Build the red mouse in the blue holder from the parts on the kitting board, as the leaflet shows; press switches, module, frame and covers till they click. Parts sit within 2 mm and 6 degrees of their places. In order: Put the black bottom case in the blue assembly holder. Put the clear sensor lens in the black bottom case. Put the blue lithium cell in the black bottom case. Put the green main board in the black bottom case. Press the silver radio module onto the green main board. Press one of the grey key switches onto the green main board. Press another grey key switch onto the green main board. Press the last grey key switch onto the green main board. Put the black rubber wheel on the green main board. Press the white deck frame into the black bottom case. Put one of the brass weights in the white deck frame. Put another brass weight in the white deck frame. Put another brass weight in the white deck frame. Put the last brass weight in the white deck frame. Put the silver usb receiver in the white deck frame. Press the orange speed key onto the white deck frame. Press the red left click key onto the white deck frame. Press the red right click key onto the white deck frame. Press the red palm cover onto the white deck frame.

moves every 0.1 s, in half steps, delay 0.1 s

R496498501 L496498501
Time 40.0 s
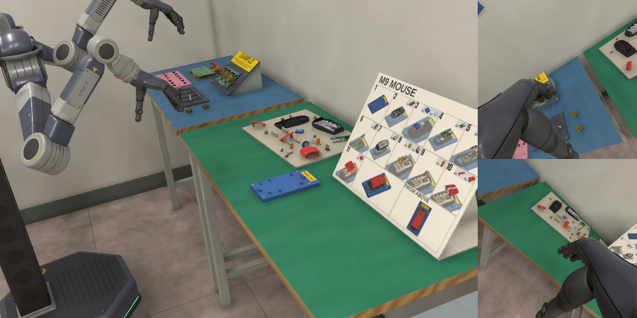C526 R430621582500600500588500548096t515488623i521606624m504606625r487607622l472604602e364623533 L427589685500600500412500452096t515512623i521394624m504394625r487393622l472396602e354591649

B501498499
R498498501 B504494495
B509489490
B513483485
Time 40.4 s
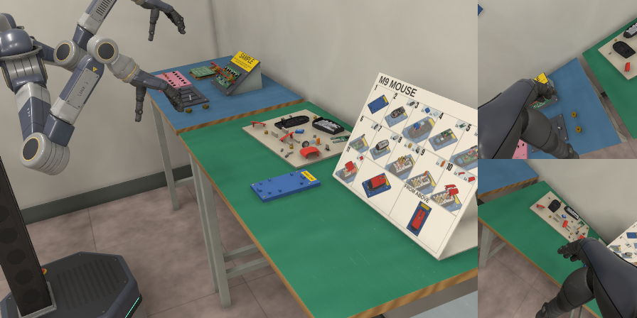C526 R430621580500600500588500547096t515488623i521606624m504606625r487607622l472604602e365623532 L429589683500600500412500453096t515512623i521394624m504394625r487393622l472396602e355591648

B517476481
B521471476
B524466472
B527461468
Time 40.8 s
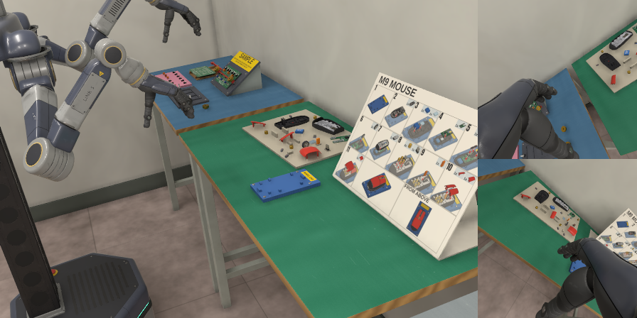C526 R441621562500600500592500540096t515488623i521606624m504606625r487607622l472604602e372623520 L448589665500600500408500460096t515512623i521394624m504394625r487393622l472396602e372591636

B530457464
B532454461
B534450458
B537447456
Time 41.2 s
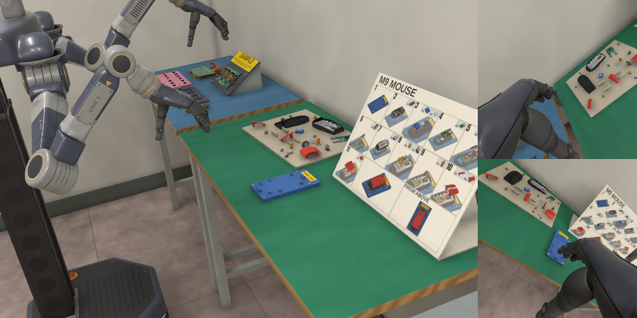C526 R454621534500600500596500529096t515488623i521606624m504606625r487607622l472604602e380623500 L473589636500600500404500471096t515512623i521394624m504394625r487393622l472396602e394591615

B538444454
B539442453
B540442452
B540442451
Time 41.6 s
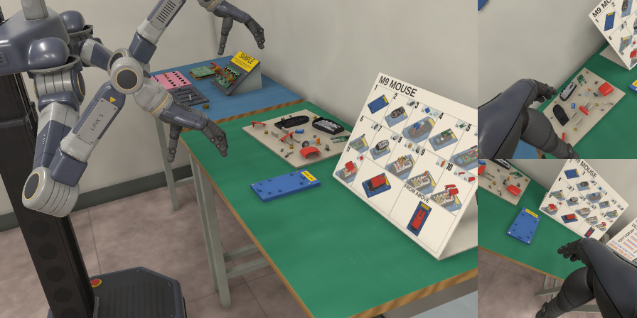C526 R465622497500600500599500515096t515488623i521606624m504606625r487607622l472604602e387623475 L498589595500600500401500485096t515512623i521394624m504394625r487393622l472396602e417591587

B540441451
B540442452
B539444454
B537446455
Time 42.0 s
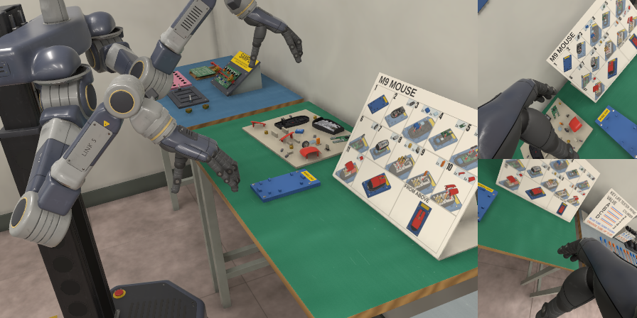C526 R471622459500600500600500500096t515488623i521606624m504606625r487607622l472604602e391623448 L518589551500600500400500500096t515512623i521394624m504394625r487393622l472396602e437591555

B535448457
L495498504 B533451460
B531455463
B529459466
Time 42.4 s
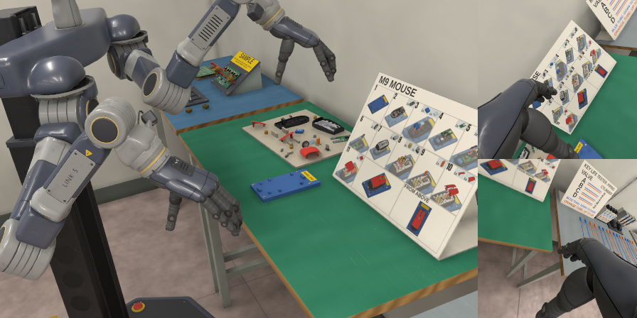C526 R472621430500600500599500489096t515488623i521606624m504606625r487607622l472604602e391623430 L529589516500600500401500511096t515512623i521394624m504394625r487393622l472396602e447591532

B526464470
B522469474
B518474478
B515480483
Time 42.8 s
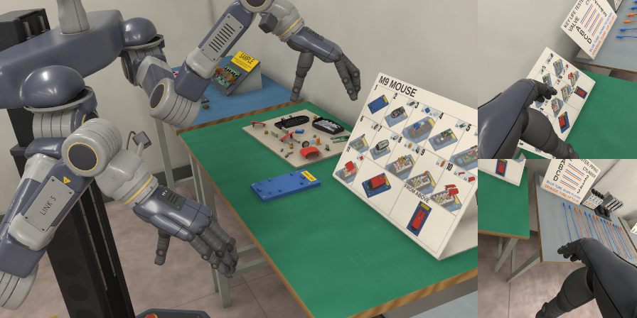C526 R470622404500600500598500480096t515488623i521606624m504606625r487607622l472604602e389623410 L535589485500600501402499520096t515512623i521394624m504394625r487393622l472396602e456591505

B511486488
B506491492
hold
hold
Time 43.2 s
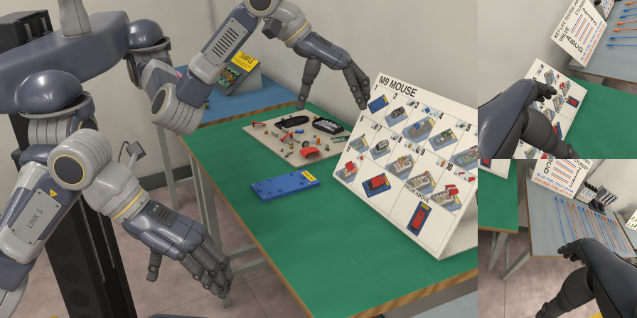C526 R469622398500600500597500477096t515488623i521606624m504606625r487607622l472604602e388623406 L536589476500600501403499523096t515512623i521394624m504394625r487393622l472396602e457591498

hold
hold
hold
hold
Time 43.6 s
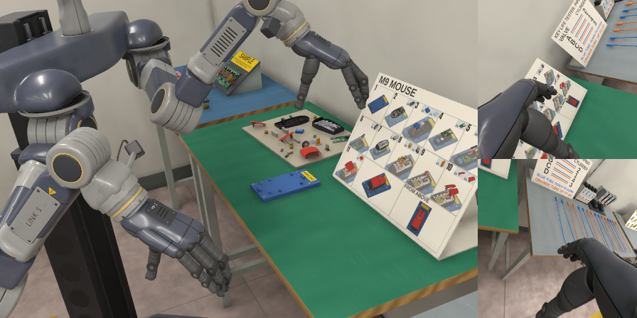C526 R469621398500600500597500477096t515488623i521606624m504606625r487607622l472604602e388623406 L536589477500600500403500523096t515512623i521394624m504394625r487393622l472396602e457591499

hold
hold
hold
hold
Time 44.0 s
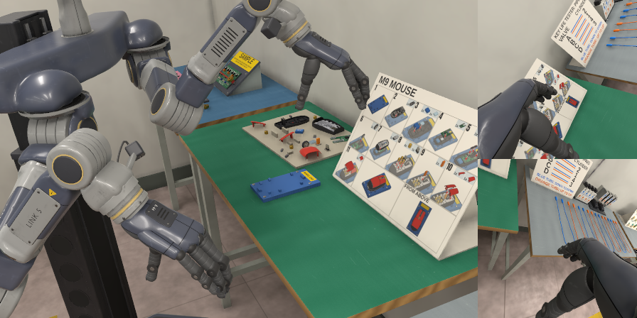C526 R469621398500600500597500477096t515488623i521606624m504606625r487607622l472604602e388623406 L536589477500600500403500523096t515512623i521394624m504394625r487393622l472396602e457591499

R499496503 L499498503
R499488503e500490500 L499488503e500488500
R499474503e500476500 L499474503e500474500
R499468503e501470502 L497468503e500470500
R497476503e501478502 L497476503e500478500
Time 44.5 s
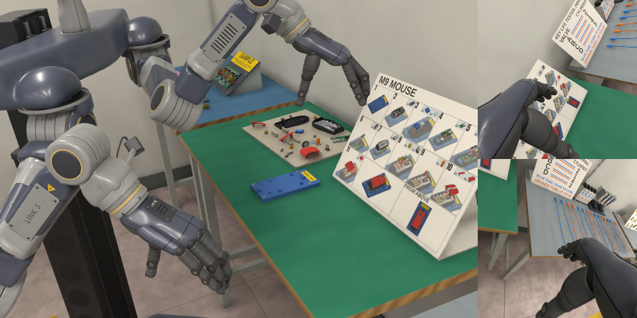C526 R469619398500600500597500477096t515488623i521606624m504606625r487607622l472604602e388620406 L536586476500600500403500523096t515512623i521394624m504394625r487393622l472396602e457588499

hold
hold
hold
hold
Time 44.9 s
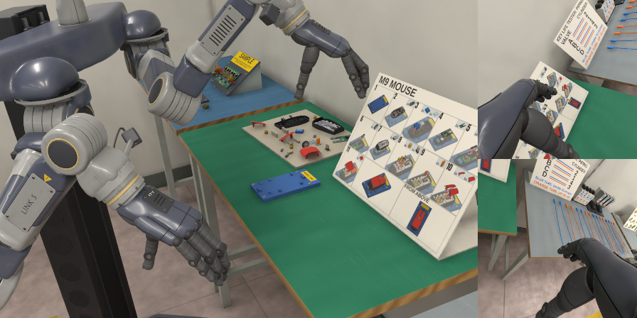C526 R469616398500600500597500477096t515488623i521606624m504606625r487607622l472604602e388618406 L536584476500600500403500523096t515512623i521394624m504394625r487393622l472396602e457585499

hold
hold
R499498503 Li501500500r500505501
Lm501500500r500528499l501515506
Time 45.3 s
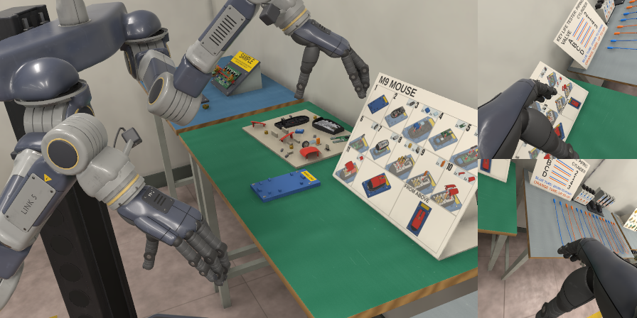C526 R469616398500600500597500477096t515488623i521606624m504606625r487607622l472604602e388618406 L536583477500600500403500523096t515512623i521394624m504394625r487393622l472396602e457585499

Li502500500m502500500r501560478l505546502
Lr502560452l507564478
Lr504536447l506549454
Ll503521458
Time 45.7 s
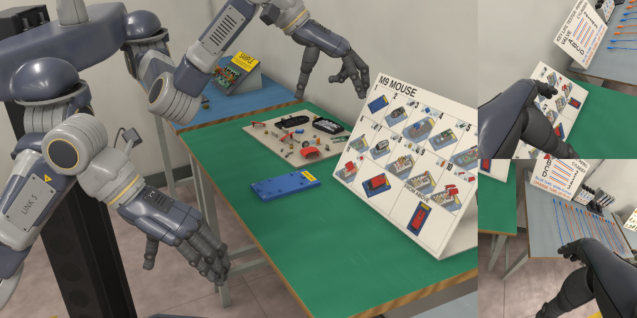C526 R469616398500600500597500477096t515488623i521606624m504606625r487607622l472604602e388618406 L536583476500600500403500523096t515512623i523394624m506394625r490458589l477453595e457585499

Ll500500478
Ll500499493
Lr500500499l500499497
L502496506l501500497
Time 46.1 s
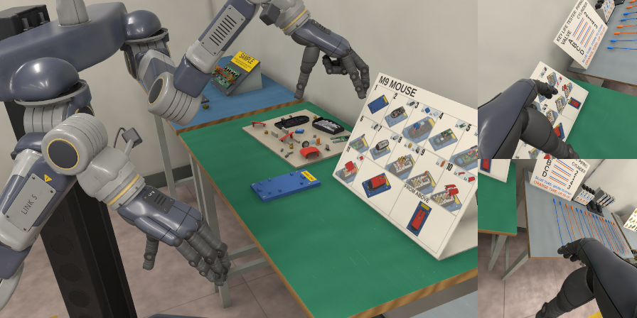C526 R469616398500600500597500477096t515488623i521606624m504606625r487607622l472604602e388618406 L536583476500600500403500523096t515512623i523394624m506394625r490460567l478461561e457585499

L508492510497496497500
L515486514494494494500e517506507
L521480518491492493500e527510512
L529474522490490491500e532508514
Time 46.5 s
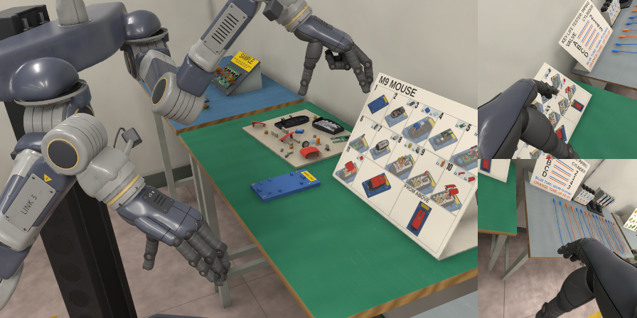C526 R469616398500600500597500477096t515488623i521606624m504606625r487607622l472604602e388618406 L539581479503600497402504519096t515512623i523394624m506394625r490460566l479461559e461586500

L535468526487488488500e536510517
L538462531486488484500e541512522
L540458537483486483500e550512527
L541454539483486481500e554516534
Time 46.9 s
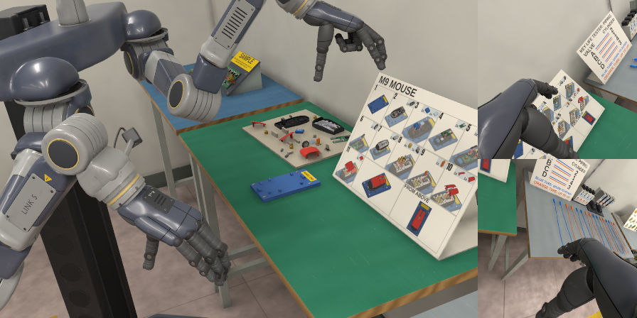C526 R469616398500600500597500477096t515488623i521606624m504606625r487607622l472604602e388618406 L548573484515598487402516508096t515512623i523394624m506394625r490460566l479461559e470589505

L542452540484488478500e559518541
L539452539484488478500e561518548
L537452540482490479500e562518555
L535456539484492478500e560520562
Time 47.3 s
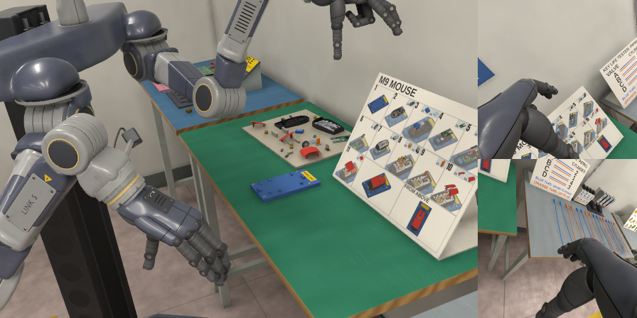C526 R469616398500600500597500477096t515488623i521606624m504606625r487607622l472604602e388618406 L558562492533592478406533496096t515512623i523394624m506394625r490460566l479461559e483592515

L530462536486494477500e558522569
L523472530486496479500e557522578
L520486527490500484500e554522587
L517500526492502488500e550518595
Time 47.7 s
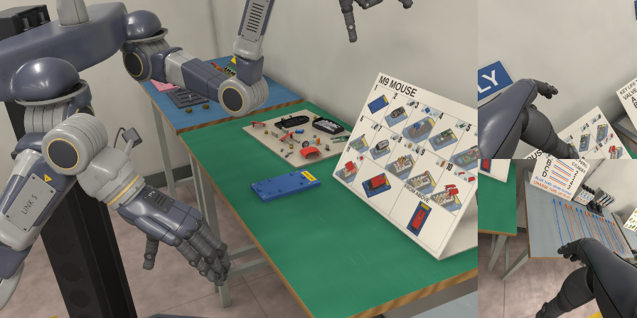C526 R469616398500600500597500477096t515488623i521606624m504606625r487607622l472604602e388618406 L564556497546584472411545490096t515512623i523394624m506394625r490460566l479461559e492596527

L514514527491500493500e544516601
L513522536493498498500e537510606
L515526550492494503500e532498610
L515530562490488508500e524490612
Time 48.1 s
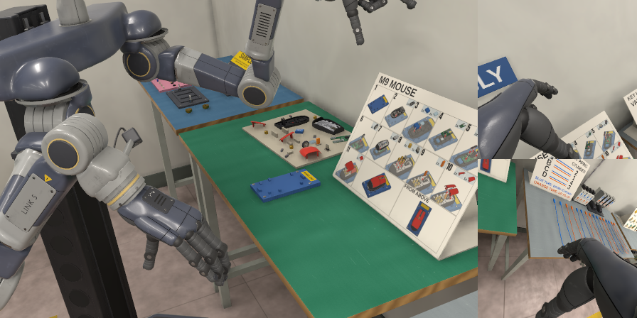C526 R469616398500600500597500477096t515488623i521606624m504606625r487607622l472604602e388618406 L568560504550581469413548487096t515512623i523394624m506394625r490460566l479461559e502599549

L515540573491484512500e515486616
L511554581493482515500e504484621
L510570590494480519500e494484621
L507582597495476523500e484480618
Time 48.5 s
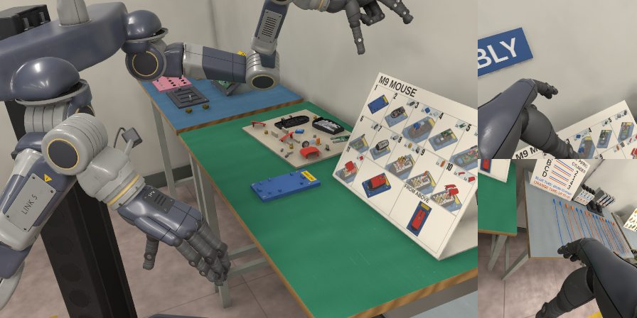C526 R469616398500600500597500477096t515488623i521606624m504606625r487607622l472604602e388618406 L571571520546583470412539472096t515512623i523394624m506394625r490460566l479461559e505597575

L502590609494470525500e473478617
L496590622493464528500e464478610
L488584636495458527500e457474602
L479580647494454525500e450466598
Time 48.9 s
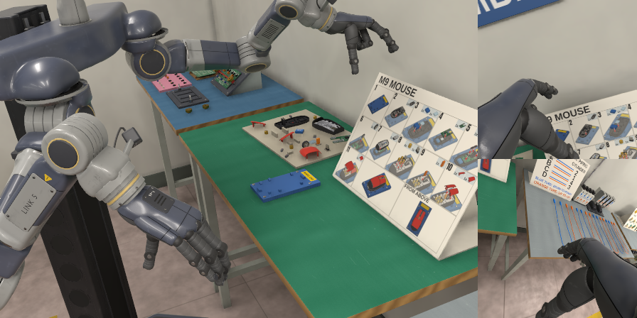C526 R469616398500600500597500477096t515488623i521606624m504606625r487607622l472604602e388618406 L571591545536590476416520450096t515512623i523394624m506394625r490460566l479461559e500592600

L469578653496450525500e443462592
L457576655496446525500e439460581
L445572653495444523500e433464574
L433570648497444522500e431468564
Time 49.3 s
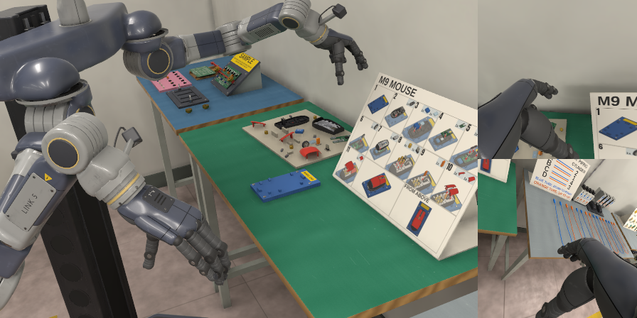C526 R469616398500600500597500477096t515488623i521606624m504606625r487607622l472604602e388618406 L561610583526595485444503417096t515512623i523394624m506394625r490460566l479461559e483583625

L423566643499446522500e433470555
L415560633498446520500e430470548
L410554623500446519500e437470537
L405546610502450516500e438470530
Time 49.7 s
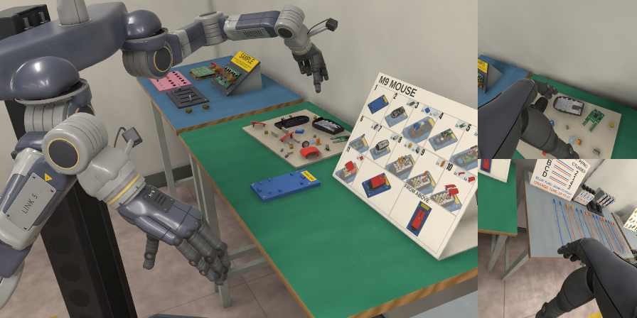C526 R469616398500600500597500477096t515488623i521606624m504606625r487607622l472604602e388618406 L542624612516598493483496402096t515512623i523394624m506394625r490460566l479461559e467577636

L404540595502452516500e443474524
L406534584501456515500e449478518
L413530571500460513500e452482515
L419524560502464512500e459482510
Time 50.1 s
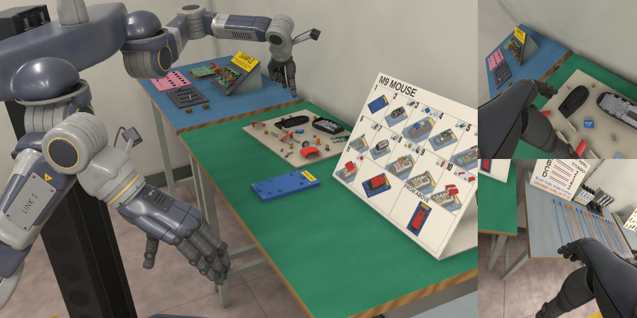C526 R469616398500600500597500477096t515488623i521606624m504606625r487607622l472604602e388618406 L524632630509600497514496401096t515512623i523394624m506394625r490460566l479461559e457573640

L428518549501470510500e463490509
L439514536503474508500e470490506
L450512526503480508500e482488502
L464508519502486506500e484496503
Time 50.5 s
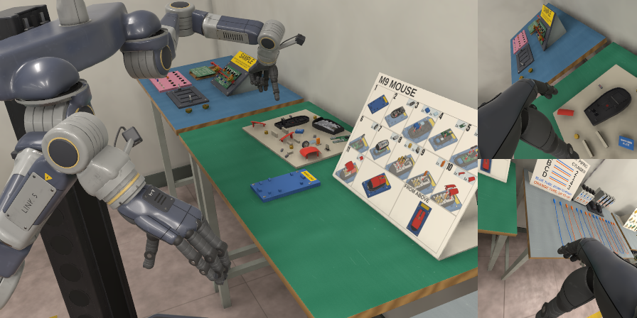C526 R469616398500600500597500477096t515488623i521606624m504606625r487607622l472604602e388618406 L508637640501600500537499407096t515512623i523394624m506394625r490460566l479461559e447569642

L479502512499492503500e492498501
hold
L496500501
hold
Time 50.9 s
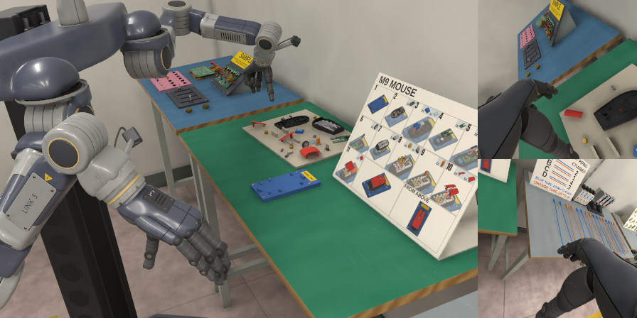C526 R469616398500600500597500477096t515488623i521606624m504606625r487607622l472604602e388618406 L505637641500600499540499408096t515512623i523394624m506394625r490460566l479461559e445569643

hold
hold
hold
L497498499
L496498499
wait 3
L510506505t500494501i501510501m500507500e515486495
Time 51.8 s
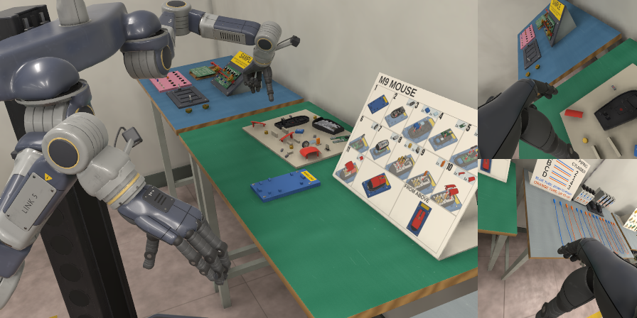C526 R469616398500600500597500477096t515488623i521606624m504606625r487607622l472604602e388618406 L505637641500600499540499408096t515512623i523394624m506394625r490460566l479461559e445569643

L523512511t500488501i501515501m500512500e529484492
L540512518503500501500i500514501m500512500e541494490
L554516521t500488500i500504500m500512500e549510489
L564524526t500494500i500504500m500505500e555524487
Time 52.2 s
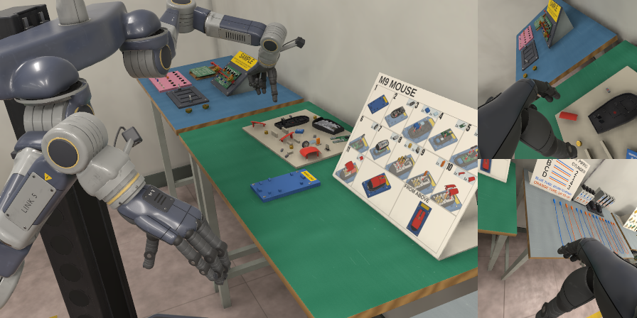C526 R469616398500600500597500477096t515488623i521606624m504606625r487607622l472604602e388618406 L512640644499600500540501408078t515501624i524409626m506406625r490460566l479461559e453568641

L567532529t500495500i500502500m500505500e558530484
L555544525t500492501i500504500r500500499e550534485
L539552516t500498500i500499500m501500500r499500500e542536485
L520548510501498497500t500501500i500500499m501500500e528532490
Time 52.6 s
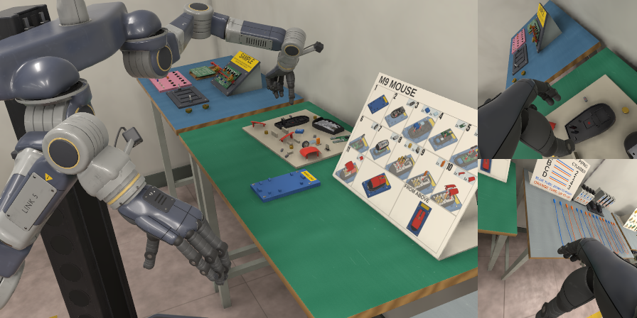C526 R469616398500600500597500477096t515488623i521606624m504606625r487607622l472604602e388618406 L525648650499600500540501408066t515493625i524412626m506412625r490460566l479461559e464575637

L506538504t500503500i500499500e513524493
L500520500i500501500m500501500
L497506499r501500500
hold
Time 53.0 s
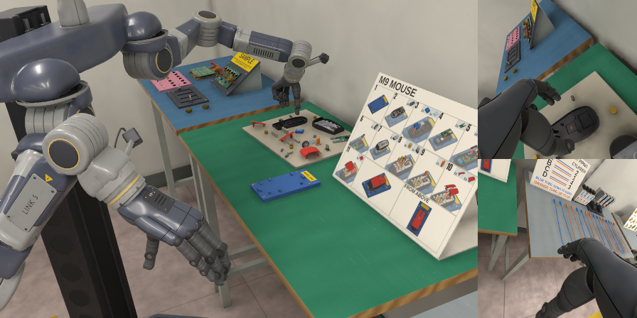C526 R469616399500600500597500477096t515488623i521606624m504606625r487607622l472604602e388618405 L527655651500600501541501409068t515495625i524412625m507411625r489460566l479461559e465578637

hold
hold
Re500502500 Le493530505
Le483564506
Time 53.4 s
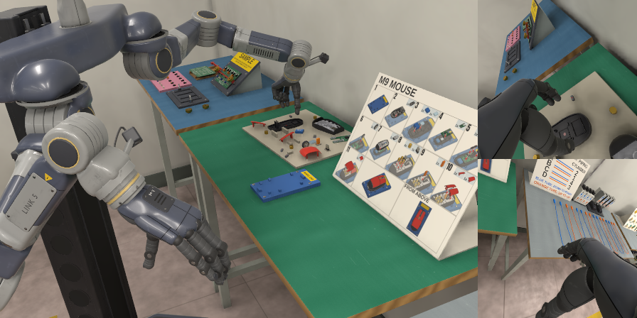C526 R469616398500600500597500477096t515488623i521606624m504606625r487607622l472604602e388618405 L527655651500600501541501409068t515495625i524412625m507412625r490460566l479461559e465581637

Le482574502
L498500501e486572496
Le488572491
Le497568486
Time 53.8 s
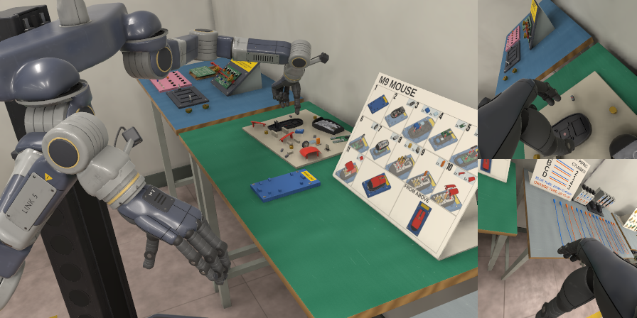C526 R469616399500600500597500477096t515488623i521606624m504606625r487607622l472604602e388618405 L527655651500600500541500409068t515495625i524412625m507412625r491460566l479461559e461597637

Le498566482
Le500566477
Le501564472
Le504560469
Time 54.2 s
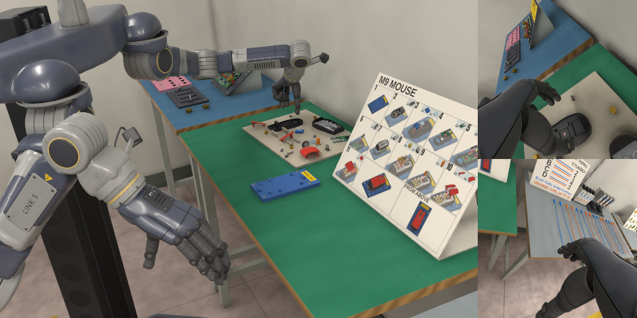C526 R469616398500600500597500477096t515488623i521606624m504606625r487607622l472604602e388618405 L527655651500600500541500409068t515495625i524412625m507412625r490460566l479461559e461607634

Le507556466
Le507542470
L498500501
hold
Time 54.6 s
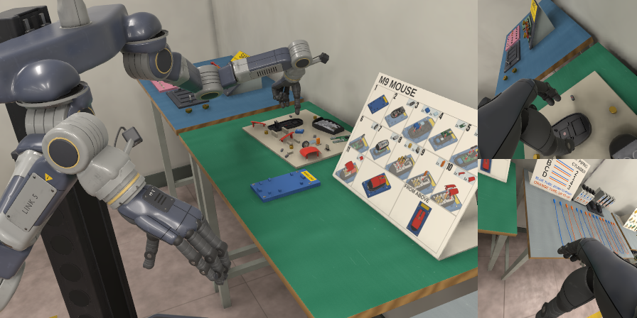C526 R469616398500600500597500477096t515488623i521606624m504606625r487607622l472604602e388618405 L527655650500600500541500409068t515495625i524412625m507412625r491460566l479461559e462619627

hold
L492496494500504500500
L485494486500506500500
L483498483500506500500
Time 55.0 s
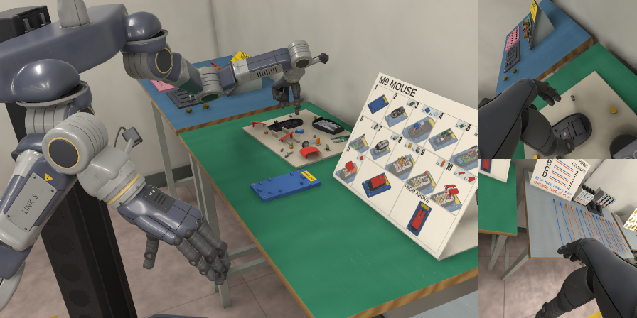C526 R469616398500600500597500477096t515488623i521606624m504606625r487607622l472604602e388618405 L526655650500600500540501408068t515495625i524412625m507412625r491460566l479461559e461620627

L484504484500506500500
L490504491
hold
L497500499
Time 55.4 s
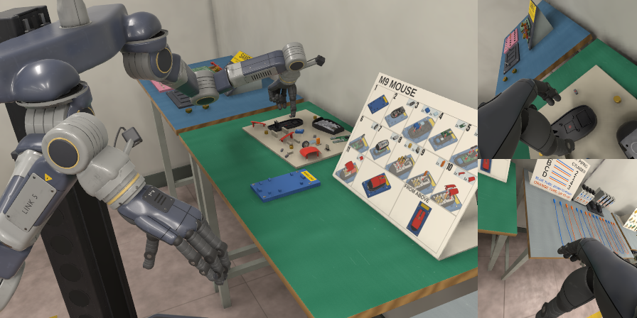C526 R469616398500600500597500477096t515488623i521606624m504606625r487607622l472604602e388618405 L524655647500600501536501407068t515495625i524412625m507412625r491460566l479461559e458622627

hold
L496498499
L488498496e492496507
L480500492500498500500e485492512
L483500495e489492510
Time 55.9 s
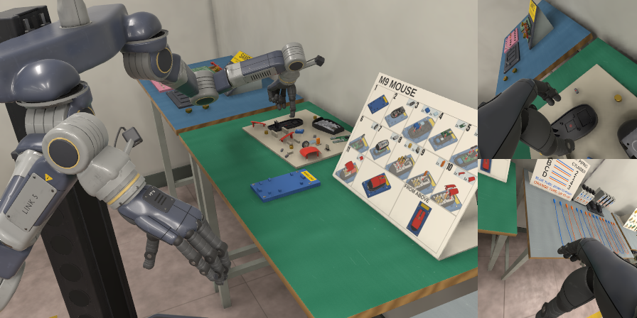C526 R469616398500600500597500477096t515488623i521606624m504606625r487607622l472604602e388618405 L523655646500600501536501407068t515495625i524412625m507412625r491460566l479461559e457622627

L493498498
hold
hold
L498520501
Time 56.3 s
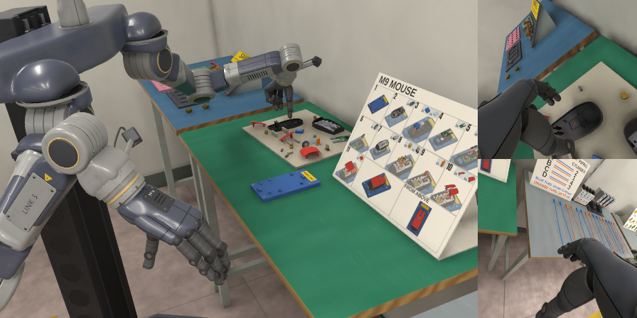C526 R469616398500600500597500477096t515488623i521606624m504606625r487607622l472604602e388618405 L521655646500600501537501407068t515495625i524412625m507412625r491460566l479461559e455621629

L498538501
L498544501498498501500
L498540501
L497530499
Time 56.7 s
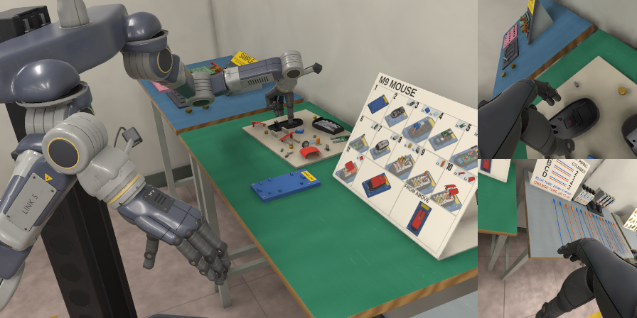C526 R469616398500600500597500477096t515488623i521606624m504606625r487607622l472604602e388618405 L521662646499600500538500407068t515495625i524412625m507412625r490460566l479461559e455624627

L497518499
L498506501
hold
hold
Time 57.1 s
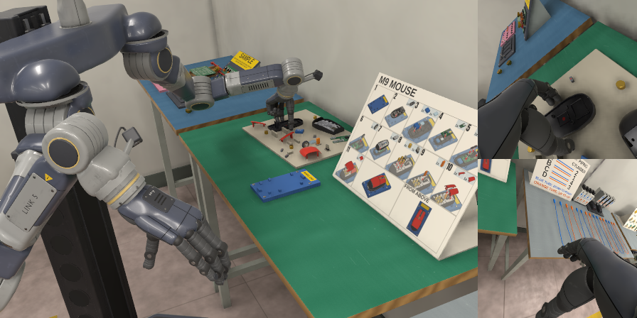C526 R469616398500600500597500477096t515488623i521606624m504606625r487607622l472604602e388618405 L521666645499600500538500407068t515495625i524412625m507412625r491460566l479461559e454626626

Lt500496500i500505500m500505500
hold
Li500505500
Lt500497500i500505500m500505500
Lt500497500i500505500m500505500
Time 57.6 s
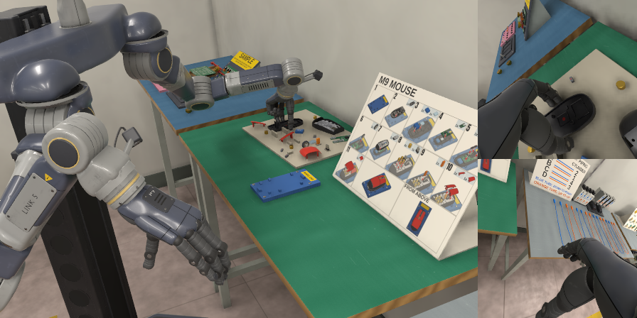C526 R469616398500600500597500477096t515488623i521606624m504606625r487607622l472604602e388618405 L521666646499600500538500407060t515491625i524417625m507416625r491460566l479461559e454626626

Lt500497500i500505500m500505500
Lt500496500i500505500m500505500
Lt500501500i500501500m500505500
Li500499500m500505500
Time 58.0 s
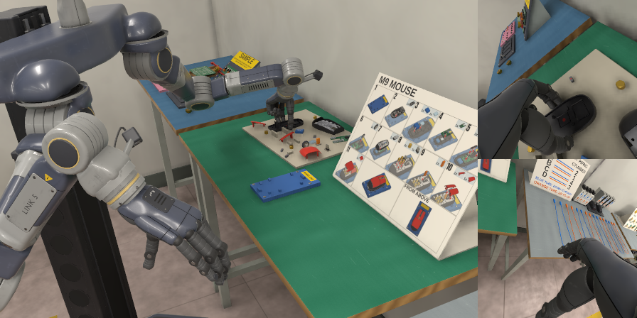C526 R469616398500600500597500477096t515488623i521606624m504606625r487607622l472604602e388618405 L521666646499600500538500407054t515491625i524422626m507422625r491460566l479461559e454626626

Lt500499500i500501500m500501500
Lt500493500i500504500m500501500r500500499l500500499
Lt500490499i499505499m500502499r500500497l500500497
Ll501500497
Lt501491499i499505499m500505499r500500497
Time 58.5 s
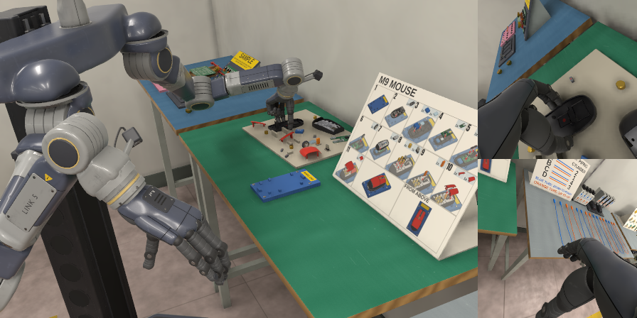C526 R469616398500600500597500477096t515488623i521606624m504606625r487607622l472604602e388618405 L521666645499600500538500407052t515490624i524422625m507422625r491460564l479461558e454625626

L498498501r500500497l501499498
L498492501l500500498
L498482501r500500497l500500498
L498472501i500505500r499500497l500500498
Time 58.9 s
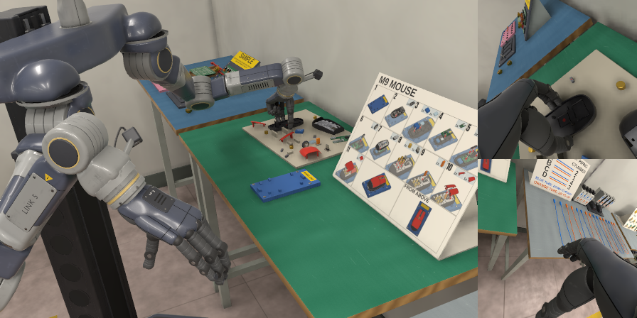C526 R469616398500600500597500477096t515488623i521606624m504606625r487607622l472604602e388618405 L521665646499600500538500407052t515490624i523422625m507423625r491460561l479461555e454625626

L498468501e503484509
L500468500e504482511
L498476501r500499498l500499499
hold
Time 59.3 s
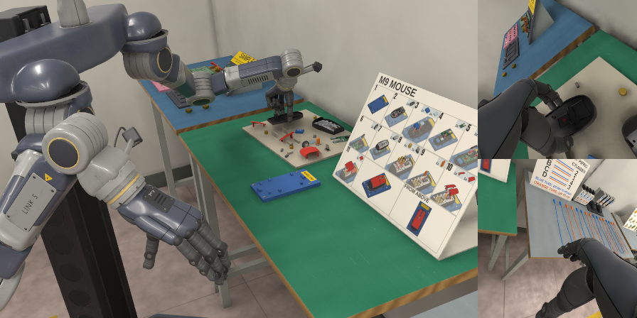C526 R469616398500600500597500477096t515488623i521606624m504606625r487607622l472604602e388618405 L521659646499600500538500407052t515490624i524423626m507423625r490460559l479460553e455622628

hold
Lt500491500m499504499r500498499l500499499
hold
L498494494499504498500
L497488484499512498500
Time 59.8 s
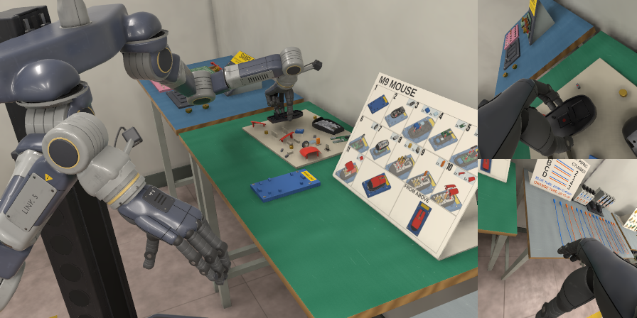C526 R469616398500600500597500477096t515488623i521606624m504606625r487607622l472604602e388618405 L521658646499600500538500407052t515490624i524423626m506423625r490458557l478459552e455622628

L495484472500526500500
L494486458500538500500
L492488446500548500500
L491490439500556500500e465502508
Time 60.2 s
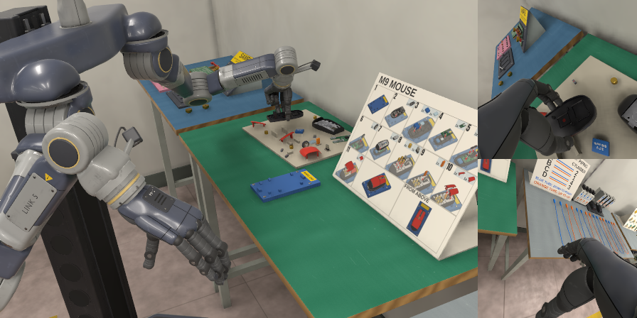C526 R469616398500600500597500477096t515488623i521606624m504606625r487607622l472604602e388618405 L520655638500600500516500401052t515490624i524423626m506423625r490458557l478459552e450624628

L492490435500558500500e465498510
L491492433500560500500e467500507
L491496431498560501500e466500506
L491496433498560501500e468498507
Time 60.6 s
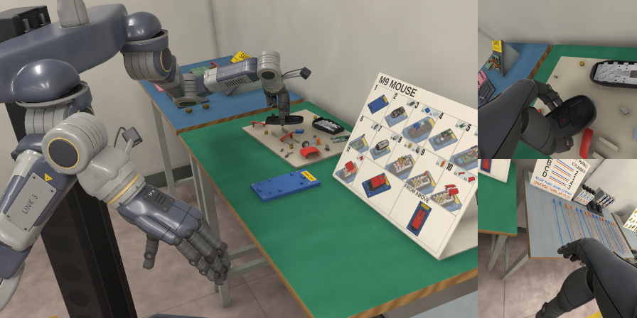C526 R469616398500600500597500477096t515488623i521606624m504606625r487607622l472604602e388618405 L519654623500600500471500404052t515490624i524423626m506423625r490458557l478459552e442623630

L493496432500560500500e468496507
L493498432500560500500e471494508
L492498435498560501500e471490508
L492498435498560501500e474490509
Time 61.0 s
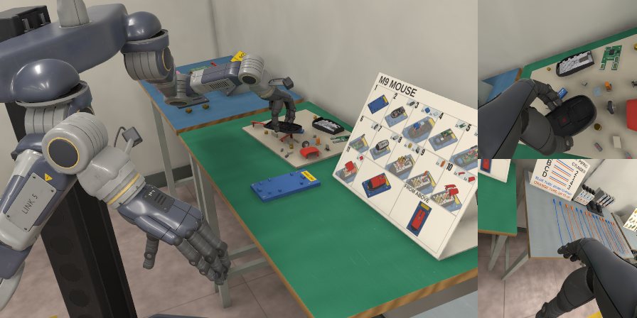C526 R469616398500600500597500477096t515488623i521606624m504606625r487607622l472604602e388618405 L518653608499600501431500427052t515490624i524423626m506423625r490458557l478459552e436622632

L491498433498560501500e478488510
L491500433498560501500e482486510
L492502435499560498500e487482511
L492502435499558498500
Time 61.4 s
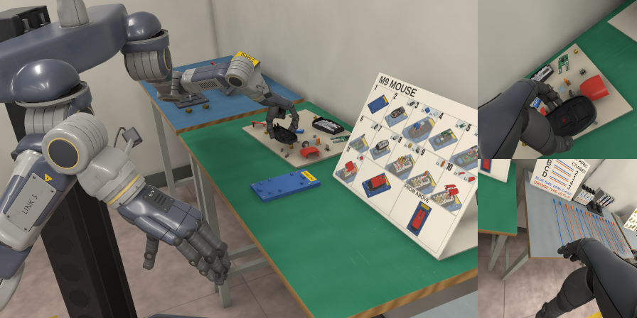C526 R469616398500600500597500477096t515488623i521606624m504606625r487607622l472604602e388618405 L516653595499600500408499460052t515490624i524423626m506423625r490458557l478459552e433620633

L492502435498558501500
L493502432498560501500
L493502432500560500500
L491504433498560501500
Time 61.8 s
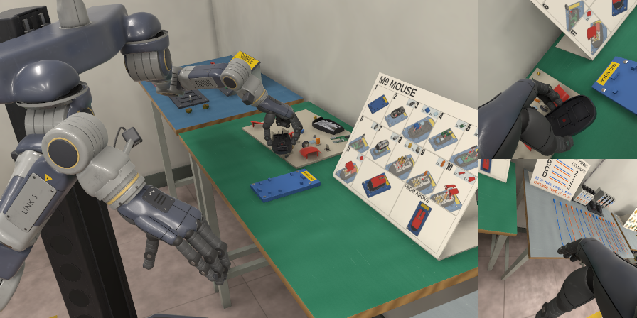C526 R469616398500600500597500477096t515488623i521606624m504606625r487607622l472604602e388618405 L515654579499600501401499510052t515490624i524423626m506423625r490458557l478459552e435615636

L492506435498560501500e534470512
L492506435500560500500
L494508434500560500500
L493510432498560501500
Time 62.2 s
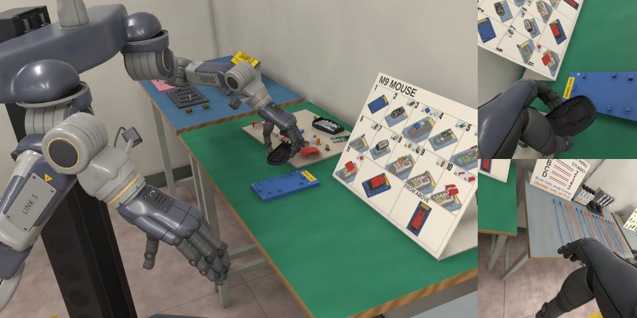C526 R469616398500600500597500477096t515488623i521606624m504606625r487607622l472604602e388618405 L514655566499600501413499549052t515490624i524423626m506423625r490458557l478459552e441610638

L492512435498558501500
L493514439500556500500
L494516447499548498500
L494518460497536499500
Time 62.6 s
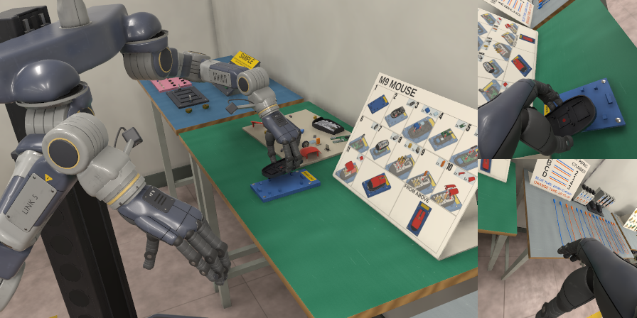C526 R469616398500600500597500477096t515488623i521606624m504606625r487607622l472604602e388618405 L513658551499600502442498582052t515490624i524423626m506423625r490458557l478459552e455607636

L493518475498524501500e528500488
L496516489500512500500
L499512496500504500500
hold
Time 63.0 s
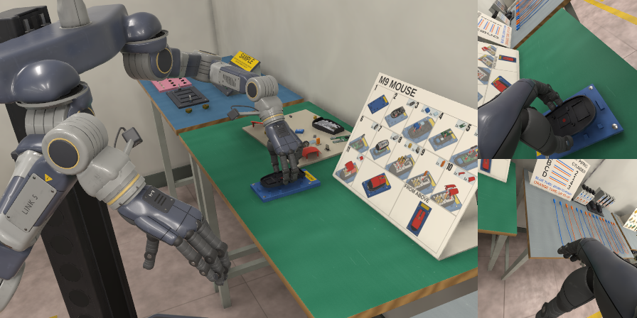C526 R469616398500600500597500477096t515488623i521606624m504606625r487607622l472604602e388618405 L512662545500600501460499591052t515490624i524423626m506423625r490458557l478459552e461607634

hold
Lt499491499m501503499
hold
hold
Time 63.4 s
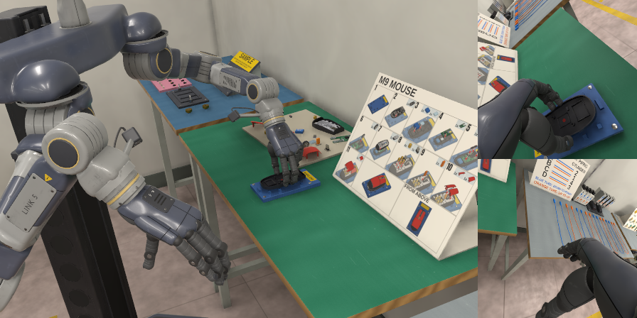C526 R469616398500600500597500477096t515488623i521606624m504606625r487607622l472604602e388618405 L512663544499600501460499592052t514490624i524423626m506423625r490458557l478459552e461608633

hold
hold
L496502501
L494504502499500503500t502492500
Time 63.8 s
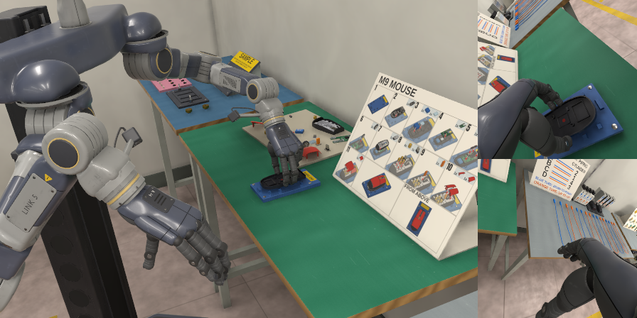C526 R469616398500600500597500477096t515488623i521606624m504606625r487607622l472604602e388618405 L512663544499600501460499592052t513490624i524423626m507423625r490458557l478459552e461608633

L494506502
L496510501500500500500
L499510503
L501506502
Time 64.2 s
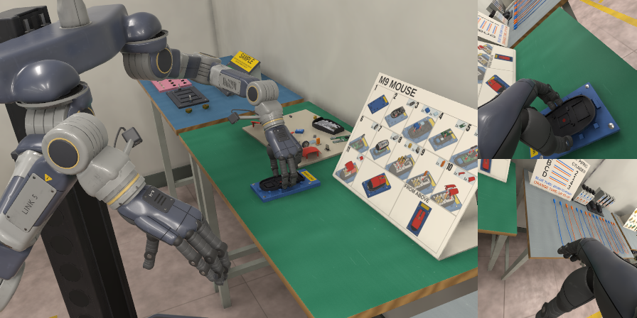C526 R469616398500600500597500477096t515488623i521606624m504606625r487607622l472604602e388618405 L511665545498600501460499592052t515490624i524423626m507423625r490458557l478459552e461609633

L498504501
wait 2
Lt501495500i500502500m500502500
Lt500501500i501500500m500501500
Lt500502500i500498500m500498500
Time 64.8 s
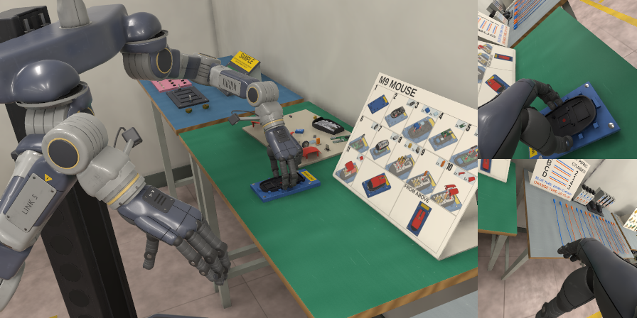C526 R469616398500600500597500477096t515488623i521606624m504606625r487607622l472604602e388618405 L511665545499600501460499592053t515491624i524423626m507423625r490458557l478459552e460609633

Lt500503500i500497500m500497500
Lt500503500i500496500m500495500
Lt500504500i500491500m500492500r500501502l500500501
Lt500501500i500490500m499491500r500500504l501502503
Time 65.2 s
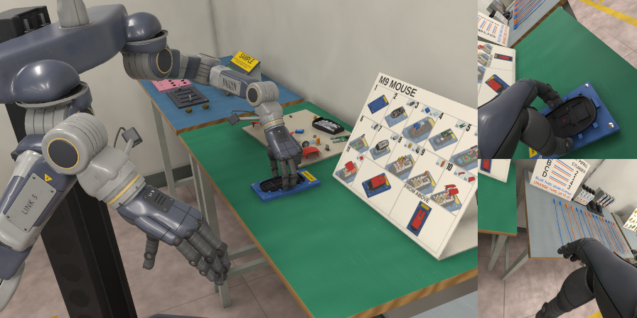C526 R469616398500600500597500477096t515488623i521606624m504606625r487607622l472604602e388618405 L511665545499600501460499592058t514494624i524421625m507420625r490458557l478459552e460609633

Lt501499500i499491500m499492500r500501503l501503504
Li499494500r500503504l500501502
Li499497500r500502504l501502503
Lt500499500i500502500m500497501l500500502
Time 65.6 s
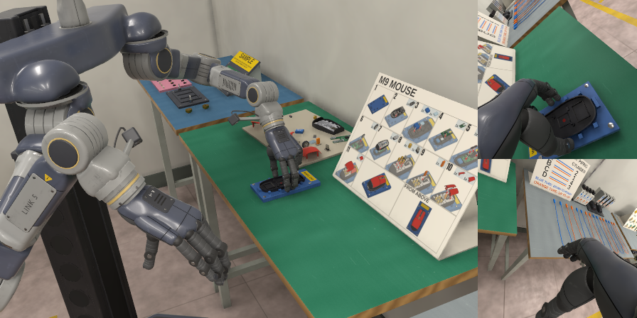C526 R469616398500600500597500477096t515488623i521606624m504606625r487607622l472604602e388618405 L511665545499600501460499592067t515493624i523410625m506412624r490461562l478461555e460609633

L499500503i500504500m500498501r500500502
L498496505r500500502l500500502
L497490503m500499501
L498478501m500501501
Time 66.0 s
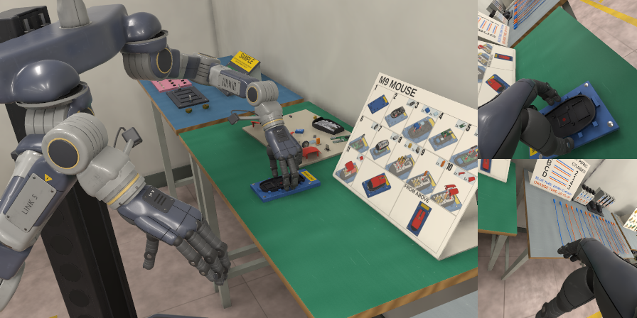C526 R469616398500600500597500477096t515488623i521606624m504606625r487607622l472604602e388618405 L511665545499600501460499592066t515493624i523413625m506411625r490461565l479461558e460609633

L498466501m500503500r500499501l500499501
L498460501
L498460501
L498470501
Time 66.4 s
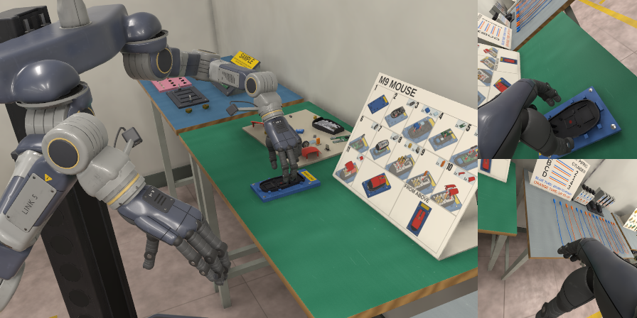C526 R469616398500600500597500477096t515488623i521606624m504606625r487607622l472604602e388618405 L511657545498600501460499592064t515493624i523414625m506413626r490460566l478461559e461605634

hold
hold
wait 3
Lt500502500i500497500m500506498
Lt500508501i497491501m499522490
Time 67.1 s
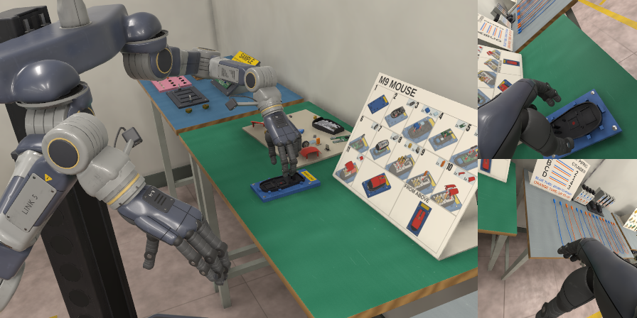C526 R469616398500600500597500477096t515488623i521606624m504606625r487607622l472604602e388618405 L511655545498600501460499592064t515493624i523414625m506413625r490460566l478461559e461605634

Lt500515500i494485500m499536472
Lt500516499i493485498m500535460
Lt500512498m502521461
Li497496498m501508476
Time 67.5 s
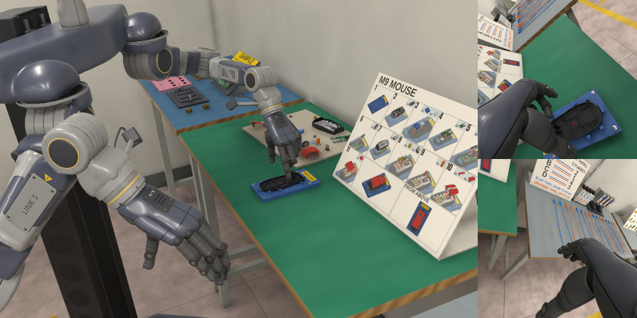C526 R469616398500600500597500477096t515488623i521606624m504606625r487607622l472604602e388618405 L511655545498600501460499592068t515508624i517397625m505453592r490460566l478461559e461605634

Li499497499
Lm500500496
L499498503t500496501i500504500
L502492506t500488501i500512501m500500499
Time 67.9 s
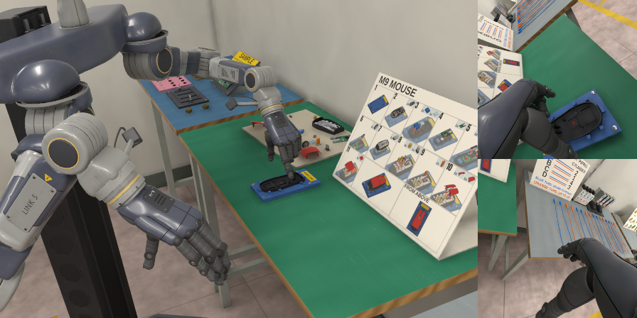C526 R469616398500600500597500477096t515488623i521606624m504606625r487607622l472604602e388618405 L511655545498600501460499592072t515512623i515395624m506456575r490460566l478461559e461605634

L504486511500498500500t500484500i500512501
L507486521500494500500t500486497i500513492
L510486528500492500500t500489492i500513486e485484512
L515488537500490500500t501488484i501512483
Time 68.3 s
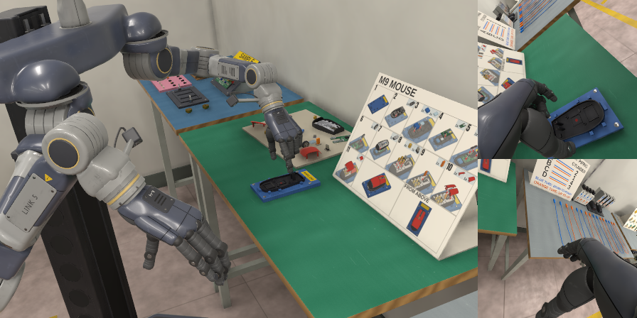C526 R469616398500600500597500477096t515488623i521606624m504606625r487607622l472604602e388618405 L512653548498600501457498590045t515495622i515413622m506456574r490460566l478461559e459602636

L520490544499488498500t501490486i501510489
L522492552499486498500t501489490i501510496
L526492557500484500500t501489496i501509499
L527494558500484500500i501505500
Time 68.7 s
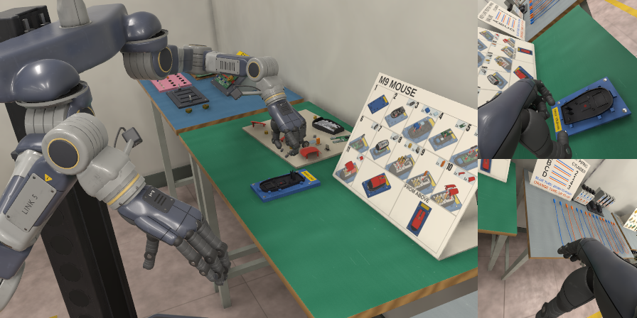C526 R469616398500600500597500477096t515488623i521606624m504606625r487607622l472604602e388618405 L517651558499600500449499586025t516482607i517427608m506457574r490460566l478461559e453602638

L525496559500484500500t500497499i500503499e475494509
L525500559500484500500i500501500e477494508
L527500560500484500500e481496507
L527500560499484498500t500502500e482498504
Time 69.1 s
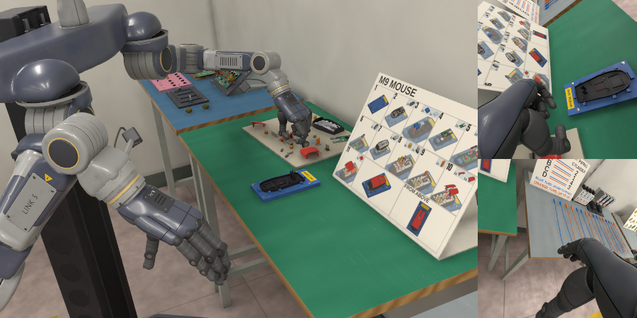C526 R469616398500600500597500477096t515488623i521606624m504606625r487607622l472604602e388618405 L523650571499600500438499579017t517476606i517431608m506457574r490460566l478461559e448601640

L527502558501484497500t500498500i501504499m500500499r500500499
L525504559502482499500i500501500m500500501r499500500
L525506559500482500500i500503499m500500499
L527508558500484500500i499498500m500500501r500500501
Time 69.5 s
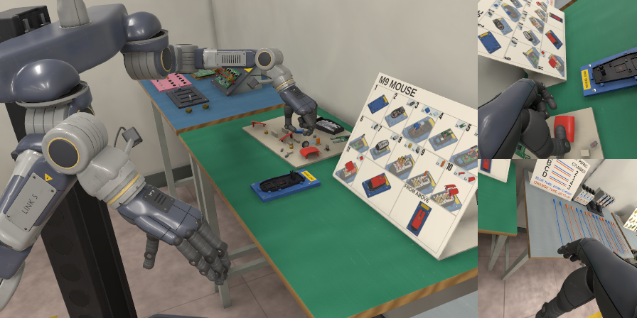C526 R469616398500600500597500477096t515488623i521606624m504606625r487607622l472604602e388618405 L529651583499600500430499571016t517476606i518433607m506457574r490460566l478461559e445601641

L527508558500484500500e496500501
L526510557501484497500e496498501
L524514557501484497500e497504499
L523518553500486500500e501508497
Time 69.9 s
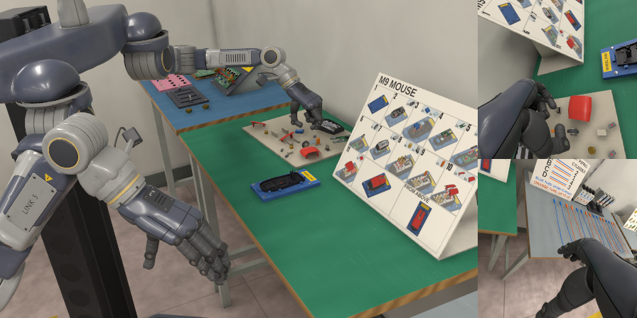C526 R469616398500600500597500477096t515488623i521606624m504606625r487607622l472604602e388618405 L536653597500600500421500561015t517475606i517432607m506457575r490460566l478461559e444602640

L521520548500488500500e503508497
L517522536501490497500
L512524528501492497500
L507524519500494500500
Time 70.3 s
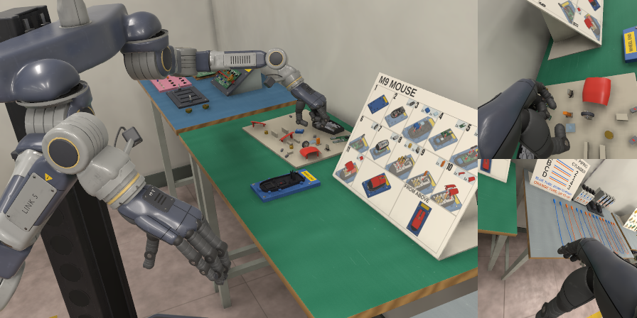C526 R469616398500600500597500477096t515488623i521606624m504606625r487607622l472604602e388618405 L540657606500600500416500554015t517475606i517431607m506457575r490460566l478461559e444604640

L503520509
L499512504
hold
hold
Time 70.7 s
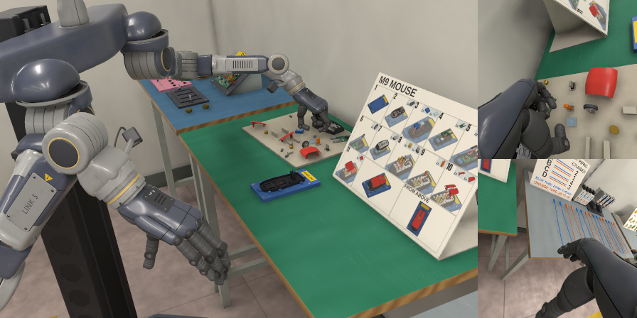C526 R469616398500600500597500477096t515488623i521606624m504606625r487607622l472604602e388618405 L541662609500600500415500552015t517475606i517431607m506457575r490460566l478461559e444606639

hold
L496510499500494500500
L494520500500490500500
L493526498500488500500
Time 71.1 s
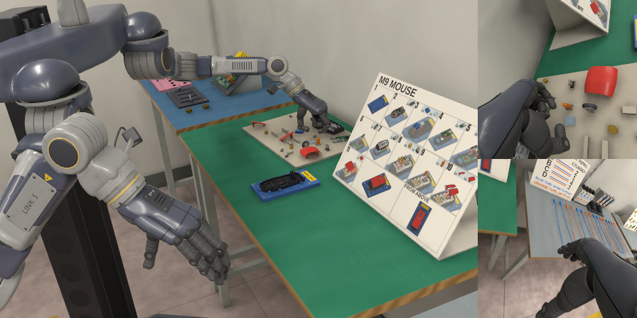C526 R469616398500600500597500477096t515488623i521606624m504606625r487607622l472604602e388618405 L540664609500600500413500549015t517475606i517431607m506457575r490460566l478461559e443607639

L493528498500490500500
L496524499499494498500e495508498
L498520501
L498516501
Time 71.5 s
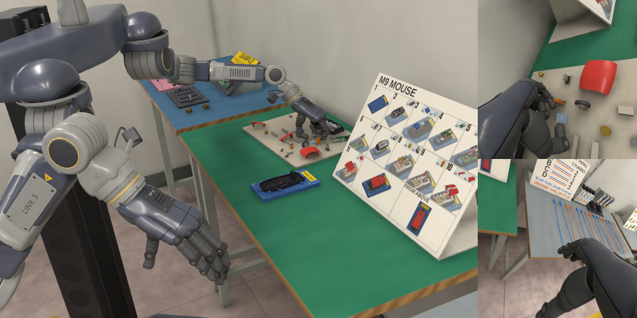C526 R469616398500600500597500477096t515488623i521606624m504606625r487607622l472604602e388618405 L540670608500600500410500544015t517475606i517431607m506457575r490460566l478461559e442609638

L498512501
hold
Li500500501
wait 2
L497500499t501495501i501504501
L497496499t501495500
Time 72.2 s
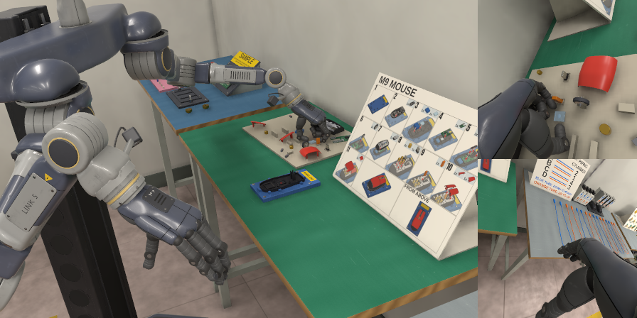C526 R469616398500600500597500477096t515488623i521606624m504606625r487607622l472604602e388618405 L540671609501600500410501544015t517475606i517432607m506457575r490460566l478461559e442610638

Li501505500
Li500505500
Lt500499500i500505500
Lt500499500i500505500
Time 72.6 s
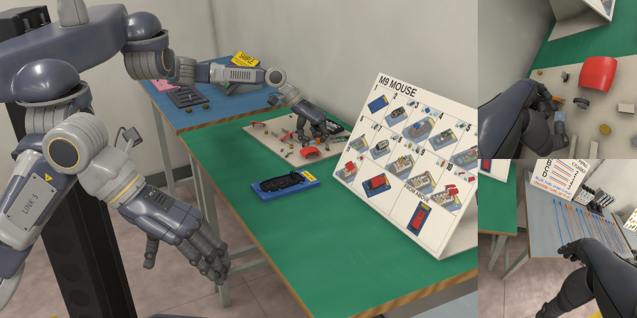C526 R469616398500600500597500477096t515488623i521606624m504606625r487607622l472604602e388618405 L540671608500600500410500544007t518470606i518438608m506457575r490460566l478461559e442610638

Lt500497500i501505500
Lt500496500i501505500
Lt500498500i500503500
Lt500499499i500502498m500500499r500500499
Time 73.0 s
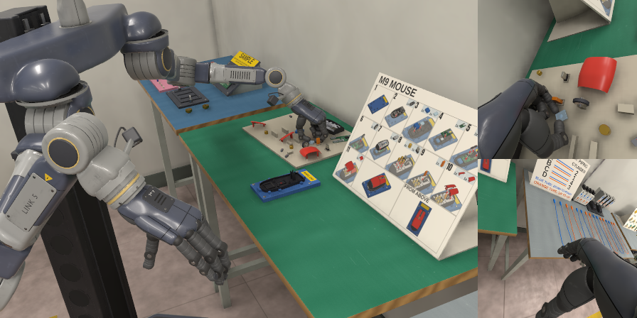C526 R469616398500600500597500477096t515488623i521606624m504606625r487607622l472604602e388618405 L540671608500600500410500544004t518468607i519441609m506457574r490460566l478461559e442610638

Lt500498498i500503497m500500497r500500497l501500498
hold
Lt500499499m500500497r500500497l501500497
Li501503499m500500497r500500497
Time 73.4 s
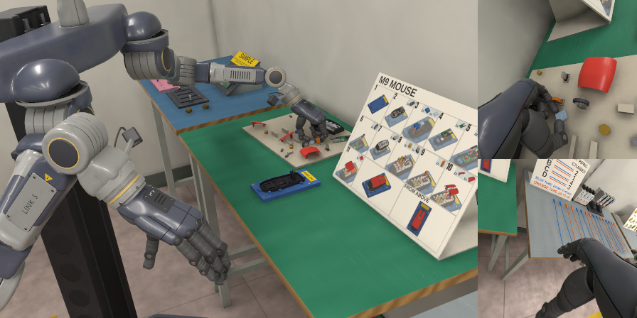C526 R469616398500600500597500477096t515488623i521606624m504606625r487607622l472604602e388618405 L540671608500600500410500544004t518468607i518441608m506457572r490460564l479461558e442610638

L498494501m500500497l500499498
L498486501
L498476501
L498470501
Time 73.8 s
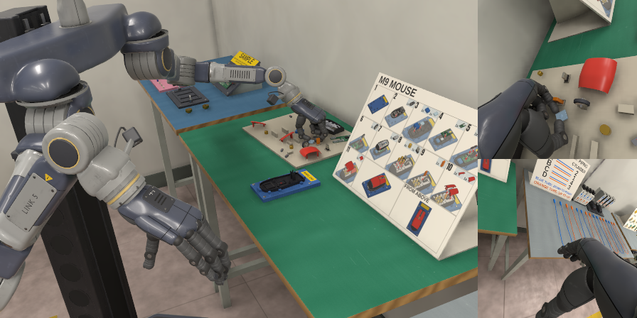C526 R469616398500600500597500477096t515488623i521606624m504606625r487607622l472604602e388618405 L540669608500600500410500544004t518468607i519441608m506457569r490460561l479460555e442609638

L498468501
L498470501
L497482499
L500494500
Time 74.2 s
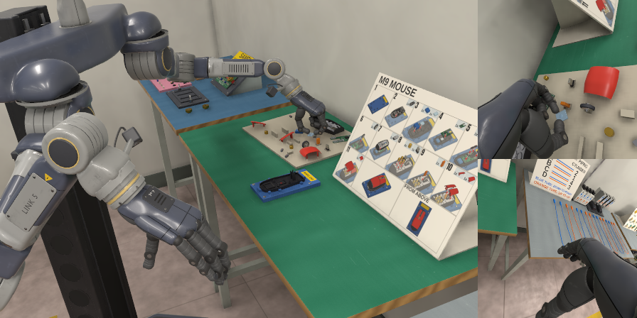C526 R469616398500600500597500477096t515488623i521606624m504606625r487607622l472604602e388618405 L540663608500600500410500544004t518468606i519441608m506457569r490460561l479460555e442607639

hold
hold
L492488490500504500500e502486506
L488476477500506500500e500482506
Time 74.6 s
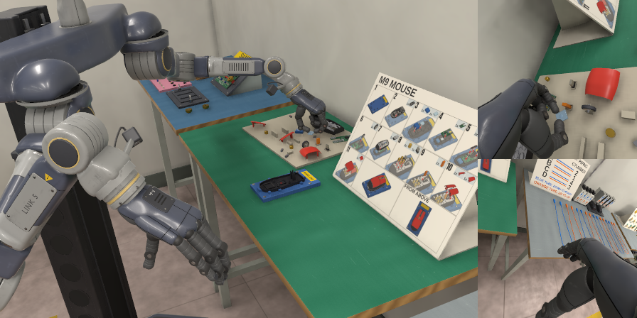C526 R469616398500600500597500477096t515488623i521606624m504606625r487607622l472604602e388618405 L540662608500600500411500545004t518468606i519441608m506457569r490460561l479460555e442605640

L478474457500512500500e499488504
L470478438500518500500e501492502
L464484421500524500500e503496501
L461486412500526500500e508498499
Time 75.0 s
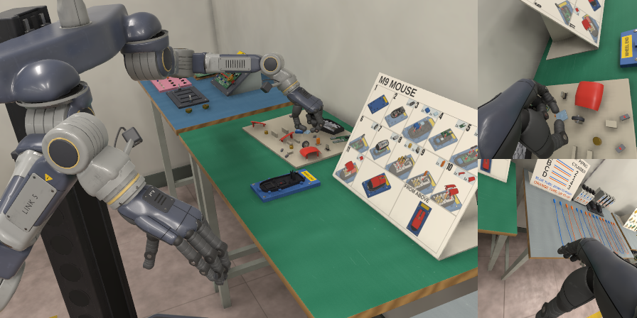C526 R469616398500600500597500477096t515488623i521606624m504606625r487607622l472604602e388618405 L536658599500600500415500552004t518468606i519441608m506457569r490460561l479460555e442604640

L459490408498526501500e514500497
L457494409498528501500e520502495
L457498409501528502500e526504495
L457500409501528502500e533504493
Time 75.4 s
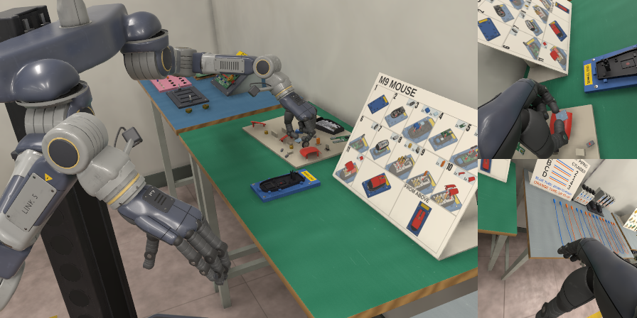C526 R469616398500600500597500477096t515488623i521606624m504606625r487607622l472604602e388618405 L526656577500600500429500571004t518468606i519441608m506457569r490460561l479460555e446604640

L459502408498526501500e537506489
L459506408498526501500e540508488
L460510416500526500500
L465514425500522500500
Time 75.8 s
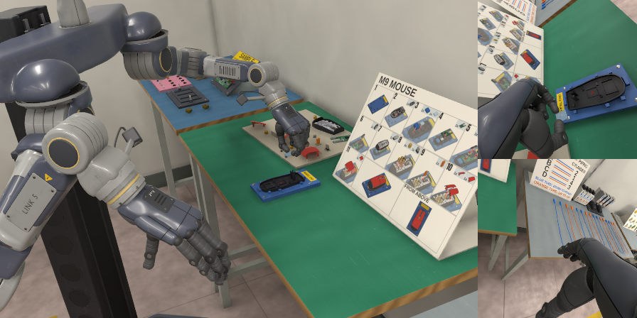C526 R469616398500600500597500477096t515488623i521606624m504606625r487607622l472604602e388618405 L518657557499600500445500583004t518468606i519441608m506457569r490460561l479460555e455605637

L471518442498516501500
L480522462498512501500
L489528481
L496534495499502498500
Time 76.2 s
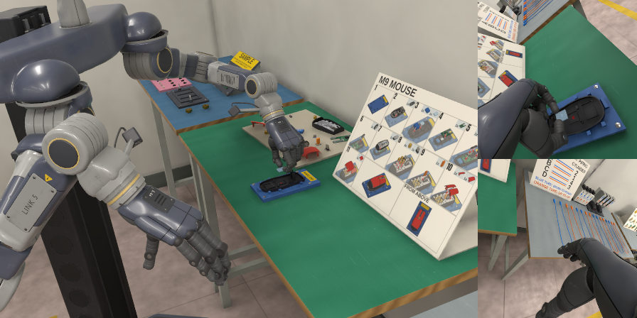C526 R469616398500600500597500477096t515488623i521606624m504606625r487607622l472604602e388618405 L512661545499600500455500589004t518468606i519441608m506457569r490460561l479460555e459609634

L498530501
L499522503e499504498
L499512503
hold
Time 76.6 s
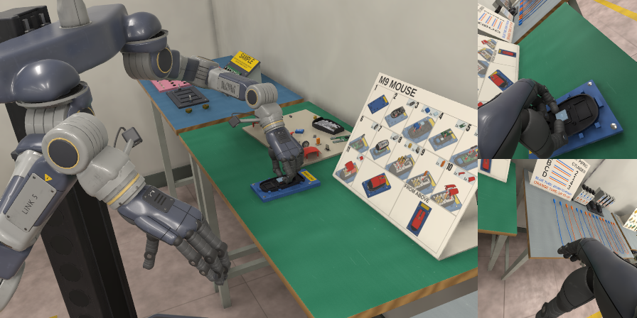C526 R469616398500600500597500477096t515488623i521606624m504606625r487607622l472604602e388618405 L512667545499600500455500589004t518468606i519441608m506457569r490460561l479460555e459611633

hold
hold
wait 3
L500500500499502504500
L499502498500504506500
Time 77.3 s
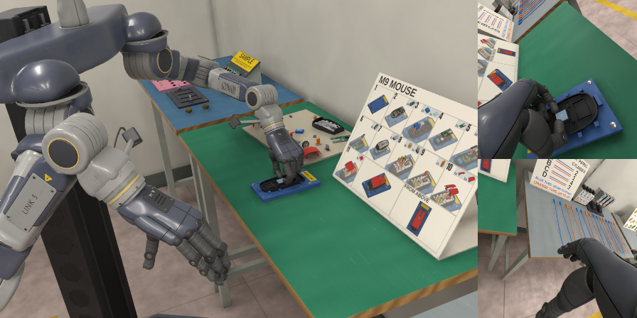C526 R469616398500600500597500477096t515488623i521606624m504606625r487607622l472604602e388618405 L512668545498600499456500590004t518468606i519441608m506457569r490460561l479460555e459611633

L500504500
L498506501
hold
hold
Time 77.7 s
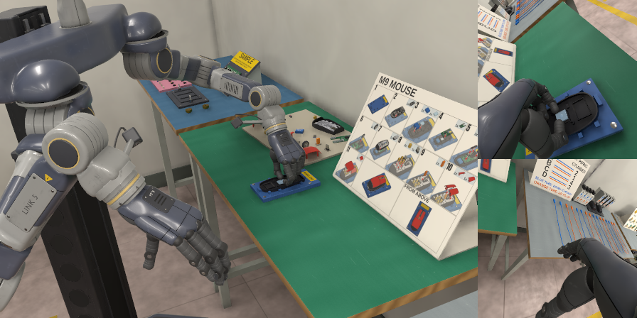C526 R469616398500600500597500477096t515488623i521606624m504606625r487607622l472604602e388618405 L512668545497600499457499590004t518468607i519441608m506457569r490460561l479460555e460611632

hold
L499500503
L496498501t500498499r500499499
Lt500499499m500499499
L498500501
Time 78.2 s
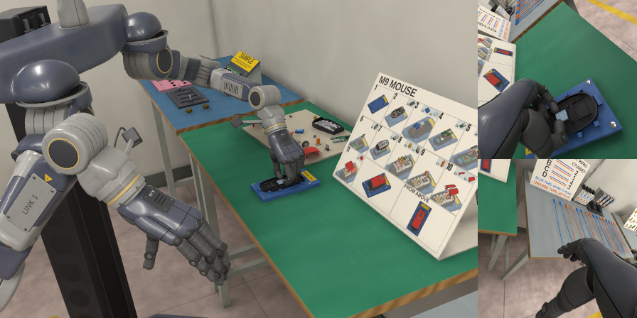C526 R469616398500600500597500477096t515488623i521606624m504606625r487607622l472604602e388618405 L512668545497600500457499590004t518468607i519441608m506457569r490459561l479460555e460611633

L499502503
hold
hold
L498502501
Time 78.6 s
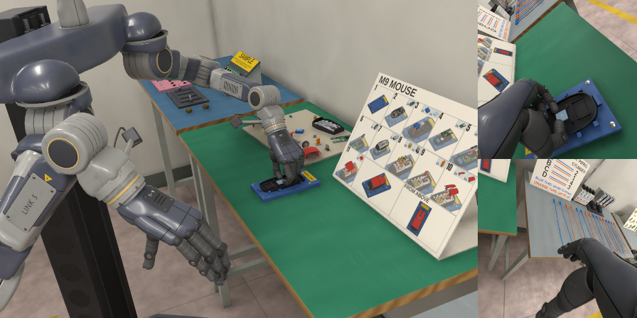C526 R469616398500600500597500477096t515488623i521606624m504606625r487607622l472604602e388618405 L512668545497600500457499590004t518468607i519441608m506456568r490459561l479460555e460611633

hold
hold
Li500501499
Lt500499500i500500501
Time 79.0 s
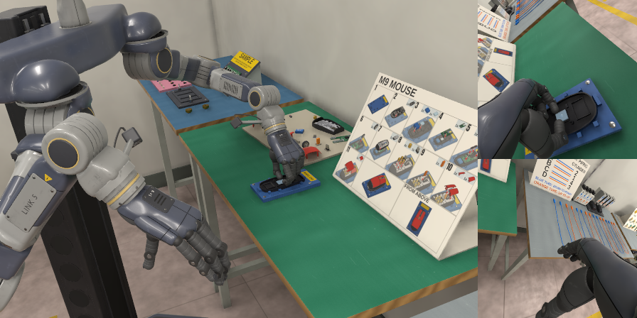C526 R469616398500600500597500477096t515488623i521606624m504606625r487607622l472604602e388618405 L512668545497600500457499590004t518468607i519441608m506456568r490459561l479460555e460611633

Lt500502500i500498500
Lt500504501i500497500
Lt500503500
Lt500501500
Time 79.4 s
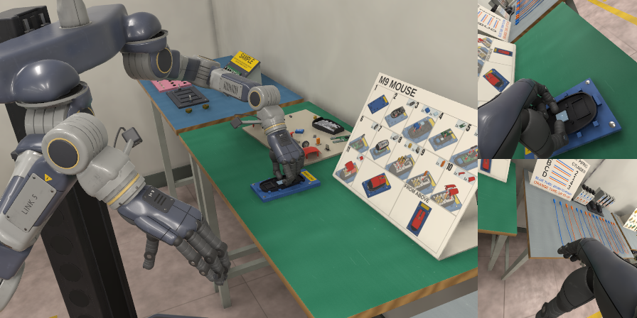C526 R469616398500600500597500477096t515488623i521606624m504606625r487607622l472604602e388618405 L512668545497600500457499590006t518470607i519441608m506456568r490459561l479460555e459611633

Lt500499500i500497501
L499502503t500499500
L499496503i499497501
L498486501
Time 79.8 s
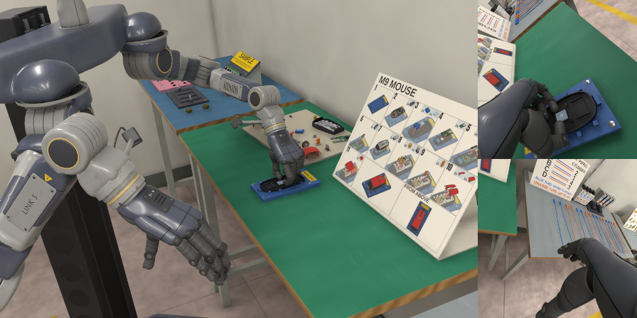C526 R469616398500600500597500477096t515488623i521606624m504606625r487607622l472604602e388618405 L512668545497600500457499590008t518470607i519438608m506456568r490459561l479460555e459611633

L498472501i499497501m500500501r500500501
L498462501i500499500m500501503r500500502l500500502
L498466501m500501505
Li500501499r500500502
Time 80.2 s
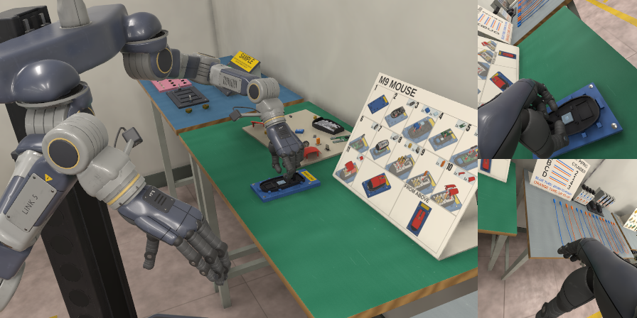C526 R469616398500600500597500477096t515488623i521606624m504606625r487607622l472604602e388618405 L512662545497600500457499590009t518470607i518436608m506457570r490459562l479460556e460608634

L498496501m500500503r500500502l500500502
Lm500500502
Lr500500502
L501494508500502500500t499505500i499495500l500501501
L503484520500506500500
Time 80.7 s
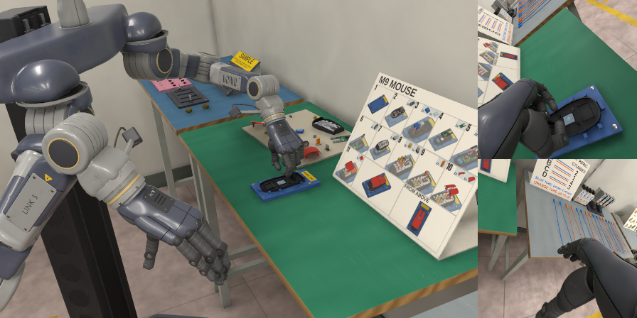C526 R469616398500600500597500477096t515488623i521606624m504606625r487607622l472604602e388618405 L512661545497600500457499590008t518470607i518436608m506457574r490459565l478460558e460608634

L508480542500508500500i499496500r500501501
L514482565500512500500
L519484584499518498500l501500501e467486516
L523488596499522498500e469486515
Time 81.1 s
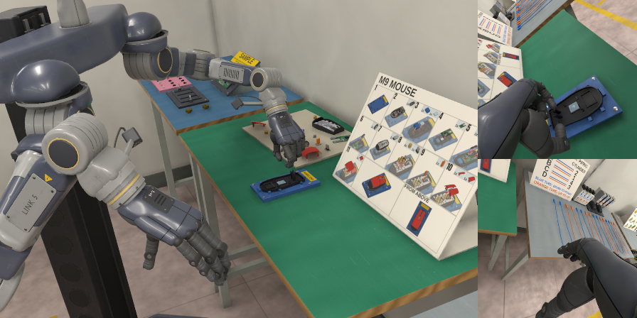C526 R469616398500600500597500477096t515488623i521606624m504606625r487607622l472604602e388618405 L515657556497600500464499593015t517475607i517432608m506457574r491460566l478461559e454605637

L524492604500522500500e478490510
L524494606500522500500e486492507
L524496604502522499500e497494503
L524498604501522497500e506494500
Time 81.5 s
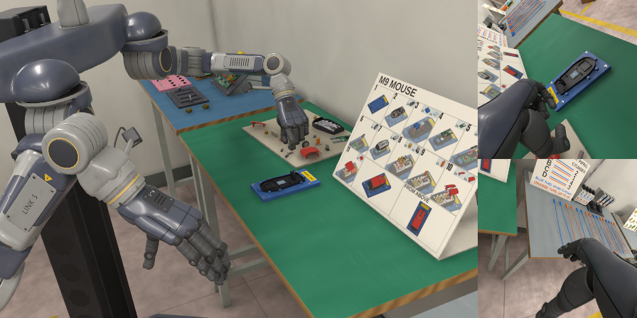C526 R469616398500600500597500477096t515488623i521606624m504606625r487607622l472604602e388618405 L520656579498600500480500598016t517475607i517432608m506457574r491460566l479461560e450603639

L524500604499524498500e515488499
L524502604500524500500e527484497
L524504604502522499500e534484494
L526508603502522499500e541484490
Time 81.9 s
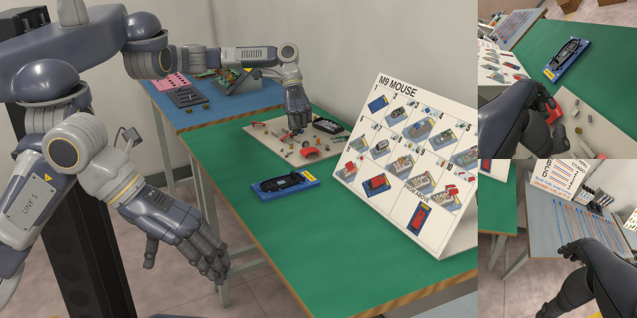C526 R469616398500600500597500477096t515488623i521606624m504606625r487607622l472604602e388618405 L525656602499600500497500600016t517475607i517432608m506457574r491460566l479461560e455600638

L524510600502522499500e550484485
L522514592501520497500e555486481
L516518577501516497500
L510522554502512499500
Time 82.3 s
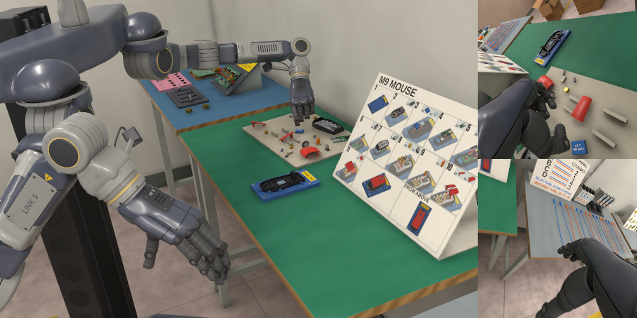C526 R469616398500600500597500477096t515488623i521606624m504606625r487607622l472604602e388618405 L530658621500600499511501599016t517475607i517432608m506457574r491460566l479461560e463598636

L506518530
L502508512
hold
L497498499502502499500
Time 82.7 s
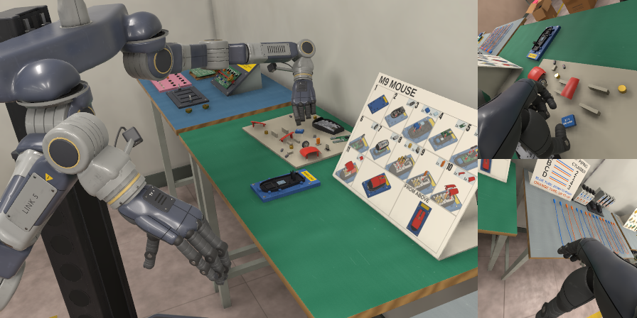C526 R469616398500600500597500477096t515488623i521606624m504606625r487607622l472604602e388618405 L532662629500600499516501599016t517475607i517432608m506457574r491460566l479461560e470598632

hold
hold
L501514502
L501528502500502500500
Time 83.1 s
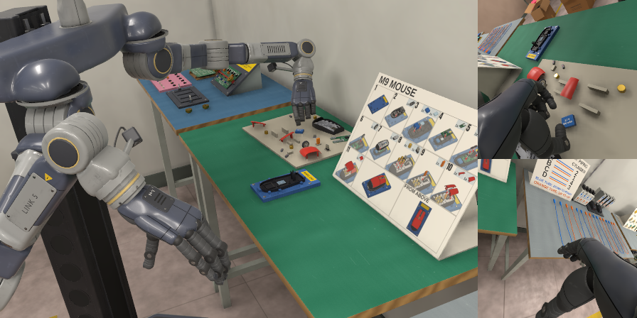C526 R469616398500600500597500477096t515488623i521606624m504606625r487607622l472604602e388618405 L532662629500600500517500598016t517475607i517432608m506457574r491460566l479461560e470598632

L500530500
L498526501
L497518499
L497512499
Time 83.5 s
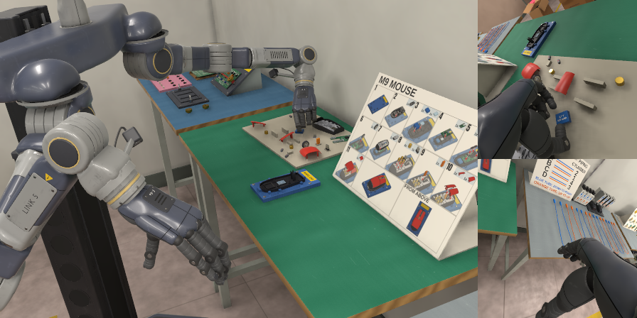C526 R469616398500600500597500477096t515488623i521606624m504606625r487607622l472604602e388618405 L532668629500600500518500598016t517475607i517432608m506457574r491460566l479461560e472601630

hold
hold
hold
Lt501495500i501505500
hold
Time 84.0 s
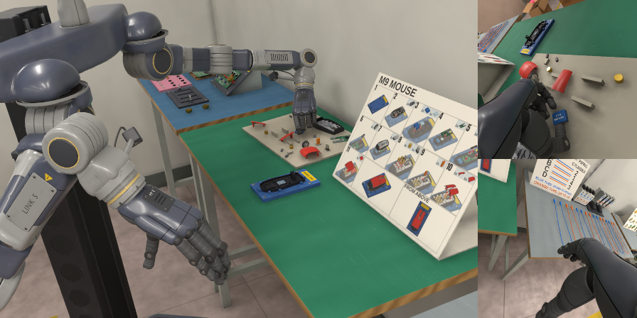C526 R469616398500600500597500477096t515488623i521606624m504606625r487607622l472604602e388618405 L532670629500600500518500598016t517475607i517432608m506457574r491460566l479461560e472602630

Lt500495500
Li501505500
Li500505500
Lt500499500i500505500
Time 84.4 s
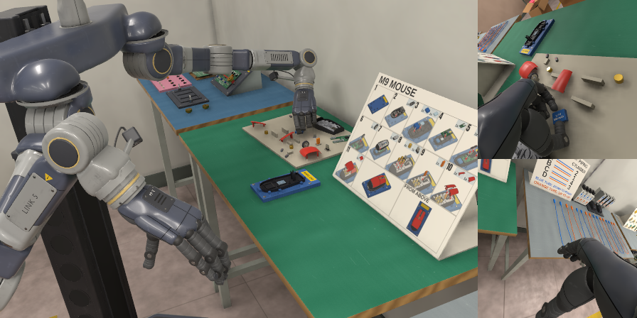C526 R469616398500600500597500477096t515488623i521606624m504606625r487607622l472604602e388618405 L532670629500600500518500598008t518470607i518437608m506457574r491460566l479461560e472602630

L498500501t500501499i500501499l500500499
Lt500498498i500503498m500500497r500500497l500500497
hold
Lt501496498i501504498m500500497
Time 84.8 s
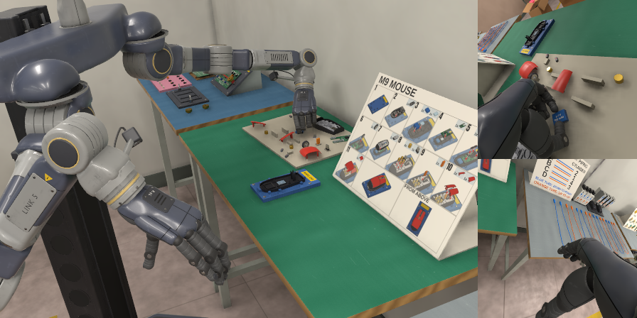C526 R469616398500600500597500477096t515488623i521606624m504606625r487607622l472604602e388618405 L532670629500600500518500598007t517470606i518439608m506457573r491460565l479461559e472602630

L498496501i501505498m500500497r500500497l500500498
L498490501t500497499m500500497l500500498
L497482499m500500497r500500497l500500498
L497474499m500500497r499500497l500499498
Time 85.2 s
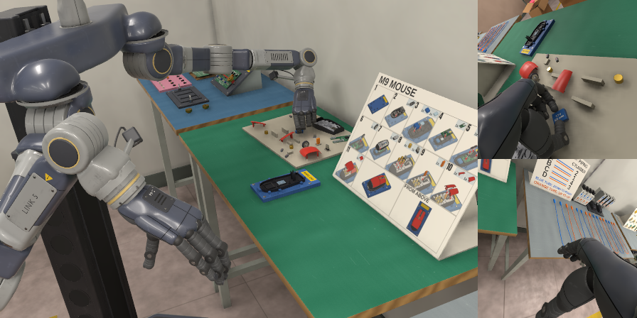C526 R469616398500600500597500477096t515488623i521606624m504606625r487607622l472604602e388618405 L532668629500600500518500598007t518469607i518438608m506457569r491460561l479461556e472601630

L498468501
L498466501m500499498r500499498l500499498e501480508
L497476499
L497488499
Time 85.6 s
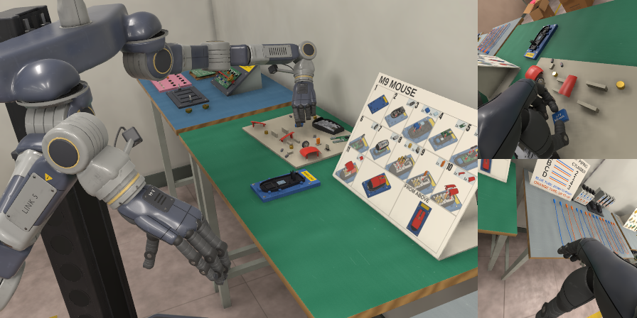C526 R469616398500600500597500477096t515488623i521606624m504606625r487607622l472604602e388618405 L532662629500600500518500598007t518469607i518439608m506456566r490460559l478459553e470598632

Lm500499499r499499499l500499499
hold
hold
L494490489500504500500
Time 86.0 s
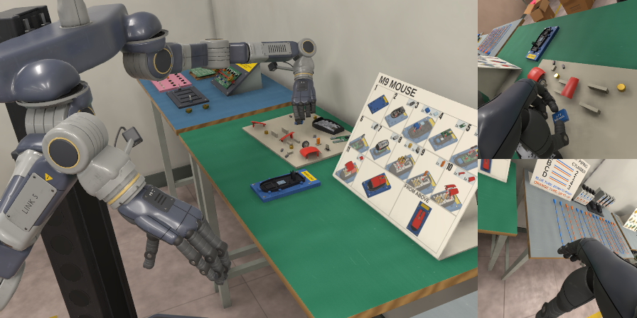C526 R469616398500600500597500477096t515488623i521606624m504606625r487607622l472604602e388618405 L532661629500600500518500598007t518469607i518439608m506455565r490459557l478458552e470597632

L489480474500508500500
L482476455500514500500
L476480436500520500500
L472484419500526500500e486496509
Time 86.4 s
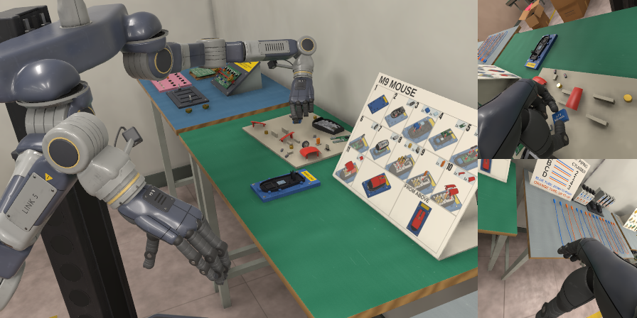C526 R469616398500600500597500477096t515488623i521606624m504606625r487607622l472604602e388618405 L530657622500600500526500597007t518469607i518439608m506455565r490459557l478458552e467597634

L468486408500528500500
L464488404498530501500
L464492404498530501500e505506496
L464494404498530501500e514506491
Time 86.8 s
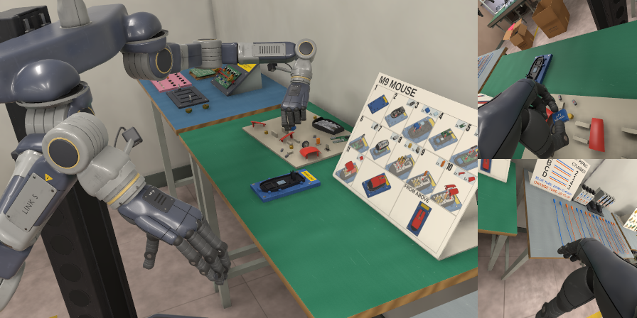C526 R469616398500600500597500477096t515488623i521606624m504606625r487607622l472604602e388618405 L522655599500600501549499587007t518469607i518439608m506455565r490459557l478458552e465598635

L464496404498530501500e521508486
L466498402498530501500e528504484
L466500404500530500500
L464500404500530500500
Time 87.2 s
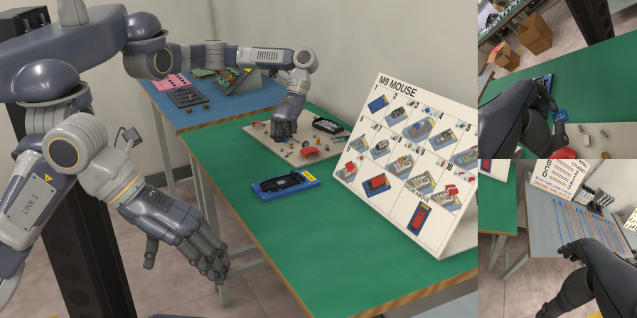C526 R469616398500600500597500477096t515488623i521606624m504606625r487607622l472604602e388618405 L515654577500600501568499573007t518469607i518439608m506455565r490459557l478458552e471599631

L464502404498530501500e545510465
L464504404498530501500e549508459
L465506406498530501500e553508452
L467510412500528500500e552510448
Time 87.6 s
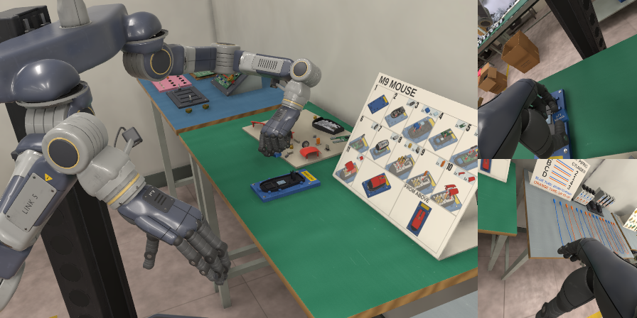C526 R469616398500600500597500477096t515488623i521606624m504606625r487607622l472604602e388618405 L507655556500600500583500556007t518469607i518439608m506455565r490459557l478458552e481601623

L472512421500526500500e547510447
L476516438498520501500e535510456
L483518457498514501500
L490526478
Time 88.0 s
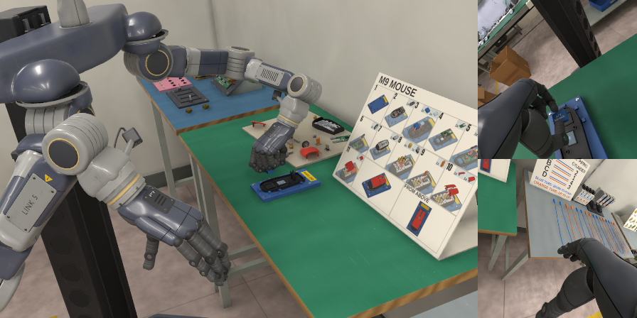C526 R469616398500600500597500477096t515488623i521606624m504606625r487607622l472604602e388618405 L503659542499600501591500542007t518469607i518439608m506455565r490459557l478458552e489603613

L496534495
L499532503
L499522503
L498512501
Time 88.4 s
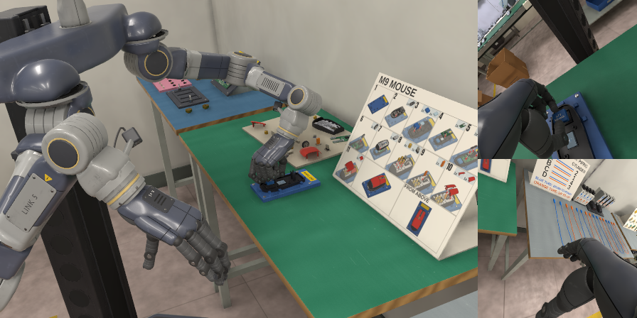C526 R469616398500600500597500477096t515488623i521606624m504606625r487607622l472604602e388618405 L502666541499600500591501541007t518469607i518439608m506455565r490459557l478458552e489606612

hold
hold
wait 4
L499500503502500499500
L498502501503498501500
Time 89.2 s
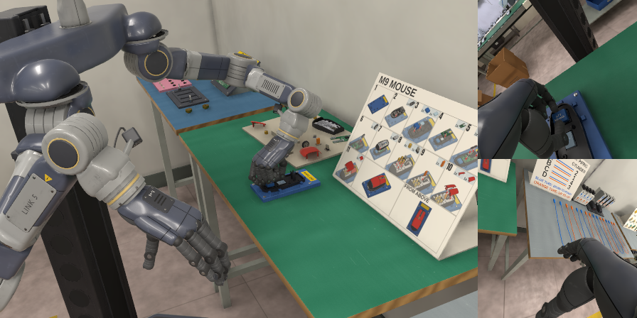C526 R469616398500600500597500477096t515488623i521606624m504606625r487607622l472604602e388618405 L502666541500600501591500542007t518469607i518439608m506455565r490459557l478458552e489607612

L498504501503498501500
hold
L498504501
hold
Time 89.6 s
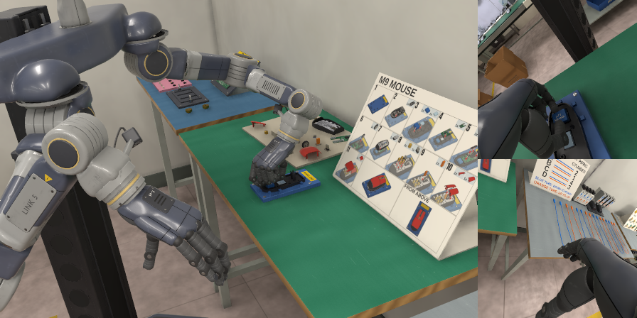C526 R469616398500600500597500477096t515488623i521606624m504606625r487607622l472604602e388618405 L502667541499600502591500542007t518469607i518439608m506455565r490459557l478458552e489607611

hold
L499500503t499497498r500499500
hold
hold
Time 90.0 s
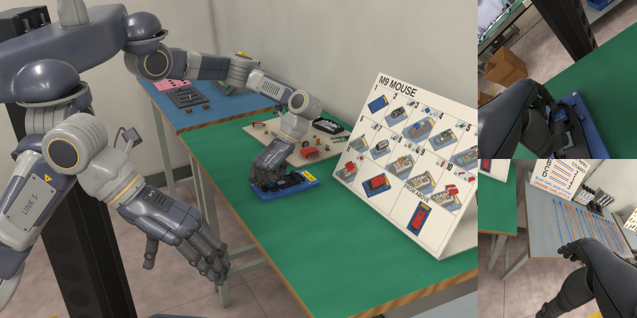C526 R469616398500600500597500477096t515488623i521606624m504606625r487607622l472604602e388618405 L502667541499600502591500542007t518469607i518439608m506455565r490458557l478458552e489607611

Lt499498498i501504498
Lt500499499i500501499
Lt500501500i500499500
Lt500503500i499498500
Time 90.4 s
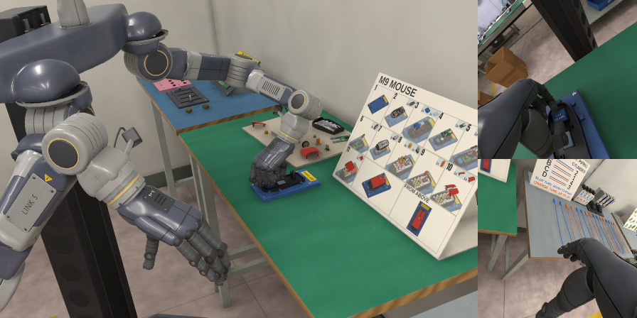C526 R469616398500600500597500477096t515488623i521606624m504606625r487607622l472604602e388618405 L502667541499600502591500542008t518469607i518438608m506455565r490458557l478458552e489607611

Lt500504500i500497500
Lt500502500i500497500m500501503r500501502l500501502
Li500498500m500501505r500501505l501502503
Lm500501507r500501504l500501502
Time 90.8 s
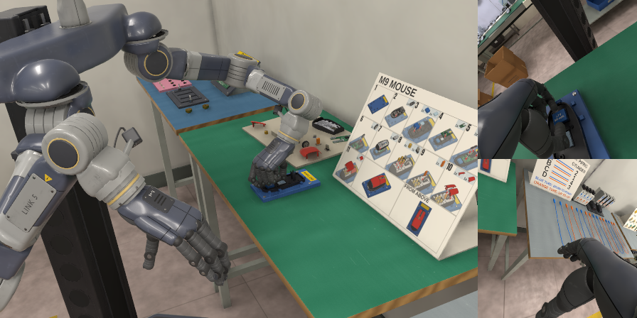C526 R469616398500600500597500477096t515488623i521606624m504606625r487607622l472604602e388618405 L502667541499600502591500542012t518472607i518435608m506456567r490459559l478459554e489607611

Lm500500506l501502503
Lm500500504r500500502l501502503
L500498500r500500502
L500490500m500500501r500500502l500500502
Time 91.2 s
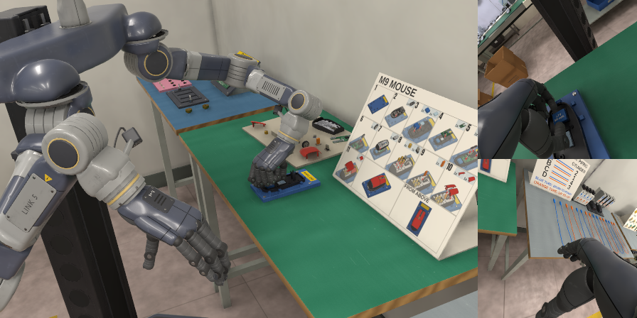C526 R469616398500600500597500477096t515488623i521606624m504606625r487607622l472604602e388618405 L502667541499600502591500542012t518472607i518435608m506456573r490459563l479462557e489607611

L499480503m500500501r500500502e503488503
L499472503r500500502e504482505
L499468503l500500501e504482505
L498478501
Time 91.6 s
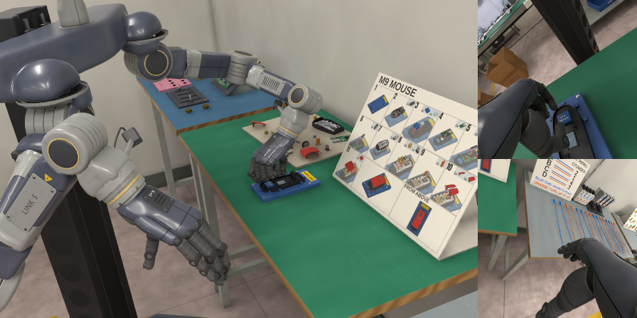C526 R469616398500600500597500477096t515488623i521606624m504606625r487607622l472604602e388618405 L502662541499600502591500542012t518472607i518435608m506456574r490459565l478461559e490604612

hold
hold
hold
L503492508500490500500t499508500i499492499
L509486514500478500500t499510500i499489499
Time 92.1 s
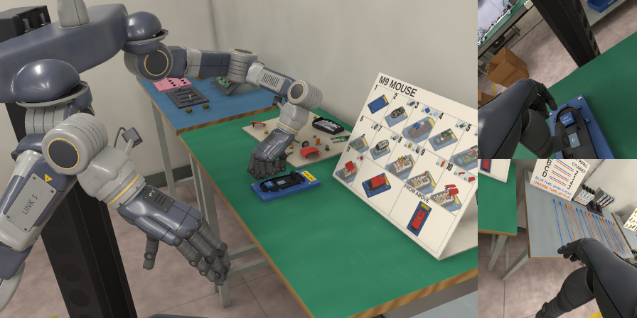C526 R469616398500600500597500477096t515488623i521606624m504606625r487607622l472604602e388618405 L503661541499600502590500543012t518472607i518434608m506456574r490459565l478461559e489604613

L519486523499464498500t499509500
L525488529499452498500i499496500e464500542
L528490532498444501500e456500545
L530490536498440501500e452502544
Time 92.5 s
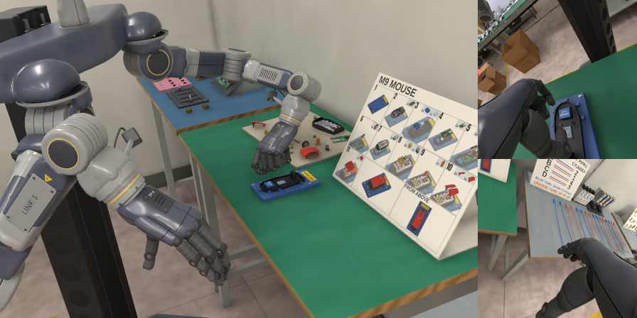C526 R469616398500600500597500477096t515488623i521606624m504606625r487607622l472604602e388618405 L506658545499600502577500564027t517482607i517424607m506456574r490459565l478461559e484604619

L530492536500438500500
L532494536501438497500
L532494536499440498500
L532496536499440498500e451500530
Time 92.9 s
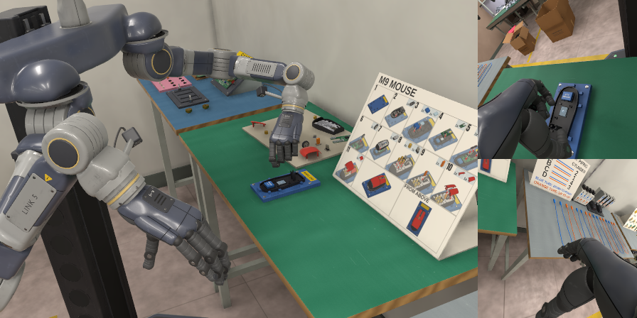C526 R469616398500600500597500477096t515488623i521606624m504606625r487607622l472604602e388618405 L513657553499600501539500592027t516482607i516424607m506456574r490459565l478461559e473605628

L530496536500440500500e454496527
L530496536500438500500e455498524
L529498534499438498500e457500522
L532498536499440498500e462498518
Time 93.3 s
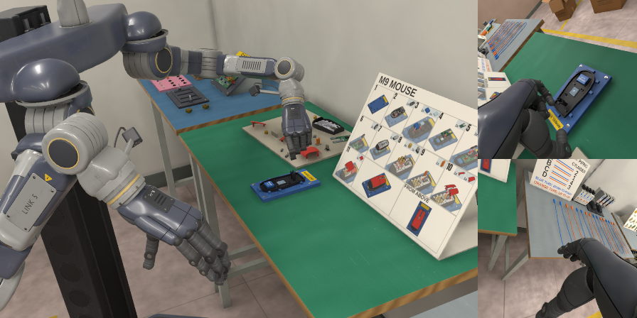C526 R469616398500600500597500477096t515488623i521606624m504606625r487607622l472604602e388618405 L521656561498600500488500599027t516482607i516424607m506456574r490459565l478461559e460605635

L532496536500440500500e467496514
L531496534500440500500e470494512
L529498534501438497500e475486513
L530500536501438497500
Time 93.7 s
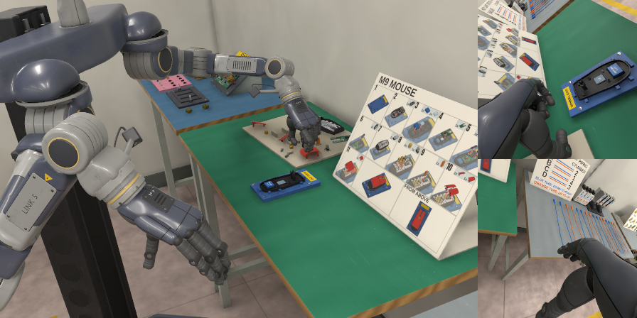C526 R469616398500600500597500477096t515488623i521606624m504606625r487607622l472604602e388618405 L529656569499600499445500583027t516482607i516424607m506456574r490459565l478461559e453603638

L531498534500440500500
L531498534500440500500
L531500534500438500500
L531500534499438498500
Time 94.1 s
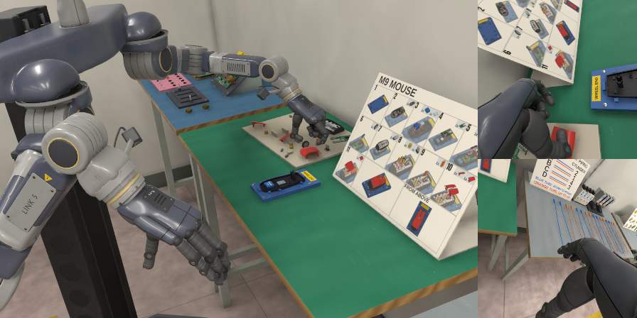C526 R469616398500600500597500477096t515488623i521606624m504606625r487607622l472604602e388618405 L536656577499600499413500550027t516482607i516424607m506456574r490459565l478461559e452603638

L531500534499438498500
L529500534500438500500e521514488
L530500536502438499500e531512485
L532500536502438499500e536516481
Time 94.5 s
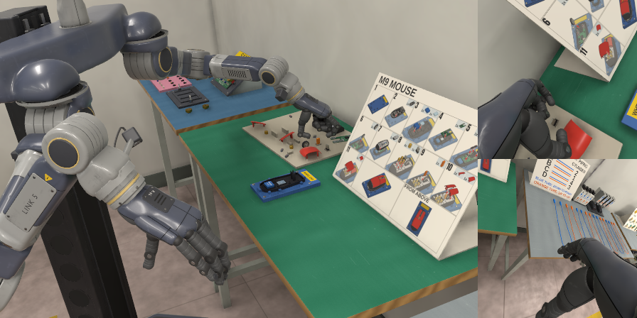C526 R469616398500600500597500477096t515488623i521606624m504606625r487607622l472604602e388618405 L543656584500600499400500505027t516482607i516424607m506456574r490459565l478461559e456606636

L531502534500438500500e541516477
L531502534500438500500e544512474
L531504534500438500500e549510470
L531504534500438500500e551506469
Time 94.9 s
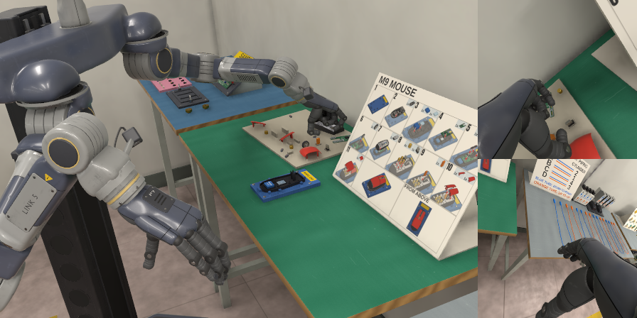C526 R469616398500600500597500477096t515488623i521606624m504606625r487607622l472604602e388618405 L549656591500600499406500465027t516482607i516424607m506456574r490459565l478461559e462608632

L531504534502438499500
L532504536502438499500
L532506536500440500500
L529506534500440500500e555494457
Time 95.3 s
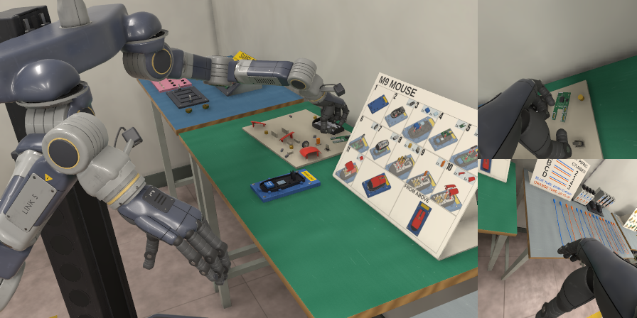C526 R469616398500600500597500477096t515488623i521606624m504606625r487607622l472604602e388618405 L556657599501600500433500426027t516482607i516424607m506456574r490459565l478461559e473610625

L528508532500442500500e554488456
L528510531500446500500
L521514524502456499500
L514514516502470499500
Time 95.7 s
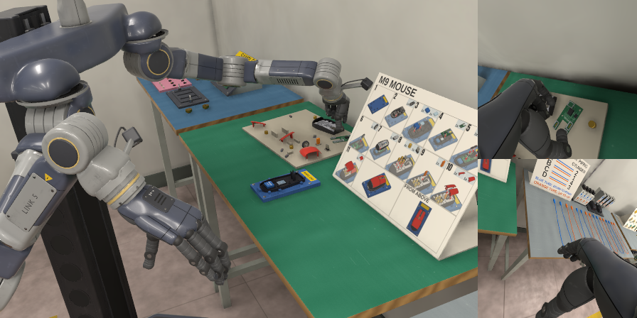C526 R469616398500600500597500477096t515488623i521606624m504606625r487607622l472604602e388618405 L563660606500600499471499404027t516482607i516424607m506456574r490459565l478461559e484608616

L505508509500484500500
L499502504
hold
hold
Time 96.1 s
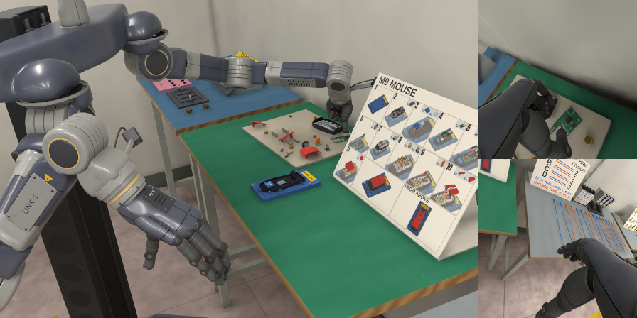C526 R469616398500600500597500477096t515488623i521606624m504606625r487607622l472604602e388618405 L565662608500600500486500401027t516482607i516424607m506456574r490459565l478461559e488608611

L499518503500502500500
L497536503500504500500
L497540503
L499532503
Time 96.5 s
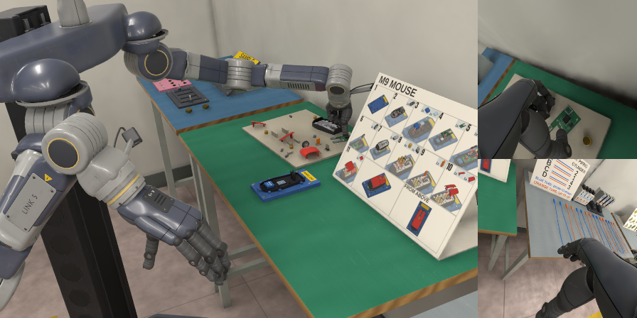C526 R469616398500600500597500477096t515488623i521606624m504606625r487607622l472604602e388618405 L565666609500600500484500401027t516482607i516424607m506456574r490459565l478461559e487610611

L498522501
L498512501
L498506501
hold
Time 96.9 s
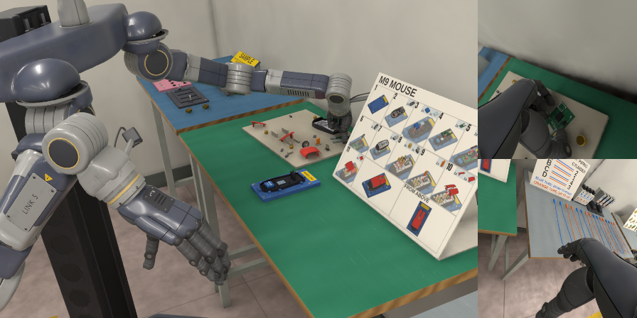C526 R469616398500600500597500477096t515488623i521606624m504606625r487607622l472604602e388618405 L565671609500600500484500401027t516482607i516425607m506456574r490459565l478461559e487613610

L497502499500500500500
hold
Lt500495500i500504501
hold
L498500501
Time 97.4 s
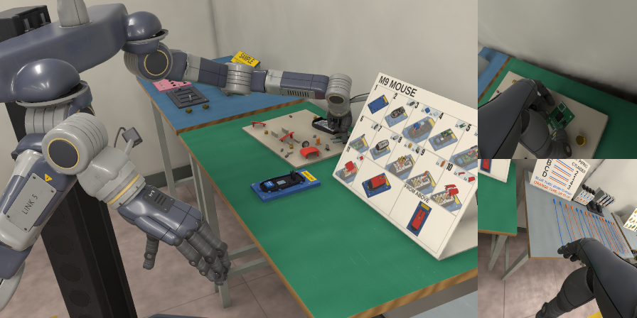C526 R469616398500600500597500477096t515488623i521606624m504606625r487607622l472604602e388618405 L565671609500600500484500401025t516480607i516425608m506456574r490459565l478461559e487613610

Li501505500
Li501505500
Li501505500
Lt500502500i500501500
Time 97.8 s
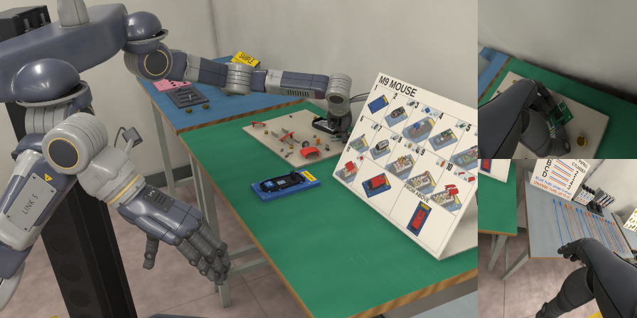C526 R469616398500600500597500477096t515488623i521606624m504606625r487607622l472604602e388618405 L565671609500600500484500401020t516478607i517429608m506456574r490459565l478461559e487613610

Lt500499499i500503499m500500498r500500499l501499499
Lm500500497r500500497l501499498
Lt500497499i500504499l501499497
Lm500500497r500500497
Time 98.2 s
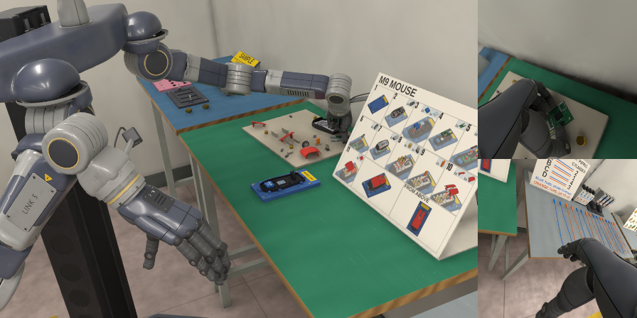C526 R469616398500600500597500477096t515488623i521606624m504606625r487607622l472604602e388618405 L565671609500600500484500401020t516478607i517430608m506456572r490459564l479461558e487613610

L498496501m500500497r500500497l500500498
L498488501m500500497l500500498e505490502
L498476501i501505499m500500497r500499497l500499498e505484507
L498468501
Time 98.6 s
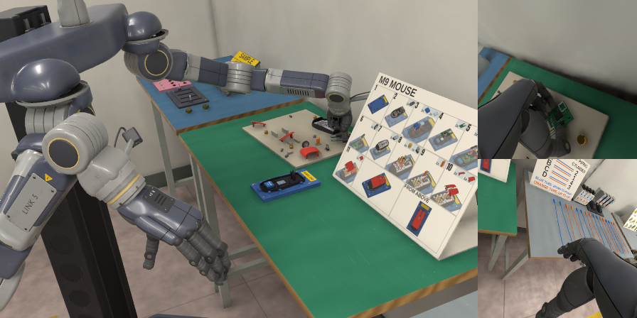C526 R469616398500600500597500477096t515488623i521606624m504606625r487607622l472604602e388618405 L565669609500600500484500401020t516478607i517430608m506456568r490459560l479460555e487611611

L498468501
L498472501
L499482503
L499492503
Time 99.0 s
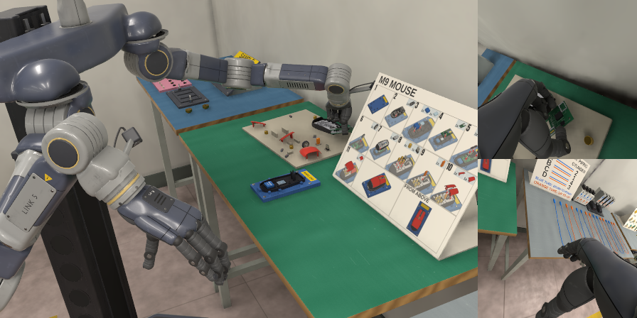C526 R469616398500600500597500477096t515488623i521606624m504606625r487607622l472604602e388618405 L565663609500600500484500401020t516478607i517430608m506456567r490458559l479459554e487609612

L498498501
hold
L497498499500502500500
L490490495500508500500
L478482493500518500500
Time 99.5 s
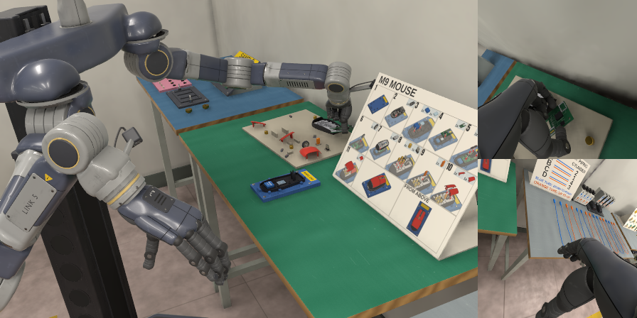C526 R469616398500600500597500477096t515488623i521606624m504606625r487607622l472604602e388618405 L564662608500600500481500402020t516478607i517430608m506456567r490458559l479459554e486609613

L465480485500530500500
L452482479500542500500e451508547
L444484473500554500500e438506553
L438488469500560500500e432502554
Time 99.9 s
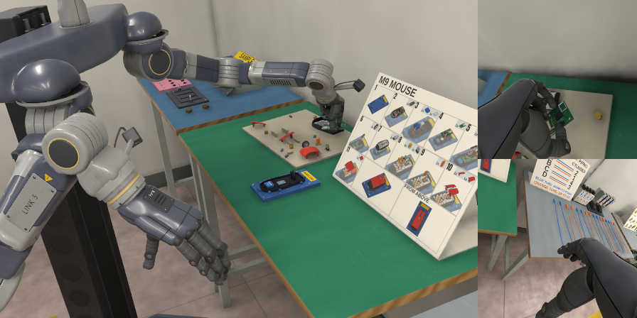C526 R469616398500600500597500477096t515488623i521606624m504606625r487607622l472604602e388618405 L557659605500600500458501409020t516478607i517430608m506456567r490458559l479459554e479610620

L439492466500560500500
L441494464498560501500
L443494463498560501500e434496536
L444494462500560500500e437490533
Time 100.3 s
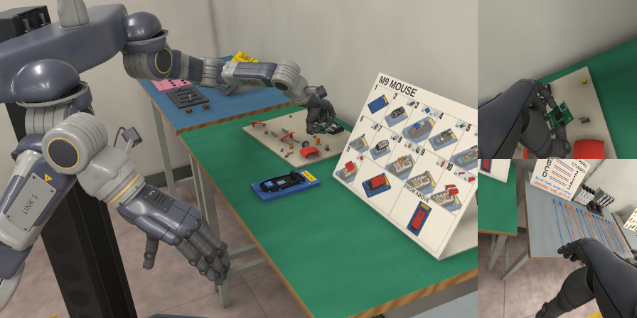C526 R469616398500600500597500477096t515488623i521606624m504606625r487607622l472604602e388618405 L542657596501600500418501443020t516478607i517430608m506456567r490458559l479459554e460611632

L448494459500562500500e440488527
L449496457498562501500e446486521
L453498455498560501500e454480520
L456498454500560500500
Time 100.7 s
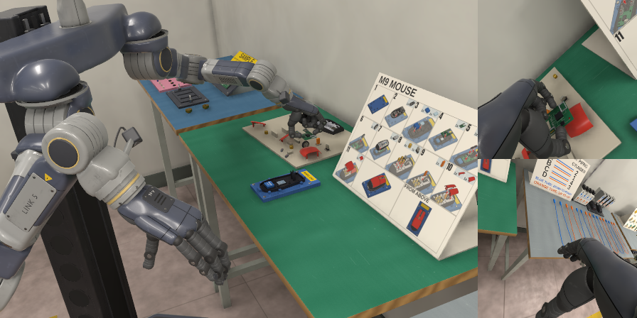C526 R469616398500600500597500477096t515488623i521606624m504606625r487607622l472604602e388618405 L531656586501600500401501486020t516478607i517430608m506456567r490458559l479459554e448607638

L458498451500560500500
L461500448498560501500
L464502447498560501500
L466502446500562500500e510460509
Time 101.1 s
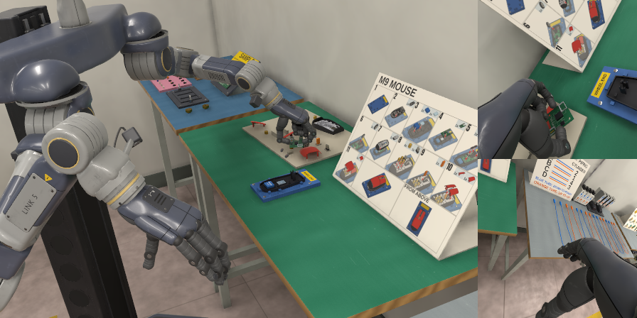C526 R469616398500600500597500477096t515488623i521606624m504606625r487607622l472604602e388618405 L523656574501600500405501531020t516478607i517430608m506456567r490458559l479459554e444602640

L469502441500562500500e525458506
L471502440498560501500
L474506439498560501500
L476506436500560500500
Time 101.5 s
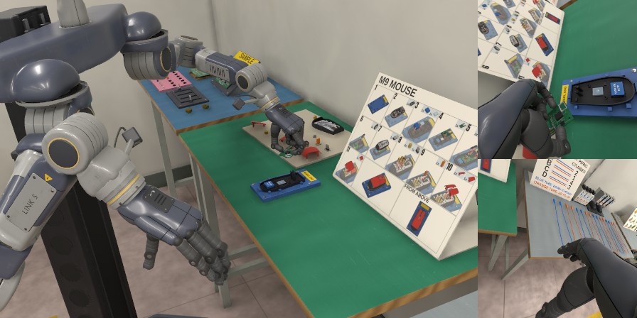C526 R469616398500600500597500477096t515488623i521606624m504606625r487607622l472604602e388618405 L517657561500600499429501571020t516478607i517430608m506456567r490458559l479459554e451595641

L476508438500560500500
L478510442500556500500
L483512451498546501500
L487512462498534501500
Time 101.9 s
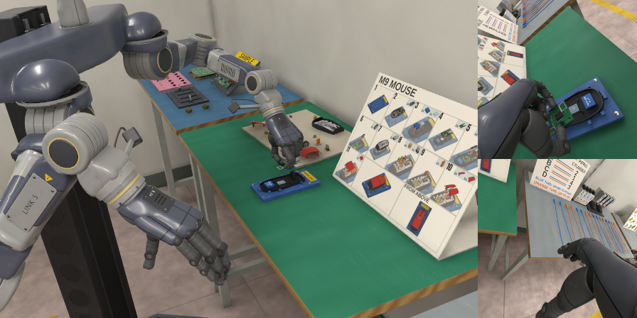C526 R469616398500600500597500477096t515488623i521606624m504606625r487607622l472604602e388618405 L513659549500600500460500592020t516478607i517430608m506456567r490458559l479459554e460595638

L490514478500522500500
L495514491500510500500
L497508497
hold
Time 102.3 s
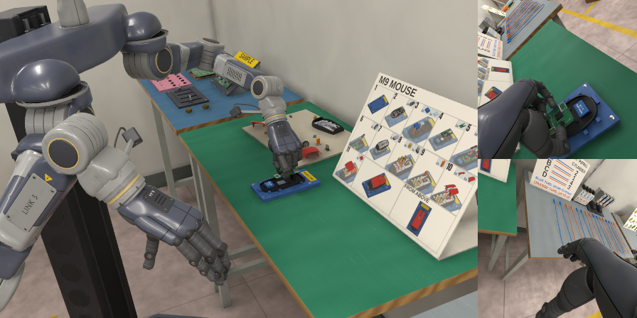C526 R469616398500600500597500477096t515488623i521606624m504606625r487607622l472604602e388618405 L511662545499600499473501596020t516478607i517430608m506456567r490458559l479459554e465598635

hold
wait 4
L499502503
L499504504499502498500
L499506504
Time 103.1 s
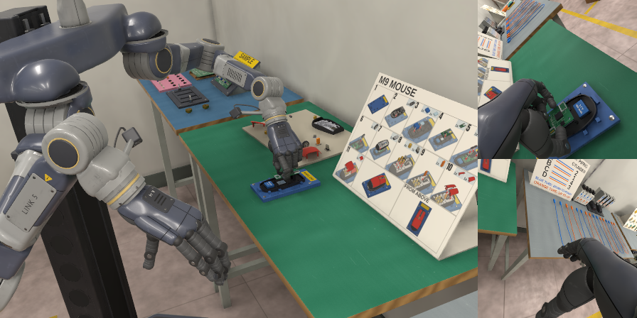C526 R469616398500600500597500477096t515488623i521606624m504606625r487607622l472604602e388618405 L511662545500600499473501596020t516478607i517430608m506456567r490458559l479459554e465599635

L499510503
L500512500
L500510500e506498498
L498508501e504496499
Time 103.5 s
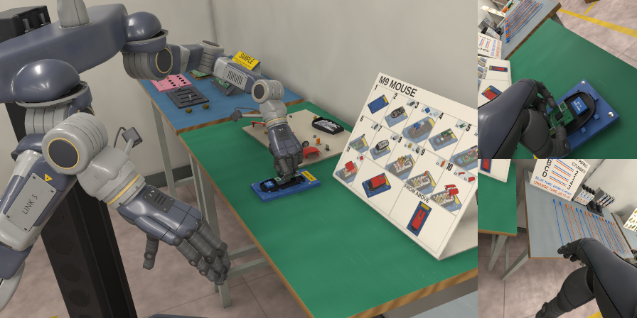C526 R469616398500600500597500477096t515488623i521606624m504606625r487607622l472604602e388618405 L512665545500600499474501596020t516478607i517430608m506456567r490458559l479459554e464600635

L498506501e500502500
hold
hold
hold
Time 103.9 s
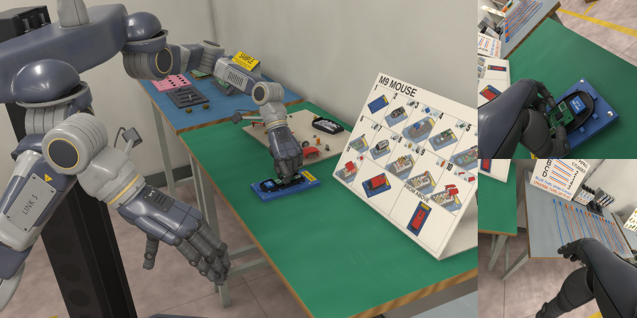C526 R469616398500600500597500477096t515488623i521606624m504606625r487607622l472604602e388618405 L512666545500600499474501596020t516478607i517430608m506456567r490458559l479459554e465600634

hold
L498502501
L498504501501498497500
L498504501
L498504501499500498500
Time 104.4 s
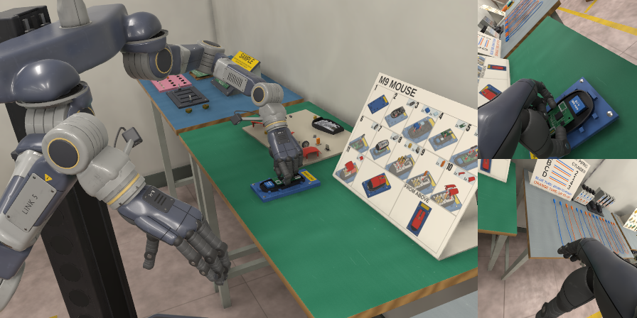C526 R469616398500600500597500477096t515488623i521606624m504606625r487607622l472604602e388618405 L512667545501600499473501596020t516478607i517430608m506456567r490458559l479459554e464600634

L498506501
L499506503
hold
hold
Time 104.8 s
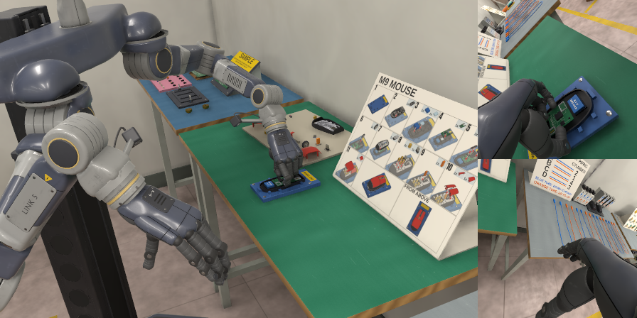C526 R469616398500600500597500477096t515488623i521606624m504606625r487607622l472604602e388618405 L512668545502600499473501596020t517478607i517430608m506456567r490458559l479459554e464601634

Lt500499500i500504498
Li500501499
Lt500501500i500499500
Lt500503500i500498500
Li500497500
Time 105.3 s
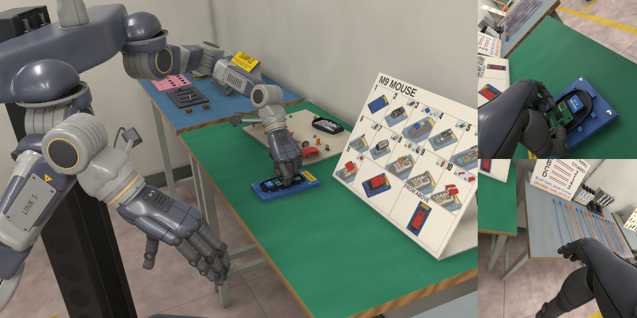C526 R469616398500600500597500477096t515488623i521606624m504606625r487607622l472604602e388618405 L512668545502600499473501596020t516478607i517429608m506456567r490458559l479459554e464601634

hold
hold
hold
hold
L498492501i500499501
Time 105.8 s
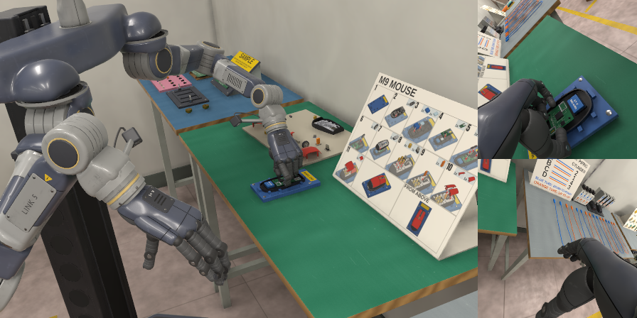C526 R469616398500600500597500477096t515488623i521606624m504606625r487607622l472604602e388618405 L512668545502600499473501596024t516480606i517427608m506456567r490458559l479459554e464601634

L498482501t500501501
L498470501t500499500i500499500m500500502r500500502l500500502
L498464501i500500499m500500505
L498476501m500500506
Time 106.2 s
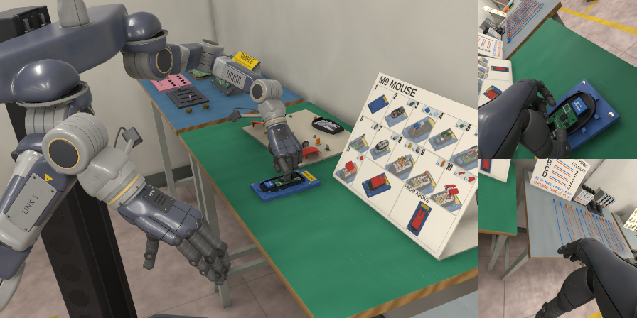C526 R469616398500600500597500477096t515488623i521606624m504606625r487607622l472604602e388618405 L512663545502600499473501596025t517481607i517426609m506456568r490458560l478459555e464599635

Lr500500502l500500502
Lm500500503
Lr500500502
L499498503t500496500i500504500r500501504l501501503
L502490512500502500500t501495500i500505500
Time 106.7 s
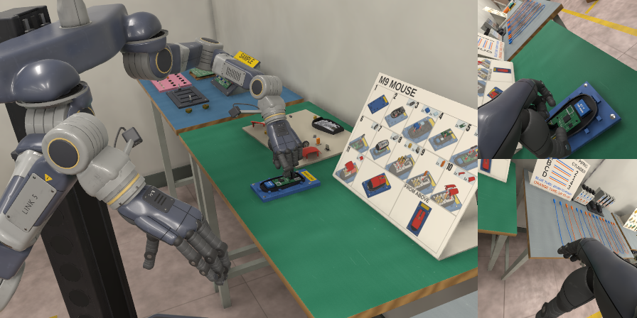C526 R469616398500600500597500477096t515488623i521606624m504606625r487607622l472604602e388618405 L512661545502600499473501596023t516480607i517426608m506456574r490458563l478459557e464598635

L509482525502506499500i500505500
L520480544503512501500i500505500
L527482560505518502500t500498500i501505500e492490507
L533486577505522502500e497490503
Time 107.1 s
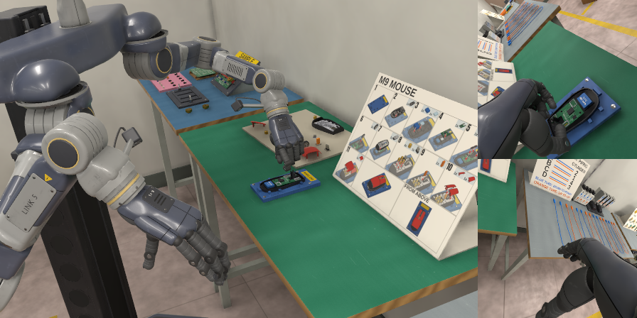C526 R469616398500600500597500477096t515488623i521606624m504606625r487607622l472604602e388618405 L515658553501600500479500598015t517475607i517433608m506456574r490459566l479461560e462596637

L539490586504524501500t500498500e499490503
L540492590506526500500t500497500i500501500
L541494592509526501500t500499500
L541496592507526502500t500498499i500504499m500500499r500500499l500500499e523488492
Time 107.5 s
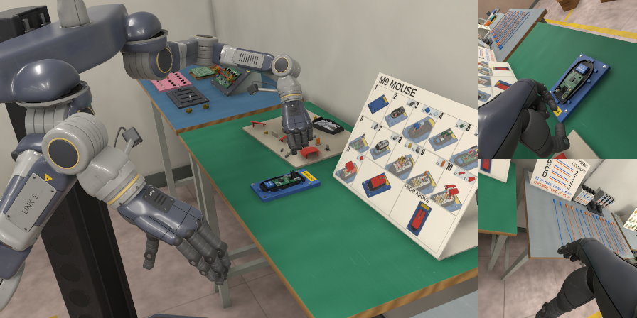C526 R469616398500600500597500477096t515488623i521606624m504606625r487607622l472604602e388618405 L523656572501600505498495600011t517472607i518436608m506456574r490459566l479461560e463595637

L540498590506526500500t500499500i500501500m500500501r500501500l500501500e525484491
L540502590508526499500t500497499i500503499m500500499r500500499l500500499e531492485
L541504592508526499500t501499500i500498500m500500501r500500501l500500501e534494482
L540506590508526497500e541488479
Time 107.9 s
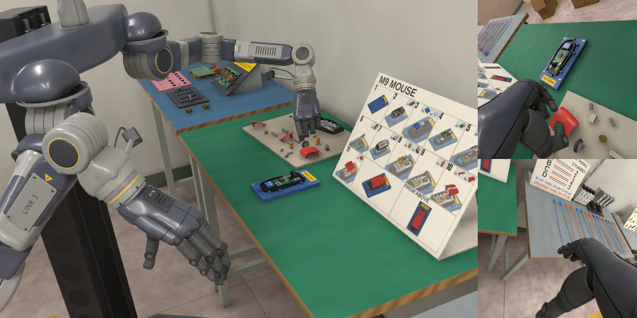C526 R469616398500600500597500477096t515488623i521606624m504606625r487607622l472604602e388618405 L531656589502600508515491598008t517470606i518437607m506456574r490460566l479461559e467593635

L537508589508526497500t500501500e546488475
L535512583508524499500e546494469
L531516572506520498500e546498467
L523520553506516498500
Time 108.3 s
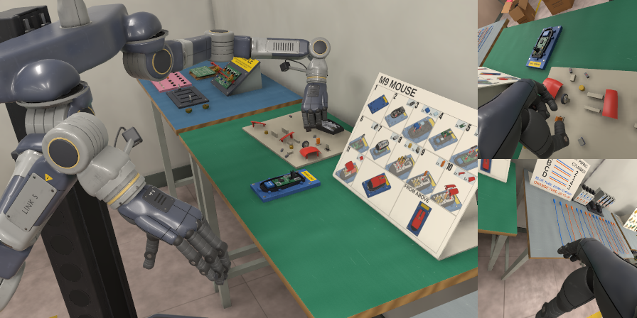C526 R469616398500600500597500477096t515488623i521606624m504606625r487607622l472604602e388618405 L541658611505599513535487593009t518470606i518436607m506456574r490460567l478461560e478591628

L512520534504510499500
L503514516
L500504506502502499500
hold
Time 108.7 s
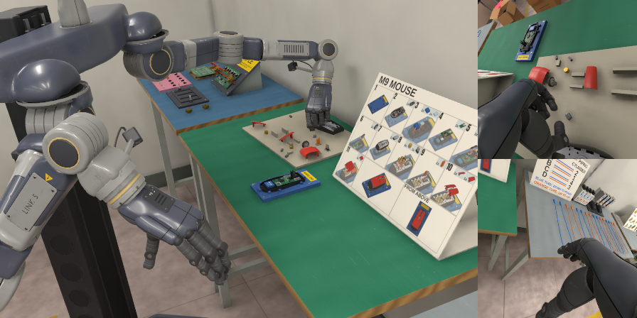C526 R469616398500600500597500477096t515488623i521606624m504606625r487607622l472604602e388618405 L544662617506599513541485590009t517470606i518436607m506456575r490460567l478461560e482592625

hold
L497506499502492499500
L497514497500486500500
L497516497500482500500
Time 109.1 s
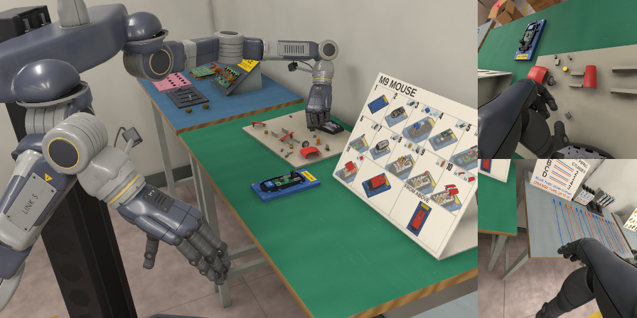C526 R469616398500600500597500477096t515488623i521606624m504606625r487607622l472604602e388618405 L544662617506599515539484591009t517470606i518436607m506456575r490460567l478461560e481592625

L495516498499478498500
L495520498499482498500
L497522499500490500500
L498520501
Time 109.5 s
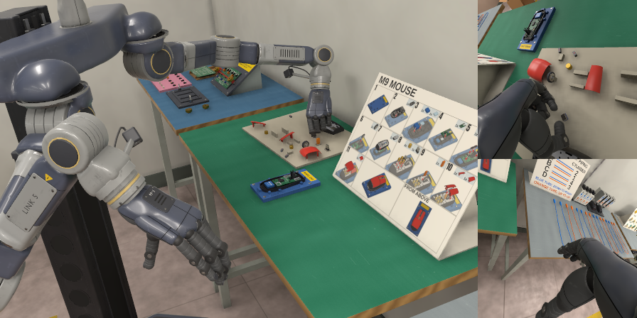C526 R469616398500600500597500477096t515488623i521606624m504606625r487607622l472604602e388618405 L543667617504599515526484595009t517470606i518436607m506456575r490460567l478461560e478595627

L497516499
hold
L498500501
hold
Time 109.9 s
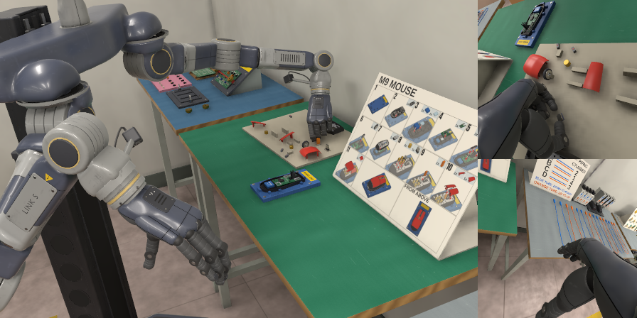C526 R469616398500600500597500477096t515488623i521606624m504606625r487607622l472604602e388618405 L543670616504599515525484596009t517470606i518436607m506456575r490460567l478461560e478597626

hold
Lt500496500i500504500
Lt500495500
Li500505500
Li500505500
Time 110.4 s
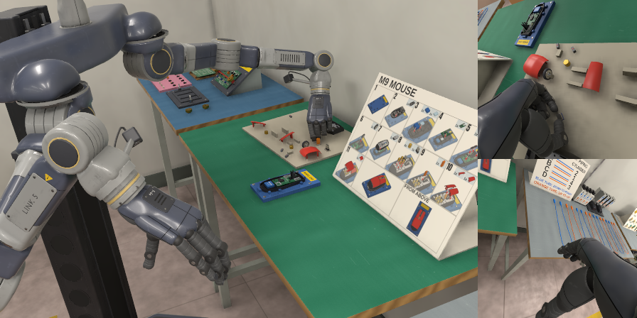C526 R469616398500600500597500477096t515488623i521606624m504606625r487607622l472604602e388618405 L543670616504599515525484596004t517467606i518439608m506456574r490460567l478461560e479597626

Li501505500
Lt500499500i501505500
Lt500498500i501505500
Lt500501500i500501500r500500499
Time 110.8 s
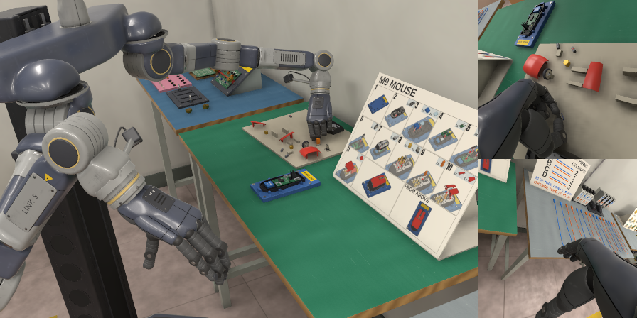C526 R469616398500600500597500477096t515488623i521606624m504606625r487607622l472604602e388618405 L543670616504599515525484596000t517466607i519444609m506456574r490460567l478461560e478597626

Lt500498498i500502498m500500498r500500498l500500498
Lm500500497r500500497l501500497
Lt500496498i500503498m500500497r500500497
Lm500500497r500500497l501500497
Lm500500497r500500497
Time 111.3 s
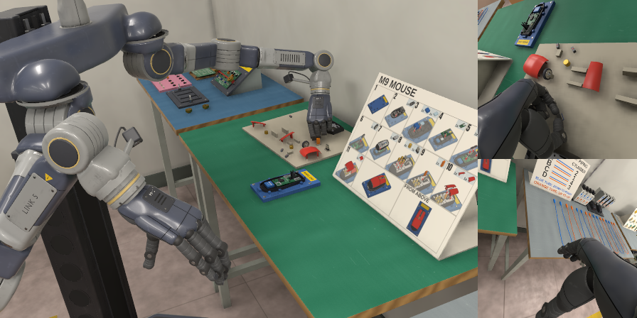C526 R469616398500600500597500477096t515488623i521606624m504606625r487607622l472604602e388618405 L543670617504599515525484596000t517466606i519444608m506456572r490460563l479461557e478597626

L497492499m500500497r500500497l500500498
L498486501
L498478501t501497499m500500497r500499498l500499498
L498472501
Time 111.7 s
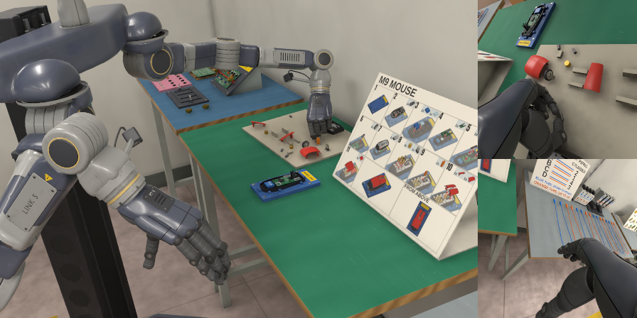C526 R469616398500600500597500477096t515488623i521606624m504606625r487607622l472604602e388618405 L543669617504599515525484596000t517466606i519444608m507456569r490460561l479461555e478597627

L498468501e496478506
L497470499
L497482499
hold
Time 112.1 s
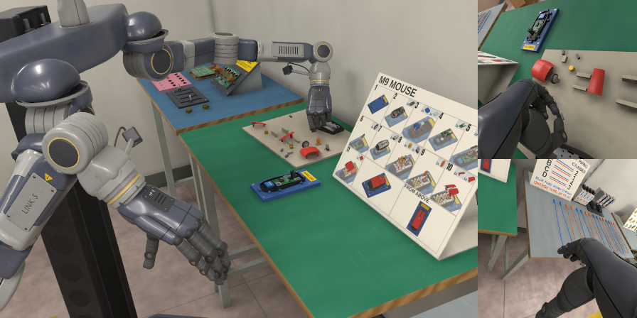C526 R469616398500600500597500477096t515488623i521606624m504606625r487607622l472604602e388618405 L543663617504599515525484596001t518466606i519444608m507456566r490459559l479460554e477593628

L500498500
hold
L497496499
L492486488500498500500t500496498r499499499
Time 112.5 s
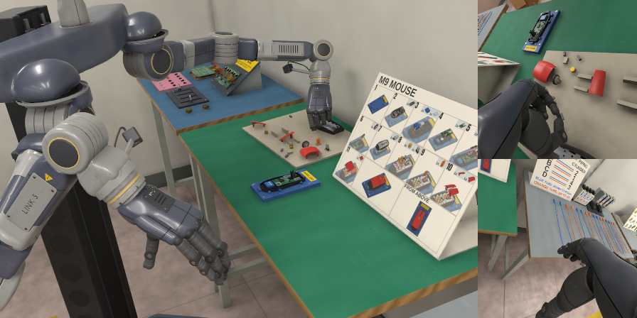C526 R469616398500600500597500477096t515488623i521606624m504606625r487607622l472604602e388618405 L543662616504599515525484596001t518466606i519444608m507456566r490459559l479460554e478593628

L486478473500494500500
L476476451499488498500m500499499
L465478432499482498500l500500499e461492528
L458482415500478500500e464488525
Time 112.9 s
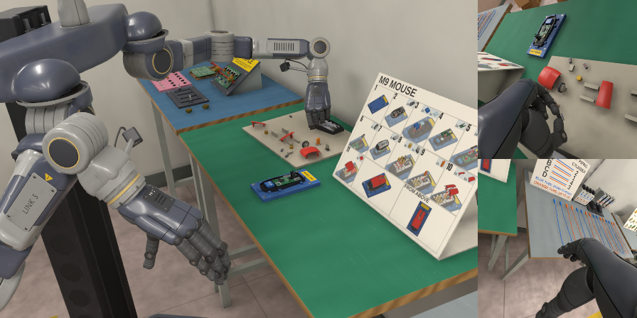C526 R469616398500600500597500477096t515488623i521606624m504606625r487607622l472604602e388618405 L541658610503599516520484597001t517466606i519444608m507456566r490458559l479460554e473592631

L454488406500478500500e467494520
L456492403498476501500e475502513
L456494403498476501500e482502509
L453496402498476501500e489496506
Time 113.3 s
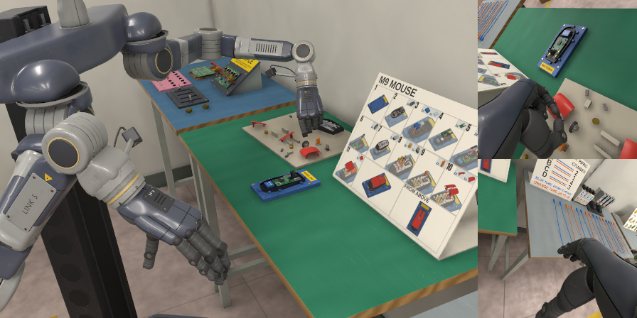C526 R469616398500600500597500477096t515488623i521606624m504606625r487607622l472604602e388618405 L531655591501599516503483599001t517466606i519444608m507455565r490458558l478460553e466590636

L453498402497476499500e495492504
L454500404499476498500e506494498
L456502403500476500500e520492491
L456506403498476501500e531488485
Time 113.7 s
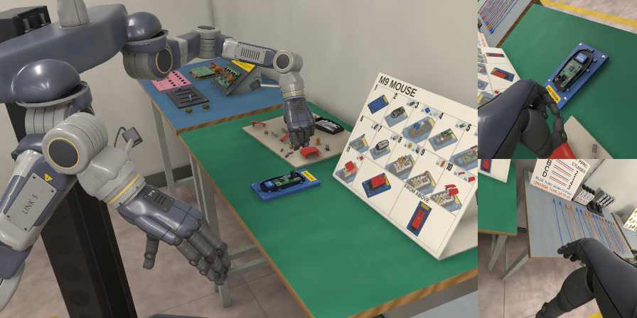C526 R469616398500600500597500477096t515488623i521606624m504606625r487607622l472604602e388618405 L520655566498599516483483597001t517466606i519444608m507455565r490458558l478460553e466588636

L456508405498476501500e540486480
L460510416498478501500e541492477
L465514432498482501500e539500473
L475518454498488501500
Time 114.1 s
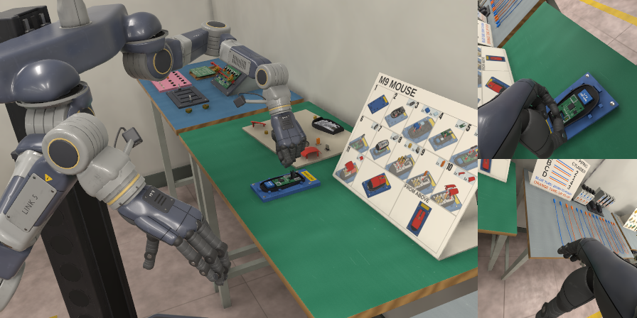C526 R469616398500600500597500477096t515488623i521606624m504606625r487607622l472604602e388618405 L513657548495599515469484594001t517466606i519444608m507455565r490458558l478460553e473586632

L486520473499494498500
L494520489499496498500
L497520499
L499522503
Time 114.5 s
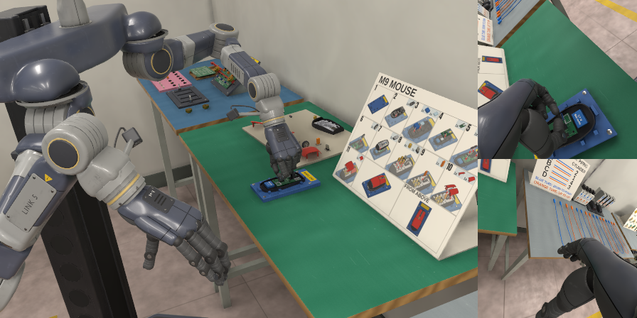C526 R469616398500600500597500477096t515488623i521606624m504606625r487607622l472604602e388618405 L509662541494599515463484592001t517466606i519444608m507455565r490458558l478460553e478589629

L499520503
L498512501
hold
hold
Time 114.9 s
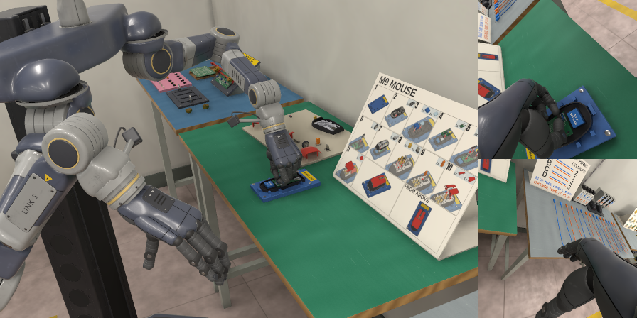C526 R469616398500600500597500477096t515488623i521606624m504606625r487607622l472604602e388618405 L509666541495599515463484592001t517466606i519444608m507455565r490458558l478460553e477591629

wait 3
L499500504500498500500
L499502504500496500500
L499504503
L499504503
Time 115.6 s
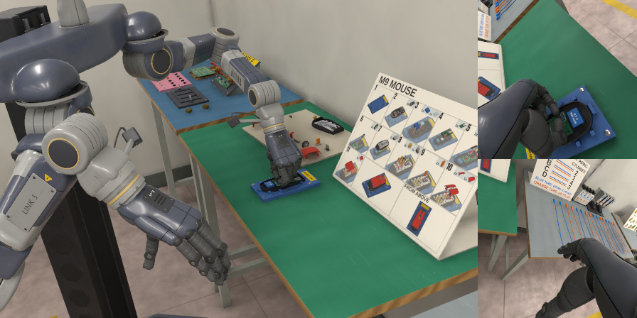C526 R469616398500600500597500477096t515488623i521606624m504606625r487607622l472604602e388618405 L509666542494599515462484591001t517466606i519444608m507455565r490458558l478460553e477591629

L499502503
hold
hold
L498500501500498500500t501491496i501507497m500501501l501500501
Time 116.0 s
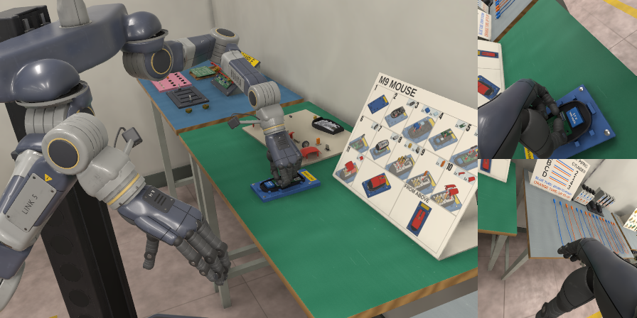C526 R469616398500600500597500477096t515488623i521606624m504606625r487607622l472604602e388618405 L509666542494599515461484591001t517466606i519444608m507455565r490458558l478460553e477591629

Lt502486492i503512493
L497502503t502482489i503516490m500500499r500499499l500499499
L499506503m500499498r500499498
L498508501
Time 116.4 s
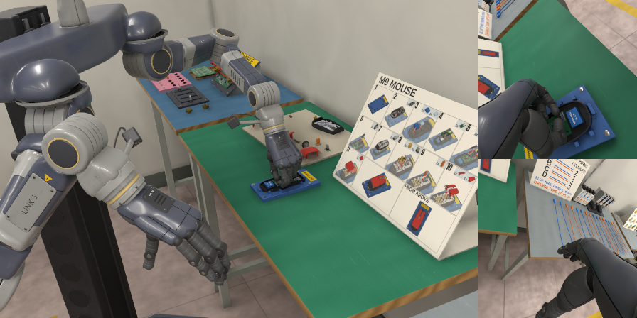C526 R469616398500600500597500477096t515488623i521606624m504606625r487607622l472604602e388618405 L509667542494599514461484591001t517465606i519444608m507456565r490458558l478459553e477592629

L498512501i503516490m500500498l500500499
L497516503r500500499
L497520503
L497522503
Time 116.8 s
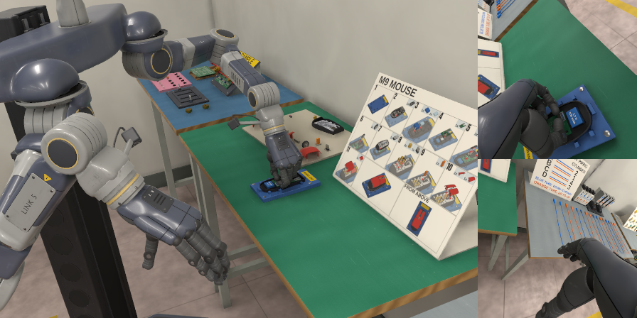C526 R469616398500600500597500477096t515488623i521606624m504606625r487607622l472604602e388618405 L510667542494599514461485591001t518466606i519444608m507455563r490457557l478459551e477592629

L497524503
L497524503
hold
L497518503503500501500e505502496
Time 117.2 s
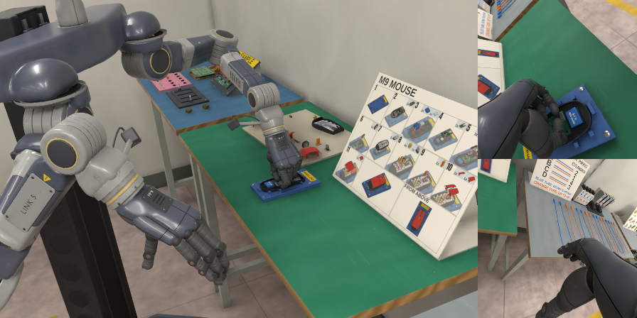C526 R468616398500600500597500477096t515488623i521606624m504606625r487607622l472604602e388618405 L510667542495599514461485591001t517466605i519444607m507455563r490457556l478459551e477593629

L497510503e505498496
L497504503e502496499
L497498503
L497494503
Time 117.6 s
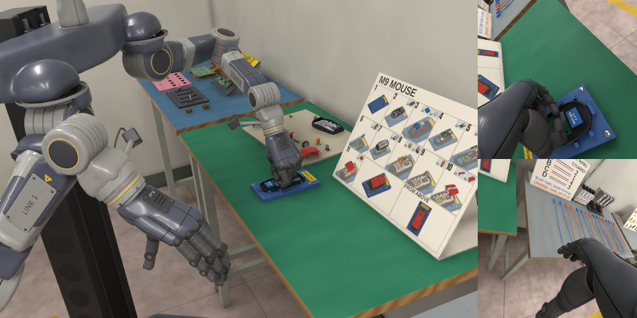C526 R469616398500600500597500477096t515488623i521606624m504606625r487607622l472604602e388618405 L510667542494599515461484591001t517466606i519444608m507455563r490457556l478459551e478591628

L497492503
L498492501
L498496501
hold
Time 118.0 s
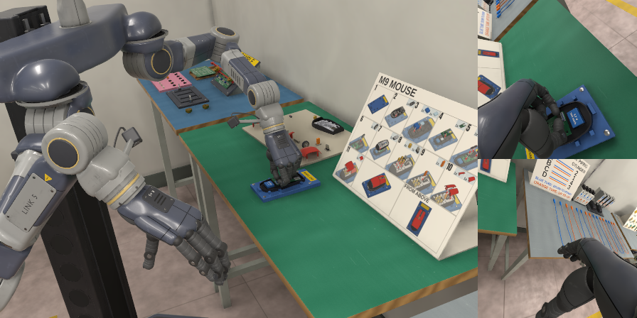C526 R469616398500600500597500477096t515488623i521606624m504606625r487607622l472604602e388618405 L509666542494599515461484590001t517466607i519445608m507456563r490457556l478459551e477590629

hold
L498504501t501490495i502509495
L498508501t500501500i500501500
Lt500502500i500499500
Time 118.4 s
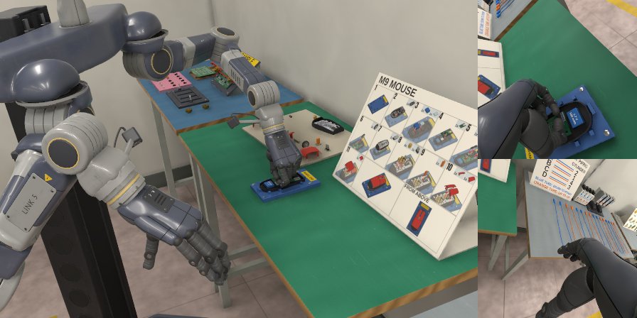C526 R469616398500600500597500477096t515488623i521606624m504606625r487607622l472604602e388618405 L509666542494599515461484591000t518465607i519444609m507456563r490457556l478459551e477591629

Lt500504501i499497500
Lt500504500i499495500
L499498503t500501500i499495500m500501502r500501502l500500501
L499490503t500499499m500501506
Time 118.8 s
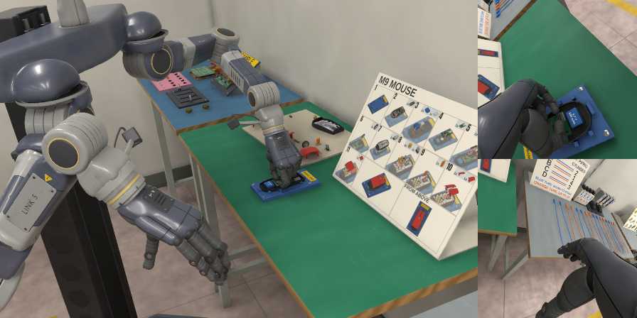C526 R469616398500600500597500477096t515488623i521606624m504606625r487607622l472604602e388618405 L509667542494599515461484590006t517469607i518440608m507456563r490458557l478459551e477591629

L498482501r500502506l501502505
L498474501m500500506r500500504l501501503
L498468501i500500499m500500506r500501503l501502504
L498478501r500500502l501501503
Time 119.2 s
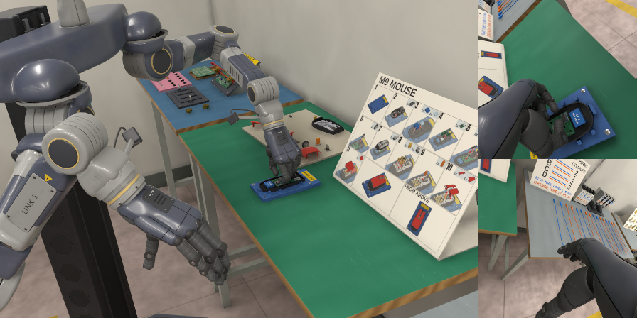C526 R469616398500600500597500477096t515488623i521606624m504606625r487607622l472604602e388618405 L509662542494599515461484591005t517468606i518439608m507457571r490459562l478460555e477588629

Lr500500502
Lr500500502
Lr500500502l500500502
L499498503t500503500i500497500r500500502
L500488513499504498500r500500502
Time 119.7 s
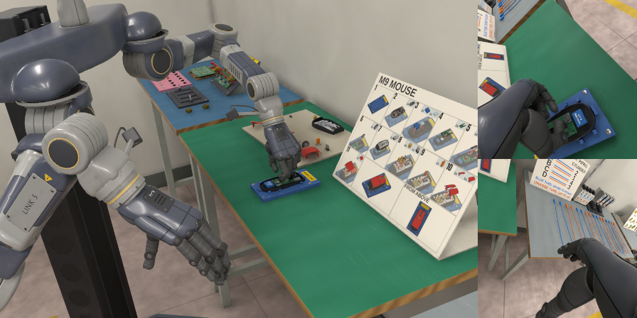C526 R469616398500600500597500477096t515488623i521606624m504606625r487607622l472604602e388618405 L509661542494599515461484591005t517468606i518438608m507457574r490459565l479461559e477588629

L500480525499510496500
L501478546499518492500e459482529
L504482564498526488500e439488538
L506486583497534486500e420502543
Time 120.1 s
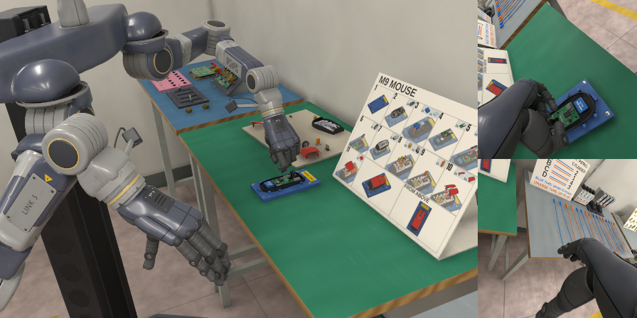C526 R469616398500600500597500477096t515488623i521606624m504606625r487607622l472604602e388618405 L510656551502599514472487595009t517470606i518436608m507457574r490459566l479461560e468585636

L507492597495538485500e409514538
L507496604494540483500
L509500605494542483500
L509504605492544484500
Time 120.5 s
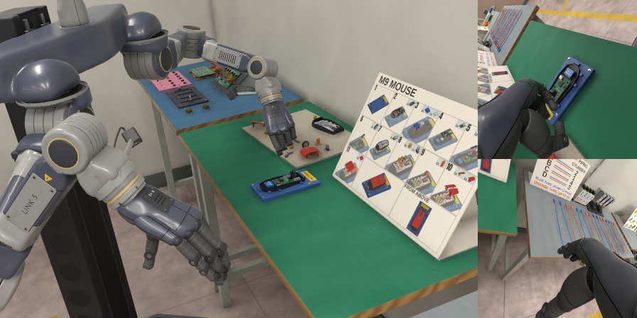C526 R469616398500600500597500477096t515488623i521606624m504606625r487607622l472604602e388618405 L513655573518598507500493600009t517470606i518436608m507457574r490459566l479461560e447591642

L509510603490542484500e450534503
L507516593491538486500e474524498
L507520580492532490500
L505524557495524493500
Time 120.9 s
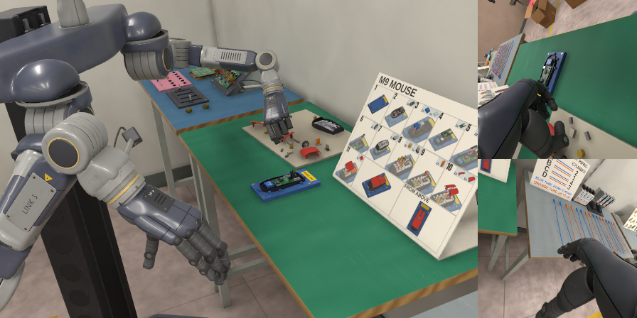C526 R469616398500600500597500477096t515488623i521606624m504606625r487607622l472604602e388618405 L515658593528596493527499596009t517470606i518436608m507457574r490459566l479461560e439598642

L504526537498516494500
L502516516499508498500
hold
L498500501
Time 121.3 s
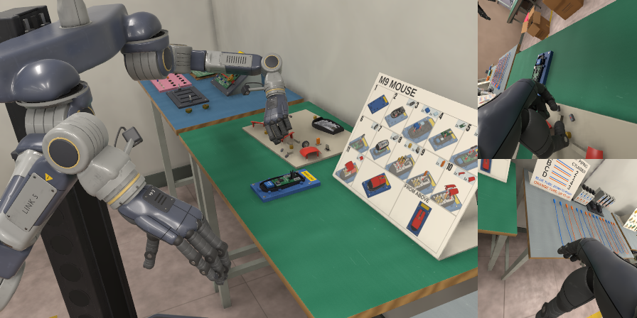C526 R469616398500600500597500477096t515488623i521606624m504606625r487607622l472604602e388618405 L515662597529595489534500594009t517470606i518436608m507457574r490459566l479461560e440600641

hold
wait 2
L499512498500502500500
L499526498500504500500
L499530498
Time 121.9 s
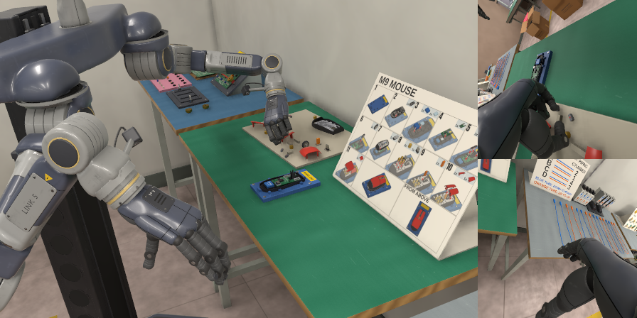C526 R469616398500600500597500477096t515488623i521606624m504606625r487607622l472604602e388618405 L515664597529595489535500594009t517470606i518436608m507457574r490459566l479461560e441602641

L499526498e505510496
L497520499e504504499
L498512501
hold
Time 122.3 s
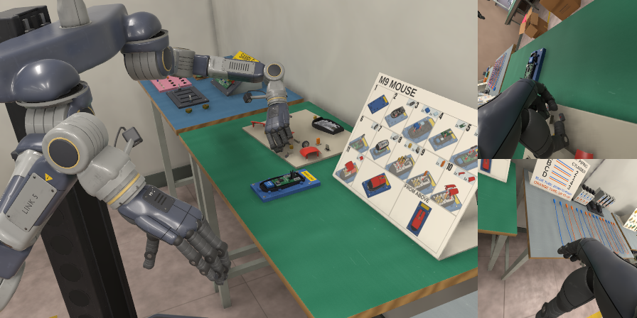C526 R469616398500600500597500477096t515488623i521606624m504606625r487607622l472604602e388618405 L516669597528595489536500593009t517470606i518436608m507457574r490459566l479461560e441603640

hold
L498500501
hold
Lt500496500i500504500
Lt500495500i500505500
hold
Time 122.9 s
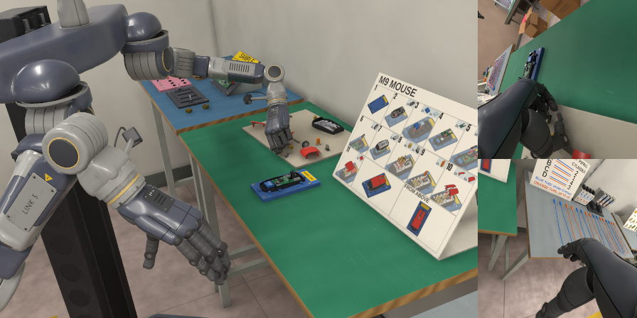C526 R469616398500600500597500477096t515488623i521606624m504606625r487607622l472604602e388618405 L516670597529595489535500593007t517469606i518438608m507457574r490459566l479461560e441604640

Li501505500
Li501505500
Lt500499500i501505500
Lt500501499i500501499
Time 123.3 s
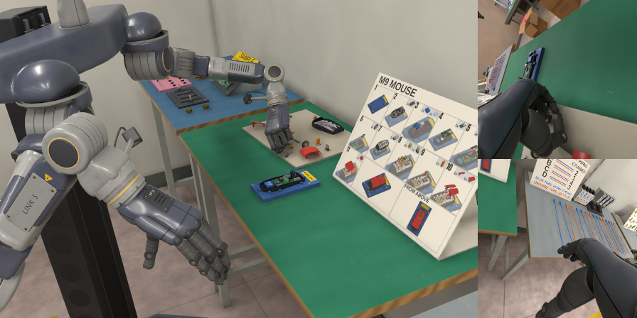C526 R469616398500600500597500477096t515488623i521606624m504606625r487607622l472604602e388618405 L516670597529595489536500593001t517466607i519443608m507457574r490459566l479461560e441604640

Lt500499498i500502498m500500498r500500498l500499498
Lm500500497r500500497l501500497
Lt501496499i501503499m500500497
L497498499m500500497r500500497l501499497
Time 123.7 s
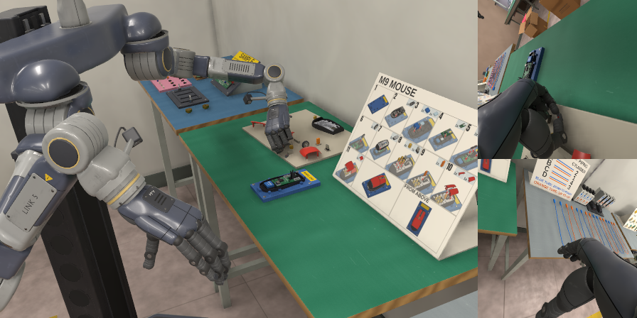C526 R469616398500600500597500477096t515488623i521606624m504606625r487607622l472604602e388618405 L516670597528595489535500593002t517466606i519443608m507457571r490459563l479461557e441604640

L497494499m500500497r500500497l500499498
L498488501i500503499m500500497l500499498
L498478501m500500497r500499498l500499498
L500470500
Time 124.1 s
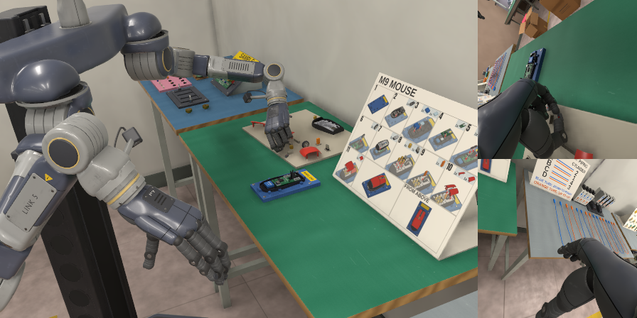C526 R469616398500600500597500477096t515488623i521606624m504606625r487607622l472604602e388618405 L516667597528595489535500594001t518466606i519443608m507457568r490459561l479460554e441603641

L499468498
L497470499
L498482501e501484504
L498494501e501490502
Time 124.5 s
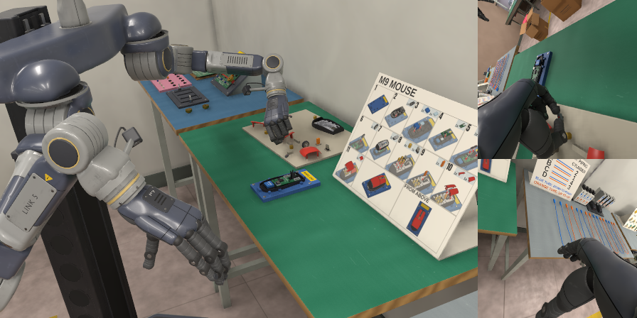C526 R469616398500600500597500477096t515488623i521606624m504606625r487607622l472604602e388618405 L516661597528595489535500593001t518466606i519443608m507457567r490458560l479459554e441600641

hold
hold
L499486490499506498500
L498476477499512498500t500496498i500504498m500499499r500500499
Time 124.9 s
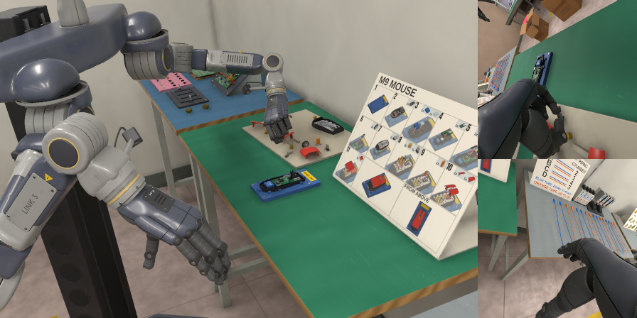C526 R469616398500600500597500477096t515488623i521606624m504606625r487607622l472604602e388618405 L516660596529595488537500593001t518466606i519443608m507457567r490458560l479459554e441599641

L498474458500522500500
L496478440501530502500i501504498l500500499e547490494
L498484422500538500500r500499499e564490488
L499488411500544500500e579494479
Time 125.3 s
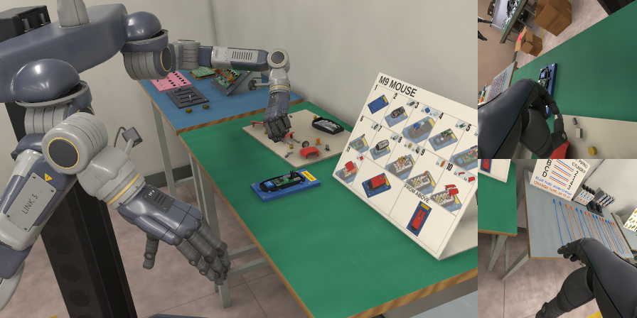C526 R469616398500600500597500477096t515488623i521606624m504606625r487607622l472604602e388618405 L515656586526595484553500585002t517466606i519443608m507456566r490458559l479459553e447598641

L499494405500548500500e589498469
L496498404500548500500e591496462
L497502408498546501500e586502455
L498506416498542501500e581506448
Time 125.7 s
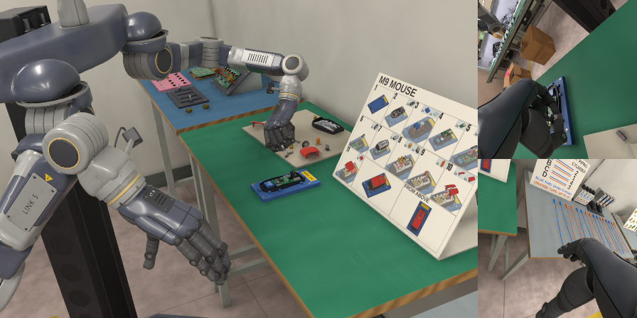C526 R469616398500600500597500477096t515488623i521606624m504606625r487607622l472604602e388618405 L515655565518595476579500561002t517466606i519443608m507456566r490458558l478459553e466597635

L497512431500534500500e566508452
L497516448500526500500e551508457
L498518469500516500500
L499520485500508500500
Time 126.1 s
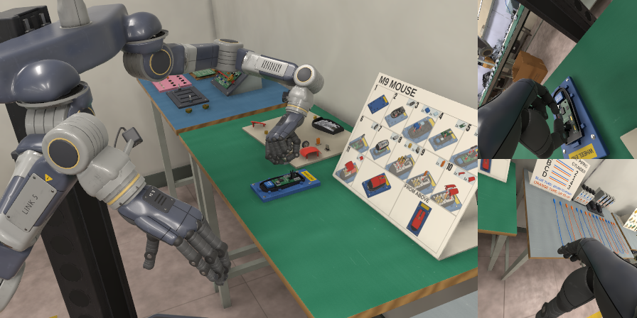C526 R469616398500600500597500477096t515488623i521606624m504606625r487607622l472604602e388618405 L515658550511595472592501540002t517466606i519443608m507456566r490458558l478459553e480598625

L498520494
L498520501
L499520503
L498518501
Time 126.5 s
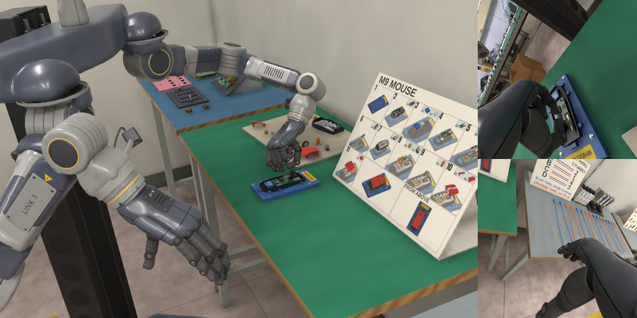C526 R469616398500600500597500477096t515488623i521606624m504606625r487607622l472604602e388618405 L515664549511595472592501538002t517466606i519443608m507456566r490458558l478459553e482601622

L498510501
hold
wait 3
L497500499500498500500
L497502499499496498500
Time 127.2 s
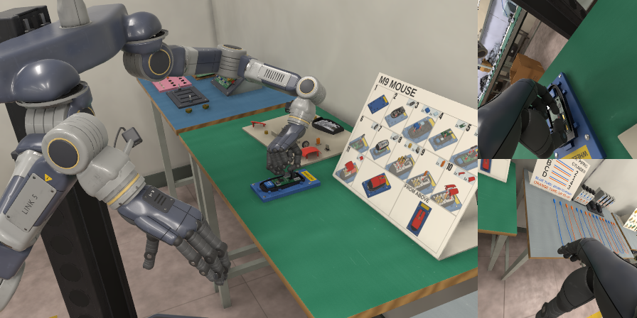C526 R469616398500600500597500477096t515488623i521606624m504606625r487607622l472604602e388618405 L515665549511595472592501538002t517466606i519443608m507456566r490458558l478459553e482602622

L497504499
L498504501
hold
hold
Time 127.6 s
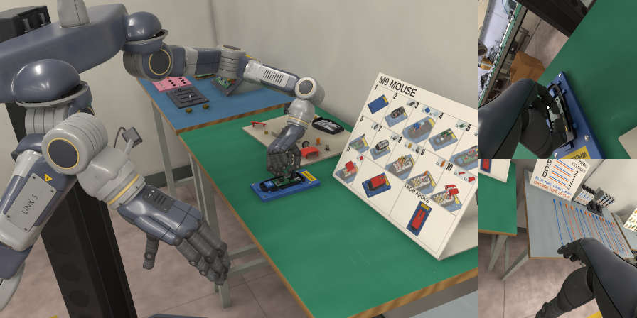C526 R469616398500600500597500477096t515488623i521606624m504606625r487607622l472604602e388618405 L515666549512595472592500540002t517466606i519443608m507456566r490458558l478459553e481603622

L498500501
hold
Lt501494498i500506497
Lt502489495i502511494l500500501
L500500500t502483491i503515490l501500500
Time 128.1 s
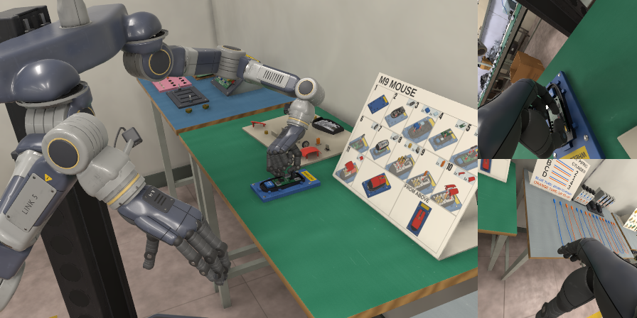C526 R469616398500600500597500477096t515488623i521606624m504606625r487607622l472604602e388618405 L515666549512595472592500540002t518466607i519443608m507456566r490458558l478459553e481603622

L500502500t503482489i504516489m500500499r500500499l500499499
L498506501t502482489i502517488m500500498r499500498
L498508501i503517489
L498512501m500499498r500499498l500500499
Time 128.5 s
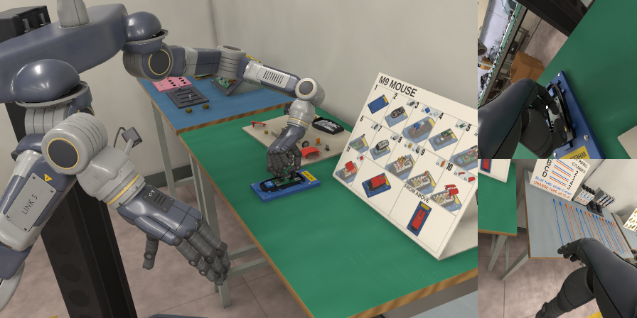C526 R469616398500600500597500477096t515488623i521606624m504606625r487607622l472604602e388618405 L515666549512595472592500540001t518466607i519443608m507456564r490458557l478458552e481603622

L498516501r500499499e508500493
L498520501
L498522501
L499524503
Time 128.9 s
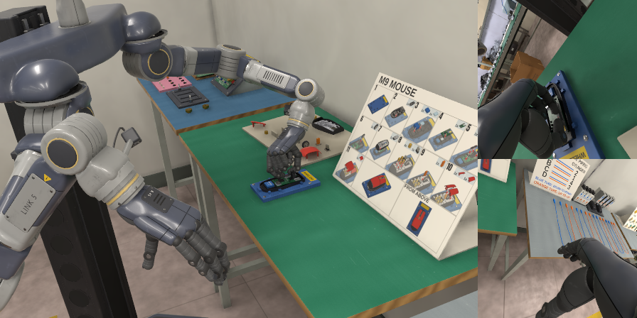C526 R468616398500600500597500477096t515488623i521606624m504606625r487607622l472604602e388618405 L515667549512595471592500540002t517466606i519443608m507455563r490457556l478458551e482602622

L499524503
hold
L499518503
L498512501
L498504501
L499498503
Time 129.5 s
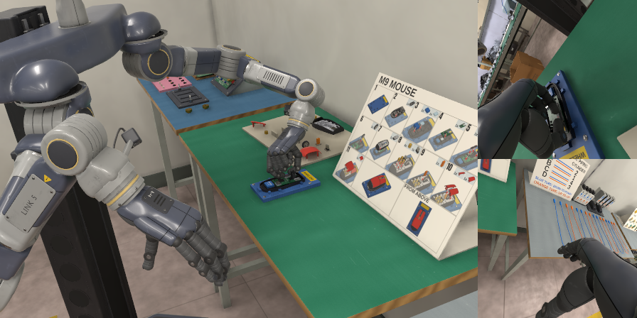C526 R469616398500600500597500477096t515488623i521606624m504606625r487607622l472604602e388618405 L515667549512595472592500540002t517466606i519443608m507455563r490457556l478458551e482602622

L498494501500500500500
L498492501
L498492501
hold
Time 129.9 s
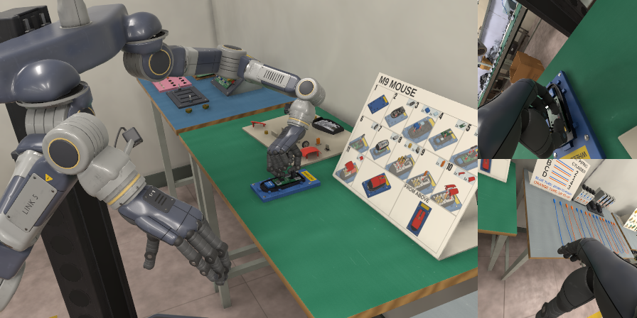C526 R469616398500600500597500477096t515488623i521606624m504606625r487607622l472604602e388618405 L515666549512595472592500540002t518466607i519444609m507455563r490457556l478458551e482602622

hold
hold
hold
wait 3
L498504501t501486492i502513492
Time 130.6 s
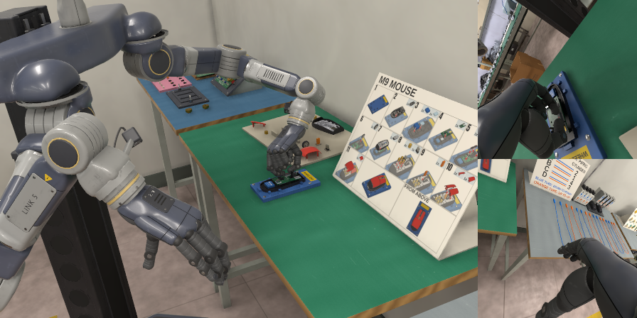C526 R469616398500600500597500477096t515488623i521606624m504606625r487607622l472604602e388618405 L515665549512595472592500540002t518466607i519444609m507455563r490457556l478458551e482602622

L498508501t501495498i501505498
Lt500501500i500499500
Lt499503500i498498500
Lt499504500i499496500
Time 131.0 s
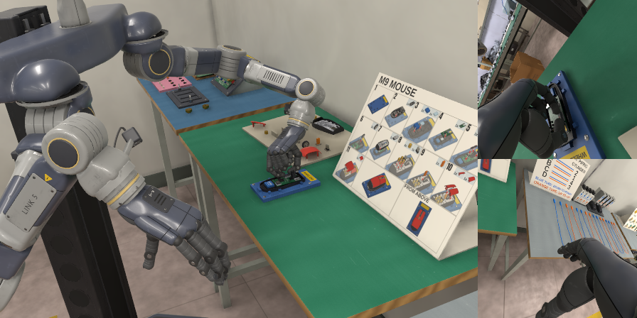C526 R469616398500600500597500477096t515488623i521606624m504606625r487607622l472604602e388618405 L515666549512595472592500540002t518466607i519443609m507455563r490457556l478458551e482602622

Lt500503500
L498492501t500499500i499496500m500501503r500501502l500501502
L498482501t500499500
L499472503t500499500m500501504r500502503l501501503
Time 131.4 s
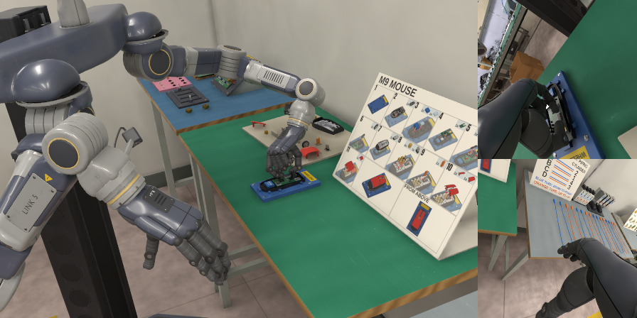C526 R469616398500600500597500477096t515488623i521606624m504606625r487607622l472604602e388618405 L515665549512595472592500540006t518469607i518439609m507455564r490457557l478459552e481602622

L499470503r500500502e505480502
L498480501t500499500i500501499m500501504r500501504l501501503
Lm500501505r500501505l500501504
Lm499500505l500501504
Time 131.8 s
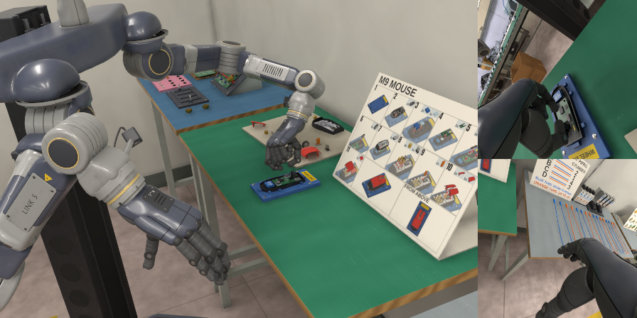C526 R469616398500600500597500477096t515488623i521606624m504606625r487607622l472604602e388618405 L515661549512595472592500540006t518468607i518438609m507456568r490458560l479460554e482599623

Lm499500504r500501503
L499498504t500503500i500497500r500500502l501500502
L499492515500496500500m500500502
L502484529500490500500r500500501
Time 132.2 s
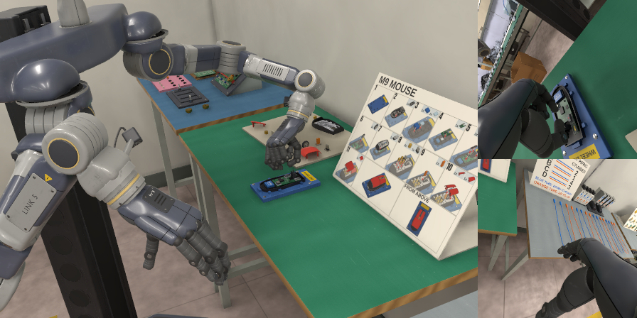C526 R469616398500600500597500477096t515488623i521606624m504606625r487607622l472604602e388618405 L515660549512595472592500540005t518468607i518438608m506457573r490460565l478461559e482599623

L503482550500482500500
L505484570500474500500e451492541
L508488588500466500500e437492545
L509490599500462500500e432494543
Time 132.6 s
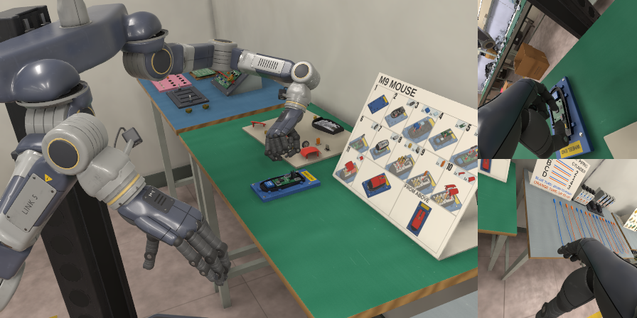C526 R469616398500600500597500477096t515488623i521606624m504606625r487607622l472604602e388618405 L516657559515595474586500551009t518470607i518436608m506457574r490460566l479461559e474598629

L510492602500462500500e429490540
L510494602500462500500e435492531
L510496602500460500500e436498524
L509496603500460500500e445496519
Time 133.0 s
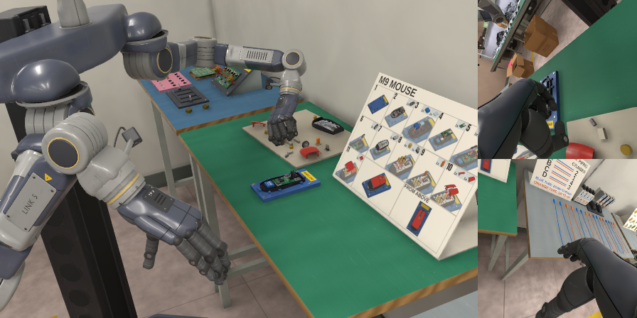C526 R469616398500600500597500477096t515488623i521606624m504606625r487607622l472604602e388618405 L519655582522595479567500574009t518470607i518436608m506457574r490460566l479461559e459596638

L509498605500462500500e450496515
L511500604502462499500e457498511
L510500602502460499500e465498508
L510500602500460500500e472498505
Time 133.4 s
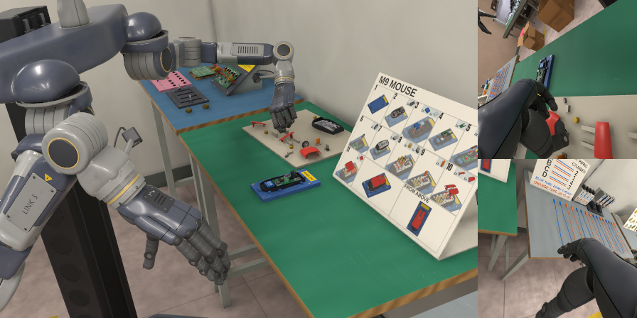C526 R469616398500600500597500477096t515488623i521606624m504606625r487607622l472604602e388618405 L522655608528595488539500592009t518470607i518436608m506457574r490460566l479461559e445596642

L510500602500462500500e480502503
L510502602502462499500e486498503
L510504602502460499500e490498501
L510506602502460499500e498500501
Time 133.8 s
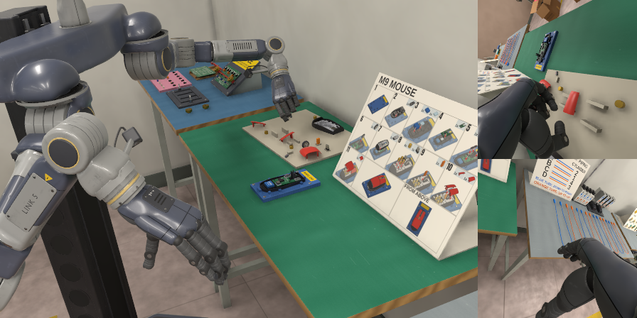C526 R469616398500600500597500477096t515488623i521606624m504606625r487607622l472604602e388618405 L524656631530595496510501600009t518470607i518436608m506457574r490460566l479461559e442596642

L512508602502460499500e506504498
L512508600502462499500e514502497
L511510592501466497500e520502497
L509514580501470497500e524504496
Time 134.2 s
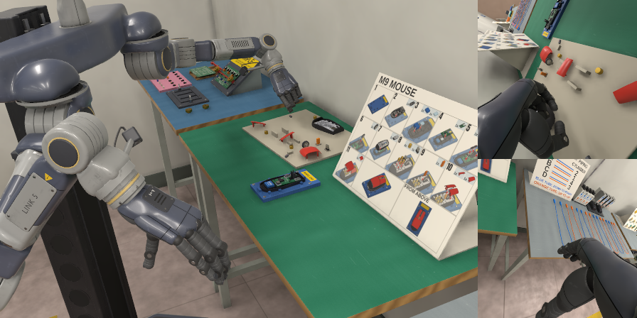C526 R469616398500600500597500477096t515488623i521606624m504606625r487607622l472604602e388618405 L526657651530595505483500599009t518470607i518436608m506457574r490460566l479461559e444596642

L505518557502476499500
L504518537502484499500
L502512518
hold
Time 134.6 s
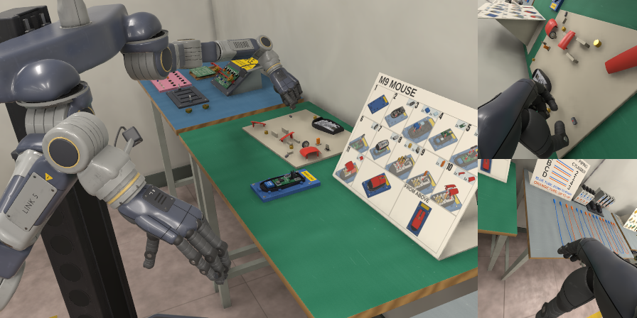C526 R469616399500600500597500477096t515488623i521606624m504606625r487607622l472604602e388618405 L528662665529595510465500594009t518470607i518436608m506457574r490460566l479461559e449598641

hold
hold
hold
hold
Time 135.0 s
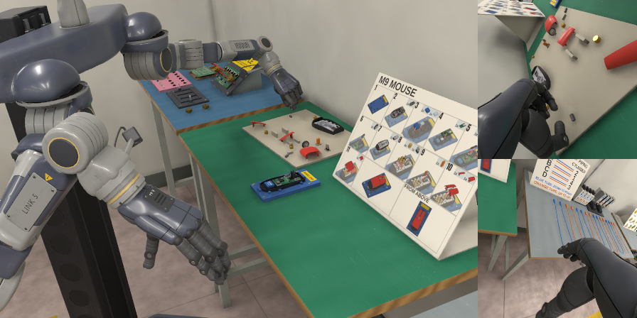C526 R469616399500600500597500477096t515488623i521606624m504606625r487607622l472604602e388618405 L528662665529595511465500594009t518470607i518436608m506457574r490460566l479461559e449598641

L497514499
L499528498
L499530498
L499524498
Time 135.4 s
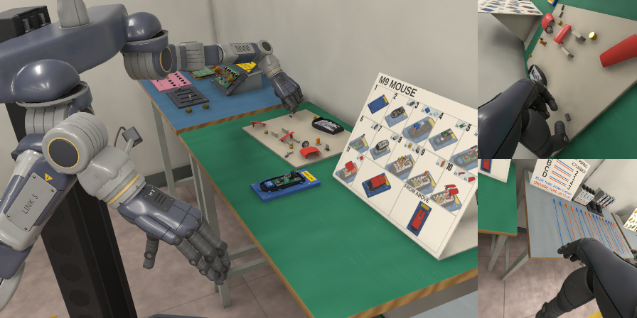C526 R469616399500600500597500477096t515488623i521606624m504606625r487607622l472604602e388618405 L528666665529595511465500594009t518470607i518436608m506457574r490460566l479461559e450599640

L497518499
L497512499500500500500
hold
hold
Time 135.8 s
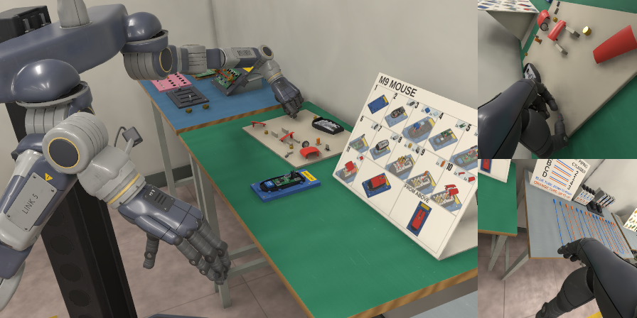C526 R469616399500600500597500477096t515488623i521606624m504606625r487607622l472604602e388618405 L528670665529595511466500594009t518470607i518436608m506457574r490460566l479461559e452602639

hold
Lt500495500i500505500
hold
Li501505500
Li501506500
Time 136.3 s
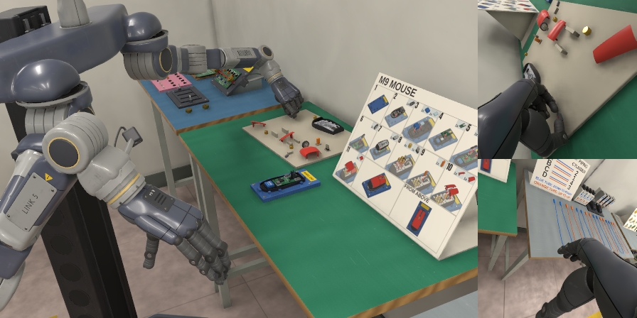C526 R469616399500600500597500477096t515488623i521606624m504606625r487607622l472604602e388618405 L528670665529595511465500594003t518466607i518440608m506457574r490460566l479461559e452602639

hold
Li500503500
Lt500500498i500502498m500500499
Lt500499498m500500497r500500497l500500498
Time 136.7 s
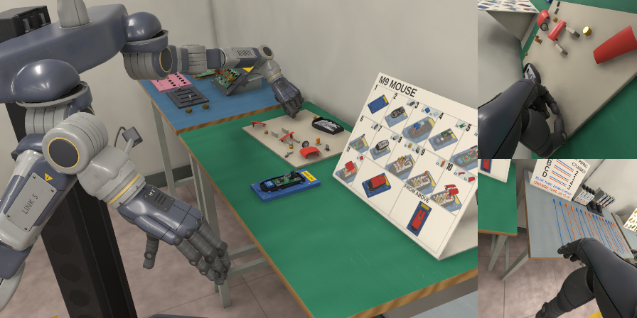C526 R469616398500600500597500477096t515488623i521606624m504606625r487607622l472604602e388618405 L528670665529595511465500594001t517466607i519443609m506457574r490460566l479461559e452602639

Lt501498498i501504498
Lt501496499m500500497r500500497l500500497
L497496499m500500497r500500497
L498490501t500497499m500500497l501499498
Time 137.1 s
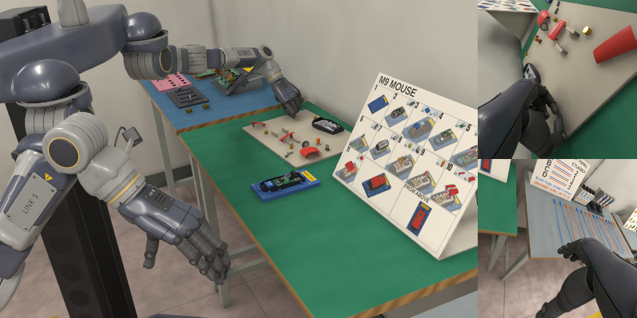C526 R469616398500600500597500477096t515488623i521606624m504606625r487607622l472604602e388618405 L528669665529595511465500594001t518466607i519443608m506457570r490460562l479461556e451602639

L498482501m500500497r500499498l501499498
L497474499
L497468499
L500466500t500496498m500499499r500499498l500499499e494478506
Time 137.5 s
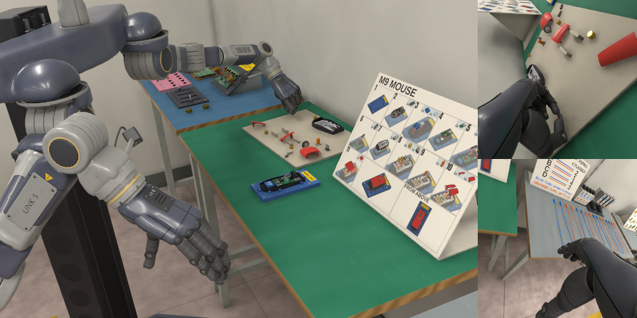C526 R469616399500600500597500477096t515488623i521606624m504606625r487607622l472604602e388618405 L528665665529595511465500594001t518466607i519444608m506457567r490459560l479460555e450600640

L500474500
hold
hold
hold
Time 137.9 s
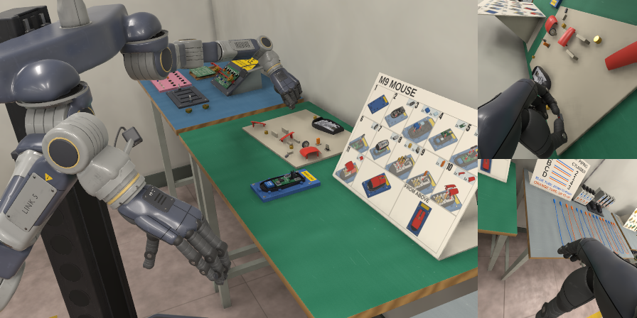C526 R469616398500600500597500477096t515488623i521606624m504606625r487607622l472604602e388618405 L528661665529595511465500594002t518466607i519443608m506456566r490458559l479459554e449597641

L497490486500494500500
L496480470500488500500m500500499l500500499
L494476447500480500500
L493480424500472500500e420496509
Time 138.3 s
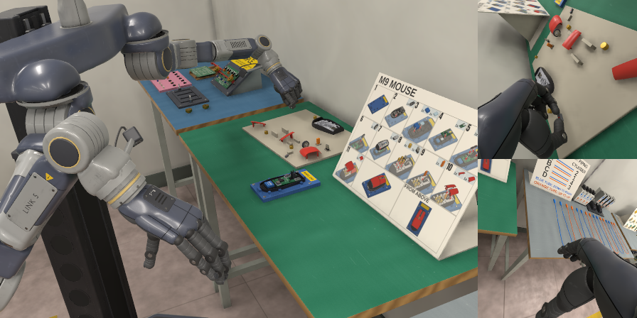C526 R469616399500600500597500477096t515488623i521606624m504606625r487607622l472604602e388618405 L528659661528595513459500591002t518466607i519443608m506456566r490458559l479459553e444597642

L492484405500464500500e417486506
L492486393499460498500e429476504
L492488386499460498500e448462503
L493490390497460499500e472440505
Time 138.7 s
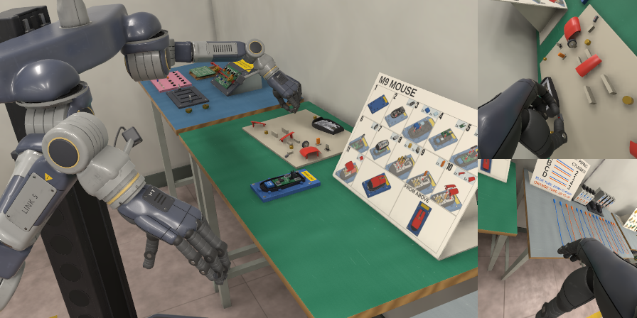C526 R469616398500600500597500477096t515488623i521606624m504606625r487607622l472604602e388618405 L527656637523595522433499574002t518466607i519443608m506456566r490458559l478459553e425591643

L494492411497466499500e500424506
L493494432497474499500e520422503
L495498444497478499500e530426500
L496498446497480499500e549420494
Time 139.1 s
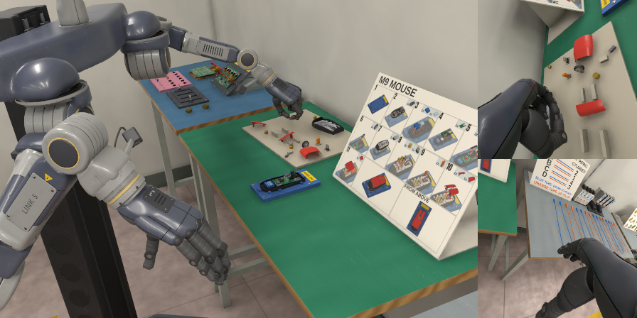C526 R469616398500600500597500477096t515488623i521606624m504606625r487607622l472604602e388618406 L526655621518595526419500558002t518466607i519443608m506456566r490458559l478459553e428574644

L495498444498482501500e546440492
L493496445498482501500e523496498
L495498449497480499500e504548505
L496496453499478498500e501562508
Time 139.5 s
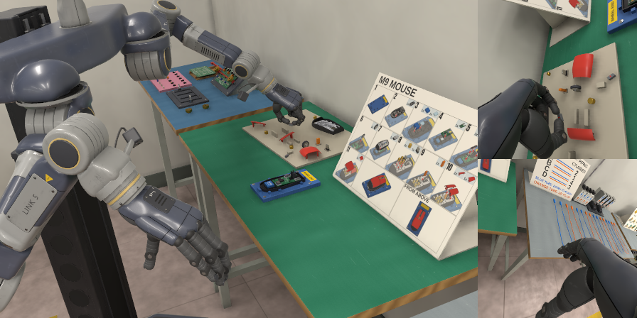C526 R469616398500600500597500477096t515488623i521606624m504606625r487607622l472604602e388618405 L525655611514595527412500548002t518466607i519443608m506456566r490458559l478459553e434568643

L496498440500474500500
L497500412500466500500
L497500395502460499500
L496500391501456497500e622588461
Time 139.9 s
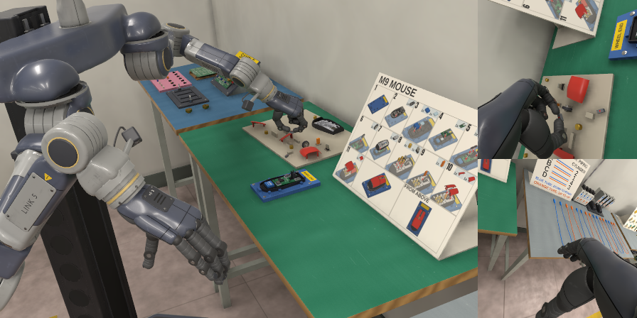C526 R469616398500600500597500477096t515488623i521606624m504606625r487607622l472604602e388618405 L524655595509595529404500528002t518466607i519443608m506456565r490458559l479459553e439585644

L493502390501456497500e642574440
L493502390500456500500e648568414
L491504391500458500500e639562394
L492508393501458502500e623556374
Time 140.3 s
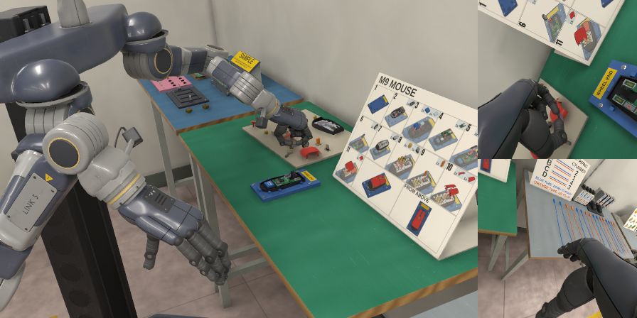C526 R469616398500600500597500477096t515488623i521606624m504606625r487607622l472604602e388618405 L523655571500595530400502495002t517466607i519443608m506456565r490458559l479459553e467603632

L493512401501462502500e595550373
L491514414502468499500e568538387
L493514437502474499500
L494516460500484500500
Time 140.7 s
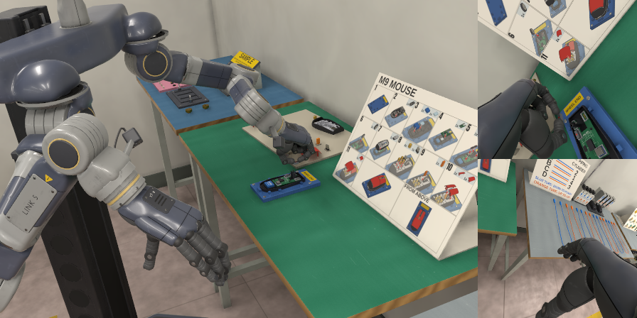C526 R469616398500600500597500477096t515488623i521606624m504606625r487607622l472604602e388618405 L521658550492595529405502468002t517466607i519443608m506456565r490458559l479459553e489614607

L497518480500492500500
L498520494
L499522503
L499522503
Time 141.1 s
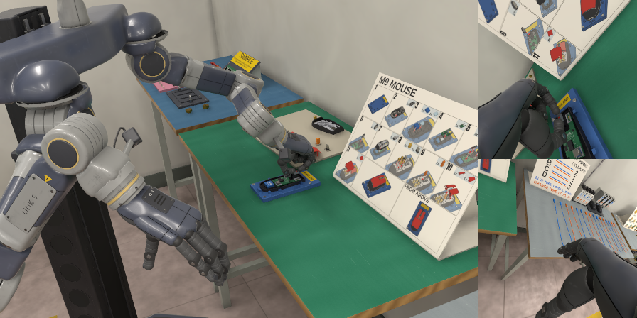C526 R469616398500600500597500477096t515488623i521606624m504606625r487607622l472604602e388618405 L521663546490595529407502463002t517466607i519443608m506456565r490458559l479459553e491618598

L499516503
L499508503
hold
hold
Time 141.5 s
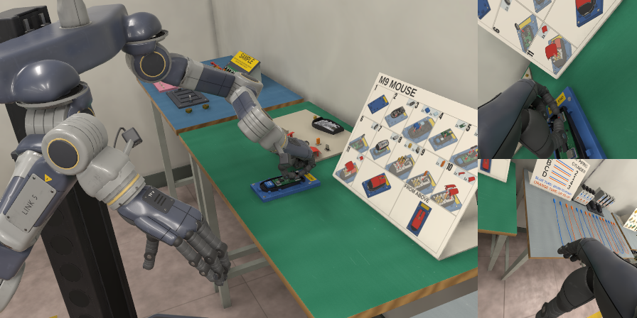C526 R469616398500600500597500477096t515488623i521606624m504606625r487607622l472604602e388618405 L521665546490595529407502463002t517466607i519443608m506456565r490458559l479459553e490619599

hold
Lt501496498i500504498
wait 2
L501500502
L501502504
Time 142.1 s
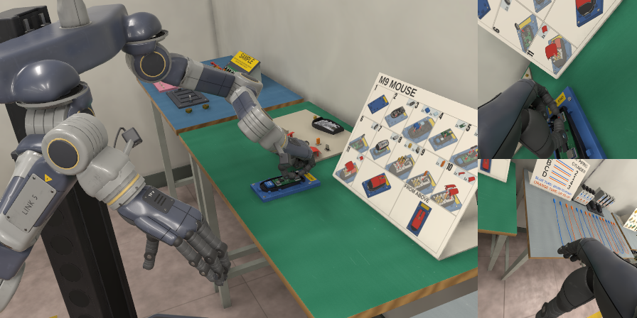C526 R469616398500600500597500477096t515488623i521606624m504606625r487607622l472604602e388618405 L521665546490595529407502463002t518466607i518444608m506456565r490458559l479459553e490619599

L499504504
L499506504
L499504503
hold
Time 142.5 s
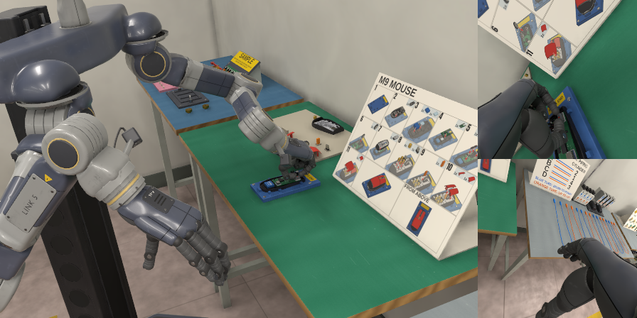C526 R469616398500600500597500477096t515488623i521606624m504606625r487607622l472604602e388618405 L521666547490595529407502463002t518466607i518444608m506456565r490458559l478459553e490619599

hold
Lt501492496i501507496
Lt502486493i503513492
L499502503t502482490i503516489m500500499r500499499
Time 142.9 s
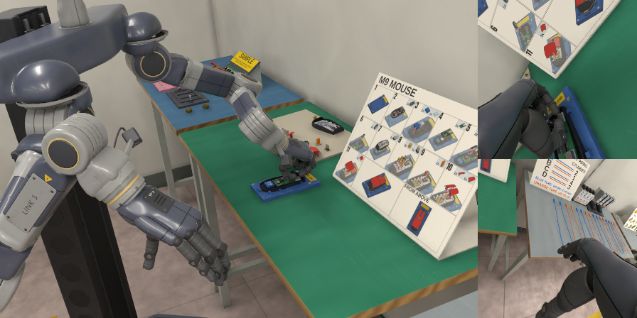C526 R469616398500600500597500477096t515488623i521606624m504606625r487607622l472604602e388618405 L521666546490595529407502463002t518466607i518444608m506456565r490458559l479459553e490619599

L499506503m500500498r499499498l500500499
L498508501i504517489
L498512501m500499498l500499498
L498518501r500499499
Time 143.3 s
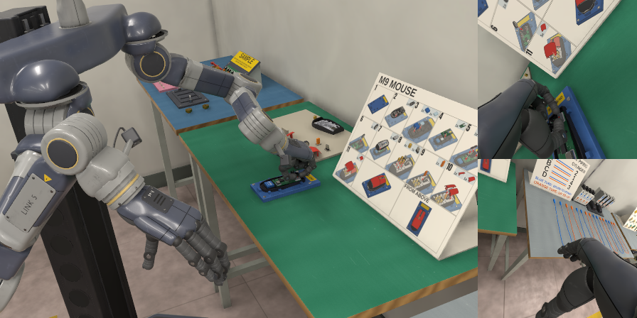C526 R469616398500600500597500477096t515488623i521606624m504606625r487607622l472604602e388618405 L521666546490595529407502463001t518466607i519443608m506456564r490458557l478459552e490619599

L499520503
L499522503
L499526503
hold
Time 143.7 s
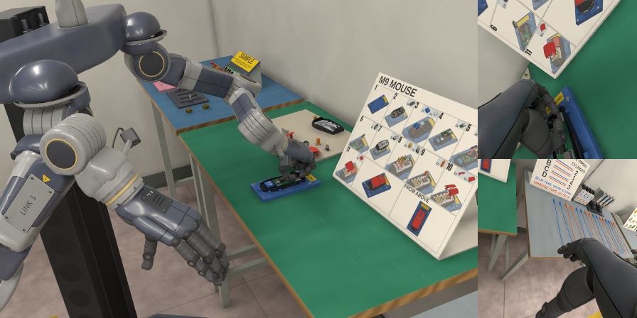C526 R468616398500600500597500477096t515488623i521606624m504606625r487607622l472604602e388618405 L521667546491595529407503463002t517466606i518443608m506455563r490457556l478458551e489620599

L499524503
L499518503e501498502
L499512503
L499504503
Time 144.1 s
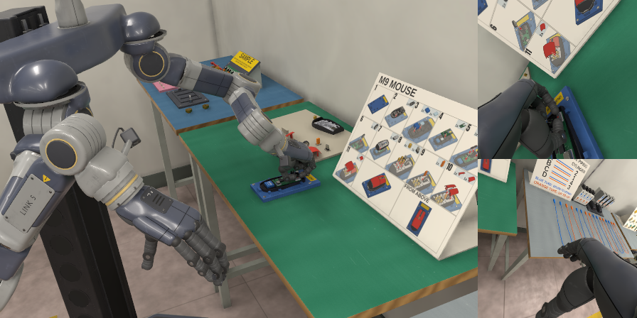C526 R468616398500600500597500477096t515488623i521606624m504606625r487607622l472604602e388618405 L521667546491595529407502463002t517466606i518443608m506455563r490457556l478458551e490619599

L499498503
L499494503
L499492503
L499492503
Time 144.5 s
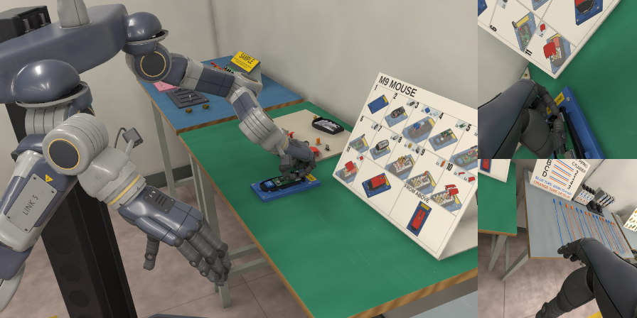C526 R469616398500600500597500477096t515488623i521606624m504606625r487607622l472604602e388618405 L521666546490595529407501463002t517466607i518444609m506455563r490457556l478458551e490619599

hold
Lt502481489
L498500501
Lt502486492i503513492
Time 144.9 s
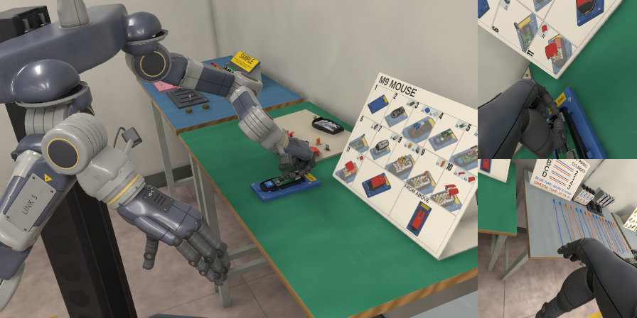C526 R469616398500600500597500477096t515488623i521606624m504606625r487607622l472604602e388618405 L521665546490595529407502463002t517466607i518444609m506455563r490457556l478458551e490618599

L499504503t501495498i501505498
L499508503t500501500i500499500
Lt500503500i500498500
Lt500504501i500496500
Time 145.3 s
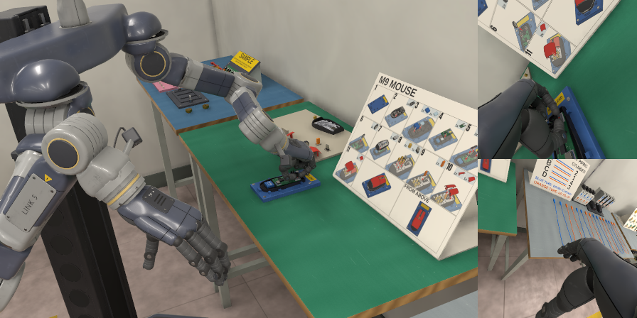C526 R469616398500600500597500477096t515488623i521606624m504606625r487607622l472604602e388618405 L521666547490595529407502463003t517467607i518443609m506455563r490457556l478458551e490619599

Lt500503500i499495500m500500501r500501501l500500501
Lt500499499i499496499m500501505r500500503l500501501
L498492501t500498499m500501506r500502505l501502505
L498482501i500500499m500500506r500501503l501503505
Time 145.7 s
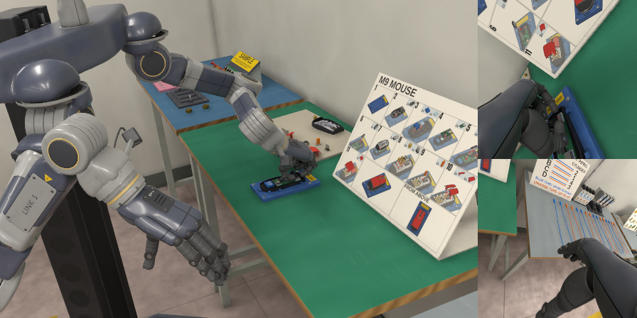C526 R469616398500600500597500477096t515488623i521606624m504606625r487607622l472604602e388618405 L521666546490595529407502463007t517469607i518439608m506455565r490457558l478458552e490619599

L499472503m500500506r500503504l501502505
L499470503m500500502r500502504l500500503
L499480503m500500502l500500503
Lm500500502
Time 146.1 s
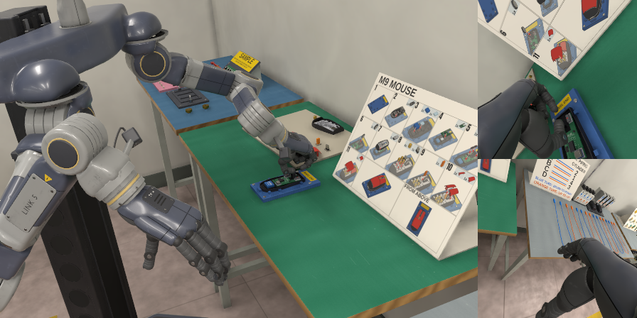C526 R469616398500600500597500477096t515488623i521606624m504606625r487607622l472604602e388618405 L521661546490595529407502463006t517468607i518439608m506456571r490460563l478461557e491617599

Lr500500502
hold
Lm500500502r500499501
hold
hold
L499500503
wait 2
L496494508496512499500t500503500i500497500e495488523
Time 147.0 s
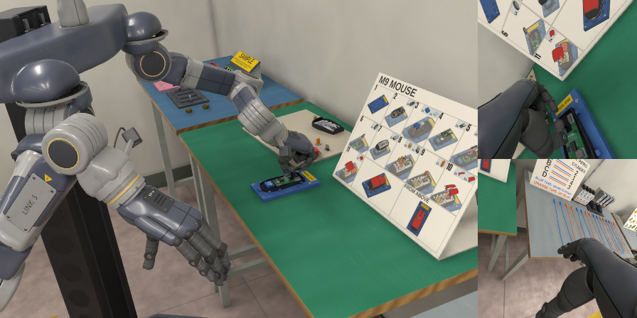C526 R469616398500600500597500477096t515488623i521606624m504606625r487607622l472604602e388618405 L521661547490595529407502463005t517468607i518439608m506456574r490460566l478461559e491617599

L497486516494526500500
L496484525492540501500
L494488532488552502500
L494492536487558505500e431462605
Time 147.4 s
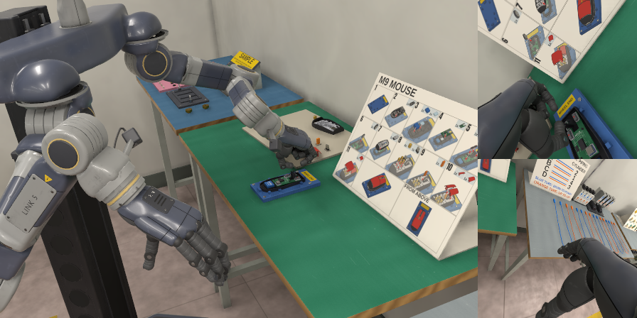C526 R469616398500600500597500477096t515488623i521606624m504606625r487607622l472604602e388618405 L521658550496596526401500485009t517470607i518436608m506456574r490460566l478461559e484612614

L494492538487560505500e417454603
L494494536487562507500e410450593
L494496536488564508500e409444579
L495498535488564508500e420434562
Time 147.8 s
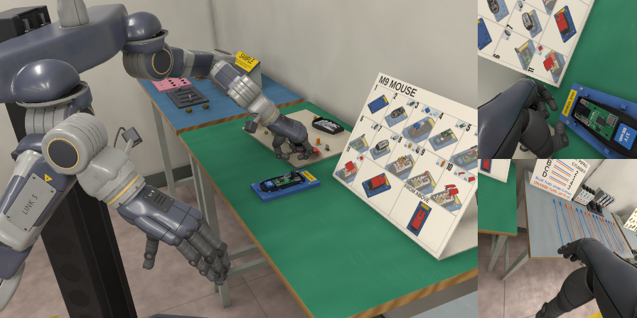C526 R469616398500600500597500477096t515488623i521606624m504606625r487607622l472604602e388618405 L520657557501598519403496526009t517470607i518436608m506456574r490460566l478461559e470604630

L495498535491562510500e441426544
L499496534491558510500e459430529
L501498534491554512500e476444517
L501498534493554511500
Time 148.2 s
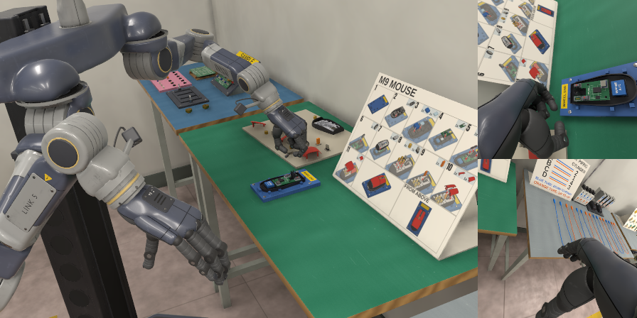C526 R469616398500600500597500477096t515488623i521606624m504606625r487607622l472604602e388618405 L519657564501599511426493567009t517470607i518436608m506456574r490460566l478461559e457589640

L501498534495556510500
L500500532498558511500
L498502530498562513500
L496502531500564513500
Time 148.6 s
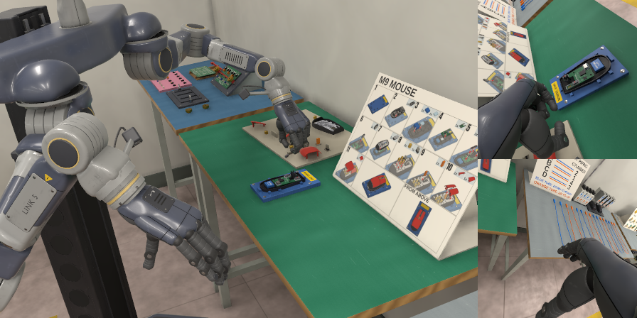C526 R469616398500600500597500477096t515488623i521606624m504606625r487607622l472604602e388618405 L519657572496600509465490593010t517470607i518436608m506456574r490460566l478461559e457590640

L496502531503564514500e548508479
L496504531505562513500e553494477
L498506530507562513500e555490474
L496508531508562512500e557494469
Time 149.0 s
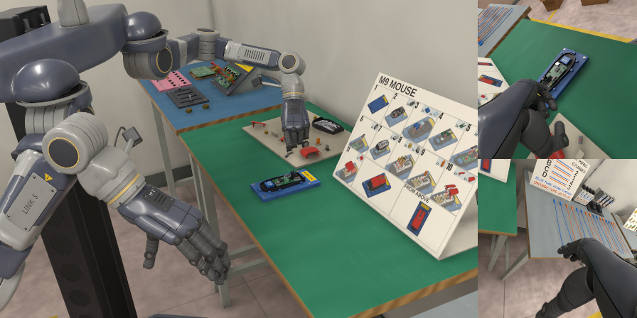C526 R469616398500600500597500477096t515488623i521606624m504606625r487607622l472604602e388618405 L519658579491599513513488598010t517470607i518436608m506456574r490460566l478461559e467590635

L496508531508562510500e553492469
L497514529507554508500e543494472
L497518522508540506500
L496514512506526504500
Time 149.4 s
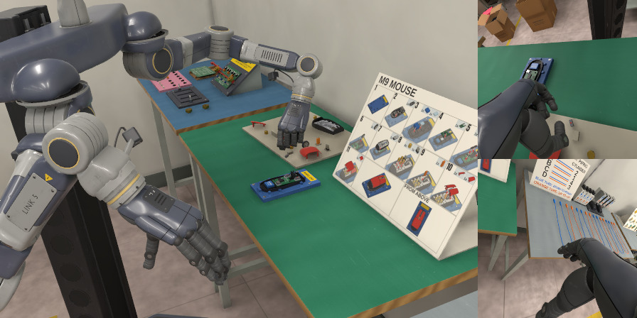C526 R469616398500600500597500477096t515488623i521606624m504606625r487607622l472604602e388618405 L518661585492597522554486583010t517470607i518436608m506456574r490460566l478461559e477589630

L498506505
hold
hold
hold
hold
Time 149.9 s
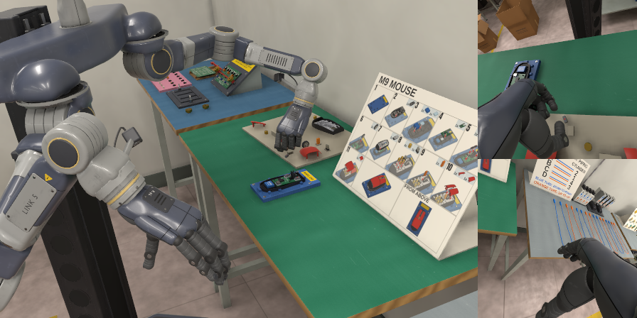C526 R469616398500600500597500477096t515488623i521606624m504606625r487607622l472604602e388618405 L518662586492597525560485578010t517470607i518436608m506456574r490460566l478461559e478589629

hold
L497500499
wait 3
L498514501
L496528501499502498500
L496532501
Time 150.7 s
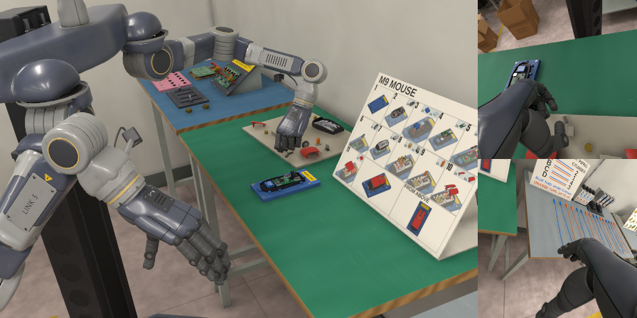C526 R469616398500600500597500477096t515488623i521606624m504606625r487607622l472604602e388618405 L518664586492597524560485578010t517470607i518436608m506456574r490460566l478461559e478591628

L496528501
L498520501
L498514501e505500496
Le507496495
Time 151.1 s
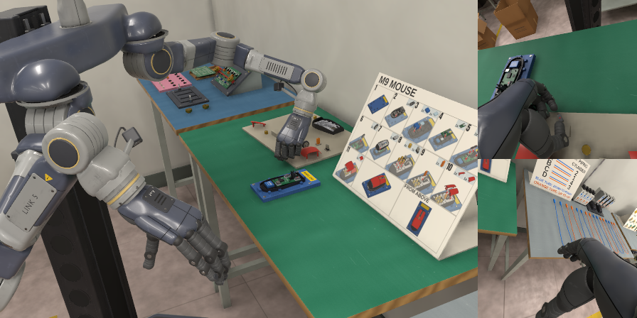C526 R469616398500600500597500477096t515488623i521606624m504606625r487607622l472604602e388618405 L518670586493597524561485578010t517470607i518436608m506456574r490460566l478461559e478594628

hold
hold
L498500501
Lt500496500i500504500
Lt500495500i500505500
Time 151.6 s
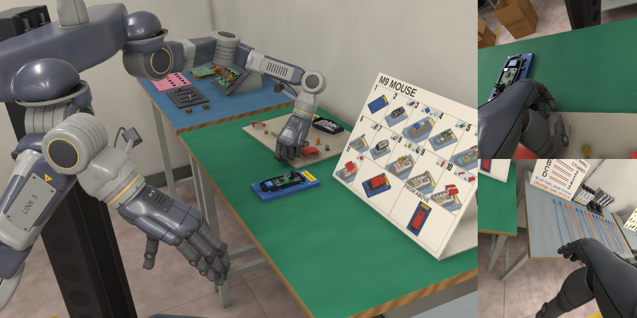C526 R469616398500600500597500477096t515488623i521606624m504606625r487607622l472604602e388618406 L518670586493597524561485578009t517470606i518436608m506456574r490460566l478461559e478593628

Li500505500
Li500505500
Li501505500
Lt500499500i501505500
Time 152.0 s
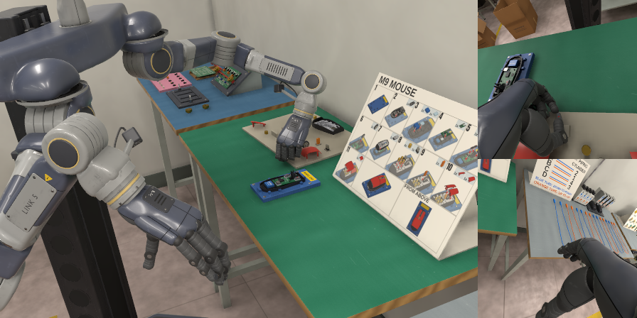C526 R469616398500600500597500477096t515488623i521606624m504606625r487607622l472604602e388618406 L518670586493597524561485578002t517465606i518441608m506456574r490460566l478461559e478593628

Lt500501499i500501499
Lt500499498i500502498m500501497r500500498l501500498
Lr500500497
Lt501497499i501504499m500500497l501500497
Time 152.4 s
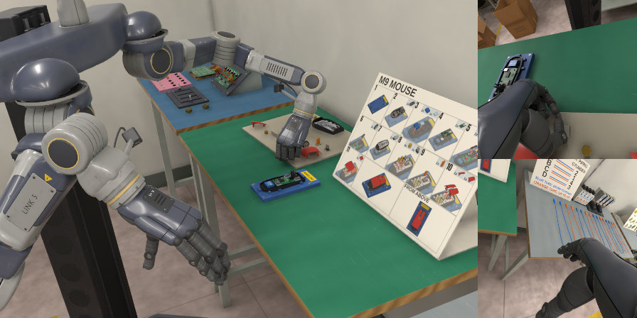C526 R469616398500600500597500477096t515488623i521606624m504606625r487607622l472604602e388618406 L518670586493597524561485578002t517467606i518443608m506456574r490460565l478461559e478593628

Lm500500497r500500497
L498494501t500497499m500500497r500500497l500500498
L498486501m500500497l500499498
L498478501m500500497r500499498
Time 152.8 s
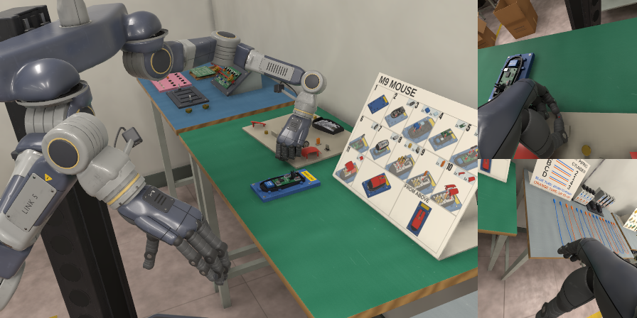C526 R469616398500600500597500477096t515488623i521606624m504606625r487607622l472604602e388618406 L518670586493597524561485578001t518466606i519443609m506457569r490460561l479461555e478593628

L498472501
L498468501
L498470501
L498482501
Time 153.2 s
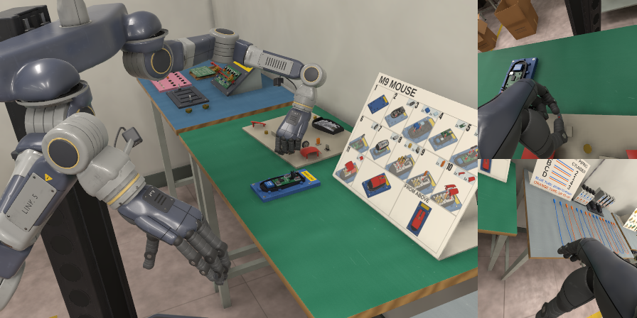C526 R469616398500600500597500477096t515488623i521606624m504606625r487607622l472604602e388618406 L518663586493597524561485578001t518466606i519443609m507456567r490459560l479460554e477590629

hold
hold
L501492496500488500500
L500484489500474500500e494492506
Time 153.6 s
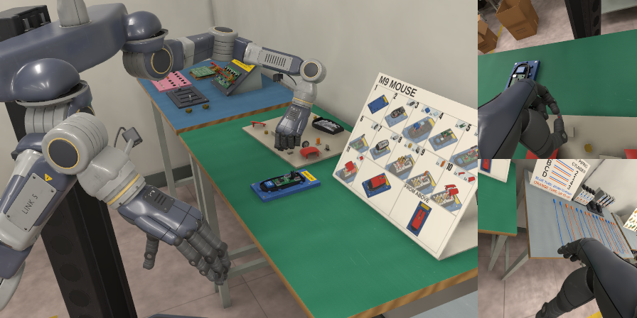C526 R469616398500600500597500477096t515488623i521606624m504606625r487607622l472604602e388618406 L518662586493597524561485578001t518466606i519443609m507456567r490459560l479460554e477590629

L500482483500458500500e487494511
L500486477500446500500e476498517
L499490473500440500500e472502518
L502492474500438500500e469502519
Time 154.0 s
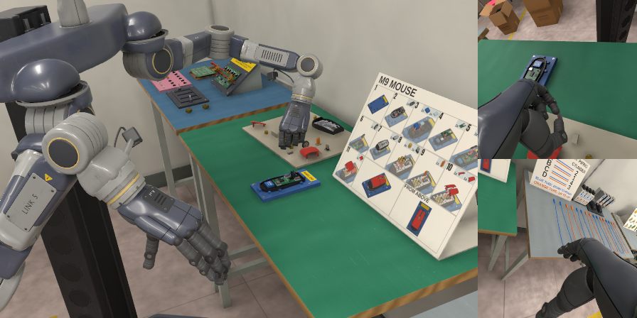C526 R469616398500600500597500477096t515488623i521606624m504606625r487607622l472604602e388618405 L518659582486597522535484592001t518466606i519443609m507456567r490459560l479460554e474589632

L502494474499436498500e465502521
L500494475499436498500e463496521
L500496475498436501500e466494518
L500496475498436501500
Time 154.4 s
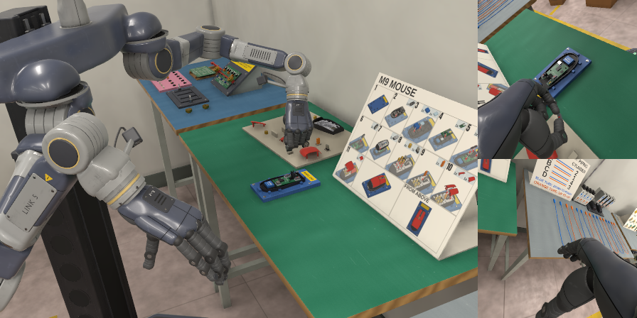C526 R469616398500600500597500477096t515488623i521606624m504606625r487607622l472604602e388618405 L518658576478597513488484598001t518466606i519443609m507456567r490459560l479460554e467588636

L500496475499436498500
L500498475499436498500e475476513
L499498473500436500500
L497498473500436500500
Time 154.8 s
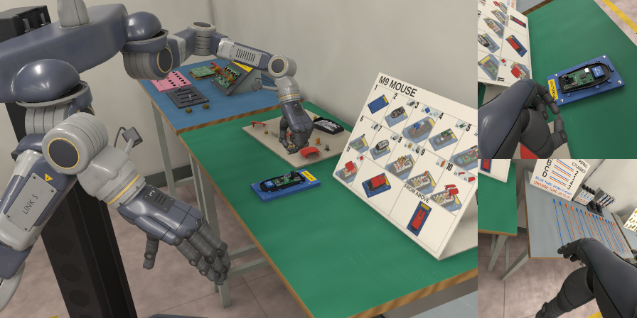C526 R469616398500600500597500477096t515488623i521606624m504606625r487607622l472604602e388618405 L519657570475597501444485581001t518466606i519443609m507456567r490459560l479460554e460585639

L498500475500438500500
L498500475498438501500e504488499
Re500500500 L497502473498438501500e500536500
L497502473500436500500e507554495
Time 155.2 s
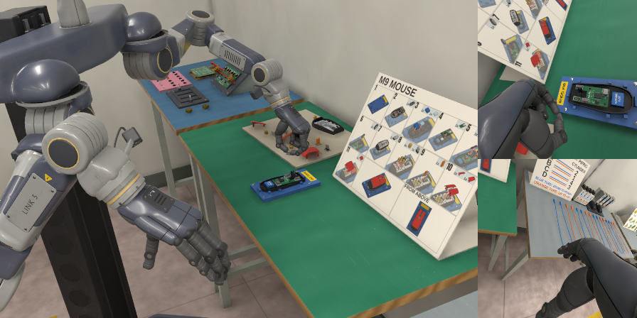C526 R469616398500600500597500477096t515488623i521606624m504606625r487607622l472604602e388618405 L518657563477597488411484542001t518466606i519443609m507456567r490459560l479460554e460582639

L498502475502434499500e518556490
L500502475501434497500e529556481
L502504474499438498500e538554474
L500508475499442498500e545552465
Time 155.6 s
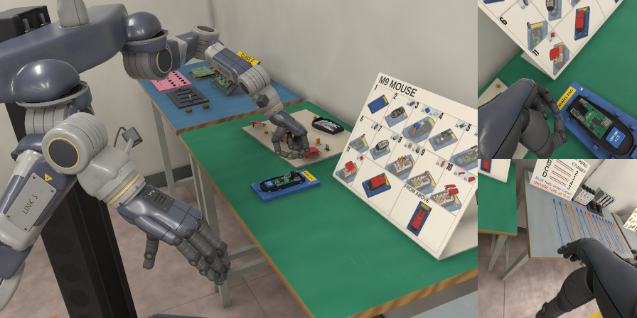C526 R469616398500600500597500477096t515488623i521606624m504606625r487607622l472604602e388618405 L519658557486597479401485495001t518466606i519443609m507456567r490459560l479460554e465593636

L498510482500454500500
L498512488500468500500
L498518494502484499500
L497522499
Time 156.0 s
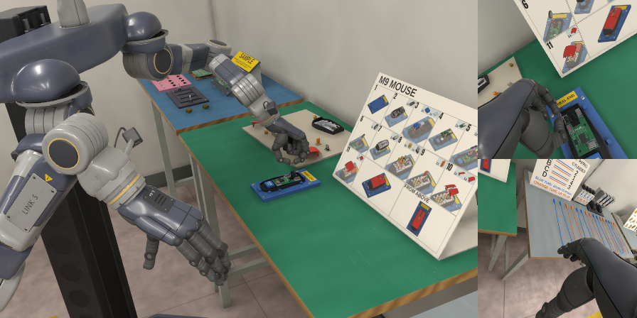C526 R469616398500600500597500477096t515488623i521606624m504606625r487607622l472604602e388618405 L519661553493597475407485466001t518466606i519443609m507456567r490459560l479460554e471601630

L499522503
L499520503
L498512501
hold
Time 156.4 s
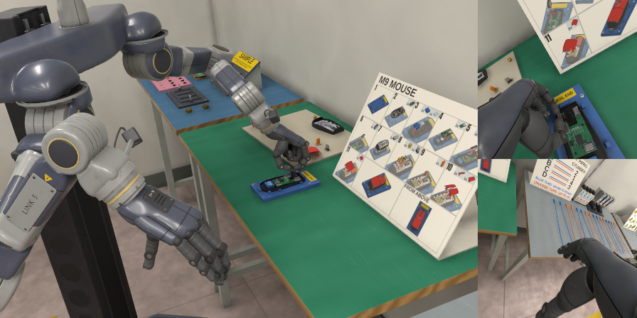C526 R469616398500600500597500477096t515488623i521606624m504606625r487607622l472604602e388618405 L519665553493597476407485465001t518466606i519443609m507456567r490459560l479460554e471604630

hold
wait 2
L499502503
hold
L498504501
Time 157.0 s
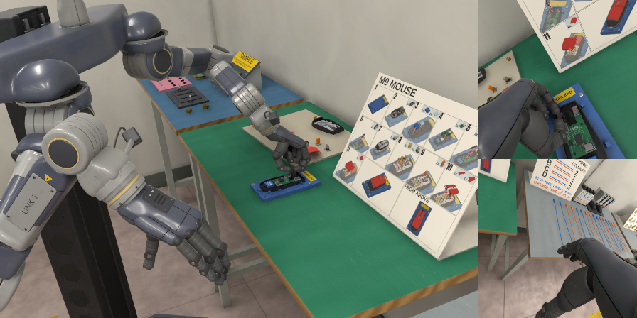C526 R469616398500600500597500477096t515488623i521606624m504606625r487607622l472604602e388618405 L519666553493597476407485465001t518466606i519443609m507456567r490459560l479460554e471604630

L498504501
hold
L498500501t500498499i500504497m500499499r500499499l500500499
L498500501
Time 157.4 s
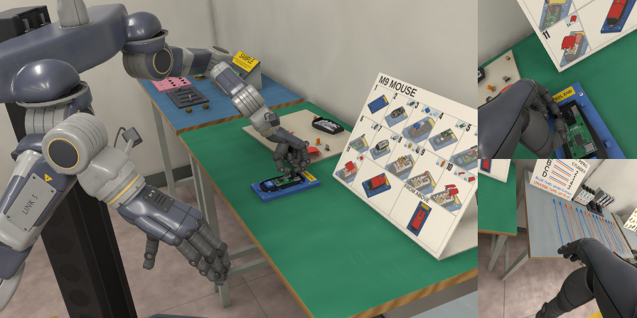C526 R469616398500600500597500477096t515488623i521606624m504606625r487607622l472604602e388618405 L519666553493597476407485465001t518466606i519443609m507456567r490459560l479460554e471604630

hold
Li500503498
Lt500499500i500501500
Lt500501500i500499500
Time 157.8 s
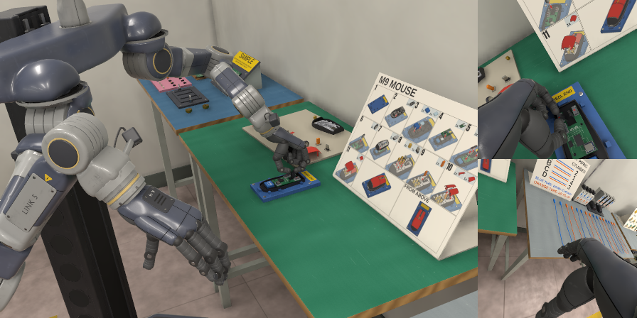C526 R469616398500600500597500477096t515488623i521606624m504606625r487607622l472604602e388618405 L519667553493597476407485465002t518467607i518443608m507456566r490458559l478460553e471604630

Lt500502500i500498500
Lt500503500i500497500
Lt500501500i499496500m500500502r500500502l500500502
Lt500499500m500501505r500501504l500500503
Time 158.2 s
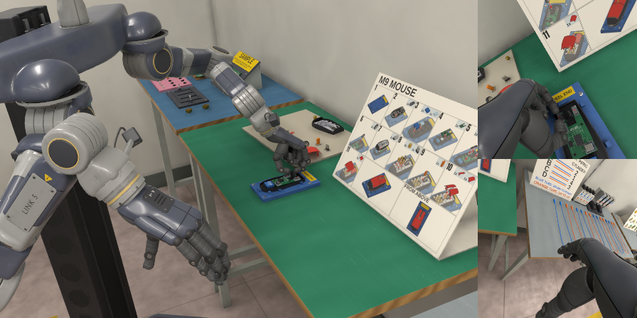C526 R469616398500600500597500477096t515488623i521606624m504606625r487607622l472604602e388618405 L519667553493597476407485465005t518468607i518442608m507456566r490458559l478460553e471604630

Lm500500506r500501505l500500503
L498498501m500501505r500502503l500500503
L498494501r500501503
L498490501504502499500m500500502e513486495
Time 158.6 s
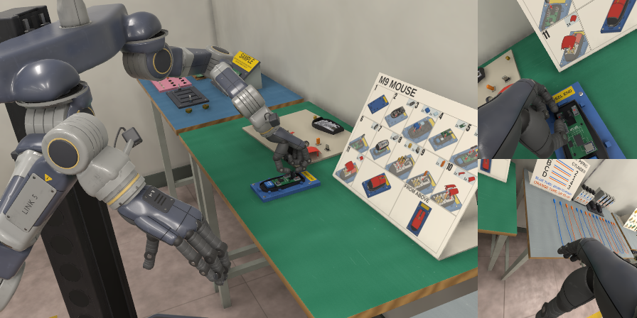C526 R469616398500600500597500477096t515488623i521606624m504606625r487607622l472604602e388618405 L519666553493597476407485465005t518468607i518438608m507456572r490459564l478460557e471604630

L497490499511504496500i500501500l500500501
L499492498517508494500
L499494498521510493500m500500501
L497494499523512492500l501501501
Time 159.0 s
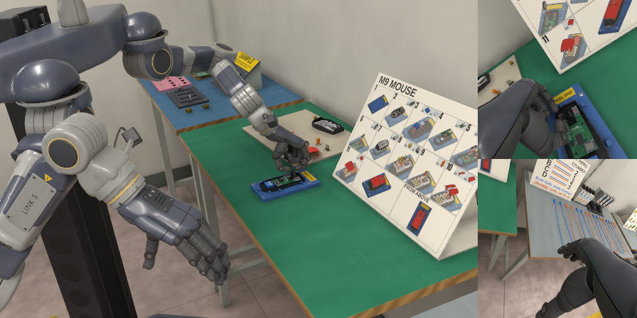C526 R469616398500600500597500477096t515488623i521606624m504606625r487607622l472604602e388618405 L519665553495599484406490468005t518467607i518439608m507456573r490460565l478460558e475602628

L497494499521510493500
L497496499515508495500
L497498499508504497500
hold
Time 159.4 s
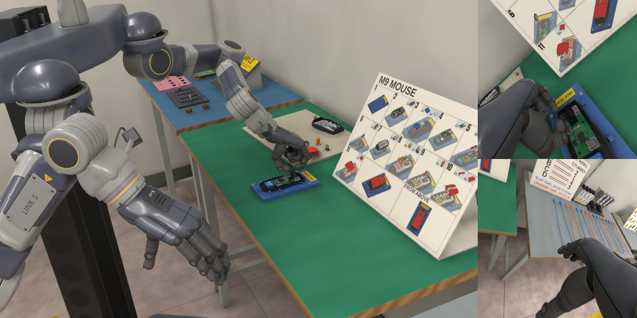C526 R469616398500600500597500477096t515488623i521606624m504606625r487607622l472604602e388618405 L519664553500600499403499474004t518467607i518439608m507457574r490460566l479461559e481599623

hold
hold
hold
L499502503t500495500i501505500
L499504503
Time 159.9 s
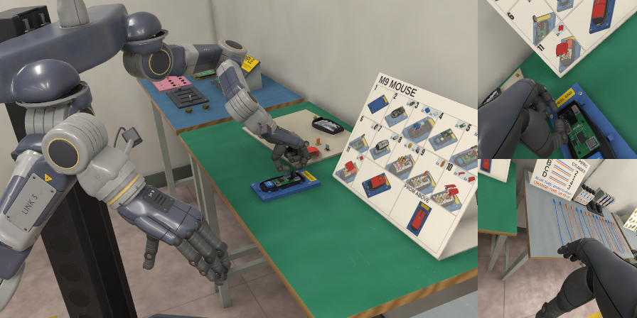C526 R469616398500600500597500477096t515488623i521606624m504606625r487607622l472604602e388618405 L519664553500600500403500474004t518467607i518439608m507457574r490460566l479461559e482600623

L499506503502498499500
L498506501t500502499i500501499
L498506501500500500500t500499498i500504498m500500499r500500499l500500499
L498508501t499500500i499500500m499500500r500500501l500500501
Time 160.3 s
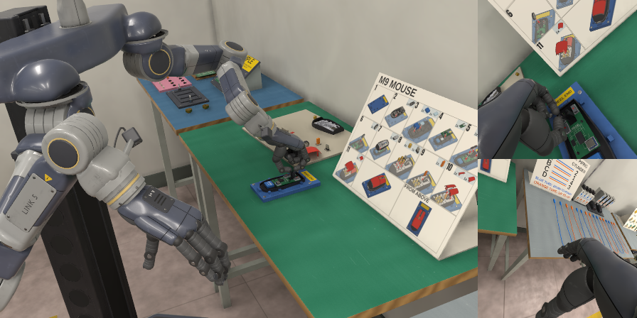C526 R469616398500600500597500477096t515488623i521606624m504606625r487607622l472604602e388618405 L519665553500600500404500474000t518464606i519444607m507457574r490460566l479461559e482601622

L499508503t500499499i500502499r499500500l500500501
L499506503t501495497i501505497m500500498r500499498l500500498
Lt501496498i501504498m500500497r500500497l501500497
Lm500500497r500500497
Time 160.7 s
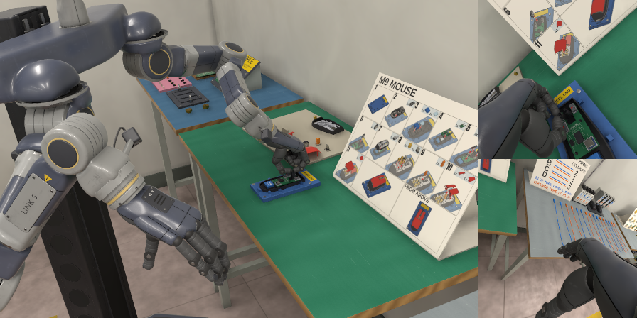C526 R469616398500600500597500477096t515488623i521606624m504606625r487607622l472604602e388618405 L519666553500600500404500474000t518461604i519447606m506457573r490460565l479461558e481601622

Lt500499500m500500497r500500497l501499497
Li500501501m500500497r500500497
L498502501t500501501i500500501m500500497r500500497l500500498
L498508501m500500497r500499498l500500498e504498499
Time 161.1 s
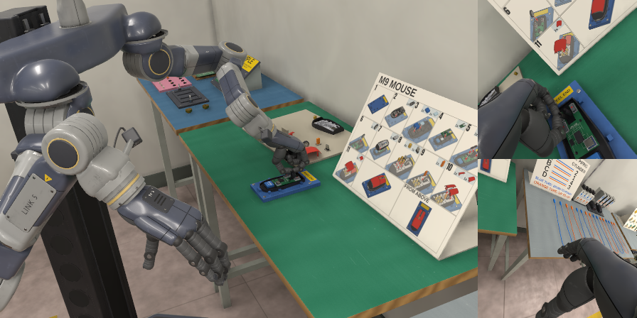C526 R469616398500600500597500477096t515488623i521606624m504606625r487607622l472604602e388618405 L519666553500600500404500474000t518461604i520449606m506457568r490460561l479460555e481601622

L498514501i499497501m500499499l500500499e503500497
L498518501t500501502i499499502m500500501r500499501l500500501
L498522501m500500503l500500502
L499522503t500500502i500501502m500500502
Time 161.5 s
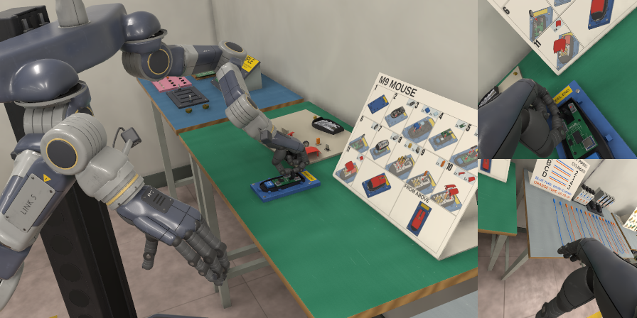C526 R468616398500600500597500477096t515488623i521606624m504606625r487607622l472604602e388618405 L519667553501600500403501474000t518461603i520448604m506456568r490459560l479460554e482601622

L499520503t500498501i500502501m500500499r499499499l500499499
L497514503m500500497r499499497l500499498
L497506503
L497500503m500500497r500499497l500499498
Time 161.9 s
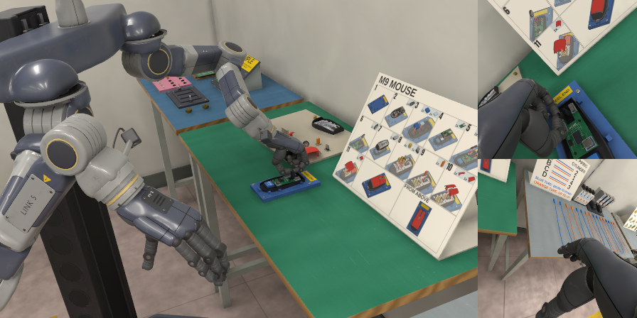C526 R469616398500600500597500477096t515488623i521606624m504606625r487607622l472604602e388618405 L519667553501600500403501474000t517461604i520449605m506456567r490458559l478459554e481601622

L499494503i500501501l500499498
L498494501t501499500i500500501m500499498
Lt500500501i499497501m500499501r500500501l501501501
L498500501t500501501i499495501m500500510r500502509l501503508
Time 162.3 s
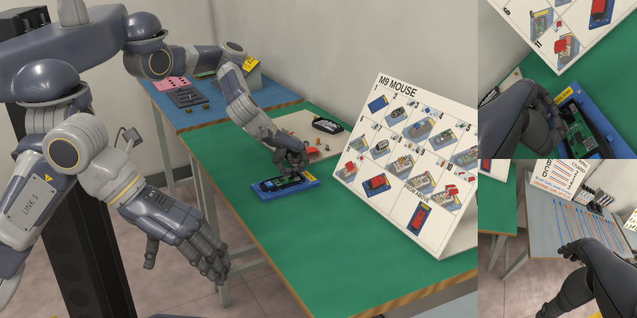C526 R469616398500600500597500477096t515488623i521606624m504606625r487607622l472604602e388618405 L519666553500600500404500474000t518461605i519448607m506456564r490457557l478458552e482601622

L499504503t500501501i499496501
hold
Lt500501501
Li500498501
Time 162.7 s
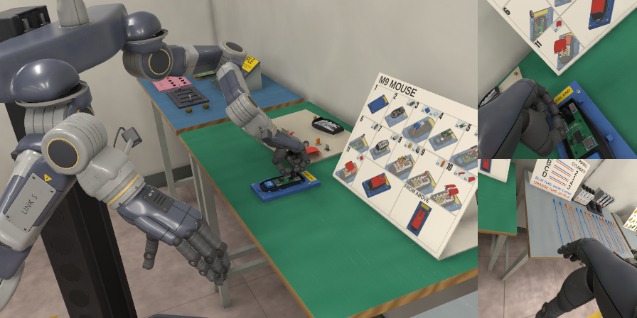C526 R469616398500600500597500477096t515488623i521606624m504606625r487607622l472604602e388618405 L519666553500600500403500474000t518461606i519445607m506456574r490459566l479461560e481601622

L498502501
Li500498502
Li499498502
L498510501t500502501
L499518503
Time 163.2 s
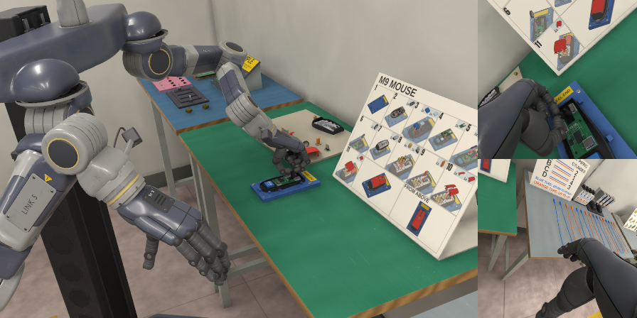C526 R469616398500600500597500477096t515488623i521606624m504606625r487607622l472604602e388618405 L519667553500600500403500474000t517462606i519444607m506456574r490459566l479461560e482601622

L497524503t500502502
L497528503e501508497
L497528503i499498504e503506497
Lt500501504
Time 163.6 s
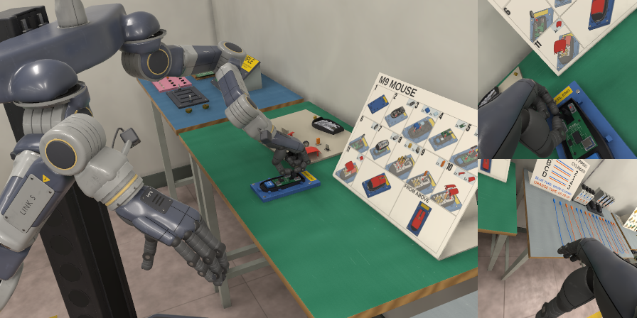C526 R468616398500600500597500477096t515488623i521606624m504606625r487607622l472604602e388618405 L519667553502600500403501474000t517462604i519444606m506456575r490459566l479461560e481601622

L497520503
L497512503t500502505i499498505
L497502503t500502505
L497496503i498497505
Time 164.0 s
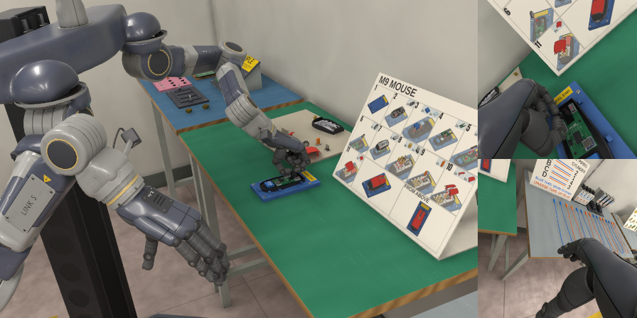C526 R469616398500600500597500477096t515488623i521606624m504606625r487607622l472604602e388618405 L519666553501600500403501474000t517462606i519444607m506456575r490459566l479461560e482601622

L497498503i499497504
hold
L497504503
Li499498501
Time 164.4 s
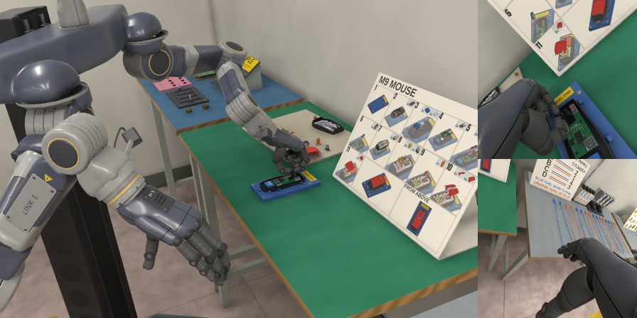C526 R469616398500600500597500477096t515488623i521606624m504606625r487607622l472604602e388618405 L519666553500600500403500474000t517463609i518444610m506456574r490459566l479461560e482600623

Lt500501500i499498500
L499500503500500500500t501501500
Lt501501499
Li500499500
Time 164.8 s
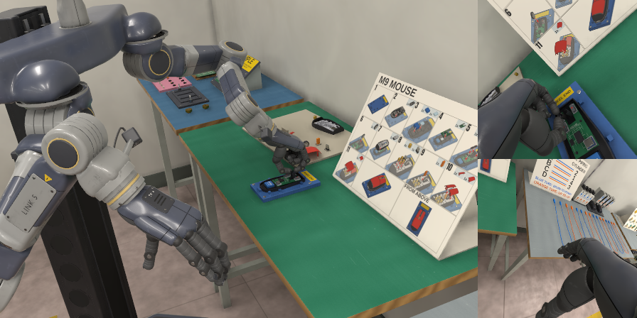C526 R469616398500600500597500477096t515488623i521606624m504606625r487607622l472604602e388618405 L519666553500600500403500474000t518463608i518443610m506456575r490459566l479461560e482600623

Lt500499498i500501498
hold
Li500502499
L497504499
L497506499
L498504501
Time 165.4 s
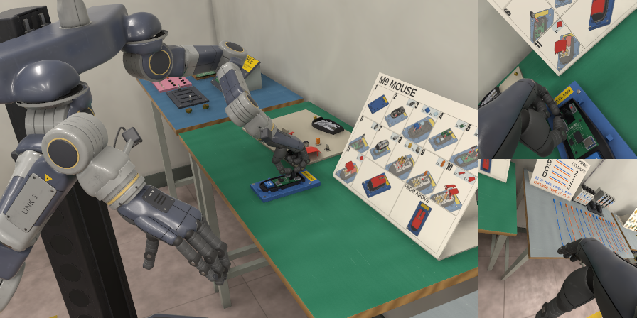C526 R469616398500600500597500477096t515488623i521606624m504606625r487607622l472604602e388618405 L519666553500600500403500474000t518462606i519444608m506456574r490459566l479461560e482601622

hold
Li500499500
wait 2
L498498501
L498492501
L498478501
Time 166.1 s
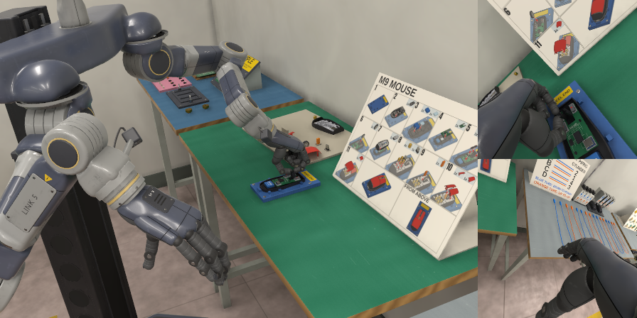C526 R469616398500600500597500477096t515488623i521606624m504606625r487607622l472604602e388618405 L519666553500600500404500474000t518462606i519444608m506456575r490459566l479461560e482601622

L499466503
L499460503
L498462501e505480502
L498476501e506482500
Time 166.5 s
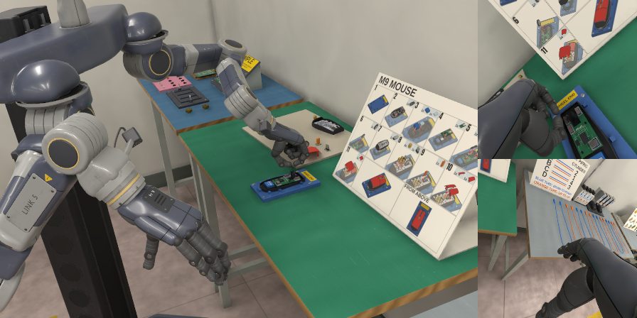C526 R469616398500600500597500477096t515488623i521606624m504606625r487607622l472604602e388618405 L519660553500600500403500474000t518462606i519444608m506456575r490459566l479461560e482599623

hold
L498498501
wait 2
Lt500504505i499495507
Lt500517515i497480516
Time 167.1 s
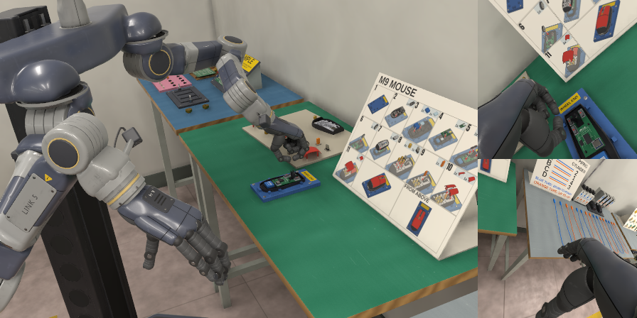C526 R469616398500600500597500477096t515488623i521606624m504606625r487607622l472604602e388618405 L519657553500600500403500474000t518462606i519444608m506456575r490459566l479461560e483596623

Lt499531518i496462517
Lt500543512i498461509
Lt499532504i500471500
Lt498520498
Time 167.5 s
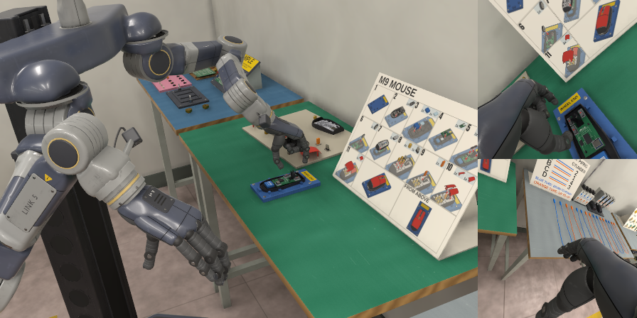C526 R469616398500600500597500477096t515488623i521606624m504606625r487607622l472604602e388618405 L519657553500600500403500474044t517491625i515408626m506456575r490459566l479461560e483596623

Lt498508498
hold
hold
L499492504t500492501i500504501
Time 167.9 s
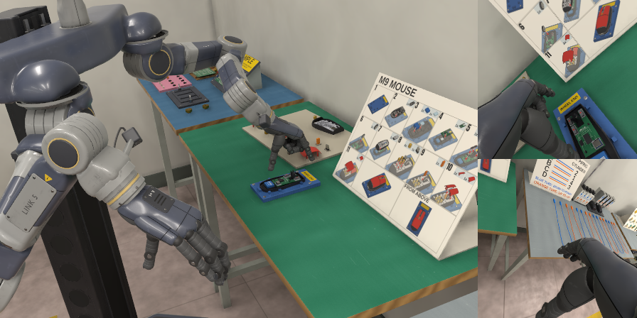C526 R469616398500600500597500477096t515488623i521606624m504606625r487607622l472604602e388618405 L519657553500600500403500474072t515512623i515395624m506456575r490459566l479461560e482596623

L501486508t500488501i500511501
L503482514t500486501i500511501
L505484520500498500500t499487500i499513500
L507486527500496500500t499487500i499513500
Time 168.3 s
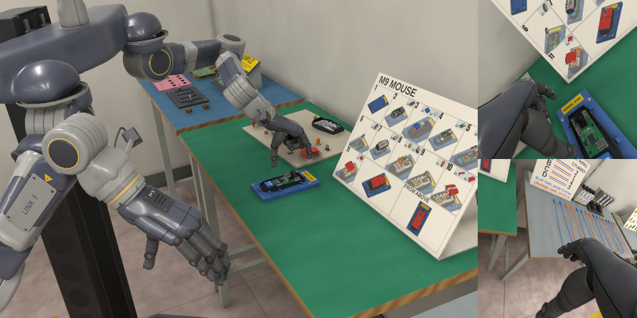C526 R469616398500600500597500477096t515488623i521606624m504606625r487607622l472604602e388618405 L519654555500600500404500474053t516499624i516406625m506456575r490459566l479461560e481594625

L509486533500496500500t500487500i500513500
L511486538500496500500t500487500i500513500
L511490543500496500500t500489500i500512500e468484528
L513492549500494500500t500491500i500511500e466480529
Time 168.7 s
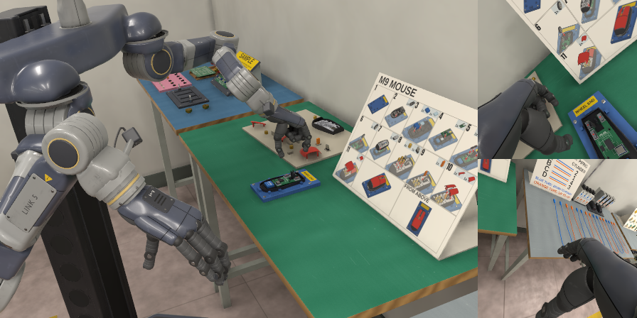C526 R469616398500600500597500477096t515488623i521606624m504606625r487607622l472604602e388618405 L522651562500600500404500471030t515484624i515422625m506456575r490459566l479461560e474592631

L513492550500494500500t500493500i500505500
L515494548500494500500t500498500i500504500
L515496550499494498500t500497500
R498498501 L513498550500494500500t501495499i501508499m500500499r500500499l500500499
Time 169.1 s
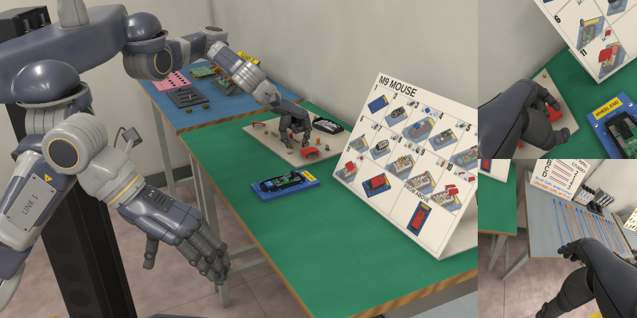C526 R469616398500600500597500477096t515488623i521606624m504606625r487607622l472604602e388618405 L525650571500600500406500467019t515477624i515429625m506456574r490459566l479461560e469589635

L513498549500496500500t500498500i500501500m499500500r500501500e466490518
L513500549500496500500e471484514
L513502550500494500500r500500501
L513504549500494500500t500501500l501500501
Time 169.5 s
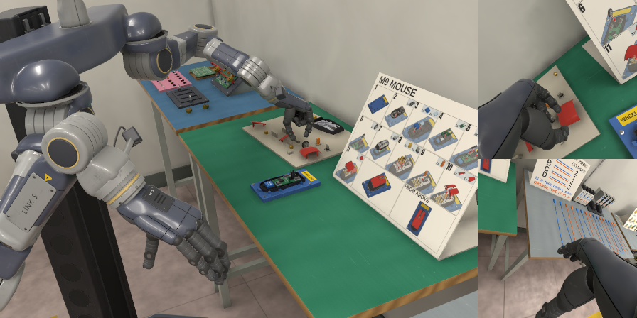C526 R469616398500600500597500477096t515488623i521606624m504606625r487607622l472604602e388618405 L528650583500600500407500463015t515475624i515432625m506456574r490460566l478461559e459587639

L513504544499494498500m501500500
L512506540
L509508537500496500500
L507510532500496500500e489496504
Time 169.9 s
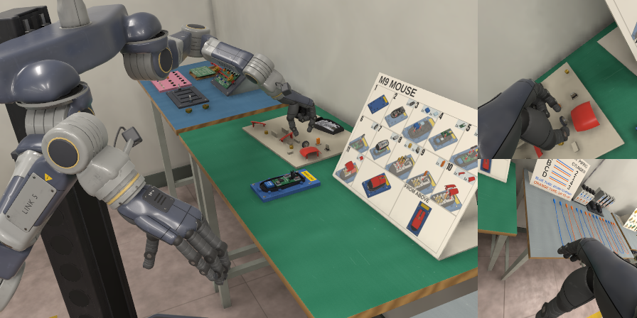C526 R469616398500600500597500477096t515488623i521606624m504606625r487607622l472604602e388618405 L531651593500600500408500460016t515475624i515432625m507456574r490460566l479461560e454588641

L507510525
L504510518502498499500
L501512508
hold
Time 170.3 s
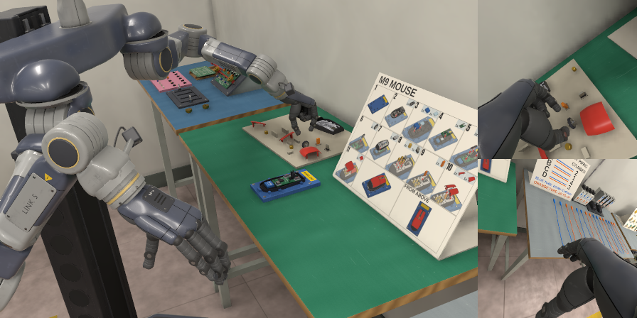C526 R469616398500600500597500477096t515488623i521606624m504606625r487607622l472604602e388618405 L533654597500600500409500458016t515475624i515432625m507456574r490460566l479461560e453587641

hold
L498498501
hold
L498502501
L498518501
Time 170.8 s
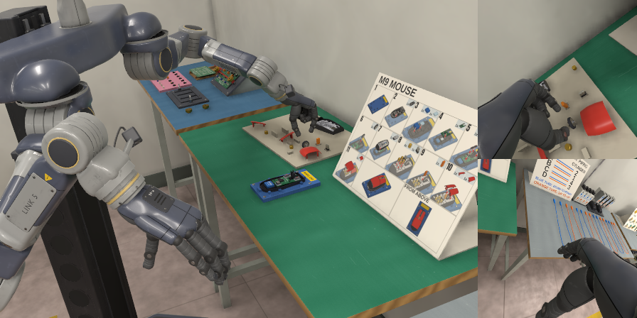C526 R469616398500600500597500477096t515488623i521606624m504606625r487607622l472604602e388618405 L533655598500600500409500458016t515475624i515432625m507456574r490460566l479461560e453588641

L499534503
L497540503500502500500
L498536501
L498528501e503514497
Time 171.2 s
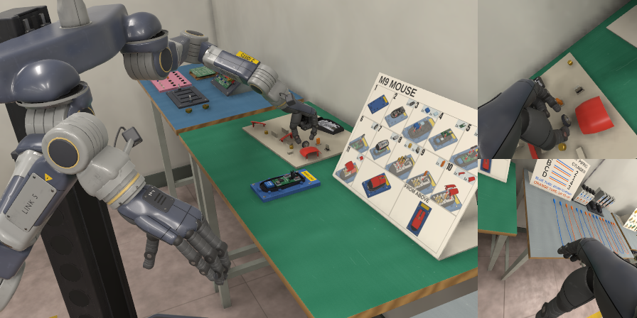C526 R469616398500600500597500477096t515488623i521606624m504606625r487607622l472604602e388618405 L533662598500600500409500459016t515475624i515432625m507456574r490460566l479461560e453592641

L497516499e502506499
L498506501e500502500
hold
L498500501
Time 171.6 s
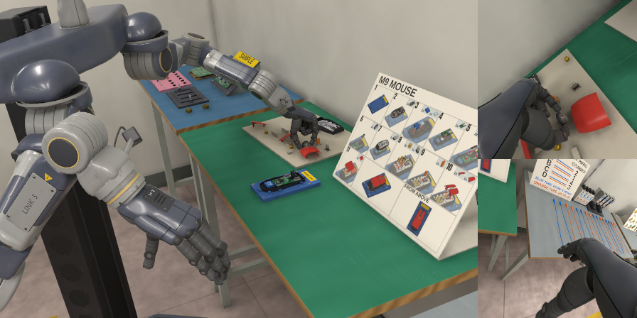C526 R469616398500600500597500477096t515488623i521606624m504606625r487607622l472604602e388618405 L533665598500600500409500459016t515475624i515432625m507456574r490460566l479461560e453594640

hold
Lt500496500i500504500
Lt500495500i500505500
Li500505500
Lt500496500i500505500
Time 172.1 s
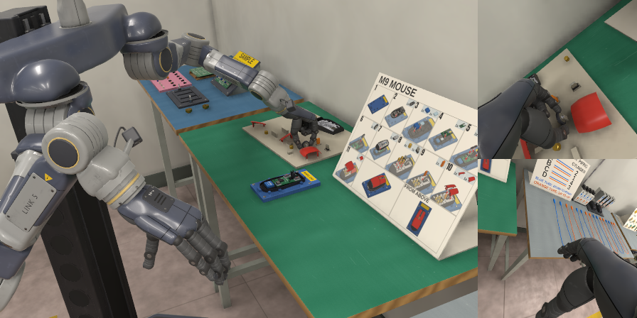C526 R469616398500600500597500477096t515488623i521606624m504606625r487607622l472604602e388618405 L533665598500600500409500459011t515472624i515435626m507456574r490460566l479461560e453594640

Lt500499499i500502499
Lt501495498i501506498m500500498r500500498l500499498
Lt500493498i501507498m500500497r500500497l500500497
hold
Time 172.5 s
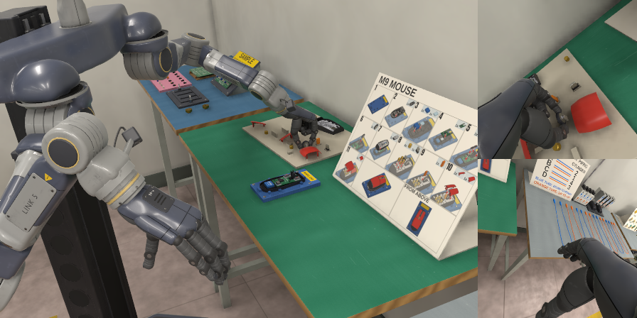C526 R469616398500600500597500477096t515488623i521606624m504606625r487607622l472604602e388618405 L533665598500600500409500459010t515471624i515437625m507456574r490460566l479461559e453594640

L498498501m500500497r500500497l501500497
L498492501t501494499m500500497r500500497
L498486501m500500497l501499498
L498478501m500500497r500500497l500500498
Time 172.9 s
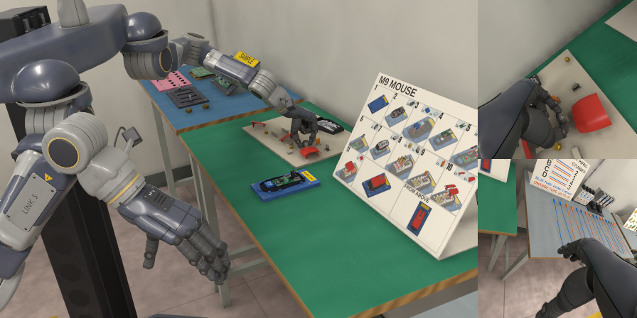C526 R469616398500600500597500477096t515488623i521606624m504606625r487607622l472604602e388618405 L533664598500600500409500458010t515471624i515437625m507456569r490460562l479460555e453593640

L498472501
L498468501m500500497r500499497l500500498
L498470501
L498482501e503486501
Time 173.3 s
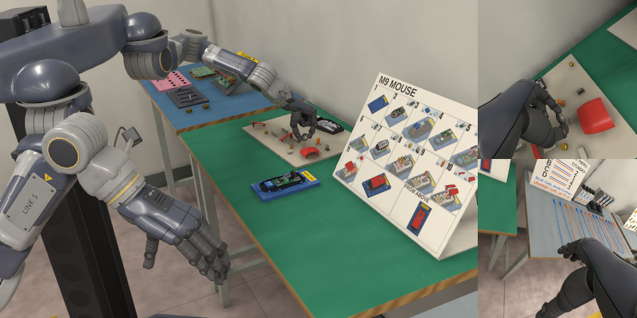C526 R469616398500600500597500477096t515488623i521606624m504606625r487607622l472604602e388618405 L533658598500600500409500458010t515471624i515437625m507456566r490459559l479460553e453590641

Lm500500498r500499499l500499499e503490501
hold
hold
L496488489
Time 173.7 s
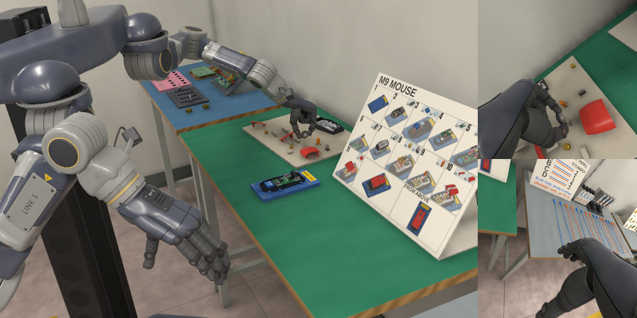C526 R469616398500600500597500477096t515488623i521606624m504606625r487607622l472604602e388618405 L533657598500600500409500459010t515471624i515437625m507456564r490458558l479459552e453589641

L491476474
L485474450500502500500
L479478429500504500500e538500489
L474484414500506500500e556498478
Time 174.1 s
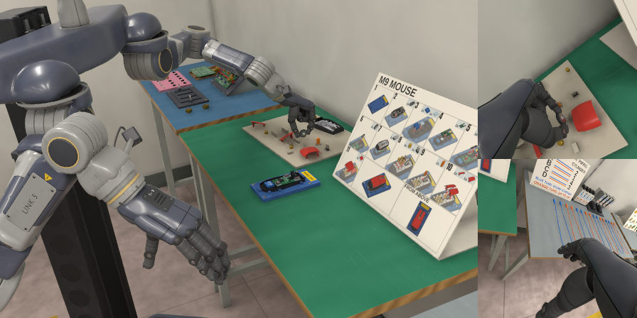C526 R469616398500600500597500477096t515488623i521606624m504606625r487607622l472604602e388618405 L530652588500600500408500460010t515471624i515437625m507456564r490458558l479459552e458588640

L471488406500506500500e566506471
L470496402500506500500e575516459
L470500402e578522451
L471504406501504502500e578522445
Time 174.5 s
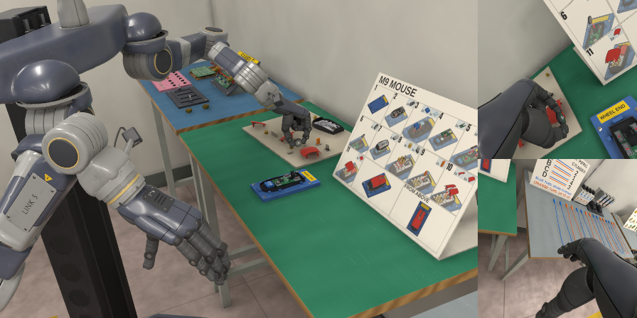C526 R469616398500600500597500477096t515488623i521606624m504606625r487607622l472604602e388618405 L525651569500600500407500463010t515471624i515437625m507456564r490458558l479459552e469590634

L473510412501506502500e573524436
L477516428e558526442
L483518445498504501500e538524453
L489518468e520516472
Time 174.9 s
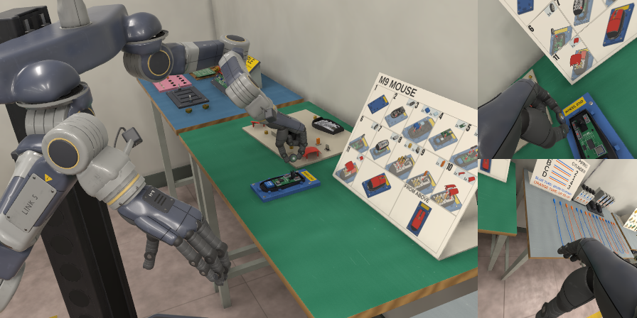C526 R469616398500600500597500477096t515488623i521606624m504606625r487607622l472604602e388618405 L520653551499600501406500466010t515471624i515437625m507456564r490458558l479459552e485595621

L493518487
L497510499
hold
hold
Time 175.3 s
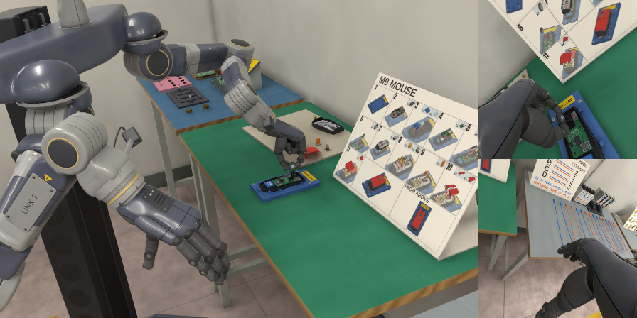C526 R469616398500600500597500477096t515488623i521606624m504606625r487607622l472604602e388618405 L519656548499600500406499467010t515471624i515437625m507456564r490458558l479459552e488598617

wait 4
L498500501
hold
L498500501502500499500
L499502503
L499508503
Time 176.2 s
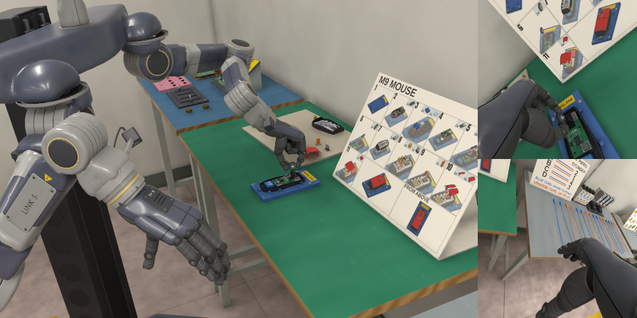C526 R469616398500600500597500477096t515488623i521606624m504606625r487607622l472604602e388618405 L519657548499600501406500467010t515471624i515437625m507456564r490458558l479459552e488598617

L499514503
L499516503
L498516501
L498512501
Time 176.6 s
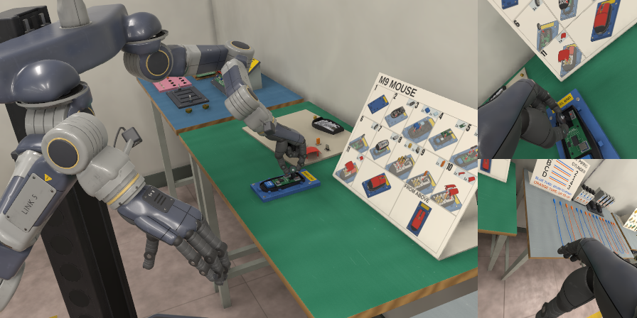C526 R469616398500600500597500477096t515488623i521606624m504606625r487607622l472604602e388618405 L519660548499600501406500467010t515471624i515437625m507456564r490458558l479459552e487599617

L498508501
hold
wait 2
Lt500497499i501503499
Lt500501500i500501500
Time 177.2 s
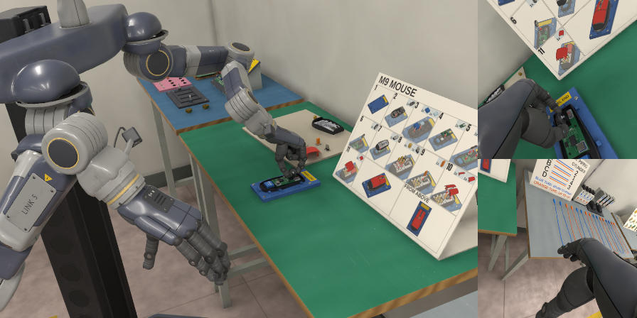C526 R469616398500600500597500477096t515488623i521606624m504606625r487607622l472604602e388618405 L519661548499600501406500467010t515471624i515437625m507456564r490458558l479459552e487600617

Lt500502500i500498500
Lt500502500i500498500
Li500498500
hold
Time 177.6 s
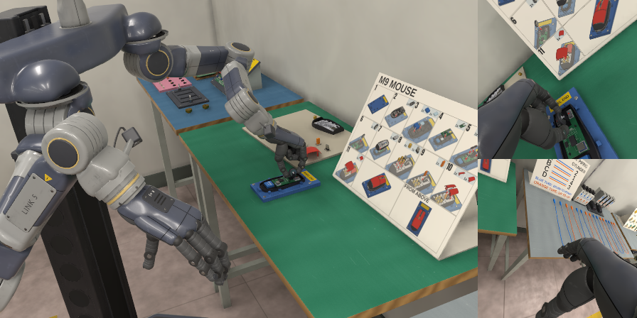C526 R469616398500600500597500477096t515488623i521606624m504606625r487607622l472604602e388618405 L519661548499600501406500467013t515473624i515435625m507456564r490458558l479459552e487600617

Li500499500m500501503r500500502l500500502
Li500499500m499500506r500501504l501502503
L499496503m499501507l500501505
L499488503
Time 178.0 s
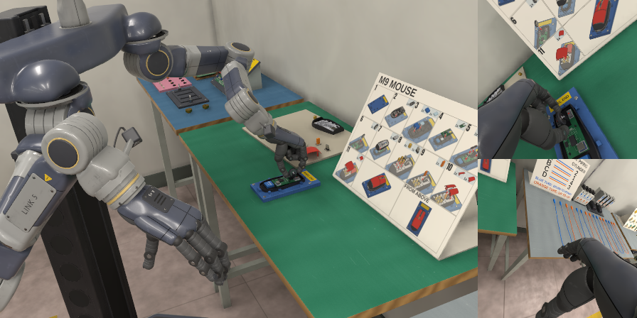C526 R469616398500600500597500477096t515488623i521606624m504606625r487607622l472604602e388618405 L519661548499600501406500467013t515473624i515433625m506456568r490459560l479460554e487600617

L498478501m500501503r500500502l500500503
L498470501m500500502r500500502e507482495
L498464501m500500502l500500502
L499462503r500500502
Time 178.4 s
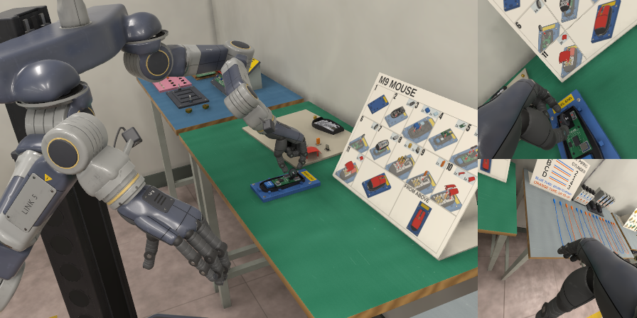C526 R469616398500600500597500477096t515488623i521606624m504606625r487607622l472604602e388618405 L519656548500600501406500467013t515473624i515433626m506457572r490459563l479461558e488597617

L499472503m500499502r500500502l500500501
hold
Lr500500502
L500498500
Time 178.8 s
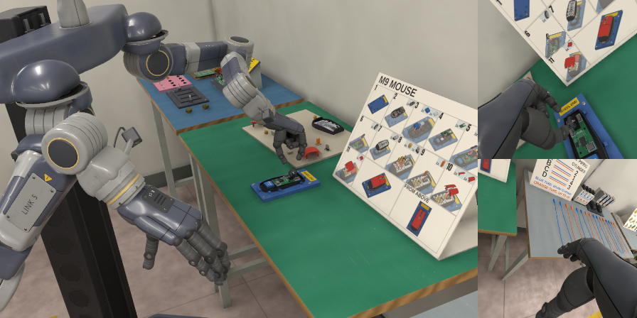C526 R469616398500600500597500477096t515488623i521606624m504606625r487607622l472604602e388618405 L519651548499600501406500467014t515473624i515433626m506457574r490459565l478461559e488596618

hold
L498500501
Lt500502501i500498501
Lt500509502i500488502m499499511
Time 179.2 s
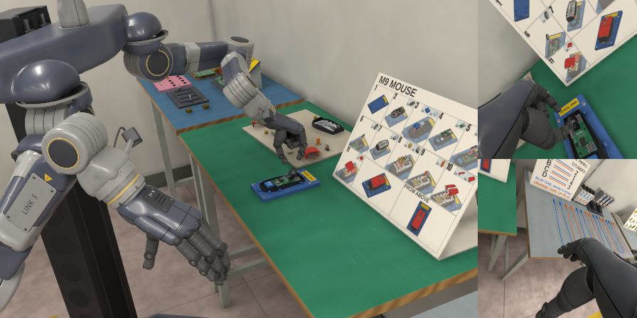C526 R469616398500600500597500477096t515488623i521606624m504606625r487607622l472604602e388618405 L519651548499600501406500467014t515473624i515433626m506456574r490459566l478461559e488596617

Lt500523502i503476502m498490532
Lt500532499i506469499m498461547
Lt500530497i506476497m498439539
Li506484496m502453519
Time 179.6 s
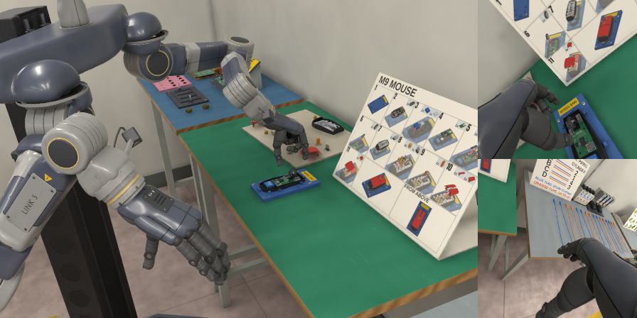C526 R469616398500600500597500477096t515488623i521606624m504606625r487607622l472604602e388618405 L519652548499600501406500467050t515493626i518410628m505447606r490459566l478461559e488596617

Li503493498m503473502
Lm502490499
hold
hold
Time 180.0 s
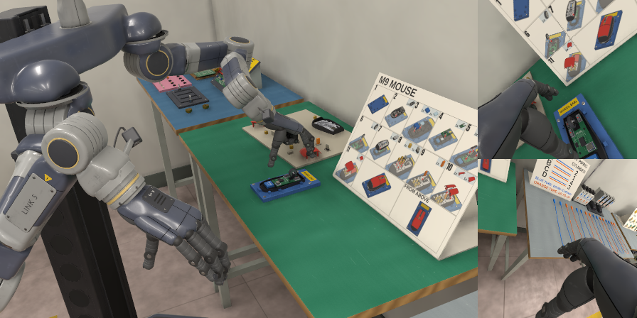C526 R469616398500600500597500477096t515488623i521606624m504606625r487607622l472604602e388618405 L519652548499600501406500467096t515512623i523395625m506397625r490459566l478461559e488596617

L503490514t500492501i500509501m500511500
L508482529500498500500t500489501i500512501m500512500
L518480551500496500500t500485501i500513500m500512500e468480537
L524484570500494500500t500496500i500501500m500501500e454474550
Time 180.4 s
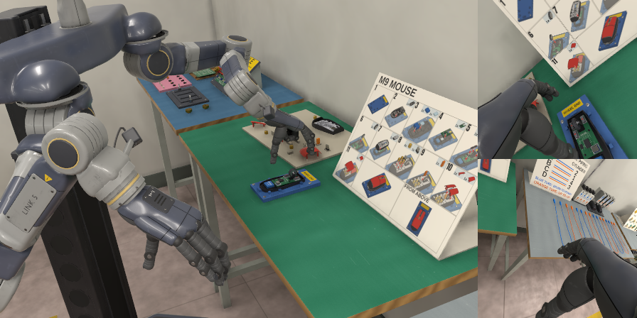C526 R469616398500600500597500477096t515488623i521606624m504606625r487607622l472604602e388618405 L520650551499600501406500467088t515505624i523403626m506403625r490459566l478461559e486595620

L530486585500494500500t500487501i500505501m500507500r500500498l501500499e440474557
L535488594500494500500t500496500i500504500m500504500r499500500l501500500e431480556
L536492597500494500500t500489500i500506500m500505500r500500499e430484548
L536496596499494498500t501476497i500512500m500511499r500500498l500500498e434486540
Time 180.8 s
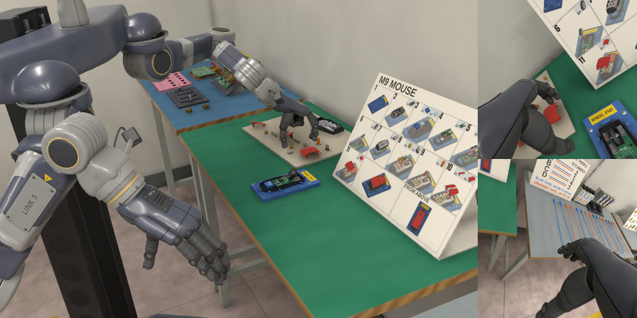C526 R469616398500600500597500477096t515488623i521606624m504606625r487607622l472604602e388618405 L528646571499600501408499462067t515493625i523411626m506411625r490460566l479461559e470589634

L534498596499492498500t500498500i500501500m500503500r500501500l500500501e439490532
L534500596500492500500t500508500m500499500r500500501l500500501e447494525
L536500596500494500500e457494517
L536502596499494498500e464494513
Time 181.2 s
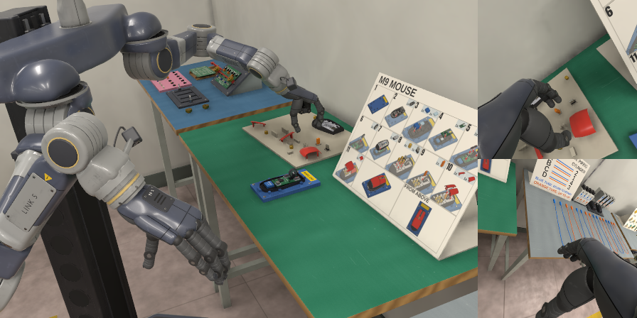C526 R469616398500600500597500477096t515488623i521606624m504606625r487607622l472604602e388618405 L535647592499600500410499457061t515489625i523413626m506414625r490460566l479461559e458587640

L536502596499492498500e468500511
L534506596499492498500e479502505
L534510596499494498500e484504503
L533512594501494497500e491504503
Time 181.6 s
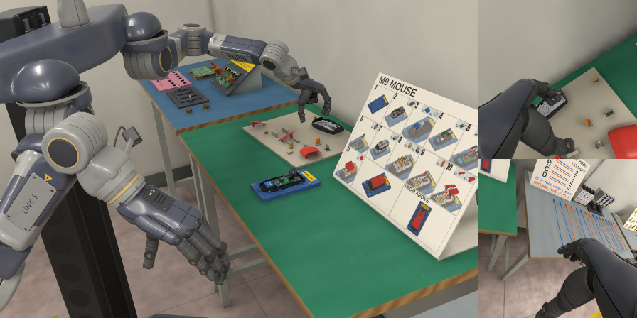C526 R469616398500600500597500477096t515488623i521606624m504606625r487607622l472604602e388618405 L544648613499600500412499453067t515494625i523412626m506412625r490460566l479461560e452587642

L533516588501494497500e502506499
L530520581500494500500
L520524559500496500500
L511528537501496497500
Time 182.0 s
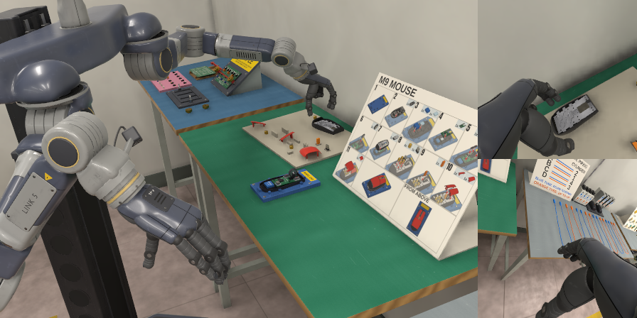C526 R469616398500600500597500477096t515488623i521606624m504606625r487607622l472604602e388618405 L551652632499600500414499449067t515494625i523412626m506412625r490460566l479461560e453589641

L506516517501498497500
hold
L497498499
hold
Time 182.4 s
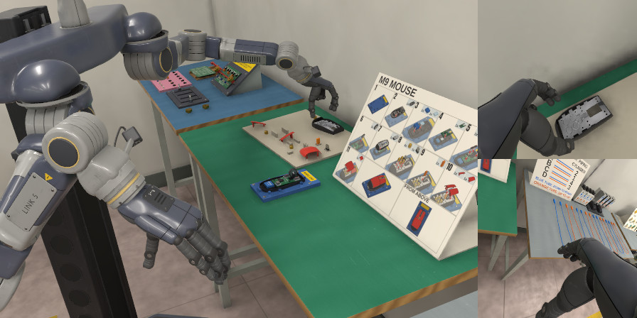C526 R469616398500600500597500477096t515488623i521606624m504606625r487607622l472604602e388618405 L552655635500600500415500448067t515494625i523412626m506412625r490460566l479461560e453591641

hold
hold
L499518498
L499536498
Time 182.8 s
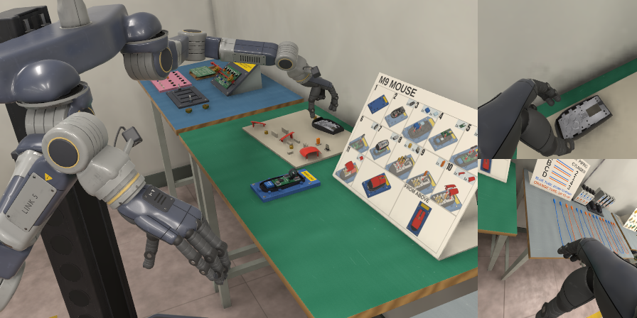C526 R469616398500600500597500477096t515488623i521606624m504606625r487607622l472604602e388618405 L552657635500600500415500448067t515494625i523412626m506412625r490460566l479461560e453592641

L499540498
L497536499e507514495
L497526499
L498516501
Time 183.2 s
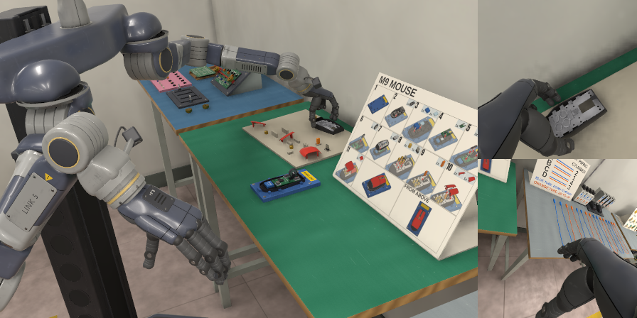C526 R469616398500600500597500477096t515488623i521606624m504606625r487607622l472604602e388618405 L552665635500600500415500448067t515494625i523412626m506412625r490460566l479461560e454595640

hold
hold
hold
Lt500495500i500504500m500505500
hold
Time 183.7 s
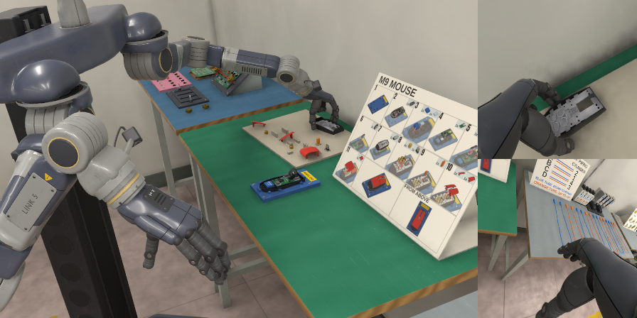C526 R469616398500600500597500477096t515488623i521606624m504606625r487607622l472604602e388618405 L552666635500600500415500448067t515494625i523413626m506412625r490460566l479461560e454596640

Lm500505500
Lt500496500i501504500m500505500
Lt500496500i501504500m500505500
Li500505500m500501500
L497500499t500501500i500505500m500499500
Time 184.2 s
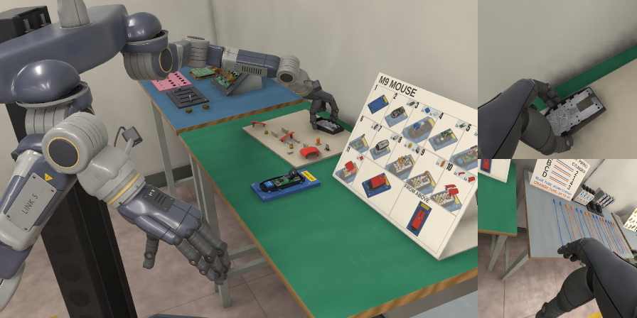C526 R469616398500600500597500477096t515488623i521606624m504606625r487607622l472604602e388618405 L552666635500600500415500448055t515489625i524419626m506419625r490460566l479461560e454596640

Lt500496500i500501500m500502500r500500499
Lt500491499i500503499m500505499r500500497l500500497
Lt501490499l501500497
Lt501490499i499504499r500500497
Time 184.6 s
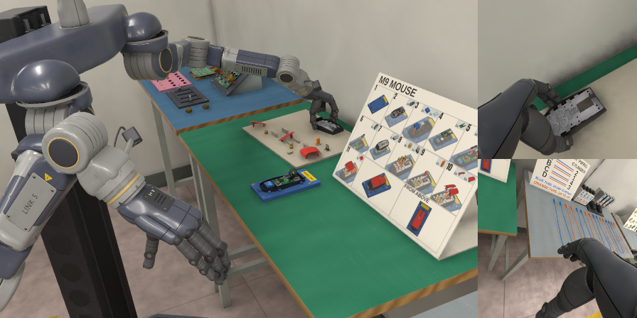C526 R469616398500600500597500477096t515488623i521606624m504606625r487607622l472604602e388618405 L552666635500600500415500448054t515489624i524419625m506419625r490460565l479461558e454596640

Li499505500m500505499r500500497l501499497
L498496501
L498490501r500500497
L498480501r500500497l500500498
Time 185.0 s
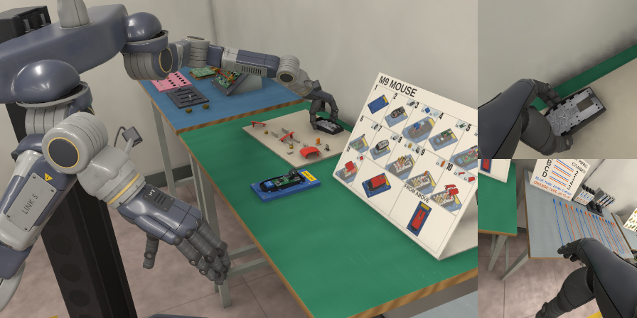C526 R469616398500600500597500477096t515488623i521606624m504606625r487607622l472604602e388618405 L552665635500600500415500448054t515488624i524419625m506419625r490460561l479460555e454596640

L498472501
L498468501r500499497l500500498
L498468501
L500476500
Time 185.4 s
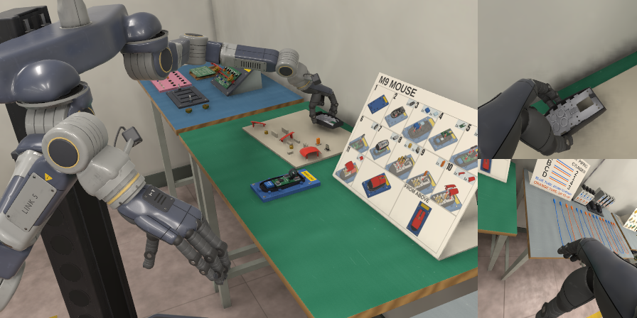C526 R469616398500600500597500477096t515488623i521606624m504606625r487607622l472604602e388618405 L552660635500600500415500448054t515488624i524419625m506419625r491459558l479460553e453594640

L499488498r499499499l500499499
hold
hold
Lr500499499l500499499
Le499510498
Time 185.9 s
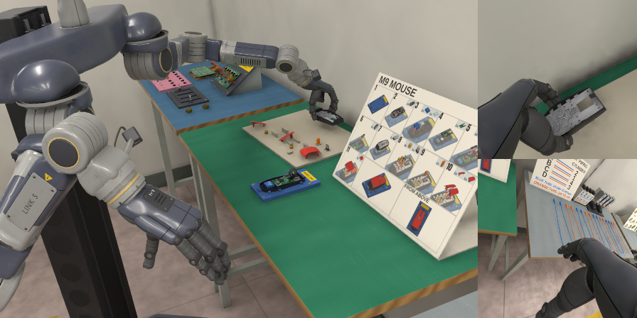C526 R469616398500600500597500477096t515488623i521606624m504606625r487607622l472604602e388618405 L552657635500600500415500448054t515488624i524419625m506419625r490458557l478459552e453592641

Le495542493
Le489568487
Le493574481
Le498572475
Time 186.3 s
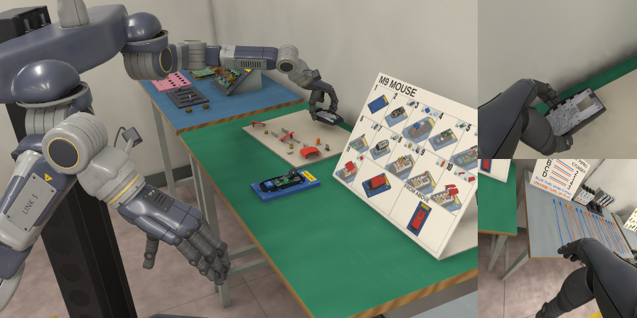C526 R469616398500600500597500477096t515488623i521606624m504606625r487607622l472604602e388618405 L552657635500600500415500448054t515488624i524419625m506419625r490458556l478458551e451604638

Le500570470
Le503566467
Le506562464
L498498501e510558461
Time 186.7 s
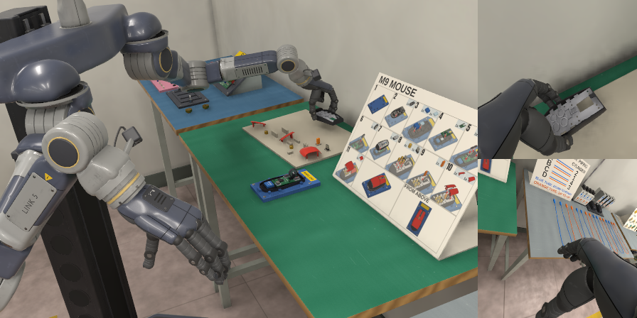C526 R469616398500600500597500477096t515488623i521606624m504606625r487607622l472604602e388618405 L552657635500600500415500448054t515488624i524420625m506419625r490458556l478458551e451616633

Le513554457
Le514550455
Le517546452
Le520542453
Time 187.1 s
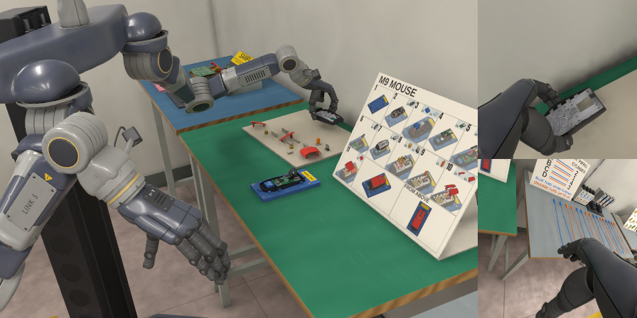C526 R469616398500600500597500477096t515488623i521606624m504606625r487607622l472604602e388618405 L552657635500600500415500448054t515488624i524420625m506419625r490458556l478458551e454630621

Le520536453
Le520532453
Le521526452
Lt499491500e522524454
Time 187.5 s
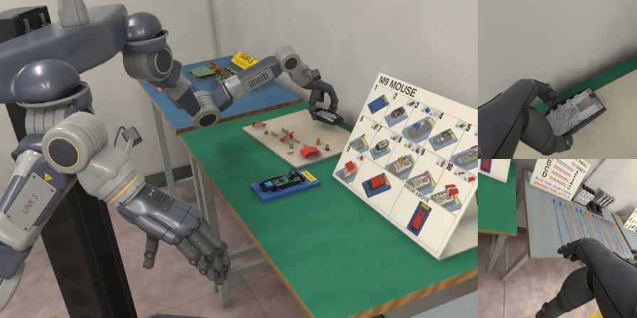C526 R469616398500600500597500477096t515488623i521606624m504606625r487607622l472604602e388618405 L552657635500600500415500448054t515488624i524420625m506419625r490458556l478458551e458638611

Le522520454
Le525516455
Le525512455
Le525510455
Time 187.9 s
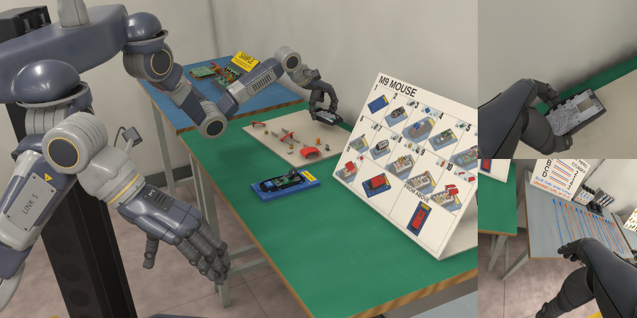C526 R469616398500600500597500477096t515488623i521606624m504606625r487607622l472604602e388618405 L552657635500600500415500448054t514489625i524420625m506419625r490458556l478458551e463642601

Le523508458
Le524504460
Lt501490499i500504500e525502457
Le525500457
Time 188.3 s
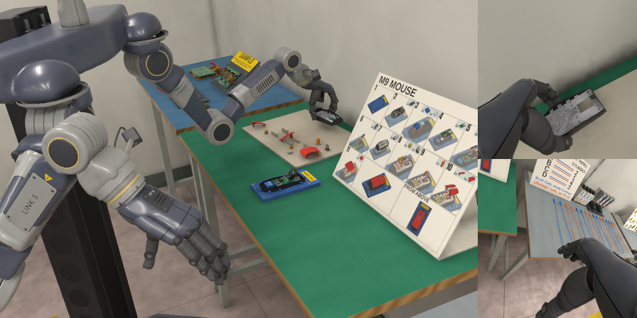C526 R469616398500600500597500477096t515488623i521606624m504606625r487607622l472604602e388618405 L552657635500600500415500448054t514489625i524420625m506419625r490458556l478458551e468643592

Le526498459
Le526494459
Le526492459
L497494497500498500500e523492464
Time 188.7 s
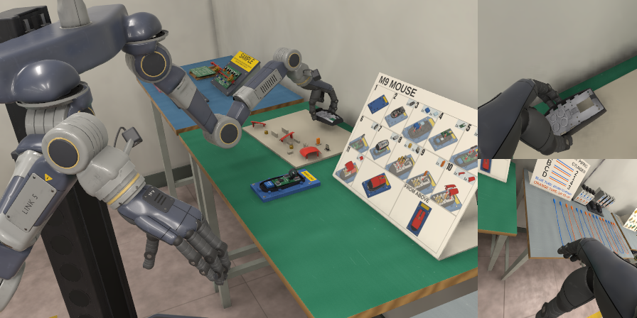C526 R469616398500600500597500477096t515488623i521606624m504606625r487607622l472604602e388618405 L552657635500600500415500448054t514488625i524420626m506419625r490458556l478458551e474642582

L493484487500494500500e514496474
L486476473500488500500
L475474454500480500500
L465476436500472500500t502491499
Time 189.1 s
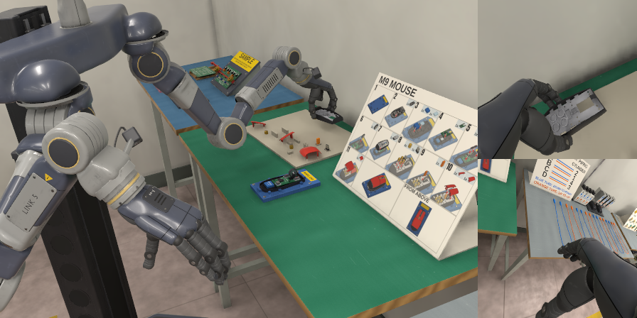C526 R469616398500600500597500477096t515488623i521606624m504606625r487607622l472604602e388618405 L550654631500600500418500442054t514488625i524420626m506419625r490458556l478458551e474643576

L457480420501466502500
L454484410501460502500
L452488406500458500500
L452492406498460501500
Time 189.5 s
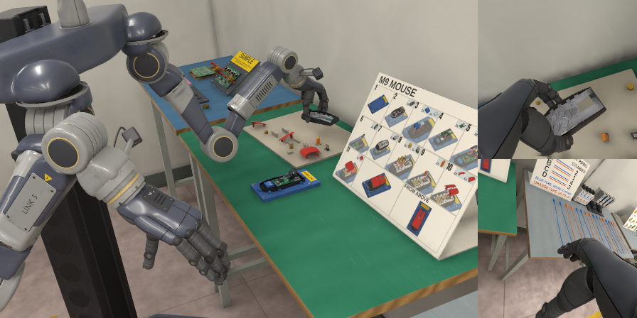C526 R469616398500600500597500477096t515488623i521606624m504606625r487607622l472604602e388618405 L541650613500600501437501423054t516488624i524419626m506419625r490458556l478458551e467648567

L452494406498460501500
L452494406498458501500
L452496405499458503500e488502460
L454498410499460503500e491496450
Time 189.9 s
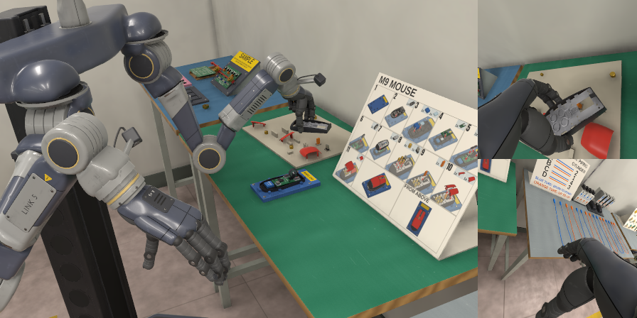C526 R469616398500600500597500477096t515488623i521606624m504606625r487607622l472604602e388618405 L532649595501600500460501408054t516488624i524419626m506419625r490458556l478458551e462649562

L460500423498466501500e490490434
L466500433498470501500e485484414
L465502432499470503500e477474398
L461502420499466503500t499491500e466460385
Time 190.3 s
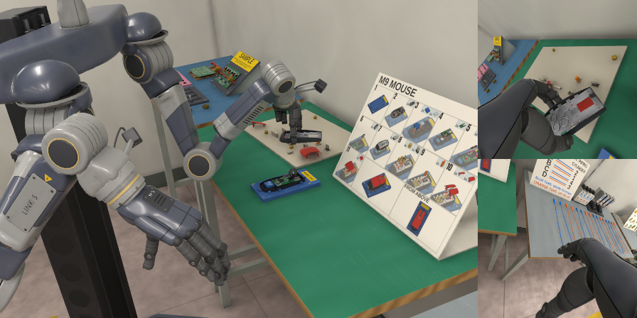C526 R469616398500600500597500477096t515488623i521606624m504606625r487607622l472604602e388618405 L522648575501600500488500401054t516488624i524419626m506419625r490458556l478458551e458646542

L456506411500462500500e456450382
L451508409501460502500e451442390
L452510413501462502500e452436405
L461512425500468500500e460440427
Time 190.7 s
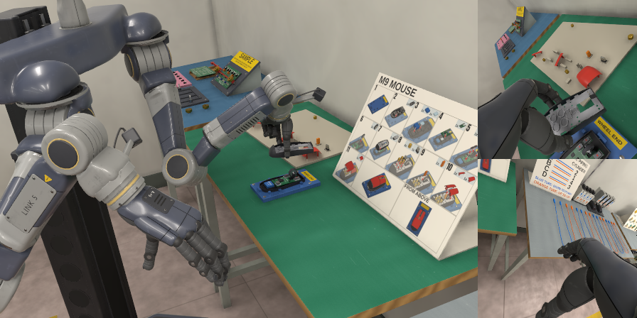C526 R469616398500600500597500477096t515488623i521606624m504606625r487607622l472604602e388618405 L514650558501600501513500401054t515488625i524420626m506419625r490458556l478458551e450638523

L471516442498474501500e469452449
L481518464498482501500e483468470
L490518482500490500500e488482483
L496520495e492490490
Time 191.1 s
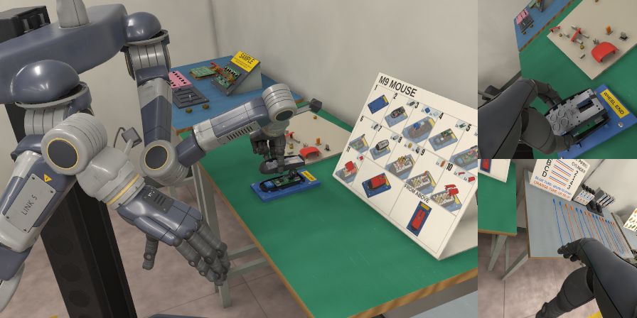C526 R469616398500600500597500477096t515488623i521606624m504606625r487607622l472604602e388618405 L507654544501600501534500406054t515488625i524420626m506419625r490458556l478458551e442627511

L498520501498500501500e494494494
L499520503e494494496
L498518501e496494495
L498510501t501491499
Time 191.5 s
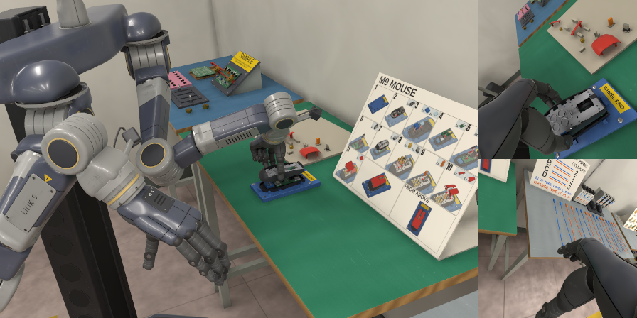C526 R469616398500600500597500477096t515488623i521606624m504606625r487607622l472604602e388618405 L507658544500600500534500406054t515488625i524420626m506419625r490458556l478458551e440626510

L499502503
hold
hold
hold
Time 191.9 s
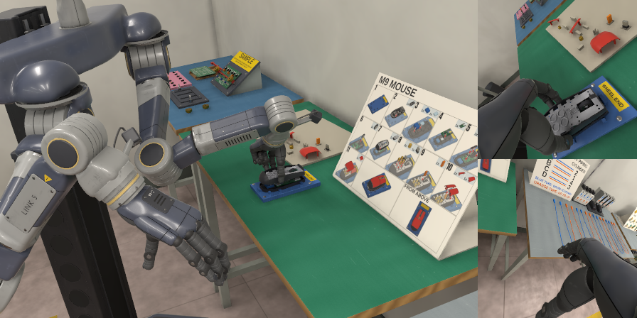C526 R469616398500600500597500477096t515488623i521606624m504606625r487607622l472604602e388618405 L507659544500600500534500406054t515488624i524420626m506419625r490458556l478458551e440626510

hold
hold
hold
L499498504
hold
L499500503
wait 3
L497502503501498497500e495492493
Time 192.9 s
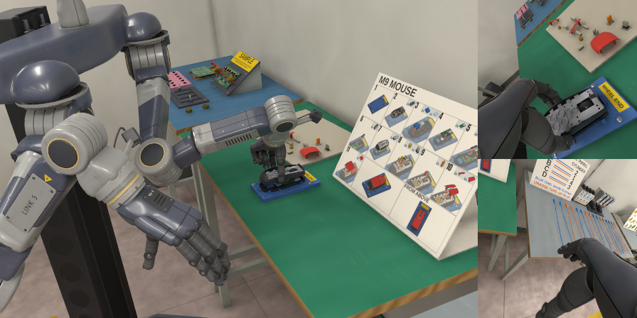C526 R469616398500600500597500477096t515488623i521606624m504606625r487607622l472604602e388618405 L507659544500600500534500406054t515488624i524420626m506419625r490458556l478458551e440626510

L497506503e492488490
L496508501e495488491
L498508501e497488491
L499506503e497488492
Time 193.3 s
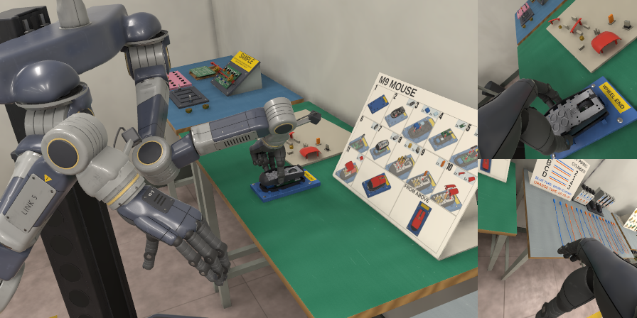C526 R469616398500600500597500477096t515488623i521606624m504606625r487607622l472604602e388618405 L507661544502600501535500406054t515488624i524420626m506419625r490458556l478458551e439623508

L499504503e498492494
Le499496498
hold
hold
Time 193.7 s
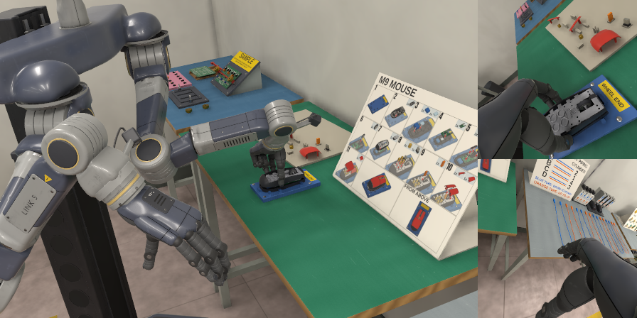C526 R469616398500600500597500477096t515488623i521606624m504606625r487607622l472604602e388618405 L507661544502600501535500406054t515488624i524420626m506419625r490458556l478458551e439622507

L499502503502500499500e499496496
Le495490493
L499504503e495488491
L497504503e497488491
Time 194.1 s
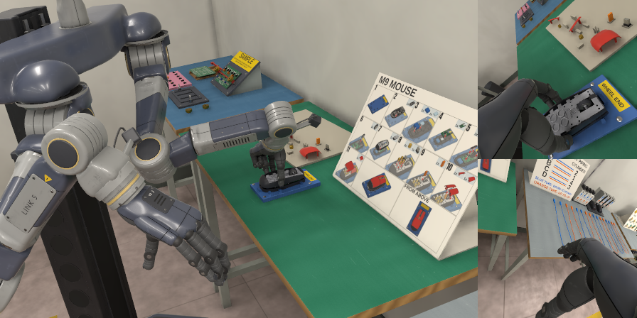C526 R469616398500600500597500477096t515488623i521606624m504606625r487607622l472604602e388618405 L507662544502600502535501406054t515488624i524420626m506419625r490458556l478458551e438621506

L496504501e496494495
L499504503e497498499
hold
hold
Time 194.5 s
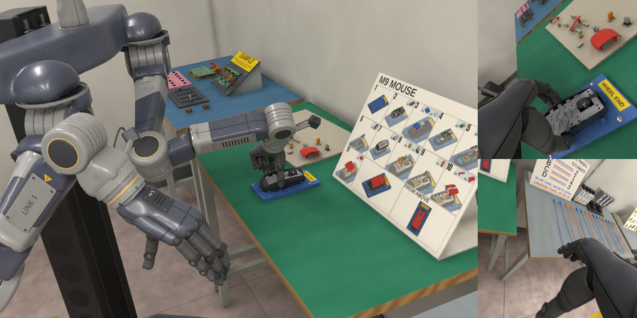C526 R469616398500600500597500477096t515488623i521606624m504606625r487607622l472604602e388618405 L507663544502600502535501406054t515489624i524420626m506419625r490458556l478458551e438620505

Lt502487499i499506499m500506500
Lt502477497i499511499m500510499r500500501l500501501
L499504503t503467493i499516498m500515497
L499506503
L499510503t503466492i499517497m499516496r500499499
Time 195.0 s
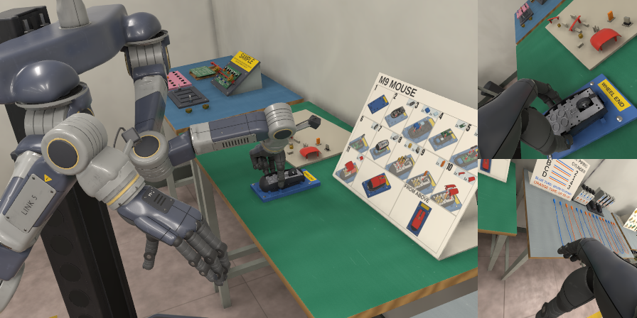C526 R469616398500600500597500477096t515488623i521606624m504606625r487607622l472604602e388618405 L507663544502600502535501406052t515487624i524420626m506420625r490458557l478459552e438620505

L499514503i498517497l500499499
L499518503
L499522503
L499526503
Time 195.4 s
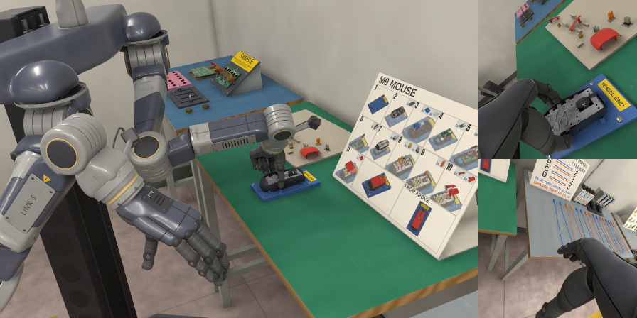C526 R468616398500600500597500477096t515488623i521606624m504606625r487607622l472604602e388618405 L507664544503600502535501406052t515488624i524421625m505421625r490457556l478458551e438620506

L499526503
hold
hold
L499520503
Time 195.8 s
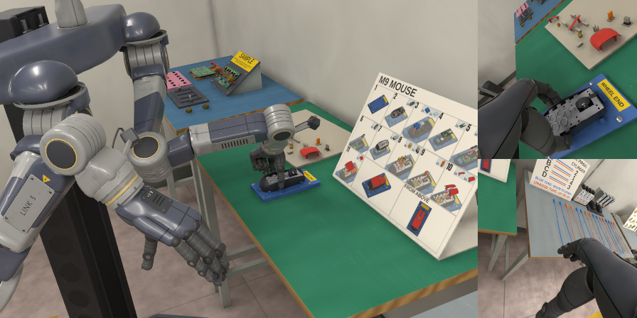C526 R468616398500600500597500477096t515488623i521606624m504606625r487607622l472604602e388618405 L507664544503600502535501406052t515488624i524421625m505421625r490457556l478458551e438621506

L499514503
L499506503
L499500503
L499496503
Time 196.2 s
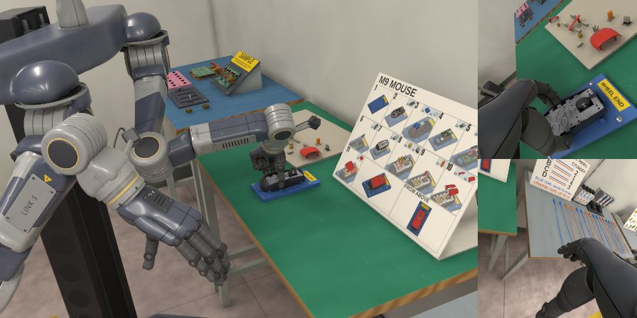C526 R469616398500600500597500477096t515488623i521606624m504606625r487607622l472604602e388618405 L507663544502600502535501406052t515488624i524421625m505421625r490457556l478458551e438621506

L499494503
hold
hold
hold
hold
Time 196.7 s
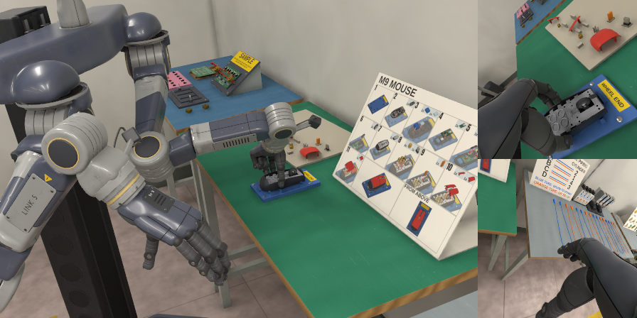C526 R469616398500600500597500477096t515488623i521606624m504606625r487607622l472604602e388618405 L507663544502600502535501406052t515488624i524421625m505421625r490457556l478458551e438620506

L499502503t501482498i499508499m500508498
L499504503t500499500i500501500m500501500
L499504503t500501500i500498500m500499500
Lt500502500i500497500m500497500
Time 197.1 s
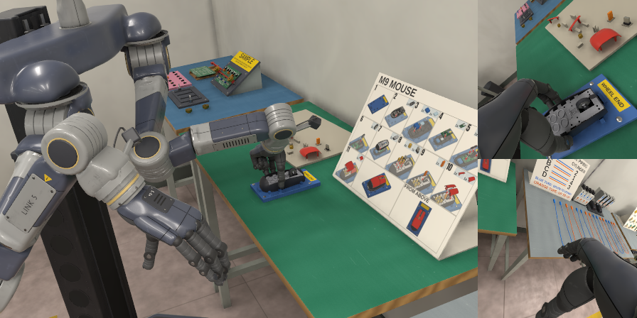C526 R469616398500600500597500477096t515488623i521606624m504606625r487607622l472604602e388618405 L507663544502600502535501406054t515490624i524421625m505420625r490457556l478458551e438620506

Lt500503500i500496500m500496500
L500500500t500505500i500494500m500493500r500501502l500501501
L498494501t500504500m501496500r500500504l501502505e502486493
L499484503t500501500r500501505l501501503e502476487
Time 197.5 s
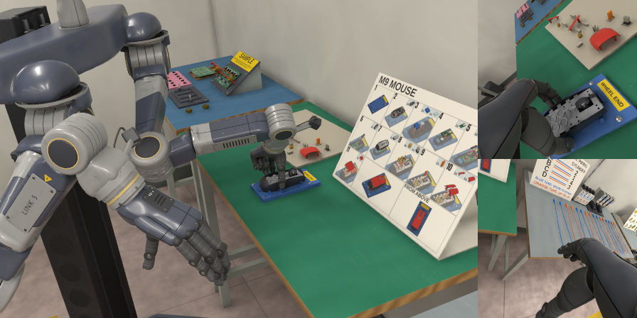C526 R469616398500600500597500477096t515488623i521606624m504606625r487607622l472604602e388618405 L507663544502600502535501406065t515494624i524414625m505414625r490457558l478459552e438619505

L499472503t500499500r500503505l501502505e502468482
L499464503t500498500r500503504l501501504e503472484
L499462503r500501504e504478488
L499466503l500500502e504474488
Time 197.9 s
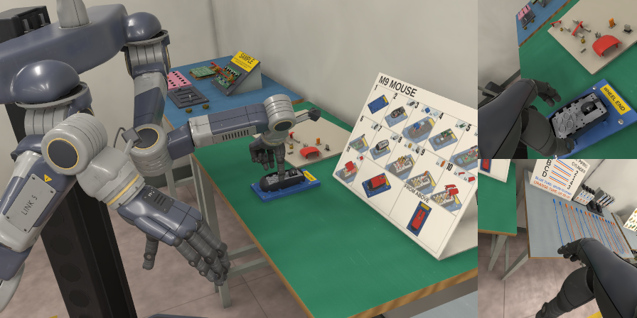C526 R469616398500600500597500477096t515488623i521606624m504606625r487607622l472604602e388618405 L507656544502600502535501406065t515493624i524413625m506414625r490460563l479461558e439614502

L499480503r500500502l500500502e503478490
L499494503r500500502
hold
hold
Li500499500
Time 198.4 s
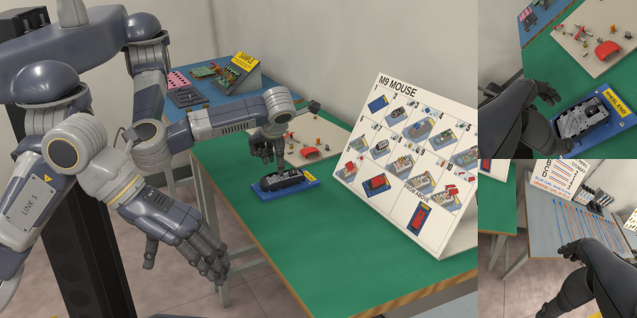C526 R469616398500600500597500477096t515488623i521606624m504606625r487607622l472604602e388618405 L507653544502600502535501406064t515493624i524413625m506414625r490460566l479461560e439611501

Lt500504501i498494501m499511498
Lt500511500i495487500m499533480
Lt500516499i493484499m499540461
Lt500515498i493488498m500530457
Li496494498m500510471
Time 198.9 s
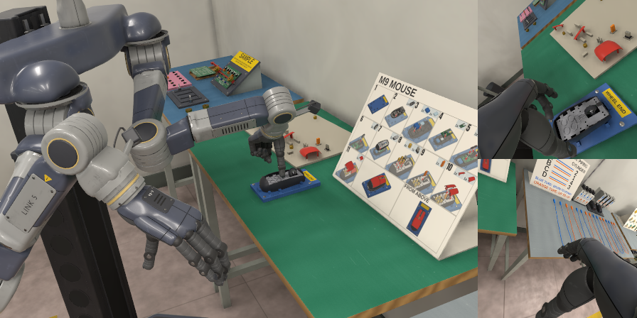C526 R469616398500600500597500477096t515488623i521606624m504606625r487607622l472604602e388618405 L507653544502600502535501406068t515508624i517396625m505454590r490460566l479461560e439611501

Li498498499m501503489
Lm501501494
Lm501501496
hold
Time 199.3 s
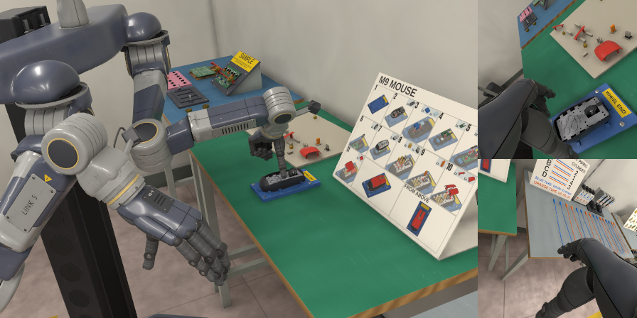C526 R469616398500600500597500477096t515488623i521606624m504606625r487607622l472604602e388618405 L507653544502600502535501406070t515512623i515397625m506457576r490460566l479461560e439611501

hold
L499494504500498500500t500490502i500505501
L501488508t500484501i500512501
L502486516500498500500t500485499i500511500
L504486524t500489495i500507499
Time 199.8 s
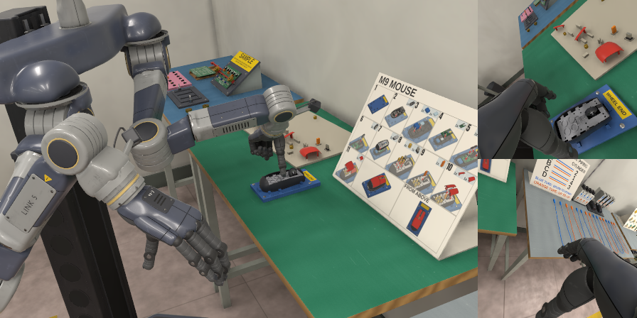C526 R469616398500600500597500477096t515488623i521606624m504606625r487607622l472604602e388618405 L507652545502600502536501407059t515504625i515403626m506457574r490460566l479461560e440610501

L506488530500496500500t500491489i500508489
L506490536500494500500t501489484i501512482
L509492544498494501500t501490487i501510484
L510492547497494499500t501487492i501509491
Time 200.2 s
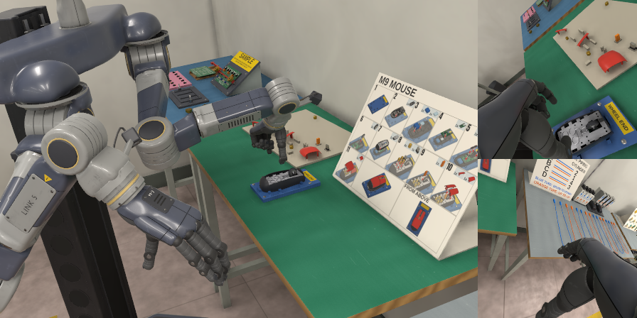C526 R469616398500600500597500477096t515488623i521606624m504606625r487607622l472604602e388618405 L508650551501600502538501408036t516489615i516418617m506457574r490460566l479461560e444610501

L512494551500494500500t501490497i501510498e535492505
L512496553500494500500t501488499i501510499
L512498553500494500500i501510500
L510500554500492500500i501505500
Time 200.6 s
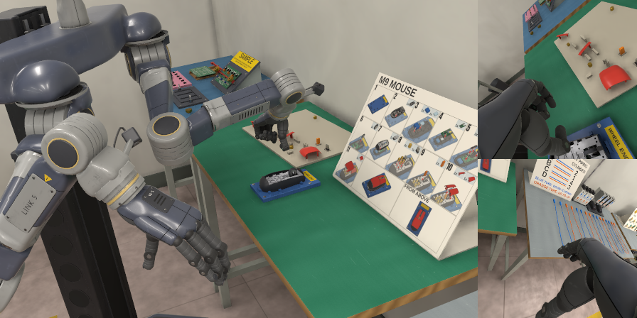C526 R469616398500600500597500477096t515488623i521606624m504606625r487607622l472604602e388618405 L512648563501600501543500410014t517474607i517432608m506457574r490460566l479461560e454609503

L512502553500492500500i501504500
L512502553500494500500t500503500i500502500
L512504553500494500500t500501500e540498518
L512506553500494500500t500502499i500502499e540496518
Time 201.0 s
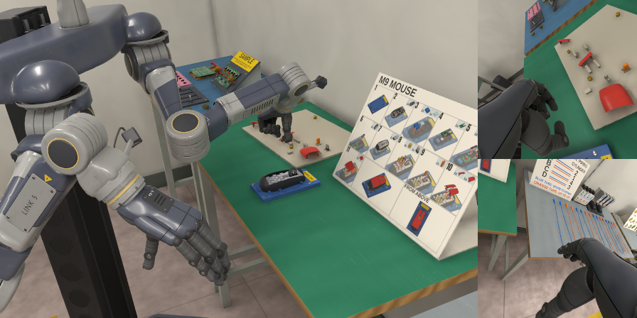C526 R469616398500600500597500477096t515488623i521606624m504606625r487607622l472604602e388618405 L514649574500600501548501412010t517471606i518436608m506457574r490460566l479461560e463610507

L512508551500492500500t501496498i501506497m500500498r500500498l500500498
L510508552500492500500t500499499i500502499m500499500r499500500l501500500
L512510553500494500500t501495499i501504499m500500498r500500498l500500499
L512514551499494498500t500499501i499497502m500500501r500500501l500500501
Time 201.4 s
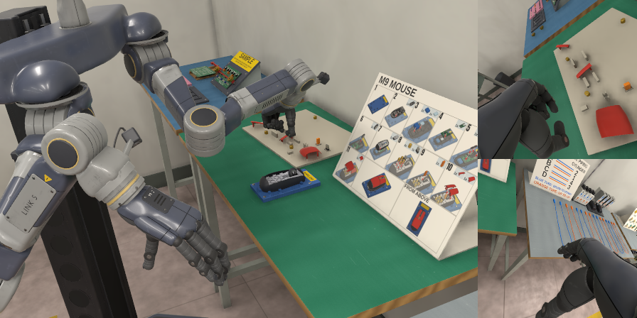C526 R469616398500600500597500477096t515488623i521606624m504606625r487607622l472604602e388618405 L517651585500600501553501415006t518470605i518440606m506457573r490460565l479461559e472610513

L511516549499494498500
L510518547500494500500t500501501e533500527
L508522542500494500500
L507524533500496500500
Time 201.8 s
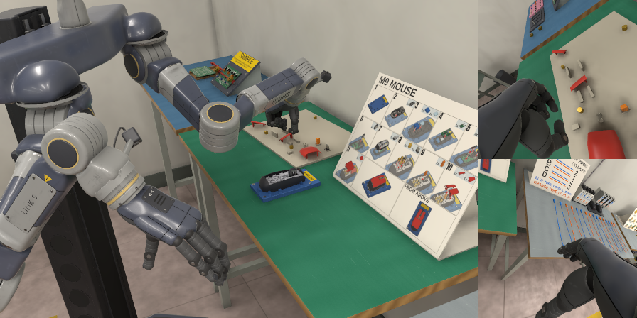C526 R469616398500600500597500477096t515488623i521606624m504606625r487607622l472604602e388618405 L520654596500600500557500418006t518469606i518437608m506457574r490460566l479461560e479611519

L505524526500498500500
L502524518500498500500
L500522511
L498518507
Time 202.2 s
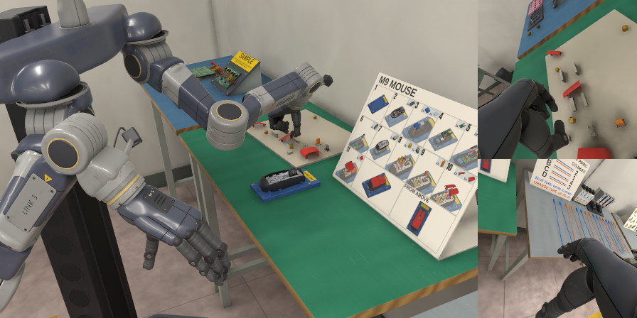C526 R469616398500600500597500477096t515488623i521606624m504606625r487607622l472604602e388618405 L521659600500600500558501419007t518469606i518437608m506457574r490460566l479461560e481613522

L499510504
hold
hold
hold
L498514501
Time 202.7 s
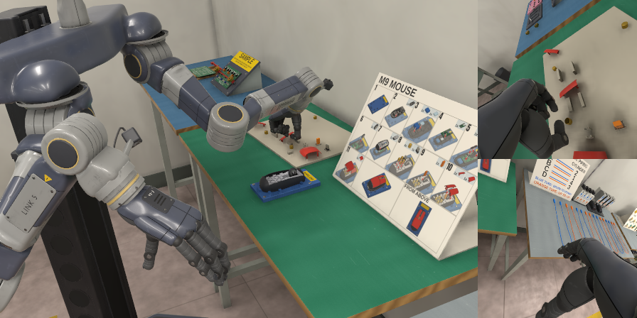C526 R469616398500600500597500477096t515488623i521606624m504606625r487607622l472604602e388618405 L521662601500600501558501419007t518469606i518437608m506457574r490460566l479461560e481614523

L498528501497498499500
L498530501
L497524503500500500500e499504503
L499518503
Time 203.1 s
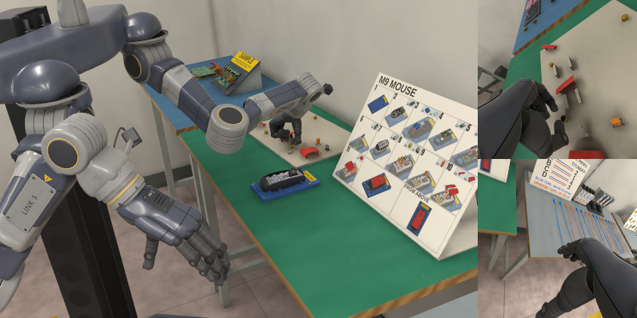C526 R469616398500600500597500477096t515488623i521606624m504606625r487607622l472604602e388618405 L521667601500600500559500419007t518469606i518437608m506457574r490460566l479461560e480616523

L500512500
hold
L499502503
hold
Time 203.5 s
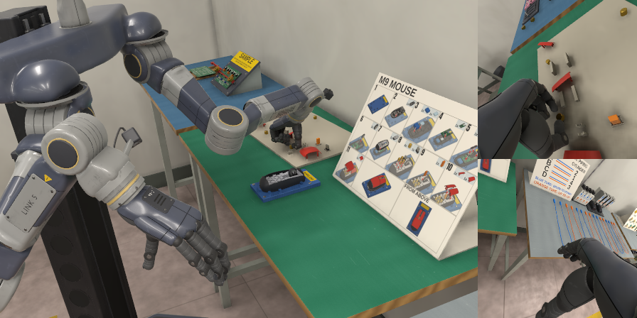C526 R469616398500600500597500477096t515488623i521606624m504606625r487607622l472604602e388618405 L521669600500600500559500419007t518469606i518437608m506457574r490460566l479461560e480616523

hold
Lt500496500i501504500
Lt500495500i501505500
Li501505500
Li501505500
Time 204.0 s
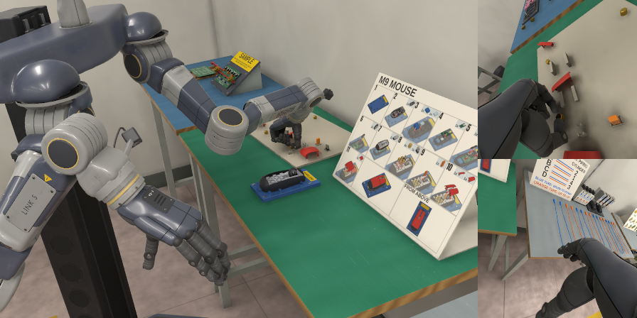C526 R469616398500600500597500477096t515488623i521606624m504606625r487607622l472604602e388618405 L521669601500600500559500419001t518465606i519441608m506457574r490460566l479461560e480616523

Li500505500
Lt500502499i500502498
Lt500499498i500503497m500500497r500500497l500500497
Ll501500497
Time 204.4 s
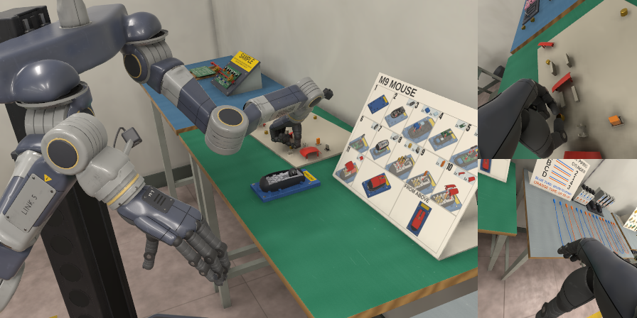C526 R469616398500600500597500477096t515488623i521606624m504606625r487607622l472604602e388618405 L521669601500600500559500419001t518466606i519444607m507457573r490460566l478461559e480616523

Lt500496498i500503499m500500497r500500497
Lm500500497r500500497l501499498
L499498503m500500497r500500497l500500498
L499494503m500500497l500500498
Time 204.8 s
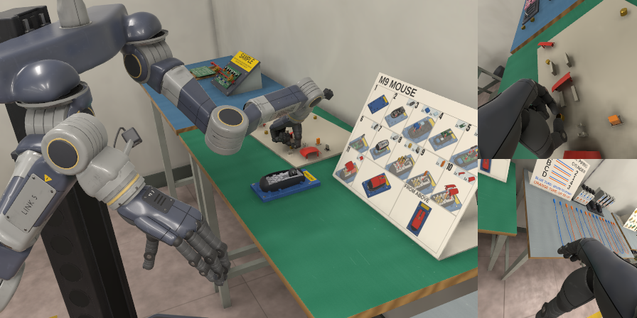C526 R469616398500600500597500477096t515488623i521606624m504606625r487607622l472604602e388618405 L521669601500600500559500419000t517465606i519444608m507457569r490460561l479460556e480616523

L499488503m500500497r500500497l500500498
L498478501
L498472501m500500497r500499498l500499498
L499470503
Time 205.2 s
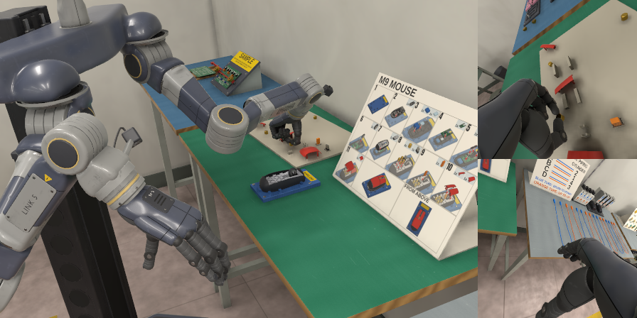C526 R469616398500600500597500477096t515488623i521606624m504606625r487607622l472604602e388618405 L521665600500600500559500419000t517465606i519444608m507457566r490460559l479460553e481615523

L499472503
L499482503m500499499r499499499l500499499
hold
hold
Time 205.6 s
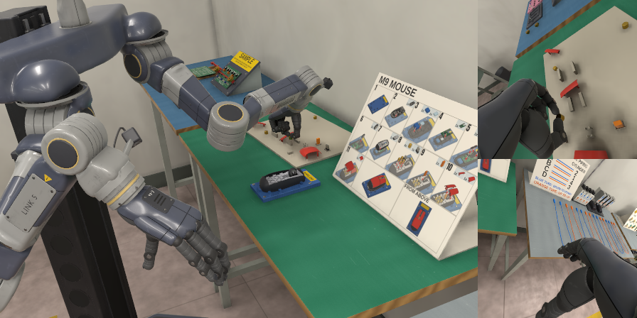C526 R469616398500600500597500477096t515488623i521606624m504606625r487607622l472604602e388618405 L521661601500600500559500419001t517465606i518444608m507456564r490458558l478459552e481613523

hold
L495486491500502500500
L490472478e488486477
L484466455500506500500e472484463
L478470431500510500500e452490453
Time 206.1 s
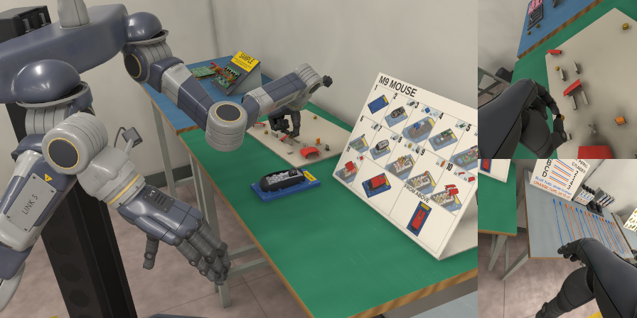C526 R469616398500600500597500477096t515488623i521606624m504606625r487607622l472604602e388618405 L520658598500600500558500419001t517465606i518444608m507456564r490458558l478459552e480612520

L475478416500510500500e433496449
L470484409501510502500e426498452
L469490405501512502500e422500458
L471496404501512502500e421498462
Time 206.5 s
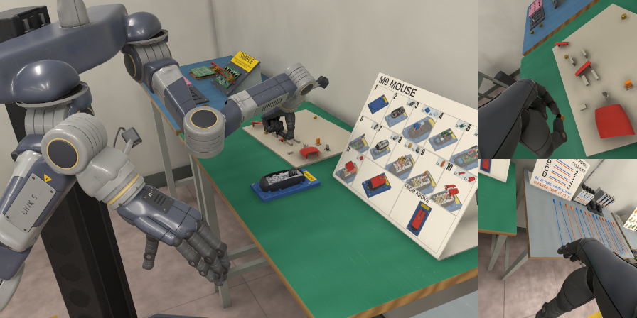C526 R469616398500600500597500477096t515488623i521606624m504606625r487607622l472604602e388618405 L514652577500600501551501414001t517465606i518444608m507456564r490458558l478459552e462611507

L471500404501512502500e424498470
L471502404500512500500e424498476
L472506408500512500500e430498482
L472512414499510503500e438498488
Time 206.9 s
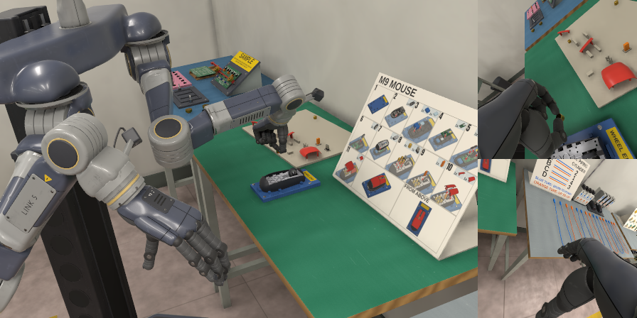C526 R469616398500600500597500477096t515488623i521606624m504606625r487607622l472604602e388618405 L508653556500600502542502409001t517465606i518444608m507456564r490458558l478459552e445611501

L477516430499508503500e453500493
L484520448498506501500e465502497
L492528471498504501500e482506502
L497532491e491512505
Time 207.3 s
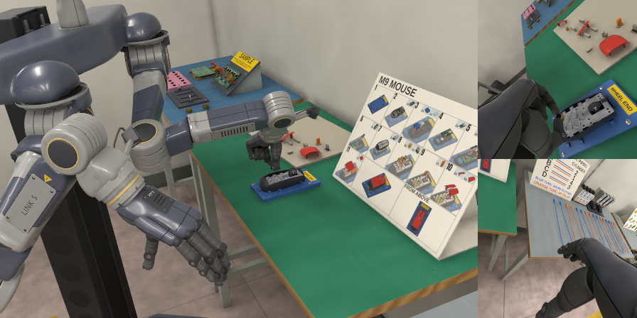C526 R469616398500600500597500477096t515488623i521606624m504606625r487607622l472604602e388618405 L504656542500600502537502407001t517465606i518444608m507456564r490458558l478459552e438611501

L498528501e497510503
L499520503
L499510503
hold
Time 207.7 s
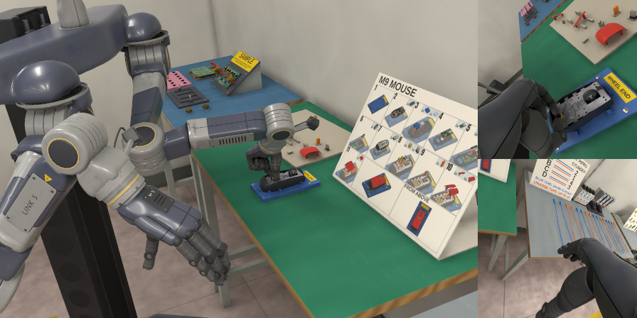C526 R469616398500600500597500477096t515488623i521606624m504606625r487607622l472604602e388618405 L504662541499600502536502407001t517465606i518444608m507456564r490458558l478459552e437613502

hold
hold
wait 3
L498500501502502499500
L496502501
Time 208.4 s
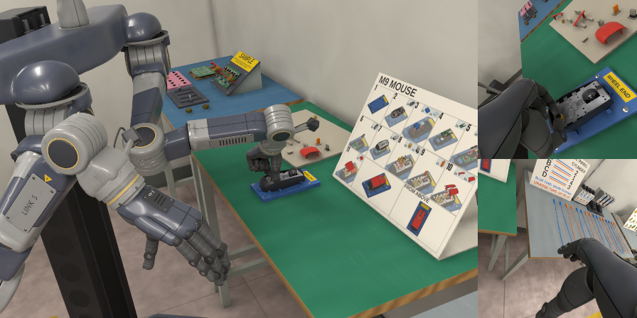C526 R469616398500600500597500477096t515488623i521606624m504606625r487607622l472604602e388618405 L504662541499600502536502407001t517465606i518444608m507456564r490458558l478459552e436614502

L497504503502500499500
L499504503
hold
hold
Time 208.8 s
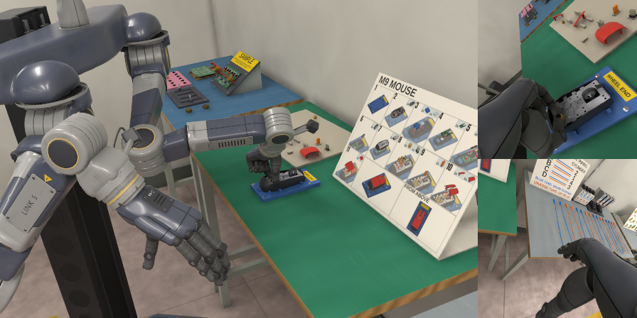C526 R469616398500600500597500477096t515488623i521606624m504606625r487607622l472604602e388618405 L504663541499600503536503407001t517465606i518444608m507456564r490458558l478459552e436614502

L499500503
hold
Lt501498499r500499500
Lt500499500i500501500r500499500
Lt500501500i500499500r500501500
Lt500502500i500497500r500501500
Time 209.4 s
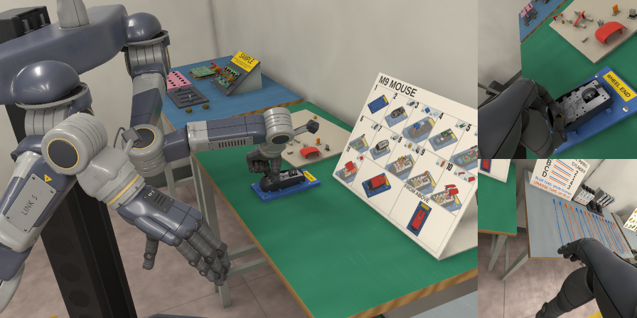C526 R469616398500600500597500477096t515488623i521606624m504606625r487607622l472604602e388618405 L504663541499600503536503407001t518466606i518444608m507456564r490458558l478459552e436614502

Lt500503500
Lt500501500i500497500m500501504r500500502l500502502
Lm500500506r500502503l501502503
L498500501m500500506r500501506l500501502
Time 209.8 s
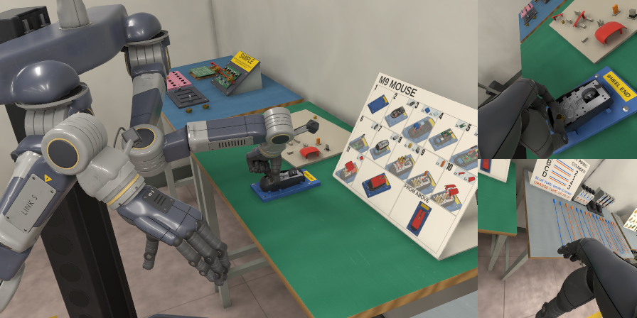C526 R469616398500600500597500477096t515488623i521606624m504606625r487607622l472604602e388618405 L504663541499600503536503407004t518468606i518440608m507456566r490459559l478460553e436614502

L498498501m500500506l501501505
L498492501
L499482503t500500501m499500503r500500502
L499474503r500500502l500500502
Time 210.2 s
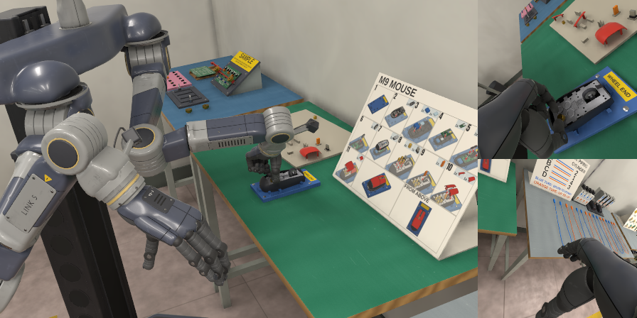C526 R469616398500600500597500477096t515488623i521606624m504606625r487607622l472604602e388618405 L504662541499600503536503407004t518467606i518440608m507457573r490460564l479461558e436614502

L499470503
L499480503m500500501
hold
hold
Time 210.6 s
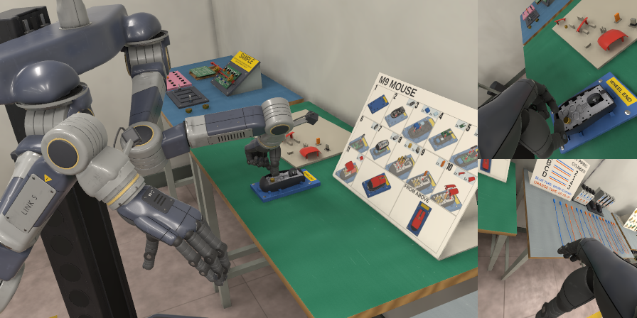C526 R469616398500600500597500477096t515488623i521606624m504606625r487607622l472604602e388618405 L504657541499600503536503407004t518467607i519440608m506456574r490460566l478461559e436612501

hold
L499490515500506500500t500502500i499497500
L500482530498512501500e496498499
L499482551497520499500e492502501
L497484571497528499500e489512506
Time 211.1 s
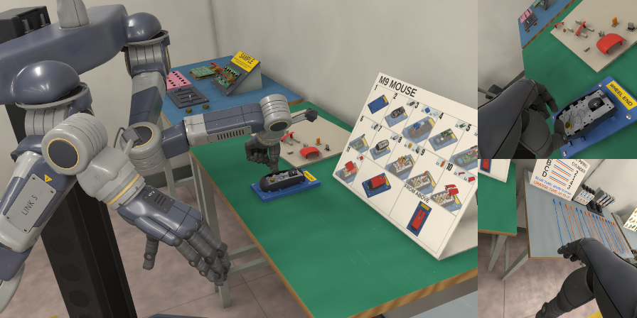C526 R469616398500600500597500477096t515488623i521606624m504606625r487607622l472604602e388618405 L504655545499600502530502405007t517469607i518437608m506456574r490460566l478461559e435612501

L498488590496534499500e495520510
L500490602496540499500e504522511
L500494608494542500500e517522511
L500496610494542500500e534520513
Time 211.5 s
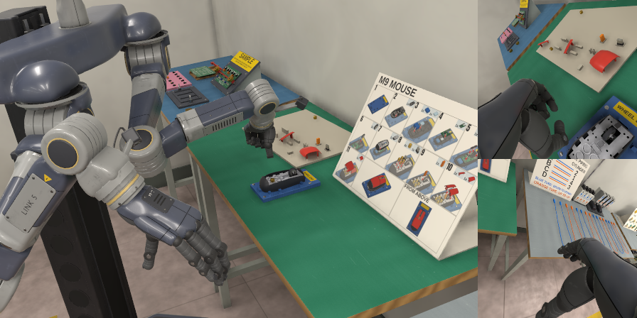C526 R469616398500600500597500477096t515488623i521606624m504606625r487607622l472604602e388618405 L504653565500600499503499400007t517469607i518437608m506456574r490460566l478461559e437617503

L500498610496544499500e552518516
L500500610496544499500e571520522
L500502610496542499500e591522536
L499504611496542501500e604526555
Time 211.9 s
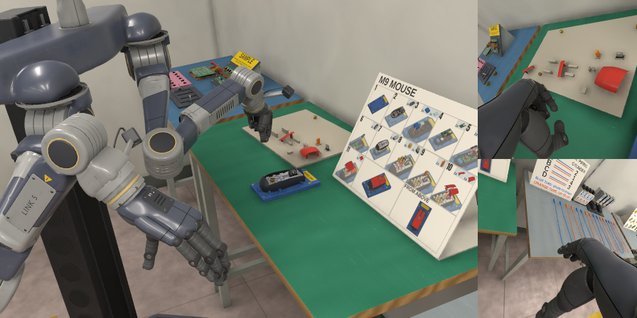C526 R469616398500600500597500477096t515488623i521606624m504606625r487607622l472604602e388618405 L504652585498600495475494403007t517469607i518437608m506456574r490460566l478461559e447620506

L499506611496544501500e610532578
L502508609494544502500e611532599
L502512609494542502500e604526616
L502516608496542501500e588520624
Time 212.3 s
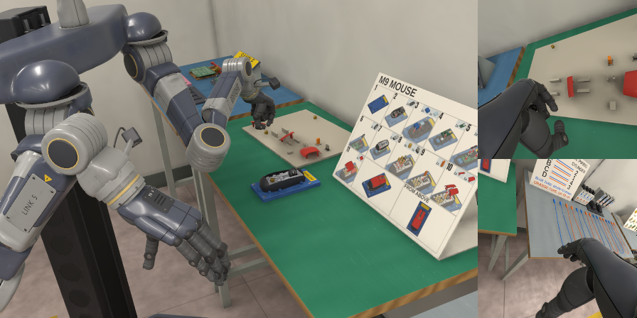C526 R469616398500600500597500477096t515488623i521606624m504606625r487607622l472604602e388618405 L504654612493599492442490419007t517469607i518437608m506456574r490460566l478461559e477627530

L500520597496540501500e566514617
L500524585496534501500
L500528561498524501500
L499530539498516501500
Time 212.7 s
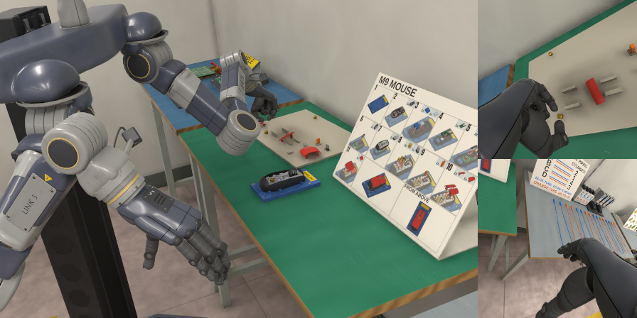C526 R469616398500600500597500477096t515488623i521606624m504606625r487607622l472604602e388618405 L504658630489599492424486436007t517469607i518437608m506456574r490460566l478461559e486629549

L498518518
hold
L498500501
hold
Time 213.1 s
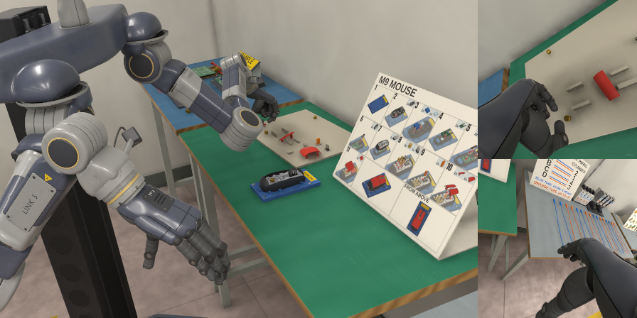C526 R469616398500600500597500477096t515488623i521606624m504606625r487607622l472604602e388618405 L504662635488599492420486442007t517469607i518437608m506456574r490460566l478461559e487630555

L499502503
L501514502
L501528502
L499530503
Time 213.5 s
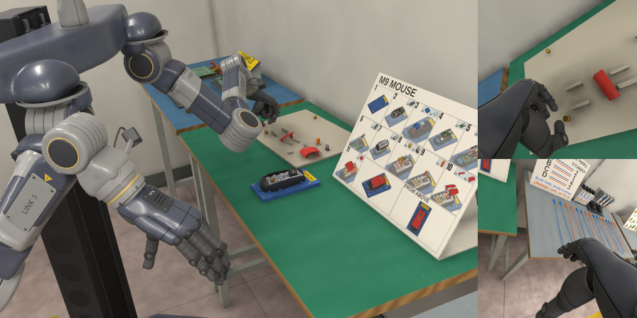C526 R469616398500600500597500477096t515488623i521606624m504606625r487607622l472604602e388618405 L504665635488599491420486442007t517469607i518437608m506456574r490460566l478461559e486631554

L499526503
L498520501
L498512501
L498506501
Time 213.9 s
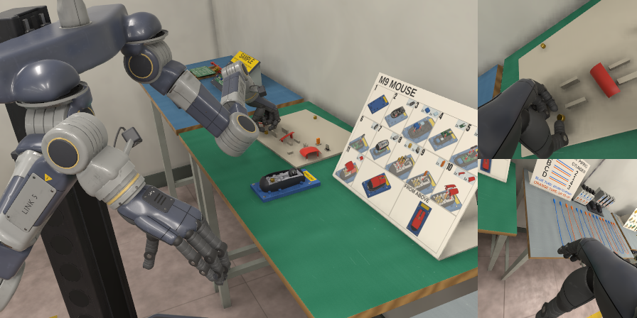C526 R469616398500600500597500477096t515488623i521606624m504606625r487607622l472604602e388618405 L504669635488599492420486442007t517469607i518437608m506456574r490460566l478461559e484633553

hold
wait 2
Lt500495500i501505500
hold
Li501505500
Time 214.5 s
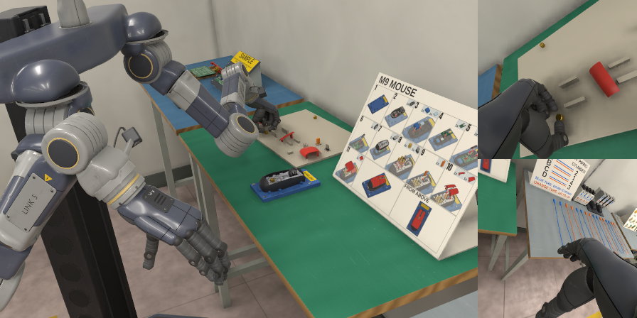C526 R469616398500600500597500477096t515488623i521606624m504606625r487607622l472604602e388618405 L504670635488599492420486442004t517467607i518439608m506456574r490460566l478461559e484633553

Li500505500
Lt500501500i500505500
Lt500502499i500502499
Lt501499497i501503497m500500498r500500498l500499498
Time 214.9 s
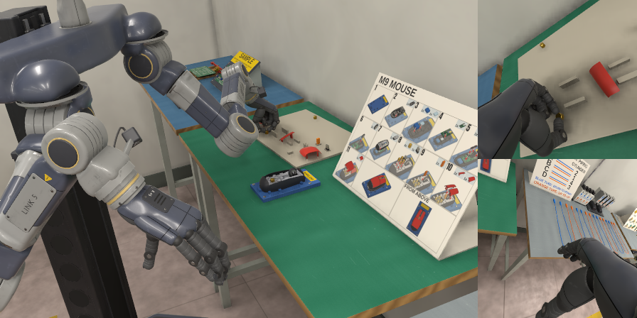C526 R469616398500600500597500477096t515488623i521606624m504606625r487607622l472604602e388618405 L504669635489599492420486442000t517465607i518443609m506456574r490460566l478461559e484633553

Lm500500497r500500497l501500497
Lt500495498i500503498m500500497l501499497
Lm500500497r500500497l501499498
L500496500t500497499m500500497r500500497l501500498
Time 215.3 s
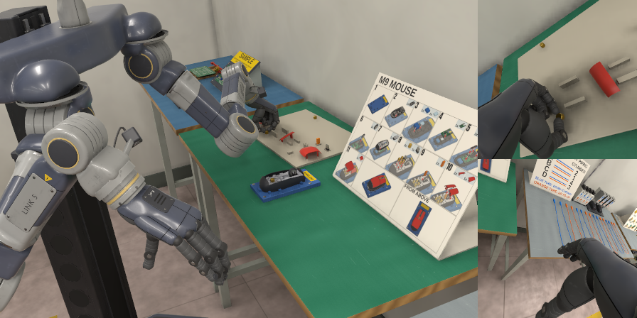C526 R469616398500600500597500477096t515488623i521606624m504606625r487607622l472604602e388618405 L504670635488599492420486442001t518465606i518443607m506456571r490460563l479461556e484633553

L500490500m500500497l500500498e508492499
L499482503m500500497r500500497l500500498e511490500
L497476503e512490504
L498470501m500500497r500499498l500499498
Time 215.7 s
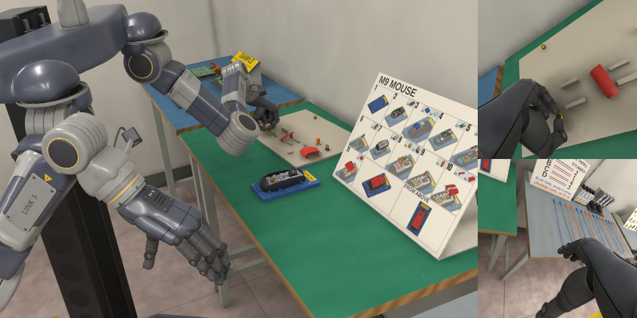C526 R469616398500600500597500477096t515488623i521606624m504606625r487607622l472604602e388618405 L504667635489599492420486442001t518466606i519443608m506456568r490460560l479460554e485632553

L500468500
L498476501
Lm500499499r500499499
hold
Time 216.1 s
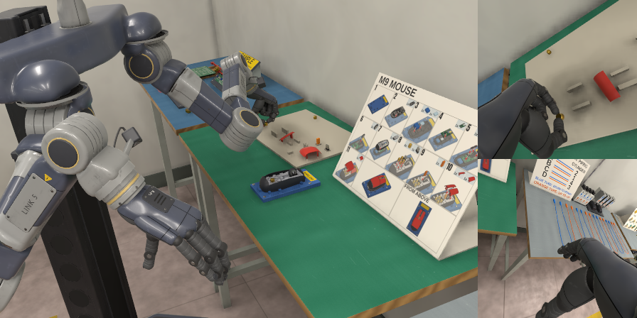C526 R469616398500600500597500477096t515488623i521606624m504606625r487607622l472604602e388618405 L504661635488599492420486442001t518466606i519443608m506456565r490459558l478459553e487630555

L499500503
hold
L498492494500504500500
L498480484500506500500
L500474464500512500500
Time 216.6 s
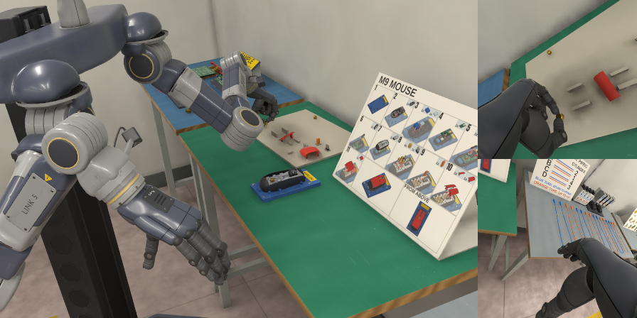C526 R469616398500600500597500477096t515488623i521606624m504606625r487607622l472604602e388618405 L504660634488599492419486443001t518466606i519443608m506455565r490459558l478459552e487630554

L498474441500520500500
L498478420500528500500e475506447
L497482406500532500500e466508438
L497486399500534500500e454512436
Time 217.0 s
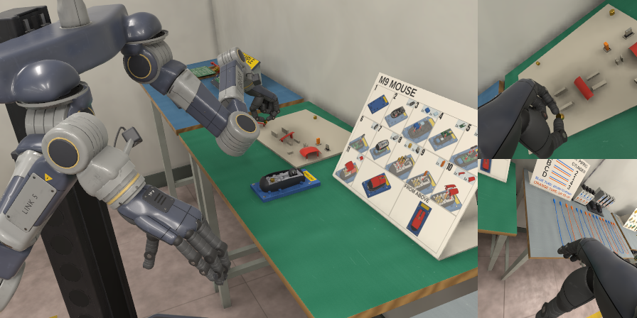C526 R469616398500600500597500477096t515488623i521606624m504606625r487607622l472604602e388618405 L504655620487599495411486457001t518466606i519443608m506455565r490459558l478459552e482631544

L498490397498534501500e446512436
L498494397498536501500e440510438
L498496397498536501500e435508440
L497498395498536501500e428506445
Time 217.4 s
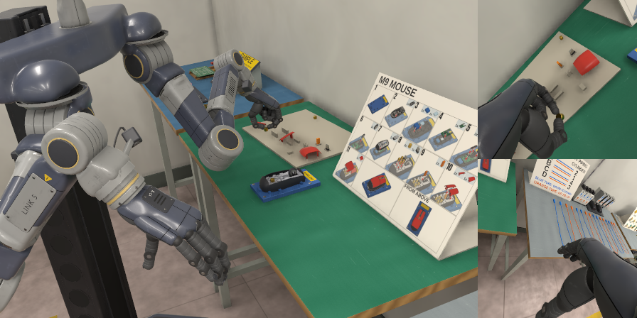C526 R469616398500600500597500477096t515488623i521606624m504606625r487607622l472604602e388618405 L504653597486599499403486482001t518466606i519443608m506455565r490459558l478459552e468633530

L497500395498536501500e423504449
L498500397498536501500e423502455
L498502397498534501500e421498462
L497506399500534500500e419498467
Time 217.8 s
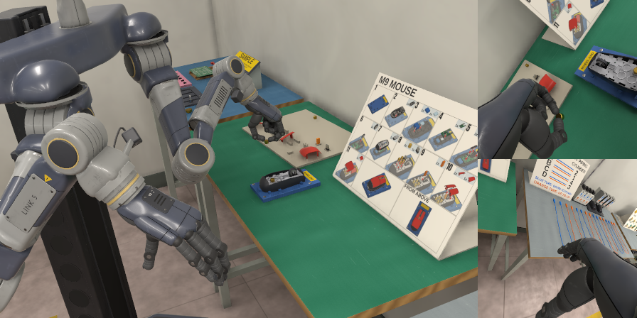C526 R469616398500600500597500477096t515488623i521606624m504606625r487607622l472604602e388618405 L504653574486599503401486509001t518466606i519443608m506455565r490459558l478459552e451634520

L497508401500534500500e422496477
L498510410498532501500e433496483
L498514422498526501500
L497516444498520501500
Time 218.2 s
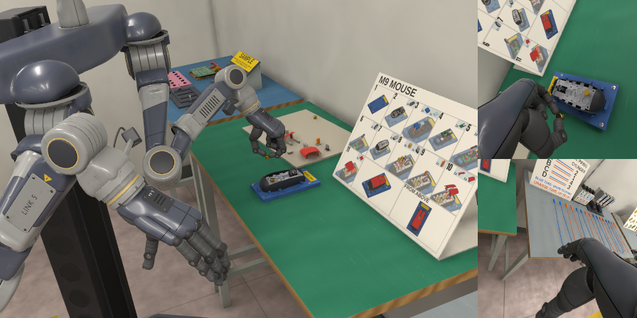C526 R469616398500600500597500477096t515488623i521606624m504606625r487607622l472604602e388618405 L503655553487599506407486533001t518466606i519443608m506455565r490459558l478459552e435633516

L497518467499512498500
L499520485499506498500
L499520496
L498520501
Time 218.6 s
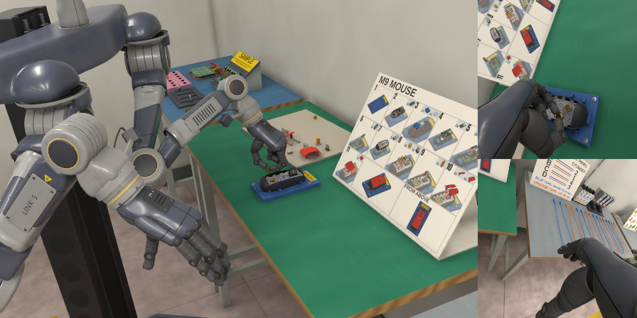C526 R469616398500600500597500477096t515488623i521606624m504606625r487607622l472604602e388618405 L503658546488599507410486540001t518466606i519443608m506455565r490459558l478459552e430634516

L499520503
L499516503
hold
hold
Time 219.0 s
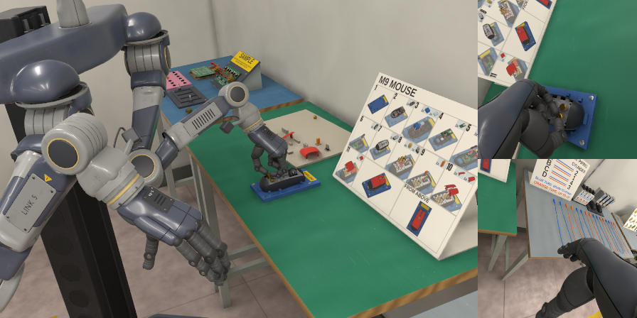C526 R469616398500600500597500477096t515488623i521606624m504606625r487607622l472604602e388618405 L503663546488599507410486540001t518466606i519443608m506455565r490459558l478459552e427635517

hold
Lt499497499i501504499r500499500
hold
hold
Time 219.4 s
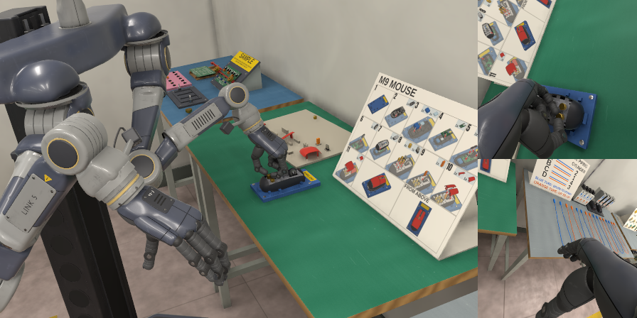C526 R469616398500600500597500477096t515488623i521606624m504606625r487607622l472604602e388618405 L503663546488599507410486540001t517466606i519444608m506455565r490458558l478459552e427635517

Lt500496498i501505497
hold
L501500502
L503502501499498498500
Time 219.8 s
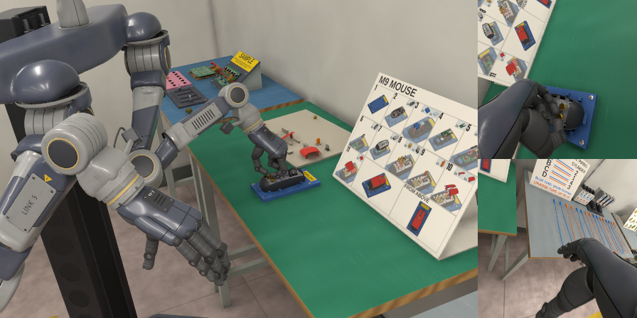C526 R469616398500600500597500477096t515488623i521606624m504606625r487607622l472604602e388618405 L503663546488599507410486540001t517466606i519444608m506455565r490458558l478459552e428635517

L503502501501498496500t500497499i500503498
L501502502t500498499m500501502r500500501l500500501
L499502503t500497499i500503499r500501502
Lm500501502l500500502
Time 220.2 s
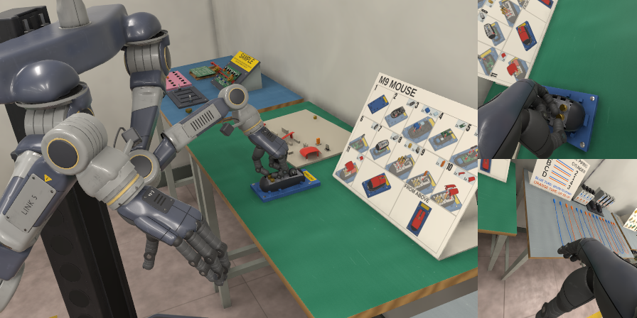C526 R469616398500600500597500477096t515488623i521606624m504606625r487607622l472604602e388618405 L504663546490599507409488540001t517466607i519444608m506456566r490458559l478459553e426635518

Lm500500502
hold
hold
L499500503t500499499i500502499
Lt500501500i500501500m500500499
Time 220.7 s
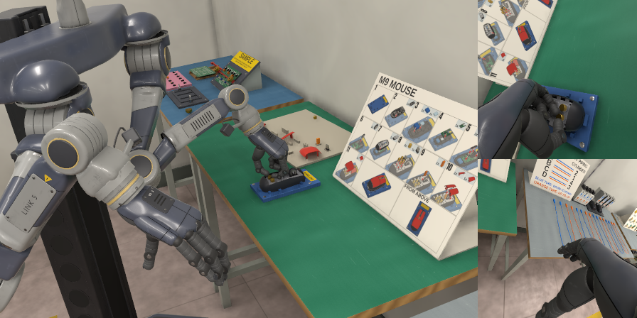C526 R469616398500600500597500477096t515488623i521606624m504606625r487607622l472604602e388618405 L504664546490599507409488540001t517466607i518444608m506456568r490459560l478459554e426635518

Lt500502500i500498500
Lt500503501i500497500
Lt500502500
Lt500499500i499496500m500500502r500500502l500500502
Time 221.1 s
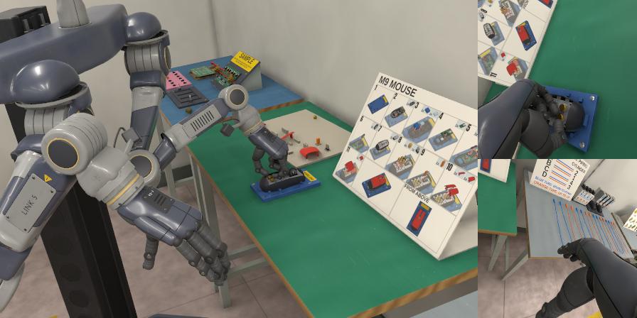C526 R469616398500600500597500477096t515488623i521606624m504606625r487607622l472604602e388618405 L504664546490599507409488540004t517468607i519442608m506456567r490459560l478459554e426635518

Lt501498499m500500505r500501504l501502503
Lm500500506r500501505
L499494503m500500502r500501503l501501503
L499486503i500501499m500500502r500500502
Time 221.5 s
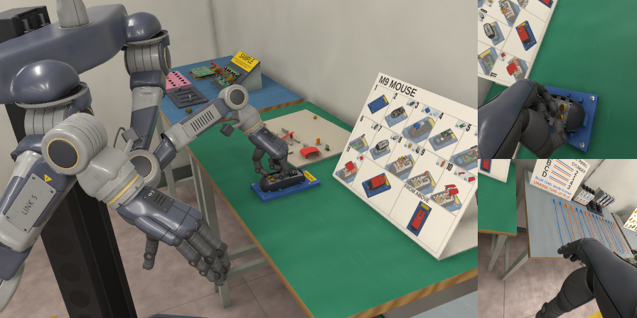C526 R469616398500600500597500477096t515488623i521606624m504606625r487607622l472604602e388618405 L504664546490599507409488540004t517467606i518439609m506457572r490460564l479461557e426635518

L499478503m500500502r500500502
L499470503l500500501
L499474503
hold
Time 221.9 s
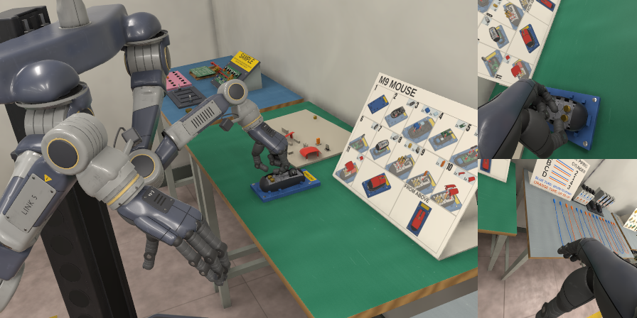C526 R469616398500600500597500477096t515488623i521606624m504606625r487607622l472604602e388618405 L504659546490599507409488540003t518467606i518439608m506457573r490460566l479461559e429635517

hold
hold
L503490514498496501500t500503500i500498500
L511482530497490499500
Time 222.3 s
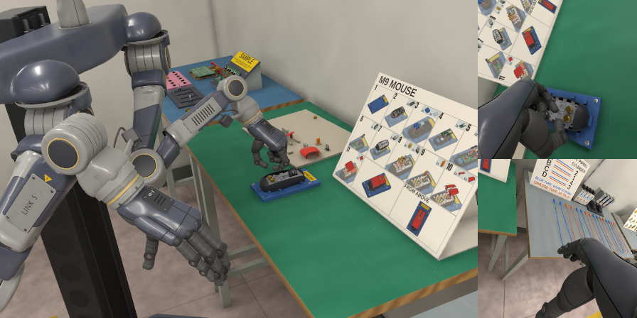C526 R469616398500600500597500477096t515488623i521606624m504606625r487607622l472604602e388618405 L504657546490599507409488539004t518467606i518439608m506457574r490460566l479461559e431634517

L518484551499480498500e549492494
L526486567499472498500
L532488584499466496500
L536490597499462496500
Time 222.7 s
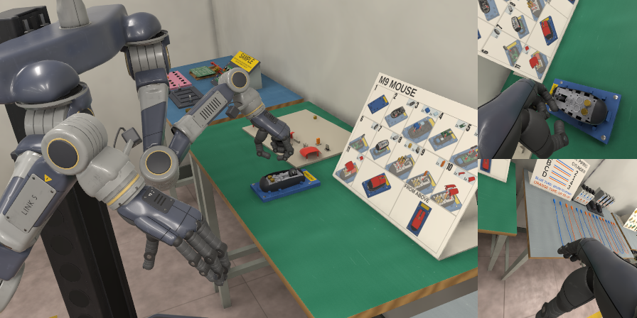C526 R469616398500600500597500477096t515488623i521606624m504606625r487607622l472604602e388618405 L509654558490599504403489523007t517469606i518437608m506457574r490460566l479461559e445633517

L538492601499460496500e587488518
L538494601499460496500e584484521
L538496601501460496500e578486528
L538498601501460497500e573486534
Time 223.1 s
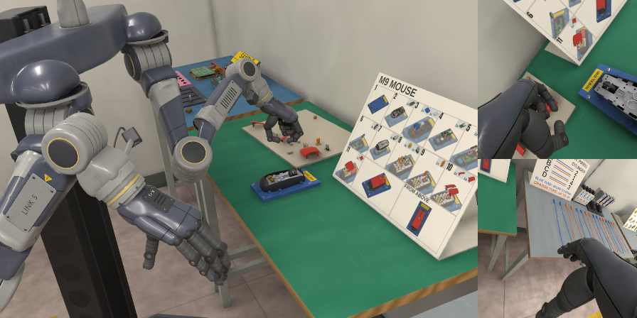C526 R469616398500600500597500477096t515488623i521606624m504606625r487607622l472604602e388618405 L516653577491600501400491498007t517469606i518437608m506457574r490460566l479461559e459631520

L538500601501460497500e570484537
L538500601501460496500e564482539
L538502601502460495500e559480541
L537502599502460495500e555480542
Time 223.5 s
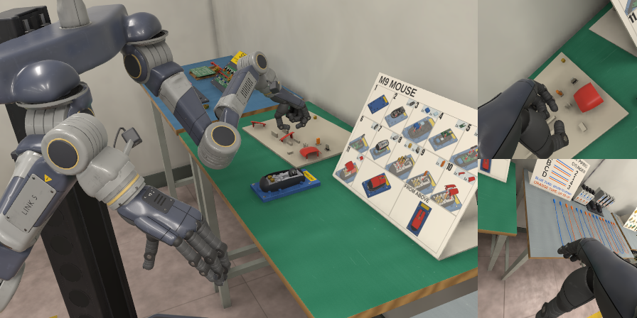C526 R469616398500600500597500477096t515488623i521606624m504606625r487607622l472604602e388618405 L525652599493600498406493468007t517469606i518437608m506457574r490460566l479461559e476627529

L539504599502460495500e550480546
L539504599503458497500e547478549
L539506599503458497500e543478551
L539508599502460495500e540478554
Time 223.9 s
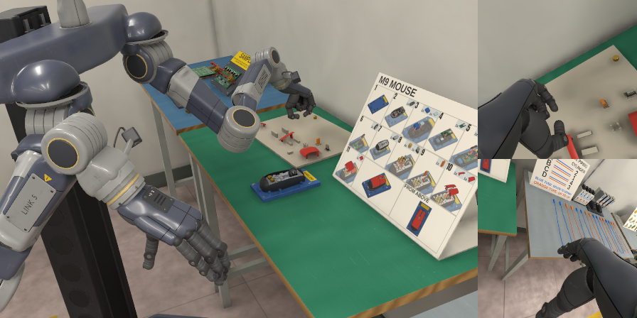C526 R469616398500600500597500477096t515488623i521606624m504606625r487607622l472604602e388618405 L533653621496600498420495440007t517469606i518437608m506457574r490460566l479461559e488622540

L539512599502460495500e536480560
L538514597505460496500e530482562
L537518587505464496500e525484559
L533520575503468497500
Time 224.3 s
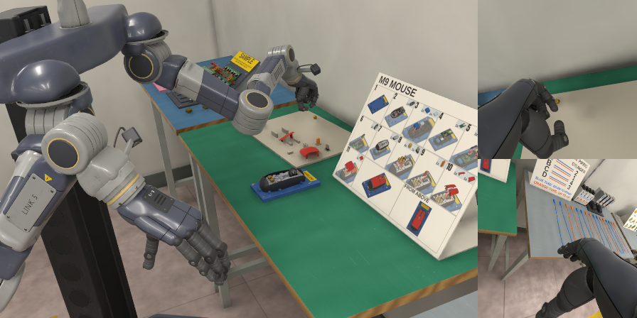C526 R469616398500600500597500477096t515488623i521606624m504606625r487607622l472604602e388618405 L541656643498600498442498419007t517469606i518437608m506457574r490460566l479461559e496617554

L524526555504476499500
L516528535504484499500
L510518516
hold
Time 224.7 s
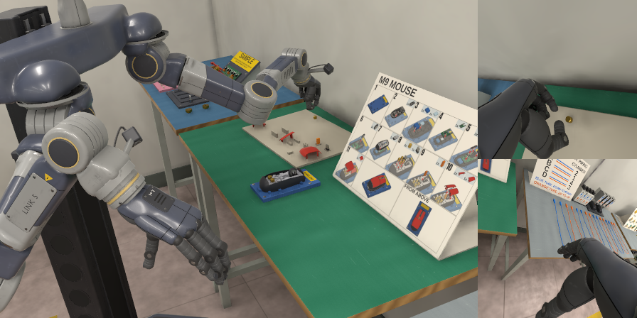C526 R469616398500600500597500477096t515488623i521606624m504606625r487607622l472604602e388618405 L547662656500600500459500409007t517469606i518437608m506457574r490460566l479461559e499616565

hold
hold
hold
hold
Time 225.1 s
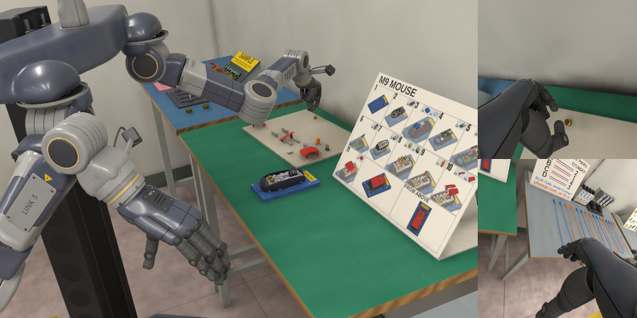C526 R469616398500600500597500477096t515488623i521606624m504606625r487607622l472604602e388618405 L547662656500600500458500409007t517469606i518437608m506457574r490460566l479461559e499616565

L497500499
hold
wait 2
L496514499
L496526499
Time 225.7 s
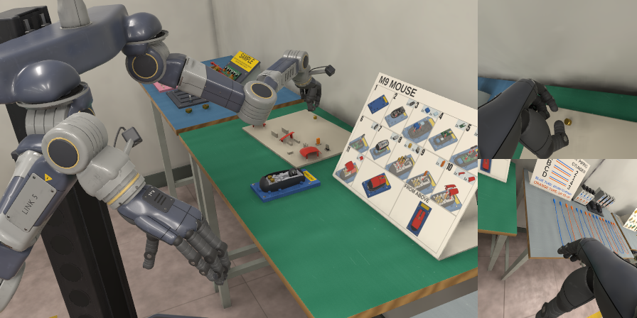C526 R469616398500600500597500477096t515488623i521606624m504606625r487607622l472604602e388618405 L547662656500600500458500409007t517469606i518437608m506457574r490460566l479461559e499616564

L496528499
L496524501
L498518501
L500512500
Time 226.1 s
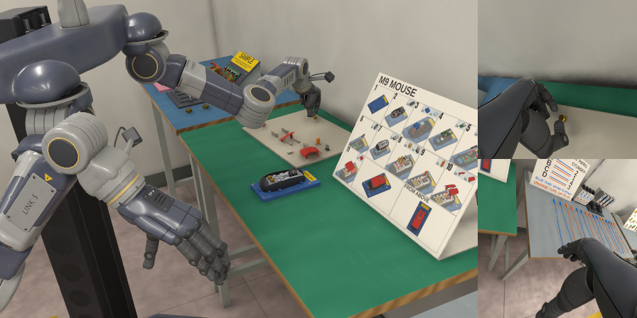C526 R469616398500600500597500477096t515488623i521606624m504606625r487607622l472604602e388618405 L547668656500600500458500409007t517469606i518437608m506457574r490460566l479461559e497619565

hold
hold
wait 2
Lt500496500i500504500
L498500501t500495500i500505500
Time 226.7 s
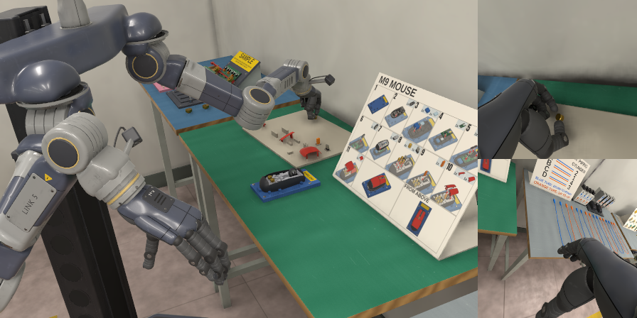C526 R469616398500600500597500477096t515488623i521606624m504606625r487607622l472604602e388618405 L547669656500600500458500409007t517469606i518437608m506457574r490460566l479461559e497620565

hold
Li501505500
Li501505500
Lt500503500i500501500
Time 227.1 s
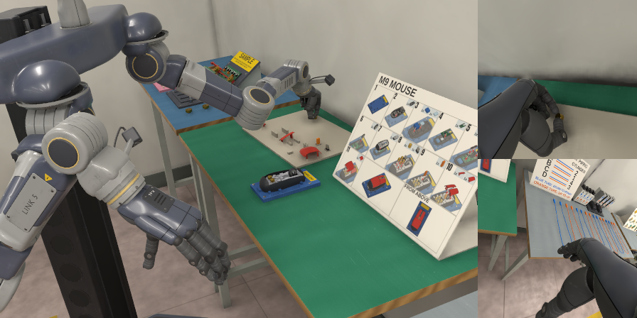C526 R469616398500600500597500477096t515488623i521606624m504606625r487607622l472604602e388618405 L547669656500600500458500409000t517465606i519443608m506457574r490460566l479461559e497620565

Lt500500499i500502498m500500499r500500499l500500499
Lt500497498i500502498m500500497r500500497l500500497
Li501504498l501500497
Lm500500497r500500497
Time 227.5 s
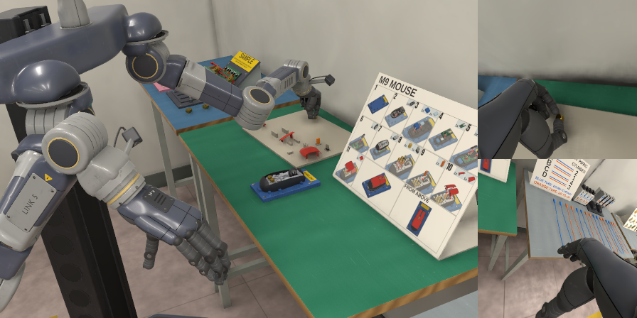C526 R469616398500600500597500477096t515488623i521606624m504606625r487607622l472604602e388618405 L547669656500600500458500409001t517466606i519444607m507457571r490460564l479461557e497620565

L498498501t501496499m500500497r500500497l501499498
L498494501m500500497l500500498
L498486501m500500497r500500497l500500498
L498478501m500500497r500500497l500500498
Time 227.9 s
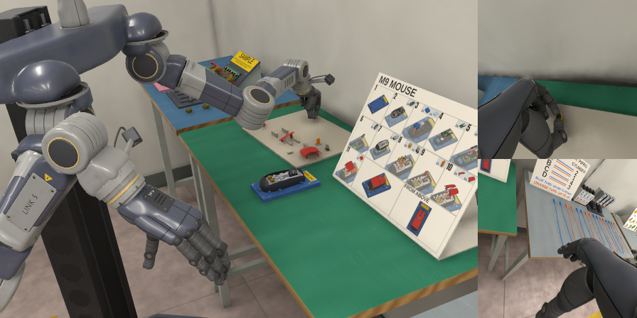C526 R469616398500600500597500477096t515488623i521606624m504606625r487607622l472604602e388618405 L547669656500600500458500409001t518466607i519444608m507457568r491460561l479460555e497620565

L498470501
L498468501e510480499
L498472501t500496498m500499498r499499499l500499499
L498482501
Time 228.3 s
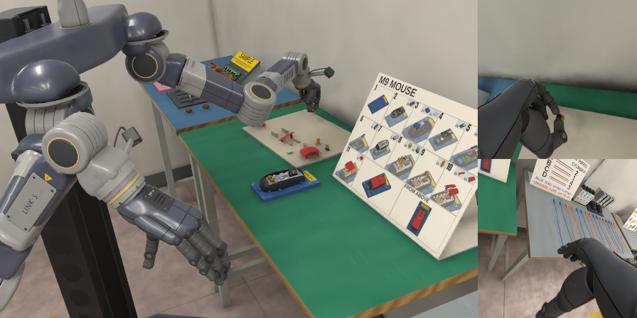C526 R469616398500600500597500477096t515488623i521606624m504606625r487607622l472604602e388618405 L547662656500600500458500409001t518466607i519444608m507456566r490460559l479460553e498616564

hold
Lr500499499l500499499
hold
L497498499
L493488487498498501500
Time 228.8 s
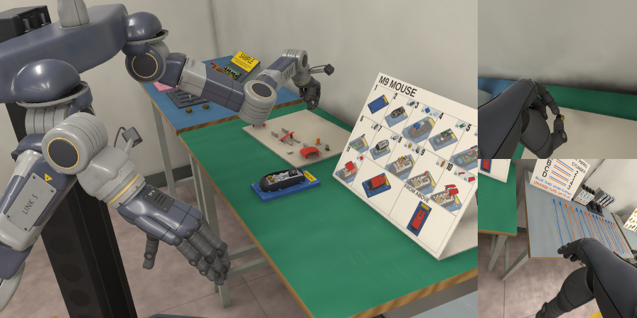C526 R469616398500600500597500477096t515488623i521606624m504606625r487607622l472604602e388618405 L547661656500600500458500409001t517466607i519444608m507456564r490459558l478459552e499616564

L488478472
L482474449500496500500
L474476426500494500500
L467480412500494500500e470512415
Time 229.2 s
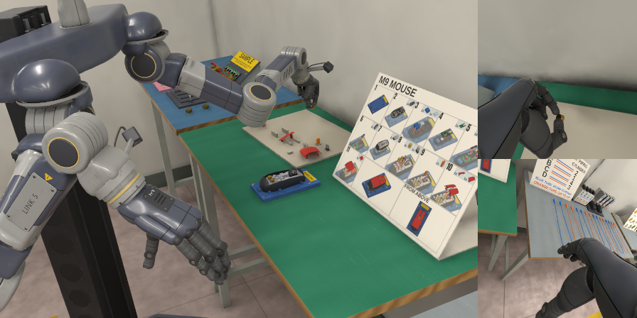C526 R469616398500600500597500477096t515488623i521606624m504606625r487607622l472604602e388618405 L545657649500600500460500408001t517466607i519444608m507456564r490459557l478459552e498616558

L464484403500494500500e463512411
L462488399498494501500e453516415
L465490400498494501500e444516420
L465494400499492503500e437514424
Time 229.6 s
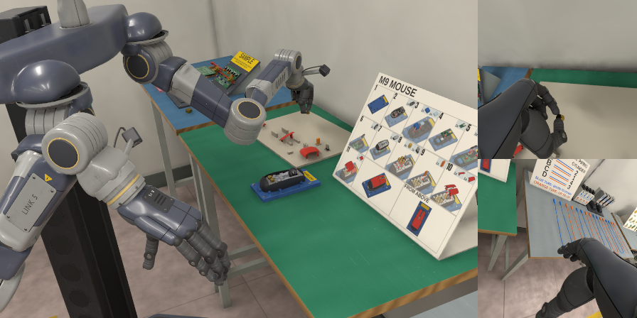C526 R469616398500600500597500477096t515488623i521606624m504606625r487607622l472604602e388618405 L537653626501600500465501406001t517466607i519444608m507456564r490459557l478459552e486621535

L462496399499492503500e432512428
L462496399499494503500e428512434
L463498401498494501500e424510442
L465498400498492501500e420506447
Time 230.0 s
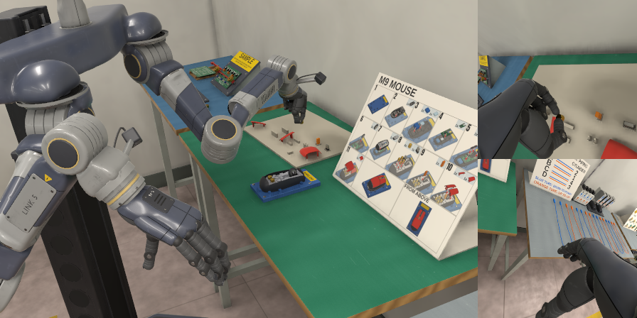C526 R469616398500600500597500477096t515488623i521606624m504606625r487607622l472604602e388618405 L530652606500600501469501405001t517466607i519444608m507456564r490459557l478459552e474623523

L465500400499492503500e418504454
L463502401499494503500e418504461
L463502401499494503500e419502467
L464502398499492503500e423498474
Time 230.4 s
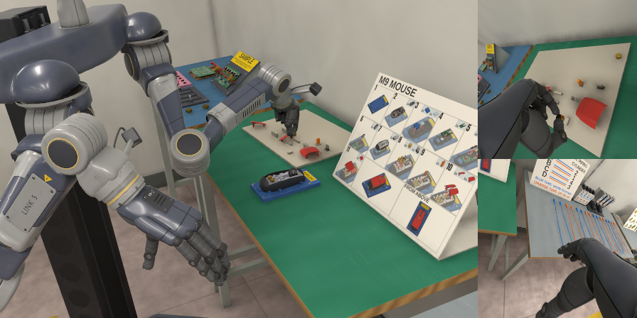C526 R469616398500600500597500477096t515488623i521606624m504606625r487607622l472604602e388618405 L521652581500600501475501403001t517466607i519444608m507456564r490459557l478459552e451625511

L465504400499492503500e425496480
L465508400498494501500e429494485
L465510400498494501500e435492489
L468512409501494502500e446492491
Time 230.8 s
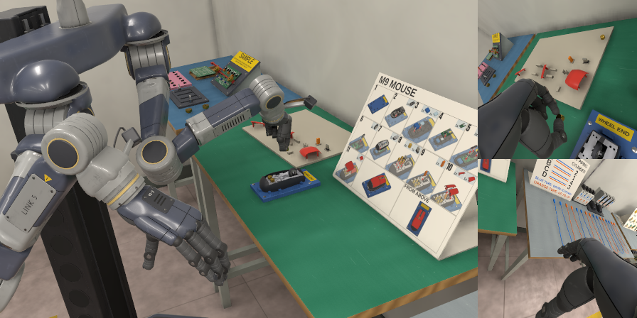C526 R469616398500600500597500477096t515488623i521606624m504606625r487607622l472604602e388618405 L514653559500600501480500402001t517466607i519444608m507456564r490459557l478459552e435624508

L473512423501494502500
L481516445
L488518470498498501500
L493520487
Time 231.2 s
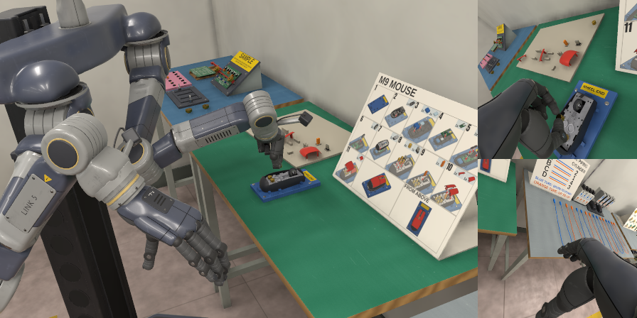C526 R469616398500600500597500477096t515488623i521606624m504606625r487607622l472604602e388618405 L509656545499600502483501401001t517466607i519444608m507456564r490459557l478459552e429624508

L497520497
L499522503
L499520503
L499512503
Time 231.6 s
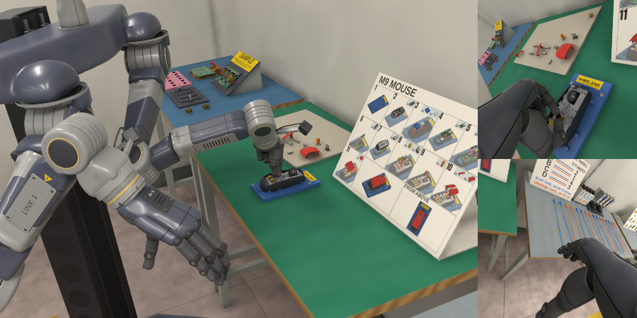C526 R469616398500600500597500477096t515488623i521606624m504606625r487607622l472604602e388618405 L509660543499600501484501401001t517466607i519444608m507456564r490459557l478459552e427625509

hold
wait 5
L499498503
hold
hold
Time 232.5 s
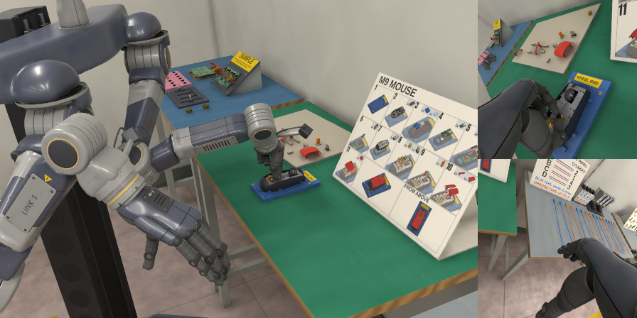C526 R469616398500600500597500477096t515488623i521606624m504606625r487607622l472604602e388618405 L509662543499600501483501401001t517466607i519444608m507456564r490459557l478459552e427626509

hold
L499500503
L497502503501498502500
L498504505
L499504503
L499506503
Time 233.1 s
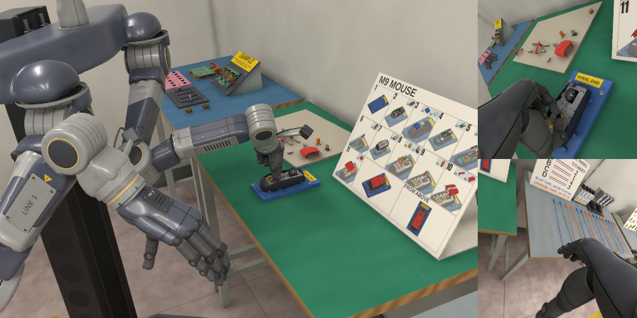C526 R469616398500600500597500477096t515488623i521606624m504606625r487607622l472604602e388618405 L508663543498600501484501401001t517466607i519444608m507456564r490459557l478459552e428626509

hold
hold
L499502503t502496497i500503499r500499500
hold
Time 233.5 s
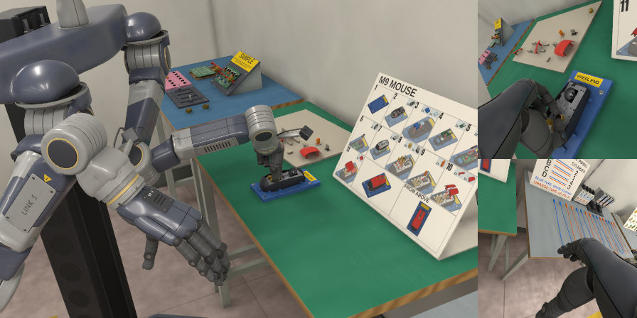C526 R469616398500600500597500477096t515488623i521606624m504606625r487607622l472604602e388618405 L508663543498600501484501401001t517466607i519444607m507456564r490459557l478459552e427626510

hold
Lt500497498i500502499
Lt499499500i500501500
Lt499501500i500499500
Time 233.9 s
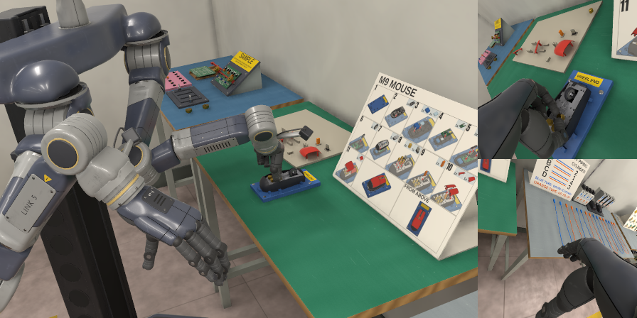C526 R469616398500600500597500477096t515488623i521606624m504606625r487607622l472604602e388618405 L508663543498600501484501401001t518466606i519444608m507456564r490458558l478459552e427626510

Lt499503500i500498500
hold
Li500498500
Lt500499500i500497500m500501504r500500502l500500502
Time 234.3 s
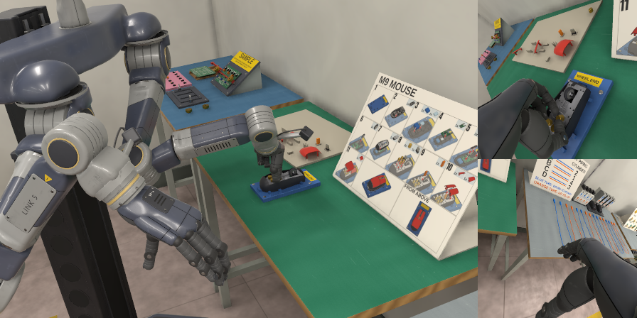C526 R469616398500600500597500477096t515488623i521606624m504606625r487607622l472604602e388618405 L508663543498600501484501401005t518468606i519442608m507456564r490458558l478459552e427626510

L498498501m500501507r500500504l500500503
L497498499m500501507l500501504
L498492501t500499500m500500506r500500504l501502505
L499482503r500500502l501502503
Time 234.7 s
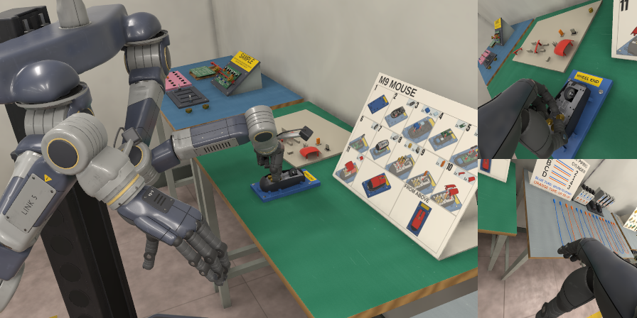C526 R469616398500600500597500477096t515488623i521606624m504606625r487607622l472604602e388618405 L508663543498600501484501401004t518467606i519439608m507457572r490458562l478460556e427626510

L499474503r500500502l501501503
L499470503r500500502l500500502
L499480503e503488490
Lr500501501l500500501
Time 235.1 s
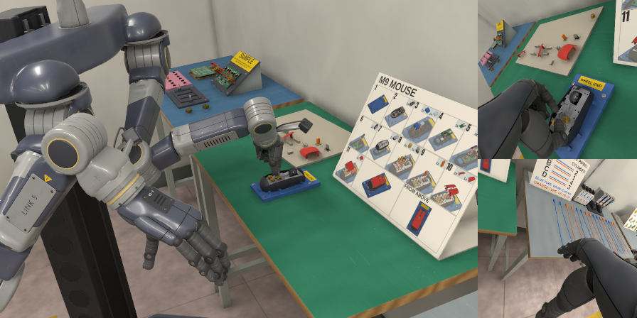C526 R469616398500600500597500477096t515488623i521606624m504606625r487607622l472604602e388618405 L508658543498600501484501401004t518467606i519439608m507457574r490458564l479461559e428624508

Lr500501501
Lm500500501
Lt500501500i499499500r500501501
L499502503500496494500
L496506501499490490500
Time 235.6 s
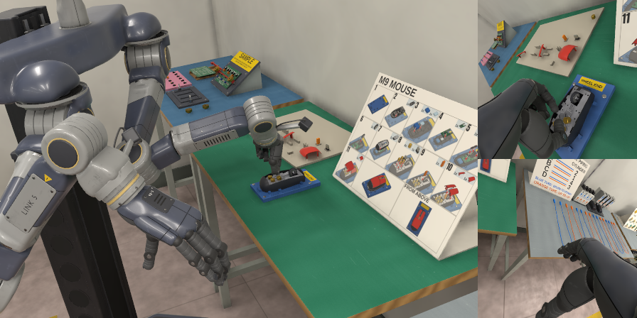C526 R469616398500600500597500477096t515488623i521606624m504606625r487607622l472604602e388618405 L508658543499600501485501401004t518467606i518439608m507457574r490459566l479461560e428624508

L496506501498486484500i500499500
L496506501499482479500
L496506501500480477500
L496506501502478474500
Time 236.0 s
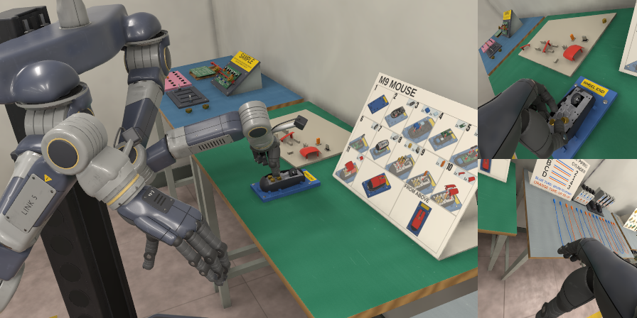C526 R469616398500600500597500477096t515488623i521606624m504606625r487607622l472604602e388618405 L508659543514599502499502400005t518468606i518438608m507457574r490460566l479461560e424627511

L496508501500480477500
L496508501500484483500
L496512501500492489500
L499516503501496496500
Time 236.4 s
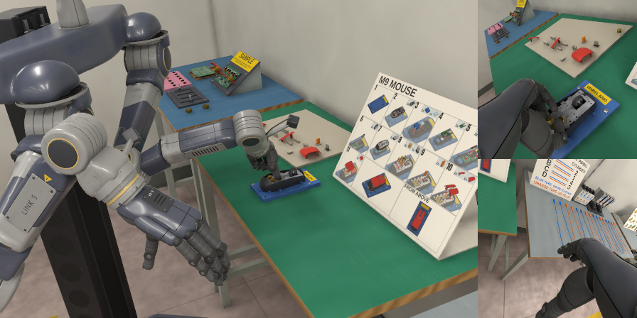C526 R469616398500600500597500477096t515488623i521606624m504606625r487607622l472604602e388618405 L508661543528596505510502401005t518468606i518438608m507457574r490460566l479461560e420630514

L499514503
L499510503
hold
hold
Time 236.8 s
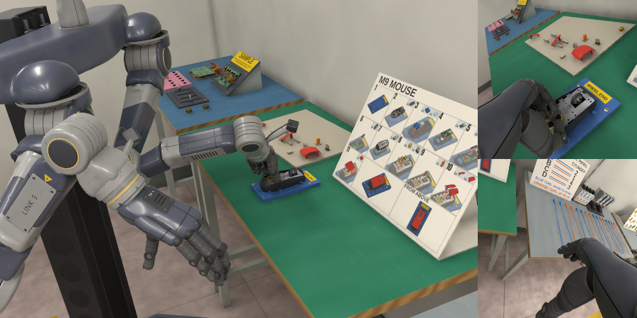C526 R469616398500600500597500477096t515488623i521606624m504606625r487607622l472604602e388618405 L508664543528596506511502401005t518468606i518438608m507457574r490460566l479461560e420631514

hold
Lt500495500i501505500
hold
Li500505500
L499500503t500502500i500505500
Li500501500
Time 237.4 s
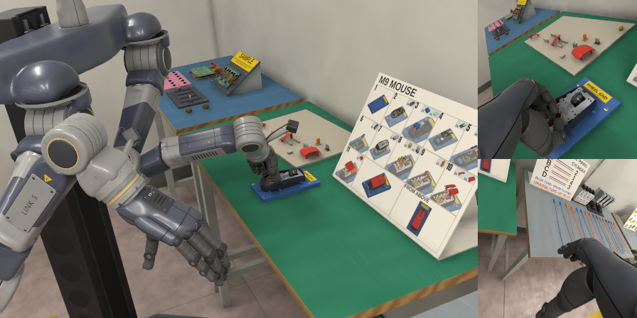C526 R469616398500600500597500477096t515488623i521606624m504606625r487607622l472604602e388618405 L508664543528596505511502401000t517464607i518442608m507457574r490460566l479461560e420631514

Lt500500499i500502499m500500499r500500499l500500499
Lt501497498i501502498m500500497r500500497l500500497
Lt501496498i501503498l501500497
Li501504498m500500497r500500497
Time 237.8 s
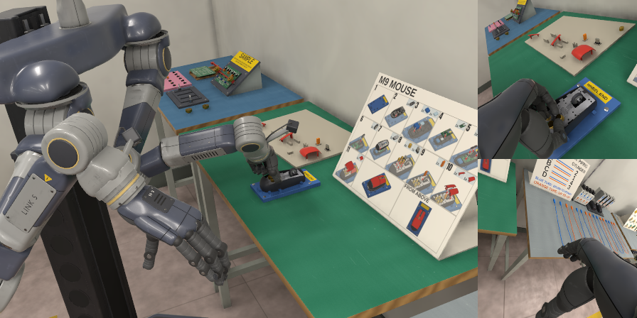C526 R469616398500600500597500477096t515488623i521606624m504606625r487607622l472604602e388618405 L508664543528596505511502401001t517466606i519444608m507457573r490460565l479461559e420631514

Lm500500497r500500497l501499498
Lm500500497l500500498
L499496503m500500497r500500497l500500498
L499496503501500502500m500500497r500500497l500500498
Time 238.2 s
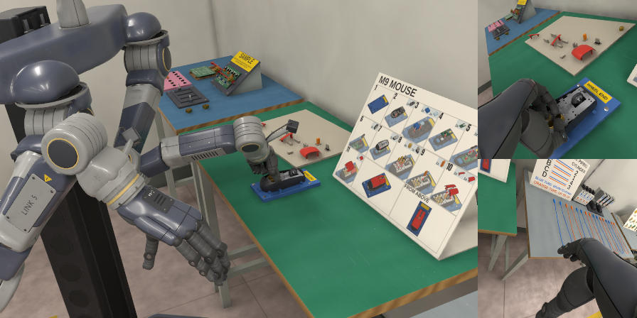C526 R469616398500600500597500477096t515488623i521606624m504606625r487607622l472604602e388618405 L508664543528596505511502401001t518466606i519444608m507456569r490460561l479460555e420631514

L501496502500500506500e508488487
L501496502498500511500m500500497r499499498l500499498
L501496502496500518500
L501498504493500524500
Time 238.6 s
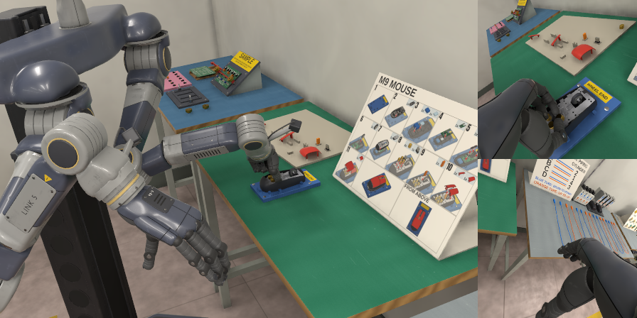C526 R469616398500600500597500477096t515488623i521606624m504606625r487607622l472604602e388618405 L508663543523597505511503401001t518466606i519444608m507456566r490460558l479460553e422628512

L503498503493500528500
L503498503495500527500m500499499r500498499l500499500
L501498502494500525500
L501496502495500521500
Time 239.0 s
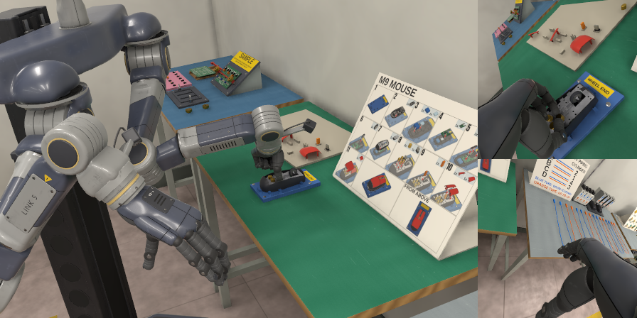C526 R469616398500600500597500477096t515488623i521606624m504606625r487607622l472604602e388618405 L508663543503600501511500401001t518466606i519444608m507456565r490459558l478459552e432623507

L501496502497500516500
L499498503497500510500
hold
hold
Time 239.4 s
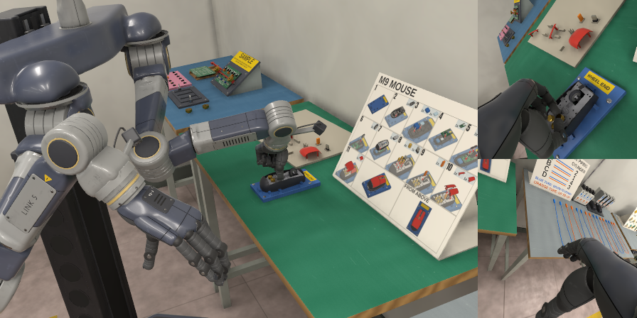C526 R469616398500600500597500477096t515488623i521606624m504606625r487607622l472604602e388618405 L508662543491600498511499401001t518466606i519444608m507455564r490457557l478458552e438620505

hold
hold
hold
L499500503503500503500
L499502503506500504500
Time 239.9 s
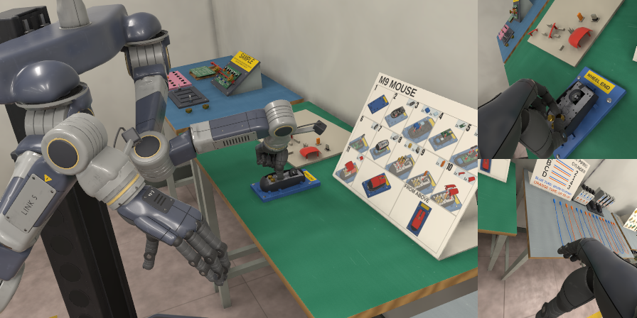C526 R469616398500600500597500477096t515488623i521606624m504606625r487607622l472604602e388618405 L508662543490599498511499401001t518466606i519444608m507455564r490457557l478458552e439620505

L499504503503500503500
L499506503
hold
hold
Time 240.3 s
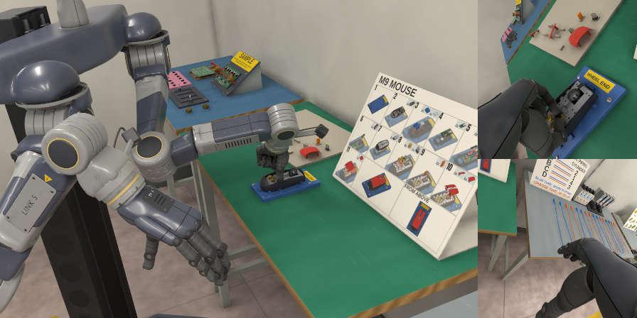C526 R469616398500600500597500477096t515488623i521606624m504606625r487607622l472604602e388618405 L508663543488599500511501401001t518466606i519444608m507455564r490457557l478458552e439621506

hold
Lt500498499i500502499
Lt499500500i500501500
Lt500502500i500498500
Lt500503500i500497500
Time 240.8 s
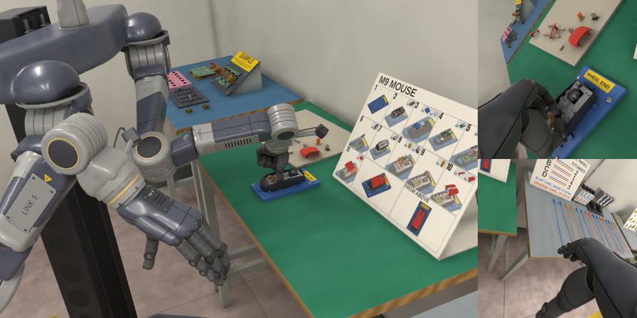C526 R469616398500600500597500477096t515488623i521606624m504606625r487607622l472604602e388618405 L508663543488599500511501401001t518466606i519444608m507455564r490457557l478458552e439621506

Lt501502500m500500501
Lt500499500i499497500m500501504r500500503l500500502
Lm500500506r500502506l501502505
L498500501m500500506l500501503
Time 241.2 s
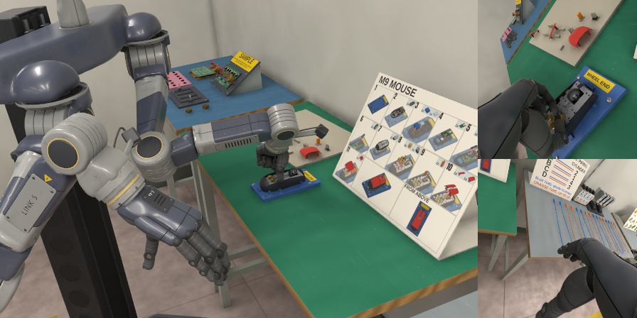C526 R469616398500600500597500477096t515488623i521606624m504606625r487607622l472604602e388618405 L508663543488599500511501401004t518467606i518440608m507456568r490458560l478459554e439621506

L500496500m500500506r500500503l500500503
L498488501m500500502r500500502l500500502
L499478503m499500502r500500502e504486492
L499470503m499500502e505482490
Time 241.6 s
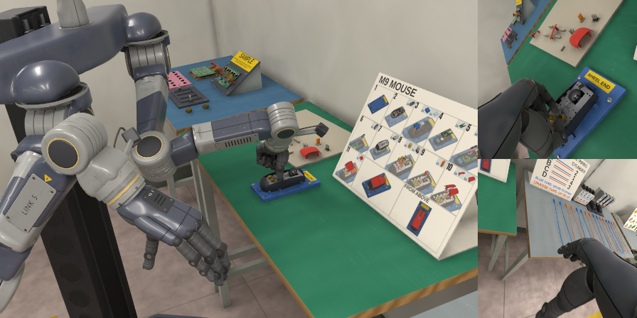C526 R469616398500600500597500477096t515488623i521606624m504606625r487607622l472604602e388618405 L508661543488599500511501401004t518466606i518439608m507456572r490459564l478460558e439619505

L499474503r500500502
Lr500501501l500501501
Lr500501501
hold
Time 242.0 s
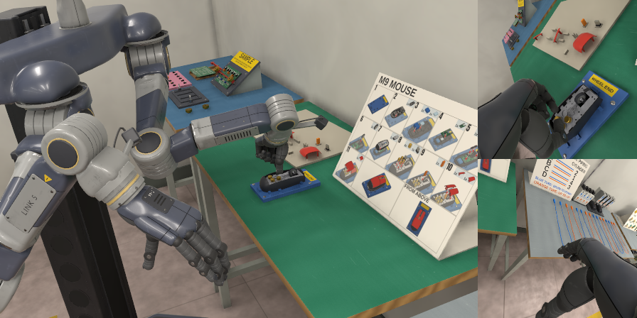C526 R469616398500600500597500477096t515488623i521606624m504606625r487607622l472604602e388618405 L508658543488599500511501401004t518466606i518439608m506456574r490460566l478461559e440618504

Ll501500501
L501494508500504500500t500503500i500498500
L507486519500508500500
L515480537499516498500
L527482558499526498500
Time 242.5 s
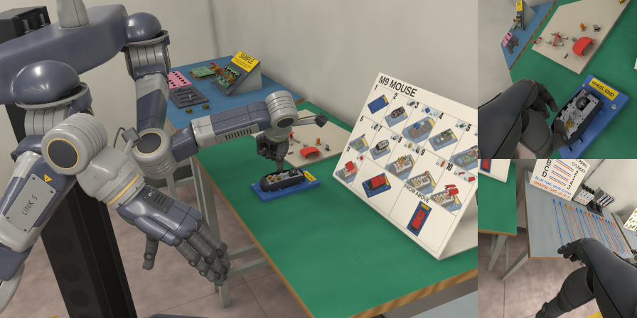C526 R469616398500600500597500477096t515488623i521606624m504606625r487607622l472604602e388618405 L509656545488599500507501400007t518469606i518438608m506456574r490460566l479461560e440618504

L535486577499536496500e519514512
L546490588501544496500e524516515
L553492592500548494500e536516517
L560494591498550494500
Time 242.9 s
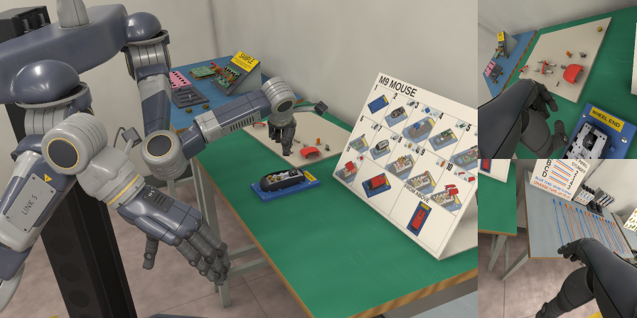C526 R469616398500600500597500477096t515488623i521606624m504606625r487607622l472604602e388618405 L520653565491600503473500404007t518469606i518437608m506456574r490460566l479461560e447621508

L566498587498550494500
L575500582498550494500
L583502573498552494500
L588506564498552494500
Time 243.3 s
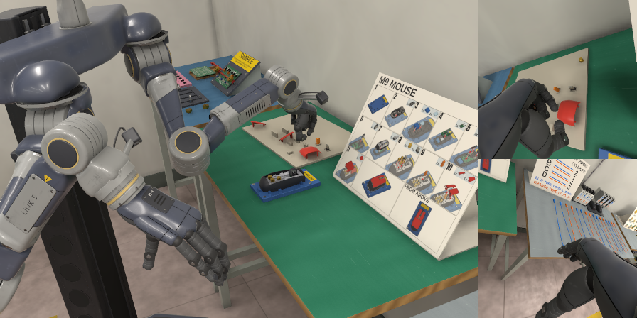C526 R469616398500600500597500477096t515488623i521606624m504606625r487607622l472604602e388618405 L536653582495600503439500421007t518469606i518437608m506456574r490460566l479461560e463622515

L594510556496550495500e586488551
L598512550496548495500e586482559
L596516543496546495500e578486564
L588522535496542495500e566488566
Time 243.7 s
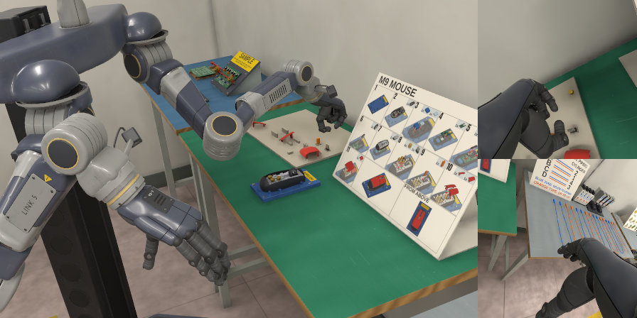C526 R469616398500600500597500477096t515488623i521606624m504606625r487607622l472604602e388618405 L555655592497600502417499444007t518469606i518437608m506456574r490460566l479461560e477620524

L571526526496534495500
L548530517496522495500
L526526508497512497500
L509512501
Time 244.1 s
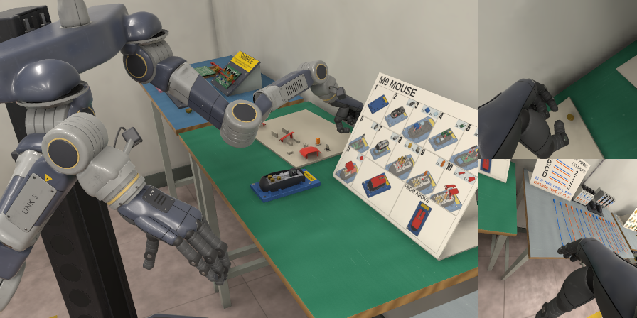C526 R469616398500600500597500477096t515488623i521606624m504606625r487607622l472604602e388618405 L568661597499600500407500463007t518469606i518437608m506456574r490460566l479461560e488618536

L502502499
hold
hold
hold
L500514500
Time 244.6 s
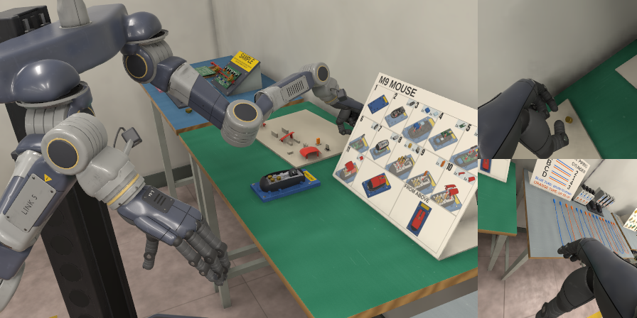C526 R469616398500600500597500477096t515488623i521606624m504606625r487607622l472604602e388618405 L569662597500600500407500464007t518469606i518437608m506456574r490460566l479461560e489619537

L502526499500502500500
L501528502
L499524503
L498518501
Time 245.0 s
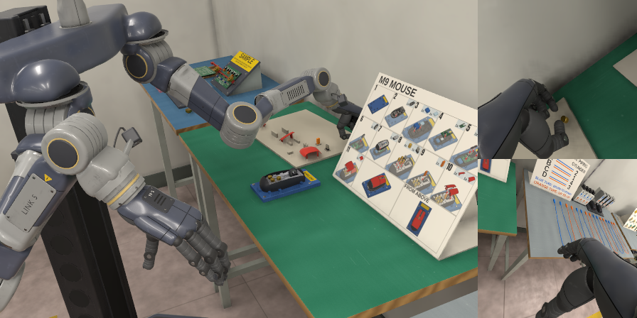C526 R469616398500600500597500477096t515488623i521606624m504606625r487607622l472604602e388618405 L569667597500600500406500465007t518469606i518437608m506456574r490460566l479461560e488621538

L498512501
L499506503
hold
hold
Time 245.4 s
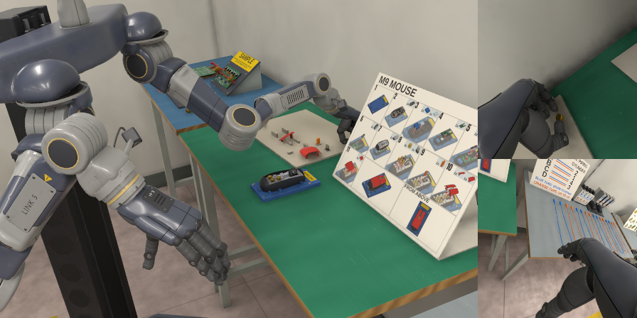C526 R469616398500600500597500477096t515488623i521606624m504606625r487607622l472604602e388618405 L570669597500600500406500465007t518469606i518437608m506456574r490460566l479461560e487622539

hold
Lt500495500i500505500
hold
Li501505500
Lt500498500i501505500
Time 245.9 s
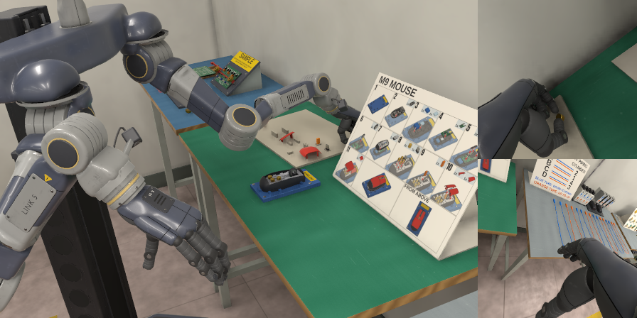C526 R469616398500600500597500477096t515488623i521606624m504606625r487607622l472604602e388618405 L570669597500600500406500465001t518465606i518441608m506456574r490460566l479461560e487622539

Li501505500
L498500501t500503500i500501499
Lt500499498i500502497m500500498r500500499l500500499
Lt500498498i500502498m500500497r500500497l500500497
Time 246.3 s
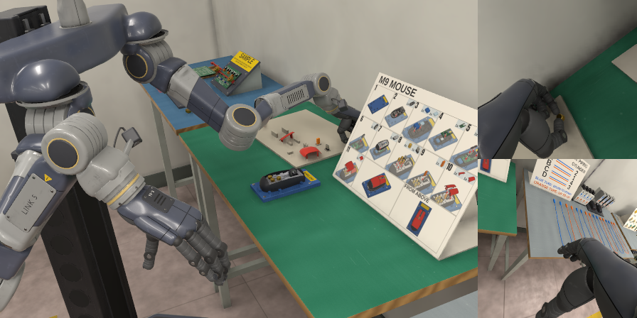C526 R469616398500600500597500477096t515488623i521606624m504606625r487607622l472604602e388618405 L570669597500600500406500465001t518466606i519444608m506456574r490460566l479461560e487622539

Lt500496499i500504499l501500497
Lm500500497r500500497
L499496503m500500497r500500497l501499498
L499492503i501504498m500500497l500500498
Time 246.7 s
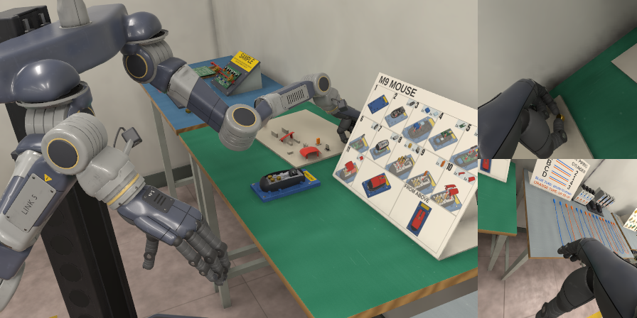C526 R469616398500600500597500477096t515488623i521606624m504606625r487607622l472604602e388618405 L569669597500600500406500465001t517466607i519444608m506456570r490460562l479461556e487622539

L499482503t501496498m500500497r500500497l500500498
L498474501m500500497l500500498
L498470501e510482492
L498468501t500496498m500499497r500499498l500499498
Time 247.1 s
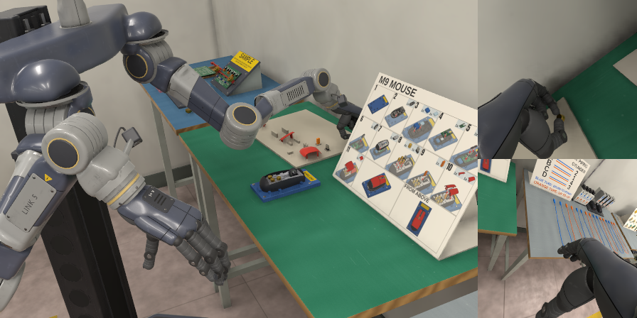C526 R469616398500600500597500477096t515488623i521606624m504606625r487607622l472604602e388618405 L569665597500600500406500465001t518466607i519444608m506456567r490460560l479460554e488621538

L498474501
hold
Lr500498499l500499499
hold
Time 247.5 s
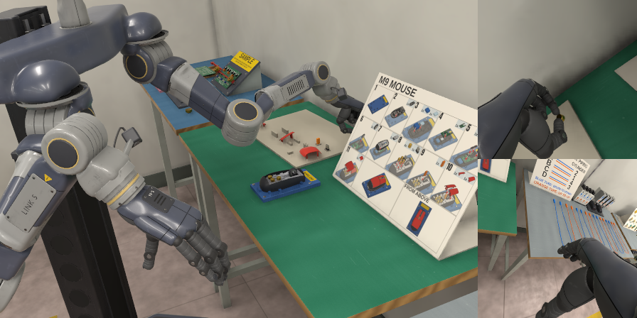C526 R469616398500600500597500477096t515488623i521606624m504606625r487607622l472604602e388618405 L569661597500600500406500465001t517466607i519444608m506455564r490458557l478459552e489618537

L499500503
L493492498
L485480493500504500500
L466470482500512500500
L445470470500518500500
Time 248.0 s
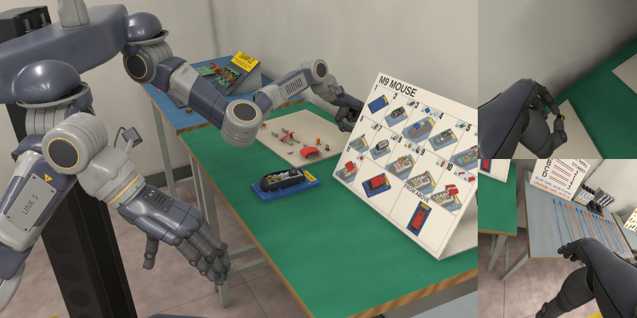C526 R469616398500600500597500477096t515488623i521606624m504606625r487607622l472604602e388618405 L567658596500600500406500467001t517466607i519444608m506455564r490458557l478459552e489618536

L429476459500524500500
L417482451498528501500e453520462
L411488446498530501500e446522462
L412490442500530500500e443524465
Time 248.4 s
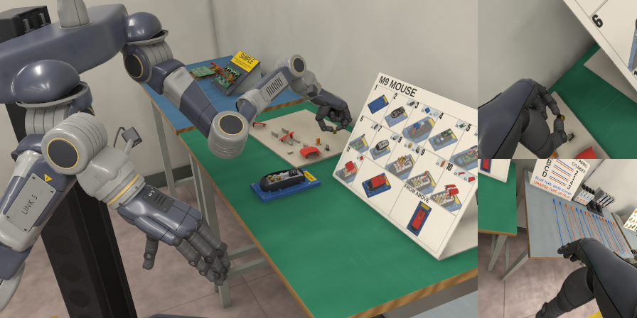C526 R469616398500600500597500477096t515488623i521606624m504606625r487607622l472604602e388618405 L549653584501600500401501488001t517466607i519444608m506455564r490458557l478459552e477623526

L413494439500530500500e438526469
L414498437498530501500e434526474
L416500436499532503500e431524478
L419502433499532503500e425522480
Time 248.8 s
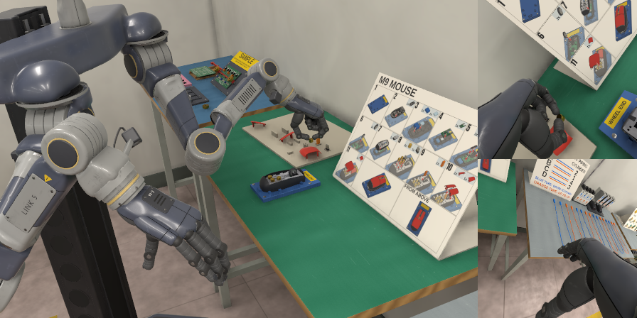C526 R469616398500600500597500477096t515488623i521606624m504606625r487607622l472604602e388618405 L531652570502600501401502511001t517466607i519444608m506455564r490458557l478459552e462629520

L422506430498530501500e417520480
L424508427498530501500e412518484
L432510433499528503500e414514490
L442514442499524503500e421508494
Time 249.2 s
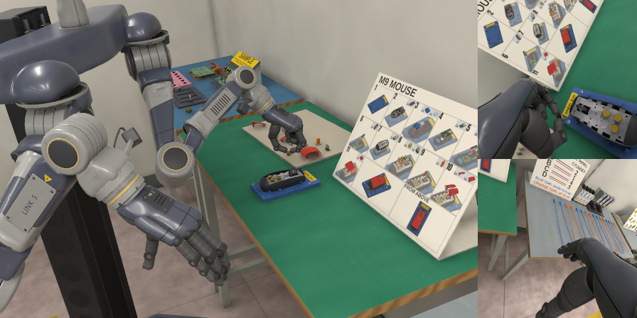C526 R469616398500600500597500477096t515488623i521606624m504606625r487607622l472604602e388618405 L515653554502600500405502532001t517466607i519444608m506455564r490458557l478459552e442633516

L458518458498518501500e435502497
L472520476498510501500e455502499
L485522488499506503500
L494522496
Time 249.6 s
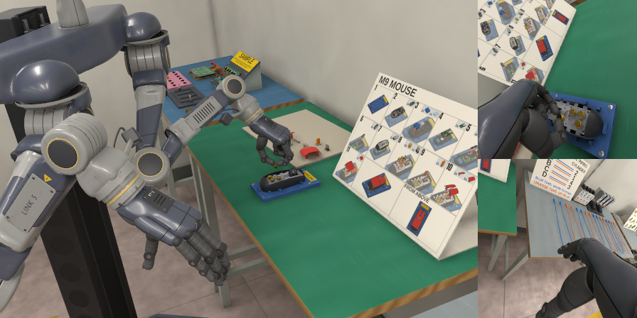C526 R469616398500600500597500477096t515488623i521606624m504606625r487607622l472604602e388618405 L508658547501600500409501541001t517466607i519444608m506455564r490458557l478459552e431634516

L498522501
L498520501
L499516503
hold
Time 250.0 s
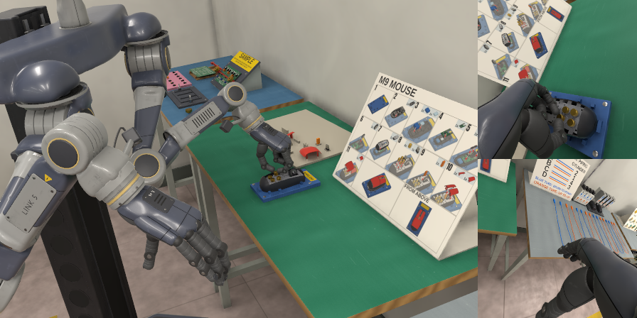C526 R469616398500600500597500477096t515488623i521606624m504606625r487607622l472604602e388618405 L508662547501600499409501542001t517466607i519444608m506455564r490458557l478459552e429634516

hold
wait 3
L499500503499500498500
L501502504501502497500
L501504504
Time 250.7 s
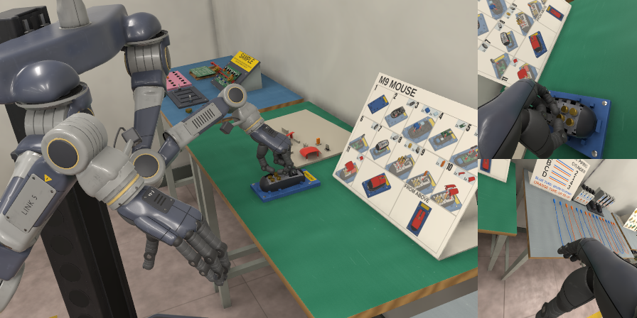C526 R469616398500600500597500477096t515488623i521606624m504606625r487607622l472604602e388618405 L509662547502600499409502542001t517466607i519444608m506455564r490458557l478459552e429635517

L499506503
hold
hold
hold
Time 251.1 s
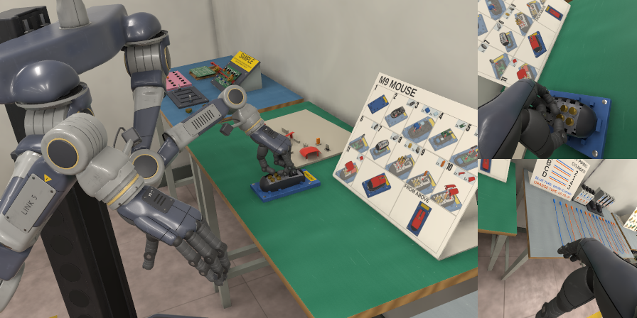C526 R469616398500600500597500477096t515488623i521606624m504606625r487607622l472604602e388618405 L509663547502600500409502542001t517466607i519445608m506455564r490458557l478459552e428635517

hold
Lt500497499i500503499
Lt500499500i500501500
Lt500501500i500499500
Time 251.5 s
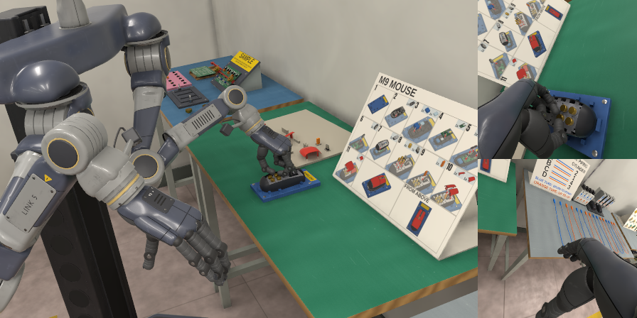C526 R469616398500600500597500477096t515488623i521606624m504606625r487607622l472604602e388618405 L509663547502600500409502542001t517466607i519445608m506455564r490458557l478459552e428635517

Lt500502500i500497500
Lt500503500
Lt500501500i499496500m500501503r500500502l500501502
Lt500499500m500500506l501502503
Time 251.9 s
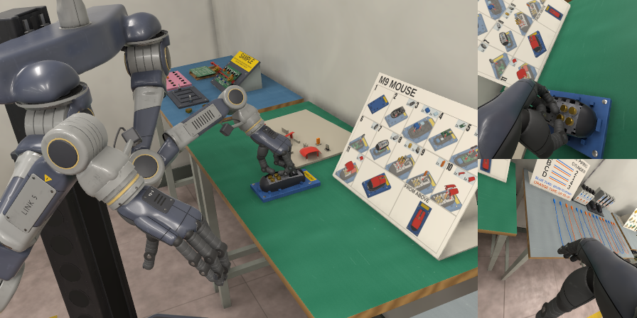C526 R469616398500600500597500477096t515488623i521606624m504606625r487607622l472604602e388618405 L509663547502600500409502542004t517468607i519442608m506455564r490458557l478459552e428635517

Lm500500506r500502506l500501503
L497498503i500499500l501502503
L497494503m500500502r499500504l501502503
L497486503m500500502r500500502l501501503
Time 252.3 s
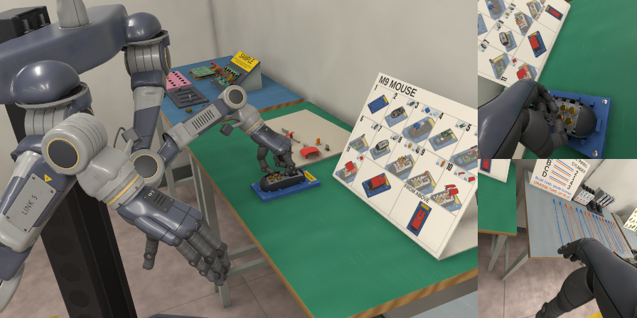C526 R469616398500600500597500477096t515488623i521606624m504606625r487607622l472604602e388618405 L508663547502600500409502542004t517467607i518439608m506456570r490460563l479461556e428635517

L499476503m500500502r500500502
L499470503m500500502
L499468503m500500502r500500502l500500501
L499470503l500500501
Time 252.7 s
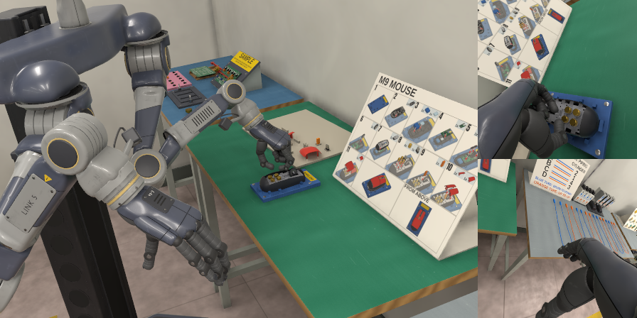C526 R469616398500600500597500477096t515488623i521606624m504606625r487607622l472604602e388618405 L508658547502600500409502542004t517467607i518439608m506456572r490459565l479461558e431635517

L499482503
L499494503m500500501
hold
hold
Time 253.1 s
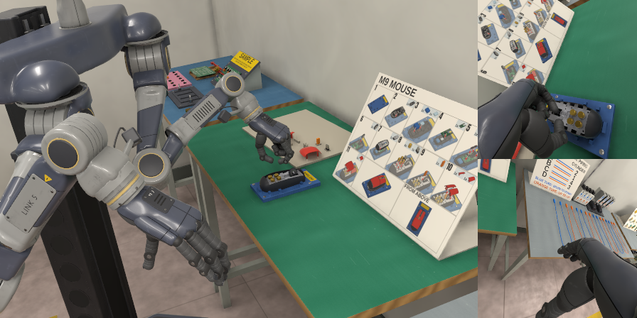C526 R469616398500600500597500477096t515488623i521606624m504606625r487607622l472604602e388618405 L508655547502600500409502542004t517467607i518439608m506456574r490459566l479461559e433634517

L498484501
L498468501
L499454503e532486489
L499448503e540482486
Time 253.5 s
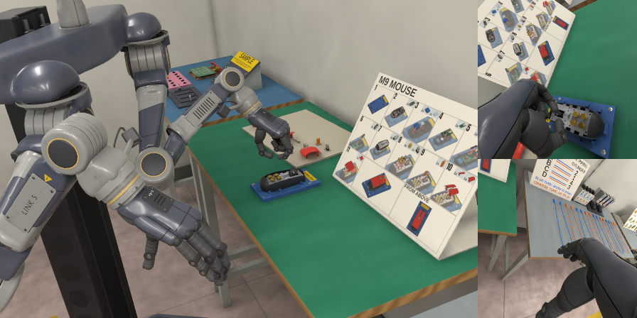C526 R469616398500600500597500477096t515488623i521606624m504606625r487607622l472604602e388618405 L508650547502600500409502542004t517467607i518439608m506456574r490459566l479461559e435634516

L499452503
L499464503
L499480503
hold
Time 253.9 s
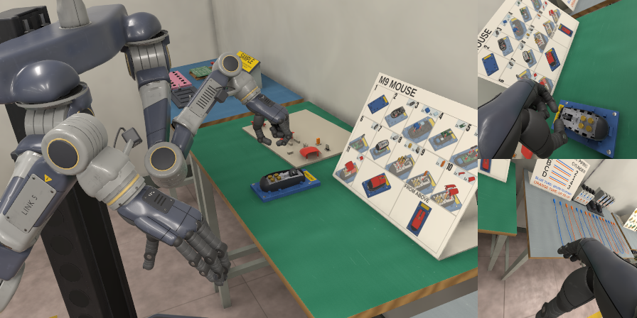C526 R469616398500600500597500477096t515488623i521606624m504606625r487607622l472604602e388618405 L508641547502600500409502542004t517467607i518439608m506456574r490459566l479461559e443631514

hold
hold
L499500503499500498500
L503498503
L508492504499500496500
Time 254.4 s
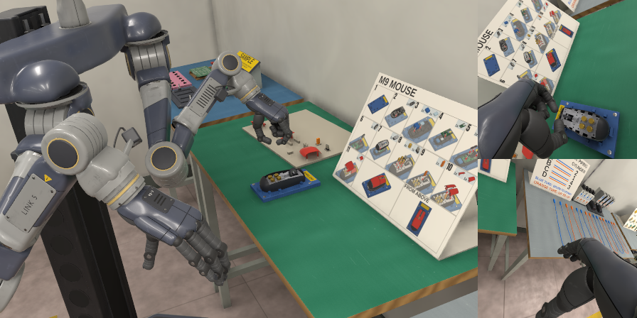C526 R469616398500600500597500477096t515488623i521606624m504606625r487607622l472604602e388618405 L508641547503600500409502542004t517467607i518439608m506456574r490459566l479461559e443630514

L517486505497500492500e512502504
L524480507496500489500e518506509
L528474507497500486500e523506511
L532468508498502482500e526508514
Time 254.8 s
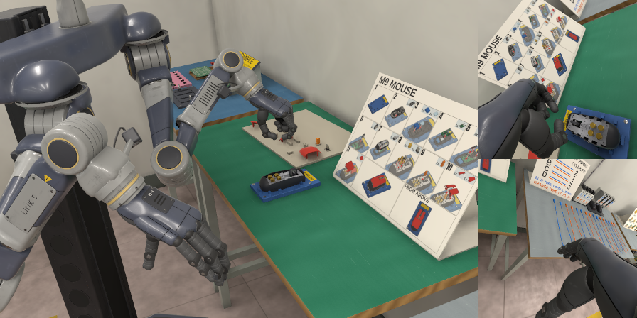C526 R469616398500600500597500477096t515488623i521606624m504606625r487607622l472604602e388618405 L514636548510599498410510542004t517467607i518439608m506456574r490459566l479461559e448631516

L537462508497502480500e531508517
L540456511497502478500e537508521
L543452513498504475500e539508527
L541448515500504475500e540510530
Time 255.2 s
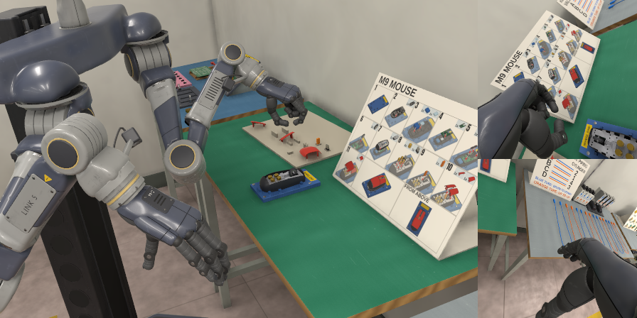C526 R469616398500600500597500477096t515488623i521606624m504606625r487607622l472604602e388618405 L524627550526596496414525544004t517467607i518439608m506456574r490459566l479461559e456633520

L541444515499504473500e540510537
L539442516499506473500e542512542
L538440517501508472500e542512547
L533440516503510471500e541512551
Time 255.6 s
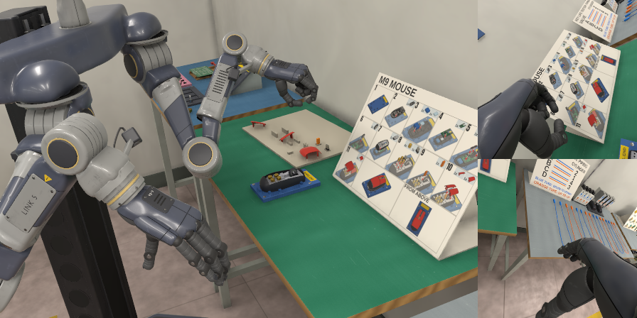C526 R469616398500600500597500477096t515488623i521606624m504606625r487607622l472604602e388618405 L534614553545589495423541548004t517467607i518439608m506456574r490459566l479461559e466635529

L528444513505512473500e539514556
L524448513507512476500e535514564
L519454512507514478500e530514568
L514460510506516481500e525514572
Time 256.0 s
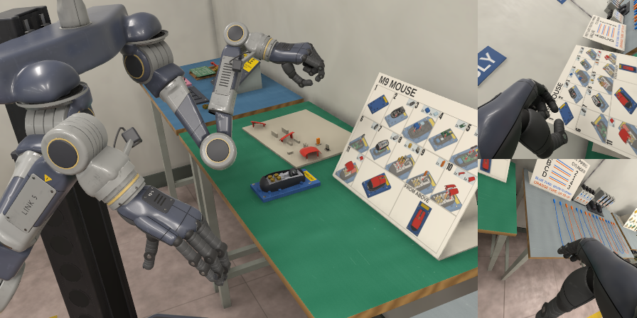C526 R469616398500600500597500477096t515488623i521606624m504606625r487607622l472604602e388618405 L539603555558581495434550556004t517467607i518439608m506456574r490459566l479461559e472637539

L509468507507518483500e519514574
L505478507508518487500e514514576
L500488506507518491500e507512576
L498494505507520495500e504510577
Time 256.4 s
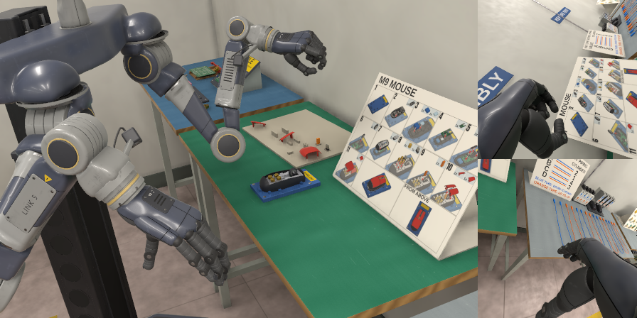C526 R469616398500600500597500477096t515488623i521606624m504606625r487607622l472604602e388618405 L542597556566575492448553567004t517467607i518439608m506456574r490459566l479461559e477640555

L497500503508520499500e500506578
L496506501509520501500e497502577
L496512501508520506500e497498575
L495518504510520509500e497494577
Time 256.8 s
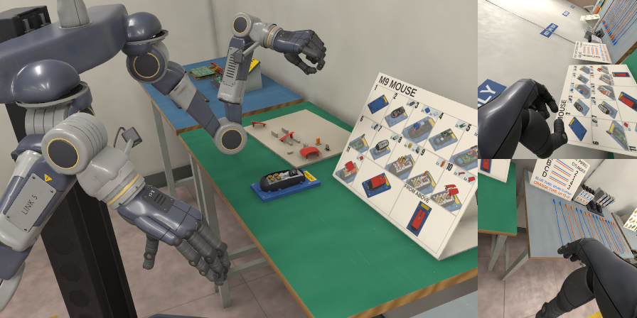C526 R469616398500600500597500477096t515488623i521606624m504606625r487607622l472604602e388618405 L541598556563577487460546579004t517467607i518439608m506456574r490459566l479461559e477641576

L496522508512518511500e495488578
L496528514514514514500e493484577
L496534518513510519500e490482574
L493540524514510521500e485482571
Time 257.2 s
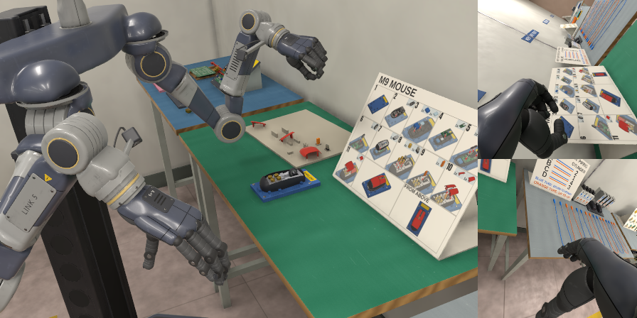C526 R469616398500600500597500477096t515488623i521606624m504606625r487607622l472604602e388618405 L540604557554583488465536586004t517467607i518439608m506456574r490459566l479461559e476639589

L489546529512508523500e480480569
L487550534510504524500e474482564
L485550537509502525500e471482561
L482552538509502525500e470480555
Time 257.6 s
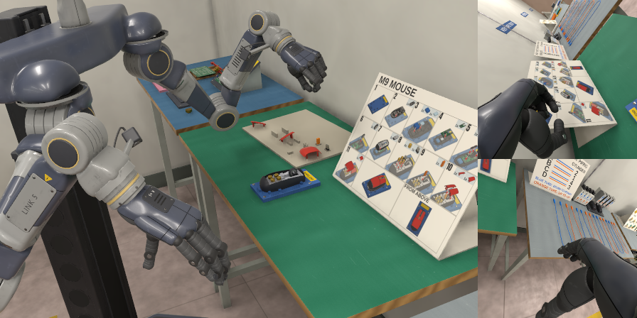C526 R469616398500600500597500477096t515488623i521606624m504606625r487607622l472604602e388618405 L537616565536593494463520591004t517467607i518439608m506456574r490459566l479461559e469634607

L480550539507500525500e469482551
L478548540505498526500e469482545
L475544538504496524500e469484538
L475542536503496522500e470486534
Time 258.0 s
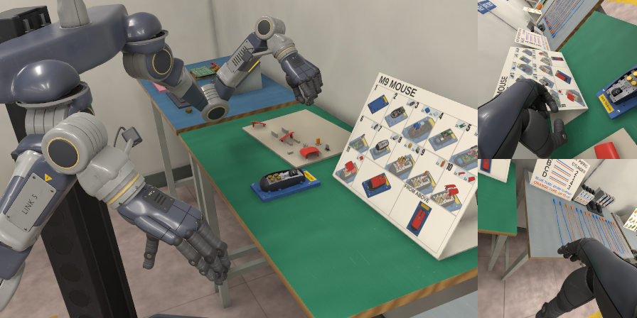C526 R469616398500600500597500477096t515488623i521606624m504606625r487607622l472604602e388618405 L532627573518598498460509591004t517467607i518439608m506456574r490459566l479461559e462630617

L477536531503496520500e473486531
L478530529502496516500e476488523
L481526524501496515500e479490518
L484520520500496513500e484492514
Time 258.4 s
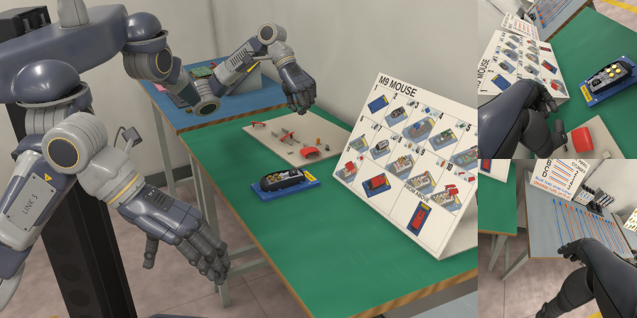C526 R469616398500600500597500477096t515488623i521606624m504606625r487607622l472604602e388618405 L527634579506600500456503590004t517467607i518439608m506456574r490459566l479461559e458628622

L488514515501498508500e489494510
L490508508499500504500e494496506
L495502504
hold
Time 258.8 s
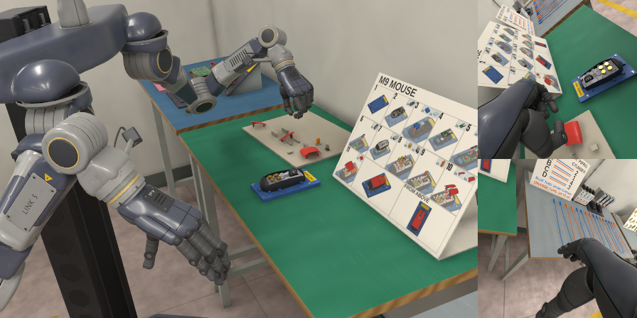C526 R469616398500600500597500477096t515488623i521606624m504606625r487607622l472604602e388618405 L525637582500600500455500589004t517467607i518439608m506456574r490459566l479461559e455627624

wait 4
L497500499
hold
hold
hold
Lt500501502i499498503
Lt501508509i498489512
Lt501523517i497472517
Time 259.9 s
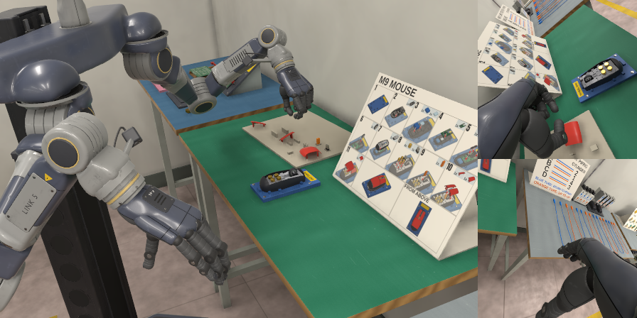C526 R469616398500600500597500477096t515488623i521606624m504606625r487607622l472604602e388618405 L525637582500600500455500589005t517467608i518438610m506456574r490459566l479461559e455627624

Lt499537515i497462512
Lt499533508i499468503
Lt498523500
Lt498512498
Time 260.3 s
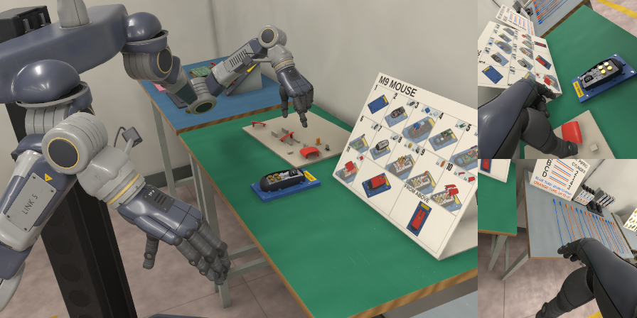C526 R469616398500600500597500477096t515488623i521606624m504606625r487607622l472604602e388618405 L525637582500600500455500589065t517506624i515396624m506456574r490459566l479461559e455627624

hold
hold
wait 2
L501502502t500498500i500503501
L503506503t500490502i500516502
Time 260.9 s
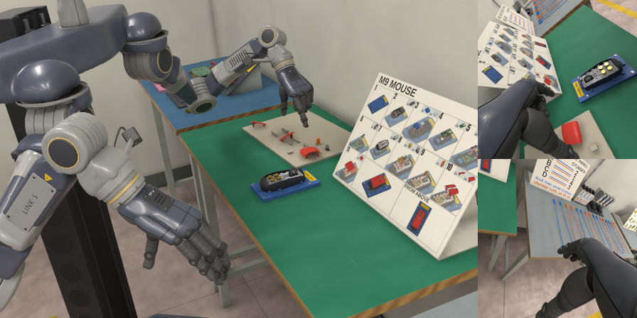C526 R469616398500600500597500477096t515488623i521606624m504606625r487607622l472604602e388618405 L525637582500600500455500589072t515513623i515395623m506456574r490459566l479461559e455627624

L506506504t500486502i500518502
L510506505t500485501
L515504507t499488500i500511500
L518504509t499490500i500511500
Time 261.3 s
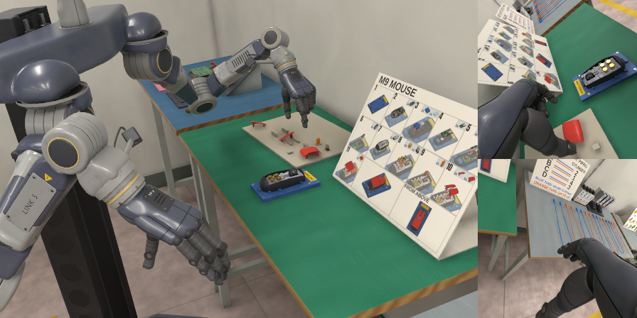C526 R469616398500600500597500477096t515488623i521606624m504606625r487607622l472604602e388618405 L527639582500600500455500589048t515497625i515413626m506456574r490459566l479461559e455627624

L520504510t500489500i500511500
L524504513t500489500i500512500
L528506513502498499500t500491500i500513500
L530508513t500491500i500506500
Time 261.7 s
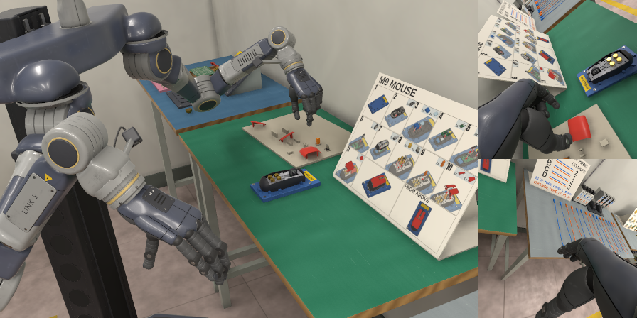C526 R469616398500600500597500477096t515488623i521606624m504606625r487607622l472604602e388618405 L532640585500600500455500589028t515485625i515427626m506456574r490459566l479461559e458626624

L531510515t500491500i500506500
L532510514t500496500
L531514515t501491498i502514497m500500499r500500499l500499500
L528518513t500497500i500501500m500501500r500501500
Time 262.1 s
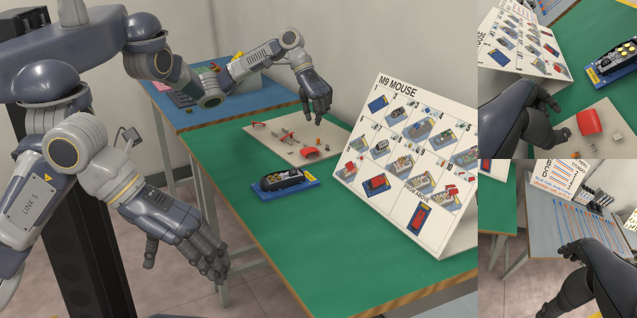C526 R469616398500600500597500477096t515488623i521606624m504606625r487607622l472604602e388618405 L540643588500600500455500589015t515476625i515436625m506456574r490459566l479461559e463623623

L525520512t501492498i501507498r500500499
L522520509t501484496i501511496m500500497r500500497l500500498
L517522507t500499500i499496500m500500501r499500500l500500501
L513524506i499492502m500500501r500500501
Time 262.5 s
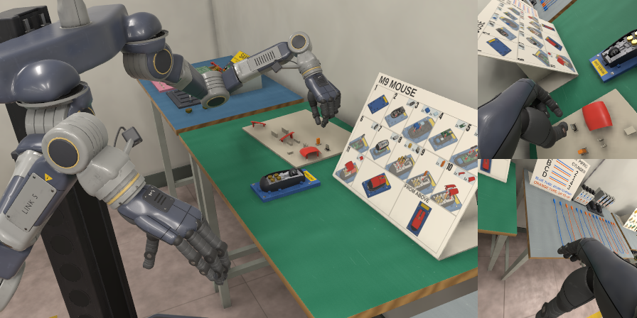C526 R469616398500600500597500477096t515488623i521606624m504606625r487607622l472604602e388618405 L546648590500600500454500589000t516463622i517446622m506457572r490460564l479461558e466623622

L508526506m500500502e502500499
L506524504
L503520503
L501518502
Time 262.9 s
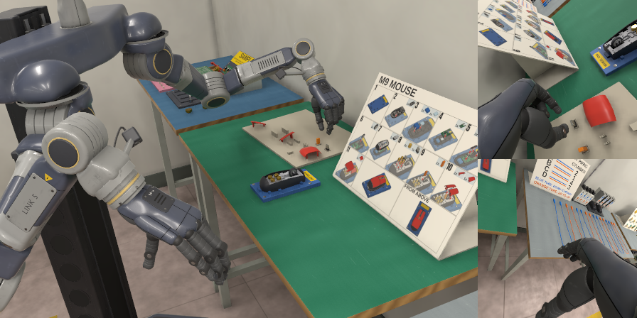C526 R469616398500600500597500477096t515488623i521606624m504606625r487607622l472604602e388618405 L548653591500600500455500589010t515471624i515436625m506456574r490459566l479461560e466623621

L501516502
L498512501
L498506501
L498500501
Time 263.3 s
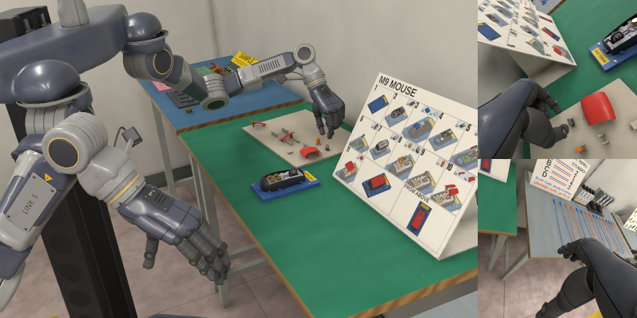C526 R469616398500600500597500477096t515488623i521606624m504606625r487607622l472604602e388618405 L548656591500600500455500589010t515471624i515436625m506456574r490459566l479461560e465624621

hold
hold
L500514500500504500500
L502528499500508500500
L502534499500508500500
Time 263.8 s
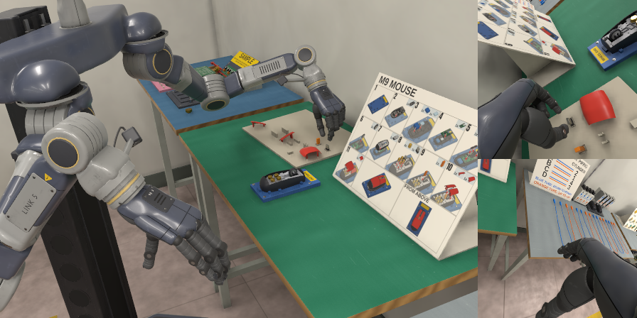C526 R469616398500600500597500477096t515488623i521606624m504606625r487607622l472604602e388618405 L548659591500600500457500590010t515471624i515435625m506456574r490459566l479461560e466625620

L500532500
L497524499
L497514499
L498506501
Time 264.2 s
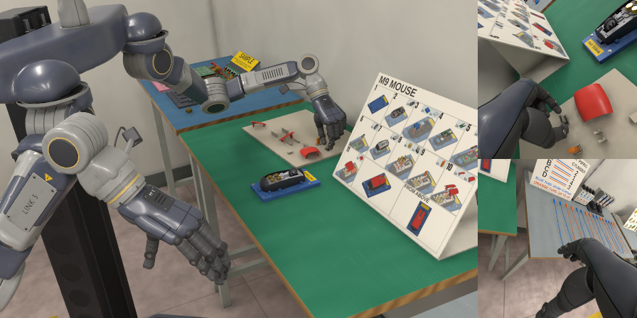C526 R469616398500600500597500477096t515488623i521606624m504606625r487607622l472604602e388618405 L548664591500600500459500591010t515471624i515435625m506456574r490459566l479461560e466626619

hold
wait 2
Lt500496500i500505500
hold
Lt500496500i501505500
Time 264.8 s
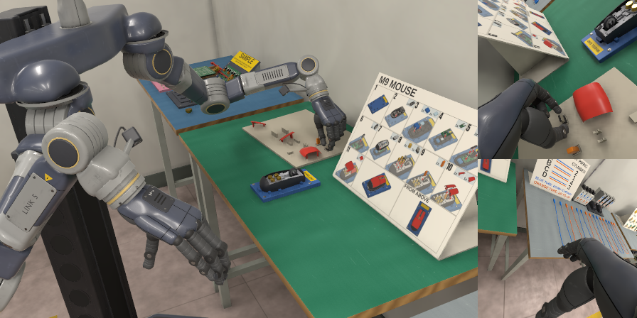C526 R469616398500600500597500477096t515488623i521606624m504606625r487607622l472604602e388618405 L548665591500600501459500591008t515470624i515437626m506457574r490459566l479461560e466627618

Lt500496500i501506500
hold
Lt499496500i500506500
Lt500498499i500504498
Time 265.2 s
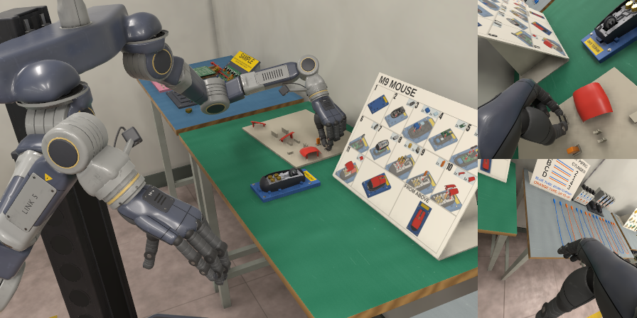C526 R469616398500600500597500477096t515488623i521606624m504606625r487607622l472604602e388618405 L548665591500600500459500591002t515466624i516442626m506457574r490459566l479461560e466627618

Lt500494498i501508497m500500498r500500498l500500498
Lt501492497i502509496m500500497r500500497l501500497
Lt501491497m500500497
Lm500500497r500500497l501499497
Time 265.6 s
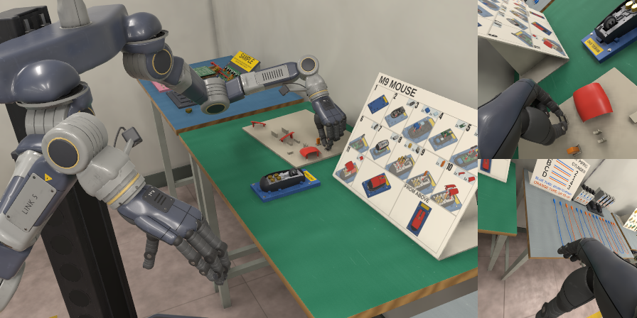C526 R469616398500600500597500477096t515488623i521606624m504606625r487607622l472604602e388618405 L548665591500600501459500591001t515466624i516443625m506456572r490459564l479461558e466627618

Lm500500497r500500497
L498496501t501492498i501509497m500500497l500500498
L498490501m500500497r500500497l500500498
L498482501
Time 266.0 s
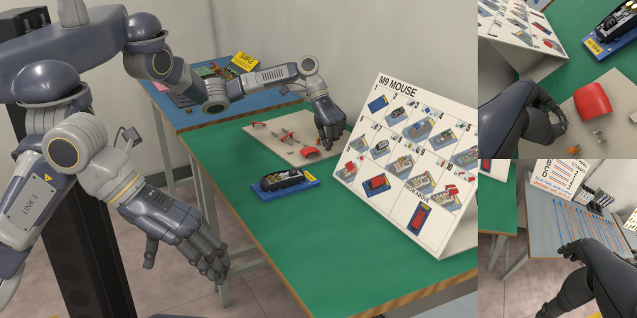C526 R469616398500600500597500477096t515488623i521606624m504606625r487607622l472604602e388618405 L548665591500600501459500591001t515466624i516443625m506456569r490460561l479460555e466627619

L498474501m500500497r500500497l500499498
L498468501
L500468500m500500497r499499498l500499498
L498476501e505486509
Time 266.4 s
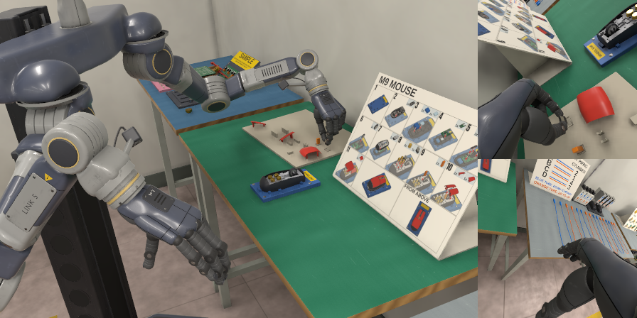C526 R469616398500600500597500477096t515488623i521606624m504606625r487607622l472604602e388618405 L548659591500600501459500591001t515466624i516444625m506456566r491460558l479459553e467625620

L497488499
L498496501m500499498r500499499l500499499
hold
hold
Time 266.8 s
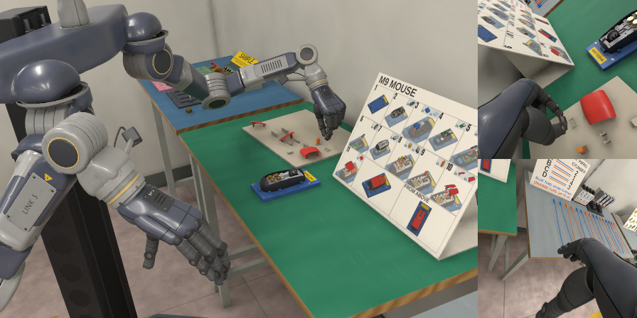C526 R469616398500600500597500477096t515488623i521606624m504606625r487607622l472604602e388618405 L548657591500600501459499591002t515466624i516444625m507455563r490458557l478458551e467624621

L490484491r500499499
L480470479500502500500
L465466459
L449470439
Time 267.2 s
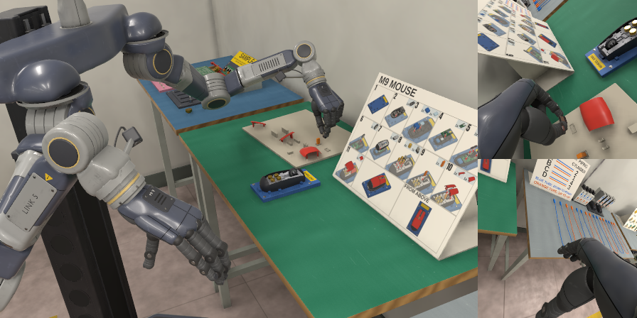C526 R469616398500600500597500477096t515488623i521606624m504606625r487607622l472604602e388618405 L544652586500600501460500591002t515466624i516444625m507455563r490457556l478458551e465625621

L438478426e473524495
L432484420498502501500e471526491
L431492418e476530485
L431496418498502501500e479532482
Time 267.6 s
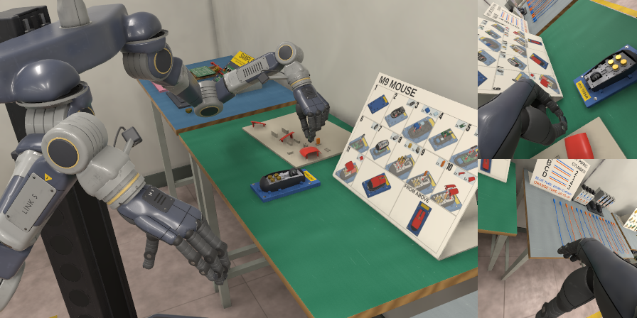C526 R469616398500600500597500477096t515488623i521606624m504606625r487607622l472604602e388618405 L532648571500600500460500592002t515466624i516444625m507455563r490457556l478458551e461629620

L431500418500502500500e479530478
L434506419500502500500e481530475
L441512428498502501500e483528474
L449516439498502501500
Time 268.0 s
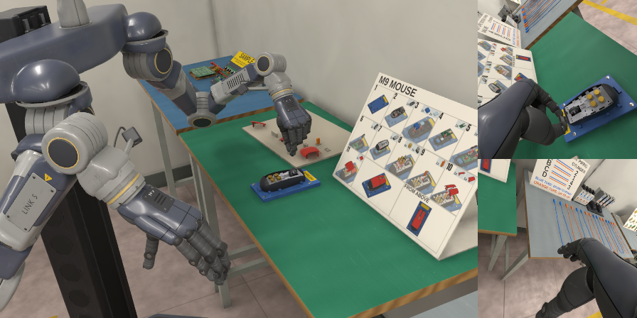C526 R469616398500600500597500477096t515488623i521606624m504606625r487607622l472604602e388618405 L517650551501600500461500592002t515466624i516444625m507455563r490457556l478458551e455637613

L465520459
L479522478
L491522493
L496522499
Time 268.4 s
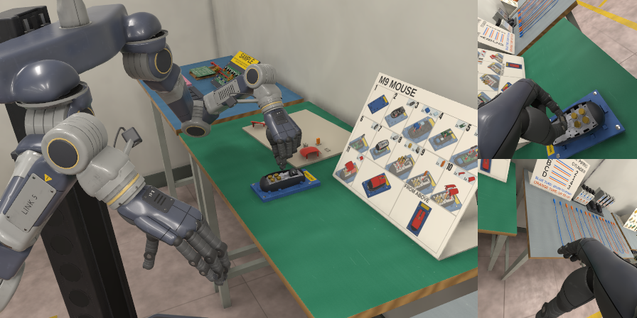C526 R469616398500600500597500477096t515488623i521606624m504606625r487607622l472604602e388618405 L512654545500600500462500592002t515466624i516444625m507455563r490457556l478458551e451641609

L498522501
L499518503
L499510503
hold
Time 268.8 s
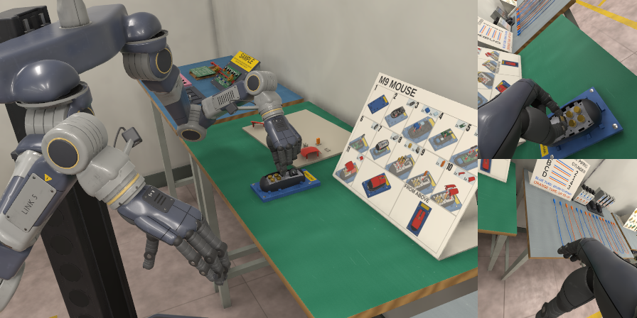C526 R469616398500600500597500477096t515488623i521606624m504606625r487607622l472604602e388618405 L511658545500600500462500592002t515466624i516444625m507455563r490457556l478458551e449643608

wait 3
L499502503
hold
L498504501
L498504501502500499500
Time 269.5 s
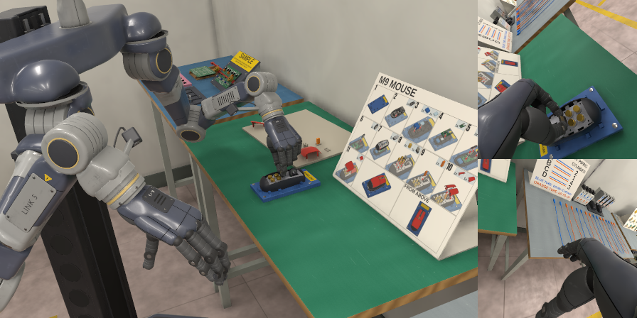C526 R469616398500600500597500477096t515488623i521606624m504606625r487607622l472604602e388618405 L512659545500600500462500592002t515466624i516444625m507455563r490457556l478458551e448643608

L499504503
L499504503
L500504500
Lt502491498i501507498
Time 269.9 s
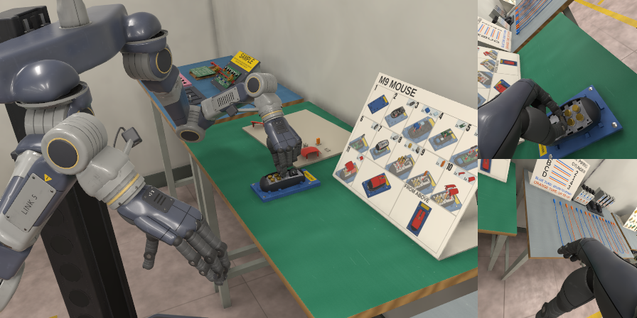C526 R469616398500600500597500477096t515488623i521606624m504606625r487607622l472604602e388618405 L512659545501600501462500592002t515466624i516444625m507455563r490457556l478458551e448644608

hold
hold
L499496503
L499492503
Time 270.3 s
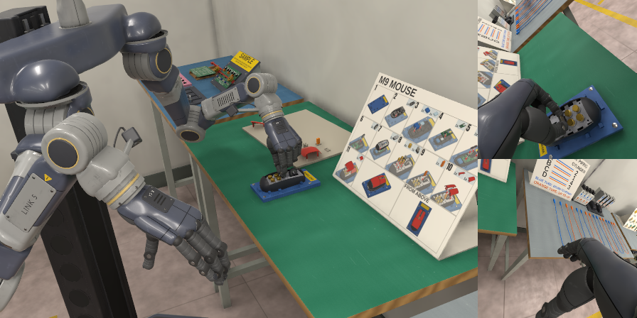C526 R469616398500600500597500477096t515488623i521606624m504606625r487607622l472604602e388618405 L512659545501600501462500592002t516466624i516444626m507455563r490457556l478458551e448643608

L498494501
L498496501
hold
hold
L499500503
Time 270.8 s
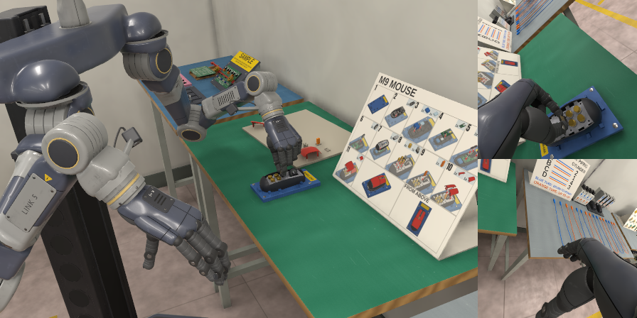C526 R469616398500600500597500477096t515488623i521606624m504606625r487607622l472604602e388618405 L512658545501600501462500592002t516466624i516443626m507455563r490457556l478458551e449643608

L501502502501500502500
L501504502
L498504501
L498506501
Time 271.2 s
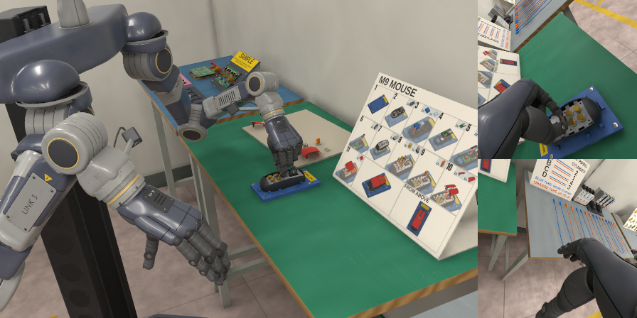C526 R469616398500600500597500477096t515488623i521606624m504606625r487607622l472604602e388618405 L512659545500600501462499592002t516466624i516443626m507455563r490457556l478458551e449643608

hold
L499504503
hold
hold
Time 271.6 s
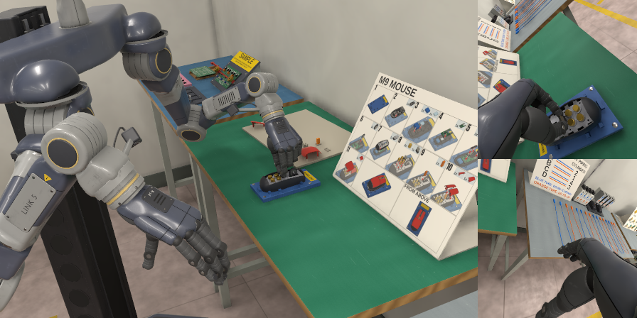C526 R469616398500600500597500477096t515488623i521606624m504606625r487607622l472604602e388618405 L512659545500600501462499592002t516466624i516443626m507455563r490457556l478458551e449643608

L498496501
L498492501
L499494503t500491497i501508497
L499496503
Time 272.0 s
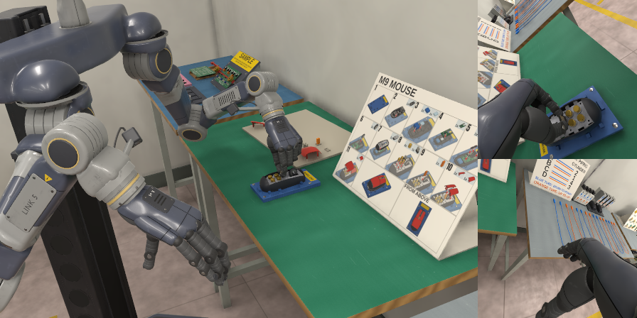C526 R469616398500600500597500477096t515488623i521606624m504606625r487607622l472604602e388618405 L512658545500600501462499592002t516466624i516443626m507455563r490457556l478458551e449643608

hold
L498498501
hold
L498500501
L496502501499502498500
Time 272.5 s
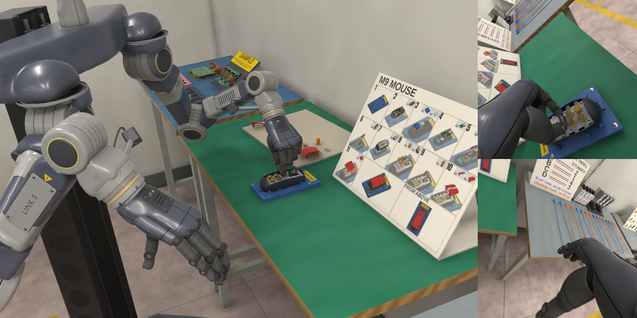C526 R469616398500600500597500477096t515488623i521606624m504606625r487607622l472604602e388618405 L512658545500600501462499592001t515465624i516443625m507455563r490457556l478458551e449643608

L496504501
L497506503
L499506503
L498504501
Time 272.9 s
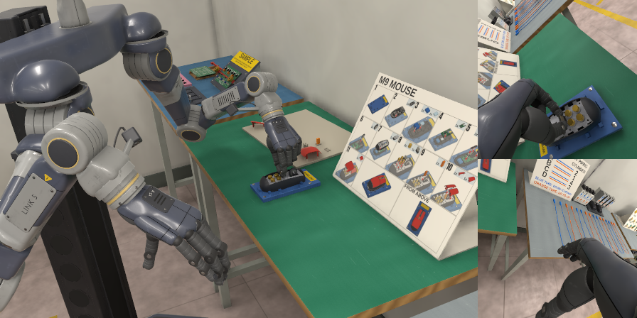C526 R469616398500600500597500477096t515488623i521606624m504606625r487607622l472604602e388618405 L511659545500600501463499593001t515465624i516443626m507455563r490457556l478458551e448643608

hold
hold
hold
Lt501496499i501504499
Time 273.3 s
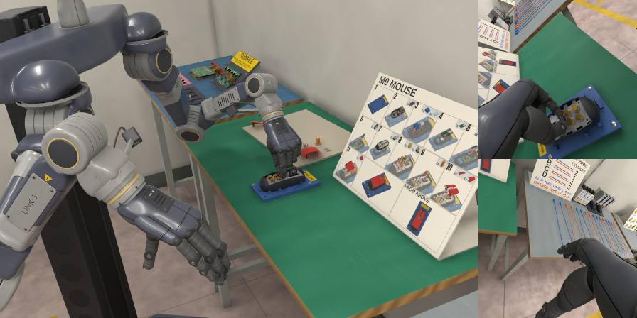C526 R469616398500600500597500477096t515488623i521606624m504606625r487607622l472604602e388618405 L511659545500600501463499593001t515465624i516443625m507455563r490457556l478458551e448644607

Lt500501500i500501500
Lt500502500i500498500
Lt500503500i500497500
Lt500503500i499496500
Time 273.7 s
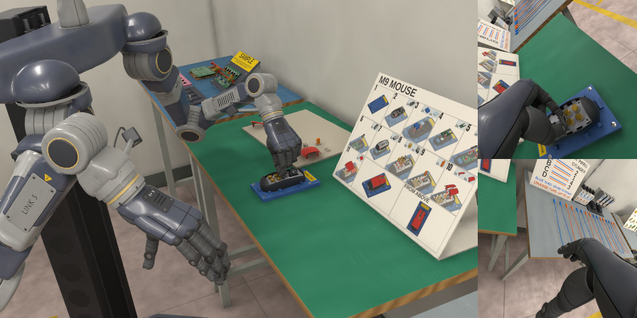C526 R469616398500600500597500477096t515488623i521606624m504606625r487607622l472604602e388618405 L511659545500600501463499593004t515467624i516442626m507455563r490457556l478458551e448644607

hold
Lt500501500i499497500m500500502r500502503l500500502
Lm500501507r500502506l501502505
Lm500501505r500501505l501503505
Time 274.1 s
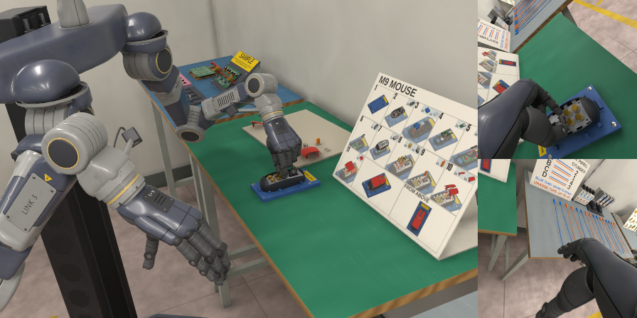C526 R469616398500600500597500477096t515488623i521606624m504606625r487607622l472604602e388618405 L511659545500600501463499593008t515470624i515438626m507455563r490458556l478458551e448644607

L499500503m500501508r500500503l501502505
L499496503r500500502l500500503
L499490503m500500505r500500502l500500502
L499482503r500500502l500500502
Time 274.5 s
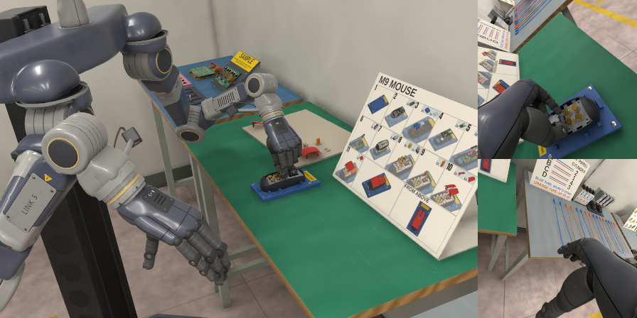C526 R469616398500600500597500477096t515488623i521606624m504606625r487607622l472604602e388618405 L511659545500600501463499593008t515470624i515437626m507457572r490459562l479460558e448643608

L498474501r500500502
L498470501m499500501r500500502e522484515
L498470501r500500502l500501501
L499476503
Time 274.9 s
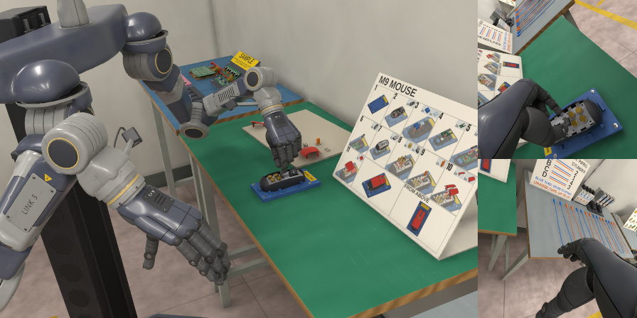C526 R469616398500600500597500477096t515488623i521606624m504606625r487607622l472604602e388618405 L511654545500600501463499593008t515470624i515437626m507456574r490459564l478460559e451641610

L499488503
hold
hold
L503490509i500502499
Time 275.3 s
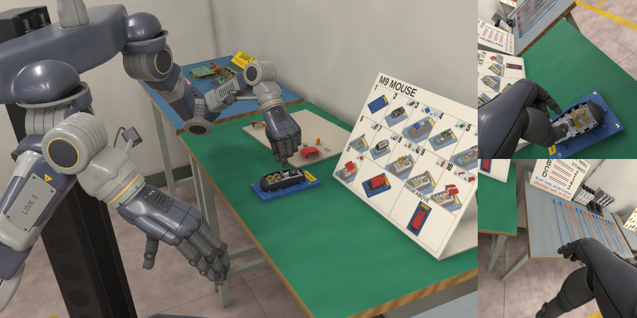C526 R469616398500600500597500477096t515488623i521606624m504606625r487607622l472604602e388618405 L511651545500600501463499593008t515470624i515437626m506457574r490459566l478461560e453640611

L510480524t500496499i501506498m500500499l501500499
L522480543t500499500i500501500m501500500l501500500
L532484561t500496499i500503499l501500499
L540486573t501492498i501507498m500500498r500500498l500499498
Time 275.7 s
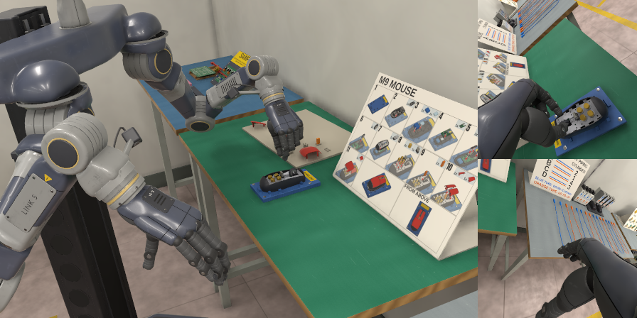C526 R469616398500600500597500477096t515488623i521606624m504606625r487607622l472604602e388618405 L515648552500600501463499593005t515468624i516440625m506457574r490459566l479461560e455637614

L544490582t500501501i500499501m499500501r500500501l500499500
L545494586t500503501l500500501e505472528
L547498585i499494502e509470526
L548502587e512472521
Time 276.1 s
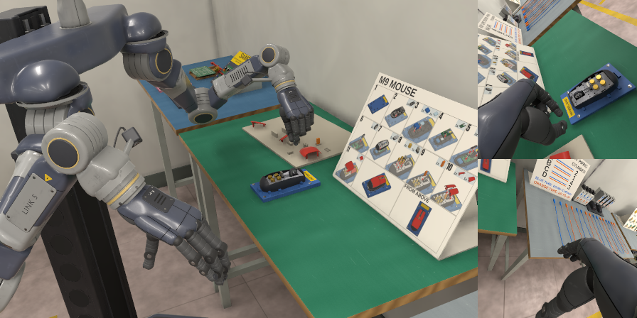C526 R469616398500600500597500477096t515488623i521606624m504606625r487607622l472604602e388618405 L525646570500600501463500593004t515467624i516440626m506457574r490459566l479461560e456631620

L545504586e513472519
L544508584
L546512583500500500500
L542520578
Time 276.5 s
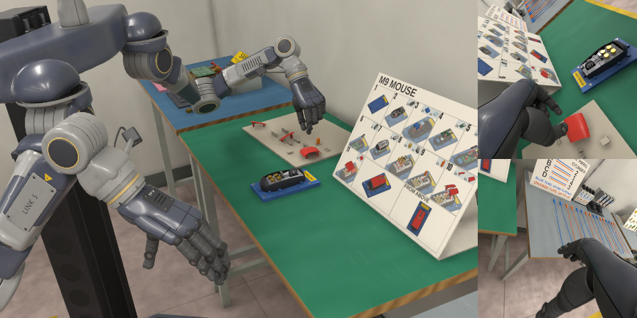C526 R469616398500600500597500477096t515488623i521606624m504606625r487607622l472604602e388618405 L534647586500600500463500593006t515468624i516439626m506457575r490459566l479461560e459626623

L536524568
L525528548
L514528529
L505518513
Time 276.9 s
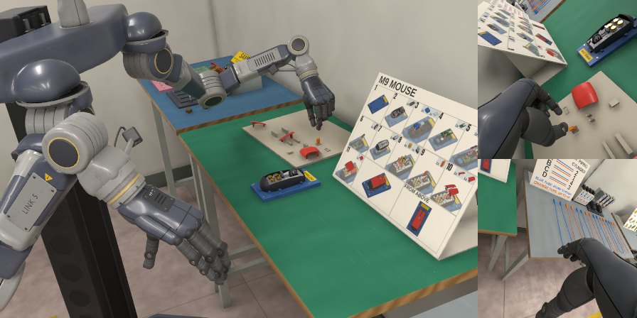C526 R469616398500600500597500477096t515488623i521606624m504606625r487607622l472604602e388618405 L543653601500600500463500593006t515468624i516439626m506456575r490459566l479461560e463622624

hold
L498500501500498500500
hold
L498502501
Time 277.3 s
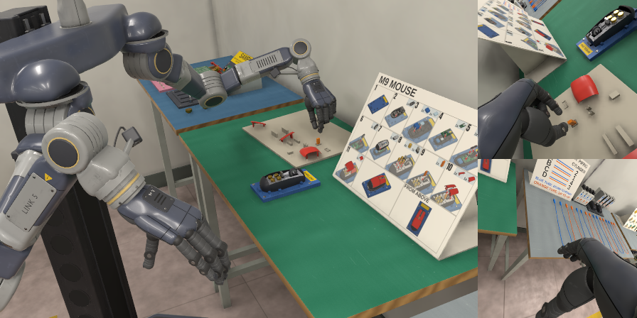C526 R469616398500600500597500477096t515488623i521606624m504606625r487607622l472604602e388618405 L543655602500600500462500593006t515468624i516439626m506456575r490459566l479461560e463623623

L497516499500498500500
L497532499500496500500e490510497
L498538501
L498536501
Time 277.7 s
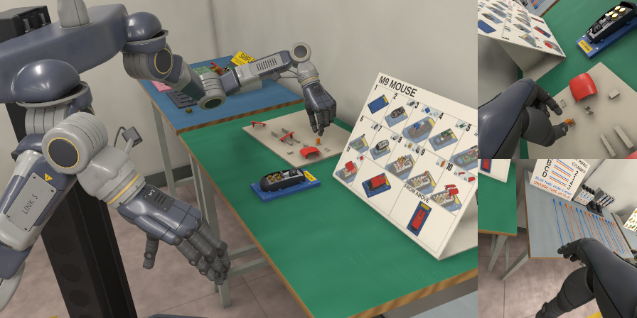C526 R469616398500600500597500477096t515488623i521606624m504606625r487607622l472604602e388618405 L543659602499600500461500592006t515468624i516439626m506456575r490459566l479461560e462624623

L497528499
L498518501
hold
hold
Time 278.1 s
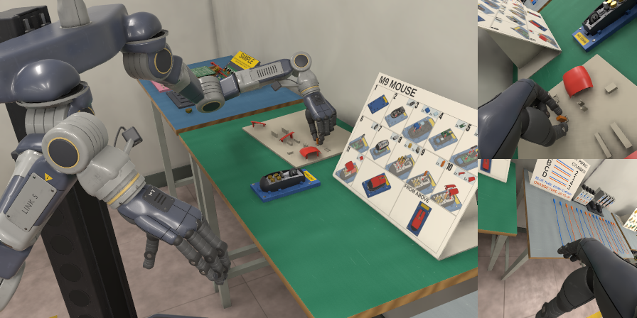C526 R469616398500600500597500477096t515488623i521606624m504606625r487607622l472604602e388618405 L543665602500600500460500592006t515468624i516439626m506456575r490459566l479461560e461626622

hold
Lt500495500i501506500
hold
Lt500495500i501507500
Lt500496500i501507499
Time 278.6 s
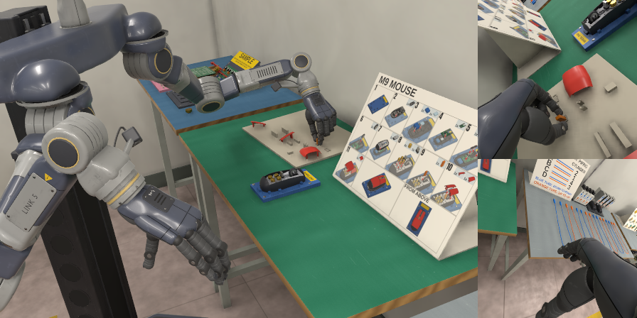C526 R469616398500600500597500477096t515488623i521606624m504606625r487607622l472604602e388618405 L543665602500600500460500592001t515465624i516442626m506457575r490459566l479461560e461626622

Lt500496500
Lt500498500i500504499m500500499r500500499
Lt500496498i500505498m501500497r500500497l500500498
Ll500500497
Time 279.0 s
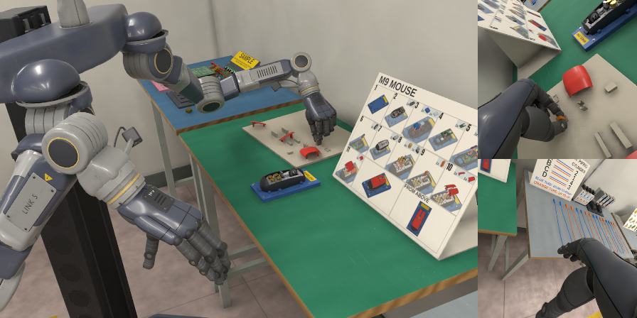C526 R469616398500600500597500477096t515488623i521606624m504606625r487607622l472604602e388618405 L543665602500600500460500592000t515463625i516445626m506457574r490459566l479461560e461626622

Lt500494498i501507498m500500497r500500497
Lm500500497r500500497l501500498
L498496501
L498490501m500500498r500499498l500499498
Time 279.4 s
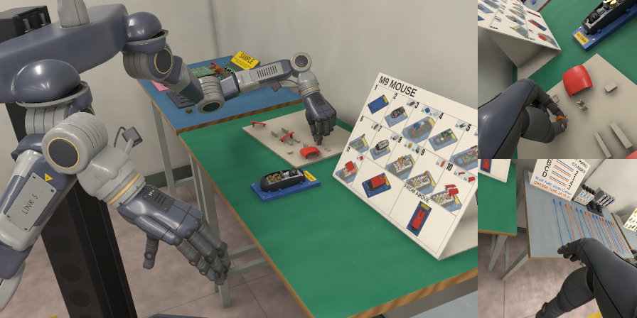C526 R469616398500600500597500477096t515488623i521606624m504606625r487607622l472604602e388618405 L543665602500600500460500592000t515463624i516446626m506456570r490459562l479461557e461626622

L498482501
L498474501
L500470500
L499468498
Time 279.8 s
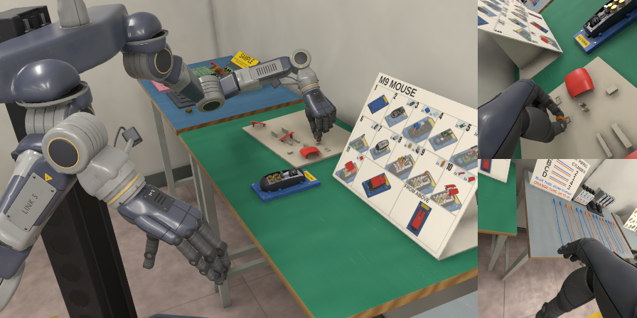C526 R469616398500600500597500477096t515488623i521606624m504606625r487607622l472604602e388618405 L543662602500600500460500592000t515463624i516446626m506456569r490459561l479460555e462625622

L497476499
L498488501
hold
hold
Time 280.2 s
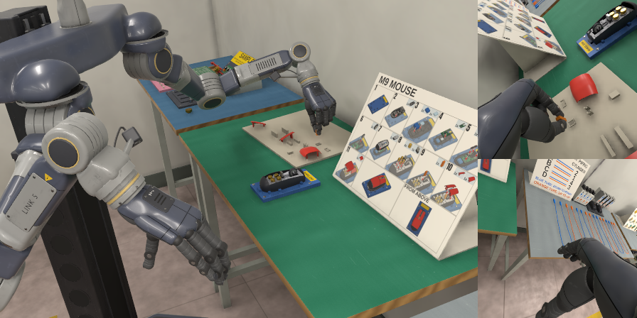C526 R469616398500600500597500477096t515488623i521606624m504606625r487607622l472604602e388618405 L543657602500600500460500592000t515463624i516446626m506456569r490459561l479460555e462624623

L492484488
L484468474
L471466449e484508503
L459472425e478518497
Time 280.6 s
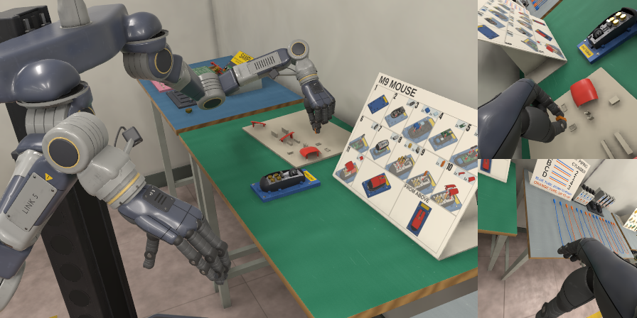C526 R469616398500600500597500477096t515488623i521606624m504606625r487607622l472604602e388618405 L542654600500600500460500592000t515463624i516446626m506456569r490459561l479460555e462624623

L452478413498500501500e479528488
L450484405e481530481
L449492401498500501500e484530478
L449496403e488530477
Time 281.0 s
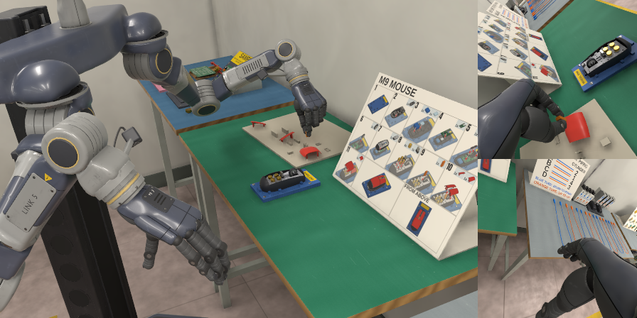C526 R469616398500600500597500477096t515488623i521606624m504606625r487607622l472604602e388618405 L531649578500600500460500592000t515463624i516446626m506456569r490459561l479460555e456631620

L447502404496500501500e491530474
L449504403e492528471
L454508410e494526470
L458514423e495524472
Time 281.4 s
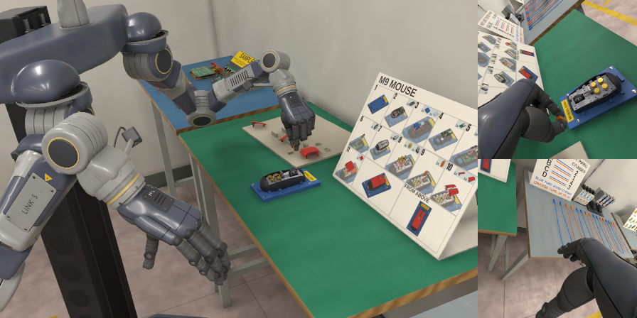C526 R469616398500600500597500477096t515488623i521606624m504606625r487607622l472604602e388618405 L520649557500600498460501592000t515463624i516446626m506456569r490459561l479460555e454637614

L468518445498500501500e492520477
L480520467
L490522484t502495499m500500499
L497522497
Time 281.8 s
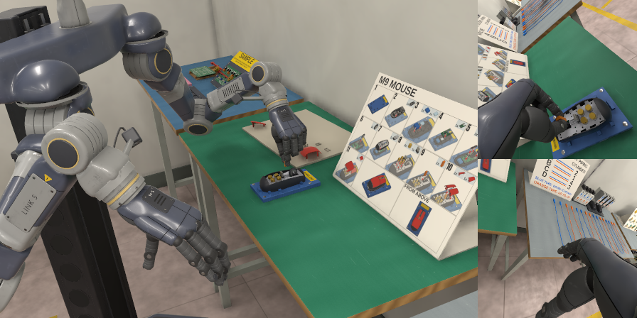C526 R469616398500600500597500477096t515488623i521606624m504606625r487607622l472604602e388618405 L515654546499600498460502592000t515463624i516446626m506456569r490459561l479460555e452641610

L499522503
L499520503
L498512501
hold
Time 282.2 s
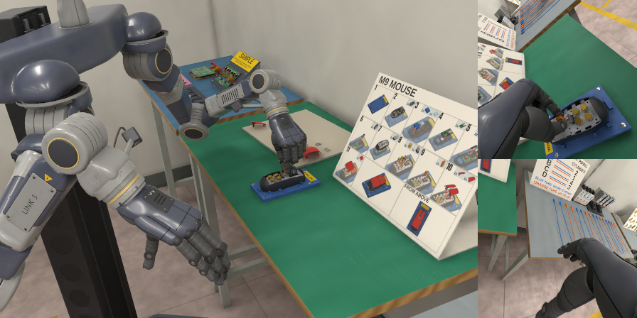C526 R469616398500600500597500477096t515488623i521606624m504606625r487607622l472604602e388618405 L514658546499600498460502592000t515463625i516446626m506456568r490459561l479460555e450643608

L499500503
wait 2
L499500503498498501500
L499502504496496501500
L499502504
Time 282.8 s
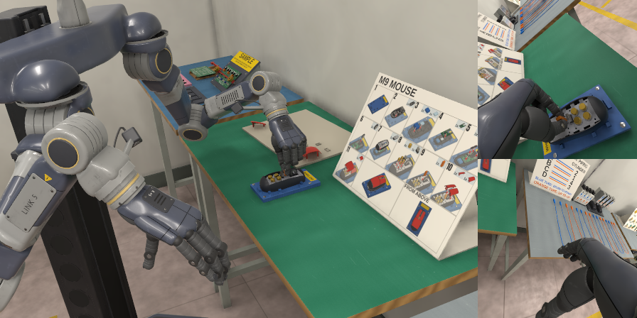C526 R469616398500600500597500477096t515488623i521606624m504606625r487607622l472604602e388618405 L514659546499600497460502592000t515463625i516446626m506456568r490459561l479460555e449643608

L499504503
hold
L499504503
hold
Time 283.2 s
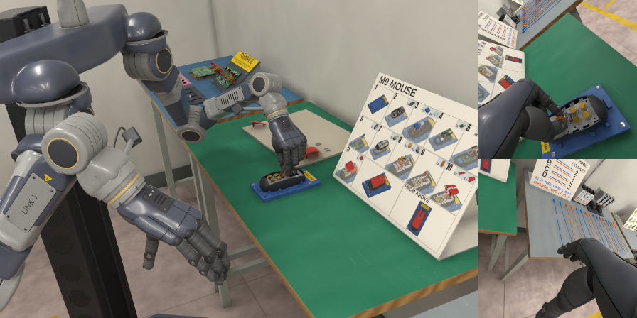C526 R469616398500600500597500477096t515488623i521606624m504606625r487607622l472604602e388618405 L515659546499600496459503591000t515463625i516446626m506456568r490459561l479460555e448644607

hold
Lt501491497i502508497
L498502501t502482493i503517493
L498504501t503472487i505527487m500500499r499500498l500499499
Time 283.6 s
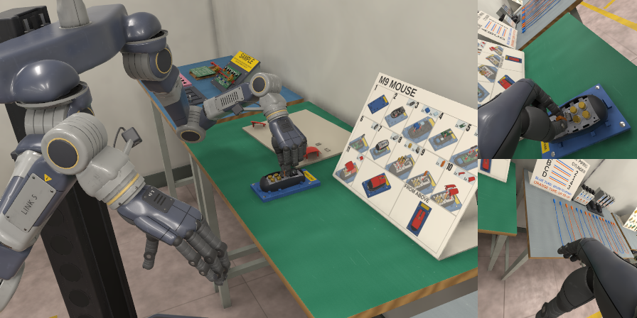C526 R469616398500600500597500477096t515488623i521606624m504606625r487607622l472604602e388618405 L515660546499600496459503591000t516463624i517446626m506456568r490459561l479460555e448644607

L498506501t504469485i506531484m500500497r499500497l500499498
L498508501
L501510502i506531483m500500497r500499497l500499498
L501514502m500499498l500499498
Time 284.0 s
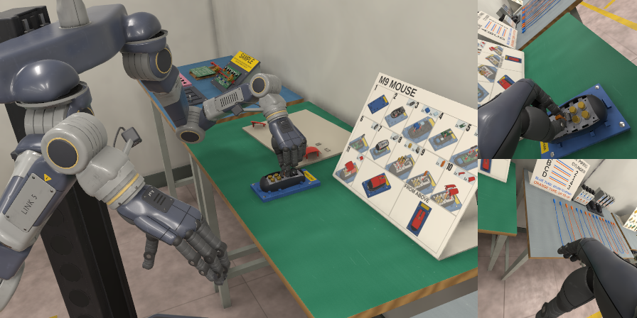C526 R469616398500600500597500477096t515488623i521606624m504606625r487607622l472604602e388618405 L514660546499600496459503591000t515461624i516447626m506456565r490459558l478459553e447644607

L499518503
L499520503
L501520502
L501520502
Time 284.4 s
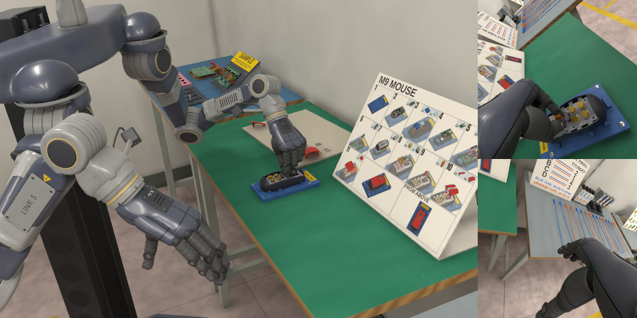C526 R468616398500600500597500477096t515488623i521606624m504606625r487607622l472604602e388618405 L514661546499600495458504591000t515461624i517447626m506455564r490458557l478458551e447644606

hold
L501514502
L501508502
L499504503
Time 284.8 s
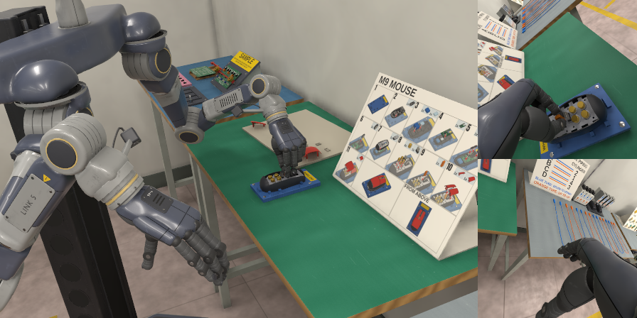C526 R468616398500600500597500477096t515488623i521606624m504606625r487607622l472604602e388618405 L514660546499600496459503591000t515461624i517447626m506455564r490458557l478458551e447644607

L499498503
L499494503
L499492503
L498492501
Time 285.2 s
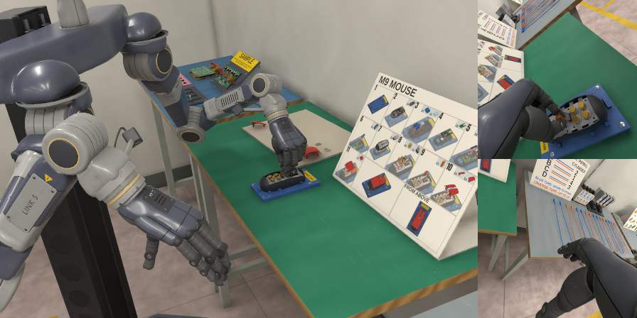C526 R469616398500600500597500477096t515488623i521606624m504606625r487607622l472604602e388618405 L515660546498600496459503591000t515461624i517447626m506455564r490458557l478458551e448644607

hold
hold
hold
L499502503t502484494i503517493m500500499
L499506503t499500500i500501500m500500499
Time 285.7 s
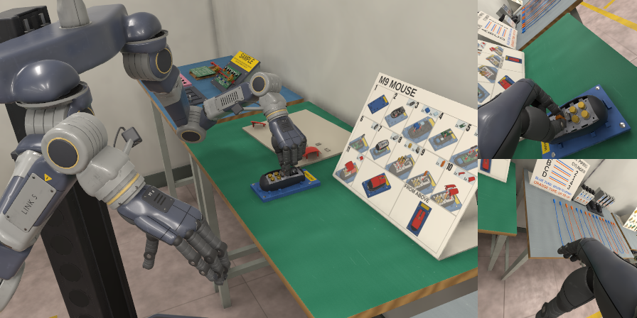C526 R469616398500600500597500477096t515488623i521606624m504606625r487607622l472604602e388618405 L514659546499600496459503591000t515461624i517447626m506455564r490458557l478458551e448644607

Lt500502500i500499500m500500501
Lt500503500i500498500m500500501
Lt500503499i500497499
Lt500504499i498489500m500501502r500501502l500500501
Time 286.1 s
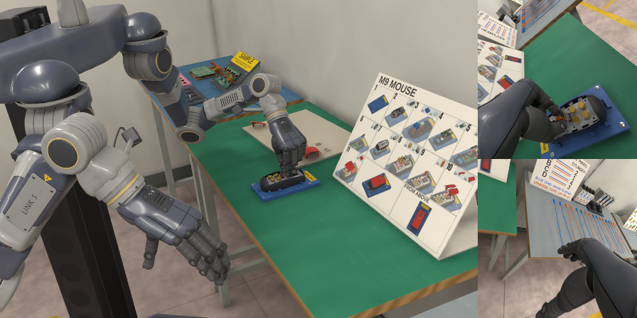C526 R469616398500600500597500477096t515488623i521606624m504606625r487607622l472604602e388618405 L514660546499600496459503591000t515465624i517447626m506455564r490458557l478458551e448644607

L499494503t501504500i499490499m500501505r500501504l501503503
L498484501t500502500i499495499m500501506l500501503
L498474501t501499501r500501507l501502505
L498466501i500502500m500499504r500501505l501501504
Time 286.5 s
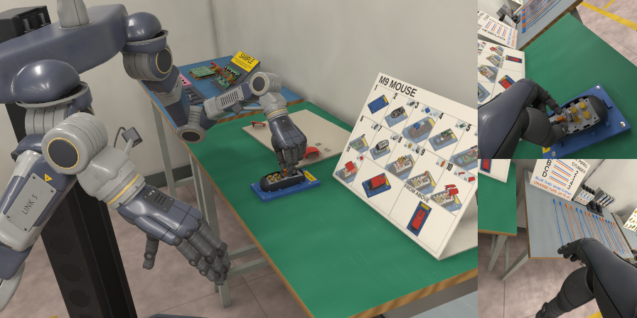C526 R469616398500600500597500477096t515488623i521606624m504606625r487607622l472604602e388618405 L515658546499600496459503591006t515468624i516438625m506457569r490459560l478460554e449643608

L498462501t500499500m500500502r500501505l501501504
L498466501m500500502r500500502e520482516
L498480501m500500502l500500502e513488512
L498494501m500500502
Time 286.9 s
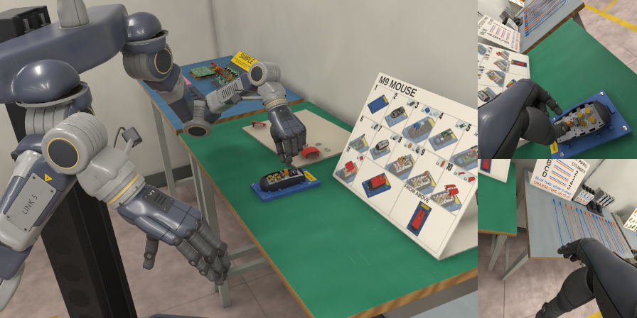C526 R469616398500600500597500477096t515488623i521606624m504606625r487607622l472604602e388618405 L515650546499600496459503591004t515467624i516439625m506457572r490460566l479461559e454640611

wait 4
L499500503
hold
hold
hold
Lt500505502i499493502
Lt499518503i498479503
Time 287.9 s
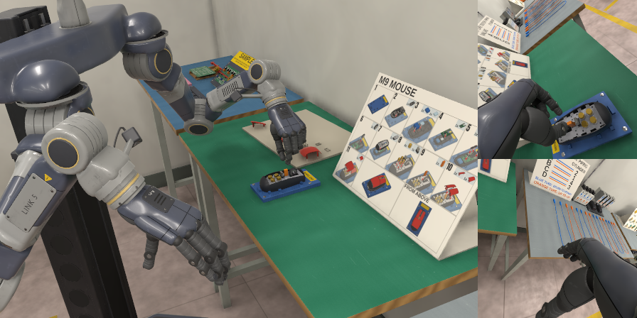C526 R469616398500600500597500477096t515488623i521606624m504606625r487607622l472604602e388618405 L515650546499600496459503591004t515467624i516439625m506456574r490460566l478461560e454640611

Lt500533501i499465500
Lt500538498i500463497
Lt501529496i501475495
hold
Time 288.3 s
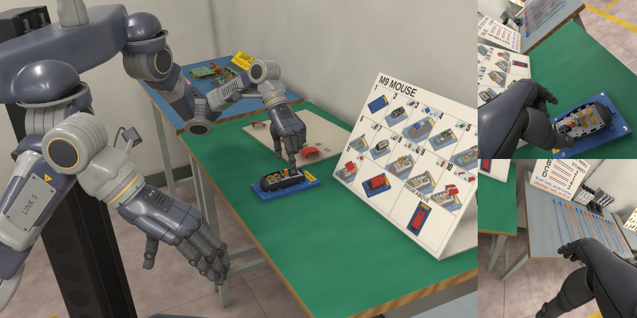C526 R469616398500600500597500477096t515488623i521606624m504606625r487607622l472604602e388618405 L515650546499600496459503591058t515502626i515402626m506456574r490460566l478461560e454640611

hold
hold
hold
hold
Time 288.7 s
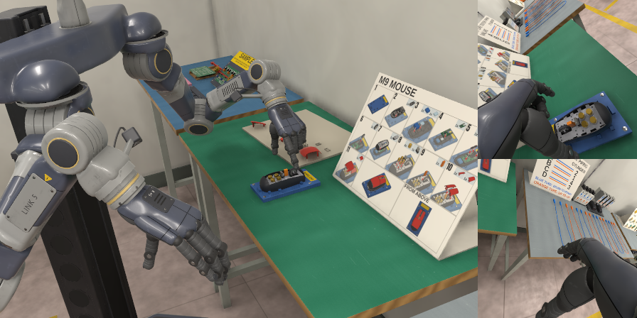C526 R469616398500600500597500477096t515488623i521606624m504606625r487607622l472604602e388618405 L515650546499600496459503591071t515512623i515395623m506456574r490460566l478461560e454640611

hold
L497490516500496500500t500490502i500509502
L494482532501492502500t500485501i500518498
L491482554501486504500t500484497i500517495
L488486574502480506500t500488493i500514488
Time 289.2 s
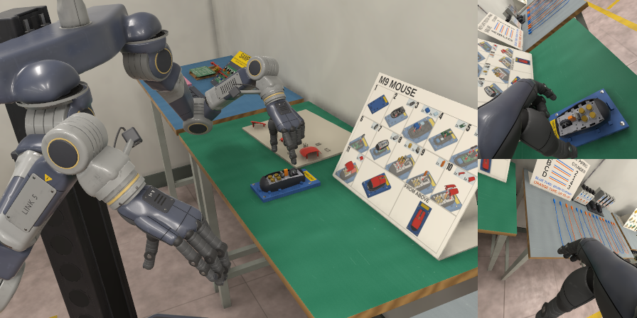C526 R469616398500600500597500477096t515488623i521606624m504606625r487607622l472604602e388618405 L514648553497600497453502588049t515498624i515412622m506456574r490460566l478461560e451639612

L485488590503476508500t500488486
L484490601503474509500t500491486i500504492e459494521
L484494605504472511500t500495491i501503494e459492521
L484496605502472512500t499498499i500504498e460492518
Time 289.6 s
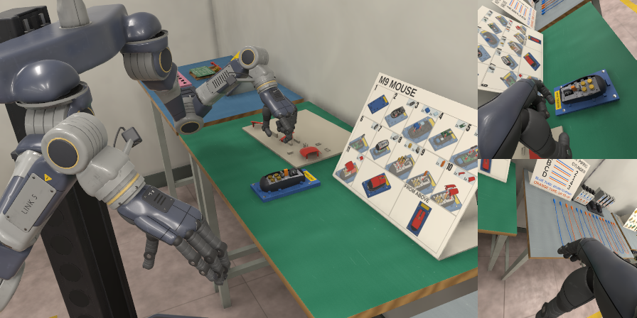C526 R469616398500600500597500477096t515488623i521606624m504606625r487607622l472604602e388618405 L510646574491600497437497577033t516486609i515419611m506456574r490460566l478461560e442639616

L484500605501472510500t500495501i501507498m500500498r500500498l500500498e463492515
L485500607501474510500t500499499i500501499m500500501r500500501l501500500
L482502606500474511500m500500501r500500501
L484504605500472511500r500500501l500500501
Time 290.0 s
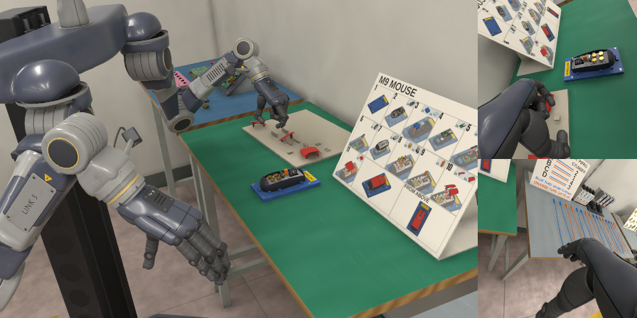C526 R469616398500600500597500477096t515488623i521606624m504606625r487607622l472604602e388618405 L506646597484599494422491563029t515484609i516423609m506456574r490460566l479461559e434637619

L485506607500472511500
L484508605500472511500i500499500e478480521
L482510606500472511500e478478522
L482512606499472509500e484480520
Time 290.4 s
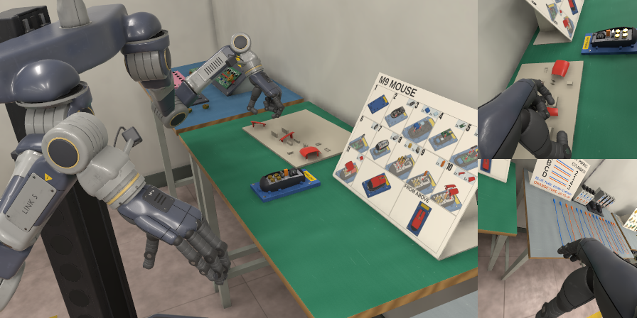C526 R469616398500600500597500477096t515488623i521606624m504606625r487607622l472604602e388618405 L503647617479597490413486547031t516485608i516421608m506456574r490460566l478461560e430635621

L484516605499474509500e490480519
L485522603499474509500e493480517
L484528594498476507500e495482515
L486532581498478505500
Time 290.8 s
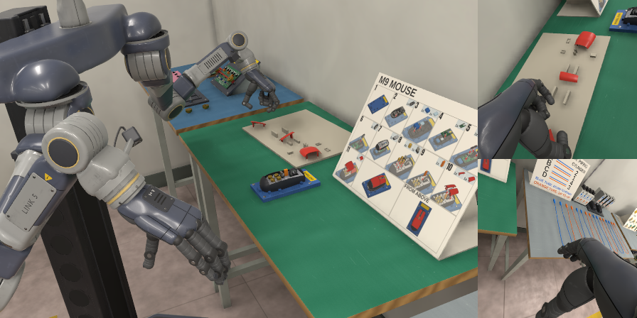C526 R469616398500600500597500477096t515488623i521606624m504606625r487607622l472604602e388618405 L499653642475595482406480527031t516485608i516421608m506456574r490460566l478461560e428629626

L488536557499484504500
L492534532499492503500
L496520514
L499506503
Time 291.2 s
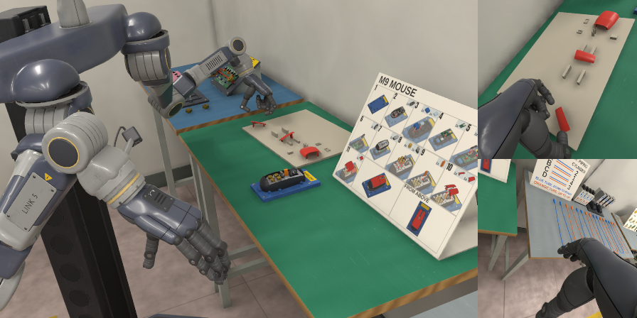C526 R469616398500600500597500477096t515488623i521606624m504606625r487607622l472604602e388618405 L498659651474594478404478520031t516485608i516421608m506456574r490460566l478461560e428629627

L499500498502500499500
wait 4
L497498499
hold
hold
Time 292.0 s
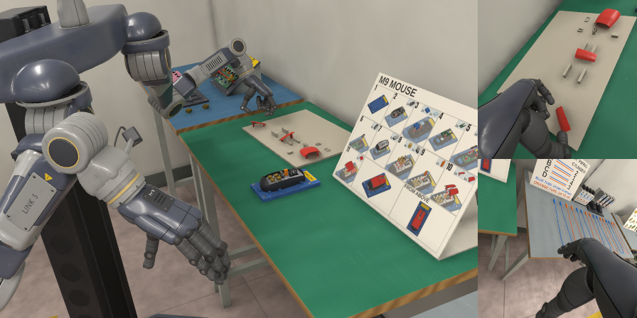C526 R469616398500600500597500477096t515488623i521606624m504606625r487607622l472604602e388618405 L498659650474594479404478520031t516485608i516421608m506456574r490460566l478461560e428629627

hold
L500514500500498500500
L501530502
L499532503
L499528503
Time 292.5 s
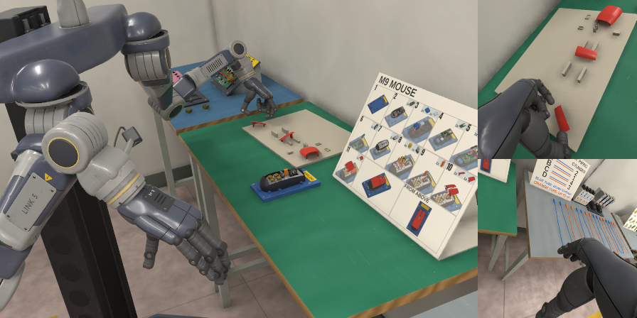C526 R469616398500600500597500477096t515488623i521606624m504606625r487607622l472604602e388618405 L498663650474594478404478519031t516485608i516421608m506456574r490460566l478461560e428630626

L498522501e507514489
L499514498e511514488
Le506508494
L498500501
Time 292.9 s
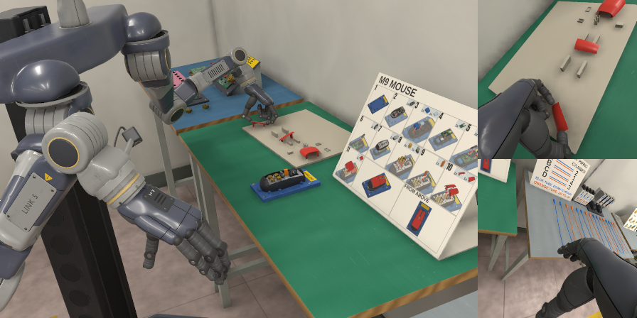C526 R469616398500600500597500477096t515488623i521606624m504606625r487607622l472604602e388618405 L498668651474594478404478519031t516485608i516421608m506456574r490460566l478461560e429633624

hold
hold
Lt501497498i501504499
Lt501496498i501505499
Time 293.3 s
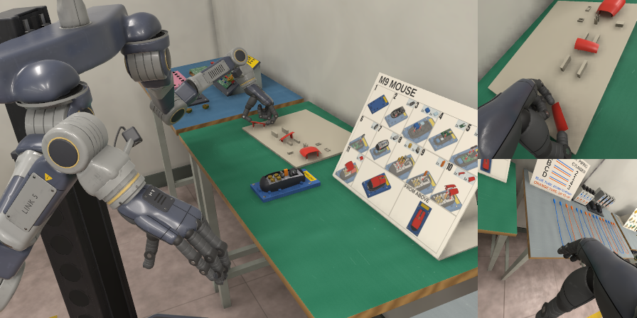C526 R469616398500600500597500477096t515488623i521606624m504606625r487607622l472604602e388618405 L498668651474594479404478519031t516485608i516421608m506456574r490460566l478461560e429633623

hold
Lt499500501i500501500m500500499
Lt499500501m500500497r500500497l501499498
hold
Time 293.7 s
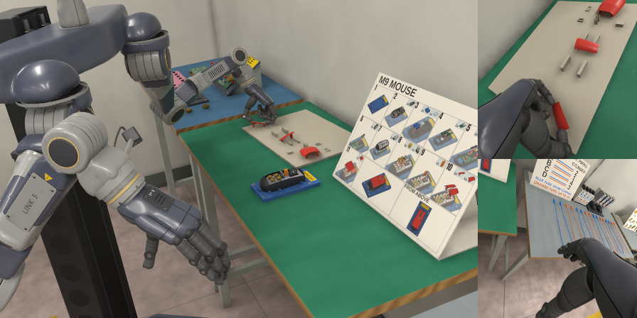C526 R469616398500600500597500477096t515488623i521606624m504606625r487607622l472604602e388618405 L498667651474594479404478519028t516483607i516423608m506456573r490460566l478461559e429633623

Lt500497499i500504499m500500497r500500497l501500497
L498496501m500500497r500500497l500500498
L498488501m500500497r500499498l500500498
L497478499500500500500r500499498
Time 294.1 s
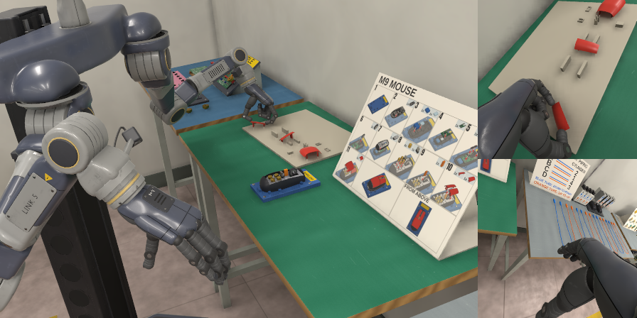C526 R469616398500600500597500477096t515488623i521606624m504606625r487607622l472604602e388618405 L498667651474594479404478519028t516483607i516423608m506456570r490460562l479460556e429633624

L497470499
L498468501l500500499
L498470501
L498482501
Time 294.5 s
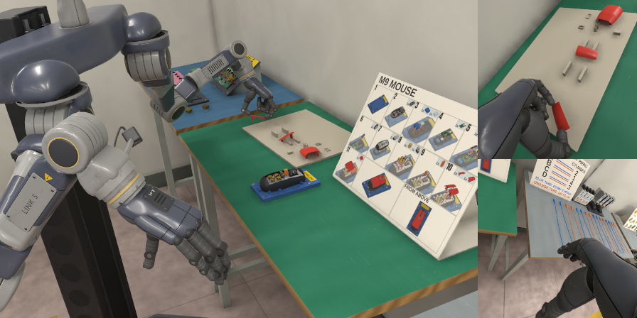C526 R469616398500600500597500477096t515488623i521606624m504606625r487607622l472604602e388618405 L498661651474594479404478519028t516483607i516423608m506456569r490459561l479460555e430631625

hold
hold
L502486487500498500500
L505472471500496500500
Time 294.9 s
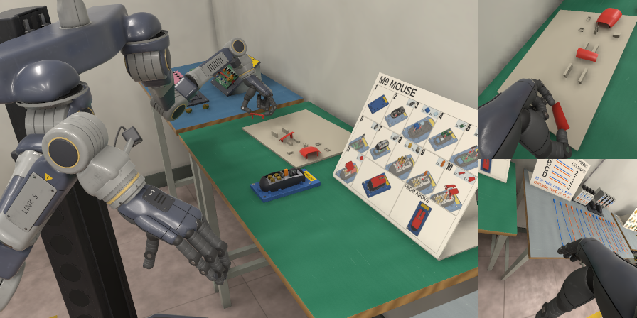C526 R469616398500600500597500477096t515488623i521606624m504606625r487607622l472604602e388618405 L498659650474594479404478519028t516483607i516423608m506456569r490459561l478460555e430631626

L507470449500492500500
L510474426500488500500
L513478411498486501500e496528470
L516482401498484501500e498528469
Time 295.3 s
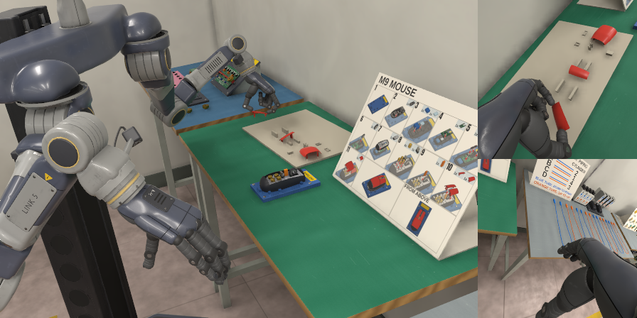C526 R469616398500600500597500477096t515488623i521606624m504606625r487607622l472604602e388618405 L500653637475594477403478512028t516483607i516423608m506456569r490459561l478460555e429634622

L517486397498484501500
L517490397497484499500
L517492397498484501500
L517494397498484501500
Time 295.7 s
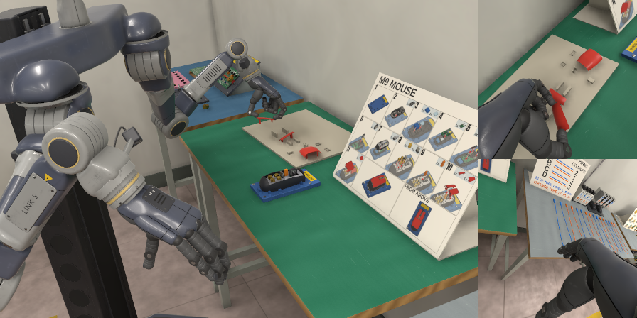C526 R469616398500600500597500477096t515488623i521606624m504606625r487607622l472604602e388618405 L505651615479594473402478500028t516483607i516423608m506456569r490459561l478460555e430641614

L517496397498484501500e515520469
L517498397498484501500e516516473
L517500397499484498500e522516471
L517500397499484498500e526514472
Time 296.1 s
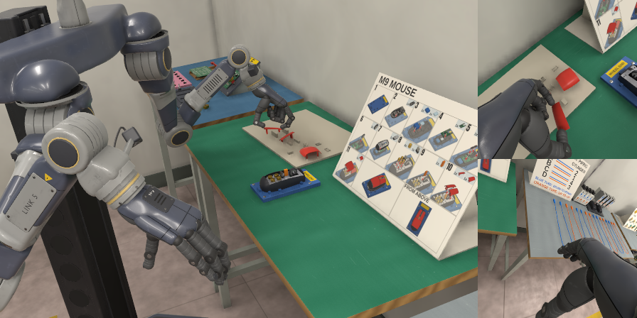C526 R469616398500600500597500477096t515488623i521606624m504606625r487607622l472604602e388618405 L509650591482594471403477488028t516483607i516423608m506456569r490459561l478460555e434645607

L517502397497484499500e532510476
L517504399498484501500e535506479
L516508401498484501500e540504480
L516510406499486498500e540502482
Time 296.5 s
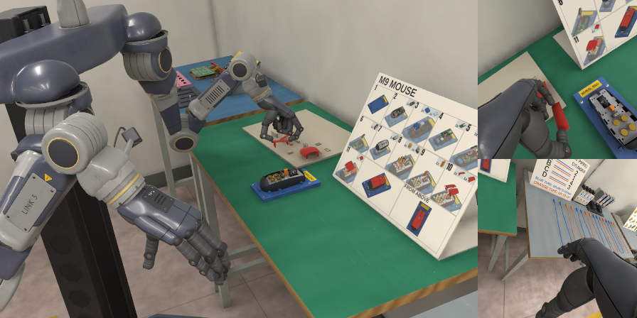C526 R469616398500600500597500477096t515488623i521606624m504606625r487607622l472604602e388618405 L514651566486594468406477475028t516483607i516423608m506456569r490459561l478460555e443648601

L512514419499488498500
L509518440498490501500
L505526466498494501500
L502530487
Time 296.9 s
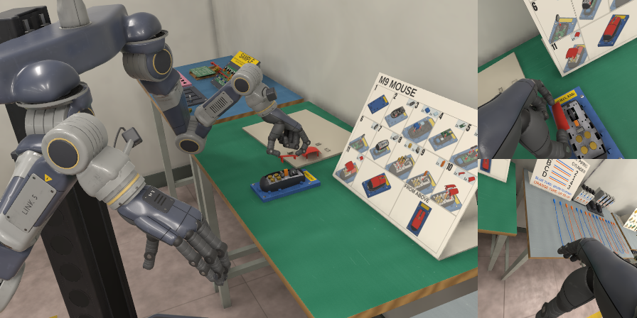C526 R469616398500600500597500477096t515488623i521606624m504606625r487607622l472604602e388618405 L516654552488594467408477469028t516483607i516423608m506456569r490459561l478460555e448649598

L499530498
L498524501
L499514503
hold
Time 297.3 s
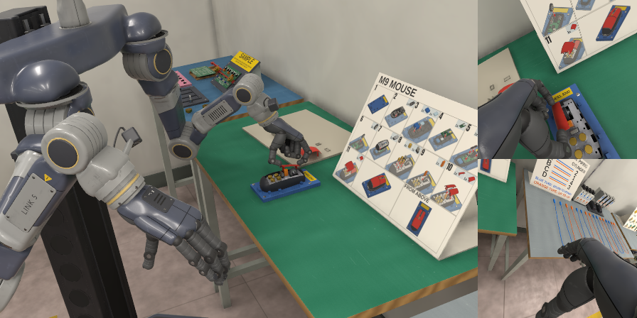C526 R469616398500600500597500477096t515488623i521606624m504606625r487607622l472604602e388618405 L517660551488593466408477468028t516483607i516423608m506456569r490459561l478460555e443651594

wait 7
L499500503
hold
L499500503
hold
hold
L495502504495498498500
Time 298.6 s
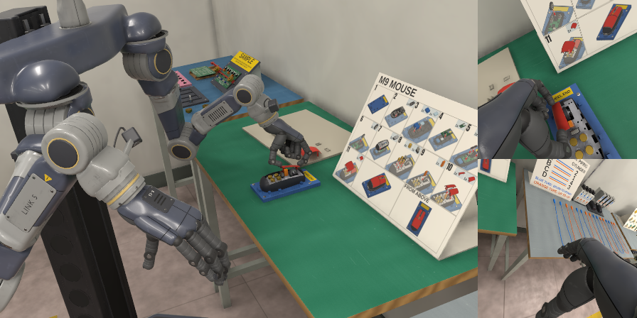C526 R469616398500600500597500477096t515488623i521606624m504606625r487607622l472604602e388618405 L517661552488594467408477468028t516483607i516423608m506456569r490459561l478460555e442651593

L495502504488498496500
L497502503
L499504503e490502495
L499506503e494500500
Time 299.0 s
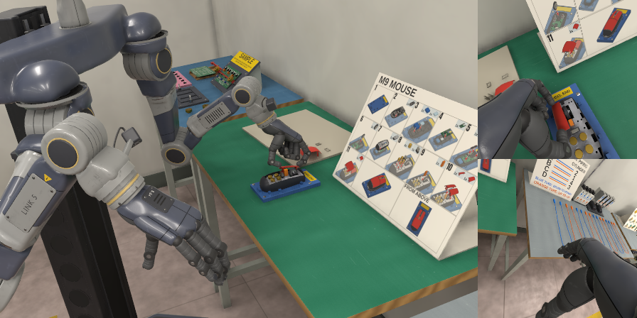C526 R469616398500600500597500477096t515488623i521606624m504606625r487607622l472604602e388618405 L516661552490592462408477469028t516483607i516423608m506456569r490459561l478460555e438653590

L498504501e495500498
Le497502499
hold
hold
hold
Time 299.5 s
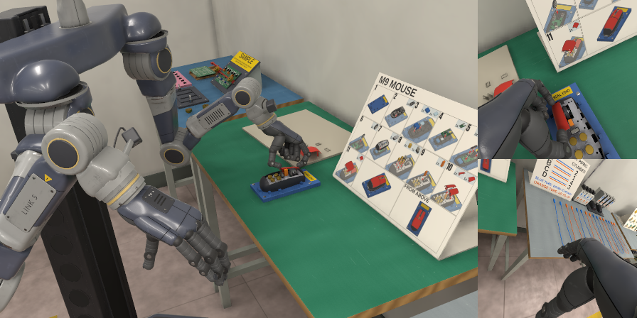C526 R469616398500600500597500477096t515488623i521606624m504606625r487607622l472604602e388618405 L516662552490592462408477469028t517483607i516423608m506456569r490459561l478460555e437653589

Lt499499499i500502499
Lt500499500i500501500
Lt500502500i500498500
Lt500503501i500498501
hold
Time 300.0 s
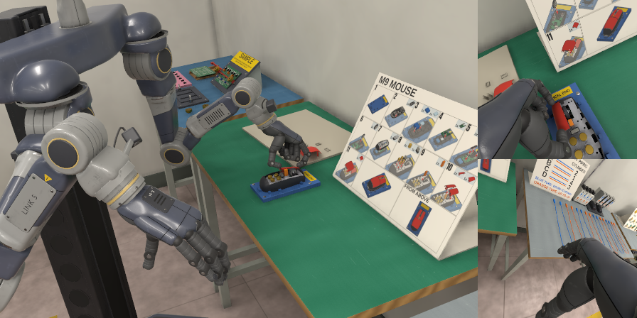C526 R469616398500600500597500477096t515488623i521606624m504606625r487607622l472604602e388618405 L516662552490592462408477469029t516483607i516423608m506456569r490459561l478460555e437653589

hold
Li499498501
hold
L499498503i499497502
L499494503502500499500
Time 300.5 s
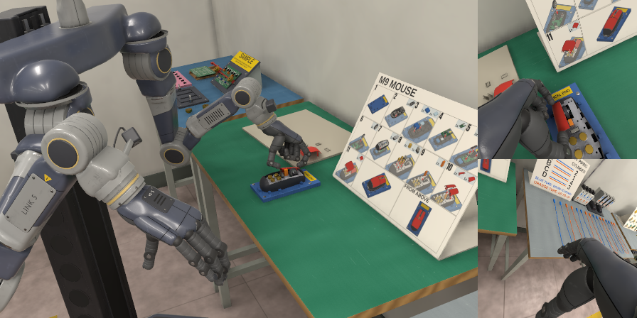C526 R469616398500600500597500477096t515488623i521606624m504606625r487607622l472604602e388618405 L516662552491592462408477469031t516486608i516422608m506456569r490459561l478460555e437653589

L501492502507500502500
L500492500512502504500i500500499m500500502r500500502l500500501
L500494500517504505500i500501498m500500504l500500502
L500496500521502505500i500502498m500500504r500501503
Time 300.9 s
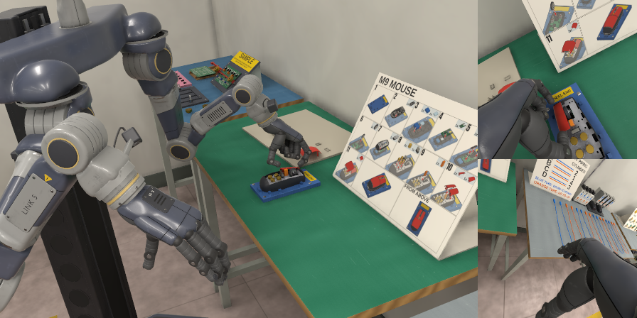C526 R469616398500600500597500477096t515488623i521606624m504606625r487607622l472604602e388618405 L516661552488594468408478468032t516486608i515420610m506456570r490459561l478460555e442651593

L500496500524502507500t499500500i500501499m500500503r500501503l500500502
L500496500525504506500m500500502r500500502
L498494501523504505500r500500502l500500502
L499494503517502505500
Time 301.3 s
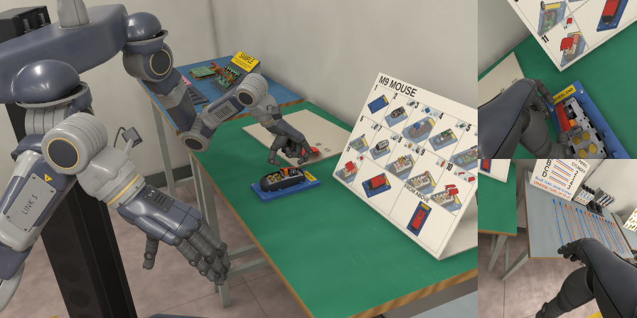C526 R469616398500600500597500477096t515488623i521606624m504606625r487607622l472604602e388618405 L516660552483598488408480466032t516485608i516421608m506457574r490460565l478460558e455646598

L501496502512500504500e532484508
hold
Ll501501501
hold
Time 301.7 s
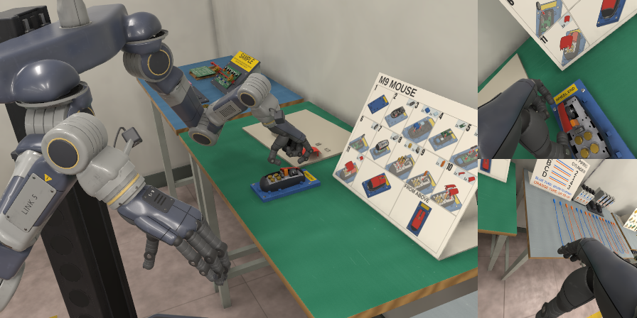C526 R469616398500600500597500477096t515488623i521606624m504606625r487607622l472604602e388618405 L517659553481598493408480465032t516485608i516421608m506457574r490460566l479461560e460644599

hold
Lt501492499i501509500
L498500501t502488499i502512500
L498502501
L499502503500502500500t501498499i501506499
L499502503t500502499
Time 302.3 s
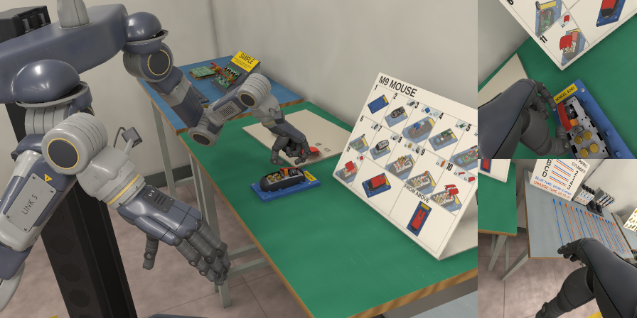C526 R469616398500600500597500477096t515488623i521606624m504606625r487607622l472604602e388618405 L517660552481598493408480465017t517476607i517431608m506457574r490460566l479461560e459644599

hold
L498502501t500498500
Lt500496500
L499502503t500497500
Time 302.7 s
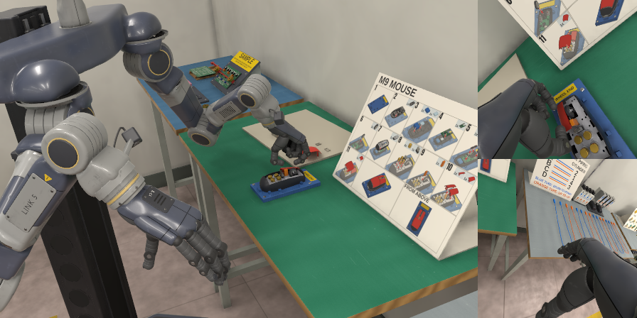C526 R469616398500600500597500477096t515488623i521606624m504606625r487607622l472604602e388618405 L517660553481598493408480466016t517476606i518434607m506457574r490460566l479461560e459644599

Li500503499l500500499
Lt500499500i499500500l500499500
L498502501i500499500
L498504501
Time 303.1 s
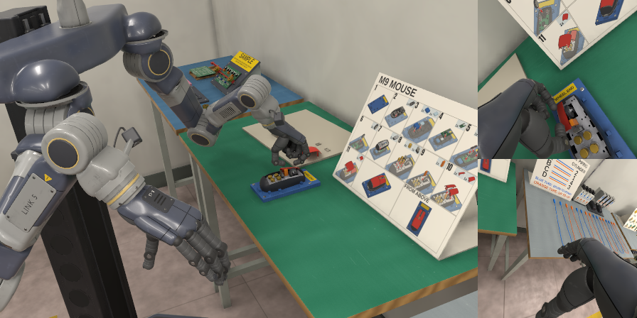C526 R469616398500600500597500477096t515488623i521606624m504606625r487607622l472604602e388618405 L517660553481598493408480466013t517474606i518435607m506457574r490460566l479461559e459644599

L499508503
L499510503l500501500
L498510501
L498512501
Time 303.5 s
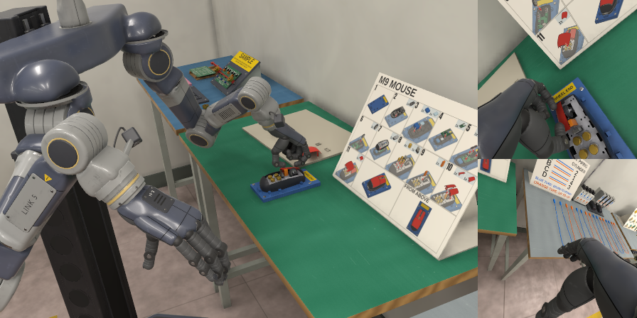C526 R469616398500600500597500477096t515488623i521606624m504606625r487607622l472604602e388618405 L517662553481598493408480466012t517473606i518434606m506457574r490460566l479461560e457645599

L498516501t500500501i499500502
L498518501i499499503
L496520501t500499501i499499502
L496520499t501497500i500502500m500500498r500499498l500499498
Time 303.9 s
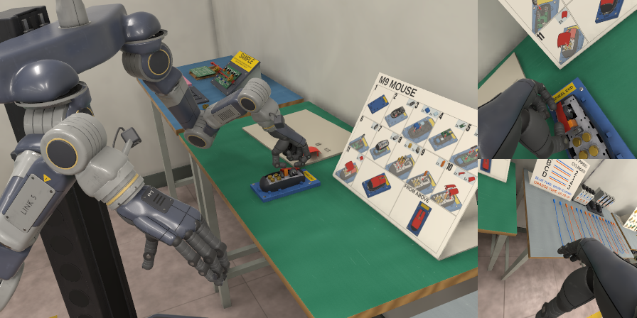C526 R468616398500600500597500477096t515488623i521606624m504606625r487607622l472604602e388618405 L517662553482598493408481466011t517472605i518435606m506457574r490460566l479461560e456645599

L496518499m500500497r500500497l501500497
L496512499i500501501m500500497
L497504497m500500497r500500497l501499497
L497496497t501501502m500500497r500500497l500500498
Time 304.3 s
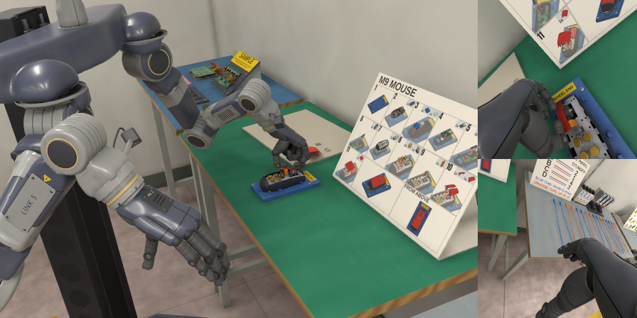C526 R469616398500600500597500477096t515488623i521606624m504606625r487607622l472604602e388618405 L517663553482598493408480466008t517469603i518436605m506456571r490460563l479461557e456646599

L497488499500500500500i500499502m500500497l500499498
L496478499t500502501m500500499r499499499
L496472501t500503501i500498501m500500506r499499504l500500504
L498472501i499498501l500501505
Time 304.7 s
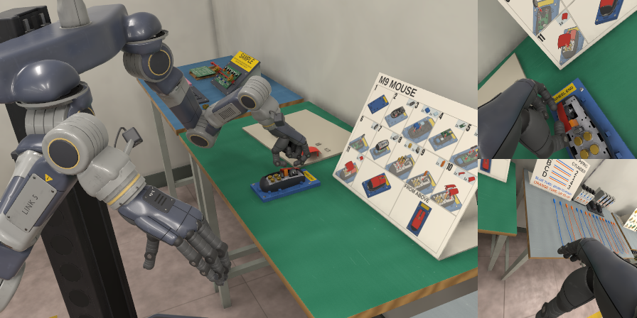C526 R469616398500600500597500477096t515488623i521606624m504606625r487607622l472604602e388618405 L517660553481598493408480466009t517470605i518435607m507456568r490460560l479460555e458645599

L499474503e526486508
L499482503r500500502e517490507
hold
hold
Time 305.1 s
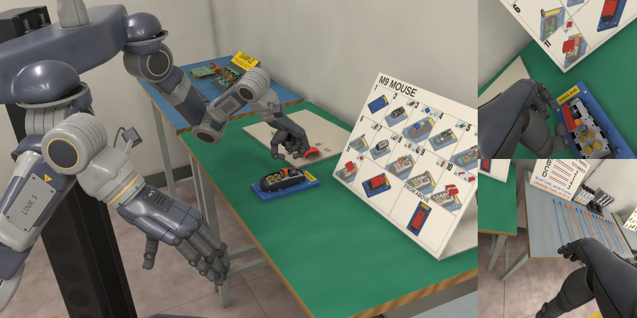C526 R469616398500600500597500477096t515488623i521606624m504606625r487607622l472604602e388618405 L517655553481598493408480466013t517473606i517433608m507456574r490459565l478461560e463643600

hold
Le507490513
Le518472534
Le527456548
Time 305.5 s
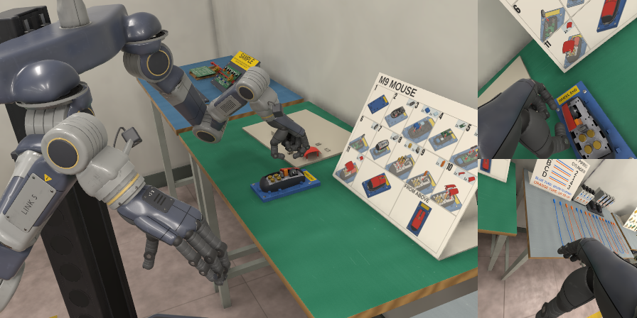C526 R469616398500600500597500477096t515488623i521606624m504606625r487607622l472604602e388618405 L516655553481598493408480466013t517473606i517433608m507456574r490459566l478461560e464640603

Le531448551
Le530444549
Le530438544
Le532432542
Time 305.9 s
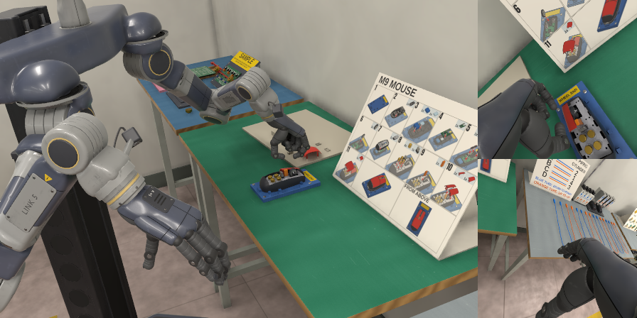C526 R469616398500600500597500477096t515488623i521606624m504606625r487607622l472604602e388618405 L517655553481598493408480466013t517473606i517433608m507456574r490459566l478461560e471628614

Le530428538
Le530426532
Le530422525
Le529418522
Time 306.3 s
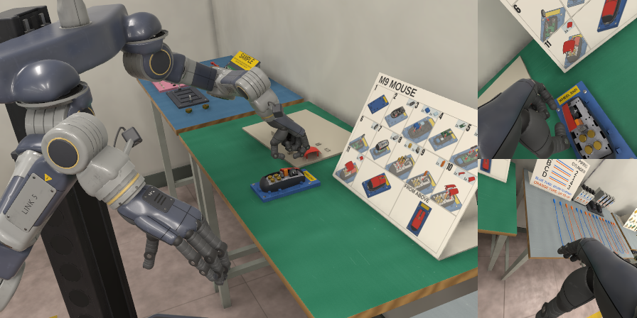C526 R469616398500600500597500477096t515488623i521606624m504606625r487607622l472604602e388618405 L517655553481598493408480466013t517473606i517433608m507456574r490459566l478461560e476616620

Le527418516
Le517444507
hold
hold
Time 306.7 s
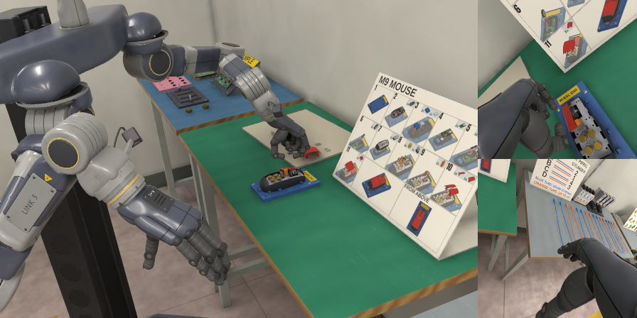C526 R469616398500600500597500477096t515488623i521606624m504606625r487607622l472604602e388618405 L517655553481598493408480466013t517473606i517433608m507456574r490459566l478461560e481599623

hold
hold
L499492509500510500500t499508501i499492500
L500484517503524501500t498511501i498488500
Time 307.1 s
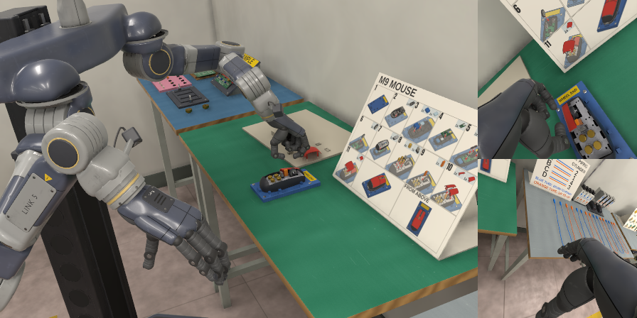C526 R469616398500600500597500477096t515488623i521606624m504606625r487607622l472604602e388618405 L517655553481598494407480468015t517474606i517432608m507456574r490459566l478461560e480599624

L501482527503538501500t498511501
L502484537504550501500i499494500e456464543
L502488542504560501500
L501492544504562501500
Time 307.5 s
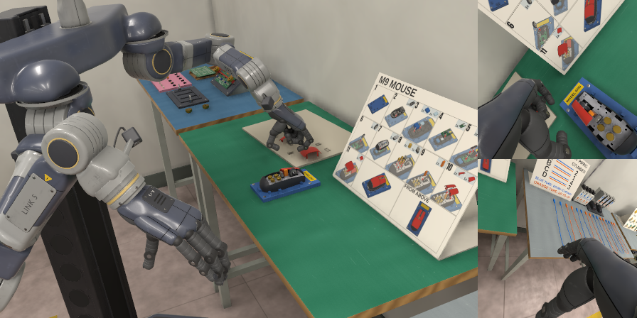C526 R469616398500600500597500477096t515488623i521606624m504606625r487607622l472604602e388618405 L517651561479598504402479503031t515485607i516421608m507456574r490459566l479461560e471592633

L499494545504562499500
L499494545506564498500e443472531
L501494544506564498500e451470524
L501496546506564498500
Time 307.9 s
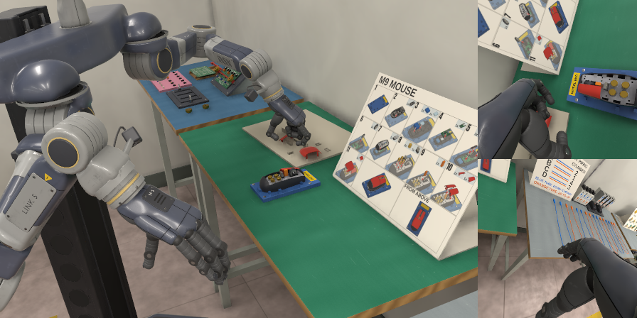C526 R469616398500600500597500477096t515488623i521606624m504606625r487607622l472604602e388618405 L518650571485597517414479547031t515485607i516421608m507456574r490459566l479461560e459586640

L499498545503564497500
L498498547503564497500
L498500547505564496500
L499500547504564494500
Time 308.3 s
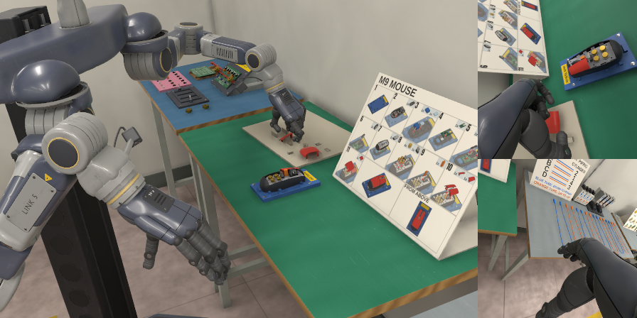C526 R469616398500600500597500477096t515488623i521606624m504606625r487607622l472604602e388618405 L518650581498597524445479581031t515485607i516421608m507456574r490459566l479461560e449586642

L499502547502564495500e480514503
L498502547502564495500e487514500
L498502547502564495500e490512501
L498504547502564495500e499516498
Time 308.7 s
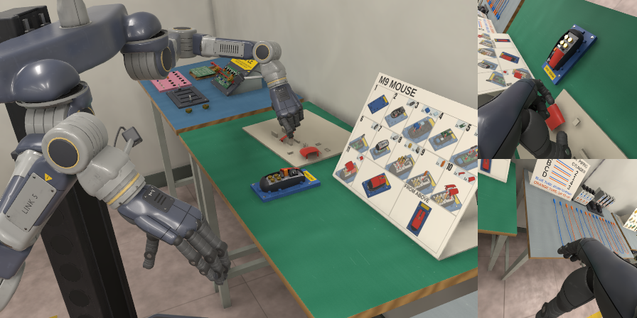C526 R469616398500600500597500477096t515488623i521606624m504606625r487607622l472604602e388618405 L518650591513597523488479597031t515485607i516421608m507456574r490459566l479461560e445589643

L500504549501564496500e504510499
L500506549500564494500
L500506549500564494500
L498508549501564496500
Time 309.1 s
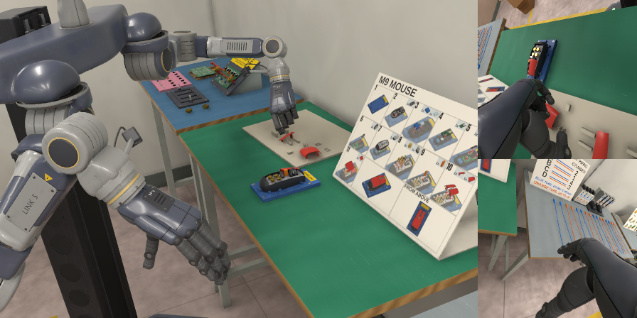C526 R469616398500600500597500477096t515488623i521606624m504606625r487607622l472604602e388618405 L519652602526596513533479592031t515485607i516421608m506456574r490459566l479461560e446592642

L500510549499564496500e520500495
L500512549498562494500e526492495
L502516548498560494500
L501520546499558496500
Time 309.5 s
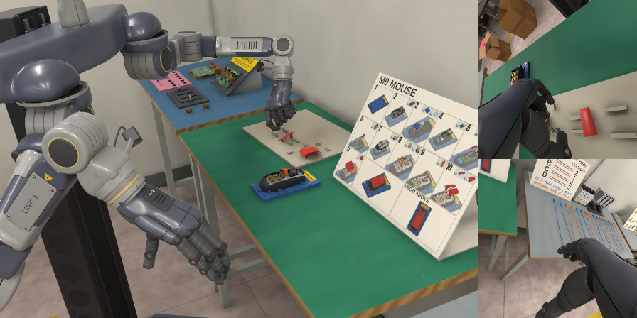C526 R469616398500600500597500477096t515488623i521606624m504606625r487607622l472604602e388618405 L520654612532595497570478567031t515485607i516421608m507456574r490459566l479461560e451592641

L501524534497546499500
L500524523499530498500
L498516511500514500500
L497504503500504500500
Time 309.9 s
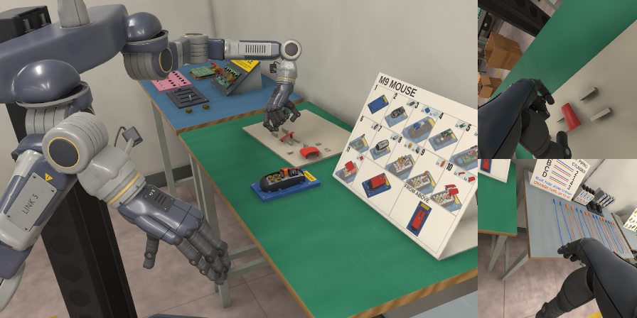C526 R469616398500600500597500477096t515488623i521606624m504606625r487607622l472604602e388618405 L520659617531594488585478548031t515485607i516421608m507456574r490459566l479461560e455594640

hold
L500498500
hold
L500502500
L501514497502498499500
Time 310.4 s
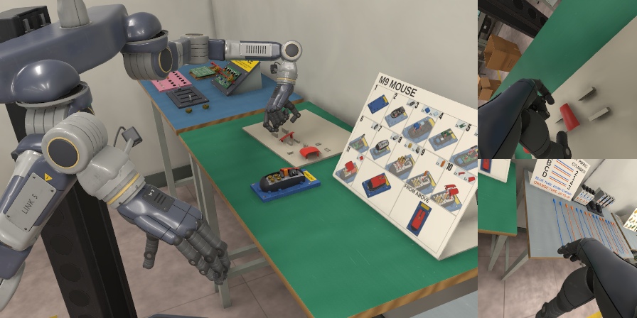C526 R469616398500600500597500477096t515488623i521606624m504606625r487607622l472604602e388618405 L520659617531594488585478548031t515485607i516421608m507456574r490459566l479461560e455594640

L500526494e503510497
L500530494500498500500e505510496
L499528498e505510496
L500522500
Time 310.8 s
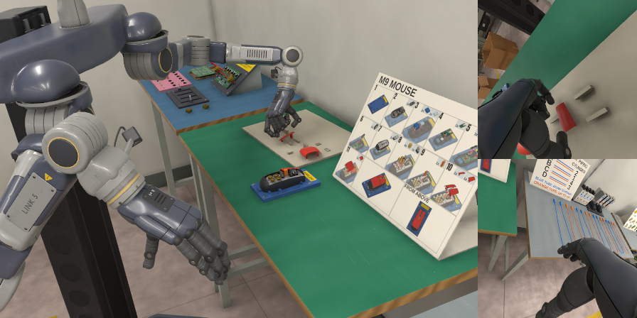C526 R469616398500600500597500477096t515488623i521606624m504606625r487607622l472604602e388618405 L520665616532594489584478549031t515485607i516421608m507456574r490459566l479461560e456596639

L498514501
hold
hold
hold
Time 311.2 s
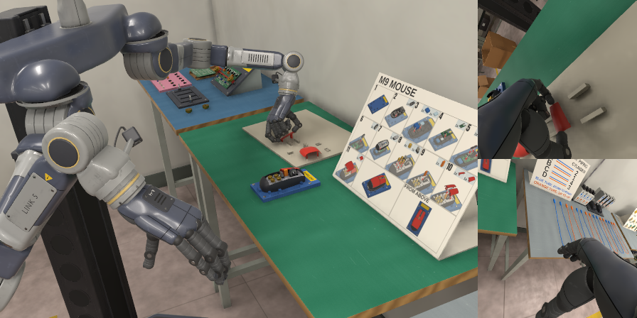C526 R469616398500600500597500477096t515488623i521606624m504606625r487607622l472604602e388618405 L520668616532594489584478549031t515485607i516421608m507456574r490459566l479461560e456597639

Lt501500500
hold
hold
L499500498
hold
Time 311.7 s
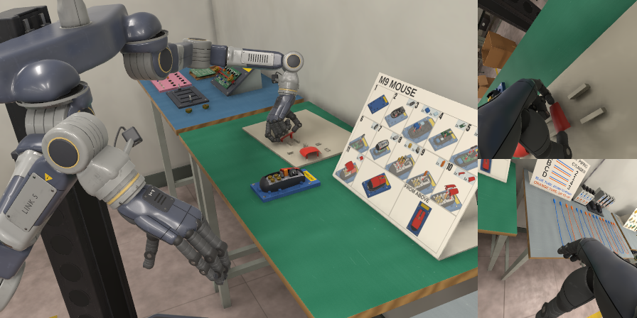C526 R469616398500600500597500477096t515488623i521606624m504606625r487607622l472604602e388618405 L520668616532594489584478549031t516485607i516421608m507456574r490459566l479461560e456597639

L497498499
hold
hold
hold
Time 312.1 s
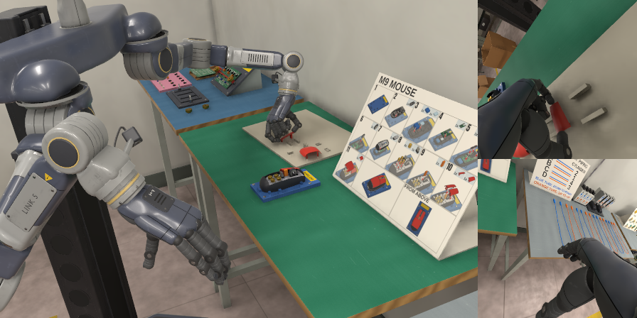C526 R469616398500600500597500477096t515488623i521606624m504606625r487607622l472604602e388618405 L520668616532594489584478549031t516485607i516421608m506456574r490459566l478461560e456597639

hold
Lt500495499i501505500
hold
Lt500497499i500502499
Lt500499500m500500499l500500499
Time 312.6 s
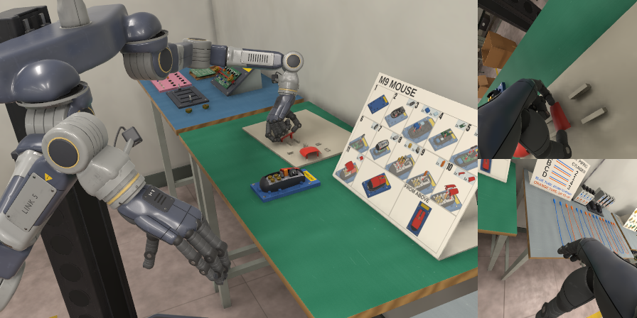C526 R469616398500600500597500477096t515488623i521606624m504606625r487607622l472604602e388618405 L520667616532594489584478549028t516483607i516423608m507456574r490459566l479461560e456597639

Lm500500497r500500498l501500498
Li500501500r500500497l501500497
L498498501m500500497
L498492501m500500497r500500497l500499498
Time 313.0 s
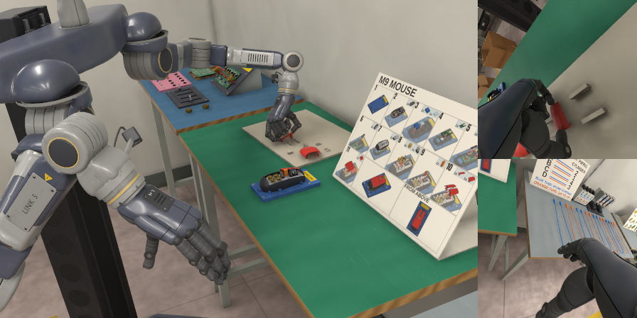C526 R469616398500600500597500477096t515488623i521606624m504606625r487607622l472604602e388618405 L520667616532594489584478549028t516483607i516423608m507456572r490459563l479461558e456597639

L500484500t500497499i500503499m500500497l500499498
L500474500r500499498
L497468499
L496468499
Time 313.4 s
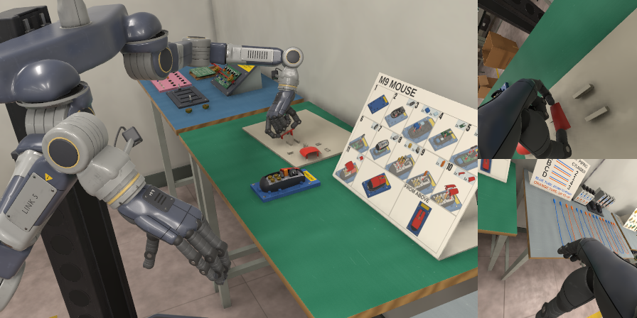C526 R469616398500600500597500477096t515488623i521606624m504606625r487607622l472604602e388618405 L520662616532594489584478549027t516482607i516423608m507456569r490459561l479460555e455595639

L498476501
Li501504499
hold
hold
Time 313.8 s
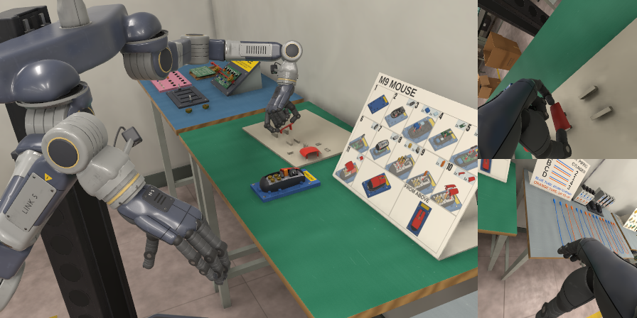C526 R469616398500600500597500477096t515488623i521606624m504606625r487607622l472604602e388618405 L520659616532594489584478549027t516482607i516423608m507456569r490459561l479460555e455594640

L497488492500494500500e499488503
L497478486500484500500
L497476480500476500500
L497480473500468500500
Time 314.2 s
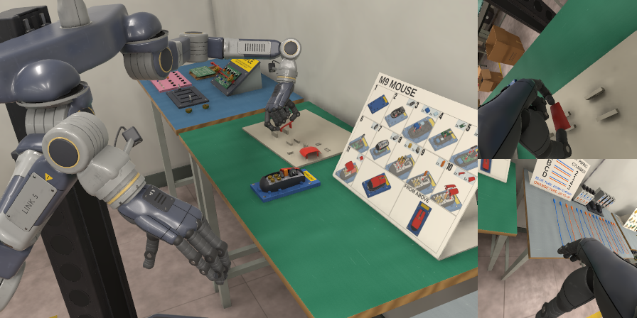C526 R469616398500600500597500477096t515488623i521606624m504606625r487607622l472604602e388618405 L520656613532594492578478558027t516482607i516423608m507456569r490459561l479460555e453592641

L496484470500464500500
L497488467500464500500
L497488467501464502500e489494504
L497490467501462502500
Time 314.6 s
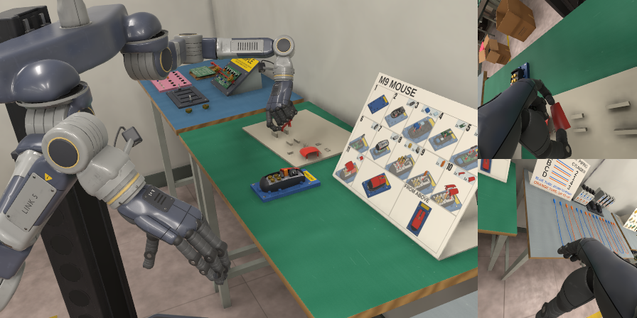C526 R469616398500600500597500477096t515488623i521606624m504606625r487607622l472604602e388618405 L520654607533594501562478575027t516482607i516423608m507456569r490459561l479460555e450593641

L498492469500462500500
L498492469500464500500
L497492467500464500500
L498494469500462500500e490498501
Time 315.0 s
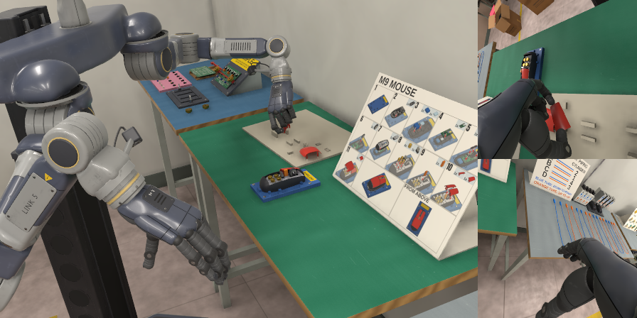C526 R469616398500600500597500477096t515488623i521606624m504606625r487607622l472604602e388618405 L520652601530595510539478589027t516482607i516423608m507456569r490459561l479460555e447593642

L500496468500462500500e494492502
L500496468500464500500
L498496469499464503500
L498496469499464503500
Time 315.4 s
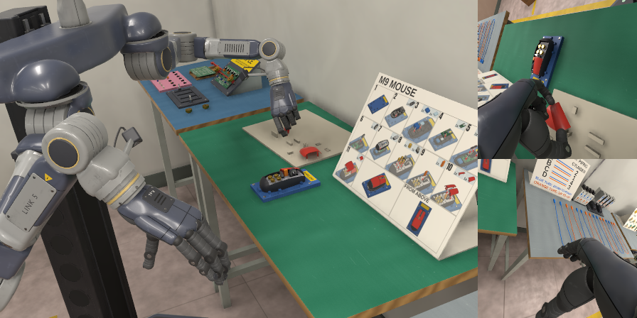C526 R469616398500600500597500477096t515488623i521606624m504606625r487607622l472604602e388618405 L520651593524595520509478597027t516482607i516423608m507456569r490459561l479460555e446592643

L498496469500464500500
L498496469500462500500e506486500
L498496469498462501500e507480502
L500496468498464501500e511484500
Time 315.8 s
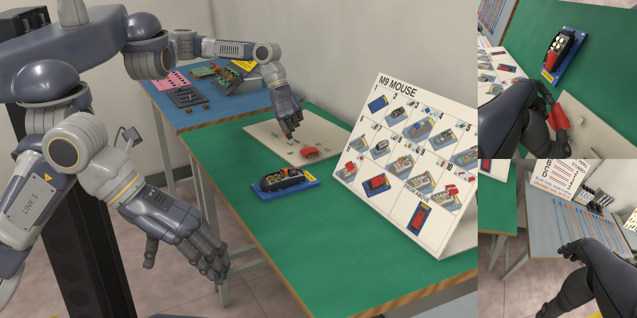C526 R469616398500600500597500477096t515488623i521606624m504606625r487607622l472604602e388618405 L520650587518595525485478596027t516482607i516423608m507456569r490459561l479460555e446590643

L500496468498464501500
L500498468500462500500
L498500469500462500500
L498498469498462501500
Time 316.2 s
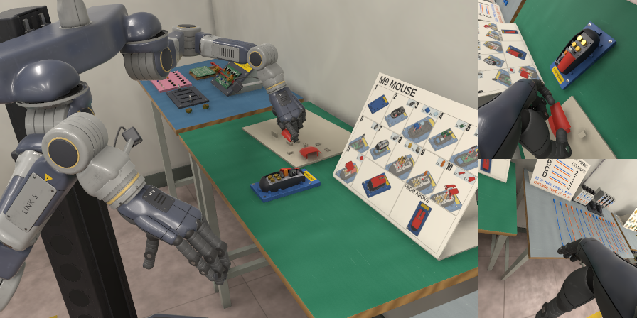C526 R469616398500600500597500477096t515488623i521606624m504606625r487607622l472604602e388618405 L520650580510595529459478589027t516482607i516423608m507456569r490459561l479460555e450587642

L500498470498462501500
L498498471498464501500
L498498471498464501500e534498488
L498498471498462501500e539500484
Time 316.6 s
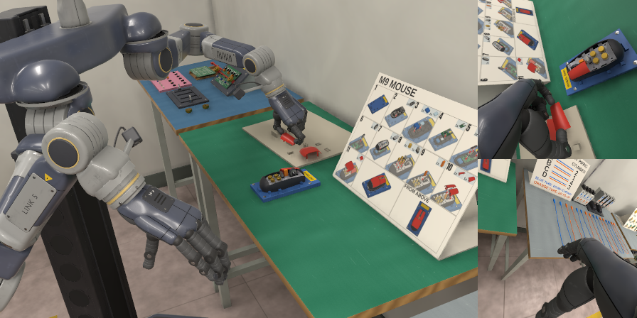C526 R469616398500600500597500477096t515488623i521606624m504606625r487607622l472604602e388618405 L519650573500596529434478572027t516482607i516423608m507456569r490459561l479460555e457586640

L500500470498462501500e541502484
L500500470498462501500
L498500471500462500500
L498500471500462500500
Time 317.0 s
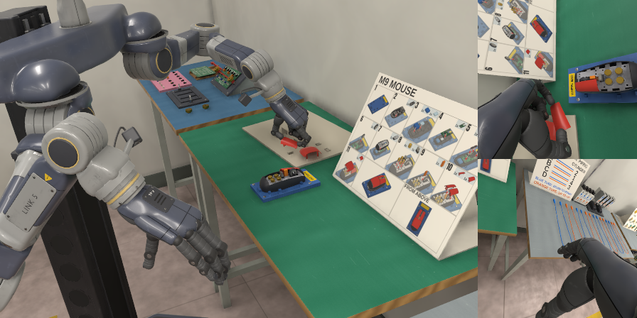C526 R469616398500600500597500477096t515488623i521606624m504606625r487607622l472604602e388618405 L519650567492596527418478553027t516482607i516423608m507456569r490459561l479460555e464587637

L498500471498464501500
L498502471498464501500
L499502473498462501500e546510467
L499502473498462501500e546508463
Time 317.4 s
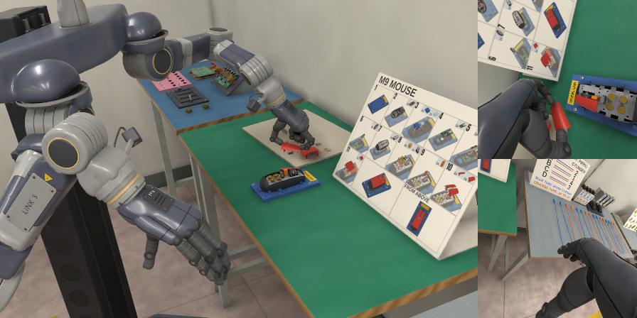C526 R469616398500600500597500477096t515488623i521606624m504606625r487607622l472604602e388618405 L519651560484596522406478525027t516482607i516423608m507456569r490459561l479460555e476590630

L498502471500464500500e546508463
L498502471500464500500
L499504473497462499500
L499506473497462499500
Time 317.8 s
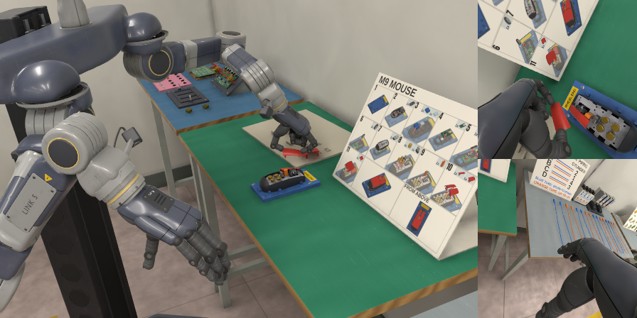C526 R469616398500600500597500477096t515488623i521606624m504606625r487607622l472604602e388618405 L519651553478596516402479498027t516482607i516423608m507456569r490459561l479460555e485593621

L498506471500464500500
L499508473500464500500
L498510475498468501500e525514462
L497512480498474501500
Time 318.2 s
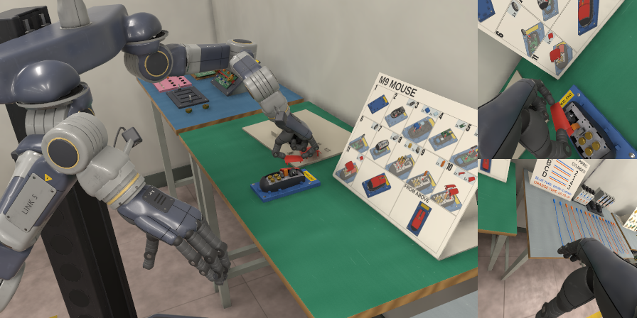C526 R469616398500600500597500477096t515488623i521606624m504606625r487607622l472604602e388618405 L519653547475596510406478474027t516482607i516423608m507456569r490459561l479460555e491597614

L498520488499482498500
L499528496
L498530501500498500500
L499524503
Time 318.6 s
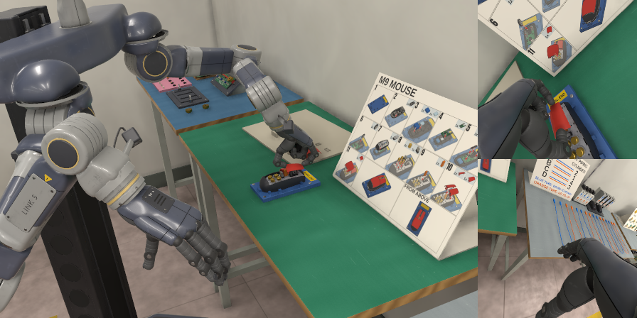C526 R469616398500600500597500477096t515488623i521606624m504606625r487607622l472604602e388618405 L519659545475597506409479464027t516482607i516423608m507456569r490459561l479460555e493601609

L498514501
hold
hold
hold
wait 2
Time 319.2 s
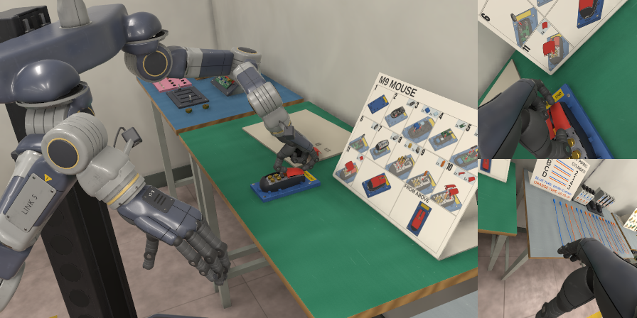C526 R469616398500600500597500477096t515488623i521606624m504606625r487607622l472604602e388618405 L519661545475597506409479464027t516482607i516423608m507456569r490459561l479460555e492602609

hold
L497500503500498500500
L496502506500496500500
L498504505500496500500
L499504503
L498504501
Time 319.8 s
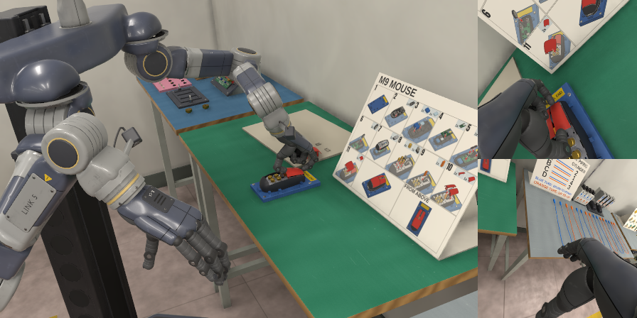C526 R469616398500600500597500477096t515488623i521606624m504606625r487607622l472604602e388618405 L519661545474597506410479462027t516482607i516423608m507456568r490459561l479460555e492603609

L498504501
hold
hold
L499500503
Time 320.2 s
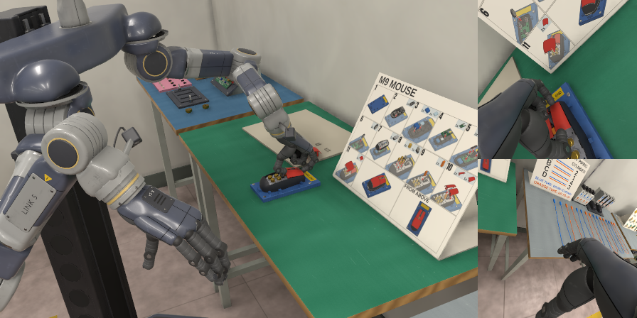C526 R469616398500600500597500477096t515488623i521606624m504606625r487607622l472604602e388618405 L519662545475597506410479462027t516482607i516423608m507456568r490459561l479460555e492603609

L499498503500498500500
hold
hold
L499500503
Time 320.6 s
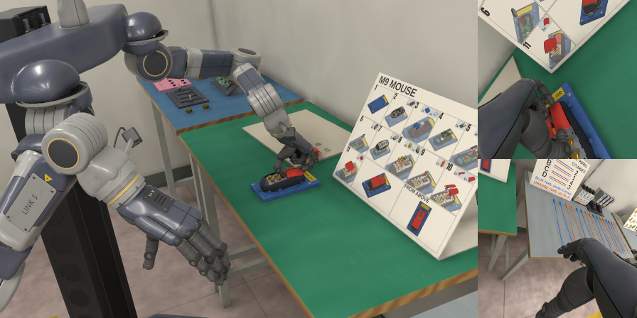C526 R469616398500600500597500477096t515488623i521606624m504606625r487607622l472604602e388618405 L519662545474597506410479461027t516482607i516423608m507456568r490459561l479460555e492603609

L499502503
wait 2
Lt500499500i500502500
Lt500499500i500501500
Lt500501500i500498501
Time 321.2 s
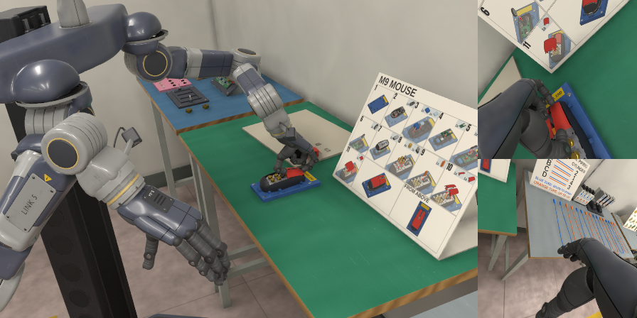C526 R469616398500600500597500477096t515488623i521606624m504606625r487607622l472604602e388618405 L519662545475597506410479461028t516482607i516423607m507456569r490459561l479460555e492603609

Lt500502501i500498502
hold
Lt500501500
Li499497502
hold
Li499496502
hold
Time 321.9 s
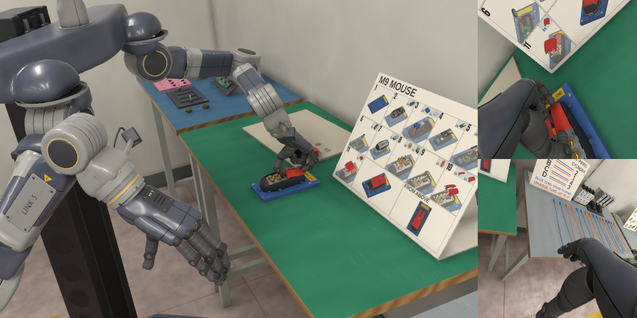C526 R469616398500600500597500477096t515488623i521606624m504606625r487607622l472604602e388618405 L519662545475597506410479461029t516484607i516423609m507456569r490459561l479460555e492603609

L499500503
L499494503497500499500i499495501
L499490503492500496500e494494513
L499490504487500494500t500501501
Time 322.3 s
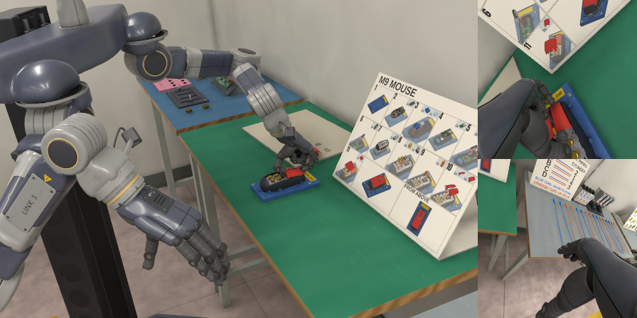C526 R469616398500600500597500477096t515488623i521606624m504606625r487607622l472604602e388618405 L519661545475597505410479462031t516484607i516420610m507456568r490459561l479460555e492603609

L499492504485500493500t499501501i500502499m500500503r500500502l500500502
L499492503485500493500i500503499m500500504r500501503l500501502
L501494502487500494500i501503499m500500504r500502503l500501503
Lm500500503r500501503
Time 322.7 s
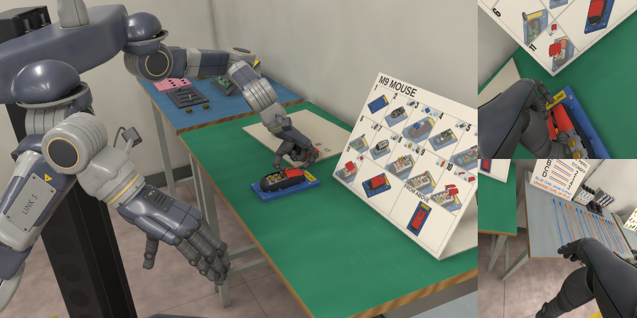C526 R469616398500600500597500477096t515488623i521606624m504606625r487607622l472604602e388618405 L519659545481598494409480464032t516485608i515420609m507456572r490459563l478461557e487604616

Ll501500502
hold
Lr500500501
Lt501492499i501508499
L498500501t502489499i501512499
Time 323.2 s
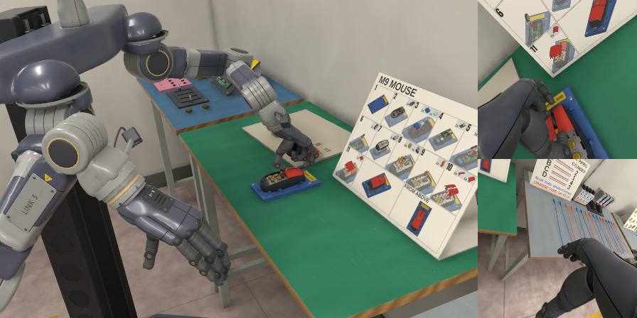C526 R469616398500600500597500477096t515488623i521606624m504606625r487607622l472604602e388618405 L519659545481598493409480464031t516485608i516421609m507457574r490460566l479461559e487604616

hold
Lt500498499
Li500502500
L499500503i500501500
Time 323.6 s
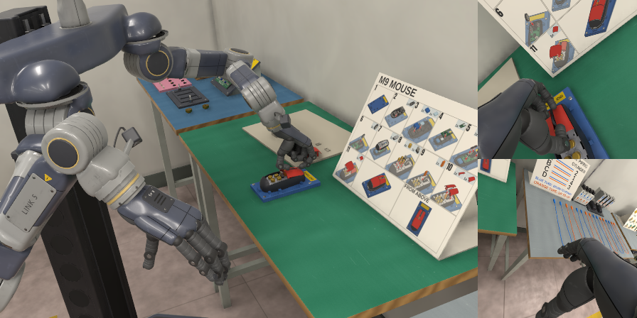C526 R469616398500600500597500477096t515488623i521606624m504606625r487607622l472604602e388618405 L519659545481598493409480464016t517475607i517432608m507457574r490460566l479461559e487604616

Lt500498500
Lt501496500
Lt501497499i501504499
Lt501498500i500501500
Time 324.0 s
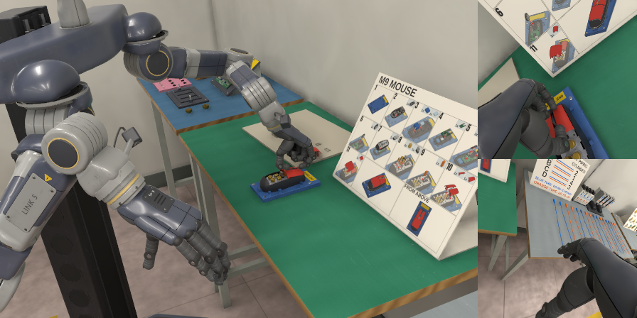C526 R469616398500600500597500477096t515488623i521606624m504606625r487607622l472604602e388618405 L519660545481598493409480464014t517474606i517433608m507457574r490460566l479461559e486604616

L498500501t500498499i500503499
Lt500500501i500498500
L498502501
hold
hold
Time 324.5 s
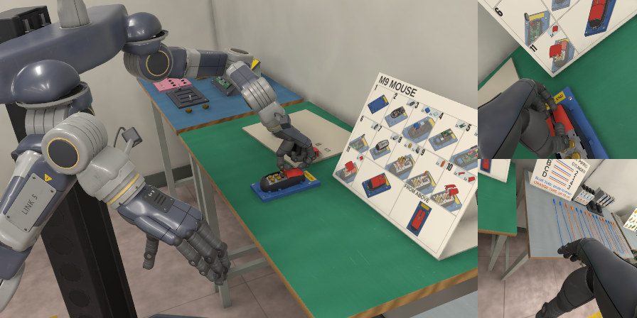C526 R469616398500600500597500477096t515488623i521606624m504606625r487607622l472604602e388618405 L519660545481598493409480464013t517473607i518434607m507457574r490460566l479461559e486604616

L499502503
hold
hold
L498500501
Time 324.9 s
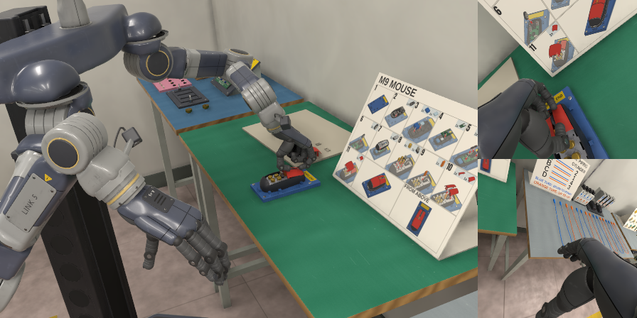C526 R469616398500600500597500477096t515488623i521606624m504606625r487607622l472604602e388618405 L519660545481598493409480464013t517473607i518433607m507457574r490460566l479461559e486604616

L498502501
L498504501
L498506501
L498508501
L498510501
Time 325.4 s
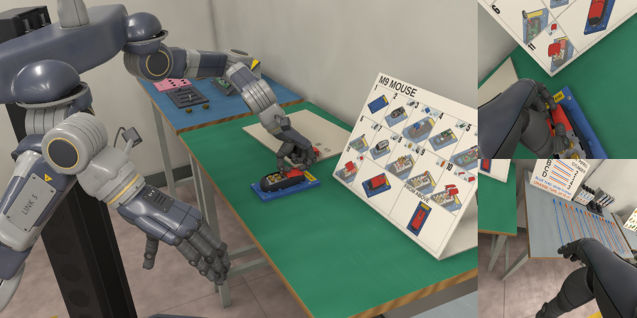C526 R469616398500600500597500477096t515488623i521606624m504606625r487607622l472604602e388618405 L519661545482598493409480464013t517473607i518433607m507457574r490460566l479461559e486605616

L499512503i499500501
L499516503
L499518503t500500501
L497522503
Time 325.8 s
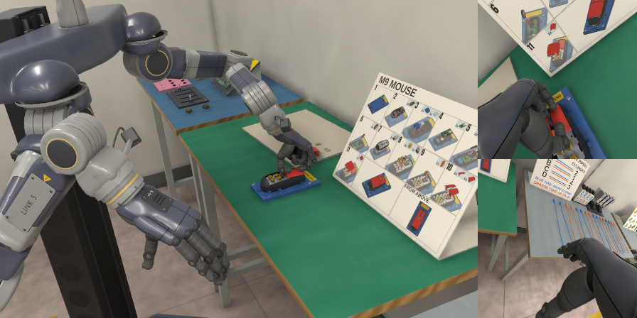C526 R468616398500600500597500477096t515488623i521606624m504606625r487607622l472604602e388618405 L520662545482598492409480464012t517472605i518434607m507457574r490460566l479461559e486606616

L497522503
Li499499502
L497518503t500501503
L497512503
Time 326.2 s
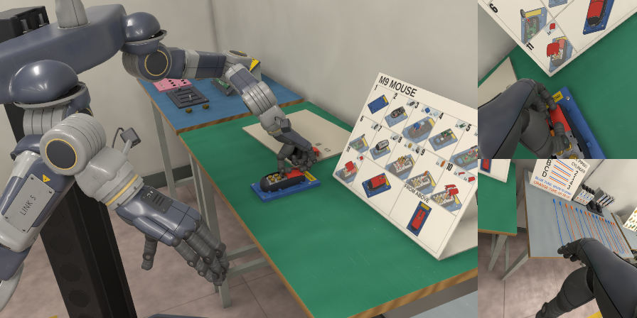C526 R468616398500600500597500477096t515488623i521606624m504606625r487607622l472604602e388618405 L520662545482598492409480464012t517472605i517434607m507457574r490460566l479461559e486606616

L497504503t500501504e503494501
L497498503i499499502
L495490504t500502503
L495480504
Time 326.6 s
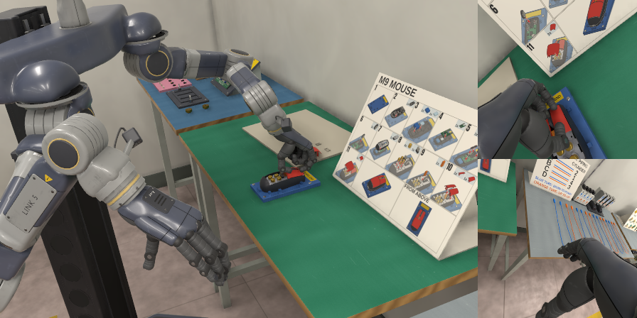C526 R469616398500600500597500477096t515488623i521606624m504606625r487607622l472604602e388618405 L520661545481598493409480464012t517472607i517433609m507457574r490460566l479461559e486604616

L497472503t500501500i500500499
L498470501t500500498
L498478501t500499498
L500488500
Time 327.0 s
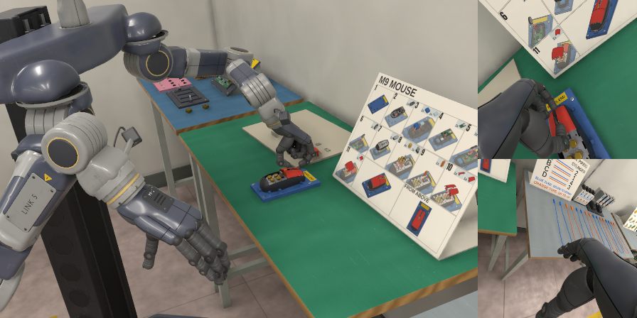C526 R469616398500600500597500477096t515488623i521606624m504606625r487607622l472604602e388618405 L519657545481598493409480464014t517474608i517433608m507457574r490460566l479461559e487603616

hold
hold
hold
R499494503 L499496503e501490502
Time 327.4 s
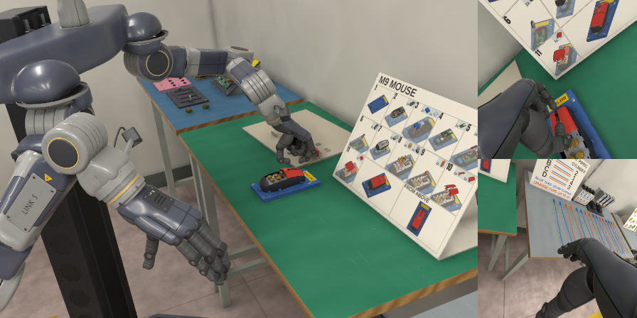C526 R469616398500600500597500477096t515488623i521606624m504606625r487607622l472604602e388618405 L520655545481598493409480464013t517473607i517433608m507457574r490460566l479461559e487602616

R499482503e500482500 L499482503e501478502
R498466501e502466499 L498466501e500466500
R496454501e501456497 L496454501e502458499
R496450501e502454495 L496452501e502456499
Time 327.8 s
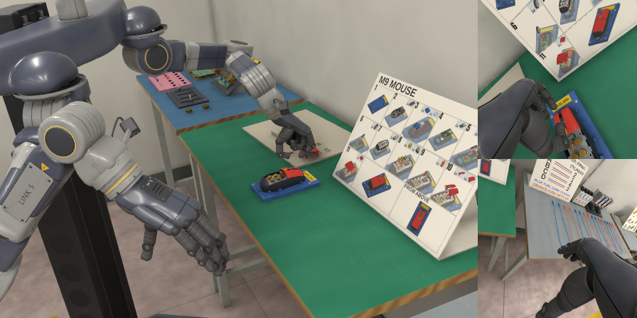C526 R469609398500600500597500477096t515488623i521606624m504606625r487607622l472604602e388612405 L519648545481598493409480464013t517473607i517433608m507457574r490460566l479461559e487595616

R499454503e503458497 L499456503e500460500
R501466502e501466504 L500466500e499464498
Re498482505 Le499478498
L498498501
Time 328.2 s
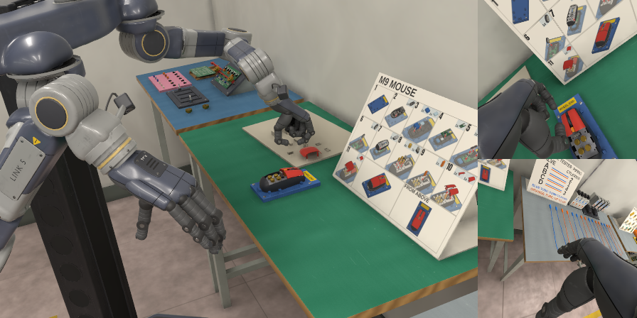C526 R469602398500600500597500477096t515488623i521606624m504606625r487607622l472604602e388605405 L520641545482598493409480464013t517473607i517433608m507457574r490460566l479461559e487589616

hold
R498496501
hold
L499498503500502500500t500503500i500497500
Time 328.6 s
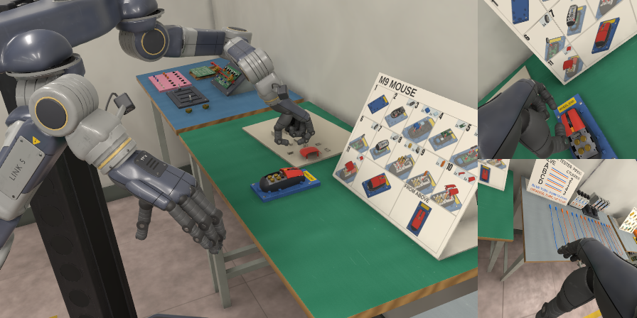C526 R469602398500600500597500477096t515488623i521606624m504606625r487607622l472604602e388604405 L520642545481598493409480464013t517473607i517433608m507457574r490460566l479461559e487588616

L501502510501510497500t498511500i499489499
L505506521501520496500t498512502i498488501
L510506535502534493500t498510502
R497498503 L514502546500546489500i499496502
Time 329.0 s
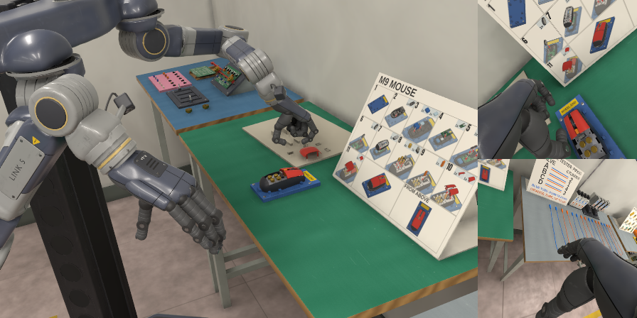C526 R469602398500600500597500477096t515488623i521606624m504606625r487607622l472604602e388604405 L521643549484599497404483478030t515484608i516421609m507457574r490460566l479461559e483587622

L517500554500554487500e428472568
L519500559499560485500e418464567
L519504561497562486500e413464560
L519506559495562487500e419462547
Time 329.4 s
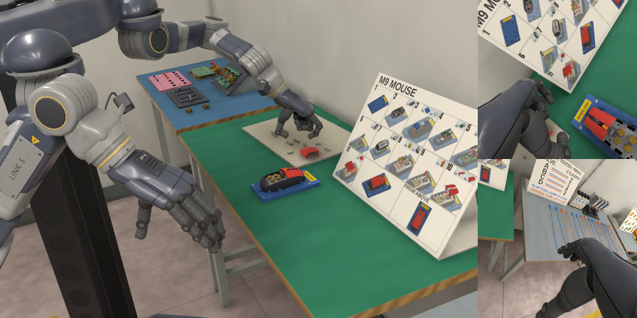C526 R469602398500600500597500477096t515488623i521606624m504606625r487607622l472604602e388604405 L526643561493600501403493522033t515486609i515420610m507457574r490460566l479461559e466580636

L517506554496556489500e442450533
L515506548494548489500e464444519
L515508543493542492500e475454513
L515510543493538492500e477488508
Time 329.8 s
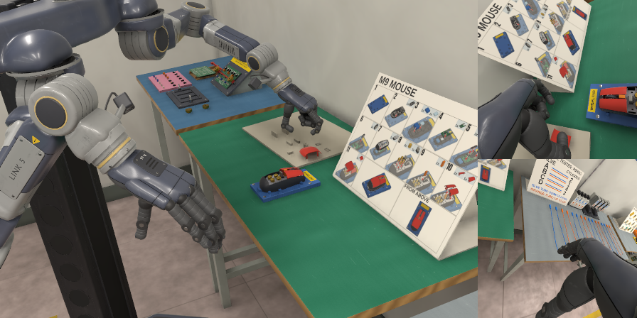C526 R469602398500600500597500477096t515488623i521606624m504606625r487607622l472604602e388604405 L529645572500600499418501557033t515486609i515420610m507457574r490460566l479461559e456569641

L515514542495538491500e470542506
L513516538495538491500e465584502
L514526540494542494500e473608488
L513540544492544494500
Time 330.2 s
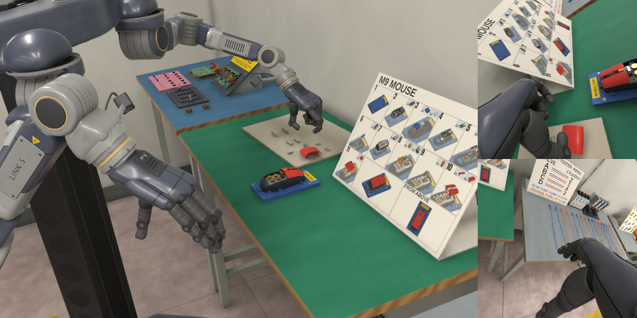C526 R469602398500600500597500477096t515488623i521606624m504606625r487607622l472604602e388604405 L533648580505600495434507575033t515486609i515420610m507457574r490460566l479461559e451578641

L509548533492536494500
L506546517497520497500
L500532506499508498500
hold
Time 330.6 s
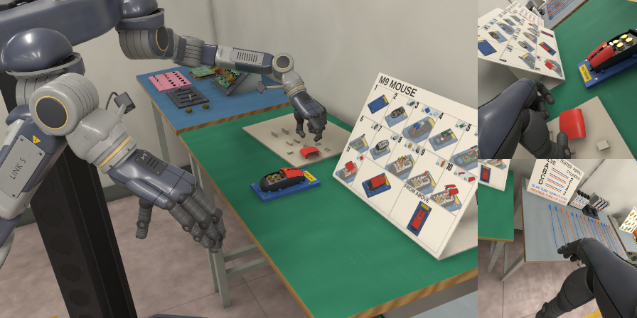C526 R469602398500600500597500477096t515488623i521606624m504606625r487607622l472604602e388604405 L535658585505599488452513587033t515486609i515420610m507457574r490460566l479461559e450595637

hold
hold
L500514500502502499500
L502528499
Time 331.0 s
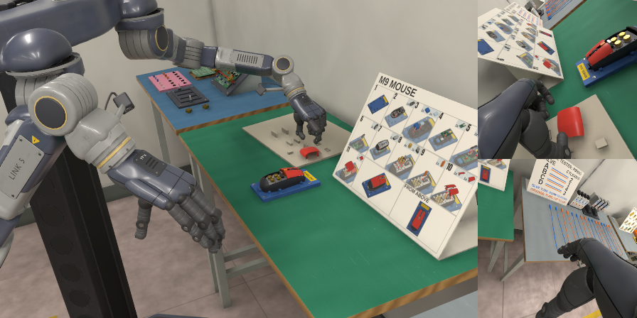C526 R469602398500600500597500477096t515488623i521606624m504606625r487607622l472604602e388604405 L535660585506599489453513587033t515486609i515420610m507457574r490460566l479461559e450597636

L502530499
L500524500
L498516501e506504498
L498510501
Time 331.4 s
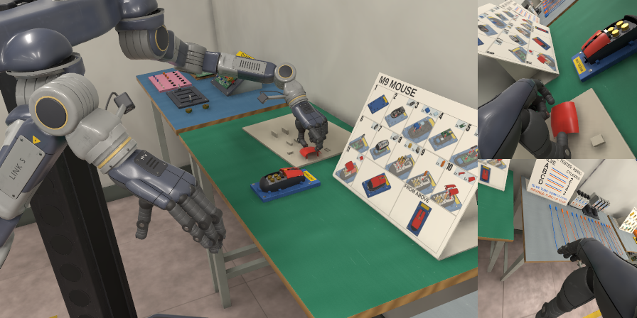C526 R469602398500600500597500477096t515488623i521606624m504606625r487607622l472604602e388604405 L535665585506599489453512587033t515486609i515420610m507457574r490460566l479461559e451599634

L498504501500500500500
hold
Lt501500500
hold
Lt501496498i501504498
Lt501495498i501505498
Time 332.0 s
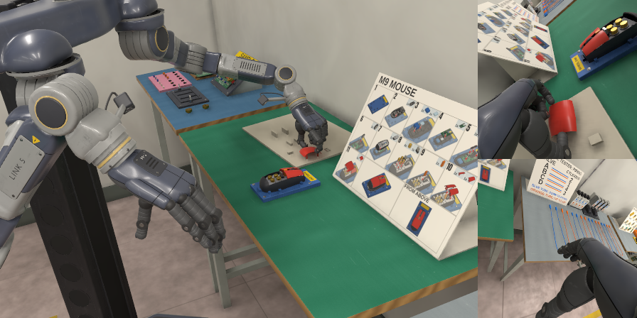C526 R469602398500600500597500477096t515488623i521606624m504606625r487607622l472604602e388604405 L535666585506599489453512587033t516486609i515420610m507457574r490460566l479461559e451599635

Lt500498499i500500499
Li500501501
Lt500498501i500502501m500500497r500500497l500500498
Lt500498500i500503499
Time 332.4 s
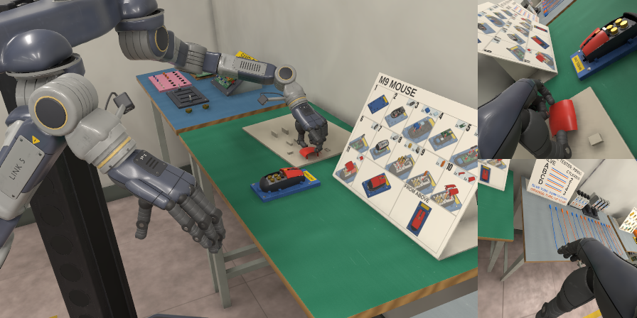C526 R469602398500600500597500477096t515488623i521606624m504606625r487607622l472604602e388604405 L535666585506599489453512587030t516484607i516422609m507457574r490460566l479461559e451599635

Lm500500497r500500497l500500497
L500496500m500500497r500500497
L500488500m500500497l501499498
L498478501m500500497r500499498l501499498
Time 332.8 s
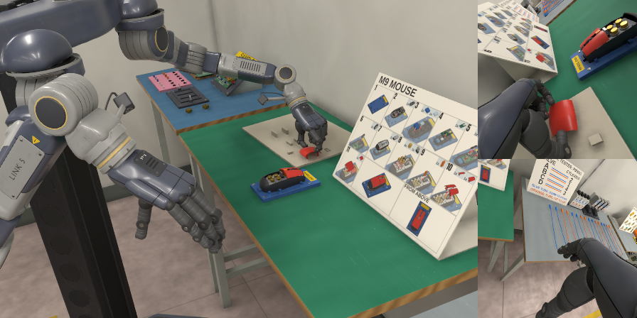C526 R469602398500600500597500477096t515488623i521606624m504606625r487607622l472604602e388604405 L535666585506599489453512587029t516484608i516423608m507456570r490460562l479461556e451599635

L498470501
L497468499
L497470499i500502500m500499499r500499498l500499499
L498482501
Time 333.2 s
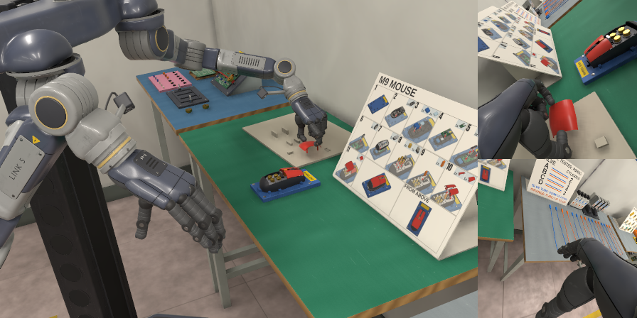C526 R469602398500600500597500477096t515488623i521606624m504606625r487607622l472604602e388604405 L535661585506599489453512587029t516484608i516423608m507456567r490459560l479460555e451597636

hold
hold
L494486496500494500500e496486506
L490474489500488500500e488476513
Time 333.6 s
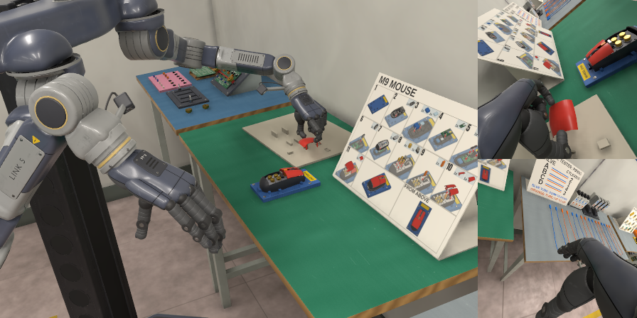C526 R469602398500600500597500477096t515488623i521606624m504606625r487607622l472604602e388604405 L535658585506599489453512587030t516484608i516422609m507455567r490459559l479459554e450595637

L483472483500478500500
L479476476502470499500
L477480472502466499500
L476486468501464497500
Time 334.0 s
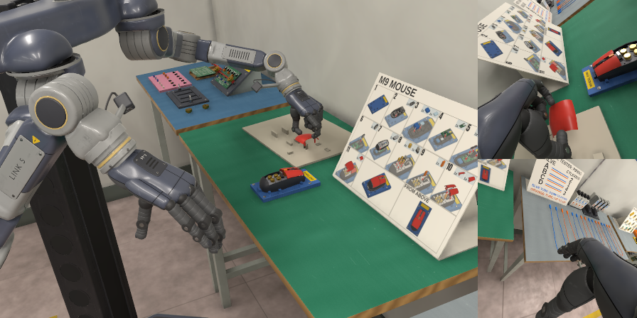C526 R469602398500600500597500477096t515488623i521606624m504606625r487607622l472604602e388604405 L532653581508599492437511577030t516484608i516423609m507455566r490459559l479459554e446588640

L474490469499464498500
L474490467500466500500
L474492467500466500500
L475494466500464500500
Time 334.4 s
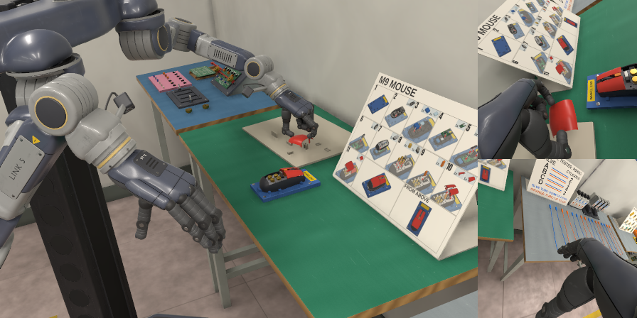C526 R469602398500600500597500477096t515488623i521606624m504606625r487607622l472604602e388604405 L527650574510599495420511559029t516484608i516423609m507455566r490459559l479459554e444583642

L477494470500462500500
L477494472502462499500
L479494471502462499500
L479496471502462499500
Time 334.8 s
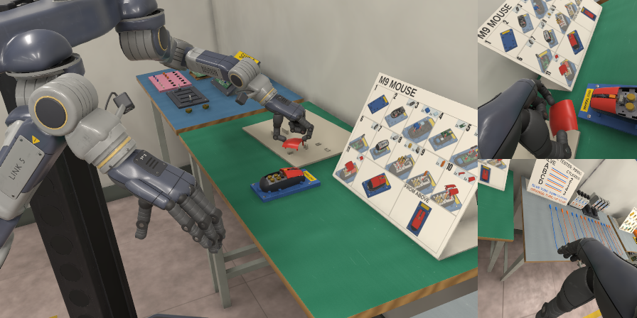C526 R469602398500600500597500477096t515488623i521606624m504606625r487607622l472604602e388604405 L522650567511599497408511537029t516483608i516423609m507455566r490459559l479459554e440598637

L477498470504464499500t501496498i501504498
L477500470504464499500t501498499i501503499m500501508r500501507l500502506
L485500480502476499500t501496500i501505500
Lt500497500i500504500
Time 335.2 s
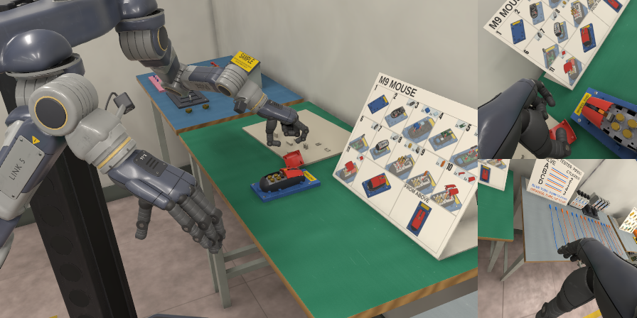C526 R469602398500600500597500477096t515488623i521606624m504606625r487607622l472604602e388604405 L517649560512599502401512508023t517480606i517427607m507456570r490460562l479460556e441617625

L498500501501500502500i500505500
Li500505500
Lt501497500i501505500
Li501505500
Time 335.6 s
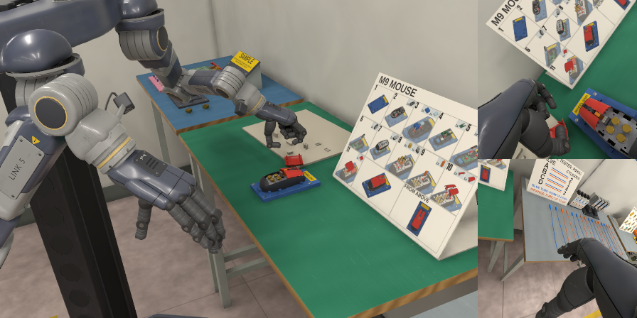C526 R469602398500600500597500477096t515488623i521606624m504606625r487607622l472604602e388604405 L517649560511599503401511506017t517477606i517433608m507457574r490460566l479461560e442617625

Lt501496500i501505500
Lt500496500i500505500
Lt500496500i500505500
Lt500496500i500505500
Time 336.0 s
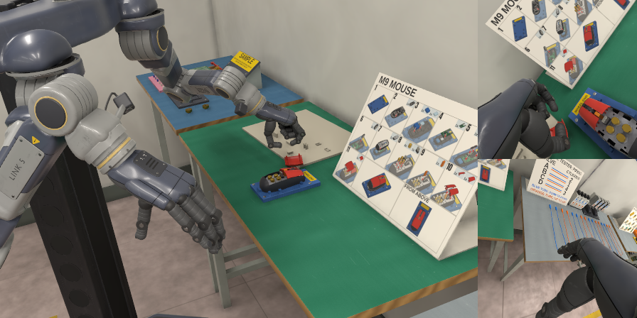C526 R469602398500600500597500477096t515488623i521606624m504606625r487607622l472604602e388604405 L517649560511599503401511507009t517472606i518439608m507457574r490460566l479461560e442617625

Lt500496500i500505500
Lt500496500i500505500
Lt500496500i501505500
Lt500496500i501505500
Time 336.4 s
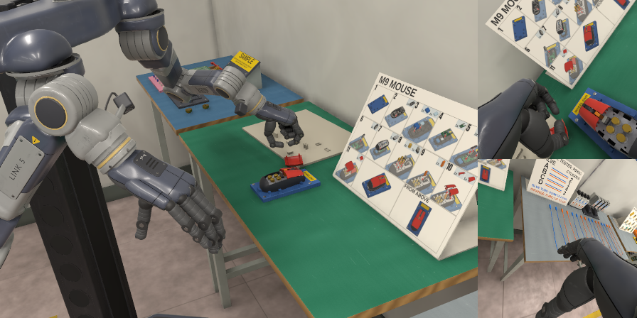C526 R469602398500600500597500477096t515488623i521606624m504606625r487607622l472604602e388604405 L517649560511599503401511507002t517467607i519445608m507457574r490460566l479461560e442617625

Lt500496500
L499498503t500502500i499491500
L498488513498502501500t500511501i498482500
L499478528499504503500t499519501i497475499
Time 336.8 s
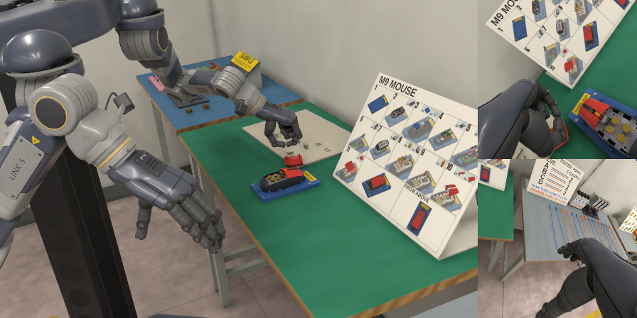C526 R469602398500600500597500477096t515488623i521606624m504606625r487607622l472604602e388604405 L517649560511599502401511507000t517465607i519444608m507456574r490460566l479461560e441616626

L501480552498510507500t498517503i497480502
L502486571500514511500t498512502
L501494582500516511500t499506501
L502500578498516511500
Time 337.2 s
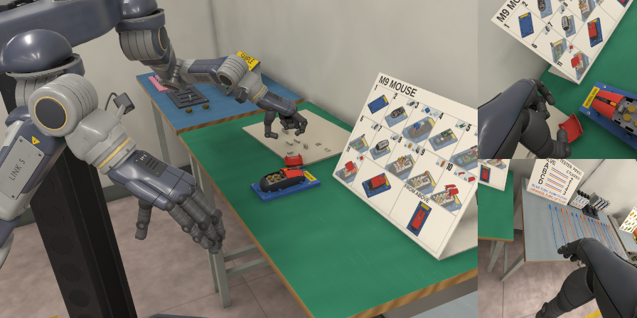C526 R469602398500600500597500477096t515488623i521606624m504606625r487607622l472604602e388604405 L518645570507600501401506513030t516483609i516421609m507456574r490460566l479461560e437608632

L502506561499512509500
L501510540499506504500
L500508519499502503500
L498504507
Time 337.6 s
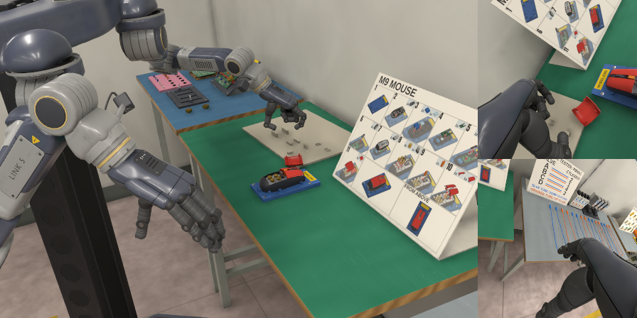C526 R469602398500600500597500477096t515488623i521606624m504606625r487607622l472604602e388604405 L518646583500600500403500522033t516486609i516420610m507456574r490460566l479461560e430598638

hold
hold
hold
Lt500502503i499497505
Lt502508511i499489512
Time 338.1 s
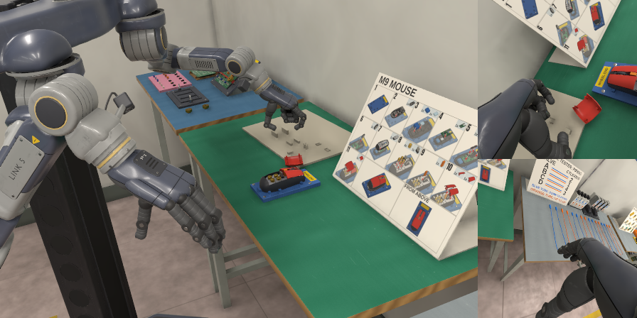C526 R469602398500600500597500477096t515488623i521606624m504606625r487607622l472604602e388604405 L518647584500600500403500522033t516486609i516420610m507456574r490460566l479461560e430598638

Lt502517514i499480514
Lt497521511i500482509
Lt499517504i501487502
Lt498510500
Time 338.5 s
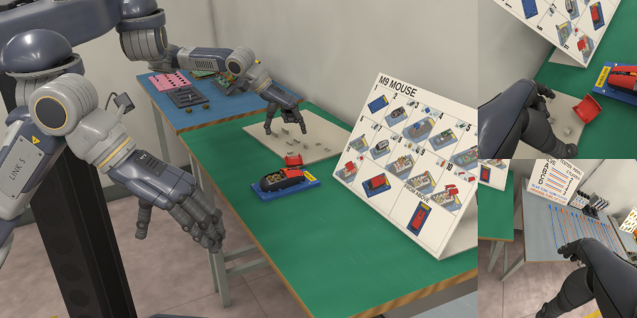C526 R469602398500600500597500477096t515488623i521606624m504606625r487607622l472604602e388604405 L518647584500600500403500522066t515508624i514397624m507456574r490460566l479461560e430598638

hold
hold
L497498499496490499500t500495501i500504501
L497496497490476501500t500487501i500512501
L497496497484464503500t500485501i500512501e493530486
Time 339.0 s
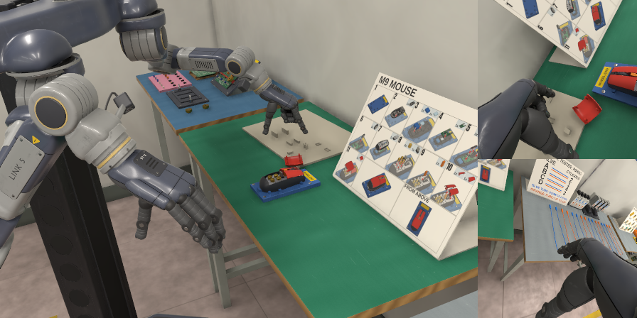C526 R469602398500600500597500477096t515488623i521606624m504606625r487607622l472604602e388604405 L518647584500600497401500517066t515509624i515400625m507456574r490460566l479461560e429600637

L494500496480454503500t500488500
L492502496477448500500t500490500i500508499
L492502494476448498500t500490500i500509500m500500499r500500499l500500499e476554462
L494502494477448495500t500496500i500501500m499500500r499500500l501500500e487524481
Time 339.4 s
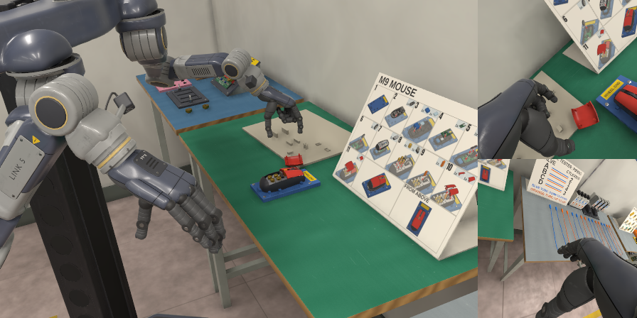C526 R469602398500600500597500477096t515488623i521606624m504606625r487607622l472604602e388604405 L517647582503598482402499482044t515493624i515413626m507456574r490460566l479461560e424611630

L493504492479446495500t500494500i500505500e497496503
L491504493480446492500t500501500i500500499r500500501e501486510
L491504493479446488500i500501500e501494504
L491506493480446486500t500503500e502510495
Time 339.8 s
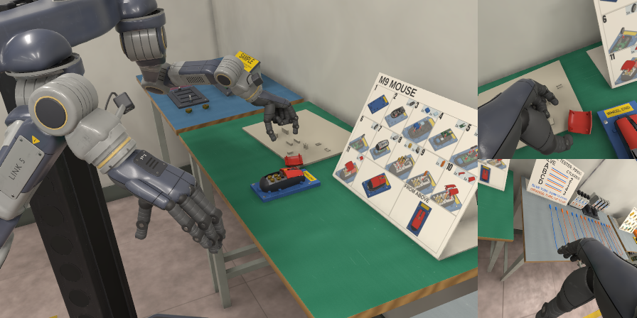C526 R469602398500600500597500477096t515488623i521606624m504606625r487607622l472604602e388604405 L516647580515595471414498449036t515488624i515417625m506457574r490460566l479461560e424610630

L488508491480446486500m501500500e505524485
L490508489482446485500e516526486
L490510489485446482500e533520486
L490512489487446481500e546520486
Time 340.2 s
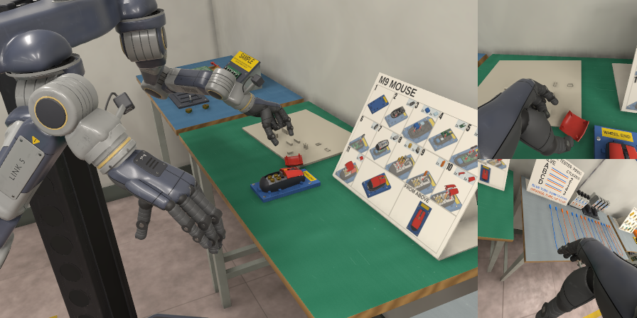C526 R469602398500600500597500477096t515488623i521606624m504606625r487607622l472604602e388604405 L515649577541586470445497416040t515491625i515415626m506456574r490460566l479461560e428615627

L492514490489448481500e553528477
L494516489493450479500e538546457
L492520488495452479500e517558441
L492522490497464484500
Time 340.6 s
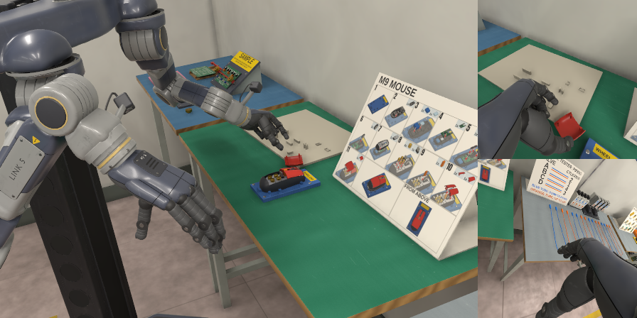C526 R469602398500600500597500477096t515488623i521606624m504606625r487607622l472604602e388604405 L515652576561577482476496403040t515491624i515415626m507456574r490460566l479461560e435620622

L494522496497478491500
L497514499499488496500
hold
hold
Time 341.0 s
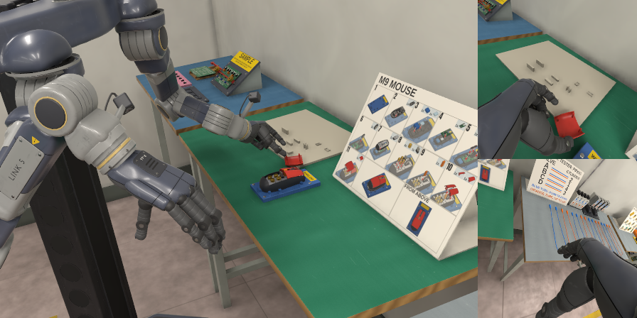C526 R469602398500600500597500477096t515488623i521606624m504606625r487607622l472604602e388604405 L514655574570572494495496400040t515491624i515415626m507456574r490460566l479461560e436627614

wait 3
L499500503
hold
hold
L509518501
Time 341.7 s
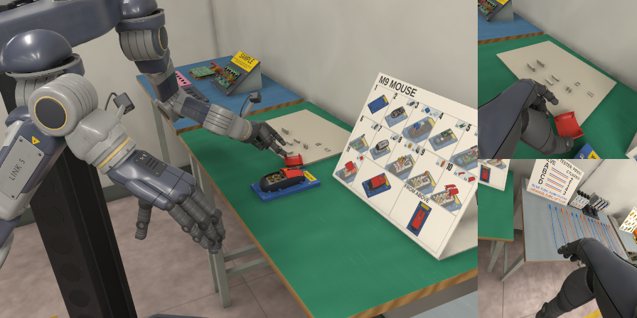C526 R469602398500600500597500477096t515488623i521606624m504606625r487607622l472604602e388604405 L514656575569572494496496400040t515491624i515415626m507456574r490460566l479461560e436628614

L519534500502498499500
L523538498504498499500
L521536499
L515526499
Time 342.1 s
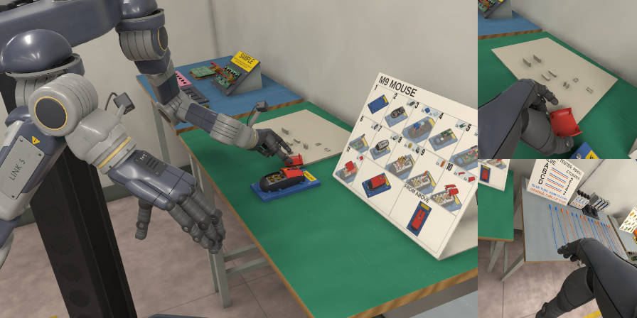C526 R469602398500600500597500477096t515488623i521606624m504606625r487607622l472604602e388604405 L518663574570572496497497400040t515491624i515415626m507456574r490460566l479461560e437629611

L509514501500500500500
L507508502
L504506501
hold
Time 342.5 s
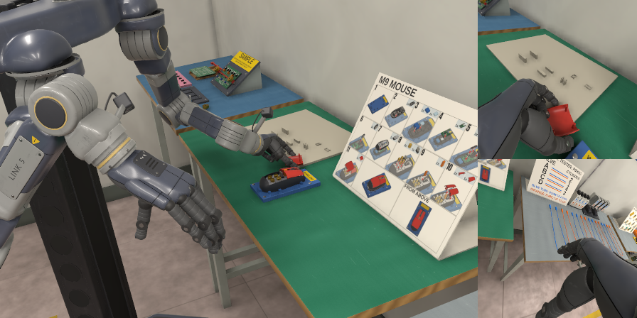C526 R469602398500600500597500477096t515488623i521606624m504606625r487607622l472604602e388604405 L521666574570572496497498400040t515491624i515415626m507456574r490460566l479461560e437631609

hold
hold
L499500503t500495500i500504500
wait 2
Lt500496500i500505500
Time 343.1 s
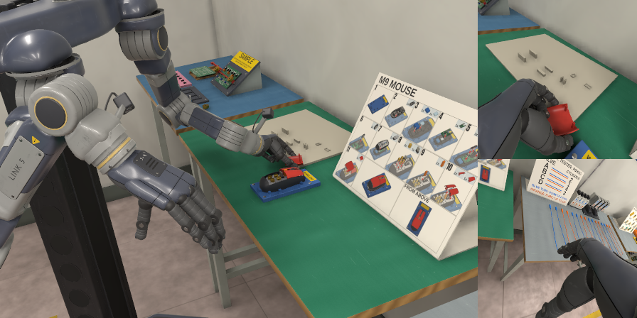C526 R469602398500600500597500477096t515488623i521606624m504606625r487607622l472604602e388604405 L521666574570572496497498400035t515488625i515418626m507456574r490460566l479461560e437631609

hold
Lt500501500i500501500
Lt500497499i500503499m500500499r500500499l500500499
Lt500494499i500505499m500500497r500500497l500500497
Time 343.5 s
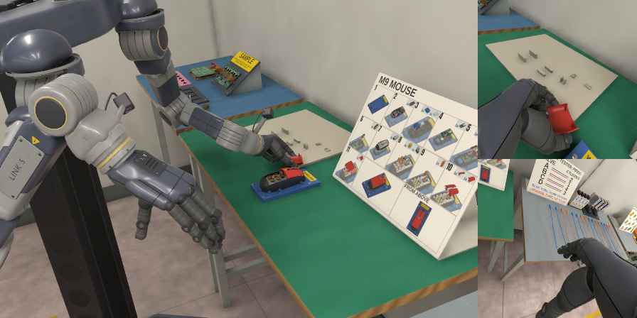C526 R469602398500600500597500477096t515488623i521606624m504606625r487607622l472604602e388604405 L521666574570572496497498400033t515486625i515420626m507456574r490460566l479461560e437631609

hold
Lt501493500i501507500m500500497r500500497
L498496501m500500497r500500497l501500498
L498490501m500500497l501500498
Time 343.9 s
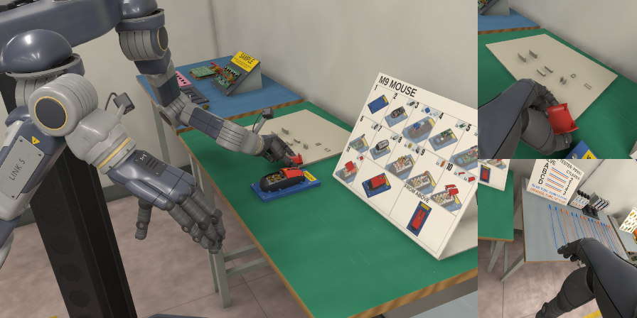C526 R469602398500600500597500477096t515488623i521606624m504606625r487607622l472604602e388604405 L521666574570572496497498400030t515484624i515422625m507456571r490460563l479461557e437631609

L498484501t500493499m500500497r500500497l500499498
L499476503m500500497l500499498
L499472503
L498472501i500507499m500499498r499499499l500499498
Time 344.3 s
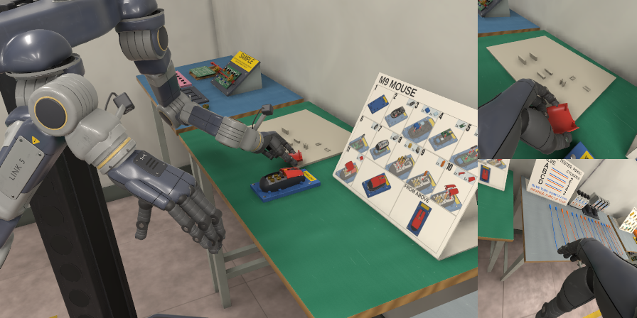C526 R469602398500600500597500477096t515488623i521606624m504606625r487607622l472604602e388604405 L521662574570572496497498400029t515484624i515422626m507456567r490460560l479460554e437631609

L498480501
hold
Lr500499499
hold
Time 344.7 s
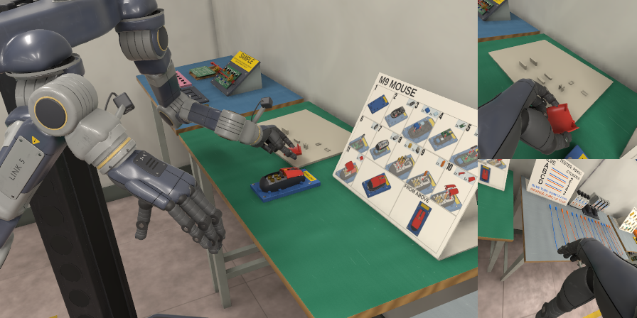C526 R469602398500600500597500477096t515488623i521606624m504606625r487607622l472604602e388604405 L521659574570572496497498400029t515483624i515423625m507455566r490459559l478459553e438631609

hold
L502490506501504504500
L503482509501508508500
L507482514501514515500
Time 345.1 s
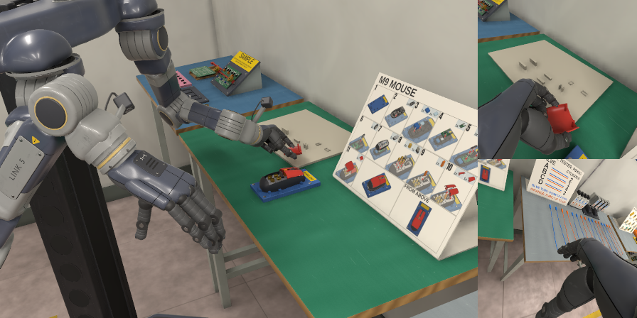C526 R469602398500600500597500477096t515488623i521606624m504606625r487607622l472604602e388604405 L521658575568573495495498400029t515483624i515423625m507455566r490458558l478459553e438630610

L509486520502518518500
L510488522503520520500
L511488519503522520500
L511490519505522521500
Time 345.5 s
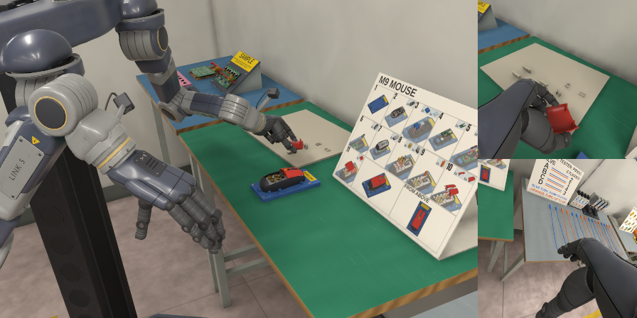C526 R469602398500600500597500477096t515488623i521606624m504606625r487607622l472604602e388604405 L523655578556582488481498402029t515483624i515423625m507455566r490458558l478459553e439626615

L512490521505522521500
L512492521507522521500
L509492520507522521500
L509494520509522520500
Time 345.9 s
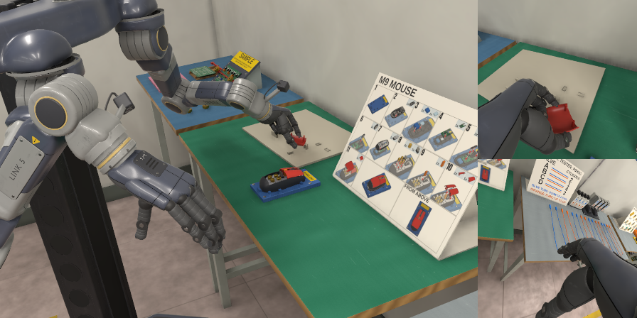C526 R469602398500600500597500477096t515488623i521606624m504606625r487607622l472604602e388604405 L525654582541590484467498406029t515483624i515423625m507455566r490458558l478459553e441623619

L511494519509522520500e526468525
L512494517509522518500e528466524
L512494517510522518500
L511496519513522519500
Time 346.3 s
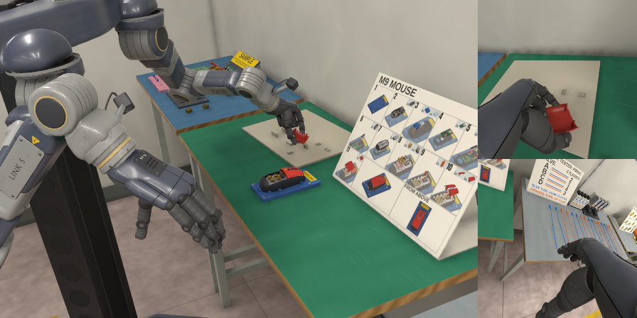C526 R469602398500600500597500477096t515488623i521606624m504606625r487607622l472604602e388604405 L527653586524596484452498412029t515483624i515423625m507455566r490458558l478459553e446616624

L509496520513522519500
L509498518512522517500
L510498518514522516500
L510498518516522516500
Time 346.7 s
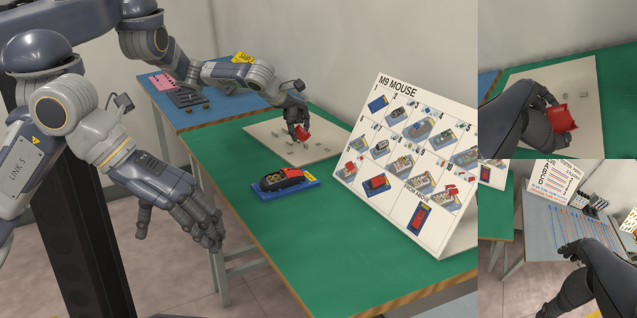C526 R469602398500600500597500477096t515488623i521606624m504606625r487607622l472604602e388604405 L529653590506599492436498423029t515483624i515423625m507455566r490458558l478459553e453609628

L510498516516522516500
L510498516515520514500
L510498516515520514500e527468510
L510498516517522513500
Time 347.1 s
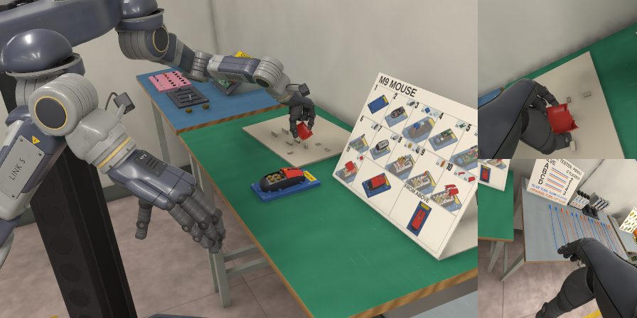C526 R469602398500600500597500477096t515488623i521606624m504606625r487607622l472604602e388604405 L531652594494600504425499434029t515483624i515423625m507455566r490458558l478459553e459602630

L510500516517522513500
L508500516517522513500
L508500516519522510500
L508500516520522510500
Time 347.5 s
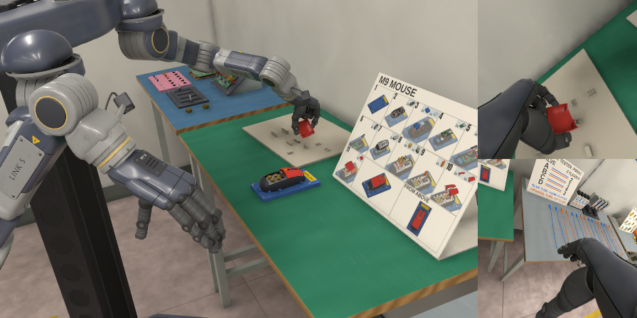C526 R469602398500600500597500477096t515488623i521606624m504606625r487607622l472604602e388604405 L533652598486597519415498448029t515483624i515423625m507455566r490458558l478459553e463597631

L508500516520522510500
L507502514520522508500
L508502516520522508500
L507502514520522508500e517474500
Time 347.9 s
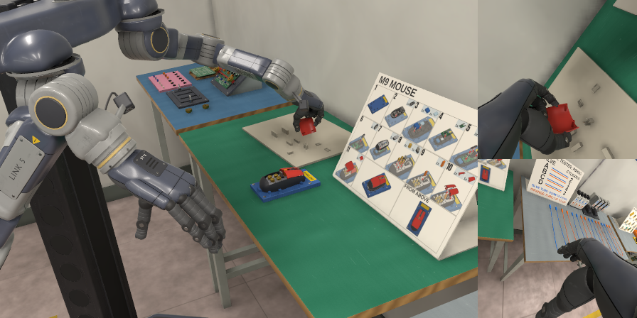C526 R469602398500600500597500477096t515488623i521606624m504606625r487607622l472604602e388604405 L535653602484592537407499462029t515483624i515423625m507455566r490458558l478459553e466593632

L507502514521522505500
L505504515520522503500
L506504517520522503500
L506504517522520503500
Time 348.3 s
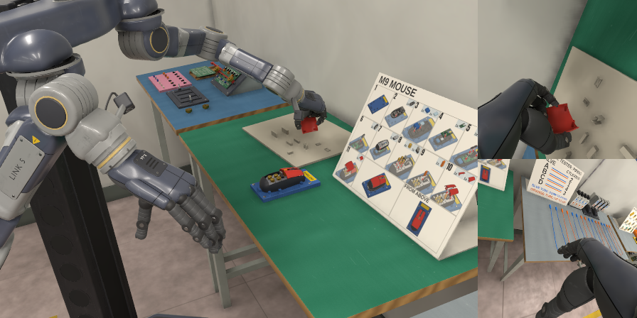C526 R469602398500600500597500477096t515488623i521606624m504606625r487607622l472604602e388604405 L537653606487585551403499476029t515483624i515423625m507455566r490458558l478459553e468589632

L505506515522520503500
L505506515522522503500
L505508515522522501500
L505510515519520500500
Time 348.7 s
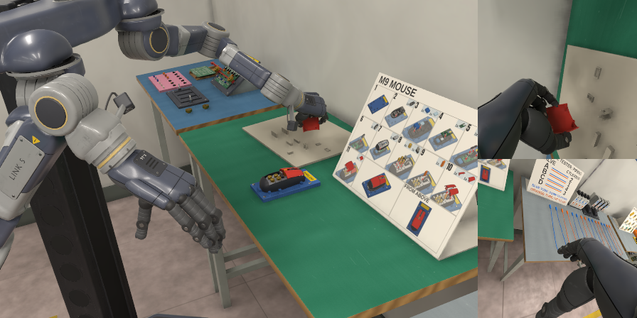C526 R469602398500600500597500477096t515488623i521606624m504606625r487607622l472604602e388604405 L539654610495573568400499494029t515483624i515423625m507455566r490458558l478459553e470586632

L502512512516518498500e508490497
L501516508513512500500e508494497
L501520504506506500500
L499520503502502499500
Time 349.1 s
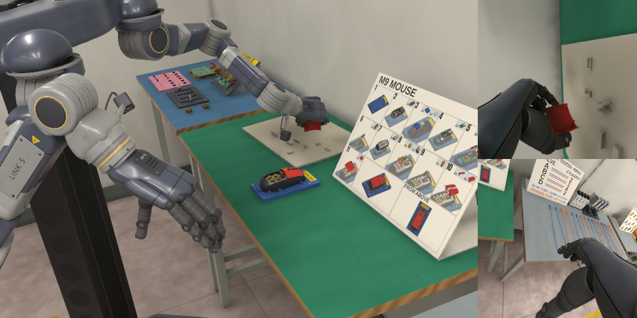C526 R469602398500600500597500477096t515488623i521606624m504606625r487607622l472604602e388604405 L541657613504565576400499506029t515483624i515423625m507455566r490458558l478459553e471585631

L496516501
L499508503
L499502503
hold
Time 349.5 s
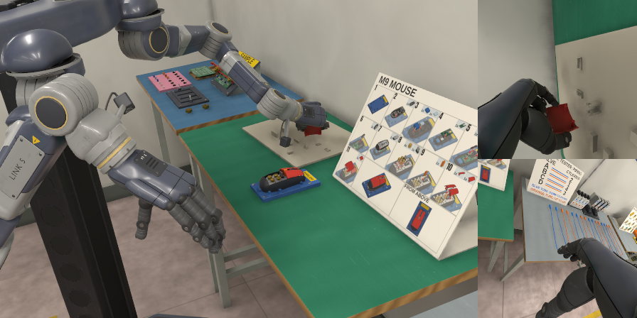C526 R469602398500600500597500477096t515488623i521606624m504606625r487607622l472604602e388604405 L541660613504565576400499506029t515483624i515423625m507455566r490458558l478459553e471587631

hold
hold
L498504501500504500500
L497510499500506500500
L496512501
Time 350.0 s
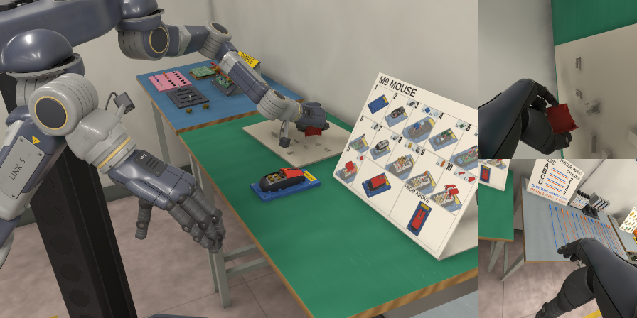C526 R469602398500600500597500477096t515488623i521606624m504606625r487607622l472604602e388604405 L541661613506565576400499508029t515483624i515423625m507455566r490458558l478459553e471587631

L498508501
L498506501
L498504501
L498502501
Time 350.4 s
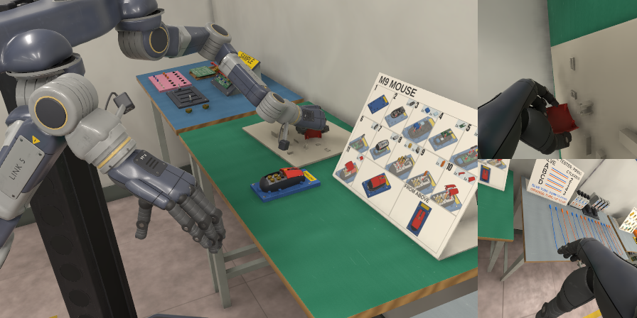C526 R469602398500600500597500477096t515488623i521606624m504606625r487607622l472604602e388604405 L540663613506565576400499509029t515483624i515423625m507455566r490458558l478459553e470588631

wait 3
Lt500497500i501503500
Lt499500500i500501500
Lt500502500i500498500
Lt500503500i499497500
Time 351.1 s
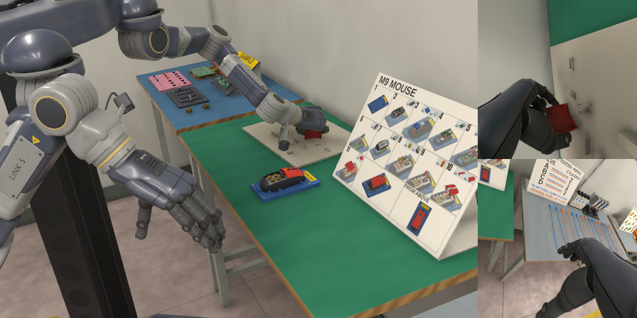C526 R469602398500600500597500477096t515488623i521606624m504606625r487607622l472604602e388604405 L540663613506565576400499509030t515484624i515422625m507455566r490458558l478459553e470588631

Lt501504500i500496500
Lt500505500i500495500m500501502r500500502l500500502
Lt500504500m500501505l500500503
Lm500500506l500501503
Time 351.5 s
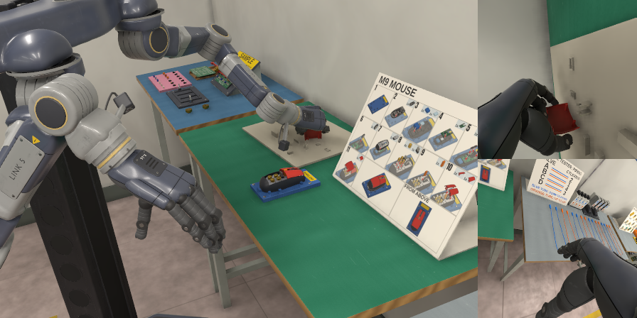C526 R469602398500600500597500477096t515488623i521606624m504606625r487607622l472604602e388604405 L540663613506565576400499509036t515488624i515418625m507456566r490458558l478459553e470588631

Lm500500506r500500502l500500503
Ll500500502
L497498499r500500502l500500502
L499494496r500500502
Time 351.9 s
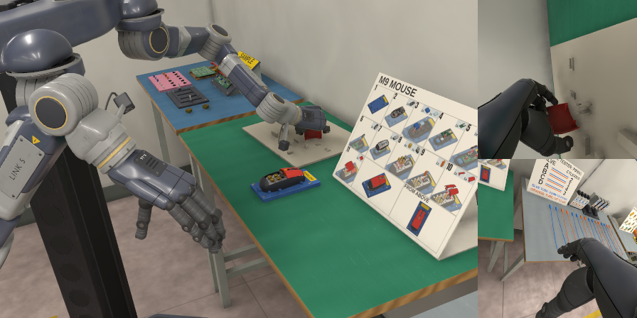C526 R469602398500600500597500477096t515488623i521606624m504606625r487607622l472604602e388604405 L540663613506565576400499509039t515491624i515416625m507456573r490458561l478459557e470588631

L499488492m500500501r500500502l500500501
L497480486r500500502l501500501
L495472480497500499500r500500502
L495468479494500500500
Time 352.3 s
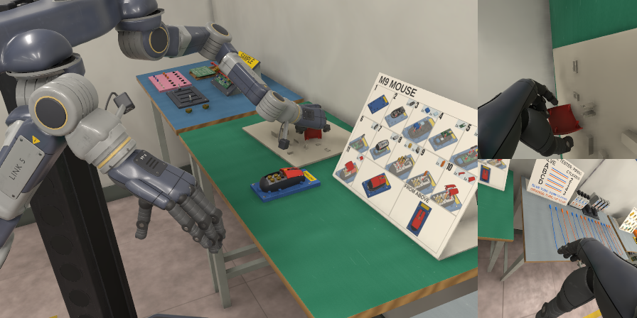C526 R469602398500600500597500477096t515488623i521606624m504606625r487607622l472604602e388604405 L540660610506565576400499509040t515491624i515416625m507456574r490459564l478460558e471587631

L497468484485500501500r500501501l500501501
L498472494479500501500r500501501e483476517
L499478503473498501500
L499480509467498503500
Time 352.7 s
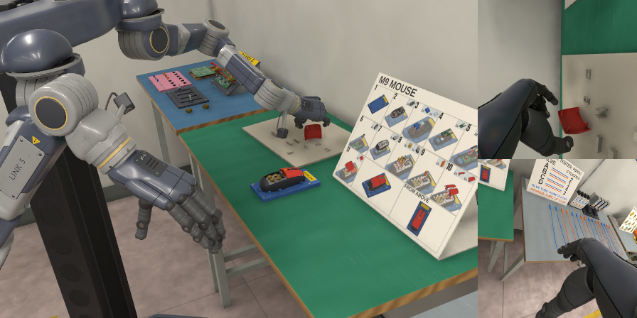C526 R469602398500600500597500477096t515488623i521606624m504606625r487607622l472604602e388604405 L540654607506574567400500509040t515491624i515416625m507456574r490459565l478461559e467583634

L498484513465500502500
L500488517465500502500
L500492517463498502500
L500492517463498502500e458476519
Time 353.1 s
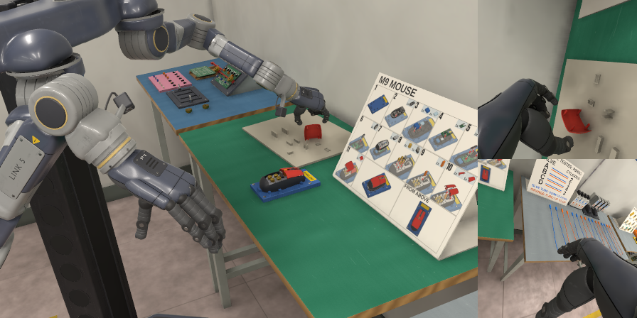C526 R469602398500600500597500477096t515488623i521606624m504606625r487607622l472604602e388604405 L540652609504589545400500508040t515491624i515416625m507456574r490460566l478461559e456579640

L500492517463500502500
L500494519463500502500
L500496519463498502500
L498496520463498502500
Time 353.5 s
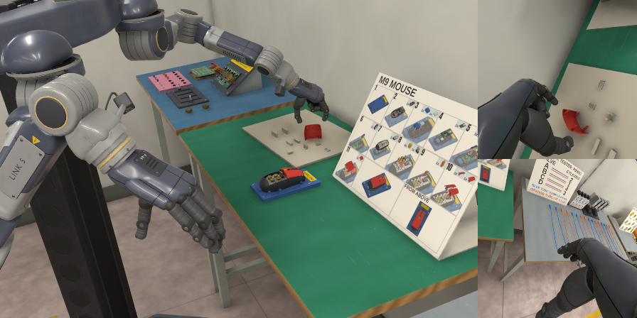C526 R469602398500600500597500477096t515488623i521606624m504606625r487607622l472604602e388604405 L540651612502598519400500507040t515491624i515416625m507456574r490460566l478461559e448574642

L498498520462498501500
L498498520464498500500
L500500519465498502500e479520501
L500502519463498502500e482538498
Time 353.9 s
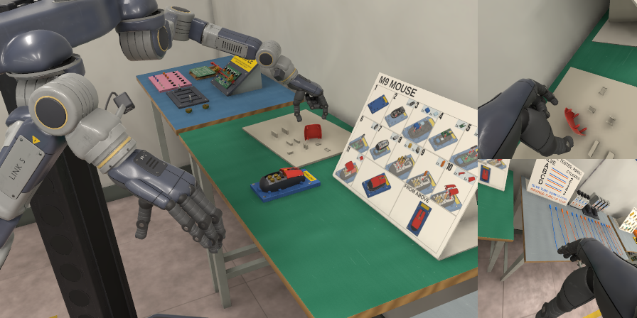C526 R469602398500600500597500477096t515488623i521606624m504606625r487607622l472604602e388604405 L540651615501600492400501505040t515491624i515416625m507456574r490460566l478461559e443575643

L500504517463500502500
L499504515463500502500
L499504515463500502500
L499506515463500502500
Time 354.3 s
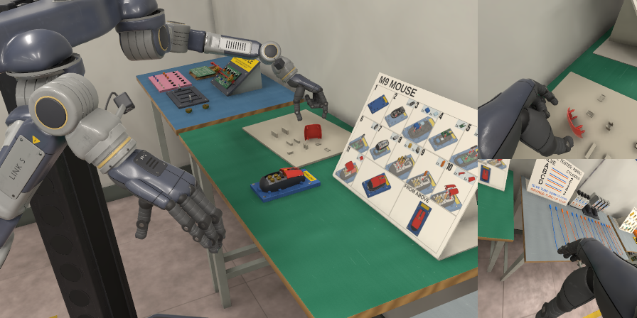C526 R469602398500600500597500477096t515488623i521606624m504606625r487607622l472604602e388604405 L541651618499595467400501504040t515491624i515416625m507456574r490460566l478461559e440585642

L499508515465498502500
L499508515465498502500
L498508513465500502500
L498508511468500500500e524524485
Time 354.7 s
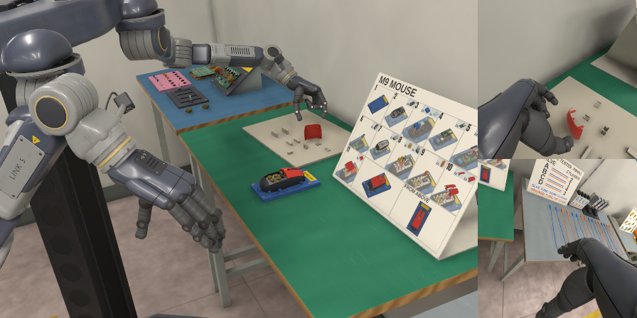C526 R469602398500600500597500477096t515488623i521606624m504606625r487607622l472604602e388604405 L541653620498582443400500503040t515491624i515416625m507456574r490460566l478461559e441596638

L499508509475498500500
L498506507481498500500
L498502505487500500500
hold
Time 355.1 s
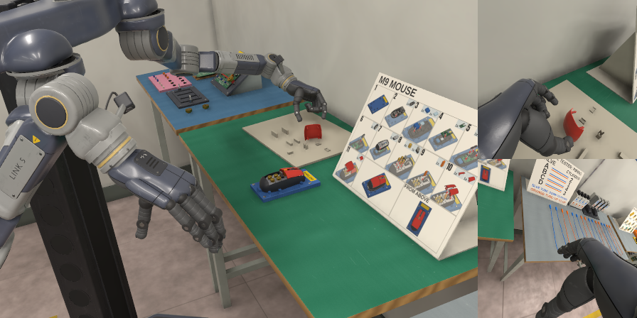C526 R469602398500600500597500477096t515488623i521606624m504606625r487607622l472604602e388604405 L541654622499569427400501503040t515491624i515416625m507456574r490460566l478461559e446601635

hold
L497500499
hold
hold
L498514488501500502500
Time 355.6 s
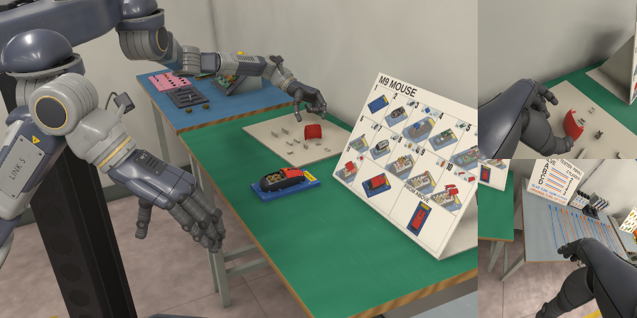C526 R469602398500600500597500477096t515488623i521606624m504606625r487607622l472604602e388604405 L541654622498567426400501503040t515491624i515416625m507456574r490460566l478461559e447602634

L498528475
L498532469
L496530472
L495522480500500500500
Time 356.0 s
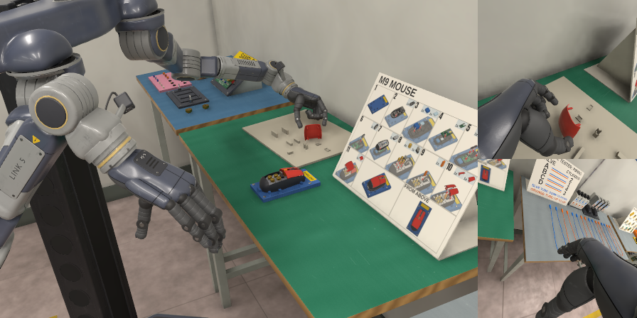C526 R469602398500600500597500477096t515488623i521606624m504606625r487607622l472604602e388604405 L541660617498567426400500503040t515491624i515416625m507456574r490460566l478461559e446606632

L496512489
L497506492
L499506492
hold
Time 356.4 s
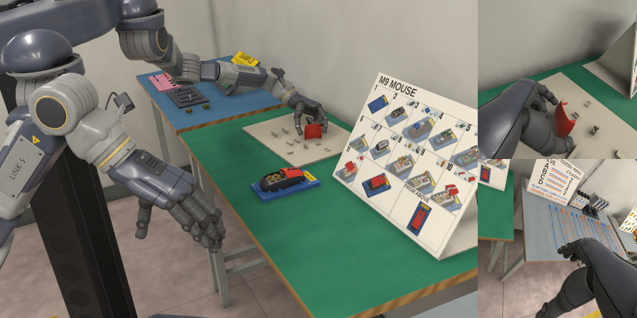C526 R469602398500600500597500477096t515488623i521606624m504606625r487607622l472604602e388604405 L540663614498567426400500503040t515491624i515416625m507456574r490460566l478461559e446607632

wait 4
L497498499
hold
hold
Lt500496500i500504500
Lt500495500i500505500
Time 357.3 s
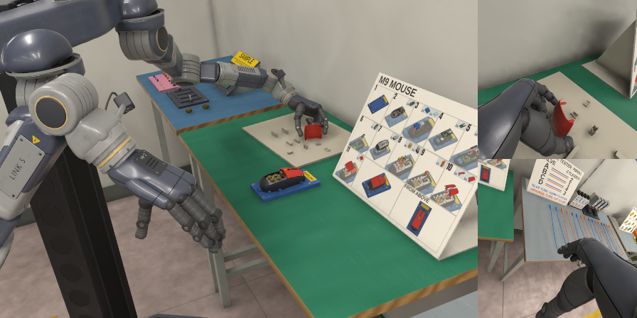C526 R469602398500600500597500477096t515488623i521606624m504606625r487607622l472604602e388604405 L540663614498567426400500503040t515491624i515416625m507456574r490460566l478461559e446607631

Li500505500
Lt500496500i500505500
Lt500499500i500502500
Lt501494500i501506500m500500497r500500498l501500498
Lr500500497
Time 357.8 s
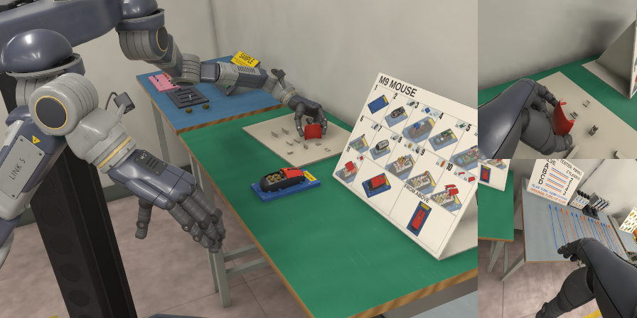C526 R469602398500600500597500477096t515488623i521606624m504606625r487607622l472604602e388604405 L540663614498567426400500503034t515487624i515420625m507456574r490460566l478461559e446607631

Lt501493499i501507499m500500497l501500497
L498496501t500493499m500500497r500500497
L498490501i500507499m500500497r500500497l500500498e500490506
L498484501m500500497l500500498
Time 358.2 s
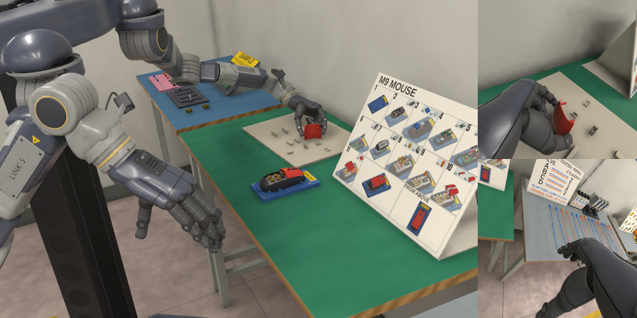C526 R469602398500600500597500477096t515488623i521606624m504606625r487607622l472604602e388604405 L540663614498567426400499503032t515486624i515422625m507456571r490460562l479461556e446607631

L497478499m500500497r500499497l500499498
L497474499
L498482501m500500497l500499498
hold
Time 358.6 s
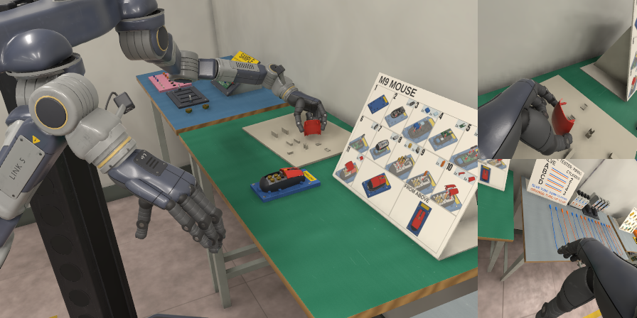C526 R469602398500600500597500477096t515488623i521606624m504606625r487607622l472604602e388604405 L540659614498567426400500503032t515486624i515422625m507456567r490459559l479460554e444605633

hold
hold
L496494495504504501500
L497488491511506500500
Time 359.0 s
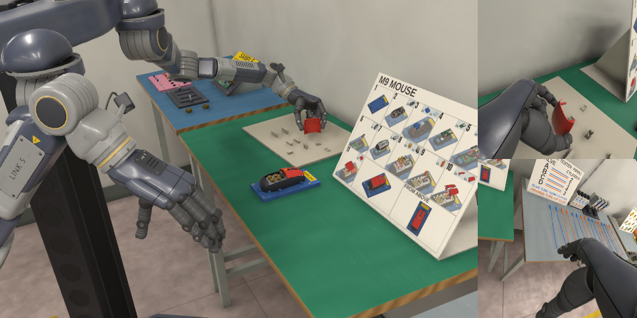C526 R469602398500600500597500477096t515488623i521606624m504606625r487607622l472604602e388604405 L540658614497567426400499503032t515486624i515422625m507456565r490459559l478459553e444605633

L497486486519508500500
L496488482525512498500
L495488479527514497500e499470515
L493490479526514495500e499468515
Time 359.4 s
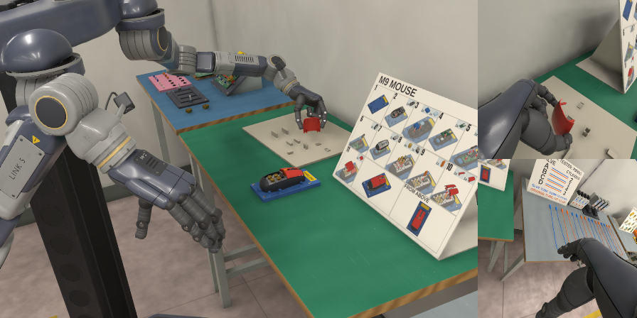C526 R469602398500600500597500477096t515488623i521606624m504606625r487607622l472604602e388604405 L540656611492578438401499511032t515486624i515422625m507456565r490459559l478459553e444601636

L493492479526514495500
L495494479526514495500
L494494477528514495500
L494494477527514493500
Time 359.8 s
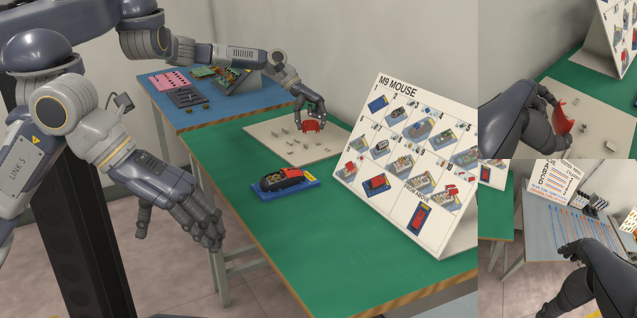C526 R469602398500600500597500477096t515488623i521606624m504606625r487607622l472604602e388604405 L538655606489590458403499522032t515486624i515422625m507456565r490459559l478459553e444592639

L495494479525514493500
L495496479525514493500e510464509
L492496477526514491500e510462509
L492496477526514491500e509464507
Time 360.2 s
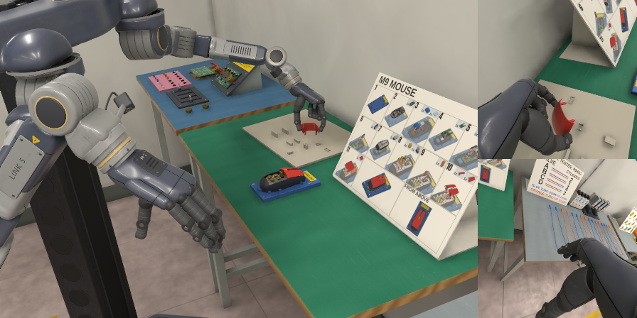C526 R469602398500600500597500477096t515488623i521606624m504606625r487607622l472604602e388604405 L538655602491597478405499533032t515486624i515422625m507456565r490459559l478459553e445585641

L493496479524514490500t499493500r500499499e515464505
L493498479524514490500e514466504
L492500477526514489500
L492500477526514489500
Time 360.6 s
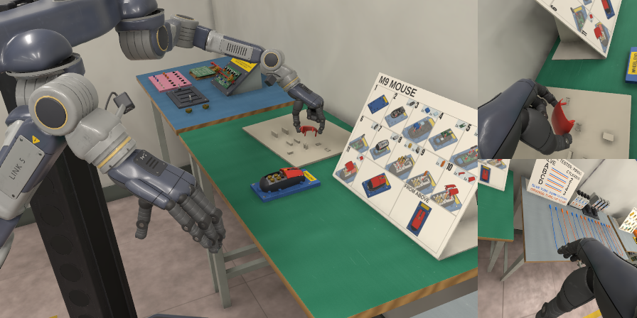C526 R469602398500600500597500477096t515488623i521606624m504606625r487607622l472604602e388604405 L537655599497600495409499541032t514486624i515422625m507456565r490458558l478459553e447579642

L491500480525514487500
L492498477523514486500
L492500477523514486500
L491502480523514486500
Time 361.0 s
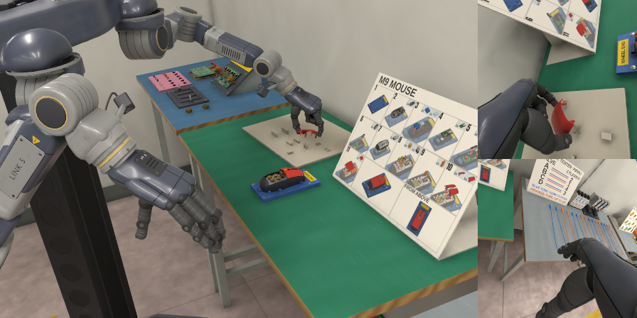C526 R469602398500600500597500477096t515488623i521606624m504606625r487607622l472604602e388604405 L536655594507599514414499550032t514486624i515422625m507456565r490458558l478459553e450574642

L491502480523514486500e501520497
L491502482524514485500
L491502480524514483500
L491502480521514482500
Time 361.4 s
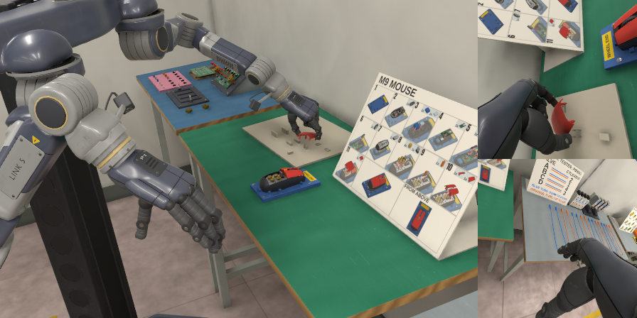C526 R469602398500600500597500477096t515488623i521606624m504606625r487607622l472604602e388604405 L535655590520593529419498559032t514486625i515422625m507456565r490458558l478459553e450579641

L491504480521514482500
L491506482521514482500
L490506482521514482500
L490506482519514483500
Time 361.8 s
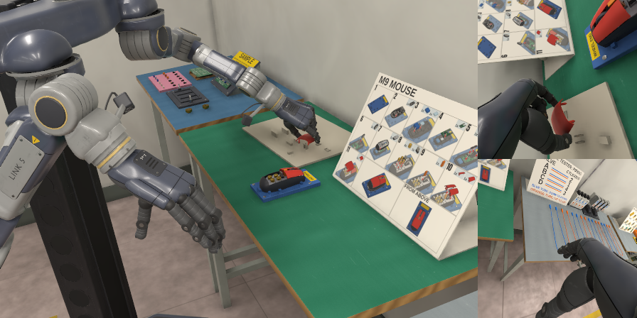C526 R469602398500600500597500477096t515488623i521606624m504606625r487607622l472604602e388604405 L533656586538583542427499568032t514486625i515422625m507456565r490458558l478459553e445592639

L493510486516512484500
L494512489512508487500
L495524493506504494500
L497534499501502497500
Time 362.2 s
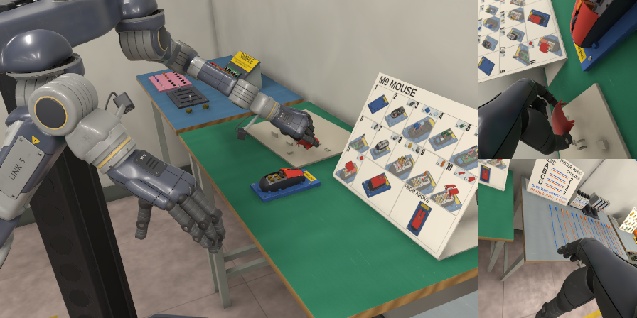C526 R469602398500600500597500477096t515488623i521606624m504606625r487607622l472604602e388604405 L533659583547575547431498572032t514486625i515422625m507456565r490458558l478459553e442600636

L498530501
L498520501
L498512501
L498508501
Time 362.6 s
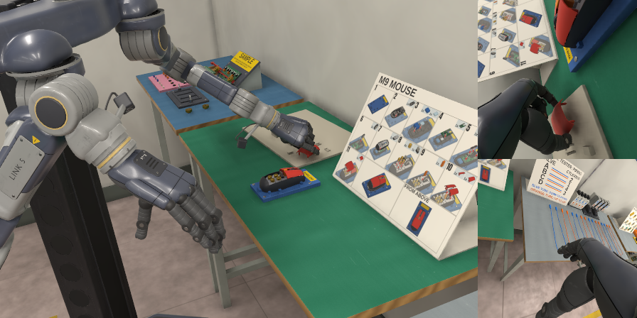C526 R469602398500600500597500477096t515488623i521606624m504606625r487607622l472604602e388604405 L533664583548575546431499573032t514486625i515422625m507456565r490458558l478459553e440603635

L498508501
L499506503
hold
hold
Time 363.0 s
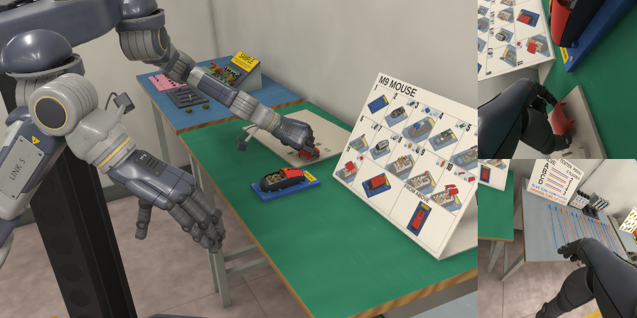C526 R469602398500600500597500477096t515488623i521606624m504606625r487607622l472604602e388604405 L533666583548575546431499573032t514486624i515422625m507456565r490458558l478459553e440604634

Lt502493499
hold
hold
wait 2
L500502500
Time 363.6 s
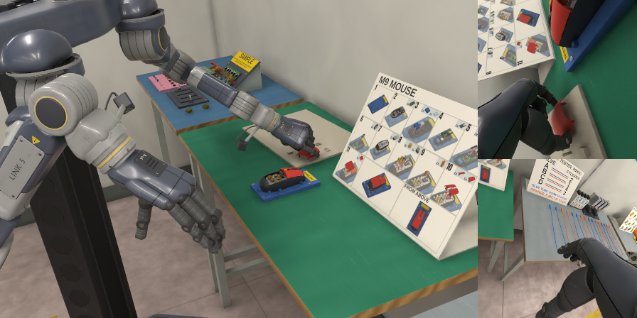C526 R469602398500600500597500477096t515488623i521606624m504606625r487607622l472604602e388604405 L533666583548575546431499573032t515486624i515422625m507456565r490458558l478459553e440604634

hold
hold
Lt501495500i501505500
Lt500498500i500502500
Lt500501500i500499500
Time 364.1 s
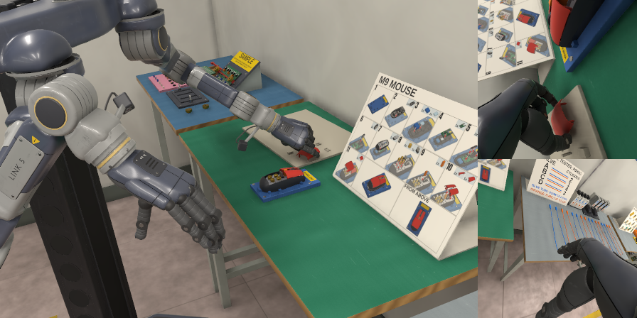C526 R469602398500600500597500477096t515488623i521606624m504606625r487607622l472604602e388604405 L533666583548575546431499573032t515486624i515422625m507456565r490458558l478459553e440604634

Lt500502500i500498500
L499500503t501503500i500496500
Lt501504500i500496500
hold
Lt500501500i500498500m500500504r500500502l500500502
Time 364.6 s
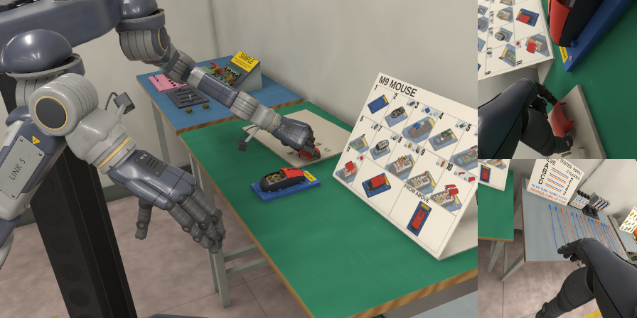C526 R469602398500600500597500477096t515488623i521606624m504606625r487607622l472604602e388604405 L533666583548575546431499573039t515490624i515417625m507456565r490458558l478459553e440604634

L498498501m500500506
L498492501m500500506r500502506l500501505
L498484501m500500505
L497478499m500500504r500501504l501501504
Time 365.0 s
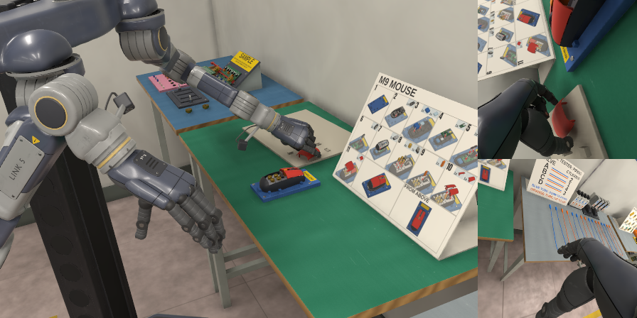C526 R469602398500600500597500477096t515488623i521606624m504606625r487607622l472604602e388604405 L533665583548575546431499573040t515491624i515416625m507456571r490459562l478460556e440604634

L492474494r500500502
L485470486r500500502
L479470482l500500501
L479472482
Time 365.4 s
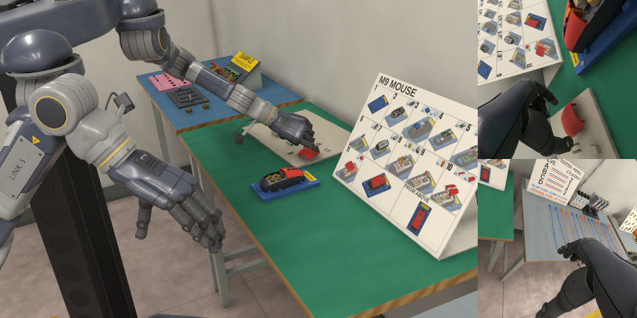C526 R469602398500600500597500477096t515488623i521606624m504606625r487607622l472604602e388604405 L531659581548575546431499573040t515491624i515416625m507456574r490460565l479461559e440602636

L483476487
L489484493
hold
hold
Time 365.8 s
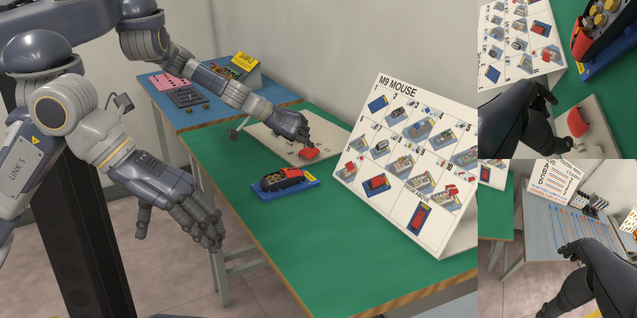C526 R469602398500600500597500477096t515488623i521606624m504606625r487607622l472604602e388604405 L528655579548575546431499573040t515491624i515416625m507456574r490460566l479461559e440601636

hold
Lt500501500i500499500
Lt500505501i500493501
Lt500513501i500486501
Lt501518500i501482499
Lt501516498i501486497
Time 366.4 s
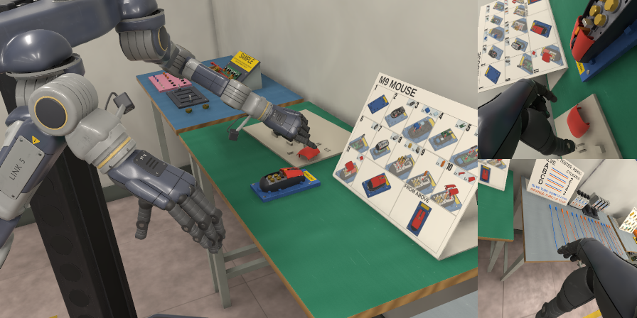C526 R469602398500600500597500477096t515488623i521606624m504606625r487607622l472604602e388604405 L528655579548575546431499573059t515503625i515402626m507456574r490460566l479461559e440601636

hold
Lt500504499
hold
hold
L503496503495488504500t500492501i500508500
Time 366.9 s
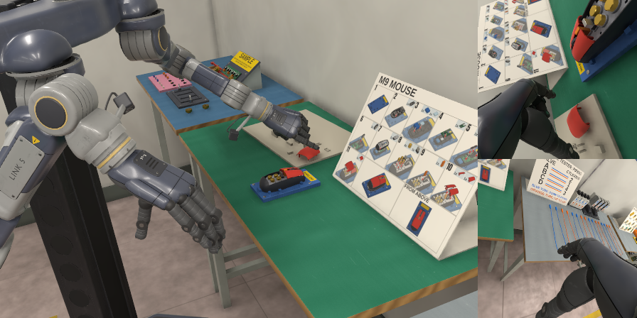C526 R469602398500600500597500477096t515488623i521606624m504606625r487607622l472604602e388604405 L528655579548575546431499573070t515512623i515398625m507456574r490460566l479461559e440601636

L506496504489472506500t500487501i500511500
L508496504482458509500t500486501e520540474
L510496505476448510500t500490501i500511490
L511496507474444509500i500512484
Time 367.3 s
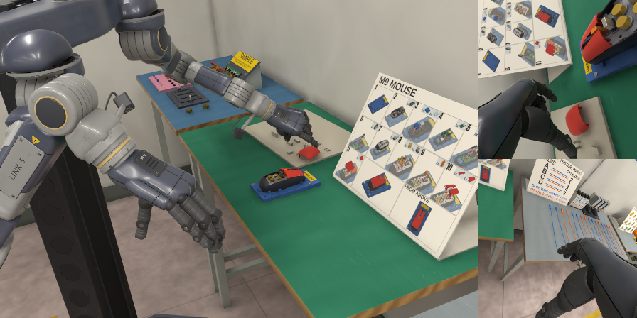C526 R469602398500600500597500477096t515488623i521606624m504606625r487607622l472604602e388604405 L529655580532582548416501554051t515499627i515410625m507456574r490460566l479461559e444609631

L510498509474442505500t500499497i500507488
L508498512473442503500t500495493i500502492
L508500512472444499500t500491486i500500497
L508500510473444495500t500488490i500503499e506540456
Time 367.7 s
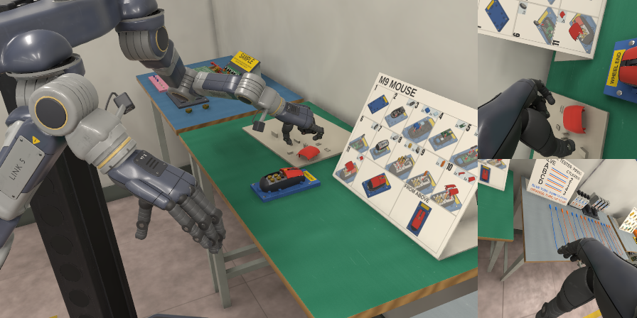C526 R469602398500600500597500477096t515488623i521606624m504606625r487607622l472604602e388604405 L530655581511591540402504518042t516495623i515420611m507456574r490460566l479461559e446618623

L506502511474442492500t500486500i501511497m500500498r500500498l500500498e508536455
L506504511475442490500t500501501i500500499m499500500r499500500l501500500e503534454
L506504511476444487500t500501495i500498500l500500501
L504506511478444485500t500505492i499494501m500500501r500500501l500500501
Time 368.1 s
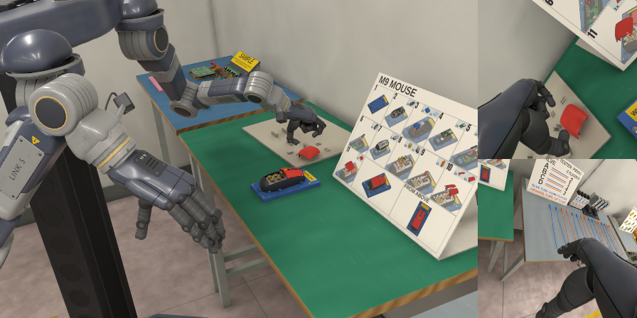C526 R469602398500600500597500477096t515488623i521606624m504606625r487607622l472604602e388604405 L532656582502597523404509473025t516482617i516427608m506456573r490460565l479461558e446627613

L504508511481446483500
L503512508486458486500t500501497
L502514506490470489500
L499508504495484493500
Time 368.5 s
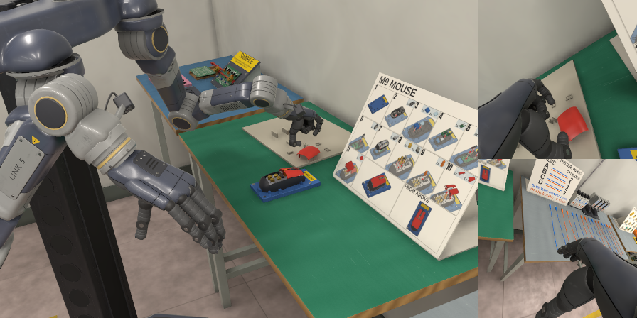C526 R469602398500600500597500477096t515488623i521606624m504606625r487607622l472604602e388604405 L533658584507599510423512438032t516486609i516421609m506456574r490460566l479461560e445633604

hold
hold
L496514501e495500504
L494526502500502500500
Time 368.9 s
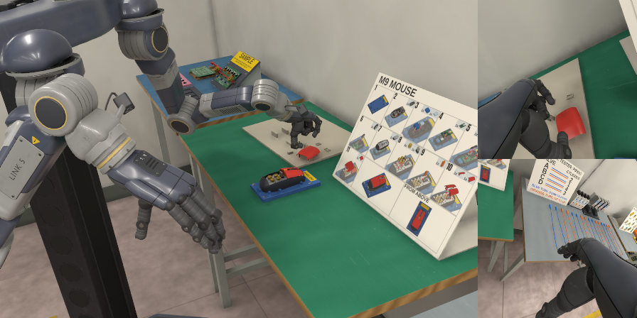C526 R469602398500600500597500477096t515488623i521606624m504606625r487607622l472604602e388604405 L533659584510599509428513432032t516486608i516421609m506456574r490460566l479461560e444634602

L494528502
L496524501
L498518501
L498512501
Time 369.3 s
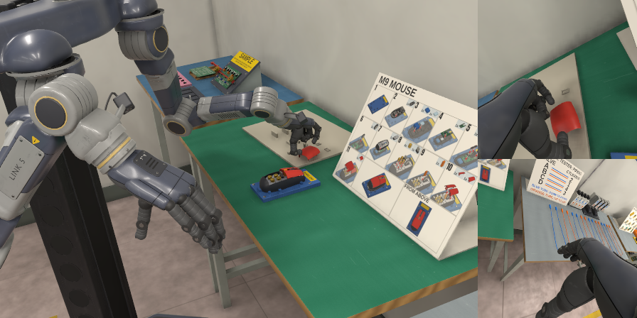C526 R469602398500600500597500477096t515488623i521606624m504606625r487607622l472604602e388604405 L533665584509599509427513433032t516486608i516421609m506456574r490460566l479461560e442635601

L498508501
hold
hold
hold
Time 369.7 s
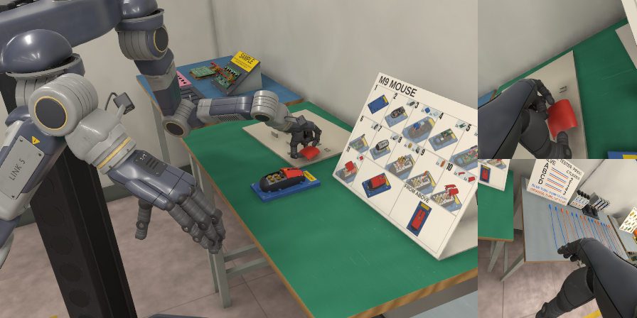C526 R469602398500600500597500477096t515488623i521606624m504606625r487607622l472604602e388604405 L533667584510599509427513433032t516486608i516421609m506456574r490460566l479461560e441635601

Lt501495498i501505498
hold
hold
Lt499500500i500500501
L499500503t499499501i500502500m500500497r500500497l500500497
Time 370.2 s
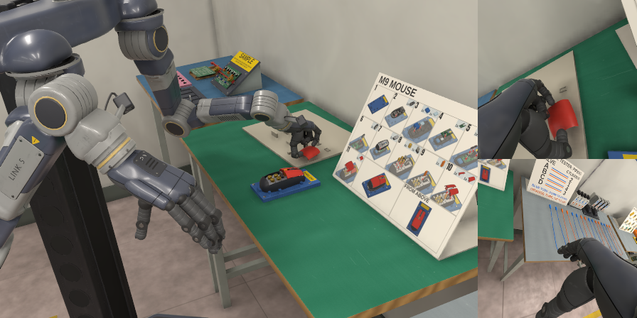C526 R469602398500600500597500477096t515488623i521606624m504606625r487607622l472604602e388604405 L533666584510599509427513433028t517483607i516423608m506456574r490460566l479461560e441635601

Ll501500497
Lt500496499i500504499m500500497r500500497
Lm500500497r500500497l501499498
L499498503m500500497l500500498
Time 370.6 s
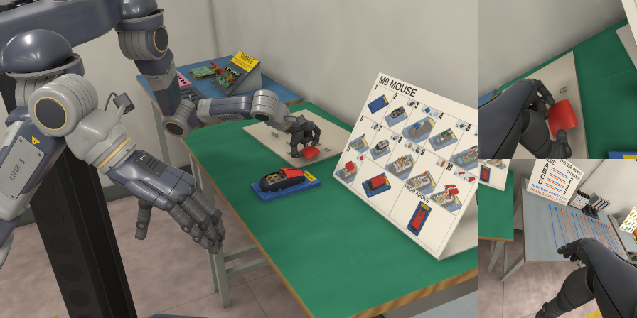C526 R469602398500600500597500477096t515488623i521606624m504606625r487607622l472604602e388604405 L533666584509599509427513433028t516483607i516423608m506456570r490460562l479461556e441635601

L499492503m500500497r500499498l500500498
L498484501m500500497r500499498l500499498
L498474501
L498468501
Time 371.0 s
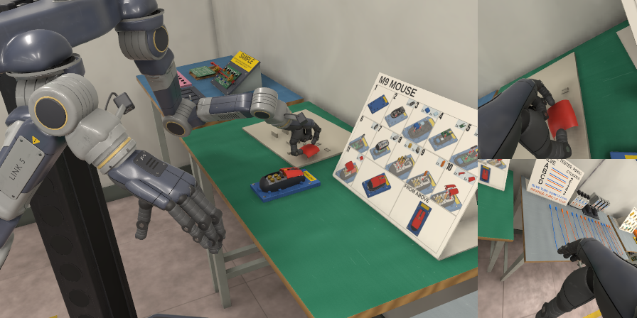C526 R469602398500600500597500477096t515488623i521606624m504606625r487607622l472604602e388604405 L532663584509599509427513433027t516482607i516423608m506456567r491459560l479459554e442635601

L499468503
L499476503e515492512
Le510494509
L498498501
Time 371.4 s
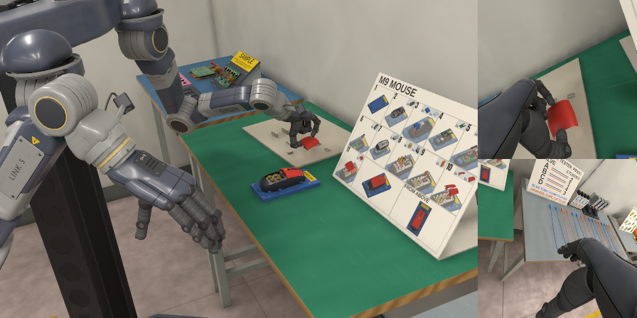C526 R469602398500600500597500477096t515488623i521606624m504606625r487607622l472604602e388604405 L532658584510599509427513433027t516482607i516423608m506456566r491459559l479459554e444634602

hold
hold
L494484494500502500500
L485468482500506500500
L474464462500510500500
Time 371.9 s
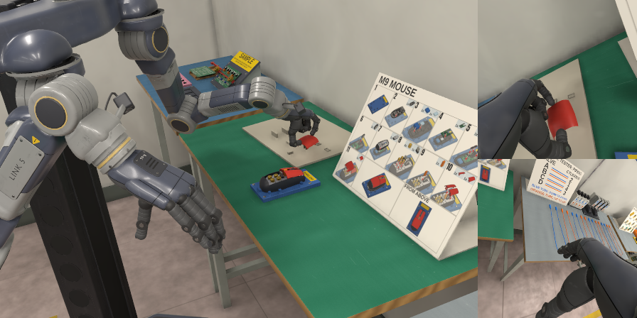C526 R469602398500600500597500477096t515488623i521606624m504606625r487607622l472604602e388604405 L531655582510599509426513434027t516482607i516423608m506456566r491459559l479459554e445633603

L461470444500514500500
L450478429500520500500e494506489
L444484420498522501500e494506489
L442490419499522503500e497506484
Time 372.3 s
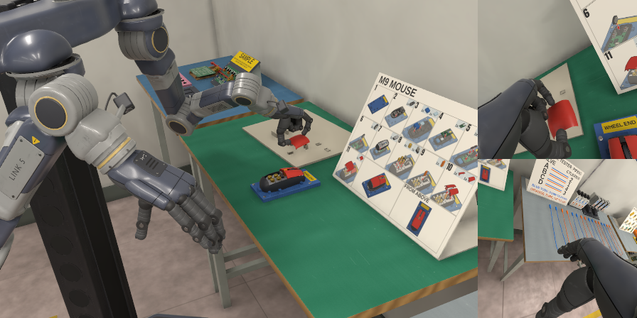C526 R469602398500600500597500477096t515488623i521606624m504606625r487607622l472604602e388604405 L523650569511599508419513443027t516482607i516423608m506456566r491459559l479459554e444634601

L441498417501522502500e498506484
L445506422500522500500e501506485
L452512430498520501500e502506489
L462516446498514501500e504502492
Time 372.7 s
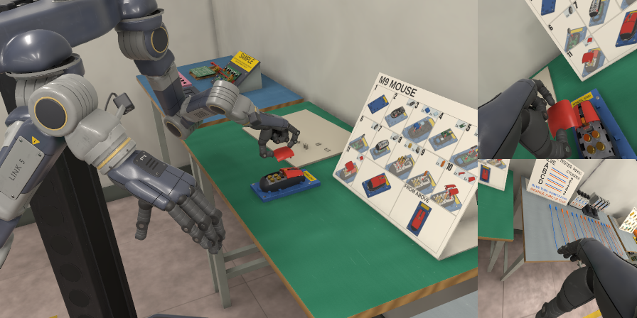C526 R469602398500600500597500477096t515488623i521606624m504606625r487607622l472604602e388604405 L511650551512599506410513457027t516482607i516423608m506456566r491459559l479459554e443636598

L472522461501510502500
L483530481501506502500
L494532496498502501500
L499528503
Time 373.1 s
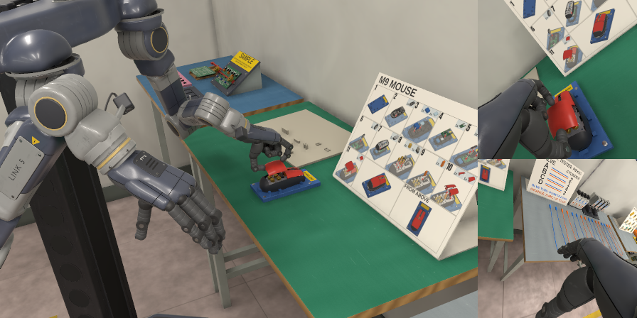C526 R469602398500600500597500477096t515488623i521606624m504606625r487607622l472604602e388604405 L506656544511599505408512463027t516482607i516423608m506456566r491459559l479459554e444635599

L499520503
L499510503
hold
hold
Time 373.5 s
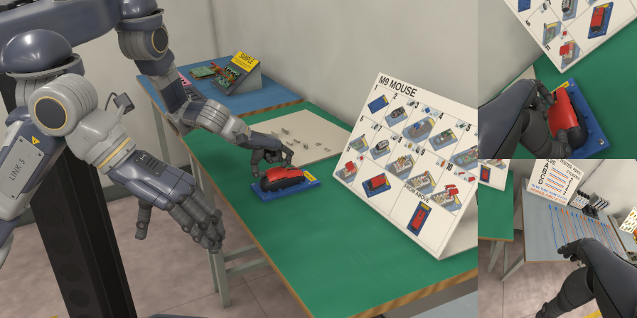C526 R469602398500600500597500477096t515488623i521606624m504606625r487607622l472604602e388604405 L506659544511599505408512463027t516482607i516423608m506456566r491459559l479459554e444635600

hold
hold
L498500501
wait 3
L499500503499502498500
L499502503
L499504503499502498500
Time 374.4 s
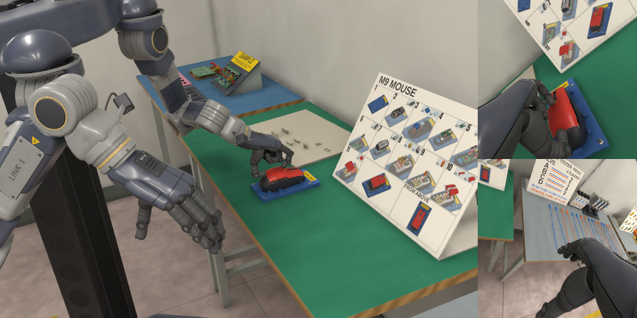C526 R469602398500600500597500477096t515488623i521606624m504606625r487607622l472604602e388604405 L506660544512599505408513464028t516482607i516423608m506456566r491459559l479459554e444634601

L499506503
L498504501
L498504501
hold
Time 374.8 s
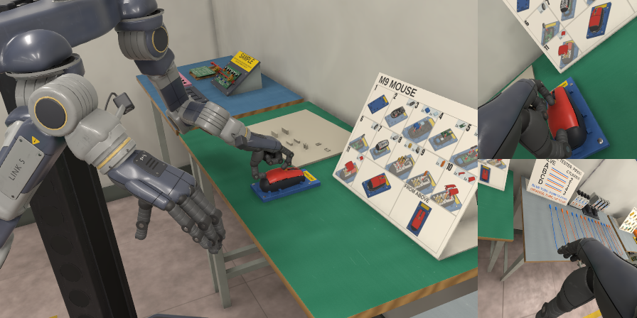C526 R469602398500600500597500477096t515488623i521606624m504606625r487607622l472604602e388604405 L506661544512599504407513464028t516482607i516423608m506456566r491459559l479459554e445634602

hold
Lt500498500i501504499
Lt500499500i500501500
Lt500501500i500499500
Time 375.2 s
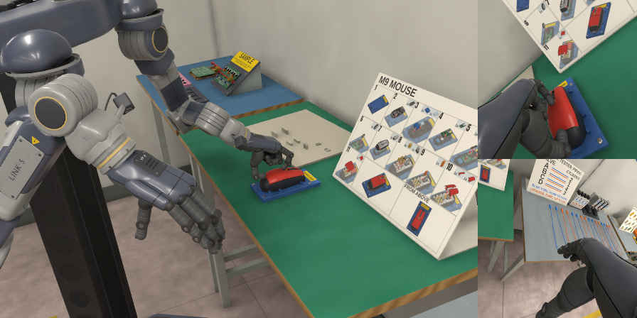C526 R469602398500600500597500477096t515488623i521606624m504606625r487607622l472604602e388604405 L506661544513599504407513464028t516483607i516423608m506456566r491459559l479459554e445634602

Lt499502500i499497501
Lt500503501i499497502
Lt500502501
hold
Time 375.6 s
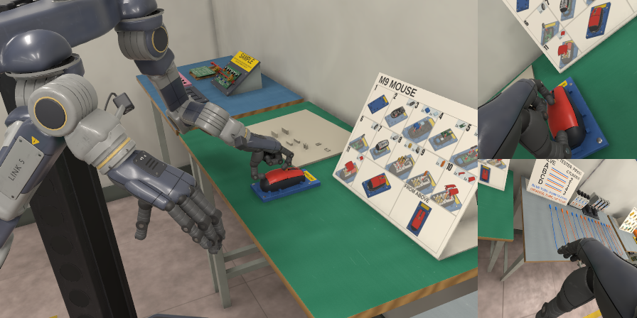C526 R469602398500600500597500477096t515488623i521606624m504606625r487607622l472604602e388604405 L506661544513599504407513465031t516485608i516422609m506456566r491459559l479459554e445634602

Li499497502
hold
L499496503i499496502
L499492504i499496502
L502488506499500503500
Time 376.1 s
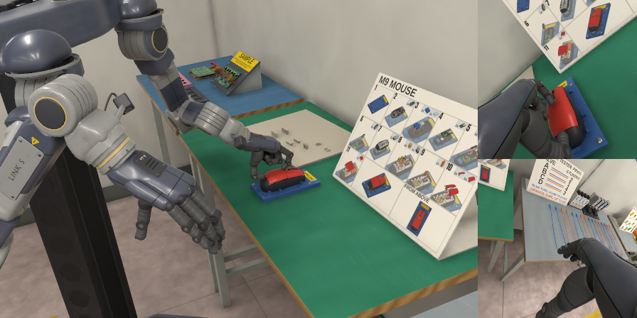C526 R469602398500600500597500477096t515488623i521606624m504606625r487607622l472604602e388604405 L506660544513599504407513465032t516485608i515420610m506456566r491459559l479459554e445634602

L502486506i500501499m500500503r500500502l500500502
L499490504501498502500m500500505r500501504
Lt499500500i500502498m500500506r500501504
L499500503500500500500i500501499m500500505r500501504l500500502
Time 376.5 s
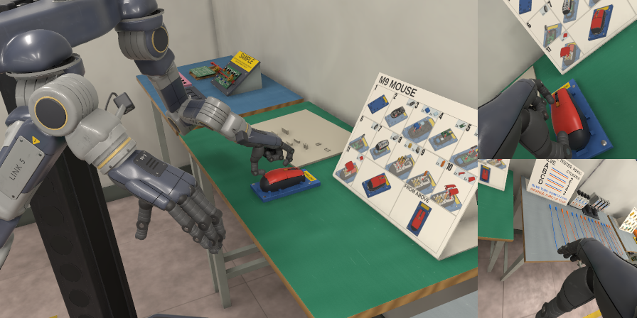C526 R469602398500600500597500477096t515488623i521606624m504606625r487607622l472604602e388604405 L506658544511599504408512464032t516485608i515419610m506456570r491460562l479459555e444634601

Li500501499
hold
Lt501497498i501504498m500500501r499500501l500502503
Lt502488499i502512499
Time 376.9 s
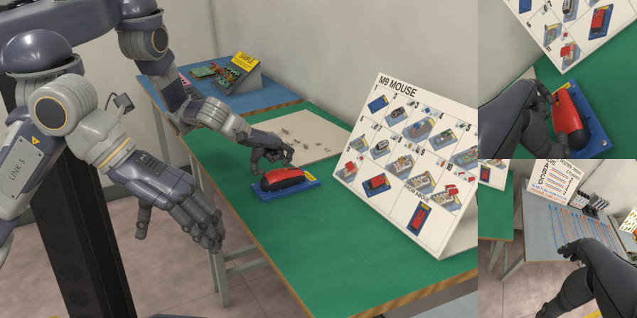C526 R469602398500600500597500477096t515488623i521606624m504606625r487607622l472604602e388604405 L506658544511599504407512464031t516485608i516421609m506456574r490460565l478460557e444634601

Lt502489499
L499502503t500495500i500502500
Lt500496498i500504498m500500499r500499499l501500499
L501502502t499504500i500503500m499500500r500499500l501500500
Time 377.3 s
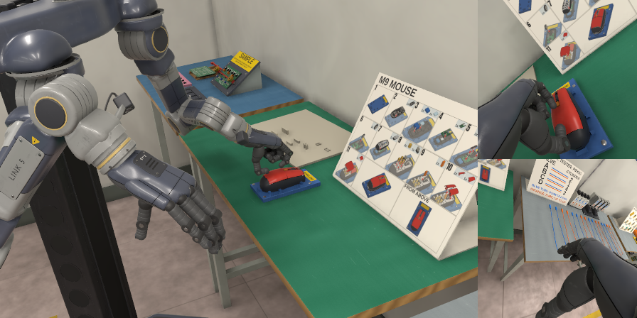C526 R469602398500600500597500477096t515488623i521606624m504606625r487607622l472604602e388604405 L506658544511599504407512464017t517475607i517429608m506456574r490460566l478461559e444634601

Lt500501500
L498502501t501498501i500501501m500500501r500500501
Lt501491498i501508497m500500499r500500499l500500499
L499502503t500498500i500500499m501500500r500500501l500500501
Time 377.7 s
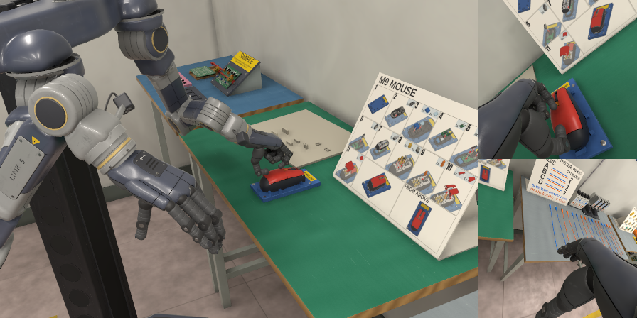C526 R469602398500600500597500477096t515488623i521606624m504606625r487607622l472604602e388604405 L507659544511599504407512464012t517473607i517434608m506457574r490460566l479461559e444634601

Lt500496498i501504498m500500499r500500499l500500499
L499502503t500502501i499496502m500500501r500500501l500500501
L499502503
L499504503i499497501
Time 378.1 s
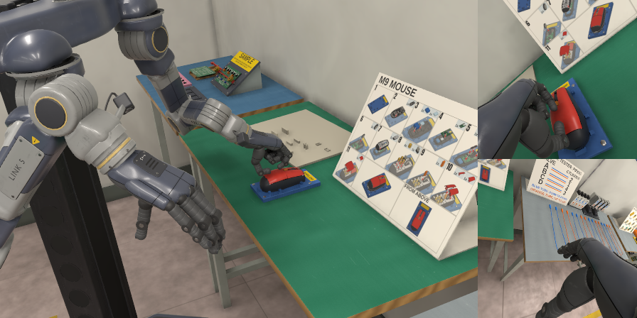C526 R469602398500600500597500477096t515488623i521606624m504606625r487607622l472604602e388604405 L507659545511599504407512464010t517471606i518435607m506457574r490460566l479461559e444634601

L498508501i500499500
L498510501
L499510503
L499514503
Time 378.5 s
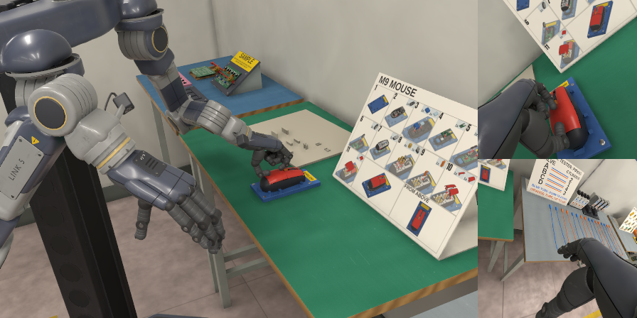C526 R468602398500600500597500477096t515488623i521606624m504606625r487607622l472604602e388604405 L507660544512599504407512464012t517472606i517433607m506457574r490460566l478461560e444634602

L499518503t500501501
L499520503
L501524502i500500501
Lt500498501i500502500m500500499r500500499l501500499
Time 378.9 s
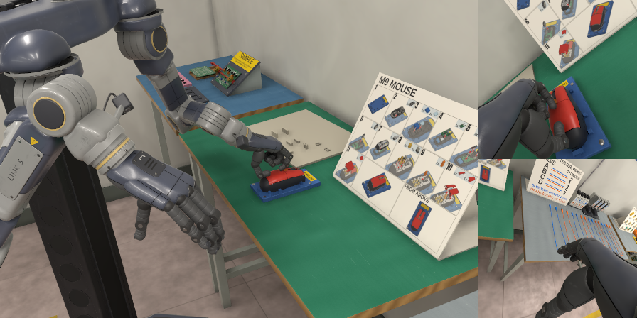C526 R468602398500600500597500477096t515488623i521606624m504606625r487607622l472604602e388604405 L507661544512599504408513464012t517471604i517432606m506457574r490460566l478461560e444633603

Lt501496501i501505500m500500497r500500497l501500497
L501512502t501492500i501508499
L501506502t501490499i501511498m500500497r500500497
L501498502m500500497r500500497l501500497
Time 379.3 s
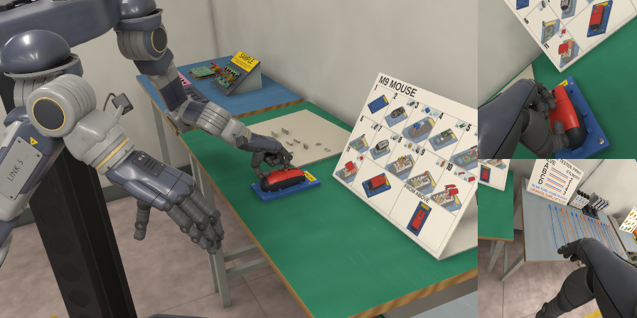C526 R468602398500600500597500477096t515488623i521606624m504606625r487607622l472604602e388604405 L506661544512599504408512464007t517468604i518436605m506457572r490460564l479461557e444633603

L501490504t501497500i500503500m500500497
L501482504t500510504i499492504m500500502r500500502l500500503
L498478501t499511503m500500502r500499504l499499504
L496480501i499493503
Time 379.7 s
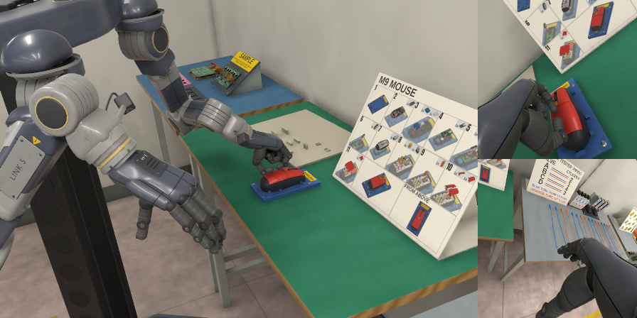C526 R469602398500600500597500477096t515488623i521606624m504606625r487607622l472604602e388604405 L507659545511599504407512464005t518467605i518438606m506457570r490460563l479461557e445634602

Lm500500503r500500502l500500502
hold
hold
L499494503
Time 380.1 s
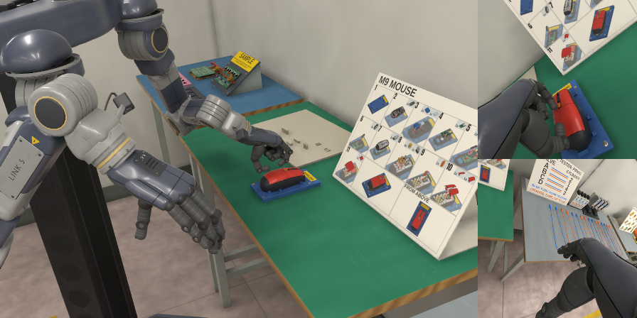C526 R469602398500600500597500477096t515488623i521606624m504606625r487607622l472604602e388604405 L507657545511599504407512464013t517473606i518433608m506457573r490460566l479461560e445634601

L498488501
L498490501
hold
L499498503
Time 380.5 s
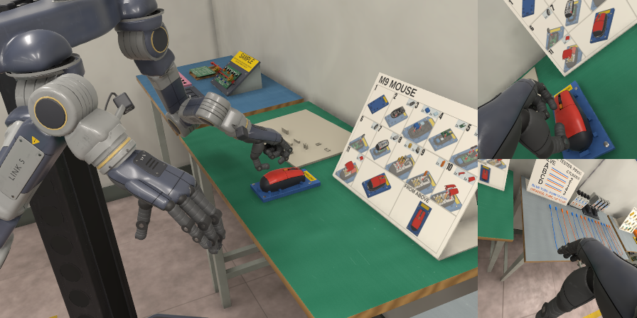C526 R469602398500600500597500477096t515488623i521606624m504606625r487607622l472604602e388604405 L507655545511599504407512464013t517473606i518433608m506457574r490460566l479461560e445635600

hold
Lt500502501i499498500
L499492503t499510501i498490499
L499480503t498515508i498482510
L496470499t498517514i498481516
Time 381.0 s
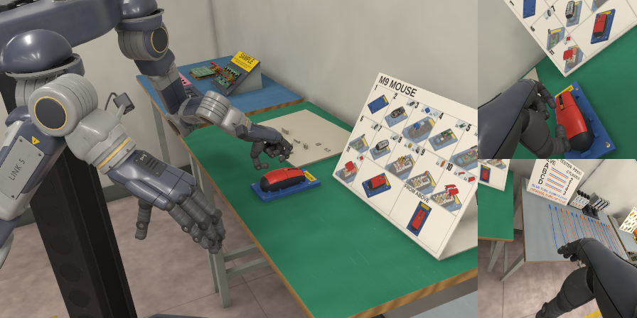C526 R469602398500600500597500477096t515488623i521606624m504606625r487607622l472604602e388604405 L507654545511599504407512464021t517478607i517428608m506457574r490460566l479461560e445635599

L493466498t499513514
L483462495t500508509i500495506
L471460491e490516459
L461460486e469522441
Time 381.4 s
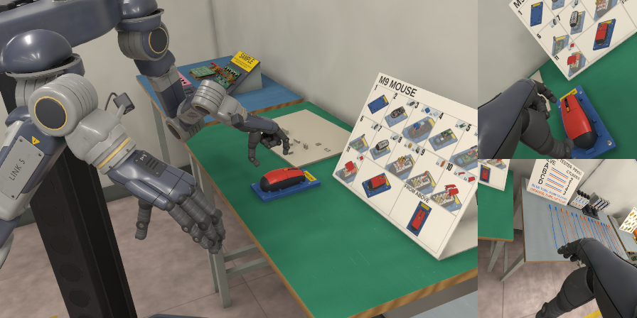C526 R469602398500600500597500477096t515488623i521606624m504606625r487607622l472604602e388604405 L504646543511599504407512464045t515494622i515411624m506457574r490460566l479461560e445637595

L454458482t500502500e444526420
L456460484t500502500e417522398
L464464489e391510381
L475470494e402496395
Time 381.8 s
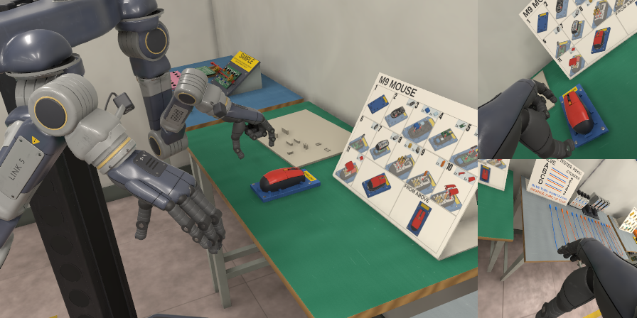C526 R469602398500600500597500477096t515488623i521606624m504606625r487607622l472604602e388604405 L495637540511599504407511464047t515496623i515411624m506457574r490460566l479461560e433642577

L487474498
L496484501
hold
hold
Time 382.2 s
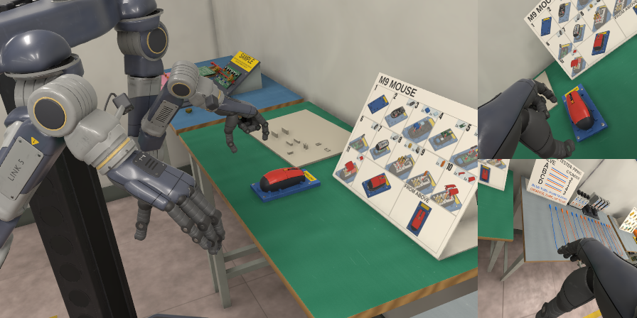C526 R469602398500600500597500477096t515488623i521606624m504606625r487607622l472604602e388604405 L493633539511599504407512464047t515496623i515411624m506457574r490460566l479461560e419641560

hold
hold
hold
hold
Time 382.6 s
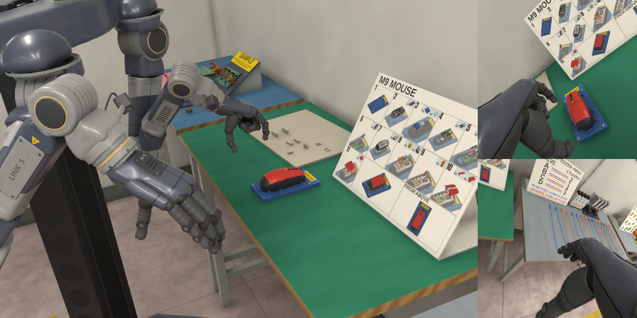C526 R469602398500600500597500477096t515488623i521606624m504606625r487607622l472604602e388604405 L493633539511599504407512464047t515496623i515411624m506457574r490460566l479461560e419641560

L499498503
hold
hold
hold
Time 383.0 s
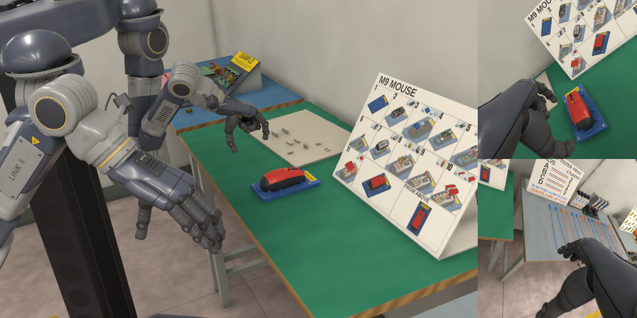C526 R469602398500600500597500477096t515488623i521606624m504606625r487607622l472604602e388604405 L493633539511599504407512464047t515496623i515411624m506457574r490460566l479461560e419640560

hold
hold
hold
hold
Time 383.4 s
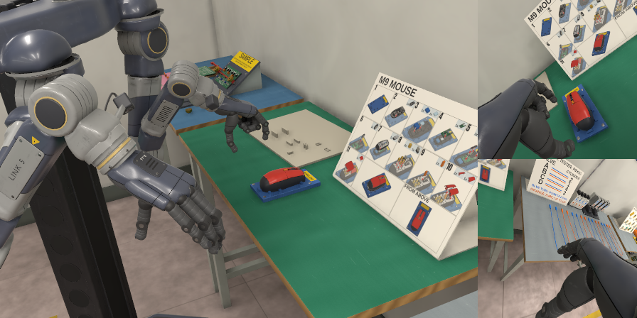C526 R469602398500600500597500477096t515488623i521606624m504606625r487607622l472604602e388604405 L493633539511599504407512464047t515496623i515411624m506457574r490460566l479461560e419640560

hold
hold
hold
hold
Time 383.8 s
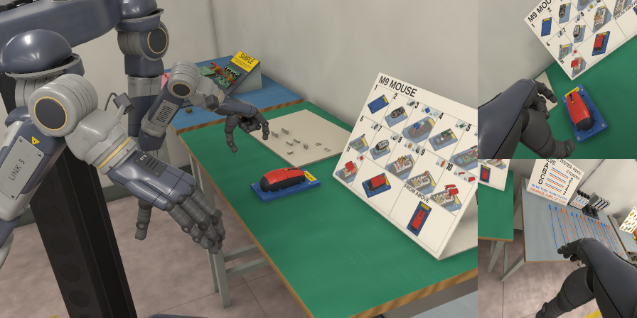C526 R469602398500600500597500477096t515488623i521606624m504606625r487607622l472604602e388604405 L493633539511599504407512464047t515496623i515411624m506457574r490460566l479461560e419640560

done
